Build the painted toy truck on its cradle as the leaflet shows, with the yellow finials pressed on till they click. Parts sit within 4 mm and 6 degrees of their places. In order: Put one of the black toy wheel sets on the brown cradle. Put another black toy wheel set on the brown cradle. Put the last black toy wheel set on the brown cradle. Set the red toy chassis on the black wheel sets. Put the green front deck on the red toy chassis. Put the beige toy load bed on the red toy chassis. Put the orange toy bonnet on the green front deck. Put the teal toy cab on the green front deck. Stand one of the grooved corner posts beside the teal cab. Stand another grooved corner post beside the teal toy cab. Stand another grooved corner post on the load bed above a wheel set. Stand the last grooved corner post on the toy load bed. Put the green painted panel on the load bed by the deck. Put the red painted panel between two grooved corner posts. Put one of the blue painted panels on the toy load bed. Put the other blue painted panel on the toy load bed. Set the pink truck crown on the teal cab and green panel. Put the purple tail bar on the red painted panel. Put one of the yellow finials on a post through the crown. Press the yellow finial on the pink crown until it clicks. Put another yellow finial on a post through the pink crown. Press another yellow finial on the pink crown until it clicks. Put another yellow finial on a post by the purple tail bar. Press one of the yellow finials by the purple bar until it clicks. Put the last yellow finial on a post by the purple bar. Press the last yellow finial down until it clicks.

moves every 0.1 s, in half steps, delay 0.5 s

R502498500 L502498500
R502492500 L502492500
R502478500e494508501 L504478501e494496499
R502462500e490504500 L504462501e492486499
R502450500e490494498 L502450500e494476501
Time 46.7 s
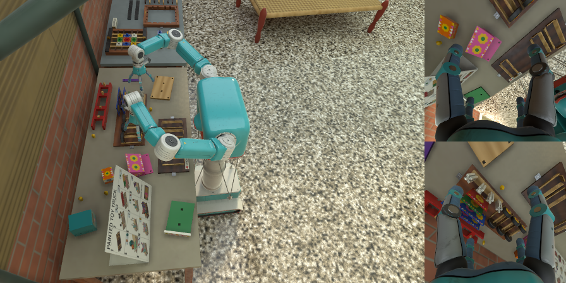C554 R414812579500600500513500401126t500427623i572500623m500572623r428500623e463770630 L428798474500600500485500599126t500573623i573500623m500427623r427500623e472756418

R502446500e490488496 L502446500e495472503
R502450498e492482497 L502448500e498468502
R502454500e494478497 L502456500e498468502
R502458500e494478497 L502460500e498470502
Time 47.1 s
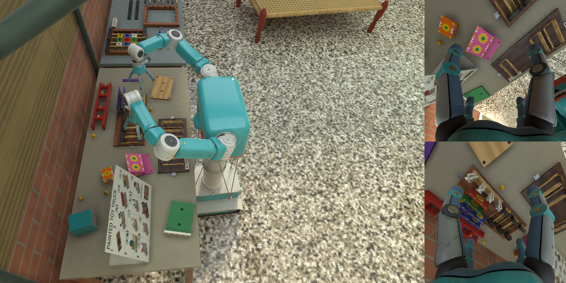C554 R414809579500600500513500401126t500427623i572500623m500572623r428500623e463770630 L428795474500600500485500599126t500573623i573500623m500427623r427500623e472755418

R502460500e494480497 L502460500e498470500
R502462500e494482497 L502460500e496470499
R502470500e494488497 L502468500e496476497
R502484500e494502497 Le496492497
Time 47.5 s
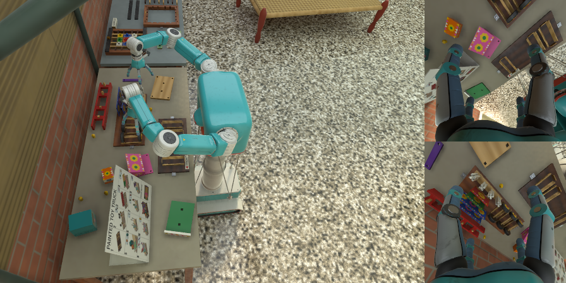C554 R414798579500600500513500401126t500427623i572500623m500572623r428500623e461767630 L428784474500600500485500599126t500573623i573500623m500427623r427500623e471749419

Re496508497 L502496500
hold
hold
hold
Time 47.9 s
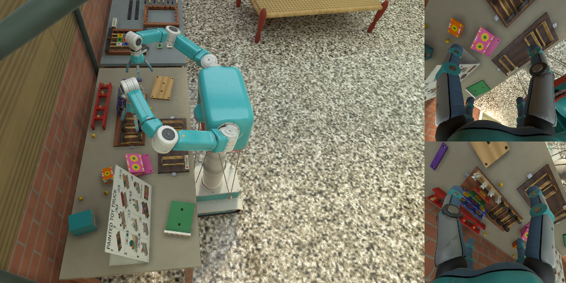C554 R414790579500600500513500401126t500427623i572500623m500572623r428500623e460763629 L428776474500600500485500599126t500573623i573500623m500427623r427500623e470742419

E501500
E511500
E526500
E535500
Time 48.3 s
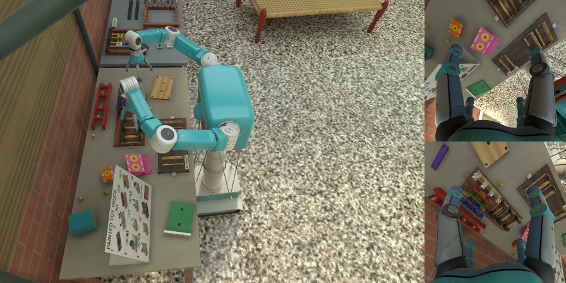C554 R414790579501600500513500401126t500427623i572500623m500572623r428500623e459763628 L428776474501600500485500599126t500573623i573500623m500427623r427500623e470741419

E528500
hold
hold
hold
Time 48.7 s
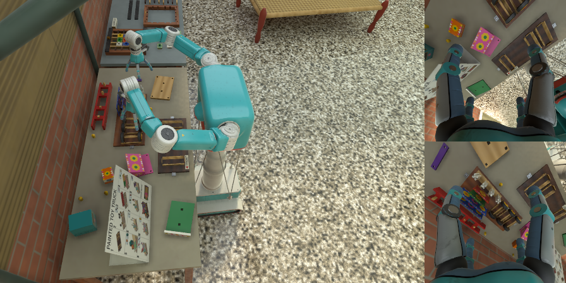C554 R414789579501600500513500401126t500427623i572500623m500572623r428500623e459763628 L428776474500600500485500599126t500573623i573500623m500427623r427500623e470741419

hold
hold
hold
R495514488500492500500t500504500i496500500m500496500r504500500e499498498
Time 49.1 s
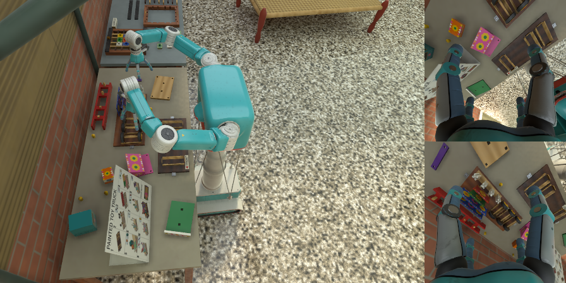C554 R414789579500600500513500401126t500427623i572500623m500572623r428500623e459763628 L428776474500600500485500599126t500573623i573500623m500427623r427500623e470741419

R489534474500484500500t500512500i488500500m500488500r512500500e494498492
R482554461500476500500t500512500e488498484
R476566453499470502500t500510499i490500499m500490499r510500499e480514475
R474574448499468502500t500506499i490500499m500490499r510500499e474532467
R472578448500466500500t500505500i489500500m500489500r511500500
R472578448500466500500t500505500i488500500m500488500r512500500
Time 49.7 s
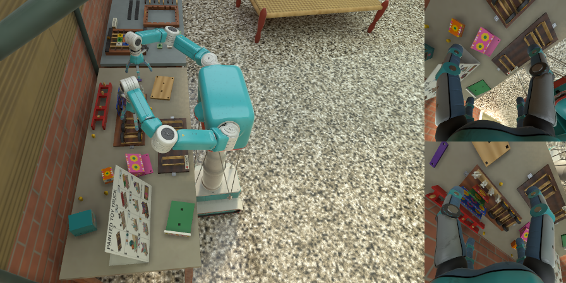C554 R413792577500600500517500401126t500430623i570500624m500570624r430500624e459763628 L428776474500600500485500599126t500573623i573500623m500427623r427500623e470741419

R474578446500466500500t500506500i488500500m500488500r512500500
R474576446499466502500t500507500i488500500m500488500r512500500
R474576448499466502500t500508500i488500500m500488500r512500500
R474578448499466502500t500509500i488500500m500488500r512500500
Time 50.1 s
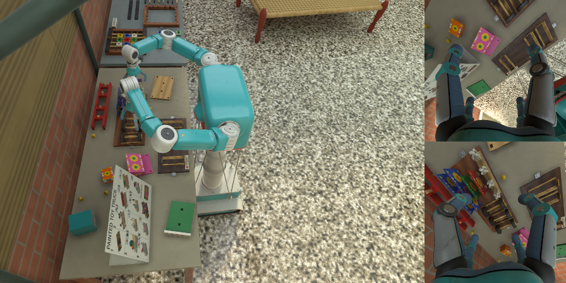C554 R408807567500600500538500408099t500443623i555500623m500555623r445500623e454766623 L428775474500600500485500599126t500573623i573500623m500427623r427500623e470741419

R476572453499468502500t500509500i488500500m500488500r512500500
R487544473500480500500t500512500i488500500m500488500r512500500
R498520493t500512500i495500500m500495500r505500500
R502532499499496502500t500512500i495500500m500495500r505500500
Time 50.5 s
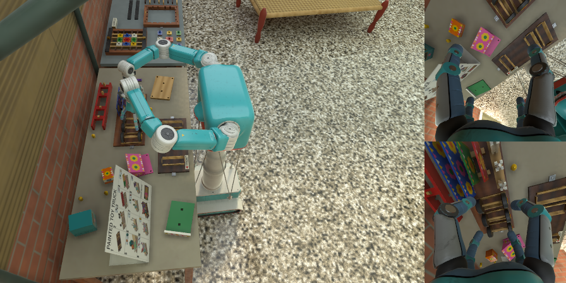C554 R401824556500600500561500421077t500451623i541500623m500541623r459500623e448775612 L428776474500600500485500599126t500573623i573500623m500427623r427500623e470741419

R501560498499494502500t500509500i499500500m500499500r501500500
R501558498t500509497i483500494m500483494r517500494
R502540499500498500500t500503500i498500500m500498500r502500500
R502518501t500508498i489500496m500489496r511500496
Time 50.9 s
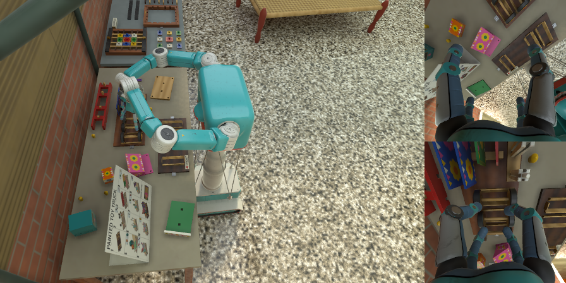C554 R397837548501600500574500433051t500464623i527500623m500527623r472500623e445782602 L428776474500600500485500599126t500573623i573500623m500427623r427500623e470741419

Rt500520491i476500486m500476486r524500486
Rt500499501i505500502m500505502r495500502
hold
Rt500489505
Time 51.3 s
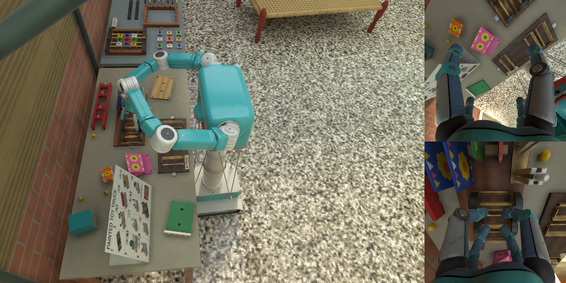C554 R397848548500600500576500435030t500476622i519500621m500519621r481500621e446788600 L428776474500600500485500599126t500573623i573500623m500427623r427500623e470741419

hold
hold
hold
hold
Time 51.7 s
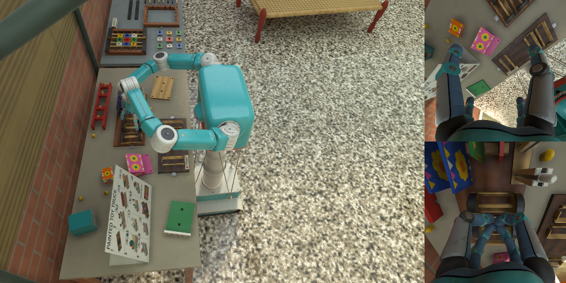C554 R397850548500600500577500436015t500484620i512500619m500512619r488500619e446789600 L428775474500600500485500599126t500573623i573500623m500427623r427500623e470741419

R502496501
R504494501
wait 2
R502496501
hold
R502500501
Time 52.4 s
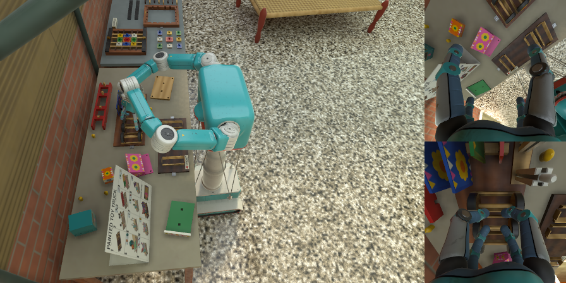C554 R397850548500600500577500436033t500477623i523500623m500523623r477500623e446789600 L428776474500600500485500599126t500573623i573500623m500427623r427500623e470741419

R502520501
R502544501
R502556501
R502556501
R502548501
R502538501
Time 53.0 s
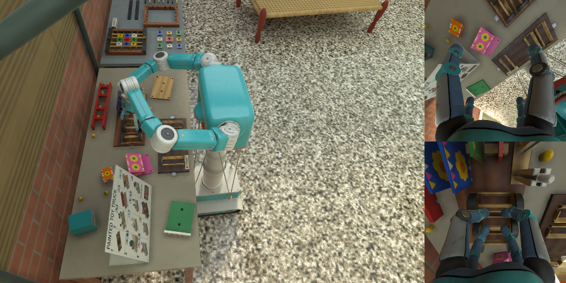C554 R397850548500600500577500436033t500477623i523500623m500523623r477500623e446789600 L428775474500600500485500599126t500573623i573500623m500427623r427500623e470741419

R502518501
hold
R502498501
hold
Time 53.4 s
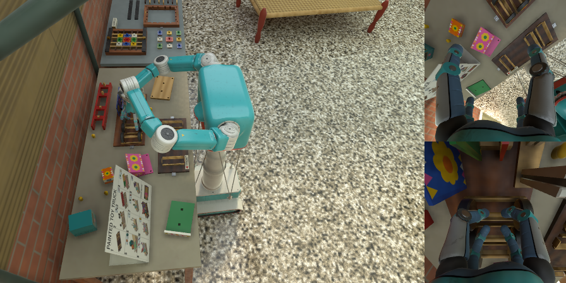C554 R397863548500600500577500436033t500477623i523500623m500523623r477500623e447795598 L428776474500600500485500599126t500573623i573500623m500427623r427500623e470741419

Rt500504500i496500500m500496500r504500500
Rt500505500i495500500m500495500r505500500
Rt500505500i495500500m500495500r505500500
Rt500505500i495500500m500495500r505500500
Rt500505500i495500500m500495500r505500500
Rt500505500i494500500m500494500r506500500
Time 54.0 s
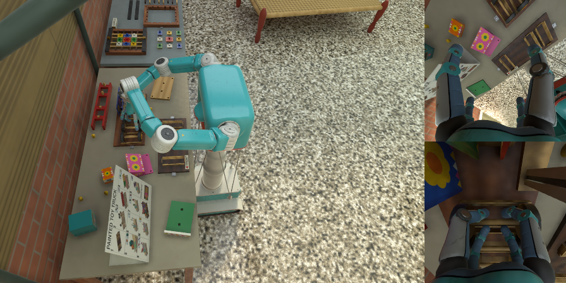C554 R397867548500600500577500436033t500477623i523500623m500523623r477500623e448797597 L428775474500600500485500599126t500573623i573500623m500427623r427500623e470741419

Rt500505500i494500500m500494500r506500500
Rt500501499i498500499m500498499r502500499
Rt500504497i493500496m500492496r508500496
Rt500508495i487500492m500487492r513500492
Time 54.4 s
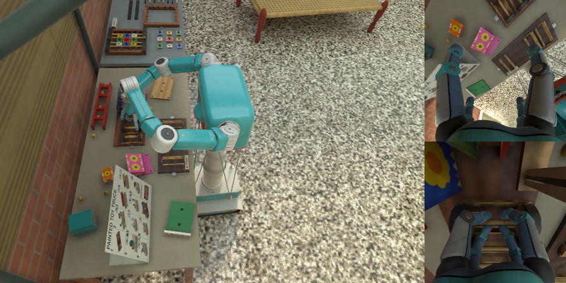C554 R397867548500600500577500436022t500483623i518500623m500518623r482500623e448797597 L428775474500600500485500599126t500573623i573500623m500427623r427500623e470741419

R502494501t500511494i485500491m500484491r516500491
R502476501t500510495i486500492m500486492r514500492
R500452500
R501428498
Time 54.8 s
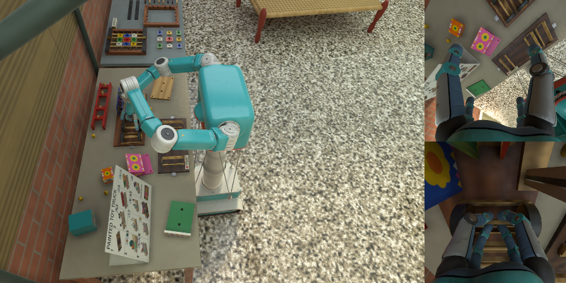C554 R397867548500600500577500436016t500486624i514500624m500515624r485500624e448797597 L428775474500600500485500599126t500573623i573500623m500427623r427500623e470741419

R509412498
R538418499
R574436497
R599464496
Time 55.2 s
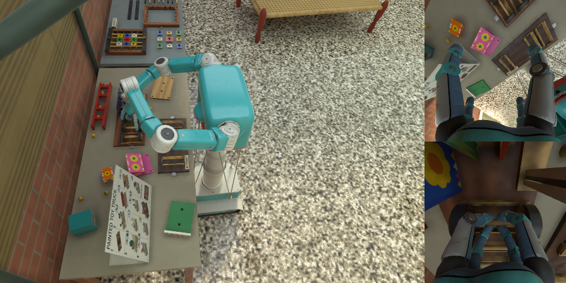C554 R397865548500600500577500436013t500487622i513500622m500513623r487500623e448797597 L428776474500600500485500599126t500573623i573500623m500427623r427500623e470741419

R609486493
R613500492
R613506492499500498500e517508534
R613510492
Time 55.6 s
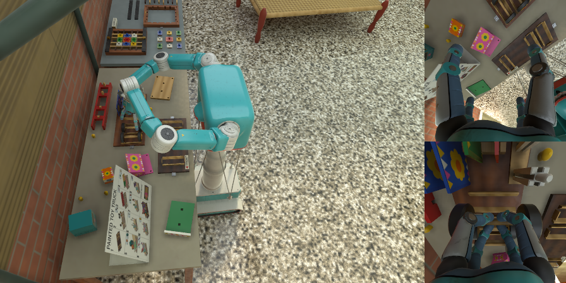C554 R400849548500600500577500436012t500487622i513500622m500513623r487500623e447790602 L428776474500600500485500599126t500573623i573500623m500427623r427500623e470741419

R613510492
R613512492
R611516493
R598528494
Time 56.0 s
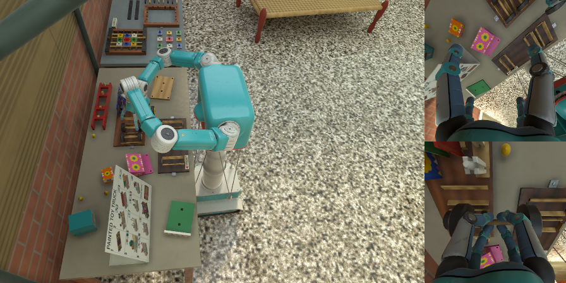C554 R422845546499600500577501436012t500487622i513500622m500513623r487500623e451790612 L428775474500600500485500599126t500573623i573500623m500427623r427500623e470741419

R577540494
R545544497
R517540499
R502522501
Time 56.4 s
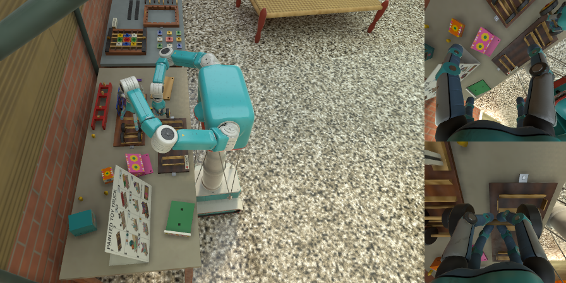C554 R446848544500600500576500436012t500487622i513500622m500513623r487500623e454793616 L428775474500600500485500599126t500573623i573500623m500427623r427500623e470741419

R500506500
hold
hold
hold
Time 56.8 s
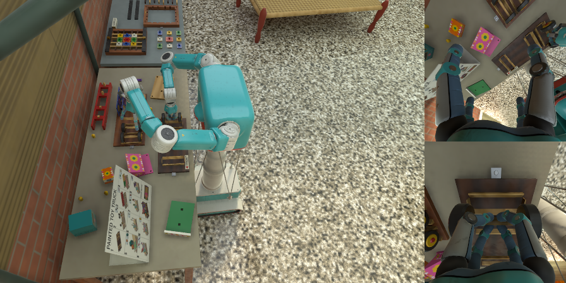C554 R462856543500600500577500436012t500487622i513500622m500513623r487500623e456801615 L428775474500600500485500599126t500573623i573500623m500427623r427500623e470741419

hold
hold
R502498501499500502500
R502504501
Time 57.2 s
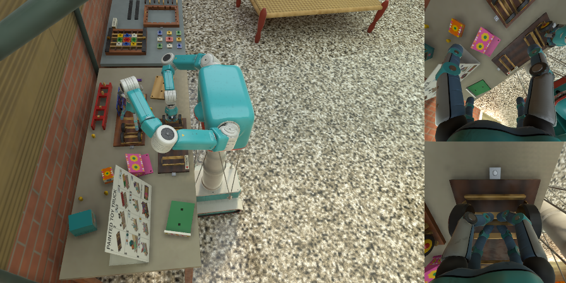C554 R463860543500600500577500436012t500487622i513500622m500513623r487500623e457803615 L428775474500600500485500599126t500573623i573500623m500427623r427500623e470741419

R502508501499500502500i487499493r514499493
R502508501499500502500i487499493r514499493
R502508501501500502500i487499493r514499493
R502508501i487499493r514499493
R502508501i487499493r514499492
R502508501i487499493r514499492
R502510501i487499493r514499492
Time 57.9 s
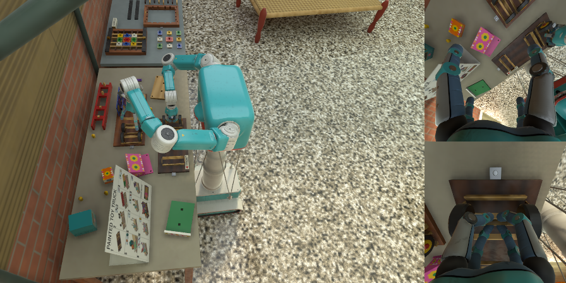C554 R463861543499600499577500436012t500487622i513500622m500513623r487500623e458804615 L428775474500600500485500599126t500573623i573500623m500427623r427500623e470741419

R502508501i487498493r513498493
R502508501i487498493r513498493
R502508501i487498493r513498493
R502506501i487498493r513498493
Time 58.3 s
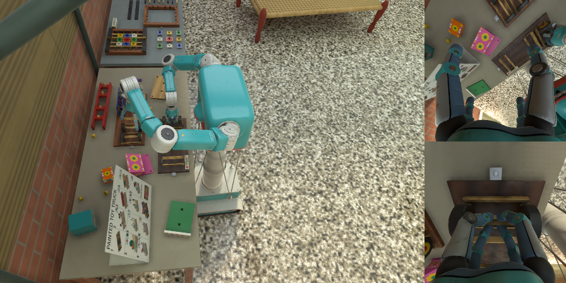C554 R463863543498600500577501436012t500487622i513500622m500513623r487500623e458805615 L428775474500600500485500599126t500573623i573500623m500427623r427500623e470741419

Ri487498493r513498493
Ri487498493r513498493
Ri487498493r513498493
Ri487498493r513498493
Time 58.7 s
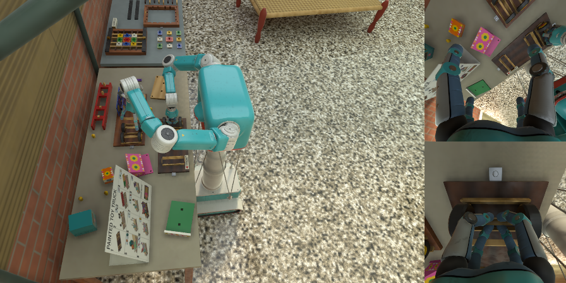C554 R463866544498600500577501436012t500487622i513500622m500513623r487500623e459806615 L428775474500600500485500599126t500573623i573500623m500427623r427500623e470741419

Rt500505498i493499497m500493497r507499497
R500496500t500501500i499500500m500499500r501500500
R500494500t500499500i501500500m500501500r499500500
R502492501t500497499i502500499m500502499r498500499
R502482501t500496499i503500499m500503499r497500499
R502464501t500492500i508500500m500508500r492500500
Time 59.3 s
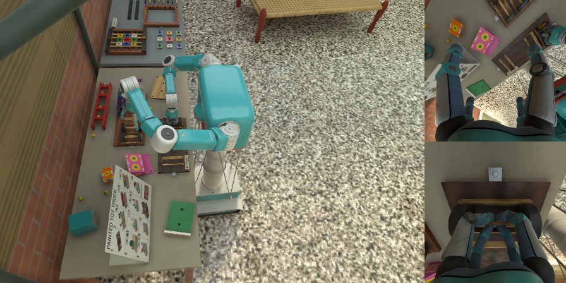C554 R463867544498600500577501436013t500487622i513500623m500513623r487500623e459807615 L428775474500600500485500599126t500573623i573500623m500427623r427500623e470741419

R492444498r492500500
R476428495
R451436489
R420462482
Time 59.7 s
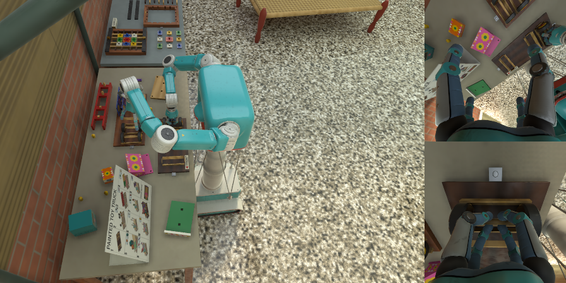C554 R463866544498600500577501436018t500484623i515500623m500515623r485500623e459806615 L428775474500600500485500599126t500573623i573500623m500427623r427500623e470741419

R398482478
R392488476
R393490474
R392490476
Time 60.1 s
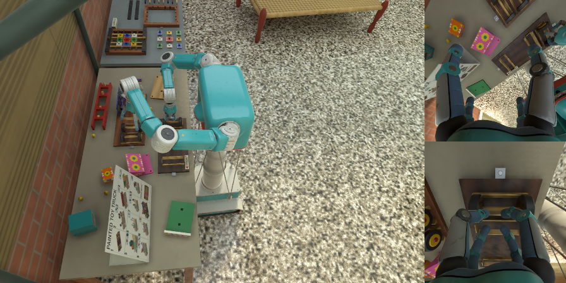C554 R459854543498600500577501436032t500477623i522500623m500522623r477500623e456800615 L428775474500600500485500599126t500573623i573500623m500427623r427500623e470741419

R392490476500500500500
R394490477
R396492477
R400492478
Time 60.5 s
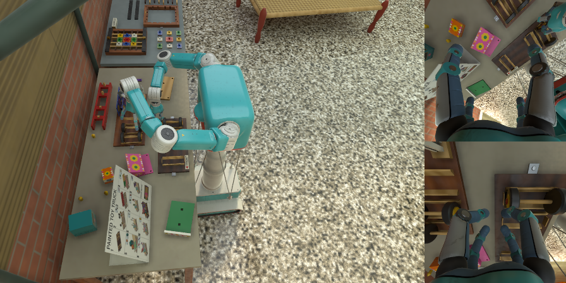C554 R437850538499600500577501436033t500477623i523500623m500523623r477500623e451794610 L428776474500600500485500599126t500573623i573500623m500427623r427500623e470741419

R420498482
R451510489
R478516498
hold
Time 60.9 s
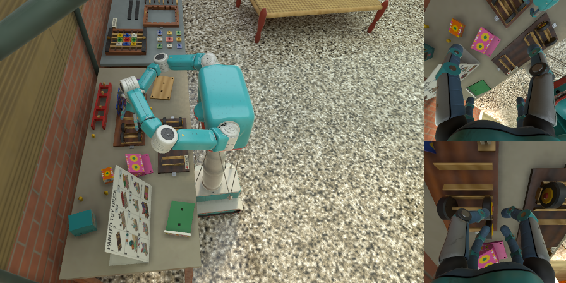C554 R414849533500600500577500436033t500477623i523500623m500523623r477500623e447791599 L428776474500600500485500599126t500573623i573500623m500427623r427500623e470741419

hold
hold
hold
hold
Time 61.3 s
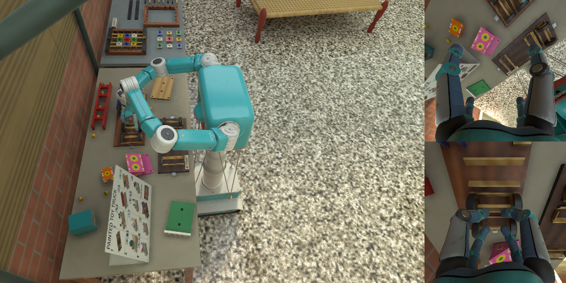C554 R399850530500600500577500436033t500477623i523500623m500523623r477500623e444790587 L428776474500600500485500599126t500573623i573500623m500427623r427500623e470741419

R502520499501500498500
R503542497
R505554497
R502552499500500500500
R502546501
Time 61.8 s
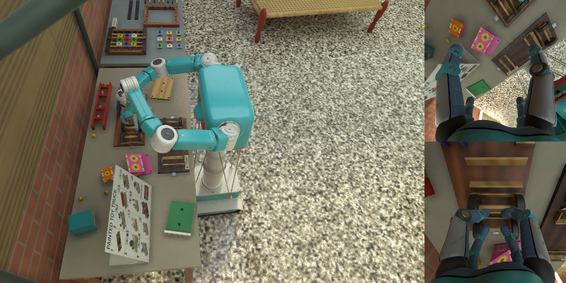C554 R398851530499600500577501436033t500477623i523500623m500523623r477500623e444790586 L428775474500600500485500599126t500573623i573500623m500427623r427500623e470741419

R502534499
R502518499
R502504501
hold
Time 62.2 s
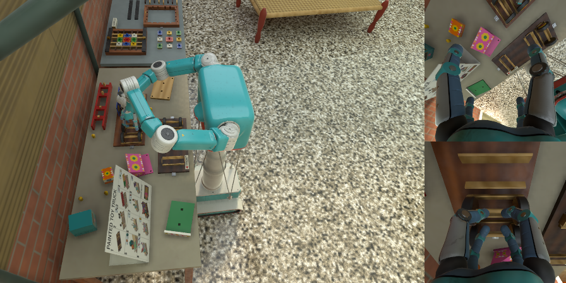C554 R399859529500600500577500436033t500477623i523500623m500523623r477500623e445794584 L428776474500600500485500599126t500573623i573500623m500427623r427500623e470741419

hold
Rt500503500i496500500m500496500r503500500
Rt500504500i495500500m500495500r504500500
Rt500504500i495500500m500495500
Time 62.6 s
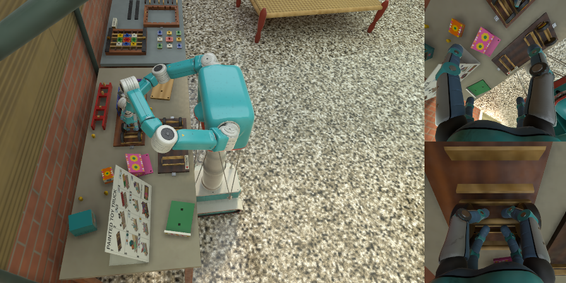C554 R399867529500600500576500436033t500477623i523500623m500523623r477500623e446798582 L428776474500600500485500599126t500573623i573500623m500427623r427500623e470741419

Rt500504500i495500500m500495500r504500500
Rt500504500i495500500m500495500r504500500
Rt500504500i495500500m500495500r504500500
Rt500504501i495500500m500494500r504500501
Rt500504500i499500499m500500499r504500500
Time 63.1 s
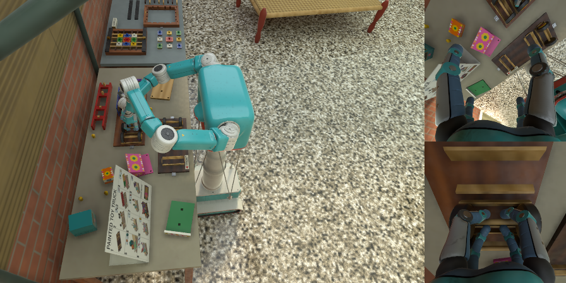C554 R399867529500600500576500436026t500480623i520500623m500520623r479500623e446798582 L428775474500600500485500599126t500573623i573500623m500427623r427500623e470741419

Rt500499500i500500499m500500499r505500500
Rt500503498i495500498m500494497r503500498
Rt500507497i489500496m500487495r508500496
Rt500509496i487500494m500486494r510500494
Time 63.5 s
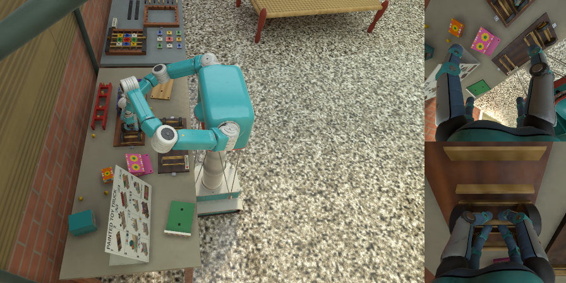C554 R399867529500600500576500436018t500485623i515500624m500515624r483500623e446798582 L428775474500600500485500599126t500573623i573500623m500427623r427500623e470741419

R502494501r510500495
R502476501
R502454501i488500494m500487494
R502428499r510500495
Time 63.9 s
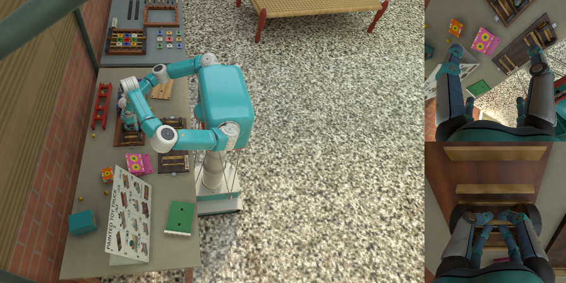C554 R399867529500600500576500436015t500486623i514500623m500514623r485500623e446798582 L428776474500600500485500599126t500573623i573500623m500427623r427500623e470741419

R508412500t500508496i487500493m500486493r511500495
R538418499t500509495i486500492m500485492r512500494
R572436497t500510495i484500492m500484492r513500494e499478546
R597464496m500484491r513500493e504488549
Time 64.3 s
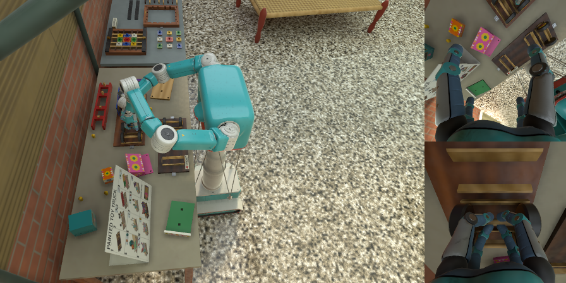C554 R399864529500600500576500436013t500487623i513500623m500513623r486500622e446798582 L428776474500600500485500599126t500573623i573500623m500427623r427500623e470741419

R611486494i485500492e508504542
R615502493
R613506492
R612508494
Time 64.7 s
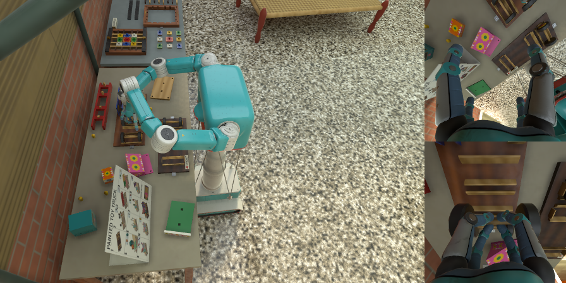C554 R404848529500600500577500436012t500487623i513500623m500513623r487500622e444791587 L428776474500600500485500599126t500573623i573500623m500427623r427500623e470741419

R612508494
R613512492
R611518494
R596528493
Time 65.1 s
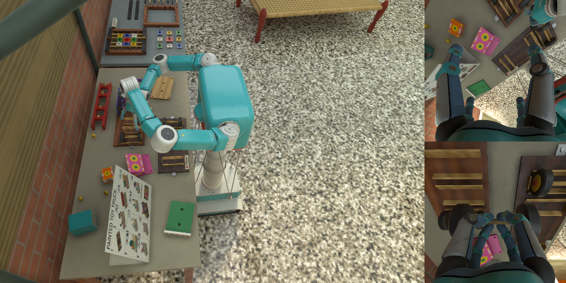C554 R427846527500600500576500436012t500488623i512500623m500513623r487500622e446791596 L428776474500600500485500599126t500573623i573500623m500427623r427500623e470741419

R579540494
R545544497
R517540499
R502522501498500499500
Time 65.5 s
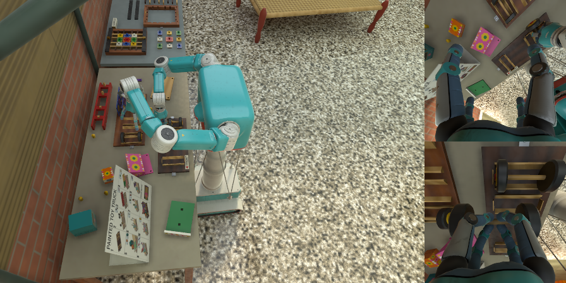C554 R451849526500600500576500436012t500488623i512500623m500513623r487500622e448796598 L428775474500600500485500599126t500573623i573500623m500427623r427500623e470741419

hold
Rm501484492r512500494
Rm501484492
Rm501484492
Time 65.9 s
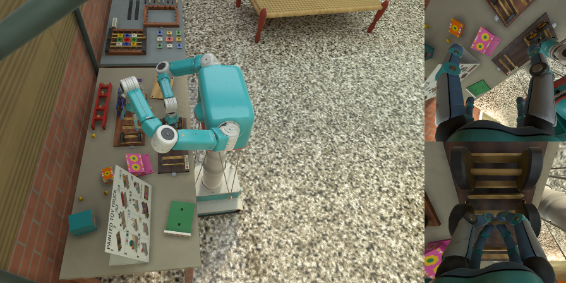C554 R464857525500600500576500436012t500488623i512500623m500513623r487500622e450804596 L428775474500600500485500599126t500573623i573500623m500427623r427500623e470741419

Rm501484492
R502498501m501484491
Rm501484491
Rm502484491
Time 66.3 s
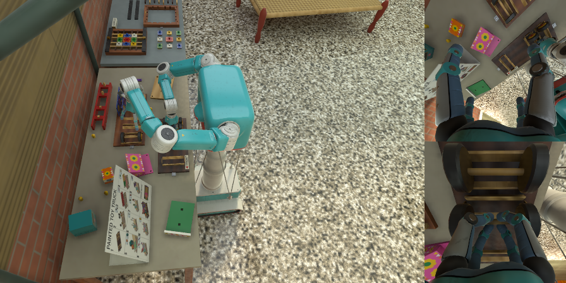C554 R464860525500600500577500436012t500488623i512500623m500513623r487500622e451806596 L428775474500600500485500599126t500573623i573500623m500427623r427500623e470741419

Rm502484491
Rm502484491
R502502501m502484491
R502506501501500498500m502484491
R502508499m502484491
R502508499502502499500i484501491m502484491
R502508501m502484491
R502508501m502484491
R502508501m502484491
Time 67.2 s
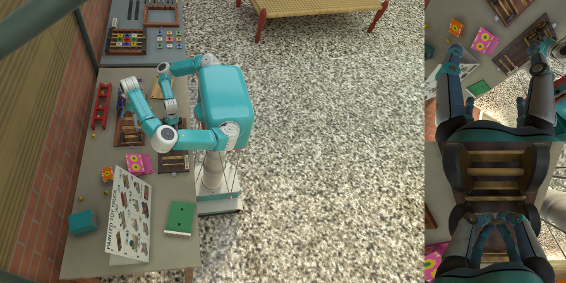C554 R464860525500600500577500436012t500488623i512500623m500513623r487500622e451806596 L428775474500600500485500599126t500573623i573500623m500427623r427500623e470741419

R502508501m502484491
R500508500m502484491
R501508498m502484491r512501494
R502508499i484501491m502484491r512501494
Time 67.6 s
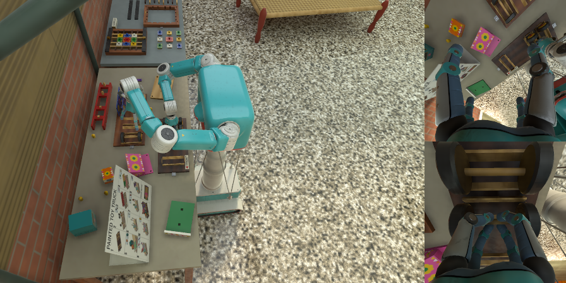C554 R464862525501600501576499435012t500488623i512500623m500513623r487500622e452807596 L428775474500600500485500599126t500573623i573500623m500427623r427500623e470741419

R502506501i484501491m502484491r512501494
Ri484501491m502484491r512501494
Ri484501491m502484491r512501494
R502498501i484501491m502484491r512501494
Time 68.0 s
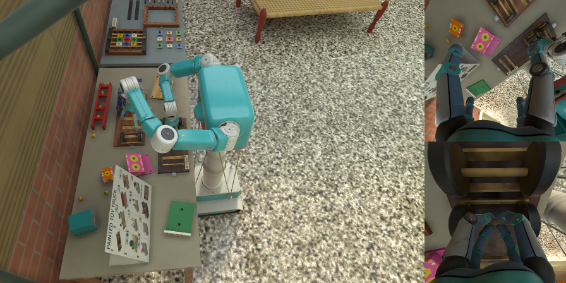C554 R464865525501600501576499435012t500488623i512500623m500513623r487500622e453808596 L428775474500600500485500599126t500573623i573500623m500427623r427500623e470741419

Ri484501491m502484491r512501494
Ri484501491m502484491r512501494
Ri484501491m502484491r512501494
Rt500505498i492500496m501492496r506500497 L509498490
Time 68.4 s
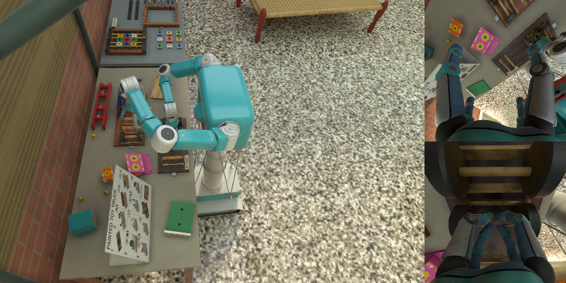C554 R464867525501600501576500435012t500488623i512500623m500513623r487500622e453809596 L428775474500600500485500599126t500573623i573500623m500427623r427500623e470741419

R502496501t500499500i499500500m500499500r501500500 L521498471e519486466
R502494499t500499500i501500500m500501500r499500500 L538496449e532482441
R502492499t500498500i502500500m500502500r497500500 L552496432e542492423
R502482501t500497499i503500499m500503499r496500499 L560498420e549502414
R500466500t500492500i509500499m500509499r492500500 L561498414e557504415
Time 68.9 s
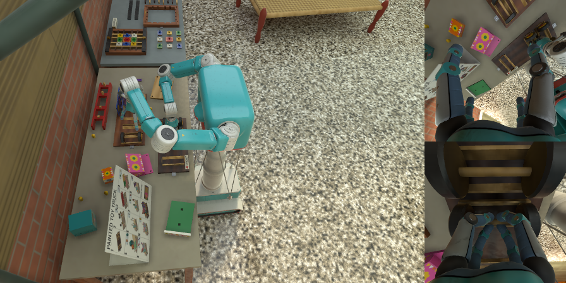C554 R464867525501600501576499435012t500488623i512500623m500513623r487500622e453809596 L428776474500600500485500599126t500573623i573500623m500427623r427500623e470741419

R498450514500498500500t500493500m500508499r494500500 L563496415
R493438536500494500500i506500500m500505500r496500501 L563496415
R487444563500492500500 L563498415
R482460587500488500500 L563498416
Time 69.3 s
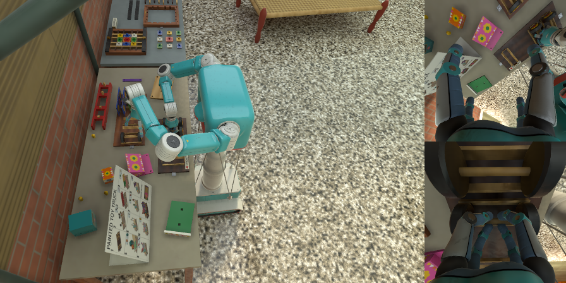C554 R465866525501600501576499435017t500485623i515500624m500515624r484500623e453809596 L437776462500600500485500599126t500573623i573500623m500427623r427500623e476739407

R479470598500486500500 L563498415
R478474602500486500500 L563496415
R478474602500488500500 L563496416
R480474601500488500500 L563498416
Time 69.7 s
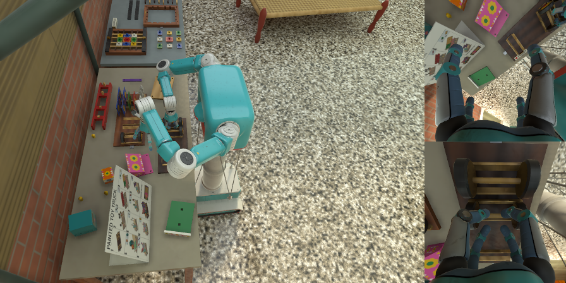C554 R463855530501600500578499437031t500478623i523500623m500522623r478500623e451803599 L450775444500600500485500599126t500573623i573500623m500427623r427500623e490740389

R480474601500486500500 L560498418
R478474600500486500500 L557498421
R476474601500486500500 L547496435
R476474601500486500500 L534496456
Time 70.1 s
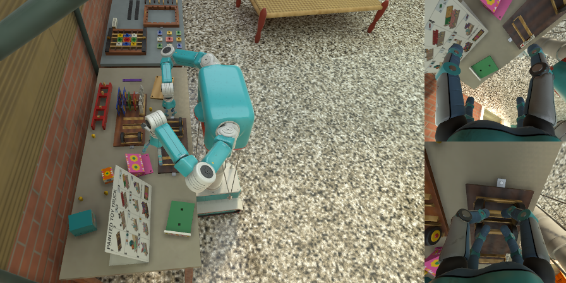C554 R458849551501600500584499445032t500478623i523500623m500523623r478500623e456793620 L463775425500600500485500599126t500573623i573500623m500427623r427500623e509742376

R478476602500486500500 L520498477
R478476602500486500500 L507498490
R476474601501486502500 L501498496499500502500
R476474599501486502500 L500498500
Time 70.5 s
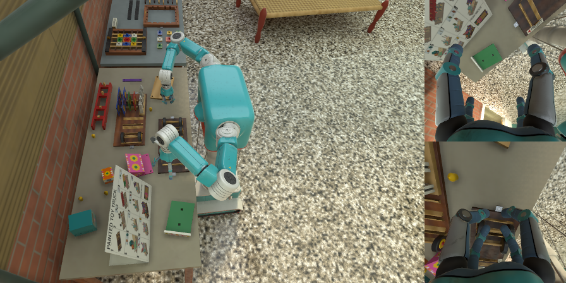C554 R454844573501600500589499454032t500478623i523500623m500523623r478500623e470780640 L476775408500600500485500599126t500573623i573500623m500427623r427500623e531743369

R479474598500486500500
R480476594500488500500
R483480576500490500500
R488486553500492500500
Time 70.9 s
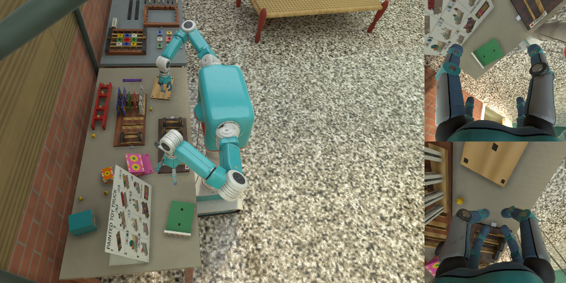C554 R449839595501600500593499463032t500478623i523500623m500523623r478500623e487766651 L479775403500600500485500599126t500573623i573500623m500427623r427500623e539743369

R493490531
R498494514
hold
hold
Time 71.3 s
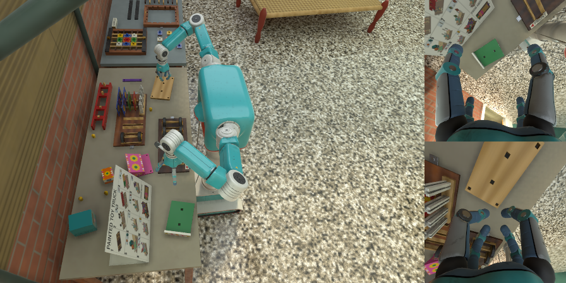C554 R444833616500600500596499471032t500478623i523500623m500523623r478500623e499756654 L479775403499600500485500599126t500573623i573500623m500427623r427500623e540743369

hold
hold
R501498498
L502496501
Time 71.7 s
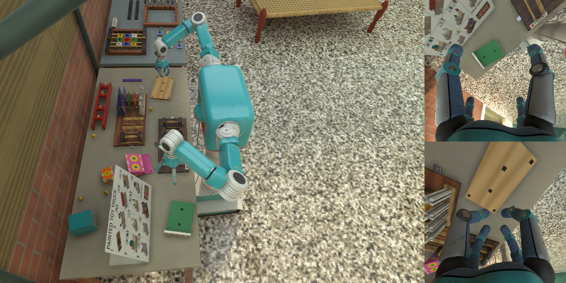C554 R443832622501600500597499474032t500478623i523500623m500523623r478500623e502753654 L479775403499600500485500599126t500573623i573500623m500427623r427500623e540743369

hold
R500498500
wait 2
B500500501
B499500505
B499500512
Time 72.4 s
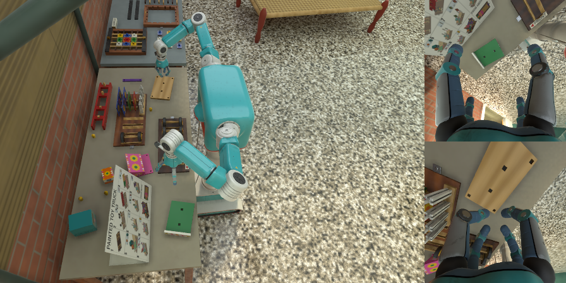C554 R443832621501600500597499474032t500478623i523500623m500523623r478500623e502753654 L479775403499600500485500599126t500573623i573500623m500427623r427500623e540743369

B498500519
B497501526
R503498499500498500500 B497501531
L504498499 B496502536
B495503542
B495503549
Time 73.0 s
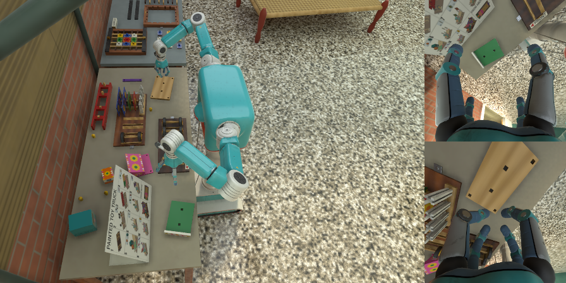C554 R441832620501600500597499475032t500478623i523500623m500523623r478500623e500753654 L480775402500600500484500599126t500573623i573500623m500427623r427500623e541743369

R500498500 B495504554
B494505559
L499498497 B493506566
R500496500 L503496499 B493507572
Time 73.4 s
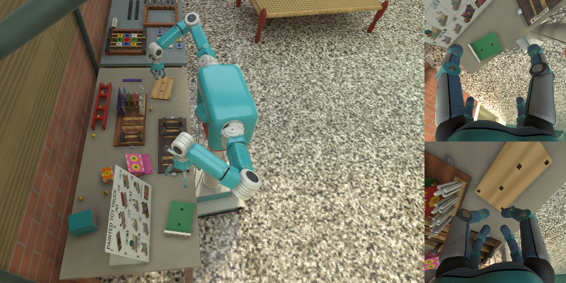C554 R435832613501600500599499484032t500478623i523500623m500523623r478500623e490754651 L491775399499600500476500597126t500573623i573500623m500427623r427500623e554743371

B492509577
R500498497 B492510582
B493511590
L502498501500498500500 B494512595
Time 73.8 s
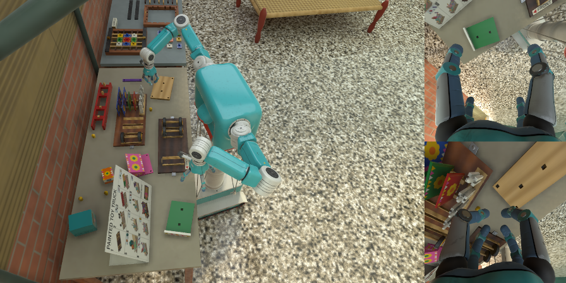C554 R423832599501600500600499497032t500478623i523500623m500523623r478500623e473754644 L509775395499600500463500593126t500573623i573500623m500427623r427500623e576743375

B493514596
L501498499 B493515598
B494517600
B494518602
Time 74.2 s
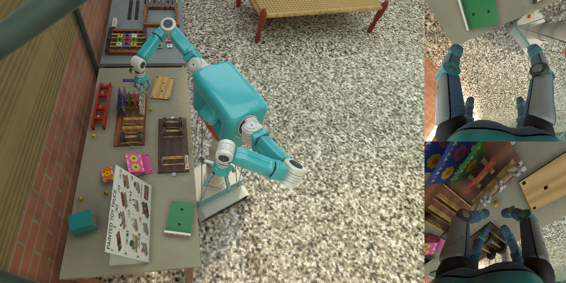C554 R413832579501600500599499515032t500478623i523500623m500523623r478500623e453754632 L534775393499600500447500585126t500573623i573500623m500427623r427500623e603743387

B493519601
R500498500 B492520601
B491523601
B491525600
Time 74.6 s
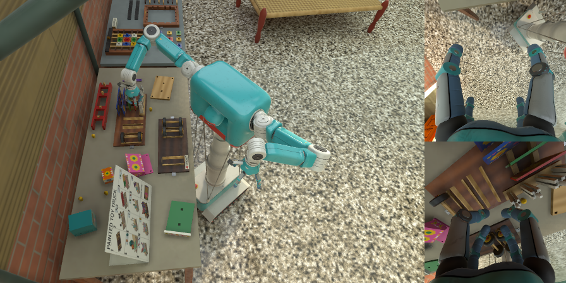C554 R404832549501600500593499538032t500478623i523500623m500523623r478500623e431754611 L565775398499600500428500570126t500573623i573500623m500427623r427500623e634743407

B491526604
B491527603
R500498500 B491530595
B491532591
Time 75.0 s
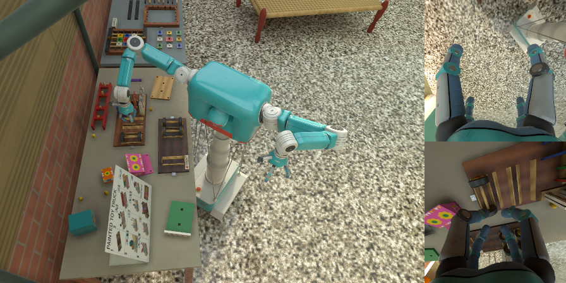C554 R401832515501600500580499560032t500478623i523500623m500523623r478500623e412754582 L596775409500600500413500549126t500573623i573500623m500427623r427500623e660743436

B491533590
B491535586
R500498502 L500498500 B491537580
B491539574
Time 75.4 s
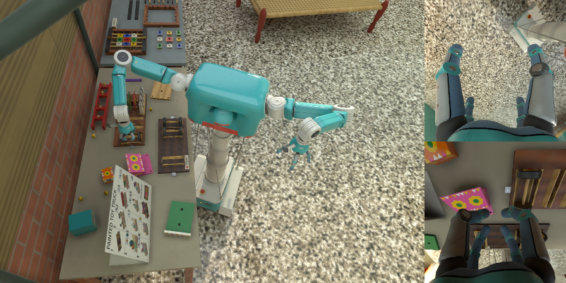C554 R407832481501600500562499578032t500478623i523500623m500523623r478500623e401754549 L622775428500600500403500526126t500573623i573500623m500427623r427500623e677743469

B490541568
B490542565
B490544566
B492545566
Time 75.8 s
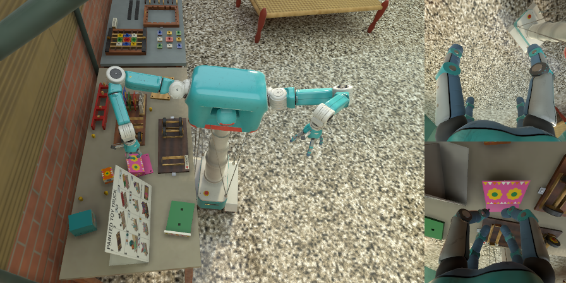C554 R420832452500600501543499590032t500478623i523500623m500523623r478500623e398754516 L642775449500600499400500503126t500573623i573500623m500427623r427500623e686743503

B493546561
L501498498 B495547555
B496548550
B498549546
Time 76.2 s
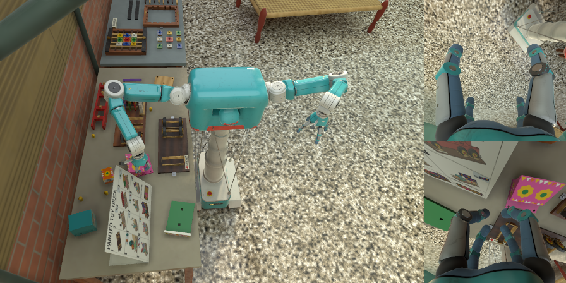C554 R433832434500600501527499596032t500478623i523500623m500523623r478500623e401754493 L652775467500600500401500486126t500573623i573500623m500427623r427500623e687743527

R499498502 B500550542
B503550537
R500498500 L501498498500502500500 B505551521
R500498500 B505551498
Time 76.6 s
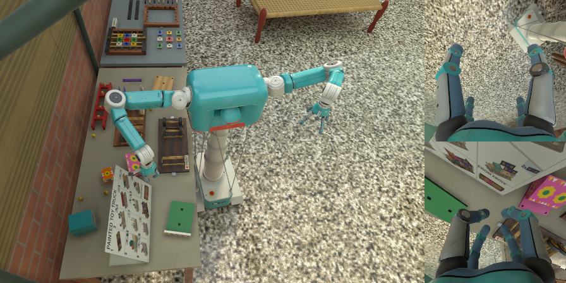C554 R445832422500600501515499599032t500478623i523500623m500523623r478500623e405754477 L658775482500600500403500474126t500573623i573500623m500427623r427500623e685743546

R495498501 L498498496 B502552477
B496551474
B490548486
L501498503 B487546477
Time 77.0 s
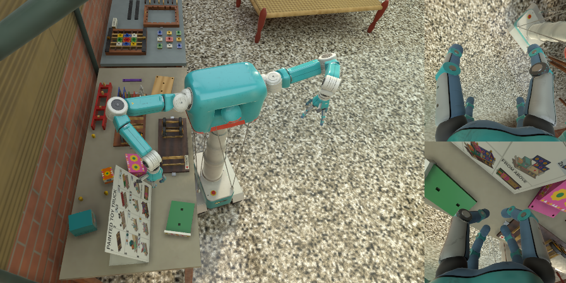C554 R455832414500600501505499600032t500478623i523500623m500523623r478500623e410754464 L661775496500600499407500464126t500573623i573500623m500427623r427500623e681743562

R499498502 B484546465
B480544455
R499498504 L499498502 B478543449
R499496504 L499498502 B477540448
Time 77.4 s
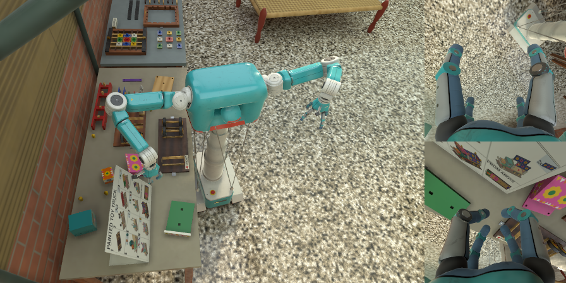C554 R446832423500600501512499599032t500478623i523500623m500523623r478500623e406753477 L658775488500600500404500473126t500573623i573500623m500427623r427500623e684743553

R498498500500502500500 B477538446
B478537445
B478535448
B479534455
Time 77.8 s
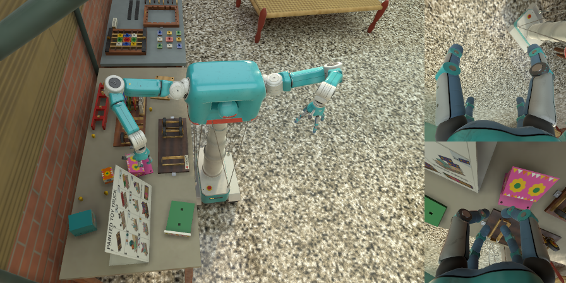C554 R430833449500600501528499596032t500478623i523500623m500523623r478500623e399753509 L649775480500600500401500488126t500573623i573500623m500427623r427500623e685743540

B481532464
R500498498 B483530474
R500498496 B485529486
R502498498 L502498500 B489528500
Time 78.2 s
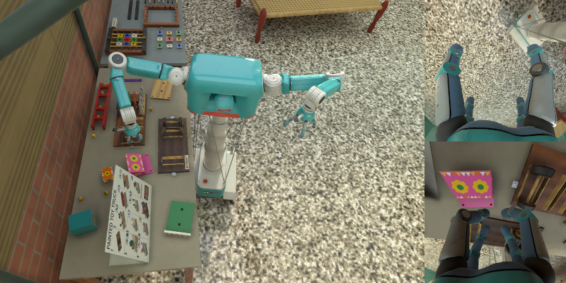C554 R414832487500600501548499588032t500478623i523500623m500523623r478500623e396753552 L634775471500600499400500509126t500573623i573500623m500427623r427500623e682743522

R502498498 L504498501
R501498496500498500500
hold
hold
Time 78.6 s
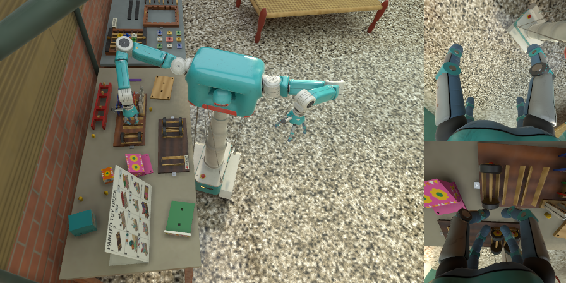C554 R406832517501600500562499579032t500478623i523500623m500523623r478500623e399753584 L622775465500600500403500525126t500573623i573500623m500427623r427500623e676743507

hold
hold
hold
hold
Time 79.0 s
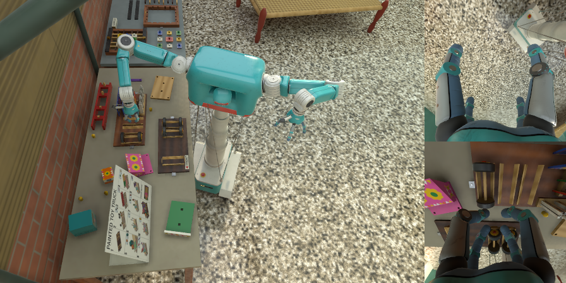C554 R407832518501600500561499579032t500478623i523500623m500523623r478500623e400753586 L623775467500600500403500525126t500573623i573500623m500427623r427500623e677743509

hold
B500500500
hold
hold
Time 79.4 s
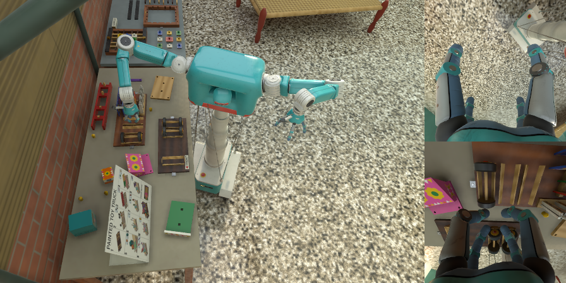C554 R407832518501600500561499579032t500478623i523500623m500523623r478500623e400753585 L623775467500600500403500525126t500573623i573500623m500427623r427500623e677743510

R502498500 L502498504
hold
Rt500499500m500501500r499500500
R493512491
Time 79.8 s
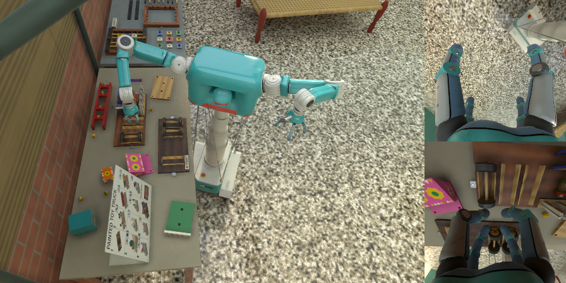C554 R407832518501600500561500579032t500478623i523500623m500523623r478500623e399753585 L622775467500600499403500525126t500573623i573500623m500427623r427500623e677743509

R484534480500502500500
R477554472500504500500
R468566467498506502500 L498496502
R473564473
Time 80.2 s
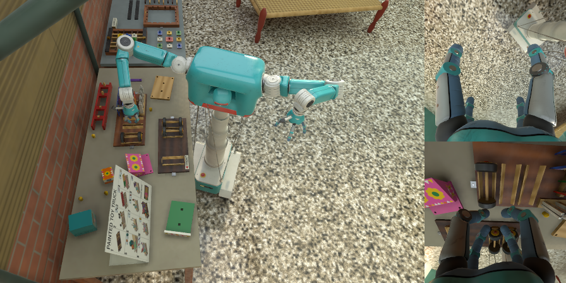C554 R407832518501600500561499579032t500478623i523500623m500523623r478500623e399754585 L623775467500600499403500525126t500573623i573500623m500427623r427500623e677743509

R486550483
R495526494
R500508500
hold
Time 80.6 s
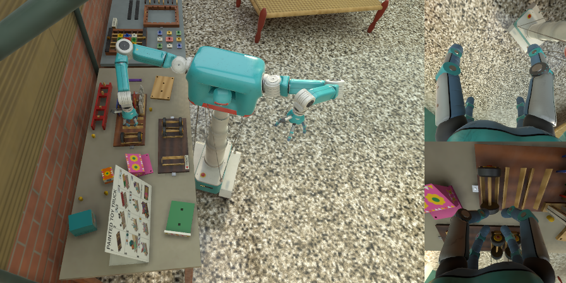C554 R404839514501600500562499578034t500477623i523500623m500523623r477500623e398759581 L623775467500600500403500525126t500573623i573500623m500427623r427500623e677743510

hold
hold
hold
hold
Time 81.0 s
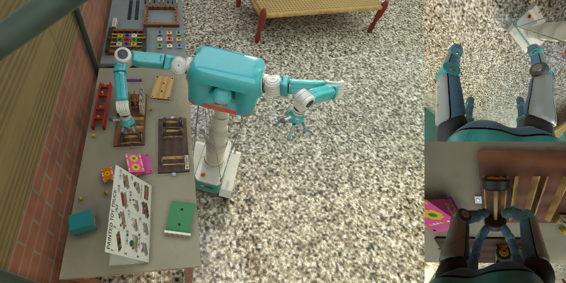C554 R400850510500600500563500577034t500477623i523500623m500524623r477500623e397767576 L623775467500600500403500525126t500573623i573500623m500427623r427500623e677743510

hold
R498520502500502500500
R496544502
R498554504502502498500
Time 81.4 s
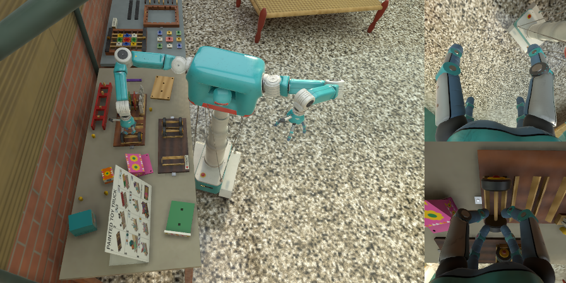C554 R400851510500600500563500577034t500477623i523500623m500524623r477500623e396767576 L623775467500600500403500525126t500573623i573500623m500427623r427500623e677743510

R500552502
R500546502
R500536502
R500518500
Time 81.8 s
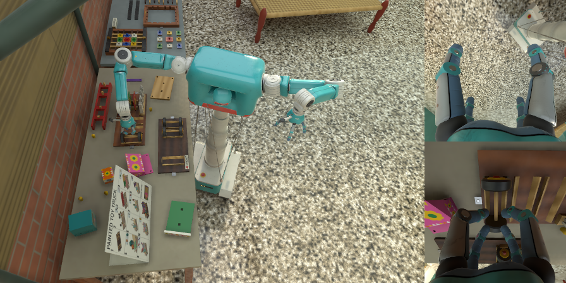C554 R400852510500600500564501577034t500477623i523500623m500524623r477500623e396768575 L623775467500600500403500525126t500573623i573500623m500427623r427500623e677743510

hold
hold
hold
hold
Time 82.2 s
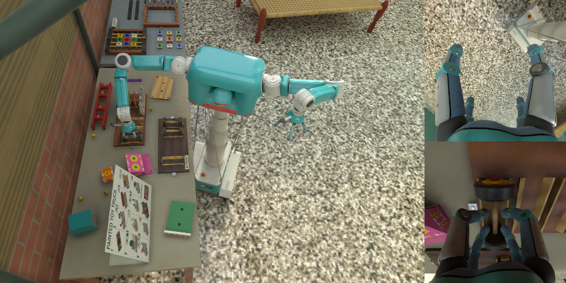C554 R400864510501600501564499576034t500477623i523500623m500524623r477500623e396775573 L623775467500600500403500525126t500573623i573500623m500427623r427500623e677743510

Rt500504500i496500500m500496500r505500500
Rt500505500i495500500m500495500
Rt500505500m500495500r506500500
Rt500505500i495500500m500494500r506500500
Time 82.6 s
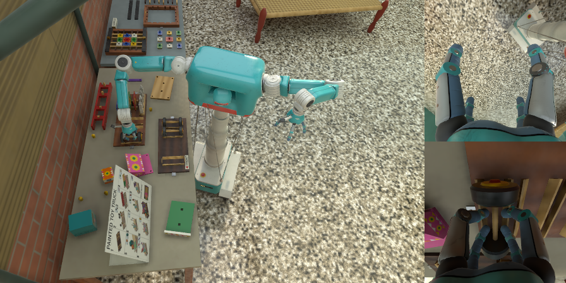C554 R400866510501600501564499576034t500477623i523500623m500524623r477500623e396776572 L623775467500600500403500525126t500573623i573500623m500427623r427500623e677743510

Rt500505500i495500500m500495500r506500500
Rt500505500i495500500m500494500r506500500
Rt500505500i495500500m500494500
Rt500501499i498500499m500497499r503500498
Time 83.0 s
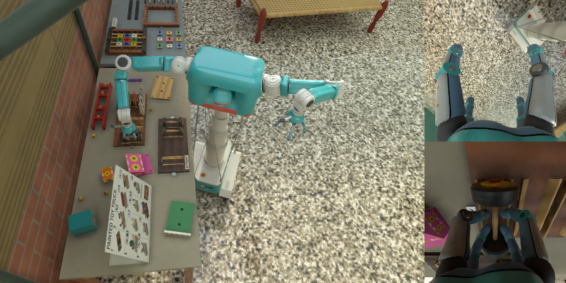C554 R400866510501600500564499576028t500480623i520500623m500521623r480500623e396776572 L623775467500600500403500525126t500573623i573500623m500427623r427500623e677743510

Rt500504497i493500496m500492495r509500495
Rt500508495i487500493m500487492r514500492
R500496502t500510494i486500492m500485491r516500491
R500478502t500509495m500486492r515500492
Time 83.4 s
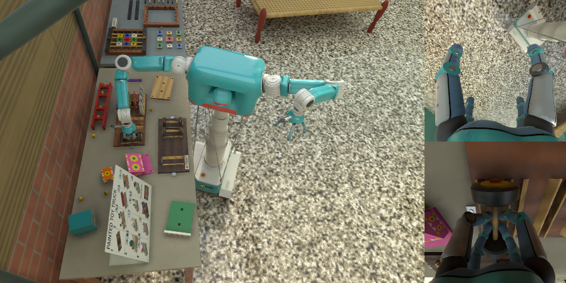C554 R400866510501600500564499576017t500485623i516500623m500516624r485500624e396776572 L623775467500600500403500525126t500573623i573500623m500427623r427500623e677743510

R504458498
R527452485m500487493
R553458472
R576472458
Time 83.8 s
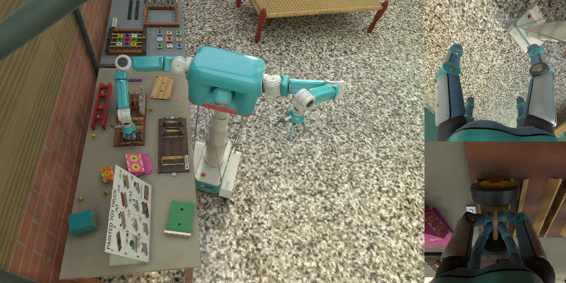C554 R400866510501600501564499576014t500486623i514500623m500514623r487500623e396776572 L623775467500600500403500525126t500573623i573500623m500427623r427500623e677743510

R591484448e504524447
R599490447e509530435
R599490447e514532428
R597492447
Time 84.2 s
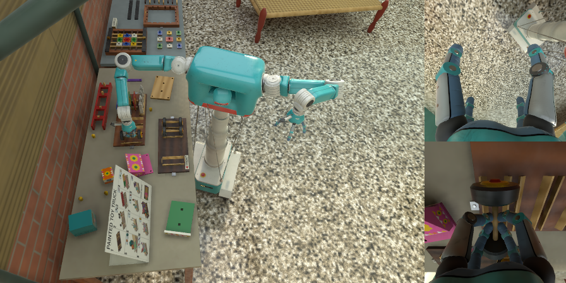C554 R402860509501600500565499576013t500487622i513500622m500513622r487500623e396773573 L623775467500600500403500525126t500573623i573500623m500427623r427500623e677743510

R597492445498500500500
R597492445
R597492447
R599492447t500503499i495500497m500487493
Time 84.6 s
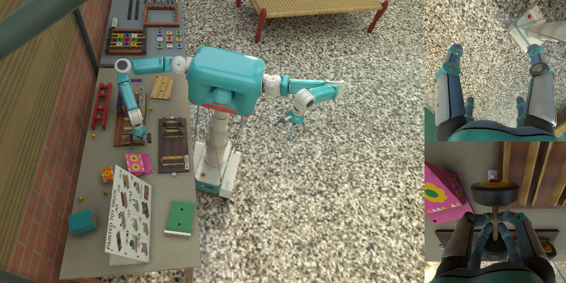C554 R420856498501600500565499576013t500487622i513500622m500513622r487500623e397777562 L623775467500600500403500525126t500573623i573500623m500427623r427500623e677743510

R599494447500498502500
R576498460
R536498482
hold
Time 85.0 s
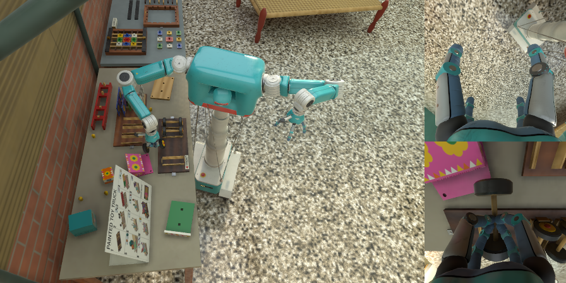C554 R441855486500600500564500576007t500492619i506500619m500512622r489500623e403785545 L623775467500600500403500525126t500573623i573500623m500427623r427500623e677743510

R498496502
Rt500499501i501500501m500493497r508500496
Rt500496502i504500503m500497499r504500498
hold
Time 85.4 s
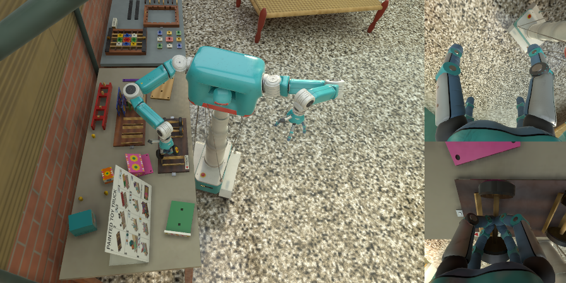C554 R461855476499600500564500577007t500493620i506500618m500512622r489500622e414791528 L623775467500600500403500525126t500573623i573500623m500427623r427500623e677743510

Rt500499501i501500501m500495498r505500498
Rt500504498i495500497m500490495r510500495
Rt500507496i491500494m500486492r514500492
Rt500505497i492500495
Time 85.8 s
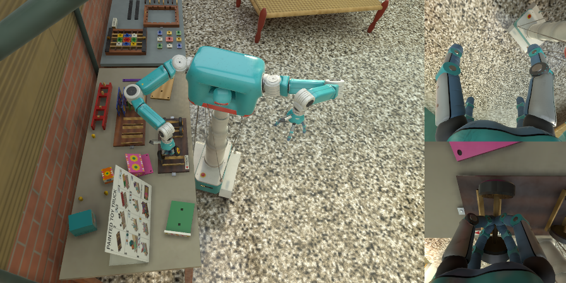C554 R462855475499600500564500577007t500492620i506500619m500512622r489500622e414791528 L623775467500600500403500525126t500573623i573500623m500427623r427500623e677743510

Rt500501500i498500499m500490495r510500495
Rt500496502i505500503m500497498r503500498
hold
hold
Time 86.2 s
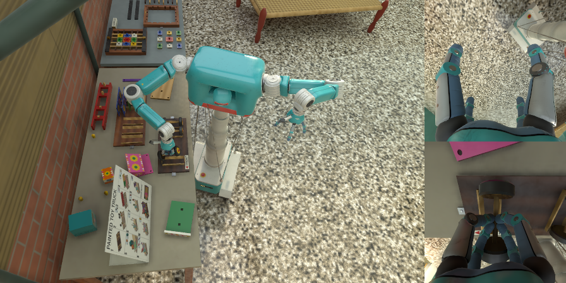C554 R462855475499600500564500577009t500490621i508500620m500513623r489500623e414791528 L623775467500600500403500525126t500573623i573500623m500427623r427500623e677743510

Rt500503499i496500498m500491496r509500496
Rt500507496i490500494m500486492r514500492
Ri491500495m500486493
Rt500503498i495500497m500487493r512500493
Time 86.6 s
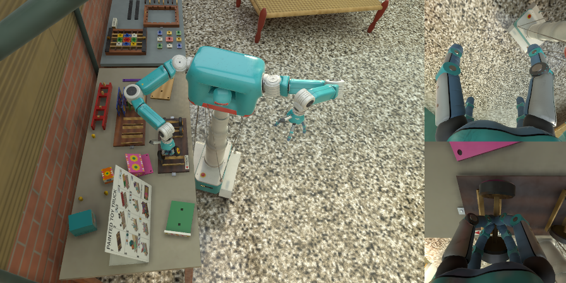C554 R462855475499600500564500577009t500491621i507500620m500513623r489500623e414791528 L623775467500600500403500525126t500573623i573500623m500427623r427500623e677743510

Rt500496501i505500502m500497498r503500498
hold
Rt500498501i504500502
Rt500503499i497500498m500491495r509500495
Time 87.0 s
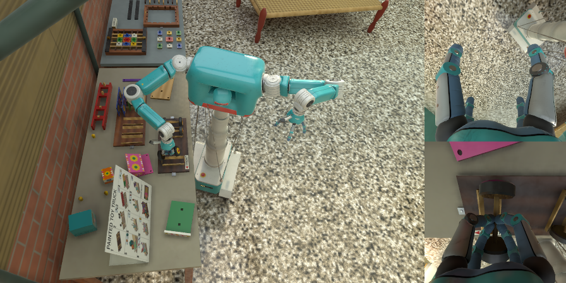C554 R462855475499600500564500577008t500492621i506500619m500513622r489500623e414791528 L623775467500600500403500525126t500573623i573500623m500427623r427500623e677743510

Rt500507497i491500495m500486493r514500492
hold
Rt500504498i494500497r513500493
Rt500496502i505500503m500496499r503500499
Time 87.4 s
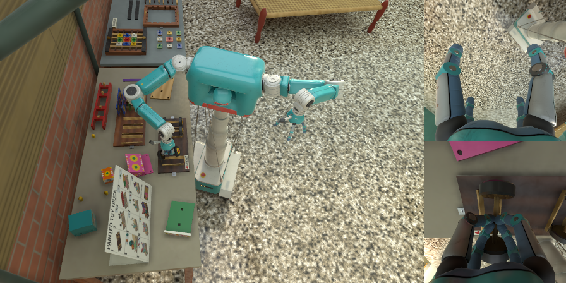C554 R462855475499600500564500577010t500489621i508500620m500513622r489500622e414791528 L623775467500600500403500525126t500573623i573500623m500427623r427500623e677743510

Rm500496498
Ri504500502
Rt500502499i497500499m500492496r508500496
Rt500507497i491500495m500487493r513500493
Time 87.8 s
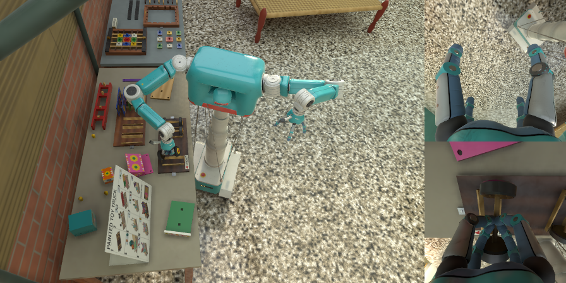C554 R462855475499600500564500577007t500492620i505500618m500513622r489500622e414791528 L623775467500600500403500525126t500573623i573500623m500427623r427500623e677743510

Rt500506497r514500492
hold
Rt500501499i499500499m500490495r510500495
Rt500496501i505500502m500496498r503500498
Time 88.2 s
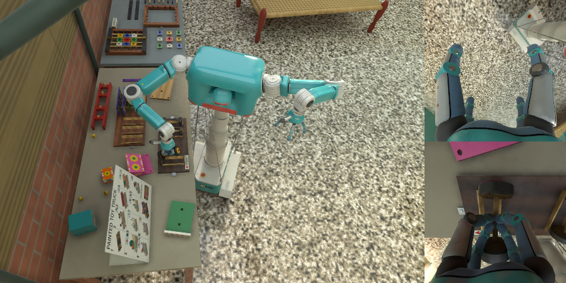C554 R462855475499600500564500577011t500489622i509500621m500513623r489500623e414791528 L623775467500600500403500525126t500573623i573500623m500427623r427500623e677743510

hold
Rt500498501
Rt500503499i497500499m500492496r509500496
Rt500507497i491500495m500487493r514500492
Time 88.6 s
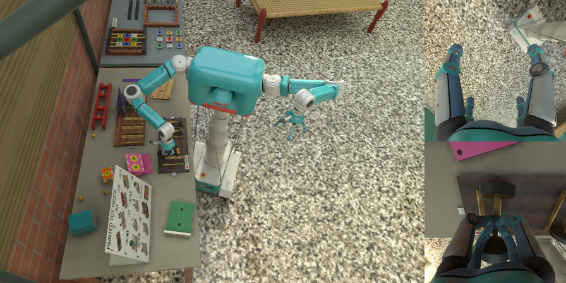C554 R462855475499600500564500577007t500492620i505500619m500513623r489500623e414791528 L623775467500600500403500525126t500573623i573500623m500427623r427500623e677743510

hold
hold
Rt500497501i504500502m500495498r504500498
Rm500497498
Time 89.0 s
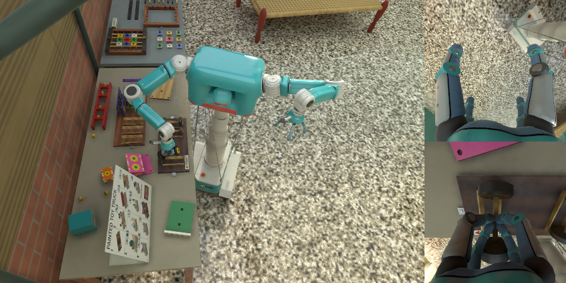C554 R462855475499600500564500577011t500489621i509500620m500513623r488500623e414791528 L623775467500600500403500525126t500573623i573500623m500427623r427500623e677743510

Rt500497501i504500502
Rt500500501i500500501m500494497r506500497
Rt500504498i494500497m500489494r511500494
Rt500506497i491500495m500486493r513500492
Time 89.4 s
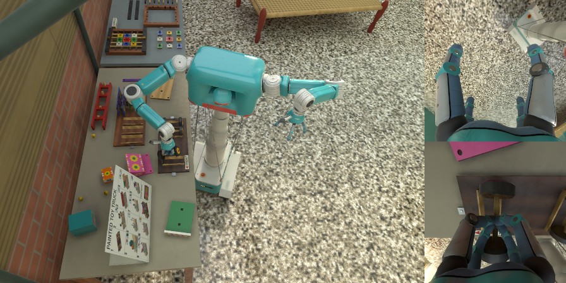C554 R462855475499600500564500577007t500492620i506500618m500513623r489500623e414791528 L623775467500600500403500525126t500573623i573500623m500427623r427500623e677743510

hold
Rt500501499i498500499m500490495r509500495
Rt500497501i505500502m500496498r503500498
hold
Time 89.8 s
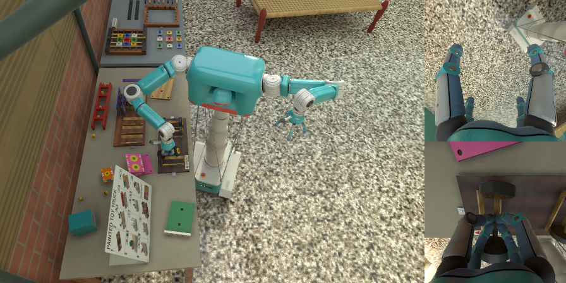C554 R462855475499600500564500577011t500489621i509500621m500513622r489500623e414791528 L623775467500600500403500525126t500573623i573500623m500427623r427500623e677743510

Rt500498501
Rt500502500i497500499m500491496r509500496
Rt500506497i491500495m500486492r514500492
hold
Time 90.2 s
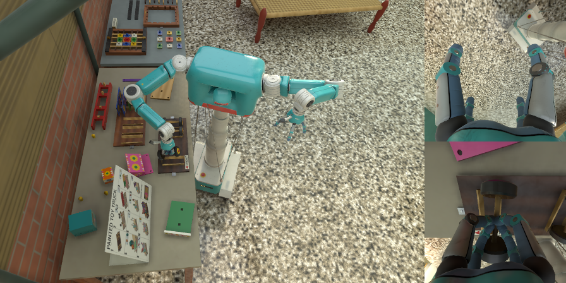C554 R462855475499600500564500577008t500492620i505500619m500513623r489500622e414791528 L623775467500600500403500525126t500573623i573500623m500427623r427500623e677743510

hold
Rt500497501i504500502m500495498r504500498
Rt500496502i505500503m500496498r503500498
hold
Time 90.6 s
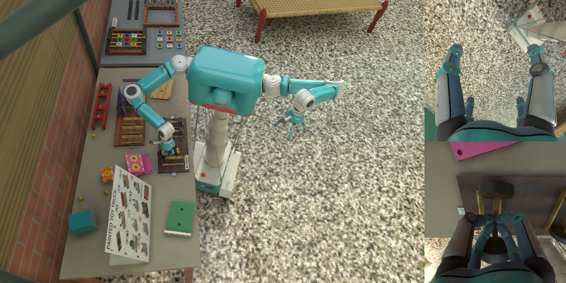C554 R462855475499600500564500577010t500490621i509500620m500513623r489500622e414791528 L623775467500600500403500525126t500573623i573500623m500427623r427500623e677743510

Rt500501500i499500500m500493497r507500497
Rt500506497i492500496m500488494r512500494
Rt500507497i491500495m500487493r514500493
hold
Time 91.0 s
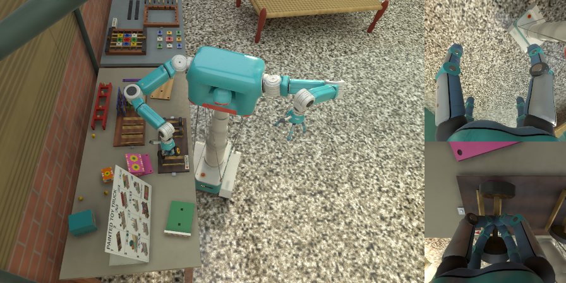C554 R462855475499600500564500577008t500492620i506500619m500513623r489500622e414791528 L623775467500600500403500525126t500573623i573500623m500427623r427500623e677743510

Rt500497502i504500502m500495498r504500498
Ri505500502m500496498r503500498
Rt500497501
Rt500500499i500500499m500494497r506500497
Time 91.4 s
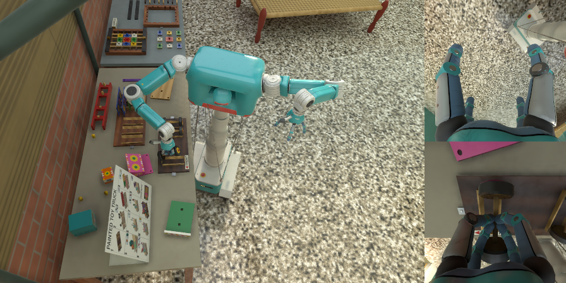C554 R462855475499600500564500577009t500491621i507500620m500513623r489500622e414791528 L623775467500600500403500525126t500573623i573500623m500427623r427500623e677743510

Rt500505497i493500496m500489494r511500494
Rt500506496i491500495m500487492r514500492
hold
Rt500501500i499500500m500490495r510500495
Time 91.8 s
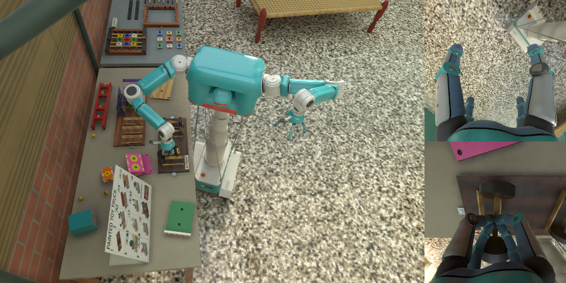C554 R462855475499600500564500577010t500490622i508500620m500513623r489500623e414791528 L623775467500600500403500525126t500573623i573500623m500427623r427500623e677743510

Rt500496502i505500503m500497498r503500498
Rt500497502
hold
Rt500503499i497500498m500491496r509500496
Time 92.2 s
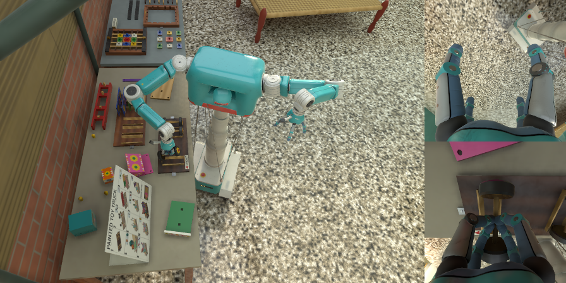C554 R462855475499600500564500577007t500492620i506500618m500513623r489500622e414791528 L623775467500600500403500525126t500573623i573500623m500427623r427500623e677743510

Rt500507496i491500495m500486493r514500493
hold
Rt500504498
Rt500497502i504500502m500495498r504500498
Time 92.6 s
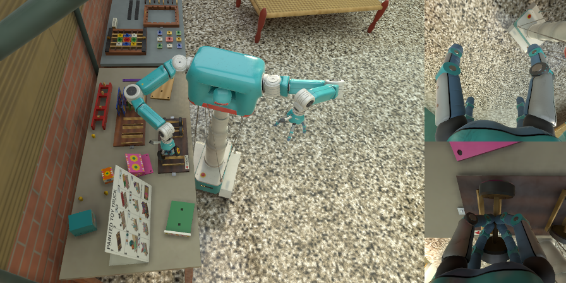C554 R462855475499600500564500577010t500489621i509500620m500513622r489500622e414791528 L623775467500600500403500525126t500573623i573500623m500427623r427500623e677743510

Rt500496502m500496498r503500498
Ri504500502
Rt500500499i499500500m500494497r506500497
Rt500505497i494500497m500489494r511500494
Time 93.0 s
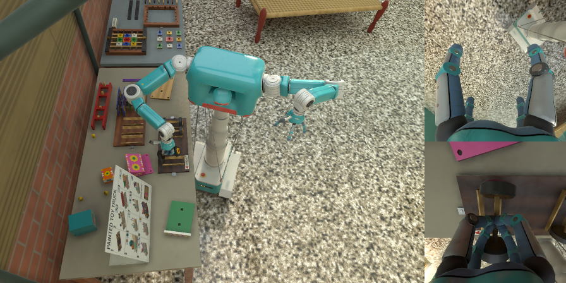C554 R462855475499600500564500577007t500493620i506500619m500513623r489500623e414791528 L623775467500600500403500525126t500573623i573500623m500427623r427500623e677743510

Rt500507496i491500495m500486492r514500492
Rt500505498
Rt500499501i501500501m500493497r506500497
Rt500496502i505500502m500496498r503500498
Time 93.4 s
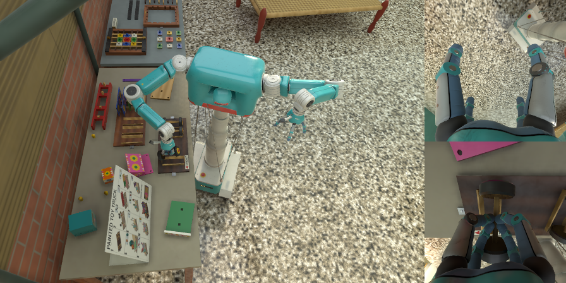C554 R462855475499600500564500577011t500489622i509500620m500513623r489500623e414791528 L623775467500600500403500525126t500573623i573500623m500427623r427500623e677743510

hold
Rt500499501i502500501m500495498r505500498
Rt500504498i495500497m500490495r510500495
Rt500507496i491500495m500486492r514500492
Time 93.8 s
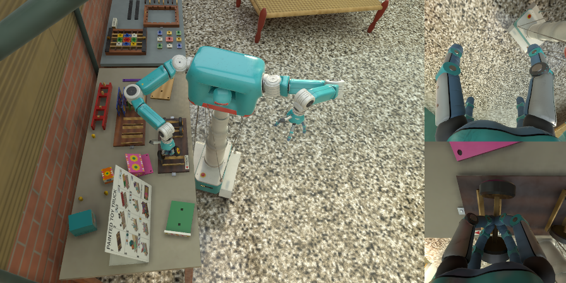C554 R462855475499600500564500577007t500492620i505500619m500513623r489500622e414791528 L623775467500600500403500525126t500573623i573500623m500427623r427500623e677743510

hold
Rt500502499i496500499m500488494r512500494
Rt500496502i505500503m500496498r503500498
hold
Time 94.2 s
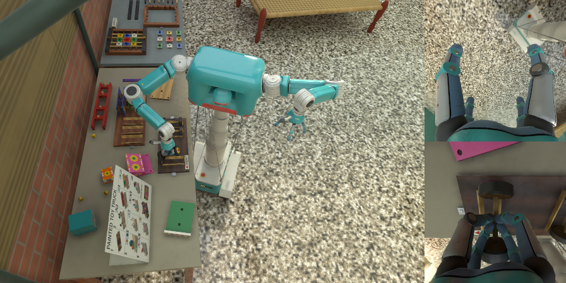C554 R462855475499600500564500577011t500489622i509500621m500513623r488500622e414791528 L623775467500600500403500525126t500573623i573500623m500427623r427500623e677743510

Rt500498501
Rt500502499i498500498m500493496r508500496
Rt500506497i492500495m500487493r513500493
Rt500506497i491500495r514500493
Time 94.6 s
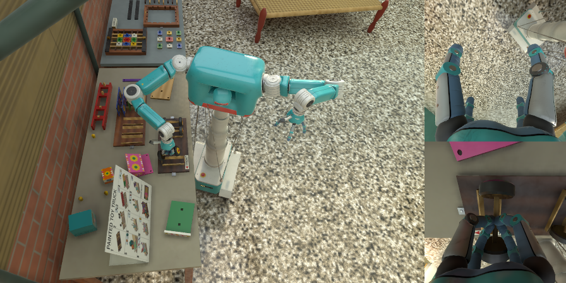C554 R462855475499600500564500577007t500492620i505500619m500513623r489500623e414791528 L623775467500600500403500525126t500573623i573500623m500427623r427500623e677743510

hold
Rt500499501i502500501m500493497r507500497
Rt500497501i505500502m500496498r503500498
Rt500497501i505500502
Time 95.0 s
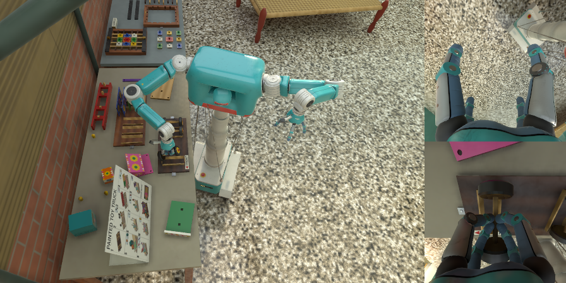C554 R462855475499600500564500577010t500489621i509500621m500513622r488500622e414791528 L623775467500600500403500525126t500573623i573500623m500427623r427500623e677743510

Rt500499500i502500501m500495497r505500497
Rt500504498i495500497m500490494r510500494
Rt500506496i491500495m500487492r514500492
Rt500505497i492500496
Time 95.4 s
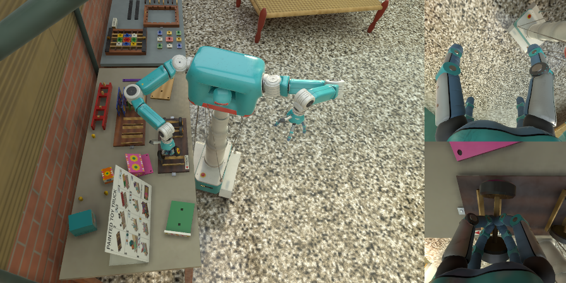C554 R462855475499600500564500577008t500492620i506500619m500513623r489500623e414791528 L623775467500600500403500525126t500573623i573500623m500427623r427500623e677743510

Rt500502499i496500499m500488494r512500494
Rt500496503i505500503m500496499r504500499
Rt500497502
hold
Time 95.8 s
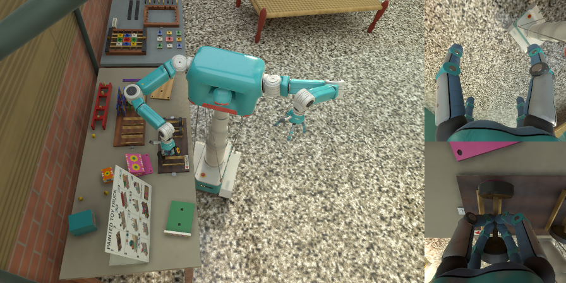C554 R462855475499600500564500577009t500490621i509500620m500513622r489500622e414791528 L623775467500600500403500525126t500573623i573500623m500427623r427500623e677743510

Rt500502499i498500499m500493496r508500496
Rt500506496i492500495m500487492r513500492
Ri491500495r514500492
Rt500504498
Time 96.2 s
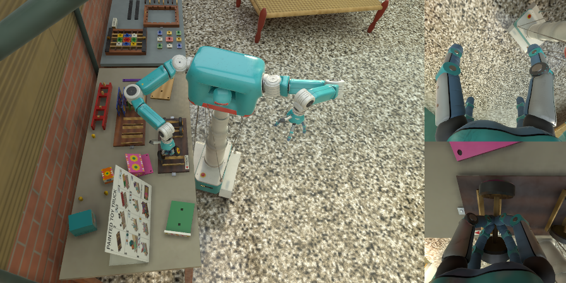C554 R462855475499600500564500577009t500491620i506500619m500513623r489500623e414791528 L623775467500600500403500525126t500573623i573500623m500427623r427500623e677743510

Rt500499501i500500501m500492496r507500496
Rt500496502i505500503m500496498r503500498
Ri504500502
Rt500499501r504500498
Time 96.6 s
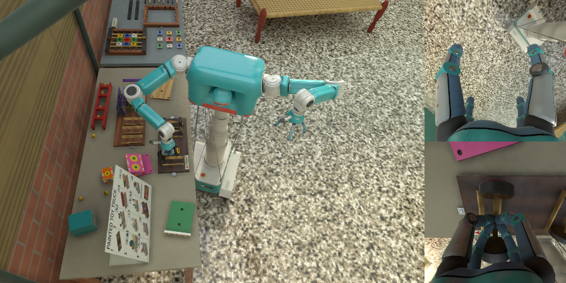C554 R462855475499600500564500577008t500491620i507500620m500513623r489500623e414791528 L623775467500600500403500525126t500573623i573500623m500427623r427500623e677743510

Rt500504498i495500497m500490495r510500495
Rt500507496i491500494m500487492r514500492
Ri492500495
Rt500503499i495500498m500487493r513500493
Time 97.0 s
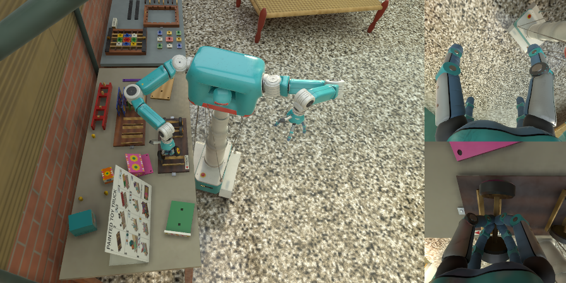C554 R462855475499600500564500577009t500490621i507500620m500513623r489500623e414791528 L623775467500600500403500525126t500573623i573500623m500427623r427500623e677743510

Rt500496502i505500503m500497498r503500498
hold
hold
Rt500502499i498500499m500493497r507500496
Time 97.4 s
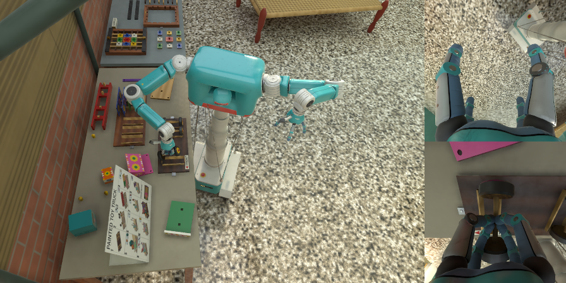C554 R462855475499600500564500577008t500492620i506500619m500513623r489500623e414791528 L623775467500600500403500525126t500573623i573500623m500427623r427500623e677743510

Rt500506497i492500495m500488494r512500493
Rt500506497i491500495m500486493r514500493
Ri494500497m500487493r512500493
Rt500497502i504500503m500496499r503500499
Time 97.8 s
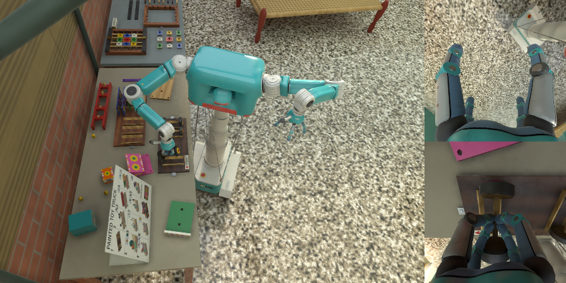C554 R462855475499600500564500577011t500489621i509500621m500513622r489500622e414791528 L623775467500600500403500525126t500573623i573500623m500427623r427500623e677743510

Ri505500502m500496498
R502496502500500504500
R508496499499500510500t500501499i498500499m500492496r507500496
R514496499498498518500t500506497i492500496m500487493r513500493
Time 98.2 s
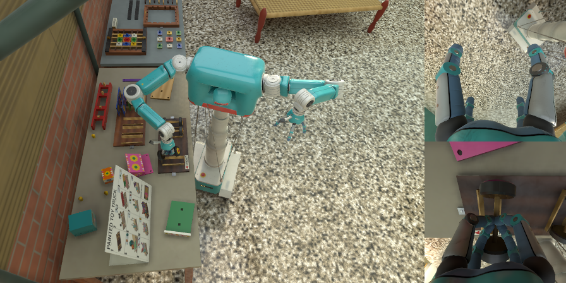C554 R462855475499600500564500577008t500492620i506500619m500513623r489500622e414791528 L623775467500600500403500525126t500573623i573500623m500427623r427500623e677743510

R518500498499496526500t500506496i491500495r514500492
R522506496499496530500
R521510494497498530500t500498501i501500501m500493497r506500497
R521512494497498530500t500496502i505500502m500496498r503500498
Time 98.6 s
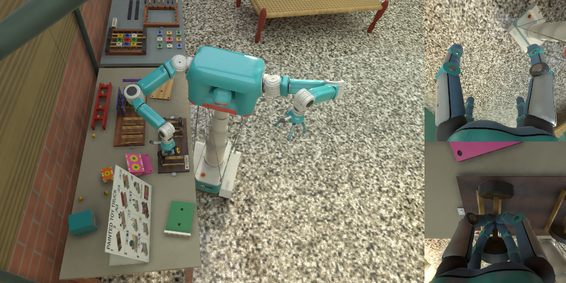C554 R462855475497600500564502577010t500490622i510500621m500513623r489500623e414791527 L622775467500600500403500525126t500573623i573500623m500427623r427500623e677743510

R521512494497496528500
R519512494499496526500t500499501i502500501m500495498r505500498
R516508496500498520500t500504498i495500498m500490495r510500495
R510504499499500512500t500507496i491500495m500486492r514500492
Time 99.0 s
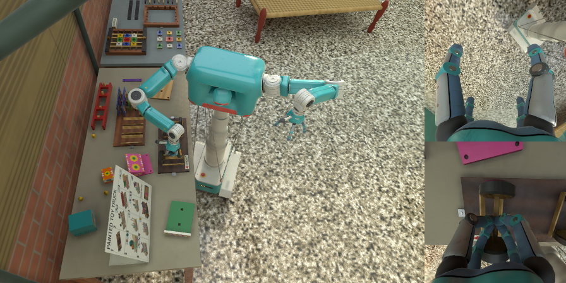C554 R466856474478598499561514578007t500492620i505500619m500513623r489500623e421791520 L623775467500600500403500525126t500573623i573500623m500427623r427500623e677743510

hold
Rt500502499i496500498m500488494r512500494
Rt500496502i505500503m500496498r503500498
hold
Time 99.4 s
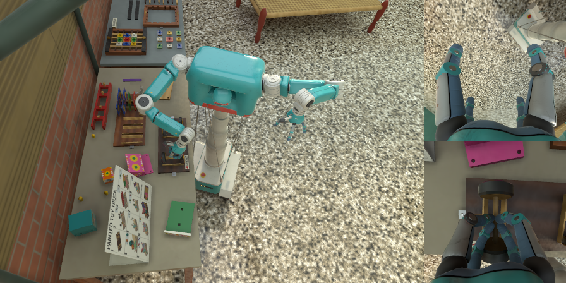C554 R469859472459591497554527579010t500489622i509500621m500513623r489500623e431793512 L623775467500600500403500525126t500573623i573500623m500427623r427500623e677743510

hold
Rt500502499i497500498m500492496r508500496
Rt500507497i491500495m500487493r514500493
Ri491500495r514500493
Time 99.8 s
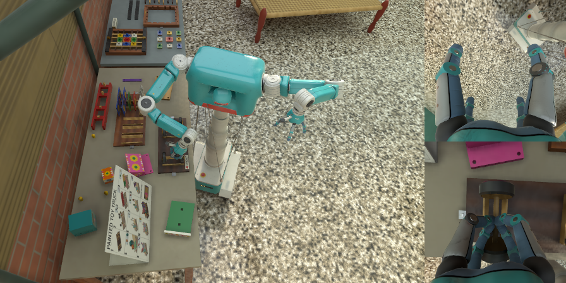C554 R470859472456590497553529579008t500492620i506500619m500513623r489500623e434794510 L622775467500600500403500525126t500573623i573500623m500427623r427500623e677743510

Rt500504498i495500497r513500493
Rt500496501i505500502m500496498r503500498
hold
hold
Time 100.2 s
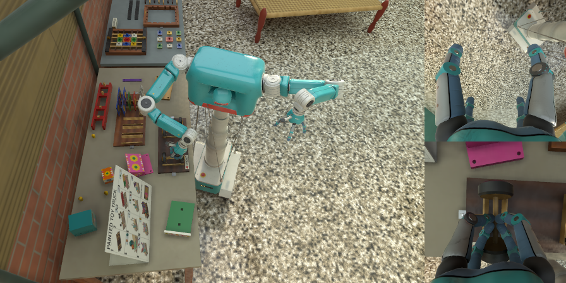C554 R470859472456590497554529579009t500490621i508500620m500513623r489500623e434794510 L623775467500600500403500525126t500573623i573500623m500427623r427500623e677743510

Rt500502499i499500499m500493496r507500496
Rt500506497i492500496m500488493r513500493
Rt500507497i491500495m500487492r514500492
Rt500504498
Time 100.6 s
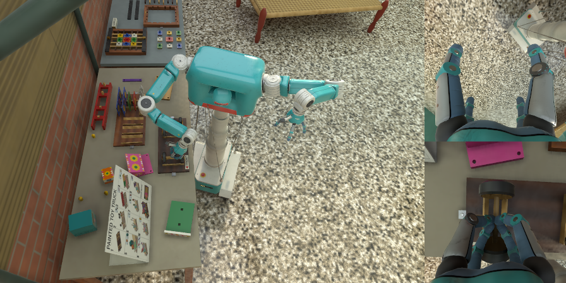C554 R470859472456590497554529579009t500490621i507500620m500513623r489500623e434794510 L623775467500600500403500525126t500573623i573500623m500427623r427500623e677743510

Rt500496502i504500502m500497498r504500498
Rt500496502
Ri504500502
Rt500501500i499500500m500493497r507500497
Rt500506497i493500496m500488494r512500493
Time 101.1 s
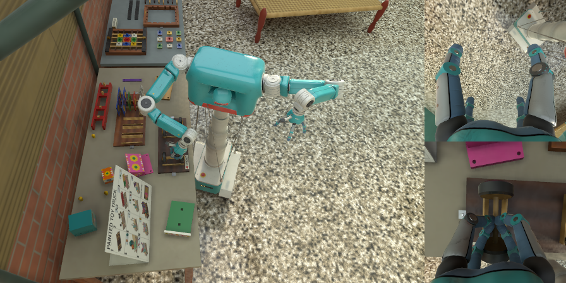C554 R470859472456590497554529579007t500492620i506500619m500513622r489500622e434794510 L623775467500600500403500525126t500573623i573500623m500427623r427500623e677743510

Rt500507496i491500495m500486493r514500492
Rt500505497i493500496
Rt500500501i499500500m500491496r508500496
Rt500496502i505500503m500496498r503500498
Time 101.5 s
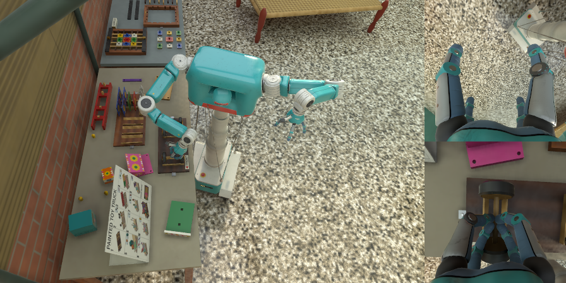C554 R470859472456590497554529579011t500489621i509500620m500513622r489500623e434794510 L623775467500600500403500525126t500573623i573500623m500427623r427500623e677743510

hold
Rt500499500i502500501m500495498r504500498
R500498500500502504500t500504498i495500497m500490495r510500495
R500502500501506506500t500507496i491500494m500486492r514500492
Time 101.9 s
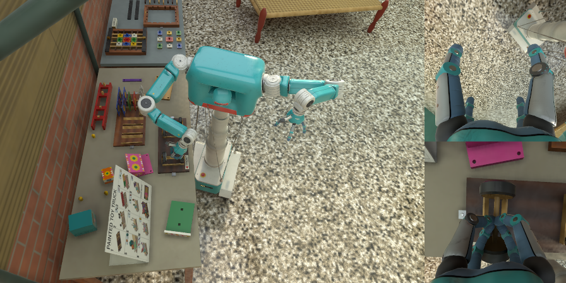C554 R470859472456590497554529579008t500492620i505500618m500513623r489500622e434794510 L623775467500600500403500525126t500573623i573500623m500427623r427500623e677743510

R500504500i492500495
R500506502498502502500t500502499i497500498m500488494r512500494
R500508502t500496502i505500503m500496498r503500498
R500508502
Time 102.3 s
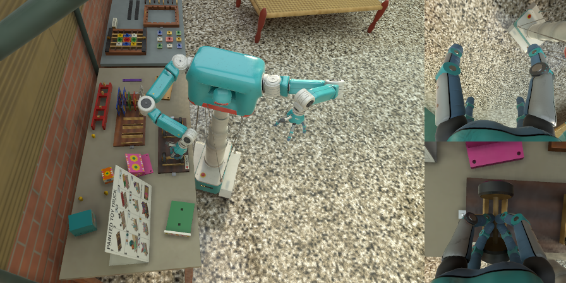C554 R470859472456590497554529579011t500489622i509500621m500513623r489500622e434794510 L623775467500600500403500525126t500573623i573500623m500427623r427500623e677743510

R500508500t500498501
R500508500t500502499i498500499m500492496r508500496
R500508502t500506497i492500495m500487493r513500493
R500508502t500506497i491500495r514500493
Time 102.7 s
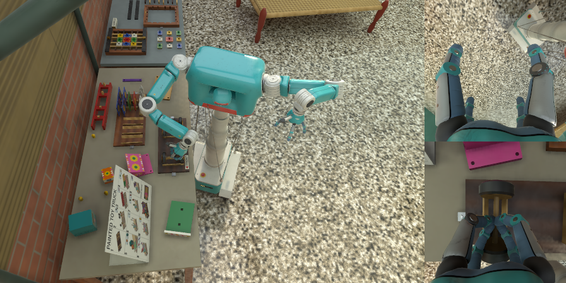C554 R470861472453588498555531578008t500492620i505500618m500513623r489500622e436795510 L623775467500600500403500525126t500573623i573500623m500427623r427500623e677743510

hold
Rt500499501i502500501m500493497r507500497
R500498502t500497501i505500502m500496498r503500498
Rt500497501i504500502
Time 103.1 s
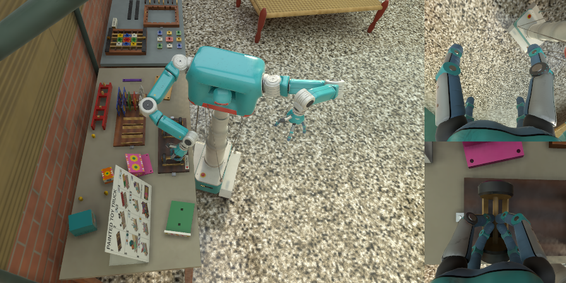C554 R470863472453588498555531578010t500489621i509500621m500513623r488500622e436796510 L623775467500600500403500525126t500573623i573500623m500427623r427500623e677743510

Rt500499500i502500501r505500497
Rt500504499i495500498m500490495r510500495
Rt500506497i491500496m500486493r514500493
Ri492500495
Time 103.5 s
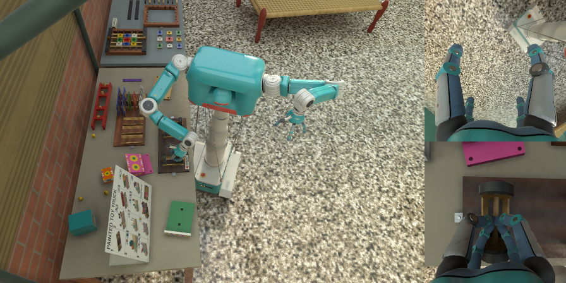C554 R470865472453588498555531578008t500492620i506500619m500513623r489500623e436797510 L623775467500600500403500525126t500573623i573500623m500427623r427500623e677743510

Rt500502499i497500498m500489494r511500494
Rt500496502i505500502m500497498r504500498
hold
hold
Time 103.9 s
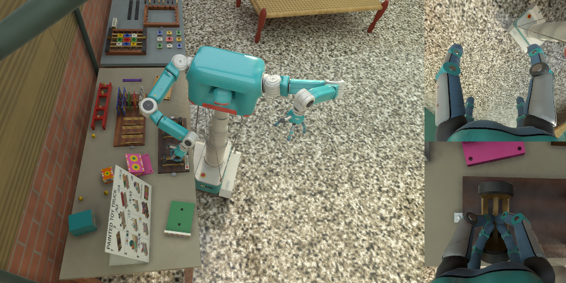C554 R470865472453588498555531578009t500490621i508500620m500513622r489500622e436797510 L623775467500600500403500525126t500573623i573500623m500427623r427500623e677743510

Rt500503498i496500498m500491495r509500495
Rt500507496i491500495m500486493r514500492
hold
Rt500503499i495500498m500488494r513500493
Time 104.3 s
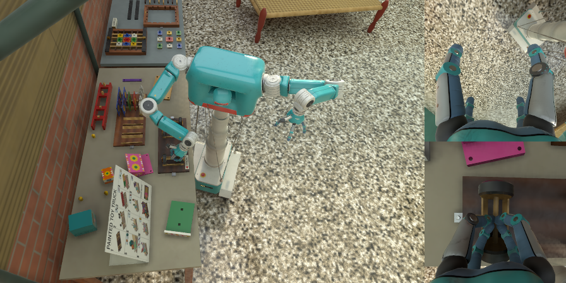C554 R470865472453588498555531578009t500490621i508500620m500513623r489500623e436797510 L623775467500600500403500525126t500573623i573500623m500427623r427500623e677743510

Rt500496502i505500503m500497498r504500498
hold
hold
Rt500502499i498500499m500493497r507500496
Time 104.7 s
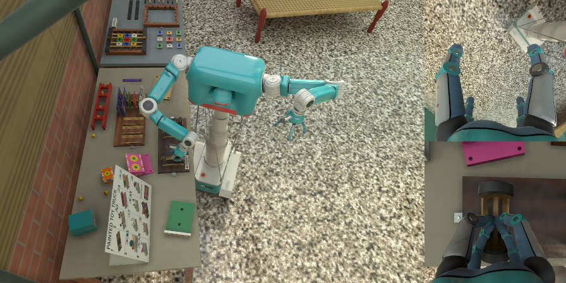C554 R470865472453588498555531578007t500492620i506500619m500513622r489500623e436797510 L623775467500600500403500525126t500573623i573500623m500427623r427500623e677743510

Rt500506497i492500495m500488494r512500493
Rt500507497i491500495m500486493r514500492
hold
Rt500499500i501500500m500492496r508500496
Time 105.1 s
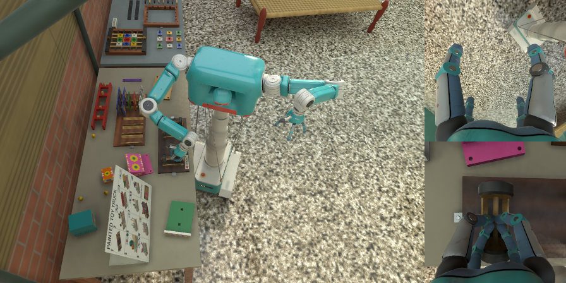C554 R470865472453588498555531578011t500489622i509500621m500513622r489500623e436797510 L623775467500600500403500525126t500573623i573500623m500427623r427500623e677743510

Rt500496501i505500502m500497498r504500498
Rt500497501
Ri502500501m500496498
Rt500504498i495500498m500490495r510500495
Rt500507497i491500495m500486493r514500492
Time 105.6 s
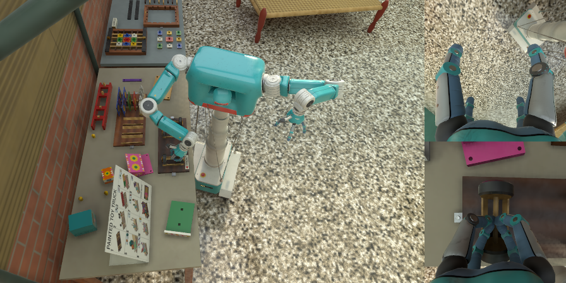C554 R470865472453588498555531578007t500492620i505500619m500513622r489500623e436797510 L623775467500600500403500525126t500573623i573500623m500427623r427500623e677743510

Rt500506497
Rt500503499i495500498m500487494r513500493
Rt500496502i505500503m500497499r504500499
Rr504500498
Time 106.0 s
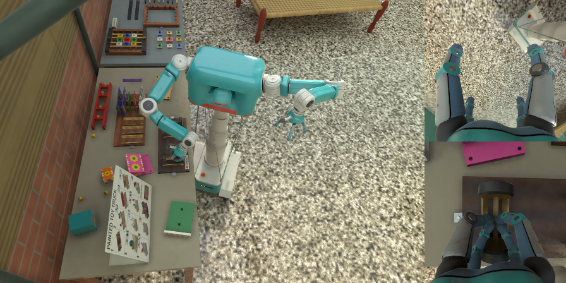C554 R470865472453588498555531578011t500489621i509500620m500513622r489500623e436797510 L623775467500600500403500525126t500573623i573500623m500427623r427500623e677743510

hold
Rt500501499i498500499m500493497r507500496
Rt500506497i492500495m500488493r512500493
Rt500506496i491500494m500486492r514500492
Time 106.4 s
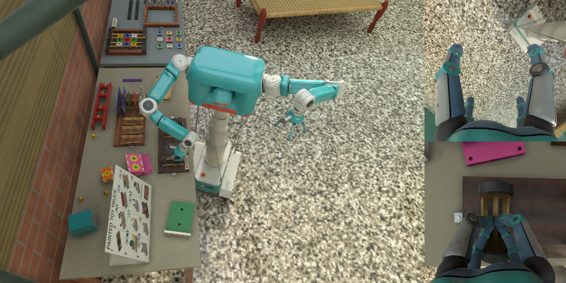C554 R470865472453588498555531578007t500492620i506500619m500513623r489500623e436797510 L623775467500600500403500525126t500573623i573500623m500427623r427500623e677743510

Ri493500496
Rt500500501i499500500m500491495r509500495
Rt500496502i505500503m500497498r504500498
hold
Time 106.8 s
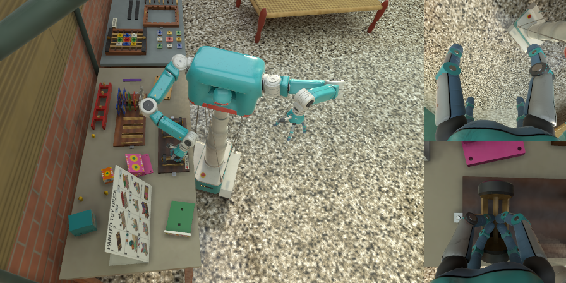C554 R470865472453588498555531578010t500489621i509500621m500513623r489500623e436797510 L623775467500600500403500525126t500573623i573500623m500427623r427500623e677743510

hold
Rt500502499i498500499m500493497r507500496
Rt500506497i492500496m500488494r512500493
Rt500507497i491500495m500486493r514500492
hold
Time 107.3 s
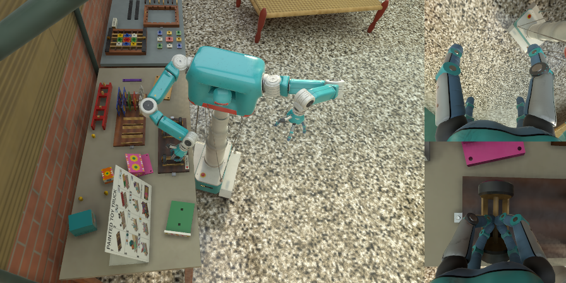C554 R470865472453588498555531578009t500491621i507500620m500513623r489500623e436797510 L623775467500600500403500525126t500573623i573500623m500427623r427500623e677743510

R500496502t500501499i498500498m500490494r510500494
R500494502t500493502i507500502m500499498r500500498
R500492500t500487503i515500504m500508500r491500500
R502492500t500487503i516500504m500510501r488500501
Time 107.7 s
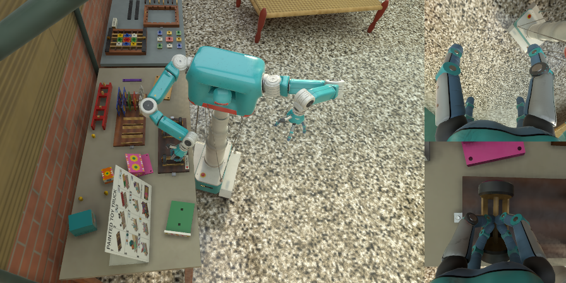C554 R470865472453588498555531578008t500492620i506500619m500513622r489500623e436797510 L623775467500600500403500525126t500573623i573500623m500427623r427500623e677743510

R502478502
R500458502e493470493
R484448516498506498500r498500500e474452501
R462446536496512496500e446450522
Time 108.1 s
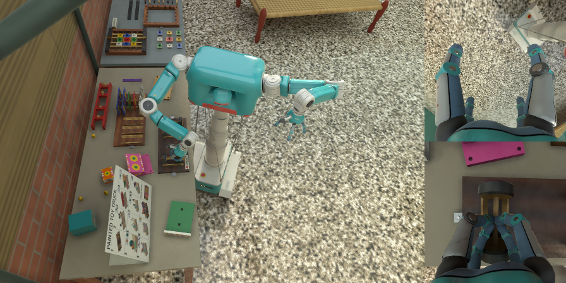C554 R470864472453588498555531578012t500488621i509500620m500513622r488500622e436797510 L623775467500600500403500525126t500573623i573500623m500427623r427500623e677743510

R438458557491518493500
R423476571489522491500
R418488577491524491500
R418490577491526491500
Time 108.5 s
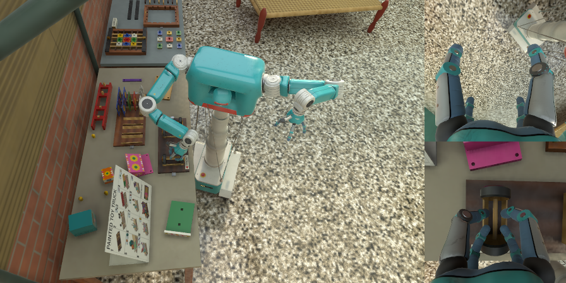C554 R470858472453588498555531577032t500478623i522500623m500522623r477500623e436793509 L623775467500600500403500525126t500573623i573500623m500427623r427500623e677743510

R420490577489526491500
R418490577489526491500
R418490577491526491500
R418490577493526491500
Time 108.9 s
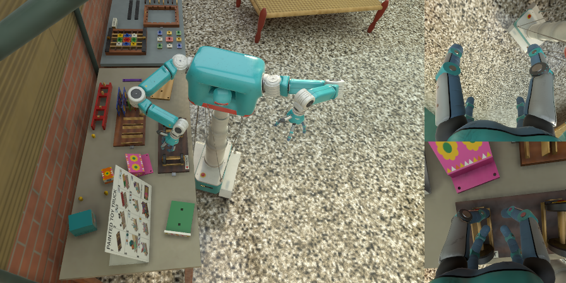C554 R456851485457590498567533567032t500477623i523500623m500523623r477500623e420785519 L622775467500600500403500525126t500573623i573500623m500427623r427500623e677743510

R418490577493526493500
R416490577491526493500
R418488577491526491500
R418488577493528491500
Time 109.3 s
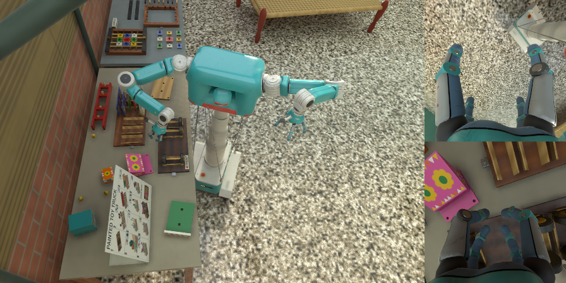C554 R438850502463593498580533550032t500477623i523500623m500523623r477500623e404780541 L622775467500600500403500525126t500573623i573500623m500427623r427500623e677743510

R418490577493528491500
R416490577493526491500
R416490577495526492500
R418490575495528492500
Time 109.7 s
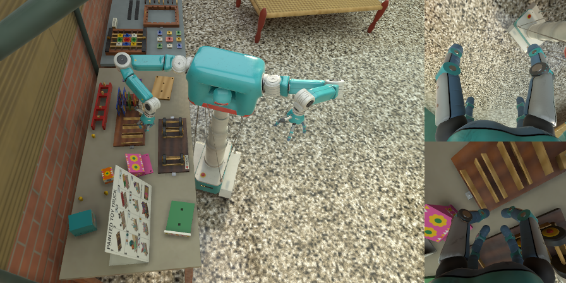C554 R420848518469595499590530531032t500477623i523500623m500523623r477500623e397768567 L622775467500600500403500525126t500573623i573500623m500427623r427500623e677743510

R418490575495528490500
R416490577495528490500
R416490577495526492500
R418490575495526492500
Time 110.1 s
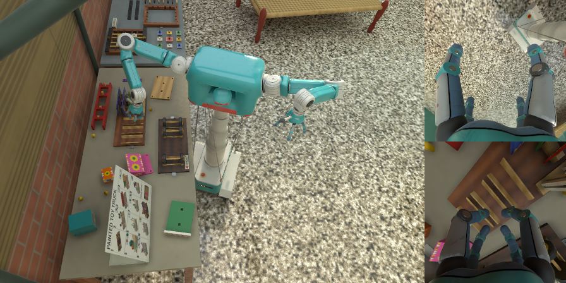C554 R403846535476597499596524510032t500477623i523500623m500523623r477500623e401752589 L623775467500600500403500525126t500573623i573500623m500427623r427500623e677743510

R418490575497528492500
R418490577497528490500
R418490577497526490500
R418490575497526492500
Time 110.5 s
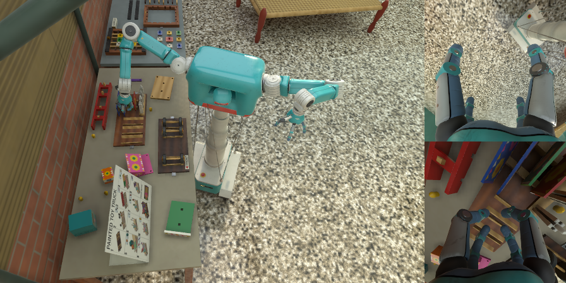C554 R385845552482598500598518489032t500477623i523500623m500523623r477500623e408741600 L623775467500600500403500525126t500573623i573500623m500427623r427500623e677743510

R418496575499528492500
R418504577499530490500
R425520568499532490500
R436536559499534490500
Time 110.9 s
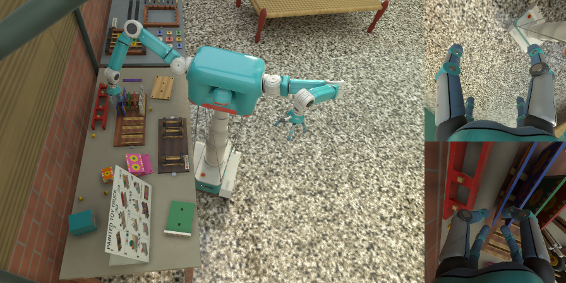C554 R367843568488599500594511469032t500477623i523500623m500523623r477500623e410738603 L623775467500600500403500525126t500573623i573500623m500427623r427500623e677743510

R458544537499528494500
R478542516500518496500
R493526507502510498500
R500510504
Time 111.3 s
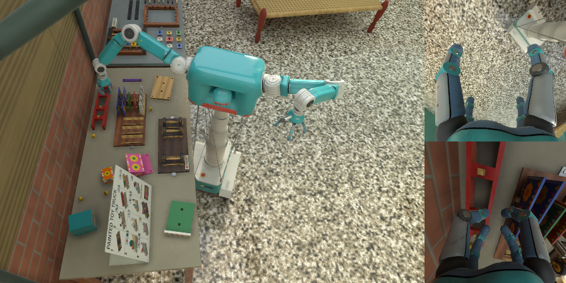C554 R349843585495600500586504449032t500477623i523500623m500523623r477500623e407743602 L623775467500600500403500525126t500573623i573500623m500427623r427500623e677743510

hold
R500498500
hold
hold
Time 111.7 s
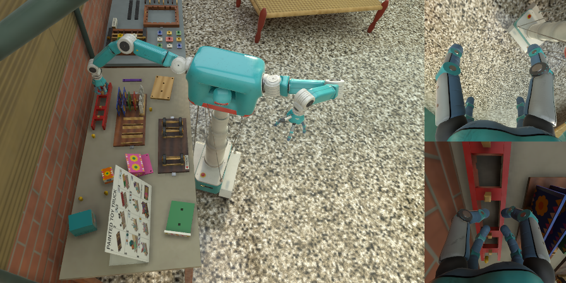C554 R342852591501600500576499435032t500477623i523500623m500523623r477500623e401755593 L623775467500600500403500525126t500573623i573500623m500427623r427500623e677743510

B505500500
B515500500
B521500499
B517499496
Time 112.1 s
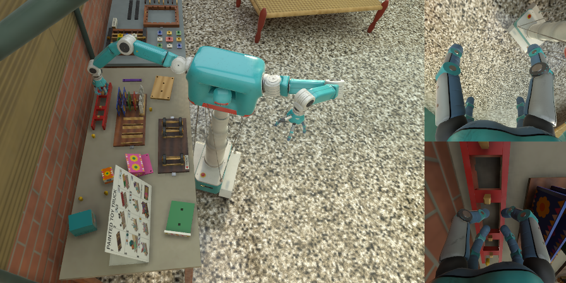C554 R342853592500600501575500434032t500477623i523500623m500523623r477500623e400757593 L623775467500600500403500525126t500573623i573500623m500427623r427500623e677743510

R500498498
hold
hold
hold
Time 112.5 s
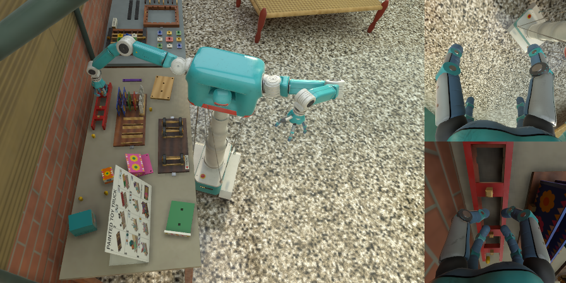C554 R341853587500600500576500435032t500477623i523500623m500523623r477500623e399757589 L623775465500600499403500524126t500573623i573500623m500427623r427500623e677743508

hold
hold
hold
hold
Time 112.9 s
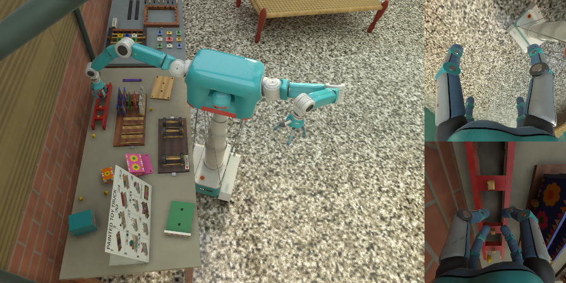C554 R341853586500600500575500434032t500477623i523500623m500523623r477500623e399757586 L621775461500600499403500525126t500573623i573500623m500427623r427500623e676743502

hold
R498492496t500497500i503500500m500503500r497500500 B500500500
R496488496t500488500i511500500m500511500r489500500
R498496496t500481500i519500500m500519500r481500500
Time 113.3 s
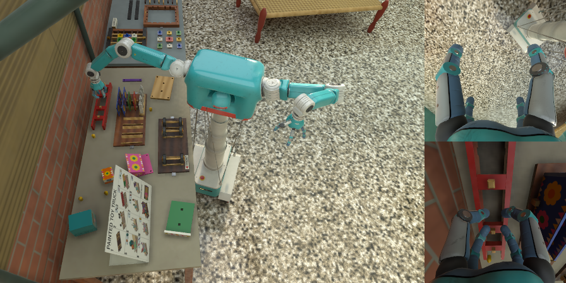C554 R340853585500600501575500434032t500477623i523500623m500523623r477500623e399757586 L621775460500600500403500525126t500573623i573500623m500427623r427500623e676743502

R500506498498498500500t500476500i525500500m500525500r475500500
R500506500t500474500i527500500m500527500r473500500
Rt500474500i528500500m500528500r472500500
R500498502t500477499i525500499m500525499r475500499
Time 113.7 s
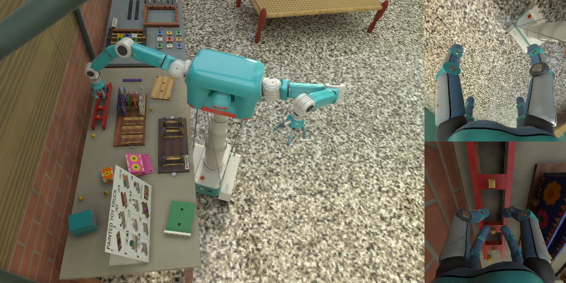C554 R340852584500600501575500434036t500476623i524500623m500524623r476500623e399756586 L621775460500600500403500525126t500573623i573500623m500427623r427500623e676743502

Rr484500499
hold
hold
hold
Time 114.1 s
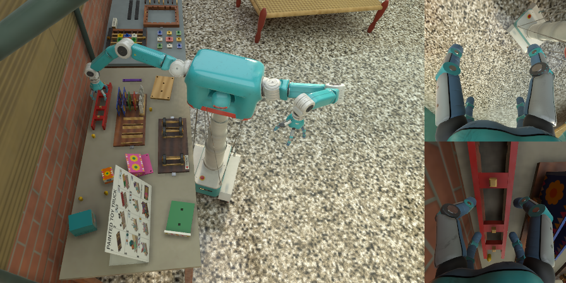C554 R340853584500600500576500435093t500446624i552500624m500552624r448500624e398757585 L621775460500600500403500525126t500573623i573500623m500427623r427500623e676743502

hold
R498520498
R494542497500502502500
R496554496
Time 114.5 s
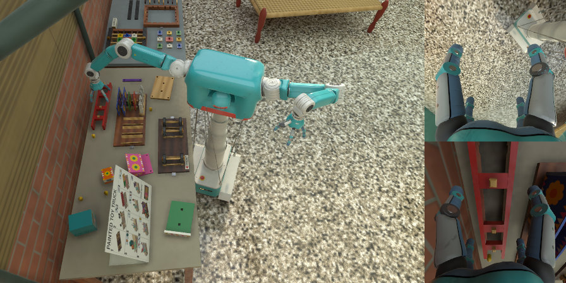C554 R340853584500600500576500435126t500427623i573500623m500573623r427500623e398757585 L621775460500600500403500525126t500573623i573500623m500427623r427500623e676743502

R498552498
R502544502
R502534504
R500518500500500500500
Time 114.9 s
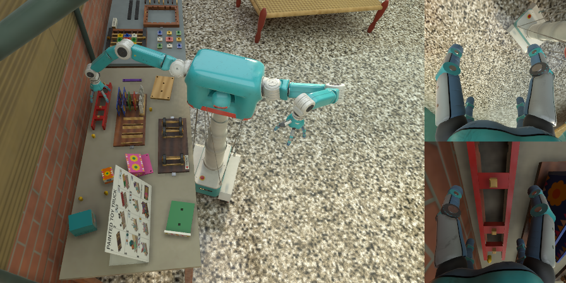C554 R339856584500600500576500435126t500427623i573500623m500573623r427500623e398758585 L621775460500600500403500525126t500573623i573500623m500427623r427500623e676743502

hold
hold
hold
Rt500505500i495500500m500495500r505500500
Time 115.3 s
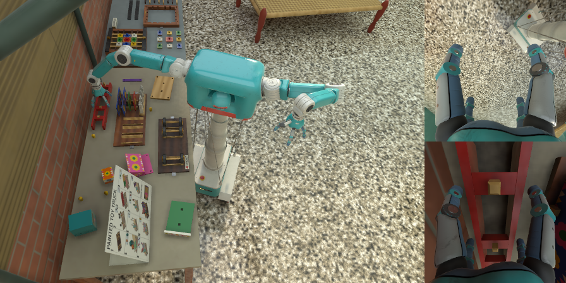C554 R339867584500600500575500434126t500427623i573500623m500573623r427500623e396768583 L621775460500600500403500525126t500573623i573500623m500427623r427500623e676743502

Ri494500500m500494500
Rt500505500i495500500m500495500r505500500
Rt500504500i495500500m500495500r505500500
Rt500503500i495500500m500495500r505500500
Rt500503500i495500500m500495500r505500500
Rt500498500i499500500m500501500r499500500
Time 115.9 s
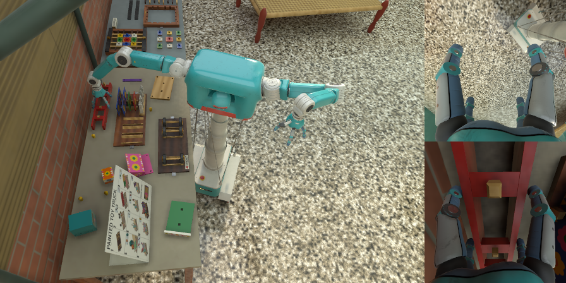C554 R339868583500600500575500434126t500430623i570500623m500570623r430500623e396770582 L621775460500600500403500525126t500573623i573500623m500427623r427500623e676743502

Rt500510502i483500502m500483502r517500502
Rt500524502i465500500m500464500r536500500
Rt500534500i451500494m500450494r550500494
R500494502t500533500r549500494
R500478502
R500456500500502500500
R500426500500510500500
R500404500500518500500
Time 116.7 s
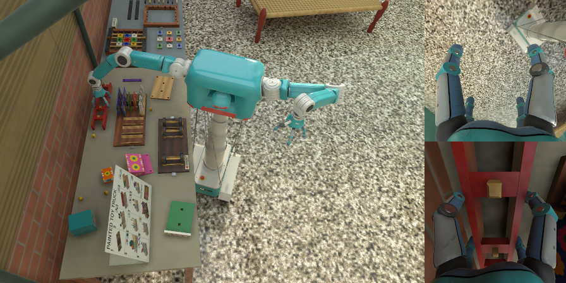C554 R339868583500600500575500434111t500437624i561500624m500561624r438500623e396770582 L621775460500600500403500525126t500573623i573500623m500427623r427500623e676743502

R500390498500524500500
R507390493500528500500
R526398477500532500500
R548414459498536500500
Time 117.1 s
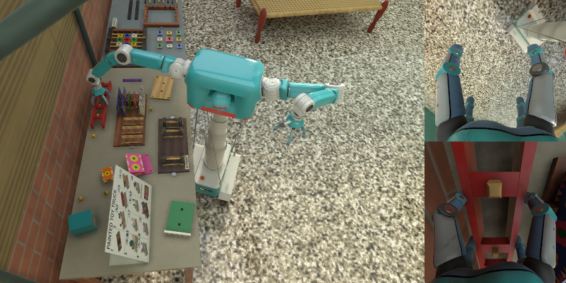C554 R339863583500600500575500433111t500437624i560500624m500561624r438500624e396767583 L621775460500600500403500525126t500573623i573500623m500427623r427500623e676743502

R566440440498536500500
R575464431500534500500e531446509
R581482427500530498500e524456497
R583490427500528498500
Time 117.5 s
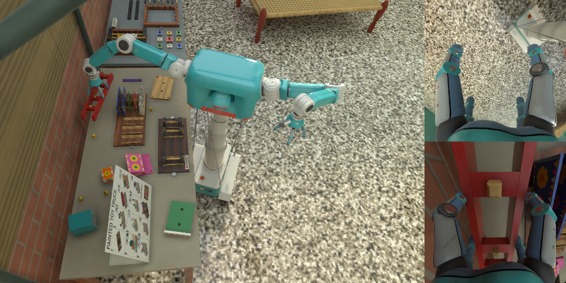C554 R340841582500600501560501420111t500437624i560500624m500561624r438500624e401751588 L621775460500600500403500525126t500573623i573500623m500427623r427500623e676743502

R582492425498528500500
R582494425498530500500
R583494427500528500500
R583494427500528498500
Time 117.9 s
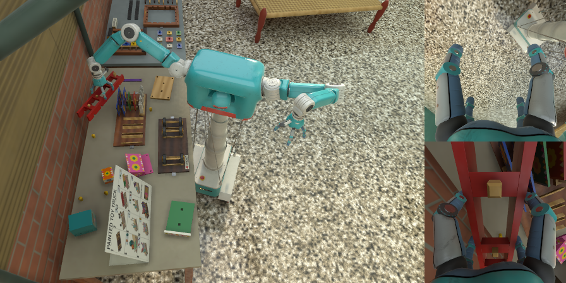C554 R354830569500600501538501408111t500437624i560500624m500561624r438500624e408737593 L621775460500600500403500525126t500573623i573500623m500427623r427500623e676743502

R581494427498528498500
R583494427498528500500
R583494427500528500500
R582494425500530498500
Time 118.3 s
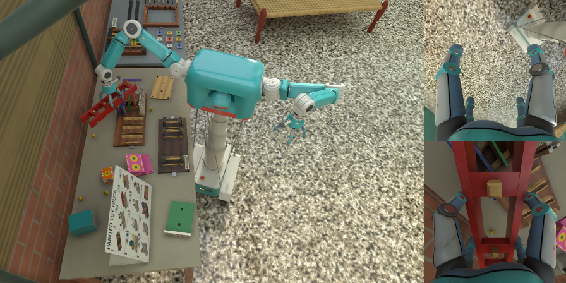C554 R372830553500600500518501402111t500437624i560500624m500561624r438500624e412730592 L621775460500600500403500525126t500573623i573500623m500427623r427500623e676743502

R583494427500530498500
R585494428500528500500
R587494430498528500500
R587494432498528500500
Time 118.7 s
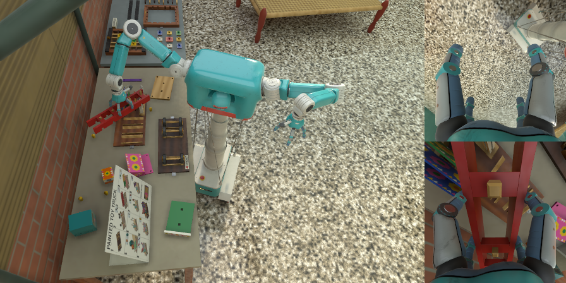C554 R390829537500600500498500400111t500437624i560500624m500561624r438500624e412729588 L621775460500600500403500525126t500573623i573500623m500427623r427500623e676743502

R587492434498530500500
R590492436498530500500i453499494m499453494r549499494
R596492439500528500500i453499494m499453494r549499494
R599494445500528500500i453499494m499452494r549499494
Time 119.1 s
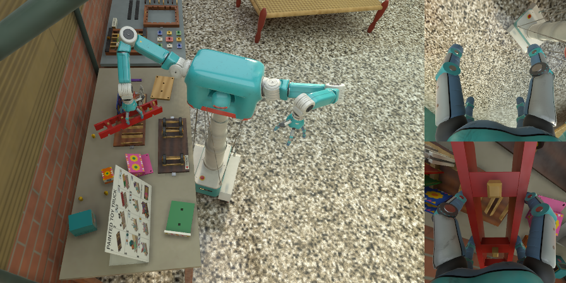C554 R408829521500600501477501403111t500437624i560500624m500561624r438500624e405739584 L621775460500600500403500525126t500573623i573500623m500427623r427500623e676743502

R599496449500528500500i453499494m499452494r548499494
R601496453500528498500i453499494m499452494r548499494
R604494454498528498500i453499494m499452494r549499494e536530385
R604494458498528500500i453499494m498453494r549499494e538502389
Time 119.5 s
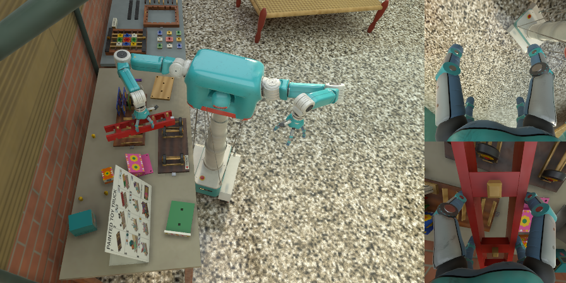C554 R427829506500600500456500410111t500437624i560500624m500561624r439500624e395770574 L621775460500600500403500525126t500573623i573500623m500427623r427500623e676743502

R605494462500528500500i453499494m498453494r549499494e546490390
R605496466500528498500i453499494m498452494r549499494e555484395
R605496468500528498500i453499494m498452494r549499494e560486403
R605494470500528500500i453498494m498452494r549498494e568496408
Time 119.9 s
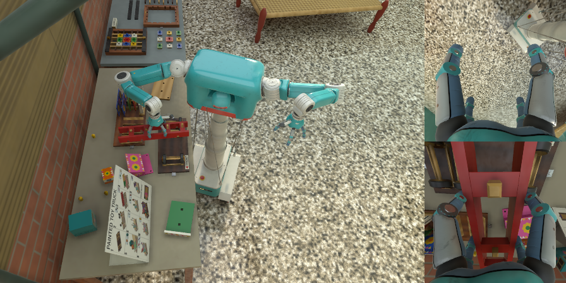C554 R449829495501600500439500421111t500437624i560500624m500561624r439500624e398787549 L621775460500600499403500525126t500573623i573500623m500427623r427500623e676743502

R607494470500528500500i453498494m498453494r549498494e577488411
R607496470500528500500i453498494m498453494r549498494e580490421
R605502470500528498500i453498494m498452494r549498494e589498430
R601510471500530498500i453498494m498452494r549498494
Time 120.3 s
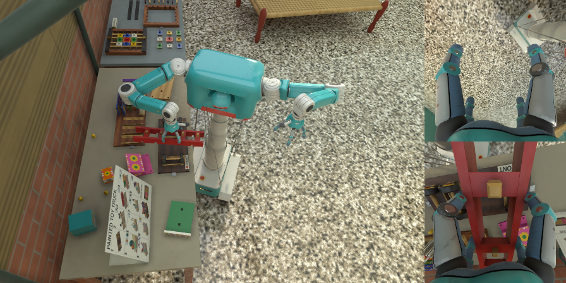C554 R471829487500600500423500436111t500437624i560500624m500561624r439500624e408787526 L621775460500600500403500525126t500573623i573500623m500427623r427500623e676743502

R590528474498532500500i453498494m498452494r549498494
R572544480498530500500i453498494m498453494r549498494
R543546489500524498500i453498494m498453494r549498494
R516536496500514498500i453498494m498453494r549498494
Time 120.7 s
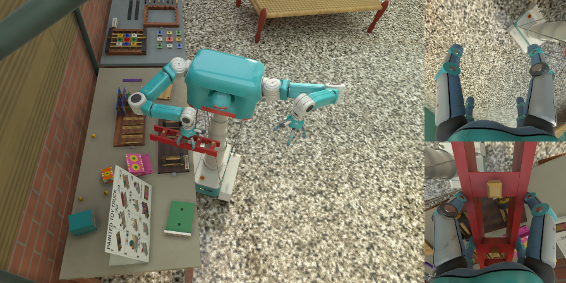C554 R494829480500600500412500453111t500437624i560500624m500561624r439500624e425785506 L621775460500600500403500525126t500573623i573500623m500427623r427500623e676743502

R502518502500506500500t500531500i453498494m498452494r549498494
Ri453498494m498452494r549498494
R500496502i453498494m498453494r549498494
Ri453498494m498453494r549498494
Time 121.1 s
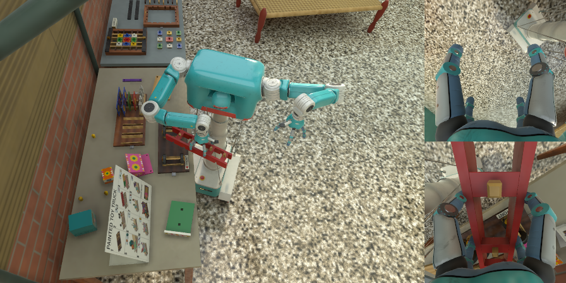C554 R512837474500600500403500474111t500437624i560500624m500561624r439500624e442789497 L621775460500600500403500525126t500573623i573500623m500427623r427500623e676743502

Ri453498494m498453494r549498494
Ri453498494m498453494r549498494
R500494502i453498494m498453494r549498494
Ri453498494m498453494r549498494
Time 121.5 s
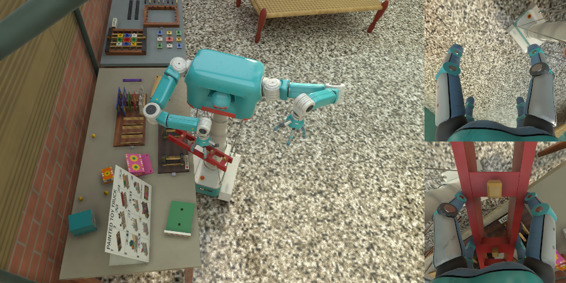C554 R513841474500600500402500479111t500437624i560500624m500561624r439500624e444792497 L621775460500600500403500525126t500573623i573500623m500427623r427500623e676743502

R498494502i453498494m498453494r549498494
Ri453498494m498453494r549498494
Ri453498494m498453494r549498494
Ri453498494m498453494r549498494
Ri453498494m497453494r549498494 B500500498
Ri453498494m497453494r549498494 B501500491
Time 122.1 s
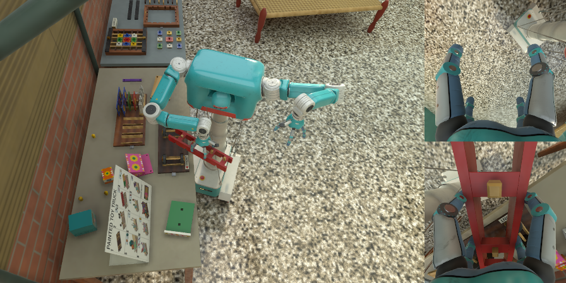C554 R513841474500600500402500479111t500437624i560500624m500561624r439500624e444792497 L621775460500600500403500525126t500573623i573500623m500427623r427500623e676743502

Ri453498494m497453494r549498494 B502500481
R500496502500502500500i453498494m497453494r549498494 B503500469
Ri453497494m497453494r549498494 L498498502 B504499460
Ri453497494m497453494r549497494 L498498500 B505497452
R498496498i453497494m497453494r549497494 B506496445
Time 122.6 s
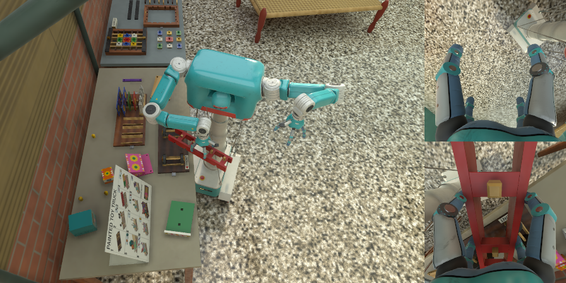C554 R512841474500600500402500479111t500437624i560500624m500561624r439500624e444792497 L621775460500600500403500525126t500573623i573500623m500427623r427500623e676743502

Ri453497494m497453494r549497494 L498498498 B507495439
Ri453497494m497453494r549497494 B508493436
Ri453497494m497452494r549497494 B509491433
Ri453497494m497453494r549497494 B509490433
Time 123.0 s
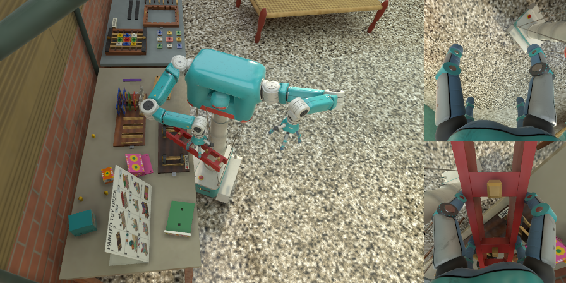C554 R505841476500600500401500489111t500437624i560500624m500561624r439500624e440793503 L611775451500600499406500534126t500573623i573500623m500427623r427500623e671743490

Ri453497494m497453494r549497494 B509487431
Ri453497494m497453494r549497494 B510485430
R498496501i453497494m497453494r549497494 B510483432
Ri453497494m497453494r549497494 B510481437
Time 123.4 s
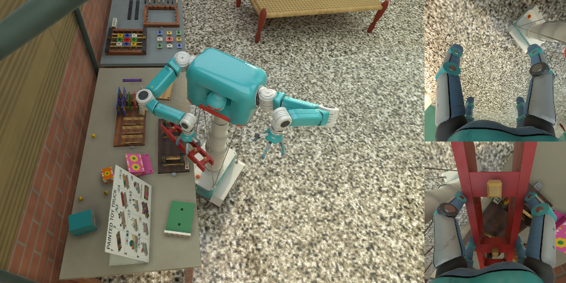C554 R489841481500600500400500510111t500437624i560500624m500561624r439500624e431792521 L588775435500600500415500553126t500573623i573500623m500427623r427500623e656743463

Ri453497494m497453494r549497494 B510478443
Ri454497494m497453494r549497494 B509476449
Ri454497494m497453494r549497494 B507474454
Ri454497494m497453494r549497494 B506471460
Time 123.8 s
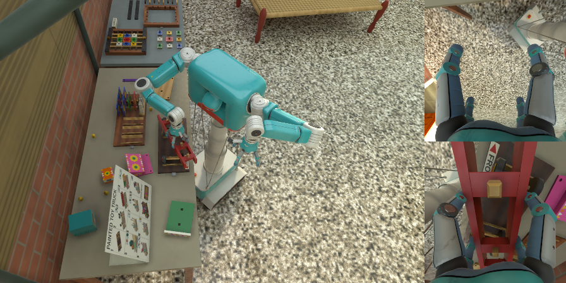C554 R473841492500600500406500533111t500437624i560500624m500561624r439500624e426792544 L557775423499600500430500572126t500573623i573500623m500427623r427500623e630743434

Ri454497494m497453494r549497494 B506469469
Ri454497494m497453494r549497494 B504468477
Ri454497494m497453494r549497494 L502498501 B502466485
Ri454497494m497453494r549497494 B501465490
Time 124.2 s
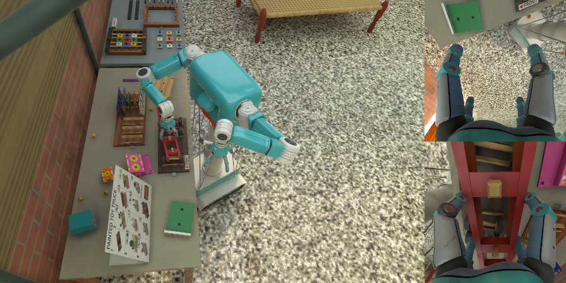C554 R459841504500600500416501554111t500437624i560500624m500561624r439500624e426792566 L526775418500600500448500586126t500573623i573500623m500427623r427500623e598743412

Ri454497494m497453494r549497494 B500464496
Ri454497494m497453494r549497494
R503494499i454497494m497453494r549497494 L504496500
Ri454497494m497453494r549497494
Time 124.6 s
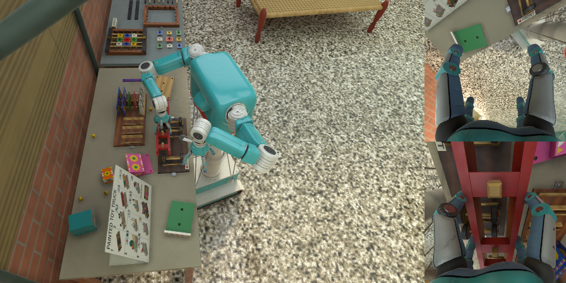C554 R451841512501600500424501565111t500437624i560500624m500561624r439500624e427792580 L506775418500600500461500592126t500573623i573500623m500427623r427500623e574743401

Ri454497494m497453494r549497494
Ri454497494m497453494r549497494
Ri454497494m497453494r549497494
Ri454497494m497453494r549497494
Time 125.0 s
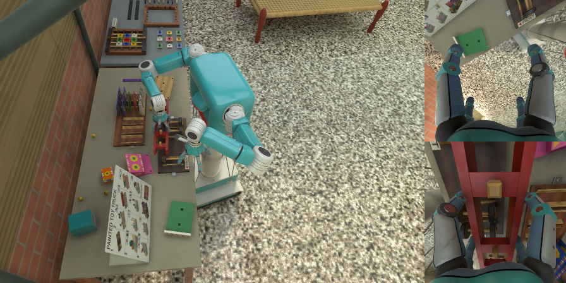C554 R449841513500600500425501566111t500437624i560500624m500561624r439500624e427792582 L502775418500600500462500593126t500573623i573500623m500427623r427500623e569743399

Ri454497494m497453494r549497494
Ri454497494m497453494r549497494
Ri454497494m497453494r549497494
Ri454497494m497453494r549497494 B500500500
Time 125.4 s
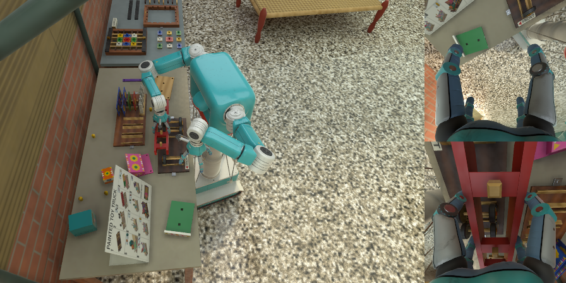C554 R450841513500600500425501566111t500437624i560500624m500561624r439500624e427792581 L503775418500600500462500593126t500573623i573500623m500427623r427500623e570743399

Ri454497494m497453494r549497494
Ri454497494m497453494r549497494
R501496505500502500500i454497494m497453494r549497494 L496498502500502500500
Ri454497494m496453494r549497494
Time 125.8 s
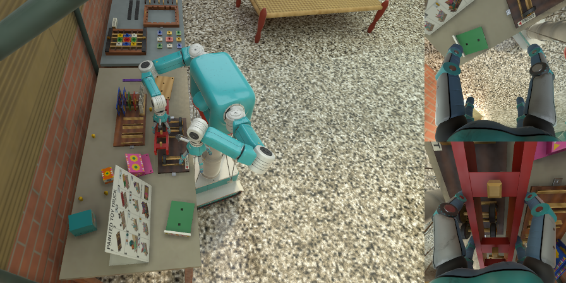C554 R450841513500600500425501566111t500437624i560500624m500561624r439500624e427792581 L503775418500600500462500593126t500573623i573500623m500427623r427500623e570743399

Ri454497494m496453494r549497494 L503496502
R504508505500498500500i454497494m496453494r549497494 L504498500500498500500
R507522511i454497494m496453494r549497494
R509526517i454497494m496453494r549497494
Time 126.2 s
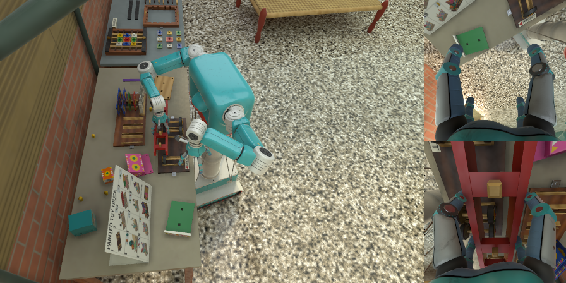C554 R449841512500600500425501566111t500437624i560500624m500561624r439500624e426792580 L502775417500600500462500592126t500573623i573500623m500427623r427500623e570743399

R509520512502500501500i454496494m496453494r549497494 L507496500
R506510506i454496494m496453494r549497494 L505496499
Ri454496494m496453494r549496494
Ri454496494m496453494r549496494
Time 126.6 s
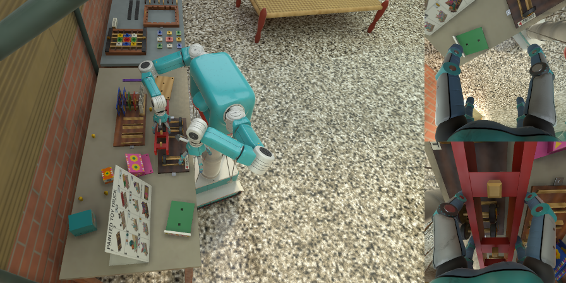C554 R450843514500600499425501566111t500437624i560500624m500561624r439500624e427793582 L503775417500600500462500593126t500573623i573500623m500427623r427500623e570743399

Ri454496494m496453494r549496494
Ri454496495m496453495r549496494
Ri454496495m496453495r549496494
Ri454496495m496453495r549496494 L502498501
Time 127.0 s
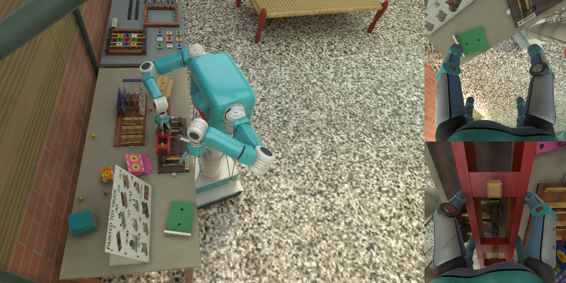C554 R451847516500600500425500566111t500437624i560500624m500561624r439500624e428796584 L503775417500600500462500593126t500573623i573500623m500427623r427500623e570743399

Ri454496494m496453494r549496494
Ri454496494m496453494r549496494
Ri454496494m496454494r549496494
R503496499i454496494m496454494r549496494
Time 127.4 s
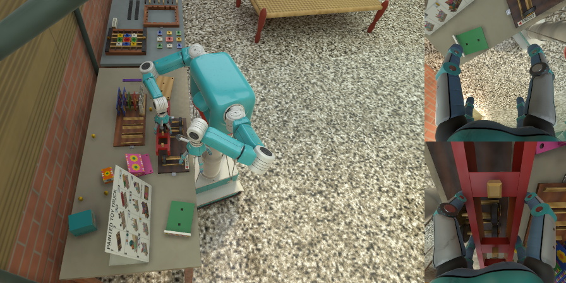C554 R451847516500600500425500566111t500437624i560500624m500561624r439500624e428796584 L503775417500600500462500593126t500573623i573500623m500427623r427500623e570743399

R513498489i455496494m496454494r549496493
R525498478500498500500i455496494m496454494r549496493
R537498466i455496494m496454494r549496493
R544500461501498503500i455496494m496454494r549496493
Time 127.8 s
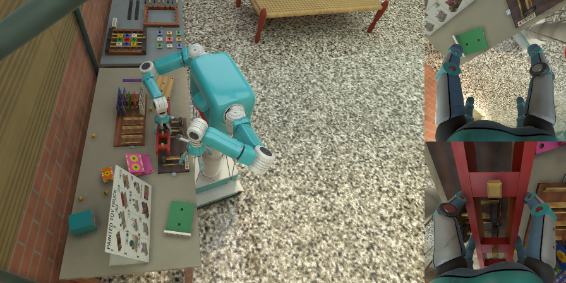C554 R451847516500600500425500566111t500437624i560500624m500561624r439500624e428796584 L503775418500600500462500593126t500573623i573500623m500427623r427500623e570743399

R546500458i455496494m496454494r549496493
R542500460i455496494m496454494r549496493
R535500468500498500500i455496494m496454494r549496493
R527498479t499532500i455496495m496454495r549496494
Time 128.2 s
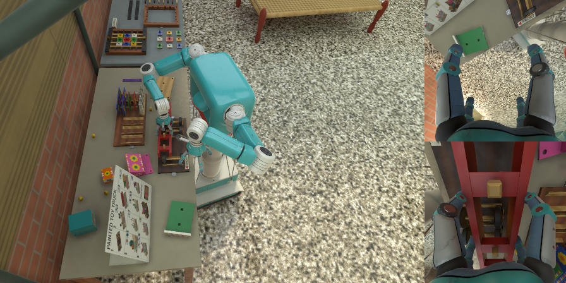C554 R455848512500600500424500566111t500437624i560500624m500561624r439500624e428797581 L503775418500600500462500593126t500573623i573500623m500427623r427500623e570743399

R515496490t499532500i455496495m496454495r549496494
Rt499531500i455496495m496454495r549496494
Rt499531500i455496495m496454495r549496494
Ri455496495m496454495r549496494
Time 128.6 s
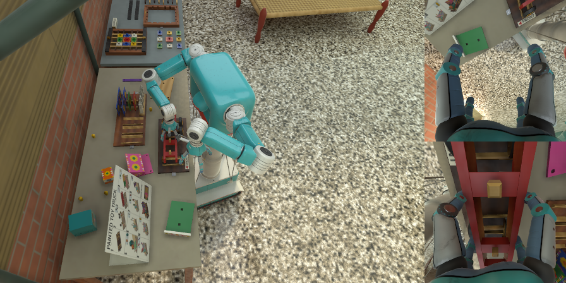C554 R464849504499600500424499565111t500437624i560500624m500561624r439500624e433798570 L503775417500600500462500593126t500573623i573500623m500427623r427500623e570743399

Rt499532500i455496495m496454495r549496494
Rt499532500i455496495m496454495r549496494
Rt499531500i455496495m496454495r549496494
Rt499531500i455496495m496454495r550496494
Ri455496495m496454495r550496494
R500500500t499532500i455496495m496454495r550496494
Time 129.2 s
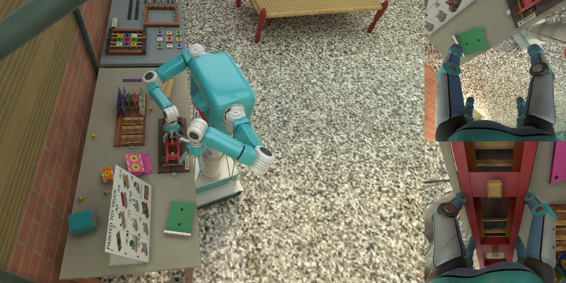C554 R466849502499600500423499564111t500437624i560500624m500561624r439500624e435799566 L503775417500600500462500593126t500573623i573500623m500427623r427500623e570743399

R500504500i455496494m496454494r550496493
R502506501i455496494m496454494r550496493
R503506499t499531500i455496495m496454495r550496494
R503508499t499531500i455496495m496454495r550496494
R502508501t499532500i455496495m496454495r550496494
R502506501t499532500i455496495m496454495r550496494
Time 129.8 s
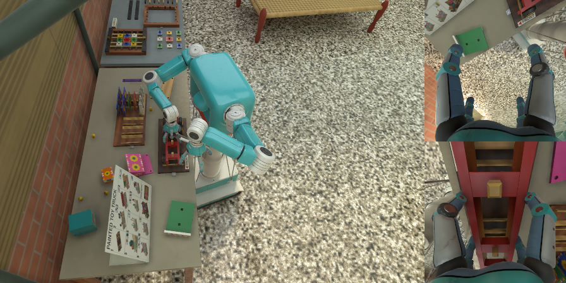C554 R466850501499600500424499564111t500437624i560500624m500561624r439500624e435799566 L503775417500600500462500593126t500573623i573500623m500427623r427500623e570743399

R500506500i455496494m496454494r550496493
R500506500t499531500i455496495m496454495r550496494
R502506501t499531500i455496495m496454495r550496494
R502508501i455496495m496454495r550496494
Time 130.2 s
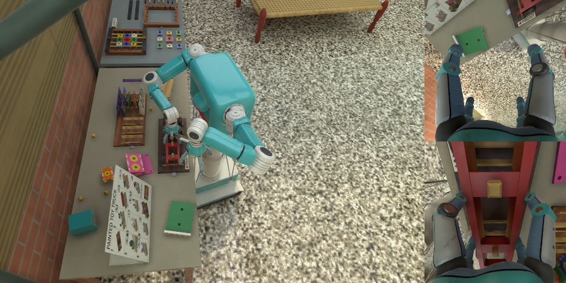C554 R466852501499600500424499564111t500437624i560500624m500561624r439500624e435800566 L503775417500600500462500593126t500573623i573500623m500427623r427500623e570743399

R502508501i455496494m496454494r550496493
R502506501i455496494m496454494r550496493
R502506501t499532500i455496495m496454495r550496494
R502506501t499532500i455496495m496454495r550496494
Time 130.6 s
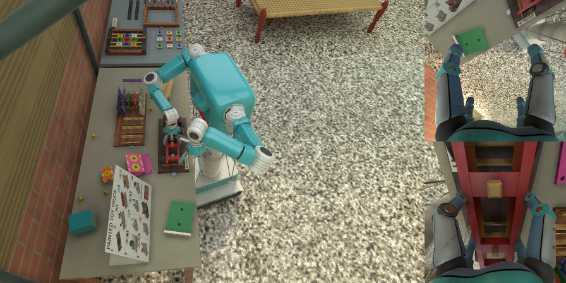C554 R466854501499600500424499564111t500437624i560500624m500561624r439500624e436801566 L503775417500600500462500593126t500573623i573500623m500427623r427500623e570743399

R502506501t499531500i455496495m496454495r550496494
R500506500t499531500i455496495m496454495r550496493e500498500
R500508500i455496495m496454495r550496494
R502506501t499532500i455496495m496454495r550496494
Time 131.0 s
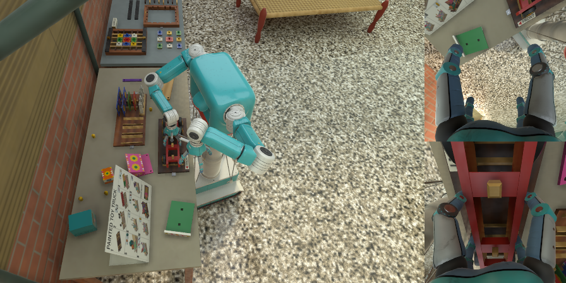C554 R466857501499600500424499564111t500437624i560500624m500561624r439500624e436803567 L503775417500600500462500593126t500573623i573500623m500427623r427500623e570743399

R502506501t499532500i455496495m496454495r550496494
R502502501t499531500i455496495m496454495r550496493
Rt499531500i455495495m496454495r550496493
Rt499532500i455495495m495454495r550496494
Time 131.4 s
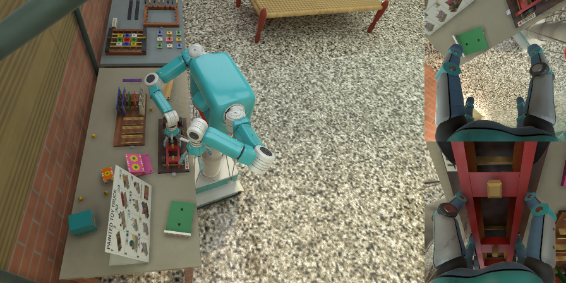C554 R466859501499600500423499564111t500437624i560500624m500561624r439500624e437803567 L503775418500600500462500593126t500573623i573500623m500427623r427500623e570743399

Rt499532500i455495495m495454495r550496494
R502502501t499526501i464497498m497463498r541497497 L502498501
Rt500510502i486499502m499486502r516499502 L498506496500492500500
R502498501t500499500i501500500m500501500r499500500 L493516491500484500500
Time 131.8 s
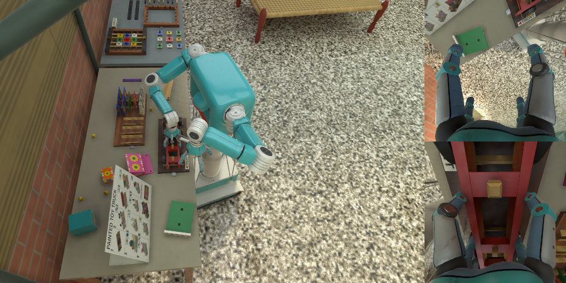C554 R466861502499600500423499564111t500437624i560500624m500561624r439500624e437804567 L503775418500600500462500593126t500573623i573500623m500427623r427500623e570743399

Rt500498500i502500500m500502500r498500500 L489526487500474500500
R500494500t500497500i502500500m500502500r497500500 L487534483500468500500
R500478500t500497500i503500501m500503501r497500501 L486538480500464500500
R502456501t500492499i508500500m500508500r493500500 L484538479500462500500
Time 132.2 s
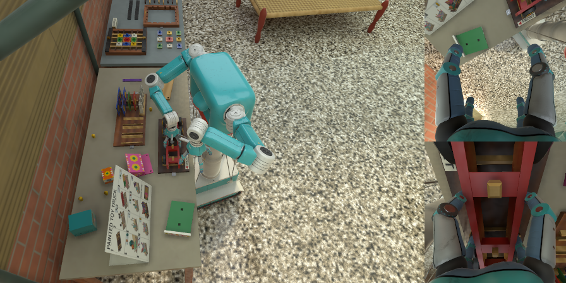C554 R466861502499600500423499564111t500437624i561500624m500561624r438500624e437804567 L503775417499600500462500592126t500573623i573500623m500427623r427500623e570743399

R497434512i508500500r494500500 L484540479500462500500
R491420527t500497499i505500499 L484538479499464502500
R480426553t500500501e466462542 L483538481499464502500
R471438576t500501501 L485538482500462500500
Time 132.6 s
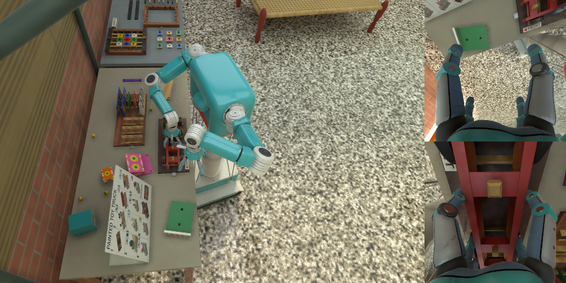C554 R466860502499600500423499564119t500433624i564500624m500565624r434500624e437804567 L501782414500600500444500583126t500573623i573500623m500427623r427500623e570744398

R467448587 L485538482500462500500
R468452590 L484538479500464500500
R469452588500500500500 L484538479499464502500
R469450588 L486540480500462500500
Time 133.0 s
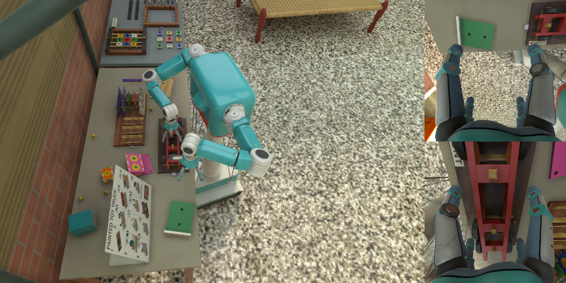C554 R465846505499600500423499564126t500427623i572500624m500573623r428500624e434799569 L497791409500600500423500564126t500573623i573500623m500427623r427500623e568746397

R468450590 L486538480500462500500
R468450590e492436600 L484538479500464500500
R469450588e500428607 L484538479499464502500
R469450588 L483538481499464502500
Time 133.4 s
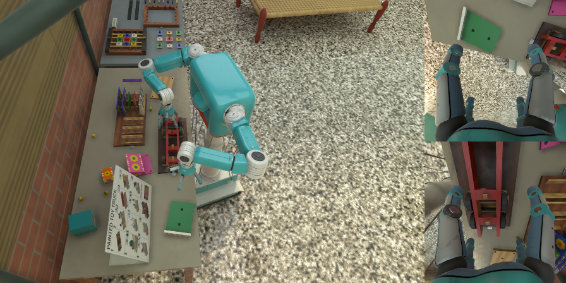C554 R457835524499600500423499564126t500427624i572500623m500573623r428500624e426792585 L493800405500600500408500540126t500573623i573500623m500427623r427500623e566748396

R469452588 L483538481500462500500
R468452590 L485540482500462500500
R467450587 L484538479499464502500
R469450588 L487540478500464500500e479510497
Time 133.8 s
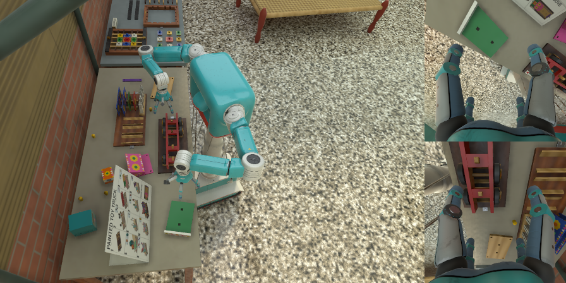C554 R450824543499600499423500564126t500427624i572500623m500573623r428500624e423783607 L490809400500600500401500513126t500573623i573500623m500427623r427500623e562751395

R469450588 L484538479500462500500
R467450587 L483536481499462502500
R466450589 L484540479500464500500
R469450588 L485540477500464500500
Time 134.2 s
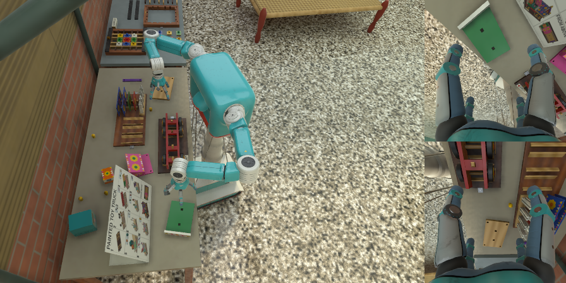C554 R443814563499600499423500564126t500427624i572500623m500573623r428500624e428772630 L486818396500600500401500484126t500573623i573500623m500427623r427500623e558755394

R469452584 L484538479500464500500
R472456579 L483538481499462502500
R479466559 L483540481499462502500
R486478538 L484540479500464500500
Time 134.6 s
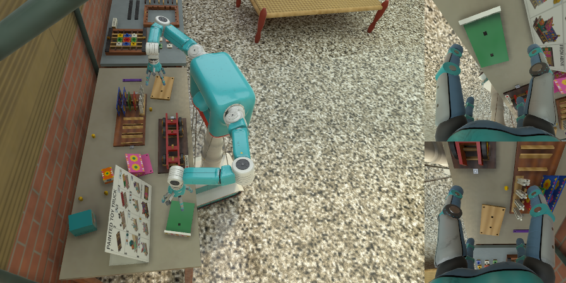C554 R436804582499600499423500564126t500427624i572500623m500573623r428500624e442761651 L483827391500600500410500457126t500573623i573500623m500427623r427500623e554758393

R493488519 L484540479500464500500
R498494508 L484538479500462500500
L484538479500462500500
L484538479500464500500
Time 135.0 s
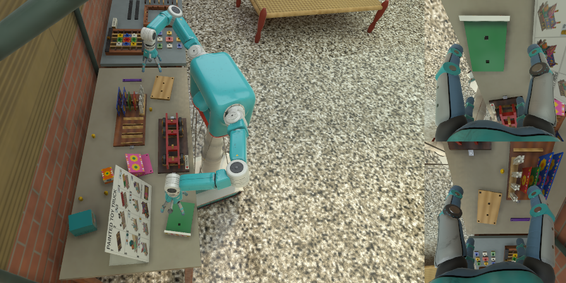C554 R430794599499600499424500564126t500427624i572500623m500573623r428500624e460751663 L479836387500600500425500434126t500573623i573500623m500427623r427500623e549762392

L483540481500464500500
L483540481500464500500
L486536480499464502500
L488532481499466502500
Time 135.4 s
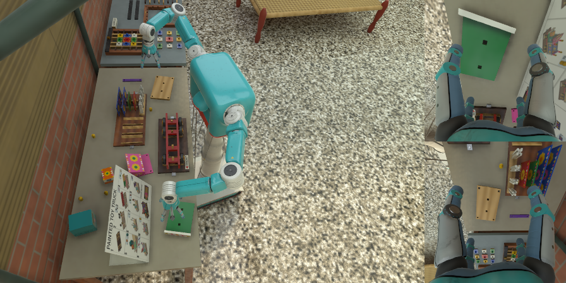C554 R428792603499600499423500564126t500427624i572500623m500573623r428500624e465747665 L476845382500600500446500416126t500573623i573500623m500427623r427500623e544768392

L490526485500474500500
L493516491500484500500
L497506498
hold
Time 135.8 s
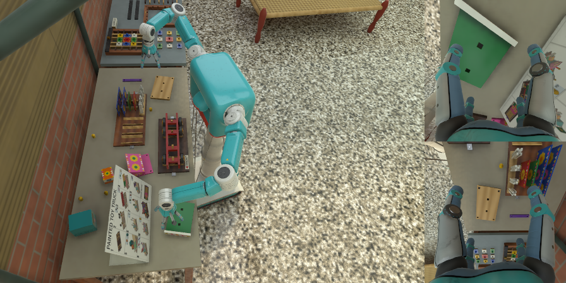C554 R428792603499600499423500564126t500427624i572500623m500573623r428500624e465748665 L472854378500600500471501404126t500573623i573500623m500427623r427500623e538774393

L500498500500500500500
hold
hold
R501498498 L502496501
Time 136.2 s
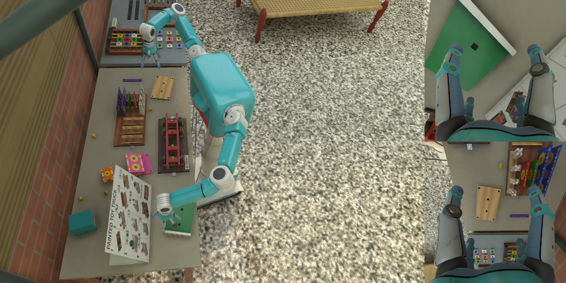C554 R428792603499600499423500564126t500427624i572500623m500573623r428500624e465748665 L470860375500600500488500401126t500573623i573500623m500427623r427500623e534778394

B492499500
B478499499
L509494501 B467501493
B466502487
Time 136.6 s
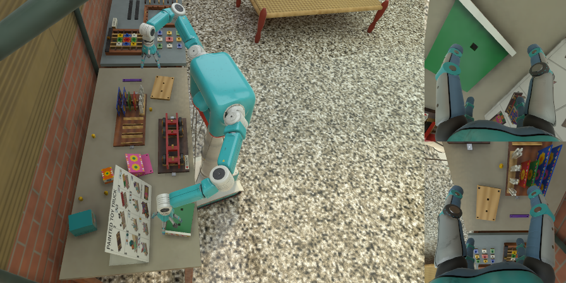C554 R428792603499600499423500564126t500427624i572500623m500573623r428500624e465748665 L470860375500600500488500401126t500573623i573500623m500427623r427500623e534778394

B474501489
hold
hold
hold
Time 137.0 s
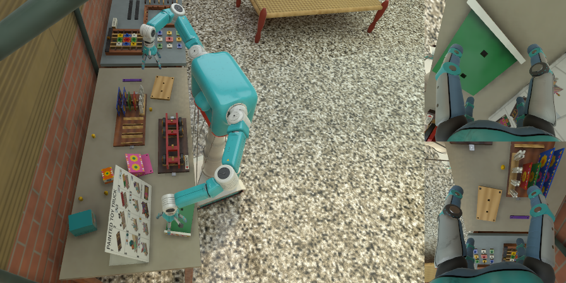C554 R432793603500600500422500563126t500427624i572500623m500573623r428500624e466748665 L478860376501600501490501401126t500573623i573500623m500427623r427500623e541778396

hold
R511494504
hold
hold
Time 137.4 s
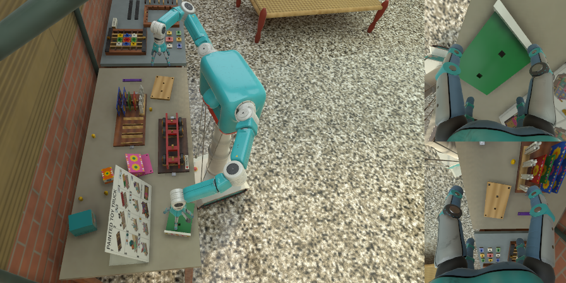C554 R442792609499600499423500564126t500427624i572500623m500573623r428500624e478748671 L484859381500600500488500401126t500573623i573500623m500427623r427500623e548778400

hold
hold
L507490500 B500500500
L509486496
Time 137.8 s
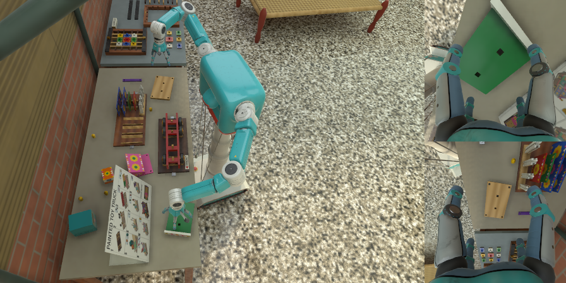C554 R443792610499600499424500565126t500427624i572500623m500573623r428500624e479748671 L483859381500600500487500401126t500573623i573500623m500427623r427500623e547778400

L509494496500498500500
L505504499
L503506499
hold
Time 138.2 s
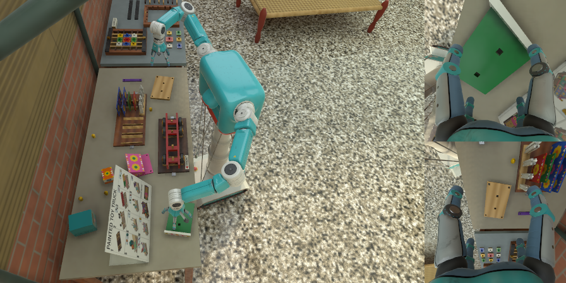C554 R442792609499600499424500565126t500427624i572500623m500573623r428500624e479748671 L483860381500600500487500401126t500573623i573500623m500427623r427500623e547778400

hold
hold
Lt500502499i502500499m500498499r498500499
Lt500511495i511500495m500489495r489500495
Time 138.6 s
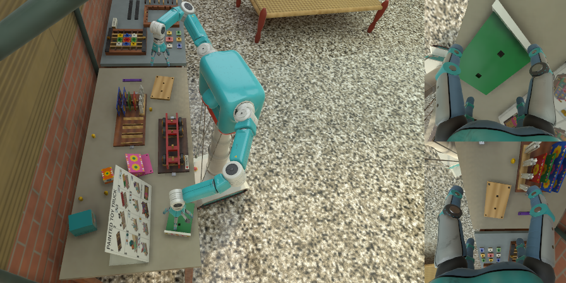C554 R442792609499600499424500565126t500427624i572500623m500573623r428500624e479748671 L484859381500600500488500401126t500573623i573500623m500427623r427500623e548778400

Lt500522486i523500486m500477486r477500486
Lt500526480i527500479m500473479r473500479
Lt500520482i522500481m500478481r478500481
Lt500511489
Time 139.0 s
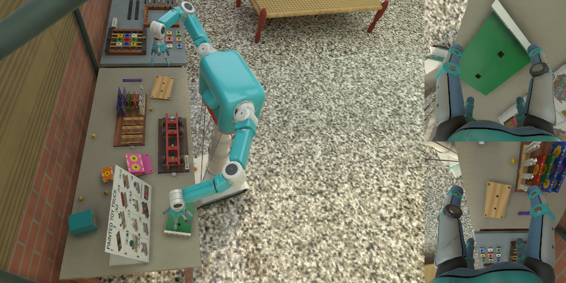C554 R442792609499600499424500565126t500427624i572500623m500573623r428500624e479748671 L484860380500600500488500401126t500573623i573500623m500427623r427500623e548778400

hold
hold
hold
Lt500502497
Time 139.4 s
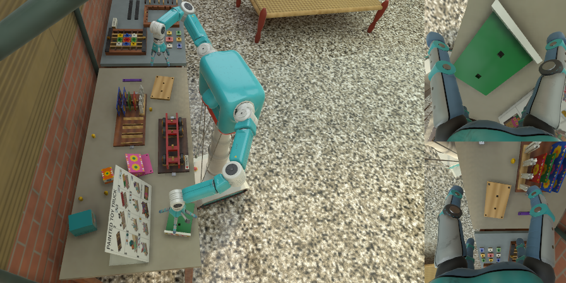C554 R442792609499600499424500565126t500427624i572500623m500573623r428500624e479748671 L484860380500600500488500401126t500597607i596500608m500404608r404500608e548778400

Li492500508r508500508
Li483500515r517500515
hold
hold
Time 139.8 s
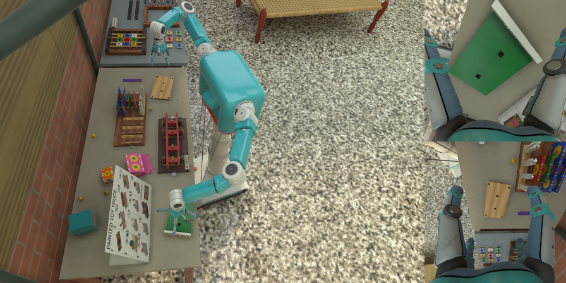C554 R442792609499600499424500565126t500427624i572500623m500573623r428500624e479748671 L484860380500600500488500401126t500603601i603500601m500397601r397500601e548778400

hold
Li502500498
hold
Lr496500497
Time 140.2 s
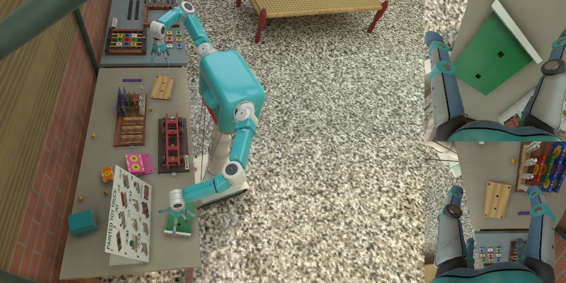C554 R442792609499600499424500565126t500427624i572500623m500573623r428500624e479748671 L484860380500600500488500401126t500603601i590500613m500397602r410500613e548778400

hold
hold
L510520499499498502500
L517544498
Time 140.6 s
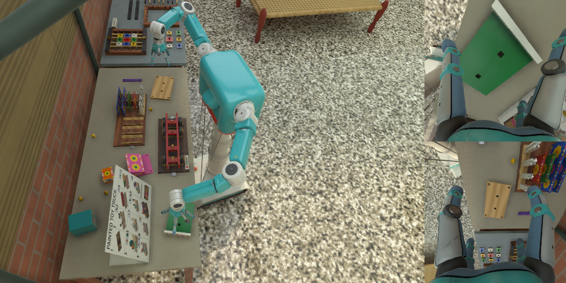C554 R442792609499600499424500565126t500427624i572500623m500573623r428500624e479748671 L484860380500600500488500401126t500603601i582500619m500397602r418500619e548778400

L514558499
L507556500
L502550501
L500538500
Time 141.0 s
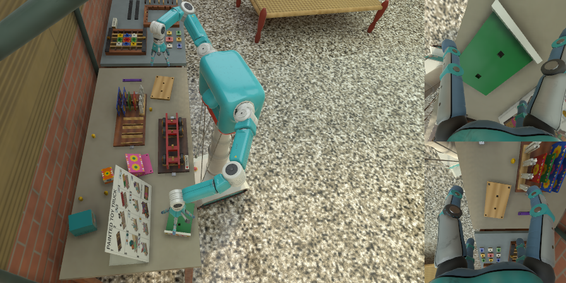C554 R442792609499600499424500565126t500427624i572500623m500573623r428500624e479748671 L484860380500600500488500401126t500603601i582500619m500397602r418500619e548778400

L502520501
hold
L502498501
hold
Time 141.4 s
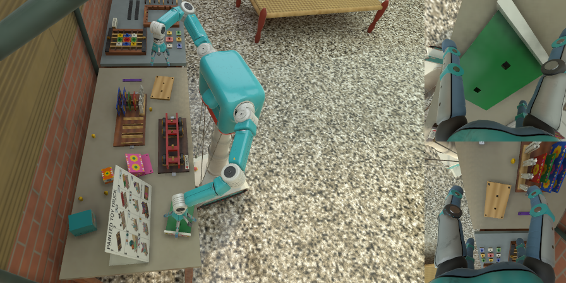C554 R442792609499600499424500565126t500427624i572500623m500573623r428500624e479748671 L486872380500600500489500401126t500603601i582500619m500397602r418500619e547784401

L500498500i503500498r497500498
hold
hold
hold
Lr498500498
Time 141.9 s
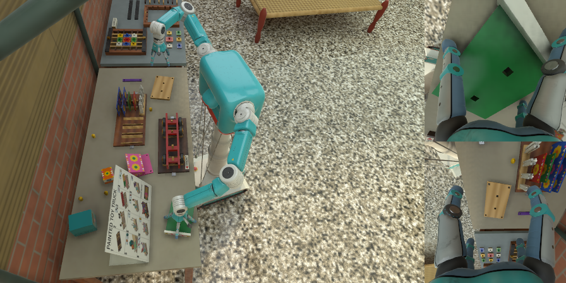C554 R442792609499600499424500565126t500427624i572500623m500573623r428500624e479748671 L486877380500600500489500401126t500603601i582500619m500397601r418500619e546787402

Li502500498
hold
Lr496500497
hold
Li504500497
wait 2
L502478501
L501458503
L497440510500498500500
L492432525500494500500
L483438553500494500500
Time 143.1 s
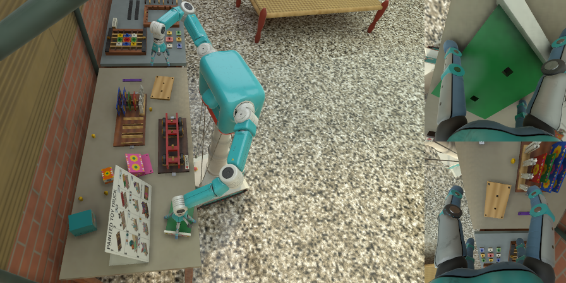C554 R442792609499600499424500565126t500427624i572500623m500573623r428500624e479748671 L486877380500600500489500401126t500603601i580500620m500397601r419500620e546787402

L472450579500494500500
L467458592501494498500
L465462595501492498500
L464466597500492500500
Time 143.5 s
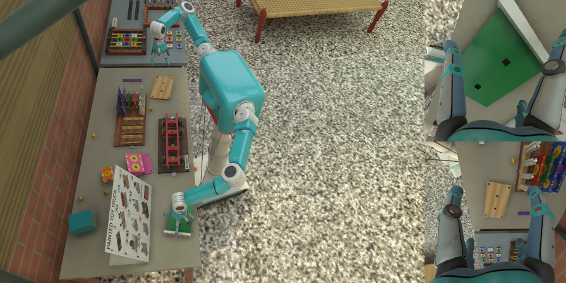C554 R442792609499600499424500565126t500427624i572500623m500573623r428500624e479748671 L486867382500600500490500401126t500603601i580500620m500397601r419500620e548783401

L466466598500494500500
L467466596500494500500e457490514
Re500500500 L466466594500494500500e453488517
L465466595500494500500
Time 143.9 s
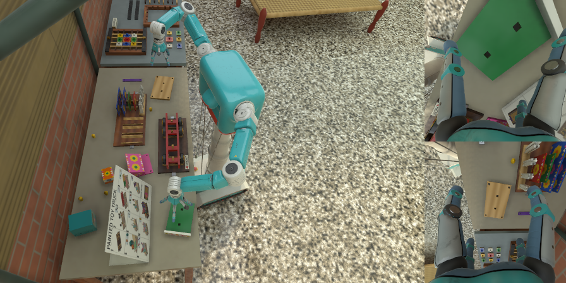C554 R442792609499600499424500565126t500427624i572500623m500573623r428500624e479748671 L479857398500600500495500400126t500603601i580500620m500396601r419500620e547776400

L466470598501494498500
L464468597502494501500
L465472595502492501500
L467482592500492500500
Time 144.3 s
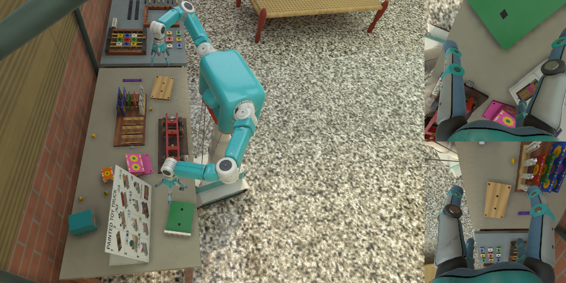C554 R442792609499600499424500565126t500427624i572500623m500573623r428500624e479747671 L471850419500600499500499400126t500603601i580500620m500396601r419500620e540774402

L469494584501492498500
L480510558
L490520529500496500500
L499516509
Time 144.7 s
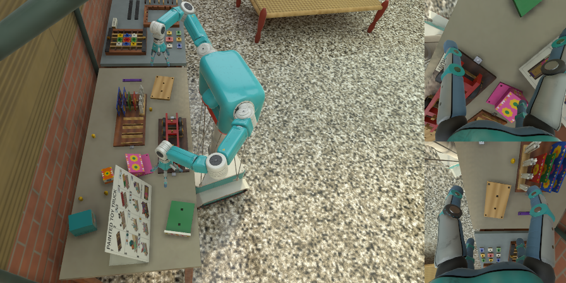C554 R442792609499600499424500565126t500427624i572500623m500573623r428500624e479748671 L464844440500600500505500400126t500603601i580500620m500396601r419500620e528773407

L501504503
hold
hold
hold
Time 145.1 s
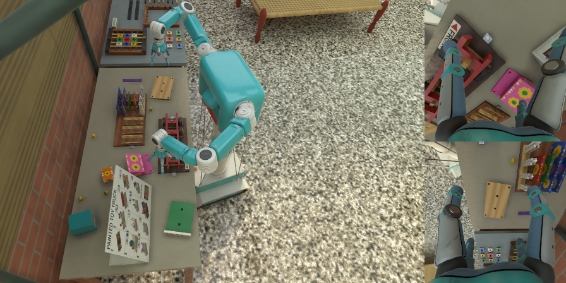C554 R442792609499600499424500565126t500427624i572500623m500573623r428500624e479748671 L458844455501600500510500400126t500603601i580500620m500396600r419500620e517775415

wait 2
L509500480500502500500
L518504457500504500500
L527508435500506500500
L531510419500506500500
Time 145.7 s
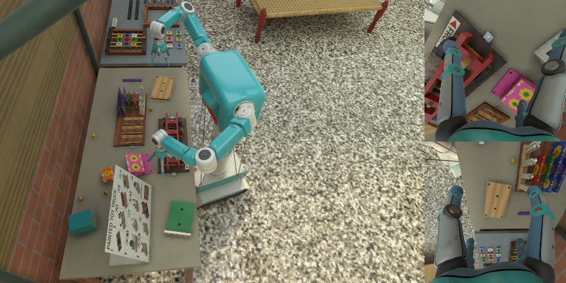C554 R442792609499600499424500565126t500427624i572500623m500573623r428500624e479748671 L458846456500600500510500401126t500603601i581500620m500396600r419500620e516777416

L535510409500508500500
L537510406502508501500e556490468
L537512406500508500500
L536512407499508502500
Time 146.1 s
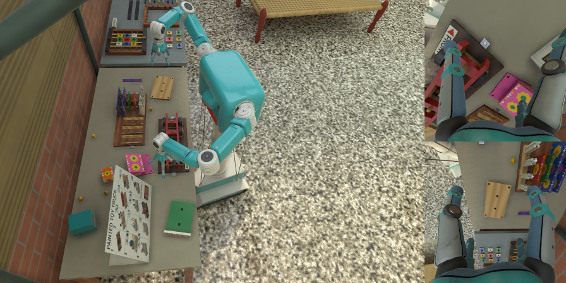C554 R442792609499600499424500565126t500427624i572500623m500573623r428500624e479748671 L460847450500600500508500400126t500603601i581500620m500396600r419500620e519776414

L536512407500508500500
L537510406500506500500
L537512406500506500500
L536512407499508502500
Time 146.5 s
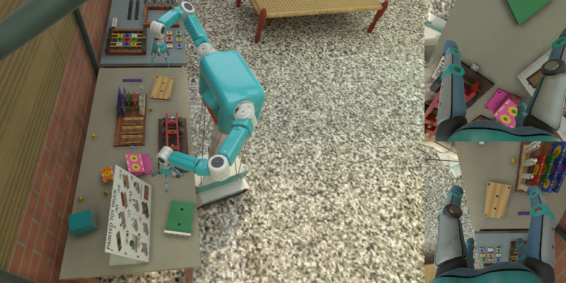C554 R442792609499600499424500565126t500427624i572500623m500573623r428500624e479748671 L467850430500600500503500400126t500603601i581500620m500396600r419500620e531775406

L536512407500508500500
L536512407500508500500
L533512413500508500500
L529510422499506502500
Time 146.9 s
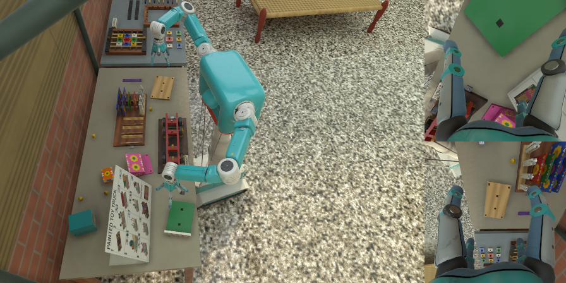C554 R442792609499600499424500565126t500427624i572500623m500573623r428500624e479748671 L475853410500600500497500400126t500603601i581500620m500396600r419500620e541775402

L520516449
L511520474498502499500
L504516493
L501504498
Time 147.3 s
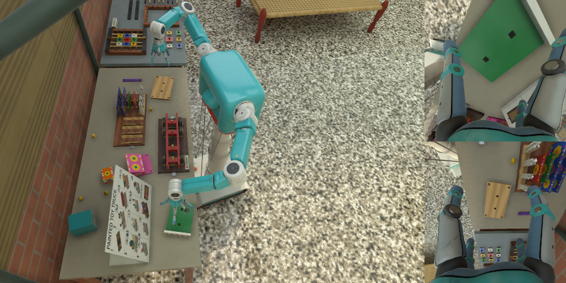C554 R442792609499600499424500565126t500427624i572500623m500573623r428500624e479748671 L483856389500600501491501400126t500603601i581500620m500396600r419500620e549775400

hold
hold
hold
L501520503
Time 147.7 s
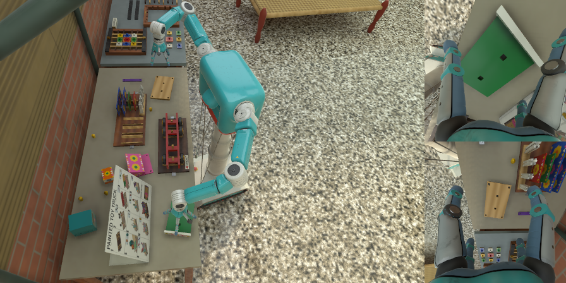C554 R442792609499600499424500565126t500427624i572500623m500573623r428500624e479748671 L486860380500600500489500401126t500603601i581500620m500396600r419500620e550778400

L501542503501498503500
L502554501
L502554501
L502546501
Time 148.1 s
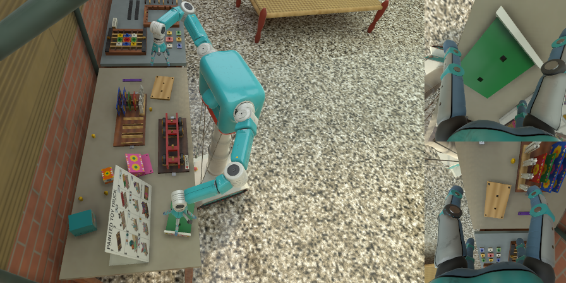C554 R442792609499600499424500565126t500427624i572500623m500573623r428500624e479748671 L486861380500600500489500401126t500603601i581500620m500396600r419500620e550778400

L500534500
L500518500
L502506501
hold
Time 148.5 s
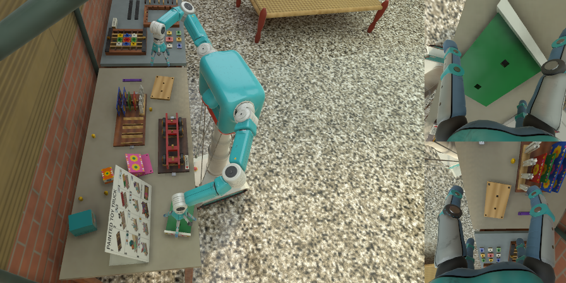C554 R442792609499600499424500565126t500427624i572500623m500573623r428500624e479748671 L486870380499600500490500401126t500603601i581500620m500396600r418500620e548783400

hold
Li503500498r497500498
Li504500497
hold
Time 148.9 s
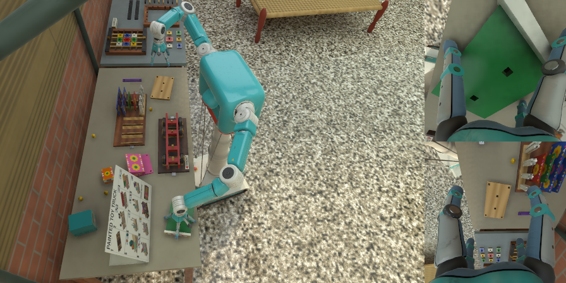C554 R442792609499600499424500565126t500427624i572500623m500573623r428500624e479748671 L486877380499600500490500401126t500603601i581500620m500396600r418500620e546788402

hold
hold
hold
hold
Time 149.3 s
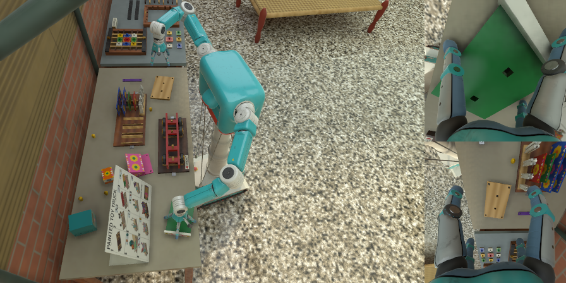C554 R442792609499600499424500565126t500427624i572500623m500573623r428500624e479748671 L486877380499600500490500401126t500603601i581500620m500396600r418500620e546788402

hold
hold
L500478500
L501458503
L498440511
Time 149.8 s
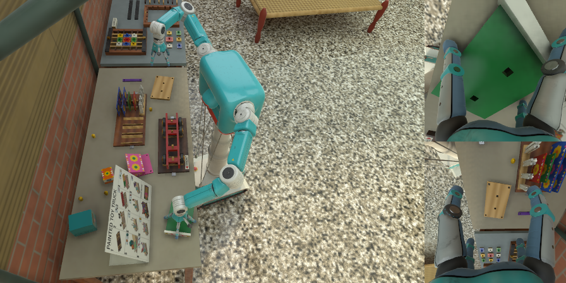C554 R442792609499600499424500565126t500427624i572500623m500573623r428500624e479748671 L486877380499600500490500401126t500603601i581500620m500396600r418500620e546788402

L493432524500496500500e510452492
L480436553500494500500e499458495
L471450581501494498500
L467460592501494498500
L465462595500494500500
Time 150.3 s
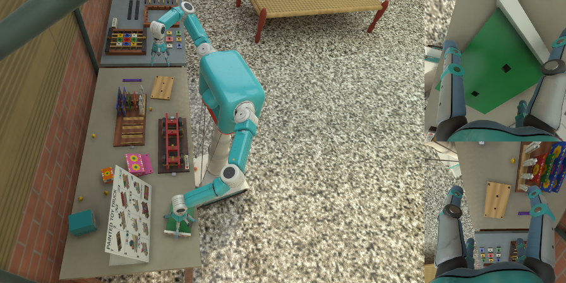C554 R442792609499600499424500565126t500427624i572500623m500573623r428500624e479748671 L486872380499600500490500401126t500603601i581500620m500396600r418500619e547785401

L466464598500494500500
L465466595500494500500
L465468595501494498500
L465466595501494498500
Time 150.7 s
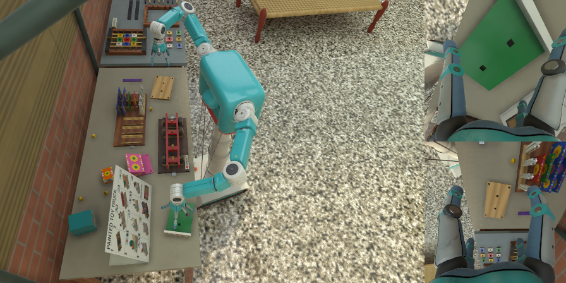C554 R442792609499600499424500565126t500427624i572500623m500573623r428500624e479748671 L482860391499600500493500400126t500603601i581500620m500396600r418500619e548777400

L465466595500494500500
L465468595500492500500
L466470598500492500500e444492528
L465472595500494500500e439494534
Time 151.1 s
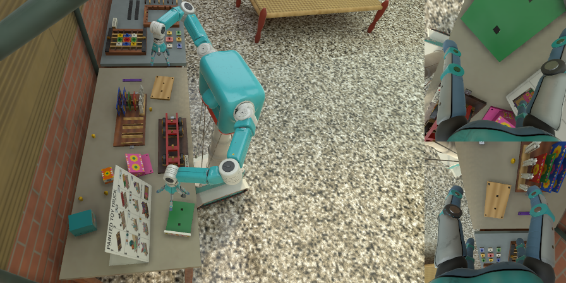C554 R442792609499600499424500565126t500427624i572500623m500573623r428500624e479748671 L474853411499600500498500400126t500603601i581500620m500396600r418500619e542774401

L466482594500494500500e438500538
L471494585500494500500
L480508558500494500500
L490520529
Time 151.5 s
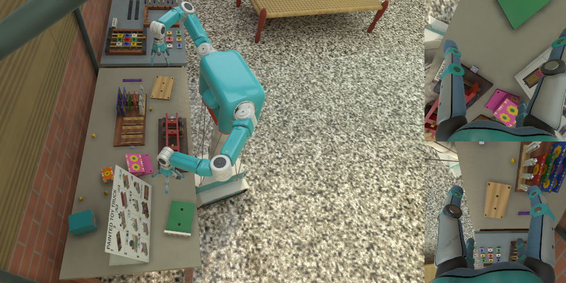C554 R442792609499600499424500565126t500427624i572500623m500573623r428500624e479748671 L466846432500600500503500400126t500603601i581500620m500396600r418500619e531774406

L497516510
L501506503502500501500
hold
L503496499
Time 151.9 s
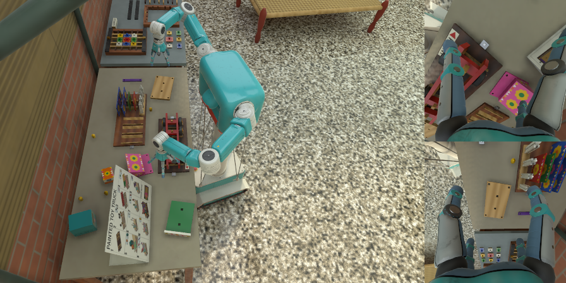C554 R442792609499600499424500565126t500427624i572500623m500573623r428500624e479748671 L459843452500600499508499400126t500603601i581500620m500396600r417500619e518773414

hold
hold
hold
L509500480r499500499
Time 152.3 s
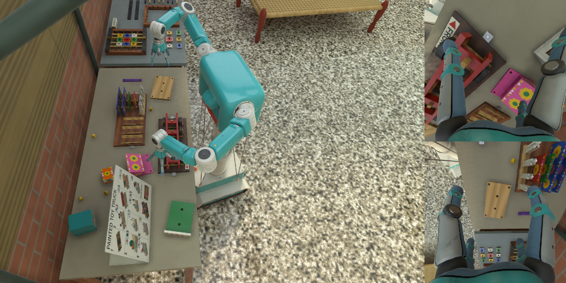C554 R442792609499600499424500565126t500427624i572500623m500573623r428500624e479748671 L457846456500600500509500400126t500603601i581500620m500396600r417500619e515776416

L516504456500502500500
L525508434500506500500r498500498
L533510420500508500500r496500497
L536510410500508500500
L536512407500506500500
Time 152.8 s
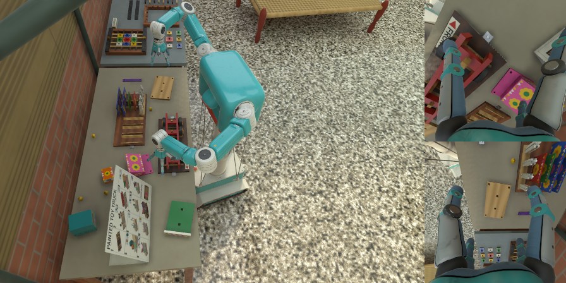C554 R442792609499600499424500565126t500427624i572500623m500573623r428500624e479748671 L457846456500600500509500400126t500603601i581500620m500396600r417500619e516776416

L535512405500506500500
L537512406500508500500
L536512407500508500500
L536512407500506500500e544492484
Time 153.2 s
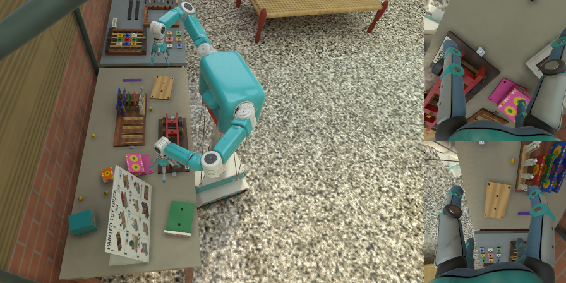C554 R442792609499600499424500565126t500427624i572500623m500573623r428500624e479748671 L462848443500600500506500400126t500603601i581500620m500396600r420500620e524776410

L536512407500506500500
L536510407499508502500
L537512406499508502500
L536512407498508499500
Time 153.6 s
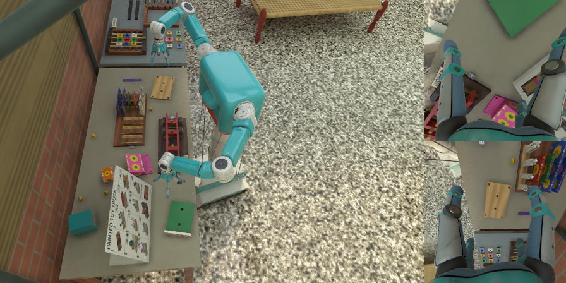C554 R442792609499600499424500565126t500427624i572500623m500573623r428500624e479748671 L470851422500600500500500400126t500603601i581500620m500396600r419500620e536775403

L533512413498506499500
L529512422500506500500
L520516449
L511522477
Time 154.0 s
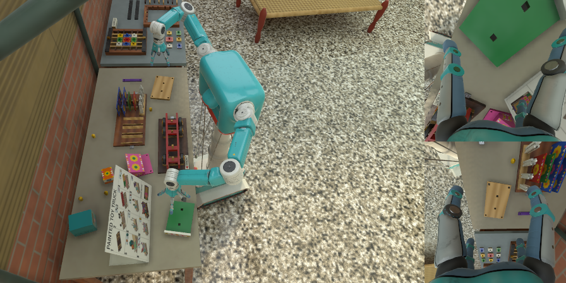C554 R442792609499600499424500565126t500427624i572500623m500573623r428500624e479748671 L478854402500600501495501400126t500603601i581500620m500396600r419500620e545774400

L502514492
hold
hold
hold
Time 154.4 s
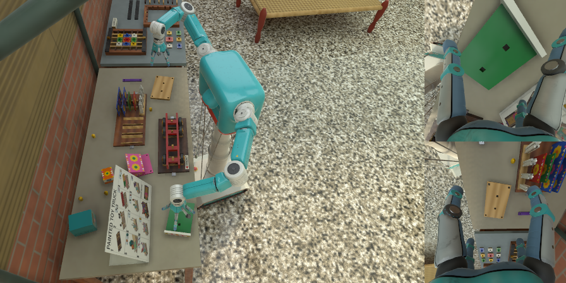C554 R442792609499600499424500565126t500427624i572500623m500573623r428500624e479748671 L485857383500600500490500400126t500603601i581500620m500396600r419500620e550776399

hold
L502520501
L503544502499500502500
L503556502
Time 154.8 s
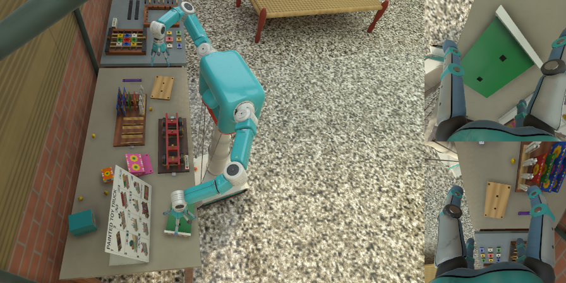C554 R442792609499600499424500565126t500427624i572500623m500573623r428500624e479748671 L486861380500600500490500401126t500603601i581500620m500396600r419500620e549778400

L502552501
L499546502
L500536500
L502518501
hold
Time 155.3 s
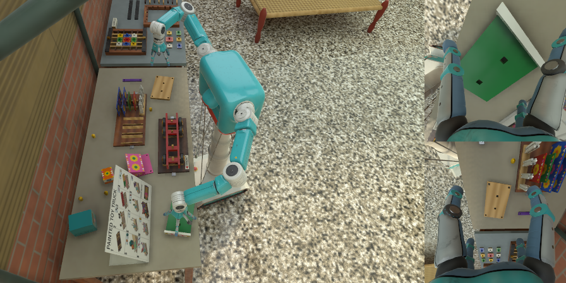C554 R442792609499600499424500565126t500427624i572500623m500573623r428500624e479748671 L486865380500600500489500401126t500603601i581500620m500396600r419500620e549781400

hold
hold
Li501500499r497500498
Li504500497r496500497
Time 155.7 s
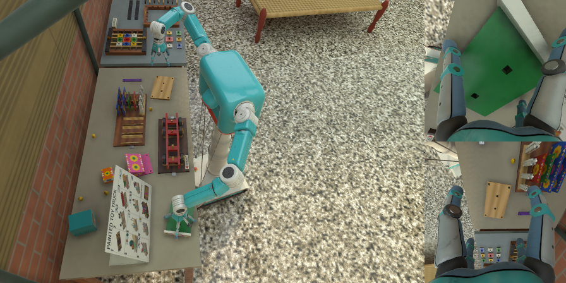C554 R442792609499600499424500565126t500427624i572500623m500573623r428500624e479748671 L486876380500600500489500401126t500603601i581500620m500396600r419500620e546787402

Li504500497
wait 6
L500480500
L499458502
L497438510
L493432524500496500500
L483438553500494500500
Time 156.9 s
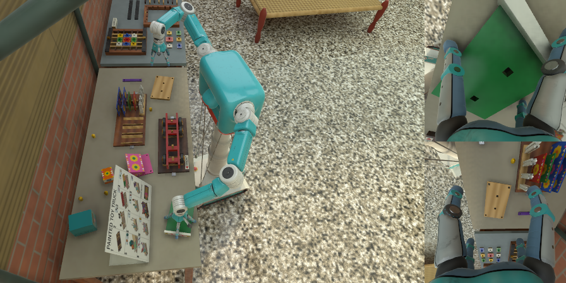C554 R442792609499600499424500565126t500427624i572500623m500573623r428500624e479748671 L486877380500600500489500401126t500603601i581500620m500396600r419500620e546787402

L471450581500494500500
L466458594500494500500e477474503
L465464595501494498500
L465464595501494498500
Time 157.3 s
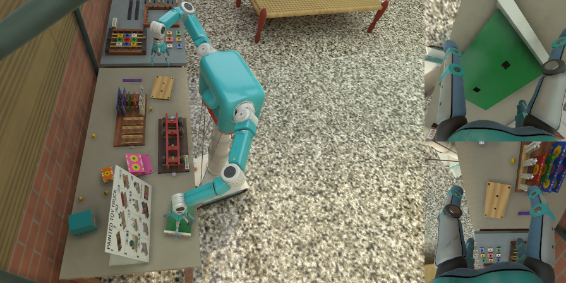C554 R442792609499600499424500565126t500427624i572500623m500573623r428500624e479748671 L486869381500600500489500401126t500603601i581500620m500396600r419500620e548783401

L467466596500494500500
L467466596500494500500
L466468594500492500500
L465466595502492501500
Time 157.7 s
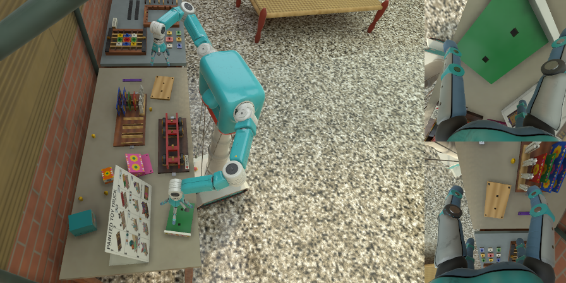C554 R442792609499600499424500565126t500427624i572500623m500573623r428500624e479748671 L480858396499600499494499400126t500603601i581500620m500396600r419500620e547776400

L465466595502494501500
L464470597500494500500
L464474597500494500500
L466482594501494498500
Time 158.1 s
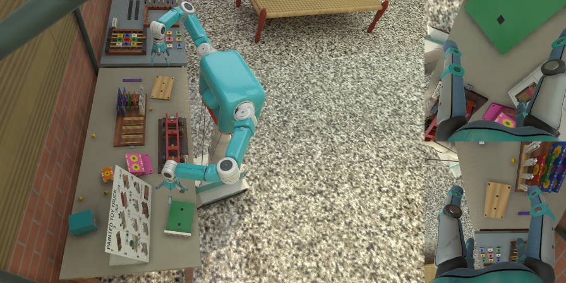C554 R442792609499600499424500565126t500427624i572500623m500573623r428500624e479748671 L473851416500600499499499400126t500603601i581500620m500396600r419500620e539774402

L470494582501494498500
L481510556500494500500e458508531
L490520529e478506517
L496514511502498501500e490510508
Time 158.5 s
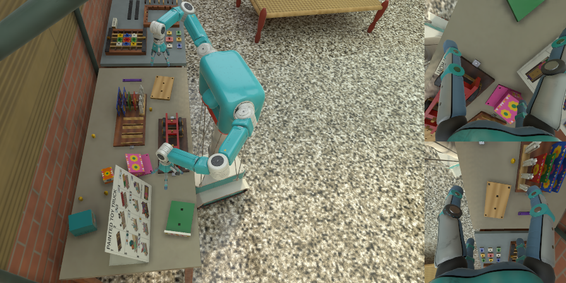C554 R442792609499600499424500565126t500427624i572500623m500573623r428500624e479748671 L464845437500600499504499400126t500603601i581500620m500396600r419500620e528773407

L501504503e499508502
Le500500500
hold
hold
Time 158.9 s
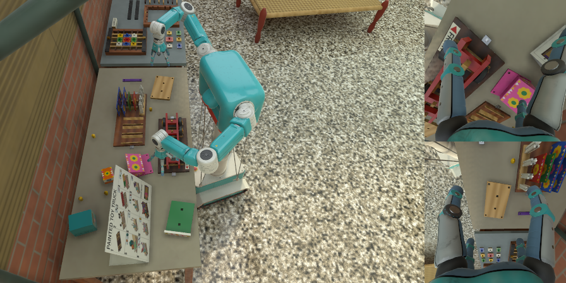C554 R442792609499600499424500565126t500427624i572500623m500573623r428500624e479748671 L458844454501600499509499400126t500603601i581500620m500396600r419500620e517775415

hold
hold
L509500480500502500500
L518504457500504500500
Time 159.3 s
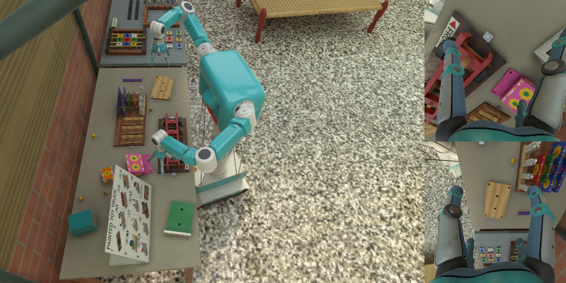C554 R442792609499600499424500565126t500427624i572500623m500573623r428500624e479748671 L457846456500600500510500400126t500603601i581500620m500396600r419500620e516775416

L527508435499504502500
L533510420499506502500
L536512410500508500500
L536512407500508500500
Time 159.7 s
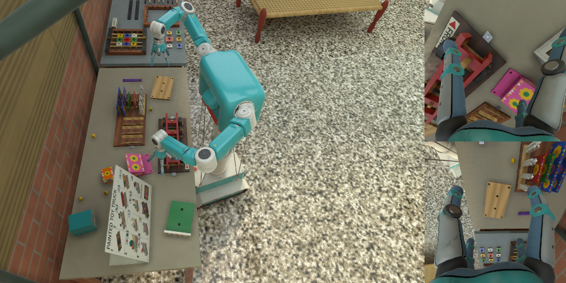C554 R442792609499600499424500565126t500427624i572500623m500573623r428500624e479748671 L457846455500600500509500400126t500603601i581500620m500396600r419500620e516775416

L536510407500506500500
L537510406500506500500
L536512407500508500500
L536512407500508500500
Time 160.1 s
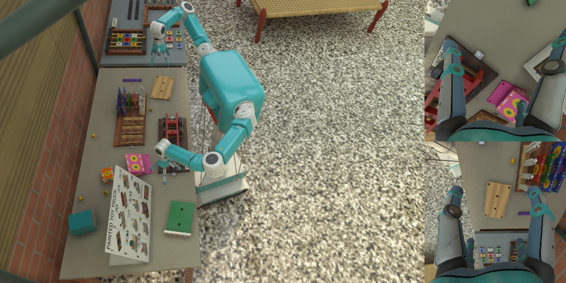C554 R442792609499600499424500565126t500427624i572500623m500573623r428500624e479748671 L463848440500600500505500400126t500603601i581500620m500396600r419500620e524775410

L536512407500506500500
L536512407499506502500
L537512406499508502500
L536512407500508500500
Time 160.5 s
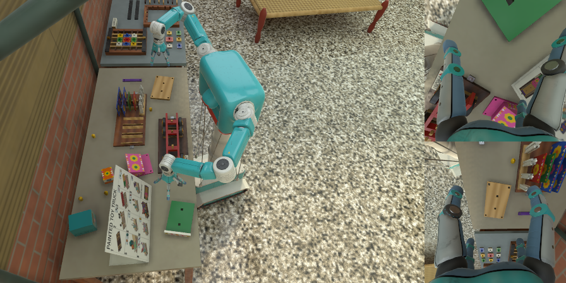C554 R442792609499600499424500565126t500427624i572500623m500573623r428500624e479748671 L471851420500600500500500400126t500603601i581500620m500396600r419500620e536775403

L534510414500506500500
L529510422500506500500
L520516449
L510522476497502501500
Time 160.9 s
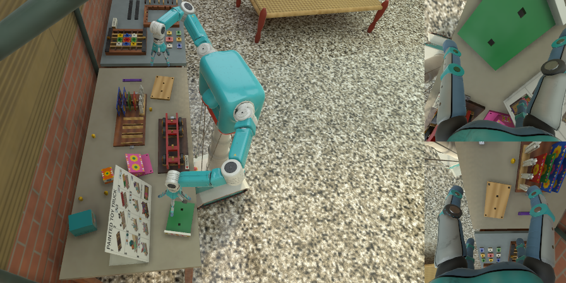C554 R442792609499600499424500565126t500427624i572500623m500573623r428500624e479748671 L479855399499600500494500400126t500603601i581500620m500396600r419500620e546775400

L504516493
Le497496501
L500496500500500500500
hold
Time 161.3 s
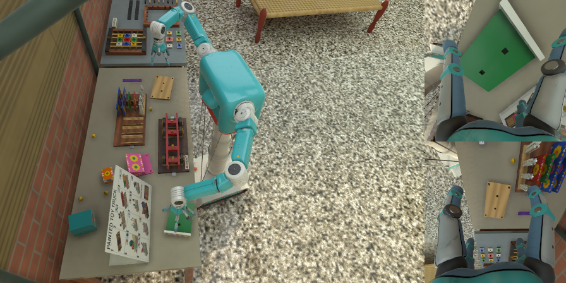C554 R442792609499600499424500565126t500427624i572500623m500573623r428500624e479748671 L486858381500600500490500401126t500603601i581500620m500396600r419500620e550776399

hold
L502520501
L501544503
L501556503501500498500
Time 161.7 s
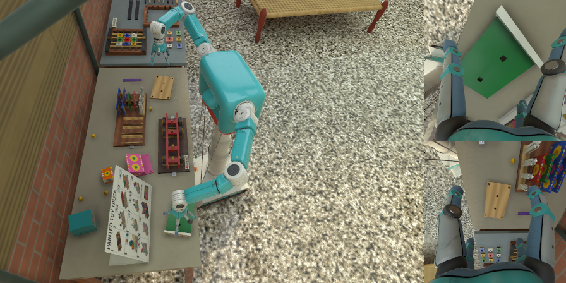C554 R442792609499600499424500565126t500427624i572500623m500573623r428500624e479748671 L486861380499600499489499401126t500603601i581500620m500396600r419500620e550778400

L500552500
L502546501
L502534501
L502518501
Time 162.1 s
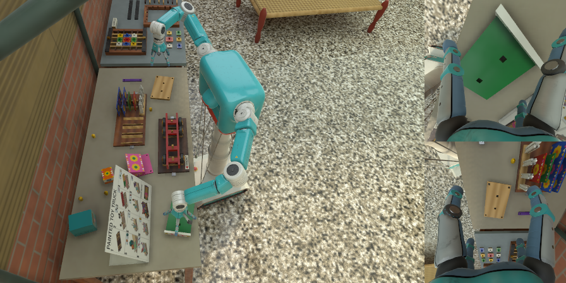C554 R442792609499600499424500565126t500427624i572500623m500573623r428500624e479748671 L486864380500600500489500401126t500603601i581500620m500396600r419500620e549778400

hold
hold
hold
hold
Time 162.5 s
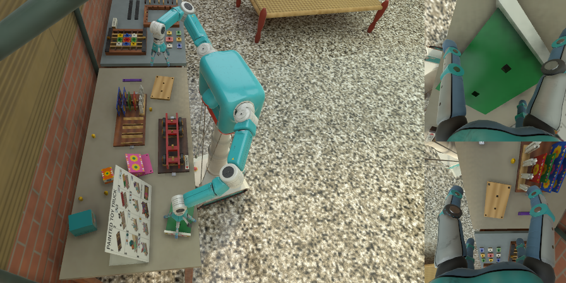C554 R442792609499600499424500565126t500427624i572500623m500573623r428500624e479748671 L486875380500600500489500401126t500603601i581500620m500396600r419500620e546785401

Li503500498
Li504500498
hold
Li502500499
Li498500501
hold
Li500500499
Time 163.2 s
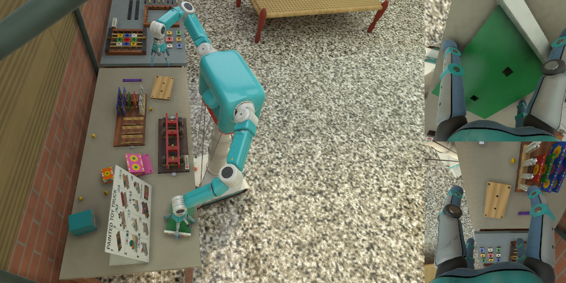C554 R442792609499600499424500565126t500427624i572500623m500573623r428500624e479748671 L486876380500600500489500401126t500603601i581500620m500396600r419500620e545787402

Li504500497
hold
hold
Lr499500499
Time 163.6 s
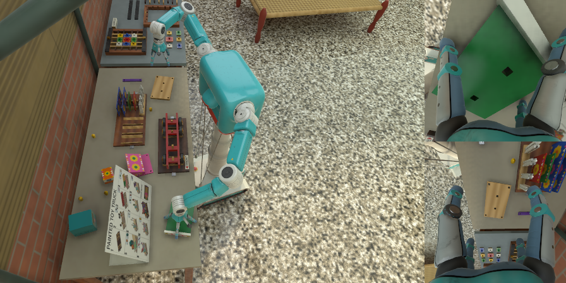C554 R442792609499600499424500565126t500427624i572500623m500573623r428500624e479748671 L486876380500600500489500401126t500603601i582500619m500396600r419500620e545787402

Li504500497r498500498
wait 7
Lt500494506i503500498m500505505r495500497
Li505500497r494500496
Lt500494506r495500497
Lt500496503i504500497r497500498
Li501500499m500497497
Lt500497501i498500501r501500500
Lt500496501i494500502r503500501
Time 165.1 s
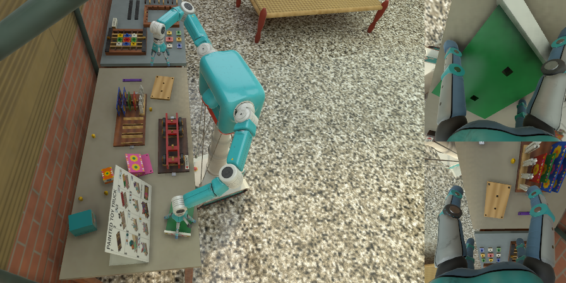C554 R442792609499600499424500565126t500427624i572500623m500573623r428500624e479748671 L486876380500600500489500401126t500600604i580500620m500399604r419500620e545787402

Li494500503m500498498r505500502
Li494500503r507500503
Lt500501501i493500502m500499499r508500503
Lt500502501r508500502
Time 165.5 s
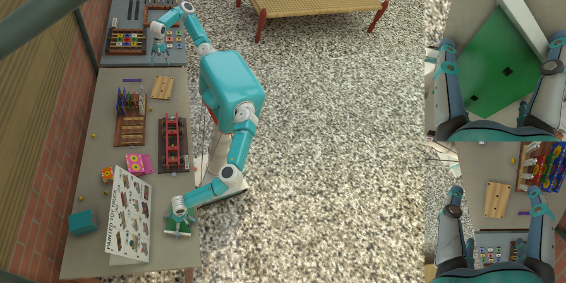C554 R442792609499600499424500565126t500427624i572500623m500573623r428500624e479748671 L486876380500600500489500401126t500595608i584500618m500403608r416500618e545787402

Lt500501501i495500501r507500501
Lt500503498i494500501r507500501
Lt500501498i494500501m500500499r508500501
Lt500498499i493500500r510500501
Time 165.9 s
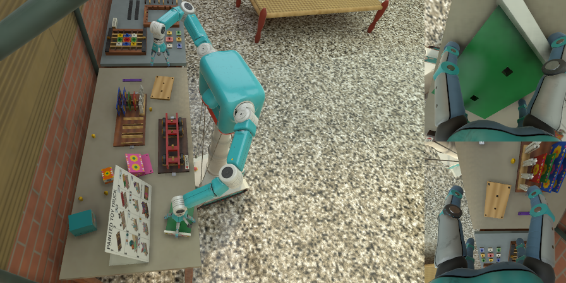C554 R442792609499600499424500565126t500427624i572500623m500573623r428500624e479748671 L486876380500600500489500401126t500592609i577500621m500402607r423500621e545787402

Lt500498500i491500501r513500502
Lt500501499i487500502m500497497r516500503
Li481500504r521500503
Li478500505r524500504
hold
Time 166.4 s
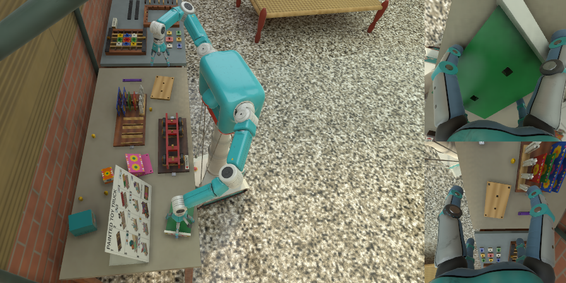C554 R442792609499600499424500565126t500427624i572500623m500573623r428500624e479748671 L486876380500600500489500401126t500597608i572500622m500402607r430500622e545787402

hold
hold
hold
Li491500503r508500501
Li484500503r513500501
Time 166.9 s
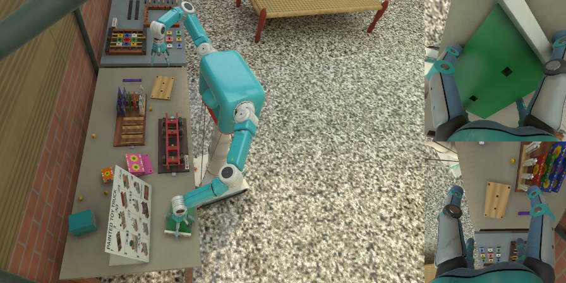C554 R442792609499600499424500565126t500427624i572500623m500573623r428500624e479748671 L486876380500600500489500401126t500597607i572500621m500403608r432500622e545787402

Lr516500502
Lr521500503
Lr524500503
hold
Li482500504r522500503
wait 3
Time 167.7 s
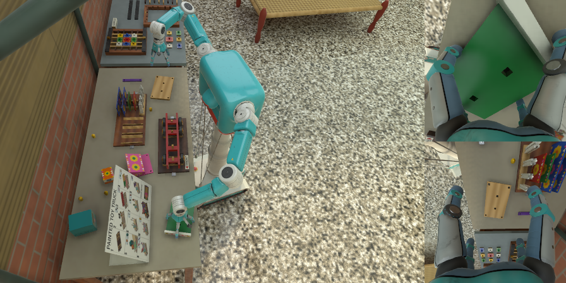C554 R442792609499600499424500565126t500427624i572500623m500573623r428500624e479748671 L486877380500600500489500401126t500597607i572500620m500402607r432500621e545787402

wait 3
L502476501
L502456501
L497436510499498502500
L492430525500496500500
L480434553502494501500
L472448579502494501500
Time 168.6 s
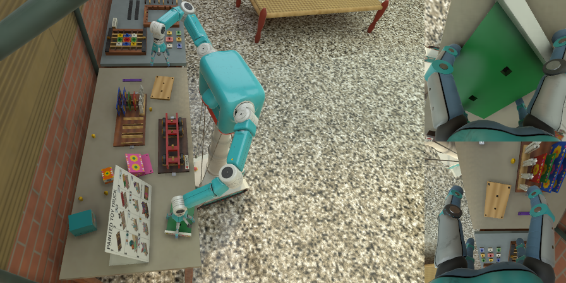C554 R442792609499600499424500565126t500427624i572500623m500573623r428500624e479748671 L486877380500600500489500401126t500597607i573500620m500402607r433500622e545787402

L466458594500494500500
L465462595500494500500
L464464597500492500500
L465466595500492500500
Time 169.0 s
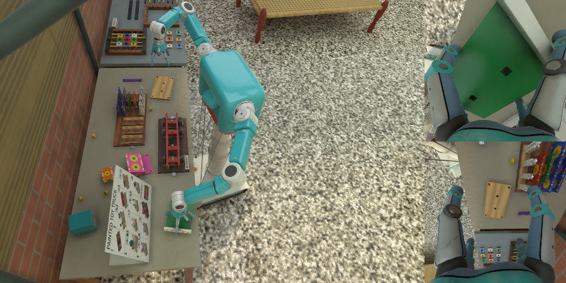C554 R442792609499600499424500565126t500427624i572500623m500573623r428500624e479748671 L485865382500600500491500400126t500597607i573500620m500402607r433500622e548780400

L465466595502494501500e458488512
Re500500500 L465464595502494501500
L465466595500494500500
L465464595499494502500
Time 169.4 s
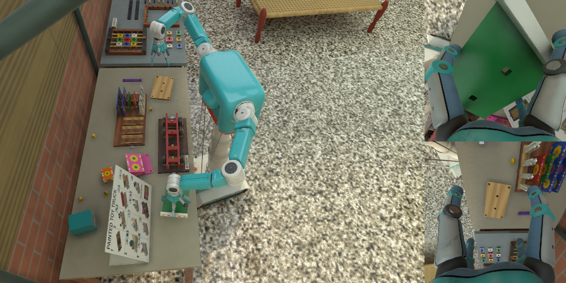C554 R442792609499600499424500565126t500427624i572500623m500573623r428500624e479748671 L478856401499600500495500400126t500597607i573500620m500402607r433500622e546775400

L467472596502494501500
L462470596502494501500
L466482594500492500500
L469492584500492500500
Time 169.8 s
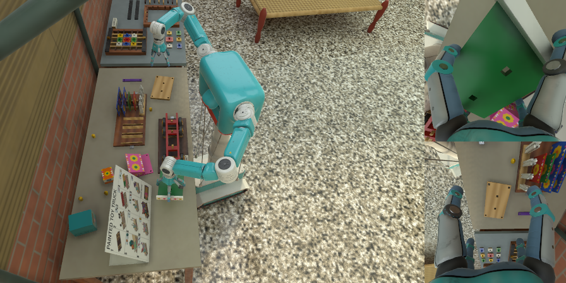C554 R442792609499600499424500565126t500427624i572500623m500573623r428500624e479748671 L470849422499600500501500400126t500597607i573500620m500402607r433500622e537773403

L481508556
L490518529501498503500
L498516511
hold
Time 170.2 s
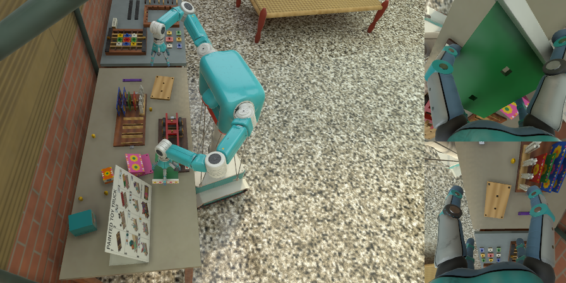C554 R442792609499600499424500565126t500427624i572500623m500573623r428500624e479748671 L462843442498600500505500400126t500597607i573500620m500402607r433500622e525772409

hold
hold
L501496498500498500500
hold
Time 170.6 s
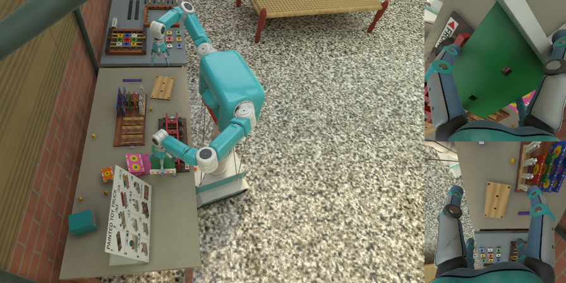C554 R442792609499600499424500565126t500427624i572500623m500573623r428500624e479748671 L457845455498600500509500400126t500597607i573500620m500402607r433500622e516774415

L502496501
hold
hold
hold
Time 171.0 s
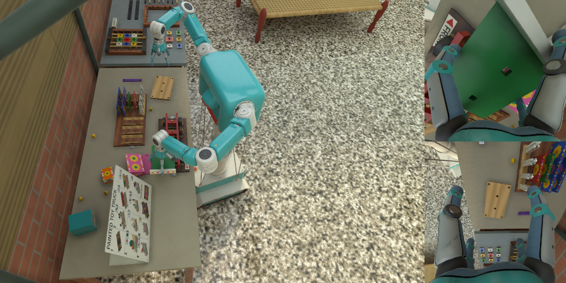C554 R442792609499600499424500565126t500427624i572500623m500573623r428500624e479748671 L457846455497600500510501400126t500597607i573500620m500402607r433500622e516775415

L513498514
L525498529
L532500540
L536502545
L539502548501502498500
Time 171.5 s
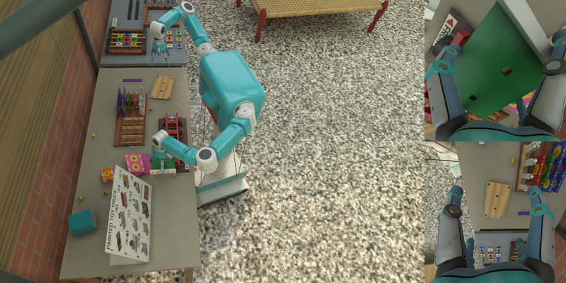C554 R442792609499600499424500565126t500427624i572500623m500573623r428500624e479748671 L457846455497600500510500401126t500597607i573500620m500402607r433500622e516775415

L537502547
L529500538
L520500526
L512498512
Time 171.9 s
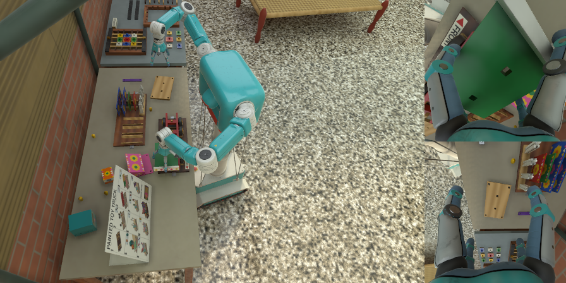C554 R442792609499600499424500565126t500427624i572500623m500573623r428500624e479748671 L462847462497600500510500401126t500597607i573500620m500402607r433500622e516775415

hold
hold
hold
hold
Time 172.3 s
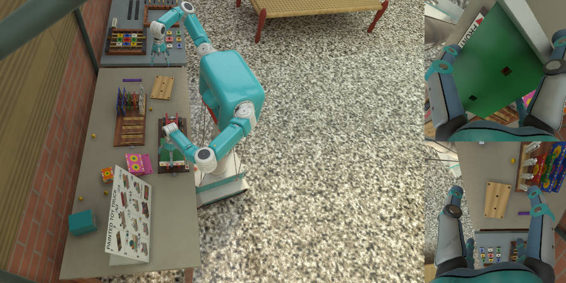C554 R442792609499600499424500565126t500427624i572500623m500573623r428500624e479748671 L469848470498600500510501400126t500597607i573500620m500402607r433500622e515776416

hold
hold
L502498501
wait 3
L500498500
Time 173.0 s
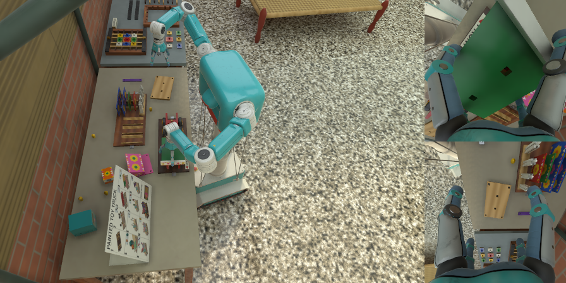C554 R442792609499600499424500565126t500427624i572500623m500573623r428500624e479748671 L469848471498600501510501400126t500597607i573500620m500402607r433500622e515777416

L500504500
L502508501
L502508501
L502506501
L502508501
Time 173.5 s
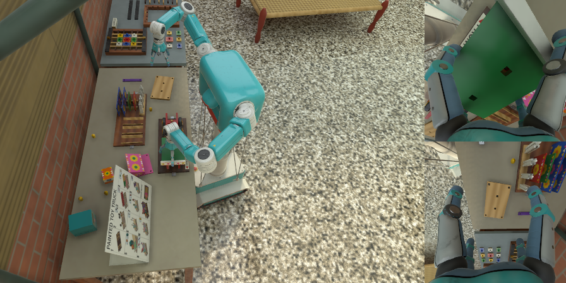C554 R442792609499600499424500565126t500427624i572500623m500573623r428500624e479748671 L469848471498600501510501400126t500597607i573500620m500402607r433500622e515777416

L502510501
L502510501m500499499
L502508501
L502506501
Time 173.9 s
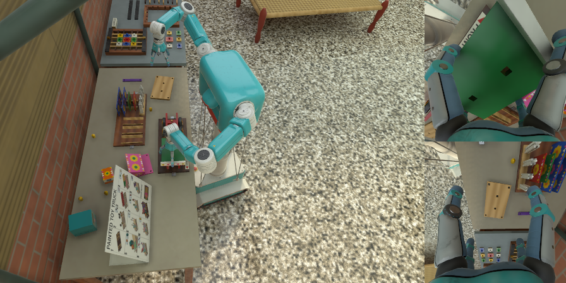C554 R442792609499600499424500565126t500427624i572500623m500573623r428500624e479748671 L469850471498600501510501400126t500597607i573500620m500402607r433500622e515778417

L502508501m500500499
L502508501
L502508501
L502506501
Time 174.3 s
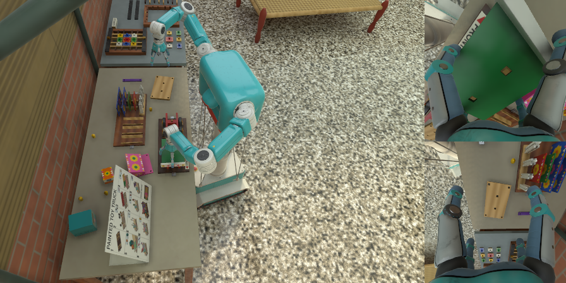C554 R442792609499600499424500565126t500427624i572500623m500573623r428500624e479748671 L469853471498600501510501400126t500597607i573500620m500402607r433500622e515780417

L502508501
L500508500
L500506500
hold
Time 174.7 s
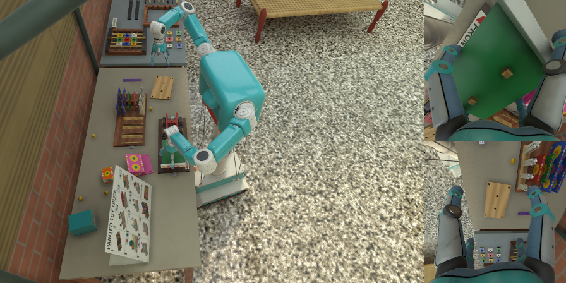C554 R442792609499600499424500565126t500427624i572500623m500573623r428500624e479748671 L469855471498600501510501400126t500597607i573500620m500404609r433500622e515781417

hold
Li505500498m500495495r495500500
Li511500495r490500498
Li513500494m500496496r489500497
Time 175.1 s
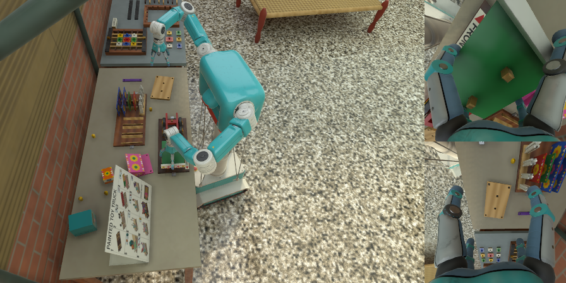C554 R442792609499600499424500565126t500427624i572500623m500573623r428500624e479748671 L469857471498600501510501400126t500597606i574500619m500405610r434500622e515782418

Lr489500496
Li500500501r494500498
Li495500503r498500500
Li494500503
hold
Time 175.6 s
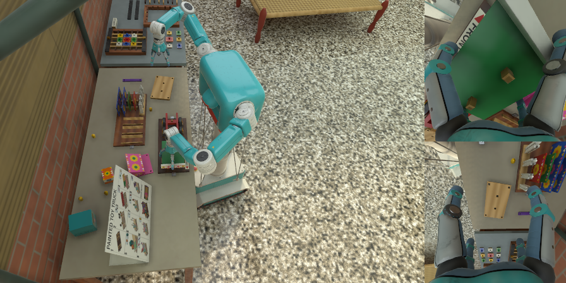C554 R442792609499600499424500565126t500427624i572500623m500573623r428500624e479748671 L469858471498600501510501400126t500597606i580500617m500403608r427500621e515783418

hold
R500518507500494500500 L502476501r501500500
R498542515500488500500 L505452499
R498566524500482500500 L516434484i500500501
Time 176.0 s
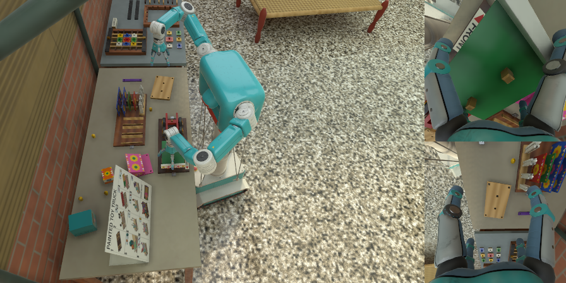C554 R442792609499600499424500565126t500427624i572500623m500573623r428500624e479748671 L469858471498600501510501400126t500597606i583500616m500403608r420500619e515783418

R496582530500476500500 L532426470t500501499i500500502r499500500
R495590532500474500500 L547426456500502500500m500498498e551446460
R495592532500474500500 L554428448500504500500i499500502e563442456
R495592532500474500500 L556432445501506498500
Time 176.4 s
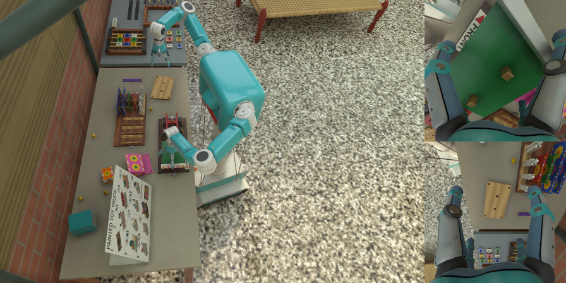C554 R442795610499600499422500562126t500427624i572500623m500573623r428500624e480748672 L469855471498600501510501400126t500597606i580500617m500403608r421500619e515782418

R495592532500474500500 L556432445
R495592532499474502500 L556432445498504499500m500499499
R495594532501474503500 L556432445498504499500
R494594534502474501500 L556434445499504497500
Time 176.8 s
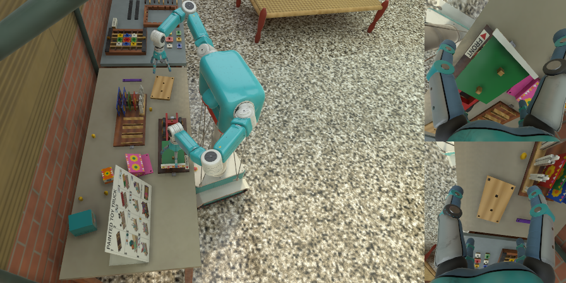C554 R440814616500600499412500548126t500427624i572500623m500573623r428500624e484747673 L477840464498600501509501400126t500597606i581500618m500403607r420500619e522772411

R495592532500474500500 L556434445499504497500
R494586529500474500500 L556432445498504499500
R494578526500478500500 L556432445500504500500
R496560519500486500500 L558432444501504498500
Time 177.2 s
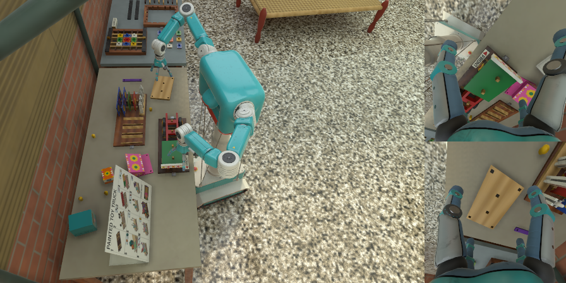C554 R439834623500600499405500530126t500427624i572500623m500573623r428500624e482750674 L489825452498600500505501400126t500597606i580500619m500402607r420500619e539761403

R499538509 L556434445499504497500
R501518503 L551438449498504499500
L546444453500504500500
L535456465
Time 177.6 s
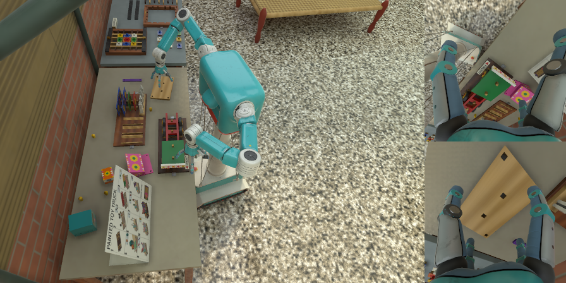C554 R438854630500600500401500510126t500427624i572500623m500573623r428500624e479760675 L500811440499600500502500400126t500597606i580500619m500402607r420500619e559753400

L523470476
L511484490
L504494498498500499500
hold
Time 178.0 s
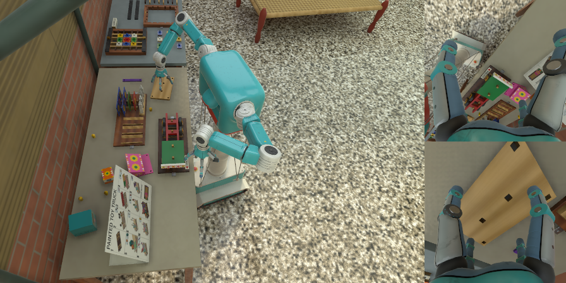C554 R437862632501600500400501506126t500427624i572500623m500573623r428500624e477766675 L512798428499600500499500400126t500597606i580500619m500402607r420500619e579747403

hold
Rr499500499
Ri504500498r496500498
Ri511500494r489500494
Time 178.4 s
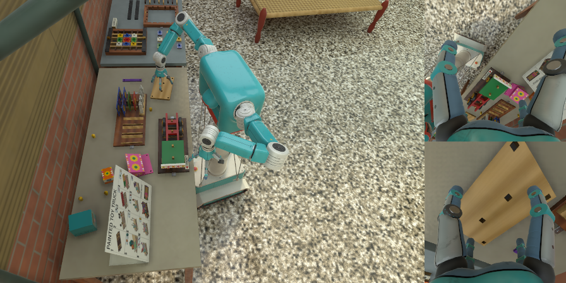C554 R437862632500600500400500507126t500427624i572500623m500573623r428500624e477766675 L516792424499600501499500400126t500597606i580500619m500402607r420500619e587745405

Ri517500491r488500494
Ri520500487r482500489
Ri513500491r485500489
Rr491500493
Ri503500497r496500496
Ri502500498
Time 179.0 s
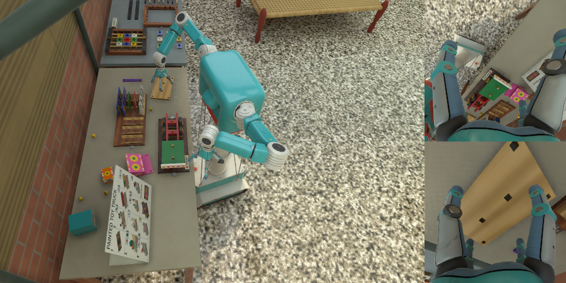C554 R437862632500600500400500507126t500427624i576500621m500573623r424500622e477766675 L516793424500600500498500400126t500597606i580500619m500402607r420500619e586745405

Rt500493496m500507496r498500498
Rt500489494m500511494
Rt500490494
hold
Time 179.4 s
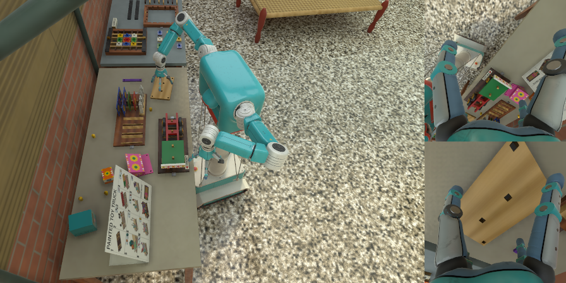C554 R437862632500600500400500507126t500427624i594500610m500573623r407500612e477766675 L516793424500600500499500400126t500597606i580500619m500402607r420500619e586745405

hold
hold
hold
hold
hold
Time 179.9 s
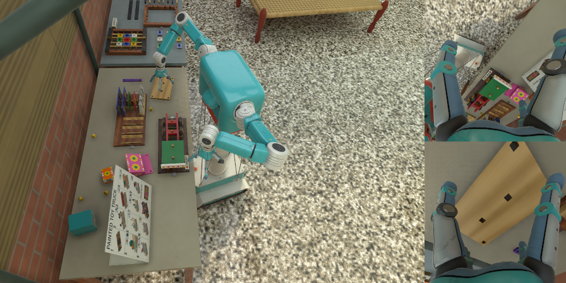C554 R437862632500600500400500507126t500418618i594500611m500581619r408500613e477766675 L516793424500600500499500400126t500597606i580500619m500402607r420500619e586745405

hold
R502518504
R504536505499500502500
R502548504
R502548501
R502540501e487526495
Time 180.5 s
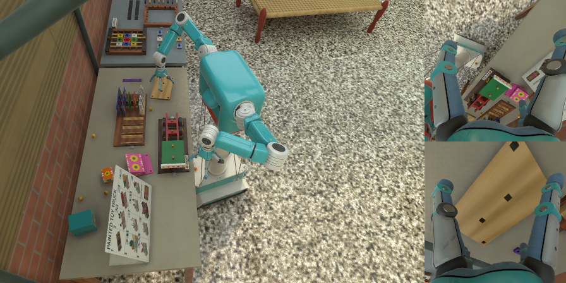C554 R437862632500600500400500507126t500416617i594500611m500583618r409500613e477766675 L516793424500600500499500400126t500597606i580500619m500402607r420500619e586745405

R502530501502502501500
R500514500
R500504500500500500500
hold
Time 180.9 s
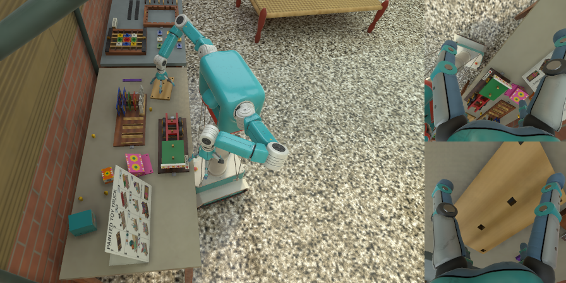C554 R438870633500600499400500507126t500416617i594500611m500583618r409500613e476770674 L516793424499600500499500400126t500597606i580500619m500402607r420500619e586745405

R502500501
Rt500513506m500485506r497500497
Rt500516506
Rm500487504
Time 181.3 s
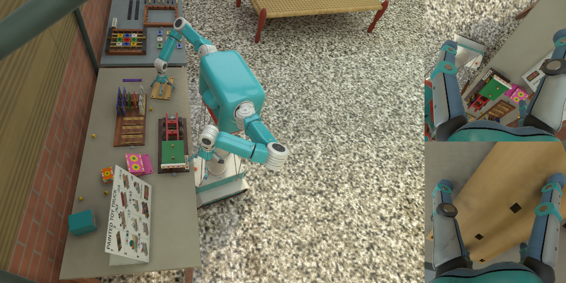C554 R438876633499600501400499507126t500416617i594500610m500583618r407500612e474775673 L516793424499600500499500400126t500597606i580500619m500402607r420500619e586745405

Rt500506503m500490504
Rt500514506i499500500m500476507r499500499
Rt500523507i497500502m500462507r502500502
Rt500528507i495500504m500458506r504500504
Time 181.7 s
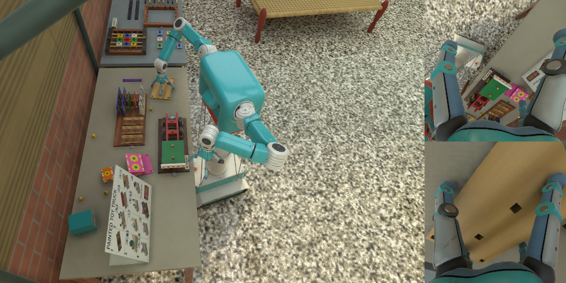C554 R438876633499600501400499507126t500423620i594500610m500577621r407500611e474775673 L516793424499600500499500400126t500597606i580500619m500402607r420500619e586745405

Ri495500504r506500504
Ri495500504r507500505
Rt500527506i495500504r505500504
hold
Ri505500495r495500496
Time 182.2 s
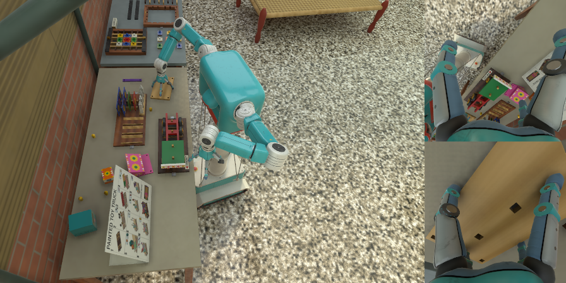C554 R438876633500600500400500507126t500425622i592500612m500574621r407500612e474775673 L516793424499600500499500400126t500597606i580500619m500402607r420500619e586745405

Ri508500493
Ri508500493m500458506
Ri508500493r496500496
Ri502500498
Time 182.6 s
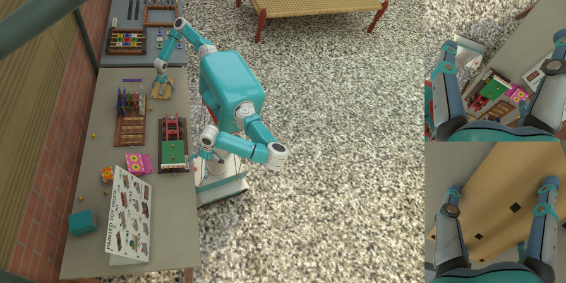C554 R438875633500600500400500507126t500426622i590500614m500574622r408500612e474775673 L516793424499600500499500400126t500597606i580500619m500402607r420500619e586745405

Ri499500501
Rr498500498
hold
hold
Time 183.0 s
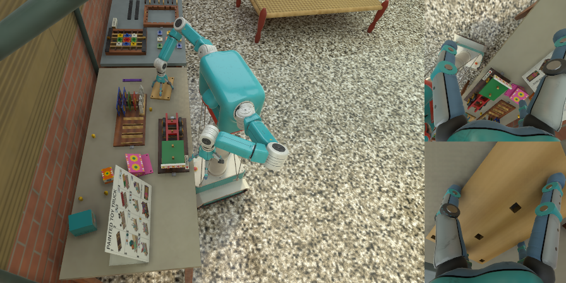C554 R438876633500600500400500507126t500426622i596500609m500574622r405500609e474775673 L516793424500600500499500400126t500597606i580500619m500402607r420500619e586745405

hold
R502482501
R502460501
R499432497499498502500
R502414485
R503422451502496501500
R505444417500496500500
R506462399500496500500
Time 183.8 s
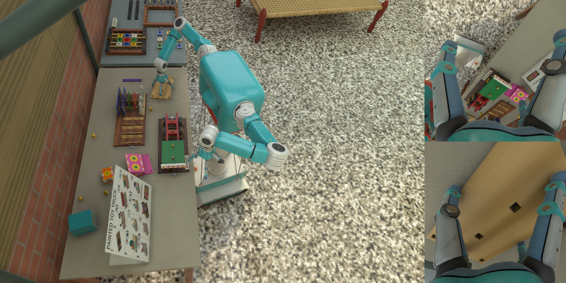C554 R438874633500600500400500507126t500426622i596500608m500574622r404500609e474774673 L516793424500600500499500400126t500597606i580500619m500402607r420500619e586745405

R506470395500496500500
R508476391500494500500
R508480391
R506480390500496500500
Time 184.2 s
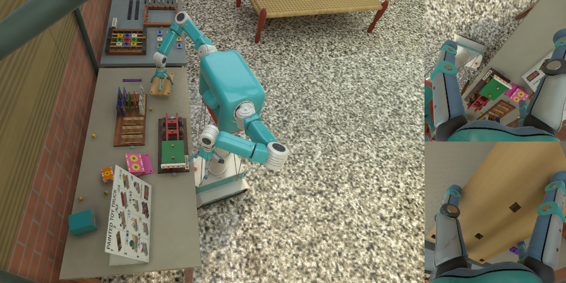C554 R438859625499600500400499505126t500426622i596500608m500574622r404500609e476765674 L516792424499600500499500400126t500597606i580500619m500402607r420500619e586745405

R506480390500496500500
R506482390500496500500e437540414
R508482391500496500500
R508480391500496500500
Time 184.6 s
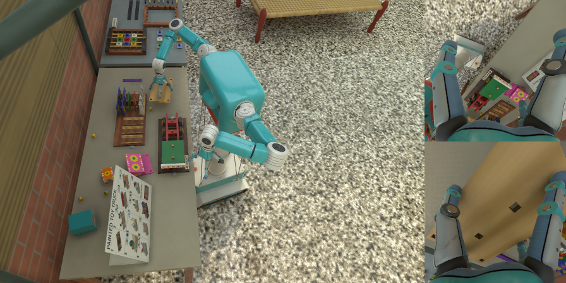C554 R439853602500600500400500502126t500426622i596500608m500574622r404500608e466775668 L516793424499600500499500400126t500597606i580500619m500402607r420500619e586745405

R507480393500496500500
R508480391497496501500
R508482391497496501500
R508484391500496500500
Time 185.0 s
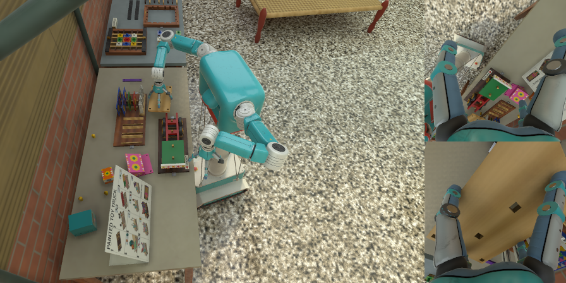C554 R440850578500600500400500499126t500426622i596500608m500574622r404500608e452786652 L516792424499600500499500400126t500597606i580500619m500402607r420500619e586745405

R508486391500496500500
R508494396500494500500
R508506407
R506518439499496502500
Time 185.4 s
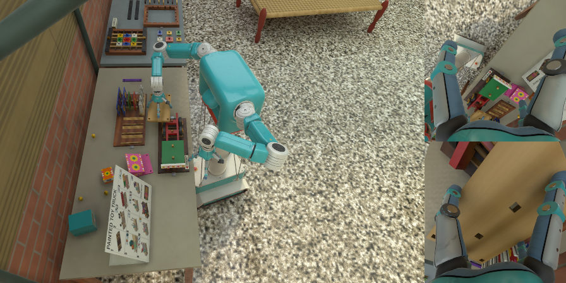C554 R442847555500600500400500496126t500426622i596500608m500574622r404500608e443792630 L516793424500600500499500400126t500597606i580500619m500402607r420500619e586745405

R502522469
R502514489
hold
hold
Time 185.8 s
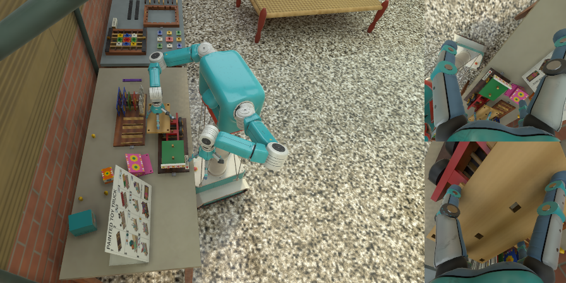C554 R443846532500600501400500492126t500426622i596500608m500574622r404500608e439794606 L516793424500600500499500400126t500597606i580500619m500402607r420500619e586745405

hold
hold
hold
hold
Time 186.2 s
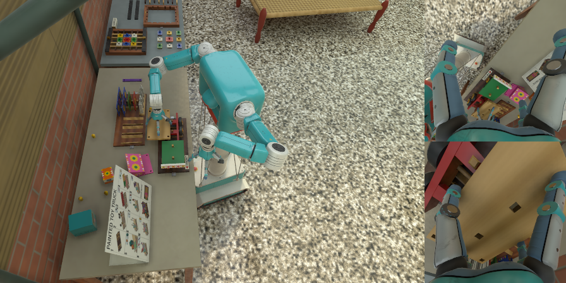C554 R443850525500600500400500491126t500426622i596500608m500574622r404500608e440797597 L516793424500600500499500400126t500597606i580500619m500402607r420500619e586745405

R520496502
R536496505
R552498507501498498500
R559498507
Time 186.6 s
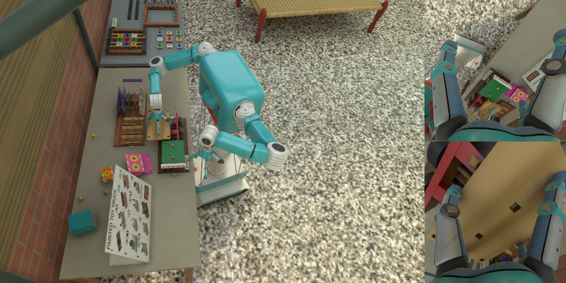C554 R443850525499600500400499491126t500426622i596500608m500574622r404500608e440797597 L516793424500600500499500400126t500597606i580500619m500402607r420500619e586745405

R563498507e504506493
R559496507
R545496506502500501500
R532498505
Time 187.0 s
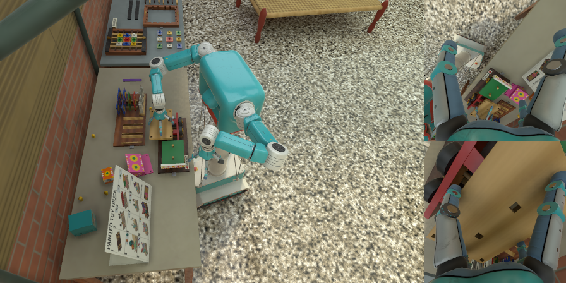C554 R448850526499600500400499491126t500426622i596500608m500574622r403500608e441798597 L516793424500600500499500400126t500597606i580500619m500402607r420500619e586745405

R517496503
hold
hold
hold
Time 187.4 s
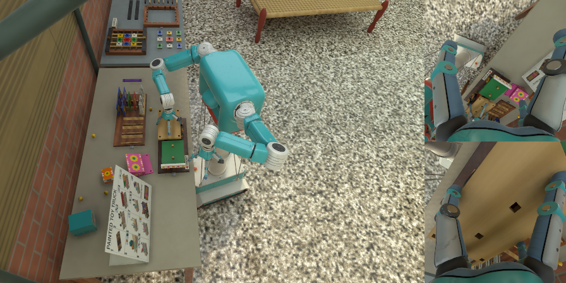C554 R461850527500600501400500491126t500426622i596500608m500574622r403500608e442799596 L516793424500600500499500400126t500597606i580500619m500402607r420500619e586745405

hold
R500498500
R500502500
R502506501
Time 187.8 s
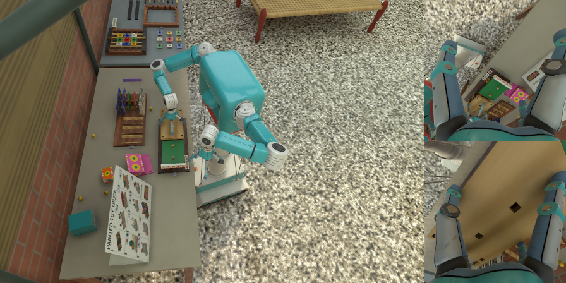C554 R464850527500600501400500490126t500426622i596500608m500574622r403500608e442800595 L516793424500600500499500400126t500597606i580500619m500402607r420500619e586745405

R502506501
R502506501
R502506501
R503506499
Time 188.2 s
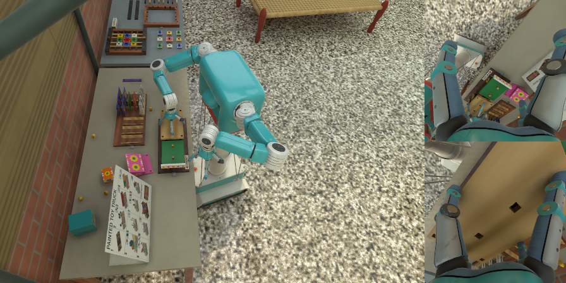C554 R464851527500600501400500491126t500426622i596500608m500574622r403500608e442800595 L516793424500600500499500400126t500597606i580500619m500402607r420500619e586745405

R503506499
R502508501
R502508501
R502504501
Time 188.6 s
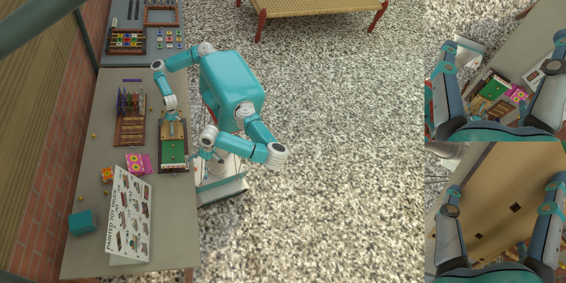C554 R464853527500600501400500490126t500426622i596500608m500574622r403500608e443801596 L516793424500600500499500400126t500597606i580500619m500402607r420500619e586745405

hold
hold
R502498501t500487492m500506497
R502498501500500500500t500482489m500511494
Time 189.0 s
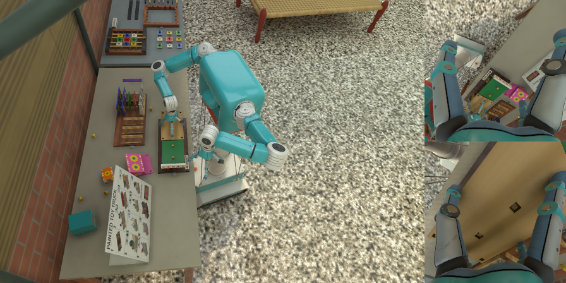C554 R464855527500600502400500491126t500426622i596500608m500574622r403500608e443803596 L516793424500600500499500400126t500597606i580500619m500402607r420500619e586745405

Rt500483489
R502498501m500511494
Rt500503502i501500499m500505498r497500497
Rt500507505i502500498m500501500r496500496
Rt500507505i503500497m500498502
Rt500504503i504500496m500497502r497500497
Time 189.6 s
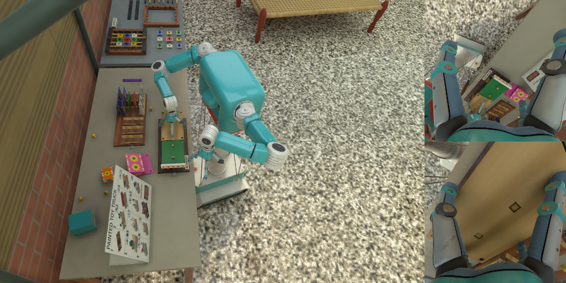C554 R464856527500600501400500490126t500416617i596500608m500577620r403500608e443803596 L516793424500600500499500400126t500597606i580500619m500402607r420500619e586745405

Rm500498501
hold
Rt500501500
hold
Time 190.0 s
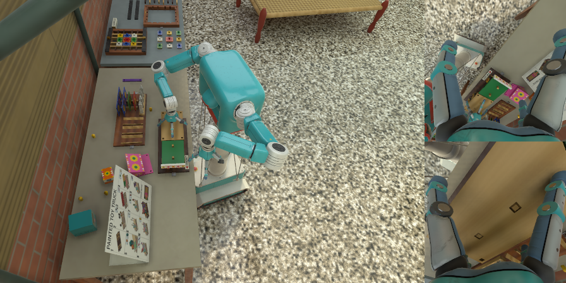C554 R464856527500600501400500490126t500412614i597500608m500587616r402500607e443803596 L516793424500600500499500400126t500597606i580500619m500402607r420500619e586745405

R502494501
R502472501
R500450504500498500500
R487440527500494500500
R473442554500490500500
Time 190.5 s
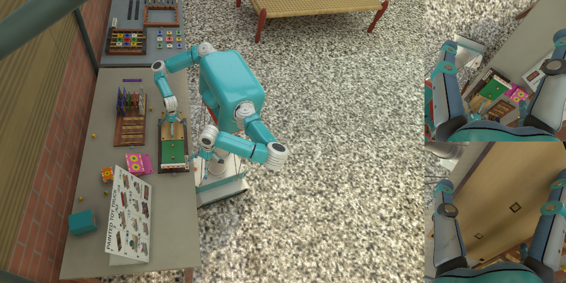C554 R464856527500600501400500490126t500416617i600500604m500584617r399500604e443803596 L516793424500600500499500400126t500597606i580500619m500402607r420500619e586745405

R461460579500486500500
R453478593500486500500
R449488600500488500500
R449490600500488500500
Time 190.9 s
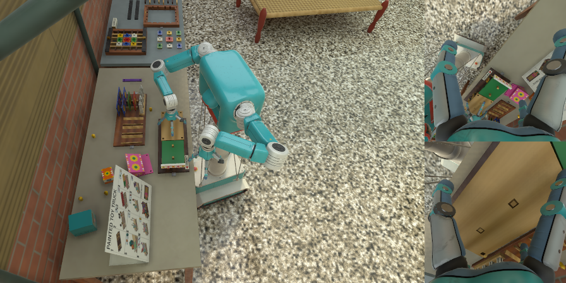C554 R464851528500600501401500490126t500416617i601500604m500584617r399500604e442801596 L516793424500600500499500400126t500597606i580500619m500402607r420500619e586745405

R449492600500488500500
R450492598500488500500
R450494598500488500500
R449494600500488500500e540454590
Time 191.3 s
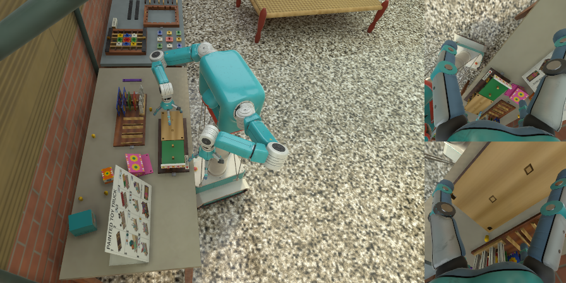C554 R456842543500600501402500481126t500416617i601500604m500584617r399500604e440794613 L516793424500600500499500400126t500597606i580500619m500402607r420500619e586745405

R449492600500488500500
R450492598500488500500
R450492598502488501500
R447492599502488501500
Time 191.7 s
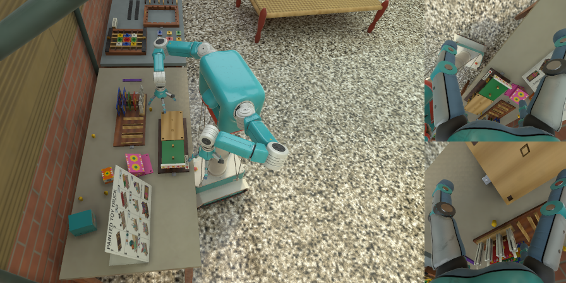C554 R444841565500600500404500472126t500416617i601500604m500584617r399500604e444788637 L516793424500600500499500400126t500597606i580500619m500402607r420500619e586745405

R447492599500488500500
R449494600500488500500
R449492600500488500500
R450492598500488500500
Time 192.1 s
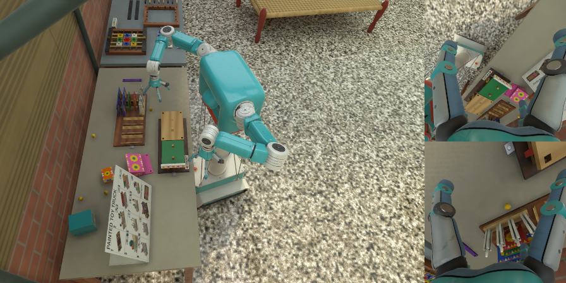C554 R433840586500600500407500464126t500416617i601500604m500584617r399500604e454778655 L516793424500600500499500400126t500597606i580500619m500402607r420500619e586745405

R450492598500488500500
R449494600502488501500
R447492599502486501500
R449492600500486500500
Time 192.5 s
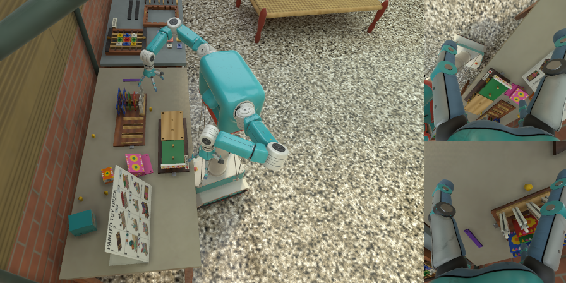C554 R422838608500600500410500456126t500416617i601500604m500584617r399500604e463770665 L516793424500600500499500400126t500597606i580500619m500402607r420500619e586745405

R449496600500488500500
R450500598500488500500
R453508593500486500500e480518486
R456516583502486501500
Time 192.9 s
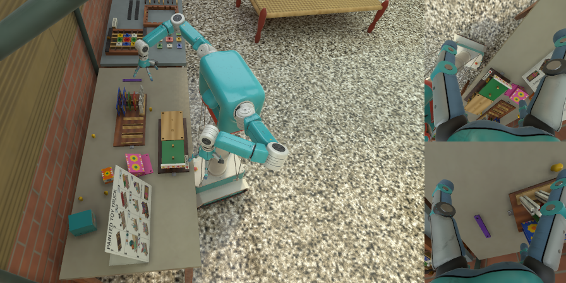C554 R411837629500600500415500448126t500416617i601500604m500584617r399500604e468766669 L516793424500600500499500400126t500597606i580500619m500402607r420500619e586745405

R469524556501490503500
R486528529502494501500
R496518511502496501500
hold
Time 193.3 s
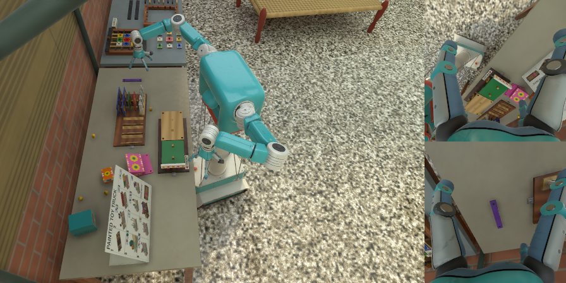C554 R400836651501600500420500440126t500416617i601500604m500584617r399500604e468768669 L516793424499600500499500400126t500597606i580500619m500402607r420500619e586745405

hold
hold
hold
Rt500501501i496500503m500498501r504500503
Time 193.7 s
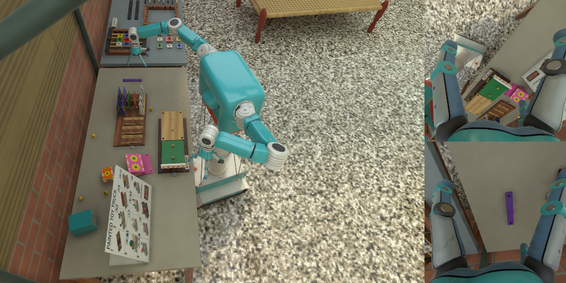C554 R393842663500600500425500434126t500416617i601500604m500584617r399500604e463773665 L516793424499600500499500400126t500597606i580500619m500402607r420500619e586745405

Rt500505503i488500510m500495503r512500510
Rt500509505i479500515m500491505r521500515
Rt500509505i477500515m500491505r523500515
hold
Rm500496502
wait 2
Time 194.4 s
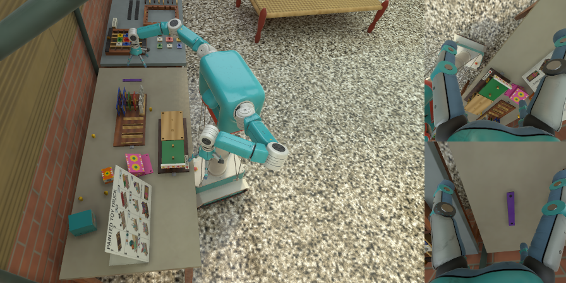C554 R393843664500600500425500434126t500418618i596500608m500582618r404500608e463774665 L516793424500600500499500400126t500597606i580500619m500402607r420500619e586745405

hold
B500500504
B500500511
B499500521
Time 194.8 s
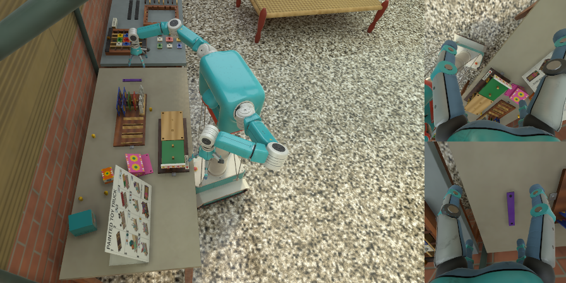C554 R393843664500600500425500434126t500427623i575500623m500574623r425500622e463774665 L516793424500600500499500400126t500597606i580500619m500402607r420500619e586745405

B498500530
R503496499 B498501537
L503498499 B498502544
R497500498 B498503552
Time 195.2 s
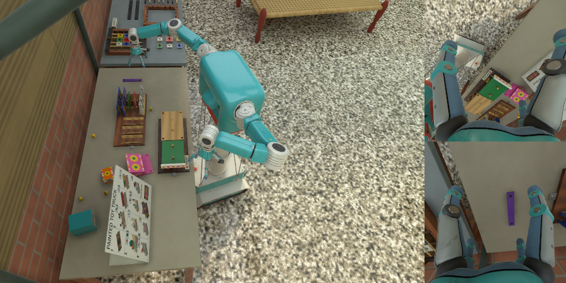C554 R392843663500600500426500433126t500427623i573500623m500573623r427500623e463774665 L517793424500600500499500400126t500597606i580500619m500402607r420500619e586745405

R498498499 L501498498 B498504559
B498505564
R500498497 B497507570
B497508576
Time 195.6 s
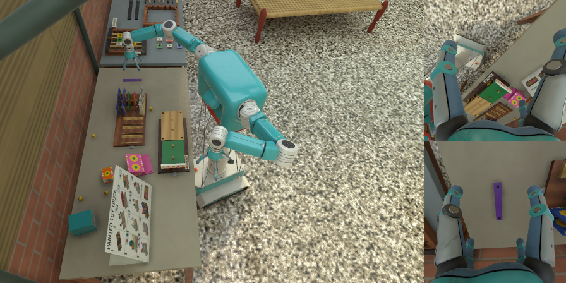C554 R383842650500600500432500427126t500427623i573500623m500573623r427500623e455774659 L528792422499600500508500400126t500597606i580500619m500402607r420500619e597745409

L501498501 B497510581
B498512584
B499514588
L502498499 B499515589
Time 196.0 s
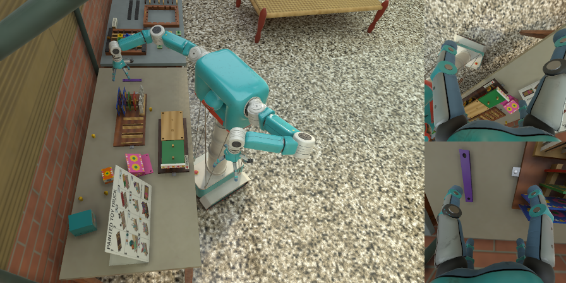C554 R367843622500600500445500417126t500427623i573500623m500573623r427500623e438774644 L549792422499600500524500403126t500597606i580500619m500402607r420500619e618745420

R499498498 B498517587
B498520583
B498522582
B498524579
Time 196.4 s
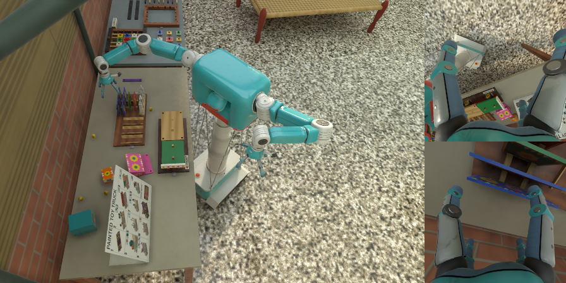C554 R355843582500600500465500407126t500427623i573500623m500573623r427500623e419774620 L576792427500600500545500411126t500597606i580500619m500402607r420500619e643745440

B497526576
R500498502 B496528571
L500498500 B496530565
B496532563
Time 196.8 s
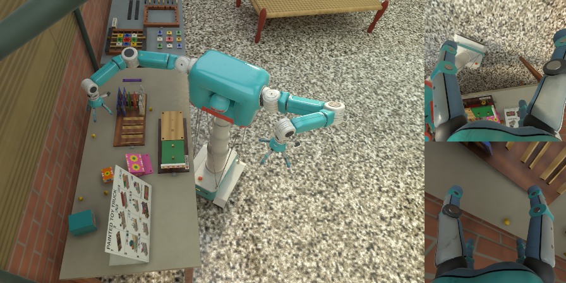C554 R351843532500600500489500401126t500427623i573500623m500573623r427500623e403774586 L605792439500600499566500425126t500597606i580500619m500402607r420500619e666745469

B497534558
R500498502 L500498498 B496535548
B496537536
B496539532
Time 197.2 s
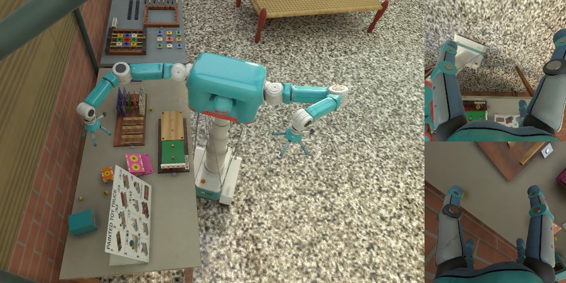C554 R358843491500600500511500401126t500427623i573500623m500573623r427500623e397774552 L625793454500600499581500441126t500597606i580500619m500402607r420500619e679745498

L500496504500500500500 B496540530
R500498500 L501500496 B495541517
B495541513
R497496508
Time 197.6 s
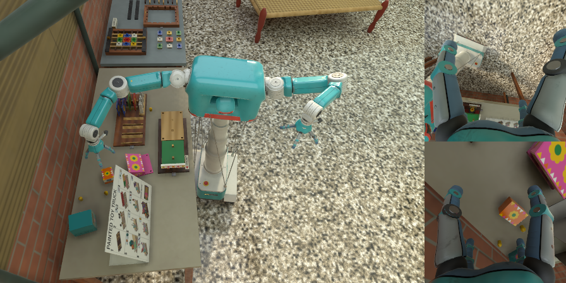C554 R369843459500600501527501404126t500427623i573500623m500573623r427500623e398774525 L639793467500600500589500455126t500597606i580500619m500402607r420500619e685745523

hold
hold
hold
hold
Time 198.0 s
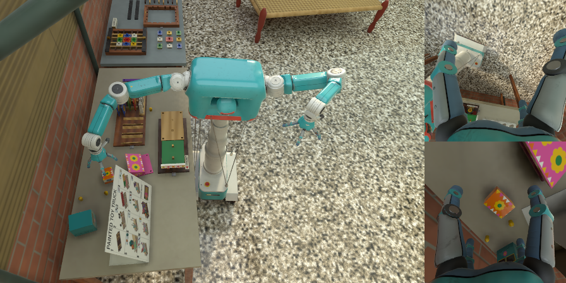C554 R375843447500600501534501406126t500427623i573500623m500573623r427500623e399774514 L643793473500600500592500461126t500597606i580500619m500402607r420500619e686745532

hold
L500498500
hold
R500498502
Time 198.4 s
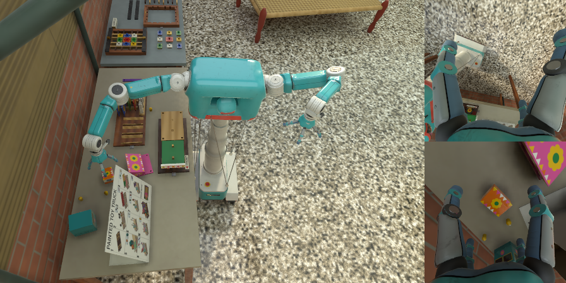C554 R376843445500600500536500407126t500427623i573500623m500573623r427500623e399774511 L644793475500600500593500463126t500597606i580500619m500402607r420500619e686745534

hold
B500500500
hold
hold
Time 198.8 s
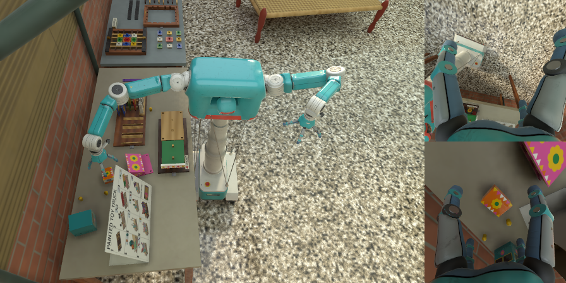C554 R376843445500600500536500407126t500427623i573500623m500573623r427500623e399774512 L644793475500600500593500463126t500597606i580500619m500402607r420500619e686745534

R502498498 L501498506
R502494502
R502498502t500504500i496500500m500496500r504500500 L502496502
R503512496t500512500i488500500m500488500r512500500 L499498496
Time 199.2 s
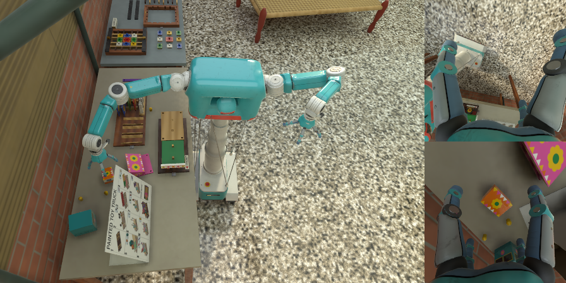C554 R375842446500600500534500406126t500427623i573500623m500573623r427500623e399774512 L644793474500600500593500462126t500597606i580500619m500402607r420500619e686745534

R503528492500498500500m500489500r511500500
R506540491500496500500t500510499i490500499m500490499r510500499
R508546491t500507499i490500499m500490499r510500499
R507540493t500506500i490500500m500491500r510500500
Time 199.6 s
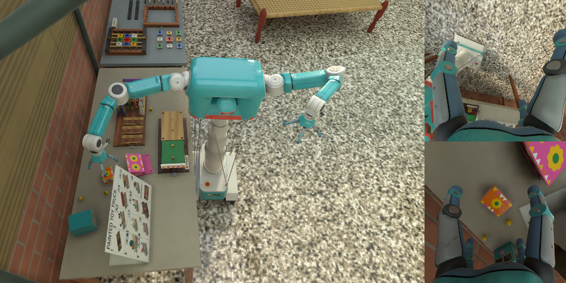C554 R376842445500600500535500407126t500427623i573500623m500573623r427500623e399774511 L644792476500600500593500463126t500597606i580500619m500402607r420500619e686745535

R503528496t500505500i495500500m500495500r505500500
R502512500t500505500i497500500m500497500r503500500
Rt500500501i491500500m500491500r509500500
R500498502t500498500i498500500m500498500r501500500
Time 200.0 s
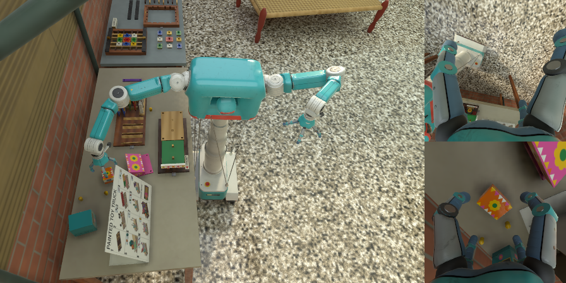C554 R377849443500600500537500407105t500441623i559500623m500559623r441500623e400777510 L644793476500600500593500463126t500597606i580500619m500402607r420500619e686745535

Rt500502500i495500500m500495500r505500500 L500498500
Ri503500500m500503500r497500500
hold
hold
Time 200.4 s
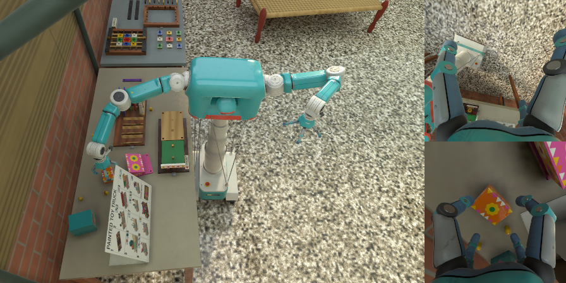C554 R378855442500600500537500407091t500447623i552500623m500552623r448500623e401781508 L644793475500600500593500463126t500597606i580500619m500402607r420500619e686745535

R497516506
R492534509
R492546509498502500500
R497546504498502500500
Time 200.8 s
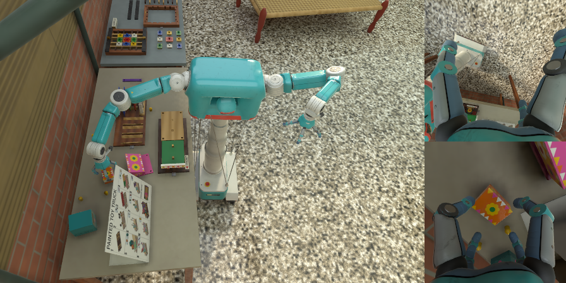C554 R378855442500600500537500407087t500449623i548500623m500549623r451500623e401781508 L644793475500600500593500463126t500597606i580500619m500402607r420500619e686745535

R500540502
R500528500
R500516500
R500504502
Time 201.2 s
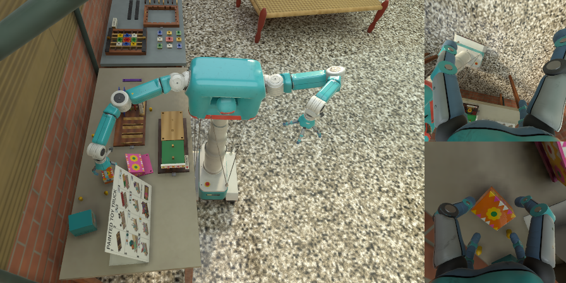C554 R377860443500600500537500407088t500449623i550500623m500551623r449500623e402783507 L644793475500600500593500463126t500597606i580500619m500402607r420500619e686745535

hold
hold
Rt500504500i496500500m500496500r504500500
Rt500505500i495500500m500495500r505500500
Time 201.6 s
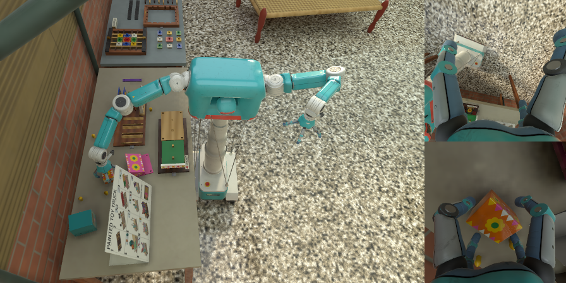C554 R377868443500600500537499407088t500449623i550500623m500551623r449500623e403789506 L644793475500600500593500463126t500597606i580500619m500402607r420500619e686745535

Rt500505500i495500500m500495500r505500500
Rt500503500i495500500m500495500r505500500
Rt500504500i495500500m500495500r505500500
Rt500505500i495500500m500495500r505500500
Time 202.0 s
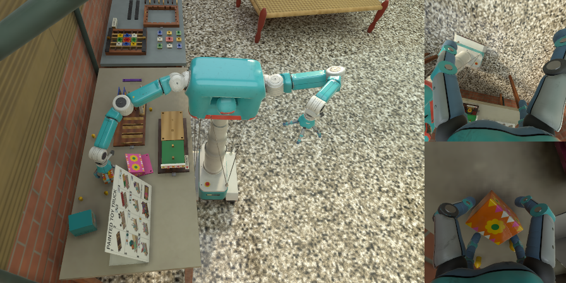C554 R377869443500600499537499407088t500449623i550500623m500551623r449500623e403789506 L644793475500600500593500463126t500597606i580500619m500402607r420500619e686745535

Rt500505500i495500500m500499500r505500500
Rt500499500i495500500r505500500
Rt500499500i495500500r505500500
Ri495500500r505500500
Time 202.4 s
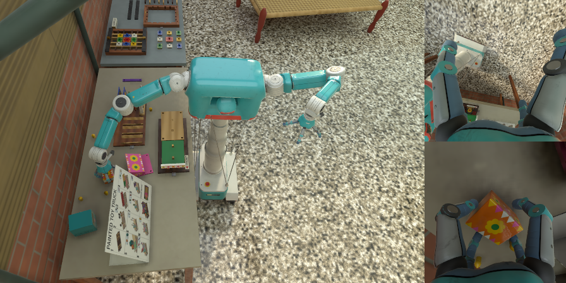C554 R377869443500600500537500407077t500455623i545500623m500545623r455500623e403789506 L644793475500600500593500463126t500597606i580500619m500402607r420500619e686745535

Ri495500500r505500500
Ri495500500r505500500
Ri495500500r505500500
Rt500503500i496500499m500496500r504500499
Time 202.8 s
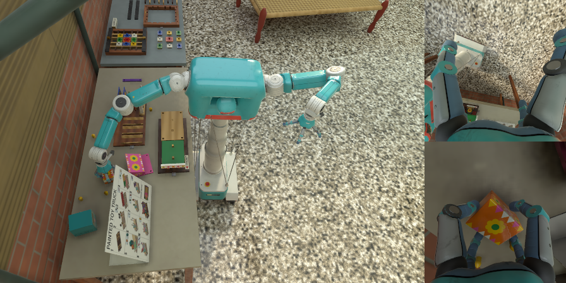C554 R377869443500600500537500407075t500456623i539500623m500544623r461500623e403789506 L644793475500600500593500463126t500597606i580500619m500402607r420500619e686745535

Rt500511499i486500496m500485498r514500496
Rt500517496i477500491m500476494r523500491
R500494502t500519496i474500490m500473493r526500490
R500476502
R502454500
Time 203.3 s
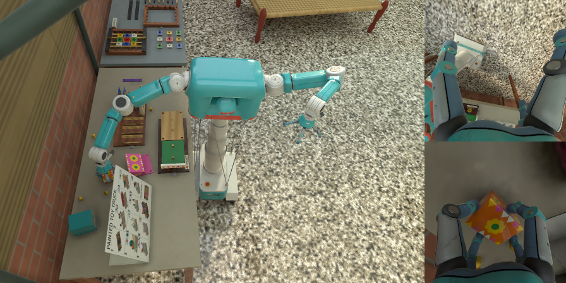C554 R377869443500600500537500407075t500456623i534500624m500544623r465500624e403789506 L644793475500600500593500463126t500597606i580500619m500402607r420500619e686745535

R510430502500504500500
R523416506500506500500
R555424513500508500500e480440535
R586444521500508500500e484442536 Le500500500
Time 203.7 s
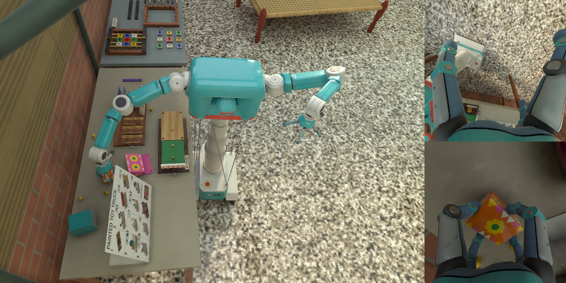C554 R377868444500600500537500407070t500458623i533500623m500542623r467500623e403789506 L644793475500600500593500463126t500597606i580500619m500402607r420500619e686745535

R604460524500508498500e488456533
R607468524500508498500e494462523
R607474524500508498500e498470514
R607474524500508500500e499482508 Le500500500
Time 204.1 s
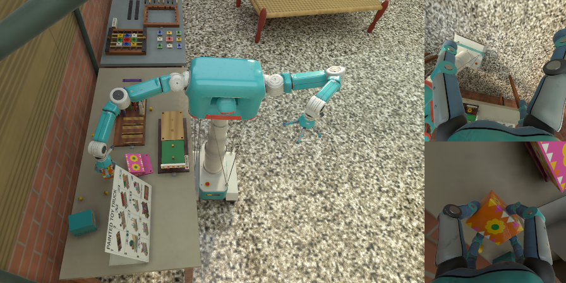C554 R380854444500600500534500406070t500458623i532500623m500542623r467500623e400781510 L644793475500600500593500463126t500597606i580500619m500402607r420500619e686745534

R607474524500508500500
R607474524500508498500
R609476525500508498500
R608474522500508498500
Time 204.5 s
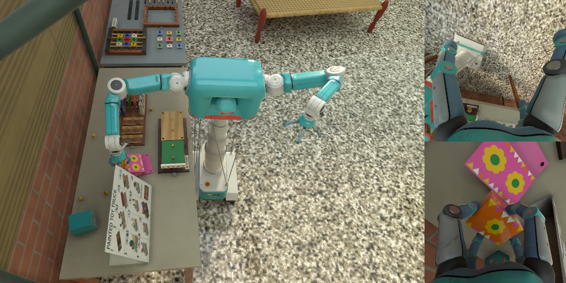C554 R402846449500600500528500404070t500458623i532500623m500542623r467500623e397770517 L644793475500600500593500463126t500597606i580500619m500402607r420500619e686745534

R608476522500508498500
R605476524500508500500
R607476524502508500500
R605476524502508500500
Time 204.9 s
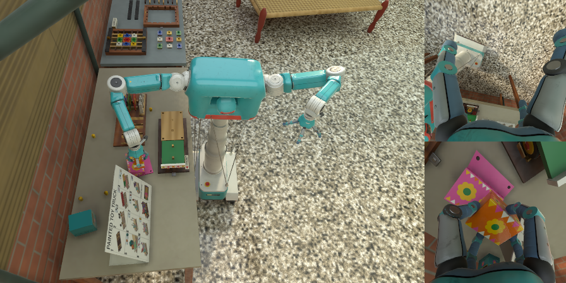C554 R426841454500600499522500402070t500458623i532500623m500542623r467500623e397767518 L644793475500600500593500463126t500597606i580500619m500402607r420500619e686745534

R602482523500508498500e531524438
R592490522500508498500
R558510514500506500500
R523528506
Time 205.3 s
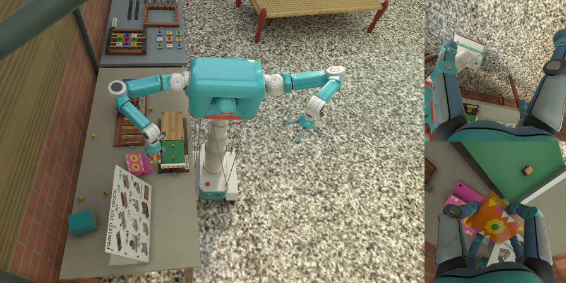C554 R449836459500600500516500401070t500458623i532500623m500542623r467500623e399770512 L644793475500600500593500463126t500597606i580500619m500402607r420500619e686745534

R502522502
R498506502
hold
hold
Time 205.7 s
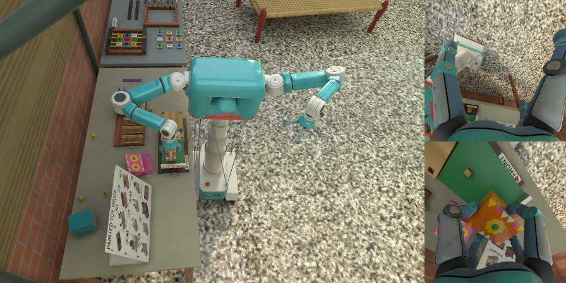C554 R470834463500600500511500401070t500458623i532500623m500542623r467500623e405776499 L644793475500600500593500463126t500597606i580500619m500402607r420500619e686745534

hold
hold
hold
hold
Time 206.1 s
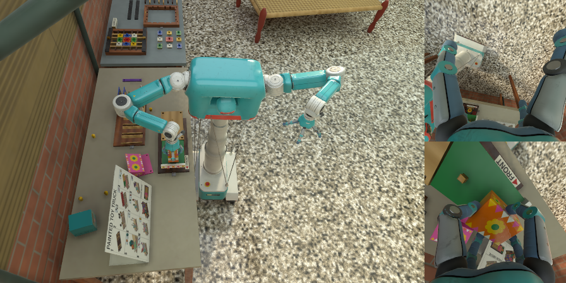C554 R471838463500600500510500401070t500458623i532500623m500542623r467500623e407780496 L644793475500600500593500463126t500597606i580500619m500402607r420500619e686745534

R499500504
R497504506500502500500
R497506506
R499506506
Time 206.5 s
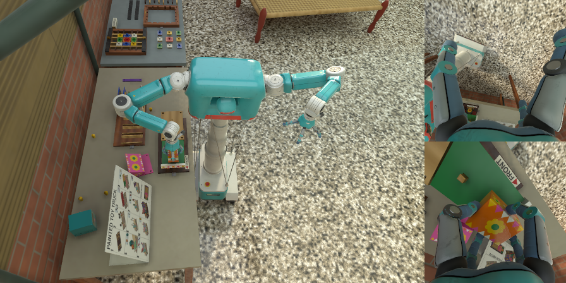C554 R471838463500600500510500401070t500458623i532500623m500542623r467500623e407780497 L644793475500600500593500463126t500597606i580500619m500402607r420500619e686745534

R499506506
R499508506498502500500
R499508504
R500508502
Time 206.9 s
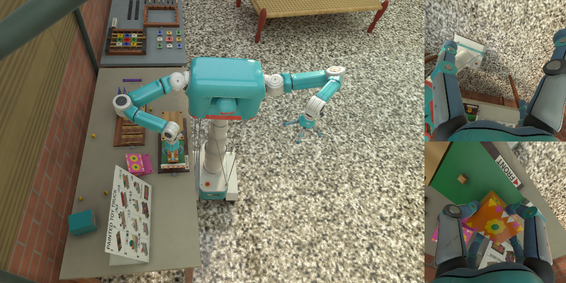C554 R470839464500600500509500400070t500458623i532500623m500542623r467500623e407780497 L644793475500600500593500463126t500597606i580500619m500402607r420500619e686745534

R500508502
R500508502
R500508500
R500508500
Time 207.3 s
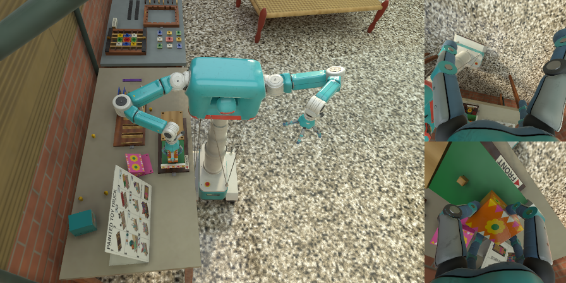C554 R470841465500600499508499400070t500458623i532500623m500542623r467500623e406781498 L644793475500600500593500463126t500597606i580500619m500402607r420500619e686745534

R500508502
R500506502
R500506500
R500506500
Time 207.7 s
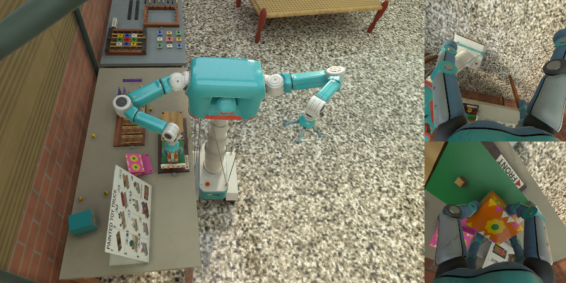C554 R470844465500600499508499400070t500458623i532500623m500542623r467500623e406782498 L644793475500600500593500463126t500597606i580500619m500402607r420500619e686745534

R500504502t500518495i476501491r524501491
hold
hold
R500500502t500509499i487500497m500486498r513500497
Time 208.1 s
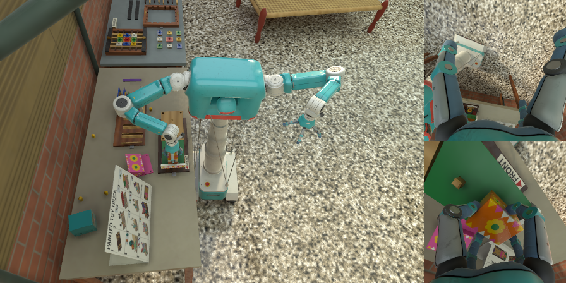C554 R470846465500600499508499400070t500458623i532500623m500542623r467500623e406783498 L644793475500600500593500463126t500597606i580500619m500402607r420500619e686745534

R500498502t500500501i499500500m500499500r500500501
Rt500499500i501500500m500501500r499500500
R500494502t500498500i502500500m500503500r498500500
R500476502t500497500i503500500m500503500r497500500
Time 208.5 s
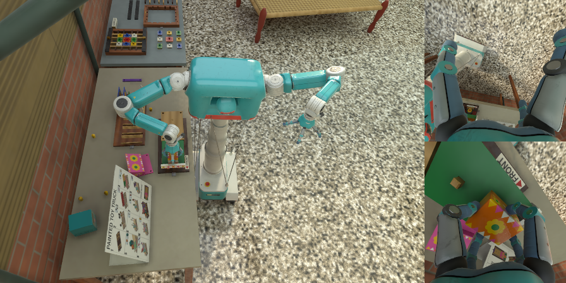C554 R470846465500600499508499400070t500459623i532500623m500542623r467500623e407784498 L644793475500600500593500463126t500597606i580500619m500402607r420500619e686745534

R495458503500496500500t500492500i512500500m500507500r488500500
R474454508500486500500t500493500i515500500m500507500r486500500
R449462514500474500500t500497500i512500500m500503500
R423478522500466500500
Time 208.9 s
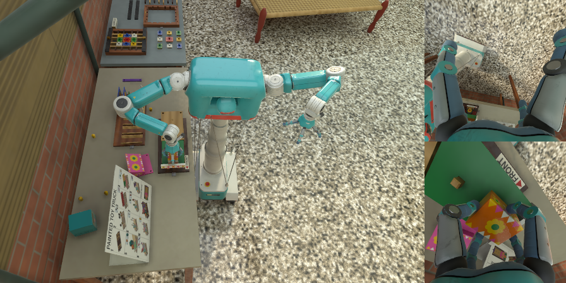C554 R470846465500600499508499400074t500456623i534500623m500544623r465500623e407784498 L644793475500600500593500463126t500597606i580500619m500402607r420500619e686745534

R408492527500464500500
R402498528500464500500
R398500527502462500500
R398502527500462500500
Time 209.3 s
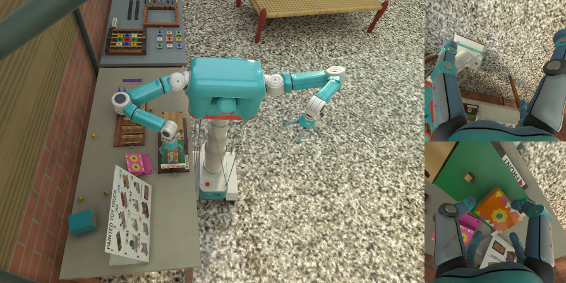C554 R466839466500600499515499401088t500449623i546500623m500550623r454500624e405779500 L644793475500600500593500463126t500597606i580500619m500402607r420500619e686745534

R400502528500464500500
R398502527500464502500
R398502527500462502500
R400502528500462500500
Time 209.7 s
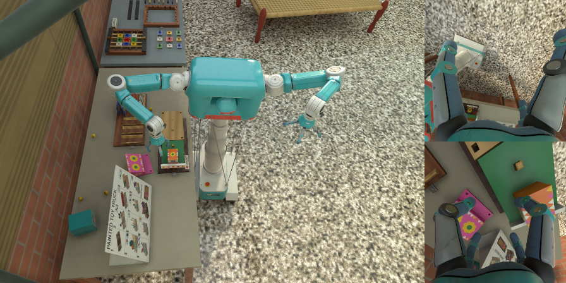C554 R447837471500600500541500409087t500450623i550500623m500550623r450500623e398766518 L644793475500600500593500463126t500597606i580500619m500402607r420500619e686745534

R400502528500462500500
R398502527500462500500
R398502527500462502500
R400502526500462502500
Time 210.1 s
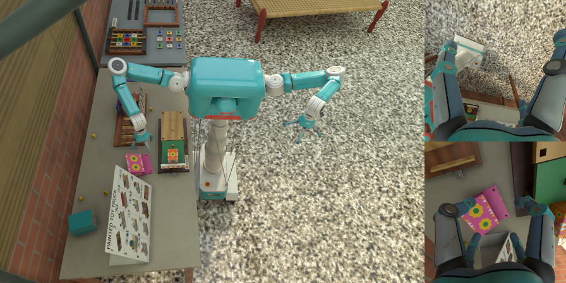C554 R425838477500600500564500423087t500450623i550500623m500550623r450500623e398751533 L644793475500600500593500463126t500597606i580500619m500402607r420500619e686745534

R400502528502462500500
R400502528502462500500
R400502528500462500500
R398502527500462502500
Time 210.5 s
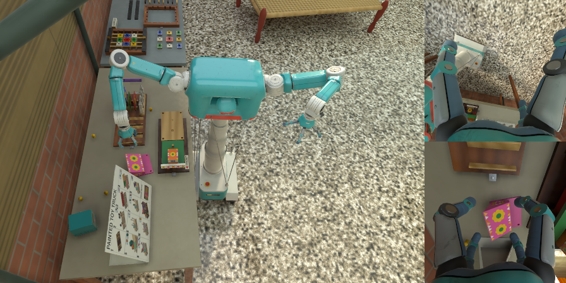C554 R403839483500600500582500443087t500450623i550500623m500550623r450500623e401742540 L644793475500600500593500463126t500597606i580500619m500402607r420500619e686745534

R398502527500462502500
R400502526500462500500
R404504526500462500500
R411508524500464502500
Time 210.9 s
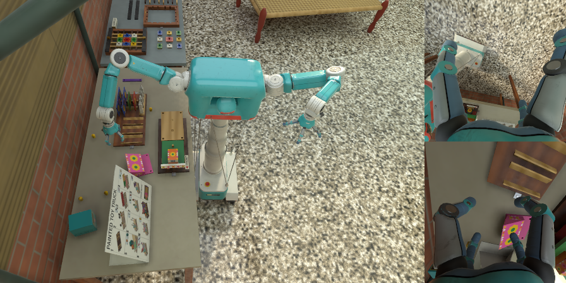C554 R381839489500600501595500468087t500450623i550500623m500550623r450500623e401741542 L644793475500600500593500463126t500597606i580500619m500402607r420500619e686745534

R421512521500466502500
R447516515500474500500
R470516509500484500500
R489510504500492502500
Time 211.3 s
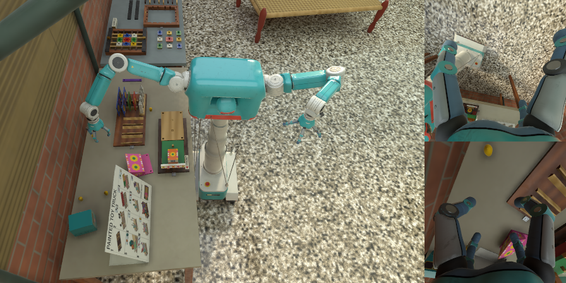C554 R359840495500600500600500495087t500450623i550500623m500550623r450500623e399746540 L644793475500600500593500463126t500597606i580500619m500402607r420500619e686745534

hold
hold
hold
hold
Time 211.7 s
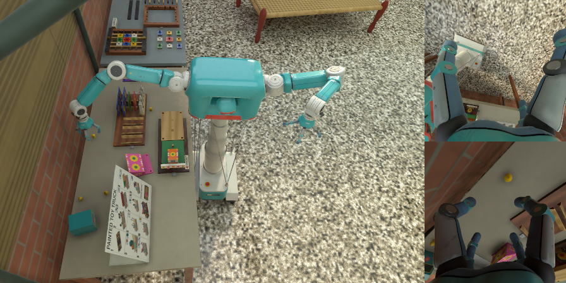C554 R345844498500600500599500516087t500450623i550500623m500550623r450500623e397754536 L644793475500600500593500463126t500597606i580500619m500402607r420500619e686745534

hold
hold
R500498500
hold
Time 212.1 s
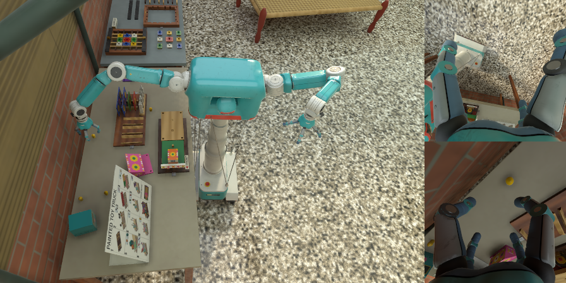C554 R344844499499600500598501519087t500450623i550500623m500550623r450500623e396756535 L644793475500600500593500463126t500597606i580500619m500402607r420500619e686745534

hold
R498498500 B502501500
B509501502
B518501504
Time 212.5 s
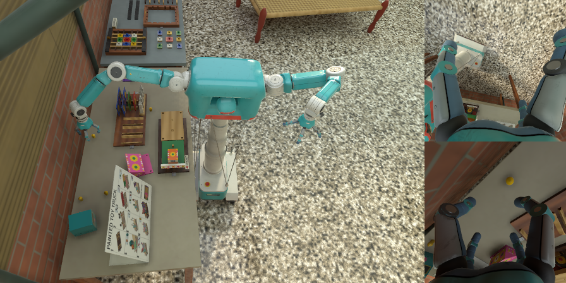C554 R344844499499600500598501519087t500450623i550500623m500550623r450500623e396756535 L644793475500600500593500463126t500597606i580500619m500402607r420500619e686745534

B528500504
B537500503
B545499506
B552499507
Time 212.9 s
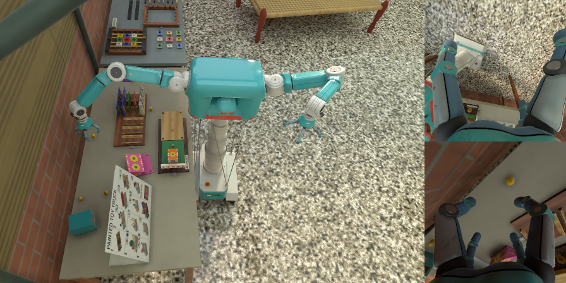C554 R344844498499600500598501519087t500450623i550500623m500550623r450500623e396756534 L644792475500600500593500463126t500597606i580500619m500402607r420500619e686745534

B559499511
B563500513
B566500515
B569500515
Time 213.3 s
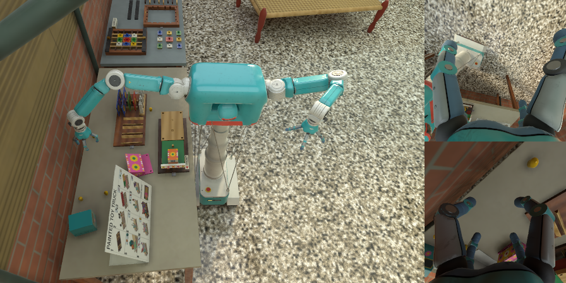C554 R346845479499600500598501521087t500450623i550500623m500550623r450500623e397756519 L647793464500600500594500466126t500597606i580500619m500402607r420500619e687745526

B569501515
B568501515
B565501513
B561502511
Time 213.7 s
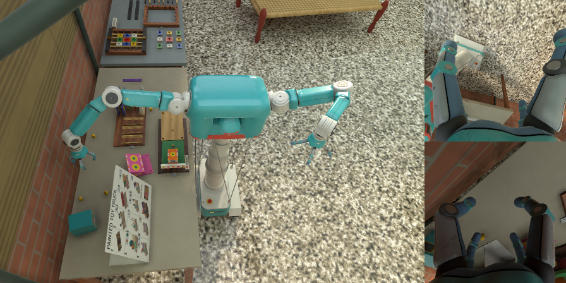C554 R350845446499600500597501525087t500450623i550500623m500550623r450500623e399756490 L651793442500600500595500469126t500597606i580500619m500402607r420500619e689745506

B555502509
B549502504
B541503500
B532503497
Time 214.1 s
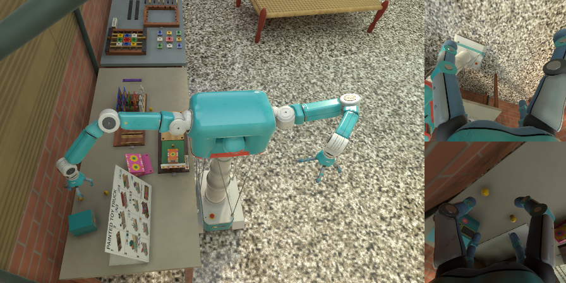C554 R356845407499600500596501530087t500450623i550500623m500550623r450500623e403756453 L657793417500600500596500474126t500597606i580500619m500402607r420500619e691745484

B522503491
B513503488
hold
hold
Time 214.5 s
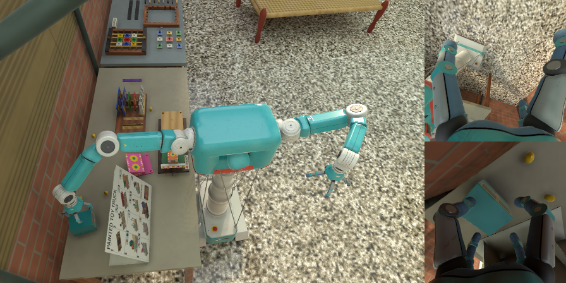C554 R362845374499600500594501534087t500450623i550500623m500550623r450500623e408756422 L663793400500600500598500479126t500597606i580500619m500402607r420500619e694745467

hold
hold
hold
hold
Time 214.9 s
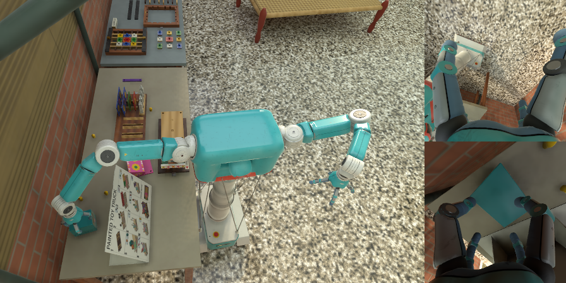C554 R364845365499600500594501535087t500450623i550500623m500550623r450500623e410756410 L664793392500600500598500479126t500597606i580500619m500402607r420500619e695745459

hold
hold
hold
hold
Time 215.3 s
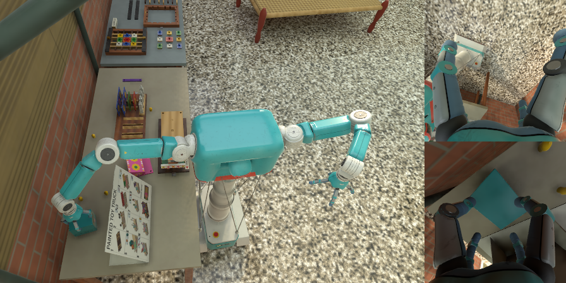C554 R363845368499600500594501534087t500450623i550500623m500550623r450500623e410756411 L664793392500600500598500478126t500597606i580500619m500402607r420500619e696745457

R490488509t500493500i508500500m500507500r493500500 B500500500
R481480519501502498500t500485500i516500500m500515500r484500500
R481490519t500483500i517500500m500517500r483500500
R489506513500502500500
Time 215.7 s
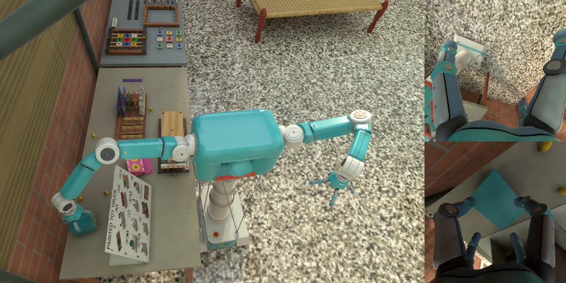C554 R363845368499600500594501534087t500450623i550500623m500550623r450500623e409756412 L664793392500600500598500478126t500597606i580500619m500402607r420500619e696745456

R496510505
Rt500499500
hold
hold
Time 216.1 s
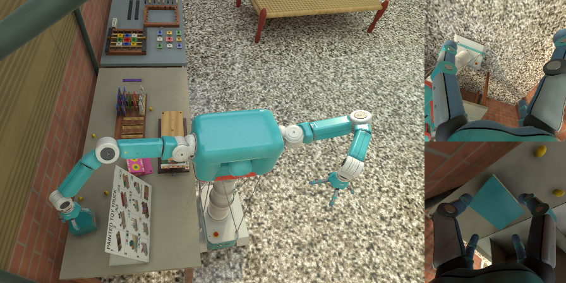C554 R361842370500600500594500533108t500439624i560500624m500560624r440500624e409756412 L664793392500600500598500478126t500597606i580500619m500402607r420500619e696745457

hold
R503518499
R507538498
R506550500501502498500
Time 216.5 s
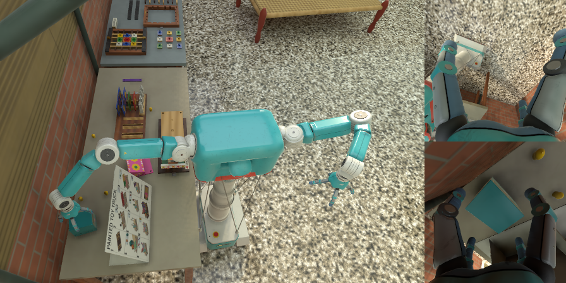C554 R360844371500600500595500532124t500431623i568500623m500568623r432500623e409757412 L664793392500600500598500478126t500597606i580500619m500402607r420500619e696745457

R502548501
R500542500
R500532500
R500516500
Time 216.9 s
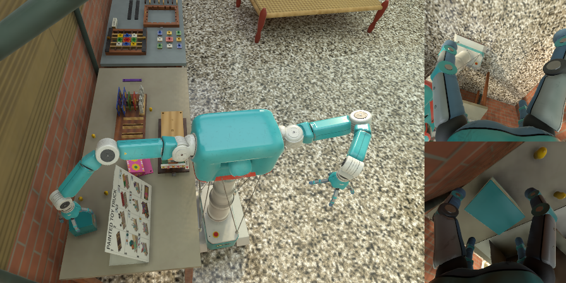C554 R361847371500600500595500532124t500431623i568500623m500568623r432500623e409757412 L664793392500600500598500478126t500597606i580500619m500402607r420500619e696745457

hold
hold
Rt500505500i496500500m500496500r504500500
Rt500506500m500495500
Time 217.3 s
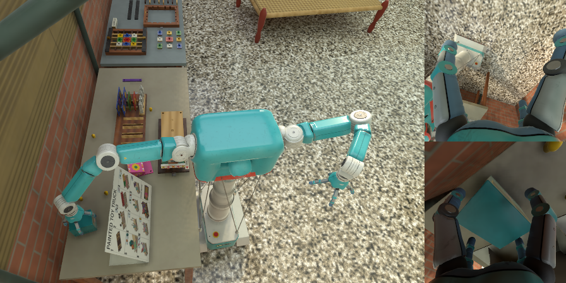C554 R361857371501600500595499532124t500431623i568500623m500568623r432500623e409764409 L664793392500600500598500478126t500597606i580500619m500402607r420500619e696745457

Ri496500500r504500500
Rt500503500i496500500m500496500r504500500
Ri496500500m500496500r504500500
Rt500502500i496500500m500496500r504500500
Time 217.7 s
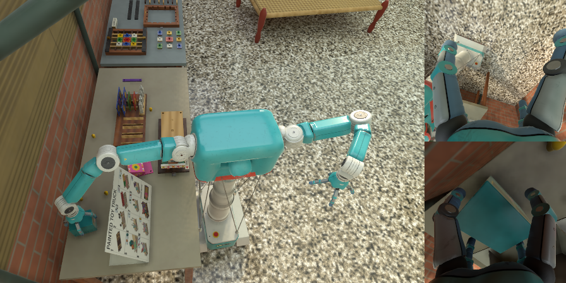C554 R361858371500600500595499531123t500432623i568500623m500568623r432500623e409766409 L664793392500600500598500478126t500597606i580500619m500402607r420500619e696745457

Rt500502500i496500500m500499500r504500500
R499498502t500503500i496500500m500501500r504500500
Rt500498500i496500500r504500500
Ri496500500r504500500
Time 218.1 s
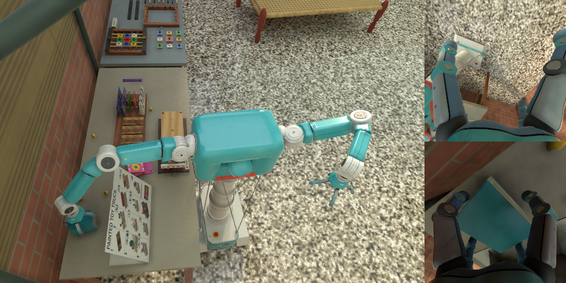C554 R361858371500600500595500531111t500438623i562500624m500562623r438500624e409766409 L664793392500600500598500478126t500597606i580500619m500402607r420500619e696745457

Ri496500500r504500500
Ri496500500r504500500
Ri496500500r504500500
Ri496500500r504500500
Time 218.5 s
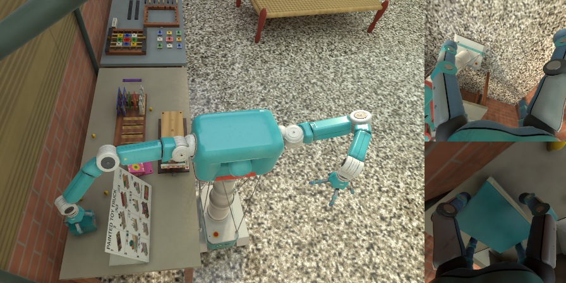C554 R361858371500600500595500531109t500440623i558500623m500562623r443500623e409766409 L664793392500600500598500478126t500597606i580500619m500402607r420500619e696745456

Ri496500500r504500500
Ri495500500r504500500
Ri495500500r505500500
Ri495500500r505500500
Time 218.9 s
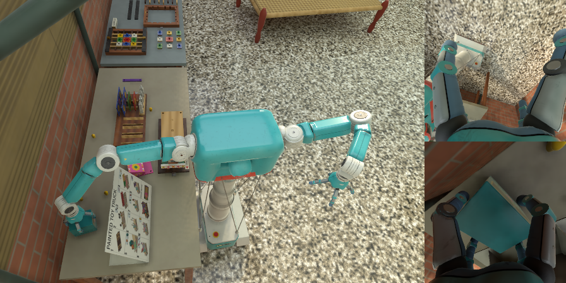C554 R361858371500600500595500531112t500437623i553500623m500562623r447500623e409766409 L664793392500600500598500478126t500597606i580500619m500402607r420500619e696745456

Ri500500499r499500500
Rt500515500i486500498m500484501r514500498
Rt500526499i471500494m500468500r529500494
Rt500532497i461500488m500457495r540500488
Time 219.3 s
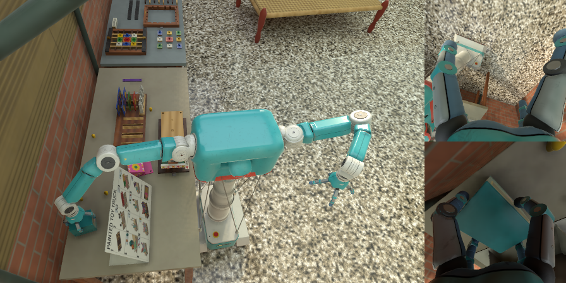C554 R361858371500600500595500531112t500437623i548500623m500562623r451500623e409766409 L664793392500600500598500478126t500597606i580500619m500402607r420500619e696745456

R502494501i461500488m500456495
R502476501
R500452500497502501500
R497422501499514502500
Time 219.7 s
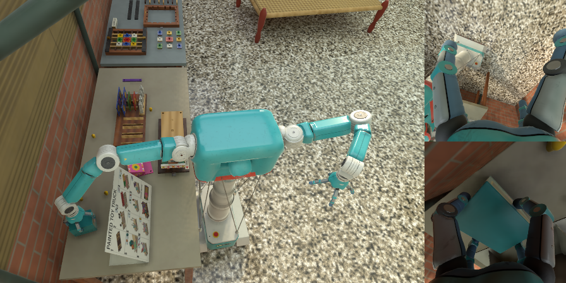C554 R361858371500600500595500532106t500441623i546500623m500560623r453500623e409766409 L664793392500600500598500478126t500597606i580500619m500402607r420500619e696745456

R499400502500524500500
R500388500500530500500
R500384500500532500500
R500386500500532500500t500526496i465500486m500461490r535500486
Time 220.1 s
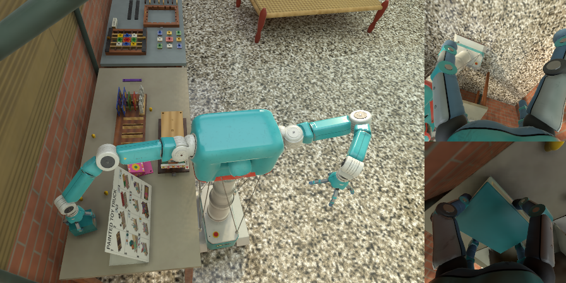C554 R361856371501600500595499531104t500442623i545500623m500560623r454500623e409765409 L664793392500600500598500478126t500597606i580500619m500402607r420500619e696745456

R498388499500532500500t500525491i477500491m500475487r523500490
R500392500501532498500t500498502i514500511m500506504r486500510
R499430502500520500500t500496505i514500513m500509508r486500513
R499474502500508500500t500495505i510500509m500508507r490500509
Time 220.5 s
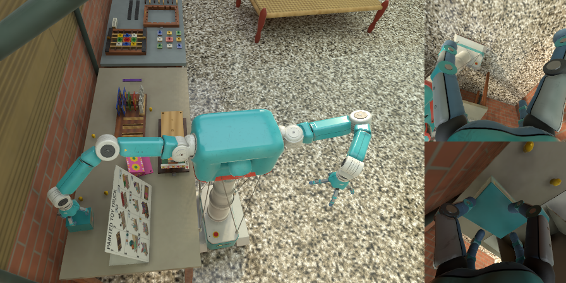C554 R361835371500600500599500514061t500461623i523500618m500535623r476500619e410753414 L664793392500600500598500478126t500597606i580500619m500402607r420500619e696745456

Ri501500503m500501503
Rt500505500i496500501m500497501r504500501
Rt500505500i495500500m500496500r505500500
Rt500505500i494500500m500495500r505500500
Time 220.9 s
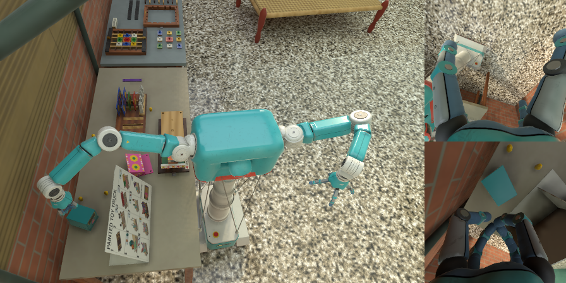C554 R361812371500600499600500490024t500478620i510500618m500515618r489500617e413743418 L664793392500600500598500478126t500597606i580500619m500402607r420500619e696745456

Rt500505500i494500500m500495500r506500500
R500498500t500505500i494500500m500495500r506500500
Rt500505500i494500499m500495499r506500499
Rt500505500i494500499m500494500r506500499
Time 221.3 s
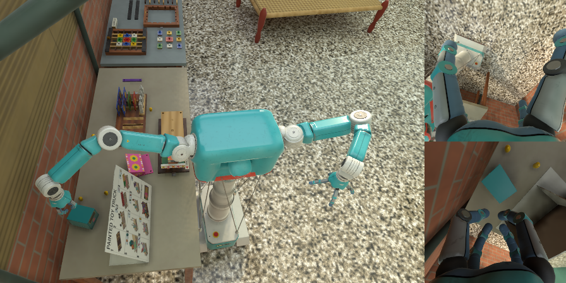C554 R361811371500600500599500489027t500478623i515500624m500519623r484500624e413742419 L664793392500600500598500478126t500597606i580500619m500402607r420500619e696745456

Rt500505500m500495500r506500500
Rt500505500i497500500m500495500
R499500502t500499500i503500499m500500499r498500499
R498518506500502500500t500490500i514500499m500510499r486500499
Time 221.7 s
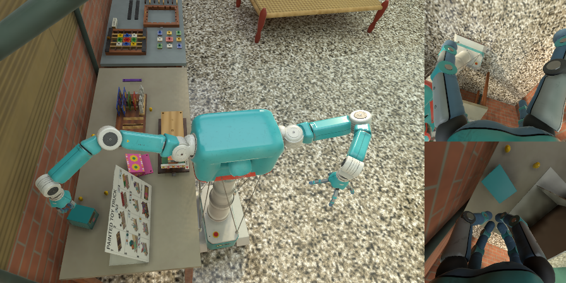C554 R361811371500600500599500489015t500485623i508500624m500513623r491500624e413742419 L664793392500600500598500478126t500597606i580500619m500402607r420500619e696745456

R497542514500506500500t500482500i523500499m500519499r477500499
R497570522500508500500t500477500i528500500m500525500r472500500
R495590528500510500500t500475500i529500500m500528500r471500500
R495600528500510500500t500474500i529500500m500529500r471500500
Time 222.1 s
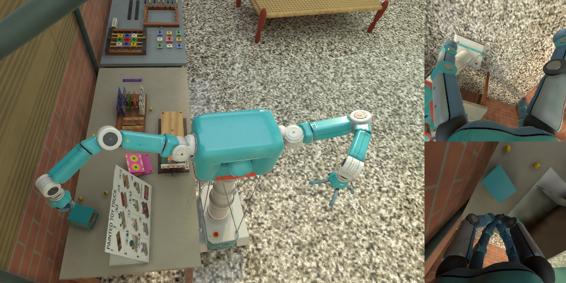C554 R361811371500600500599500489007t500489624i506500624m500510624r494500625e413742419 L664793392500600500598500478126t500597606i580500619m500402607r420500619e696745457

R495598528500510500500t500473500i529500500m500529500r471500500
R497576520500508500500t500477499i526500499m500526499r473500499
R498552512t500484499m500517499
R499526504i509500499r491500499
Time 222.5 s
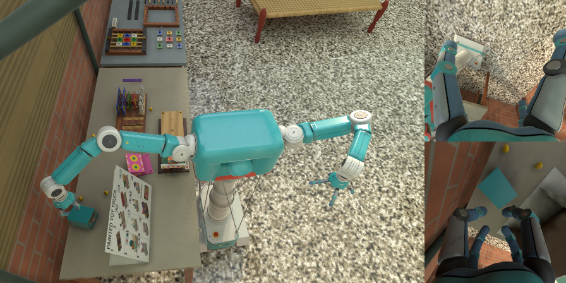C554 R361822374500600500599500485048t500468624i529500623m500529623r471500624e412744418 L664793392500600500598500478126t500597606i580500619m500402607r420500619e696745457

R500508500t500497500
hold
hold
hold
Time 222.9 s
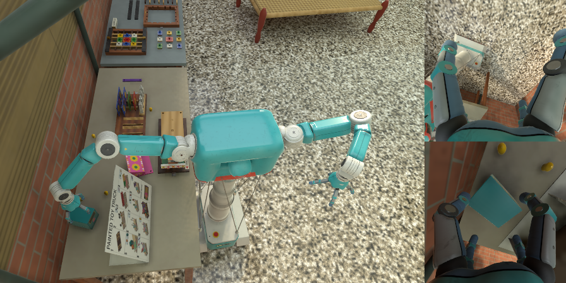C554 R360841379500600500598500478113t500437624i562500624m500563624r437500624e410751416 L664793392500600500598500478126t500597606i580500619m500402607r420500619e696745456

hold
R499518502
R499538502
R500550500
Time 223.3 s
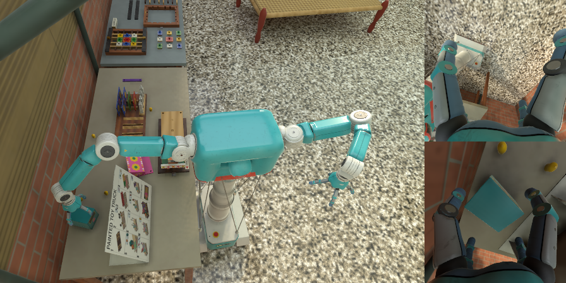C554 R360844379500600500598500478123t500431623i568500623m500568623r432500623e410753415 L664793392500600500598500478126t500597606i580500619m500402607r420500619e696745457

R500550500
R501542503
R499530502
R500516500
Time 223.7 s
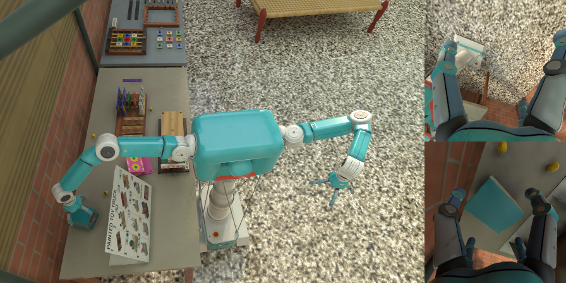C554 R360847379500600500598500478123t500431623i568500623m500568623r432500623e410754414 L664793392500600500598500478126t500597606i580500619m500402607r420500619e696745457

hold
hold
hold
Rt500505500i494500500m500495500r505500500
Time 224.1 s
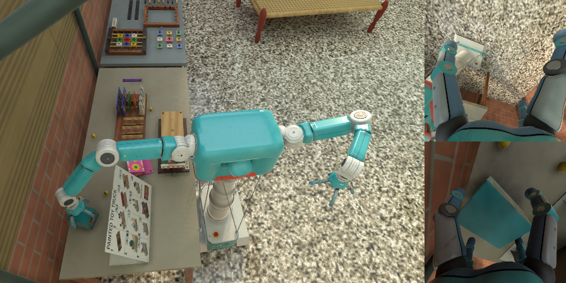C554 R360857379500600500598500478123t500431623i568500623m500568623r432500623e408761412 L664793392500600500598500478126t500597606i580500619m500402607r420500619e696745457

hold
Rt500504500i495500500m500496500r505500500
Rt500503500i495500500m500496500r504500500
Ri495500500m500496500r505500500
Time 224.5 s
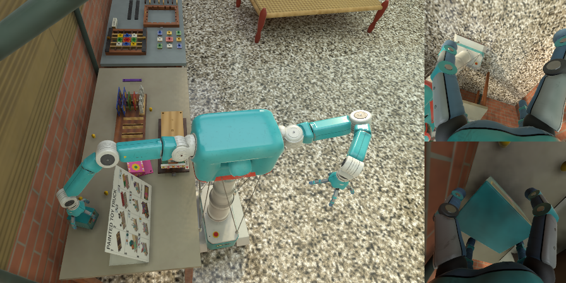C554 R360858379500600500598500478123t500431623i568500623m500568623r432500623e408762412 L664793392500600500598500478126t500597606i580500619m500402607r420500619e696745457

Rt500502500i495500500m500496500
Rt500503500i494500500m500501500r505500500
Rt500503500i494500500m500501500r505500500
Rt500499500i494500500r505500500
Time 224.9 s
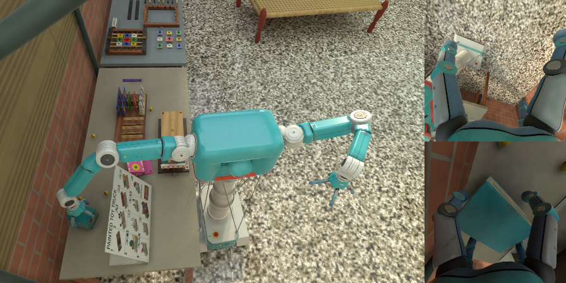C554 R360858379500600500598500478113t500437624i562500623m500563623r437500623e408762412 L664793392500600500598500478126t500597606i580500619m500402607r420500619e696745457

Ri494500500r505500500
Ri494500500r505500500
Ri494500500r505500500
Ri495500500r505500500
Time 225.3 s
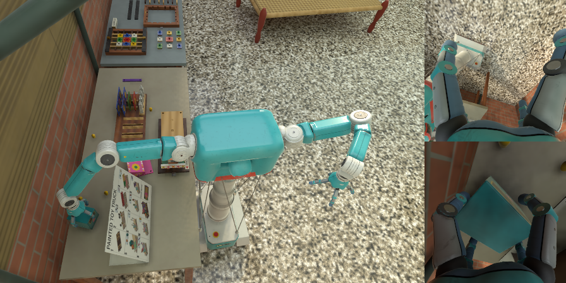C554 R360858379500600500598500478109t500439623i556500623m500561623r443500623e408762412 L664793392500600500598500478126t500597606i580500619m500402607r420500619e696745457

Ri495500500r505500500
Ri499500500r505500500
Rt500509500i492500500m500492501r507500500
Rt500523500i475500496m500473501r525500496
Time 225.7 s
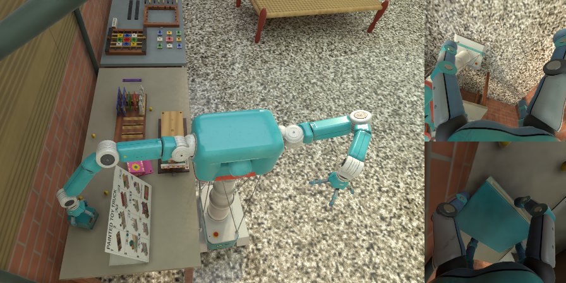C554 R360858379500600500598500478111t500438624i549500623m500562623r448500623e408762412 L664793392500600500598500478126t500597606i580500619m500402607r420500619e696745457

Rt500534497i459500487m500456495r540500488
Rt500536495i455500482m500450491r545500483
hold
hold
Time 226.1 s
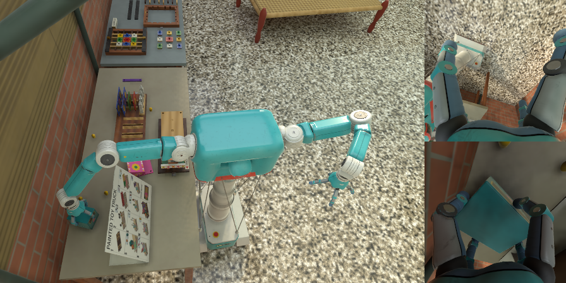C554 R360858379500600500598500478110t500438623i547500623m500561623r452500623e408762412 L664793392500600500598500478126t500597606i580500619m500402607r420500619e696745457

Rm500450490
hold
hold
hold
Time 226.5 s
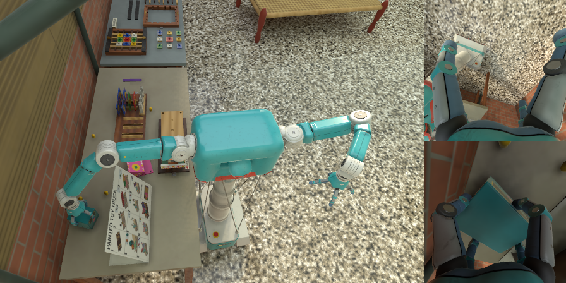C554 R359858379500600500598500478104t500442623i545500623m500559624r454500623e408762411 L664793392500600500598500478126t500597606i580500619m500402607r420500619e696745457

Re503496491
hold
Re504496489
hold
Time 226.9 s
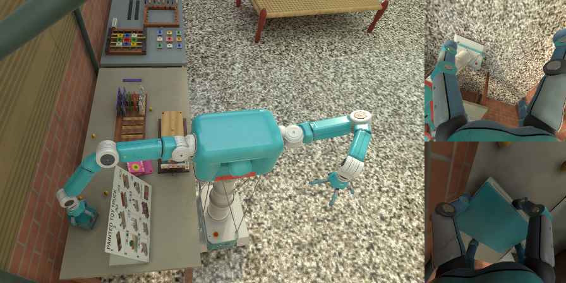C554 R360858379500600500598500478104t500442623i545500623m500559624r454500623e408762411 L664793392500600500598500478126t500597606i580500619m500402607r420500619e696745457

Re504496489
Ri456501483m500450491r544501484
R500496500i456501483r544501484e503496491
Ri456502483r544502484e504496489
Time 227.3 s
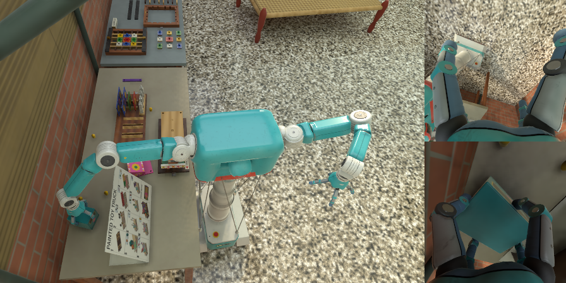C554 R360858379500600500598499478104t500442623i545500623m500559624r454500623e409762410 L664793392500600500598500478126t500597606i580500619m500402607r420500619e696745457

R500480500i456502483r544502484
R498458499501502503500i456502483r544502484
R497430501501512503500i456502482r544502484
R500406500500522500500i456502482r544502484
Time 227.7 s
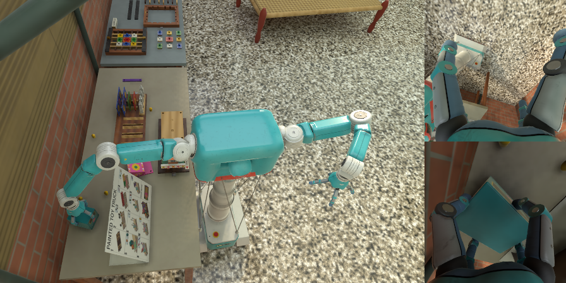C554 R360858379501600500598499478104t500442623i545500623m500559624r454500623e409761408 L664793392500600500598500478126t500597606i580500619m500402607r420500619e696745457

R500392500500528500500i456502483r544502484
R500388500500532500500i456502483m501450491r544502484
R499386502500534500500i456502482m501450491r544502484
R500384500500534500500i456502482m501450491r544502484
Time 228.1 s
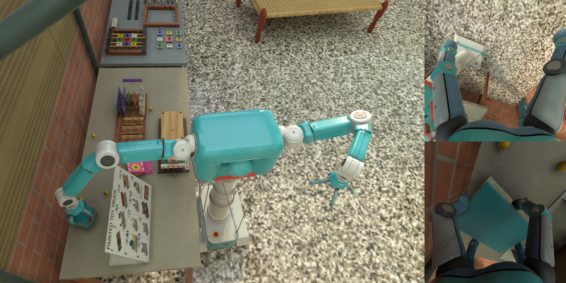C554 R359853379500600501597500477104t500442623i545500623m500559624r454500623e410758409 L664793392500600500598500478126t500597606i580500619m500402607r420500619e696745457

R500386500500534500500i456502482m501450491r544503484
R503386499500536500500i456503483m501450491r544503484
R515394494500536500500i456503482m501450491r544503484
R528406486498536499500i456503482m501450491r544503484
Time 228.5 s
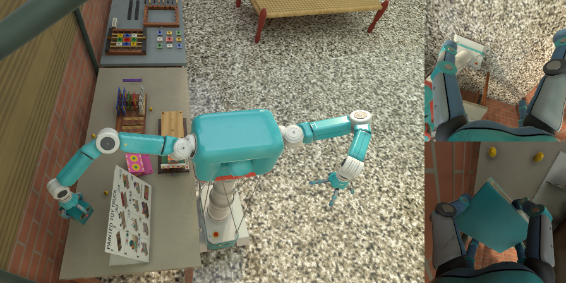C554 R360831379500600500590500456104t500442623i545500623m500559624r454500623e410749420 L664793392500600500598500478126t500597606i580500619m500402607r420500619e696745456

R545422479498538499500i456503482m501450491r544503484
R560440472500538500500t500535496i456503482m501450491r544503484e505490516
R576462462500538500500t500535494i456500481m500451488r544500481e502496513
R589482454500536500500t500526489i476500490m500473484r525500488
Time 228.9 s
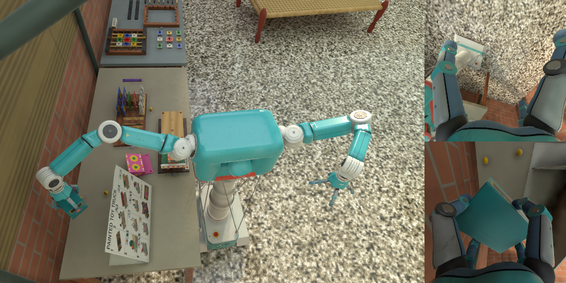C554 R360807379500600501575501434104t500442623i545500623m500559624r454500623e412744427 L664793392500600500598500478126t500597606i580500619m500402607r420500619e696745456

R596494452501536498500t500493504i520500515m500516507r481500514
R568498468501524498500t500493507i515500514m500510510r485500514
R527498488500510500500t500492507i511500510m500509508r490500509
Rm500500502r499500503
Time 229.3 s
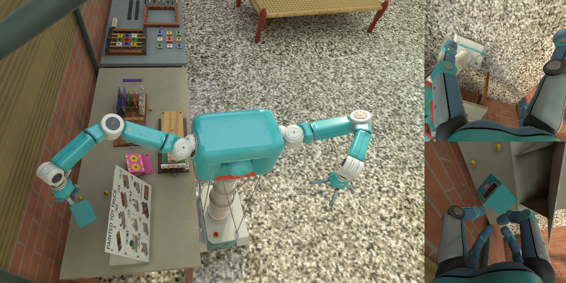C554 R371792373499600500554501416031t500473620i508500610m500518618r491500612e413741431 L664793392500600500598500478126t500597606i580500619m500402607r420500619e696745456

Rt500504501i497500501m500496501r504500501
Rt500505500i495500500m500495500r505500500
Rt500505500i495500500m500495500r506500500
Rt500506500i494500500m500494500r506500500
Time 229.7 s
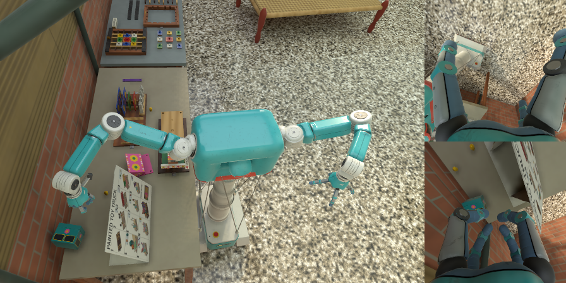C554 R387790365499600501536501407032t500475622i516500621m500520622r483500622e413740432 L664793392500600500598500478126t500597606i580500619m500402607r420500619e696745457

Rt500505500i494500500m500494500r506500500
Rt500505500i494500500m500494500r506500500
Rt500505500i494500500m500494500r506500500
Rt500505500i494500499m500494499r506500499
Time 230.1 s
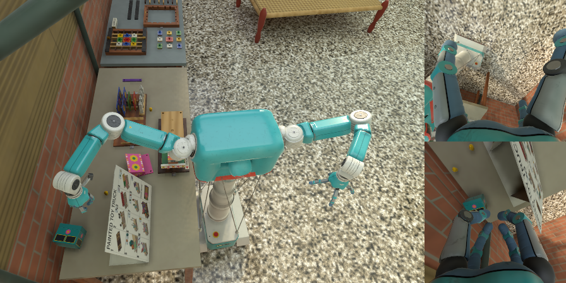C554 R387791365499600501535501406024t500480623i514500623m500517623r486500624e414740432 L664793392500600500598500478126t500597606i580500619m500402607r420500619e696745457

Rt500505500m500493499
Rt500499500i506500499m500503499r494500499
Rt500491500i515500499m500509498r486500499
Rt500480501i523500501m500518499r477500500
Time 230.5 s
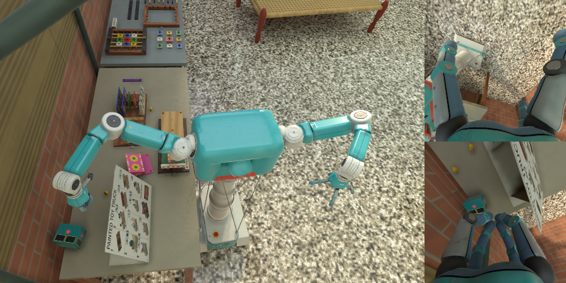C554 R387791365499600501535501406011t500486623i508500624m500511624r492500624e413740432 L664793392500600500598500478126t500597606i580500619m500402607r420500619e696745457

Rt500475500i527500500m500525500r477500500
Rt500476499i527500499m500527500r477500500
Rt500476499i529500499m500529500r475500500
Rt500476499i529500499m500531499r468500499
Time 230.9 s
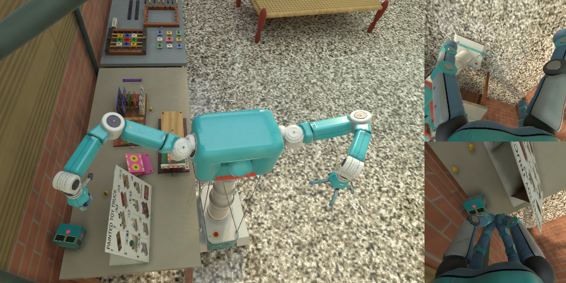C554 R387791365499600501535501406008t500489624i508500624m500510624r492500624e413740432 L664793392500600500598500478126t500597606i580500619m500402607r420500619e696745457

Rt500472499i529500499m500531499r467500499
Rt500479500i517500500m500518500r479500500
Ri509500500m500509500r489500500
Ri506500500m500505500r494500500 B501500499
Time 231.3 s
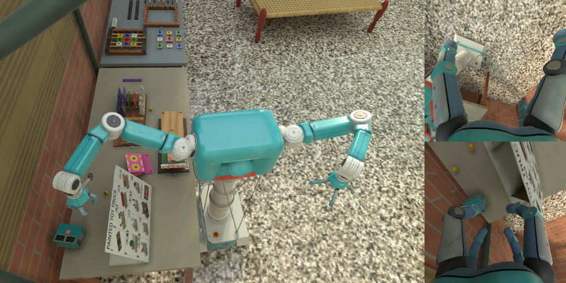C554 R387791365499600501535501406063t500460624i538500624m500536624r466500624e413740432 L664793392500600500598500478126t500597606i580500619m500402607r420500619e696745457

Rt500498499r497500499 B509500495
B523500487
Rt500500499 B537499476
R502502488 L500502485 B547499468
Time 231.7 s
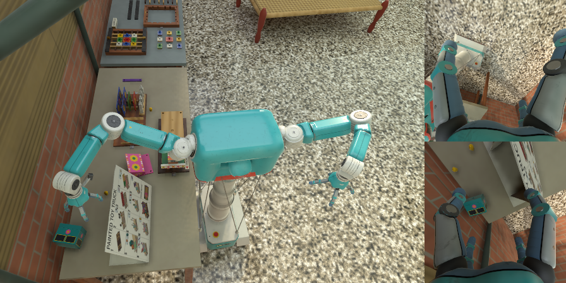C554 R387791365499600501535501406126t500429624i568500624m500568624r432500624e413740432 L664793392500600500598500478126t500597606i580500619m500402607r420500619e696745457

Rr499500500 B553500466
B553499465
B547498468
R498498502 B536498477
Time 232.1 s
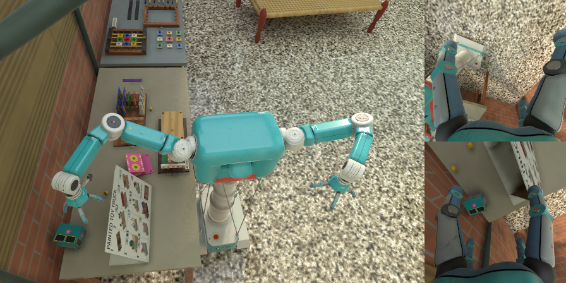C554 R386790363499600500533500406126t500427623i573500623m500573623r428500623e414740429 L663792384500600499597500476126t500597606i580500619m500402607r420500619e697745450

B521497491
R501496506
L502494514
hold
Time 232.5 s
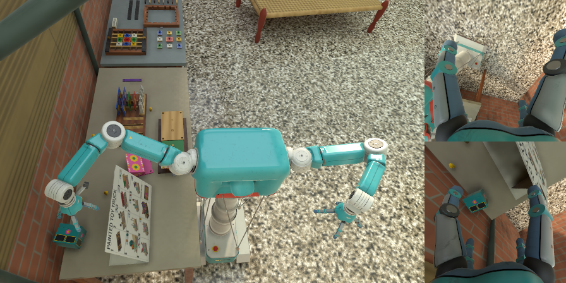C554 R383790356499600501524501403126t500428623i573500623m500573624r427500623e416740420 L660793350500600500594500467126t500597606i580500619m500402607r420500619e699745416

hold
hold
hold
hold
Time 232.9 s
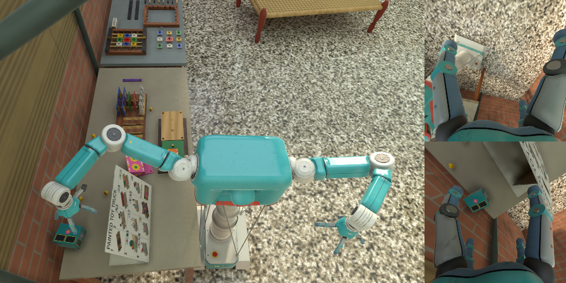C554 R381791355500600501521501402126t500428623i573500623m500573624r427500623e417740417 L659793339500600500593500464126t500597606i580500619m500402607r420500619e700745399

hold
hold
hold
R477506502500504502500t500504502i495500502m500495502r505500502 B500500500
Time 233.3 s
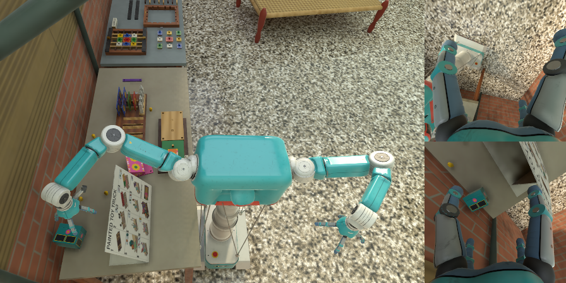C554 R381791353500600501522501402126t500428623i573500623m500573624r427500623e417740416 L659793339500600500593500464126t500597606i580500619m500402607r420500619e700745400

R454516506499508504500t500515504i479500505m500479505r521500505
R434532504501512504500t500505502i493500502m500493502r507500502
R424546503501514506500t500514502i478500503m500478503r522500503
R428566503501516508500t500493497i509500496m500510496r491500496
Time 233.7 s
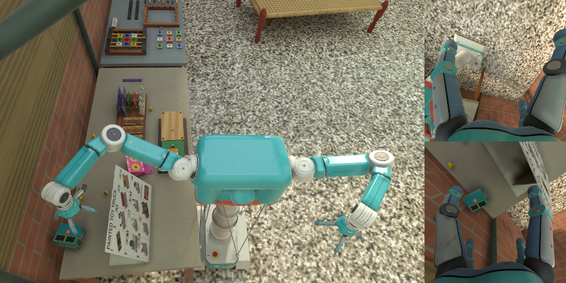C554 R381791354500600501521501402126t500428623i573500623m500573624r427500623e417740416 L659793340500600500593500464126t500597606i580500619m500402607r420500619e700745400

R438578503499518508500t500504500i495500500m500495500r506500500
R455590504499518508500t500490497i514500495m500514495r486500496
R469596503499516508500i510500497m500510497
R480600500499516508500
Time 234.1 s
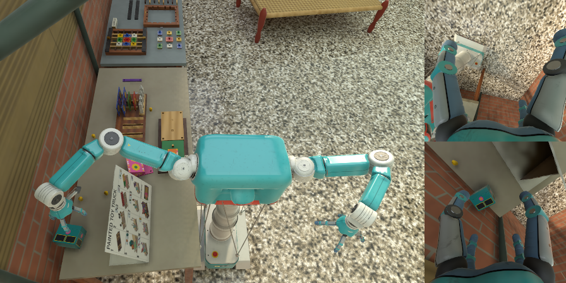C554 R371796355497600501515502401110t500437626i561500627m500560627r439500627e416741413 L659793340500600500593500464126t500597606i580500619m500402607r420500619e700745400

R484600501499516508500
R486596501499516508500
R487586502499514506500
R491564503499510504500
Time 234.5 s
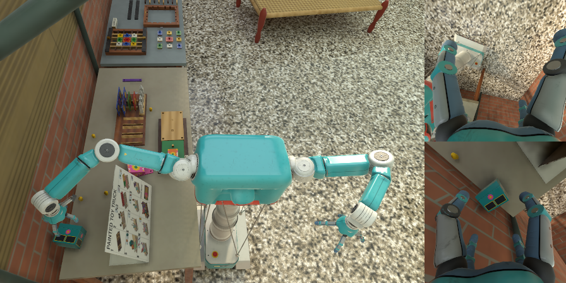C554 R358814355492600502502502400114t500435624i563500625m500562625r438500625e413745405 L659793340500600500593500464126t500597606i580500619m500402607r420500619e700745400

R494542501499506504500
R496520501
hold
hold
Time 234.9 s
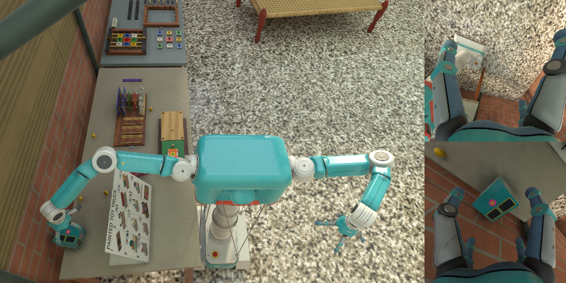C554 R355835355486599502490501400126t500430623i570500624m500569624r431500623e411751398 L659793340500600500593500464126t500597606i580500619m500402607r420500619e700745400

hold
hold
hold
hold
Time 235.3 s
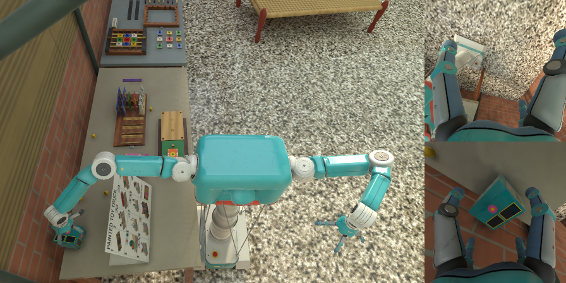C554 R353844355484599502486500401126t500430623i570500624m500569624r431500623e410756394 L659793340500600500593500464126t500597606i580500619m500402607r420500619e700745400

R490516498498500498500
R481536494
R483548495500500498500
R490546498
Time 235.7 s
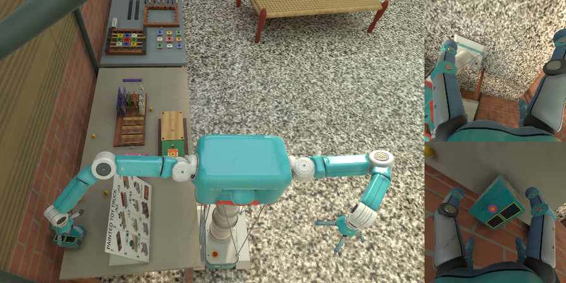C554 R353844355484599502486500401126t500430623i570500624m500569624r431500623e410756394 L659793340500600500593500464126t500597606i580500619m500402607r420500619e700745400

R496540501
R500536502
R500534502
R500528500
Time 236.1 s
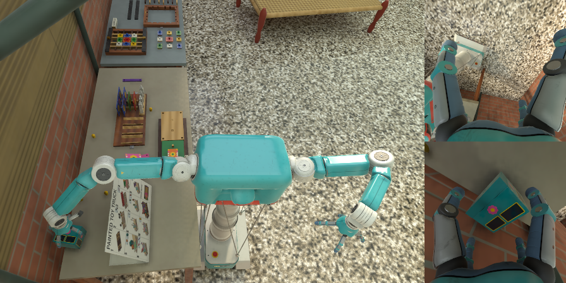C554 R351849354486599502486500401126t500430623i570500624m500570624r431500623e410760391 L659793340500600500593500464126t500597606i580500619m500402607r420500619e700745400

R500514500
hold
hold
Rt500505501i497500500m500497500r504500500
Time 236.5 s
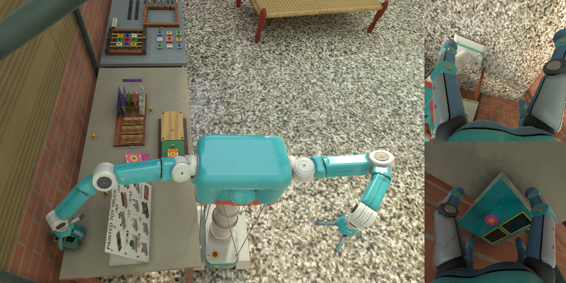C554 R350858354486599502486500401126t500430623i570500624m500570624r431500623e410767387 L659793340500600500593500464126t500597606i580500619m500402607r420500619e700745400

Rt500506501i496500500m500496500
Rt500505500i496500500r504500500
Ri496500499m500497499r504500499
Rt500502499i496500499m500497499r504500499
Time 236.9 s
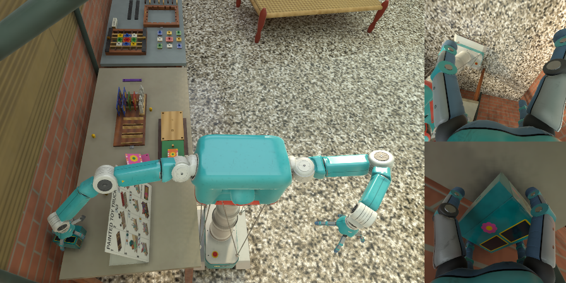C554 R350861354486599502486500401126t500430623i570500624m500570624r431500623e410770385 L659793340500600500593500464126t500597606i580500619m500402607r420500619e700745400

Rt500502500i496500500m500496500r504500500
Rt500503500i495500500m500495500r501500500
Rt500503500i495500500m500495500
Rt500503500i499500500m500495500
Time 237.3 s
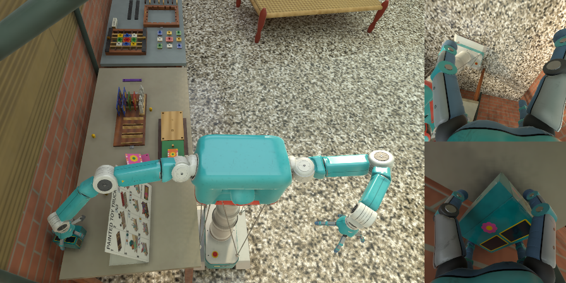C554 R350861354486599502486500401116t500436624i565500624m500565624r436500624e410770385 L659793340500600500593500464126t500597606i580500619m500402607r420500619e700745400

Rt500503500i501500500m500495500
Rt500503500m500495500
Rt500503500m500495500
Rt500503500m500495500
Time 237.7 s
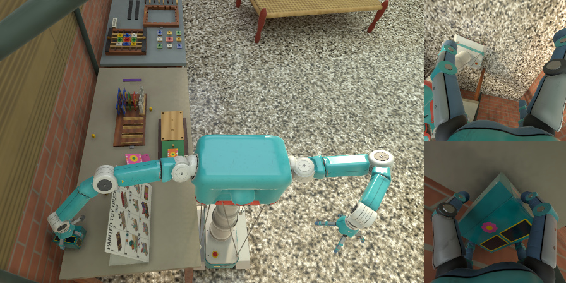C554 R350861354486599502486500401108t500439623i561500623m500560623r438500623e410770385 L659793340500600500593500464126t500597606i580500619m500402607r420500619e700745400

Rm500495500
Rt500502500m500495500
Rt500502500m500500501
Rt500502500m500501500
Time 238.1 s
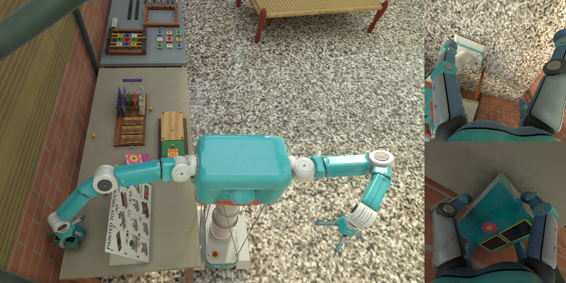C554 R350861354486599502486500401099t500443623i561500623m500554623r438500623e410770385 L659793340500600500593500464126t500597606i580500619m500402607r420500619e700745400

Rt500502500
Rt500500501i493500501m500494500r507500501
Rt500505501i485500502m500486500r515500502
Rt500511500i477500501m500478498r524500501
Rt500512499i476500500m500477497r525500501
Ri476500500
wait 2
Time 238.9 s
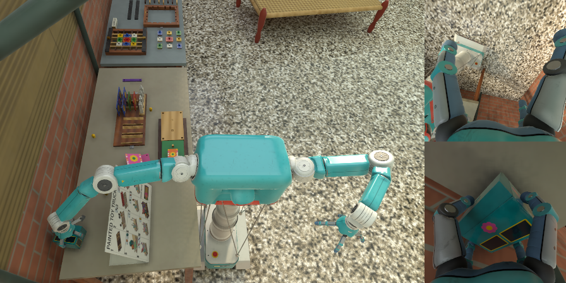C554 R350861354486599502486500401091t500447624i560500623m500551623r439500623e410770385 L659793340500600500593500464126t500597606i580500619m500402607r420500619e700745400

hold
R506488503
R512480510500500498500
R516478521500498500500
R523486531498494500500
R526490535498494500500
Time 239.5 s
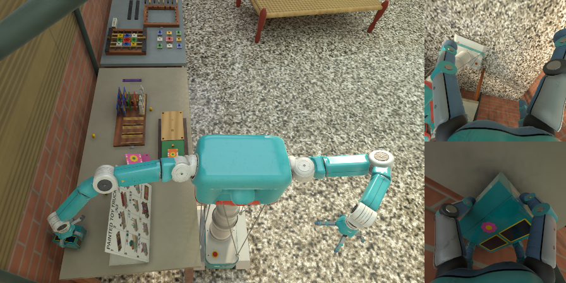C554 R350861354486599502486500401087t500449624i559500623m500550623r440500623e410770385 L659793340500600500593500464126t500597606i580500619m500402607r420500619e700745400

R528492538500494500500
R528492536
R526494535500496500500
R526494537500494500500
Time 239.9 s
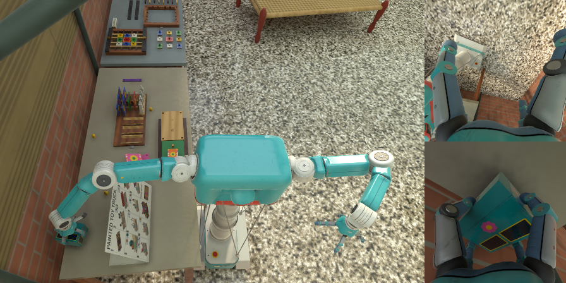C554 R353859357486599502488500401087t500449624i559500623m500550623r440500623e410766388 L659793340500600500593500464126t500597606i580500619m500402607r420500619e700745400

R526494537500494498500
R525494533500496498500
R522494526500496500500
R512494514
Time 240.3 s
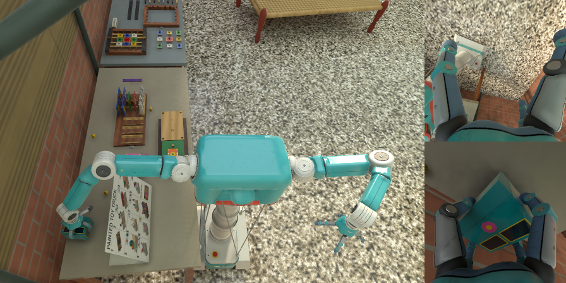C554 R359858365486599501491500400087t500449624i559500623m500550623r440500623e410758395 L659793340500600500593500464126t500597606i580500619m500402607r420500619e700745400

hold
hold
hold
hold
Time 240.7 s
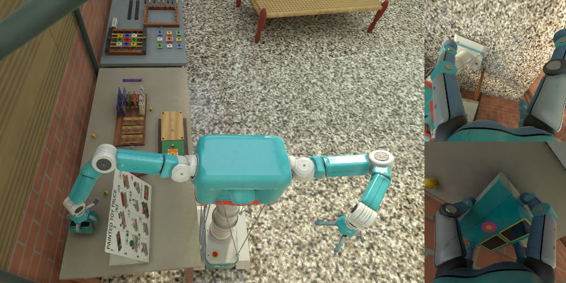C554 R364858372487599501495500400087t500449624i559500623m500550623r440500623e411753400 L659793340500600500593500464126t500597606i580500619m500402607r420500619e700745400

hold
hold
R502480502
R502464502
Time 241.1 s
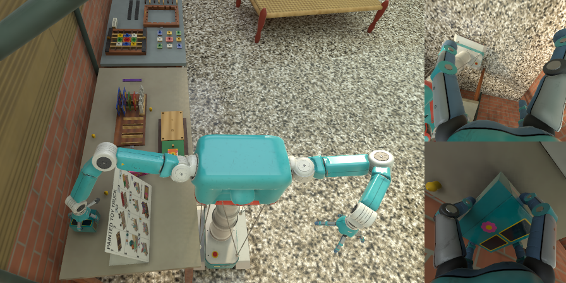C554 R365858373487599500496500400087t500449624i559500623m500550623r440500623e411751401 L659793340500600500593500464126t500597606i580500619m500402607r420500619e700745400

R500454500
R500456500
R500462500e506486521
R500468502
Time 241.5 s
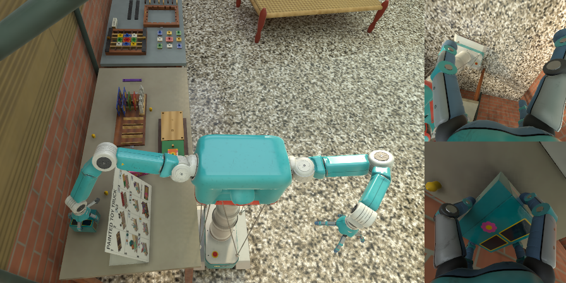C554 R365858373487599500496500400087t500449624i559500623m500550623r440500623e411751401 L659793340500600500593500464126t500597606i580500619m500402607r420500619e700745400

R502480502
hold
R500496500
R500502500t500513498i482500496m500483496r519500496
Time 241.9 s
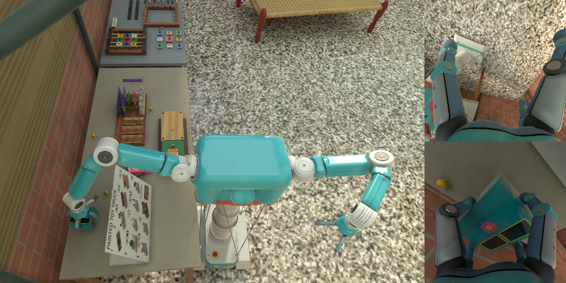C554 R365849373487599500496500400087t500449624i559500623m500550623r440500623e413747405 L659793340500600500593500464126t500597606i580500619m500402607r420500619e700745400

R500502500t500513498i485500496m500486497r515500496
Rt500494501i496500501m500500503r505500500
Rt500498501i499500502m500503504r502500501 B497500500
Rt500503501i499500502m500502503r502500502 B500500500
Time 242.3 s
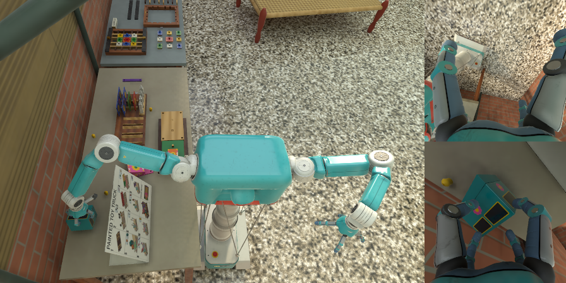C554 R365846373487599500496500400063t500457623i542500624m500534622r457500624e414745407 L659793340500600500593500464126t500597606i580500619m500402607r420500619e700745400

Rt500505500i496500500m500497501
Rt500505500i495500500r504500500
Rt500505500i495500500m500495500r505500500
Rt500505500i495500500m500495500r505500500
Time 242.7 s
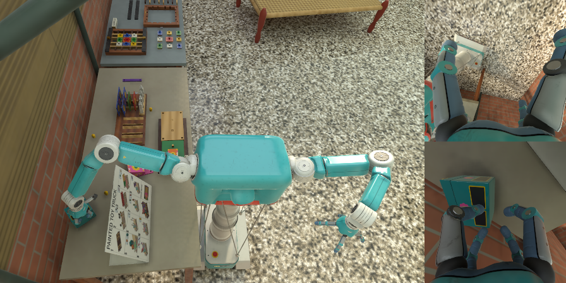C554 R365846373487599500496500400048t500463623i529500622m500524621r471500622e414745407 L659793340500600500593500464126t500597606i580500619m500402607r420500619e700745400

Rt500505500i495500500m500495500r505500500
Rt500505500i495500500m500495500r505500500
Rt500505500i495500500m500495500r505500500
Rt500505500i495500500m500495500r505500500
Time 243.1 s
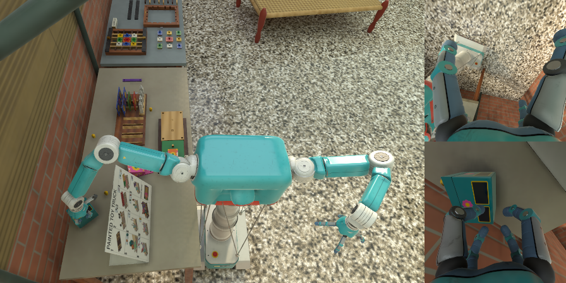C554 R365847373487599501496500400041t500468623i526500623m500523623r474500623e414745407 L659793340500600500593500464126t500597606i580500619m500402607r420500619e700745400

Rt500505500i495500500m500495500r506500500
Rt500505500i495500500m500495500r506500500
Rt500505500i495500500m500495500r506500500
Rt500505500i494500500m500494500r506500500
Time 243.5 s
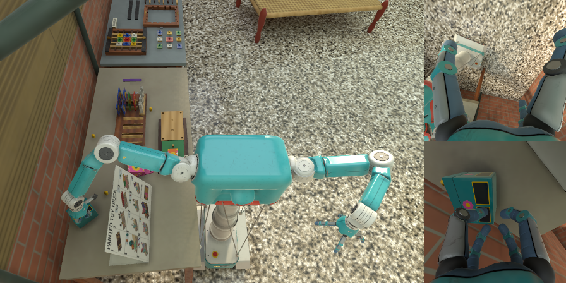C554 R365847373487599500496500400029t500475623i520500623m500517623r479500623e414745407 L659793340500600500593500464126t500597606i580500619m500402607r420500619e700745400

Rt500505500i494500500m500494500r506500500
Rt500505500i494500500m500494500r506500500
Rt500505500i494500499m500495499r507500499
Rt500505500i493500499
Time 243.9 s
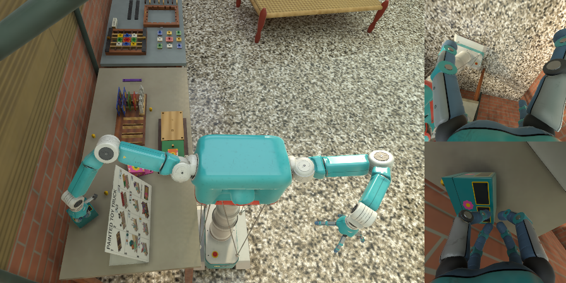C554 R365847373487599500496500400018t500481623i514500623m500512623r486500624e414745407 L659793340500600500593500464126t500597606i580500619m500402607r420500619e700745400

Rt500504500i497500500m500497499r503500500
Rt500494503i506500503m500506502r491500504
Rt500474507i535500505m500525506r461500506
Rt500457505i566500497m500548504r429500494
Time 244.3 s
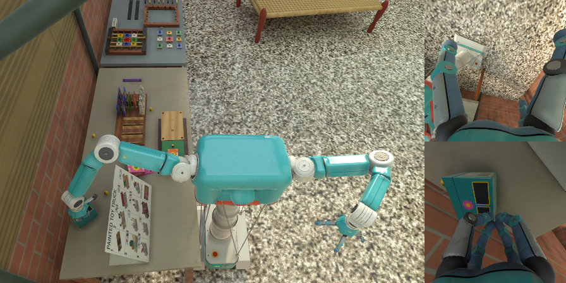C554 R365847373487599500496500400007t500487623i509500624m500507625r491500624e414745407 L659793340500600500593500464126t500597606i580500619m500402607r420500619e700745400

Rt500452499i576500483m500557497r430500485
Rt500464494i552500482r449500479
Rt500479494i525500487m500524493r473500484
Rt500489496i511500492m500511496
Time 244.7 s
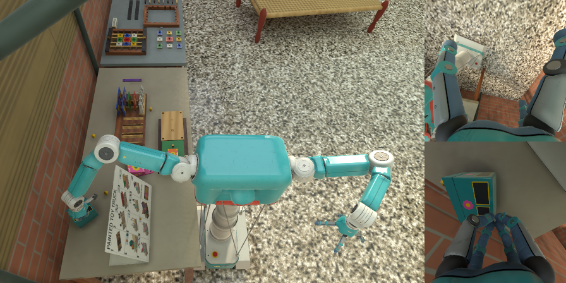C554 R365847373487599500496500400010t500486625i511500626m500510626r487500627e414745407 L659793340500600500593500464126t500597606i580500619m500402607r420500619e700745400

Rt500495498i508500494r493500494
Rt500501499i507500494m500499499
R497500504498508498500t500504501i504500497m500494501r499500499
R494500509498516498500t500502499i502500498m500499499r498500498
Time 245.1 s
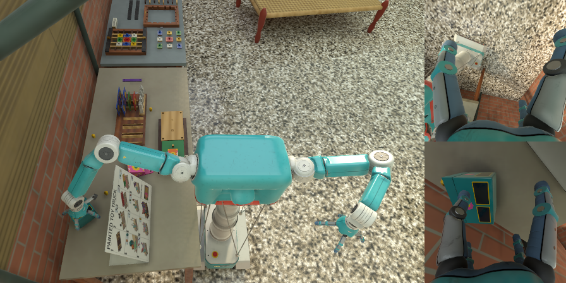C554 R365847373487599500496500400118t500434626i585500617m500565627r414500616e414745407 L659793340500600500593500464126t500597606i580500619m500402607r420500619e700745400

R492502513496524497500t500505501i500500501m500495501r498500498
R489504516497530495500t500499499i501500500m500502499
R487506518497534493500t500499499r497500497
R487504518497534493500t500498499r498500498
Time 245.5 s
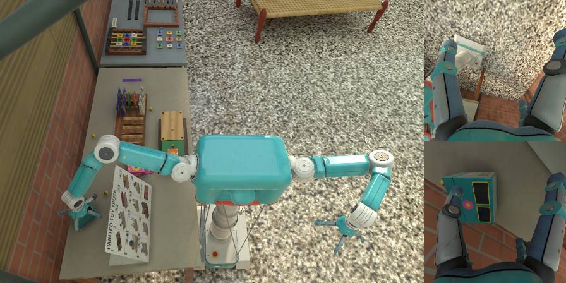C554 R365847373487599500495500400126t500429624i595500610m500570624r406500611e414745407 L659793340500600500593500464126t500597606i580500619m500402607r420500619e700745400

R488504520497534495500
R489504518497534495500i501500499
R489504518499534494500r498500498
R487504518499536494500
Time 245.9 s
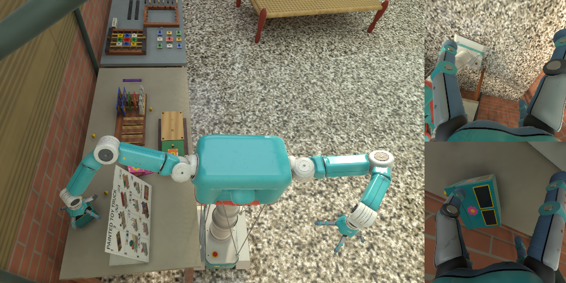C554 R363848376490600500476498403123t500431624i597500608m500567624r407500611e413746406 L659793340500600500593500464126t500597606i580500619m500402607r420500619e700745400

R486506520499536494500r498500498
R489506518499532494500r496500496
R489510514499526496500
R492518511500518498500
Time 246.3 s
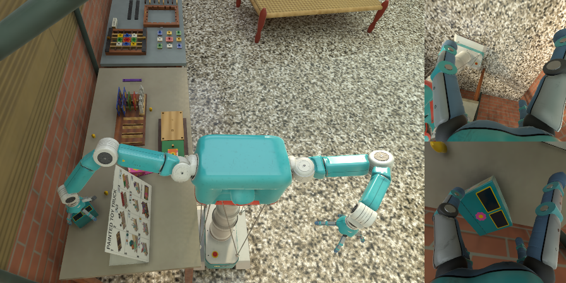C554 R360849380494600500452497412126t500430623i595500610m500569624r408500612e412748405 L659793340500600500593500464126t500597606i580500619m500402607r420500619e700745400

R497528508500510498500
R500534502
R500532500
R500526500
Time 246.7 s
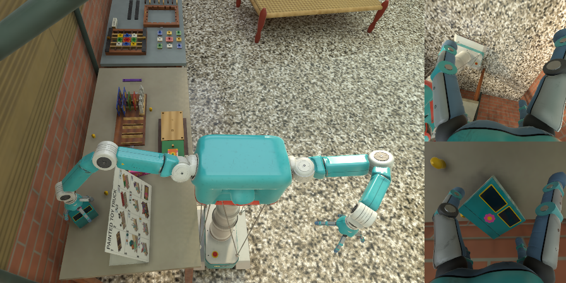C554 R358851384499600500432499427126t500430623i595500610m500569624r408500613e411751403 L659793340500600500593500464126t500597606i580500619m500402607r420500619e700745400

R502516502
hold
hold
hold
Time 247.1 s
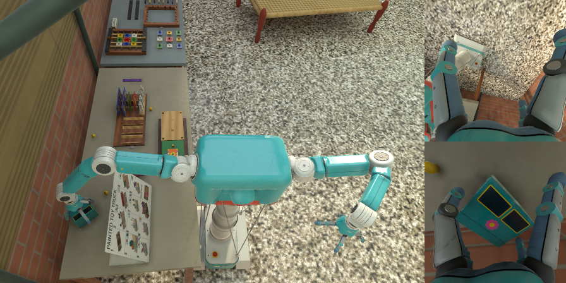C554 R357857385500600500427500432126t500430623i595500610m500569624r408500612e410756399 L659793340500600500593500464126t500597606i580500619m500402607r420500619e700745400

hold
hold
Rt500506500m500496499
hold
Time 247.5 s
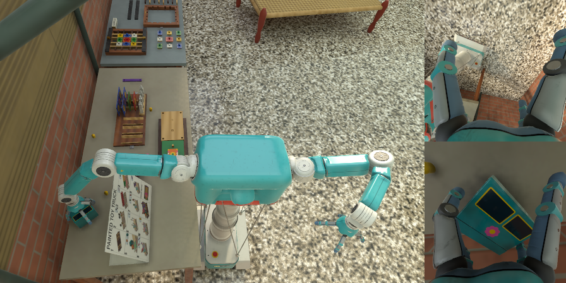C554 R357860385500600500427500431126t500430623i595500610m500569624r408500612e409759398 L659793340500600500593500464126t500597606i580500619m500402607r420500619e700745400

Rt500505500m500496500
Rt500503500m500495500
Rt500502500m500495500
Rt500502500m500495500
Rt500503500m500499500
Rt500503500m500501500
Rt500503500
Rt500499501m500496501
Rt500504501i500500499m500489502r497500497
Rt500509501i497500502m500482501r499500500
Rt500511501i495500504m500481501r503500502
Ri495500504m500481501r504500503
Ri496500503m500482501r505500504
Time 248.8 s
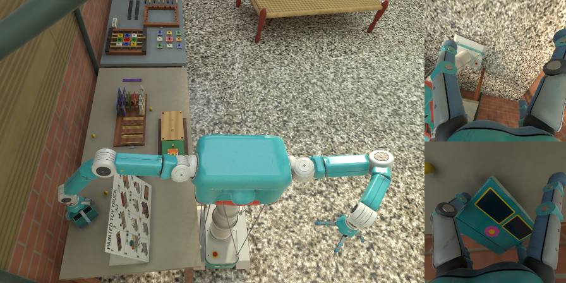C554 R357860385500600500427500431109t500441623i595500610m500563623r408500612e410759398 L659793340500600500593500464126t500597606i580500619m500402607r420500619e700745400

Rr506500504
Rt500511501i498500501
hold
R500498498r504500502
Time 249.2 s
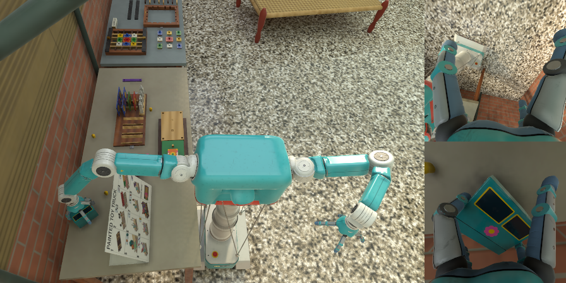C554 R357860385500600500427500431106t500441624i589500615m500560623r410500614e410759398 L659793340500600500593500464126t500597606i580500619m500402607r420500619e700745400

R506492489500502500500
R511486475500508500500i503500498r504500502
R513486460500514500500r504500502
R517490450498516500500
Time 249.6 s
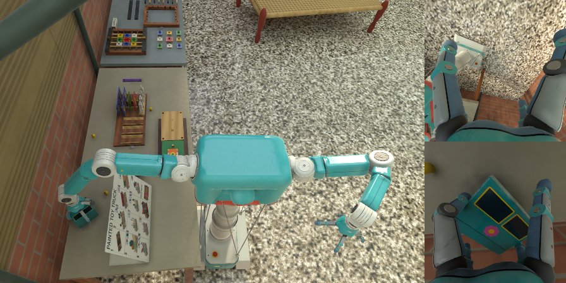C554 R357860385500600500427500431105t500441624i584500618m500559623r416500618e410759398 L659793340500600500593500464126t500597606i580500619m500402607r420500619e700745400

R520492447498516500500r503500502
R520492447500518500500
R522494445500518500500
R520494445498518500500t500512500r500500499
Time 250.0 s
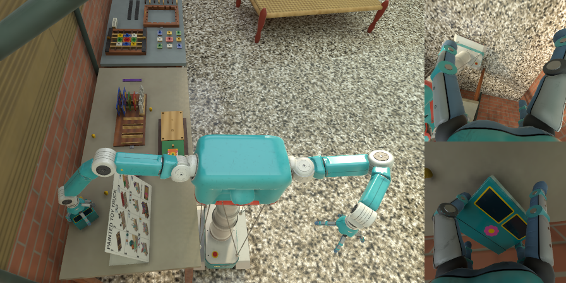C554 R359859381500600500425500434105t500441624i581500620m500559624r420500620e410758398 L659793340500600500593500464126t500597606i580500619m500402607r420500619e700745400

R520494445498518500500
R522496447498518500500
R522496445498518500500r501500501
R520496447500518500500
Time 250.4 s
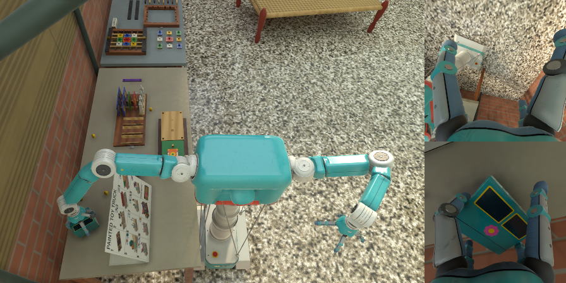C554 R363859369501600500417500445105t500440624i582500620m500559624r423500622e410757397 L659793340500600500593500464126t500597606i580500619m500402607r420500619e700745400

R515500460500514500500
R511506475500508500500
R504504489
R503500496
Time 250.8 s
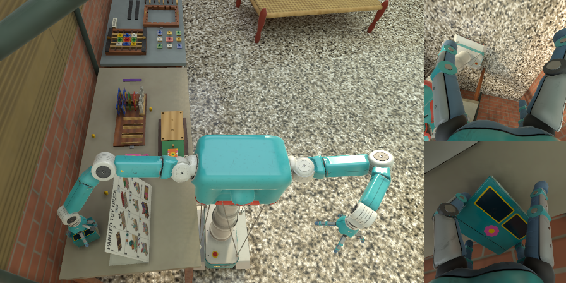C554 R367859358501600498410500456105t500441624i582500620m500559624r423500621e410758394 L659793340500600500593500464126t500597606i580500619m500402607r420500619e700745400

hold
hold
hold
hold
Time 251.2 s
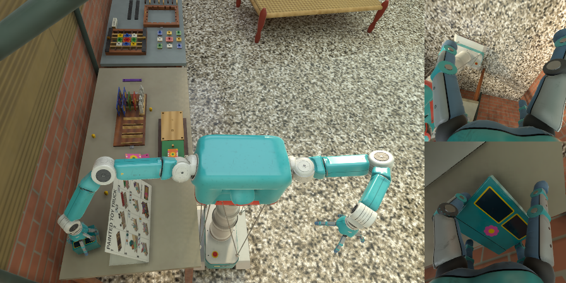C554 R370860350501600498407500464105t500441624i582500620m500559624r424500622e410761390 L659793340500600500593500464126t500597606i580500619m500402607r420500619e700745400

R500498502t500509501m500487501r499500499
R500502502t500503501i501500500m500495501r499500500
Rt500499500m500501500r500500501
Rt500498500m500502500r501500500
Rt500497500m500503500
Rt500496500i499500501m500504500r502500500
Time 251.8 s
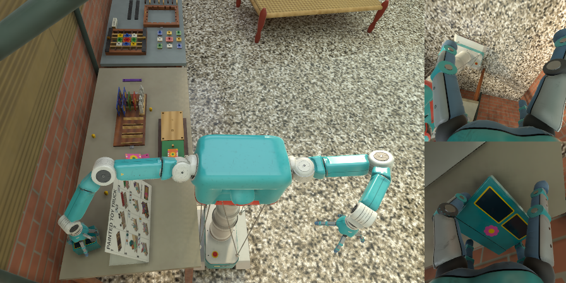C554 R370860350501600498407500464105t500441624i582500619m500559624r424500622e410761390 L659793340500600500593500464126t500597606i580500619m500402607r420500619e700745400

Rt500494500i506500496m500508500r492500496
Rt500495500i508500494m500507500r482500489
Rt500496500i509500493m500505500r481500488
R500498498502502500500i509500493r487500491
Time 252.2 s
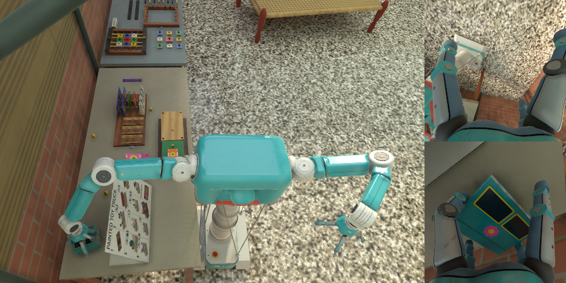C554 R370861350500600498407500464109t500439624i582500619m500561624r423500622e410761390 L659793340500600500593500464126t500597606i580500619m500402607r420500619e700745400

R503498492508502503500t500498500
R506498487517500507500i504500496r496500497
R509498481526498511500i502500498r494500495
R509498475532500512500
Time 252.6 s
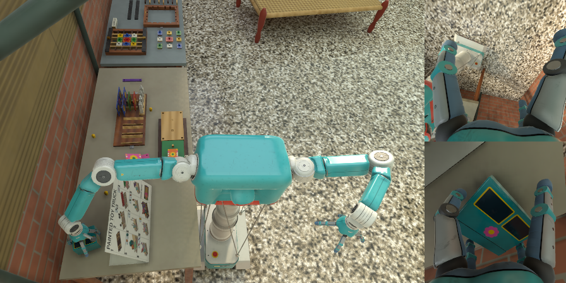C554 R370861350501600498407500464123t500432624i586500617m500569623r421500621e410761390 L659793340500600500593500464126t500597606i580500619m500402607r420500619e700745400

R509498473534500512500
R508496477530500512500e517520440
R507496483523500510500e515514450
R504496489515500507500e509516471
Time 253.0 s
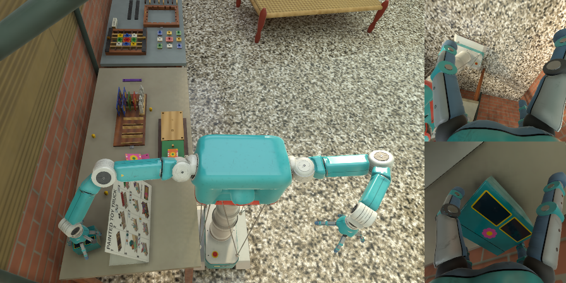C554 R371861348498600505406500465126t500429624i595500610m500571623r409500613e410762387 L659793340500600500593500464126t500597606i580500619m500402607r420500619e700745400

R503498496508500503500e504510489
hold
hold
hold
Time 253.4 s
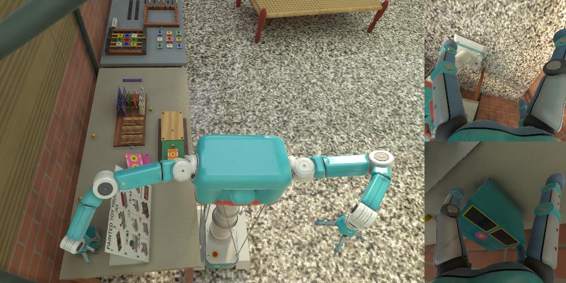C554 R373861344490595528406500465126t500429624i594500611m500571623r404500609e413767376 L659793340500600500593500464126t500597606i580500619m500402607r420500619e700745400

hold
Rt500505500m500496500
hold
Rm500496499
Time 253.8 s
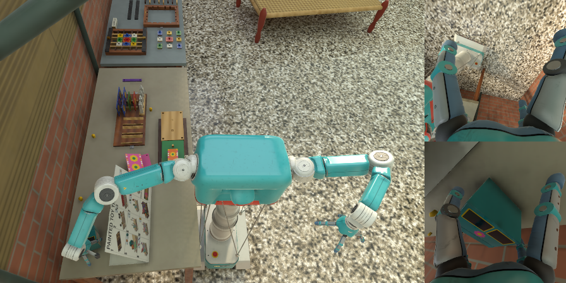C554 R373860342487593535406500465126t500429624i594500611m500571623r404500609e414769372 L659793340500600500593500464126t500597606i580500619m500402607r420500619e700745400

Rt500503499m500497499
Rm500496500
Rt500503500m500495500
Rt500503500m500495500
Rt500503500m500495500
Rt500503500m500499500
hold
Rt500502501i502500498m500493501
Rt500506501i499500501m500487501r503500503
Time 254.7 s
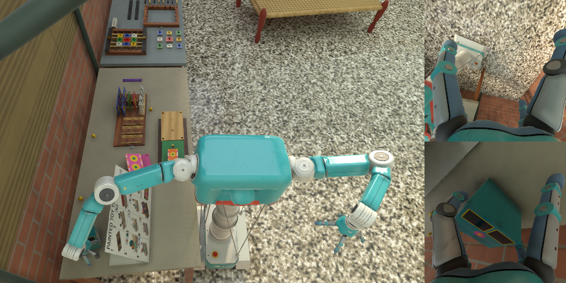C554 R373860342487593535406500465113t500436623i594500611m500563623r404500609e414769372 L659793340500600500593500464126t500597606i580500619m500402607r420500619e700745400

Ri496500503m500487501r506500505
Rt500508501i494500504m500487501r506500505
Ri494500504m500487501r506500504
Ri494500504r505500504
Ri494500504r506500504
Ri502500498r498500499
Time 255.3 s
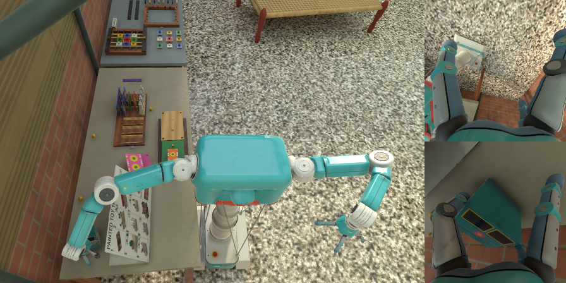C554 R373860342487593535406500465107t500439623i593500611m500559623r404500609e414769372 L659793340500600500593500464126t500597606i580500619m500402607r420500619e700745400

Ri504500497r498500499
Rr498500499
Ri504500497r498500499
Ri504500497
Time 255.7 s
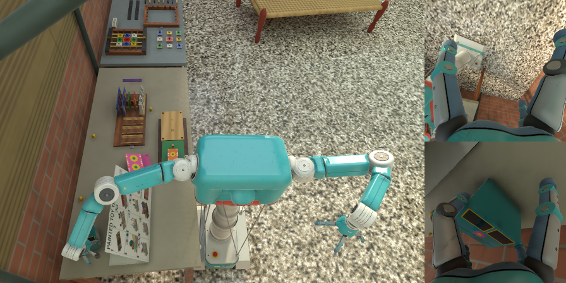C554 R373860342487593535406500465106t500440623i586500616m500559623r412500615e414769372 L659793340500600500593500464126t500597606i580500619m500402607r420500619e700745400

Ri504500497
Ri504500497r498500499
hold
hold
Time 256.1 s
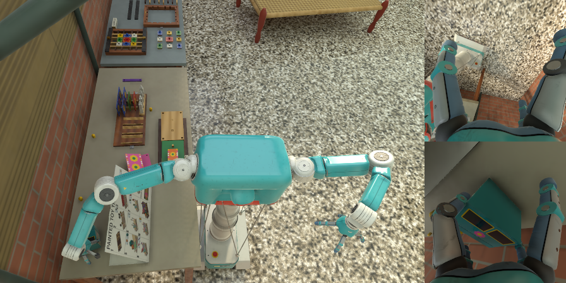C554 R373860342487593535406500465106t500440623i588500615m500559623r411500615e414769372 L659793340500600500593500464126t500597606i580500619m500402607r420500619e700745400

hold
R498490510
R495482517502500500500
R492478521
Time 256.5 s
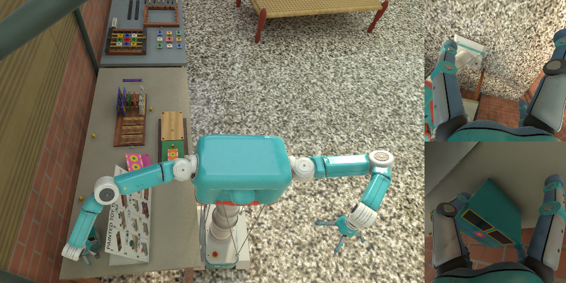C554 R373860342487593535406500465106t500440623i592500611m500559623r409500613e414769372 L659793340500600500593500464126t500597606i580500619m500402607r420500619e700745400

R492478521500500500500
R492480521494500497500
R492480523489500496500
R491482525485500493500
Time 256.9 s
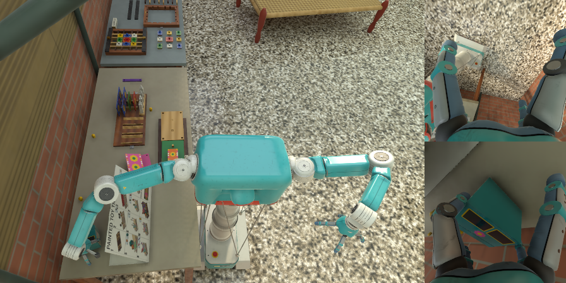C554 R373860343487593535406500465106t500440623i593500611m500559623r410500614e414768373 L659793340500600500593500464126t500597606i580500619m500402607r420500619e700745400

R489484526481500492500
R489486526481500492500
R491486527481500492500
R491490527481500492500
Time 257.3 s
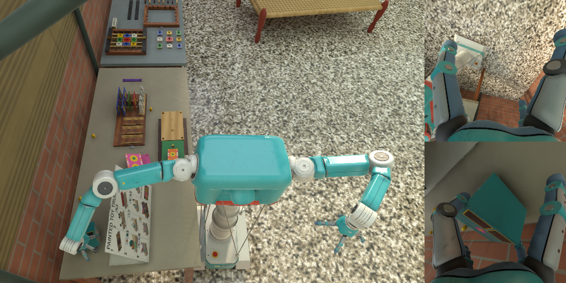C554 R371856347488594533406500465106t500440623i593500611m500559623r410500614e412765377 L659793340500600500593500464126t500597606i580500619m500402607r420500619e700745400

R489492528479500492500
R489494528479500492500
R489496528481500492500
R491498525485500493500
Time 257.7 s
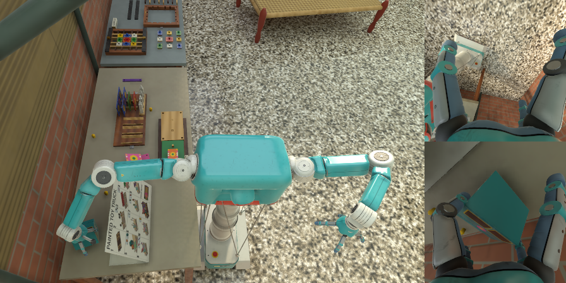C554 R369853353493598520406500465106t500440623i593500611m500559623r410500614e411760386 L659793340500600500593500464126t500597606i580500619m500402607r420500619e700745400

R492498521489500494500
R496500511492500497500
R497500504
hold
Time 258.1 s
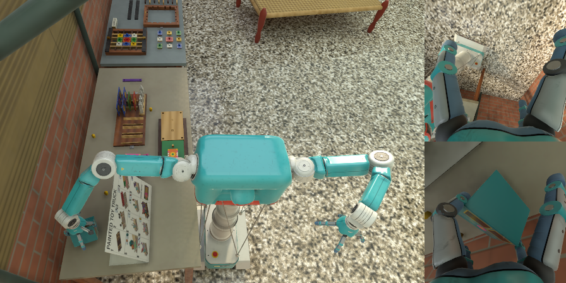C554 R367852358498600504407500464106t500440623i593500611m500559623r410500614e411756394 L659793340500600500593500464126t500597606i580500619m500402607r420500619e700745400

hold
hold
R496500509502500500500
R492500521
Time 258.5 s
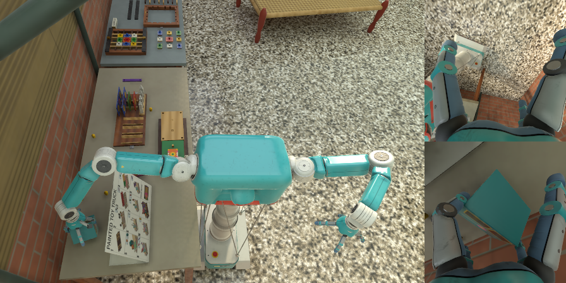C554 R366852361501600497407500464106t500439623i593500611m500559623r410500614e411754398 L659793340500600500593500464126t500597606i580500619m500402607r420500619e700745400

R489502526502500500500
R487504528504502501500
R489504526
R491506525502500500500
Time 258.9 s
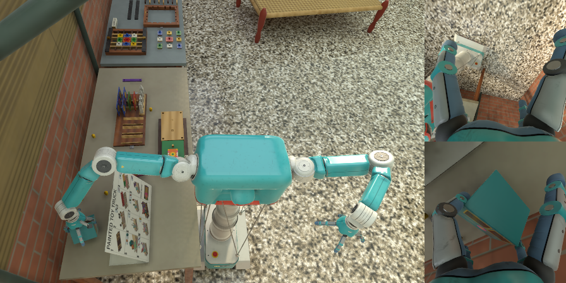C554 R366852361501600497407500464106t500439623i593500611m500558623r410500614e411754398 L659793340500600500593500464126t500597606i580500619m500402607r420500619e700745400

R489508525502500500500
R489508525504500501500
R490510523
R492512521504500501500
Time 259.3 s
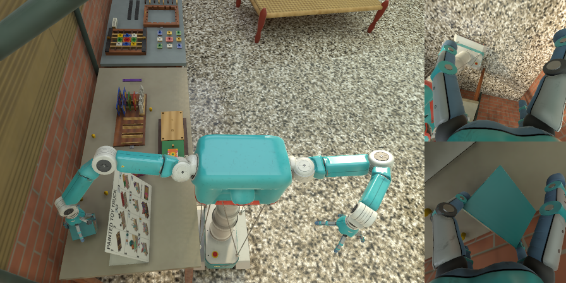C554 R364852367500600499406500465106t500439623i593500611m500558623r410500614e411754398 L659793340500600500593500464126t500597606i580500619m500402607r420500619e700745400

R492510519
R495510515
R495508515502500500500
R496508513
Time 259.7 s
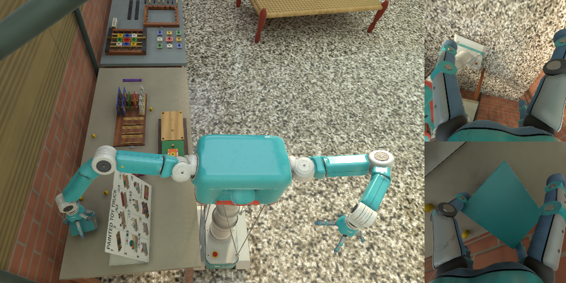C554 R362854372500600501406500465106t500439623i593500611m500558623r410500614e411754399 L659793340500600500593500464126t500597606i580500619m500402607r420500619e700745400

R494506511502500500500
R496506511
R499504508
hold
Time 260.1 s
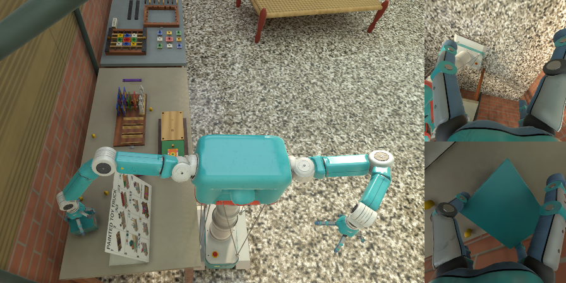C554 R361857376499600502406500465106t500439623i593500611m500558623r410500614e410756398 L659793340500600500593500464126t500597606i580500619m500402607r420500619e700745400

hold
hold
hold
hold
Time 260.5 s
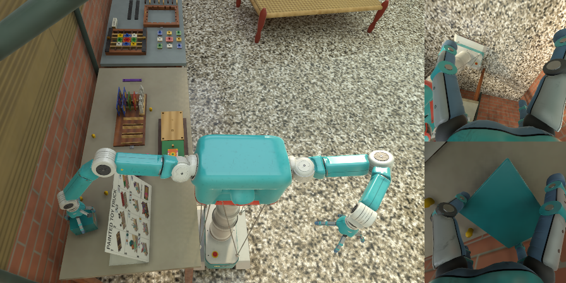C554 R360859379499600503406500465106t500439623i593500611m500558623r410500614e410757398 L659793340500600500593500464126t500597606i580500619m500402607r420500619e700745400

hold
Rt500504501i502500499m500494501r499500499
Rt500501500i501500500m500500501r499500500
Rt500499500i499500501m500502500
Rt500497500i499500501m500502500r499500500
Rt500496500m500503500
Rt500494500m500507500r498500499
Rt500496500i501500499r497500497
Rr496500496
Ri502500498r495500496
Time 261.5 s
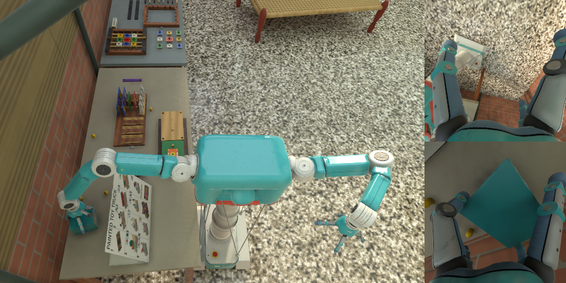C554 R360859379499600503406500465109t500438623i594500610m500560623r411500614e410757398 L659793340500600500593500464126t500597606i580500619m500402607r420500619e700745400

Rt500501500
Ri503500497
Rr499500499
hold
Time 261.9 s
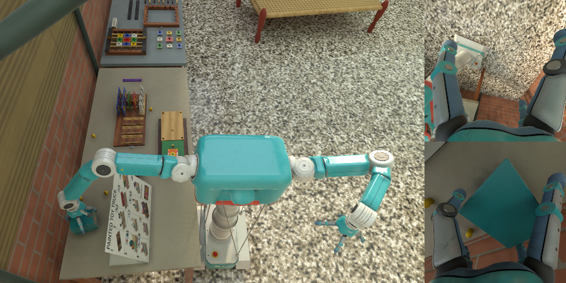C554 R360859379499600503406500465121t500432623i594500610m500566623r409500613e410757397 L659793340500600500593500464126t500597606i580500619m500402607r420500619e700745400

Ri502500498
hold
R501498494
R506498481498504500500r498500498
R509500471496506497500
R511500474494504497500i502500498
R508498481496502499500
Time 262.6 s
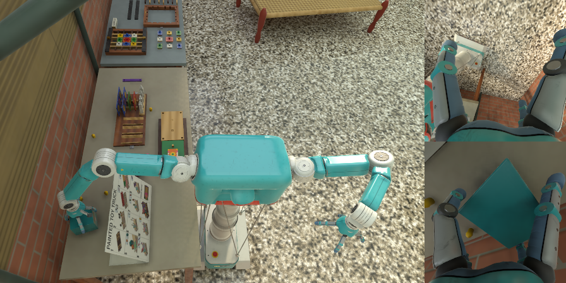C554 R360859379499600503406500465122t500432623i594500611m500568623r405500610e410757397 L659793340500600500593500464126t500597606i580500619m500402607r420500619e700745400

hold
R500498498i502500498
hold
hold
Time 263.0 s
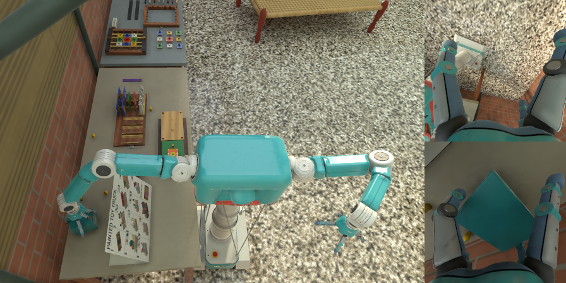C554 R361859374500600502406501467122t500433623i594500611m500568623r405500610e410758397 L659793340500600500593500464126t500597606i580500619m500402607r420500619e700745400

Ri502500498
Ri504500496
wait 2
Rt500505500m500495500
hold
Rt500504500m500495500
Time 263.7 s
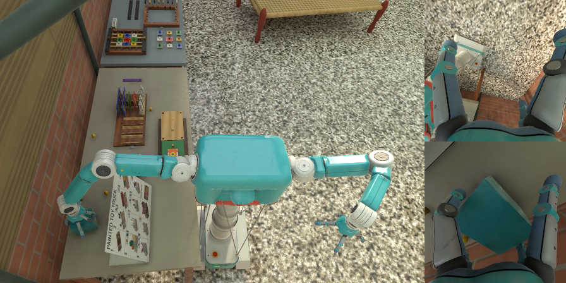C554 R362859372500600500405500468122t500433623i592500612m500568623r405500610e410758396 L659793340500600500593500464126t500597606i580500619m500402607r420500619e700745400

Rt500502500m500496500
Rt500502500m500495500
Rt500498500m500495500
Rm500495500
Rt500505501m500494501r499500499
Rt500515502i502500499m500481501r501500501
Rt500524501i499500501m500468498r504500503
Rt500524500i496500503m500464496r506500504
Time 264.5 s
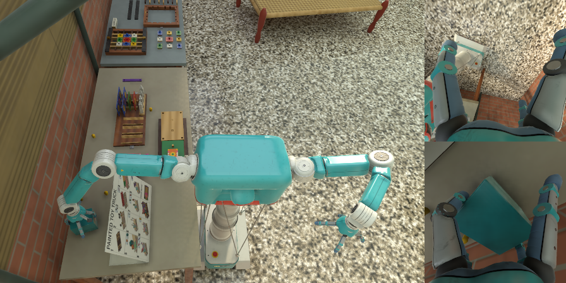C554 R361859372500600500405500468109t500437623i592500612m500559623r405500610e410758396 L659793340500600500593500464126t500597606i580500619m500402607r420500619e700745400

Rt500524499i494500504m500463495r506500504
Ri495500504r506500504
Ri494500504r506500504
Ri494500504m500464496r506500503
Ri504500497r491500494
Ri506500496
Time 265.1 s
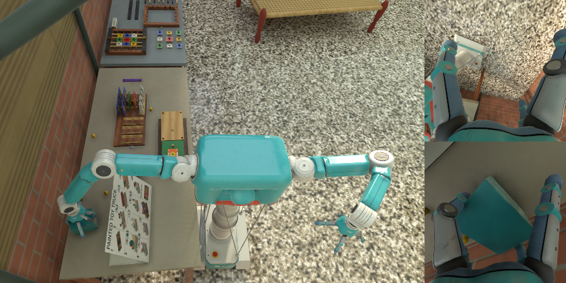C554 R362859372500600500405500468104t500440624i591500613m500558623r409500613e410758396 L659793340500600500593500464126t500597606i580500619m500402607r420500619e700745400

hold
Ri504500497r496500496
Ri504500497r496500496
Ri504500497
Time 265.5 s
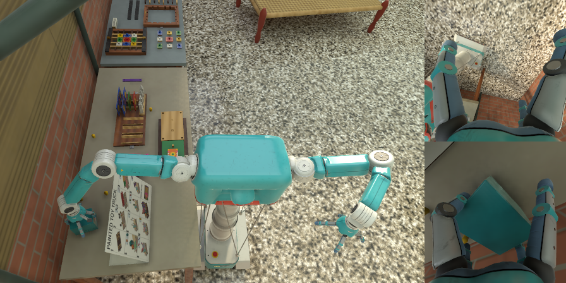C554 R362859372500600500405500468104t500440623i584500618m500558623r417500618e410758396 L659793340500600500593500464126t500597606i580500619m500402607r420500619e700745400

Ri504500497
hold
hold
hold
R500482500
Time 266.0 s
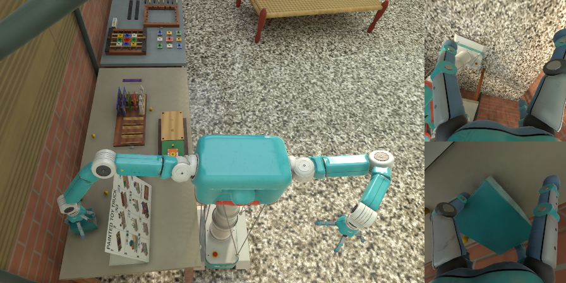C554 R362859372500600500405500468104t500440623i591500613m500558623r407500611e410758396 L659793340500600500593500464126t500597606i580500619m500402607r420500619e700745400

R500468500500498500500
R500468500500488500500
R502476502500476500500
R502484502500470500500
R502488500500466500500
R502490500500464498500
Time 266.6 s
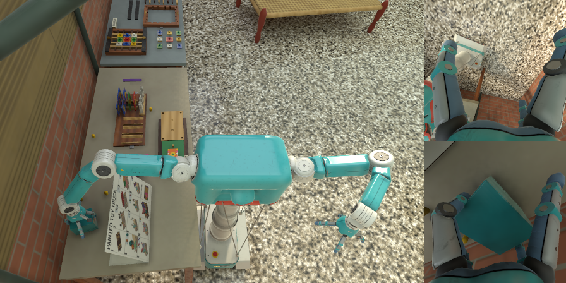C554 R362858372500600500405500468104t500440623i594500611m500558623r406500610e410757397 L659793340500600500593500464126t500597606i580500619m500402607r420500619e700745400

R502488502498464498500
R502490502498466500500
R502490500500466500500
R502488500500466500500
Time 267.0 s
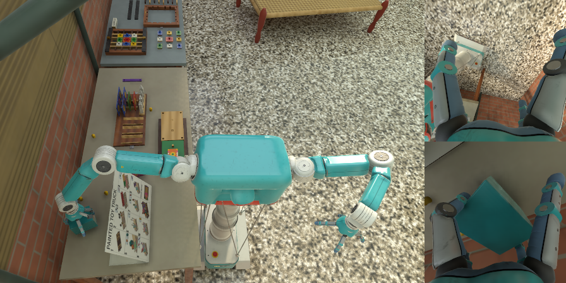C554 R362854372500600500411500454104t500440623i594500611m500558623r406500610e411754399 L659793340500600500593500464126t500597606i580500619m500402607r420500619e700745400

R502488500500464500500
R502488500500464500500
R502488500500464500500
R502488500500466500500
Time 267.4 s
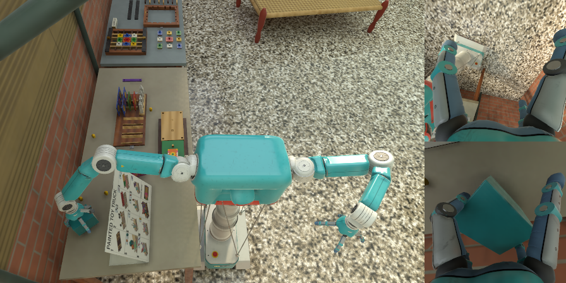C554 R362853372501600500427500432104t500440623i594500611m500558623r406500610e411753400 L659793340500600500593500464126t500597606i580500619m500402607r420500619e700745400

R502490500500466500500
R502490502500464500500
R502488502500464500500
R502488500498468500500
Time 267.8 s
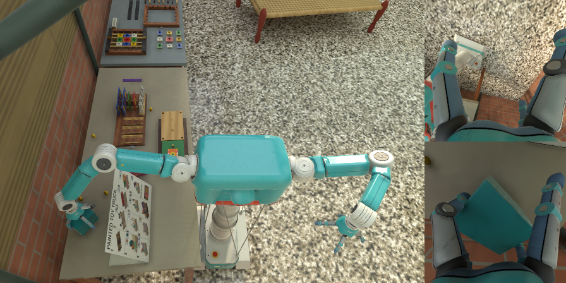C554 R362851372500600500447501415104t500440623i594500611m500558623r406500610e411752400 L659793340500600500593500464126t500597606i580500619m500402607r420500619e700745400

R502490500498472500500
R502492500500478500500
R502494500500486500500
R500494500500494500500
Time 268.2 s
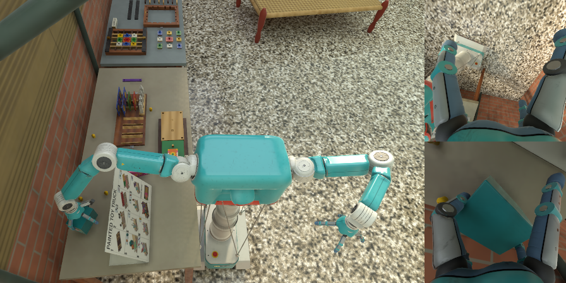C554 R363850372500600501471501404104t500440623i594500611m500558623r406500610e411751401 L659793340500600500593500464126t500597606i580500619m500402607r420500619e700745400

hold
hold
hold
hold
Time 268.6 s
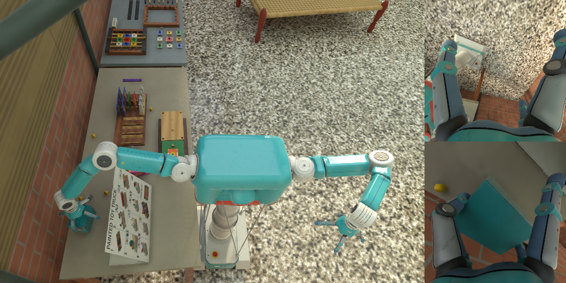C554 R363848372500600500492500400104t500440623i594500611m500558623r405500610e412750402 L659793340500600500593500464126t500597606i580500619m500402607r420500619e700745400

B498500500
B494500500
B487500500
B480500500
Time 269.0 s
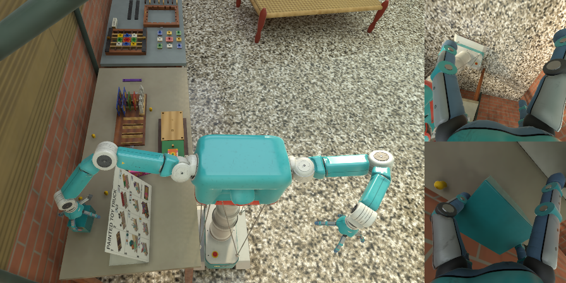C554 R363848372500600500495500400104t500440623i594500611m500558623r405500610e412750402 L659793340500600500593500464126t500597606i580500619m500402607r420500619e700745400

B472500500
B466500500
B460500500
B454500500
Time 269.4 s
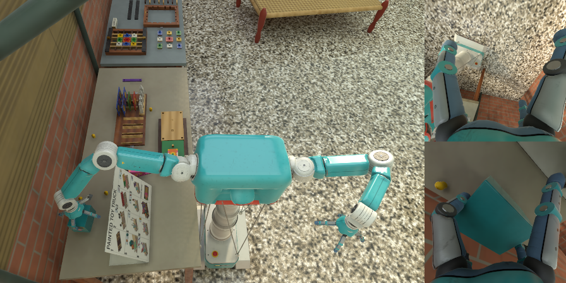C554 R363848373500600501495501400104t500440623i594500611m500558623r405500610e412750403 L659793341500600500593500464126t500597606i580500619m500402607r420500619e700745401

B448500500
B443500499
B438500499
B435500499
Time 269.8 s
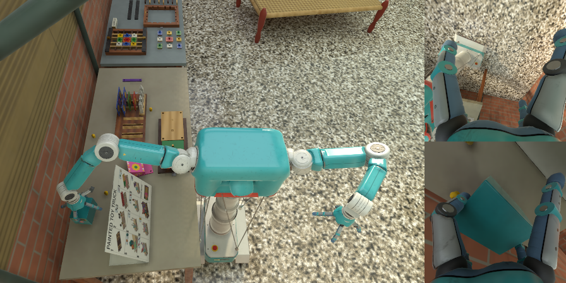C554 R363848385500600500495500400104t500440623i594500611m500558623r405500610e411750415 L659793353500600500593500464126t500597606i580500619m500402607r420500619e700745413

B432500499
B430500499
B428500499
B427500499
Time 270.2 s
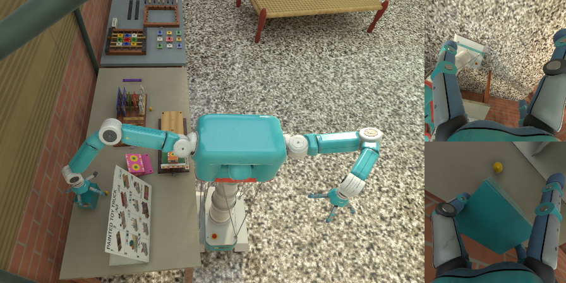C554 R362848407500600500495500400104t500440623i594500611m500558623r405500610e411750437 L658793375500600500593500464126t500597606i580500619m500402607r420500619e699745434

B427500499
B428500499
B429501498
B431501498
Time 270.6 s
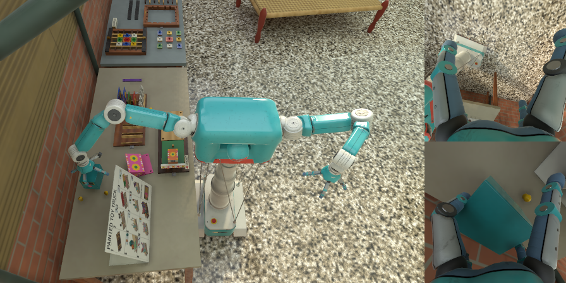C554 R361848436500600500495500400104t500440623i594500611m500558623r405500610e410750466 L657793404500600500593500464126t500597606i580500619m500402607r420500619e698745464

B435500500
B438500501
B442500501
B447500501
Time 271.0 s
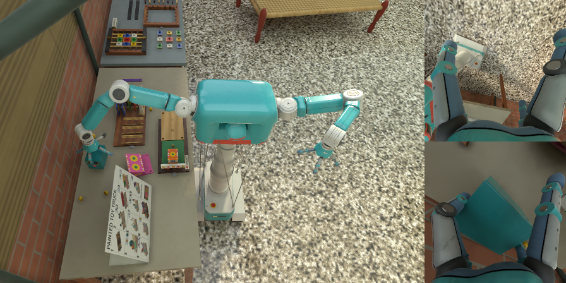C554 R360848468500600500495500400104t500440623i594500611m500558623r405500610e409750497 L656793436500600500593500464126t500597606i580500619m500402607r420500619e697745495

B452500501
B457500501
B463500501
B470500501
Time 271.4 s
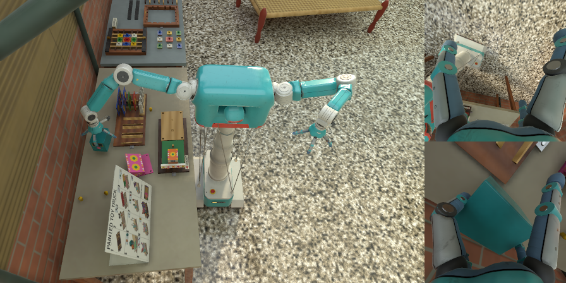C554 R359848498500600500494500400104t500440623i594500611m500558623r405500609e408750527 L655793464500600500593500464126t500597606i580500619m500402607r420500619e697745523

B477500501
B485500501
B492500501
hold
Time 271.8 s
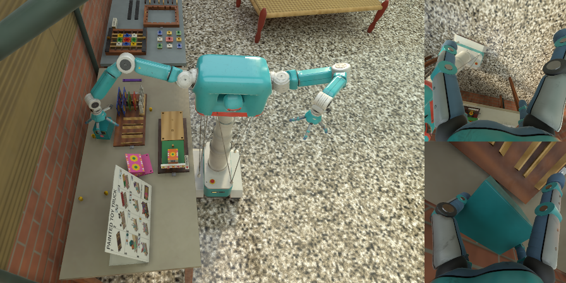C554 R359848519500600500494500400104t500440623i594500611m500558623r405500609e408750548 L655793485500600500593500464126t500597606i580500619m500402607r420500619e696745544

hold
hold
hold
R515478497500492500500 B500500500
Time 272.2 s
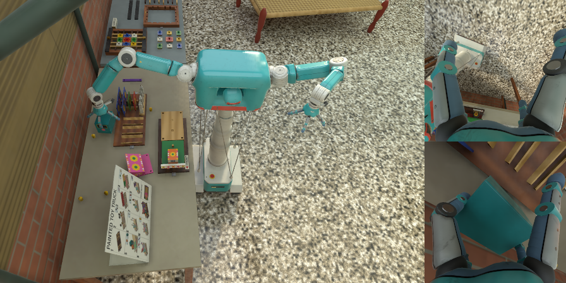C554 R358848529500600500494500400104t500440623i594500611m500558623r404500609e407750558 L654793495500600499593500464126t500597606i580500619m500402607r420500619e696745554

R533460487500482500500
R548442482500472500500
R561434478500464500500
R570438474498462500500
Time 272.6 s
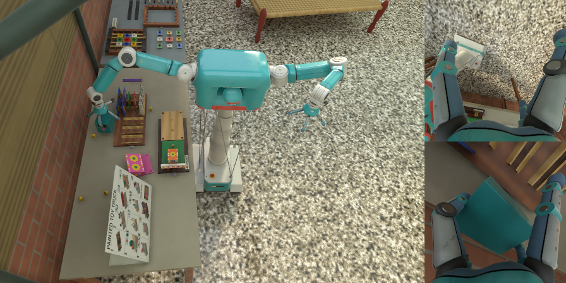C554 R358848530500600500494500400104t500440623i594500611m500558623r404500609e407750559 L654793496500600500593500464126t500597606i580500619m500402607r420500619e696745555

R576448471498462500500
R583458468500462500500
R587468465500462500500
R589472465500462498500
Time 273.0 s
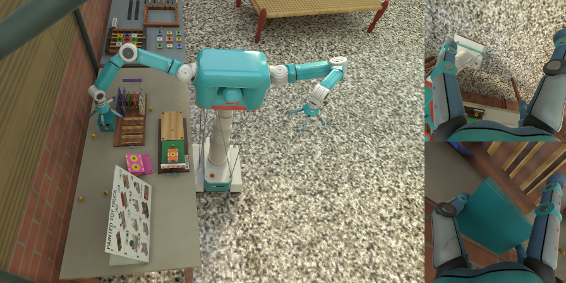C554 R365842527500600501507501400104t500440623i594500611m500558623r404500609e409745564 L654793496500600500593500464126t500597606i580500619m500402607r420500619e696745555

R591472465500462498500
R591472465498462500500
R591474465498462500500
R589474465500462498500
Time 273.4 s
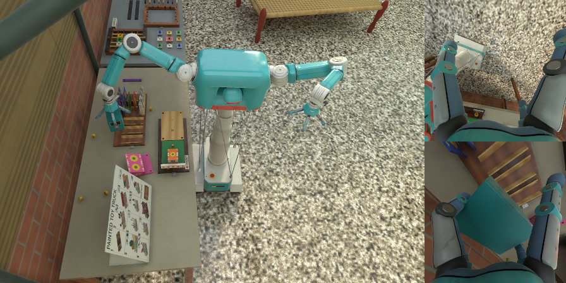C554 R381831521500600500535500406104t500440623i594500611m500558623r404500609e414737571 L654793496500600500593500464126t500597606i580500619m500402607r420500619e696745555

R591474465500460498500
R591474465500460500500
R589474467500462500500
R589476465498462498500
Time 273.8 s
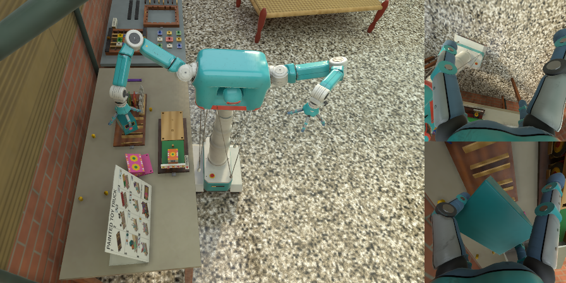C554 R400826513500600500560500420104t500440623i594500611m500558623r404500609e416735573 L654793496500600500593500464126t500597606i580500619m500402607r420500619e696745555

R591480465498462498500
R591484465500462500500
R591488465500462500500
R589496465500462500500
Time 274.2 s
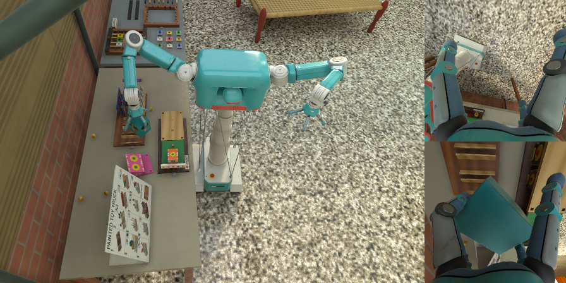C554 R420821505500600500581500441104t500440623i594500611m500558623r404500609e414736570 L654793496500600500593500464126t500597606i580500619m500402607r420500619e696745555

R591500465500462500500
R589504467498464498500
R581504468498466498500e510548410
R563504477500474500500e513534427
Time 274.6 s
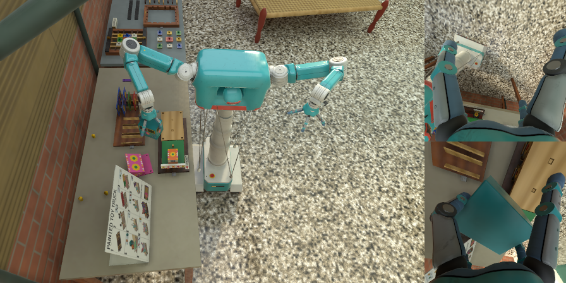C554 R440818497500600500594500467104t500440623i594500611m500558623r404500609e410742560 L654793496500600500593500464126t500597606i580500619m500402607r420500619e696745555

R541502485500482500500e513520451
R519500493
R506496501
hold
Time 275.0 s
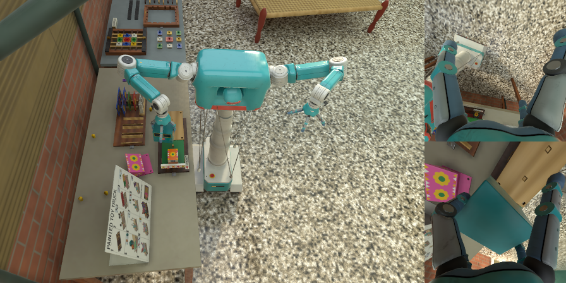C554 R459818490500600500600500494104t500440623i594500611m500558623r404500609e408755540 L654793496500600500593500464126t500597606i580500619m500402607r420500619e696745555

hold
hold
hold
hold
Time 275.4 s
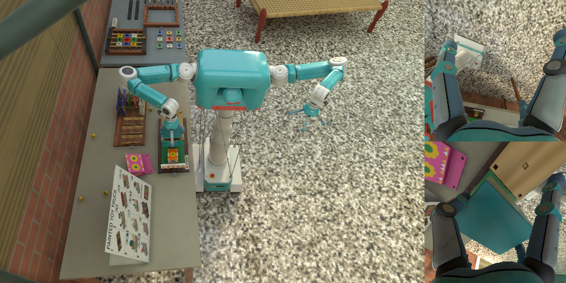C554 R469820485500600500600500509104t500440623i594500611m500558623r404500609e411760528 L654793496500600500593500464126t500597606i580500619m500402607r420500619e696745555

hold
hold
hold
hold
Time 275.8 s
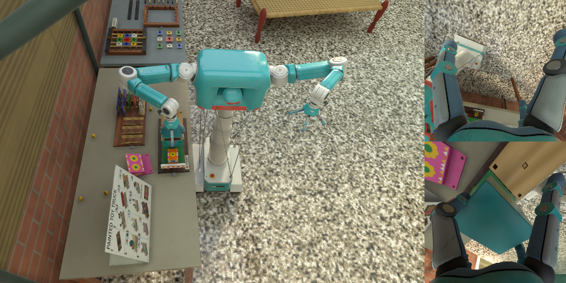C554 R469820486501600500600499508104t500440623i594500611m500558623r404500609e411760529 L654793496500600500593500464126t500597606i580500619m500402607r420500619e696745555

E492500
E468500
E435500
E403500
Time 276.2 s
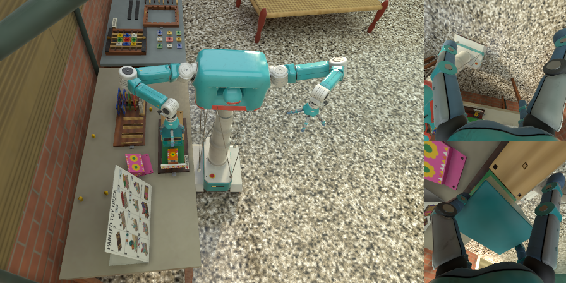C554 R469820486501600500600499508104t500440623i594500611m500558623r404500609e411760529 L654793496500600500593500464126t500597606i580500619m500402607r420500619e696745555

E383500
E379500
E394500
E424500
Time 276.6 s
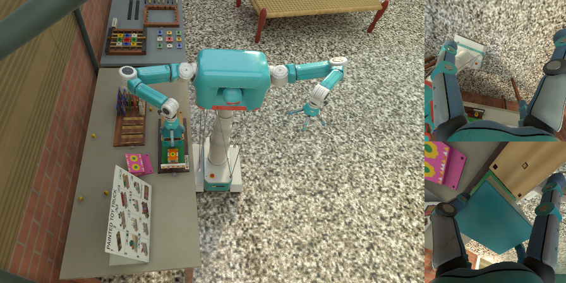C554 R469820486501600500600499508104t500440623i594500611m500558623r404500609e411760529 L654793496500600500593500464126t500597606i580500619m500402607r420500619e696745555

hold
hold
hold
hold
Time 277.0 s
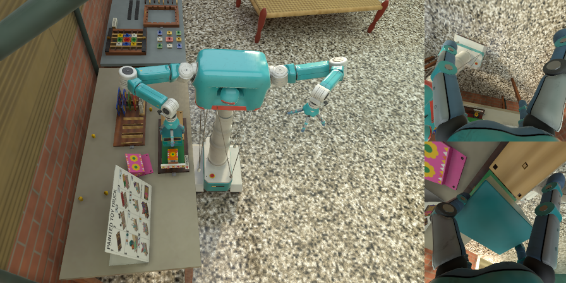C554 R469820486501600500600499508104t500440623i594500611m500558623r404500609e411760529 L654793496500600500593500464126t500597606i580500619m500402607r420500619e696745555

hold
hold
hold
R498518501500498500500
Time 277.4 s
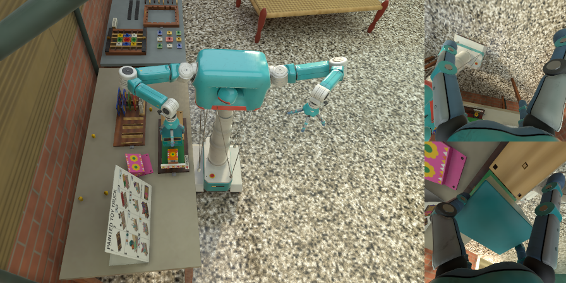C554 R469820486501600500600499508104t500440623i594500611m500558623r404500609e411760529 L654793496500600500593500464126t500597606i580500619m500402607r420500619e696745555

R497542502
R497546502
R499536503
R501518502
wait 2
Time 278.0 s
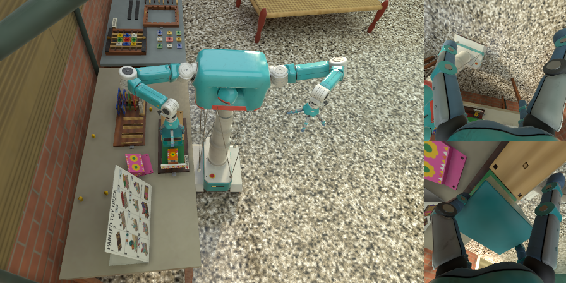C554 R469821486501600500600499509104t500440623i594500611m500558623r404500609e411761529 L654793496500600500593500464126t500597606i580500619m500402607r420500619e696745555

hold
hold
R501498502
R500502500
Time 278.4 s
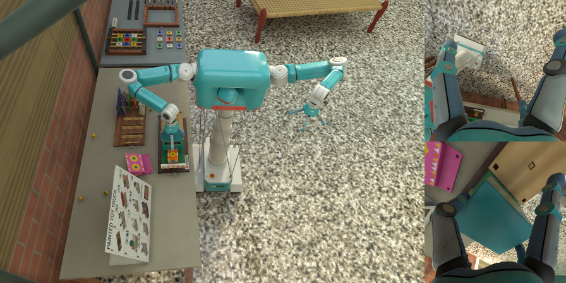C554 R468830486501600500600499509104t500440623i594500611m500558623r404500609e410765528 L654793496500600500593500464126t500597606i580500619m500402607r420500619e696745555

R499506503
R499506503
R501506502
R500506500
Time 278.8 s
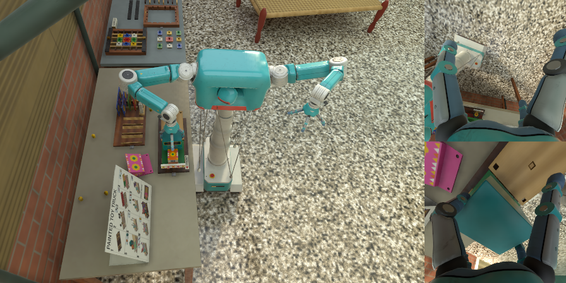C554 R468830486501600500600499509104t500440623i594500611m500558623r404500609e410765528 L654793496500600500593500464126t500597606i580500619m500402607r420500619e696745555

R500506500
R501506502
R499506503
R498506501
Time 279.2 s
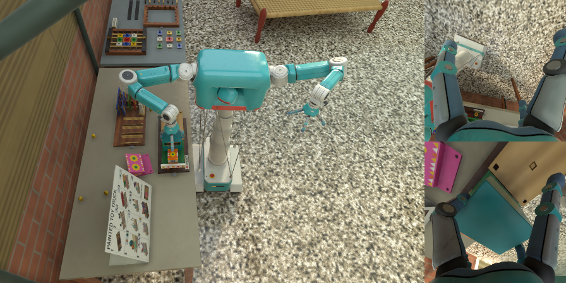C554 R468832486500600500600499509104t500440623i594500611m500558623r404500609e410765528 L654793496500600500593500464126t500597606i580500619m500402607r420500619e696745555

R498506501
R500506500
R501504502
hold
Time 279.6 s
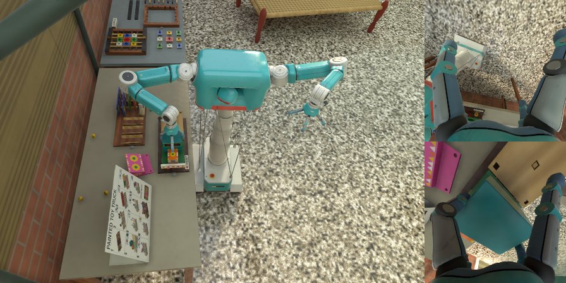C554 R468834486501600500600499509104t500440623i594500611m500558623r404500609e411767527 L654793496500600500593500464126t500597606i580500619m500402607r420500619e696745555

hold
hold
hold
R498498501
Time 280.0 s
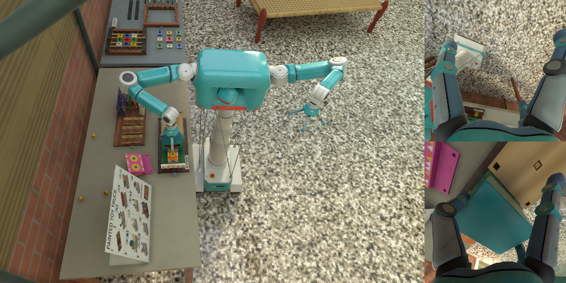C554 R468836486501600500600499509104t500440623i594500611m500558623r404500609e411768527 L654793496500600500593500464126t500597606i580500619m500402607r420500619e696745555

R498500501
R500502500
R500504500
R498496501
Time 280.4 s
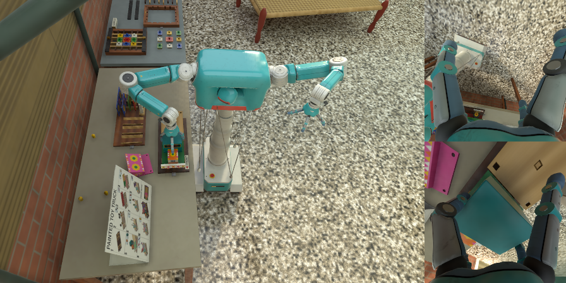C554 R468837486500600500600500509104t500440623i594500611m500558623r404500609e411768527 L654793496500600500593500464126t500597606i580500619m500402607r420500619e696745555

hold
hold
hold
hold
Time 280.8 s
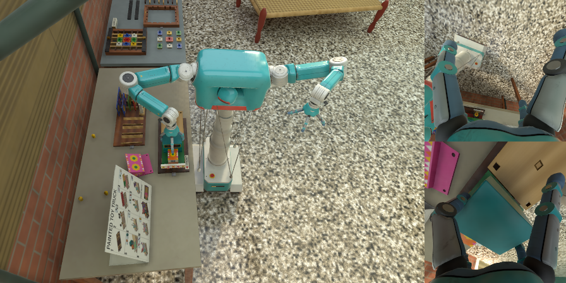C554 R468837486500600500600500509104t500440623i594500611m500558623r404500609e411768527 L655793496500600500593500464126t500597606i580500619m500402607r420500619e696745555

hold
R501498502t500516501i503500497m500474499r497500497
Rt500505501i501500499m500492501r499500499
Rt500499500i500500501m500501500r500500501
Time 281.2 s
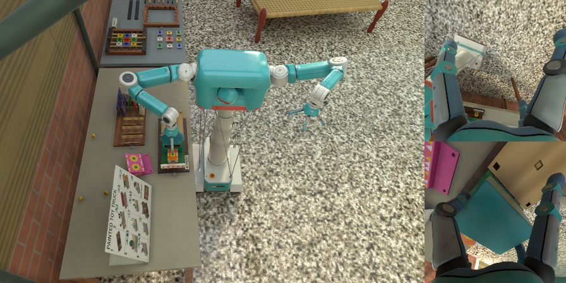C554 R468837486500600500600500509104t500440623i594500611m500558623r404500609e411768527 L654793496500600500593500464126t500597606i580500619m500402607r420500619e696745555

Rt500498500m500502500
Rt500497500m500503500
Rt500496500i501500500m500503500r500500501
Rt500494500i501500499m500506500
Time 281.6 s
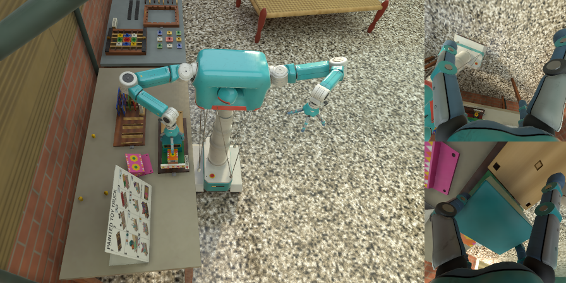C554 R468837486500600500600500509104t500440623i594500610m500558623r404500609e411768527 L654793496500600500593500464126t500597606i580500619m500402607r420500619e696745555

Rt500496500i502500498r499500500
Ri502500498
Ri502500498
Rt500501500
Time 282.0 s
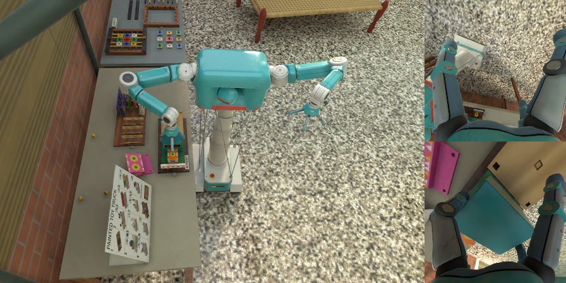C554 R468837486500600500600500509110t500437623i593500611m500561623r405500609e411768527 L654793496500600500593500464126t500597606i580500619m500402607r420500619e696745555

hold
Ri501500500
hold
hold
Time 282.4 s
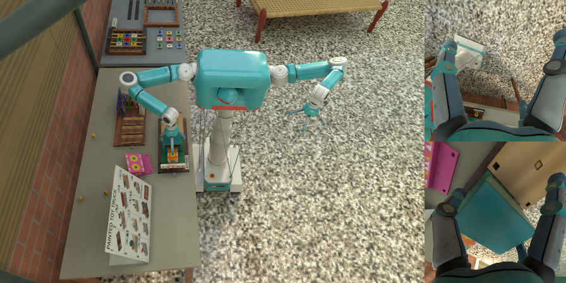C554 R468837486500600500600499509122t500432623i595500610m500567623r405500609e411768527 L654793496500600500593500464126t500597606i580500619m500402607r420500619e696745555

R498478501
R497456499
R488442493500502500500
R476440482500506500500
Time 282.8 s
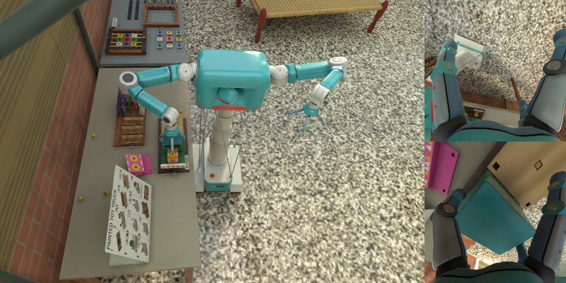C554 R468837486500600500600499509121t500433623i596500608m500567623r404500609e411768527 L654793496500600500593500464126t500597606i580500619m500402607r420500619e696745555

R452456462501510502500
R433478448501512502500
R422490443498514501500
R422492443498512501500
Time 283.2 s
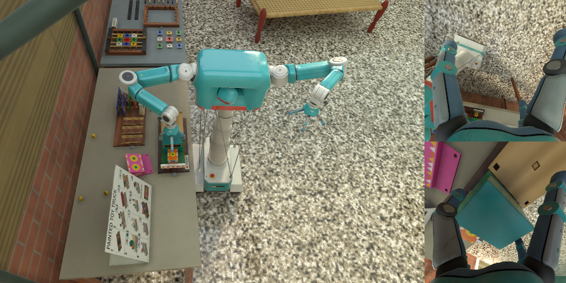C554 R468833486500600500600500509121t500433623i596500608m500567623r404500608e410766528 L654793496500600500593500464126t500597606i580500619m500402607r420500619e696745555

R429494446500512500500
R438496452500510500500
R453496464498508501500
R469496477
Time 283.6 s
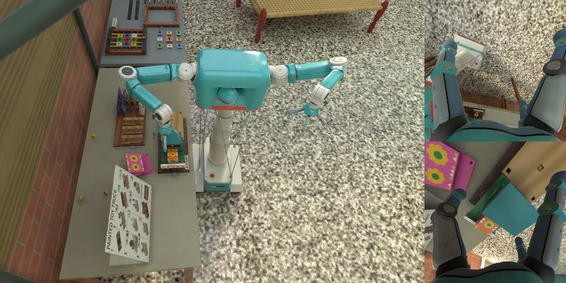C554 R458824478500600501600500503121t500433623i596500608m500567623r404500608e410762531 L654793496500600500593500464126t500597606i580500619m500402607r420500619e696745555

R485496491
hold
R501496502500502500500
hold
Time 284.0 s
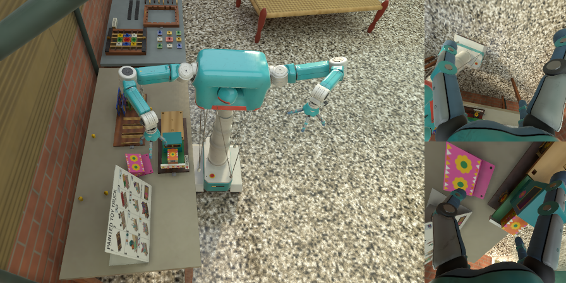C554 R443823467500600500600500494121t500433623i596500608m500567623r404500608e410762530 L654793496500600500593500464126t500597606i580500619m500402607r420500619e696745555

hold
hold
Rt500499501i497500503m500501501r503500503
Rt500497500i489500508m500503500r510500508
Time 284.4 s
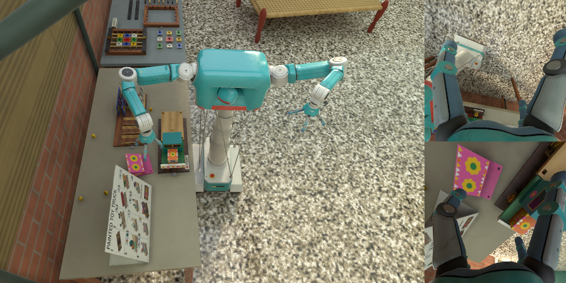C554 R439823464500600500600500492121t500433623i596500608m500567623r404500608e410763530 L654793496500600500593500464126t500597606i580500619m500402607r420500619e696745555

Rt500496500i482500512m500504500r518500512
Rt500496500i480500512m500504500r520500512
Ri486500507
Rm500501500r508500504
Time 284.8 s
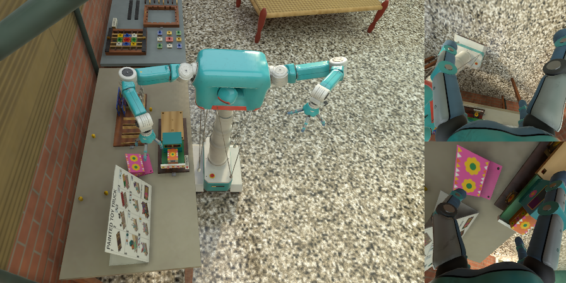C554 R439823464500600500600500491121t500433623i596500608m500567623r404500608e410763530 L654793496500600500593500464126t500597606i580500619m500402607r420500619e696745555

hold
hold
Rr501500500
B498500493
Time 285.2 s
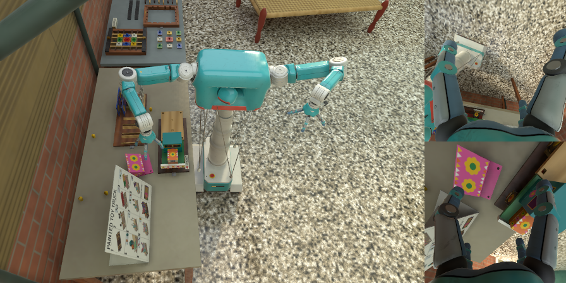C554 R439823464500600500600500491126t500428623i581500620m500572623r419500619e410763530 L654793496500600500593500464126t500597606i580500619m500402607r420500619e696745555

B495500482
B492500468
R497496507 L498496504 B489499455
B487498444
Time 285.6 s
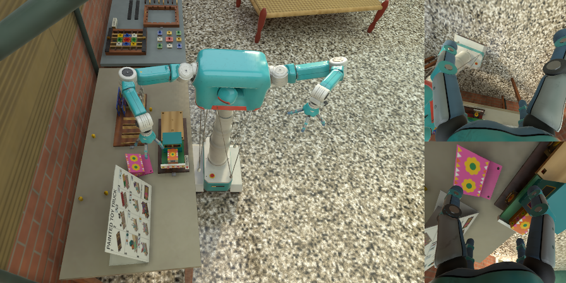C554 R439823464500600500600500491126t500427623i573500623m500573623r427500623e410763530 L654793496500600500593500464126t500597606i580500619m500402607r420500619e696745555

R498500501 B485497433
L499498498 B483497423
R500496503 B481496416
R500496503 B481494410
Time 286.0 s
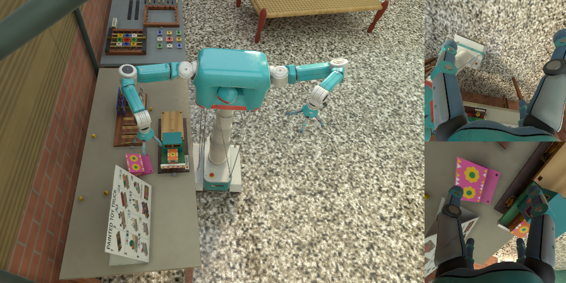C554 R435823471500600500599500487126t500428623i573500623m500573623r428500623e409763538 L652793493500600500591500459126t500597606i580500619m500402607r420500619e696745551

B481493405
L498498499 B483492403
B485490407
B487489415
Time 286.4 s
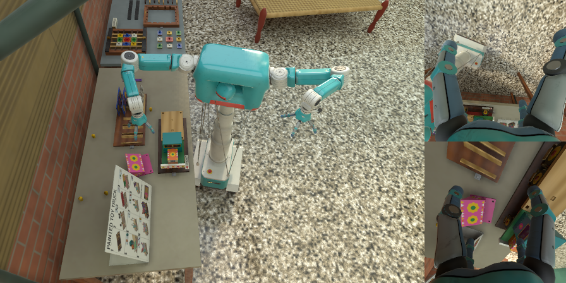C554 R422823497500600500596500471126t500428623i573500623m500573623r427500623e408763567 L640793485500600500584500446126t500597606i580500619m500402607r420500619e693745534

B490487426
B493486438
R499498497 B497485456
L502500501 B500484474
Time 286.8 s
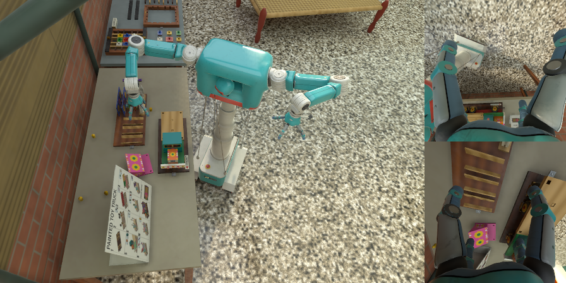C554 R413823532500600500588500453126t500428623i573500623m500573623r427500623e412763604 L624793477500600500572500430126t500597606i580500619m500402607r420500619e685745516

R499498497
R502498496 L504498500
L505496504
hold
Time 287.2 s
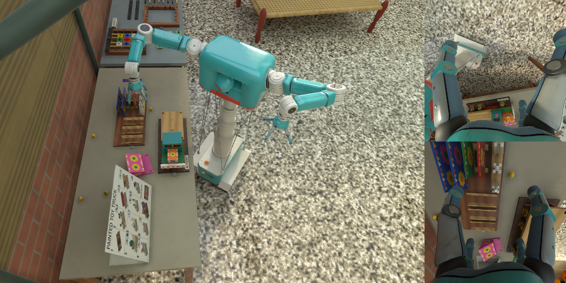C554 R409823560500600500580500439126t500427623i573500623m500573623r427500623e420763631 L609793472500600500560500420126t500597606i580500619m500402607r420500619e675745500

hold
hold
hold
hold
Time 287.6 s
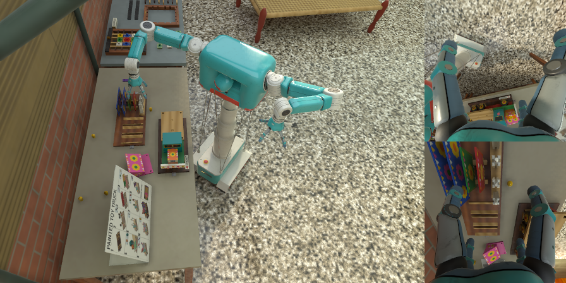C554 R408823566500600500577500436126t500427623i573500623m500573623r427500623e423763637 L604793469500600500556500417126t500597606i580500619m500402607r420500619e672745495

B500500500
hold
hold
hold
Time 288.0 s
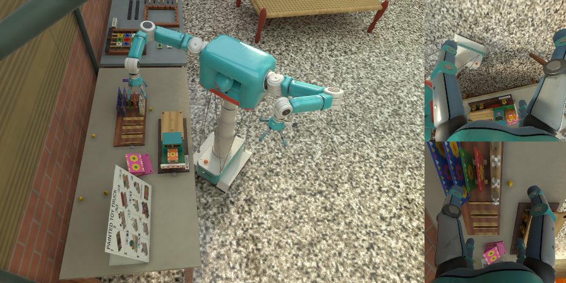C554 R408823566500600500577500436126t500427623i573500623m500573623r427500623e423763637 L604793470500600500556500417126t500597606i580500619m500402607r420500619e672745495

hold
R500512500t500503500i496500500m500497500r503500500
R501528498t500512500i488500500m500488500r512500500
R501540498i488500500r512500500
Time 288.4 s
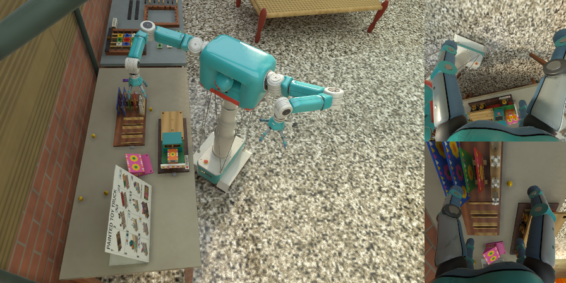C554 R409823567500600500577500436126t500427623i573500623m500573623r427500623e423763637 L604793470500600500556500417126t500597606i580500619m500402607r420500619e672745495

R501544498t500510500i489500500m500490500r511500500
R502538501t500506500i489500500m500490500r511500500
R502524501t500505500i488500500m500489500r511500500
R502510501t500505500i489500500m500489500r511500500
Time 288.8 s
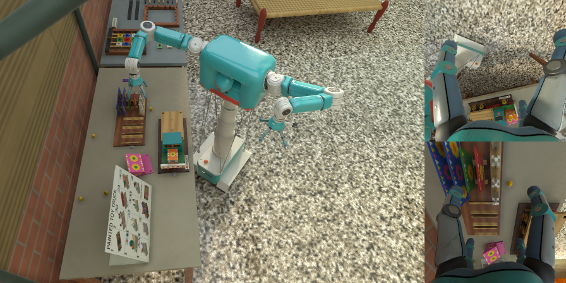C554 R408824566500600500577500436126t500428623i571500623m500572623r428500623e423763637 L604793470500600500556500417126t500597606i580500619m500402607r420500619e672745495

Rt500506500i489500500m500489500r511500500
R500498500t500507500i488500500m500489500r511500500
Rt500508500i488500500m500489500r511500500
Rt500509500i488500500m500488500r512500500
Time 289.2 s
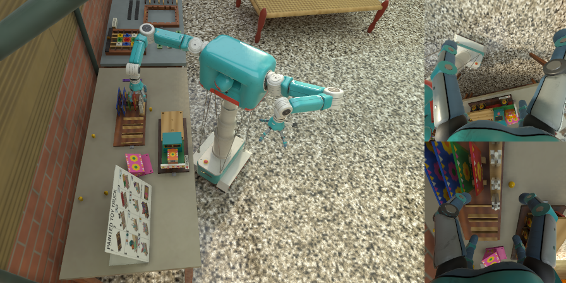C554 R408833566500600500577500436103t500442624i556500623m500558624r443500624e422767636 L604793470500600500556500417126t500597606i580500619m500402607r420500619e672745495

Rt500509500i488500500m500488500r512500500
Rt500511500i487500500m500487500r513500500
Rt500512499i487500499m500487499r513500499
Rt500513499i494500499m500488499r506500499
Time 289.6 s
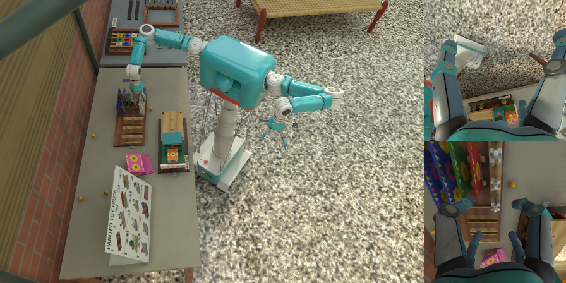C554 R409835566500600500577500436082t500449624i543500623m500544624r457500624e422768636 L604793470500600500556500417126t500597606i580500619m500402607r420500619e672745495

Rt500513500i494500500m500494500r506500500
Rt500512500m500496500r505500500
Rt500503499i493500498m500493498r508500498
Rt500503500i498500500m500498500r502500500
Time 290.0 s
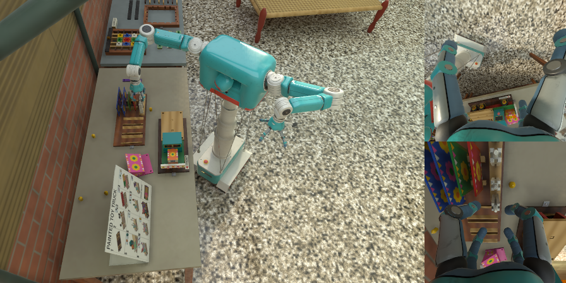C554 R409835566500600500577500436057t500461624i529500624m500531624r470500624e422768636 L604793470500600500556500417126t500597606i580500619m500402607r420500619e672745495

Rt500505499i494500498m500494498r506500498
R501512503t500501501i502500501m500502501r499500501
R501528503t500502500
R501532503i503500501m500503501
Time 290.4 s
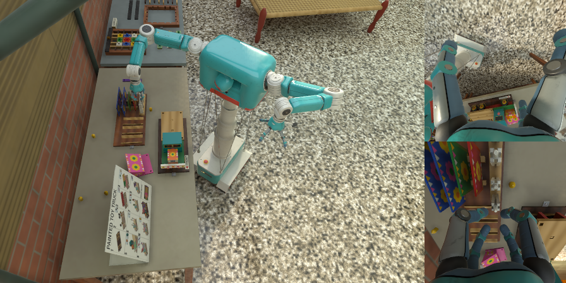C554 R409835566500600500577500436031t500477623i520500623m500521623r479500623e422768636 L604793470500600500556500417126t500597606i580500619m500402607r420500619e672745495

R501528503t500501500
R502522501
R502518501
R502516501
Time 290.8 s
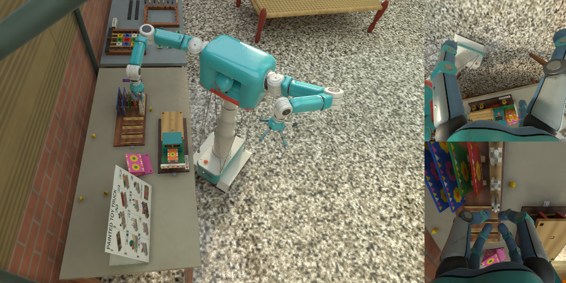C554 R408836566500600500577500436022t500481623i516500622m500516622r484500622e422768636 L604793470500600500556500417126t500597606i580500619m500402607r420500619e672745495

R500514500
R500508500
hold
hold
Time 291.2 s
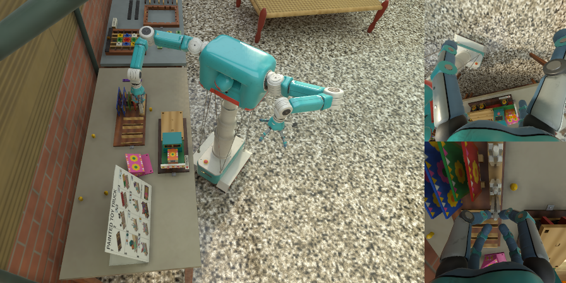C554 R409842566500600500577500436024t500481623i518500623m500519623r482500623e422771635 L604793470500600500556500417126t500597606i580500619m500402607r420500619e672745495

R501498503t500503500i498500500m500497500r503500500
Rt500505500i495500500m500495500r505500500
Rt500505500m500495500r505500500
Rt500505500i495500500m500495500r506500500
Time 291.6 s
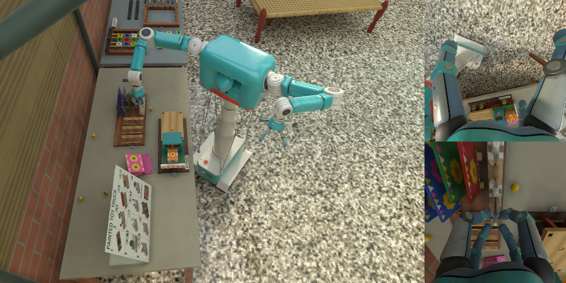C554 R409845566500600500577500436024t500481623i519500623m500519623r482500623e421773635 L604793470500600500556500417126t500597606i580500619m500402607r420500619e672745495

Rt500505500i495500500m500494500r506500500
Rt500505500i495500500m500494500r506500500
Rt500505500i495500500m500494500r506500500
Rt500505500i494500500m500494500r506500500
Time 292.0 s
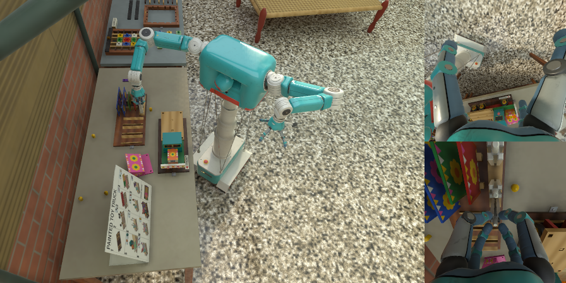C554 R409846566500600500577500436018t500485623i516500623m500516623r485500623e421773635 L604793470500600500556500417126t500597606i580500619m500402607r420500619e672745495

Rt500502499i497500499m500496498r504500498
Rt500507495i489500493m500488492r512500492
Rt500512492i482500488m500481487r519500487
Rt500514491i480500487m500479486r521500486
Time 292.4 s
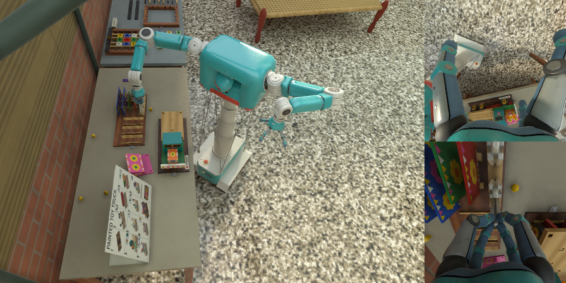C554 R409846566500600500577500436007t500491624i511500624m500510624r491500624e421773635 L604793470500600500556500417126t500597606i580500619m500402607r420500619e672745495

Rm500480487r520500487
R502482501
R502460501
R504436495500498500500
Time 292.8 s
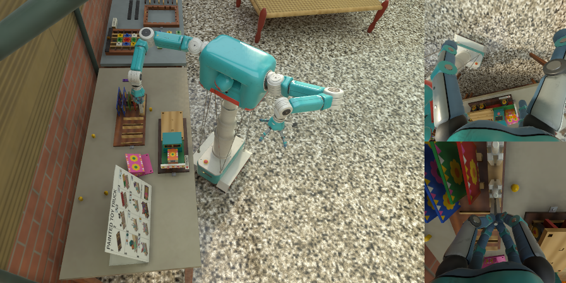C554 R409846566500600500577500436004t500492623i509500623m500509623r492500624e421773635 L604793470500600500556500417126t500597606i580500619m500402607r420500619e672745495

R513420490
R535426471500496500500
R562442449500494500500
R578460437e491500442
R581468434500496500500e491508436
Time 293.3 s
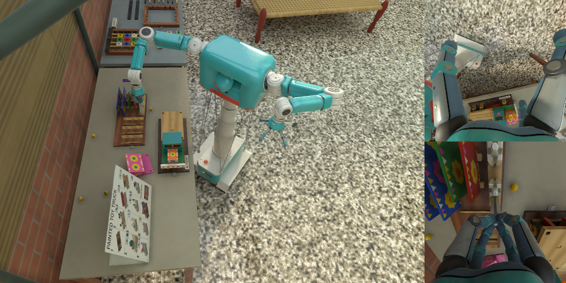C554 R409842566500600500577500436003t500492623i509500623m500508623r493500623e422771635 L604793470500600500556500417126t500597606i580500619m500402607r420500619e672745495

R583474434500496500500e494514424
R584478432500496500500e496516419
R584478432501496498500e502510415
R584478432501496498500
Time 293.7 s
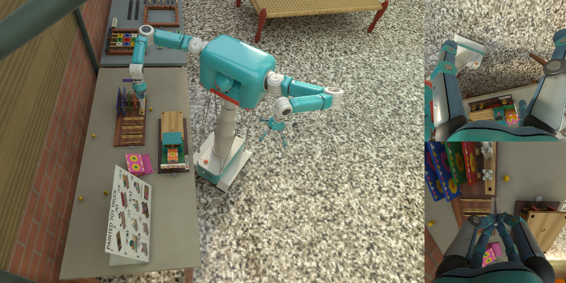C554 R416828560500600500579500438003t500492623i509500623m500508623r493500623e421768632 L604793470500600500556500417126t500597606i580500619m500402607r420500619e672745495

R584476432498496499500
R583478434498494499500
R584478432
R584480432500496500500
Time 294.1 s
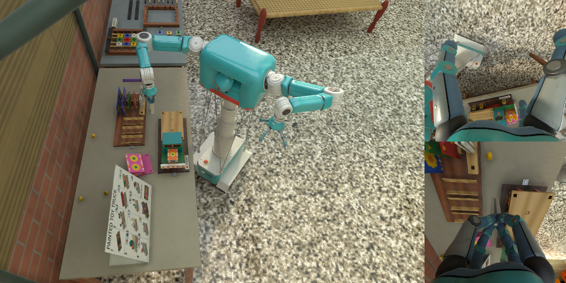C554 R434822545500600500580500440003t500492623i509500623m500508623r493500623e420770616 L604793470500600500556500417126t500597606i580500619m500402607r420500619e672745495

R581484434500496500500
R576488440500496500500
R559498455498496499500
R538506470
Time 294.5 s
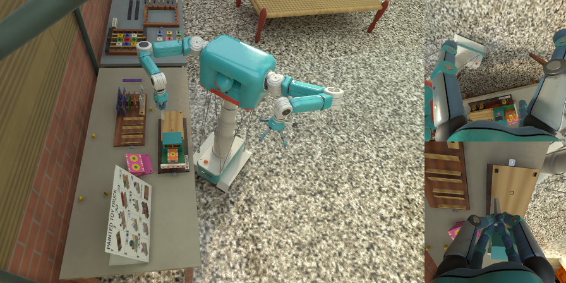C554 R452818530500600500582499443003t500492623i509500623m500508623r493500623e423771596 L604793470500600500556500417126t500597606i580500619m500402607r420500619e672745495

R517506485
R506502496500498500500
hold
hold
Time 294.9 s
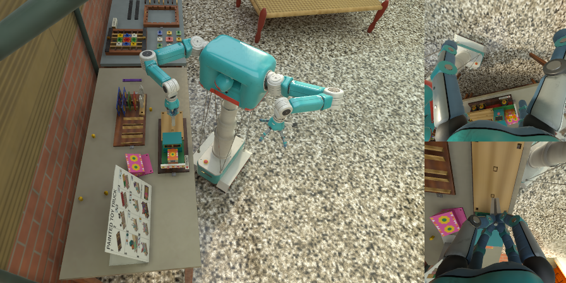C554 R469815516501600500584500446003t500492623i509500623m500508623r493500623e432771577 L604793470500600500556500417126t500597606i580500619m500402607r420500619e672745495

hold
B506500492
B518500476
R496500499 L495500496 B528499460
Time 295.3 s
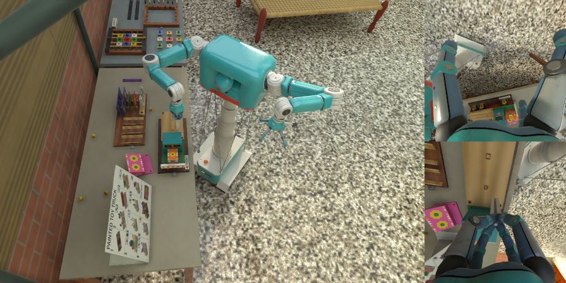C554 R474816511501600500585499447003t500492623i509500623m500508623r493500623e435772571 L604793470500600500556500417126t500597606i580500619m500402607r420500619e672745495

R491502497500502500500 B532499454
B528500458
B517498480
R507496504500498500500
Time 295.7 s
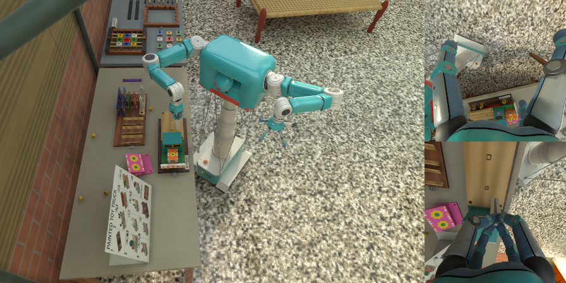C554 R473816512500600500584500446003t500492623i509500623m500508623r493500623e434772571 L602792468499600500554500416126t500597606i580500619m500402607r420500619e671745493

R511492507
hold
hold
hold
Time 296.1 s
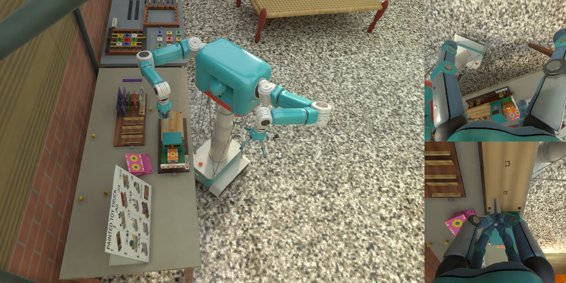C554 R455817513500600500576500435003t500492623i509500623m500508623r493500623e426772579 L577793452500600500543500410126t500597606i580500619m500402607r420500619e650745469

hold
hold
Ri480500486m501481487r519500487 L503496503
hold
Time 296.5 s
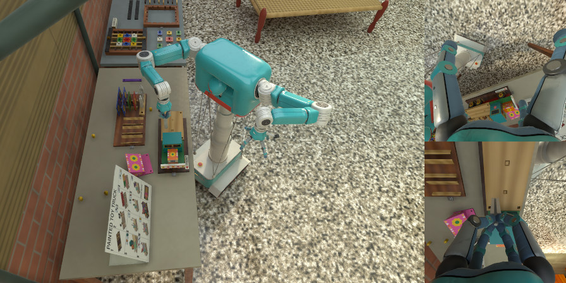C554 R456816512500600500577500436003t500492623i509500623m500508623r493500623e426772577 L579793453500600500543500410126t500597606i580500619m500402607r420500619e649745468

B500500500
R498500491
R491506477
R484510459
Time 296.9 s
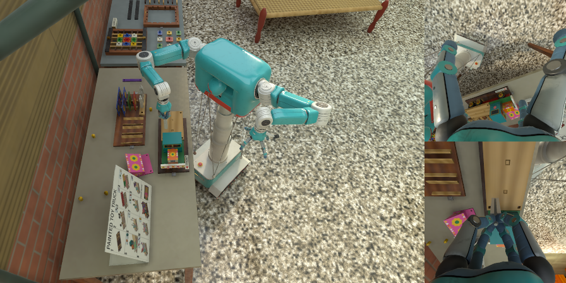C554 R456816512500600500577500436003t500492623i509500623m500508623r493500623e426772577 L579793453500600500544500410126t500597606i580500619m500402607r420500619e649745468

R478514447
R482518456
R490522475500502502500i481500487m501481488
R496516491
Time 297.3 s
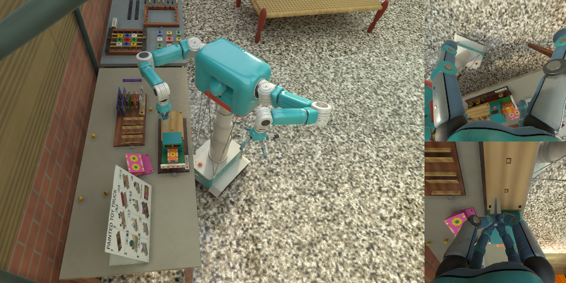C554 R455817510500600500577500436003t500492623i508500623m500508623r493500623e426772576 L579793453500600500544500410126t500597606i580500619m500402607r420500619e649745468

hold
hold
hold
hold
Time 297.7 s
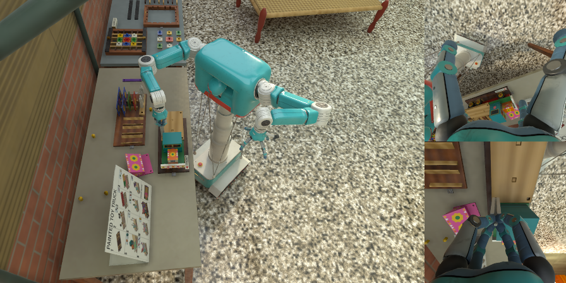C554 R451821501500600500577500436003t500492623i508500623m500508623r493500623e430774570 L579793453500600500544500410126t500597606i580500619m500402607r420500619e649745468

hold
hold
hold
R502502500
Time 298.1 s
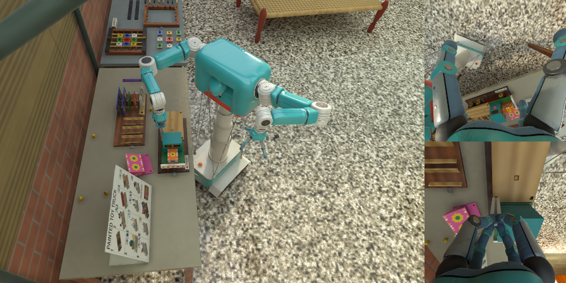C554 R451822500500600500576500435003t500492623i508500623m500508623r493500623e430775569 L579793453500600500544500410126t500597606i580500619m500402607r420500619e649745468

R502506500498498500500
R504508501
R504506501
R504508501500500502500
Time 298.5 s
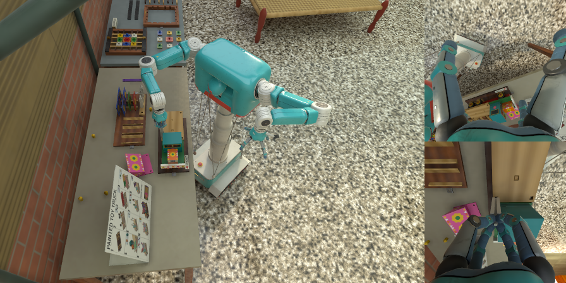C554 R451822500500600500576500435003t500492623i508500623m500508623r493500623e430775569 L579793453500600500544500410126t500597606i580500619m500402607r420500619e649745468

R502508500
R502506500
R502506500498500500500
R502506500
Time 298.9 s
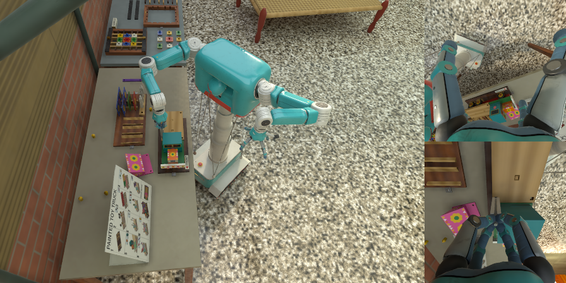C554 R451824500500600499577499436003t500492623i508500623m500508623r493500623e430776569 L579793453500600500544500410126t500597606i580500619m500402607r420500619e649745468

R500506502
R500508502
R501508502
R502508500
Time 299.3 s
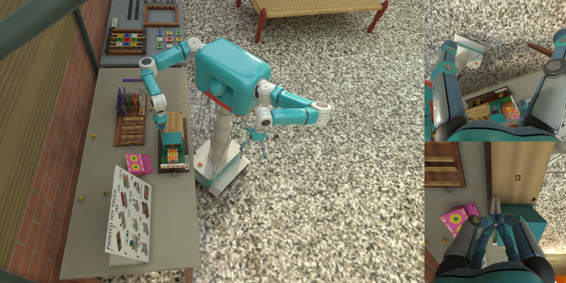C554 R452826500499600499577500436003t500492623i508500623m500508623r493500623e430777569 L579793453500600500544500410126t500597606i580500619m500402607r420500619e649745468

R502506500
hold
hold
Rt500512493i482499489m500482489r519499488
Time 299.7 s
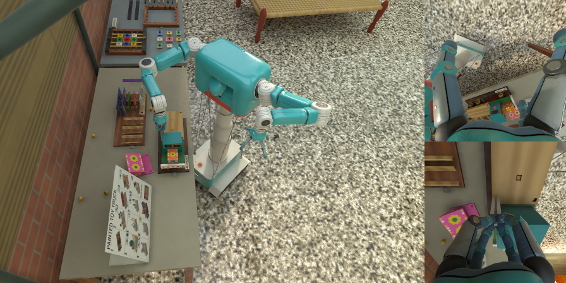C554 R452829500499600498577499436003t500492623i508500623m500508623r493500623e430778570 L579793453500600500544500410126t500597606i580500619m500402607r420500619e649745468

Rt500506497i491500495m500491495r509500495
R500498502t500499500i500500501m500500501r499500500
Rt500498500i501500500m500501500r498500500
R500494502t500497500i502500500m500502500r498500500
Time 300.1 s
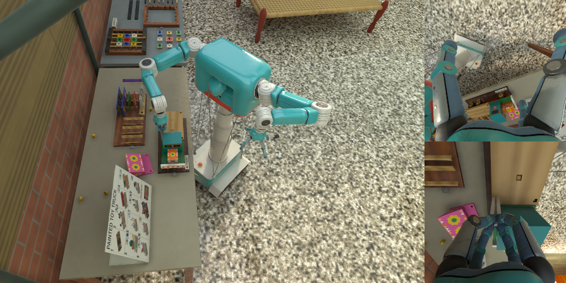C554 R452829500499600498577499436002t500492623i508500622m500508623r493500623e430779570 L579793453500600500544500410126t500597606i580500619m500402607r420500619e649745468

R502476500t500497500i503500499m500503499r497500500
R499458506t500492500i509500499m500509499r490500499
R483462533i508500500r491500500
R467476564m500506500
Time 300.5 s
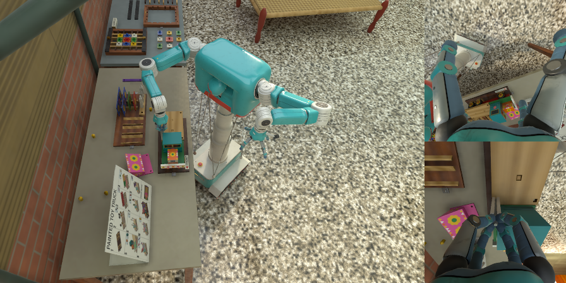C554 R452829500499600498577499436005t500491623i510500623m500510624r491500624e430779570 L579793453500600500544500410126t500597606i580500619m500402607r420500619e649745468

R454492583i502500501r497500500
R450504591502500500500t500499500e459496591
R450510593
R452510593502500499500
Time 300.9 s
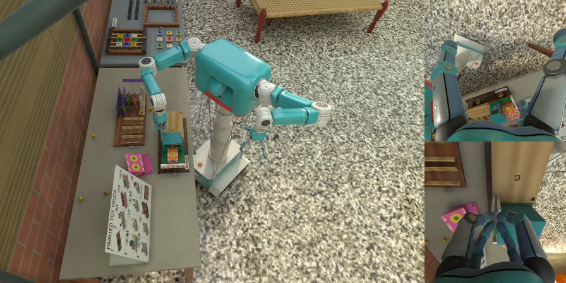C554 R451824501499600498577499436016t500485623i515500622m500514623r486500623e430777570 L579793453500600500544500410126t500597606i580500619m500402607r420500619e649745468

R449512594
R449512594
R450512593
R450512593
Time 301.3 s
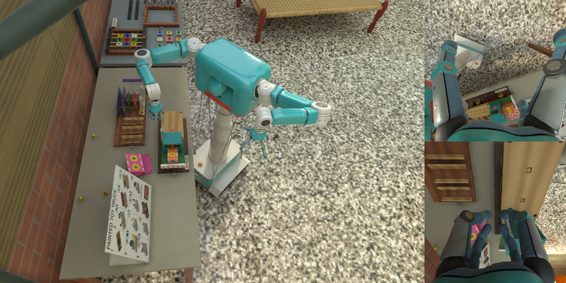C554 R441823519499600499577500436023t500482623i519500623m500518623r481500623e422775586 L579793453500600500544500410126t500597606i580500619m500402607r420500619e649745468

R450512593502502500500
R450512593
R450512593
R450512593
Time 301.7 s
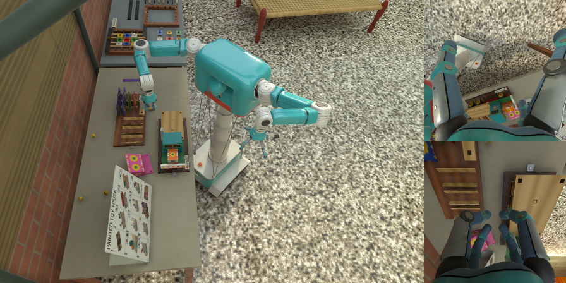C554 R430827539500600499577500436024t500482623i518500623m500518623r481500623e416775607 L579793453500600500544500410126t500597606i580500619m500402607r420500619e649745468

R453512589
R458512578500500498500
R472518553
R485522527
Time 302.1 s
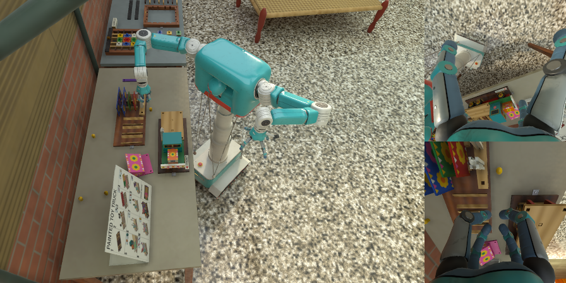C554 R419830559500600500576500435024t500482623i518500623m500518623r481500623e417772629 L579793453500600500544500410126t500597606i580500619m500402607r420500619e649745468

R493514511
R500504502
Re499492496
hold
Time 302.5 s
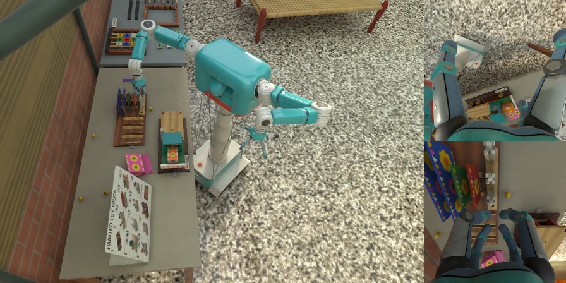C554 R410833577500600500576500435024t500481623i518500623m500518623r481500623e423766645 L579793453500600500544500410126t500597606i580500619m500402607r420500619e649745468

hold
hold
R498520500
R495542497500500502500
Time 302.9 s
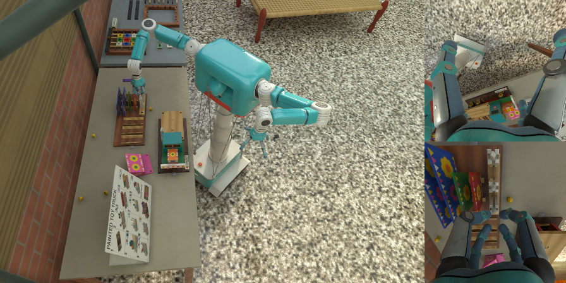C554 R408836579500600500576500435024t500481623i518500623m500518623r481500623e424766648 L579793453500600500544500410126t500597606i580500619m500402607r420500619e649745468

R497546497
R500536500
R501520502
hold
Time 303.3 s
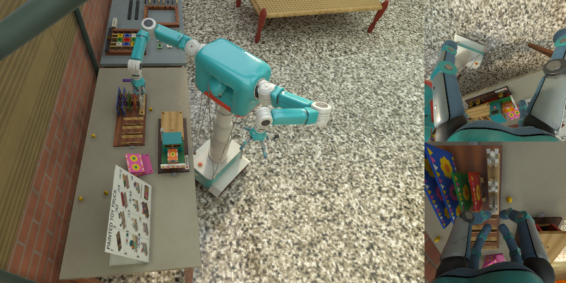C554 R408836579500600500576500435024t500481623i518500623m500518623r481500623e424765647 L579793453500600500544500410126t500597606i580500619m500402607r420500619e649746468

R500498500
hold
hold
hold
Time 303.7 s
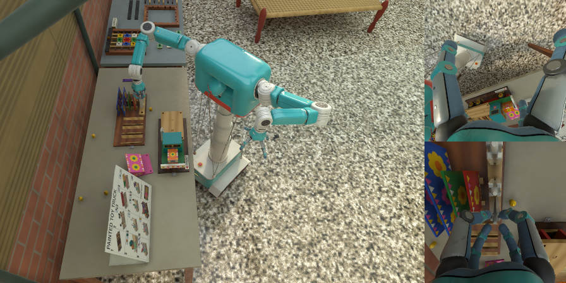C554 R408846578500600500576500435024t500481623i518500623m500518623r481500623e423769646 L579793453500600500544500410126t500597606i580500619m500402607r420500619e649746468

Rt500505500i495500500m500496500r505500500
hold
Rt500505500i494500500m500495500
Rt500505500i494500500m500495500r505500500
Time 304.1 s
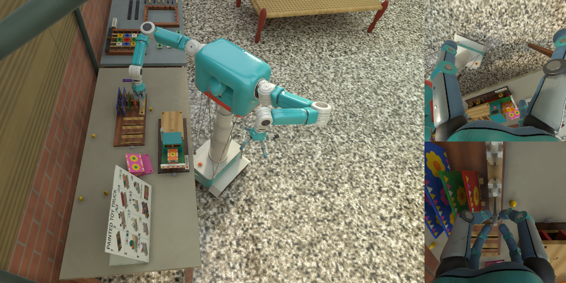C554 R408846578500600500576500435024t500481623i518500623m500518623r481500623e423770645 L579793453500600500544500410126t500597606i580500619m500402607r420500619e649746468

Rt500505500i494500500m500495500r505500500
Rt500505500i494500500m500495500r505500500
Rt500505500i494500499m500495500r505500500
Rt500505500i493500499m500495500r505500500
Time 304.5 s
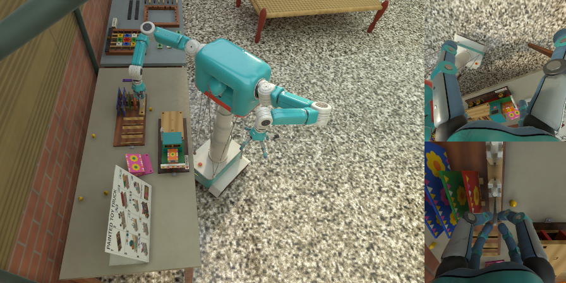C554 R408846578500600500576500435017t500486623i515500624m500516623r485500623e423770645 L579793453500600500544500410126t500597606i580500619m500402607r420500619e649746468

Rt500504498i493500497m500494497r506500497
Rt500508494i486500491m500487491r513500491
Rt500513490i480500485m500480486r520500486
Ri480500486
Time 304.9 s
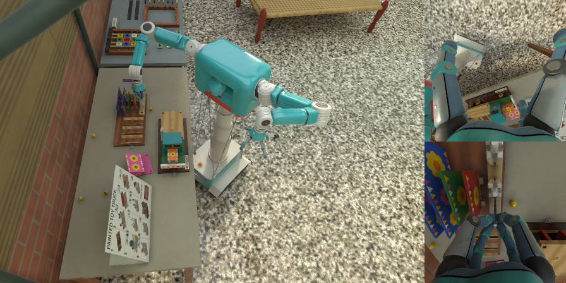C554 R408846578500600500576500435006t500491624i509500624m500511624r489500624e423770645 L579793453500600500544500410126t500597606i580500619m500402607r420500619e649746468

R500486502t500512492i481500487
R500466502i482500488
R502440500t500511493
R502418499
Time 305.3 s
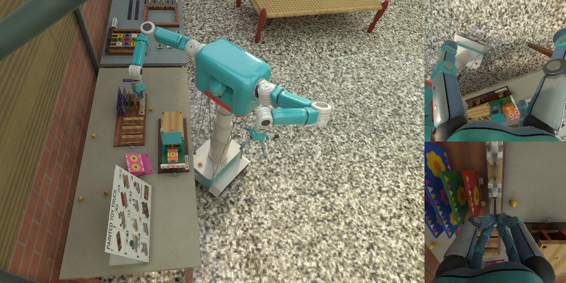C554 R408846578500600500576500435003t500493623i507500624m500509623r491500623e423770645 L579793453500600500544500410126t500597606i580500619m500402607r420500619e649746468

R516412485
R541422461
R559442439
R570462427
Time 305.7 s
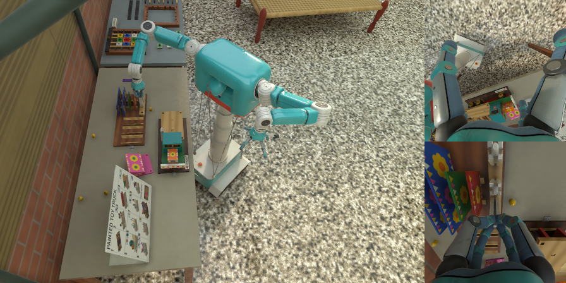C554 R408841579500600500576500435002t500493622i506500623m500509623r491500623e423768646 L579793453500600500544500410126t500597606i580500619m500402607r420500619e649746468

R577478423
R578486421
R578490421
R580492421e486516400
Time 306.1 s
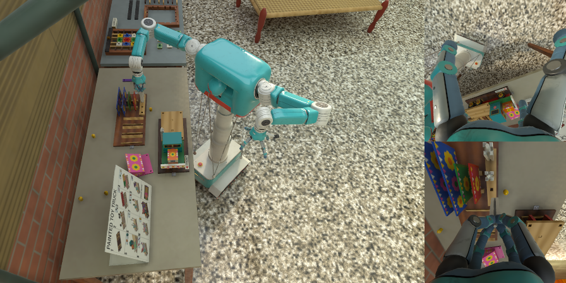C554 R413825573499600500576500435002t500493622i506500623m500509623r491500623e423763645 L579793453500600500544500410126t500597606i580500619m500402607r420500619e649745468

R580492421
R577492423
R577492423
R577492423
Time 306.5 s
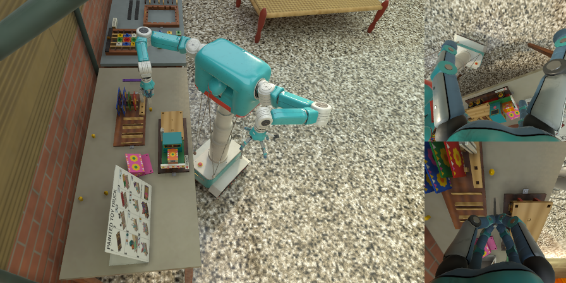C554 R429820556499600500576501435002t500493622i506500623m500509623r491500623e418768629 L579793453500600500544500410126t500597606i580500619m500402607r420500619e649746468

R580492421m499481487
R580492421m499481488
R578492421m498481488
R578492421m498481488
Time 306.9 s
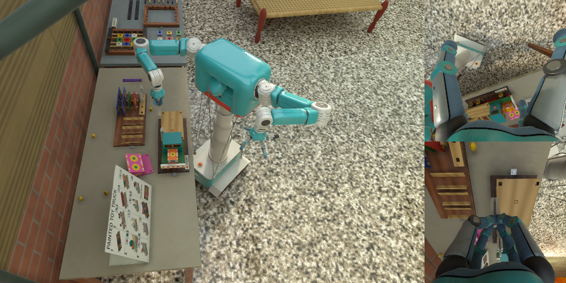C554 R446819538500600500576501435002t500493622i506500623m500509623r491500623e416771607 L579793453500600500544500410126t500597606i580500619m500402607r420500619e649746468

R577496423m498481488
R574500428498498500500m498481488r520501487
R557512446i483501489m498481488
R527528474m498481488
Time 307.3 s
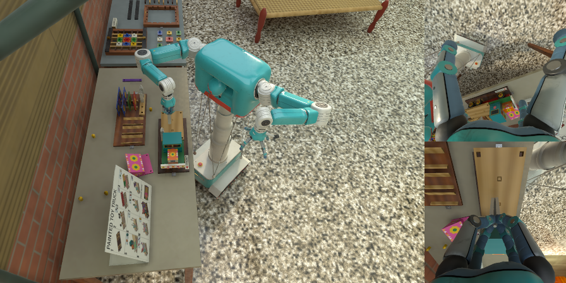C554 R463818521500600501576501435002t500493622i506500623m500509623r491500623e422773583 L579793453500600500544500410126t500597606i580500619m500402607r420500619e649746468

R505528495m498481488
R500514502m498481488
Rt499511494m498481488
Rt499511494i483501489m498481488
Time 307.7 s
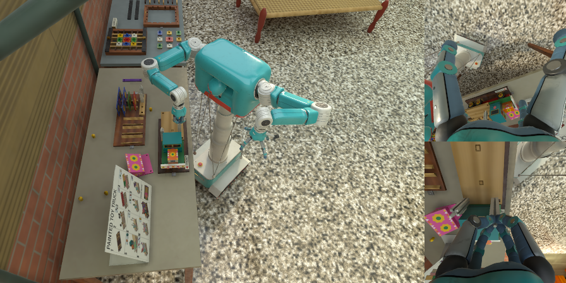C554 R479818505500600500577500436002t500493622i506500623m500509623r491500623e435773563 L579793453500600500544500410126t500597606i580500619m500402607r420500619e649746468

Ri483501489m498481488
Rt499511493i483501489m498481488
Rt499511493i483501489m498481488
Rt499511493i483501489m498481488r520501486
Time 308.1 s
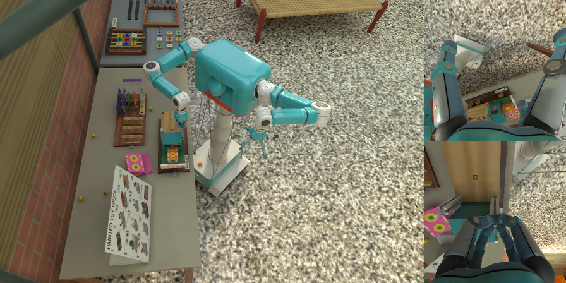C554 R481823503500600500577500436002t500493622i506500623m500509623r491500623e438776560 L578793453500600500544500410126t500597606i580500619m500402607r420500619e649746468

Rt499511493m497481487r520501486
Ri483501489m497481488
Ri483501489m497481488r520501487
R501500502i483501489m497481488r520501487
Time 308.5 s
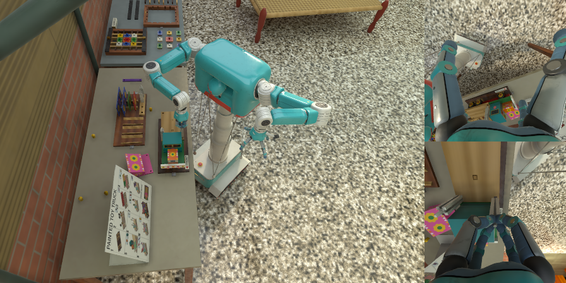C554 R481823503500600500577500436002t500493623i506500623m500509623r491500623e438776560 L579793453500600500544500410126t500597606i580500619m500402607r420500619e649746468

R503504505498500500500t499511494i483501489m497481488r520501487
R503506505t499511494i483501489m497481488r520501487
R503506505498502501500t499511494i483501489m497481488r520501487
R503508505498502501500t499511493i483501489m497481488r520501487
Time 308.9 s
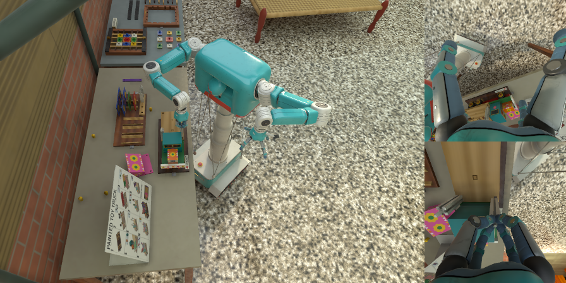C554 R481823503500600500577500436002t500493622i506500623m500509623r491500622e438776560 L579793453500600500544500410126t500597606i580500619m500402607r420500619e649746468

R501508502498500500500t499511493i483501489m497481488r520501487
R500508502t499511493i483501489m497481488r520501487
R500508500t499511493i483501489m497481487r520501487
R502508500t499511493i483501489m497481487r520501487
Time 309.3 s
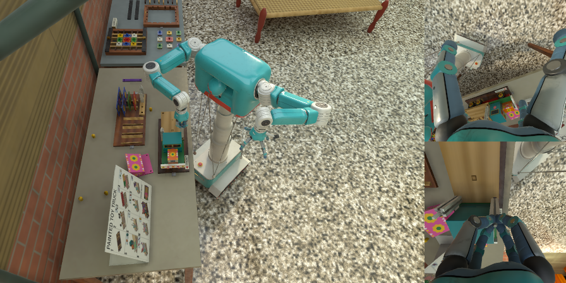C554 R481824503500600499577499436003t500493623i506500623m500509623r491500623e437777561 L579793453500600500544500410126t500597606i580500619m500402607r420500619e649746468

R502508500t499511493i483501489m497481487r520501487
R501508502t499511493i483501489m497481488r520501487
R501510502t499511493i483501489m497481488r520501487
R502506500t499511493i483501489m497481488r520501487
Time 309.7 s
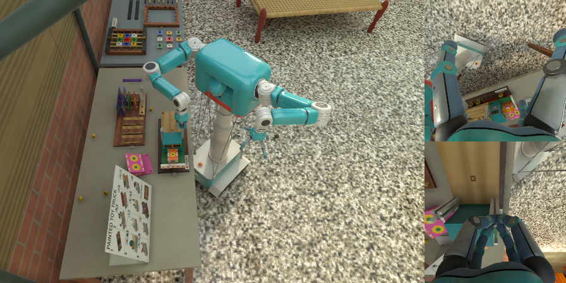C554 R481827504500600498576499436002t500493623i506500623m500509623r491500623e437778561 L579793453500600500544500410126t500597606i580500619m500402607r420500619e649746468

Rt499511493i483501489m497481488r520501487
Rt499511494m497481488r520501487
Rt499511494m497481488r520501487
Rt499511494m497481488r520501487
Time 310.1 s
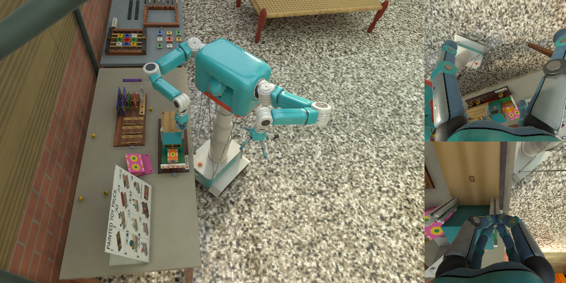C554 R481829504500600498576499436002t500493622i506500623m500509622r491500623e437779561 L579793453500600500544500410126t500597606i580500619m500402607r420500619e649746468

Rt499506496i491500495m498490494r511500494
R500498502t500500499i499500500m500499500r501500500
Rt500498500i501500500m500501500r499500500
R500496502t500497500i502500500m500502500r498500500
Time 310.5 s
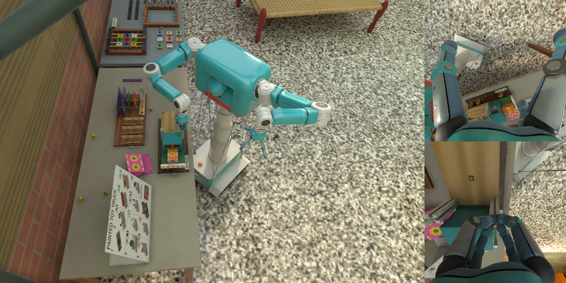C554 R481830503500600498576498436002t500493623i506500623m500509622r491500622e437780561 L579793453500600500544500410126t500597606i580500619m500402607r420500619e649746468

R501484502t500497500i504500499m500503499r497500499e498486501
R501464502t500492500i510500499m500508499r492500499
R488458515t500492500i510500500m500507500r492500500
R464468543r495500501
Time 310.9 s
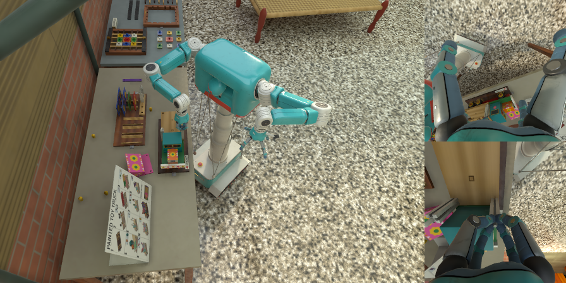C554 R481829503500600498576499436005t500492623i508500624m500510623r490500623e437780561 L579793453500600500544500410126t500597606i580500619m500402607r420500619e649746468

R444482566
R435496578i501500500
R433504584
R433508584502500500500
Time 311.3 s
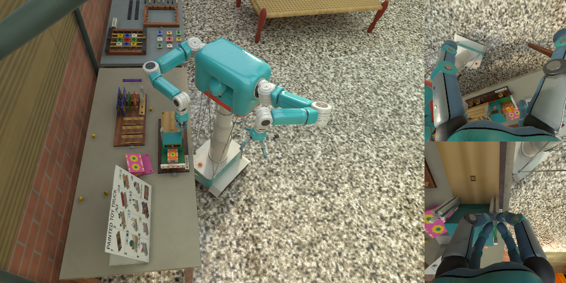C554 R481825504500600498576499436016t500486623i513500622m500515622r485500622e437777561 L579793453500600500544500410126t500597606i580500619m500402607r420500619e649745468

R432508582
R432510582
R432510582
R432508582
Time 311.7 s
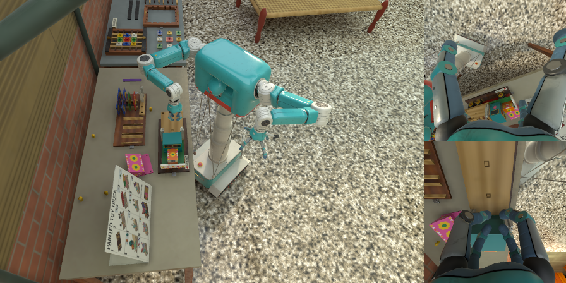C554 R469822518500600497576498435023t500482623i519500623m500518623r481500623e427775574 L579793453500600500544500410126t500597606i580500619m500402607r420500619e649745468

R432508582502500500500
R431510584e500472607
R432510582 Le500500500
R432508582
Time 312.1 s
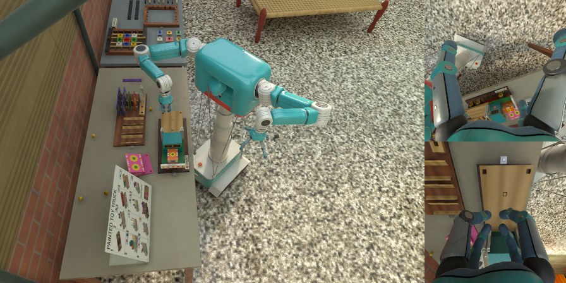C554 R454825536500600498576499435023t500482623i519500623m500518623r481500623e418776596 L579793453500600500544500410126t500597606i580500619m500402607r420500619e649745468

R432508582
R434512582
R432508582502500500500
R430508581
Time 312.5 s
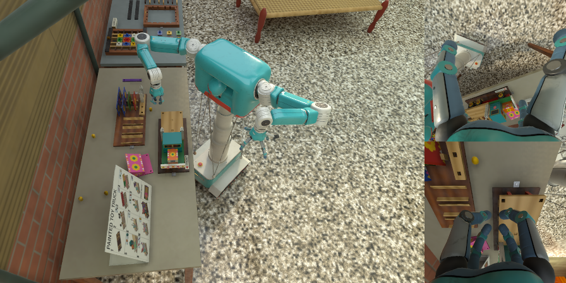C554 R439828554500600499576499435023t500482623i519500623m500518623r481500623e416772620 L579793453500600500544500410126t500597606i580500619m500402607r420500619e649746468

R432508580
R437508577
R450512560
R470520536
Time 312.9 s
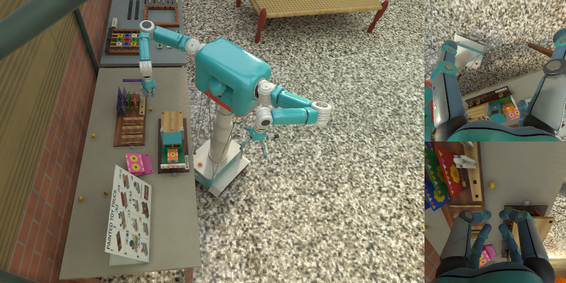C554 R424830572500600499576499436023t500482623i519500623m500518623r481500623e421765641 L579793453500600500544500410126t500597606i580500619m500402607r420500619e649745468

R488520515
R497510505
hold
hold
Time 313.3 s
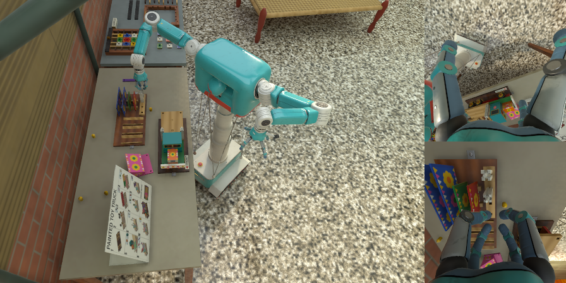C554 R410832588500600499576500435023t500482623i519500623m500518623r481500623e429758654 L579793453500600500544500410126t500597606i580500619m500402607r420500619e649745468

hold
hold
R496520499502500499500
R495542497
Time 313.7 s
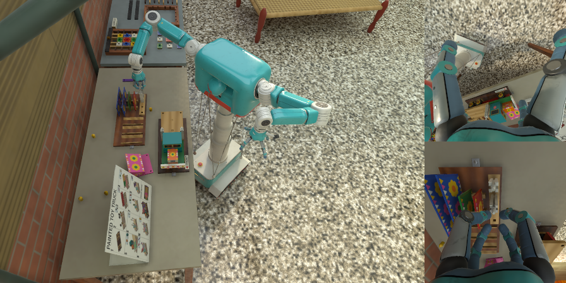C554 R407836592500600499576500436023t500482623i519500623m500518623r481500623e430757656 L579793453500600500544500410126t500597606i580500619m500402607r420500619e649745468

R497548497
R498538500
R501520502
hold
R500498500
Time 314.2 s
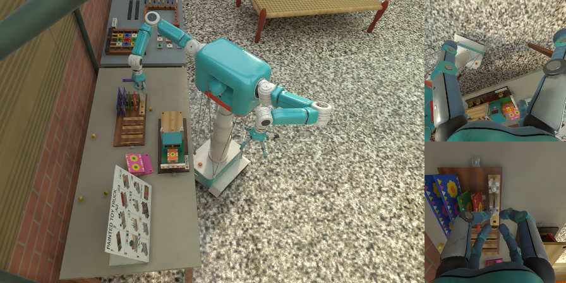C554 R407839591500600501576500436023t500482623i519500623m500518623r481500623e429758655 L579793453500600500544500410126t500597606i580500619m500402607r420500619e649745468

hold
hold
hold
Rt500504501i495500500m500496501r505500500
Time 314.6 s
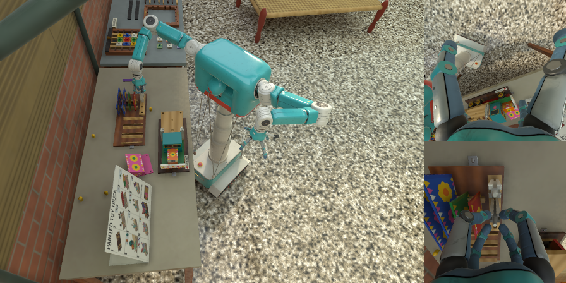C554 R406846591500600501576500436023t500482623i519500623m500518623r481500623e427763653 L579793453500600500544500410126t500597606i580500619m500402607r420500619e649745468

hold
Rt500505500i495500500m500495500r506500500
Rt500506500i495500500m500494500r506500500
Rt500505500i495500500m500494500r506500500
Rt500505500i495500500m500494500r506500500
Rt500506500i495500500m500494500r506500500
Rt500501499i494500499m500498499r503500499
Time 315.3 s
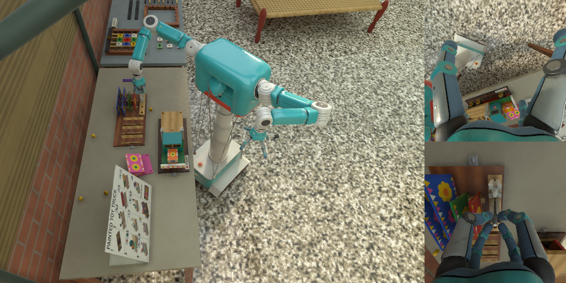C554 R406846591500600501576500436017t500485624i515500623m500515624r485500623e427763653 L579793453500600500544500410126t500597606i580500619m500402607r420500619e649745468

Rt500504497i495500497m500493496r507500496
Rt500509494i488500492m500486491r514500491
Rt500514492i482500488m500480487r520500487
Rt500514492i481500488m500479487r520500487
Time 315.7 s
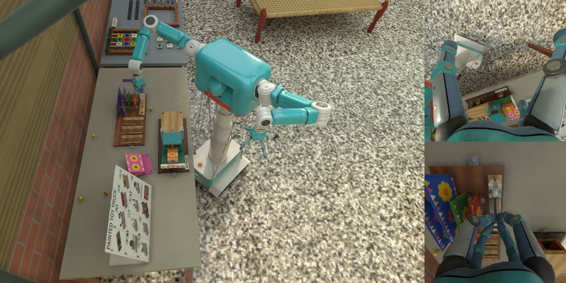C554 R406846591500600501576500436006t500491624i510500624m500510624r491500624e427763653 L579793453500600500544500410126t500597606i580500619m500402607r420500619e649745468

R502486500i481500488m500480487r520500487
R502468500
R505450495
R518438484
R537438468
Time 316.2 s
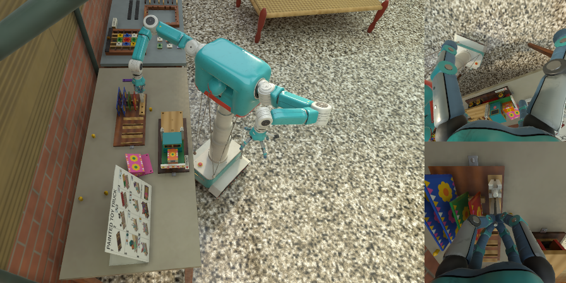C554 R406846591500600501576500436003t500492623i508500623m500508623r492500623e427763653 L579793453500600500544500410126t500597606i580500619m500402607r420500619e649745468

R556448448
R568458437
R571462431
R573466432
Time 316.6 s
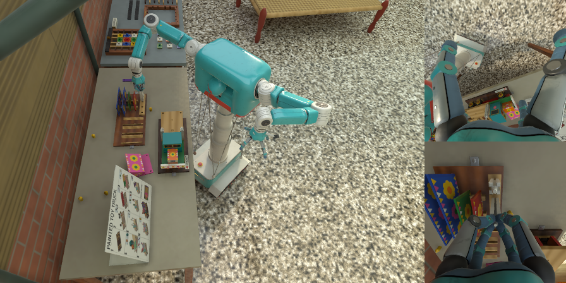C554 R407840591500600501576500435003t500492623i508500623m500508623r492500623e428760654 L579793453500600500544500410126t500597606i580500619m500402607r420500619e649745468

R573468432498500500500
R573470432e473520421
R573470430e474514413
R572474434
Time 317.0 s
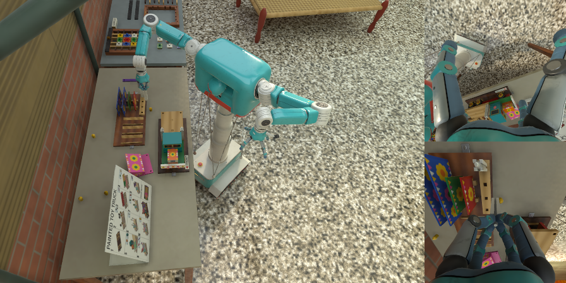C554 R418829580500600501576500435003t500492623i508500623m500508623r492500623e426760650 L579793453500600500544500410126t500597606i580500619m500402607r420500619e649745468

R568482437
R551498453
R524520479
R505524497
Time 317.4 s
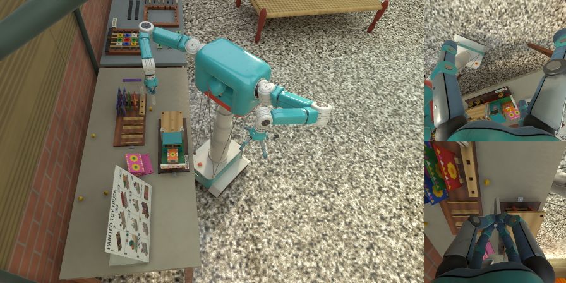C554 R433823565500600500576500435003t500492623i508500623m500508623r492500623e419765636 L579793453500600500544500410126t500597606i580500619m500402607r420500619e649745468

hold
hold
hold
hold
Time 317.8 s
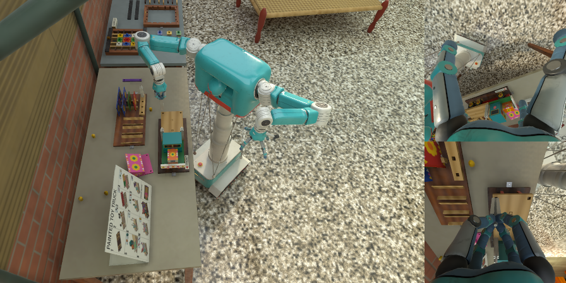C554 R447820552500600500576500435003t500492623i508500623m500508623r492500623e416769617 L579793453500600500544500410126t500597606i580500619m500402607r420500619e649746468

R501498502
hold
hold
hold
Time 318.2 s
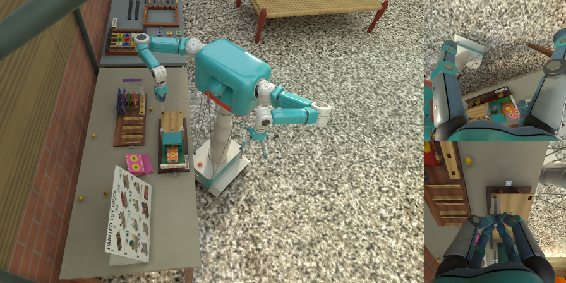C554 R448823551500600500576500435003t500492623i508500623m500508623r492500623e416771617 L579793453500600500544500410126t500597606i580500619m500402607r420500619e649746468

R500500502
R498504501498500501500
R498508501
R500508502
R500508500
R500508500498498500500
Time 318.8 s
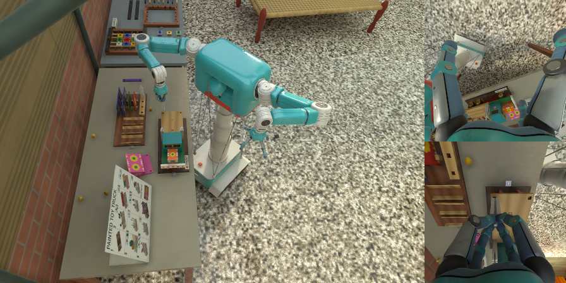C554 R448823552500600500576500435003t500492623i508500623m500508623r492500623e416771617 L579793453500600500544500410126t500597606i580500619m500402607r420500619e649746468

R500508502
R501508502
R502508500
R502508500
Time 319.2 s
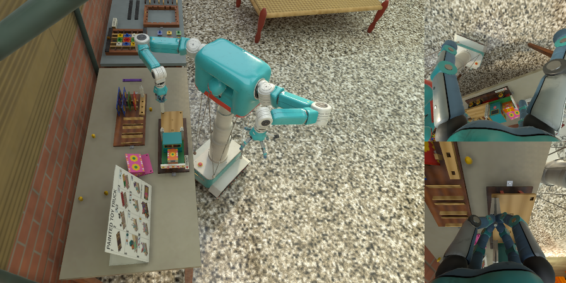C554 R447825552500600499576499435003t500492623i508500623m500508623r492500623e416772617 L579793453500600500544500410126t500597606i580500619m500402607r420500619e649746468

R500508500
R500508500
hold
R501502502
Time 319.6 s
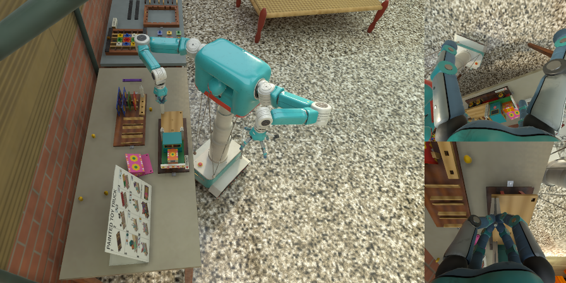C554 R447828552500600498577499436003t500492623i508500623m500508623r492500623e416773618 L579793453500600500544500410126t500597606i580500619m500402607r420500619e649746468

hold
hold
R500500502t500510494i486500491m500485491r515500491
R500498502t500503498i495500497m500495497r505500497
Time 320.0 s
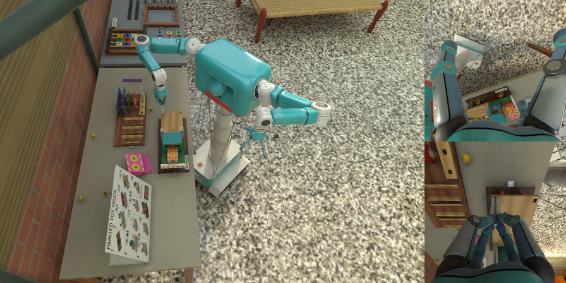C554 R447829551500600498577499436003t500492623i508500623m500508623r492500623e416774618 L579793453500600500544500410126t500597606i580500619m500402607r420500619e649746468

R501496502t500499500i501500500m500501500r499500500
R501492502t500498500i502500500m500502500r498500500
R500476502t500497500i503500500m500503500r497500500
R497460505t500496500i504500500m500504500r496500500
R481464528t500492500i508500500m500508500r491500500
R459478556502502500500
R444496575r495500500
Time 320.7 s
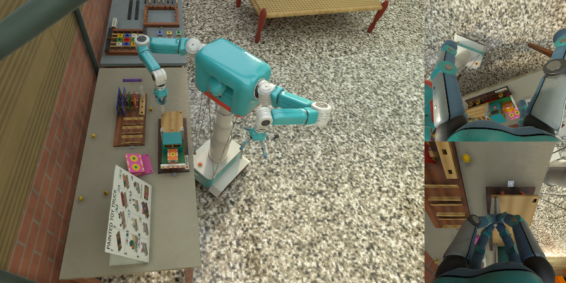C554 R447829552500600498577499436005t500491623i509500623m500509623r491500624e416774618 L579793453500600500544500410126t500597606i580500619m500402607r420500619e649746468

R438510581t500498500
R436516583
R436516583
R436516583502500500500
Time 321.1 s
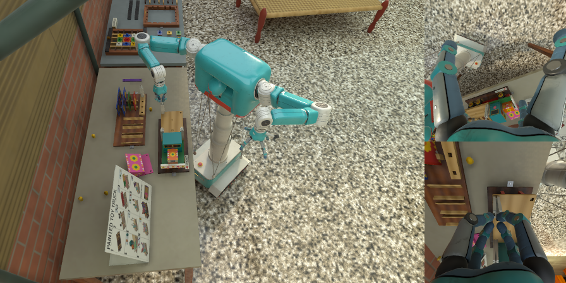C554 R445823554500600498577499436015t500486623i514500623m500514623r487500623e416770621 L579793452500600500544500410126t500597606i580500619m500402607r420500619e649746468

R436516583
R436518583
R436518581
R439516577502500499500
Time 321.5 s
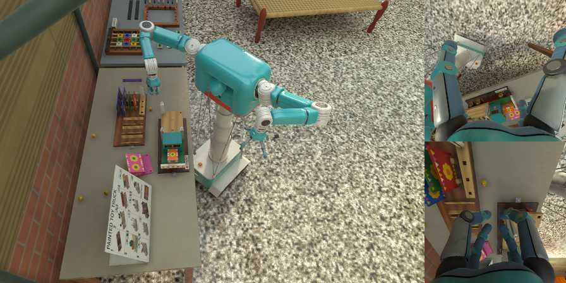C554 R432825571500600499576499435024t500482623i518500623m500519623r482500624e422764643 L579793453500600500544500410126t500597606i580500619m500402607r420500619e649746468

R447516571
R463520548
R482524524
R494514509
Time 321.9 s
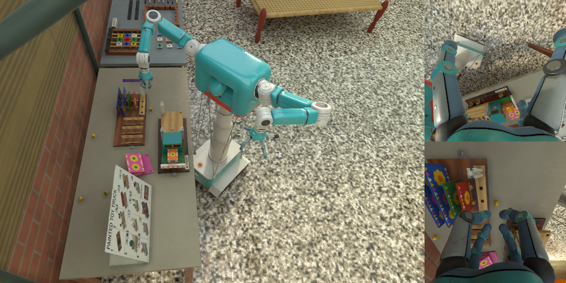C554 R418829589500600499576500435024t500481623i519500623m500519623r482500624e431755657 L579793453500600500544500410126t500597606i580500619m500402607r420500619e649746468

R500504502
hold
hold
hold
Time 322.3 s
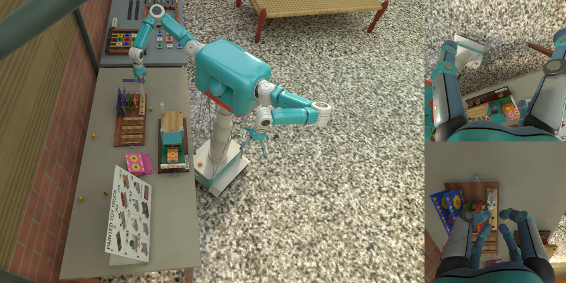C554 R407833603501600500576500435024t500481623i519500623m500519623r482500624e436750662 L579793453500600500544500410126t500597606i580500619m500402607r420500619e649746468

hold
hold
hold
hold
R497520497
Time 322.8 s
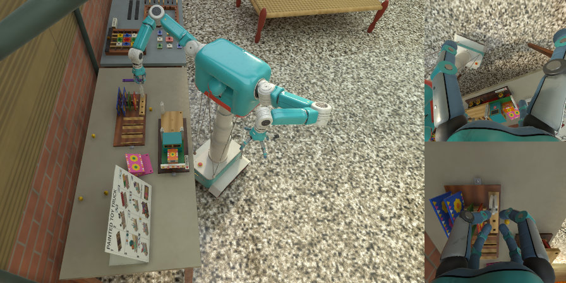C554 R406836604500600501576500435024t500481623i519500623m500519623r482500624e436751662 L579793453500600500544500410126t500597606i580500619m500402607r420500619e649746468

R495542495498500501500
R495548497
R498538500
R501520502
R502506500
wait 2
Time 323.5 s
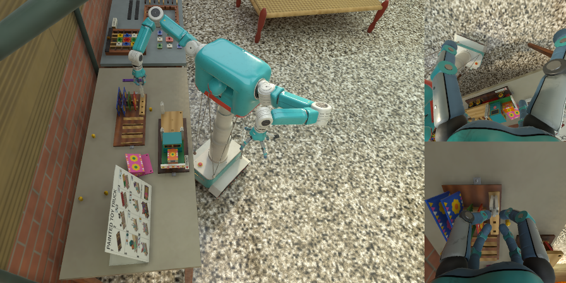C554 R406840603500600500576500435024t500481623i519500623m500519623r482500624e434753661 L579793453500600500544500410126t500597606i580500619m500402607r420500619e649746468

Rt500504500i496500500m500495500r505500500
Rt500505500i495500500m500494500r506500500
Rt500505500m500494500r506500500
Rt500505500i495500500m500494499r506500499
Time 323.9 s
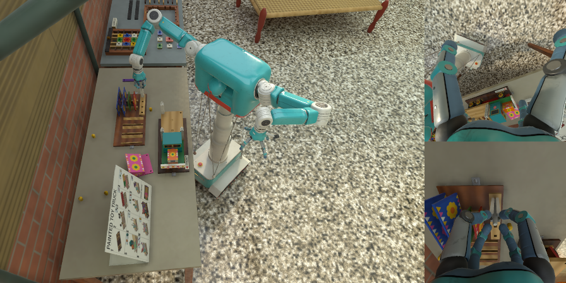C554 R405846603500600500576500435024t500481623i519500623m500519623r482500624e433756660 L579793453500600500544500410126t500597606i580500619m500402607r420500619e649746468

Rt500505500i495500500m500494499r506500499
Rt500505500i495500500m500494500r506500500
Rt500505500i495500500m500495500r505500500
Rt500500499i494500500m500500499r501500500
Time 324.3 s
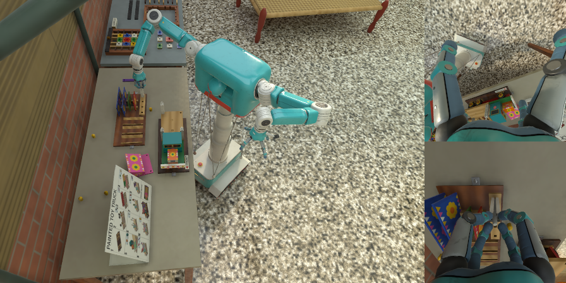C554 R405846603500600500576500435016t500485623i515500623m500515624r486500624e433756660 L579793453500600500544500410126t500597606i580500619m500402607r420500619e649746468

Rt500504497i494500496m500493496r506500496
Rt500509494i487500491m500486491r514500491
R500494500t500511494i487500491m500485491r516500490
R500476502t500510495m500486492r515500491
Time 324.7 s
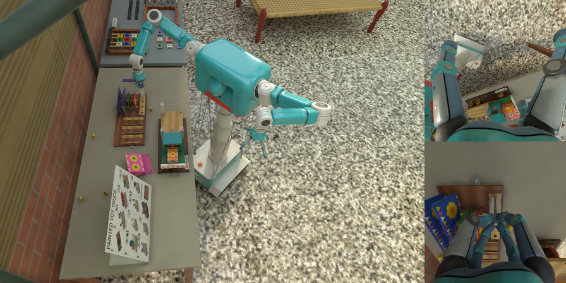C554 R405846603500600500576500435006t500490624i511500624m500509624r491500624e433756660 L579793453500600500544500410126t500597606i580500619m500402607r420500619e649746468

R500454502
R500430500
R505410495t500509495
R520406478
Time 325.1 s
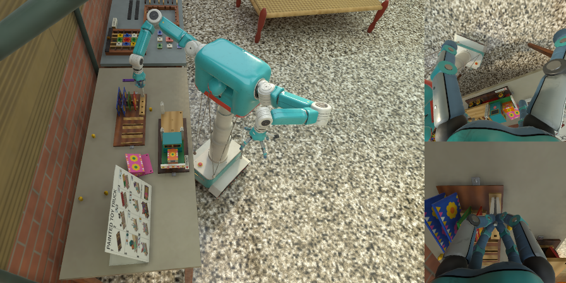C554 R405846603500600500576500435003t500491623i509500623m500508623r492500623e433756660 L579793453500600500544500410126t500597606i580500619m500402607r420500619e649746468

R535410459
R548422442
R554432433
R560440426
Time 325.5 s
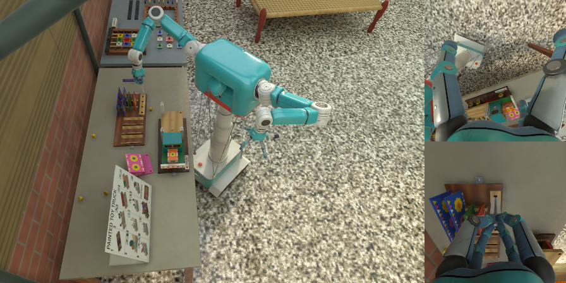C554 R405835603500600500576500435003t500492623i509500623m500508623r492500623e435752661 L579793453500600500544500410126t500597606i580500619m500402607r420500619e649746468

R562446425e455528448
R563450423502500500500e451526434
R563450423
R567452424
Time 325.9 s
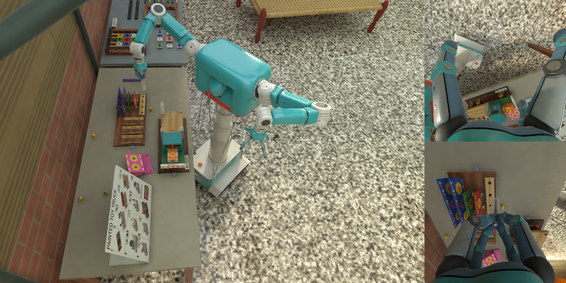C554 R413817593500600499576500435003t500492623i509500623m500508623r492500623e437748661 L579793453500600500544500410126t500597606i580500619m500402607r420500619e649746468

R568450426
R571452431
R574454434
R581456440
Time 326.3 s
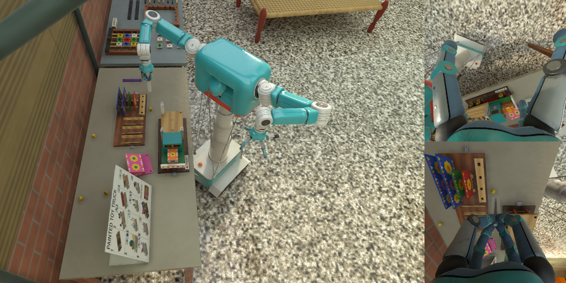C554 R427805577499600500576501435003t500492623i509500623m500508623r492500623e428754651 L579793453500600500544500410126t500597606i580500619m500402607r420500619e649745468

R589460448
R598472471
R603490493e509476430
R597522510
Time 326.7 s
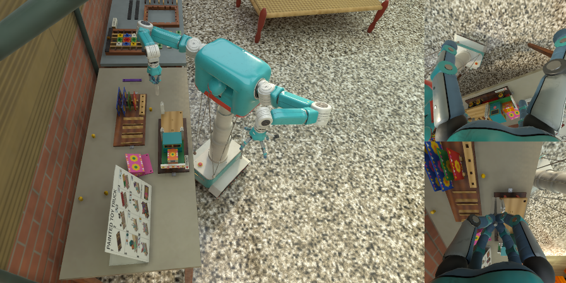C554 R441795561499600501576501436003t500492623i509500623m500508623r492500623e419757630 L579793453500600500544500410126t500597606i580500619m500402607r420500619e649745468

R580554516
R550582513
R523598506t500510494i485500491m499485491r516500490
R510602502t500511493m499484490r517500489
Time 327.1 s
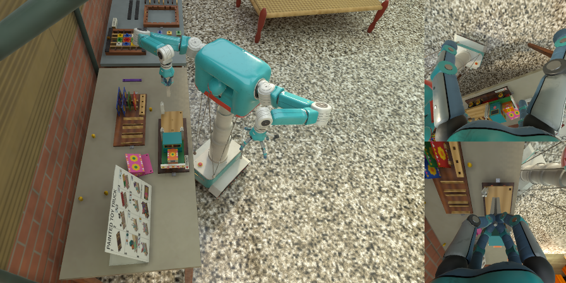C554 R461789552499600501576501435003t500492623i509500623m500508623r492500623e418754608 L579793453500600500544500410126t500597606i580500619m500402607r420500619e649745468

R504594501i484500490m499483490r518500488
R502572500t500513492i482500488m499481488r520500487
R500548502t500512493m499481488
R500522502m499481488
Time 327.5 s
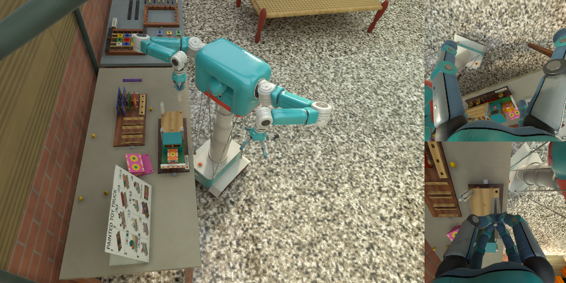C554 R476802554499600501576501435003t500492623i509500623m500508623r492500623e419756598 L579793453500600500544500410126t500597606i580500619m500402607r420500619e649745468

Rm499481489
R502498500m499482489
Rm499481488
Rm499481488
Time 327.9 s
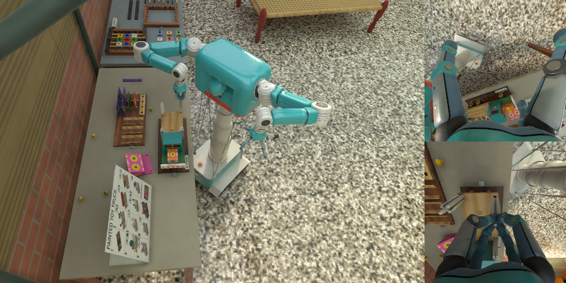C554 R476821554499600501576501435003t500492622i509500622m500508623r493500623e418770596 L579793453500600500544500410126t500597606i580500619m500402607r420500619e649745468

Ri482500489m499481488
Rm499481488
Rm499481488
Rm499481488
Rm499481488
Rm498481488
R500502502498500500500m498481488
R500506502496500499500m498481488
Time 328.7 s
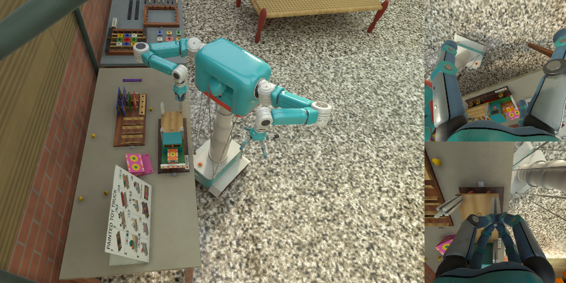C554 R476823554499600500576501435003t500492622i509500623m500508623r493500623e418772596 L579793453500600500544500410126t500597606i580500619m500402607r420500619e649745468

R500508502496500499500m498481488
R500508500496500499500m498481488
R500508500m498481488
R500508502m498481488
R500508502m498481488
R500508500m498481488
R502508500m498481488
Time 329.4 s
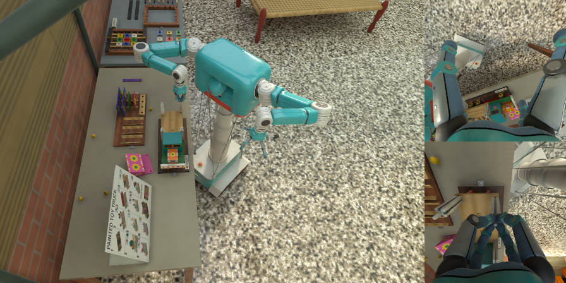C554 R476824554500600498576499435003t500492622i509500623m500508623r493500623e418773598 L579793453500600500544500410126t500597606i580500619m500402607r420500619e649745468

R502508500m498481488
R502508500m498481488
R500508500m498481488
Rm498481488
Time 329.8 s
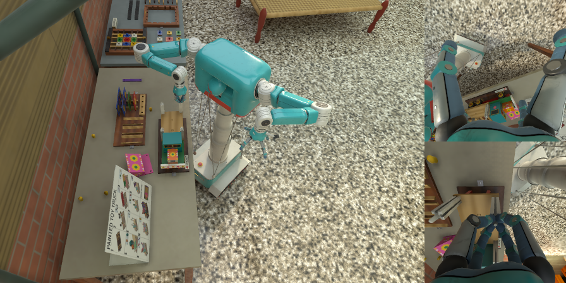C554 R476827554500600498576498435003t500492622i509500623m500508623r493500623e418775599 L579793453500600500544500410126t500597606i580500619m500402607r420500619e649745468

Rm498481488
Rm498481488
Rt499512493m498481488
Rt500509495i486500492m498485491r515500491
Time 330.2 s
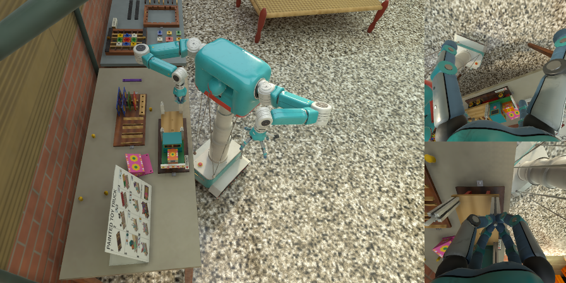C554 R476829554500600497576498435003t500492622i509500623m500508623r493500623e418776598 L579793453500600500544500410126t500597606i580500619m500402607r420500619e649745468

R501498502t500503498i495500497m499495497r505500497
R501496502t500499500i501500500m500501500r499500500
R500494502t500498500i502500500m500502500r498500500
R500492500t500497500i503500500m500503500r497500500
R502484500t500496500i504500500m500504500r496500500
R502478500t500493500i508500500m500508500r492500500
R500476502t500494500i506500500
R500478502r494500500
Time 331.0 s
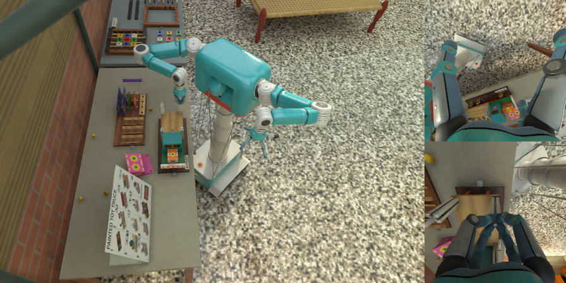C554 R476829554500600498576498435006t500490623i510500623m500509623r491500623e418776598 L579793453500600500544500410126t500597606i580500619m500402607r420500619e649745468

R500484500t500498500m500503500r497500500
Ri501500500
hold
hold
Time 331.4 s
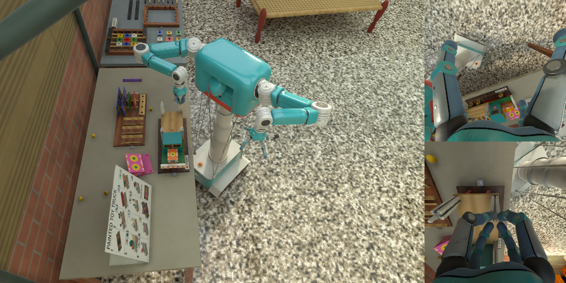C554 R476826554500600498576498435017t500484623i515500623m500515623r486500623e418775598 L579793453500600500544500410126t500597606i580500619m500402607r420500619e649745468

R497486503500508500500t500501499i498500499m500498499r502500499
R490472506500516500500t500506498i492500497m500491497r509500497
R475472510500526500500t500501500i498500499m500498499r502500499
R457480516500532498500t500505498i493500497m500492497r508500497
R441492520500534498500t500499502i502500502m500502502r498500502
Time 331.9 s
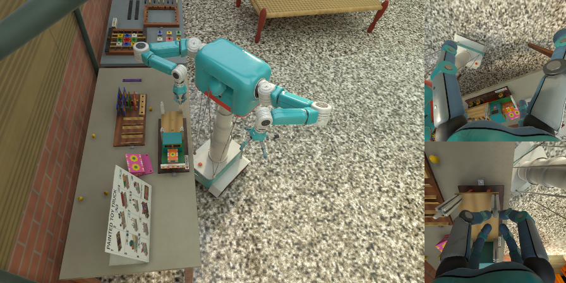C554 R476824554500600497576498435024t500482623i518500623m500518623r482500623e418773598 L579793453500600500544500410126t500597606i580500619m500402607r420500619e649745468

R432500524500536500500t500501499i498500499m500497499r503500499
R425508527500536500500t500498501i503500502m500504502r496500502
R423512528500536500500t500499501
R421514527502536499500m500503502
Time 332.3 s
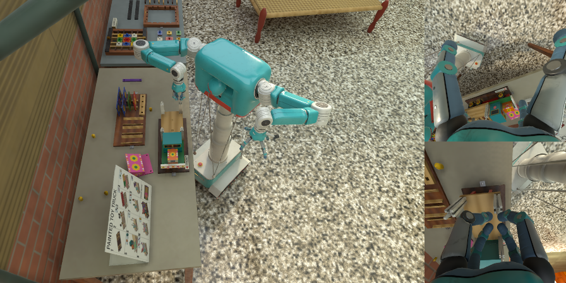C554 R473820555500600497569498427016t500485622i514500621m500514621r486500621e417769602 L579793453500600500544500410126t500597606i580500619m500402607r420500619e649745468

R421514526502536499500
R421514526500538500500
R423514528500536502500
R423514528500536500500
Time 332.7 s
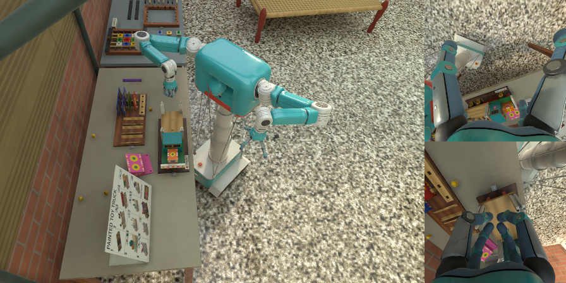C554 R459820560500600498547498412014t500485622i513500621m500513621r487500621e416767620 L579793453500600500544500410126t500597606i580500619m500402607r420500619e649745468

R421514527500536500500
R421514527502536500500
R423514526502536500500
R423514526500536500500
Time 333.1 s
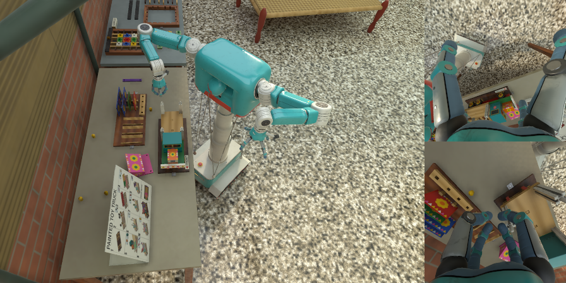C554 R441824565501600498521498402019t500484623i515500623m500516623r484500623e419765635 L579793453500600500544500410126t500597606i580500619m500402607r420500619e649745468

R421514527500536500500
R421514527502536500500
R421514526502536500500e500500500
R423516526500536500500
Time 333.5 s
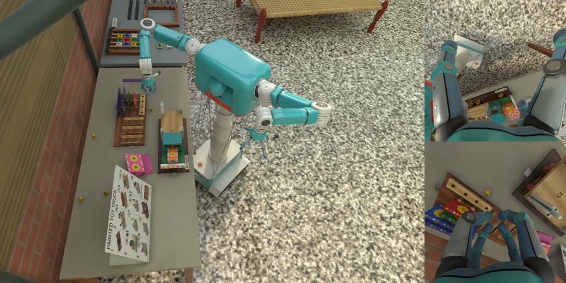C554 R424827572500600499494499400019t500484623i515500623m500516623r484500623e422763644 L579793453500600500544500410126t500597606i580500619m500402607r420500619e649745468

R426516525500536502500
R436522523500534502500
R448526518500530500500
R473532510500520500500
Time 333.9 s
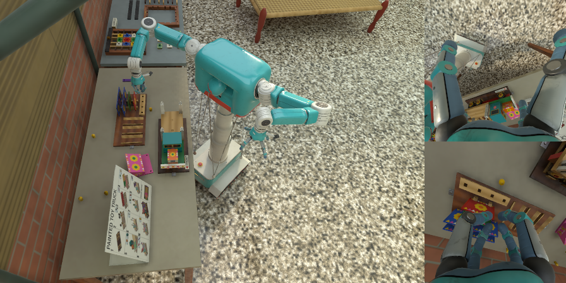C554 R407831577500600499467500405019t500484623i515500623m500516623r484500623e424763647 L579793453500600500544500410126t500597606i580500619m500402607r420500619e649745468

R493532502502510500500
R500520500
R500504500500502502500
R501498502
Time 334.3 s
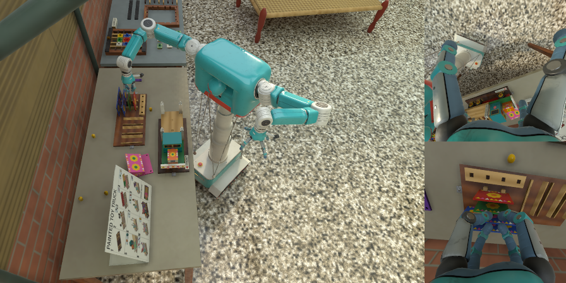C554 R391835583500600499444499417019t500484623i515500623m500516623r484500623e423764646 L579793453500600500544500410126t500597606i580500619m500402607r420500619e649745468

hold
hold
hold
R497514497500498498500
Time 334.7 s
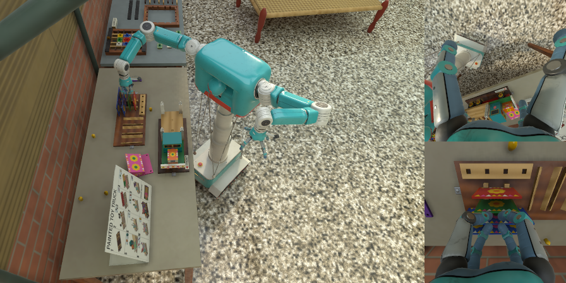C554 R388841584500600500436500423019t500484623i515500623m500516623r484500623e422768644 L579793453500600500544500410126t500597606i580500619m500402607r420500619e649745468

R493530494
R495536495
R499528498
R502522500
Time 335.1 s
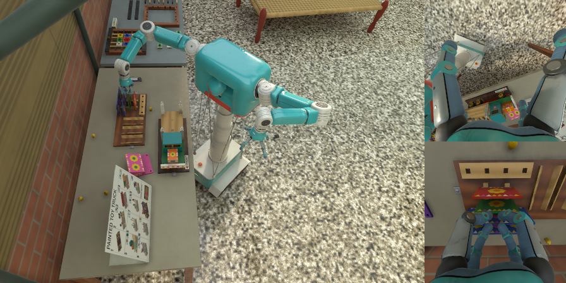C554 R388841584500600500435500424019t500484623i515500623m500516623r484500623e422768644 L579793453500600500544500410126t500597606i580500619m500402607r420500619e649745468

R502520500
R500520500
R500518500
hold
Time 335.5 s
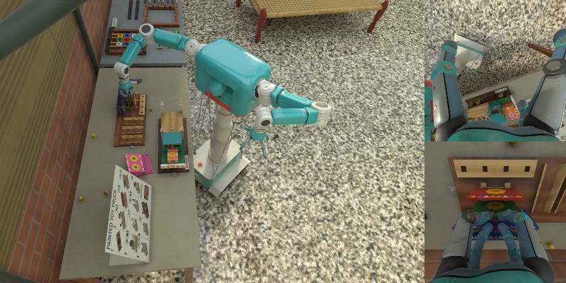C554 R386848583501600500436500423019t500484623i515500623m500516623r484500623e421771642 L578793453500600500544500410126t500597606i580500619m500402607r420500619e649745468

hold
hold
hold
Rt500504500i497500501m500495500r504500500
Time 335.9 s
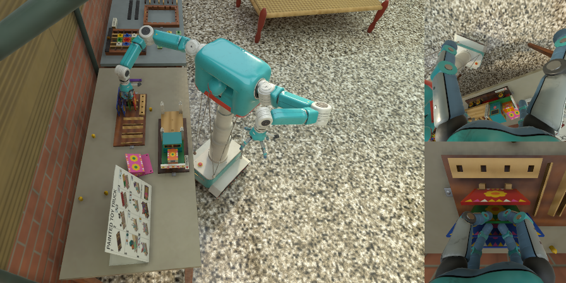C554 R386853583500600500436500423019t500484623i515500623m500516623r484500623e421773641 L579793453500600500544500410126t500597606i580500619m500402607r420500619e649745468

Rt500505500i496500501m500494500
Rt500505500i495500500m500494500r505500500
Rt500505500i494500499m500494499r505500500
Rt500501500i494500500m500498499r505500500
Rt500503498i496500498m500494497r504500498
Rt500508495i489500493m500487493r511500493
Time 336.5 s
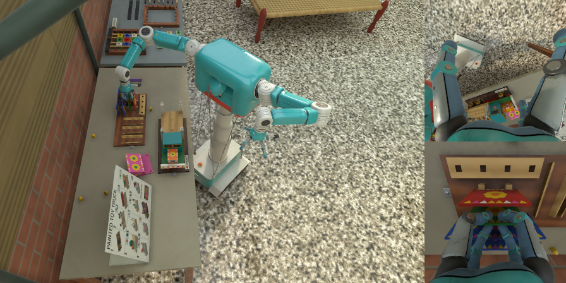C554 R387853583500600500436500423017t500485623i515500623m500515624r485500623e421774641 L579793453500600500544500410126t500597606i580500619m500402607r420500619e649745468

Rt500513492i482500488m500480488r517500488
R500496502t500513492i481500487m500480487r518500488
R500480502
R500458500i482500489r516500490
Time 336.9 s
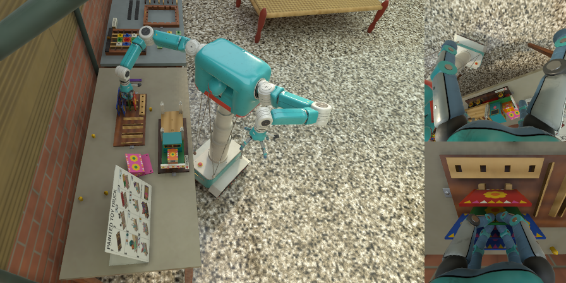C554 R387853583500600500436500423009t500489624i511500624m500511624r489500624e421774641 L579793453500600500544500410126t500597606i580500619m500402607r420500619e649745468

R502438500500492500500t500512493m500481488
R502424499500484500500
R508414494500474500500
R517410484500468500500
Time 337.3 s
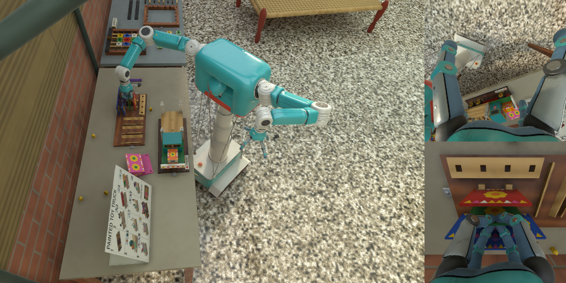C554 R386853583501600500436500423004t500491622i509500622m500509623r491500622e421774641 L579793453500600500544500410126t500597606i580500619m500402607r420500619e649745468

R538424464500464500500e499472489
R554442448500462500500
R566458434500462500500
R571468429500464500500
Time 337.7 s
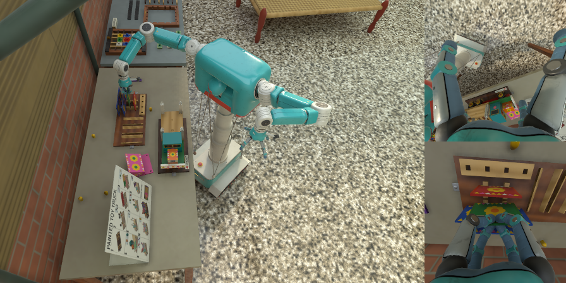C554 R387840583500600500442500418004t500491622i509500622m500509623r491500622e422769643 L579793453500600500544500410126t500597606i580500619m500402607r420500619e649745468

R574472426500464500500
R575472424500466500500
R575474424500466500500
R574474426498464500500
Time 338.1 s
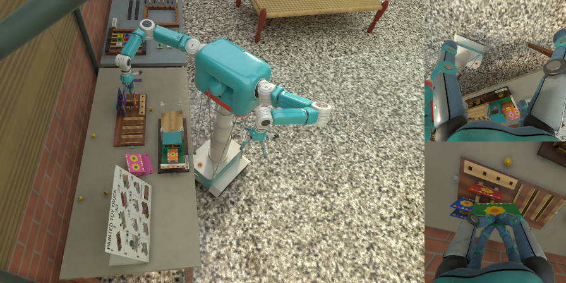C554 R396825574500600500466500406004t500491622i509500622m500509623r491500622e422763642 L579793453500600500544500410126t500597606i580500619m500402607r420500619e649745468

R577474425498464500500e492498426
R576474426500466500500e496496418
R575472424500466500500
R574474426500464500500
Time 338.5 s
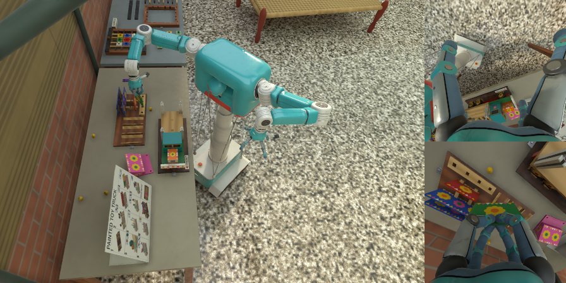C554 R411819557500600500492500400004t500491622i509500622m500509623r491500622e418765631 L579793453500600500544500410126t500597606i580500619m500402607r420500619e649745468

R574474426498464500500
R576474426500466500500
R576474426500466500500
R574474426500464500500
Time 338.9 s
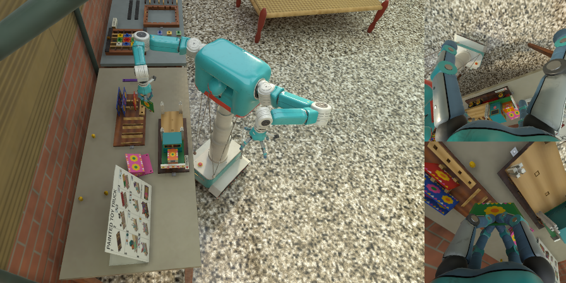C554 R428814541500600500519500402004t500491622i509500622m500509623r491500622e416765614 L579793453500600500544500410126t500597606i580500619m500402607r420500619e649746468

R575474424498464500500
R574476426498464500500
R571482431500466500500
R562492441500468502500
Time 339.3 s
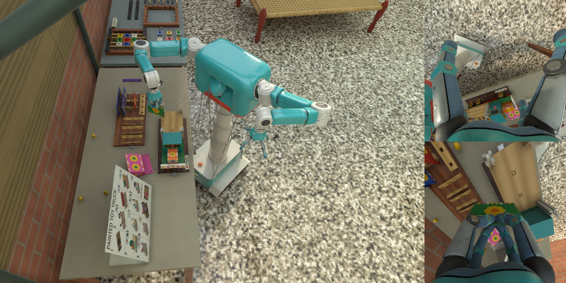C554 R444809524500600500544500410004t500491622i509500622m500509623r491500622e419766594 L579793453500600500544500410126t500597606i580500619m500402607r420500619e649746468

R535512466498478501500
R511528490498490500500e504510493
R500522502
R500504502500498500500
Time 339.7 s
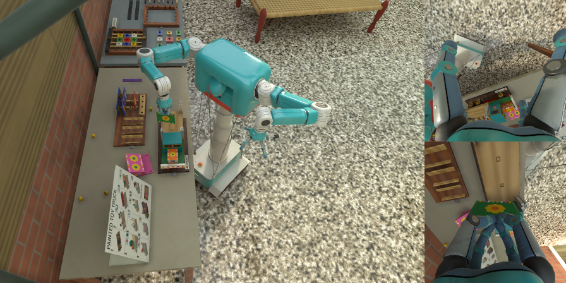C554 R460804508500600500567500425002t500493621i509500623m500508623r492500622e427764574 L579793453500600500544500410126t500597606i580500619m500402607r420500619e649746468

hold
L502498500
hold
hold
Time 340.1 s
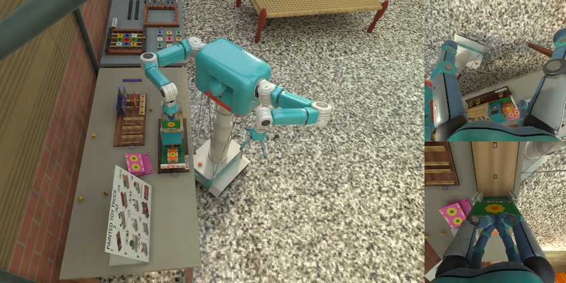C554 R466808501500600500576500435002t500493621i509500623m500508623r492500622e433764565 L578792453500600500544500410126t500597606i580500619m500402607r420500619e649745468

hold
hold
R501500502500498498500
R502502500501496496500
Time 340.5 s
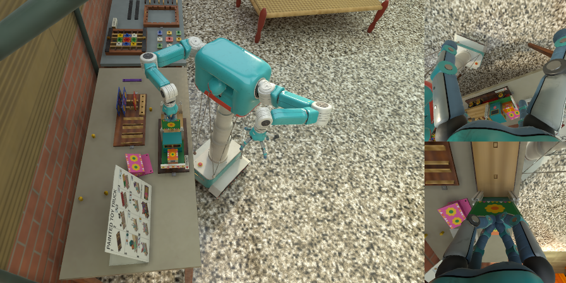C554 R466808501500600500577500436002t500493621i509500623m500508623r492500622e433765565 L579793453500600500544500410126t500597606i580500619m500402607r420500619e649745468

R502504500
R502506500
R501506502
R501506502
R502506500
R502506500
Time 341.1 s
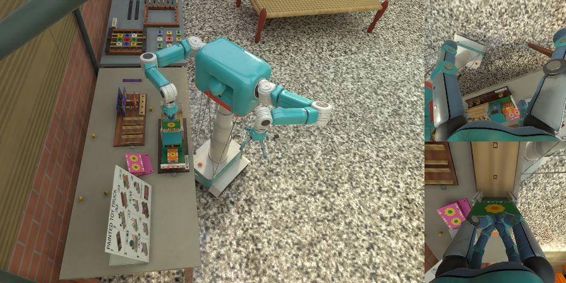C554 R466809501501600500577499437002t500493621i509500623m500508623r492500622e433765565 L579793453500600500544500410126t500597606i580500619m500402607r420500619e649745468

hold
hold
R500498502
hold
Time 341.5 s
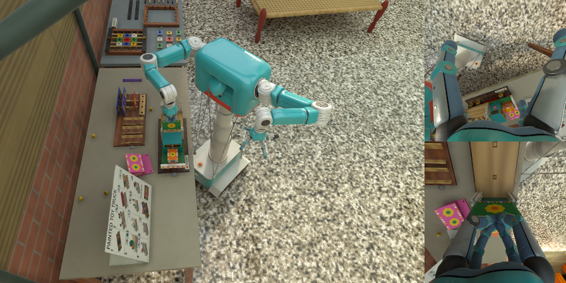C554 R466810502502600500578499437002t500493621i509500623m500508623r492500622e433766565 L579793453500600500544500410126t500597606i580500619m500402607r420500619e649745468

hold
hold
R501496502
hold
hold
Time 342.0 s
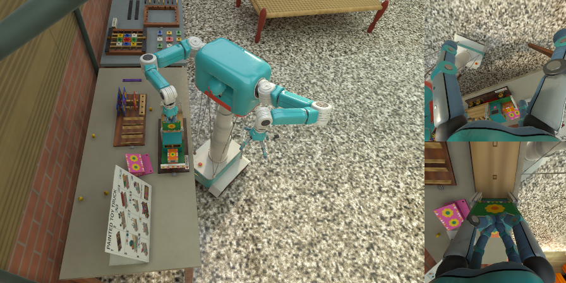C554 R466812501502600500578499437002t500493621i509500623m500508623r492500622e433767565 L579793453500600500544500410126t500597606i580500619m500402607r420500619e649745468

R501514502
R501532502
R501544502
R502544500
R502544500
R502542500
R501538502
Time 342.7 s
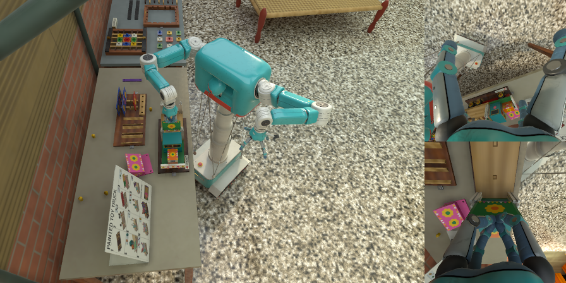C554 R466813502502600500578499437002t500493621i509500623m500508623r492500622e433768565 L579793453500600500544500410126t500597606i580500619m500402607r420500619e649745468

R501530502
R502516500
hold
hold
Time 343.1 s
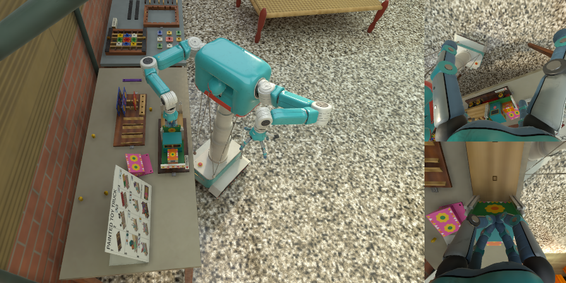C554 R466823502502600501578499437002t500493621i509500623m500508623r492500622e433773566 L579793453500600500544500410126t500597606i580500619m500402607r420500619e649745468

hold
R500494502t500509494i484500489m500484489r514500491
R500492502t500502498i493500495m500493495r506500496
R501490502t500495501i503500499m500504499r496500500
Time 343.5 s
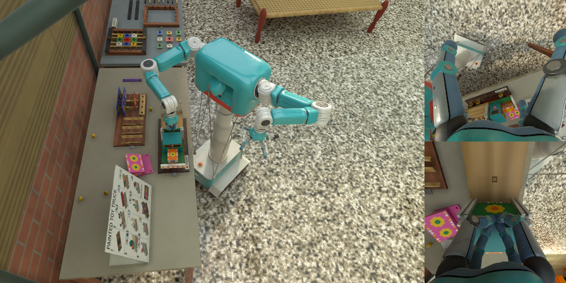C554 R466830502502600501578499437002t500493622i509500623m500508623r492500622e433777566 L579793453500600500544500410126t500597606i580500619m500402607r420500619e649745468

R502490500t500492502i507500501m500508501r492500502
R500486500t500492502i508500501m500509501
R500482502t500496501i505500502m500506502
R501480502m500502500
R501482502
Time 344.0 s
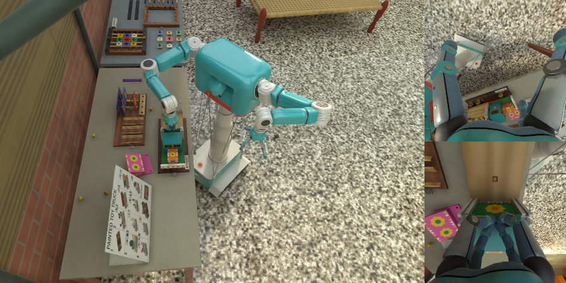C554 R466829502502600501578499437003t500492621i509500622m500508622r492500621e433777566 L579793453500600500544500410126t500597606i580500619m500402607r420500619e649745468

R502488500
Ri500500499
hold
hold
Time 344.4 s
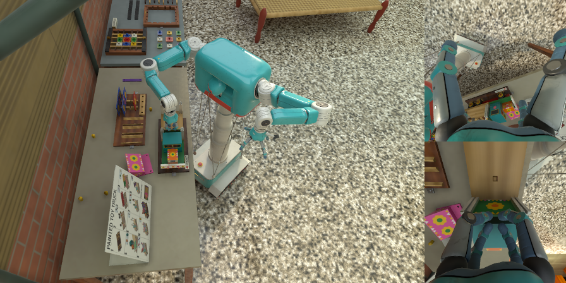C554 R466827502502600501578499437018t500484623i516500623m500516623r485500623e433776566 L579793453500600500544500410126t500597606i580500619m500402607r420500619e649745468

R493488511502508500500
R482482520502518500500
R467486539500526500500
R457494555500532500500
R446502567500536500500e457492572
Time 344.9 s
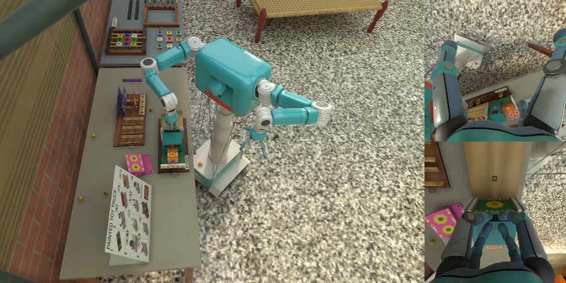C554 R466825502502600501578499437018t500484623i516500623m500516623r484500623e433775566 L579793453500600500544500410126t500597606i580500619m500402607r420500619e649745468

R443506570500536500500e460494577
R441508570502536500500
R441508570502536500500
R441510572502536500500
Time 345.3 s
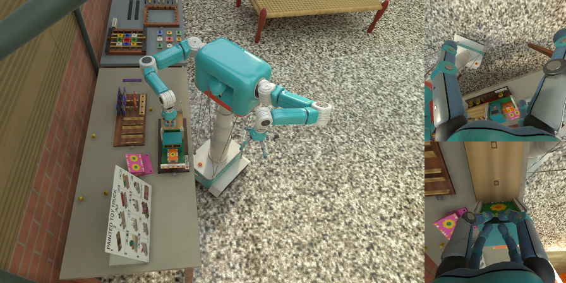C554 R463823506502600501570500428018t500484623i516500623m500516623r484500623e430774570 L579793453500600500544500410126t500597606i580500619m500402607r420500619e649745468

R441508572500536502500
R441508572500538502500
R441510572500538500500
R441510572500536500500
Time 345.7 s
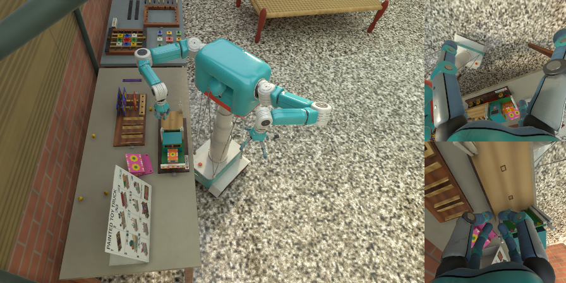C554 R450824520502600501548500412018t500484623i516500623m500516623r484500623e421773586 L579793453500600500544500410126t500597606i580500619m500402607r420500619e649745468

R441508572502536500500
R441508572502536500500
R441510570500536500500
R441510570500536500500
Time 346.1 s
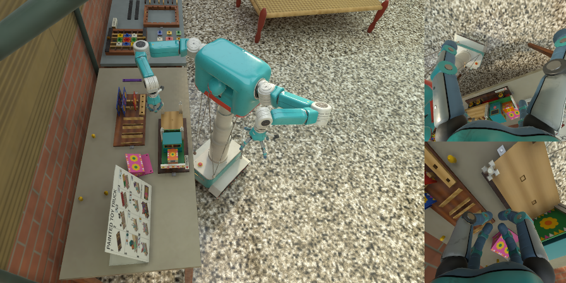C554 R437827536501600500522500402018t500484623i516500623m500516623r484500623e417773605 L579793453500600500544500410126t500597606i580500619m500402607r420500619e649745468

R441510572500536500500e515478564
R441508572500536502500e518472560
R441508572500536502500
R443510570500536500500
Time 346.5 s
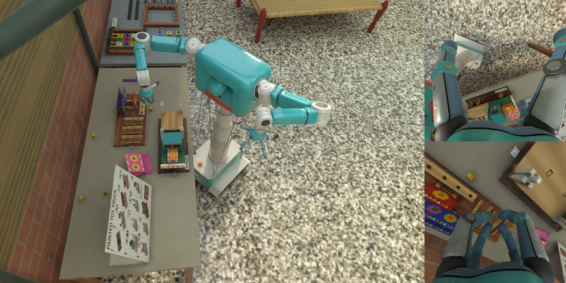C554 R424829551501600501495501400018t500484623i516500623m500516623r484500623e417771623 L579793453500600500544500410126t500597606i580500619m500402607r420500619e649745468

R444512566500536500500
R450518560502536500500
R459524549502532500500
R477530527500520500500
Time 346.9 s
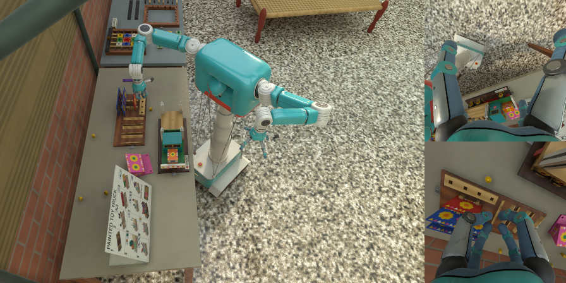C554 R411832567501600500468500405018t500484623i516500623m500516623r484500623e420766637 L579793453500600500544500410126t500597606i580500619m500402607r420500619e649745468

R493532511500510500500
R502522500
hold
hold
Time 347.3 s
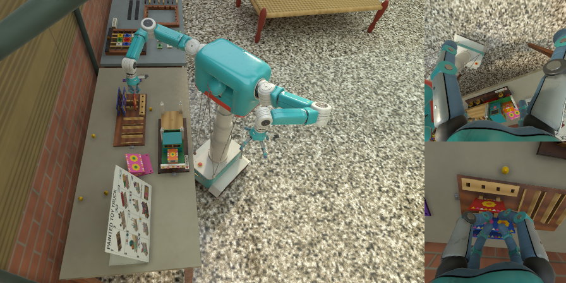C554 R399835581501600500444501417018t500484623i516500623m500516623r484500623e423764646 L579793453500600500544500410126t500597606i580500619m500402607r420500619e649746468

hold
R500496500
hold
hold
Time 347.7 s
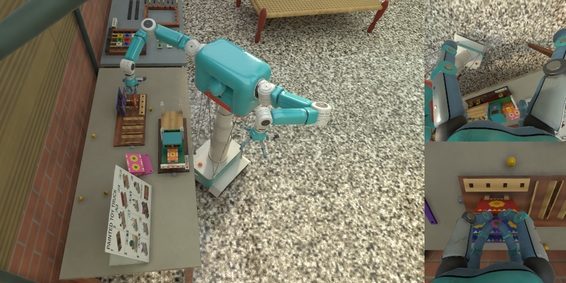C554 R396841585501600501435501424018t500484623i516500623m500516623r484500623e424765647 L579793453500600500544500410126t500597606i580500619m500402607r420500619e649746468

hold
R497514497500500502500
R493532494
R495542497
R498544500
R500538500
R500526500498500501500
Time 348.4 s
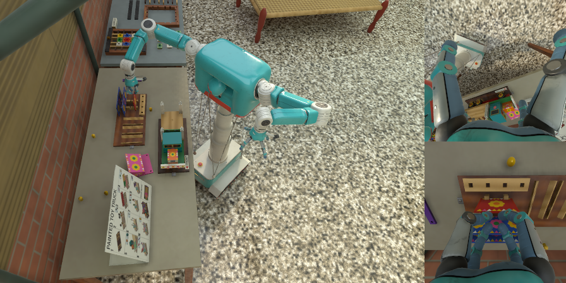C554 R396841584501600501436501423018t500484623i516500623m500516623r484500623e424765647 L579793453500600500544500410126t500597606i580500619m500402607r420500619e649746468

R502514500
R501502502500500500500
hold
hold
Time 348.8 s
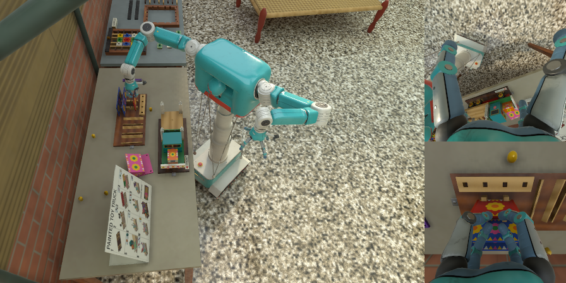C554 R395850584500600501436500423018t500484623i516500623m500516623r484500623e422770645 L578793453500600500544500410126t500597606i580500619m500402607r420500619e649746468

hold
hold
Rt500505500i496500501m500496501r505500500
hold
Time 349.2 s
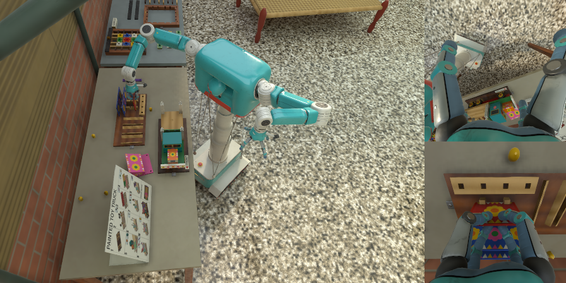C554 R395854584500600500436500423018t500484623i516500623m500516623r484500623e422772644 L579793453500600500544500410126t500597606i580500619m500402607r420500619e649746468

Rt500505500i495500500m500495500r506500500
Rt500505500i494500500m500494500r506500500
Rt500500499i494500499m500494499r501500499
Rt500502499i498500499m500498499r503500498
Rt500507496i491500495m500491495r511500494
Rt500513493i485500490m500485490r518500490
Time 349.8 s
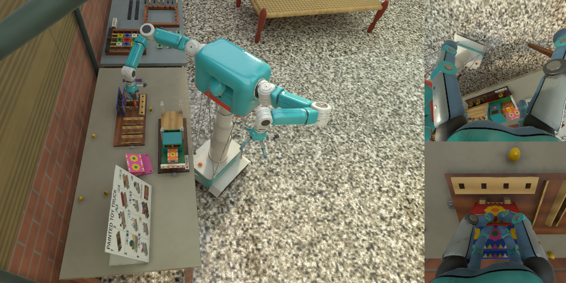C554 R395854584500600500436500423012t500488623i513500624m500513624r488500624e422772644 L579793453500600500544500410126t500597606i580500619m500402607r420500619e649746468

Rt500515492i480500487m500480487r521500487
hold
R500488500i482500489m500482489
R500470500t500513492
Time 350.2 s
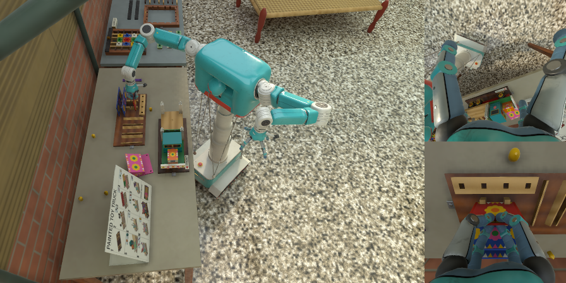C554 R395854584500600500436500423008t500489623i511500624m500511624r489500624e422772644 L579793453500600500544500410126t500597606i580500619m500402607r420500619e649746468

R500452500500496500500
R502440500500490500500
R501428502500480500500
R500416502500470500500
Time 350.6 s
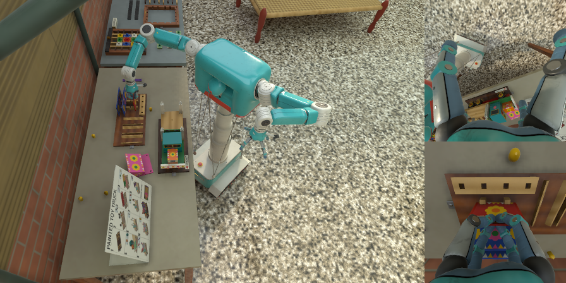C554 R395854584500600500436500423004t500492623i509500623m500509623r491500623e422772644 L579793453500600500544500410126t500597606i580500619m500402607r420500619e649746468

R502412500500466500500
R507414498500464500500
R514420495500464500500
R523430491500464500500
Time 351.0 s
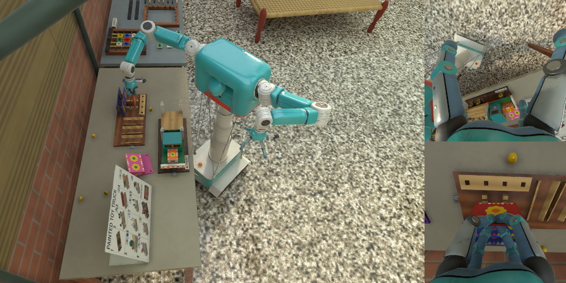C554 R395843583500600500440500420004t500492623i509500623m500509623r491500623e423768646 L579793453500600500544500410126t500597606i580500619m500402607r420500619e649746468

R534442486500464500500
R546452481500464500500e502482499
R556462475502464500500e498486491
R566470469500464500500
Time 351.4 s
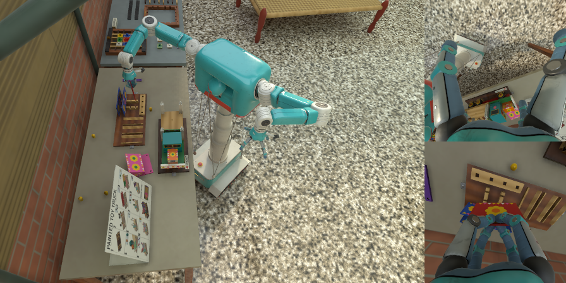C554 R396825583500600500462500407004t500492623i509500623m500509623r491500623e425761648 L579793453500600500544500410126t500597606i580500619m500402607r420500619e649746468

R574478467500464498500
R579482466500464498500
R581484465500464500500
R581484465500464500500
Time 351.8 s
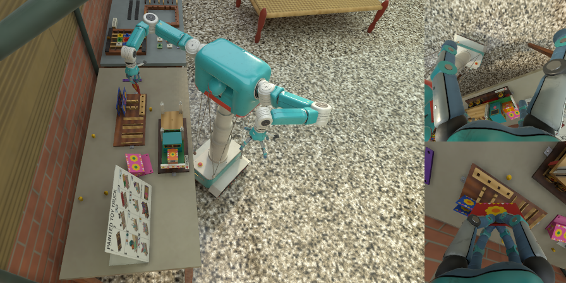C554 R404813579499600500488499401004t500492623i509500623m500509623r491500623e426757649 L579793453500600500544500410126t500597606i580500619m500402607r420500619e649745468

R579484464500464500500
R579484464500464500500
R581484467500464500500
R581484465500464498500
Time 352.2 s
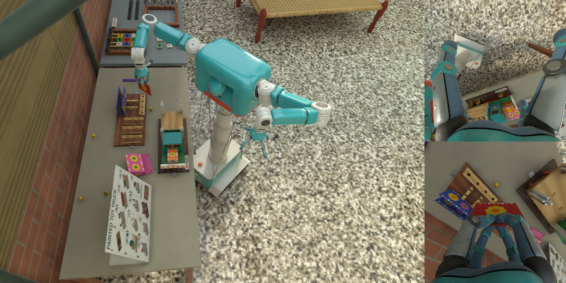C554 R420809572500600500516500401004t500492623i509500623m500509623r491500623e424756645 L579793453500600500544500410126t500597606i580500619m500402607r420500619e649745468

R579484464500464498500e485504428
R579486466500464500500e491498421
R574490469498466500500i483499489m499482489r519499489
R565498473498468500500
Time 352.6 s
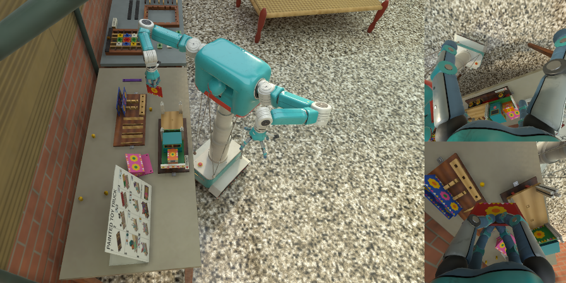C554 R437806564499600500542500409004t500492623i509500623m500509623r491500623e420758635 L579793453500600500544500410126t500597606i580500619m500402607r420500619e649745468

R544510480500474500500
R521524491500484498500
R504524499500492498500
R501512502
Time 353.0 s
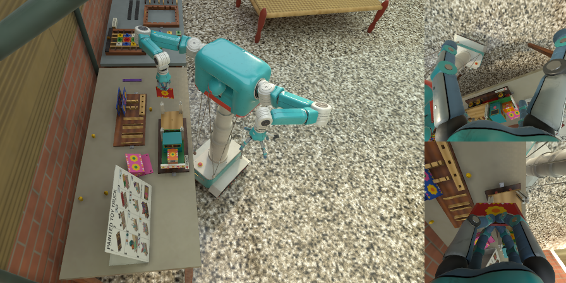C554 R454804556500600500565500424004t500492623i509500622m500509623r491500623e417759620 L579793453500600500544500410126t500597606i580500619m500402607r420500619e649745468

R501502502
hold
Ri483499490m499482489r519499488
hold
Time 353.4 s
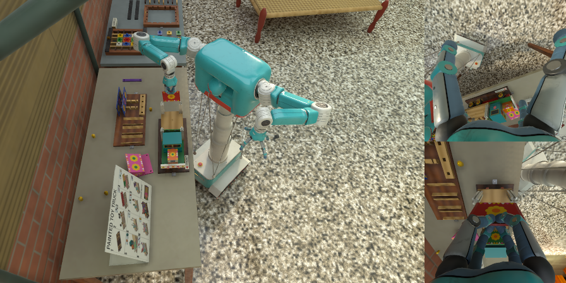C554 R462807553500600500576500435004t500492623i509500622m500509623r491500623e417762608 L579793453500600500544500410126t500597606i580500619m500402607r420500619e649745468

hold
hold
hold
R500500502499500504500
R501504502498500510500i483499490m499482489r519499488
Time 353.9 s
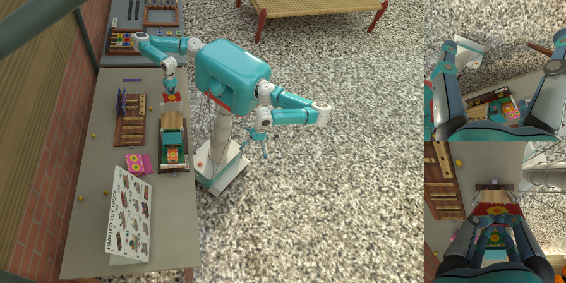C554 R462808553501600500577500436004t500492623i509500622m500509622r491500623e417763609 L579793453500600500544500410126t500597606i580500619m500402607r420500619e649745468

R504506501497498514500i483499490m499482489r519499488
R504508501497498514500i483499490m499482489r519499488
R501508502497498514500i483499490m499482489r519499488
R501508502498500510500i483499490m499483489r519499488
R501508502i483499490m499483489r519499488
R501510502500500502500i483499489m499483489r519499487
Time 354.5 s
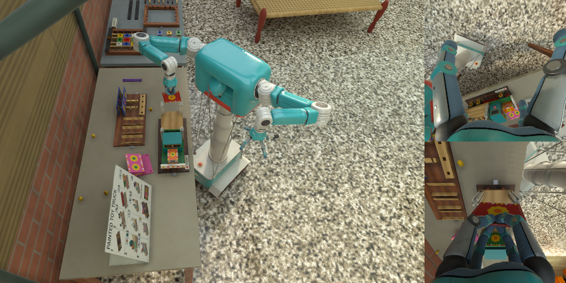C554 R462809553498600499577501436004t500492623i509500622m500509622r491500623e417763608 L579793453500600500544500410126t500597606i580500619m500402607r420500619e649745468

R501510502i483499489m498483489r519499487
R502510500i483499490m498483490r519499488
R500510500i483498490m498483490r519498488
R500510502i483498490m498483490r519498488
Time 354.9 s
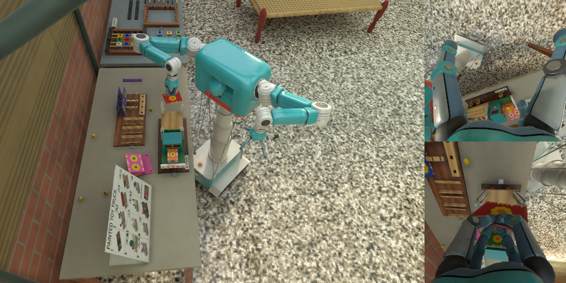C554 R462811553489599497577507436004t500492623i509500622m500509622r491500623e417763605 L579793453500600500544500410126t500597606i580500619m500402607r420500619e649745468

R501508502i483498490m498483489r519498487
Ri484498490m498483489r519498487
Rt499514491i484498490m498483489r519498487
Ri484498490m498483490r519498488
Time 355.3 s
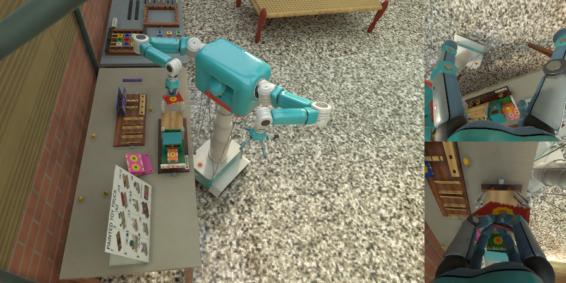C554 R462813553488599497577507436004t500492623i509500622m500509622r491500623e417764605 L579793453500600500544500410126t500597606i580500619m500402607r420500619e649745468

Ri484498490m498483490r519498488
Ri484498490m498483490r519498487
R502496500i484498490m498483490r519498487
R502494500i484498490m498483490r519498487
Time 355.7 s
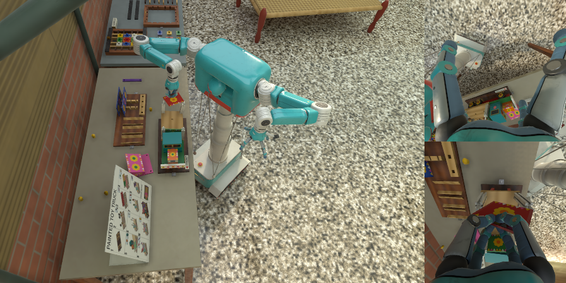C554 R462814553488599497577507436004t500492623i509500622m500509622r491500623e417765605 L579793453500600500544500410126t500597606i580500619m500402607r420500619e649745468

R500494500i484498490m498483490r519498487
R500494502i484498490m498483490r519498488
R501492502i484498490m498483490r519498488
R501492502i484498490m498483489r519498487
R502492500i484498490m498483489r519498487
R500492500i484498490m498483490r519498487
R500492500t499514491i484498490m498483490r519498487
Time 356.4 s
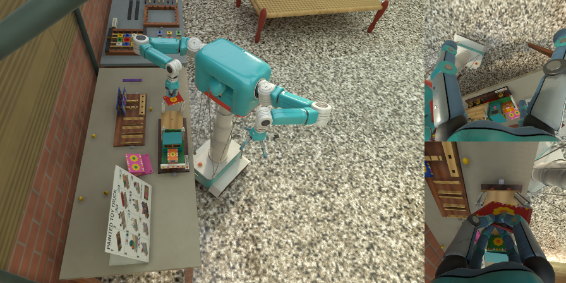C554 R462814553488599497577507436004t500492623i509500622m500509622r491500623e417765605 L579793453500600500544500410126t500597606i580500619m500402607r420500619e649745468

Rt499514491i484498490m498483490r519498487
R501494502t499514491i484498490m498483490r519498487
R501492502t499514491i484498490m498483490r519498487
R502492500t499514491i484498491m498483490r519498488
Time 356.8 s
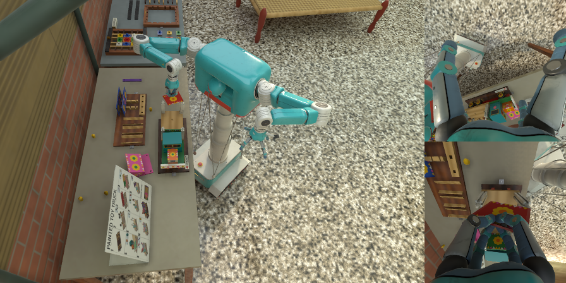C554 R462812553488599497577507436004t500492623i509500622m500509622r491500623e417764605 L579793453500600500544500410126t500597606i580500619m500402607r420500619e649745468

R500492500t499514491i484498491m498483490r519498488
R500490500t499514491i484498490m498483490r519498488
R502486500t499514491i484498490m498483490r519498488
R502482500t499514491i484498490m498483490r519498488
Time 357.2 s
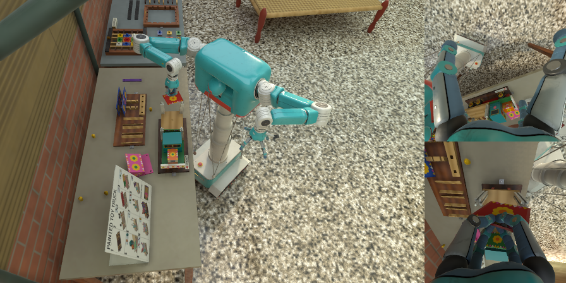C554 R462811553488599497577507436004t500492623i509500622m500509622r491500623e417763605 L579793453500600500544500410126t500597606i580500619m500402607r420500619e649745468

R501484502t499514491i484498490m498483490r519498488
Rt499514491i484498490m498483490r519498488
Rt499514491i484498490m498483490r519498488
R500498500t499514491i484498490m498483490r519498488
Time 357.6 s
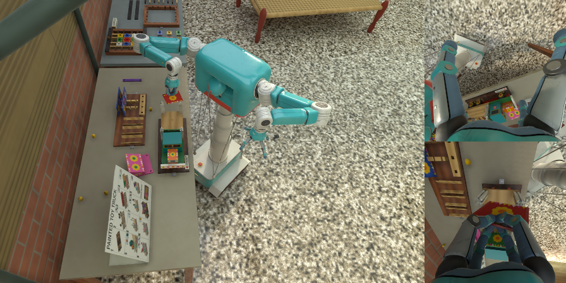C554 R462810553488599497577507436004t500492623i509500622m500509622r491500623e417763605 L579793453500600500544500410126t500597606i580500619m500402607r420500619e649745468

Rt499514491i484498490m498483490r519498488
Rt499514491i484498491m498483490r519498488
Rt499514491i484498491m498483490r519498488
Rt499514491i484498491m498483490r519498488
Rt499514491i484498490m498483490r519498488
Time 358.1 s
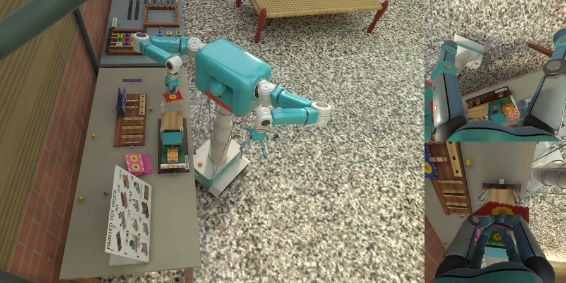C554 R462808553488599497577507436004t500492623i509500622m500509622r491500623e417761605 L579793453500600500544500410126t500597606i580500619m500402607r420500619e649745468

Rt499514491i484498490m498483490r519498488
Rt499514491i484498490m498483490r519498488
R500498500t499514491i484498490m498483490r519498488
R497498497t499514491i484498490m498483490r519498488 B497500500
R494498492t499514491i484498490m498483490r519498488 B494500500
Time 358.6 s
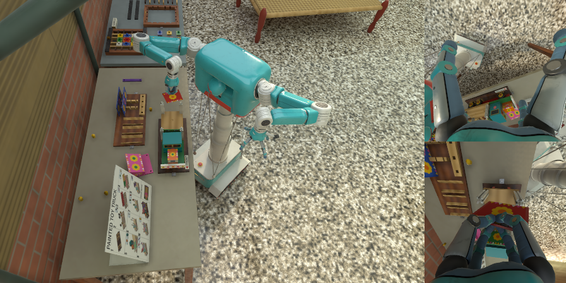C554 R462808553488599497577507436004t500492623i509500623m500509622r491500623e417761605 L579793453500600500544500410126t500597606i580500619m500402607r420500619e649745468

R492496490t499514491i484498490m498483490r519498488 B492500500
R489496487t499514491i484498490m498483490r519498488 B490500500
R485498484t499514491i484498490m498483490r519498488 B488500500
R484498482t499514491i484498491m498483490r519498488 B487500500
R482496481t499514491i484498491m498483490r519498488 B486500500
R481496479t499514491i484498491m497483490r519498488 B485500500
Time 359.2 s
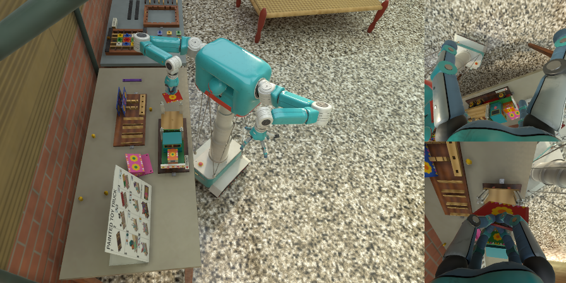C554 R462808553488599497577507436004t500492623i509500623m500509622r491500623e418761606 L580793454500600500544500410126t500597606i580500619m500402607r420500619e650745469

R483498479t499514491i484498490m497483490r519498488 B485500500
R484498482t499514491i484498490m497483490r519498488 B486500500
R486498482t499514491i484498490m497483490r519498488 B487500500
R487498484t499514491i484498490m497483490r519498488 B489500500
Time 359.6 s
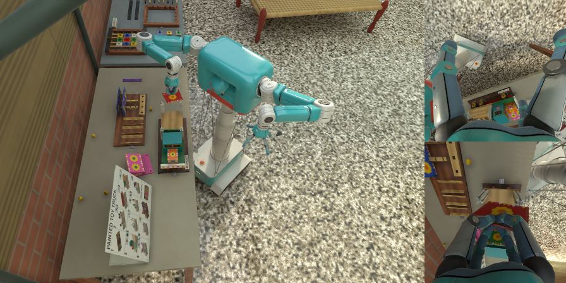C554 R462808553488599497577507436004t500492623i509500623m500509622r491500623e421762609 L583793458500600500544500410126t500597606i580500619m500402607r420500619e653745473

R490496489t499514491i484498490m497483490r519498488 B491500500
R492496492t499514491i484498490m497483490r519498488 B494500500
Rt499514491i484498490m497483490r519498488
Rt499514491i484498490m497484490r519498488
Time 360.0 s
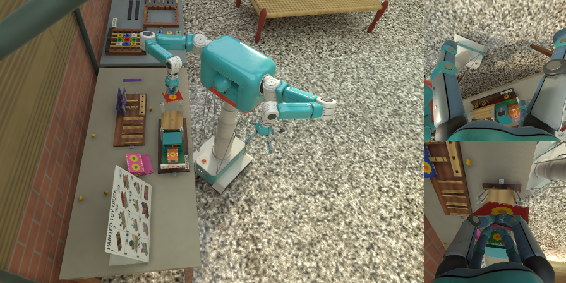C554 R462808553488599497577507436004t500492623i509500623m500509623r491500623e426763612 L587793463500600500544500410126t500597606i580500619m500402607r420500619e658745477

Rt499514491i484498490m497484490r519498488
Rt499514491i484498490m497484490r519498488
Rt499514491i484498490m497484490r519498488
Rt499514491i484498490m497484490r519498488
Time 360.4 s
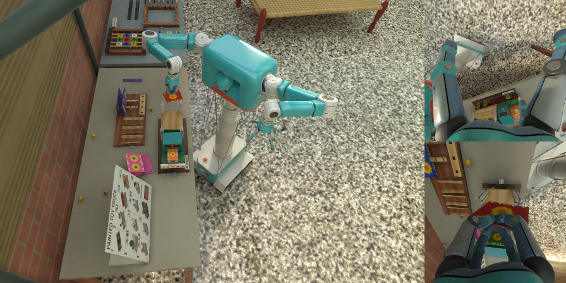C554 R462808554488599497577507436004t500492623i509500623m500509623r491500623e428763614 L590793465500600500544500410126t500597606i580500619m500402607r420500619e660745480

R500498500t499514491i484498490m497484490r519498488
Rt499514491i484498490m497484490r519498488
Rt499514491i484498490m497484490r519498488
Rt499514491i484498490m497484490r519498488
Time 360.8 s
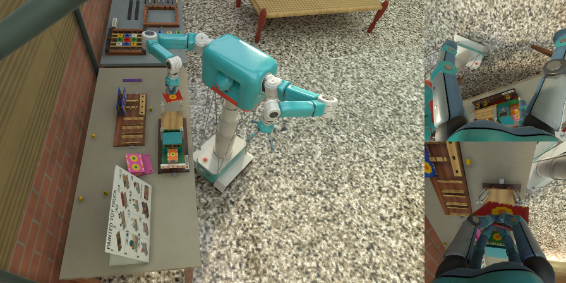C554 R462808553488599497577507436004t500492623i509500623m500509622r491500623e428763614 L589793465500600500544500410126t500597606i580500619m500402607r420500619e660745480

Rt499514491i484498490m497484490r519498488
R502496500499500504500t499514491i484498490m497484490r519498488
R502494500500500508500t499514491i484498490m497484490r519498488
R502492500500500516500t499514491i484498490m497484490r519498488
R502492500498502522500t499514491i485497490m497484490r519498488e507470481
R502492500498502524500t499514491i485497490m497484490r519498488e512456478
R502492500498502524500t499514491i485497491m497484490r519498488e512456478
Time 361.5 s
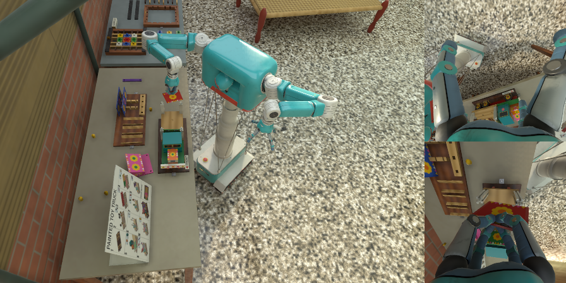C554 R462808553488599497577507436004t500492623i509500623m500509622r491500623e428763614 L589793465500600500544500410126t500597606i580500619m500402607r420500619e660745480

R501492502499502518500t499514491i484497491m497484490r519498488e511468480
R501494502501500513500t499514491i485497491m497484490r519498488e508482485
R502496500500500508500t499514491i484497491m497484490r519498488
Rt499514491i484497491m497484491r519498488
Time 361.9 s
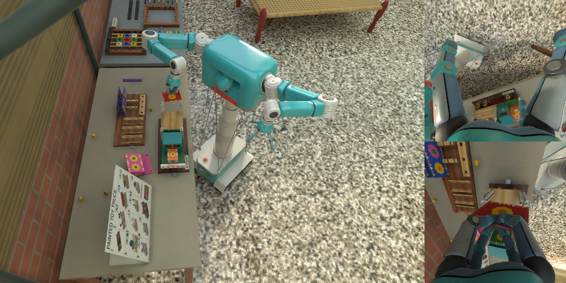C554 R462807553475597496575517436004t500492623i509500622m500509622r491500623e429760611 L589793465500600500544500410126t500597606i580500619m500402607r420500619e660745480

Rt499514491i485497491m497484491r519498488
Rt499514491i485497491m497484491r519497488
Rt499514491i485497491m497484490r519497488
Rt499514491i485497491m497484490r519497488
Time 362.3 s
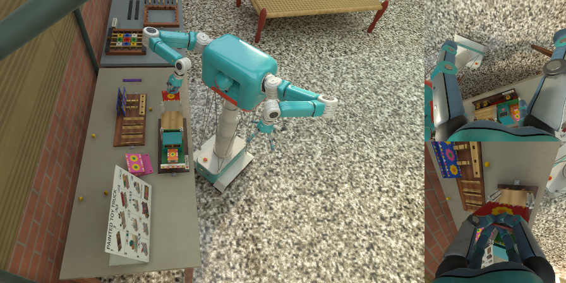C554 R462806553463593497572526435004t500492623i509500622m500509622r491500623e431753607 L589793465500600500544500410126t500597606i580500619m500402607r420500619e660745480

Rt499514491i485497491m497484490r519497488
Rt499514491i485497491m497484490r519497488
Rt499514491i485497491m497484490r519497488
Rt499514491i485497491m497484490r519497488
Rt499514491i485497491m497484490r519497488
R501500502t499514491i485497491m497484490r519497488
R501504502t499514491i485497491m497484490r519497488
R501506502t499514491i485497491m497484490r519497488
R501508502t499514491i485497491m497484490r519497488
R501508502t499514491i485497491m497484490r519497488
R500508500t499514491i485497491m497484490r519497488
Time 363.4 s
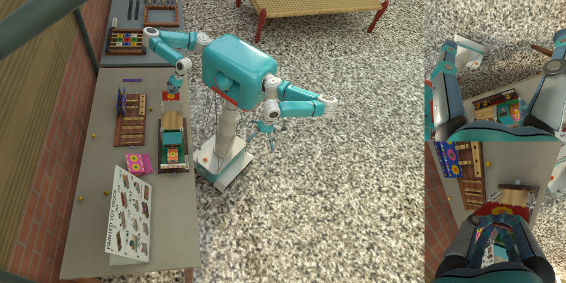C554 R462806553462593496571527435004t500492623i509500623m500509622r491500623e432753606 L589793465500600500544500410126t500597606i580500619m500402607r420500619e660746480

R500506500t499514491i485497491m497484490r519497488
R502506500t499514491i485497491m497484490r519497488
R501504502t499514491i485497491m497484491r519497488
R501502502t499514491i485497491m497484491r519497488
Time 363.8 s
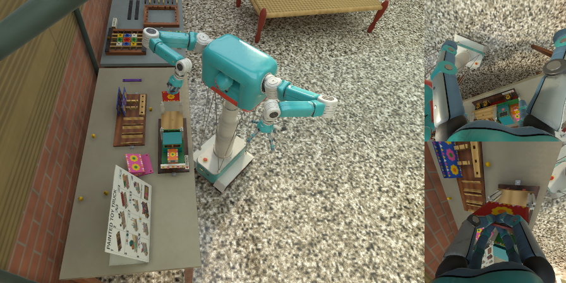C554 R462807553462593496571527435004t500492623i509500623m500509622r491500623e432754606 L589793465500600500544500410126t500597606i580500619m500402607r420500619e660746480

Rt499514491i485497491m497484490r519497488
Rt499514491i485497491m497484490r519497488
Rt499514491i485497491m497484490r519497488
Rt499514491i485497491m497484490r519497488
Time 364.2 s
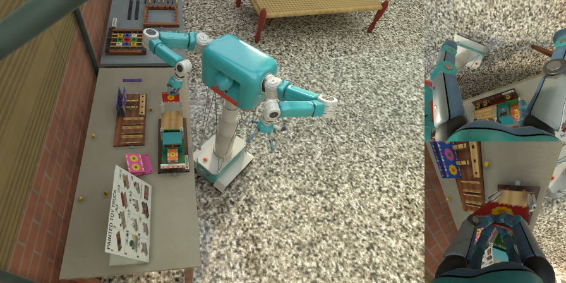C554 R462809553462593496571527435004t500492623i509500623m500509622r491500623e431755606 L589793465500600500544500410126t500597606i580500619m500402607r420500619e660746480

Rt499514491i485497491m497484490r519497488
Rt499514491i485497491m497484491r519497488
Rt499514491i485497491m497484491r519497488
R500500500t499514490i485497491m497484490r519497488
R500504498t499514491i485497491m497484490r519497488
R502506499t499514491i485497491m497484490r519497488
R502508500t499514491i485497491m497484490r519497488
R501508502t499514491i485497491m497484490r519497488
R500508502t499514491i485497491m497484490r519497488
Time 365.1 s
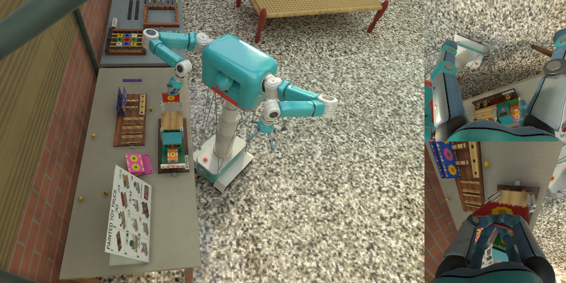C554 R462810553462593496571527435004t500492623i509500623m500509623r491500623e431755606 L589793465500600500544500410126t500597606i580500619m500402607r420500619e660746480

R500508500t499514491i485497491m497484490r519497488
R502508500t499514491i485497491m497484490r519497488
R502506500t499514491i485497491m497484490r519497488
Rt499514491i485497491m496484490r519497488
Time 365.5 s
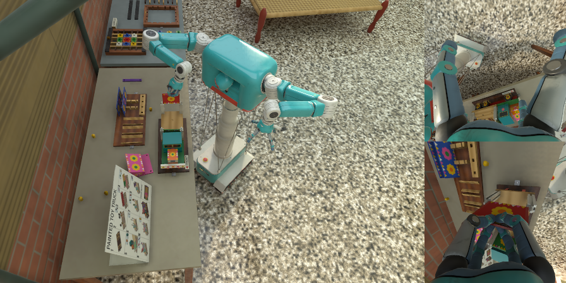C554 R462812553462593496571527435004t500492622i509500623m500509623r491500623e431756606 L589793465500600500544500410126t500597606i580500619m500402607r420500619e660746480

Rt499514491i485497491m496484490r519497488
Rt499514491i485497491m496484490r519497488
Rt499514491i485497491m496484490r519497488
R500508502t499514491i485497491m496484490r519497488
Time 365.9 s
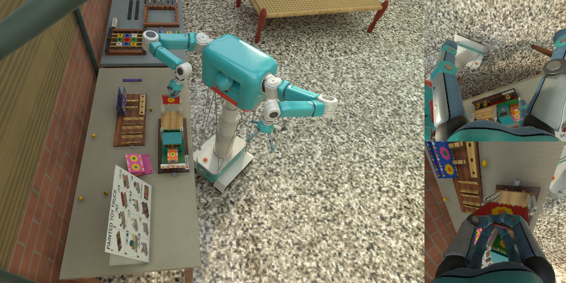C554 R462814553462593496571527435004t500492622i509500623m500509623r491500623e431758605 L589793465500600500544500410126t500597606i580500619m500402607r420500619e660746480

R501526502t499514491i485497491m496484490r519497488
R501540502t499514491i485497491m496484490r519497488
R502546500t499514491i485497491m496484490r519497488
R502548500t499514491i485497491m496484490r519497488
R500548500t499514491i485497491m496484490r519497488
R500544500t499514491i485497491m496484490r519497488
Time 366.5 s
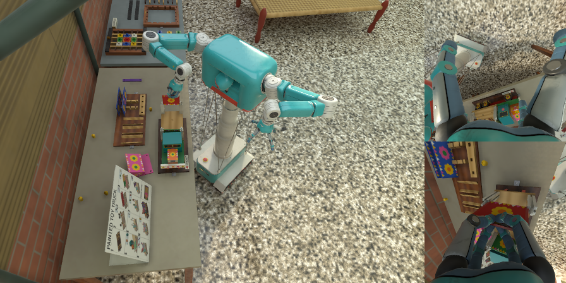C554 R462815553462592496571527435004t500492622i509500623m500509623r491500623e431758605 L589793465500600500544500410126t500597606i580500619m500402607r420500619e660746480

R501538502t499514491i485497491m496484490r519497488
R501526502t499514491i485497491m496484490r519497488
Rt499514491i485497491m496484490r519497488
Rt499514491i485497491m496484490r519497488
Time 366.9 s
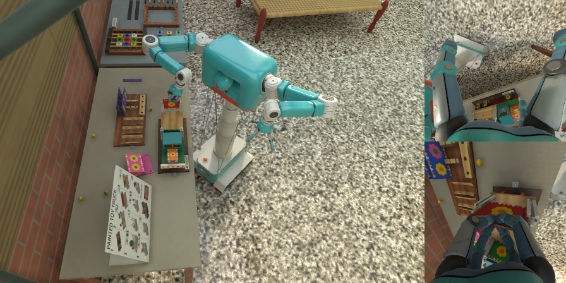C554 R462825553462593497571527435004t500492622i509500623m500509622r491500623e431765604 L589793465500600500544500410126t500597606i580500619m500402607r420500619e660746480

Rt499514491i485497491m496484490r519497488
Rt499514491i485497491m496484490r519497488
Rt499507496i492498496m498492496r510498495
R500494500t500499500i499500500m500499500r501500500
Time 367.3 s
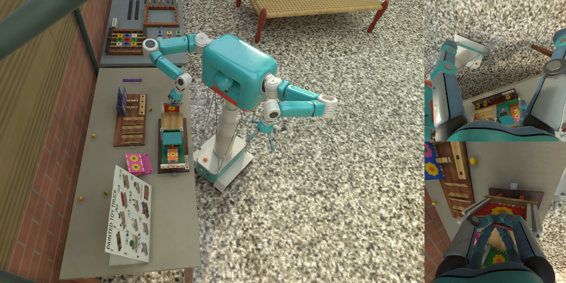C554 R462834553462592497571527435004t500492622i509500623m500509623r491500623e430770603 L589793465500600500544500410126t500597606i580500619m500402607r420500619e660746480

Rt500499500i501500500m500501500r499500500
R500494500t500498500i503500500m500503500r497500500
R501484502500502500500t500497499i503500499m500503499r497500499
R501466502499502498500t500497499i504500499m500504499r497500499
R500446500497508497500t500497499r497500499
R500430502493520494500t500498500i502500500m500502500r497500500
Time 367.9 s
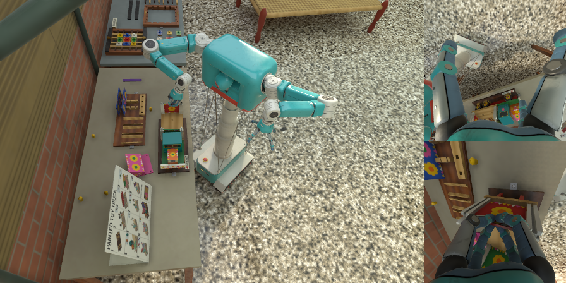C554 R462834553462592496571527435007t500490623i510500623m500510623r490500624e430770603 L589793465500600500544500410126t500597606i580500619m500402607r420500619e660746480

R495430503490528489500t500499501
R487440503490532489500t500499501i501500501m500501501
R474458506490534489500
R459480508490534489500e492488548
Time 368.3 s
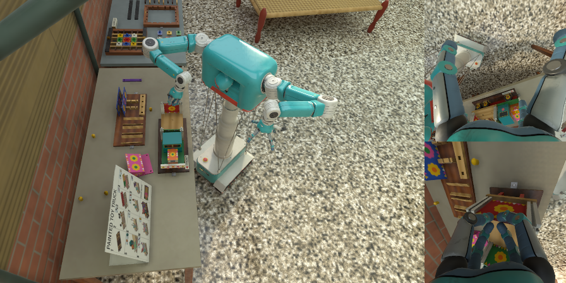C554 R462829553463593496571525434014t500487622i513500622m500514622r487500623e430768604 L589793465500600500544500410126t500597606i580500619m500402607r420500619e660746480

R448498512491532487500e492496556
R439512511492532490500
R433520512492534490500
R429526513492534490500
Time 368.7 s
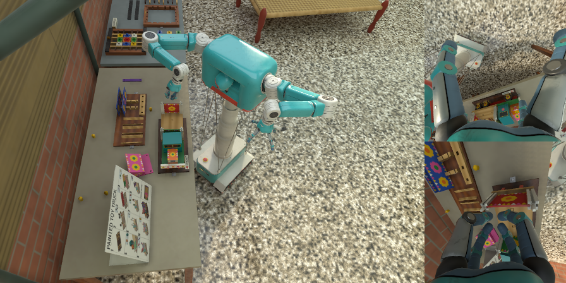C554 R460816553469595497556516419017t500485623i515500623m500515623r485500623e430761608 L589793465500600500544500410126t500597606i580500619m500402607r420500619e660746480

R426530514492534490500
R426530514494534490500
R426530514497534489500
R429530513497534489500
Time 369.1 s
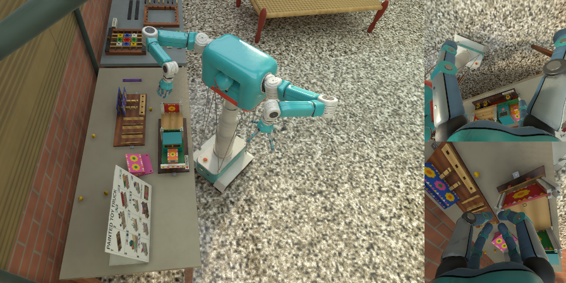C554 R448817556476597498535507407018t500485623i516500623m500516623r485500623e428760619 L589793465500600500544500410126t500597606i580500619m500402607r420500619e660745480

R428530515496534491500
R426530514496532491500
R429530513496534491500
R431532513498534491500
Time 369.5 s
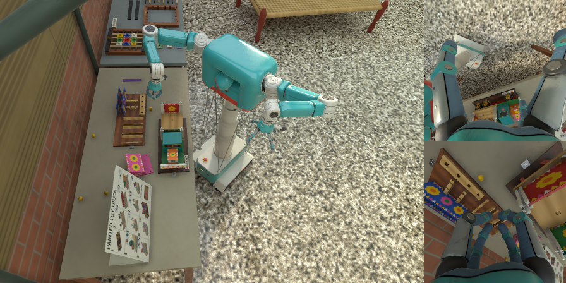C554 R432823558484599498510500401018t500485623i516500623m500516623r485500623e427764629 L589793465500600500544500410126t500597606i580500619m500402607r420500619e660745480

R435532512498534491500
R442534510500532492500
R457530508500526492500e498514483
R476526506500518494500
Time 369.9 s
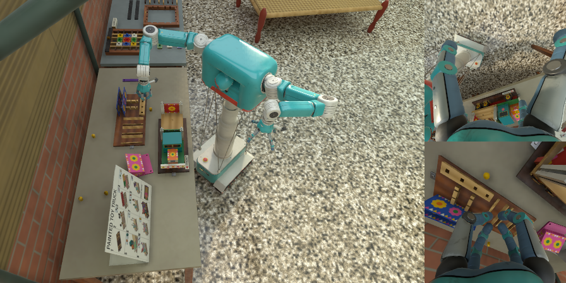C554 R416831562491600499485498401018t500485623i516500623m500516623r485500623e427767633 L589793465500600500544500410126t500597606i580500619m500402607r420500619e660745480

R489514503500510498500
R498504501500504500500
hold
hold
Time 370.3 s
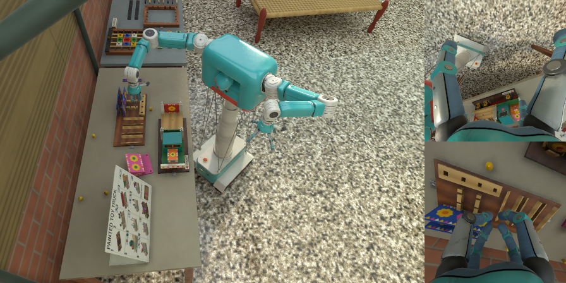C554 R403838564498600500461499408018t500485623i516500623m500516623r485500623e427772632 L589793465500600500544500410126t500597606i580500619m500402607r420500619e660745480

B501500499
B509500490
B523499473
R496502499 L493500494 B536499455
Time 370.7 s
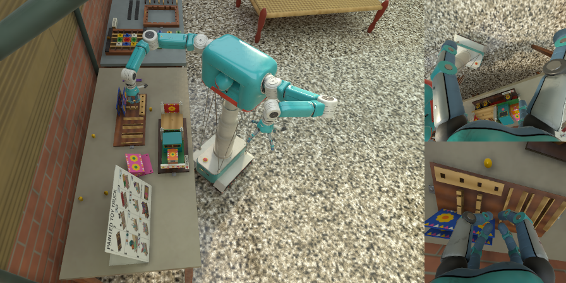C554 R401842564500600500455500411018t500485623i516500623m500516623r485500623e427773630 L589793465500600500544500410126t500597606i580500619m500402607r420500619e660746480

B545499444
B549498437
R502496502 L502498500 B546497442
B537495460
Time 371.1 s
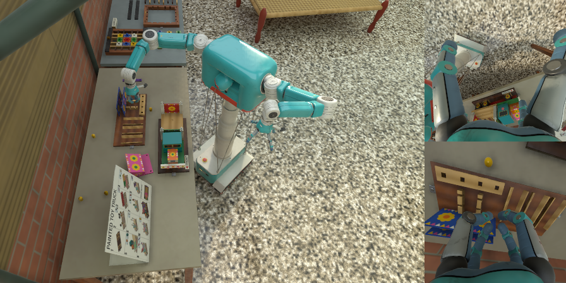C554 R399841566500600499454499411018t500485623i516500623m500516623r485500623e426773630 L586792463499600500542500409126t500597606i580500619m500402607r420500619e658746479

R500498502 B523494483
R504492500 L510496504
R510490498
hold
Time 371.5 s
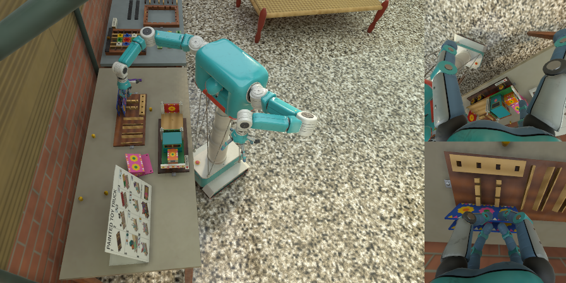C554 R384841579500600500439500421018t500485623i516500623m500516623r485500623e422773638 L551793446499600500526500403126t500597606i580500619m500402607r420500619e628746452

hold
hold
hold
hold
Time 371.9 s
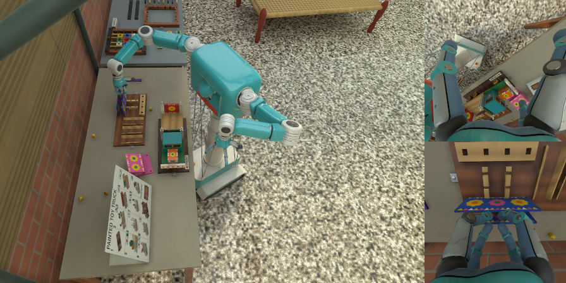C554 R378842582500600500435500424018t500485623i515500623m500516623r485500623e420773641 L537793441500600500521500402126t500597606i580500619m500402607r420500619e609746439

hold
hold
hold
B500500500
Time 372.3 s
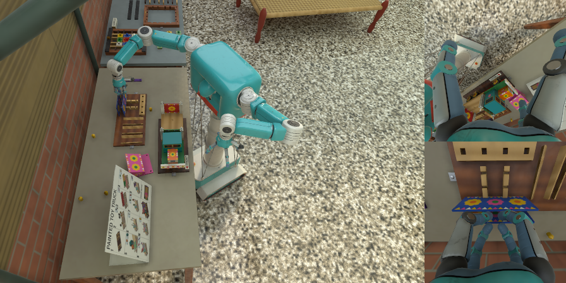C554 R378842582500600500435500424018t500485623i515500623m500516623r485500623e419773640 L537793441500600500521500402126t500597606i580500619m500402607r420500619e610746439

hold
hold
hold
hold
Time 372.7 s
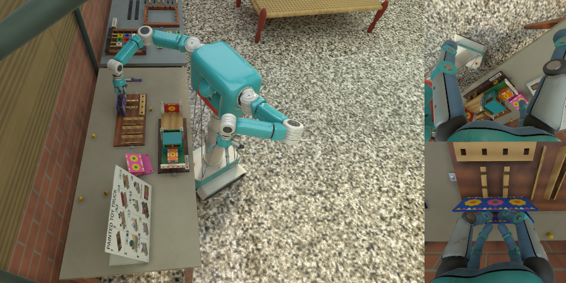C554 R378842582500600500435500424018t500485623i515500623m500516623r485500623e419773640 L537793441500600500521500402126t500597606i580500619m500402607r420500619e610746439

hold
R502498502
R504498502500498500500
hold
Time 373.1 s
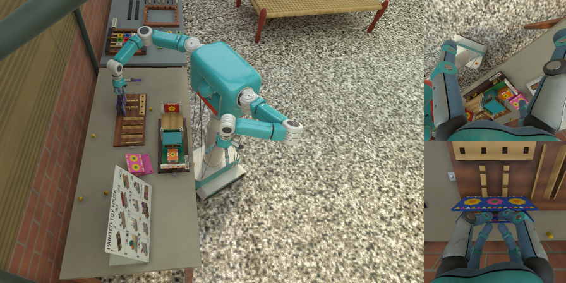C554 R377842582500600500435500424018t500485623i515500623m500516623r485500623e419773640 L537793440500600500521500402126t500597606i580500619m500402607r420500619e610746439

hold
hold
hold
R498514500
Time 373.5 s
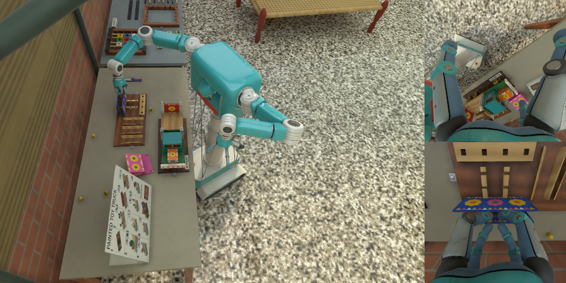C554 R378842582500600500435500424018t500485623i515500623m500516623r485500623e419773640 L537793441500600500521500402126t500597606i580500619m500402607r420500619e610746439

R498532500
R500542500
R500542500
R500536500
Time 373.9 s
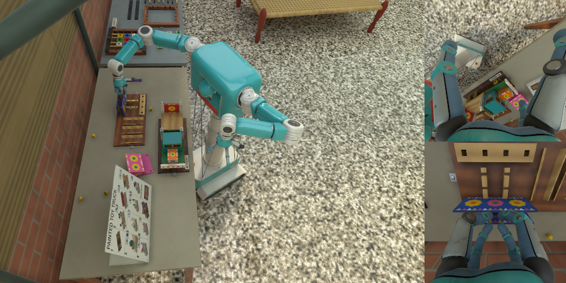C554 R378842582500600500436500423018t500485623i515500623m500516623r485500623e419773640 L537793441500600500521500402126t500597606i580500619m500402607r420500619e610746439

R502524500
R502512500
hold
hold
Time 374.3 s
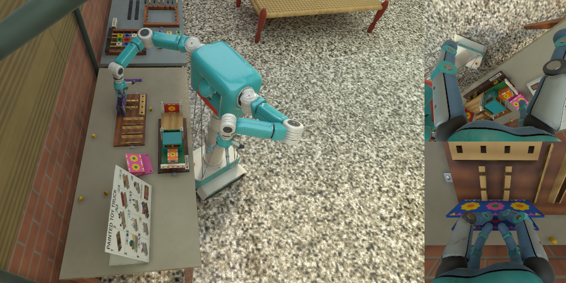C554 R378849582500600500436500423018t500485623i515500623m500516623r485500623e419776639 L537793441500600500521500402126t500597606i580500619m500402607r420500619e610746439

hold
Rt500505500i495500500m500495500r504500500
hold
Rt500505500i494500500m500494500r505500500
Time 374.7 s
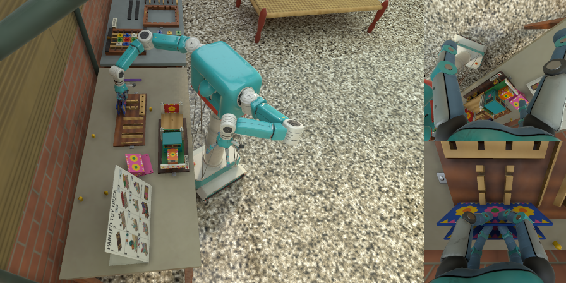C554 R378854582500600500436500423018t500485623i515500623m500516623r485500623e419780638 L537793441500600500521500402126t500597606i580500619m500402607r420500619e610746439

Rt500505500i494500500m500494500r505500500
Rt500499500i494500499m500499499r503500500
Rt500505497i492500495m500492495r507500496
Rt500510493i486500490m500484490r514500491
Rt500514492i481500487m500479487r519500487
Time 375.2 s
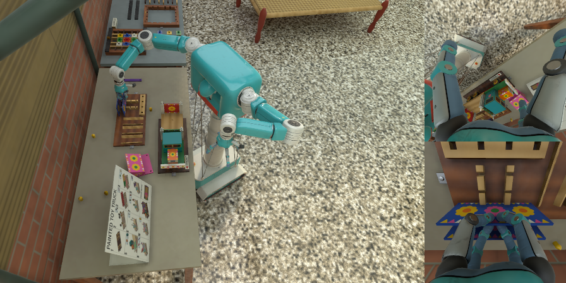C554 R378854582500600500436500423011t500489623i512500624m500512624r487500623e419780638 L537793441500600500521500402126t500597606i580500619m500402607r420500619e610746439

R500486502m500481488r517500489
R500468502t500512493
R510452492
R528446478
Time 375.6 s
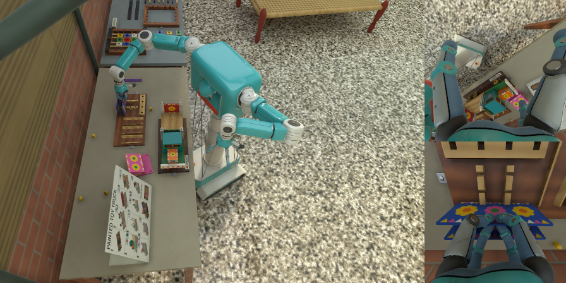C554 R378854582500600500436500423007t500490623i509500623m500511623r490500623e419780638 L537793441500600500521500402126t500597606i580500619m500402607r420500619e610746439

R548446462
R564446450
R574444443e494472482
R578446441
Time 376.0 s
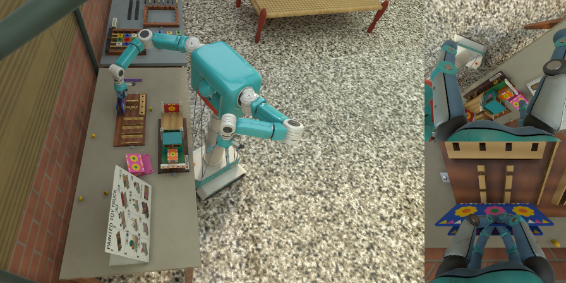C554 R378850582500600500436500423005t500492622i508500622m500509622r491500622e419778639 L537793441500600500521500402126t500597606i580500619m500402607r420500619e610746439

R578446441502502500500
R578446439
R578446439
R578446441
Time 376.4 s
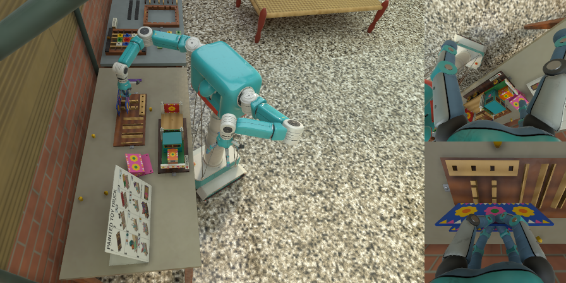C554 R389839573500600500436500423005t500492622i508500622m500509622r491500622e419774639 L537793441500600500521500402126t500597606i580500619m500402607r420500619e610746439

R578446441
R578448441e498474436
R578446441 Le500498500
R576446441
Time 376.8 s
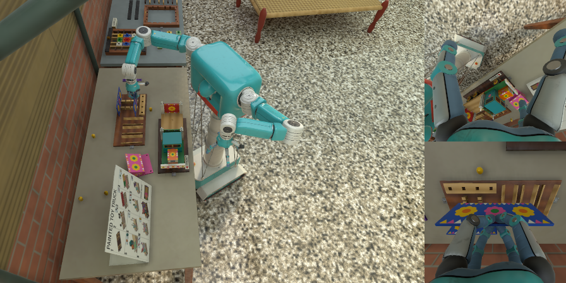C554 R406828560499600501435500424005t500492622i508500622m500509622r491500622e417769632 L537793441500600500521500402126t500597606i580500619m500402607r420500619e610746439

R576446439
R578450441
R576450441
R574456443
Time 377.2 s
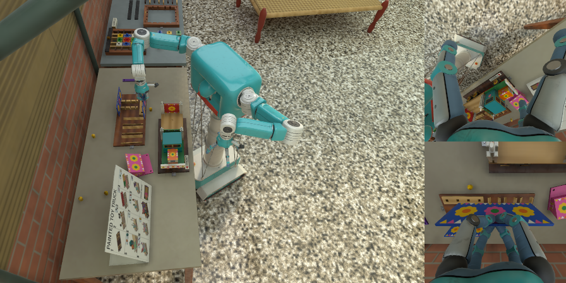C554 R423817546500600501435500424005t500492622i508500622m500509622r491500622e416764620 L537793441500600500521500402126t500597606i580500619m500402607r420500619e610747439

R558478456
R530512478
R508524496
R500514502
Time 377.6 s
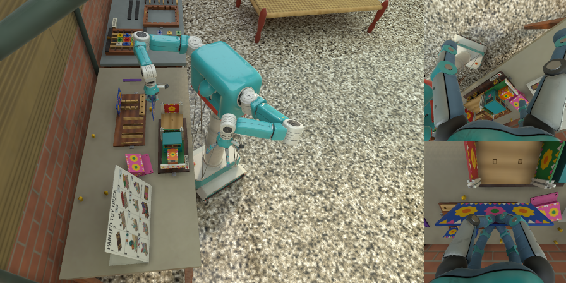C554 R439806533500600501435500424005t500492622i508500622m500509622r491500622e418758604 L537793441500600500521500402126t500597606i580500619m500402607r420500619e610746439

hold
hold
hold
hold
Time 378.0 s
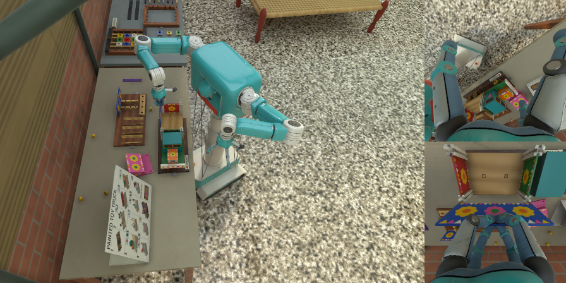C554 R449804525500600501435500424005t500492622i508500622m500509622r491500622e422756592 L538793441500600500521500402126t500597606i580500619m500402607r420500619e610746439

hold
hold
R504502504
R504508506498500500500
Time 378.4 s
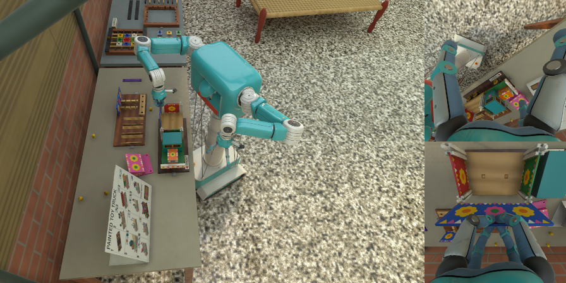C554 R449805525500600500435500424005t500492622i508500622m500509622r491500622e421757592 L538793441500600500521500402126t500597606i580500619m500402607r420500619e610746439

R504512504
R502512502
hold
hold
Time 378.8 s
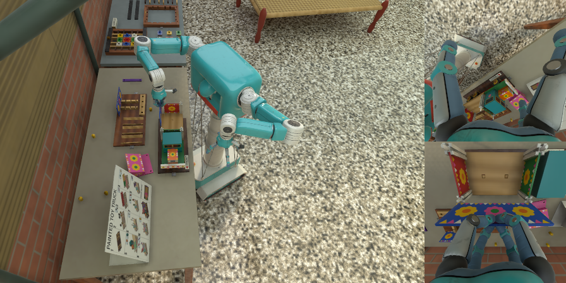C554 R449805525500600500435500424005t500492622i508500622m500509622r491500622e421757592 L537793441500600500521500402126t500597606i580500619m500402607r420500619e610746439

hold
hold
hold
R502500502
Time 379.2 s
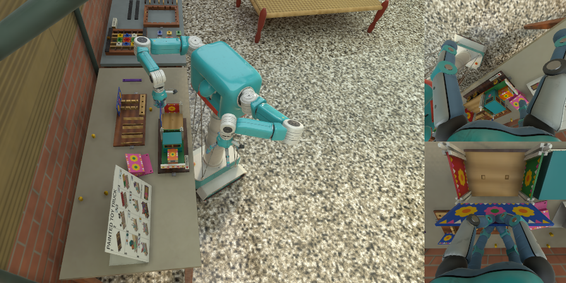C554 R449808526500600500435500424005t500492622i508500622m500509622r491500622e421759592 L537793441500600500521500402126t500597606i580500619m500402607r420500619e610746439

R502504502
R502506500
R502508500500500498500
R502508500
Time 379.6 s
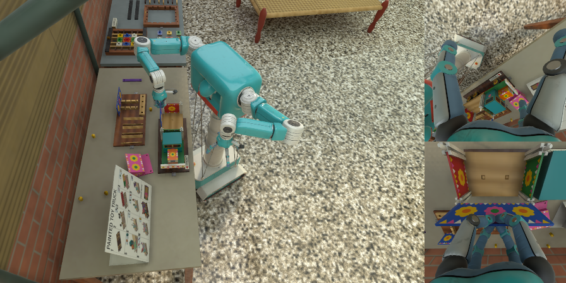C554 R449808526500600500435500424005t500492622i508500622m500509622r491500622e421759592 L537793441500600500521500402126t500597606i580500619m500402607r420500619e610746439

R500508500
R502506500
R502506502
R502508502
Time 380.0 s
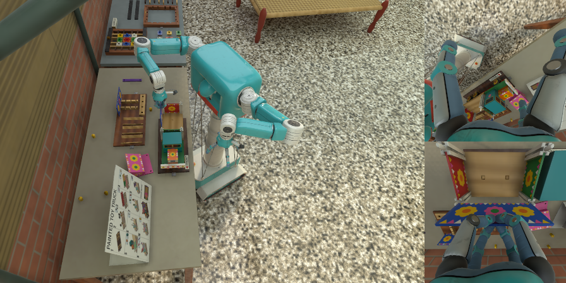C554 R449810526500600500435500424005t500492622i508500622m500509622r491500622e421760592 L537793441500600500521500402126t500597606i580500619m500402607r420500619e610746439

R500508502
R502508502
R502508500
R502504500
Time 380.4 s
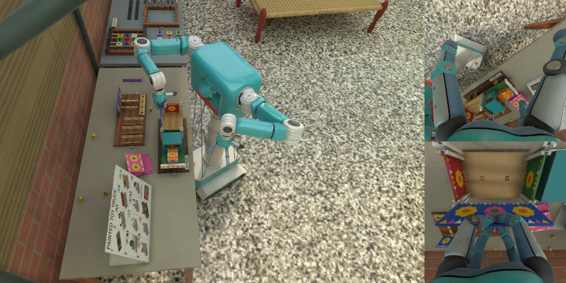C554 R450812526501600500435500424005t500492622i508500622m500509622r491500622e421761592 L537793441500600500521500402126t500597606i580500619m500402607r420500619e610746439

hold
hold
R502516502
R502536502
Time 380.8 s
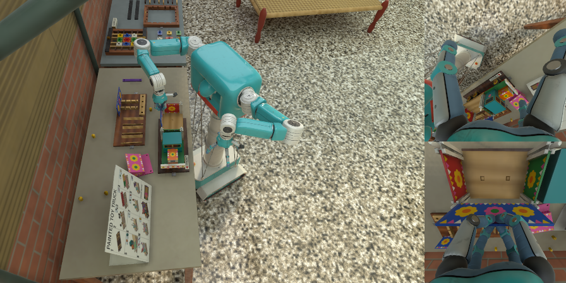C554 R450814526501600500435500424005t500492622i508500622m500509622r491500622e420762592 L537793441500600500521500402126t500597606i580500619m500402607r420500619e610746439

R502548500
R500548500
R500548500
R502548502
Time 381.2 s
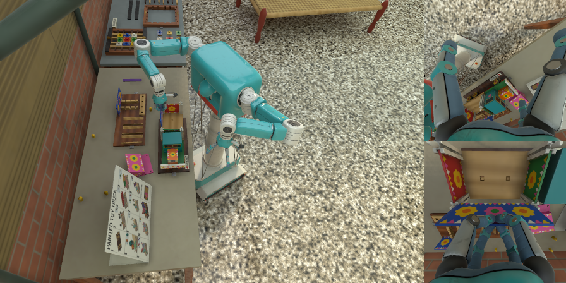C554 R449815526501600500435500424005t500492622i508500622m500509622r491500622e420763592 L537793441500600500521500402126t500597606i580500619m500402607r420500619e610746439

R502542502498500500500
R502532502
R502516502
R500504500
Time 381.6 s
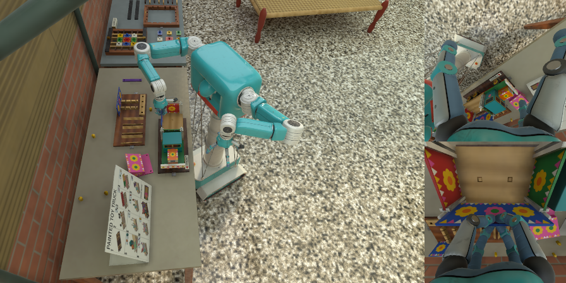C554 R449826526501600500435500424005t500492622i508500622m500509622r491500622e420768592 L537793441500600500521500402126t500597606i580500619m500402607r420500619e610746439

R500500500
Ri482499489m500483490r516499490
Rt500509495i486499492m500487493r513499493
R502498500t500503499i495500498m500495498r504500498
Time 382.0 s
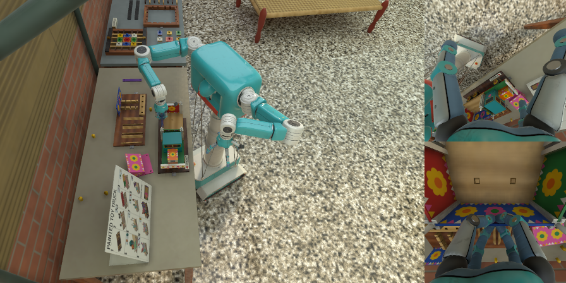C554 R450835526501600499435500424004t500492622i508500622m500509622r491500622e420774592 L537793441500600500521500402126t500597606i580500619m500402607r420500619e610746439

R502496500t500499500i501500500m500501500r499500500
R500496502t500498500i502500500m500502500r498500500
R500492502t500497499i503500499m500503499r497500499
R500472500t500497499i503500499m500503499
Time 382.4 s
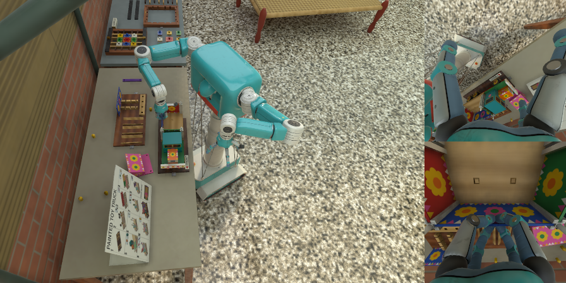C554 R449835526501600499435500424004t500492622i508500622m500509622r491500622e420774592 L537793441500600500521500402126t500597606i580500619m500402607r420500619e610746439

R496456504r498500500
R466464526t500499500i502500500e490472534
R434482550t500498501i502500501m500502501
R414498563i502500501r498500501
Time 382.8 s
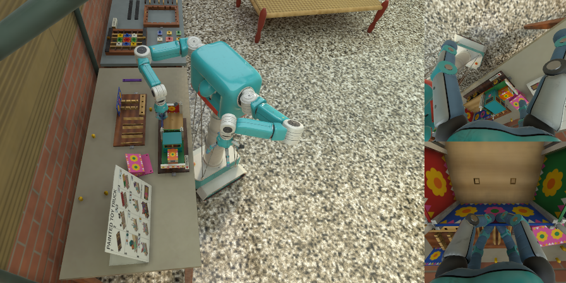C554 R449834526501600499435500424009t500489623i511500623m500512623r488500623e420774592 L537793441500600500521500402126t500597606i580500619m500402607r420500619e610746439

R412508565502500500500
R412510563
R412512565i501500500
R410512565t500499500
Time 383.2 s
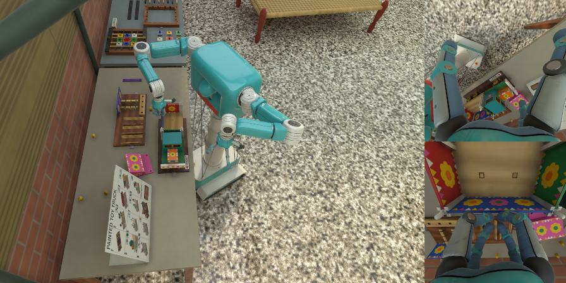C554 R444828529501600499435500424014t500487622i513500622m500514622r486500622e419770595 L538793441500600500521500402126t500597606i580500619m500402607r420500619e610746439

R410512565
R410512563
R410512563e506496550
R410512565500502502500
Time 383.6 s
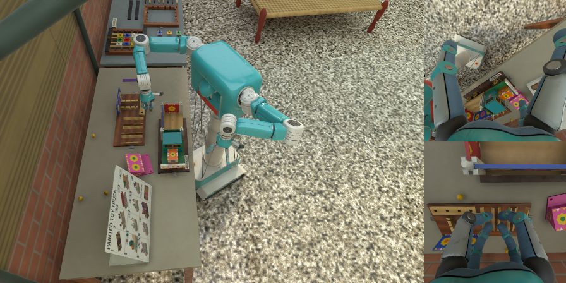C554 R425830543501600500435500424017t500485623i515500623m500515623r485500623e416770613 L537793441500600500521500402126t500597606i580500619m500402607r420500619e610746439

R412512565
R412512565
R412512563
R414512563
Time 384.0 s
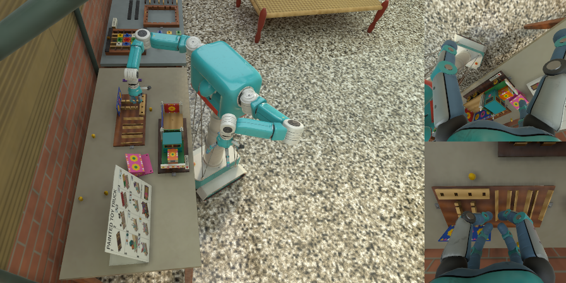C554 R405833558501600500435501424018t500484623i515500623m500515623r485500623e416771627 L537793441500600500521500402126t500597606i580500619m500402607r420500619e610746439

R422512555
R446518540502500502500
R474524520
R490516508
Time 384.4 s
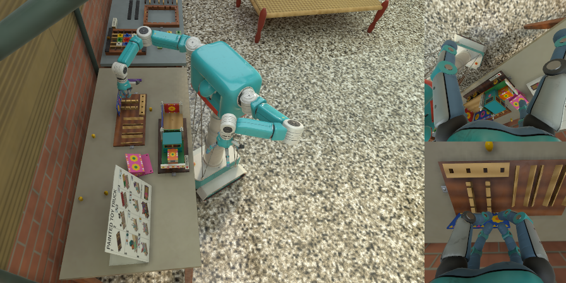C554 R386836572501600500435500424018t500484623i515500623m500515623r485500623e418771635 L537793441500600500521500402126t500597606i580500619m500402607r420500619e610746439

hold
hold
hold
hold
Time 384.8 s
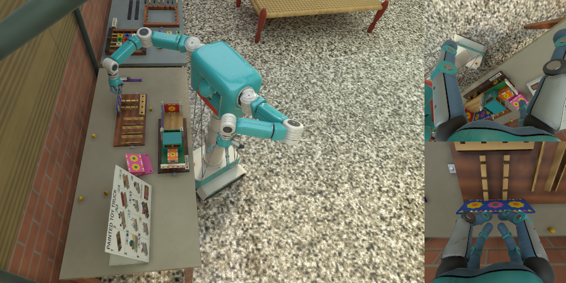C554 R371840582500600500435500424018t500484623i515500623m500515623r485500623e418774636 L537793441500600500521500402126t500597606i580500619m500402607r420500619e610746439

hold
R498512496498498500500
R494530492498496500500e498512486
R494542492
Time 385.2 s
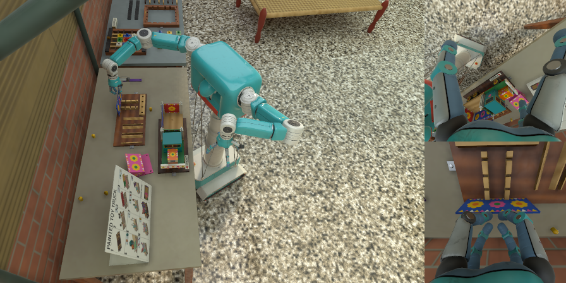C554 R371842583500600501435500424018t500484623i515500623m500515623r485500623e418775635 L537793441500600500521500402126t500597606i580500619m500402607r420500619e610746439

R496540496
R502536500
R502526502
R502512500
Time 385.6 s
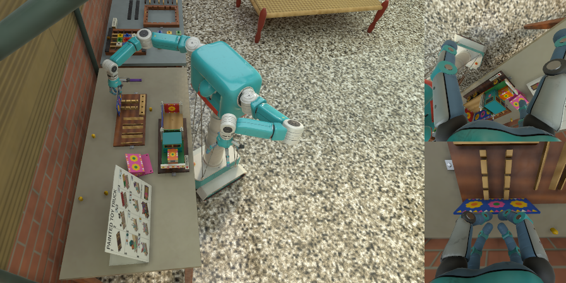C554 R370844582500600500435500424018t500484623i515500623m500515623r485500623e418775635 L537793441500600500521500402126t500597606i580500619m500402607r420500619e610746439

R500502500
hold
hold
Rt500503500i496500500m500496500r504500500
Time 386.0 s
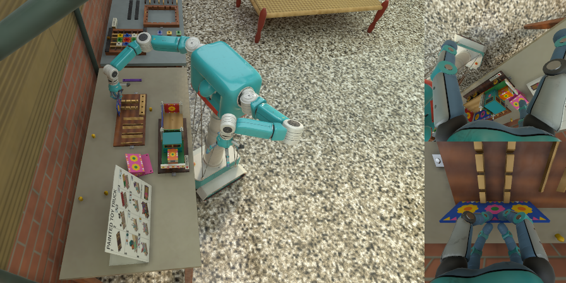C554 R369853581500600500436500423018t500484623i515500623m500515623r485500623e417779632 L537793441500600500521500402126t500597606i580500619m500402607r420500619e610746439

Rt500504500i495500500
Rt500504500i495500500m500495500r505500500
Rt500504500i495500500m500495500r505500500
Rt500504500m500495500r505500500
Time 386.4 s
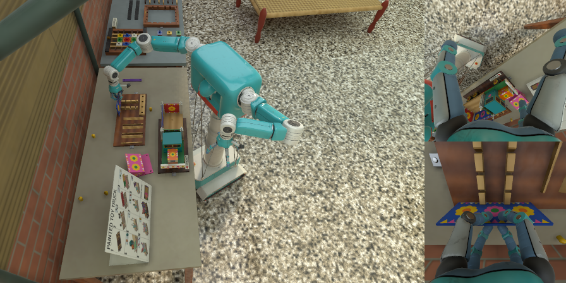C554 R369854581500600500436500423018t500484623i515500623m500515623r485500623e417781632 L537793441500600500521500402126t500597606i580500619m500402607r420500619e610746439

Rt500502499i495500498m500496498r504500498
Rt500506496i488500493m500488493r511500493
Rt500511493i481500488m500482488r518500488
R502494500t500512492i481500487m500482487r518500488
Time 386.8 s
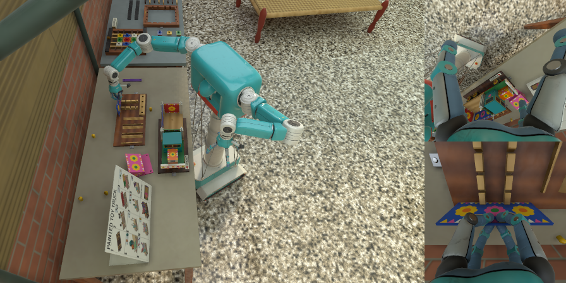C554 R369854581500600500436500423010t500488623i512500623m500512623r488500623e417781632 L537793441500600500521500402126t500597606i580500619m500402607r420500619e610746439

R502478500t500511493m500483488r517500489
R502458500m500483489
R510442496t500510494
R526436490
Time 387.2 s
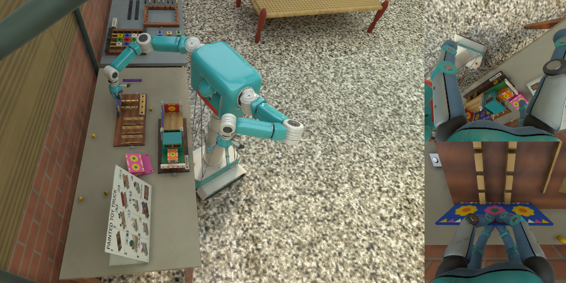C554 R369854581500600500436500423006t500490622i510500623m500509623r491500623e417781632 L537793441500600500521500402126t500597606i580500619m500402607r420500619e610746439

R552438476
R574442467e502462516
R586446461
R590448459
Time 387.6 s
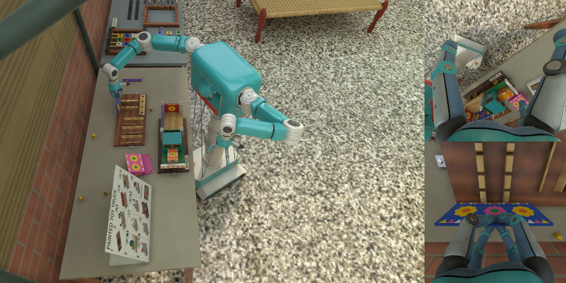C554 R370848581500600500436500423005t500491622i509500622m500509622r492500622e417779632 L537793441500600500521500402126t500597606i580500619m500402607r420500619e610746439

R590450459
R590450459
R590450459
R590450459
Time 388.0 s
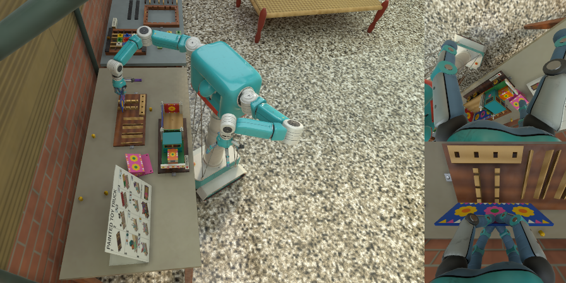C554 R382836575499600500436499423005t500491622i509500622m500509622r492500622e418771636 L537793441500600500521500402126t500597606i580500619m500402607r420500619e610746439

R588450459
R588450459e496472462
R590450459e496474454
R588450459e496478450
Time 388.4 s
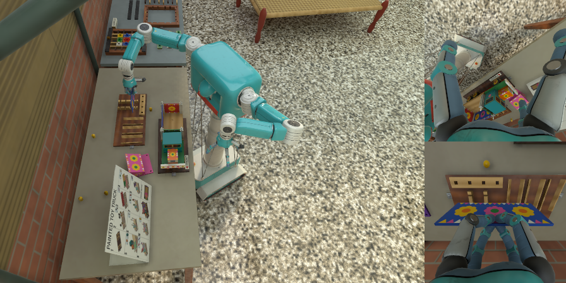C554 R401825566499600500436499423005t500491622i509500622m500509622r492500622e418766636 L537793441500600500521500402126t500597606i580500619m500402607r420500619e610746439

R588450459500502498500e498478444
R588450459e502472436
R590450459
R590450459
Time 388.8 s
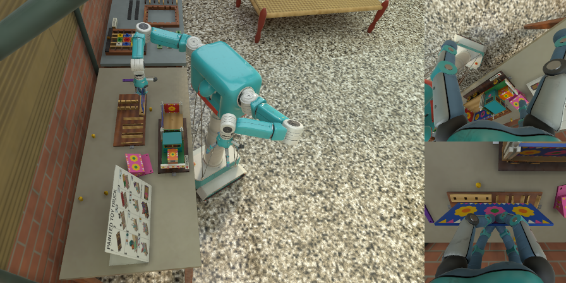C554 R420815557499600500436499423005t500491622i509500622m500509622r492500622e417761630 L537793441500600500521500402126t500597606i580500619m500402607r420500619e610746439

R590452459
R588450459
R588452459
R592458459
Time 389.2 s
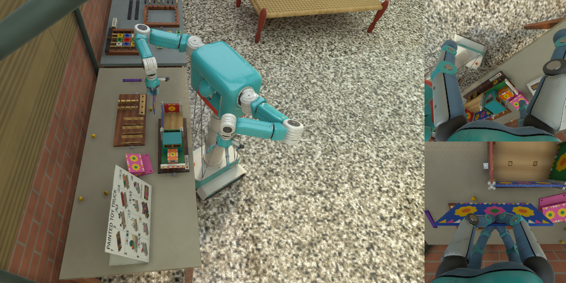C554 R439805547500600500435500424005t500491622i509500622m500509622r492500622e417756618 L537793441500600500521500402126t500597606i580500619m500402607r420500619e610746439

R594474457
R588496459
R558536472
R524568490
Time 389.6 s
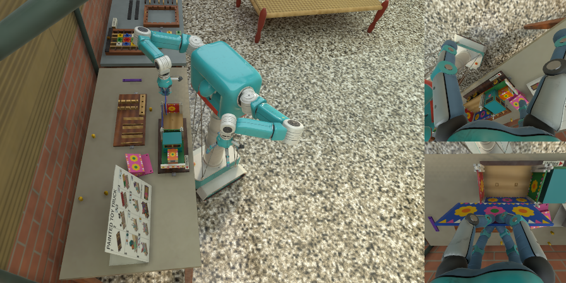C554 R459795538500600500435500424005t500491622i509500622m500509622r492500622e420749602 L537793441500600500521500402126t500597606i580500619m500402607r420500619e610746439

R506568500e494534490
R502546502e496520496
R502522500500500500500
hold
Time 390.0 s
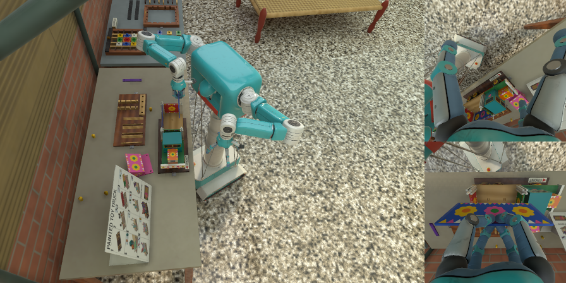C554 R478792529500600500435500424005t500491622i509500622m500509622r492500622e428743584 L538793441500600500521500402126t500597606i580500619m500402607r420500619e610746439

R500498502
hold
Ri482499488m501484490r516499490
hold
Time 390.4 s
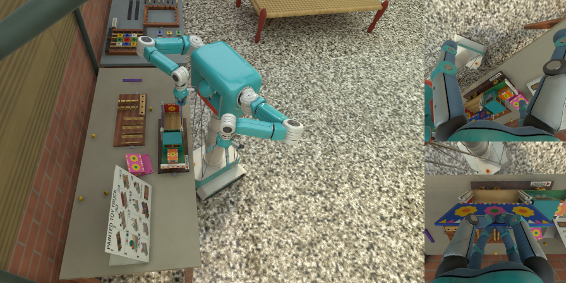C554 R479805528500600500435500424005t500491622i509500622m500509622r492500622e429749580 L537793441500600500521500402126t500597606i580500619m500402607r420500619e610746439

hold
R498504500
R498510498498498500500
R500514498
R500512500
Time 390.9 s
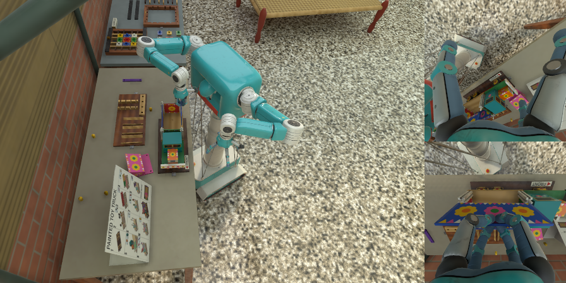C554 R479805528500600500435500424005t500491622i509500622m500509622r492500622e428750580 L537793441500600500521500402126t500597606i580500619m500402607r420500619e610746439

R500506502
hold
hold
hold
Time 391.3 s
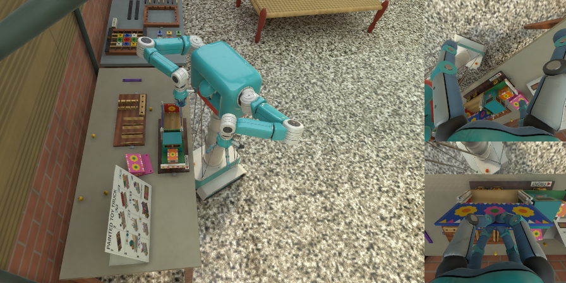C554 R478807528500600499436500423005t500491622i509500622m500509622r491500622e428750580 L537793441500600500521500402126t500597606i580500619m500402607r420500619e610746439

Ri482499488m501484490r516499490
Ri482499488m501484490r516499490
Ri482499488m501484490r516499490
Ri482499488m501484490r516499490
Ri482499488m501484490r516499490
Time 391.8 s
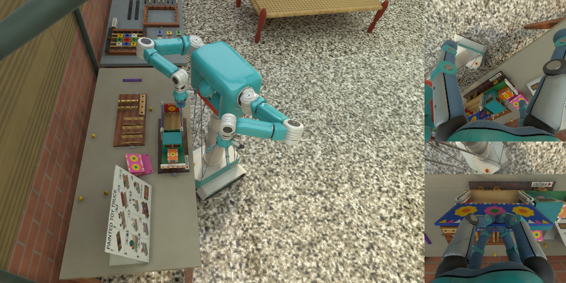C554 R478808528500600499436500423005t500491622i509500622m500509622r491500622e428752580 L537793441500600500521500402126t500597606i580500619m500402607r420500619e610746439

R502502500i482499488m501484490r516499490
R502506502i482499488m501484490r516499490
R502508502i482499488m501484490r516499490
R502508502i482499488m501484490r516499490
R502508500i482499488m501484490r516499490
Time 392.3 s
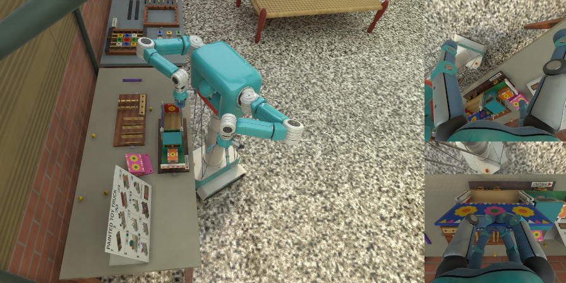C554 R478808528500600499436500423005t500491622i509500622m500509622r491500622e428752580 L537793441500600500521500402126t500597606i580500619m500402607r420500619e610746439

R502506500i482499488m502484490r516499490
R500506500i482499488m502484490r516499490
R500508502500498500500i481499488m502484490r516499490
R502508502i481499488m502484490r516499490
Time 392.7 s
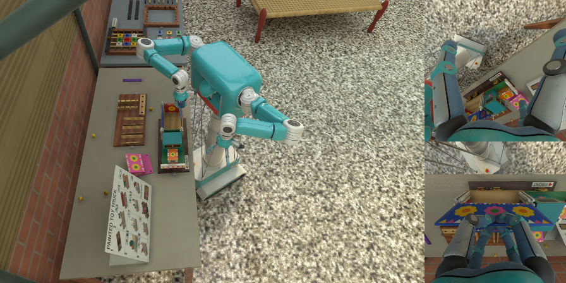C554 R478810528500600499436500423005t500491622i509500622m500509622r491500622e428752580 L537793441500600500521500402126t500597606i580500619m500402607r420500619e610746439

R502508502i482499488m502484490r516499490
R502508500i482499488m502484490r516499490
R502506500i481499488m502484490r516499490
Ri481499488m502484490r516499490
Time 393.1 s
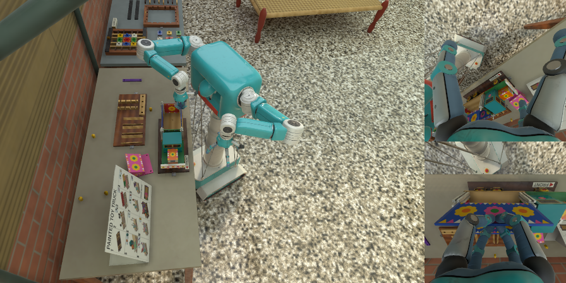C554 R478812528500600499436500423005t500491622i509500622m500509622r491500622e428754579 L537793441500600500521500402126t500597606i580500619m500402607r420500619e610746439

Ri481499488m502484490r516499490
R500498502i481499488m502484490r516499490
Ri481499488m502484490r516499490
Ri481499488m502484490r516499490
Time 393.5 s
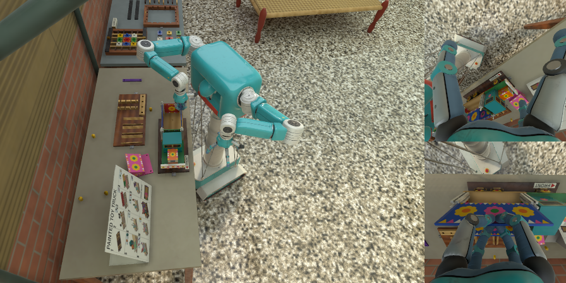C554 R478814528500600499436500423005t500491622i509500622m500509622r491500622e427755579 L537793441500600500521500402126t500597606i580500619m500402607r420500619e610746439

Ri481499488m502484490r516499490
R502508500i481499488m502484490r516499490
R502526500i481499487m502484490r516499490
R502540502i481499487m502484490r516499490
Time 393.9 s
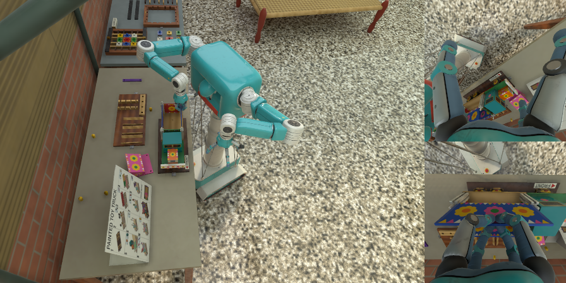C554 R478815528500600499436500423005t500491622i509500622m500509622r491500622e427755579 L537793441500600500521500402126t500597606i580500619m500402607r420500619e610746439

R502546502i481499487m502484490r516499490
R502548500i481499488m502484490r516499490
R500548500i481499488m502484490r516499490
R500544500i481499487m502484490r516499490
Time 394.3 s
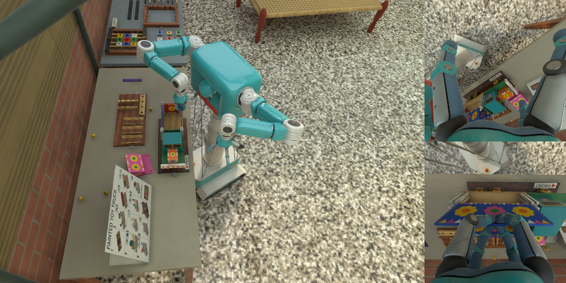C554 R478816528500600499436500423005t500491622i509500622m500509622r491500622e427756579 L537793441500600500521500402126t500597606i580500619m500402607r420500619e610746439

R502538502i481499487m502484490r516499490
R502526502i481499487m502484490r516499490
Ri481499487m502484490r516499490
Ri481499487m502484490r516499490
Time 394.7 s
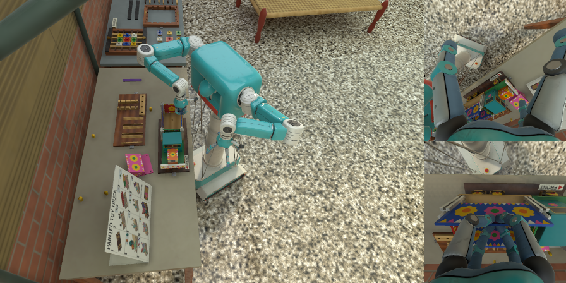C554 R479826528500600499436500423005t500491622i509500622m500509622r491500622e427762578 L537793441500600500521500402126t500597606i580500619m500402607r420500619e610746439

Ri481499488m502484490r516499490
Ri481499488m502484490r516499490
Rt500505497i490499494m501492495r508499495 L498500498500504500500
Rt500501500i499500500m500499500r501500500 L492502496500512500500
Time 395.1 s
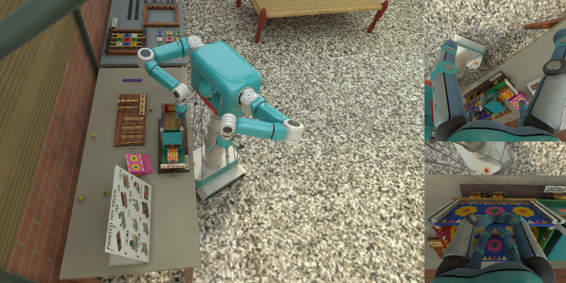C554 R478834528500600499436500423005t500491622i509500622m500509622r491500622e427768577 L537793441500600500521500402126t500597606i580500619m500402607r420500619e610746439

R500494500t500499500i501500500m500501500r499500500 L484506490500524500500
Rt500497500i502500500m500502500r498500500 L478508486500532500500
R500484502i502500499m500502499r498500499 L476510484500536500500
R498468506 L474510484500538500500
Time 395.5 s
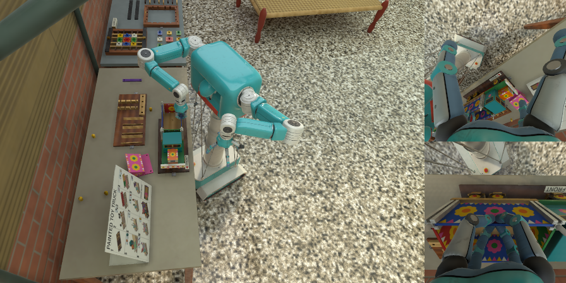C554 R478834528500600499436500423005t500491622i509500622m500509622r492500622e427768577 L537793441500600500521500402126t500597606i580500619m500402607r420500619e610746439

R482454518m500501500r498500500 L474510484498538500500
R456448540i502500500m500502500 L474512484498538500500
R438446556t500499501m500503501r497500501 L474512484500538502500
R432446562t500498501i503500501e471460594 L474510486500538502500
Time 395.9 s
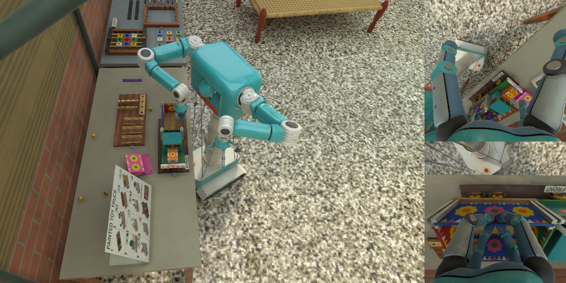C554 R478834528500600499436500423010t500488622i511500623m500511623r489500623e427767577 L534794439500600500505500400126t500597606i580500619m500402607r420500619e607747437

R434446562 L474510484500538500500
R434444562 L474512484500538500500
R432446562t500499500m500501500r499500500 L474512484498538500500
R434448562 L474510484498538500500
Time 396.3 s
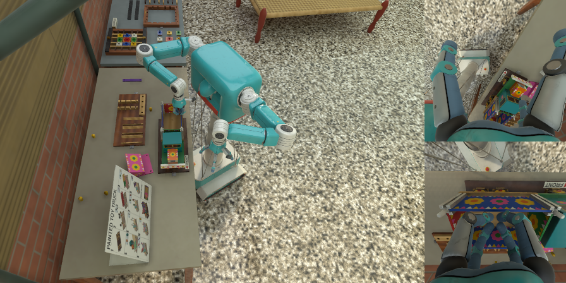C554 R474826532500600499436499423012t500487622i513500622m500513622r487500622e424762584 L529798435500600500477500403126t500597606i580500619m500402607r420500619e601749434

R436448566 L476510484500538500500
R436450568 L476510482500538500500
R437454572 L474510484498538500500e474504494
R441458578 L472510484498540502500
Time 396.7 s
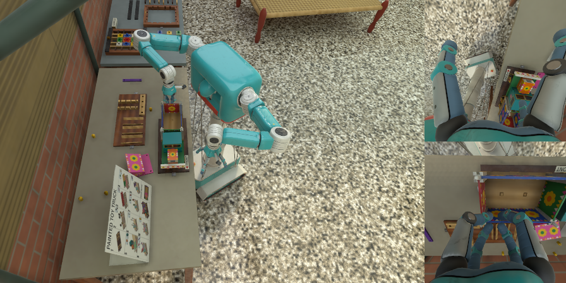C554 R459814545500600499436499423016t500485623i515500623m500515623r485500623e418754606 L522801431500600501450501413126t500597606i580500619m500402607r420500619e595751431

R447462584 L474510484500538502500
R451466588502500502500 L476512484500538500500
R455470590 L474512484500538500500
R459476594 L474510484500538500500
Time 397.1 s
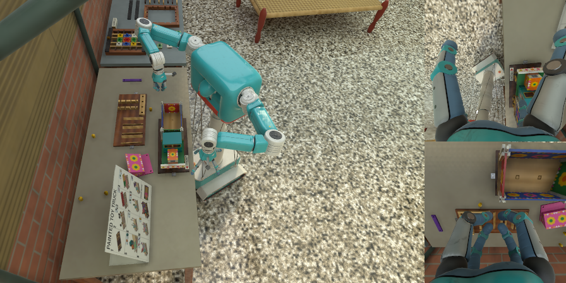C554 R444803559501600499437499423018t500485623i515500623m500515623r485500623e419750628 L517803427500600500428500431126t500597606i580500619m500402607r420500619e589754429

R467482596 L474510484498538500500
R475488592 L474512484498538500500
R481494578 L476512482500538500500
R488496556 L476512482500538500500
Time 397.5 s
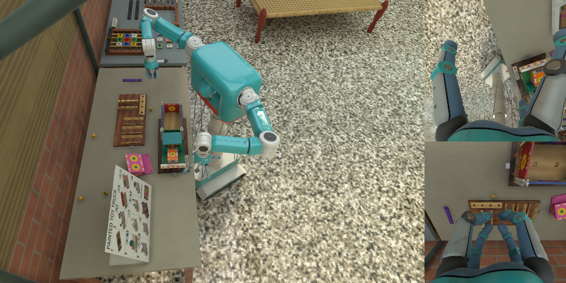C554 R432796577500600499437499423018t500485623i515500623m500516623r485500623e427748649 L511806423500600500411500455126t500597606i580500619m500402607r420500619e583756427

R494498532 L474512484500540502500
L472510484500540502500
L472510482498538500500
L474510482498538500500
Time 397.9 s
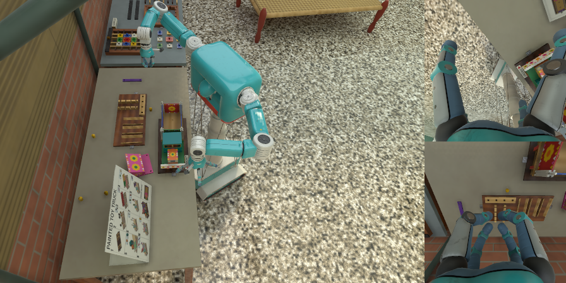C554 R425792597500600499437499423018t500485623i515500623m500516623r485500623e440747668 L505809420500600500402500482126t500597606i580500619m500402607r420500619e577759426

L474510484500538500500
R502496502 L474510484500538500500
L474512484500538500500
L476510484500536502500
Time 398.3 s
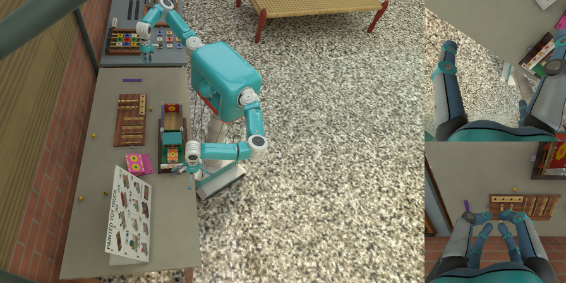C554 R423792605500600499437499423018t500485623i515500623m500516623r485500623e446746674 L499812416500600500401500512126t500597606i580500619m500402607r420500619e571762426

L480508488500530502500
L486504492498522500500
L492502496498512500500
hold
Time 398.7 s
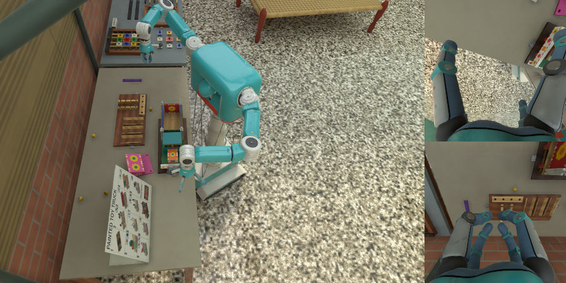C554 R423792605500600500437500423018t500485623i515500623m500516623r485500623e446746674 L493815412500600500408500539126t500597606i580500619m500402607r420500619e564764426

hold
L502496500500500500500
hold
hold
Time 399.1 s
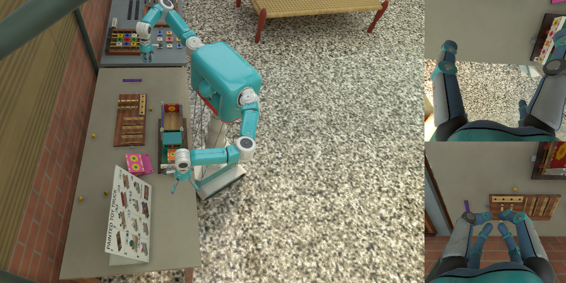C554 R423792605500600500437500423018t500485623i515500623m500516623r485500623e446746674 L489818409500600500419500559126t500597606i580500619m500402607r420500619e559766427

L502498502 B500500497
B499500488
B498500474
R504498504500502500500 L500496504 B497500460
B496498450
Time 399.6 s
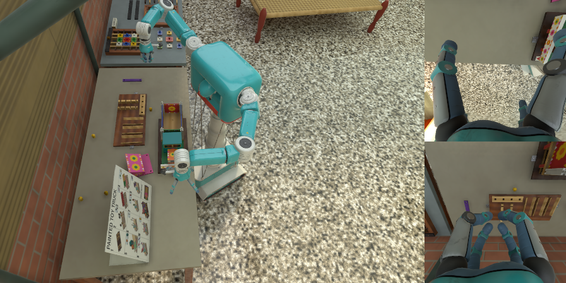C554 R423792605500600500437500423018t500485623i515500623m500516623r485500623e446746674 L488818409500600500420500560126t500597606i580500619m500402607r420500619e558766427

R500498502 B495497441
L498498500 B494496431
R502498502 B494494424
B494492421
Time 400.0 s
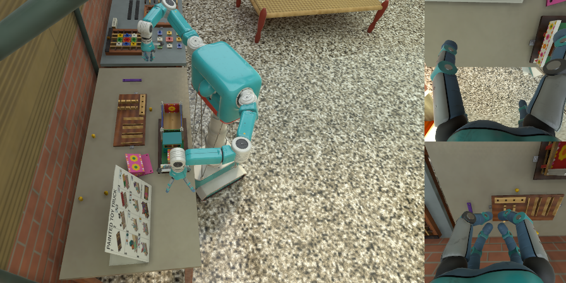C554 R426792611500600500433500426018t500485623i515500623m500516623r485500623e450746677 L482818411500600500423500564126t500597606i580500619m500402607r420500619e555766426

R500498502 L498498500 B494490418
L498500501 B494488420
B493486425
B493484434
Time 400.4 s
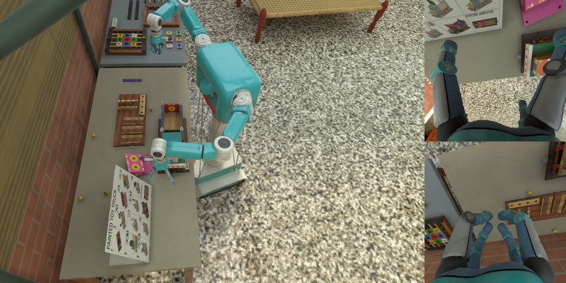C554 R438792630500600500421500439018t500485623i515500623m500516623r485500623e472746690 L459818424500600500435500576126t500597606i580500619m500402607r420500619e534766426

R499498498 B493481441
B494479451
B495478462
L502498499 B497476475
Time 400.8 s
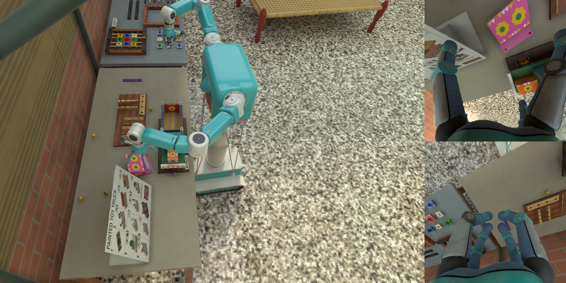C554 R457792651500600500409500458018t500485623i515500623m500516623r485500623e503746701 L431818445500600500453500588126t500597606i580500619m500402607r420500619e505766430

R499496498
L503496498
hold
hold
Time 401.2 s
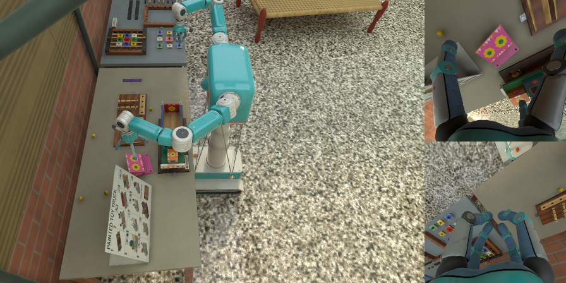C554 R471792661500600500404500471018t500485623i515500623m500516623r485500623e526746705 L417818461500600500466500594126t500597606i580500619m500402607r420500619e487766437

hold
hold
R502498499
hold
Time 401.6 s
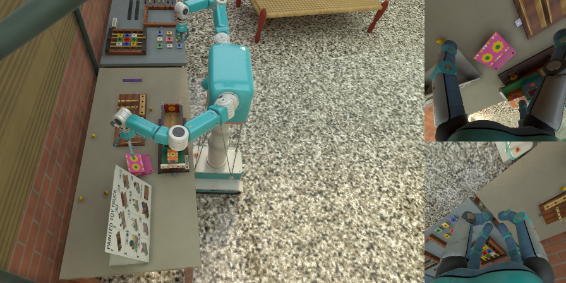C554 R474792663500600500404500474018t500485623i515500623m500516623r485500623e532746705 L415818464500600500469500595126t500597606i580500619m500402607r420500619e483766439

hold
L502498499
L500498500 B500500500
hold
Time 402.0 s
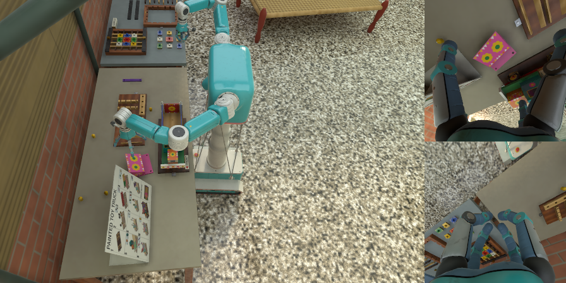C554 R474792663500600500403500474018t500485623i515500623m500516623r485500623e533746705 L415818465500600500469500595126t500597606i580500619m500402607r420500619e483766439

hold
R499498498 L505496497
L504500495
R498498497500498500500 L505506494500498500500
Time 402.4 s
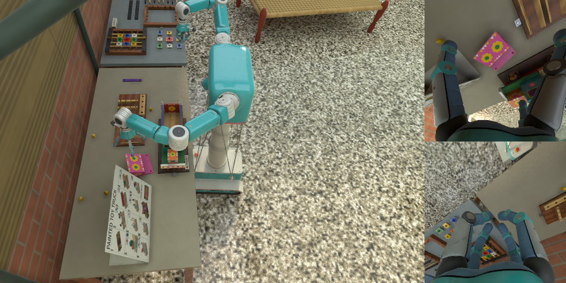C554 R475792663500600500403500474018t500485623i515500623m500516623r485500623e533746705 L415818464500600500469500595126t500597606i580500619m500402607r420500619e483766439

R504496499 L507526495
R506496501 L505552497
R504498502500502500500 L501580494
L499596491500498500500
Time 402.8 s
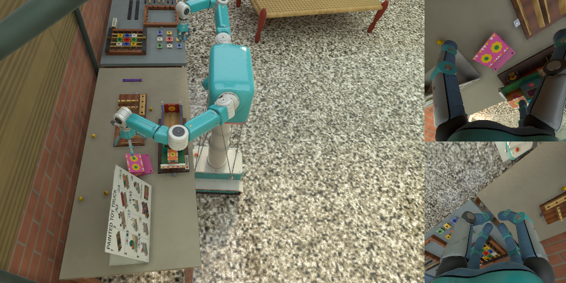C554 R475792663500600500403500475018t500485623i515500623m500516623r485500623e534746705 L415818465500600500470500595126t500597606i580500619m500402607r420500619e482766439

R503498501 L503598491
R506496501 L505584494501498502500
L505560497
L502536499
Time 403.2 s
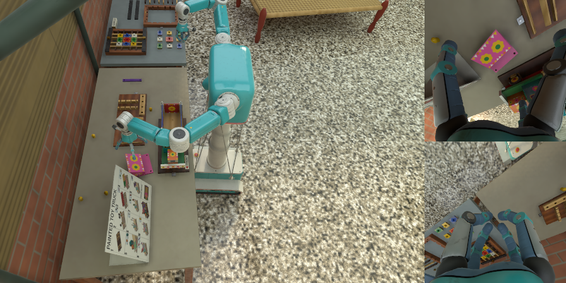C554 R475792663500600500404500473018t500485623i515500623m500516623r485500623e532746705 L416826464500600500469500595126t500597606i580500619m500402607r420500619e483769438

L500516500
hold
hold
hold
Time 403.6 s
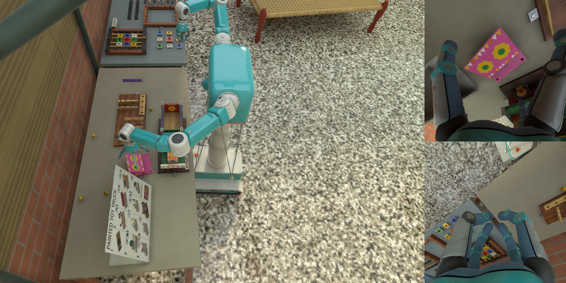C554 R475792663500600500403500474018t500485623i515500623m500516623r485500623e533746705 L416846462500600500467500594126t500597606i580500619m500402607r420500619e483778438

Lt500498502i502500499m500502501r498500499
Lt500491508i507500496m500509507r494500497
Lt500482514i511500493m500518512r487500492
Lt500479514i511500492m500519511
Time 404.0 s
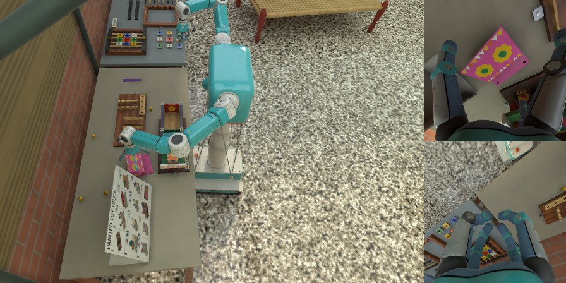C554 R475792663500600500403500474018t500485623i515500623m500516623r485500623e533746705 L416850462500600500467500594126t500597606i580500619m500402607r420500619e483781439

Lt500484510i509500493m500514507r491500494
Li506500495m500507502r494500495
Lm500501499
Lt500499500i502500498m500498498
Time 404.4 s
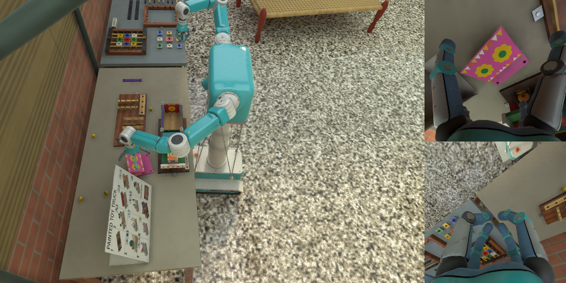C554 R475792663500600500403500474018t500485623i515500623m500516623r485500623e533746705 L416850462500600500467500594126t500592611i584500617m500410613r417500617e483781438

Lt500511494m500491495r497500497
Lt500508495
Lt500506497
Lm500491495
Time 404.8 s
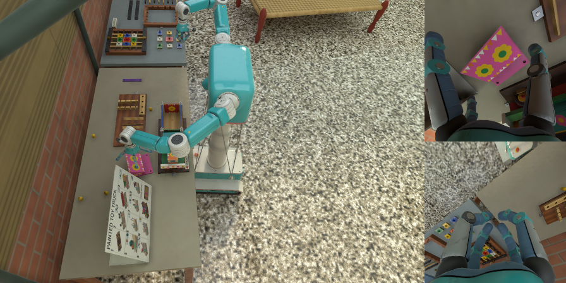C554 R475792663500600500403500474018t500485623i515500623m500516623r485500623e533746705 L416850462500600500467500594126t500573623i594500610m500430626r405500610e483781438

Lm500491495
Lm500491495
Lm500491495
Lm500491494
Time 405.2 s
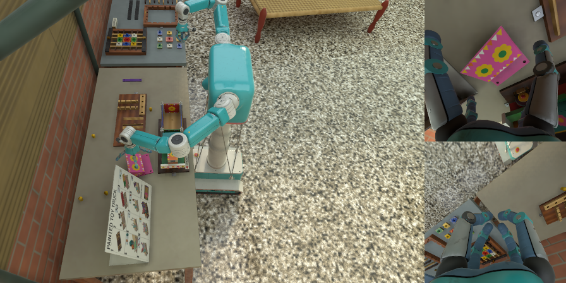C554 R475792663500600500403500474018t500485623i515500623m500516623r485500623e533746705 L416850462500600500467500594126t500580619i596500608m500427624r406500611e483781438

Lm500494496
Lm500496497
Lm500496497
hold
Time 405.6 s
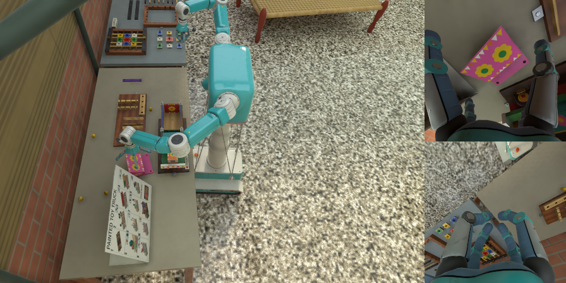C554 R475792663500600500403500474018t500485623i515500623m500516623r485500623e533746705 L416850462500600500467500594126t500581619i596500608m500421621r406500610e483781438

hold
L502514499
L502534499499498498500
L503546501
L501548502500500500500
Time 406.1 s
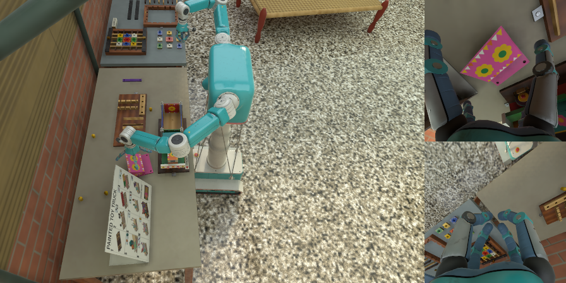C554 R475792663500600500403500474018t500485623i515500623m500516623r485500623e533746705 L416850462500600500467500594126t500581619i596500608m500418619r406500610e483781438

L500548500
L502546499
L500536500
L500526500
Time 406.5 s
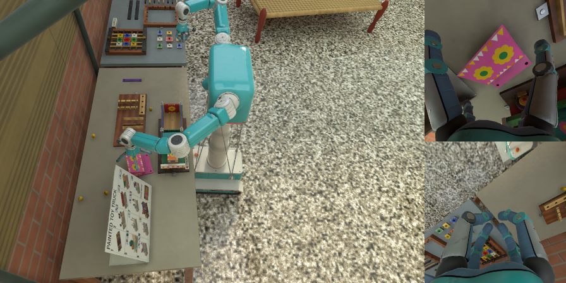C554 R475792663500600500403500474018t500485623i515500623m500516623r485500623e533746705 L416855462501600500466500594126t500581619i596500608m500418619r406500610e483783439

L502512499
L503502501
hold
hold
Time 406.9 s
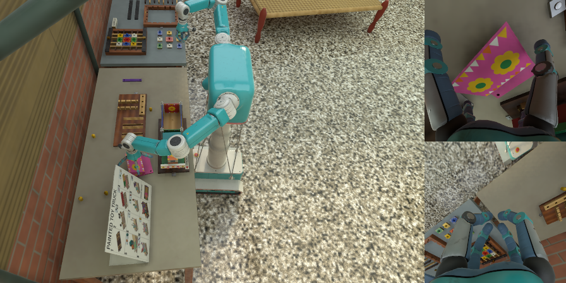C554 R475792663500600500403500474018t500485623i515500623m500516623r485500623e533746705 L416866462501600500467500594126t500581619i596500608m500418619r406500610e482788442

hold
Lt500489504i501500500m500509503r498500498
Lt500486504m500515504
Lt500489503
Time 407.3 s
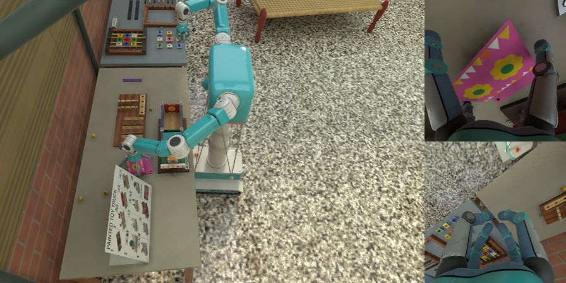C554 R475792663500600500403500474018t500485623i515500623m500516623r485500623e533746705 L416868462501600500467500594126t500581619i596500608m500418619r405500610e482790443

Lt500496501r498500498
Lt500491503i498500502m500512504r499500499
Lt500481505i496500503m500526507r501500501
Lt500473505i494500505m500538506r504500503
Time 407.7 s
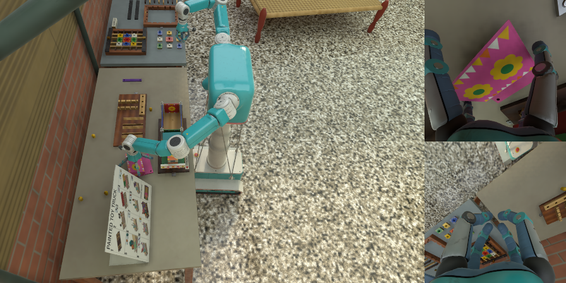C554 R475792663500600500403500474018t500485623i515500623m500516623r485500623e533746705 L416868462500600500467500594126t500575621i597500608m500422622r406500610e482790443

Li495500504m500538505r505500504
Li495500504m500538505r505500504
Li495500504r506500504
Li494500504r504500503
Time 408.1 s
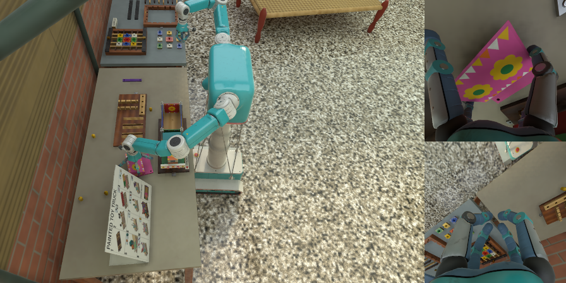C554 R475792663500600500403500474018t500485623i515500623m500516623r485500623e533746705 L416868462500600500467500594126t500570623i596500609m500429622r407500611e482790443

Li504500497r496500497
Li505500496r496500496
Lr496500497
Li504500496r496500497
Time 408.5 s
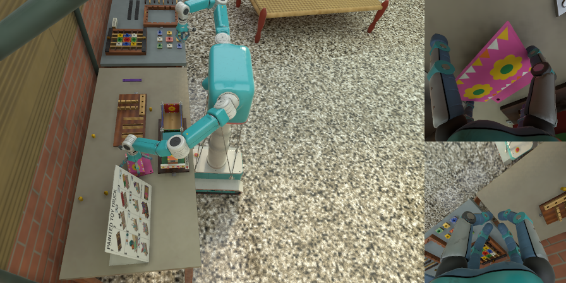C554 R475792663500600500403500474018t500485623i515500623m500516623r485500623e533746705 L416868462500600500467500594126t500569623i590500614m500429623r412500615e482790442

Li505500495
Li506500494r496500497
Lr496500497
hold
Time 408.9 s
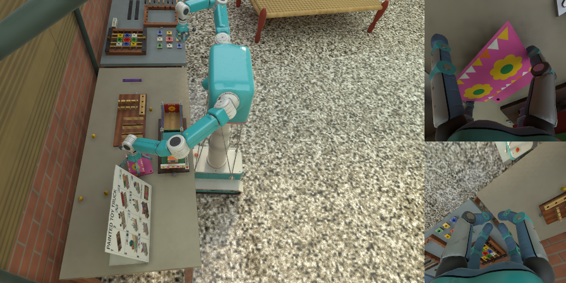C554 R475792663500600500403500474018t500485623i515500623m500516623r485500623e533746705 L416868462500600500467500594126t500570623i591500613m500429623r411500615e482790442

hold
hold
L500482500
L500462500500498500500
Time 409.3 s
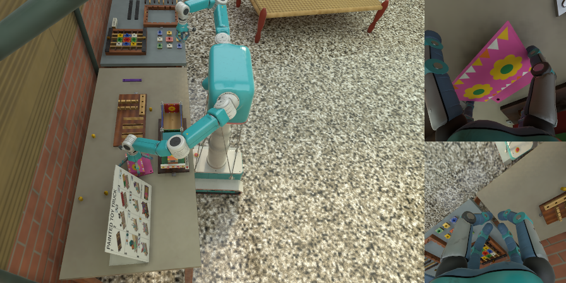C554 R475792663500600500403500474018t500485623i515500623m500516623r485500623e533746705 L416868462500600500467500594126t500570623i596500608m500429623r407500612e482790442

L500444500500490500500
L503434501500480500500
L503430501500470500500
L502426499500466500500
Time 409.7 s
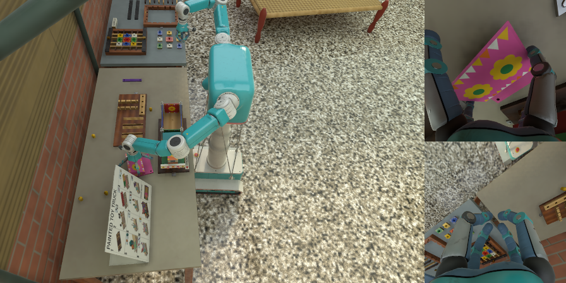C554 R475792663500600500403500474018t500485623i515500623m500516623r485500623e533746705 L416868462500600500467500594126t500570623i596500608m500429623r406500611e482790443

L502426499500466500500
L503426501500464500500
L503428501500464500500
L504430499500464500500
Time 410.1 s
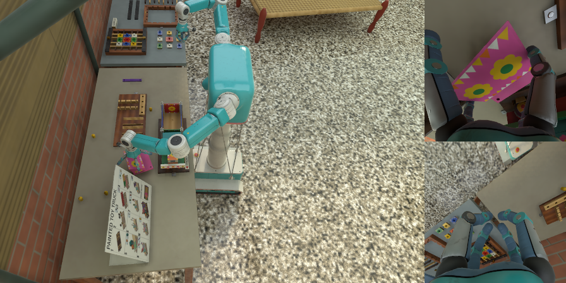C554 R475792663500600500403500474018t500485623i515500623m500516623r485500623e533746705 L416857462500600500457500590126t500570623i596500608m500429623r406500611e482785440

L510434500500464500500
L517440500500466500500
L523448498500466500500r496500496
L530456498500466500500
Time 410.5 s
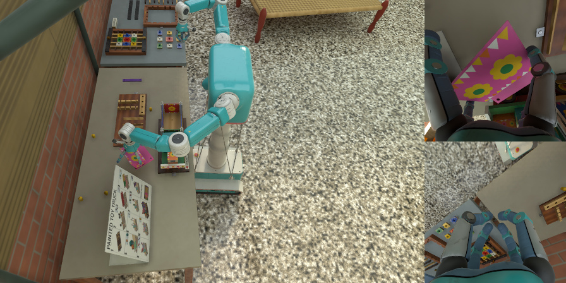C554 R475792663500600500403500474018t500485623i515500623m500516623r485500623e533746705 L416842462500600500435500576126t500570623i596500608m500429623r406500611e484778438

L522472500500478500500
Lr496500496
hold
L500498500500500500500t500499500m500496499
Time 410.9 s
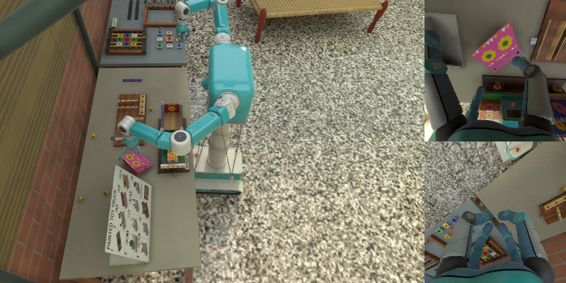C554 R475792663500600500403500474018t500485623i515500623m500516623r485500623e533746705 L419828462500600500417500556068t500545627i596500608m500464628r406500611e486771436

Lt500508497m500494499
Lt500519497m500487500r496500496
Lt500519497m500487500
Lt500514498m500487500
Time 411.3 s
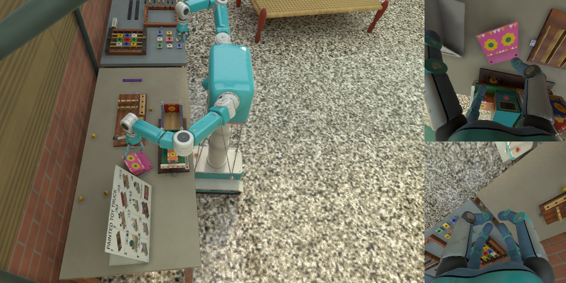C554 R475792663500600500403500474018t500485623i515500623m500516623r485500623e533746705 L422824462500600500410500544064t500544628i596500608m500467628r405500610e489768433

Lt500510498m500487499r496500496
Lt500508498m500487498
Lt500507498m500487497r496500496
Lt500506498m500488497r496500496
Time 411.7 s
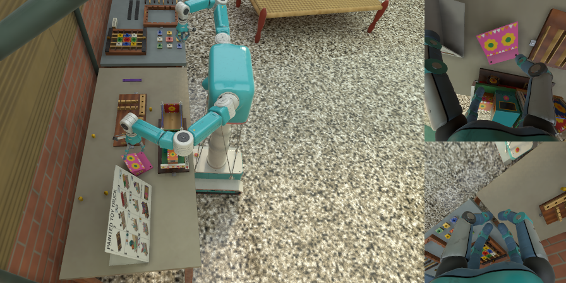C554 R475792663500600500403500474018t500485623i515500623m500516623r485500623e533746705 L422824462500600500410500544085t500556625i596500608m500458628r404500609e489768433

Lt500505499m500488497
Lt500504499m500488496
Lt500504499m500489496
Lt500505498m500491496
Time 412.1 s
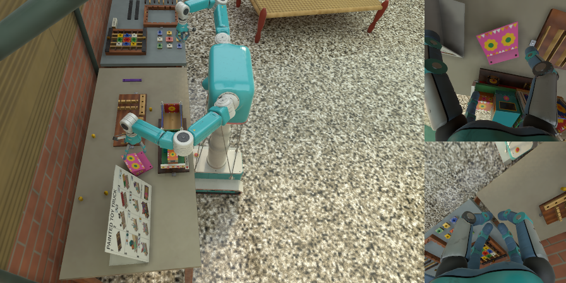C554 R475792663500600500403500474018t500485623i515500623m500516623r485500623e533746705 L422824461500600500410500544114t500570623i596500608m500443627r402500607e489768433

Lt500504498m500493497
L498506501500506500500m500495498
L494520502500514500500
L487536502500524500500
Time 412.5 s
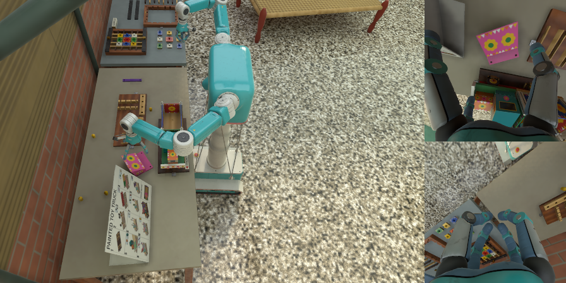C554 R475792663500600500403500474018t500485623i515500623m500516623r485500623e533746705 L422824461500600500410500544126t500576621i596500608m500428623r399500604e489768433

L482546503500532500500
L479554505500536500500
L479556505500536500500
L479554505501534502500
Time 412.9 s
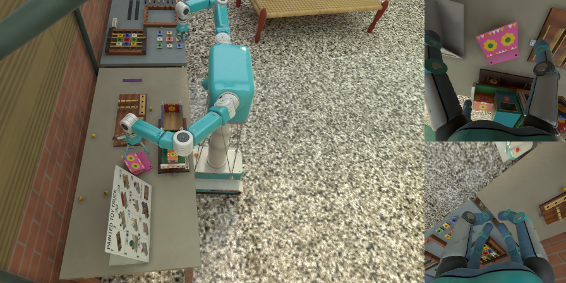C554 R475792663500600500403500474018t500485623i515500623m500516623r485500623e533746705 L421825462500600500412500547126t500581619i596500608m500420619r399500604e488769433

L481550504501532502500
L487544502498526501500
L493538500498514501500
L498524501500506500500
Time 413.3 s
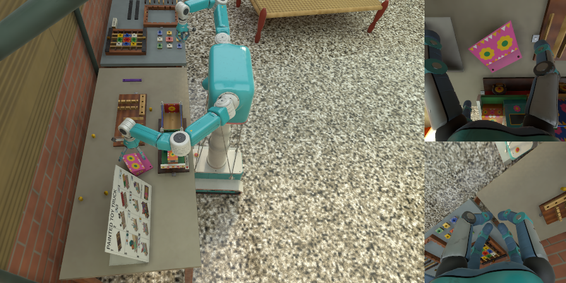C554 R475792663500600500403500474018t500485623i515500623m500516623r485500623e533746705 L417836462500600500426500567126t500581619i596500608m500419619r399500604e485774436

L500508500
hold
hold
Lt500498501
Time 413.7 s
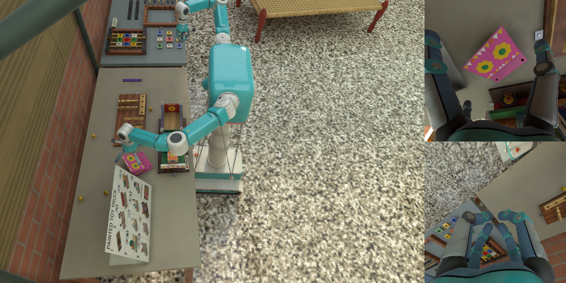C554 R475792663500600500403500474018t500485623i515500623m500516623r485500623e533746705 L414847463500600500441500581126t500581619i596500608m500419619r399500604e481780440

Lt500501500
Lt500501500
hold
hold
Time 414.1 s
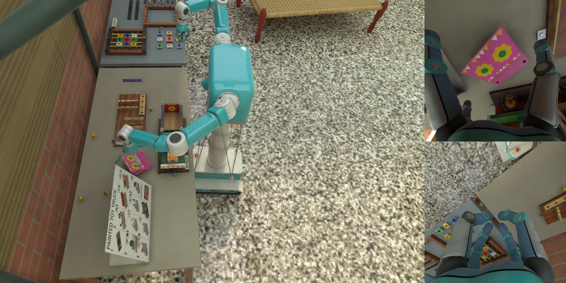C554 R475792663500600500403500474018t500485623i515500623m500516623r485500623e533746705 L413850463500600500443500582126t500581619i596500608m500419619r399500604e481782441

hold
Lt500499500
hold
hold
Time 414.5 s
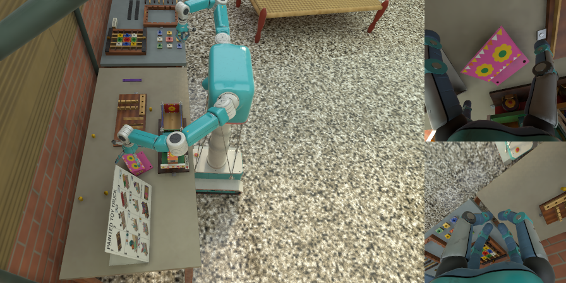C554 R475792663500600500403500474018t500485623i515500623m500516623r485500623e533746705 L413850463500600500442500582126t500581619i596500608m500419619r399500604e481782441

L501516502
L501536502
L503548501
L502550499501500502500
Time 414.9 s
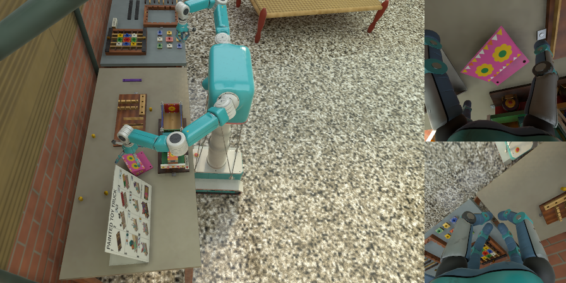C554 R475792663500600500403500474018t500485623i515500623m500516623r485500623e533746705 L413850463500600500442500582126t500581619i596500608m500419619r399500604e481782441

L502548499
L503546501
L501538502
L500528500
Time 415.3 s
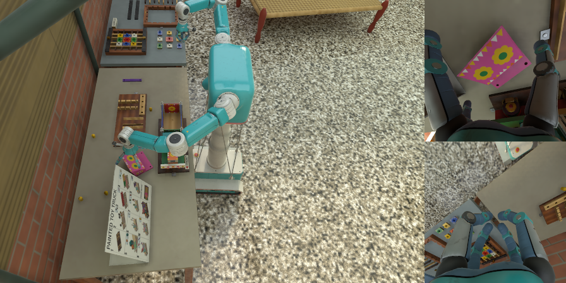C554 R475792663500600500403500474018t500485623i515500623m500516623r485500623e533746705 L413855463500600500442500582126t500580619i596500608m500419619r399500604e481784442

L500512500
hold
hold
hold
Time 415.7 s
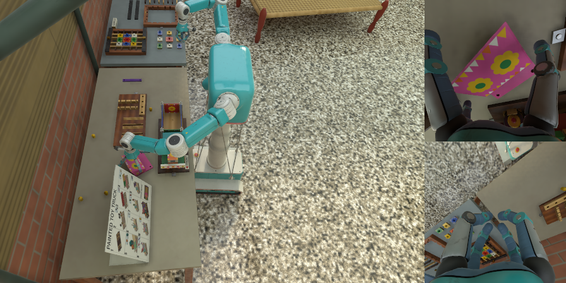C554 R475792663500600500403500474018t500485623i515500623m500516623r485500623e533746705 L413866463500600500442500582126t500580619i596500608m500419619r399500604e480789444

Lt500489504i500500501m500512504r505500505
Lt500487504m500513504
Lt500489503i499500501m500511503
Lm500503501
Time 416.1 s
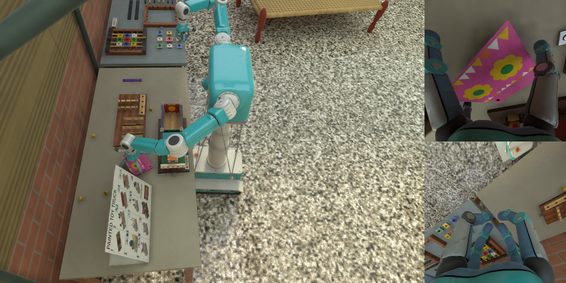C554 R475792663500600500403500474018t500485623i515500623m500516623r485500623e533746705 L413868463500600500442499582126t500580619i596500608m500419619r399500604e480792445

Lt500491504i498500501m500516505r502500502
Lt500482505i498500502m500530506r505500504
Lt500477505i504500496m500537505r497500497
Lt500477504i504500496m500535504r496500496
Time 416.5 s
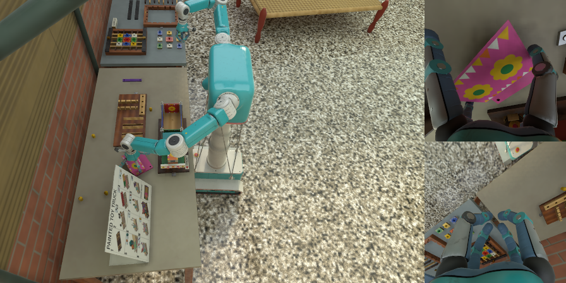C554 R475792663500600500403500474018t500485623i515500623m500516623r485500623e533746705 L413868463500600500442499582126t500571622i597500608m500428622r403500607e480792445

Lm500534504r496500496
Li504500496
hold
hold
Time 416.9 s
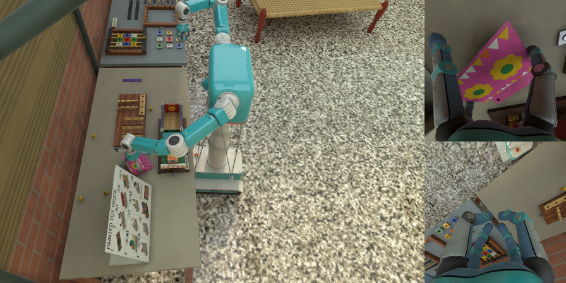C554 R475792663500600500403500474018t500485623i515500623m500516623r485500623e533746705 L413868463499600500442499582126t500570623i592500612m500430623r406500611e480792445

hold
hold
hold
hold
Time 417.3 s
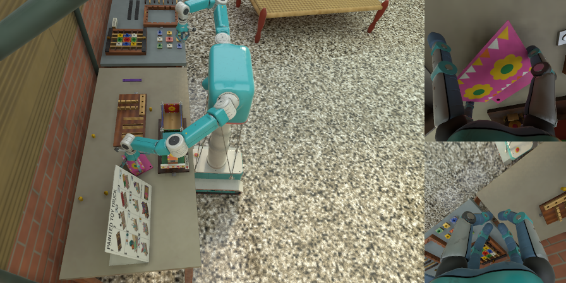C554 R475792663500600500403500474018t500485623i515500623m500516623r485500623e533746705 L413868463499600500442499582126t500570623i593500612m500430623r402500607e480792445

L502482499
L502466499499500498500
L498460501
L501464502
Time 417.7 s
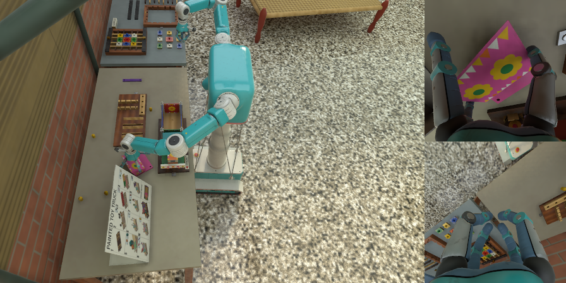C554 R475792663500600500403500474018t500485623i515500623m500516623r485500623e533746705 L413868463499600501442499582126t500570623i593500611m500430623r402500606e480792445

L503476501
hold
hold
hold
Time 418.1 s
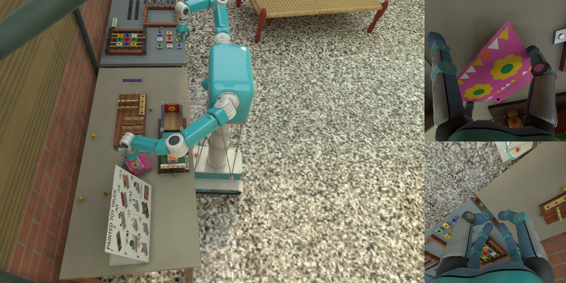C554 R475792663500600500403500474018t500485623i515500623m500516623r485500623e533746705 L413864463500600500442500582126t500570623i593500611m500430623r402500606e480790444

hold
L500476500498492501500
L500452500498482501500
L503428501500474500500
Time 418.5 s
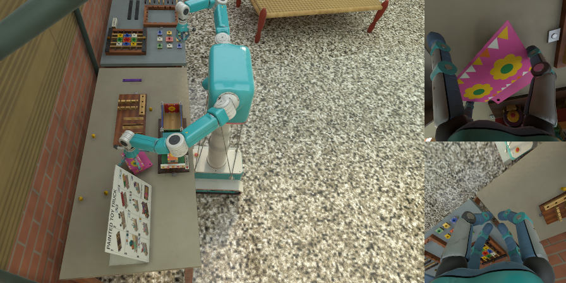C554 R475792663500600500403500474018t500485623i515500623m500516623r485500623e533746705 L413861463500600500442500582126t500570623i593500611m500430623r402500606e480788443

L504414499500468500500
L503406501500466500500
L504406499500464500500
L512412499500464500500
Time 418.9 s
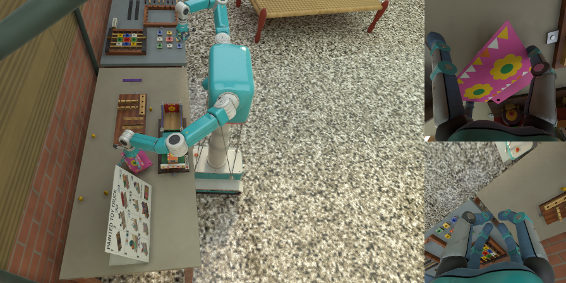C554 R475792663500600500403500474018t500485623i515500623m500516623r485500623e533746705 L413858463500600499439500579126t500570623i593500611m500430623r402500606e480787443

L522420500500464500500
L533430499500464500500
L545440498500464500500
L557450495500464500500
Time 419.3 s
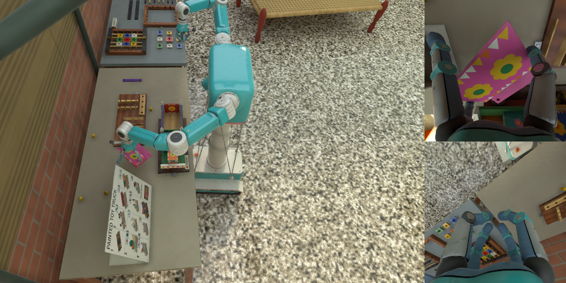C554 R475792663500600500403500474018t500485623i515500623m500516623r485500623e533746705 L413840463500600499422500563126t500570623i593500611m500430623r402500606e481779440

L567458495500464500500
L579468494500464500500
L587476496500464500500
L587480496500466500500
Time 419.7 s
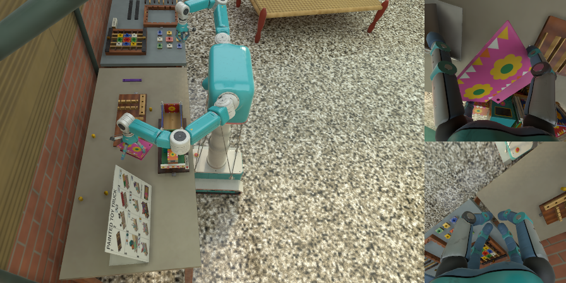C554 R475792663500600500403500474018t500485623i515500623m500516623r485500623e533746705 L419825463500600499408500539126t500570623i593500611m500430623r402500606e485771436

L580482496500470500500
L558484496500476500500
L539490497502484499500
L519494499502492499500
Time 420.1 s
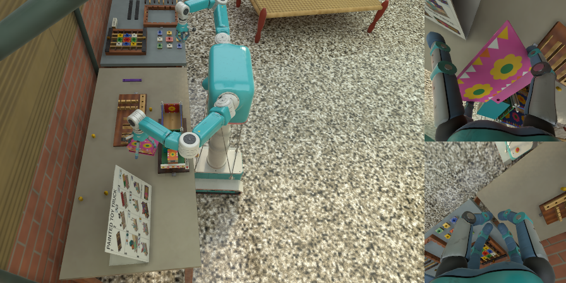C554 R475792663500600500403500474018t500485623i515500623m500516623r485500623e533746705 L433817462499600499401499513126t500570623i593500611m500430623r402500606e495765428

L507496500
hold
hold
hold
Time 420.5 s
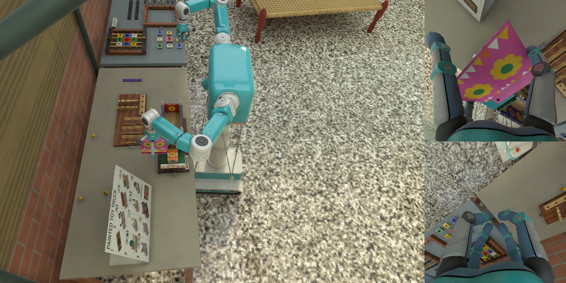C554 R475792663500600500403500474018t500485623i515500623m500516623r485500623e533746705 L448814461499600498400499492126t500570623i593500611m500430623r402500606e508760422

hold
hold
L513496515
L527498532
L537500543
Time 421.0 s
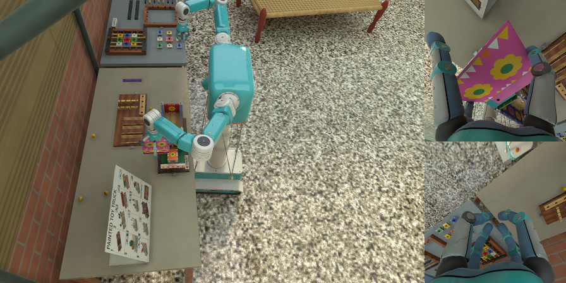C554 R475792663500600500403500474018t500485623i515500623m500516623r485500623e533746705 L450814461499600499400499490126t500570623i593500611m500430623r402500606e510759421

L540500548
L543500551e498492501
L544500552501502502500
L544502550
L542502546
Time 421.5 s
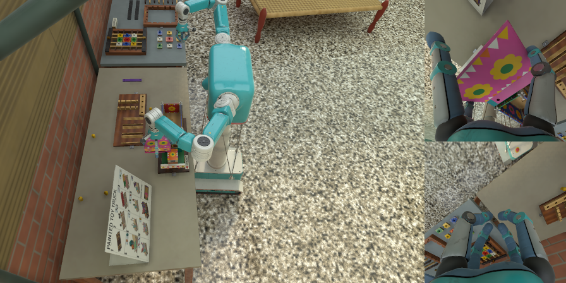C554 R475792663500600500403500474018t500485623i515500623m500516623r485500623e533746705 L452814464499600499400499490126t500570623i593500611m500430623r402500606e511759421

L532500536502500499500
L523498526
L513498515
hold
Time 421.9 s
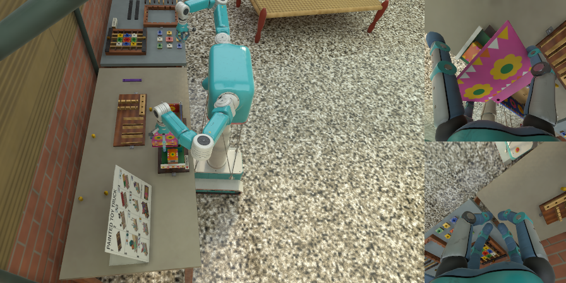C554 R475792663500600500403500474018t500485623i515500623m500516623r485500623e533746705 L461815475499600499400498491126t500570623i594500611m500430623r402500606e510758422

hold
hold
hold
L502498499
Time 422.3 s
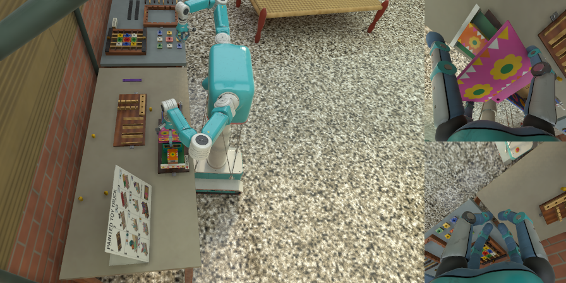C554 R475792663500600500403500474018t500485623i515500623m500516623r485500623e533746705 L468816483499600500400499491126t500570623i594500611m500430623r402500606e508758422

L502502499
L500506500
L501508502
L501506502
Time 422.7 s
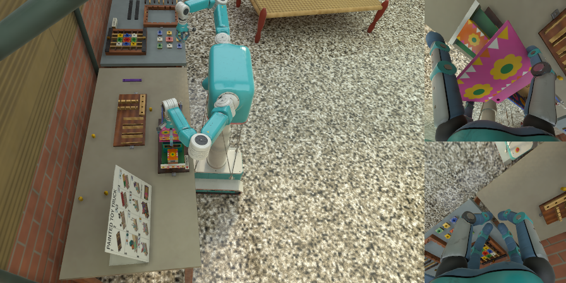C554 R475792663500600500403500474018t500485623i515500623m500516623r485500623e533746705 L468816484499600500400499491126t500570623i594500611m500430623r402500606e507759423

L503506501
L502506499
L500506500
L500508500
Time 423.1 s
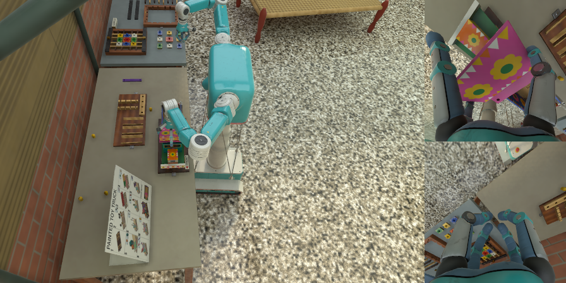C554 R475792663500600500403500474018t500485623i515500623m500516623r485500623e533746705 L468818484499600500400499491126t500570623i594500611m500430623r402500606e507759422

L503508501
L503506501
L501506502
L501504502
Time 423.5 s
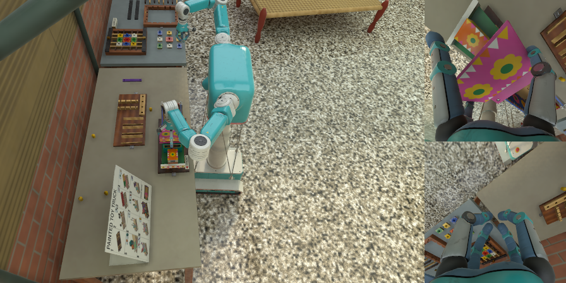C554 R475792663500600500403500474018t500485623i515500623m500516623r485500623e533746705 L468820484499600500400499491126t500570623i594500611m500430623r402500606e507760422

hold
L502502499
hold
hold
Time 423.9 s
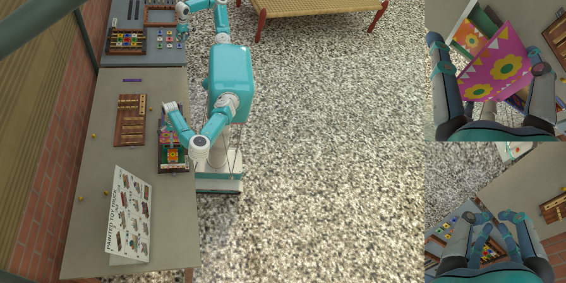C554 R475792663500600500403500474018t500485623i515500623m500516623r485500623e533746705 L468822484499600500400499491126t500570623i594500611m500430623r402500606e507761422

Lt500510496i504500496m500490496
Lt500512495m500488495
Lt500513494m500488495
L501500502t500508496m500491496
Lt500502499m500498499
Lt500499501m500501501
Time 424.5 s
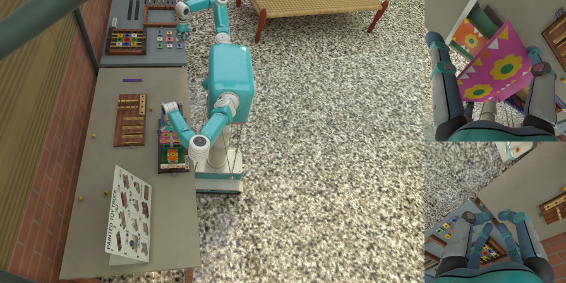C554 R475792663500600500403500474018t500485623i515500623m500516623r485500623e533746705 L468822484499600500400499491126t500570623i594500611m500429623r402500606e507761422

Lt500497501
Lt500498501i504500496m500502501
hold
hold
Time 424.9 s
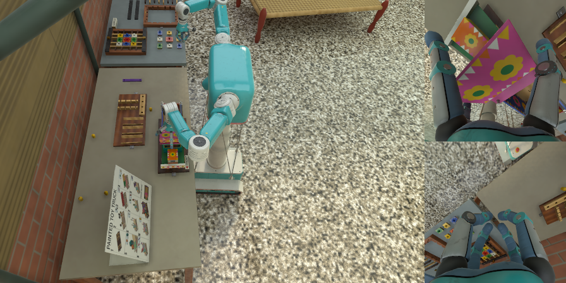C554 R475792663500600500403500474018t500485623i515500623m500516623r485500623e533746705 L468823484499600500400499491126t500584617i594500610m500417618r402500606e506762422

L502474499i504500496
L502450496
L504432488500494500500
L505430472500486500500i504500496
L507454439500478500500
L511484410500472500500i504500496
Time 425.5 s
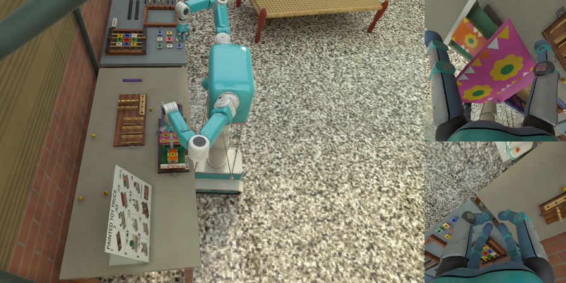C554 R475792663500600500403500474018t500485623i515500623m500516623r485500623e533746705 L469823484499600500400499491126t500581619i595500609m500419619r402500606e506762422

L514502398500470500500i504500496
L515506395500470500500
L513506396500472500500
L512506394500472500500
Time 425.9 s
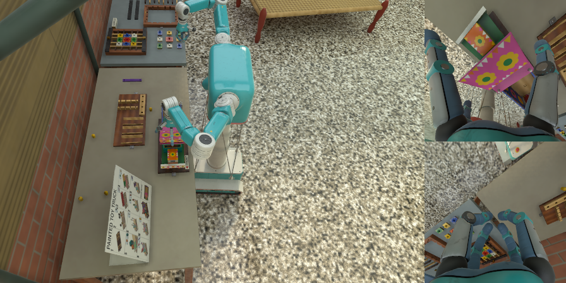C554 R475792663500600500403500474018t500485623i515500623m500516623r485500623e533746705 L469809479499600500401499484126t500581619i597500608m500419619r402500606e511756422

L512508394502470499500
L513510396500470500500
L513516399499470498500
L512524402499468498500
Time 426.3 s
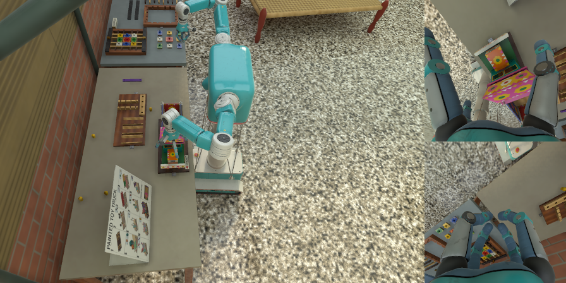C554 R475792663500600500403500474018t500485623i515500623m500516623r485500623e533746705 L472810457499600500407499463126t500581619i601500604m500419619r402500606e531750418

L510540416500466500500
L507552437500470500500
L505550465500478500500
L501538487498486501500
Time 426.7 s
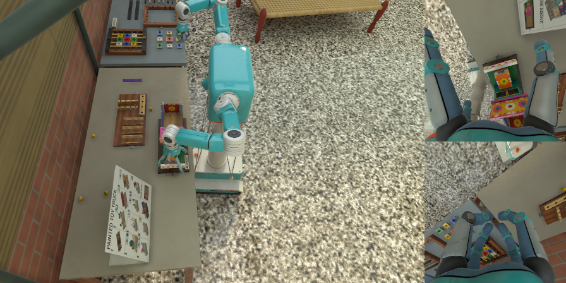C554 R475792663500600500403500474018t500485623i515500623m500516623r485500623e533746705 L474812434499600500417499444126t500581619i601500603m500419619r402500606e544744420

L502520499498492501500
L501504502
hold
hold
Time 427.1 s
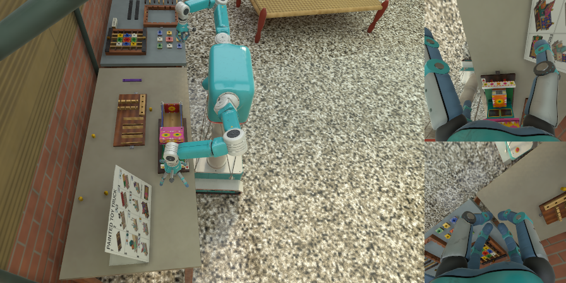C554 R475792663500600500403500474018t500485623i515500623m500516623r485500623e533746705 L476822418500600500433500426126t500581619i601500603m500419619r402500606e545744420

Li498500502r501500501
Lt500498501i492500507m500502501r507500506
Lt500495503i483500514m500505503r516500512
Lt500493504i477500516m500507504r522500515
Lt500494503i479500512m500506503r519500511
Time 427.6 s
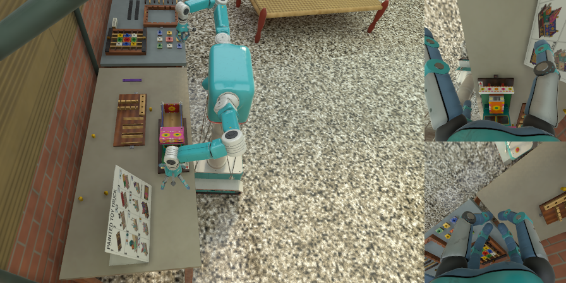C554 R475792663500600500403500474018t500485623i515500623m500516623r485500623e533746705 L476826417500600500436499423126t500581619i601500603m500419619r402500606e544745420

hold
Li493500503
hold
Li499500501
B500500499
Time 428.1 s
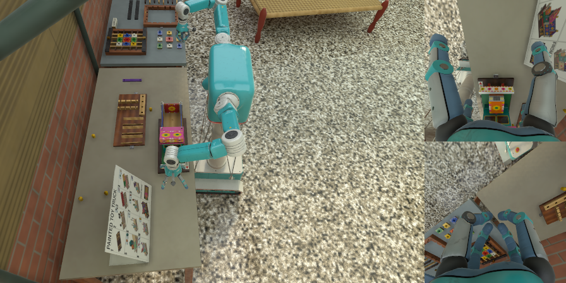C554 R475792663500600500403500474018t500485623i515500623m500516623r485500623e533746705 L476826417499600500436499423126t500576622i587500616m500423621r415500617e544745420

B500500494
B500500487
B499500479
L501498502 B499499472
B499499466
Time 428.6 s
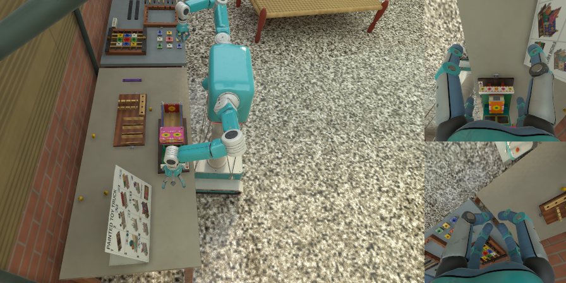C554 R475792663500600500403500474018t500485623i515500623m500516623r485500623e533746705 L476826417499600500436499423126t500573623i573500623m500427623r427500623e544745420

R501498502 B499498460
B498498453
L500498500 B498497448
B498496443
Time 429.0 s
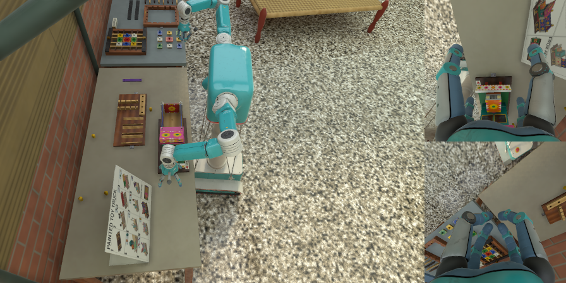C554 R479792665500600500402500478018t500485623i515500623m500516623r485500623e537746706 L471826420500600500433500425126t500573623i573500623m500427623r427500623e540745420

L499498501 B499495437
L497498503 B498494431
R502498501 B498493428
B498491424
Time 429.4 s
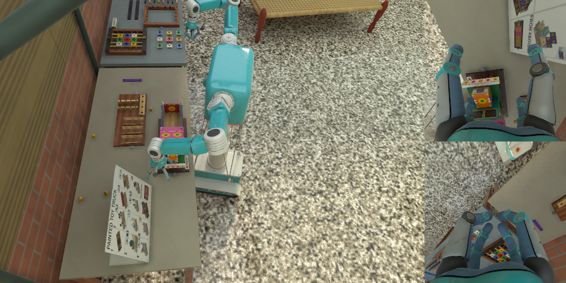C554 R492792672500600500401500489018t500485623i515500623m500516623r485500623e554746705 L455826430499600500425499434126t500573623i573500623m500427623r427500623e525745421

B498490420
B498488415
L500498500 B499487410
B500485409
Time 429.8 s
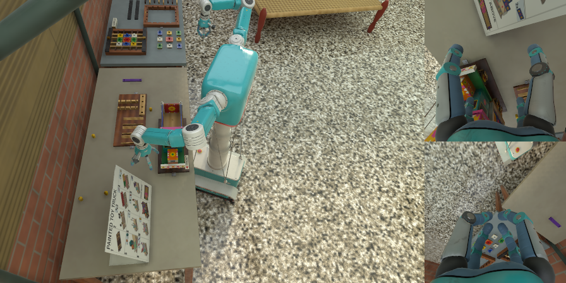C554 R513792680500600500400500507018t500485623i515500623m500516623r485500623e578746701 L434826447499600500415500448126t500573623i573500623m500427623r427500623e501745426

B500484411
B500483411
B500481414
B499478417
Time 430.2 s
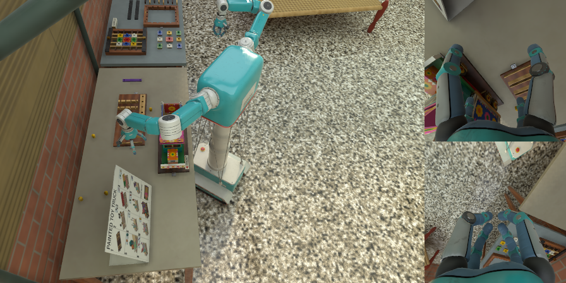C554 R541792683500600500404500529018t500485623i515500623m500516623r485500623e609746690 L412826474499600500405499468126t500573623i573500623m500427623r427500623e474745438

B498477419
B498476419
B498473421
B498471426
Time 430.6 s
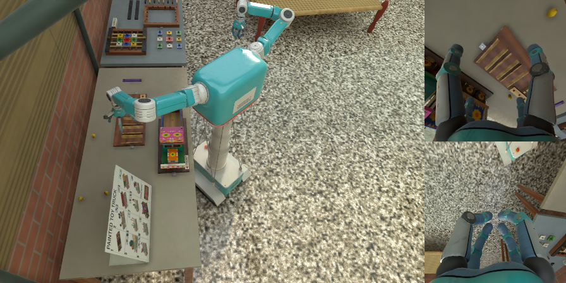C554 R573792680500600500415500553018t500485623i515500623m500516623r485500623e640746669 L393826512499600500400499494126t500573623i573500623m500427623r427500623e444745461

L502496502 B497470431
B496469433
B496466437
B496465439
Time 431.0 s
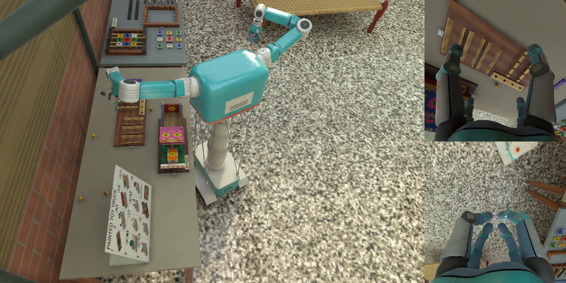C554 R601791670500600500431500572018t500485623i515500623m500516623r485500623e663746643 L385826552500600500402499519126t500573623i573500623m500427623r427500623e421745490

B496464443
R500498500 B496463450
B496461456
L499498498 B495459463
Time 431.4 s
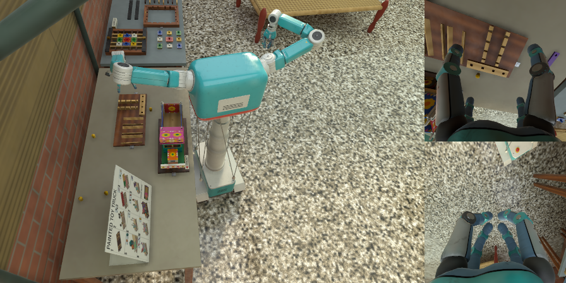C554 R621792657500600500448500585018t500485623i515500623m500516623r485500623e677746616 L386826586500600500408500539126t500573623i573500623m500427623r427500623e408745519

B495458465
B495458460
R501496497 B497457465
B498456473
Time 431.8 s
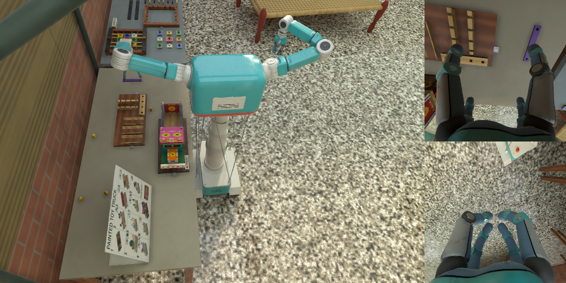C554 R636792643500600500463500593018t500485623i515500623m500516623r485500623e684746593 L393826615500600501416500555126t500573623i573500623m500427623r427500623e402745546

B499456484
R497498499 L498498497
hold
hold
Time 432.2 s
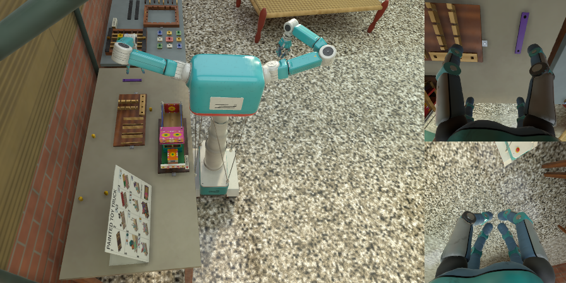C554 R642792636500600500471500596018t500485623i515500623m500516623r485500623e686746580 L396825626500600501421499561126t500573623i573500623m500427623r427500623e401745558

hold
R500498500
hold
hold
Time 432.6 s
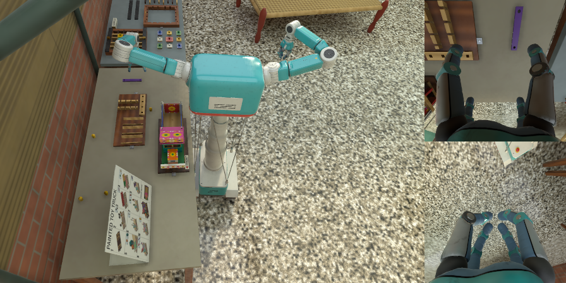C554 R644792633500600500473500596018t500485623i515500623m500516623r485500623e687746575 L398826629500600501422499563126t500573623i573500623m500427623r427500623e401745562

L500498497
hold
hold
B500500500
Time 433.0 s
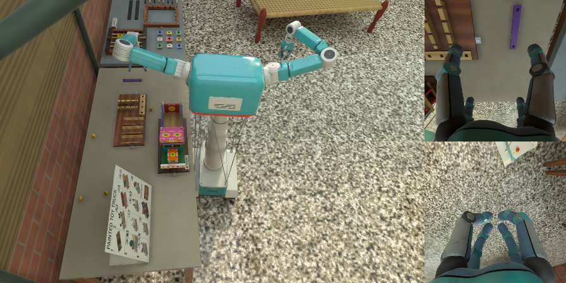C554 R645792632500600500474500597018t500485623i515500623m500516623r485500623e687746573 L399826631500600500423500564126t500573623i573500623m500427623r427500623e401745563

hold
hold
R494498509500498500500 L493498490500498500500
R494500516 L494500495
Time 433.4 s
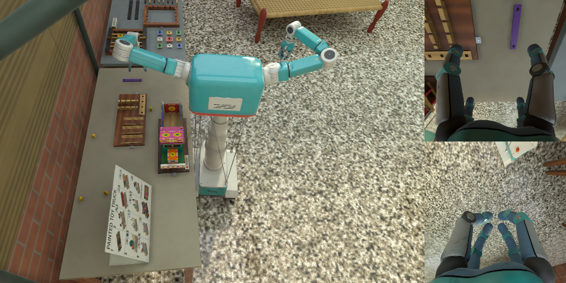C554 R645792631500600500475500597018t500485623i515500623m500516623r485500623e687746573 L399826631500600500423499564126t500573623i573500623m500427623r427500623e401745563

R501498504 L498500497t500496500i496500500m500505500r505500500
R505496489 L495512503t500488500i488500500m500513500r513500500
R504496488 L483528514t500488500m500512500r513500500
R502498496 L468548527t500490500i490500499m500511500r512500500
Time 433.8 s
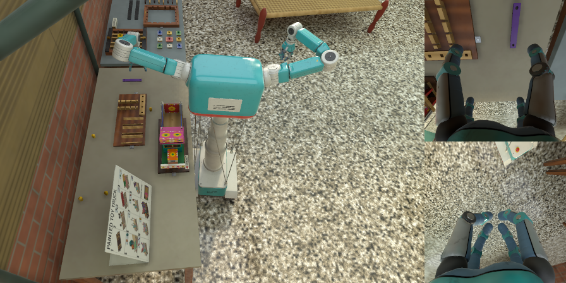C554 R645792629500600501475499597018t500485623i515500623m500516623r485500623e686746570 L400825631500600501424499565126t500573623i573500623m500427623r427500623e401745564

L460562533500498500500t500494500i490500500m500512500r512500500
R500498497500502500500 L454568532t500495500i489500500m500512500r512500500
L452570529500498500500t500495500i488500500m500511500r512500500
L450572530t500494500i489500500m500512500r512500500
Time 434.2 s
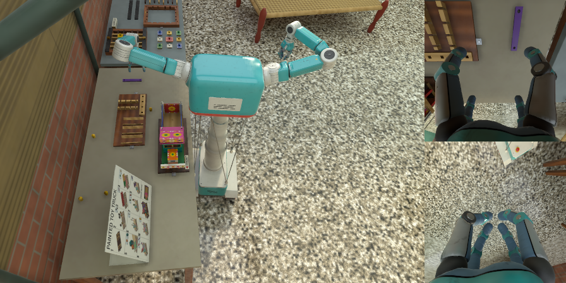C554 R645792631500600500474500597018t500485623i515500623m500516623r485500623e686746574 L397828630500600501423499564115t500565623i564500624m500436623r436500623e400745563

L451572532500498500500t500493500i488500500m500512500r512500500
L455566526t500491500i489500500m500510500r505500500
L462558522501498502500t500491500i495500500m500505500r505500500
L476546514t500491500i496500500m500503500
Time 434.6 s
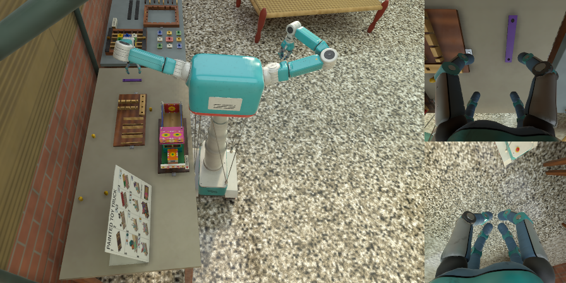C554 R645792631500600500475500597018t500485623i515500623m500516623r485500623e686746573 L388842637500600500422500563093t500556624i552500623m500450623r450500623e398753572

L489532505t500499500m500502500r502500500
L496514501t500494499i488500498m500511498r511500498
Lt500496500i499500500m500501500r501500500
Lt500495500i501500500
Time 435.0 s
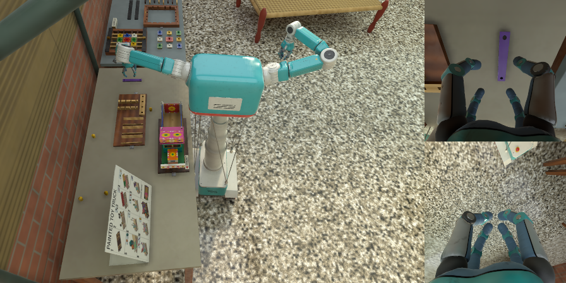C554 R645792631500600500475500597018t500485623i515500623m500516623r485500623e686746573 L378857643501600500421501562071t500546624i539500623m500462623r461500623e397765583

hold
hold
L510512510500502500500
L515530519500504500500
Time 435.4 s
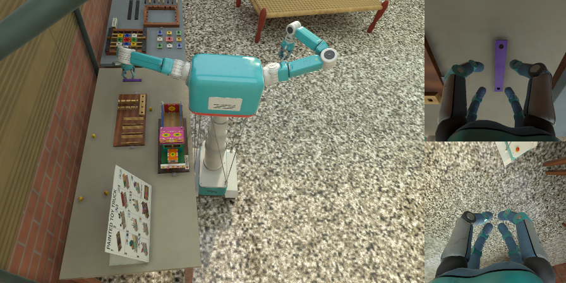C554 R645792631500600500475500597018t500485623i515500623m500516623r485500623e686746573 L376863645500600500421500561058t500539623i532500623m500468623r467500622e397772587

L513544515
L506546508500502500500
L501542502
L500530500
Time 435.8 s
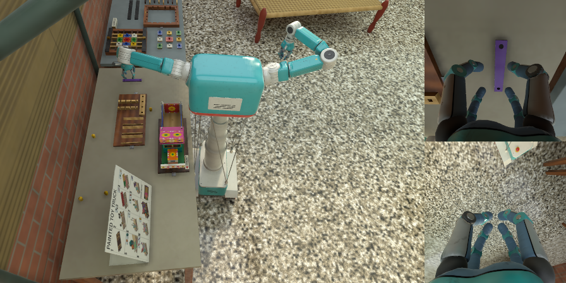C554 R645792631500600500475500597018t500485623i515500623m500516623r485500623e686746573 L376863645500600500421500562058t500536623i535500623m500465623r465500623e397772587

L502516499
hold
hold
Lm500499500
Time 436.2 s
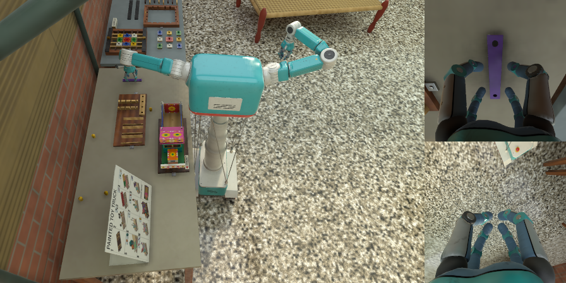C554 R645792631500600500475500597018t500485623i515500623m500516623r485500623e686746573 L378873648500600500423500563058t500536623i535500623m500465623r464500623e399778591

Lt500495500i496500500m500504500r504500500
Li495500500m500505500r505500500
Lt500494500r505500500
Lt500495500i495500500m500505500r505500500
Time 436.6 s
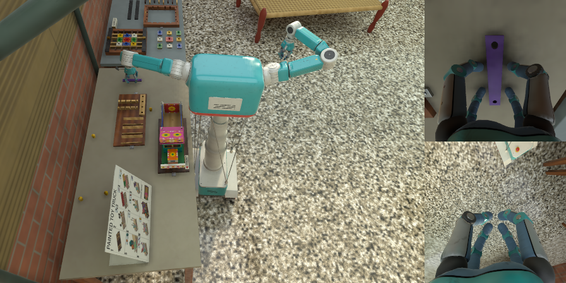C554 R645792631500600500475500597018t500485623i515500623m500516623r485500623e686746573 L378876648500600500423500563058t500536623i535500623m500465623r464500623e399781592

Lt500495500i496500500m500505500r505500500
Lt500494500i496500500m500505500r505500500
Lt500494500i496500500m500505500r505500500
Lt500494500i496500500m500505500r505500500
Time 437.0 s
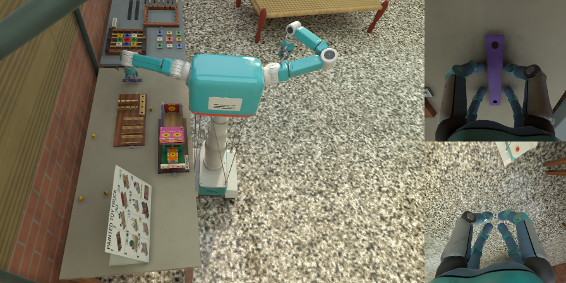C554 R645792631500600500475500597018t500485623i515500623m500516623r485500623e686746573 L378876648500600500423500563051t500532623i533500623m500467623r468500623e399781592

Lt500494500i496500500m500505500r505500500
Lt500499499i501500500m500501500r505500500
Lt500494497i493500497m500507497r507500497
Lt500489495i485500494m500515494r514500494
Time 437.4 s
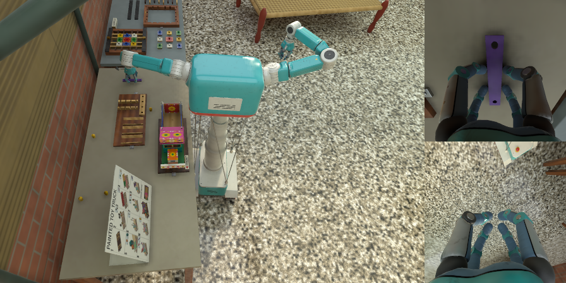C554 R645792631500600500475500597018t500485623i515500623m500516623r485500623e686746573 L378876648500600500423500563040t500526623i528500623m500472623r473500623e399781592

L499496498t500486494i479500491m500521491r519500491
L502478499r518500491
L509460503
L538452513500504500500
L569454522500508500500m500518492
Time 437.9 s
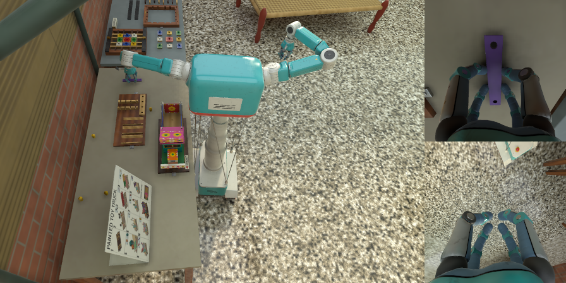C554 R645792631500600500475500597018t500485623i515500623m500516623r485500623e686746573 L378876648500600500423500563034t500522623i527500623m500475623r477500623e399781592

L588454529500510500500
L592452531500510500500
L595452531500510500500e508478519
L597452530500510500500e509482523
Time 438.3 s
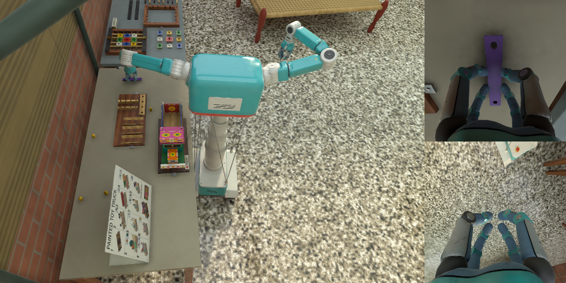C554 R645792631500600500475500597018t500485623i515500623m500516623r485500623e686746573 L379872648500600500423500563031t500521623i524500622m500477622r479500622e399778591

L597452530499510498500e510488525
L596454533499512498500e514494534
L596454533500512500500
L597454530500510500500
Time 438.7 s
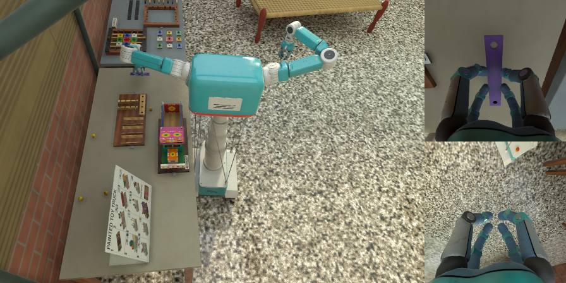C554 R645792631500600500475500597018t500485623i515500623m500516623r485500623e686746573 L396863654500600500427500568031t500521623i524500622m500476622r479500622e399772592

L597452530500510500500
L595452531499510498500
L596452533499510498500
L598452532500510500500
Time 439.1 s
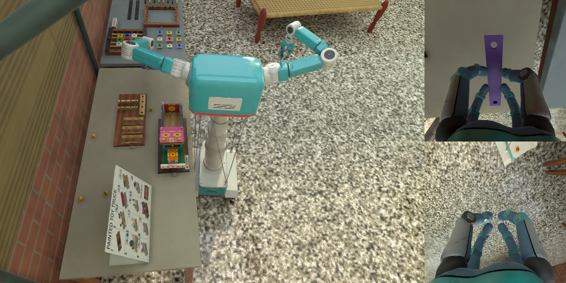C554 R645792631500600500475500597018t500485623i515500623m500516623r485500623e686746573 L417853661500600500433500574031t500521623i524500622m500476622r479500622e401769597

L597452530500512500500
L595452531500512500500
L595452531500510500500m501519492
L595452531502510499500
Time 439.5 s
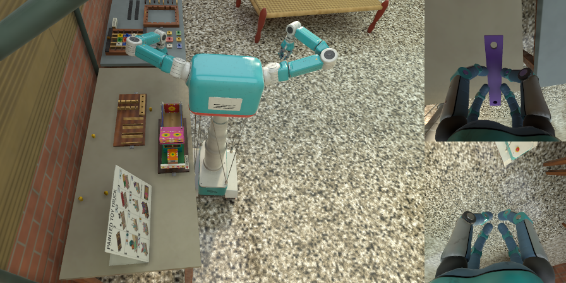C554 R645792631500600500475500597018t500485623i515500623m500516623r485500623e686746573 L438843668500600500439500579031t500521623i524500622m500476622r479500622e406769607

L595452531502510499500m501519491
L594454530500510500500m501519491e568482552
L591456529500510500500m501519491
L583458528500510500500m501518492
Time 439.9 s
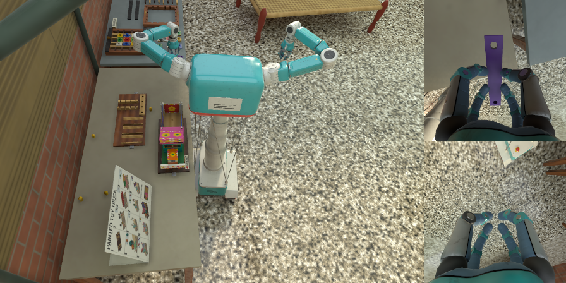C554 R645792631500600500475500597018t500485623i515500623m500516623r485500623e686746573 L459834676500600499445500584031t500521623i524500622m500476622r479500622e415769619

L563468520m501518492
L541478513502504499500m501519492
L521488505m501519492
Lm502519492
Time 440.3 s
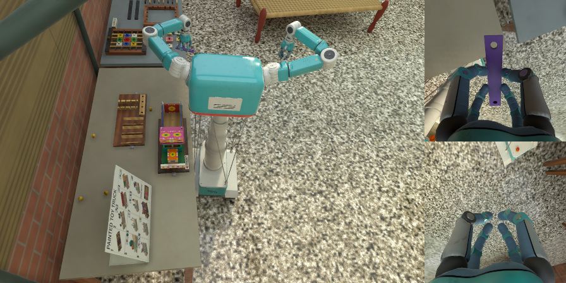C554 R645792631500600500475500597018t500485623i515500623m500516623r485500623e686746573 L479824683500600500452500588031t500521623i524500622m500477622r479500622e429767631

Lm502519491
Lm502519491
Lm502519491
Lm502518492
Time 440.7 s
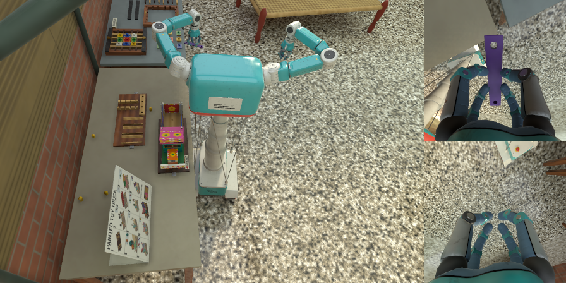C554 R645792631500600500475500597018t500485623i515500623m500516623r485500623e686746573 L494817688500600500456500590031t500521623i524500622m500477622r479500622e441764638

R499498498 L496496498m502518492 B498499500
Lm502519491 B492499502
L499496496m502519491 B484499504
Lm502519491 B475499503
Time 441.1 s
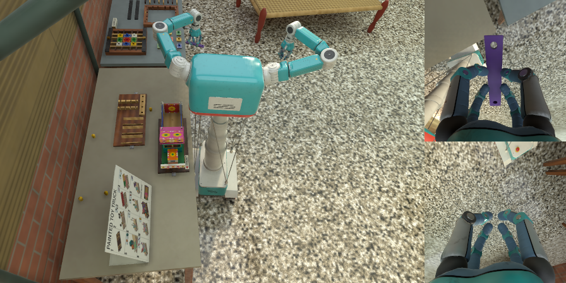C554 R645792631500600500475500597018t500485623i515500623m500516623r485500623e686746573 L495817688500600500457500590031t500521623i524500622m500477622r479500622e441764639

Lm502518492r517499492 B467500502
Lm502518492r517499492 B460501502
Lm502519492r517499492 B452501505
Lm502519492r517499492 B446501509
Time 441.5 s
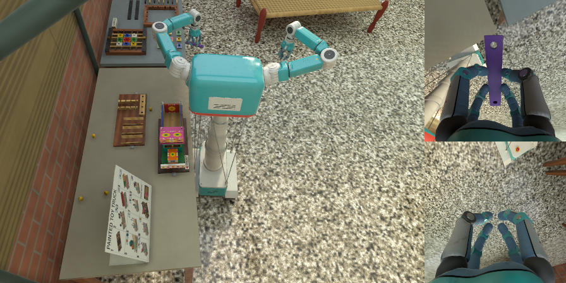C554 R644792631500600500474500597018t500485623i515500623m500516623r485500623e686746572 L493817687500600500456500590031t500521623i524500622m500477622r479500622e440764636

Li481499492m502519492r517499492 B440501512
Li481499492m502519492r517499492 B436501515
Li482499492m502519492r517499492 B433501517
Li482499492m502519492r517499492 B431501519
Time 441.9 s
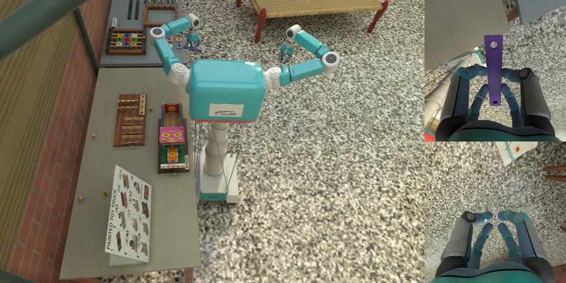C554 R643792619500600500472500596018t500485623i515500623m500516623r485500623e686746561 L491817671501600500454500589031t500521623i524500622m500477622r479500622e439764620

Li482499492m502519491 B430501521
Li482499492m502519491 B430502522
L499496498i482499492m502519491 B431502523
Li482499492m503519492r517499492 B433502525
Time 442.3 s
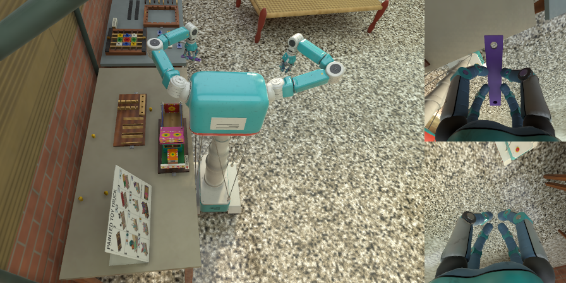C554 R642792597500600500469500595018t500485623i515500623m500516623r485500623e687746540 L489817644501600500452500588031t500521623i524500622m500477623r479500622e438764592

R499498498 L499498498i482499492m503518492r517499492 B437502525
Li481499492m503519492r517499492 B441501526
R500498500 Li481499492m503519492r517499492 B447501528
Li482499492m503519492r517499492 B454501526
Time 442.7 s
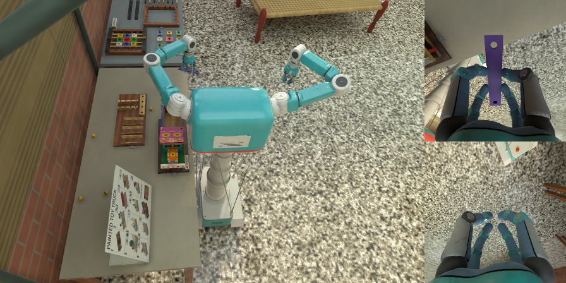C554 R641792570500600500466500594018t500485623i515500623m500516623r485500623e689746515 L486817612501600500448500586031t500521623i524500622m500477622r479500622e438764558

L500498500498500501500i482499492m503519491r517499491 B460501526
Li482499492m503519491r517499491 B468501525
Li481499492m503519492r517499492 B477501524
Li481499492m503519492r517499492 B485501521
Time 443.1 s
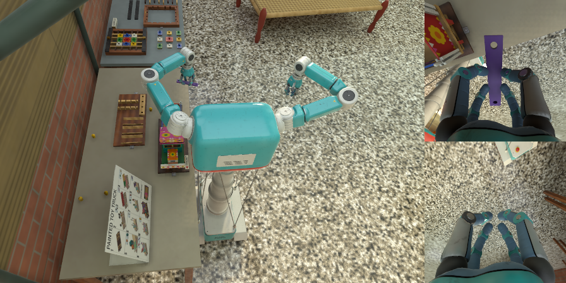C554 R642792545500600500463500593018t500485623i515500623m500516623r485500623e691746493 L485817583501600500446500584031t500521623i524500622m500477622r479500622e439764527

L500500504i481499492m503519492r517499492 B493502517
Li481499492m503519491r517499492 B501502520
Li481499492m503519491r517499492 B506503531
Li481499492m503519491r517499492 B510503543
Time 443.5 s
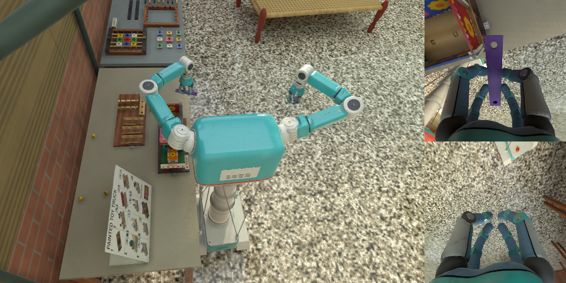C554 R642792530500600500460500592018t500485623i515500623m500516623r485500623e692746479 L485817563500600500444500583031t500521623i524500622m500477622r479500622e440764507

R496498501 L496500500i481499492m503519492r517499492 B512504552
Li481499492m503519492r517499492 B513506552
Li481499491m503519491r517499492 B512507546
L502496500i481499491m503519491r517499492 B509509531
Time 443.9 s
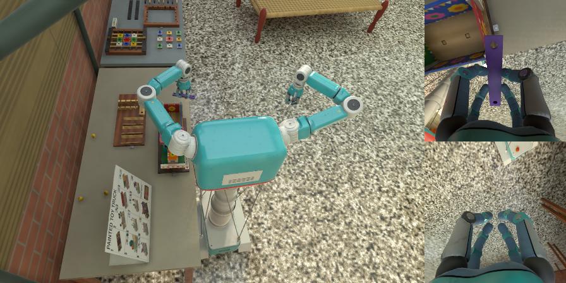C554 R639792531500600500456499590018t500485623i515500623m500516623r485500623e691746482 L480817557500600500440500580031t500521623i524500622m500477622r479500622e438764498

Li481499491m503519491r517499492 B506511516
R507496493 L507494497i481499491m503519491r517499492
Li481499491m503519491r517499492
L502496498i481499491m503519491r517499492
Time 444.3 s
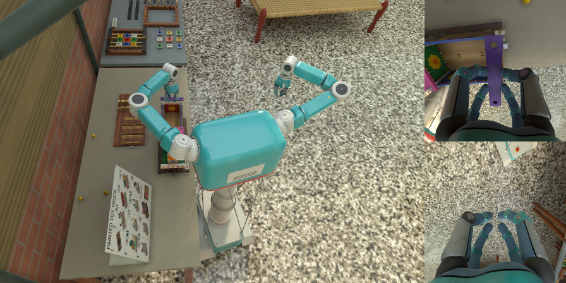C554 R622792549500600500442500581018t500485623i515500623m500516623r485500623e682746510 L461817548500600500427501568031t500521623i524500622m500477622r479500622e430764483

Li481499491m503519491r517499492
Li481499491m503519491r517499492
Li481499491m503519491r517499492
Li481499491m503519491r517499492
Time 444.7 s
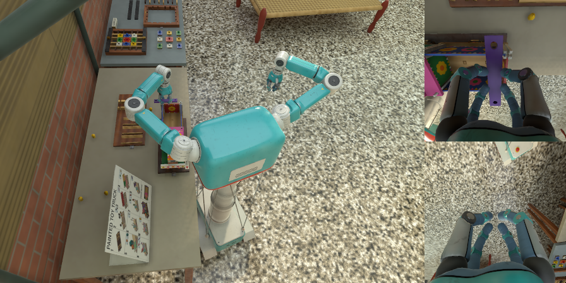C554 R615792556500600500437500578018t500485623i515500623m500516623r485500623e678746520 L455817545500600499423501564031t500521623i524500622m500477622r479500622e427764478

Li481499491m503519491r517499492
Li481499491m503519491r517499492
Li481499491m503519491r517499492
Li481499491m503519491r517499492 B500500499
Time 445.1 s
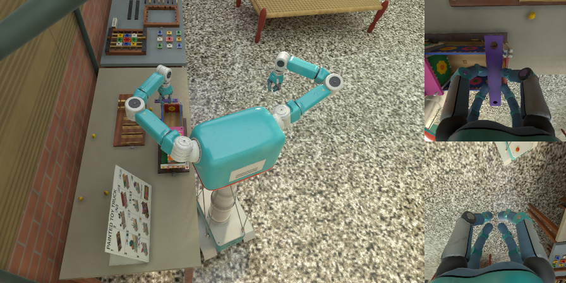C554 R615792555500600500437500578018t500485623i515500623m500516623r485500623e678746519 L455817545500600499423501564031t500521623i524500622m500477622r479500622e428764478

Li481499491m503519491r517499492
Li481499491m503519491r517499492
L502498502i481499491m503519491r517499492
R500500502 Li481499491m503519491r517499492
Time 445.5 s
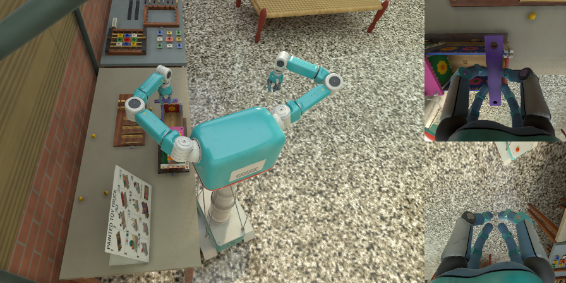C554 R615792555500600500437500577018t500485623i515500623m500516623r485500623e678746520 L455817544500600499423501564031t500521623i524500622m500477622r479500622e428764477

L502502502i481499491m503519491r517499492
L502514500i481499491m503519491r516499492
L500524502i481499491m503519491r516499492
L501526506i481499491m503519491r516499492
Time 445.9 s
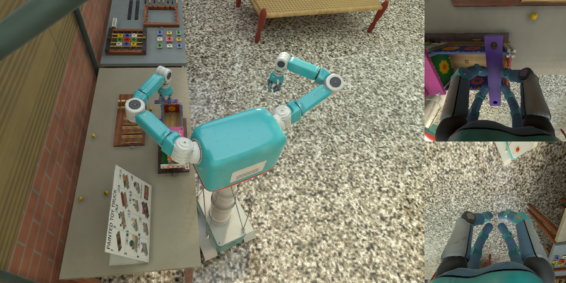C554 R616792554500600500436499577018t500485623i515500623m500516623r485500623e678746519 L455817543500600500423500564031t500521623i524500622m500477622r479500622e428764476

L503518504i481499491m503519491r517499492
R502496498 L502508500i481499491m503519491r517499492
Li481499491m503519491r516499492
R500496498 Li481499492m503519492r516499493
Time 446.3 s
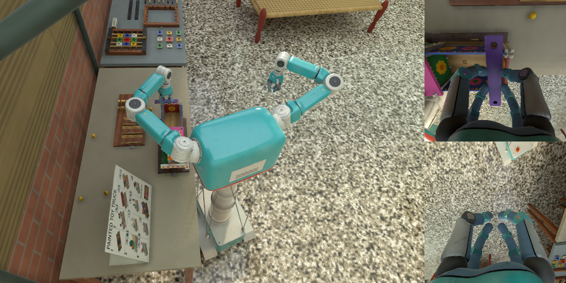C554 R616792555500600500436500577018t500485623i515500623m500516623r485500623e678746519 L455818544500600500423501564031t500521623i524500622m500477622r478500622e428765478

R498498500 L499496496i481499491m504519491r516499492
Li481499491m504519491r516499492
Li481499491m504519491r516499492
Li481499491m504519491r516499492
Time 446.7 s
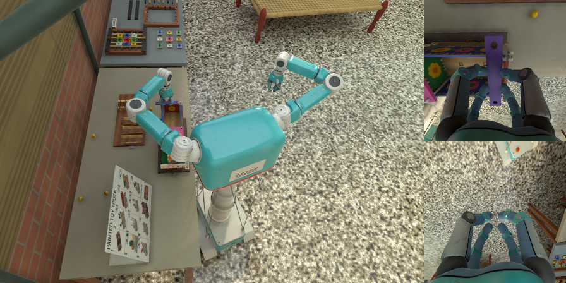C554 R616792555500600500437500577018t500485623i515500623m500516623r485500623e678746519 L456823546500600499423501564031t500521623i524500622m500477622r478500622e429767479

Li481499491m504519491r516499492
L500498500i481499492m504519492r516499493
Li481499492m504519492r516499493
L507498505i481499491m504519491r516499493
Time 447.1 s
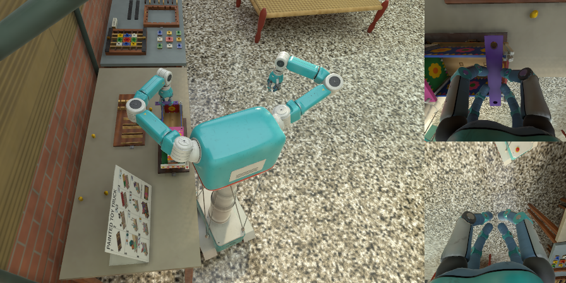C554 R615792555500600500437500577018t500485623i515500623m500516623r485500623e678746519 L455823545500600499423501564031t500521623i524500622m500477622r478500622e428767478

L520502521500502502500i480499491m504519491r516499493
L530504533i480499491m504519491r516499493
L531504535i480499491m504519491r516499493
L523502524502502502500i481499491m504519491r516499493
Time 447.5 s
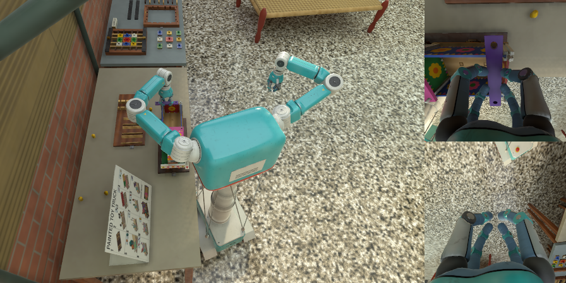C554 R615792555500600500437500577018t500485623i515500623m500516623r485500623e678746519 L455823545500600499423501564031t500521623i524500622m500477622r478500622e428767478

L512500510i481499491m504519491r516499493
Li481499491m504519491r516499493
Li481499491m504519491r516499493
Li481499491m504519491r516499493
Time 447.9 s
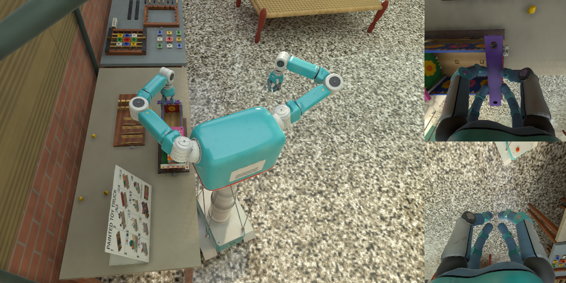C554 R615792555500600500437500577018t500485623i515500623m500516623r485500623e678746519 L459824550500600499424500565031t500521623i524500622m500477622r478500622e432768483

Li481499491m504519491r516499493
Li481499491m504519491r516499493
Li481499491m504519491r516499493
Li481499491m504519491r516499493
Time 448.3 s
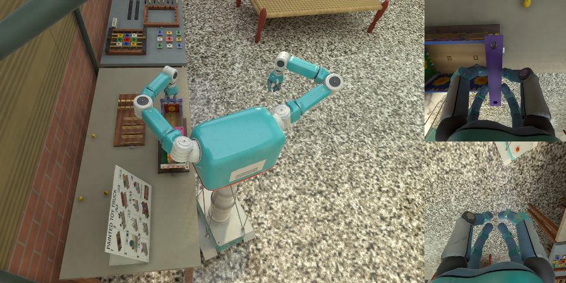C554 R615792555500600500437500577018t500485623i515500623m500516623r485500623e678746519 L462825553499600500424499565031t500521623i524500622m500477622r478500622e436768486

Li481499491m504519491r516499493
L500502498i481499491m504519491r516499493
L500506500i481499491m504519491r516499493
L500508500t501488495i481499491m504519491r516499493
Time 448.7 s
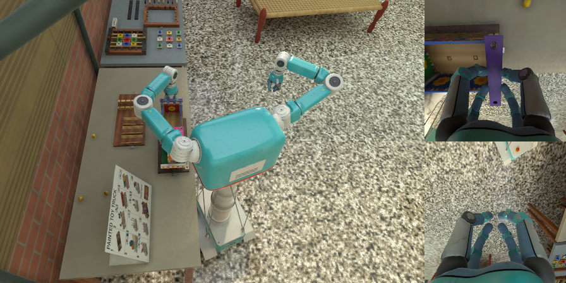C554 R615792555500600500437500577018t500485623i515500623m500516623r485500623e678746519 L462825553499600500424499565031t500521623i524500622m500477622r478500622e436768486

L502508498t501488495i481499491m504519491r516499493
L502508498i481499491m504519491r516499493
L500508498i480499491m504519491r516499493
L500508498i480499491m504519491r516499493
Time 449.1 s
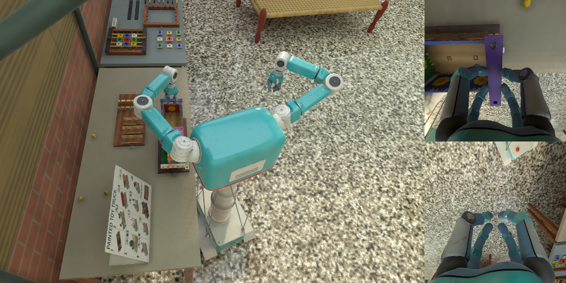C554 R615792555500600500437500577018t500485623i515500623m500516623r485500623e678746519 L462825553499600500424499565031t500521623i524500622m500477622r478500622e435768486

L500508498i480499491m504519491r516499493
L502508500i481499491m504519491r516499493
L502508500i481499491m504519491r516499493
L500508498i480499491m504519491r516499493
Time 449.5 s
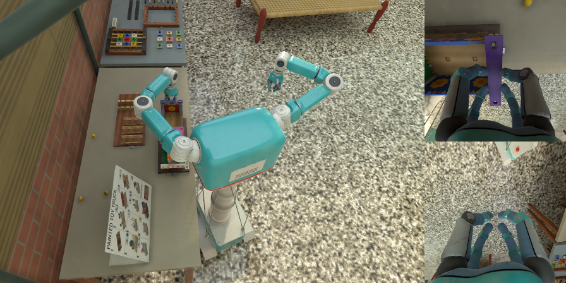C554 R615792555500600500437500577018t500485623i515500623m500516623r485500623e678746519 L462827553499600500424499565031t500521623i524500622m500477622r478500622e436769486

L500506498i480499491m504519491r516499493
L500498498i481499491m504519491r516499493
Li482499492m504518492r516499493
Lt501488494i481499491m504518491r516499493
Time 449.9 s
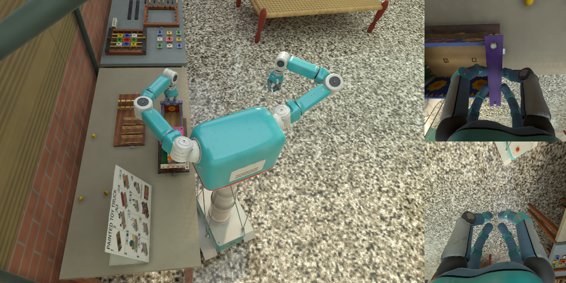C554 R615792555500600500437500577018t500485623i515500623m500516623r485500623e678746519 L462830553499600500424499565031t500521623i524500622m500477622r478500622e436771486

Lt501488494i481499491m504518491r516499493
Li481499491m504518491r516499493
Lt501488495i481499492m504518492r516499493
Li482499492m502518492r515499493
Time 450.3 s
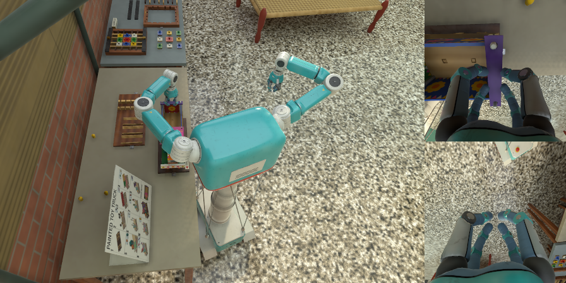C554 R616792555500600500437500577018t500485623i515500623m500516623r485500623e678746519 L462831553499600500424499565031t500521623i524500622m500477622r478500622e436771486

L500496498t500494498i491500497m502509497r508500497
L500494498t500500499i500500501m500500501r500500501
Lt500501500i501500500m500499500r499500500
L502492500t500503500i502500500m500498500r498500500
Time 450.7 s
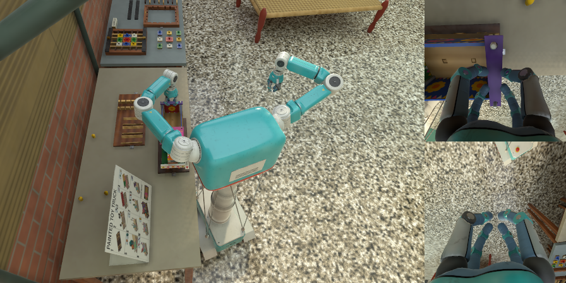C554 R615792555500600500437500577018t500485623i515500623m500516623r485500623e678746519 L462831553499600500424499565031t500521623i524500622m500477622r478500622e436771486

L502490500t500503500i503500499m500497499r497500499
L502486498t500510500i509500500m500491500r491500500
L500484498t500510500i509500500m500490500r489500500
L500484498t500507500i505500500m500495500r493500500
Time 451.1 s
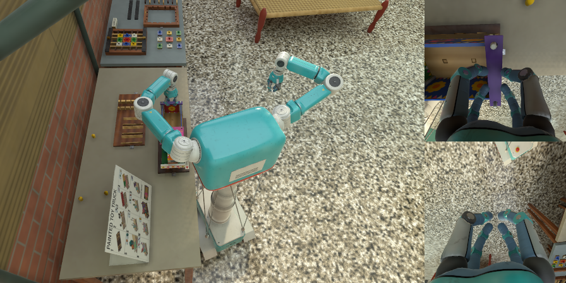C554 R615792555500600500437500577018t500485623i515500623m500516623r485500623e678746519 L462831553499600500424499565033t500522623i525500623m500476623r477500623e436771486

L500488498t500502500i501500500r497500500
hold
hold
L500492498
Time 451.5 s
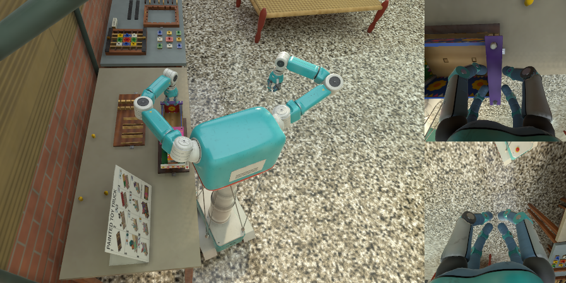C554 R615792555500600500437500577018t500485623i515500623m500516623r485500623e678746519 L462829553499600500424499565042t500527623i529500623m500471623r473500623e436770486

L497474494t500495500i496500500m500504500r504500500
L491456485498498502500
L472456460499498504500t500495500i496500500m500504500r504500500
L453468433499500506500t500496500i496500500m500504500r504500500
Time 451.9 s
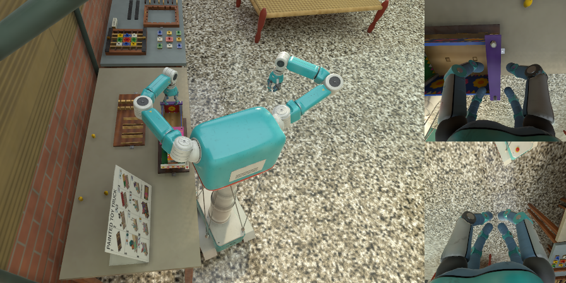C554 R615792555500600500437500577018t500485623i515500623m500516623r485500623e678746519 L462827553499600500424499565054t500534623i534500623m500466623r466500623e435769486

L440490417499500506500i496500500m500504500r504500500
L436506416t500499500i500500501m500500501r501500500
L436516416499500504500t500495499i494500499m500506499r506500499
L438520416499500504500t500499500i498500500m500502500r502500500
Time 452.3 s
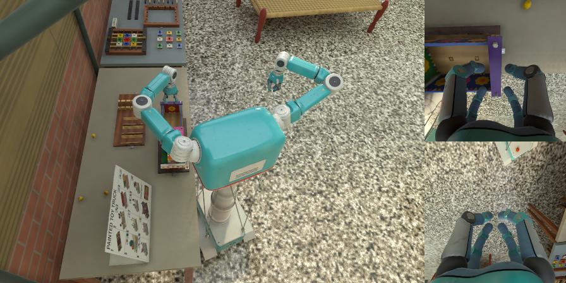C554 R615792555500600500437500577018t500485623i515500623m500516623r485500623e678746519 L461822552498600500424499565048t500530623i532500623m500469623r469500623e434767485

L438522416499500504500t500496499i493500498m500507498r506500499
L438520416499500504500t500502501i500500501m500500501r499500501
L438520416499500504500i501500501m500499501
L438522418499500504500
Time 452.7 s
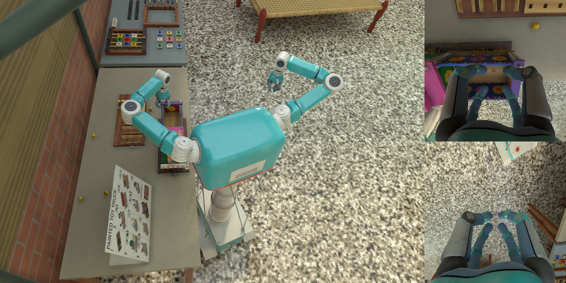C554 R615792555500600500437500577018t500485623i515500623m500516623r485500623e678746519 L449820536494600500424496565041t500526623i528500623m500472623r473500623e422764470

L438522418499500504500t500501500
L438522416501500504500
L438522418501498504500
L438522418499498506500
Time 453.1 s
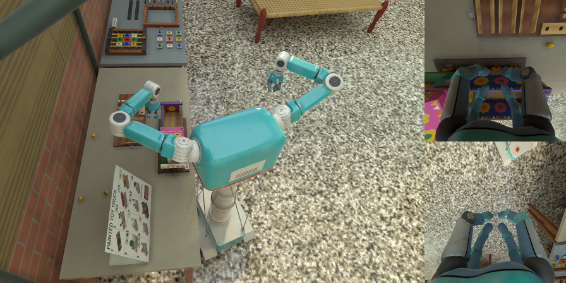C554 R615792555500600500437500577018t500485623i515500623m500516623r485500623e678746519 L435825518491600499424494565033t500523623i523500622m500477622r477500622e413764452

L438522418
L438522418499500504500
L436520418499500504500
L436522416499500504500
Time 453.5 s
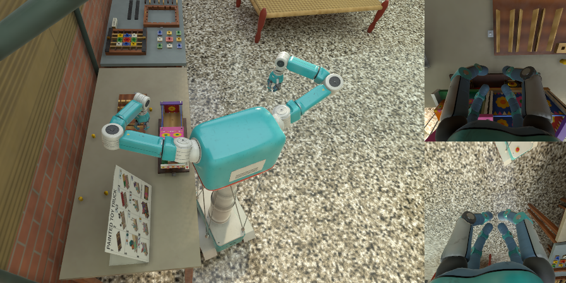C554 R615792555500600500437500577018t500485623i515500623m500516623r485500623e678746519 L422830500488599499424491565038t500526623i525500623m500475623r474500623e409762432

L438522416501500504500
L438522418501500506500
L436522418
L436522418499500504500
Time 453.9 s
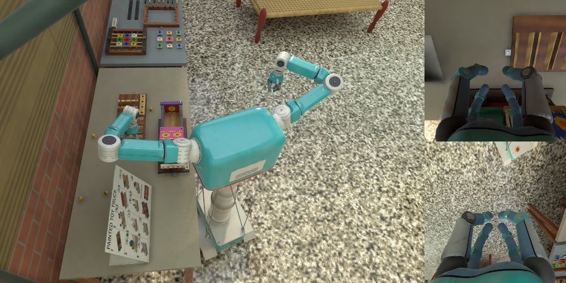C554 R615792555500600500437500577018t500485623i515500623m500516623r485500623e678746519 L408835482484599498424489564038t500526623i525500623m500475623r474500623e410759415

L438522418499500504500
L438522418499498506500
L438522416
L438522418501500504500
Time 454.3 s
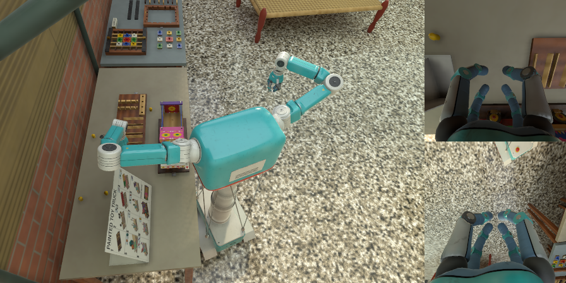C554 R615792555500600500437500577018t500485623i515500623m500516623r485500623e678746519 L394840464481598498425487564038t500526623i525500623m500475623r474500623e414754402

L436522418501500504500
L438522418499500506500
L438522418
L439522420501500504500
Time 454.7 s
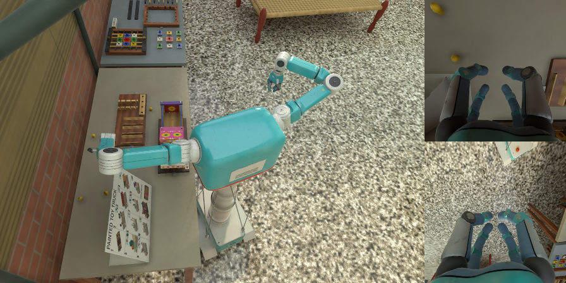C554 R615792555500600500437500577018t500485623i515500623m500516623r485500623e678746519 L380845446478597498425484564038t500526623i525500623m500475623r474500623e418750395

L441520423501500504500
L446520428499500504500
L463524452499500504500
L481526475
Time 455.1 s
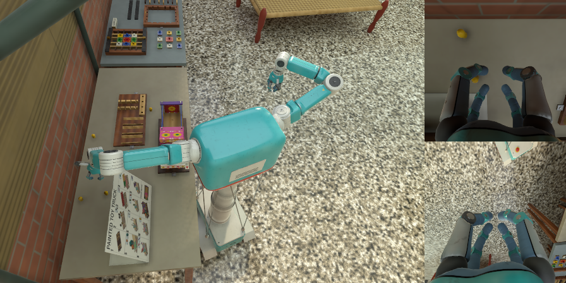C554 R615792555500600500437500577018t500485623i515500623m500516623r485500623e678746519 L367851428475597497425482564038t500526623i525500623m500475623r474500623e419749393

L494516491
hold
hold
hold
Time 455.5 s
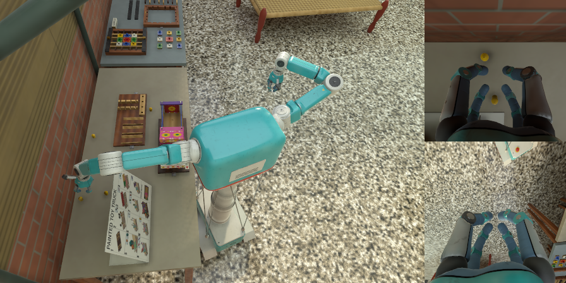C554 R615792555500600500437500577018t500485623i515500623m500516623r485500623e678746519 L354855412472596497426480564038t500526623i525500623m500475623r474500623e417753394

hold
hold
L496512491
L493526483
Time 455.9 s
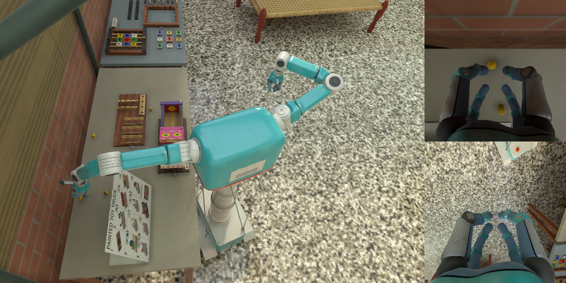C554 R615792555500600500437500577018t500485623i515500623m500516623r485500623e678746519 L351859408471596497426480564038t500526623i525500623m500475623r474500623e416757396

L485534486
L478534492
L481536497
L487540498
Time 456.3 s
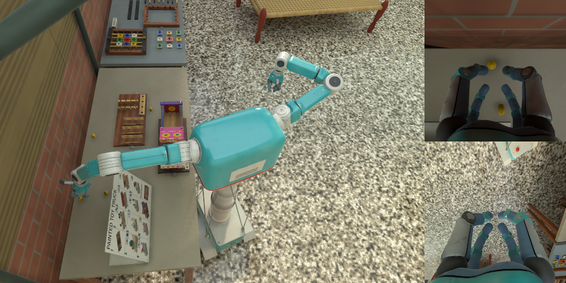C554 R615792555500600500437500577018t500485623i515500623m500516623r485500623e678746519 L352859408471596497426480564038t500526623i525500623m500475623r474500623e416756396

L494538499
L498530498
L500514500
L502504500
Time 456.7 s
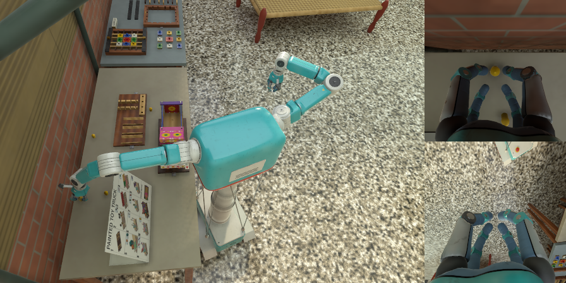C554 R615792555500600500437500577018t500485623i515500623m500516623r485500623e678746519 L348866406471596497426480564038t500526623i525500623m500475623r474500623e414763398

hold
hold
Lt500495500i494500500m500504500r504500500
hold
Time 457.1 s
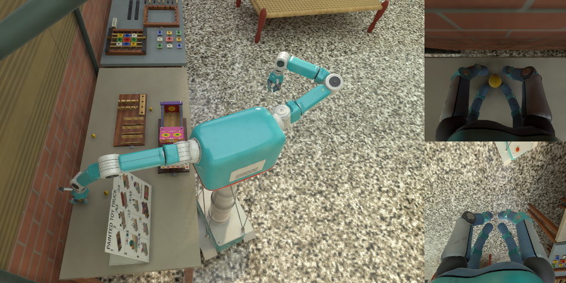C554 R615792555500600500437500577018t500485623i515500623m500516623r485500623e678746519 L347874406471596497426480564038t500526623i525500623m500475623r474500623e412771401

Lt500495500i494500500m500504500r504500500
Lt500495500i494500500m500504501r504500501
Lt500495500i494500500m500504501r504500501
Lt500495500i494500500m500504501r504500501
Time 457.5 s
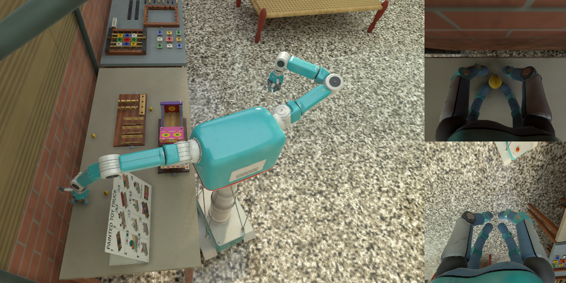C554 R616792555500600500437500577018t500485623i515500623m500516623r485500623e678746519 L347875406471596497426479564037t500526623i525500623m500475623r475500623e412771401

Lt500495500i494500500m500505500r505500500
Lt500495500i494500500m500505500r506500500
Lt500495500i493500499r501500500
Lt500497498i493500497m500505498r505500498
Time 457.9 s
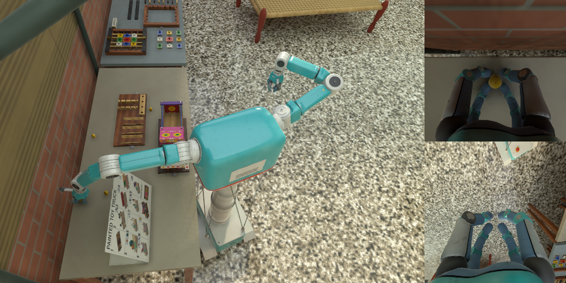C554 R616792555500600500437500577018t500485623i515500623m500516623r485500623e678746519 L347875406471596497426480564026t500520623i519500624m500480623r480500623e412771401

Lt500492495i486500492m500513493r513500493
Lt500487492i479500486m500520488r521500488
L500490500t500486491i478500485m500521487r522500487
L500476500t500487492
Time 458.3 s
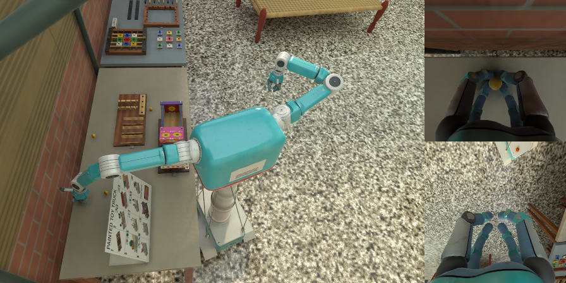C554 R616792555500600500437500577018t500485623i515500623m500516623r485500623e678746519 L347875406471596497426480564016t500514624i513500624m500485624r485500624e412771401

L500464500
L504460499i479500487
L510462498
L518466501
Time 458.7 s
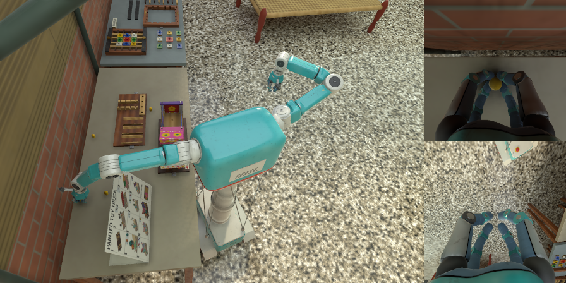C554 R615792555500600500437500577018t500485623i515500623m500516623r485500623e678746519 L347875406471596497426480564013t500512623i511500624m500486623r486500623e412771401

L521470502
L519474503
L514482501
hold
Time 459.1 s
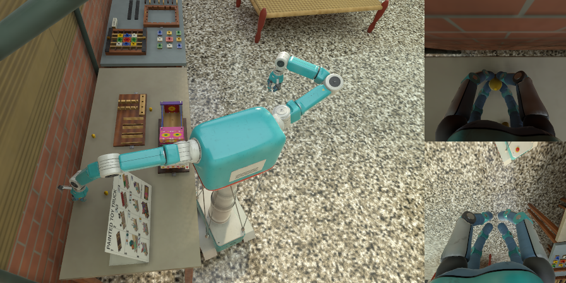C554 R615792555500600500437500577018t500485623i515500623m500516623r485500623e678746519 L347869406471596497426480564012t500512622i511500623m500486623r486500623e413766399

L502496500
hold
hold
hold
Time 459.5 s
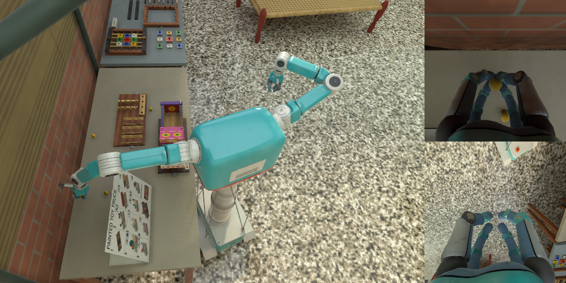C554 R616792555500600500437500577018t500485623i515500623m500516623r485500623e678746519 L351863406471596497426480564012t500512622i511500623m500486623r486500623e415759397

L503474504
L510448510502500498500
L531434527501500496500
L553434545501500494500
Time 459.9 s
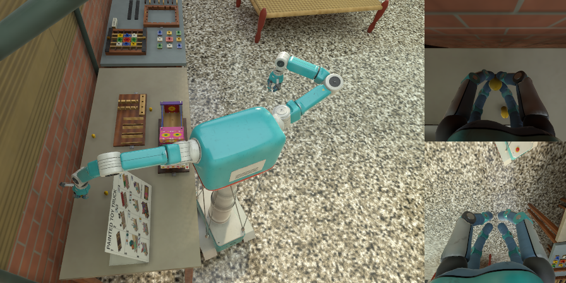C554 R615792555500600500437500577018t500485623i515500623m500516623r485500623e678746519 L352862406471596497426480564012t500512622i511500623m500486623r486500623e416758396

L566442561501500494500
L573452568501500494500
L578462569501500494500
L578468571501500494500
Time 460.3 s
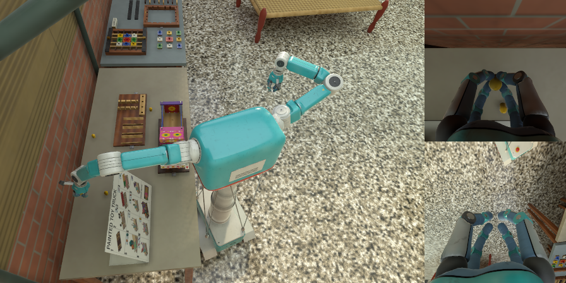C554 R615792555500600500437500577018t500485623i515500623m500516623r485500623e678746519 L353857407472596498426480564012t500512622i511500623m500486623r486500623e417754394

L578472573501500492500
L578472571e503498495
L578470571501500494500
L578470573501500494500
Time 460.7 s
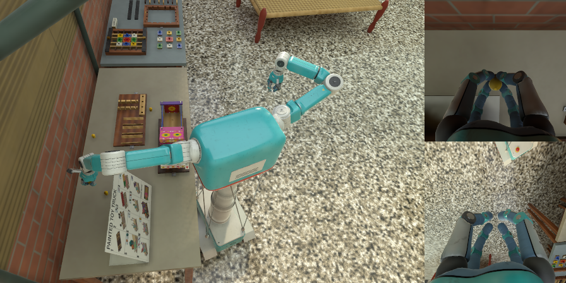C554 R615792555500600500437500577018t500485623i515500623m500516623r485500623e678746519 L366845420476597498425482564012t500512622i511500623m500486623r486500623e423744390

L580472573501500494500t500488494i479499487m499521487r521499487
L578472573501500494500
L578470571501500494500i479499487m499521487r521499487
L578470571501500494500t500488493i479499486m499520487r521499487
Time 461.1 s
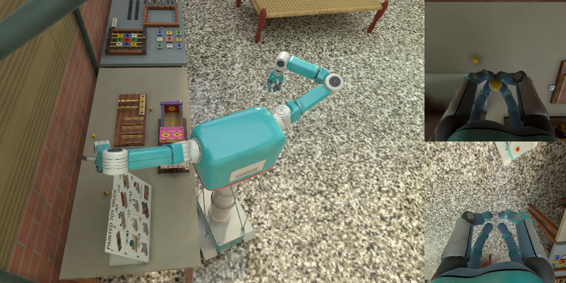C554 R615792555500600500437500577018t500485623i515500623m500516623r485500623e678746519 L383839435480598498424485564012t500512622i511500623m500486623r486500623e425741389

L578470571501500494500i479499486m499520487r521499487
L578472571501500494500i479499487m499520488r521499487
L578472573501502494500i479499487m499520488r521499487
L578470573501502494500i479499487m499520488r521499487
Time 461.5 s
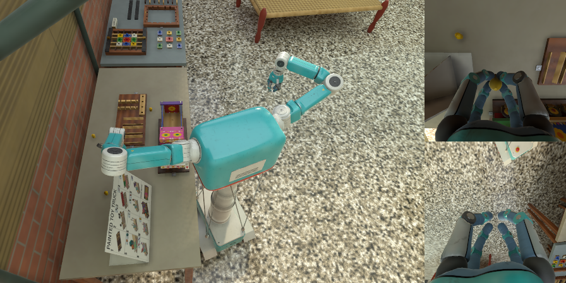C554 R615792555500600500437500577018t500485623i515500623m500516623r485500623e678746519 L400833451484599499424488564012t500512623i511500623m500487623r486500623e423743391

L578470571499500494500i479499487m499520488r521499487e469544585
L578472571499500494500i479499487m498520488r521499487
L578472573501500494500i479499487m498520488r521499487
L578474571501500494500i479499487m498520488r521499487
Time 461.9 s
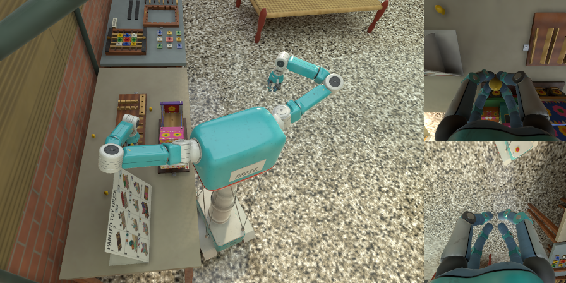C554 R615792555500600500437500577018t500485623i515500623m500516623r485500623e678746519 L417827467488599499423491563012t500512623i511500623m500487622r486500623e417750399

L576478570501500494500i479499487m498520488r521499487
L568486563501500494500i479499487m498520488r521499487
L542508539i479499487m498520488r521499487
L514526512502500498500i479499487m498520488r521499487
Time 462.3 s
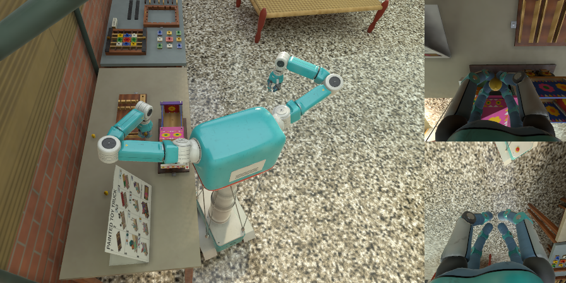C554 R615792555500600500437500577018t500485623i515500623m500516623r485500623e678746519 L434821483492600499423494564012t500512623i511500623m500487622r486500623e410760417

L502522498i479499487m498520488r521499487
Li479499487m498520488r521499487
Li479499487m498520488r521499487
Li479499487m498520488r521499487
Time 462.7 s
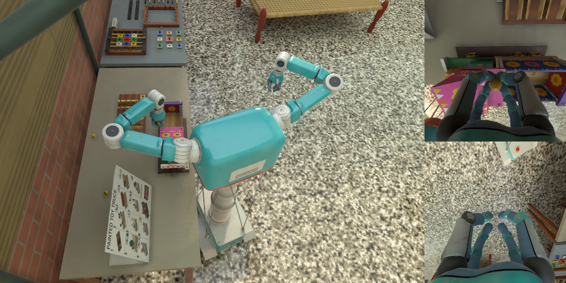C554 R615792555500600500437500577018t500485623i515500623m500516623r485500623e678746519 L450817498497600500423498564012t500512623i511500623m500487622r486500623e410766440

Li479499487m498520488r521499487
Li479499487m498520488r521499487
Li479499487m498520488r521499487
Li479499487m498520488r521499487
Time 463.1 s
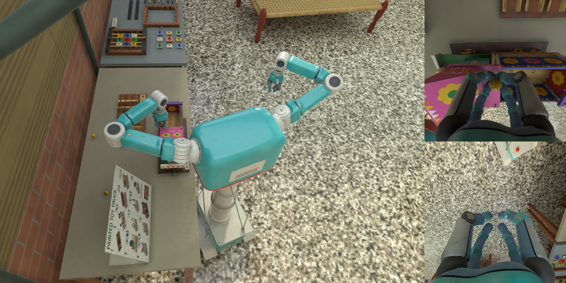C554 R615792555500600500437500577018t500485623i515500623m500516623r485500623e678746519 L452821500498600500423498564012t500512623i511500623m500487622r486500623e410769442

Li479499487m498520488r521499487
Li479499487m498520488r521499487
Li479499487m498520488r521499487
L500502500i479499487m498520488r521499487
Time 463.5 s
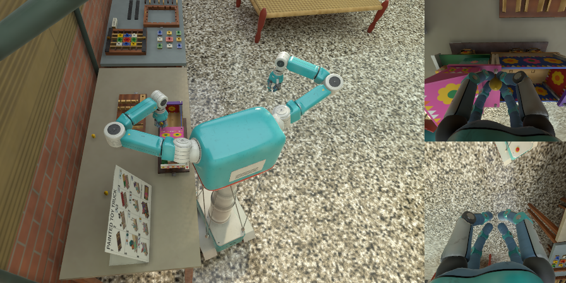C554 R615792555500600500437500577018t500485623i515500623m500516623r485500623e678746519 L452821500498600500423498564012t500512623i511500623m500487622r486500623e410769442

L500508500i479499487m498520488r521499487
L500510500i479499487m498520488r521499487
L502508500i479499487m498520488r521499487
L502508500i479499487m498520488r521499487
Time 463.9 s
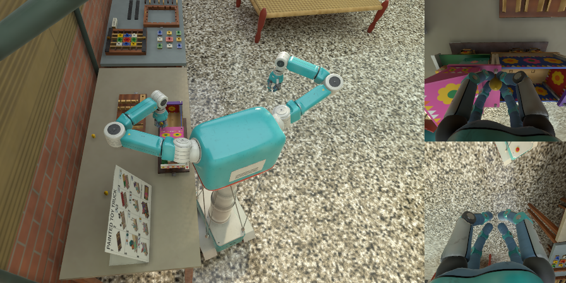C554 R615792555500600500437500577018t500485623i515500623m500516623r485500623e678746519 L452821500498600500423498564012t500512623i511500623m500487622r486500623e410769442

L500508500i479499487m498520488r521499487
L500508500i479499487m498520488r521499487
L500508500i479499487m498520488r521499487
L500508498i479499487m498520488r521499487
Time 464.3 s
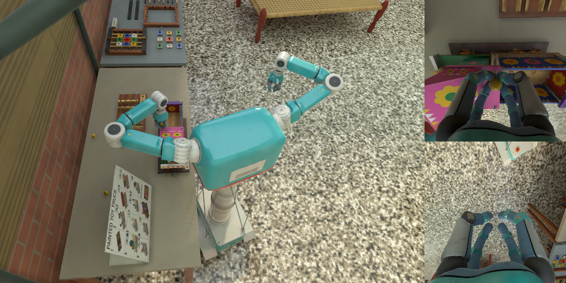C554 R615792555500600500437500577018t500485623i515500623m500516623r485500623e678746519 L452822500498600500423498564012t500512623i511500623m500487622r486500623e410770442

L500508498i479499487m498520488r521499487
L502512498i479499486m498520488r521499487
L500516498i479499486m498520488r521499487
L500520498498500498500i479499487m498520488r521499487
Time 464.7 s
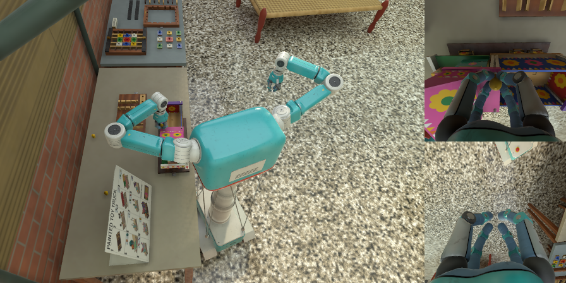C554 R615792555500600500437500577018t500485623i515500623m500516623r485500623e678746519 L452825500498600500423498564012t500512623i511500623m500487622r486500623e410771442

L500522498i480499488m498520489r521499488
L500520498t499488493i480499488m498519488r521499487
L500512498t500491495m500513492r515500491
L502516498
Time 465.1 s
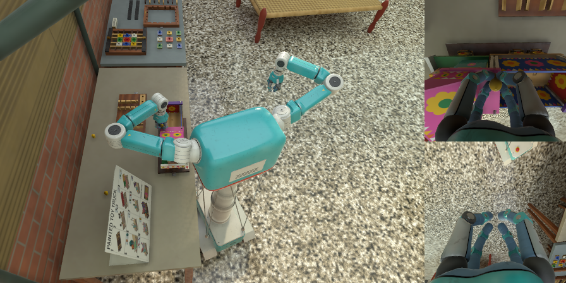C554 R616792555500600500437500577018t500485623i515500623m500516623r485500623e678746519 L452826500497600501423497564012t500512622i511500623m500487622r486500622e410772442

L500518500
L498498500500500500500
L500498500
hold
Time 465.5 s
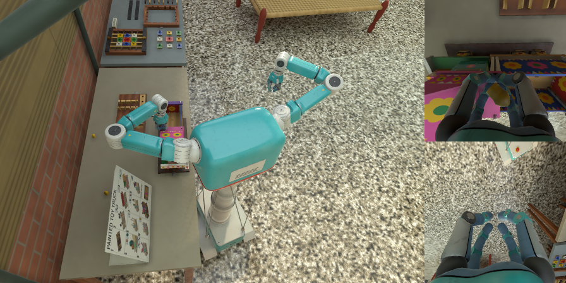C554 R615792555500600500437500577018t500485623i515500623m500516623r485500623e678746519 L452829500498600500423498564003t500508620i507500620m500492620r491500620e410773442

hold
hold
hold
L500498500
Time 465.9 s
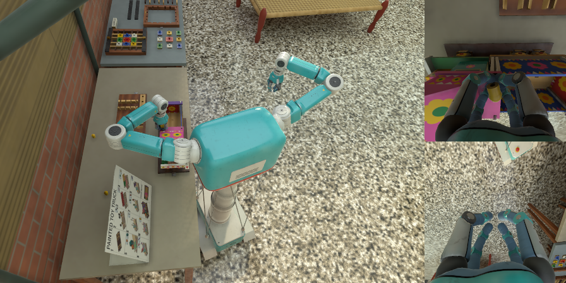C554 R616792555500600500437500577018t500485623i515500623m500516623r485500623e678746519 L452829500498600500423498564003t500508621i507500620m500492620r491500620e410773442

hold
hold
hold
hold
L500498500
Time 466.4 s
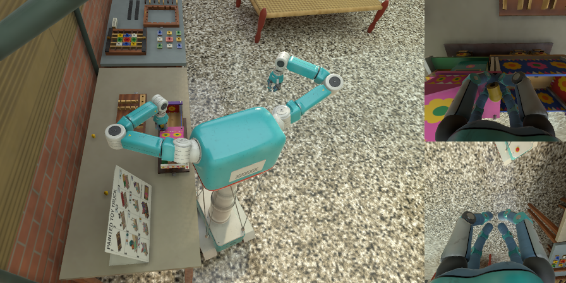C554 R615792555500600500437500577018t500485623i515500623m500516623r485500623e678746519 L452829500498600500423498564003t500508621i507500620m500492620r491500620e410773442

hold
hold
hold
Lt500494496i489500494m500509495r510500494
Lt500499499i497500499m500502499r503500499
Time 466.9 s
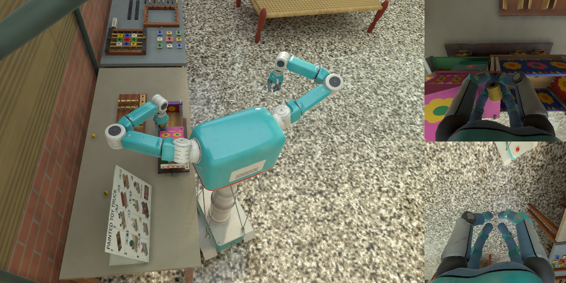C554 R615792555500600500437500577018t500485623i515500623m500516623r485500623e678746519 L452829500498600500423498564003t500508621i507500621m500492620r491500620e410773442

Lt500501500i501500500m500499500r499500500
Lt500502500i502500500m500498500r498500500
Lt500503500i503500500m500497500r497500500
Lt500506500i507500500m500494500r494500500
Lt500508502i510500501m500491502r492500502
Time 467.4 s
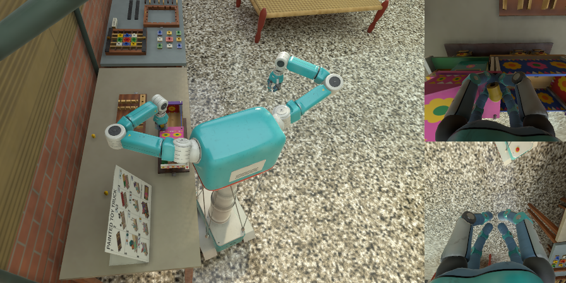C554 R615792555500600500437500577018t500485623i515500623m500516623r485500623e678746519 L452829500498600500423498564003t500509621i507500621m500492620r491500620e410773442

Lt500507502
Lt500505501i506500501m500494502r495500501
Lt500503501i504500502r495500502
L502492498i503500501m500496502r495500502
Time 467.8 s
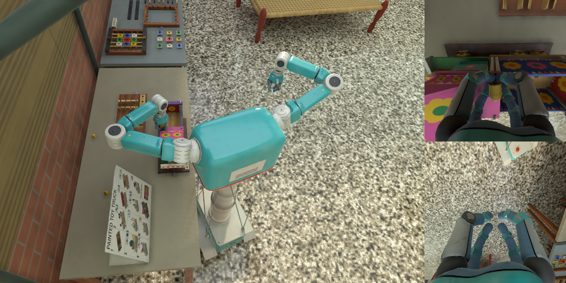C554 R615792555500600500437500577018t500485623i515500623m500516623r485500623e678746519 L452829501498600500423498564009t500512621i510500621m500489620r488500621e410773442

L502476498m500496502
L502462498498500498500m500498501
L500460498497500496500r500500499
L500466500499500496500m500501500r501500500
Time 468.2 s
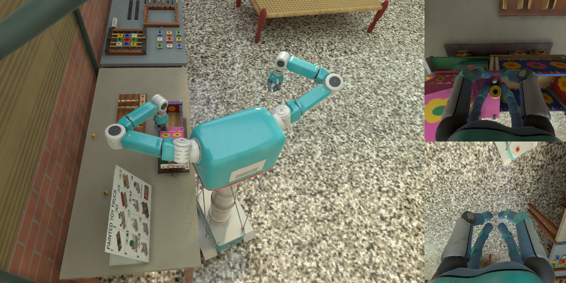C554 R615792555500600500437500577018t500485623i515500623m500516623r485500623e678746519 L452829500498600500423498564025t500520623i519500622m500482622r482500622e410773442

L500480500r501500500
hold
hold
Lt500495500i495500500m500506500r506500500
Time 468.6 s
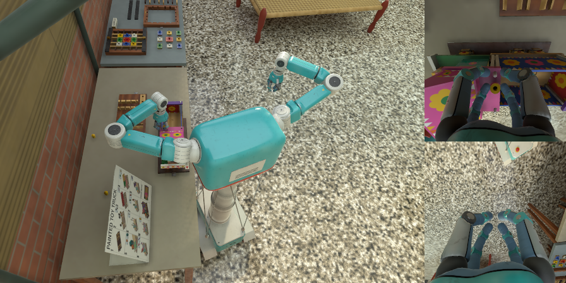C554 R615792555500600500437500577018t500485623i515500623m500516623r485500623e678746519 L452823500499600499423499564029t500521623i521500623m500478624r478500624e410771442

hold
Lt500494500i495500500m500506500r506500500
Lt500494500i495500500m500506500r506500500
Lt500495500i495500500m500506500r506500500
Lt500494500i495500500m500507500r506500500
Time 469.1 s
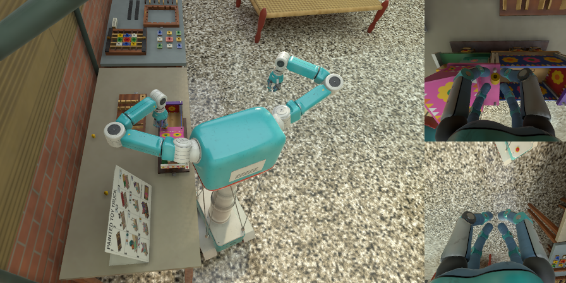C554 R615792555500600500437500577018t500485623i515500623m500516623r485500623e678746519 L452820500500600499423500564028t500521623i521500623m500479624r479500623e410769442

Lt500494499i494500499m500507499r507500499
Lt500494500i494500500m500507499r507500499
Lt500495500i495500500m500506499r506500499
Lt500495500i495500500r506500499
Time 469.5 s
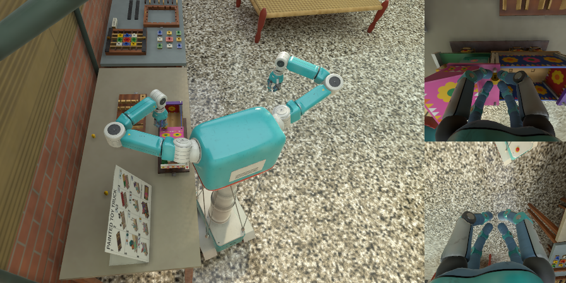C554 R615792555500600500437500577018t500485623i515500623m500516623r485500623e678746519 L452820500500600499423500564014t500513623i515500623m500486624r486500624e410769442

Lt500496499i493500499
L500504498t500494497i492500496m500509496r509500496
L500508498t500493496i492500495r510500495
L500508498i492500496
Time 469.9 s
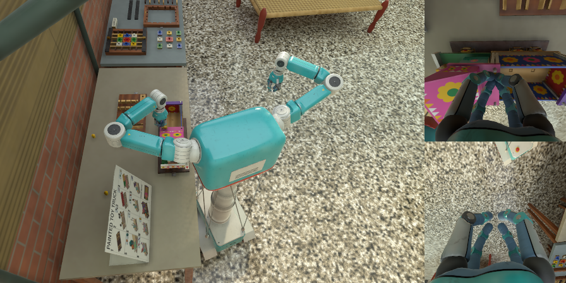C554 R615792555500600500437500577018t500485623i515500623m500516623r485500623e678746519 L452820500500600499423500564001t500507624i510500624m500493624r492500624e410769442

L500508500i492500496m500509496
L500510500m500509495
L500510500r509500495
L502508498t500494497
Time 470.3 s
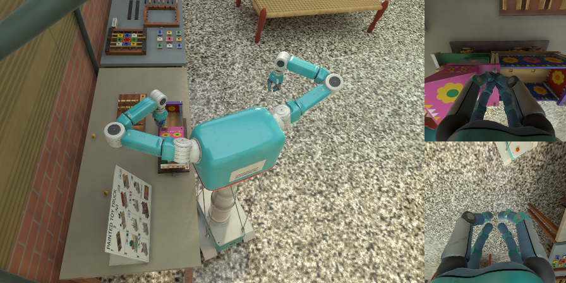C554 R615792555500600500437500577018t500485623i515500623m500516623r485500623e678746519 L452821500500600499423500564000t500506625i508500625m500494625r492500625e410770442

L502508498
L500508498502500500500
L500508500i493500496
Lm500508496r508500496
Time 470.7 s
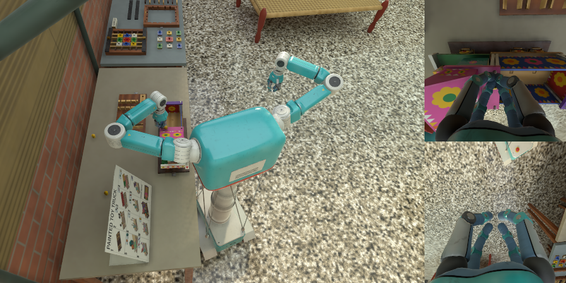C554 R615792555500600500437500577018t500485623i515500623m500516623r485500623e678746519 L452824501500600499423500564000t500506624i508500624m500494625r492500625e410771442

Lt500492495i489500494m500512493r512500493
hold
hold
L500500498
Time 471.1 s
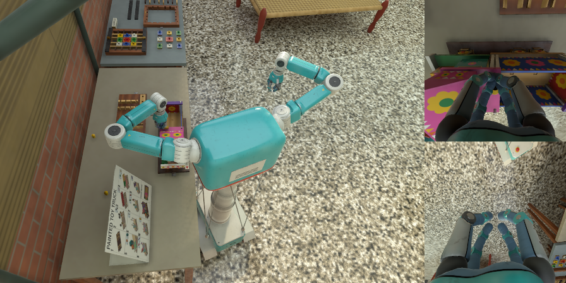C554 R615792555500600500437500577018t500485623i515500623m500516623r485500623e678746519 L452826500500600500423500564000t500506624i508500624m500494624r492500625e410772442

L500504498t500491496i489500494m500512494r513500494
L498506498500498500500
L500506498
Lr513500493
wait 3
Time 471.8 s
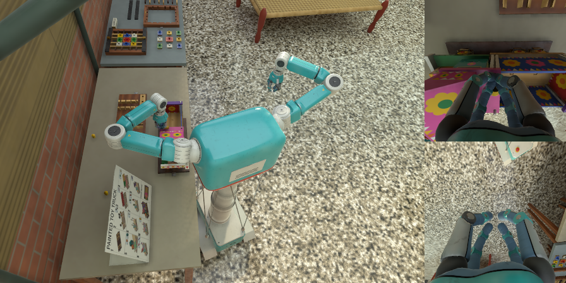C554 R616792555500600500437500577018t500485623i515500623m500516623r485500623e678746519 L452826500500600500423500564000t500505624i508500624m500495624r493500625e410772442

L498510498
L498514498498502500500
L500516498
L500518498
L498518498498500498500
hold
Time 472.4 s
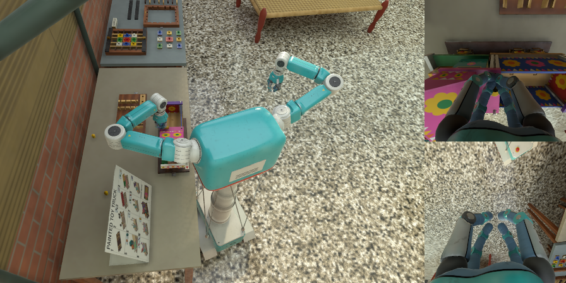C554 R616792555500600500437500577018t500485623i515500623m500516623r485500623e678746519 L452826500500600501423500563000t500505624i508500624m500495624r493500625e410772442

L500518498
hold
L500516498
L500512498
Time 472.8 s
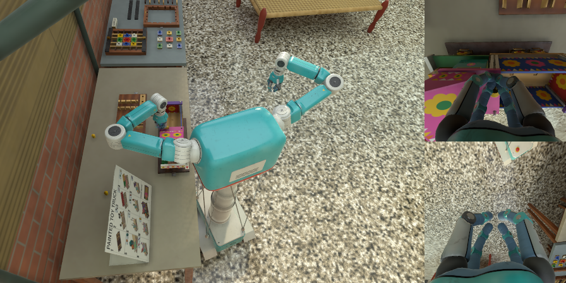C554 R616792555500600500437499577018t500485623i515500623m500516623r485500623e678746519 L452827501500600500423499564000t500505624i507500623m500495624r493500625e410773442

L500508498
L500504498
L500500498
hold
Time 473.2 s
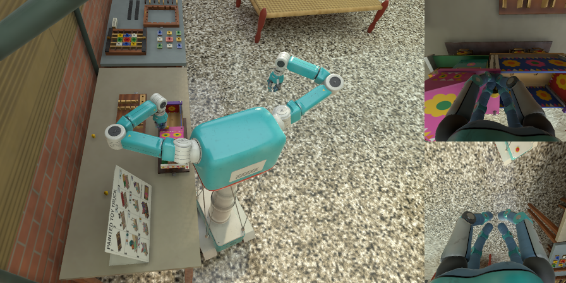C554 R616792555500600500437500577018t500485623i515500623m500516623r485500623e678746519 L452827501500600500423500564000t500505624i507500623m500495624r493500625e410773442

hold
hold
L500486498
L500472498
L500462498
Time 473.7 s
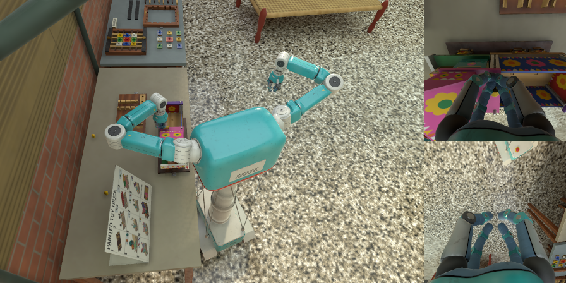C554 R616792555500600500437500577018t500485623i515500623m500516623r485500623e678746519 L452826500500600500423501564000t500505624i507500624m500495624r493500625e410772442

L500460498500500502500t500491495i488500494m500513493r514500492
L500462500t500490494i487500493m500514492r515500491
L502468500t500489494i486500493m500515491r516500491
L500480498t500488493i485500491m500516490r517500490
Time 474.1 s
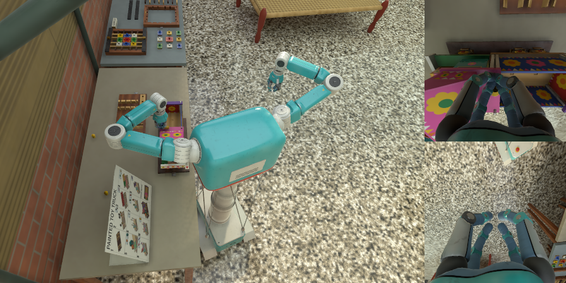C554 R615792555500600500437500577018t500485623i515500623m500516623r485500623e678746519 L452825500500600499423501564000t500505624i507500624m500495624r493500625e410772442

L500492498i484500491m500518489r518500489
Lt500490494i487500492m500514491r515500491
Lt500495497i494500497m500507496r508500496
hold
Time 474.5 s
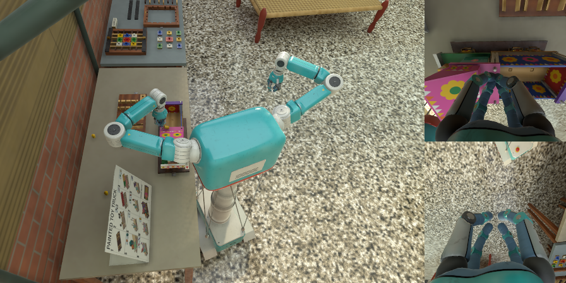C554 R615792555500600500437500577018t500485623i515500623m500516623r485500623e678746519 L452818500500600500423500564000t500505624i507500624m500494625r493500625e410768442

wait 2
Lt500498498i498500499m500504497r503500498
Lt500514504i517500505m500486504r484500504
Lt500539506i556500503m500459506r444500502
Lt500554502i579500489m500445502r420500487
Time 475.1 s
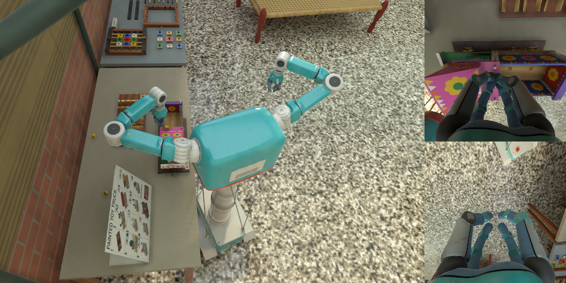C554 R615792555500600500437500577018t500485623i515500623m500516623r485500623e678746519 L452815500500600500423500564000t500506624i508500624m500494625r492500625e410767442

Lt500546497i567500482m500450496r436500484
Lt500525495r458500479
Lt500516494i517500488m500482494r481500488
Li507500494r490500492
Li506500495
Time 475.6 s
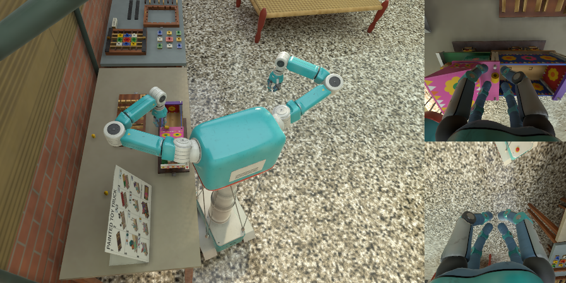C554 R615792555500600500437500577018t500485623i515500623m500516623r485500623e678746519 L452815500500600500423500564048t500532630i540500631m500471630r461500631e410767442

Li505500495r506500505
Lr510500508
Li503500497r512500508
Li505500495r518500511
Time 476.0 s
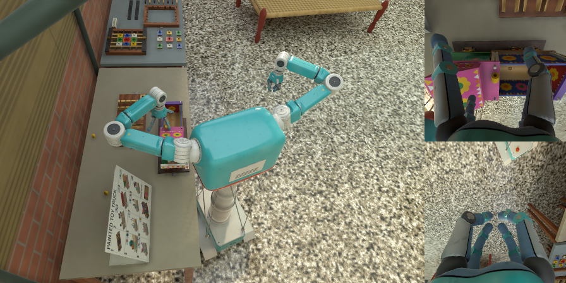C554 R615792555500600500437500577018t500485623i515500623m500516623r485500623e678746519 L452815500500600500423500564126t500570624i592500612m500430625r406500610e410767442

Lr519500509
Li503500497r519500508
Lr520500507
Lr520500505
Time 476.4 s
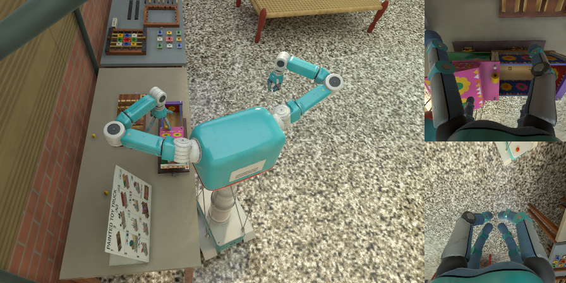C554 R615792555500600500437500577018t500485623i515500623m500516623r485500623e678746519 L452815500500600500423500564126t500573623i595500609m500427623r412500616e410767442

Lr521500503
Lr521500502
Lr521500500
Lr520500498
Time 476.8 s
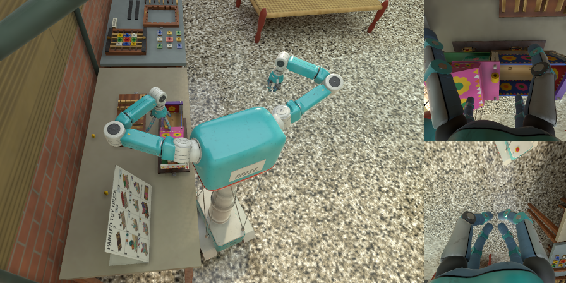C554 R615792555500600500437500577018t500485623i515500623m500516623r485500623e678746519 L452815500500600500423500564126t500573623i599500606m500427623r434500626e410767442

Lr520500497
Lt500496500m500503500r498500498
Lt500485504m500518505r519500494
Lt500469506m500520505r519500493
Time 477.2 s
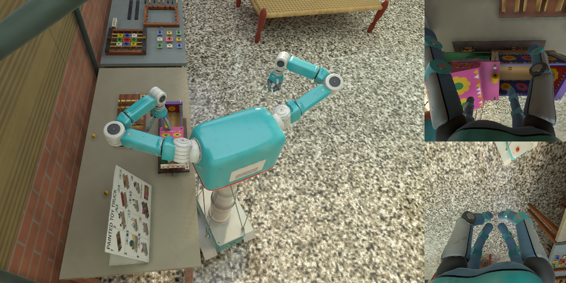C554 R615792555500600500437500577018t500485623i515500623m500516623r485500623e678746519 L452815500500600500423500564126t500573623i599500606m500427623r458500631e410767442

Lt500469505m500520504r519500493
Lt500472501m500520502r517500491
Lt500482498m500520500r517500490
Lt500488497m500520499r516500489
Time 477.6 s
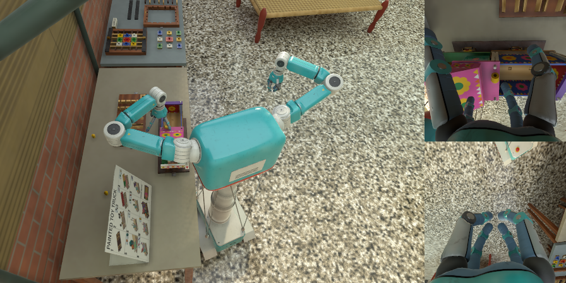C554 R615792555500600500437500577018t500485623i515500623m500516623r485500623e678746519 L452815500500600500423500564126t500570623i599500606m500430624r474500629e410767442

Lt500490495m500515498r515500488
Lm500511497r510500490
Lm500508497r506500492
Lm500506497r504500493
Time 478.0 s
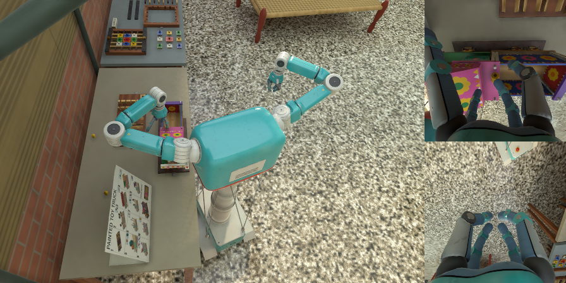C554 R615792555500600500437500577018t500485623i515500623m500516623r485500623e678746519 L452815500500600500423500564066t500534628i599500606m500455629r498500619e410767442

Lm500504497r502500494
Lr502500494
L502498500498504502500m500501499r502500494
L504498499497508507500r501500494
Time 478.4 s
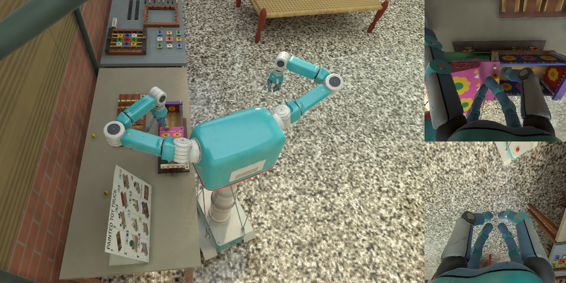C554 R615792555500600500437500577018t500485623i515500623m500516623r485500623e678746519 L452815500500600500423500564036t500522623i599500606m500473626r514500606e410767442

L506500501494514511500r501500494
L508500501491520518500r501500494
L508500501489524520500r500500494e514492544
L508502501487524521500r500500494e516478544
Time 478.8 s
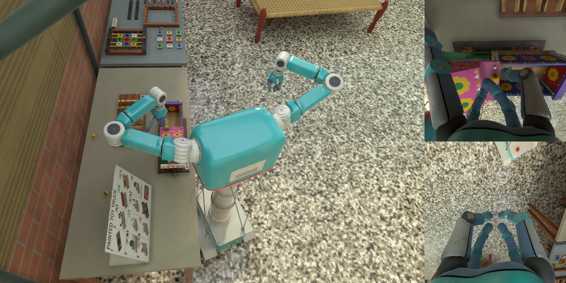C554 R615792555500600500437500577018t500485623i515500623m500516623r485500623e678746519 L452815500499600499423500564030t500521623i599500606m500478623r517500599e410767442

L510502500485524519500r500500494e518474545
L510502500483524519500r499500494e521476547
L508502501483526519500r499500494e522474545
L508502501483524517500r499500495e524472542
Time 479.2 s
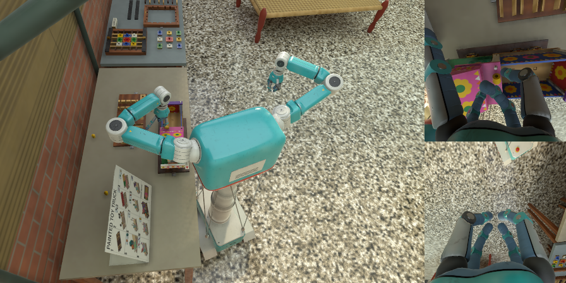C554 R615792555500600500437500577018t500485623i515500623m500516623r485500623e678746519 L453816501489599495432496573030t500521623i599500606m500478623r519500591e411768447

L510502500481524518500e529476548
L510502500481524518500e531474545
L508502501481522518500e532472543
L508502501479522516500e534476543
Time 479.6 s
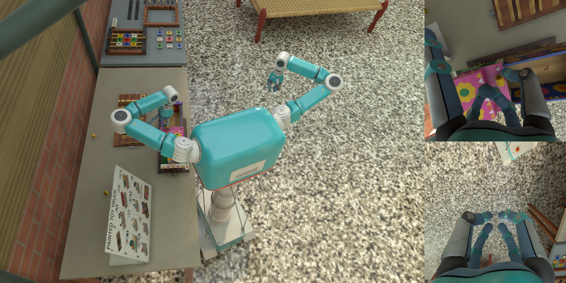C554 R615792555500600500437500577018t500485623i515500623m500516623r485500623e678746519 L454817501473595487447497585030t500521623i599500606m500478623r518500583e415763457

L510502500477522516500e539480546
L510502500477520516500e540478543
L510502500478518514500e542476539
L508502501478518512500e541478535
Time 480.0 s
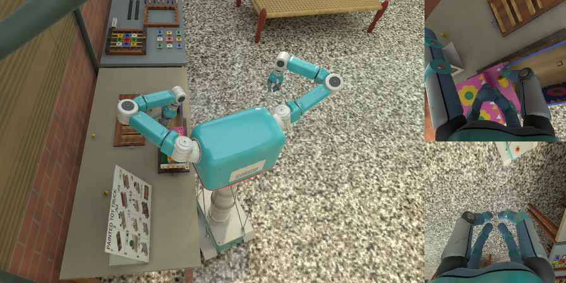C554 R615792555500600500437500577018t500485623i515500623m500516623r485500623e678746519 L456818501458589480464503593030t500521623i599500606m500478623r517500580e421757467

L506502499481514509500e538482530
L504500499487510508500
L504498499493506505500e517494513
hold
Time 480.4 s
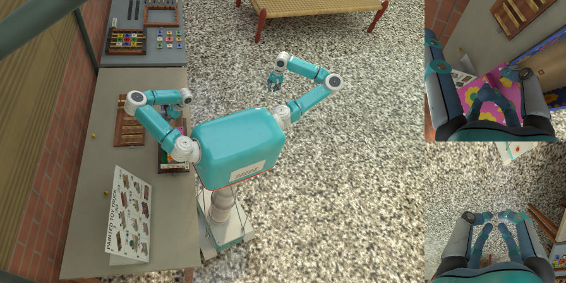C554 R615792555500600500437500577018t500485623i515500623m500516623r485500623e678746519 L457818501444579474477516596030t500521623i599500606m500478623r517500579e429752476

hold
hold
L500498498
hold
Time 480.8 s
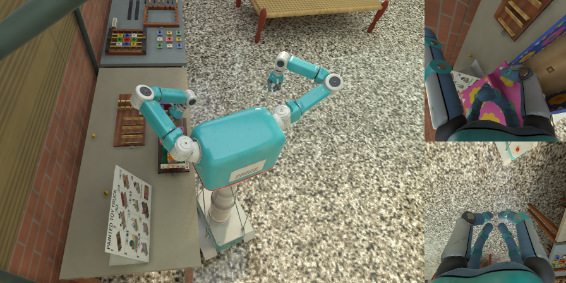C554 R615792555500600500437500577018t500485623i515500623m500516623r485500623e678746519 L458819501436571470485527595030t500521623i599500606m500478623r517500579e437748483

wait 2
L500500500i502500498
L500506500e505496503
L502510500502500500500i502500498e509492504
L502508502i502500498e505498503
L500508502e505500503
L500508500e507498505
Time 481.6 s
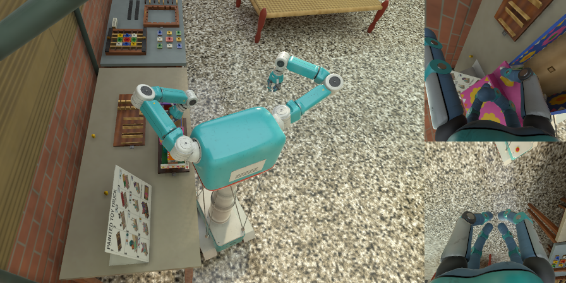C554 R615792555500600500437500577018t500485623i515500623m500516623r485500623e678746519 L458819501436570470485527595030t500521623i599500606m500478623r517500579e438748483

L500508500502500500500e507496505
L502510500e507496505
L502510498e509494504
L501508496e509496504
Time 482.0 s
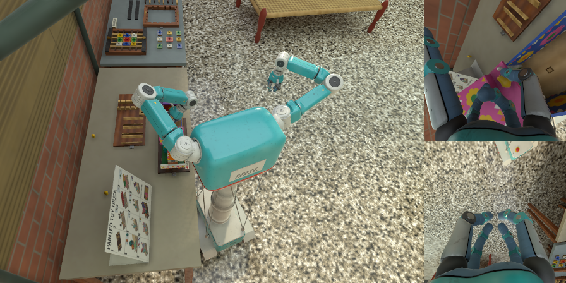C554 R616792555500600500437500577018t500485623i515500623m500516623r485500623e678746519 L459821502436571471485526595030t500521623i601500603m500478623r517500579e439747484

L499506496e509494504
L499508496e509494504
L501508496e507500505
L502506498e503506504
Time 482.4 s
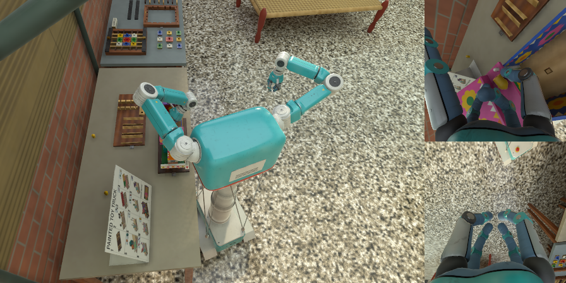C554 R615792555500600500437500577018t500485623i515500623m500516623r485500623e678746519 L459824502436571471485526596030t500521623i602500603m500478623r517500579e441746485

Le500506502
hold
hold
hold
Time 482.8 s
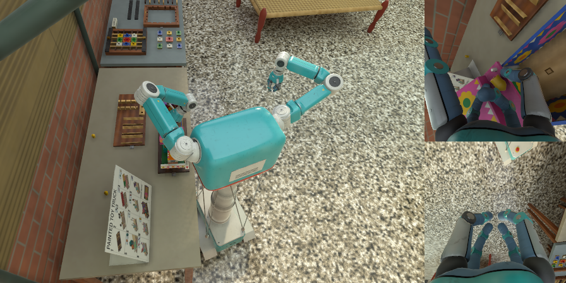C554 R615792555500600500437500577018t500485623i515500623m500516623r485500623e678746519 L458826501436571471485526596030t500521623i602500603m500478623r517500579e443745486

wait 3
Lt500496501m500503501
hold
Lt500496501
Lt500496500m500503500
Lt500496500m500503500
Lt500497501
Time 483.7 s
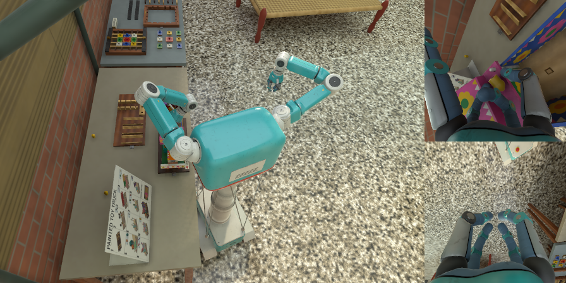C554 R615792555500600500437500577018t500485623i515500623m500516623r485500623e678746519 L459827501436571471485526596030t500521623i602500603m500478623r517500579e443746486

Lt500496500m500503500
Lt500492497m500503500
Lt500491496
Lt500491496m500503500
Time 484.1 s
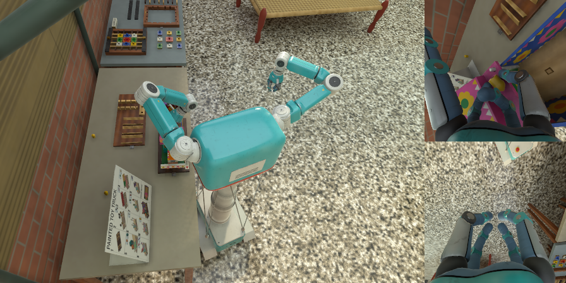C554 R615792555500600500437500577018t500485623i515500623m500516623r485500623e678746519 L459827501436571471485526596022t500517624i602500603m500481624r517500579e443746486

Lt500491496m500503500
Lt500491495m500503500
Lt500491496m500506498
Lt500491495m500507498
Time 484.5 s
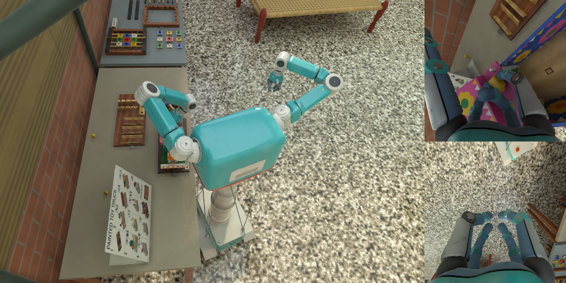C554 R615792555500600500437500577018t500485623i515500623m500516623r485500623e678746519 L459827501436571471485526596015t500512624i602500603m500483624r517500579e443746486

hold
Lt500495497
Lt500498498m500509497
Lt500501499
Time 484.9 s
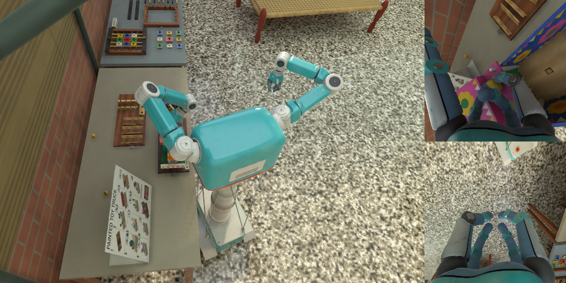C554 R615792555500600500437500577018t500485623i515500623m500516623r485500623e678746519 L459827501436571471485526596013t500505621i602500603m500479627r517500579e443746486

Lt500503500
hold
hold
Lt500494497
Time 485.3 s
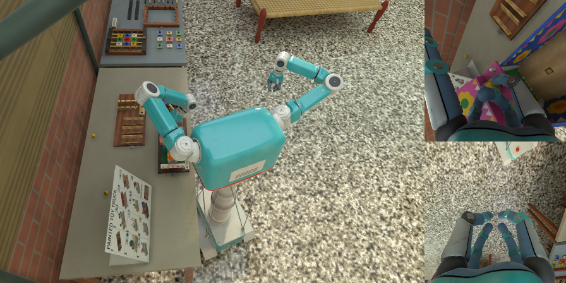C554 R615792555500600500437500577018t500485623i515500623m500516623r485500623e678746519 L459827501436571471485526596012t500502620i602500603m500476628r517500579e443746486

Lt500491495
Lm500506498
Lt500491495
L502496498t500491495
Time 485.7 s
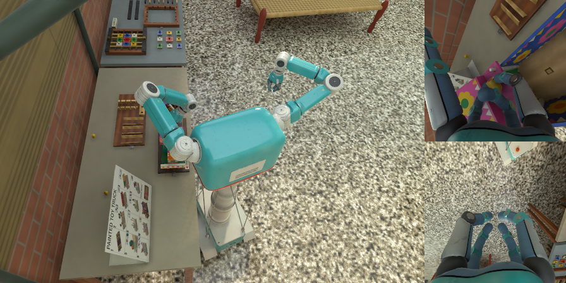C554 R615792555500600500437500577018t500485623i515500623m500516623r485500623e678746519 L459827501436571471485526596014t500507621i602500603m500479627r517500579e443746486

L500488500
L501478504
L501474504
L499474504
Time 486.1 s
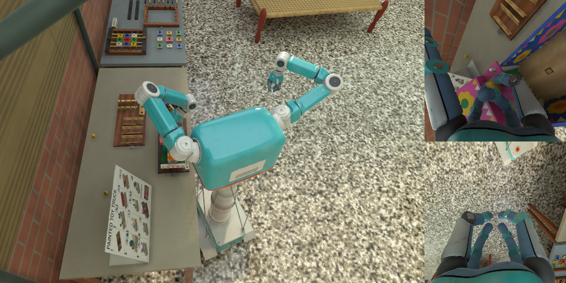C554 R615792555500600500437500577018t500485623i515500623m500516623r485500623e678746519 L459827501436571471485526596012t500503620i602500603m500478627r517500579e443746486

L499476504
L499480504
L500486502
hold
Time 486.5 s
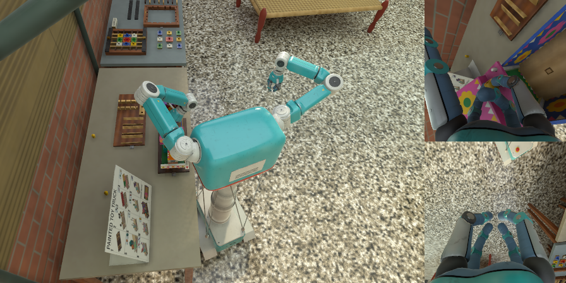C554 R615792555500600500437500577018t500485623i515500623m500516623r485500623e678746519 L459825502436571471485526596011t500500618i602500603m500475628r517500579e443744486

hold
hold
hold
hold
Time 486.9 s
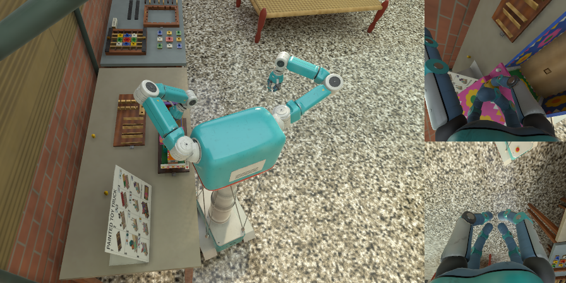C554 R615792555500600500437500577018t500485623i515500623m500516623r485500623e678746519 L458820503436571471485526596011t500500618i602500603m500475628r517500579e442742484

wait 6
L500494498501500492500
L498490498501500482500
L494488499501498473500
L494486499500496467500
L494488499501496463500
L494490499501496461500
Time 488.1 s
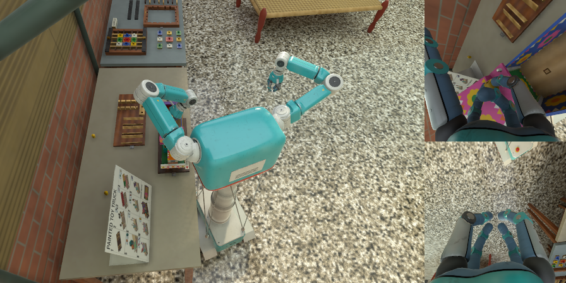C554 R615792555500600500437500577018t500485623i515500623m500516623r485500623e678746519 L458820503436572471486526596011t500500618i602500603m500475628r517500579e443741484

L493492497501498461500
L491492498501498461500
L492494499501496461500
L494494499501496461500
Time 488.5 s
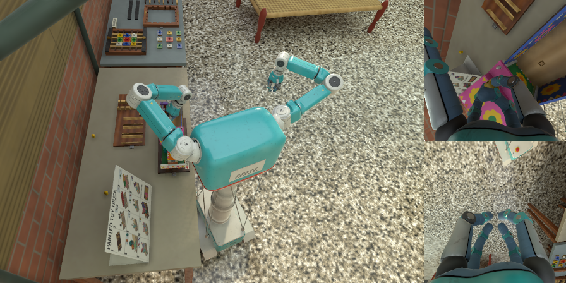C554 R615792555500600500437500577018t500485623i515500623m500516623r485500623e678746519 L458818503454584471490528595011t500500618i602500603m500475628r517500579e435740477

L494496499501496461500
L494498499501496461500
L494498499501496463500
L492498499499496464500
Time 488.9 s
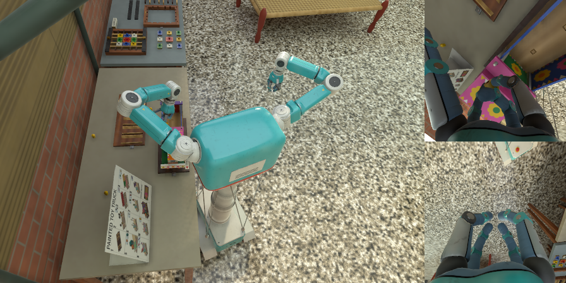C554 R615792555500600500437500577018t500485623i515500623m500516623r485500623e678746519 L457817503480594471496529596011t500500618i602500603m500475628r517500579e426742466

L492500499499496462500
L494502499501498461500
L493504497501498461500
L493504497501496461500e489522482
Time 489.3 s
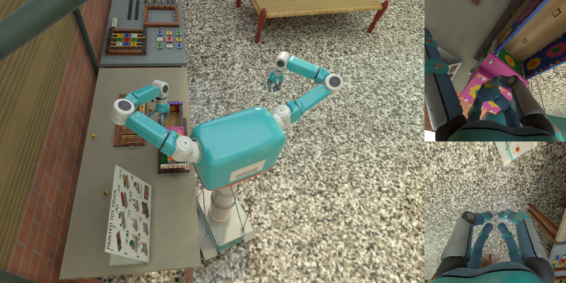C554 R615792555500600500437500577018t500485623i515500623m500516623r485500623e678746519 L456817503509595471501529596011t500500618i602500603m500475628r517500579e419746457

L494506499501496461500
L494506499501496463500
L494508499501496463500
L494508499501496461500
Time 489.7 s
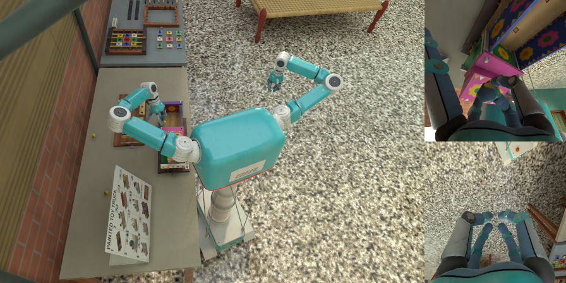C554 R615792555500600500437500577018t500485623i515500623m500516623r485500623e678746519 L455817503536589472507527596011t500500618i602500603m500475628r517500579e415752451

L494510499501496461500
L494510499501496461500
L494512499499498462500
L496516499499498462500
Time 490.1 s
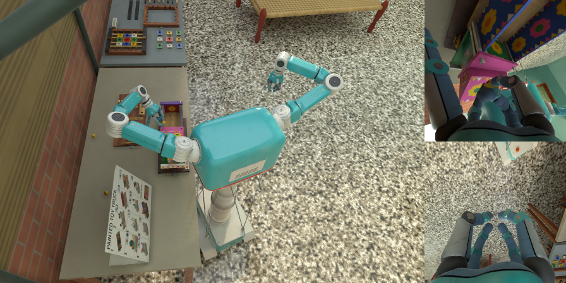C554 R615792555500600500437500577018t500485623i515500623m500516623r485500623e678746519 L454819503561575474512524596011t500500618i602500603m500475628r517500579e413758448

L496516499501496463500
L495516497502496467500
L496512499502498475500
L498506498499498484500
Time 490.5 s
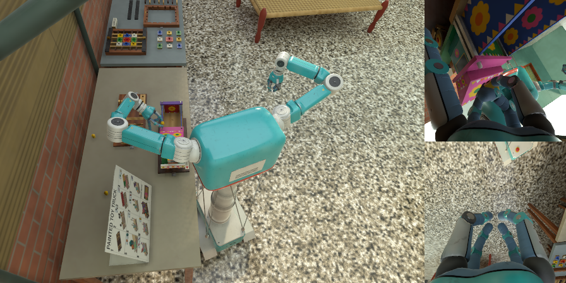C554 R615792555500600500437500577018t500485623i515500623m500516623r485500623e678746519 L453821503580555477515519597011t500500618i602500603m500475628r517500579e411766447

L500502498499500492500
hold
hold
hold
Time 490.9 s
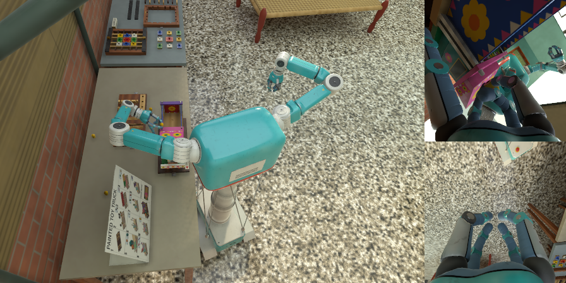C554 R615792555500600500437500577018t500485623i515500623m500516623r485500623e678746519 L452824503592532479517514597011t500500618i602500603m500475628r517500579e412776449

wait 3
E506499
E524494
E551486
E582477
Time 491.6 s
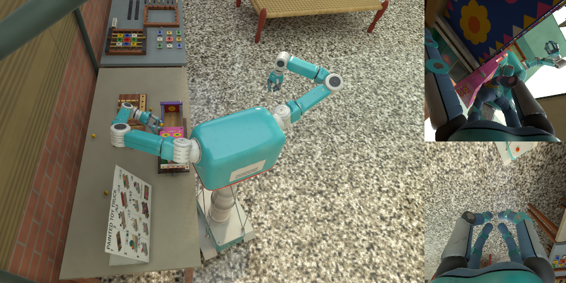C554 R615792555500600500437500577018t500485623i515500623m500516623r485500623e678746519 L452825503594527479518514597011t500500618i602500603m500475628r517500579e412780450

E611468
E634461
E651457
E661454
E662454
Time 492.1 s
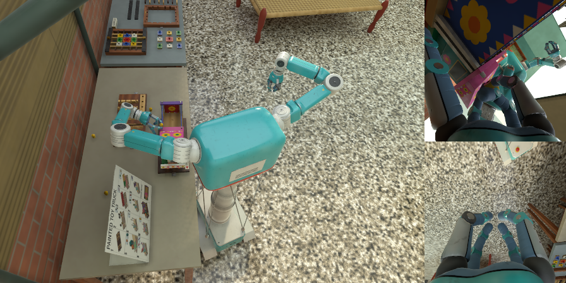C554 R615792555500600500437500577018t500485623i515500623m500516623r485500623e678746519 L452825503594527479518514597011t500500618i602500603m500475628r517500579e412780450

E654456
E638461
E615468
E586476
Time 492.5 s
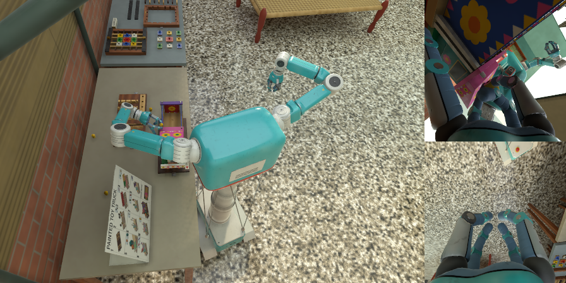C554 R615792555500600500437500577018t500485623i515500623m500516623r485500623e678746519 L452825503594527479518514597011t500500618i602500603m500475628r517500579e412780449

E553485
hold
hold
hold
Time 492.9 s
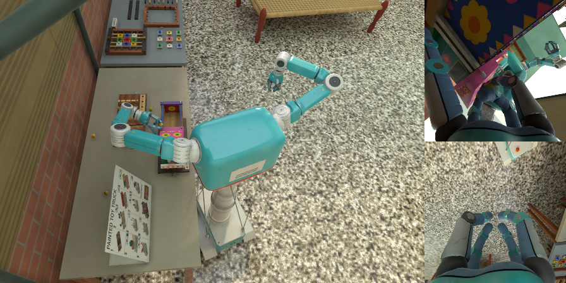C554 R615792555500600500437500577018t500485623i515500623m500516623r485500623e678746519 L452825503594527479518514597011t500500618i602500603m500475628r517500579e412780449

hold
hold
hold
hold
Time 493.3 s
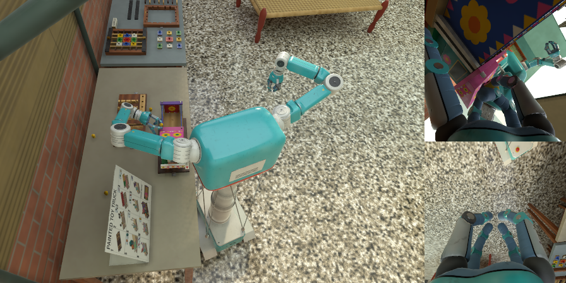C554 R615792555500600500437500577018t500485623i515500623m500516623r485500623e678746519 L452825503594527479518514597011t500500618i602500603m500475628r517500579e412780449

L502500500
L502504500
L502506500
L500506500
L500504500
L502502498
L502502498
L500502498
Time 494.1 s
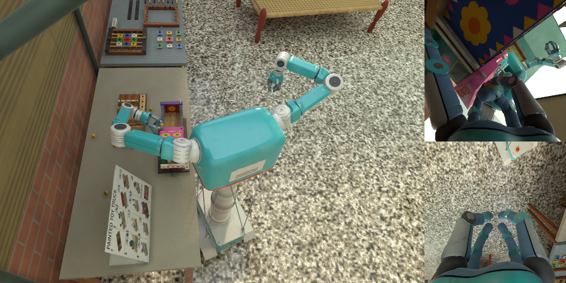C554 R615792555500600500437500577018t500485623i515500623m500516623r485500623e678746519 L452825503594527479518514597011t500500618i602500603m500475628r517500579e412780450

L500502500
L502502500
L502502500
hold
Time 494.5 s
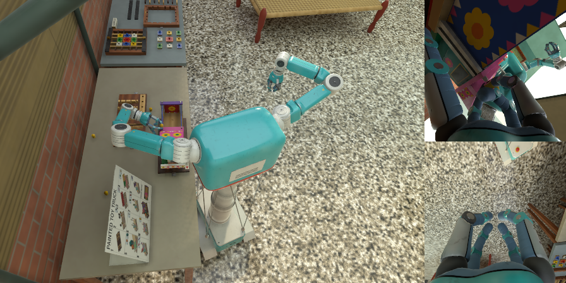C554 R615792555500600500437500577018t500485623i515500623m500516623r485500623e678746519 L452827503594527479518514597011t500500618i602500603m500475628r517500579e412781450

L500498498
hold
hold
hold
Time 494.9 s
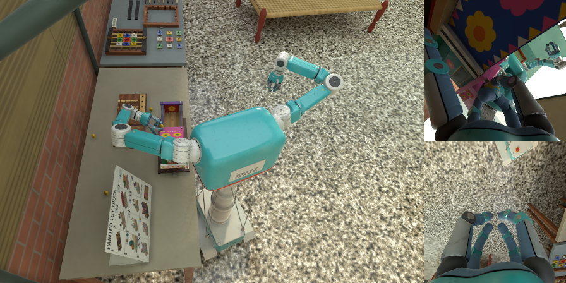C554 R615792555500600500437500577018t500485623i515500623m500516623r485500623e678746519 L452828504594527479518514597011t500500618i602500603m500475628r517500579e413782450

hold
hold
L500500500
hold
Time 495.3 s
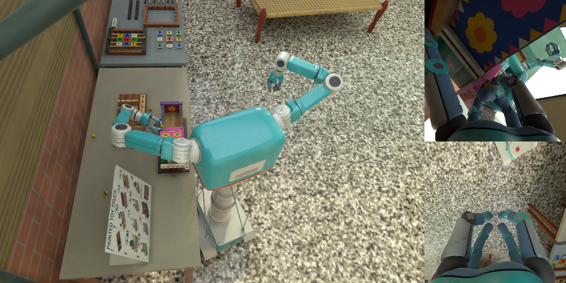C554 R615792555500600500437500577018t500485623i515500623m500516623r485500623e678746519 L452828503594527479518514597011t500499618i602500603m500475628r517500579e413782450

L502502498
L502502498
L502502498
L500502500
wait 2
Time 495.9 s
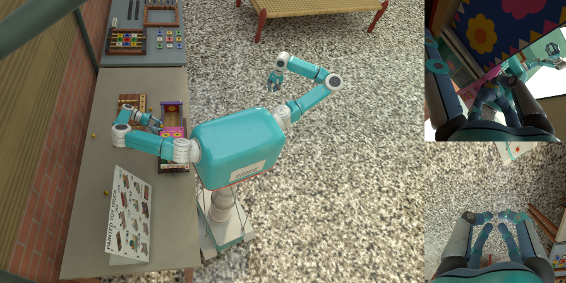C554 R615792555500600500437500577018t500485623i515500623m500516623r485500623e678746519 L452829504594527479518514597011t500499618i602500603m500475628r517500579e413782451

hold
hold
hold
Lt500506503m500496500
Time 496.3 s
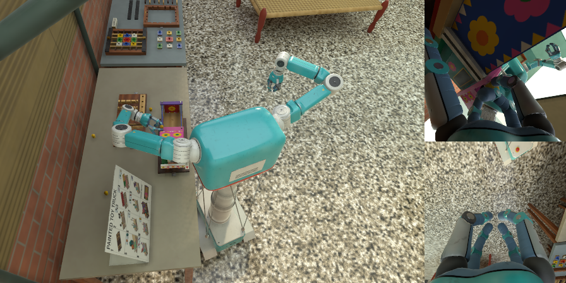C554 R615792555500600500437500577018t500485623i515500623m500516623r485500623e678746519 L452830504594527479518514597011t500499618i602500603m500475628r517500579e413782451

Lt500505501m500497499
Lt500505501
Lt500505501m500497499
Lt500505501m500497500
Lt500505501m500497499
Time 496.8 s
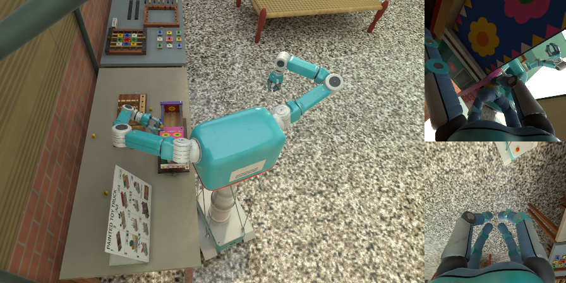C554 R615792555500600500437500577018t500485623i515500623m500516623r485500623e678746519 L452830504594527479518514597012t500500618i602500603m500474628r517500579e413783451

Lt500505501m500497500
Lt500505500m500497499
Lt500505500
Lt500505500m500497499
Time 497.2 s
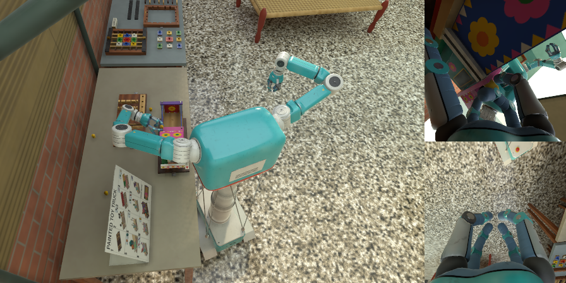C554 R615792555500600500437500577018t500485623i515500623m500516623r485500623e678746519 L452830504594527479518514597022t500507620i602500603m500471627r517500579e413783451

Lt500505500
Lt500505500m500497499
L498496498
L484490498m500497499
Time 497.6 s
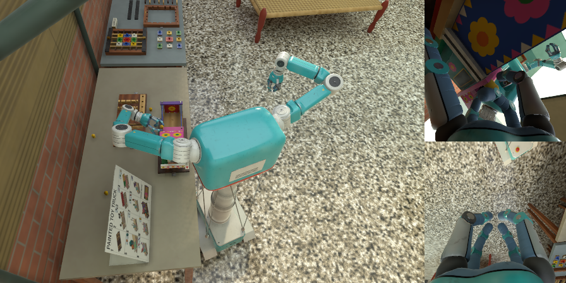C554 R615792555500600500437500577018t500485623i515500623m500516623r485500623e678746519 L452830504594527479518514597031t500513621i602500603m500468626r517500579e413783451

L468484501t500503502
L456470505t500503502m500497499
L451460508t500503502
L457462507m500499499
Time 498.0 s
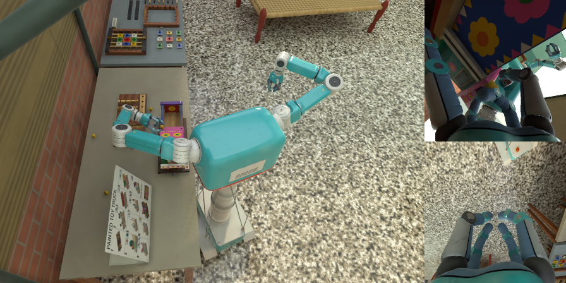C554 R615792555500600500437500577018t500485623i515500623m500516623r485500623e678746519 L452830504594527479518514597040t500519621i602500603m500465625r517500579e413783451

L470472505
L486484502
hold
hold
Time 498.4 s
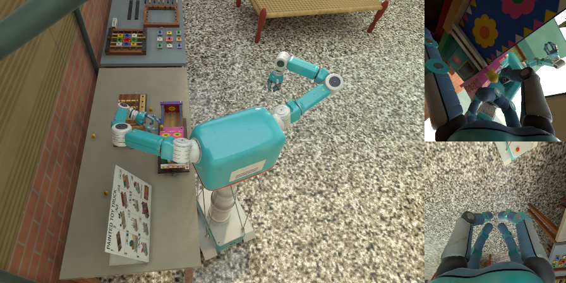C554 R615792555500600500437500577018t500485623i515500623m500516623r485500623e678746519 L444825504594527479518514597046t500522622i602500603m500462624r517500579e413782452

hold
Lt500507503i496500504m500495502r495500514
Lt500523505i487500512m500485503r472500539
Lt500538502i479500516m500473501r440500546
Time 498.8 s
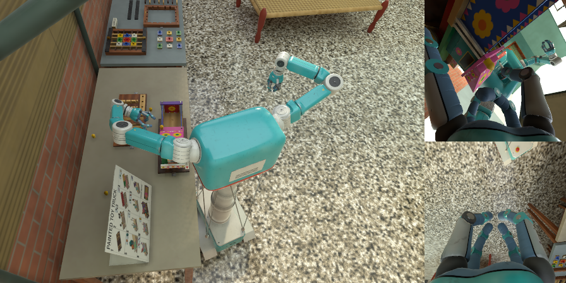C554 R615792555500600500437500577018t500485623i515500623m500516623r485500623e678746519 L439821505594527479518514597048t500523623i602500603m500462623r517500579e414780454

Lt500535498i476500515m500473498r421500529
Lt500525496i482500510r434500508
Lt500513496i490500505m500489497
Lt500507498r482500495
Lt500504499
Lt500503500m500499500
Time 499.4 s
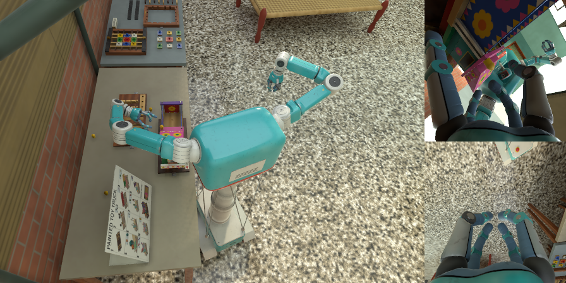C554 R615792555500600500437500577018t500485623i515500623m500516623r485500623e678746519 L439821505594527479518514597085t500546628i591500613m500447626r495500616e414780454

L502496498t500496500i495500500m500505500r503500499
L504490497499496506500t500494500i494500500r505500500e495480491
L506484497498492512500i495500500m500505500r505500500
L507476495497488519500t500497500i495500500m500504500r505500500
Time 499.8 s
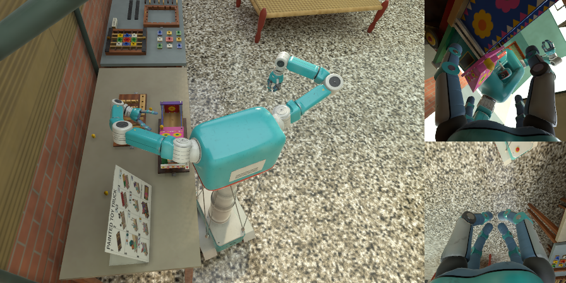C554 R615792555500600500437500577018t500485623i515500623m500516623r485500623e678746519 L439821505594527479518514597126t500571624i574500623m500428623r431500624e414780454

L509472495493486523500t500497500i495500500m500505500r505500500
L509468495494484527500t500497500i495500500m500505500r505500500
L511470494494482527500t500497500i496500500m500504500r505500500
L511470494492482528500t500497500i496500500m500504500r504500500
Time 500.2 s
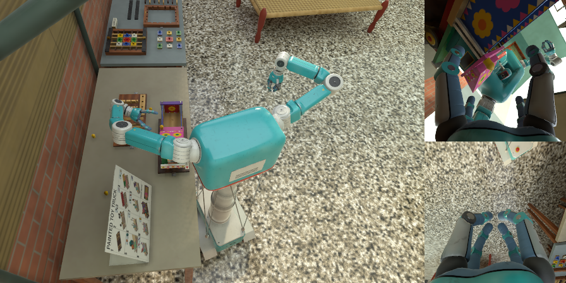C554 R615792555500600500437500577018t500485623i515500623m500516623r485500623e678746519 L439820505594529480517514598124t500569624i569500623m500432623r432500623e413779453

L511472494492482528500t500497500i495500500m500504500r505500500
L511474494492482529500t500497500m500504500r505500500
L513476492492482529500t500497500i495500500m500504500r505500500
L513478492492482529500t500496500i495500500m500505500r505500500
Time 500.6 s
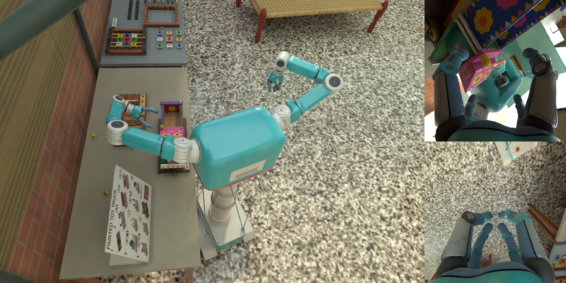C554 R615792555500600500437500577018t500485623i515500623m500516623r485500623e678746519 L441815505589543487504520598114t500565624i562500623m500437623r438500623e411769445

L513482494492482529500t500496500i495500500m500505500r505500500
L513486494492482529500t500496500i495500500m500505500r505500500
L513488494492482529500t500496500i495500500m500505500r505500500
L513492494492482529500t500496500i495500500m500505500r505500500
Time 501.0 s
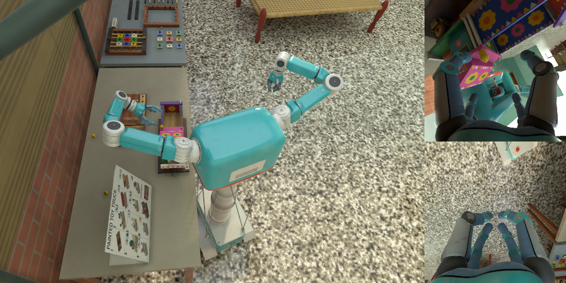C554 R615792555500600500437500577018t500485623i515500623m500516623r485500623e678746519 L443810504579561496486525596105t500561624i557500623m500442623r443500623e410760437

L513494494492482529500t500496500i495500500m500505500r505500500
L513498494493480531500t500496500i495500500m500505500r505500500
L513502494493480531500t500496500i495500500m500505500r505500500e506478501
L513506494492480529500t500496500i495500500m500505500r505500500e508476511
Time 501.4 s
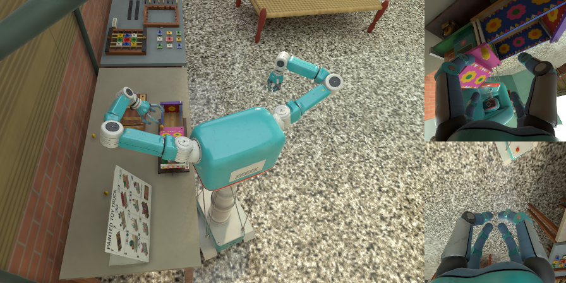C554 R615792555500600500437500577018t500485623i515500623m500516623r485500623e678746519 L445807503564577502468525591095t500556624i552500623m500447623r449500623e411753431

L514508496492480529500t500496500i495500500m500505500r505500500
L514510496491480532500t500496500i495500500m500505500r505500500
L515512494491480532500t500496500i495500500m500505500r505500500
L513514494492482529500t500495500i495500500m500505500r505500500
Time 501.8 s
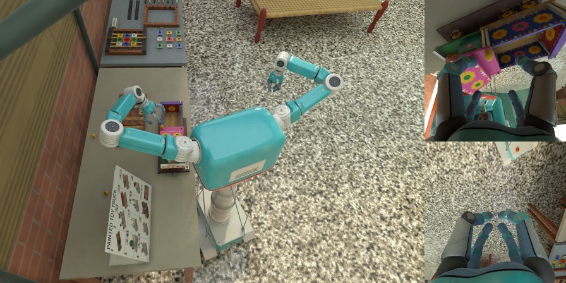C554 R615792555500600500437500577018t500485623i515500623m500516623r485500623e678746519 L447807502545589505450520584085t500551624i546500623m500453623r455500623e412748429

L512514496494484527500t500495500i495500500m500505500r505500500
L510510497495486521500t500495500i495500500m500505500r505500500
L508504497496490513500t500495500i495500500m500505500r505500500
L504500497t500494500i495500500m500505500r505500500
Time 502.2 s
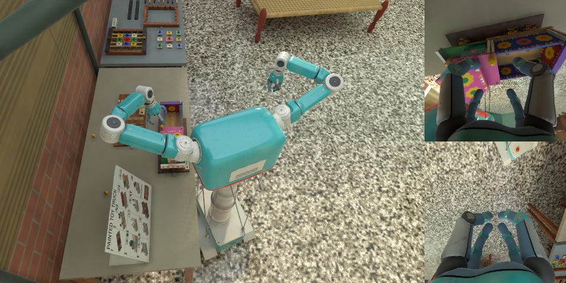C554 R615792555500600500437500577018t500485623i515500623m500516623r485500623e678746519 L450809501522597504435512575074t500546624i541500623m500459623r460500623e413744432

Lt500494500i495500500m500505500r505500500
Lt500494500i495500500m500505500r505500500
Lt500494500i495500500m500505500r505500500
Lt500494500i495500500m500505500r505500500
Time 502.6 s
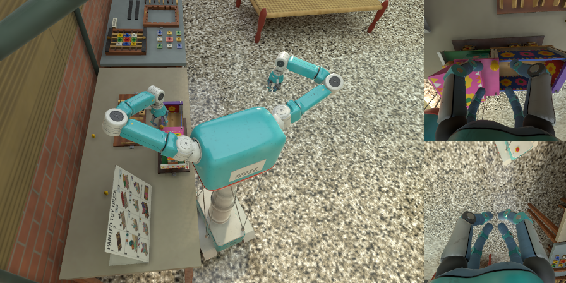C554 R615792555500600500437500577018t500485623i515500623m500516623r485500623e678746519 L452812501502600501425501566063t500540624i535500623m500464623r466500623e415742439

Lt500494500i495500500m500505500r505500500
Lt500494500i495500500m500505500r505500500
Lt500494500i495500500m500505500r505500500
Lt500494500i495500500m500506500r505500500
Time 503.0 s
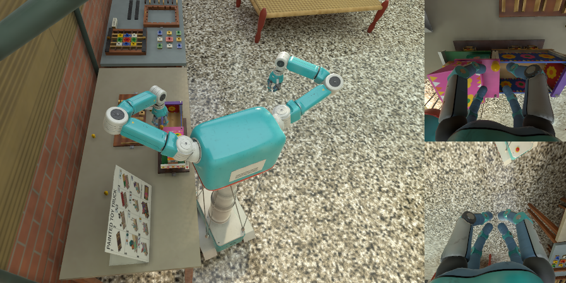C554 R615792555500600500437500577018t500485623i515500623m500516623r485500623e678746519 L452813500500600500423500564050t500533624i529500623m500470623r471500623e416741440

Lt500494500i495500500m500506500r505500500
Lt500494500i494500500m500506500r506500500
Lt500494500i494500500m500506500r506500500
Lt500494500i494500500m500506500r506500500
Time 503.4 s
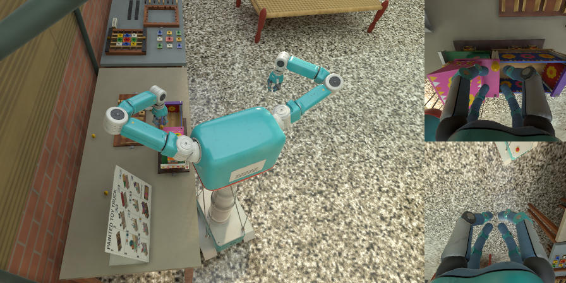C554 R615792555500600500437500577018t500485623i515500623m500516623r485500623e678746519 L452813500500600500423500564037t500526624i524500623m500476623r477500623e416741440

Lt500494500i494500500m500506500r506500500
Lt500494499i494500499m500506499r506500499
Lt500494499i494500499m500506499r506500499
Lt500494500i494500500m500506500r506500500
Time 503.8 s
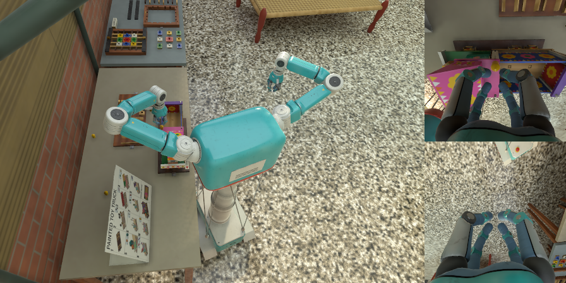C554 R615792555500600500437500577018t500485623i515500623m500516623r485500623e678746519 L452813500500600500423500564023t500518624i518500623m500482624r483500624e416741440

Lt500495500i495500500m500505500r505500500
L500502498t500495499i494500499m500506499r505500499
L500508498t500494497i493500496m500507496r508500496
L502510498t500493497i492500496m500508496r509500496
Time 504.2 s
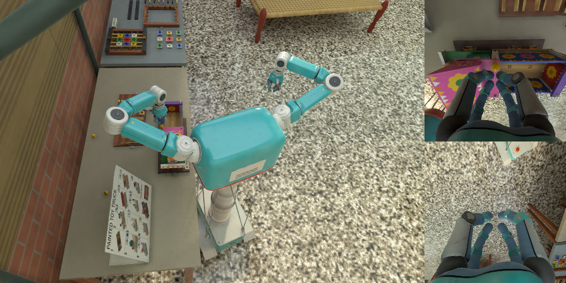C554 R615792555500600500437500577018t500485623i515500623m500516623r485500623e678746519 L452813500500600500423500564009t500511624i511500624m500489624r490500624e415741440

L502510500i492500496m500508496
L500510500t500494497r509500496
L500510500
L500510498
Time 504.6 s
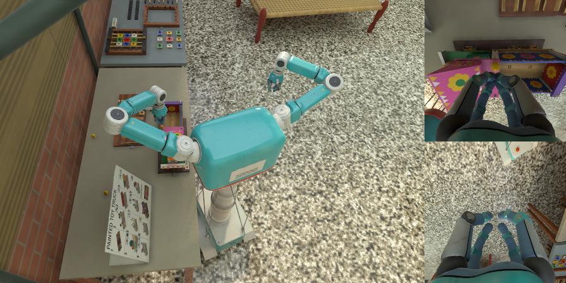C554 R615792555500600500437500577018t500485623i515500623m500516623r485500623e678746519 L452813500500600500424500564002t500507625i508500625m500492625r492500625e415741440

L500510498
L500510498r508500496
L502510500500500502500
L502506500
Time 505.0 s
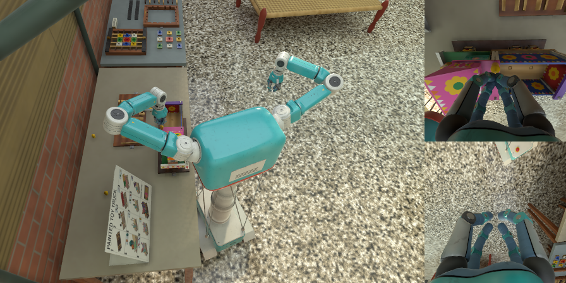C554 R615792555500600500437500577018t500485623i515500623m500516623r485500623e678746519 L452816500500600500424500564000t500506625i507500624m500493624r493500625e415742441

hold
L500498498i493500496
Lt500495496
Lr507500495
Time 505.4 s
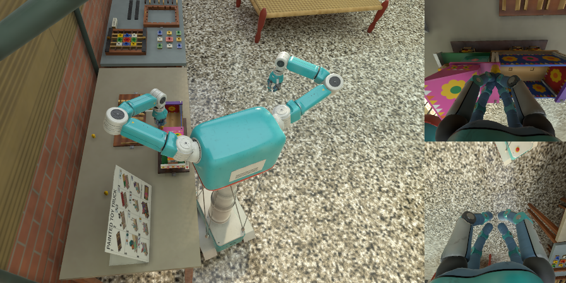C554 R615792555500600500437500577018t500485623i515500623m500516623r485500623e678746519 L452819500500600500424500564000t500507624i507500624m500493624r493500625e415744442

Lt500495497m500507496r507500496
Lr507500496
L500500498
L500504498t500495497
L500508500r507500496
L502508500
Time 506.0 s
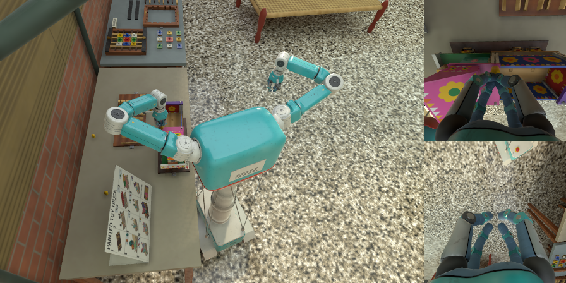C554 R615792555500600500437500577018t500485623i515500623m500516623r485500623e678746519 L452820500499600500424500564001t500507624i507500624m500493624r493500624e415744442

L502508500
L500510498t500492496i490500494m500510494r510500494
L500512498500500498500r511500494
L500514498m500511494
L498518498i489500495
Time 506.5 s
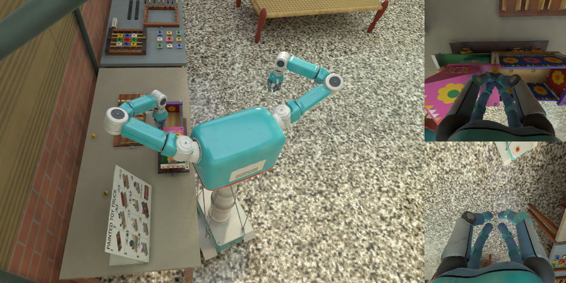C554 R615792555500600500437500577018t500485623i515500623m500516623r485500623e678746519 L452821500499600500424500564001t500507624i507500624m500493624r493500624e415744443

L498524498m500511495
L500498500
Lt500492497r512500495
Lr512500494
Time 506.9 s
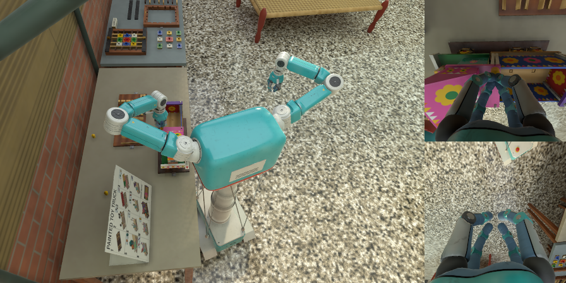C554 R616792555500600500437500577018t500485623i515500623m500516623r485500623e678746519 L452822500500600500424500564000t500506623i507500623m500493623r493500624e415745443

Lt500491496i489500494
hold
hold
L500488498
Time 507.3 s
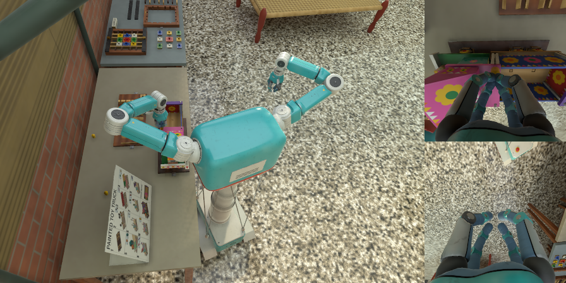C554 R616792555500600500437499577018t500485623i515500623m500516623r485500623e678746519 L452821500500600500423500564000t500506623i507500624m500493624r493500624e415745443

L499476496
L500470498i488500494m500512494
L500474498t500490495i487500493m500513493r514500493
Lt500489494i486500492m500514492r515500492
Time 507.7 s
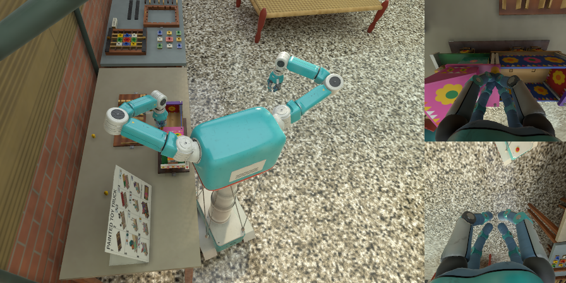C554 R616792555500600500437500577018t500485623i515500623m500516623r485500623e678746519 L452821500500600500423500564000t500506624i507500624m500493624r493500624e415745443

Lt500489493i484500490m500515490r517500490
Lt500488493i483500490m500517490r518500489
Lt500487492i482500489m500518489r519500488
L499496496
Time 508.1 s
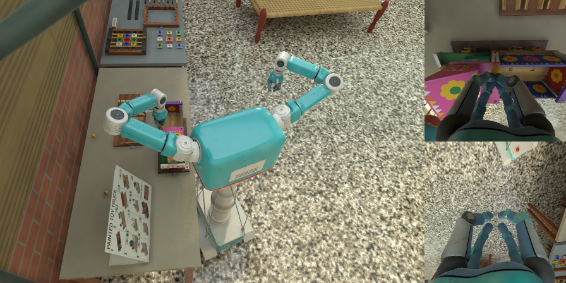C554 R615792555500600500437500577018t500485623i515500623m500516623r485500623e678746519 L452818500500600500424500564000t500506624i507500624m500493624r493500624e415744442

L485494482500506500500t500495495i491500493m500509493r510500492
L468490462500514500500t500510498i507500498m500492498r493500497
L448488439500522500500t500519499i519500499m500481499r481500499
L436486425500526500500t500519501i519500501m500481501r481500501
L431484420500528500500m500486501
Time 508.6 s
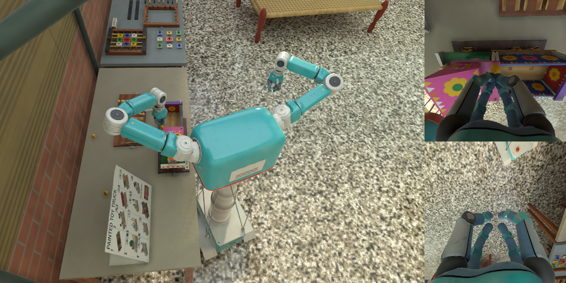C554 R615792555500600500437500577018t500485623i515500623m500516623r485500623e678746519 L452816500500600500424500564000t500506624i506500624m500494624r494500624e415743441

L431484420500530500500t500504500
L431484420500530500500r497500500
L429484420500530500500i500500499r500500499
L429482418500530500500
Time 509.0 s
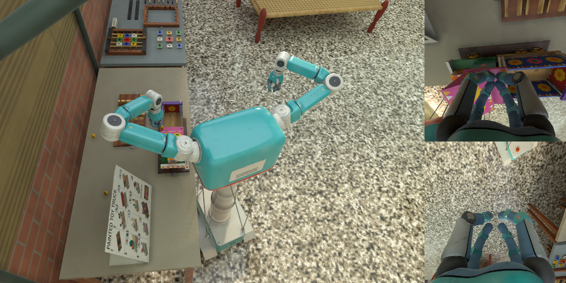C554 R615792555500600500437500577018t500485623i515500623m500516623r485500623e678746519 L445815493500600500430500571014t500515622i512500622m500488622r488500622e413744430

L429484418500530500500
L429484420500530502500e537518424
L429484420500530502500e536522434
L429484420500530500500
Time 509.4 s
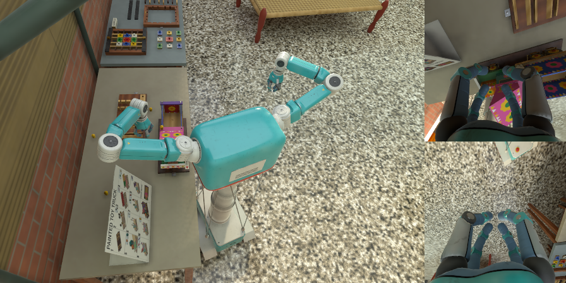C554 R615792555500600500437500577018t500485623i515500623m500516623r485500623e678746519 L430812476501600500447500585038t500526623i526500624m500474623r474500624e415746405

L429484420498530500500
L429482420498530502500
L429486420500532502500e525514468
L429492420500532500500e520514475
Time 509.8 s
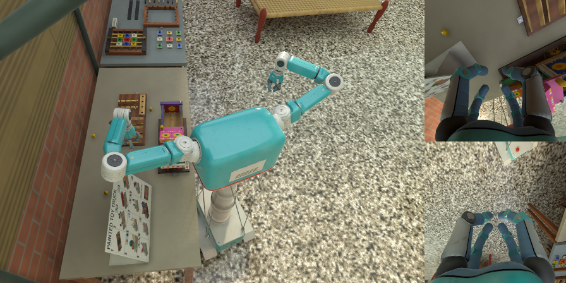C554 R615792555500600500437500577018t500485623i515500623m500516623r485500623e678746519 L415809458500600500466500594039t500526623i525500623m500474623r475500623e423750386

L431502422500534500500e514508484
L439522430500536500500e510506488
L449542443500538502500e505506493
L463568459498538502500e498506500
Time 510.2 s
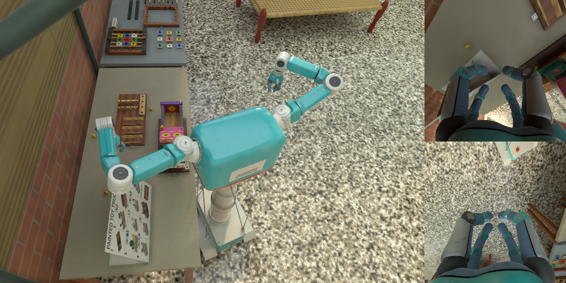C554 R615792555500600500437500577018t500485623i515500623m500516623r485500623e678746519 L399806440500600500488500599039t500526623i525500623m500474623r475500623e431752375

L476588473500536502500e493506505
L488602488500534500500e489504510
L495606497500532500500e482504517
L500606500500530502500e474490530
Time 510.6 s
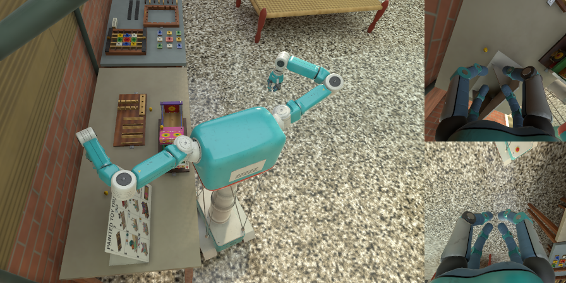C554 R615792555500600500437500577018t500485623i515500623m500516623r485500623e678746519 L385807424501600501512499599039t500526623i525500623m500474623r475500623e434755371

L500604500500530502500e463478548
L502600500500528500500e457476561
L500590502500524500500e454484570
L500570500500514502500e464494558
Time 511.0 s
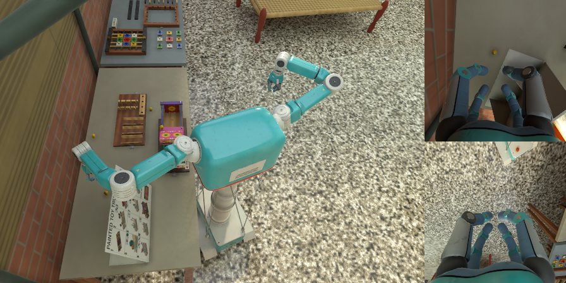C554 R615792555500600500437500577018t500485623i515500623m500516623r485500623e678746519 L379825417501600500538500592039t500526623i525500623m500474623r475500623e433756372

L500546500502506502500
L500520500
L500504500500502500500
hold
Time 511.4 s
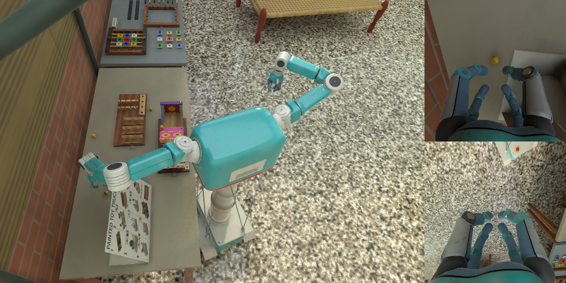C554 R616792555500600500437499577018t500485623i515500623m500516623r485500623e678746519 L379848417501600500558500581039t500526623i525500623m500474623r475500623e425752382

L500496500500500500500
hold
hold
hold
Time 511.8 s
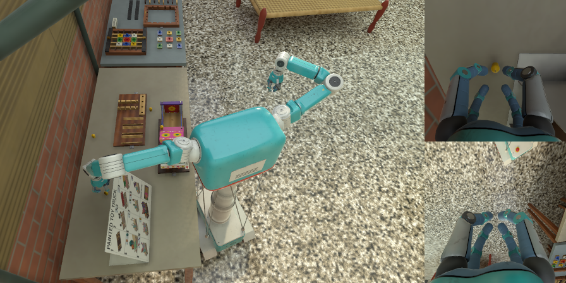C554 R615792555500600500437500577018t500485623i515500623m500516623r485500623e678746519 L379860417500600500564500577039t500526623i525500623m500474623r475500623e420752391

L501520494
L502542490
L503554491
L501552496
L500546498e482526529
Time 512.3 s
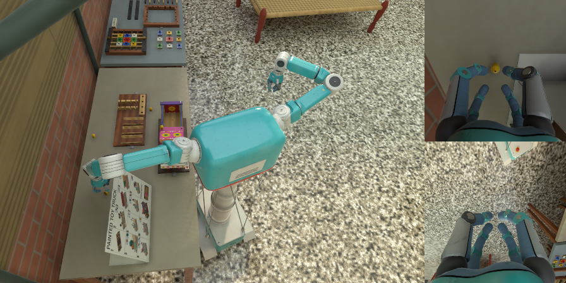C554 R615792555500600500437500577018t500485623i515500623m500516623r485500623e678746519 L379860417500600500564500577039t500526623i525500623m500474623r475500623e420752391

L500536498e488526516
L502520498
hold
hold
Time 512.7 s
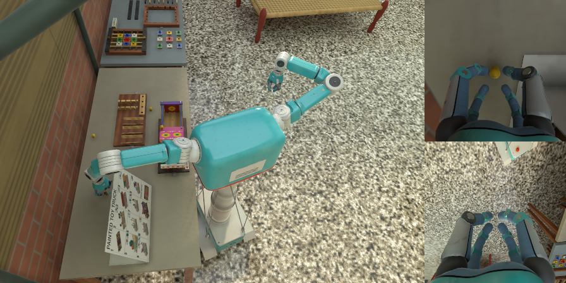C554 R615792555500600500437500577018t500485623i515500623m500516623r485500623e678746519 L379869416500600500564500577039t500526623i525500623m500474623r475500623e416754397

hold
Lt500496500i497500500m500504500r503500500
Lm500505500r504500500
Lt500495500i496500500
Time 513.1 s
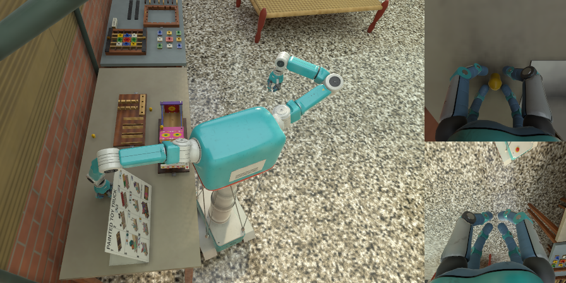C554 R615792555500600500437500577018t500485623i515500623m500516623r485500623e678746519 L379875416500600500564500577039t500526623i525500623m500474623r475500623e413759401

Lt500495500i496500500m500505500r504500500
Lt500496500m500505500r504500500
Lt500495500i496500500m500505500r504500500
Lt500495500m500505500r504500500
Lt500495500i496500500m500505500r504500500
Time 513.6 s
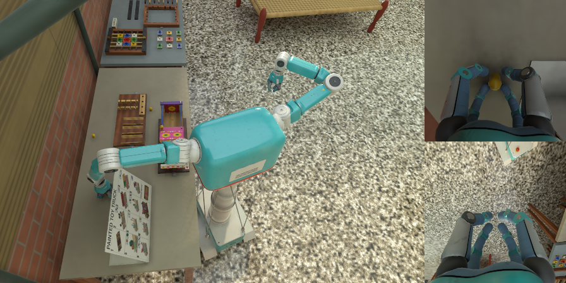C554 R615792555500600500437500577018t500485623i515500623m500516623r485500623e678746519 L379875416500600500564500577033t500523623i524500623m500476623r477500623e413759401

Lt500495500i496500500m500505500r504500500
Lt500495500i496500501m500505500r504500500
Lt500501499i496500500m500500499r505500500
Lt500501499i495500500m500500499r501500500
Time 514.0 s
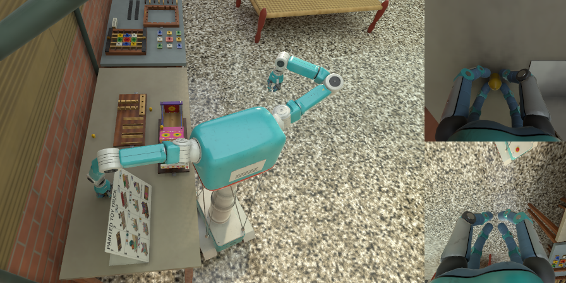C554 R615792555500600500437500577018t500485623i515500623m500516623r485500623e678746519 L379875416500600500564500577022t500518623i520500623m500482623r481500623e413759401

Lt500499499i498500499m500503498
Lt500492497i491500495m500512495r509500495
Lt500488495i486500492m500518492r516500492
Lt500488495i485500492m500517492r516500492
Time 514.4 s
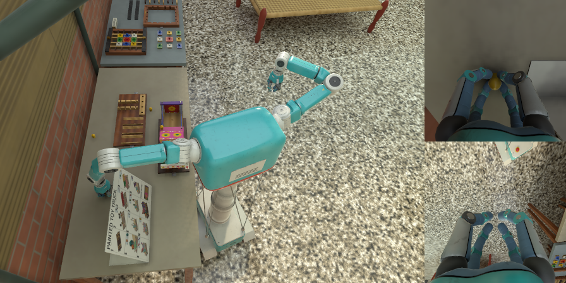C554 R615792555500600500437500577018t500485623i515500623m500516623r485500623e678746519 L379875416500600500564500577015t500513624i516500623m500485624r485500623e413759401

L500494498m500517491r515500492
L500478498t500489494
L500456500
L500430500
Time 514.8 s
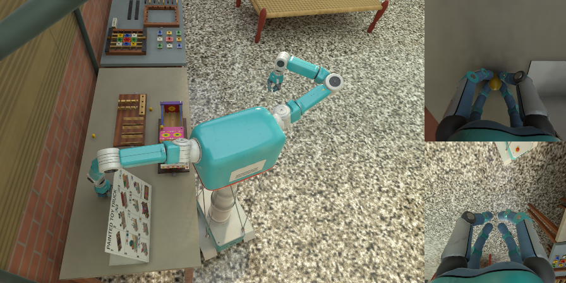C554 R615792555500600500437500577018t500485623i515500623m500516623r485500623e678746519 L379875416500600500564500577013t500513623i513500623m500486623r486500623e413759401

L500410500
L502396498
L502390498
L500388500t500488493m500518490r516500491
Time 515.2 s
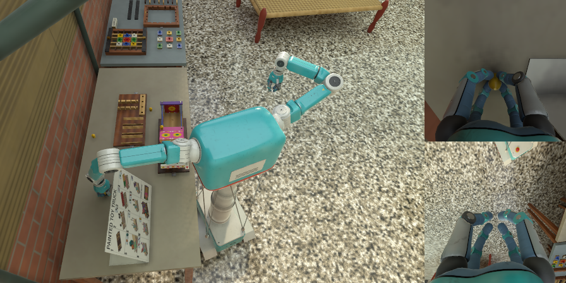C554 R615792555500600500437500577018t500485623i515500623m500516623r485500623e678746519 L379872415500600500564500577012t500512623i513500623m500486623r487500623e414758400

L500390502t500487493i484500491m500520489r518500490
L505390503t500485491i482500489m500522486r519500488
L509392509i481500489m500523486r520500488
L520396523
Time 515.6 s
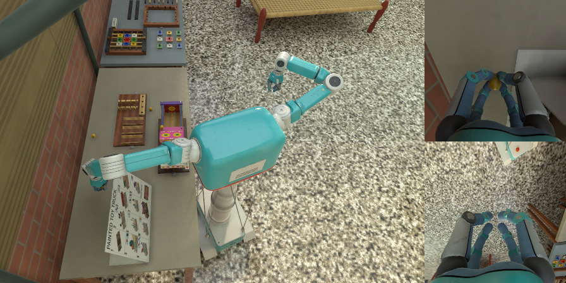C554 R615792555500600500437500577018t500485623i515500623m500516623r485500623e678746519 L379853415500600500564500577012t500512623i513500623m500486623r487500623e421750389

L530406540
L543424556
L555444568t500487492i484500491m500520488r517500490
L563466579t500489494i487500494m500517491r514500493
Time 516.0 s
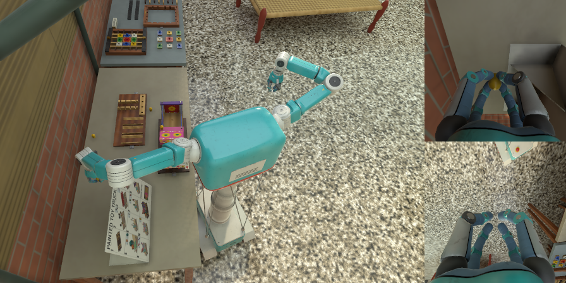C554 R615792555500600500437500577018t500485623i515500623m500516623r485500623e678746519 L380829416500600500564500577012t500512623i513500622m500487623r487500623e431744379

L566482585
L568492585i487500493
L568498585
L568500585
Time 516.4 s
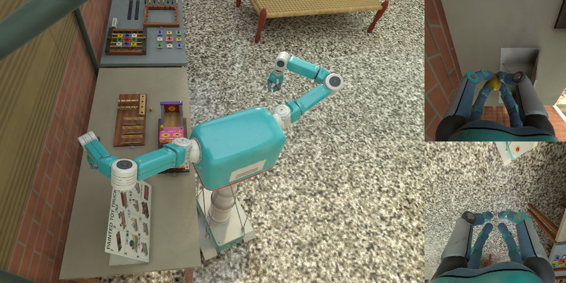C554 R615792555500600500437500577018t500485623i515500623m500516623r485500623e678746519 L387811426500600500564500577012t500512623i513500622m500487623r487500623e436740375

L570498584
L569498582
L571500580
L575502580
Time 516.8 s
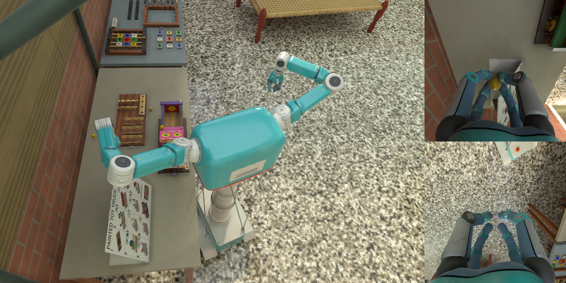C554 R615792555500600500437500577018t500485623i515500623m500516623r485500623e678746519 L402808444500600500564500577012t500512623i513500623m500486623r487500623e433740379

L577502577
L580504573
L582504570e469524600
L585506566
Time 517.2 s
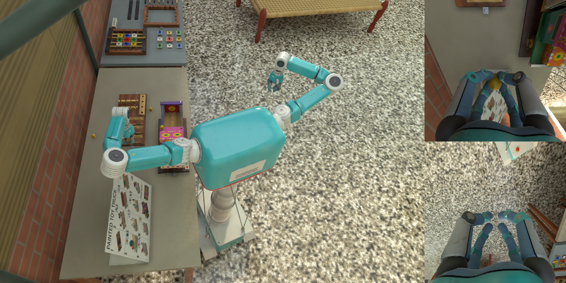C554 R615792555500600500437500577018t500485623i515500623m500516623r485500623e678746519 L417808463500600500564500577012t500512623i513500623m500486623r487500623e424743389

L588508561
L595512552
L596514546
L599516539i488499494m501518490
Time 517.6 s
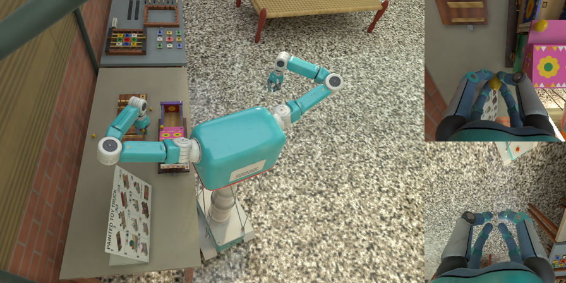C554 R615792555500600500437500577018t500485623i515500623m500516623r485500623e678746519 L434809479500600500564500577012t500512623i513500623m500486623r487500623e414750407

L600516535e525512611
L598516533e533512608
L588516531
L562520521500500500500
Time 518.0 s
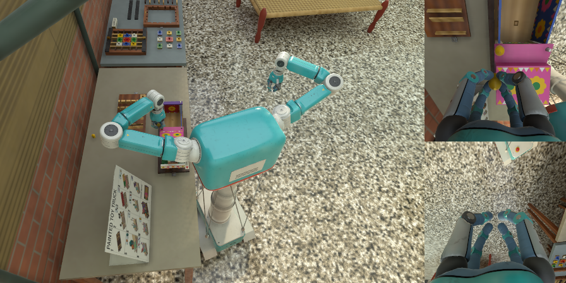C554 R615792555500600500437500577018t500485623i515500623m500516623r485500623e678746519 L453812492500600500564500577012t500512623i513500623m500486623r487500623e410755431

L534522511
L514514502
hold
hold
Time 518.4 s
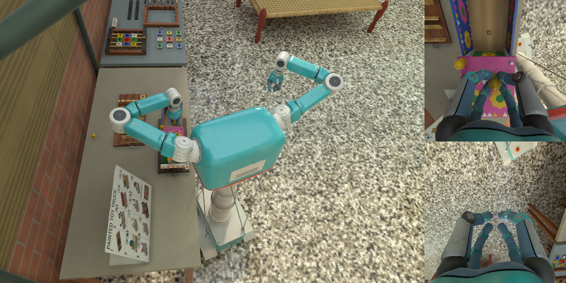C554 R615792555500600500437500577018t500485623i515500623m500516623r485500623e678746519 L474816500500600500564500577012t500512623i513500623m500486623r487500623e415759455

hold
hold
hold
hold
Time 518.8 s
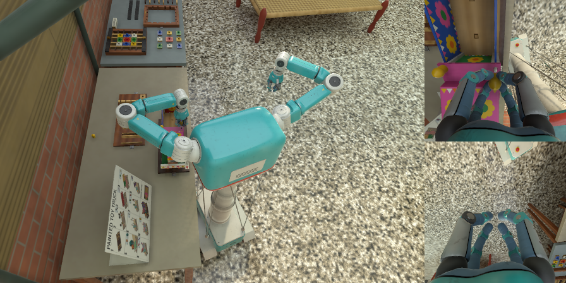C554 R615792555500600500437500577018t500485623i515500623m500516623r485500623e678746519 L481820503500600500564500577012t500512623i513500623m500486623r487500623e419762465

L500500500
L500504500
L500506500
L502508498
L502508498
L500508500
L500508500t500488493i488499494m501518489r514499493
L500508498
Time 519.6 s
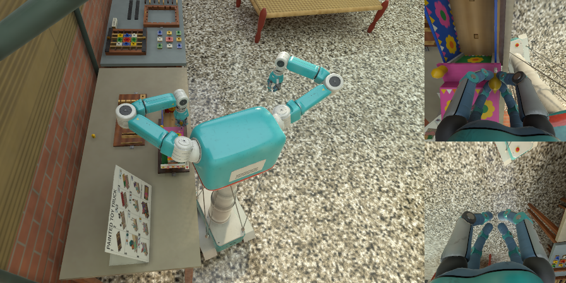C554 R615792555500600500437500577018t500485623i515500623m500516623r485500623e678746519 L481820503500600500564500577012t500512623i513500623m500486623r487500623e419763465

L502508498
L502508498
L502508500i489499494m501518490r513499493
L500508500
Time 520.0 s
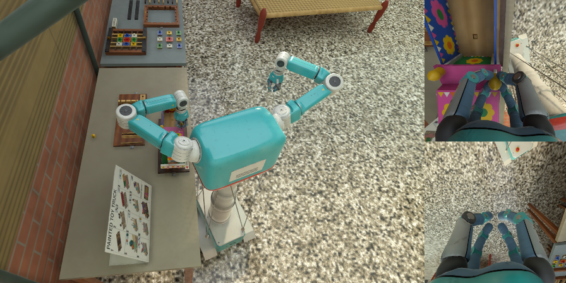C554 R615792555500600500437500577018t500485623i515500623m500516623r485500623e678746519 L481822503500600500564500577012t500512623i513500623m500486623r487500623e419764466

L500506500
L500506498
L500508498i489499495m501518490r513499493
L500508498i489499495m501518490r513499493
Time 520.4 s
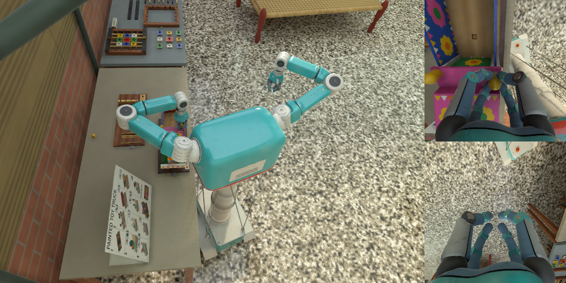C554 R615792555500600500437500577018t500485623i515500623m500516623r485500623e678746519 L481825503500600500564500577012t500512623i513500623m500486623r487500623e419765466

L500506498i489499495m501518490r513499493
L500498498t500487493i487499494m501519489r514499493
Lt500486492i486499493m501520488r515499492
L500498500i486499493m501520488r515499492
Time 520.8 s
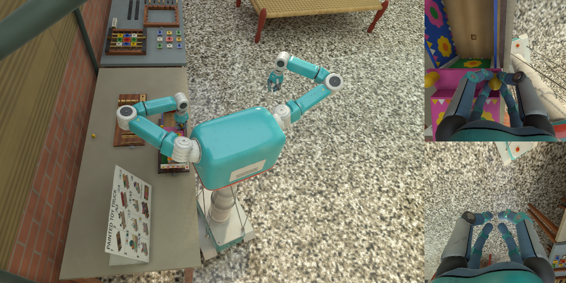C554 R615792555500600500437500577018t500485623i515500623m500516623r485500623e678746519 L481827503500600500564500577012t500512623i513500623m500486623r487500623e419767466

Li487499493m501520488r515499492
Li487499493m501520488r515499492
Li487499493m501520488r515499492
Lt500490495i491499496m501515493r511499495
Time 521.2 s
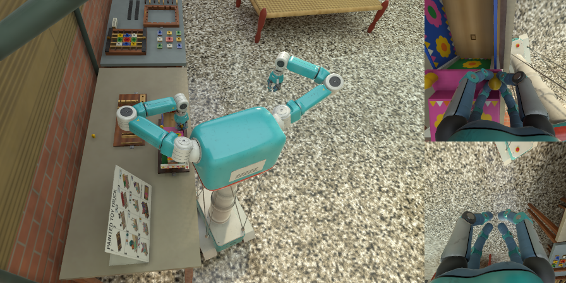C554 R615792555500600500437500577018t500485623i515500623m500516623r485500623e678746519 L481828503500600500564500577012t500512623i513500623m500486623r487500623e419767466

Lt500497499i497500499m500505498r503500499
Lt500501500i501500500m500499500r499500500
Lt500502500i502500500m500498500r498500500
Lt500503499i503500499m500497499r497500499
Lt500505500i504500500m500496500r496500500
Lt500507500i506500500m500494500r493500500
Lr495500500
Lm500497500
Li502500500
hold
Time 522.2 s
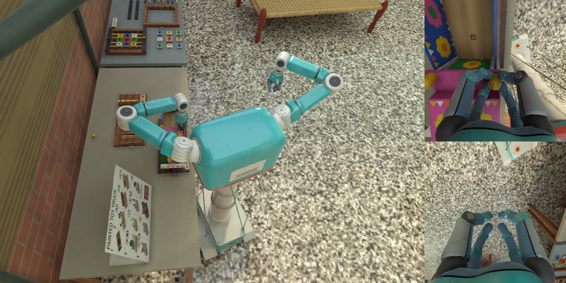C554 R615792555500600500437500577018t500485623i515500623m500516623r485500623e678746519 L481828503500600500564500577017t500515623i515500623m500484623r485500623e419767466

hold
L502478498
L502460498
L500456498
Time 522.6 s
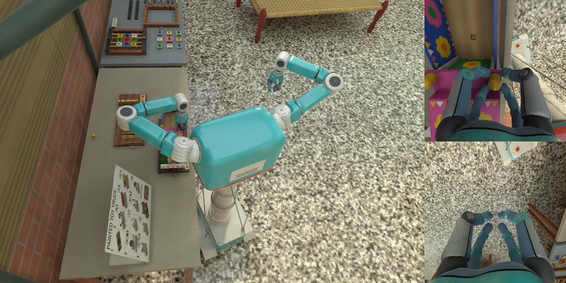C554 R615792555500600500437500577018t500485623i515500623m500516623r485500623e678746519 L481828503500600500564500577030t500521623i521500623m500478623r479500623e419767466

L500466498
L500480500
L500492500
hold
hold
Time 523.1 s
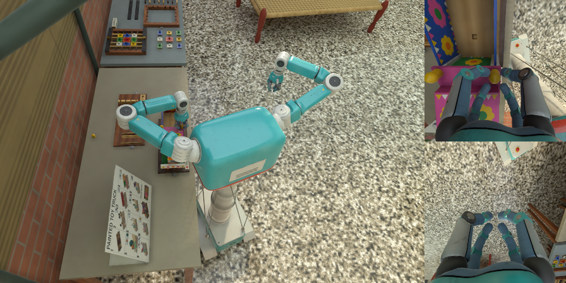C554 R615792555500600500437500577018t500485623i515500623m500516623r485500623e678746519 L481823503500600500564500577030t500521623i522500623m500478623r479500623e419765466

Lt500495500i495500500m500506500r504500500
hold
Lt500495500i495500500m500506500r504500500
Lt500495500i495500500m500506499r505500500
Lt500495500i495500500m500506500
Lt500495500i495500500m500506500r505500500
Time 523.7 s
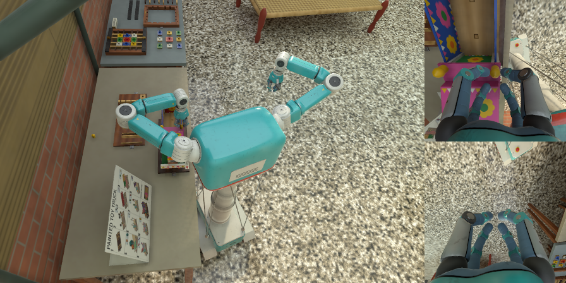C554 R615792555500600500437500577018t500485623i515500623m500516623r485500623e678746519 L481819503500600500564500577030t500521623i522500623m500478623r479500623e419763465

Lt500495500i495500500m500505500r505500500
Lt500495500i495500500m500506500r505500500
Lt500495500i494500500m500506500r505500500
Lt500495500i494500500m500506500r505500500
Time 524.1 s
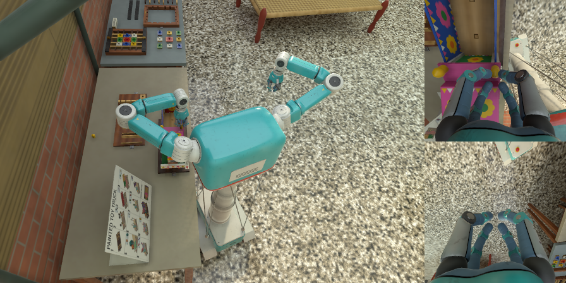C554 R615792555500600500437500577018t500485623i515500623m500516623r485500623e678746519 L481819503500600500564500577017t500515623i516500623m500485623r483500623e419763465

Lt500495500i494500499m500505499r505500500
Li494500498r506500499
Lt500496498i493500497m500507497r505500498
L500504498t500494496i490500495m500509495r508500495
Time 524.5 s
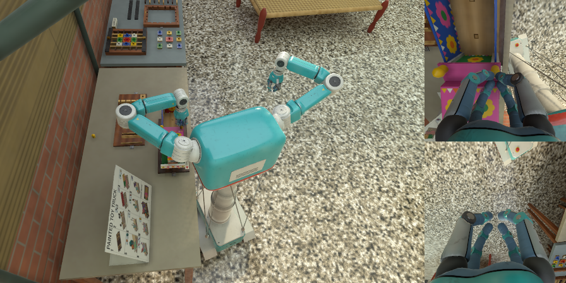C554 R615792555500600500437500577018t500485623i515500623m500516623r485500623e678746519 L481819503500600500564500577005t500509623i511500624m500491624r488500623e419763465

L500508498
L502508500t500494497m500509495r508500496
L502506500
L500508500t500492496i487500493m500514495r511500494
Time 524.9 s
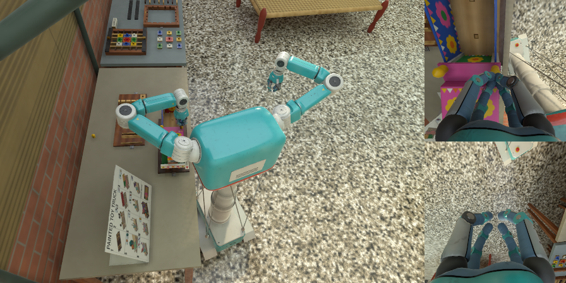C554 R615792555500600500437500577018t500485623i515500623m500516623r485500623e678746519 L481819503500600500564500577000t500506625i508500625m500493625r491500625e419763465

L500510498
L500514498
hold
L500498500500500500500m500514494
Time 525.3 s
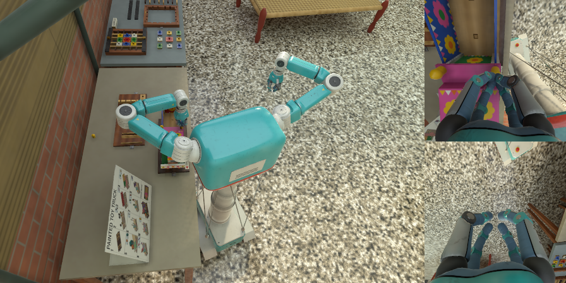C554 R615792555500600500437500577018t500485623i515500623m500516623r485500623e678746519 L481821503500600500564500577000t500505624i508500625m500494624r492500624e419764465

hold
hold
Lm500514493
hold
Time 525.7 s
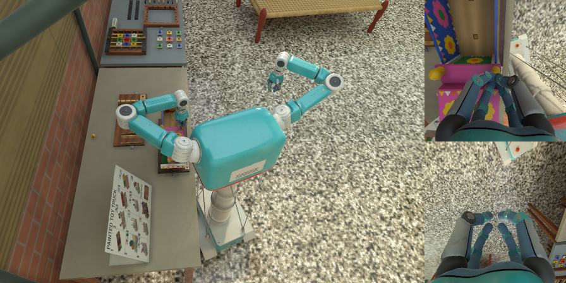C554 R616792555500600500437500577018t500485623i515500623m500516623r485500623e678746519 L481821503500600501564500577000t500506624i508500625m500495626r492500624e419764465

hold
L500498500
L496480499498500500500
L484462498498498502500
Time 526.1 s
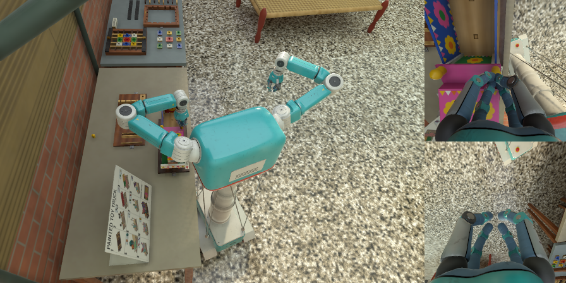C554 R615792555500600500437500577018t500485623i515500623m500516623r485500623e678746519 L481821503500600500564500577000t500505624i508500625m500495627r492500624e419764465

L449468500497492509500t500491495i486500493m500512490r512500494
L415484499496488513500i485500492m500514489r513500493
L396492498494488513500t500490494i483500490m500515488r514500492
L394494498494488515500t500489493i482500489m500517488r515500491
L394496498495486517500t500488493i481500489m500518488r517500490
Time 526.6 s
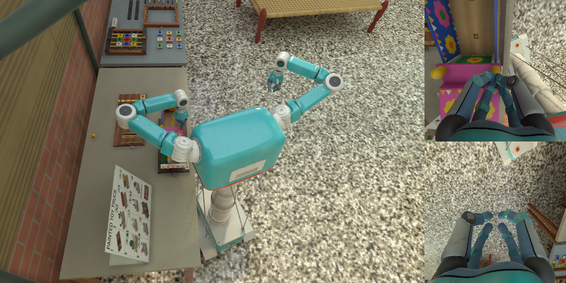C554 R615792555500600500437500577018t500485623i515500623m500516623r485500623e678746519 L481820503500600500564500577000t500505624i508500625m500495627r492500624e419763465

L394496498495486517500t500487492i480500487m500519487r518500489
L392494498495486517500t500494497i489500495m500510494r509500496
L393496500495486517500t500495498i492500496m500508495r506500497
L393498500496486517500t500495497m500508495e496492476
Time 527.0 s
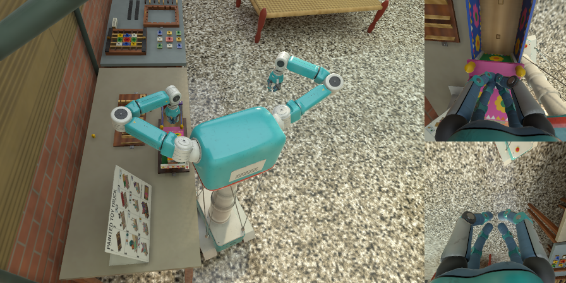C554 R615792555500600500437500577018t500485623i515500623m500516623r485500623e678746519 L465815503493600497558507581000t500505624i507500625m500495625r492500624e415759456

L394502498497486519500t500495497
L401510499497486519500
L413520499497486519500
L443526499498490514500t500495497
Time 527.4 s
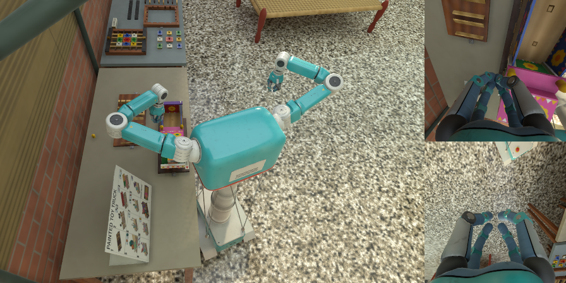C554 R615792555500600500437500577018t500485623i515500623m500516623r485500623e678746519 L441815502481598491548517586000t500505624i507500625m500494625r493500624e412758446

L474528500500494510500i492500495
L492518499m500508495r506500496
Li492500496r506500497
L500498500500500502500t500496497r506500497
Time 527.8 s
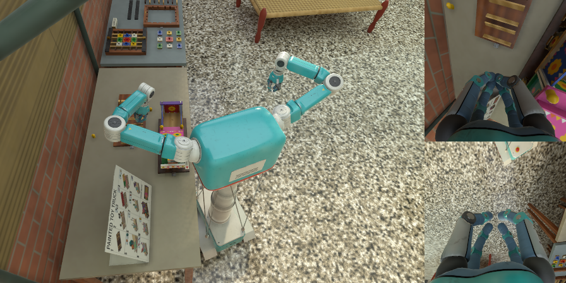C554 R615792555500600500437500577018t500485623i515500623m500516623r485500623e678746519 L418816502470594485535525590000t500505624i508500625m500494625r492500624e411758442

Li492500496
hold
L502496498 B500500499
Li493500496r506500497 B500500490
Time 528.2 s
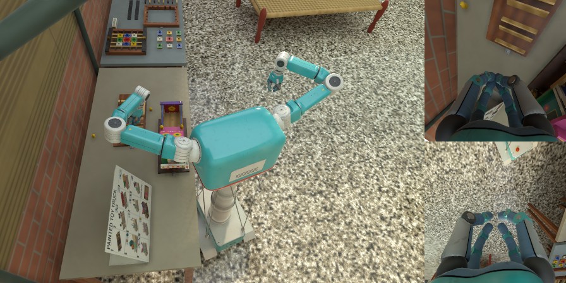C554 R615792555500600500437500577018t500485623i515500623m500516623r485500623e678746519 L410822502464592482528529591000t500505624i508500624m500494624r492500624e411761442

Lm500507496 B500500472
R504498497 L502498502 B500500454
B500498445
B500497445
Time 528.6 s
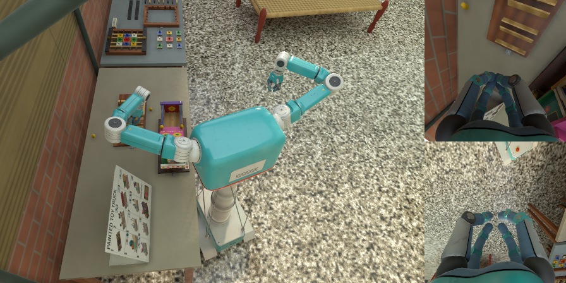C554 R615792555500600500437500577018t500485623i515500623m500516623r485500623e678746519 L409822502463591482528529591000t500506623i508500624m500494624r492500624e411761443

L501498502 B500496452
B500494468
L499498498 B502493486
B511492490
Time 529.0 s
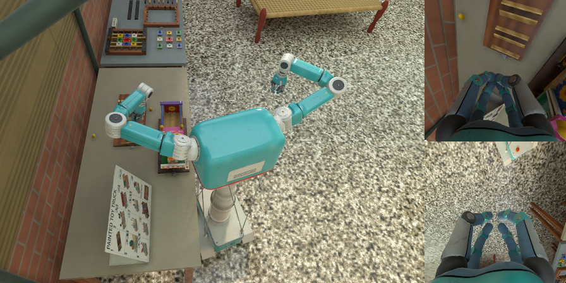C554 R622792550500600500442500582018t500485623i515500623m500516623r485500623e682746510 L413822512462591485534529589000t500506623i508500624m500494624r492500624e410761452

R498498501 L499498496t500496498r505500497 B526491485
R500500506 Li493500497 B540491487
B548493489
B548495488
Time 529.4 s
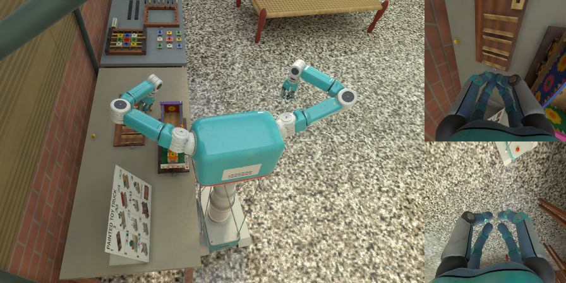C554 R635792540500600500454500589018t500485623i515500623m500516623r485500623e689746492 L422822530460591490546529584000t500506623i508500624m500494624r492500624e411761472

B543494490
Li494500496 B531494498
B516493510
hold
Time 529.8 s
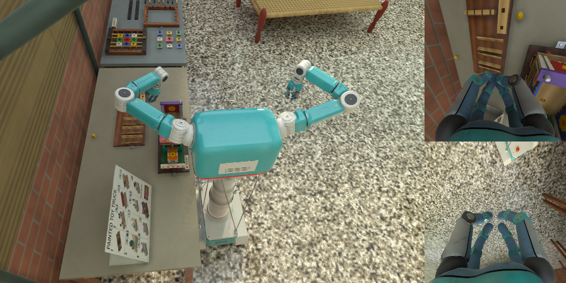C554 R642792543500600501462499592018t500485623i515500623m500516623r485500623e691746491 L429821551459591494553529579000t500506623i508500624m500494624r492500623e413761494

hold
hold
hold
hold
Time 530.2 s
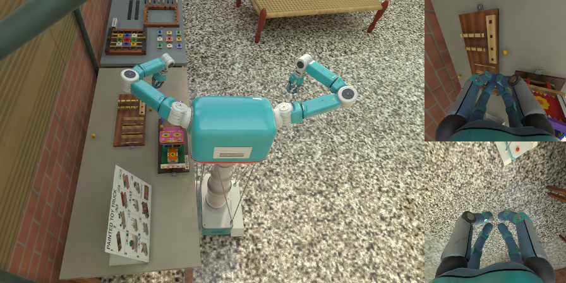C554 R646792554500600500470500595018t500485623i515500623m500516623r485500623e690746497 L435822580459591496560530575000t500506623i508500624m500494624r491500623e414761524

Lt500497497i494500497
hold
Lt500497498
Lm500506496
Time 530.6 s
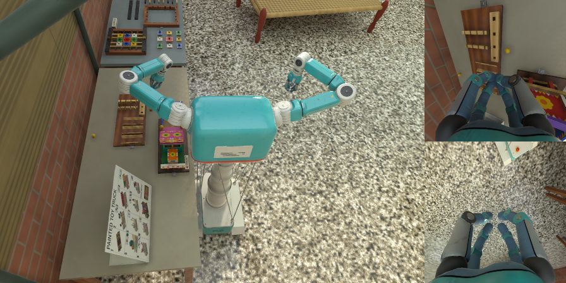C554 R643792557500600500467499594018t500485623i515500623m500516623r485500623e690746503 L432821577459591496557529576000t500506623i508500624m500494624r491500623e413761521

B500500500
hold
hold
hold
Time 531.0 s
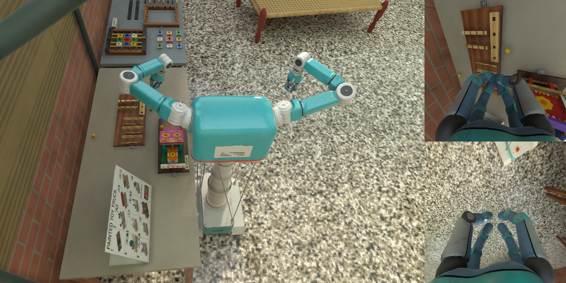C554 R643792557500600500467500594018t500485623i515500623m500516623r485500623e690746503 L432822577459591496557529576000t500506622i508500624m500494624r492500623e413761521

hold
L499518498
L498540496t500500499i498500499m500502498r501500499
L496564497t500511500i509500500m500491499r491500500
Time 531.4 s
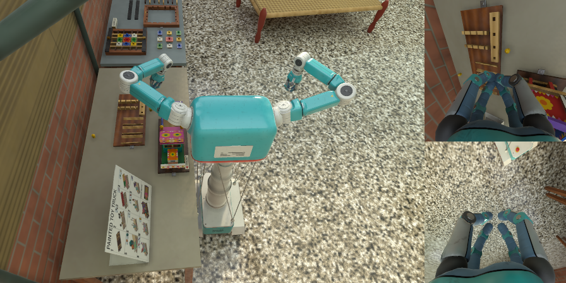C554 R643792557500600500467500594018t500485623i515500623m500516623r485500623e690746503 L432822577459591496557529576000t500506622i508500624m500494623r492500623e413761521

L495580498t500520500i519500500m500481500r482500500
L495590496t500519500i519500500m500480500r482500500
L495590496502500499500i513500500
L495586496t500504500m500493500r495500500
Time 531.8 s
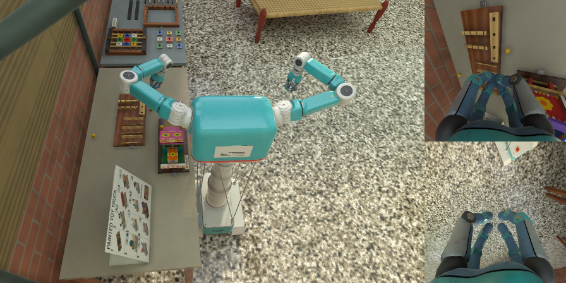C554 R643792557500600500467500594018t500485623i515500623m500516623r485500623e690746503 L432823577459591496557529577000t500506622i508500624m500494623r492500623e413761521

L496576497i501500500
L496556497
L499536498t500499501
L501516497m500501500
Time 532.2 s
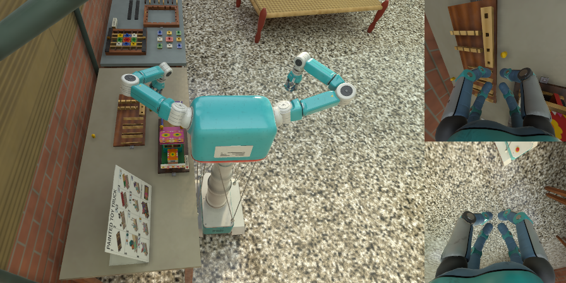C554 R643792558500600500467500594018t500485623i515500623m500516623r485500623e690746503 L431840577459591495557529576030t500523622i522500624m500480623r478500623e413769522

L502504499r501500500
Li499500500
Lt500499500
hold
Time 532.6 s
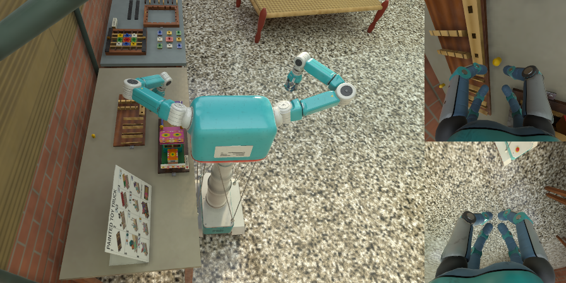C554 R643792558500600500467500594018t500485623i515500623m500516623r485500623e690746503 L430856576459591496557529577041t500527622i527500623m500473623r473500623e414777524

L499496498
hold
hold
L490514499500498500500
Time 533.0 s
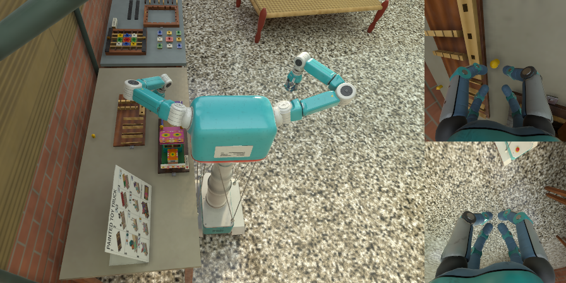C554 R643792558500600500467500594018t500485623i515500623m500516623r485500623e690746503 L430859576459591496557529577039t500526623i527500623m500474623r474500623e414779524

L478528498
L470532496
L468530495
L472526495
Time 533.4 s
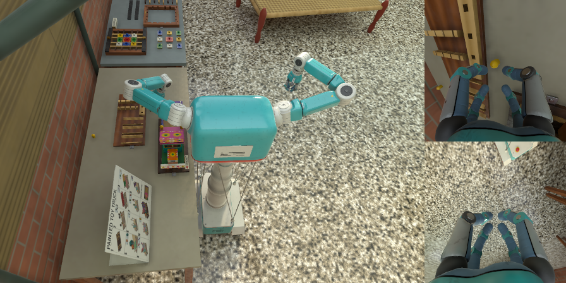C554 R643792558500600500467500594018t500485623i515500623m500516623r485500623e690746503 L430859576459591496557529577038t500526623i526500623m500474623r474500623e414779524

L482526496
L493524499
L497524499
L502522499
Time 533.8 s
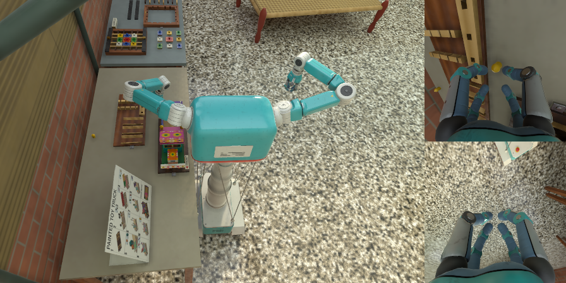C554 R643792558500600500467500594018t500485623i515500623m500516623r485500623e690746503 L426864576460591496557529577038t500526623i526500623m500474623r474500623e414781524

L502520499
hold
L499502498
Lt500501500
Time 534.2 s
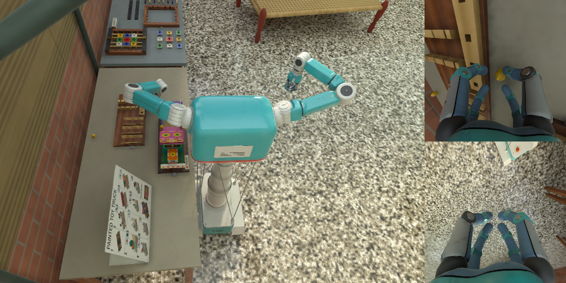C554 R643792558500600500467500594018t500485623i515500623m500516623r485500623e690746503 L422870575459591496557529577038t500526623i526500623m500474623r474500623e414784523

hold
Lt500496500i495500499m500503500r504500500
Lm500504500
Lt500496500i495500500m500504500r504500500
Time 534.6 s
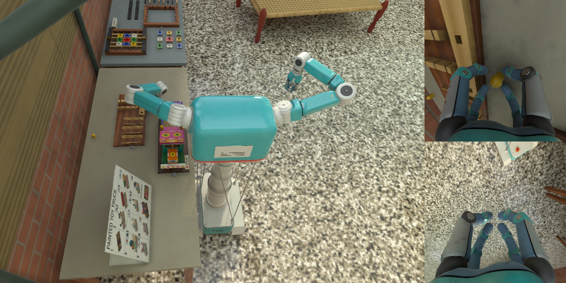C554 R643792558500600500467500594018t500485623i515500623m500516623r485500623e690746503 L422874575459591496557529577037t500525623i526500623m500474623r474500623e415786524

Lt500495500i496500500m500504500r504500500
Li496500500m500504500r504500500
Lt500496500i495500500m500504500r505500500
Lt500495500i495500500m500504500r505500500
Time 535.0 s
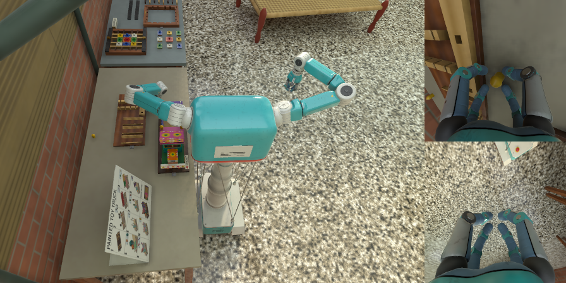C554 R643792558500600500467500594018t500485623i515500623m500516623r485500623e690746503 L422874575460591496557529577036t500524623i525500623m500475623r475500623e415786523

Li495500500m500504500r505500500
Lt500495500i495500500m500505500r505500500
Lt500499499i498500499m500502499r502500499
Lt500494496i491500495m500510495r510500495
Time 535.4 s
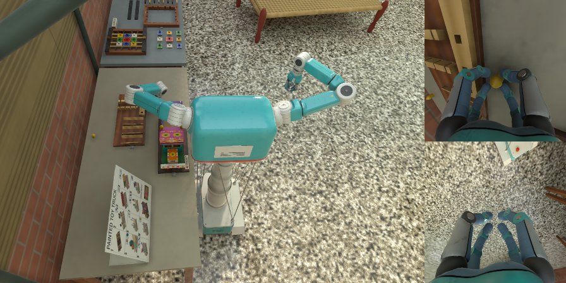C554 R643792558500600500467500594018t500485623i515500623m500516623r485500623e690746503 L422875575459591496557529577025t500518623i520500623m500479623r480500623e415786523

Lt500488493i483500490m500517490r517500490
L500494500t500485492i480500488m500521489r521500488
L500478500t500488493m500517490r518500489
L502462499i483500490
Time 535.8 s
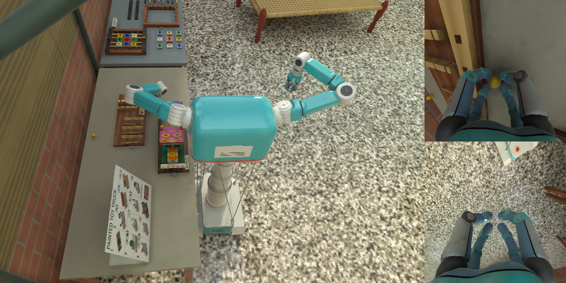C554 R643792558500600500467500594018t500485623i515500623m500516623r485500623e690746503 L422875575459591496557529577019t500515624i516500624m500482624r483500624e415786523

L508456498r517500490e495474498
L516458500e497474504
L526462502
L532462501499500498500
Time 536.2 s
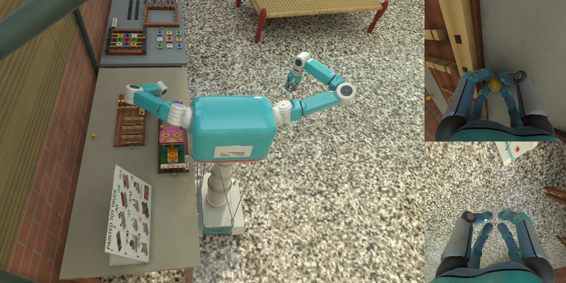C554 R643792558500600500467500594018t500485623i515500623m500516623r485500623e690746503 L422874575459591496557529577012t500512622i512500622m500486621r487500622e415786523

L526444502500500496500
L515426499500500491500
L512410496502500487500
L516402491503500485500
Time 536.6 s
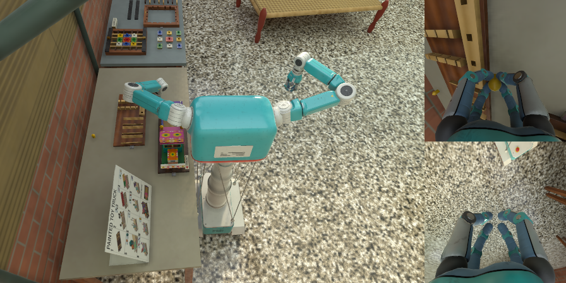C554 R643792557500600500467500594018t500485623i515500623m500516623r485500623e690746503 L423866576459591496557529577012t500512622i513500622m500486621r487500621e414781523

L533408482501500481500
L554420470499500482500
L570434465502500483500
L578446460502500483500
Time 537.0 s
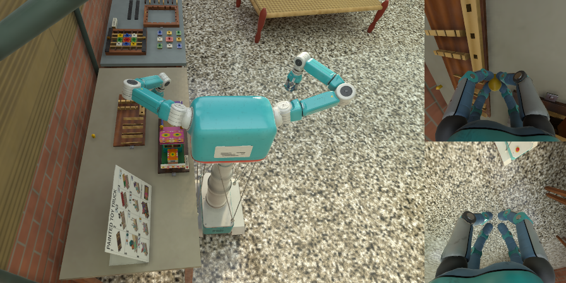C554 R643792558500600500467500594018t500485623i515500623m500516623r485500623e690746503 L429855576463593496558527577012t500512622i513500622m500486621r487500621e413776522

L585454459500500484500
L586460458500500484500e506480506
L588462457500500484500
L587464455500500484500
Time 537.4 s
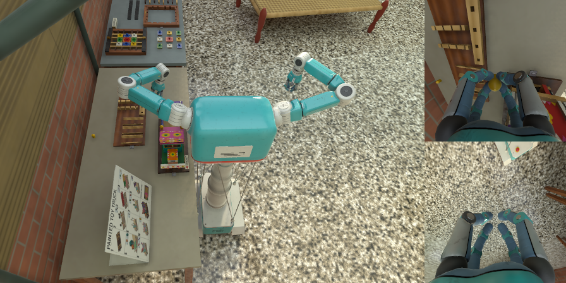C554 R643792557500600500467500594018t500485623i515500623m500516623r485500623e690746503 L436836573475597497561518577012t500512622i513500622m500486621r487500621e410766517

L584466457500500484500
L573470463501500486500
L552486474501500490500
L530502484
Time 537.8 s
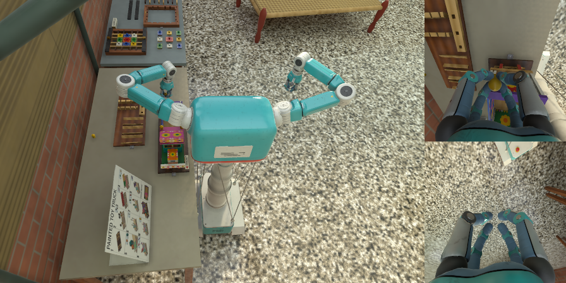C554 R643792558500600500467500594018t500485623i515500623m500516623r485500623e690746503 L454826564486599499563509577012t500512622i513500622m500486621r487500621e410762516

L514506492
L504502498499500498500
hold
hold
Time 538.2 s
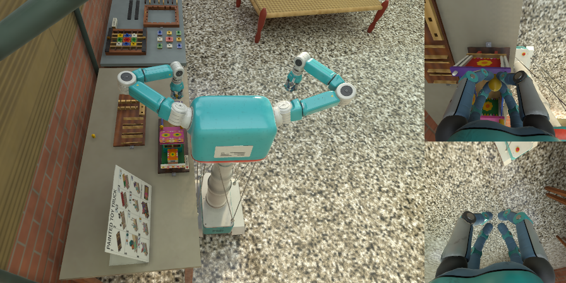C554 R643792558500600500467500594018t500485623i515500623m500516623r485500623e690746503 L472819555498600500563502578012t500512622i513500622m500486621r487500621e412760519

hold
Lt500488493i483501490m500516492r517501491
Li483501490r517501491
Li483501490r517501490
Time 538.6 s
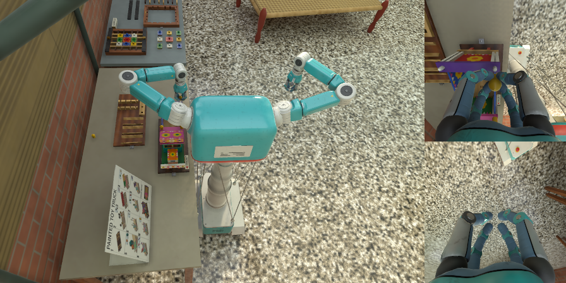C554 R643792558500600500467500594018t500485623i515500623m500516623r485500623e690746503 L477820553500600500563500577012t500512622i513500622m500486621r487500621e413761521

hold
Li483501490m500516491r517501490
Li483501490r517501490
L500502500i483501490r517501490
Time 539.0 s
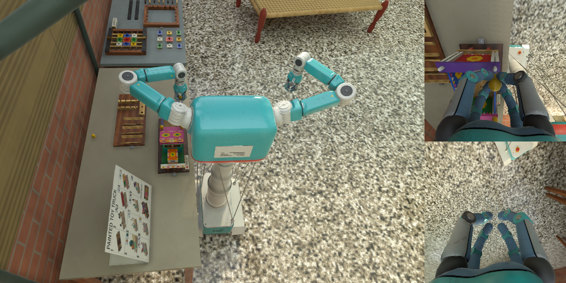C554 R643792558500600500467500594018t500485623i515500623m500516623r485500623e690746503 L477820553500600500563500577012t500512622i512500622m500486621r487500622e412761520

L499506503i483501490r517501490
L500506504498500501500i483501490r517501490
L502506504i483501490r517501490
L501506502i483501490r517501490
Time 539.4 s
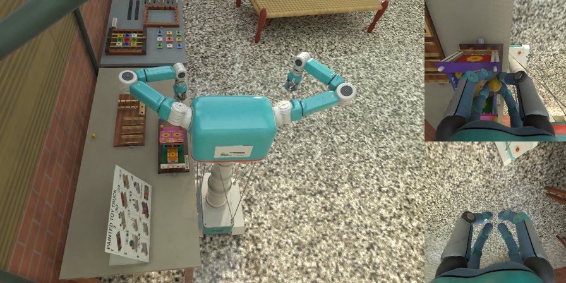C554 R643792558500600500467500594018t500485623i515500623m500516623r485500623e690746503 L477820554500600500563500577012t500512622i512500622m500486622r487500622e412761520

L500508500i483502490r517502490
L498508501i483502490r517502490
L500508500i483502490r517502490
L500508500i483502490r517502490
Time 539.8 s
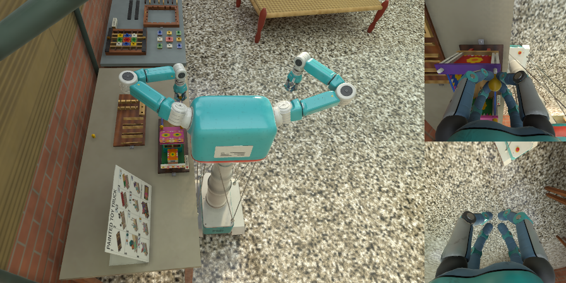C554 R643792557500600500467500594018t500485623i515500623m500516623r485500623e690746503 L476821554500600499563501578012t500512622i512500622m500486622r487500622e413761521

L499508498i483502490r517502490
L499506498i483502490r517502490
L502506499i483502490r517502490
L502508499i483502490r517502490
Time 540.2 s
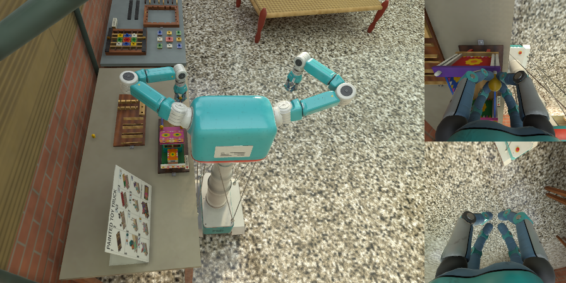C554 R643792557500600500467500594018t500485623i515500623m500516623r485500623e690746503 L477823555500600499563501577012t500512622i512500622m500486622r487500622e413763522

L500508500i483502490r517502490
L499508498498500501500i483502490r517502490
L499508498i483502490r517502490
Li483502490r517502490
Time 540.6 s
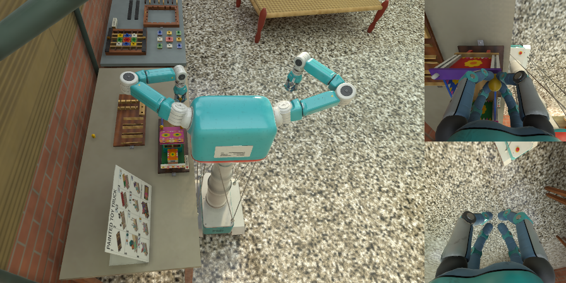C554 R643792558500600500467500594018t500485623i515500623m500516623r485500623e690746503 L476826555500600499563501577012t500512622i512500622m500486622r487500622e413764522

Li483502490r517502490
L500498500i483502490m501517490r517502490
Li483502490m501517490r517502490
Li483502490r517502490
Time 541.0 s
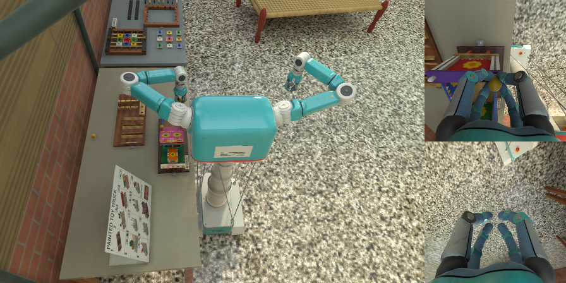C554 R643792557500600500467500594018t500485623i515500623m500516623r485500623e690746503 L476828555499600498563502577012t500512622i512500622m500486622r487500622e413765522

Li483502490r517502490
Li483502490r517502490
Li483502490r517502490
Li483502490r517502490
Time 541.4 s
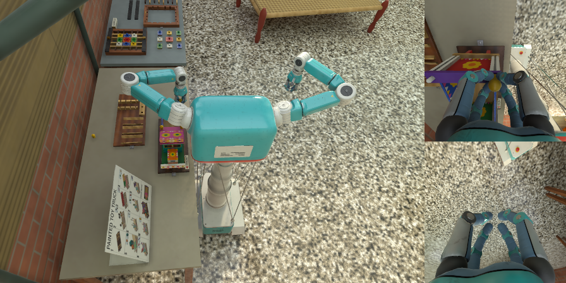C554 R643792557500600500467500594018t500485623i515500623m500516623r485500623e690746503 L476828555499600498563502577012t500512622i513500622m500486622r487500622e413765523

Li483502490r517502490
Li483502490r517502490
Lt500493496i490501495m500509495r510501495
Lt500499500i499500500m500501500r501500500
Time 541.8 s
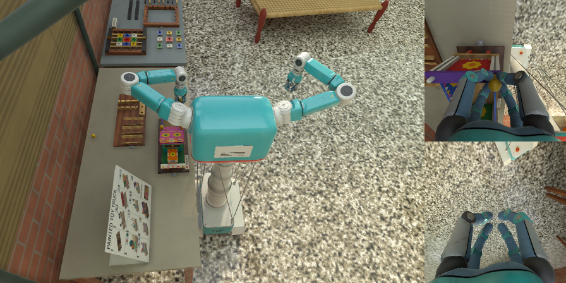C554 R643792557500600500467500594018t500485623i515500623m500516623r485500623e690746503 L477828555499600498563502577012t500512622i513500622m500486622r487500622e413765523

Lt500501500i501500500m500499500r499500500
Lt500503500i502500500m500498500r498500500
Lt500504499i503500499m500497499r497500499
Lt500506500i505500500m500495500r495500500
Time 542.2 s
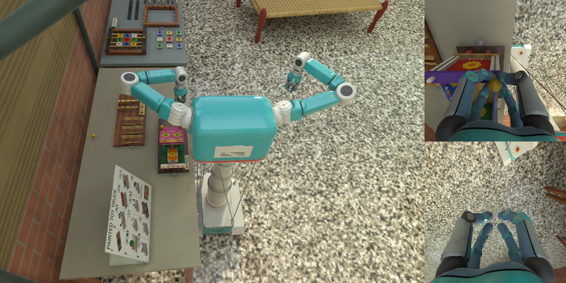C554 R643792557500600500467500594018t500485623i515500623m500516623r485500623e690746503 L477828555499600498563502577012t500512622i513500622m500486622r487500622e413765523

Lt500506501i505500501m500495501r495500501
Li505500501m500497501r496500501
Li503500501
Lt500501501m500499501
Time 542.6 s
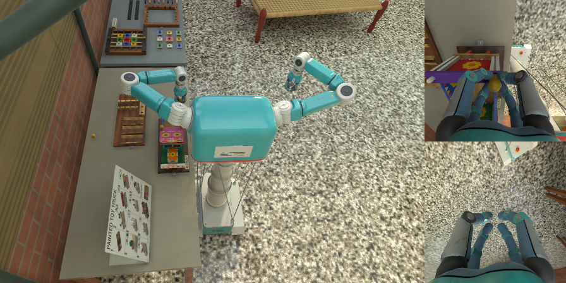C554 R643792557500600500467500594018t500485623i515500623m500516623r485500623e690746503 L476828555499600498563502577016t500514622i515500622m500484622r485500622e413765523

hold
Lt500501500r499500500
Li501500500
L501488497
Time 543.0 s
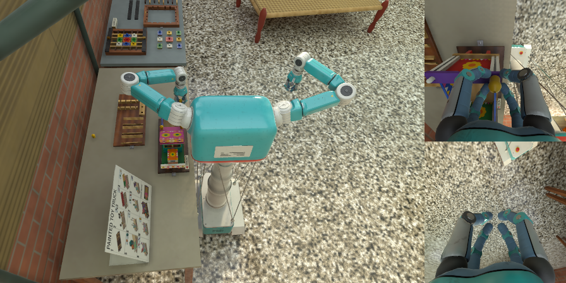C554 R643792558500600500467500594018t500485623i515500623m500516623r485500623e690746503 L476828555499600498563502577027t500520622i519500622m500479622r480500623e413765523

L501468497503500501500
L500454496
L500456496502500499500
L500468496504500498500
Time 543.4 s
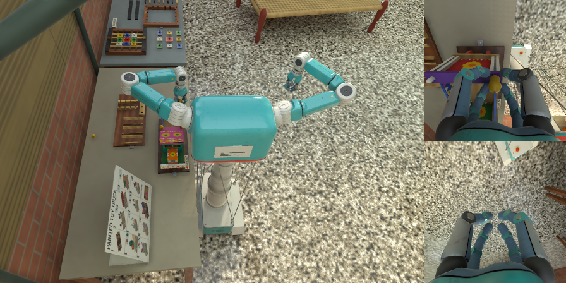C554 R643792558500600500467500594018t500485623i515500623m500516623r485500623e690746503 L477828555499600498563502577029t500521623i521500623m500478623r479500623e413765523

L500484496
hold
hold
Lt500497500i497500500m500504500r502500500
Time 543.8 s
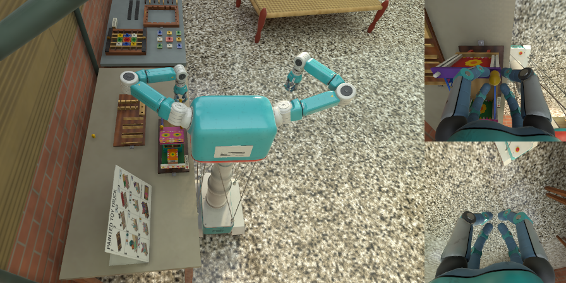C554 R643792558500600500467500594018t500485623i515500623m500516623r485500623e690746503 L477823555499600499563501578030t500522623i522500623m500478623r479500623e413763522

Lt500496500i496500500m500505500r504500500
Lt500496500i496500500m500506499
Lt500496500i495500500m500506499r504500500
Lt500496500i495500500m500505500r504500500
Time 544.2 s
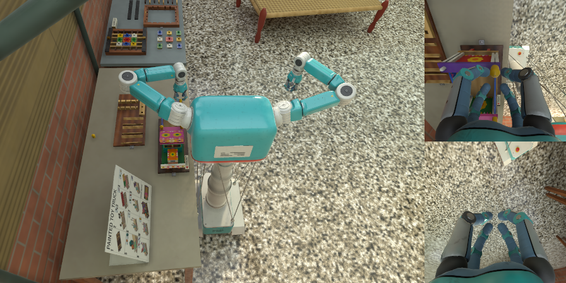C554 R643792557500600500467500594018t500485623i515500623m500516623r485500623e690746503 L477819554500600501563499578030t500522623i522500623m500478623r479500623e413761521

Lt500496500i495500500m500504500r504500500
Lt500496500i495500500m500504500r504500500
Lt500496500i495500500m500505500r504500500
Lt500496500i495500500m500505500r504500500
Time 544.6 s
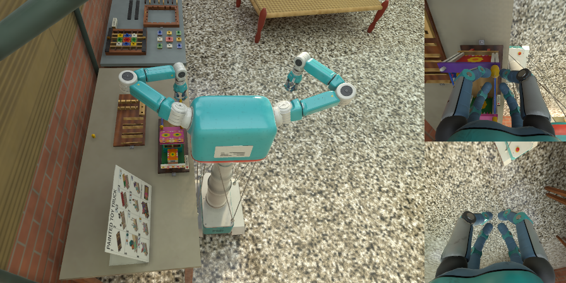C554 R643792557500600500467500594018t500485623i515500623m500516623r485500623e690746503 L477819554500600501563499578022t500518623i519500623m500482623r481500623e413761521

Lt500496500i495500500m500505500r505500500
Lt500496500i495500500m500505500r505500500
Lt500495500i494500500m500505500r505500500
Lt500495500i494500499m500505499r505500500
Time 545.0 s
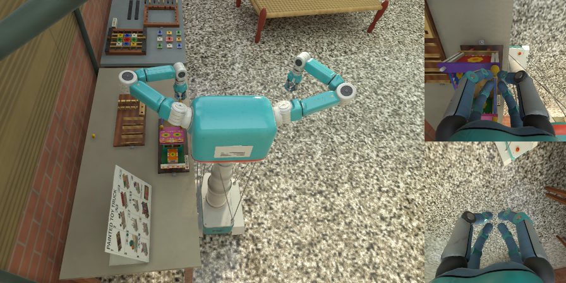C554 R643792557500600500467500594018t500485623i515500623m500516623r485500623e690746503 L477819554500600501563499578012t500513623i513500623m500488623r485500623e413761521

L500502500t500495500r506500500
L500506500t500496498i491500496m500508496r507500497
L500508500t500494496i489500494m500510495r509500495
L500508500i490500495
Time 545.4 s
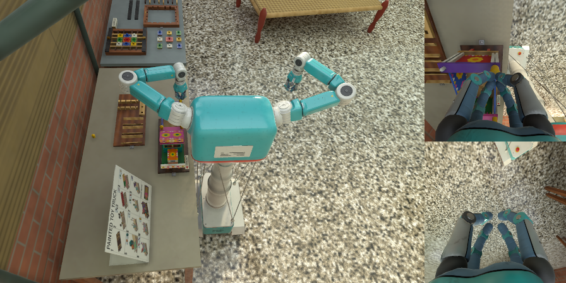C554 R643792557500600500467500594018t500485623i515500623m500516623r485500623e690746503 L477819554500600501563499578003t500509623i509500624m500492624r490500623e413761521

L500508500497500499500t500494497i490500495
L499508498t500492496i485500494m500515495r512500494
L499512498r511500494
L499514498
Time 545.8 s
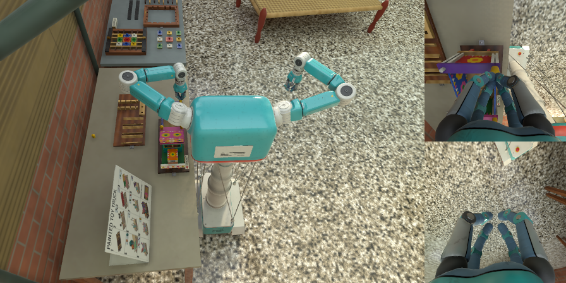C554 R643792557500600500467500594018t500485623i515500623m500516623r485500623e690746503 L477820554500600501563499578000t500507625i508500625m500493625r492500625e413761521

L499514498
hold
L499514498
hold
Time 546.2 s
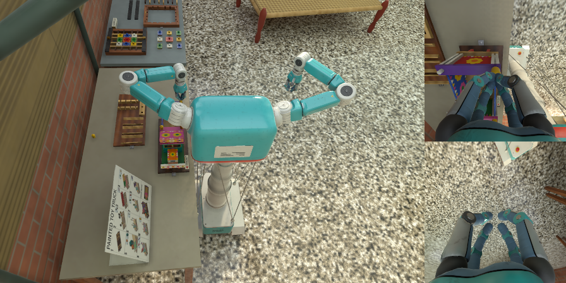C554 R643792557500600500467500594018t500485623i515500623m500516623r485500623e690746503 L477821555500600500563500578000t500506624i507500625m500494625r493500624e413762521

hold
L499510498
L499506498
L499502498
L499498498
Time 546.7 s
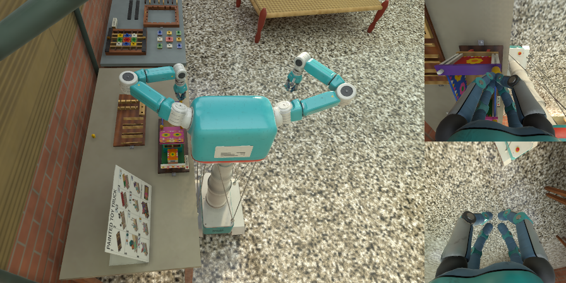C554 R643792557500600500467500594018t500485623i515500623m500516623r485500623e690746503 L477821555500600500563500578000t500506624i507500626m500494627r493500624e413762521

hold
hold
L499488498
L499474498
L502472499t500491496i486500491m500513491r512500494
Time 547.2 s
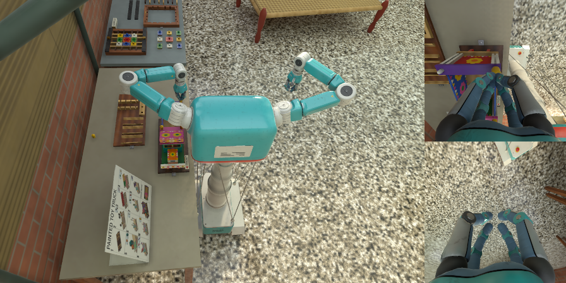C554 R643792557500600500467500594018t500485623i515500623m500516623r485500623e690746503 L477821555500600500563500578000t500506624i507500626m500494627r493500624e413762521

L502476499t500490495i485500490m500514489r513500493
L499486498t500490494i483500489m500516489r514500492
L499494498t500489494i483500489m500516489r515500491
Lt500488493i481500488m500518488r517500490
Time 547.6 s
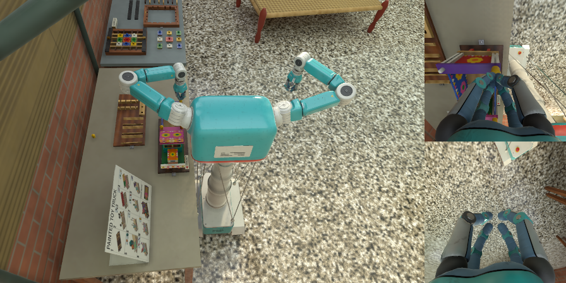C554 R643792558500600500467500594018t500485623i515500623m500516623r485500623e690746503 L476820555500600500563500578000t500506624i507500626m500494627r493500624e413762521

Li480500487m500520487r518500489
L499496498t500488492
L485484494501500502500t500496495i489500491m500510491r509500493
L467474489t500510499i507500497m500493497r493500498
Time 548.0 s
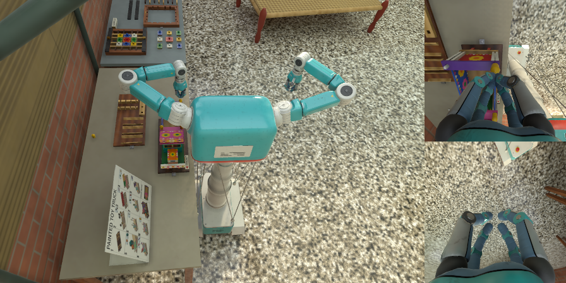C554 R643792558500600500467500594018t500485623i515500623m500516623r485500623e690746503 L476816555500600500563500578000t500506624i507500625m500494625r493500624e413760521

L437486480499500503500t500519500i519500499m500481499r481500500
L412506473498500505500t500519501i519500500m500480500r481500501
L400520470m500485501
L400528470500500504500t500504500
L401532469t500501500
L401532469500502504500i501500500r500500499
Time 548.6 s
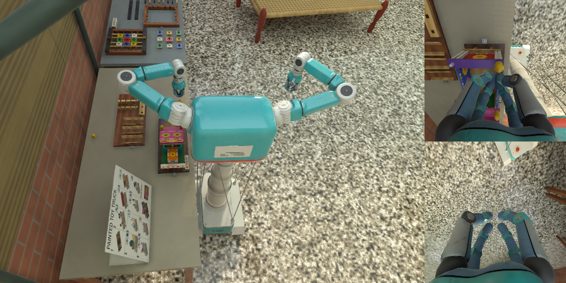C554 R643792558500600500467500594018t500485623i515500623m500516623r485500623e690746503 L473813554499600500563500578002t500508622i508500623m500493623r492500623e411758517

L401532472r501500500
L401534472499500503500i499500500
L401534472500500504500m500501500
L402532471500500504500
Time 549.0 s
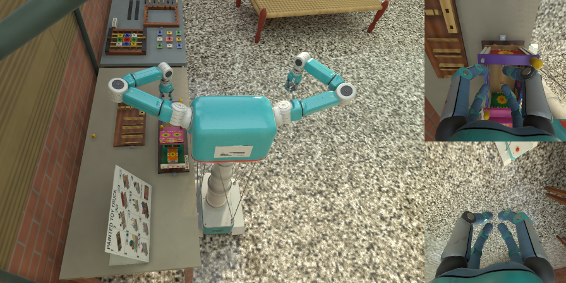C554 R643792557500600500467500594018t500485623i515500623m500516623r485500623e690746503 L453817548496600499563503578038t500526623i525500623m500475623r474500623e404755497

L402532471500500504500
L401534472500500504500
L401534472500500504500
L402534471
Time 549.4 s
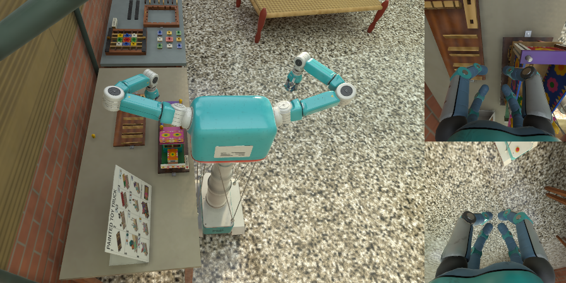C554 R643792557500600500467500594018t500485623i515500623m500516623r485500623e690746503 L431825541494600499563504577039t500526623i526500623m500474623r474500623e403750480

L402534471500500504500
L402532471500500504500
L401532472500500504500
L401534472500500504500
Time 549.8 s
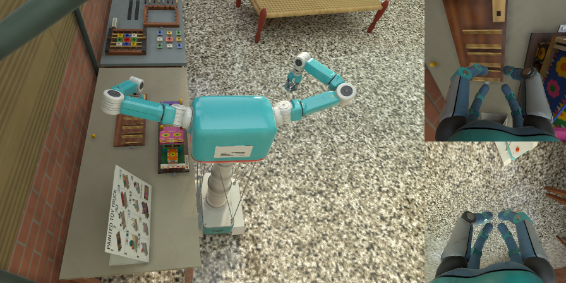C554 R643792557500600500467500594018t500485623i515500623m500516623r485500623e690746503 L410832535491600499563506577038t500526623i525500623m500475623r475500624e405746472

L402534471500500504500
L402534471500500504500
L400534470
L402534471500500504500
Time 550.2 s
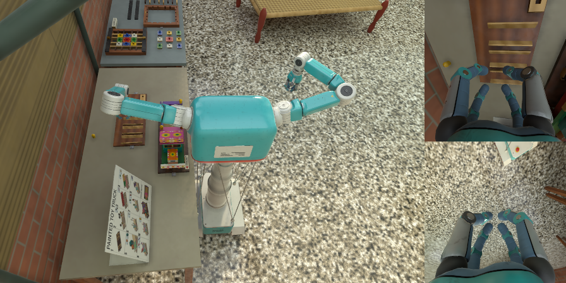C554 R643792557500600500467500594018t500485623i515500623m500516623r485500623e690746503 L388840529488599499563508577038t500526623i525500623m500475623r475500623e405746470

L406532474
L414530476500500504500e491546537
L440530482
L469526494
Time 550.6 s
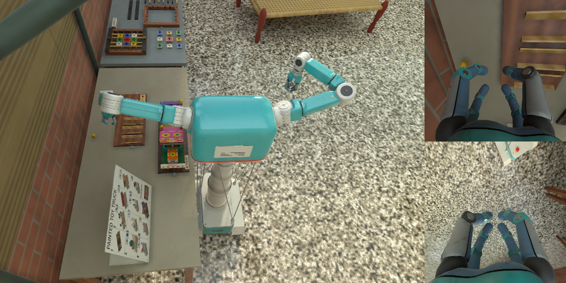C554 R643792557500600500467500594018t500485623i515500623m500516623r485500623e690746503 L366848522486599499563510577038t500526623i525500623m500475623r475500624e403751473

L490518494
hold
hold
hold
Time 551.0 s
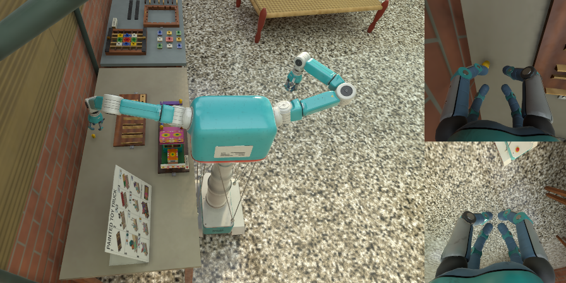C554 R643792557500600500467500594018t500485623i515500623m500516623r485500623e690746503 L346856516484599498562512577038t500526623i525500623m500475623r475500624e401760480

hold
L493510492498502501500
L487524484
L484534488
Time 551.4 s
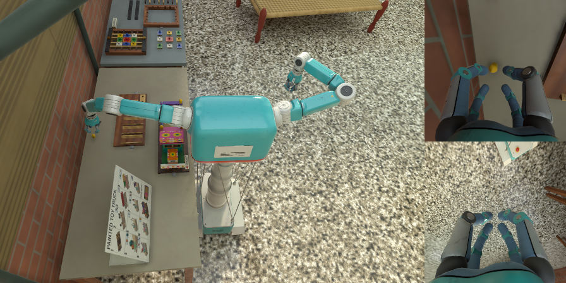C554 R643792557500600500467500594018t500485623i515500623m500516623r485500623e690746503 L342860515483599499562512577038t500526623i525500623m500475623r475500623e400765483

L484536495
L490538499
L495540498
L497536499
L499528498
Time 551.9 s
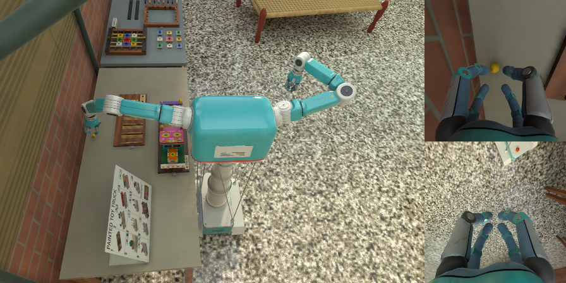C554 R643792557500600500467500594018t500485623i515500623m500516623r485500623e690746503 L341862514482598498563513576038t500526623i525500623m500475623r475500623e400767484

L500514500
hold
hold
hold
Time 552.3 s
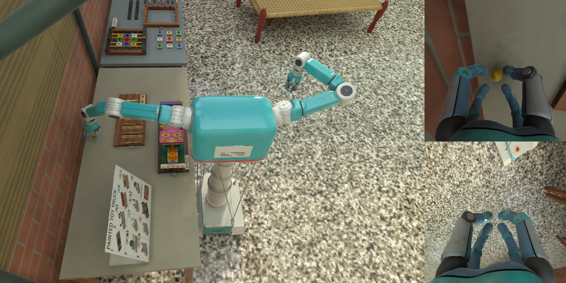C554 R643792557500600500467500594018t500485623i515500623m500516623r485500623e690746503 L339871513483598498563513576038t500526623i525500623m500475623r475500623e400776487

Lt500495500i495500500m500505500r506500500
hold
Lt500495500i494500500m500505500r506500500
Lt500495500i494500500m500506500r506500500
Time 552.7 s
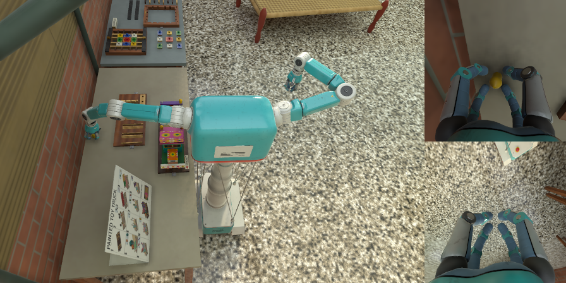C554 R643792557500600500467500594018t500485623i515500623m500516623r485500623e690746503 L338875513482598498563513576038t500526623i525500623m500475623r475500623e400780488

Lt500495500i494500500m500506500r506500500
Lt500495500i494500500m500506500r506500500
Lt500495500i494500500m500506500r506500500
Lt500495500i494500500m500506500r507500500
Lt500500499i499500499r501500499
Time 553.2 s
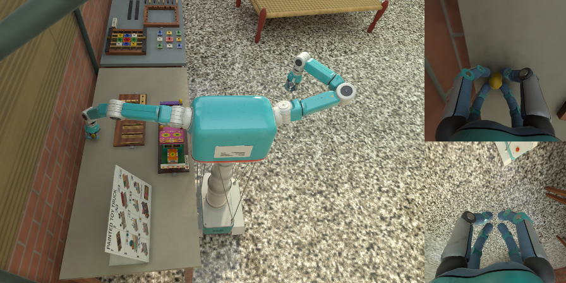C554 R643792557500600500467500594018t500485623i515500623m500516623r485500623e690746503 L338875513482598498563513576028t500521623i520500623m500479623r481500624e400779488

Lt500494496i490500494m500509495r511500494
L499500498t500488493i481500489m500517490r518500489
Lt500484491i477500486m500521486r523500485
L500488500t500485492i478500487m500519487r522500486
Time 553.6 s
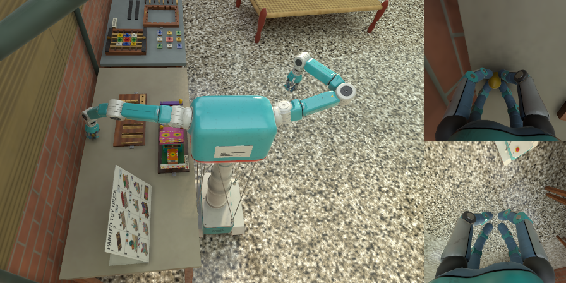C554 R643792557500600500467500594018t500485623i515500623m500516623r485500623e690746503 L338875513482598498563513576017t500516624i515500624m500485624r486500624e400779488

L500470500m500519488
L502454499r521500487
L509450500
L519452501
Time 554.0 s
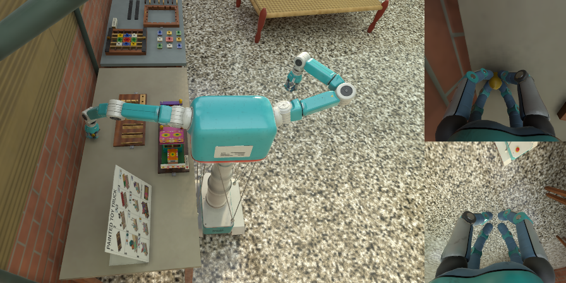C554 R643792557500600500467500594018t500485623i515500623m500516623r485500623e690746503 L338875513482598498563513576013t500514623i513500623m500488623r487500623e400780488

L531454506
L551456514501500497500
L574458523500500496500
L590458531500500496500
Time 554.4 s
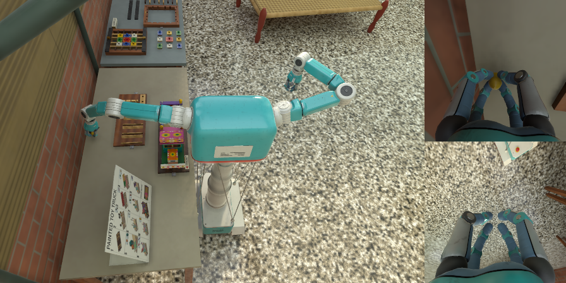C554 R643792557500600500467500594018t500485623i515500623m500516623r485500623e690746503 L339869513482598498563513576012t500514622i513500623m500488623r488500623e400775487

L593458534502500495500
L595458533502498495500
L595458533500498496500
L595458533499500494500
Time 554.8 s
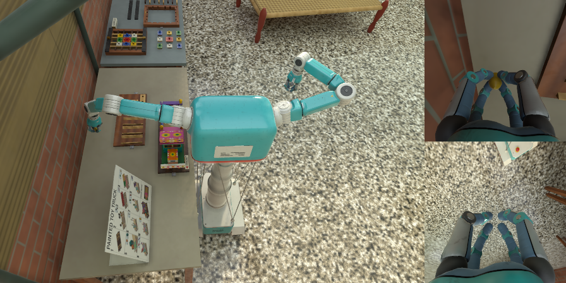C554 R643792557500600500467500594018t500485623i515500623m500516623r485500623e690746503 L347859516483599498563512576012t500514622i513500623m500488623r488500623e400763482

L595460533501500493500
L592460532502500495500i479501487r521501487
L592458532500500496500i479501487r521501487
L592458532500500496500i479501487r521501487
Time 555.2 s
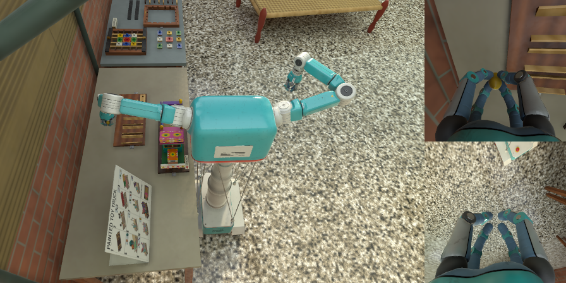C554 R643792557500600500467500594018t500485623i515500623m500516623r485500623e690746503 L368851523486599499563510577012t500514622i513500623m500488623r488500623e403753475

L595460533502500495500i479502487r521502487
L595458533501500493500i479502487r521502487
L594458531i479502487r521502487
L592460532500500496500i479502487r521502487
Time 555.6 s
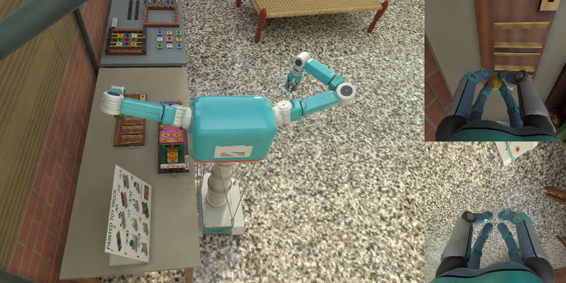C554 R643792557500600500467500594018t500485623i515500623m500516623r485500623e690746503 L388842530490599499564507577012t500514622i513500623m500488623r488500623e404748472

L593460534502500495500i479502487r521502487
L595458533501500493500i479502487r521502487
L594458531i479502487r521502487
L590460531500500496500i479502487r521502487e500512559
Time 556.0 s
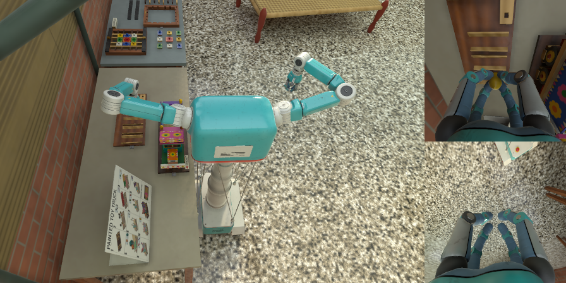C554 R643792557500600500467500594018t500485623i515500623m500516623r485500623e690746503 L409834537493600499564505577012t500514622i513500623m500488623r488500623e404748473

L587462530500500496500i479502487r521502487
L571472525500500496500i479502488r521502487
L546494514i479502488r521502487
L522506506i479502487r521502487
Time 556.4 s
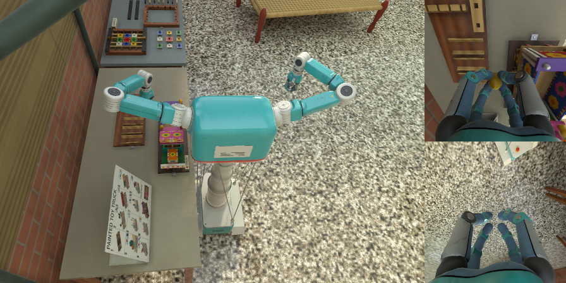C554 R643792557500600500467500594018t500485623i515500623m500516623r485500623e690746503 L429825545497600500564502577012t500514622i513500623m500488623r488500623e403750480

L508504502i479502487r521502487
L502500499502500499500i479503487r521503487
Li479503488r521503487
Li479503488r521503487
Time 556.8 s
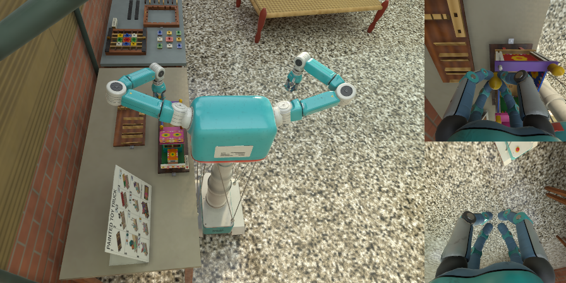C554 R643792558500600500467500594018t500485623i515500623m500516623r485500623e690746503 L446819551500600500564500577012t500514622i513500623m500488623r488500623e404753492

Li479503488r521503487
Li479503487r521503487
Li479503487r521503487
Li479503487r521503487
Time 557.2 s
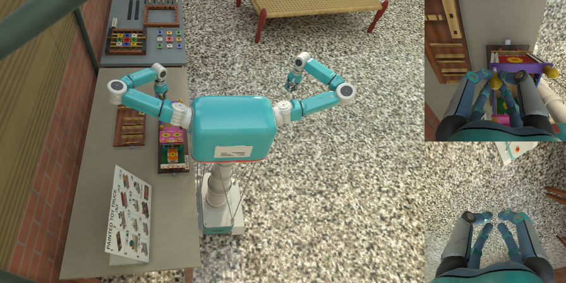C554 R643792558500600500467500594018t500485623i515500623m500516623r485500623e690746503 L448820551500600500564500577012t500514622i513500623m500488623r488500623e404754495

Li479503488r521503487
Li479503488r521503487
L500500500i479503488r521503487
L500504500498500501500i479503488r521503487
L500508500496500502500i479503488r521503487
L498508501496500502500i479503488r521503487
L497508499496500502500i479503488r521503487
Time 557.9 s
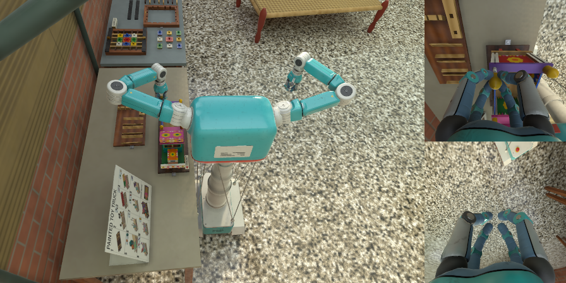C554 R643792557500600500467500594018t500485623i515500623m500516623r485500623e690746503 L448820551500600500564500577012t500514622i513500623m500488623r488500623e404754495

L499508498i479503488r521503487
L502508499i479503488m500518489r521503487
L502508499t500485492i479503488r521503487
L499508498i479504488r521504487
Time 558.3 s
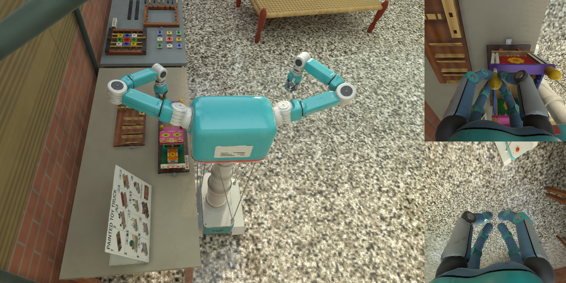C554 R643792557500600500467500594018t500485623i515500623m500516623r485500623e690746503 L448822552499600499564501577012t500514622i513500623m500488623r488500623e404755496

L499508498i479504488r521504487
L499508498i479504488r521504487
L500508500i479504488r521504487
L500508500i479504488r521504487
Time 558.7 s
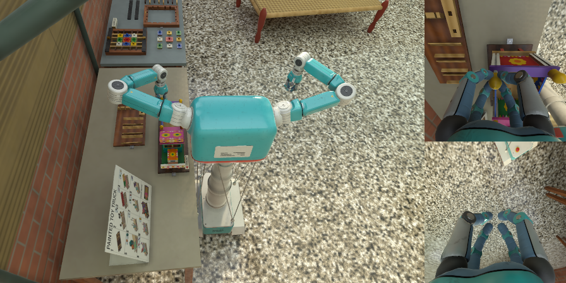C554 R643792557500600500467500594018t500485623i515500623m500516623r485500623e690746503 L447824552499600497564503577012t500514622i513500623m500488623r488500623e404756497

L502508499i479504488r521504487
L501506497i479504488r521504487
Li479504488r521504487
L500498500i479504488r521504487
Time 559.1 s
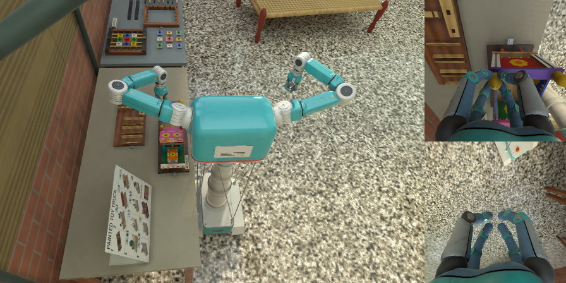C554 R643792557500600500467500594018t500485623i515500623m500516623r485500623e690746503 L447826551499600497564503577012t500514623i513500623m500488623r488500623e404757498

L500498500i479504488r521504487
Li479504488r521504487
Li479504488r521504487
Li479504487r521504487
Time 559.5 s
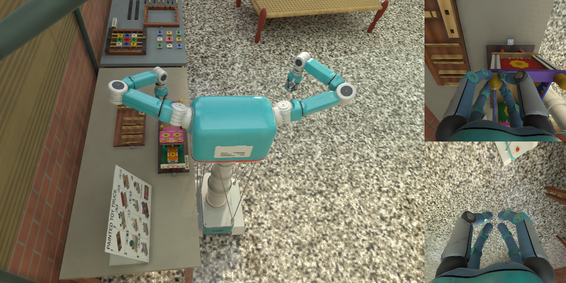C554 R643792557500600500467500594018t500485623i515500623m500516623r485500623e690746503 L447828551499600498564503577012t500514623i513500623m500488623r488500623e404757498

Li479504487r521504487
Lt500491495i487503493m500511494r513503493
Lt500498499i498500499m500502499r502500499
L499498498t500501500i501500500m500499500r499500500
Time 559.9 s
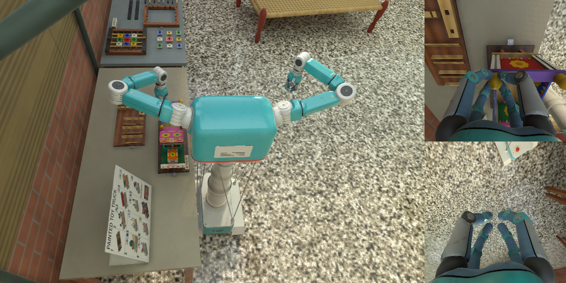C554 R643792557500600500467500594018t500485623i515500623m500516623r485500623e690746503 L447828552499600497564503577012t500514623i513500623m500488623r488500623e404757498

Lt500502500i502500500m500498500r498500500
Lt500503500i503500500m500497500r497500500
Lt500506500i506500500m500493500r493500500
Li506500500m500493500
Lt500503500
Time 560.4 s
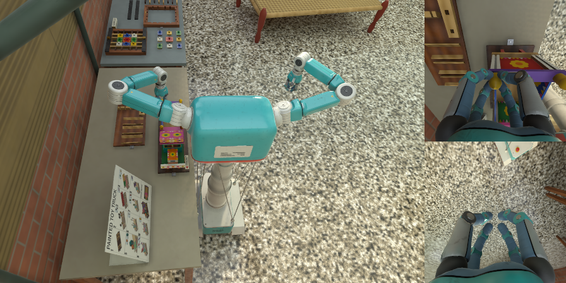C554 R643792557500600500467500594018t500485623i515500623m500516623r485500623e690746503 L447828552499600497564503577014t500514623i514500623m500487623r487500623e404757498

hold
hold
hold
hold
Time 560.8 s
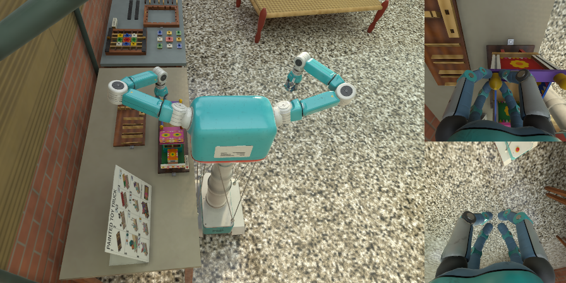C554 R643792557500600500467500594018t500485623i515500623m500516623r485500623e690746503 L447828551499600497564503577021t500518623i517500623m500484623r483500623e404757498

L502478499
L502460499
L500456500502500499500
L500464500504500498500
L500478500504500498500
hold
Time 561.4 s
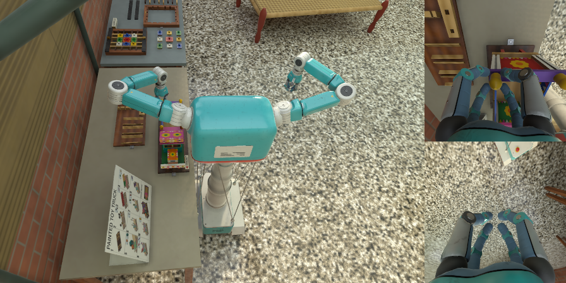C554 R643792557500600500467500594018t500485623i515500623m500516623r485500623e690746503 L447828551499600497564503577029t500521623i522500623m500479623r479500624e404757498

hold
hold
Lt500495500i495500500m500505500r506500499
hold
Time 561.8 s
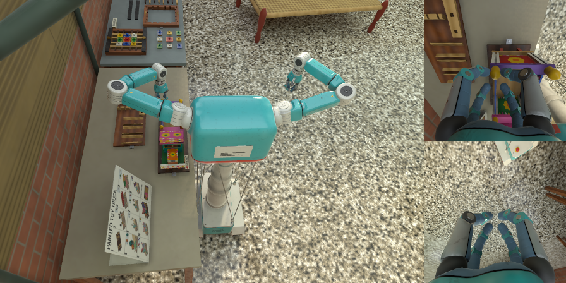C554 R643792557500600500467500594018t500485623i515500623m500516623r485500623e690746503 L448820552499600499564501577030t500521623i522500623m500479623r479500624e404755496

Lt500495500i495500500m500505500r506500500
Lt500495500i494500500m500505500r505500500
Lt500496500i495500500m500505500r505500500
Lt500495500i494500500m500505500r505500500
Lt500495500i494500500m500505500r505500500
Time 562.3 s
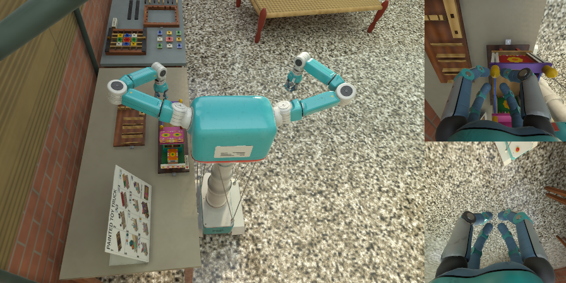C554 R643792557500600500467500594018t500485623i515500623m500516623r485500623e690746503 L448819552500600499564501577025t500519623i520500623m500480623r481500623e404754495

Lt500495500i494500500m500505500r505500500
Lt500495500i494500500m500506500r506500500
Lt500495500i494500499m500506499r506500499
Lt500495500i494500499m500506499r506500499
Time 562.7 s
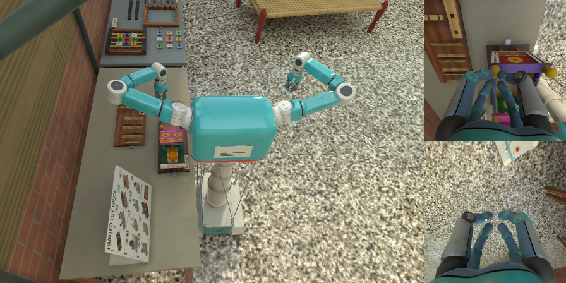C554 R643792557500600500467500594018t500485623i515500623m500516623r485500623e690746503 L448819552500600499564501577014t500513623i514500624m500486623r487500623e404754495

Lt500496498i493500497m500506497r507500497
L499500498t500494497i491500496m500508496r509500496
L499504498i490500495m500509496
L499506498m500508496
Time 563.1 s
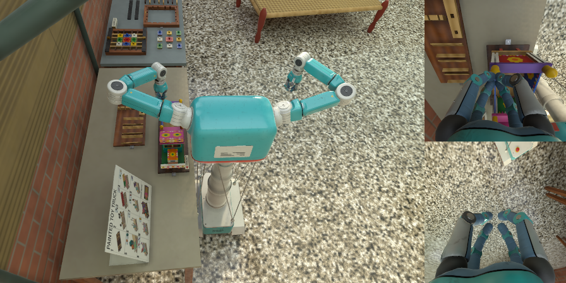C554 R643792557500600500467500594018t500485623i515500623m500516623r485500623e690746503 L448819552500600499564501577003t500508624i508500624m500491624r492500624e404754495

L500508500
L500508500
L500508500
L499510498t500492495i487500493m500511494r512500493
L499514498
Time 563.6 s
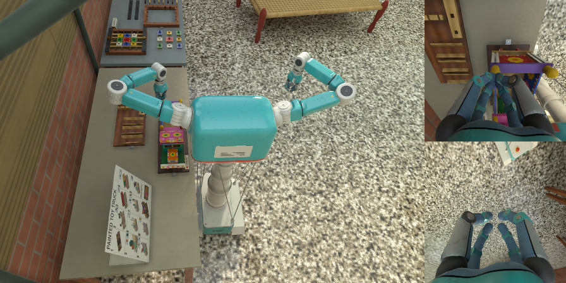C554 R643792557500600500467500594018t500485623i515500623m500516623r485500623e690746503 L447820552500600499564501577001t500507624i507500625m500493624r493500624e404754495

L499514498500500500500t500492496
hold
hold
L498510496
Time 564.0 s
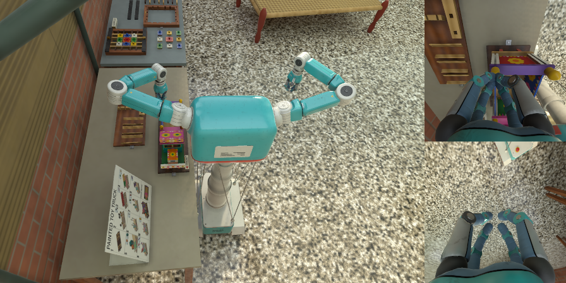C554 R643792557500600500467500594018t500485623i515500623m500516623r485500623e690746503 L448821552500600500564500577001t500507624i507500625m500493624r493500625e404755496

L498506496
L499502498
L499500498
hold
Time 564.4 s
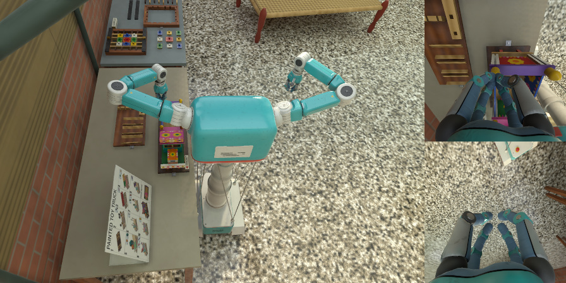C554 R643792557500600500467500594018t500485623i515500623m500516623r485500623e690746503 L448822552500600501564500577000t500506624i507500625m500493624r493500624e404755496

hold
hold
L499478498500498500500t500495498i493500496m500506497r507500497
L497458495500494500500t500499499i499500499m500501499r502500499
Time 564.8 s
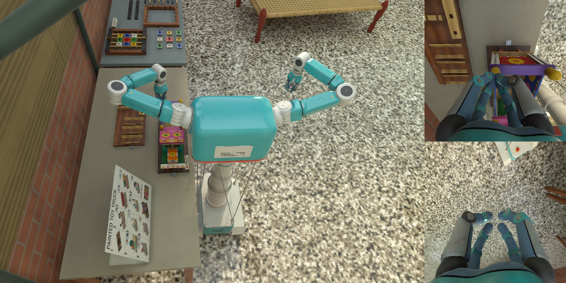C554 R643792557500600500467500594018t500485623i515500623m500516623r485500623e690746503 L447821552500600500564500577000t500506624i507500625m500493624r493500624e404755496

L496456484500482500500t500507499i507500499m500493499r493500499
L495466473500472500500t500515499i514500499m500485499r486500499
L491472471500466500500t500522499i521500499m500478499r479500499
L491474471500464500500t500525500i526500500m500474500r474500500
L491474471500464500500t500521500i523500500m500477500r477500500
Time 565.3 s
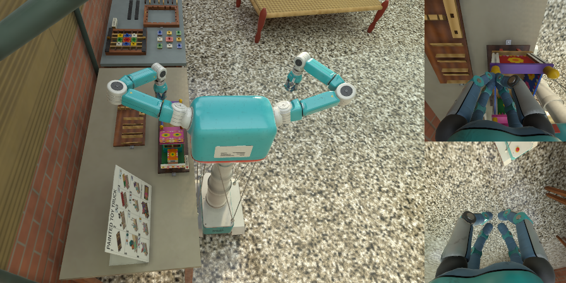C554 R643792558500600500467500594018t500485623i515500623m500516623r485500623e690746503 L447819552500600500563500578000t500507624i507500625m500493624r493500624e404755495

L492474468500464500500
L492474468500464500500
L492474468500464500500m500497500
L490474469500464500500
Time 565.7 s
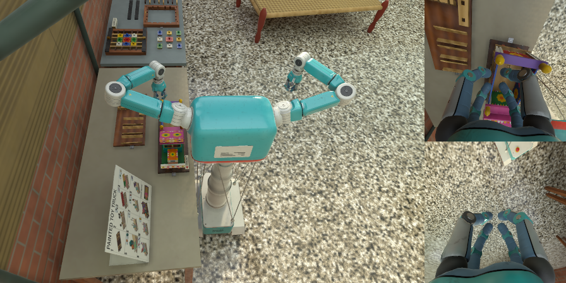C554 R643792557500600500467500594018t500485623i515500623m500516623r485500623e690746503 L446812547500600500545500589035t500525623i522500624m500477623r478500623e404751489

L490474469500464500500
L492472468500464500500
L490472469500464500500
L491474471499464498500
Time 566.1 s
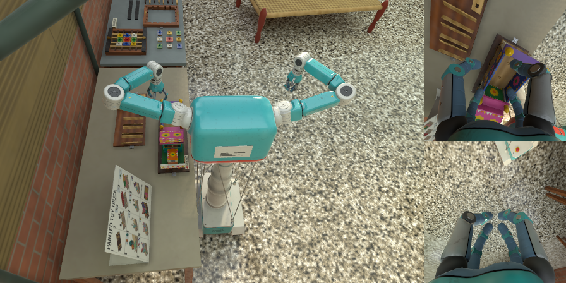C554 R643792557500600500467500594018t500485623i515500623m500516623r485500623e690746503 L444807540500600500519500598069t500541623i541500624m500459623r459500623e404748481

L493474470499464498500
L492474468500464500500e509498461
L490474469500464500500
L491474471500464500500
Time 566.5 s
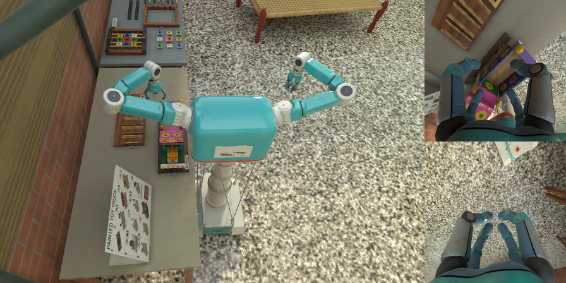C554 R643792557500600500467500594018t500485623i515500623m500516623r485500623e690746503 L442801533500600501492499600070t500542623i541500624m500458623r459500623e405745472

L490474469498466501500
L493476470500468500500
L493478474500470500500
L494482481500476500500
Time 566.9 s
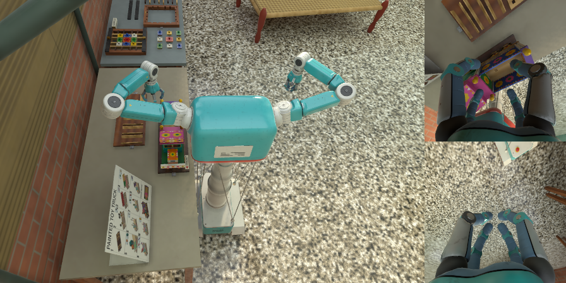C554 R643792557500600500467500594018t500485623i515500623m500516623r485500623e690746503 L440796527500600501465499594070t500542623i541500624m500458623r459500623e408743463

L495488487500484500500
hold
hold
hold
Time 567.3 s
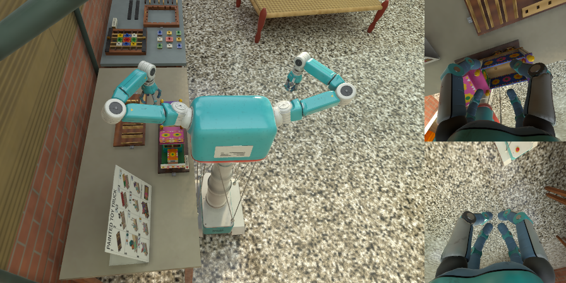C554 R643792557500600500467500594018t500485623i515500623m500516623r485500623e690746503 L438791521500600501443499582070t500542623i541500624m500458623r459500623e410743454

hold
hold
hold
hold
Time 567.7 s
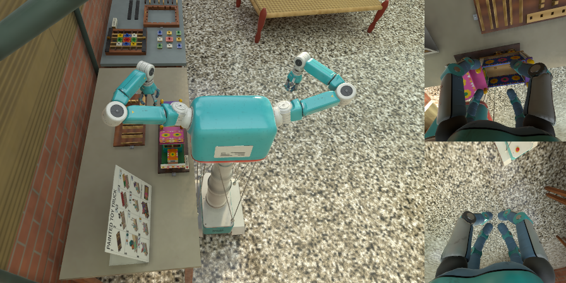C554 R643792557500600500467500594018t500485623i515500623m500516623r485500623e690746503 L438789518500600501435499576070t500542623i541500624m500458623r459500623e412742450

hold
hold
hold
hold
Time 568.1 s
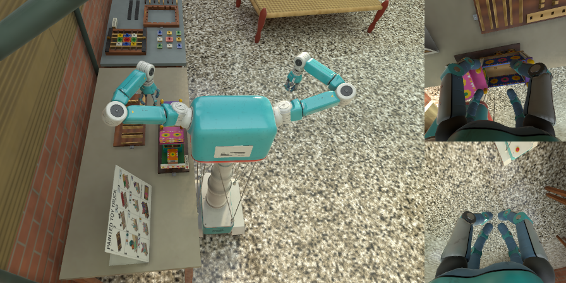C554 R643792557500600500467500594018t500485623i515500623m500516623r485500623e690746503 L437789518500600501435499576070t500542623i541500624m500458623r459500623e412742451

hold
hold
hold
hold
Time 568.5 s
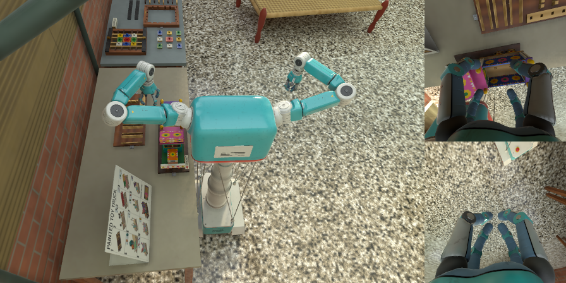C554 R643792557500600500467500594018t500485623i515500623m500516623r485500623e690746503 L437789518500600501435499576070t500542623i541500624m500458623r459500623e412742451

done
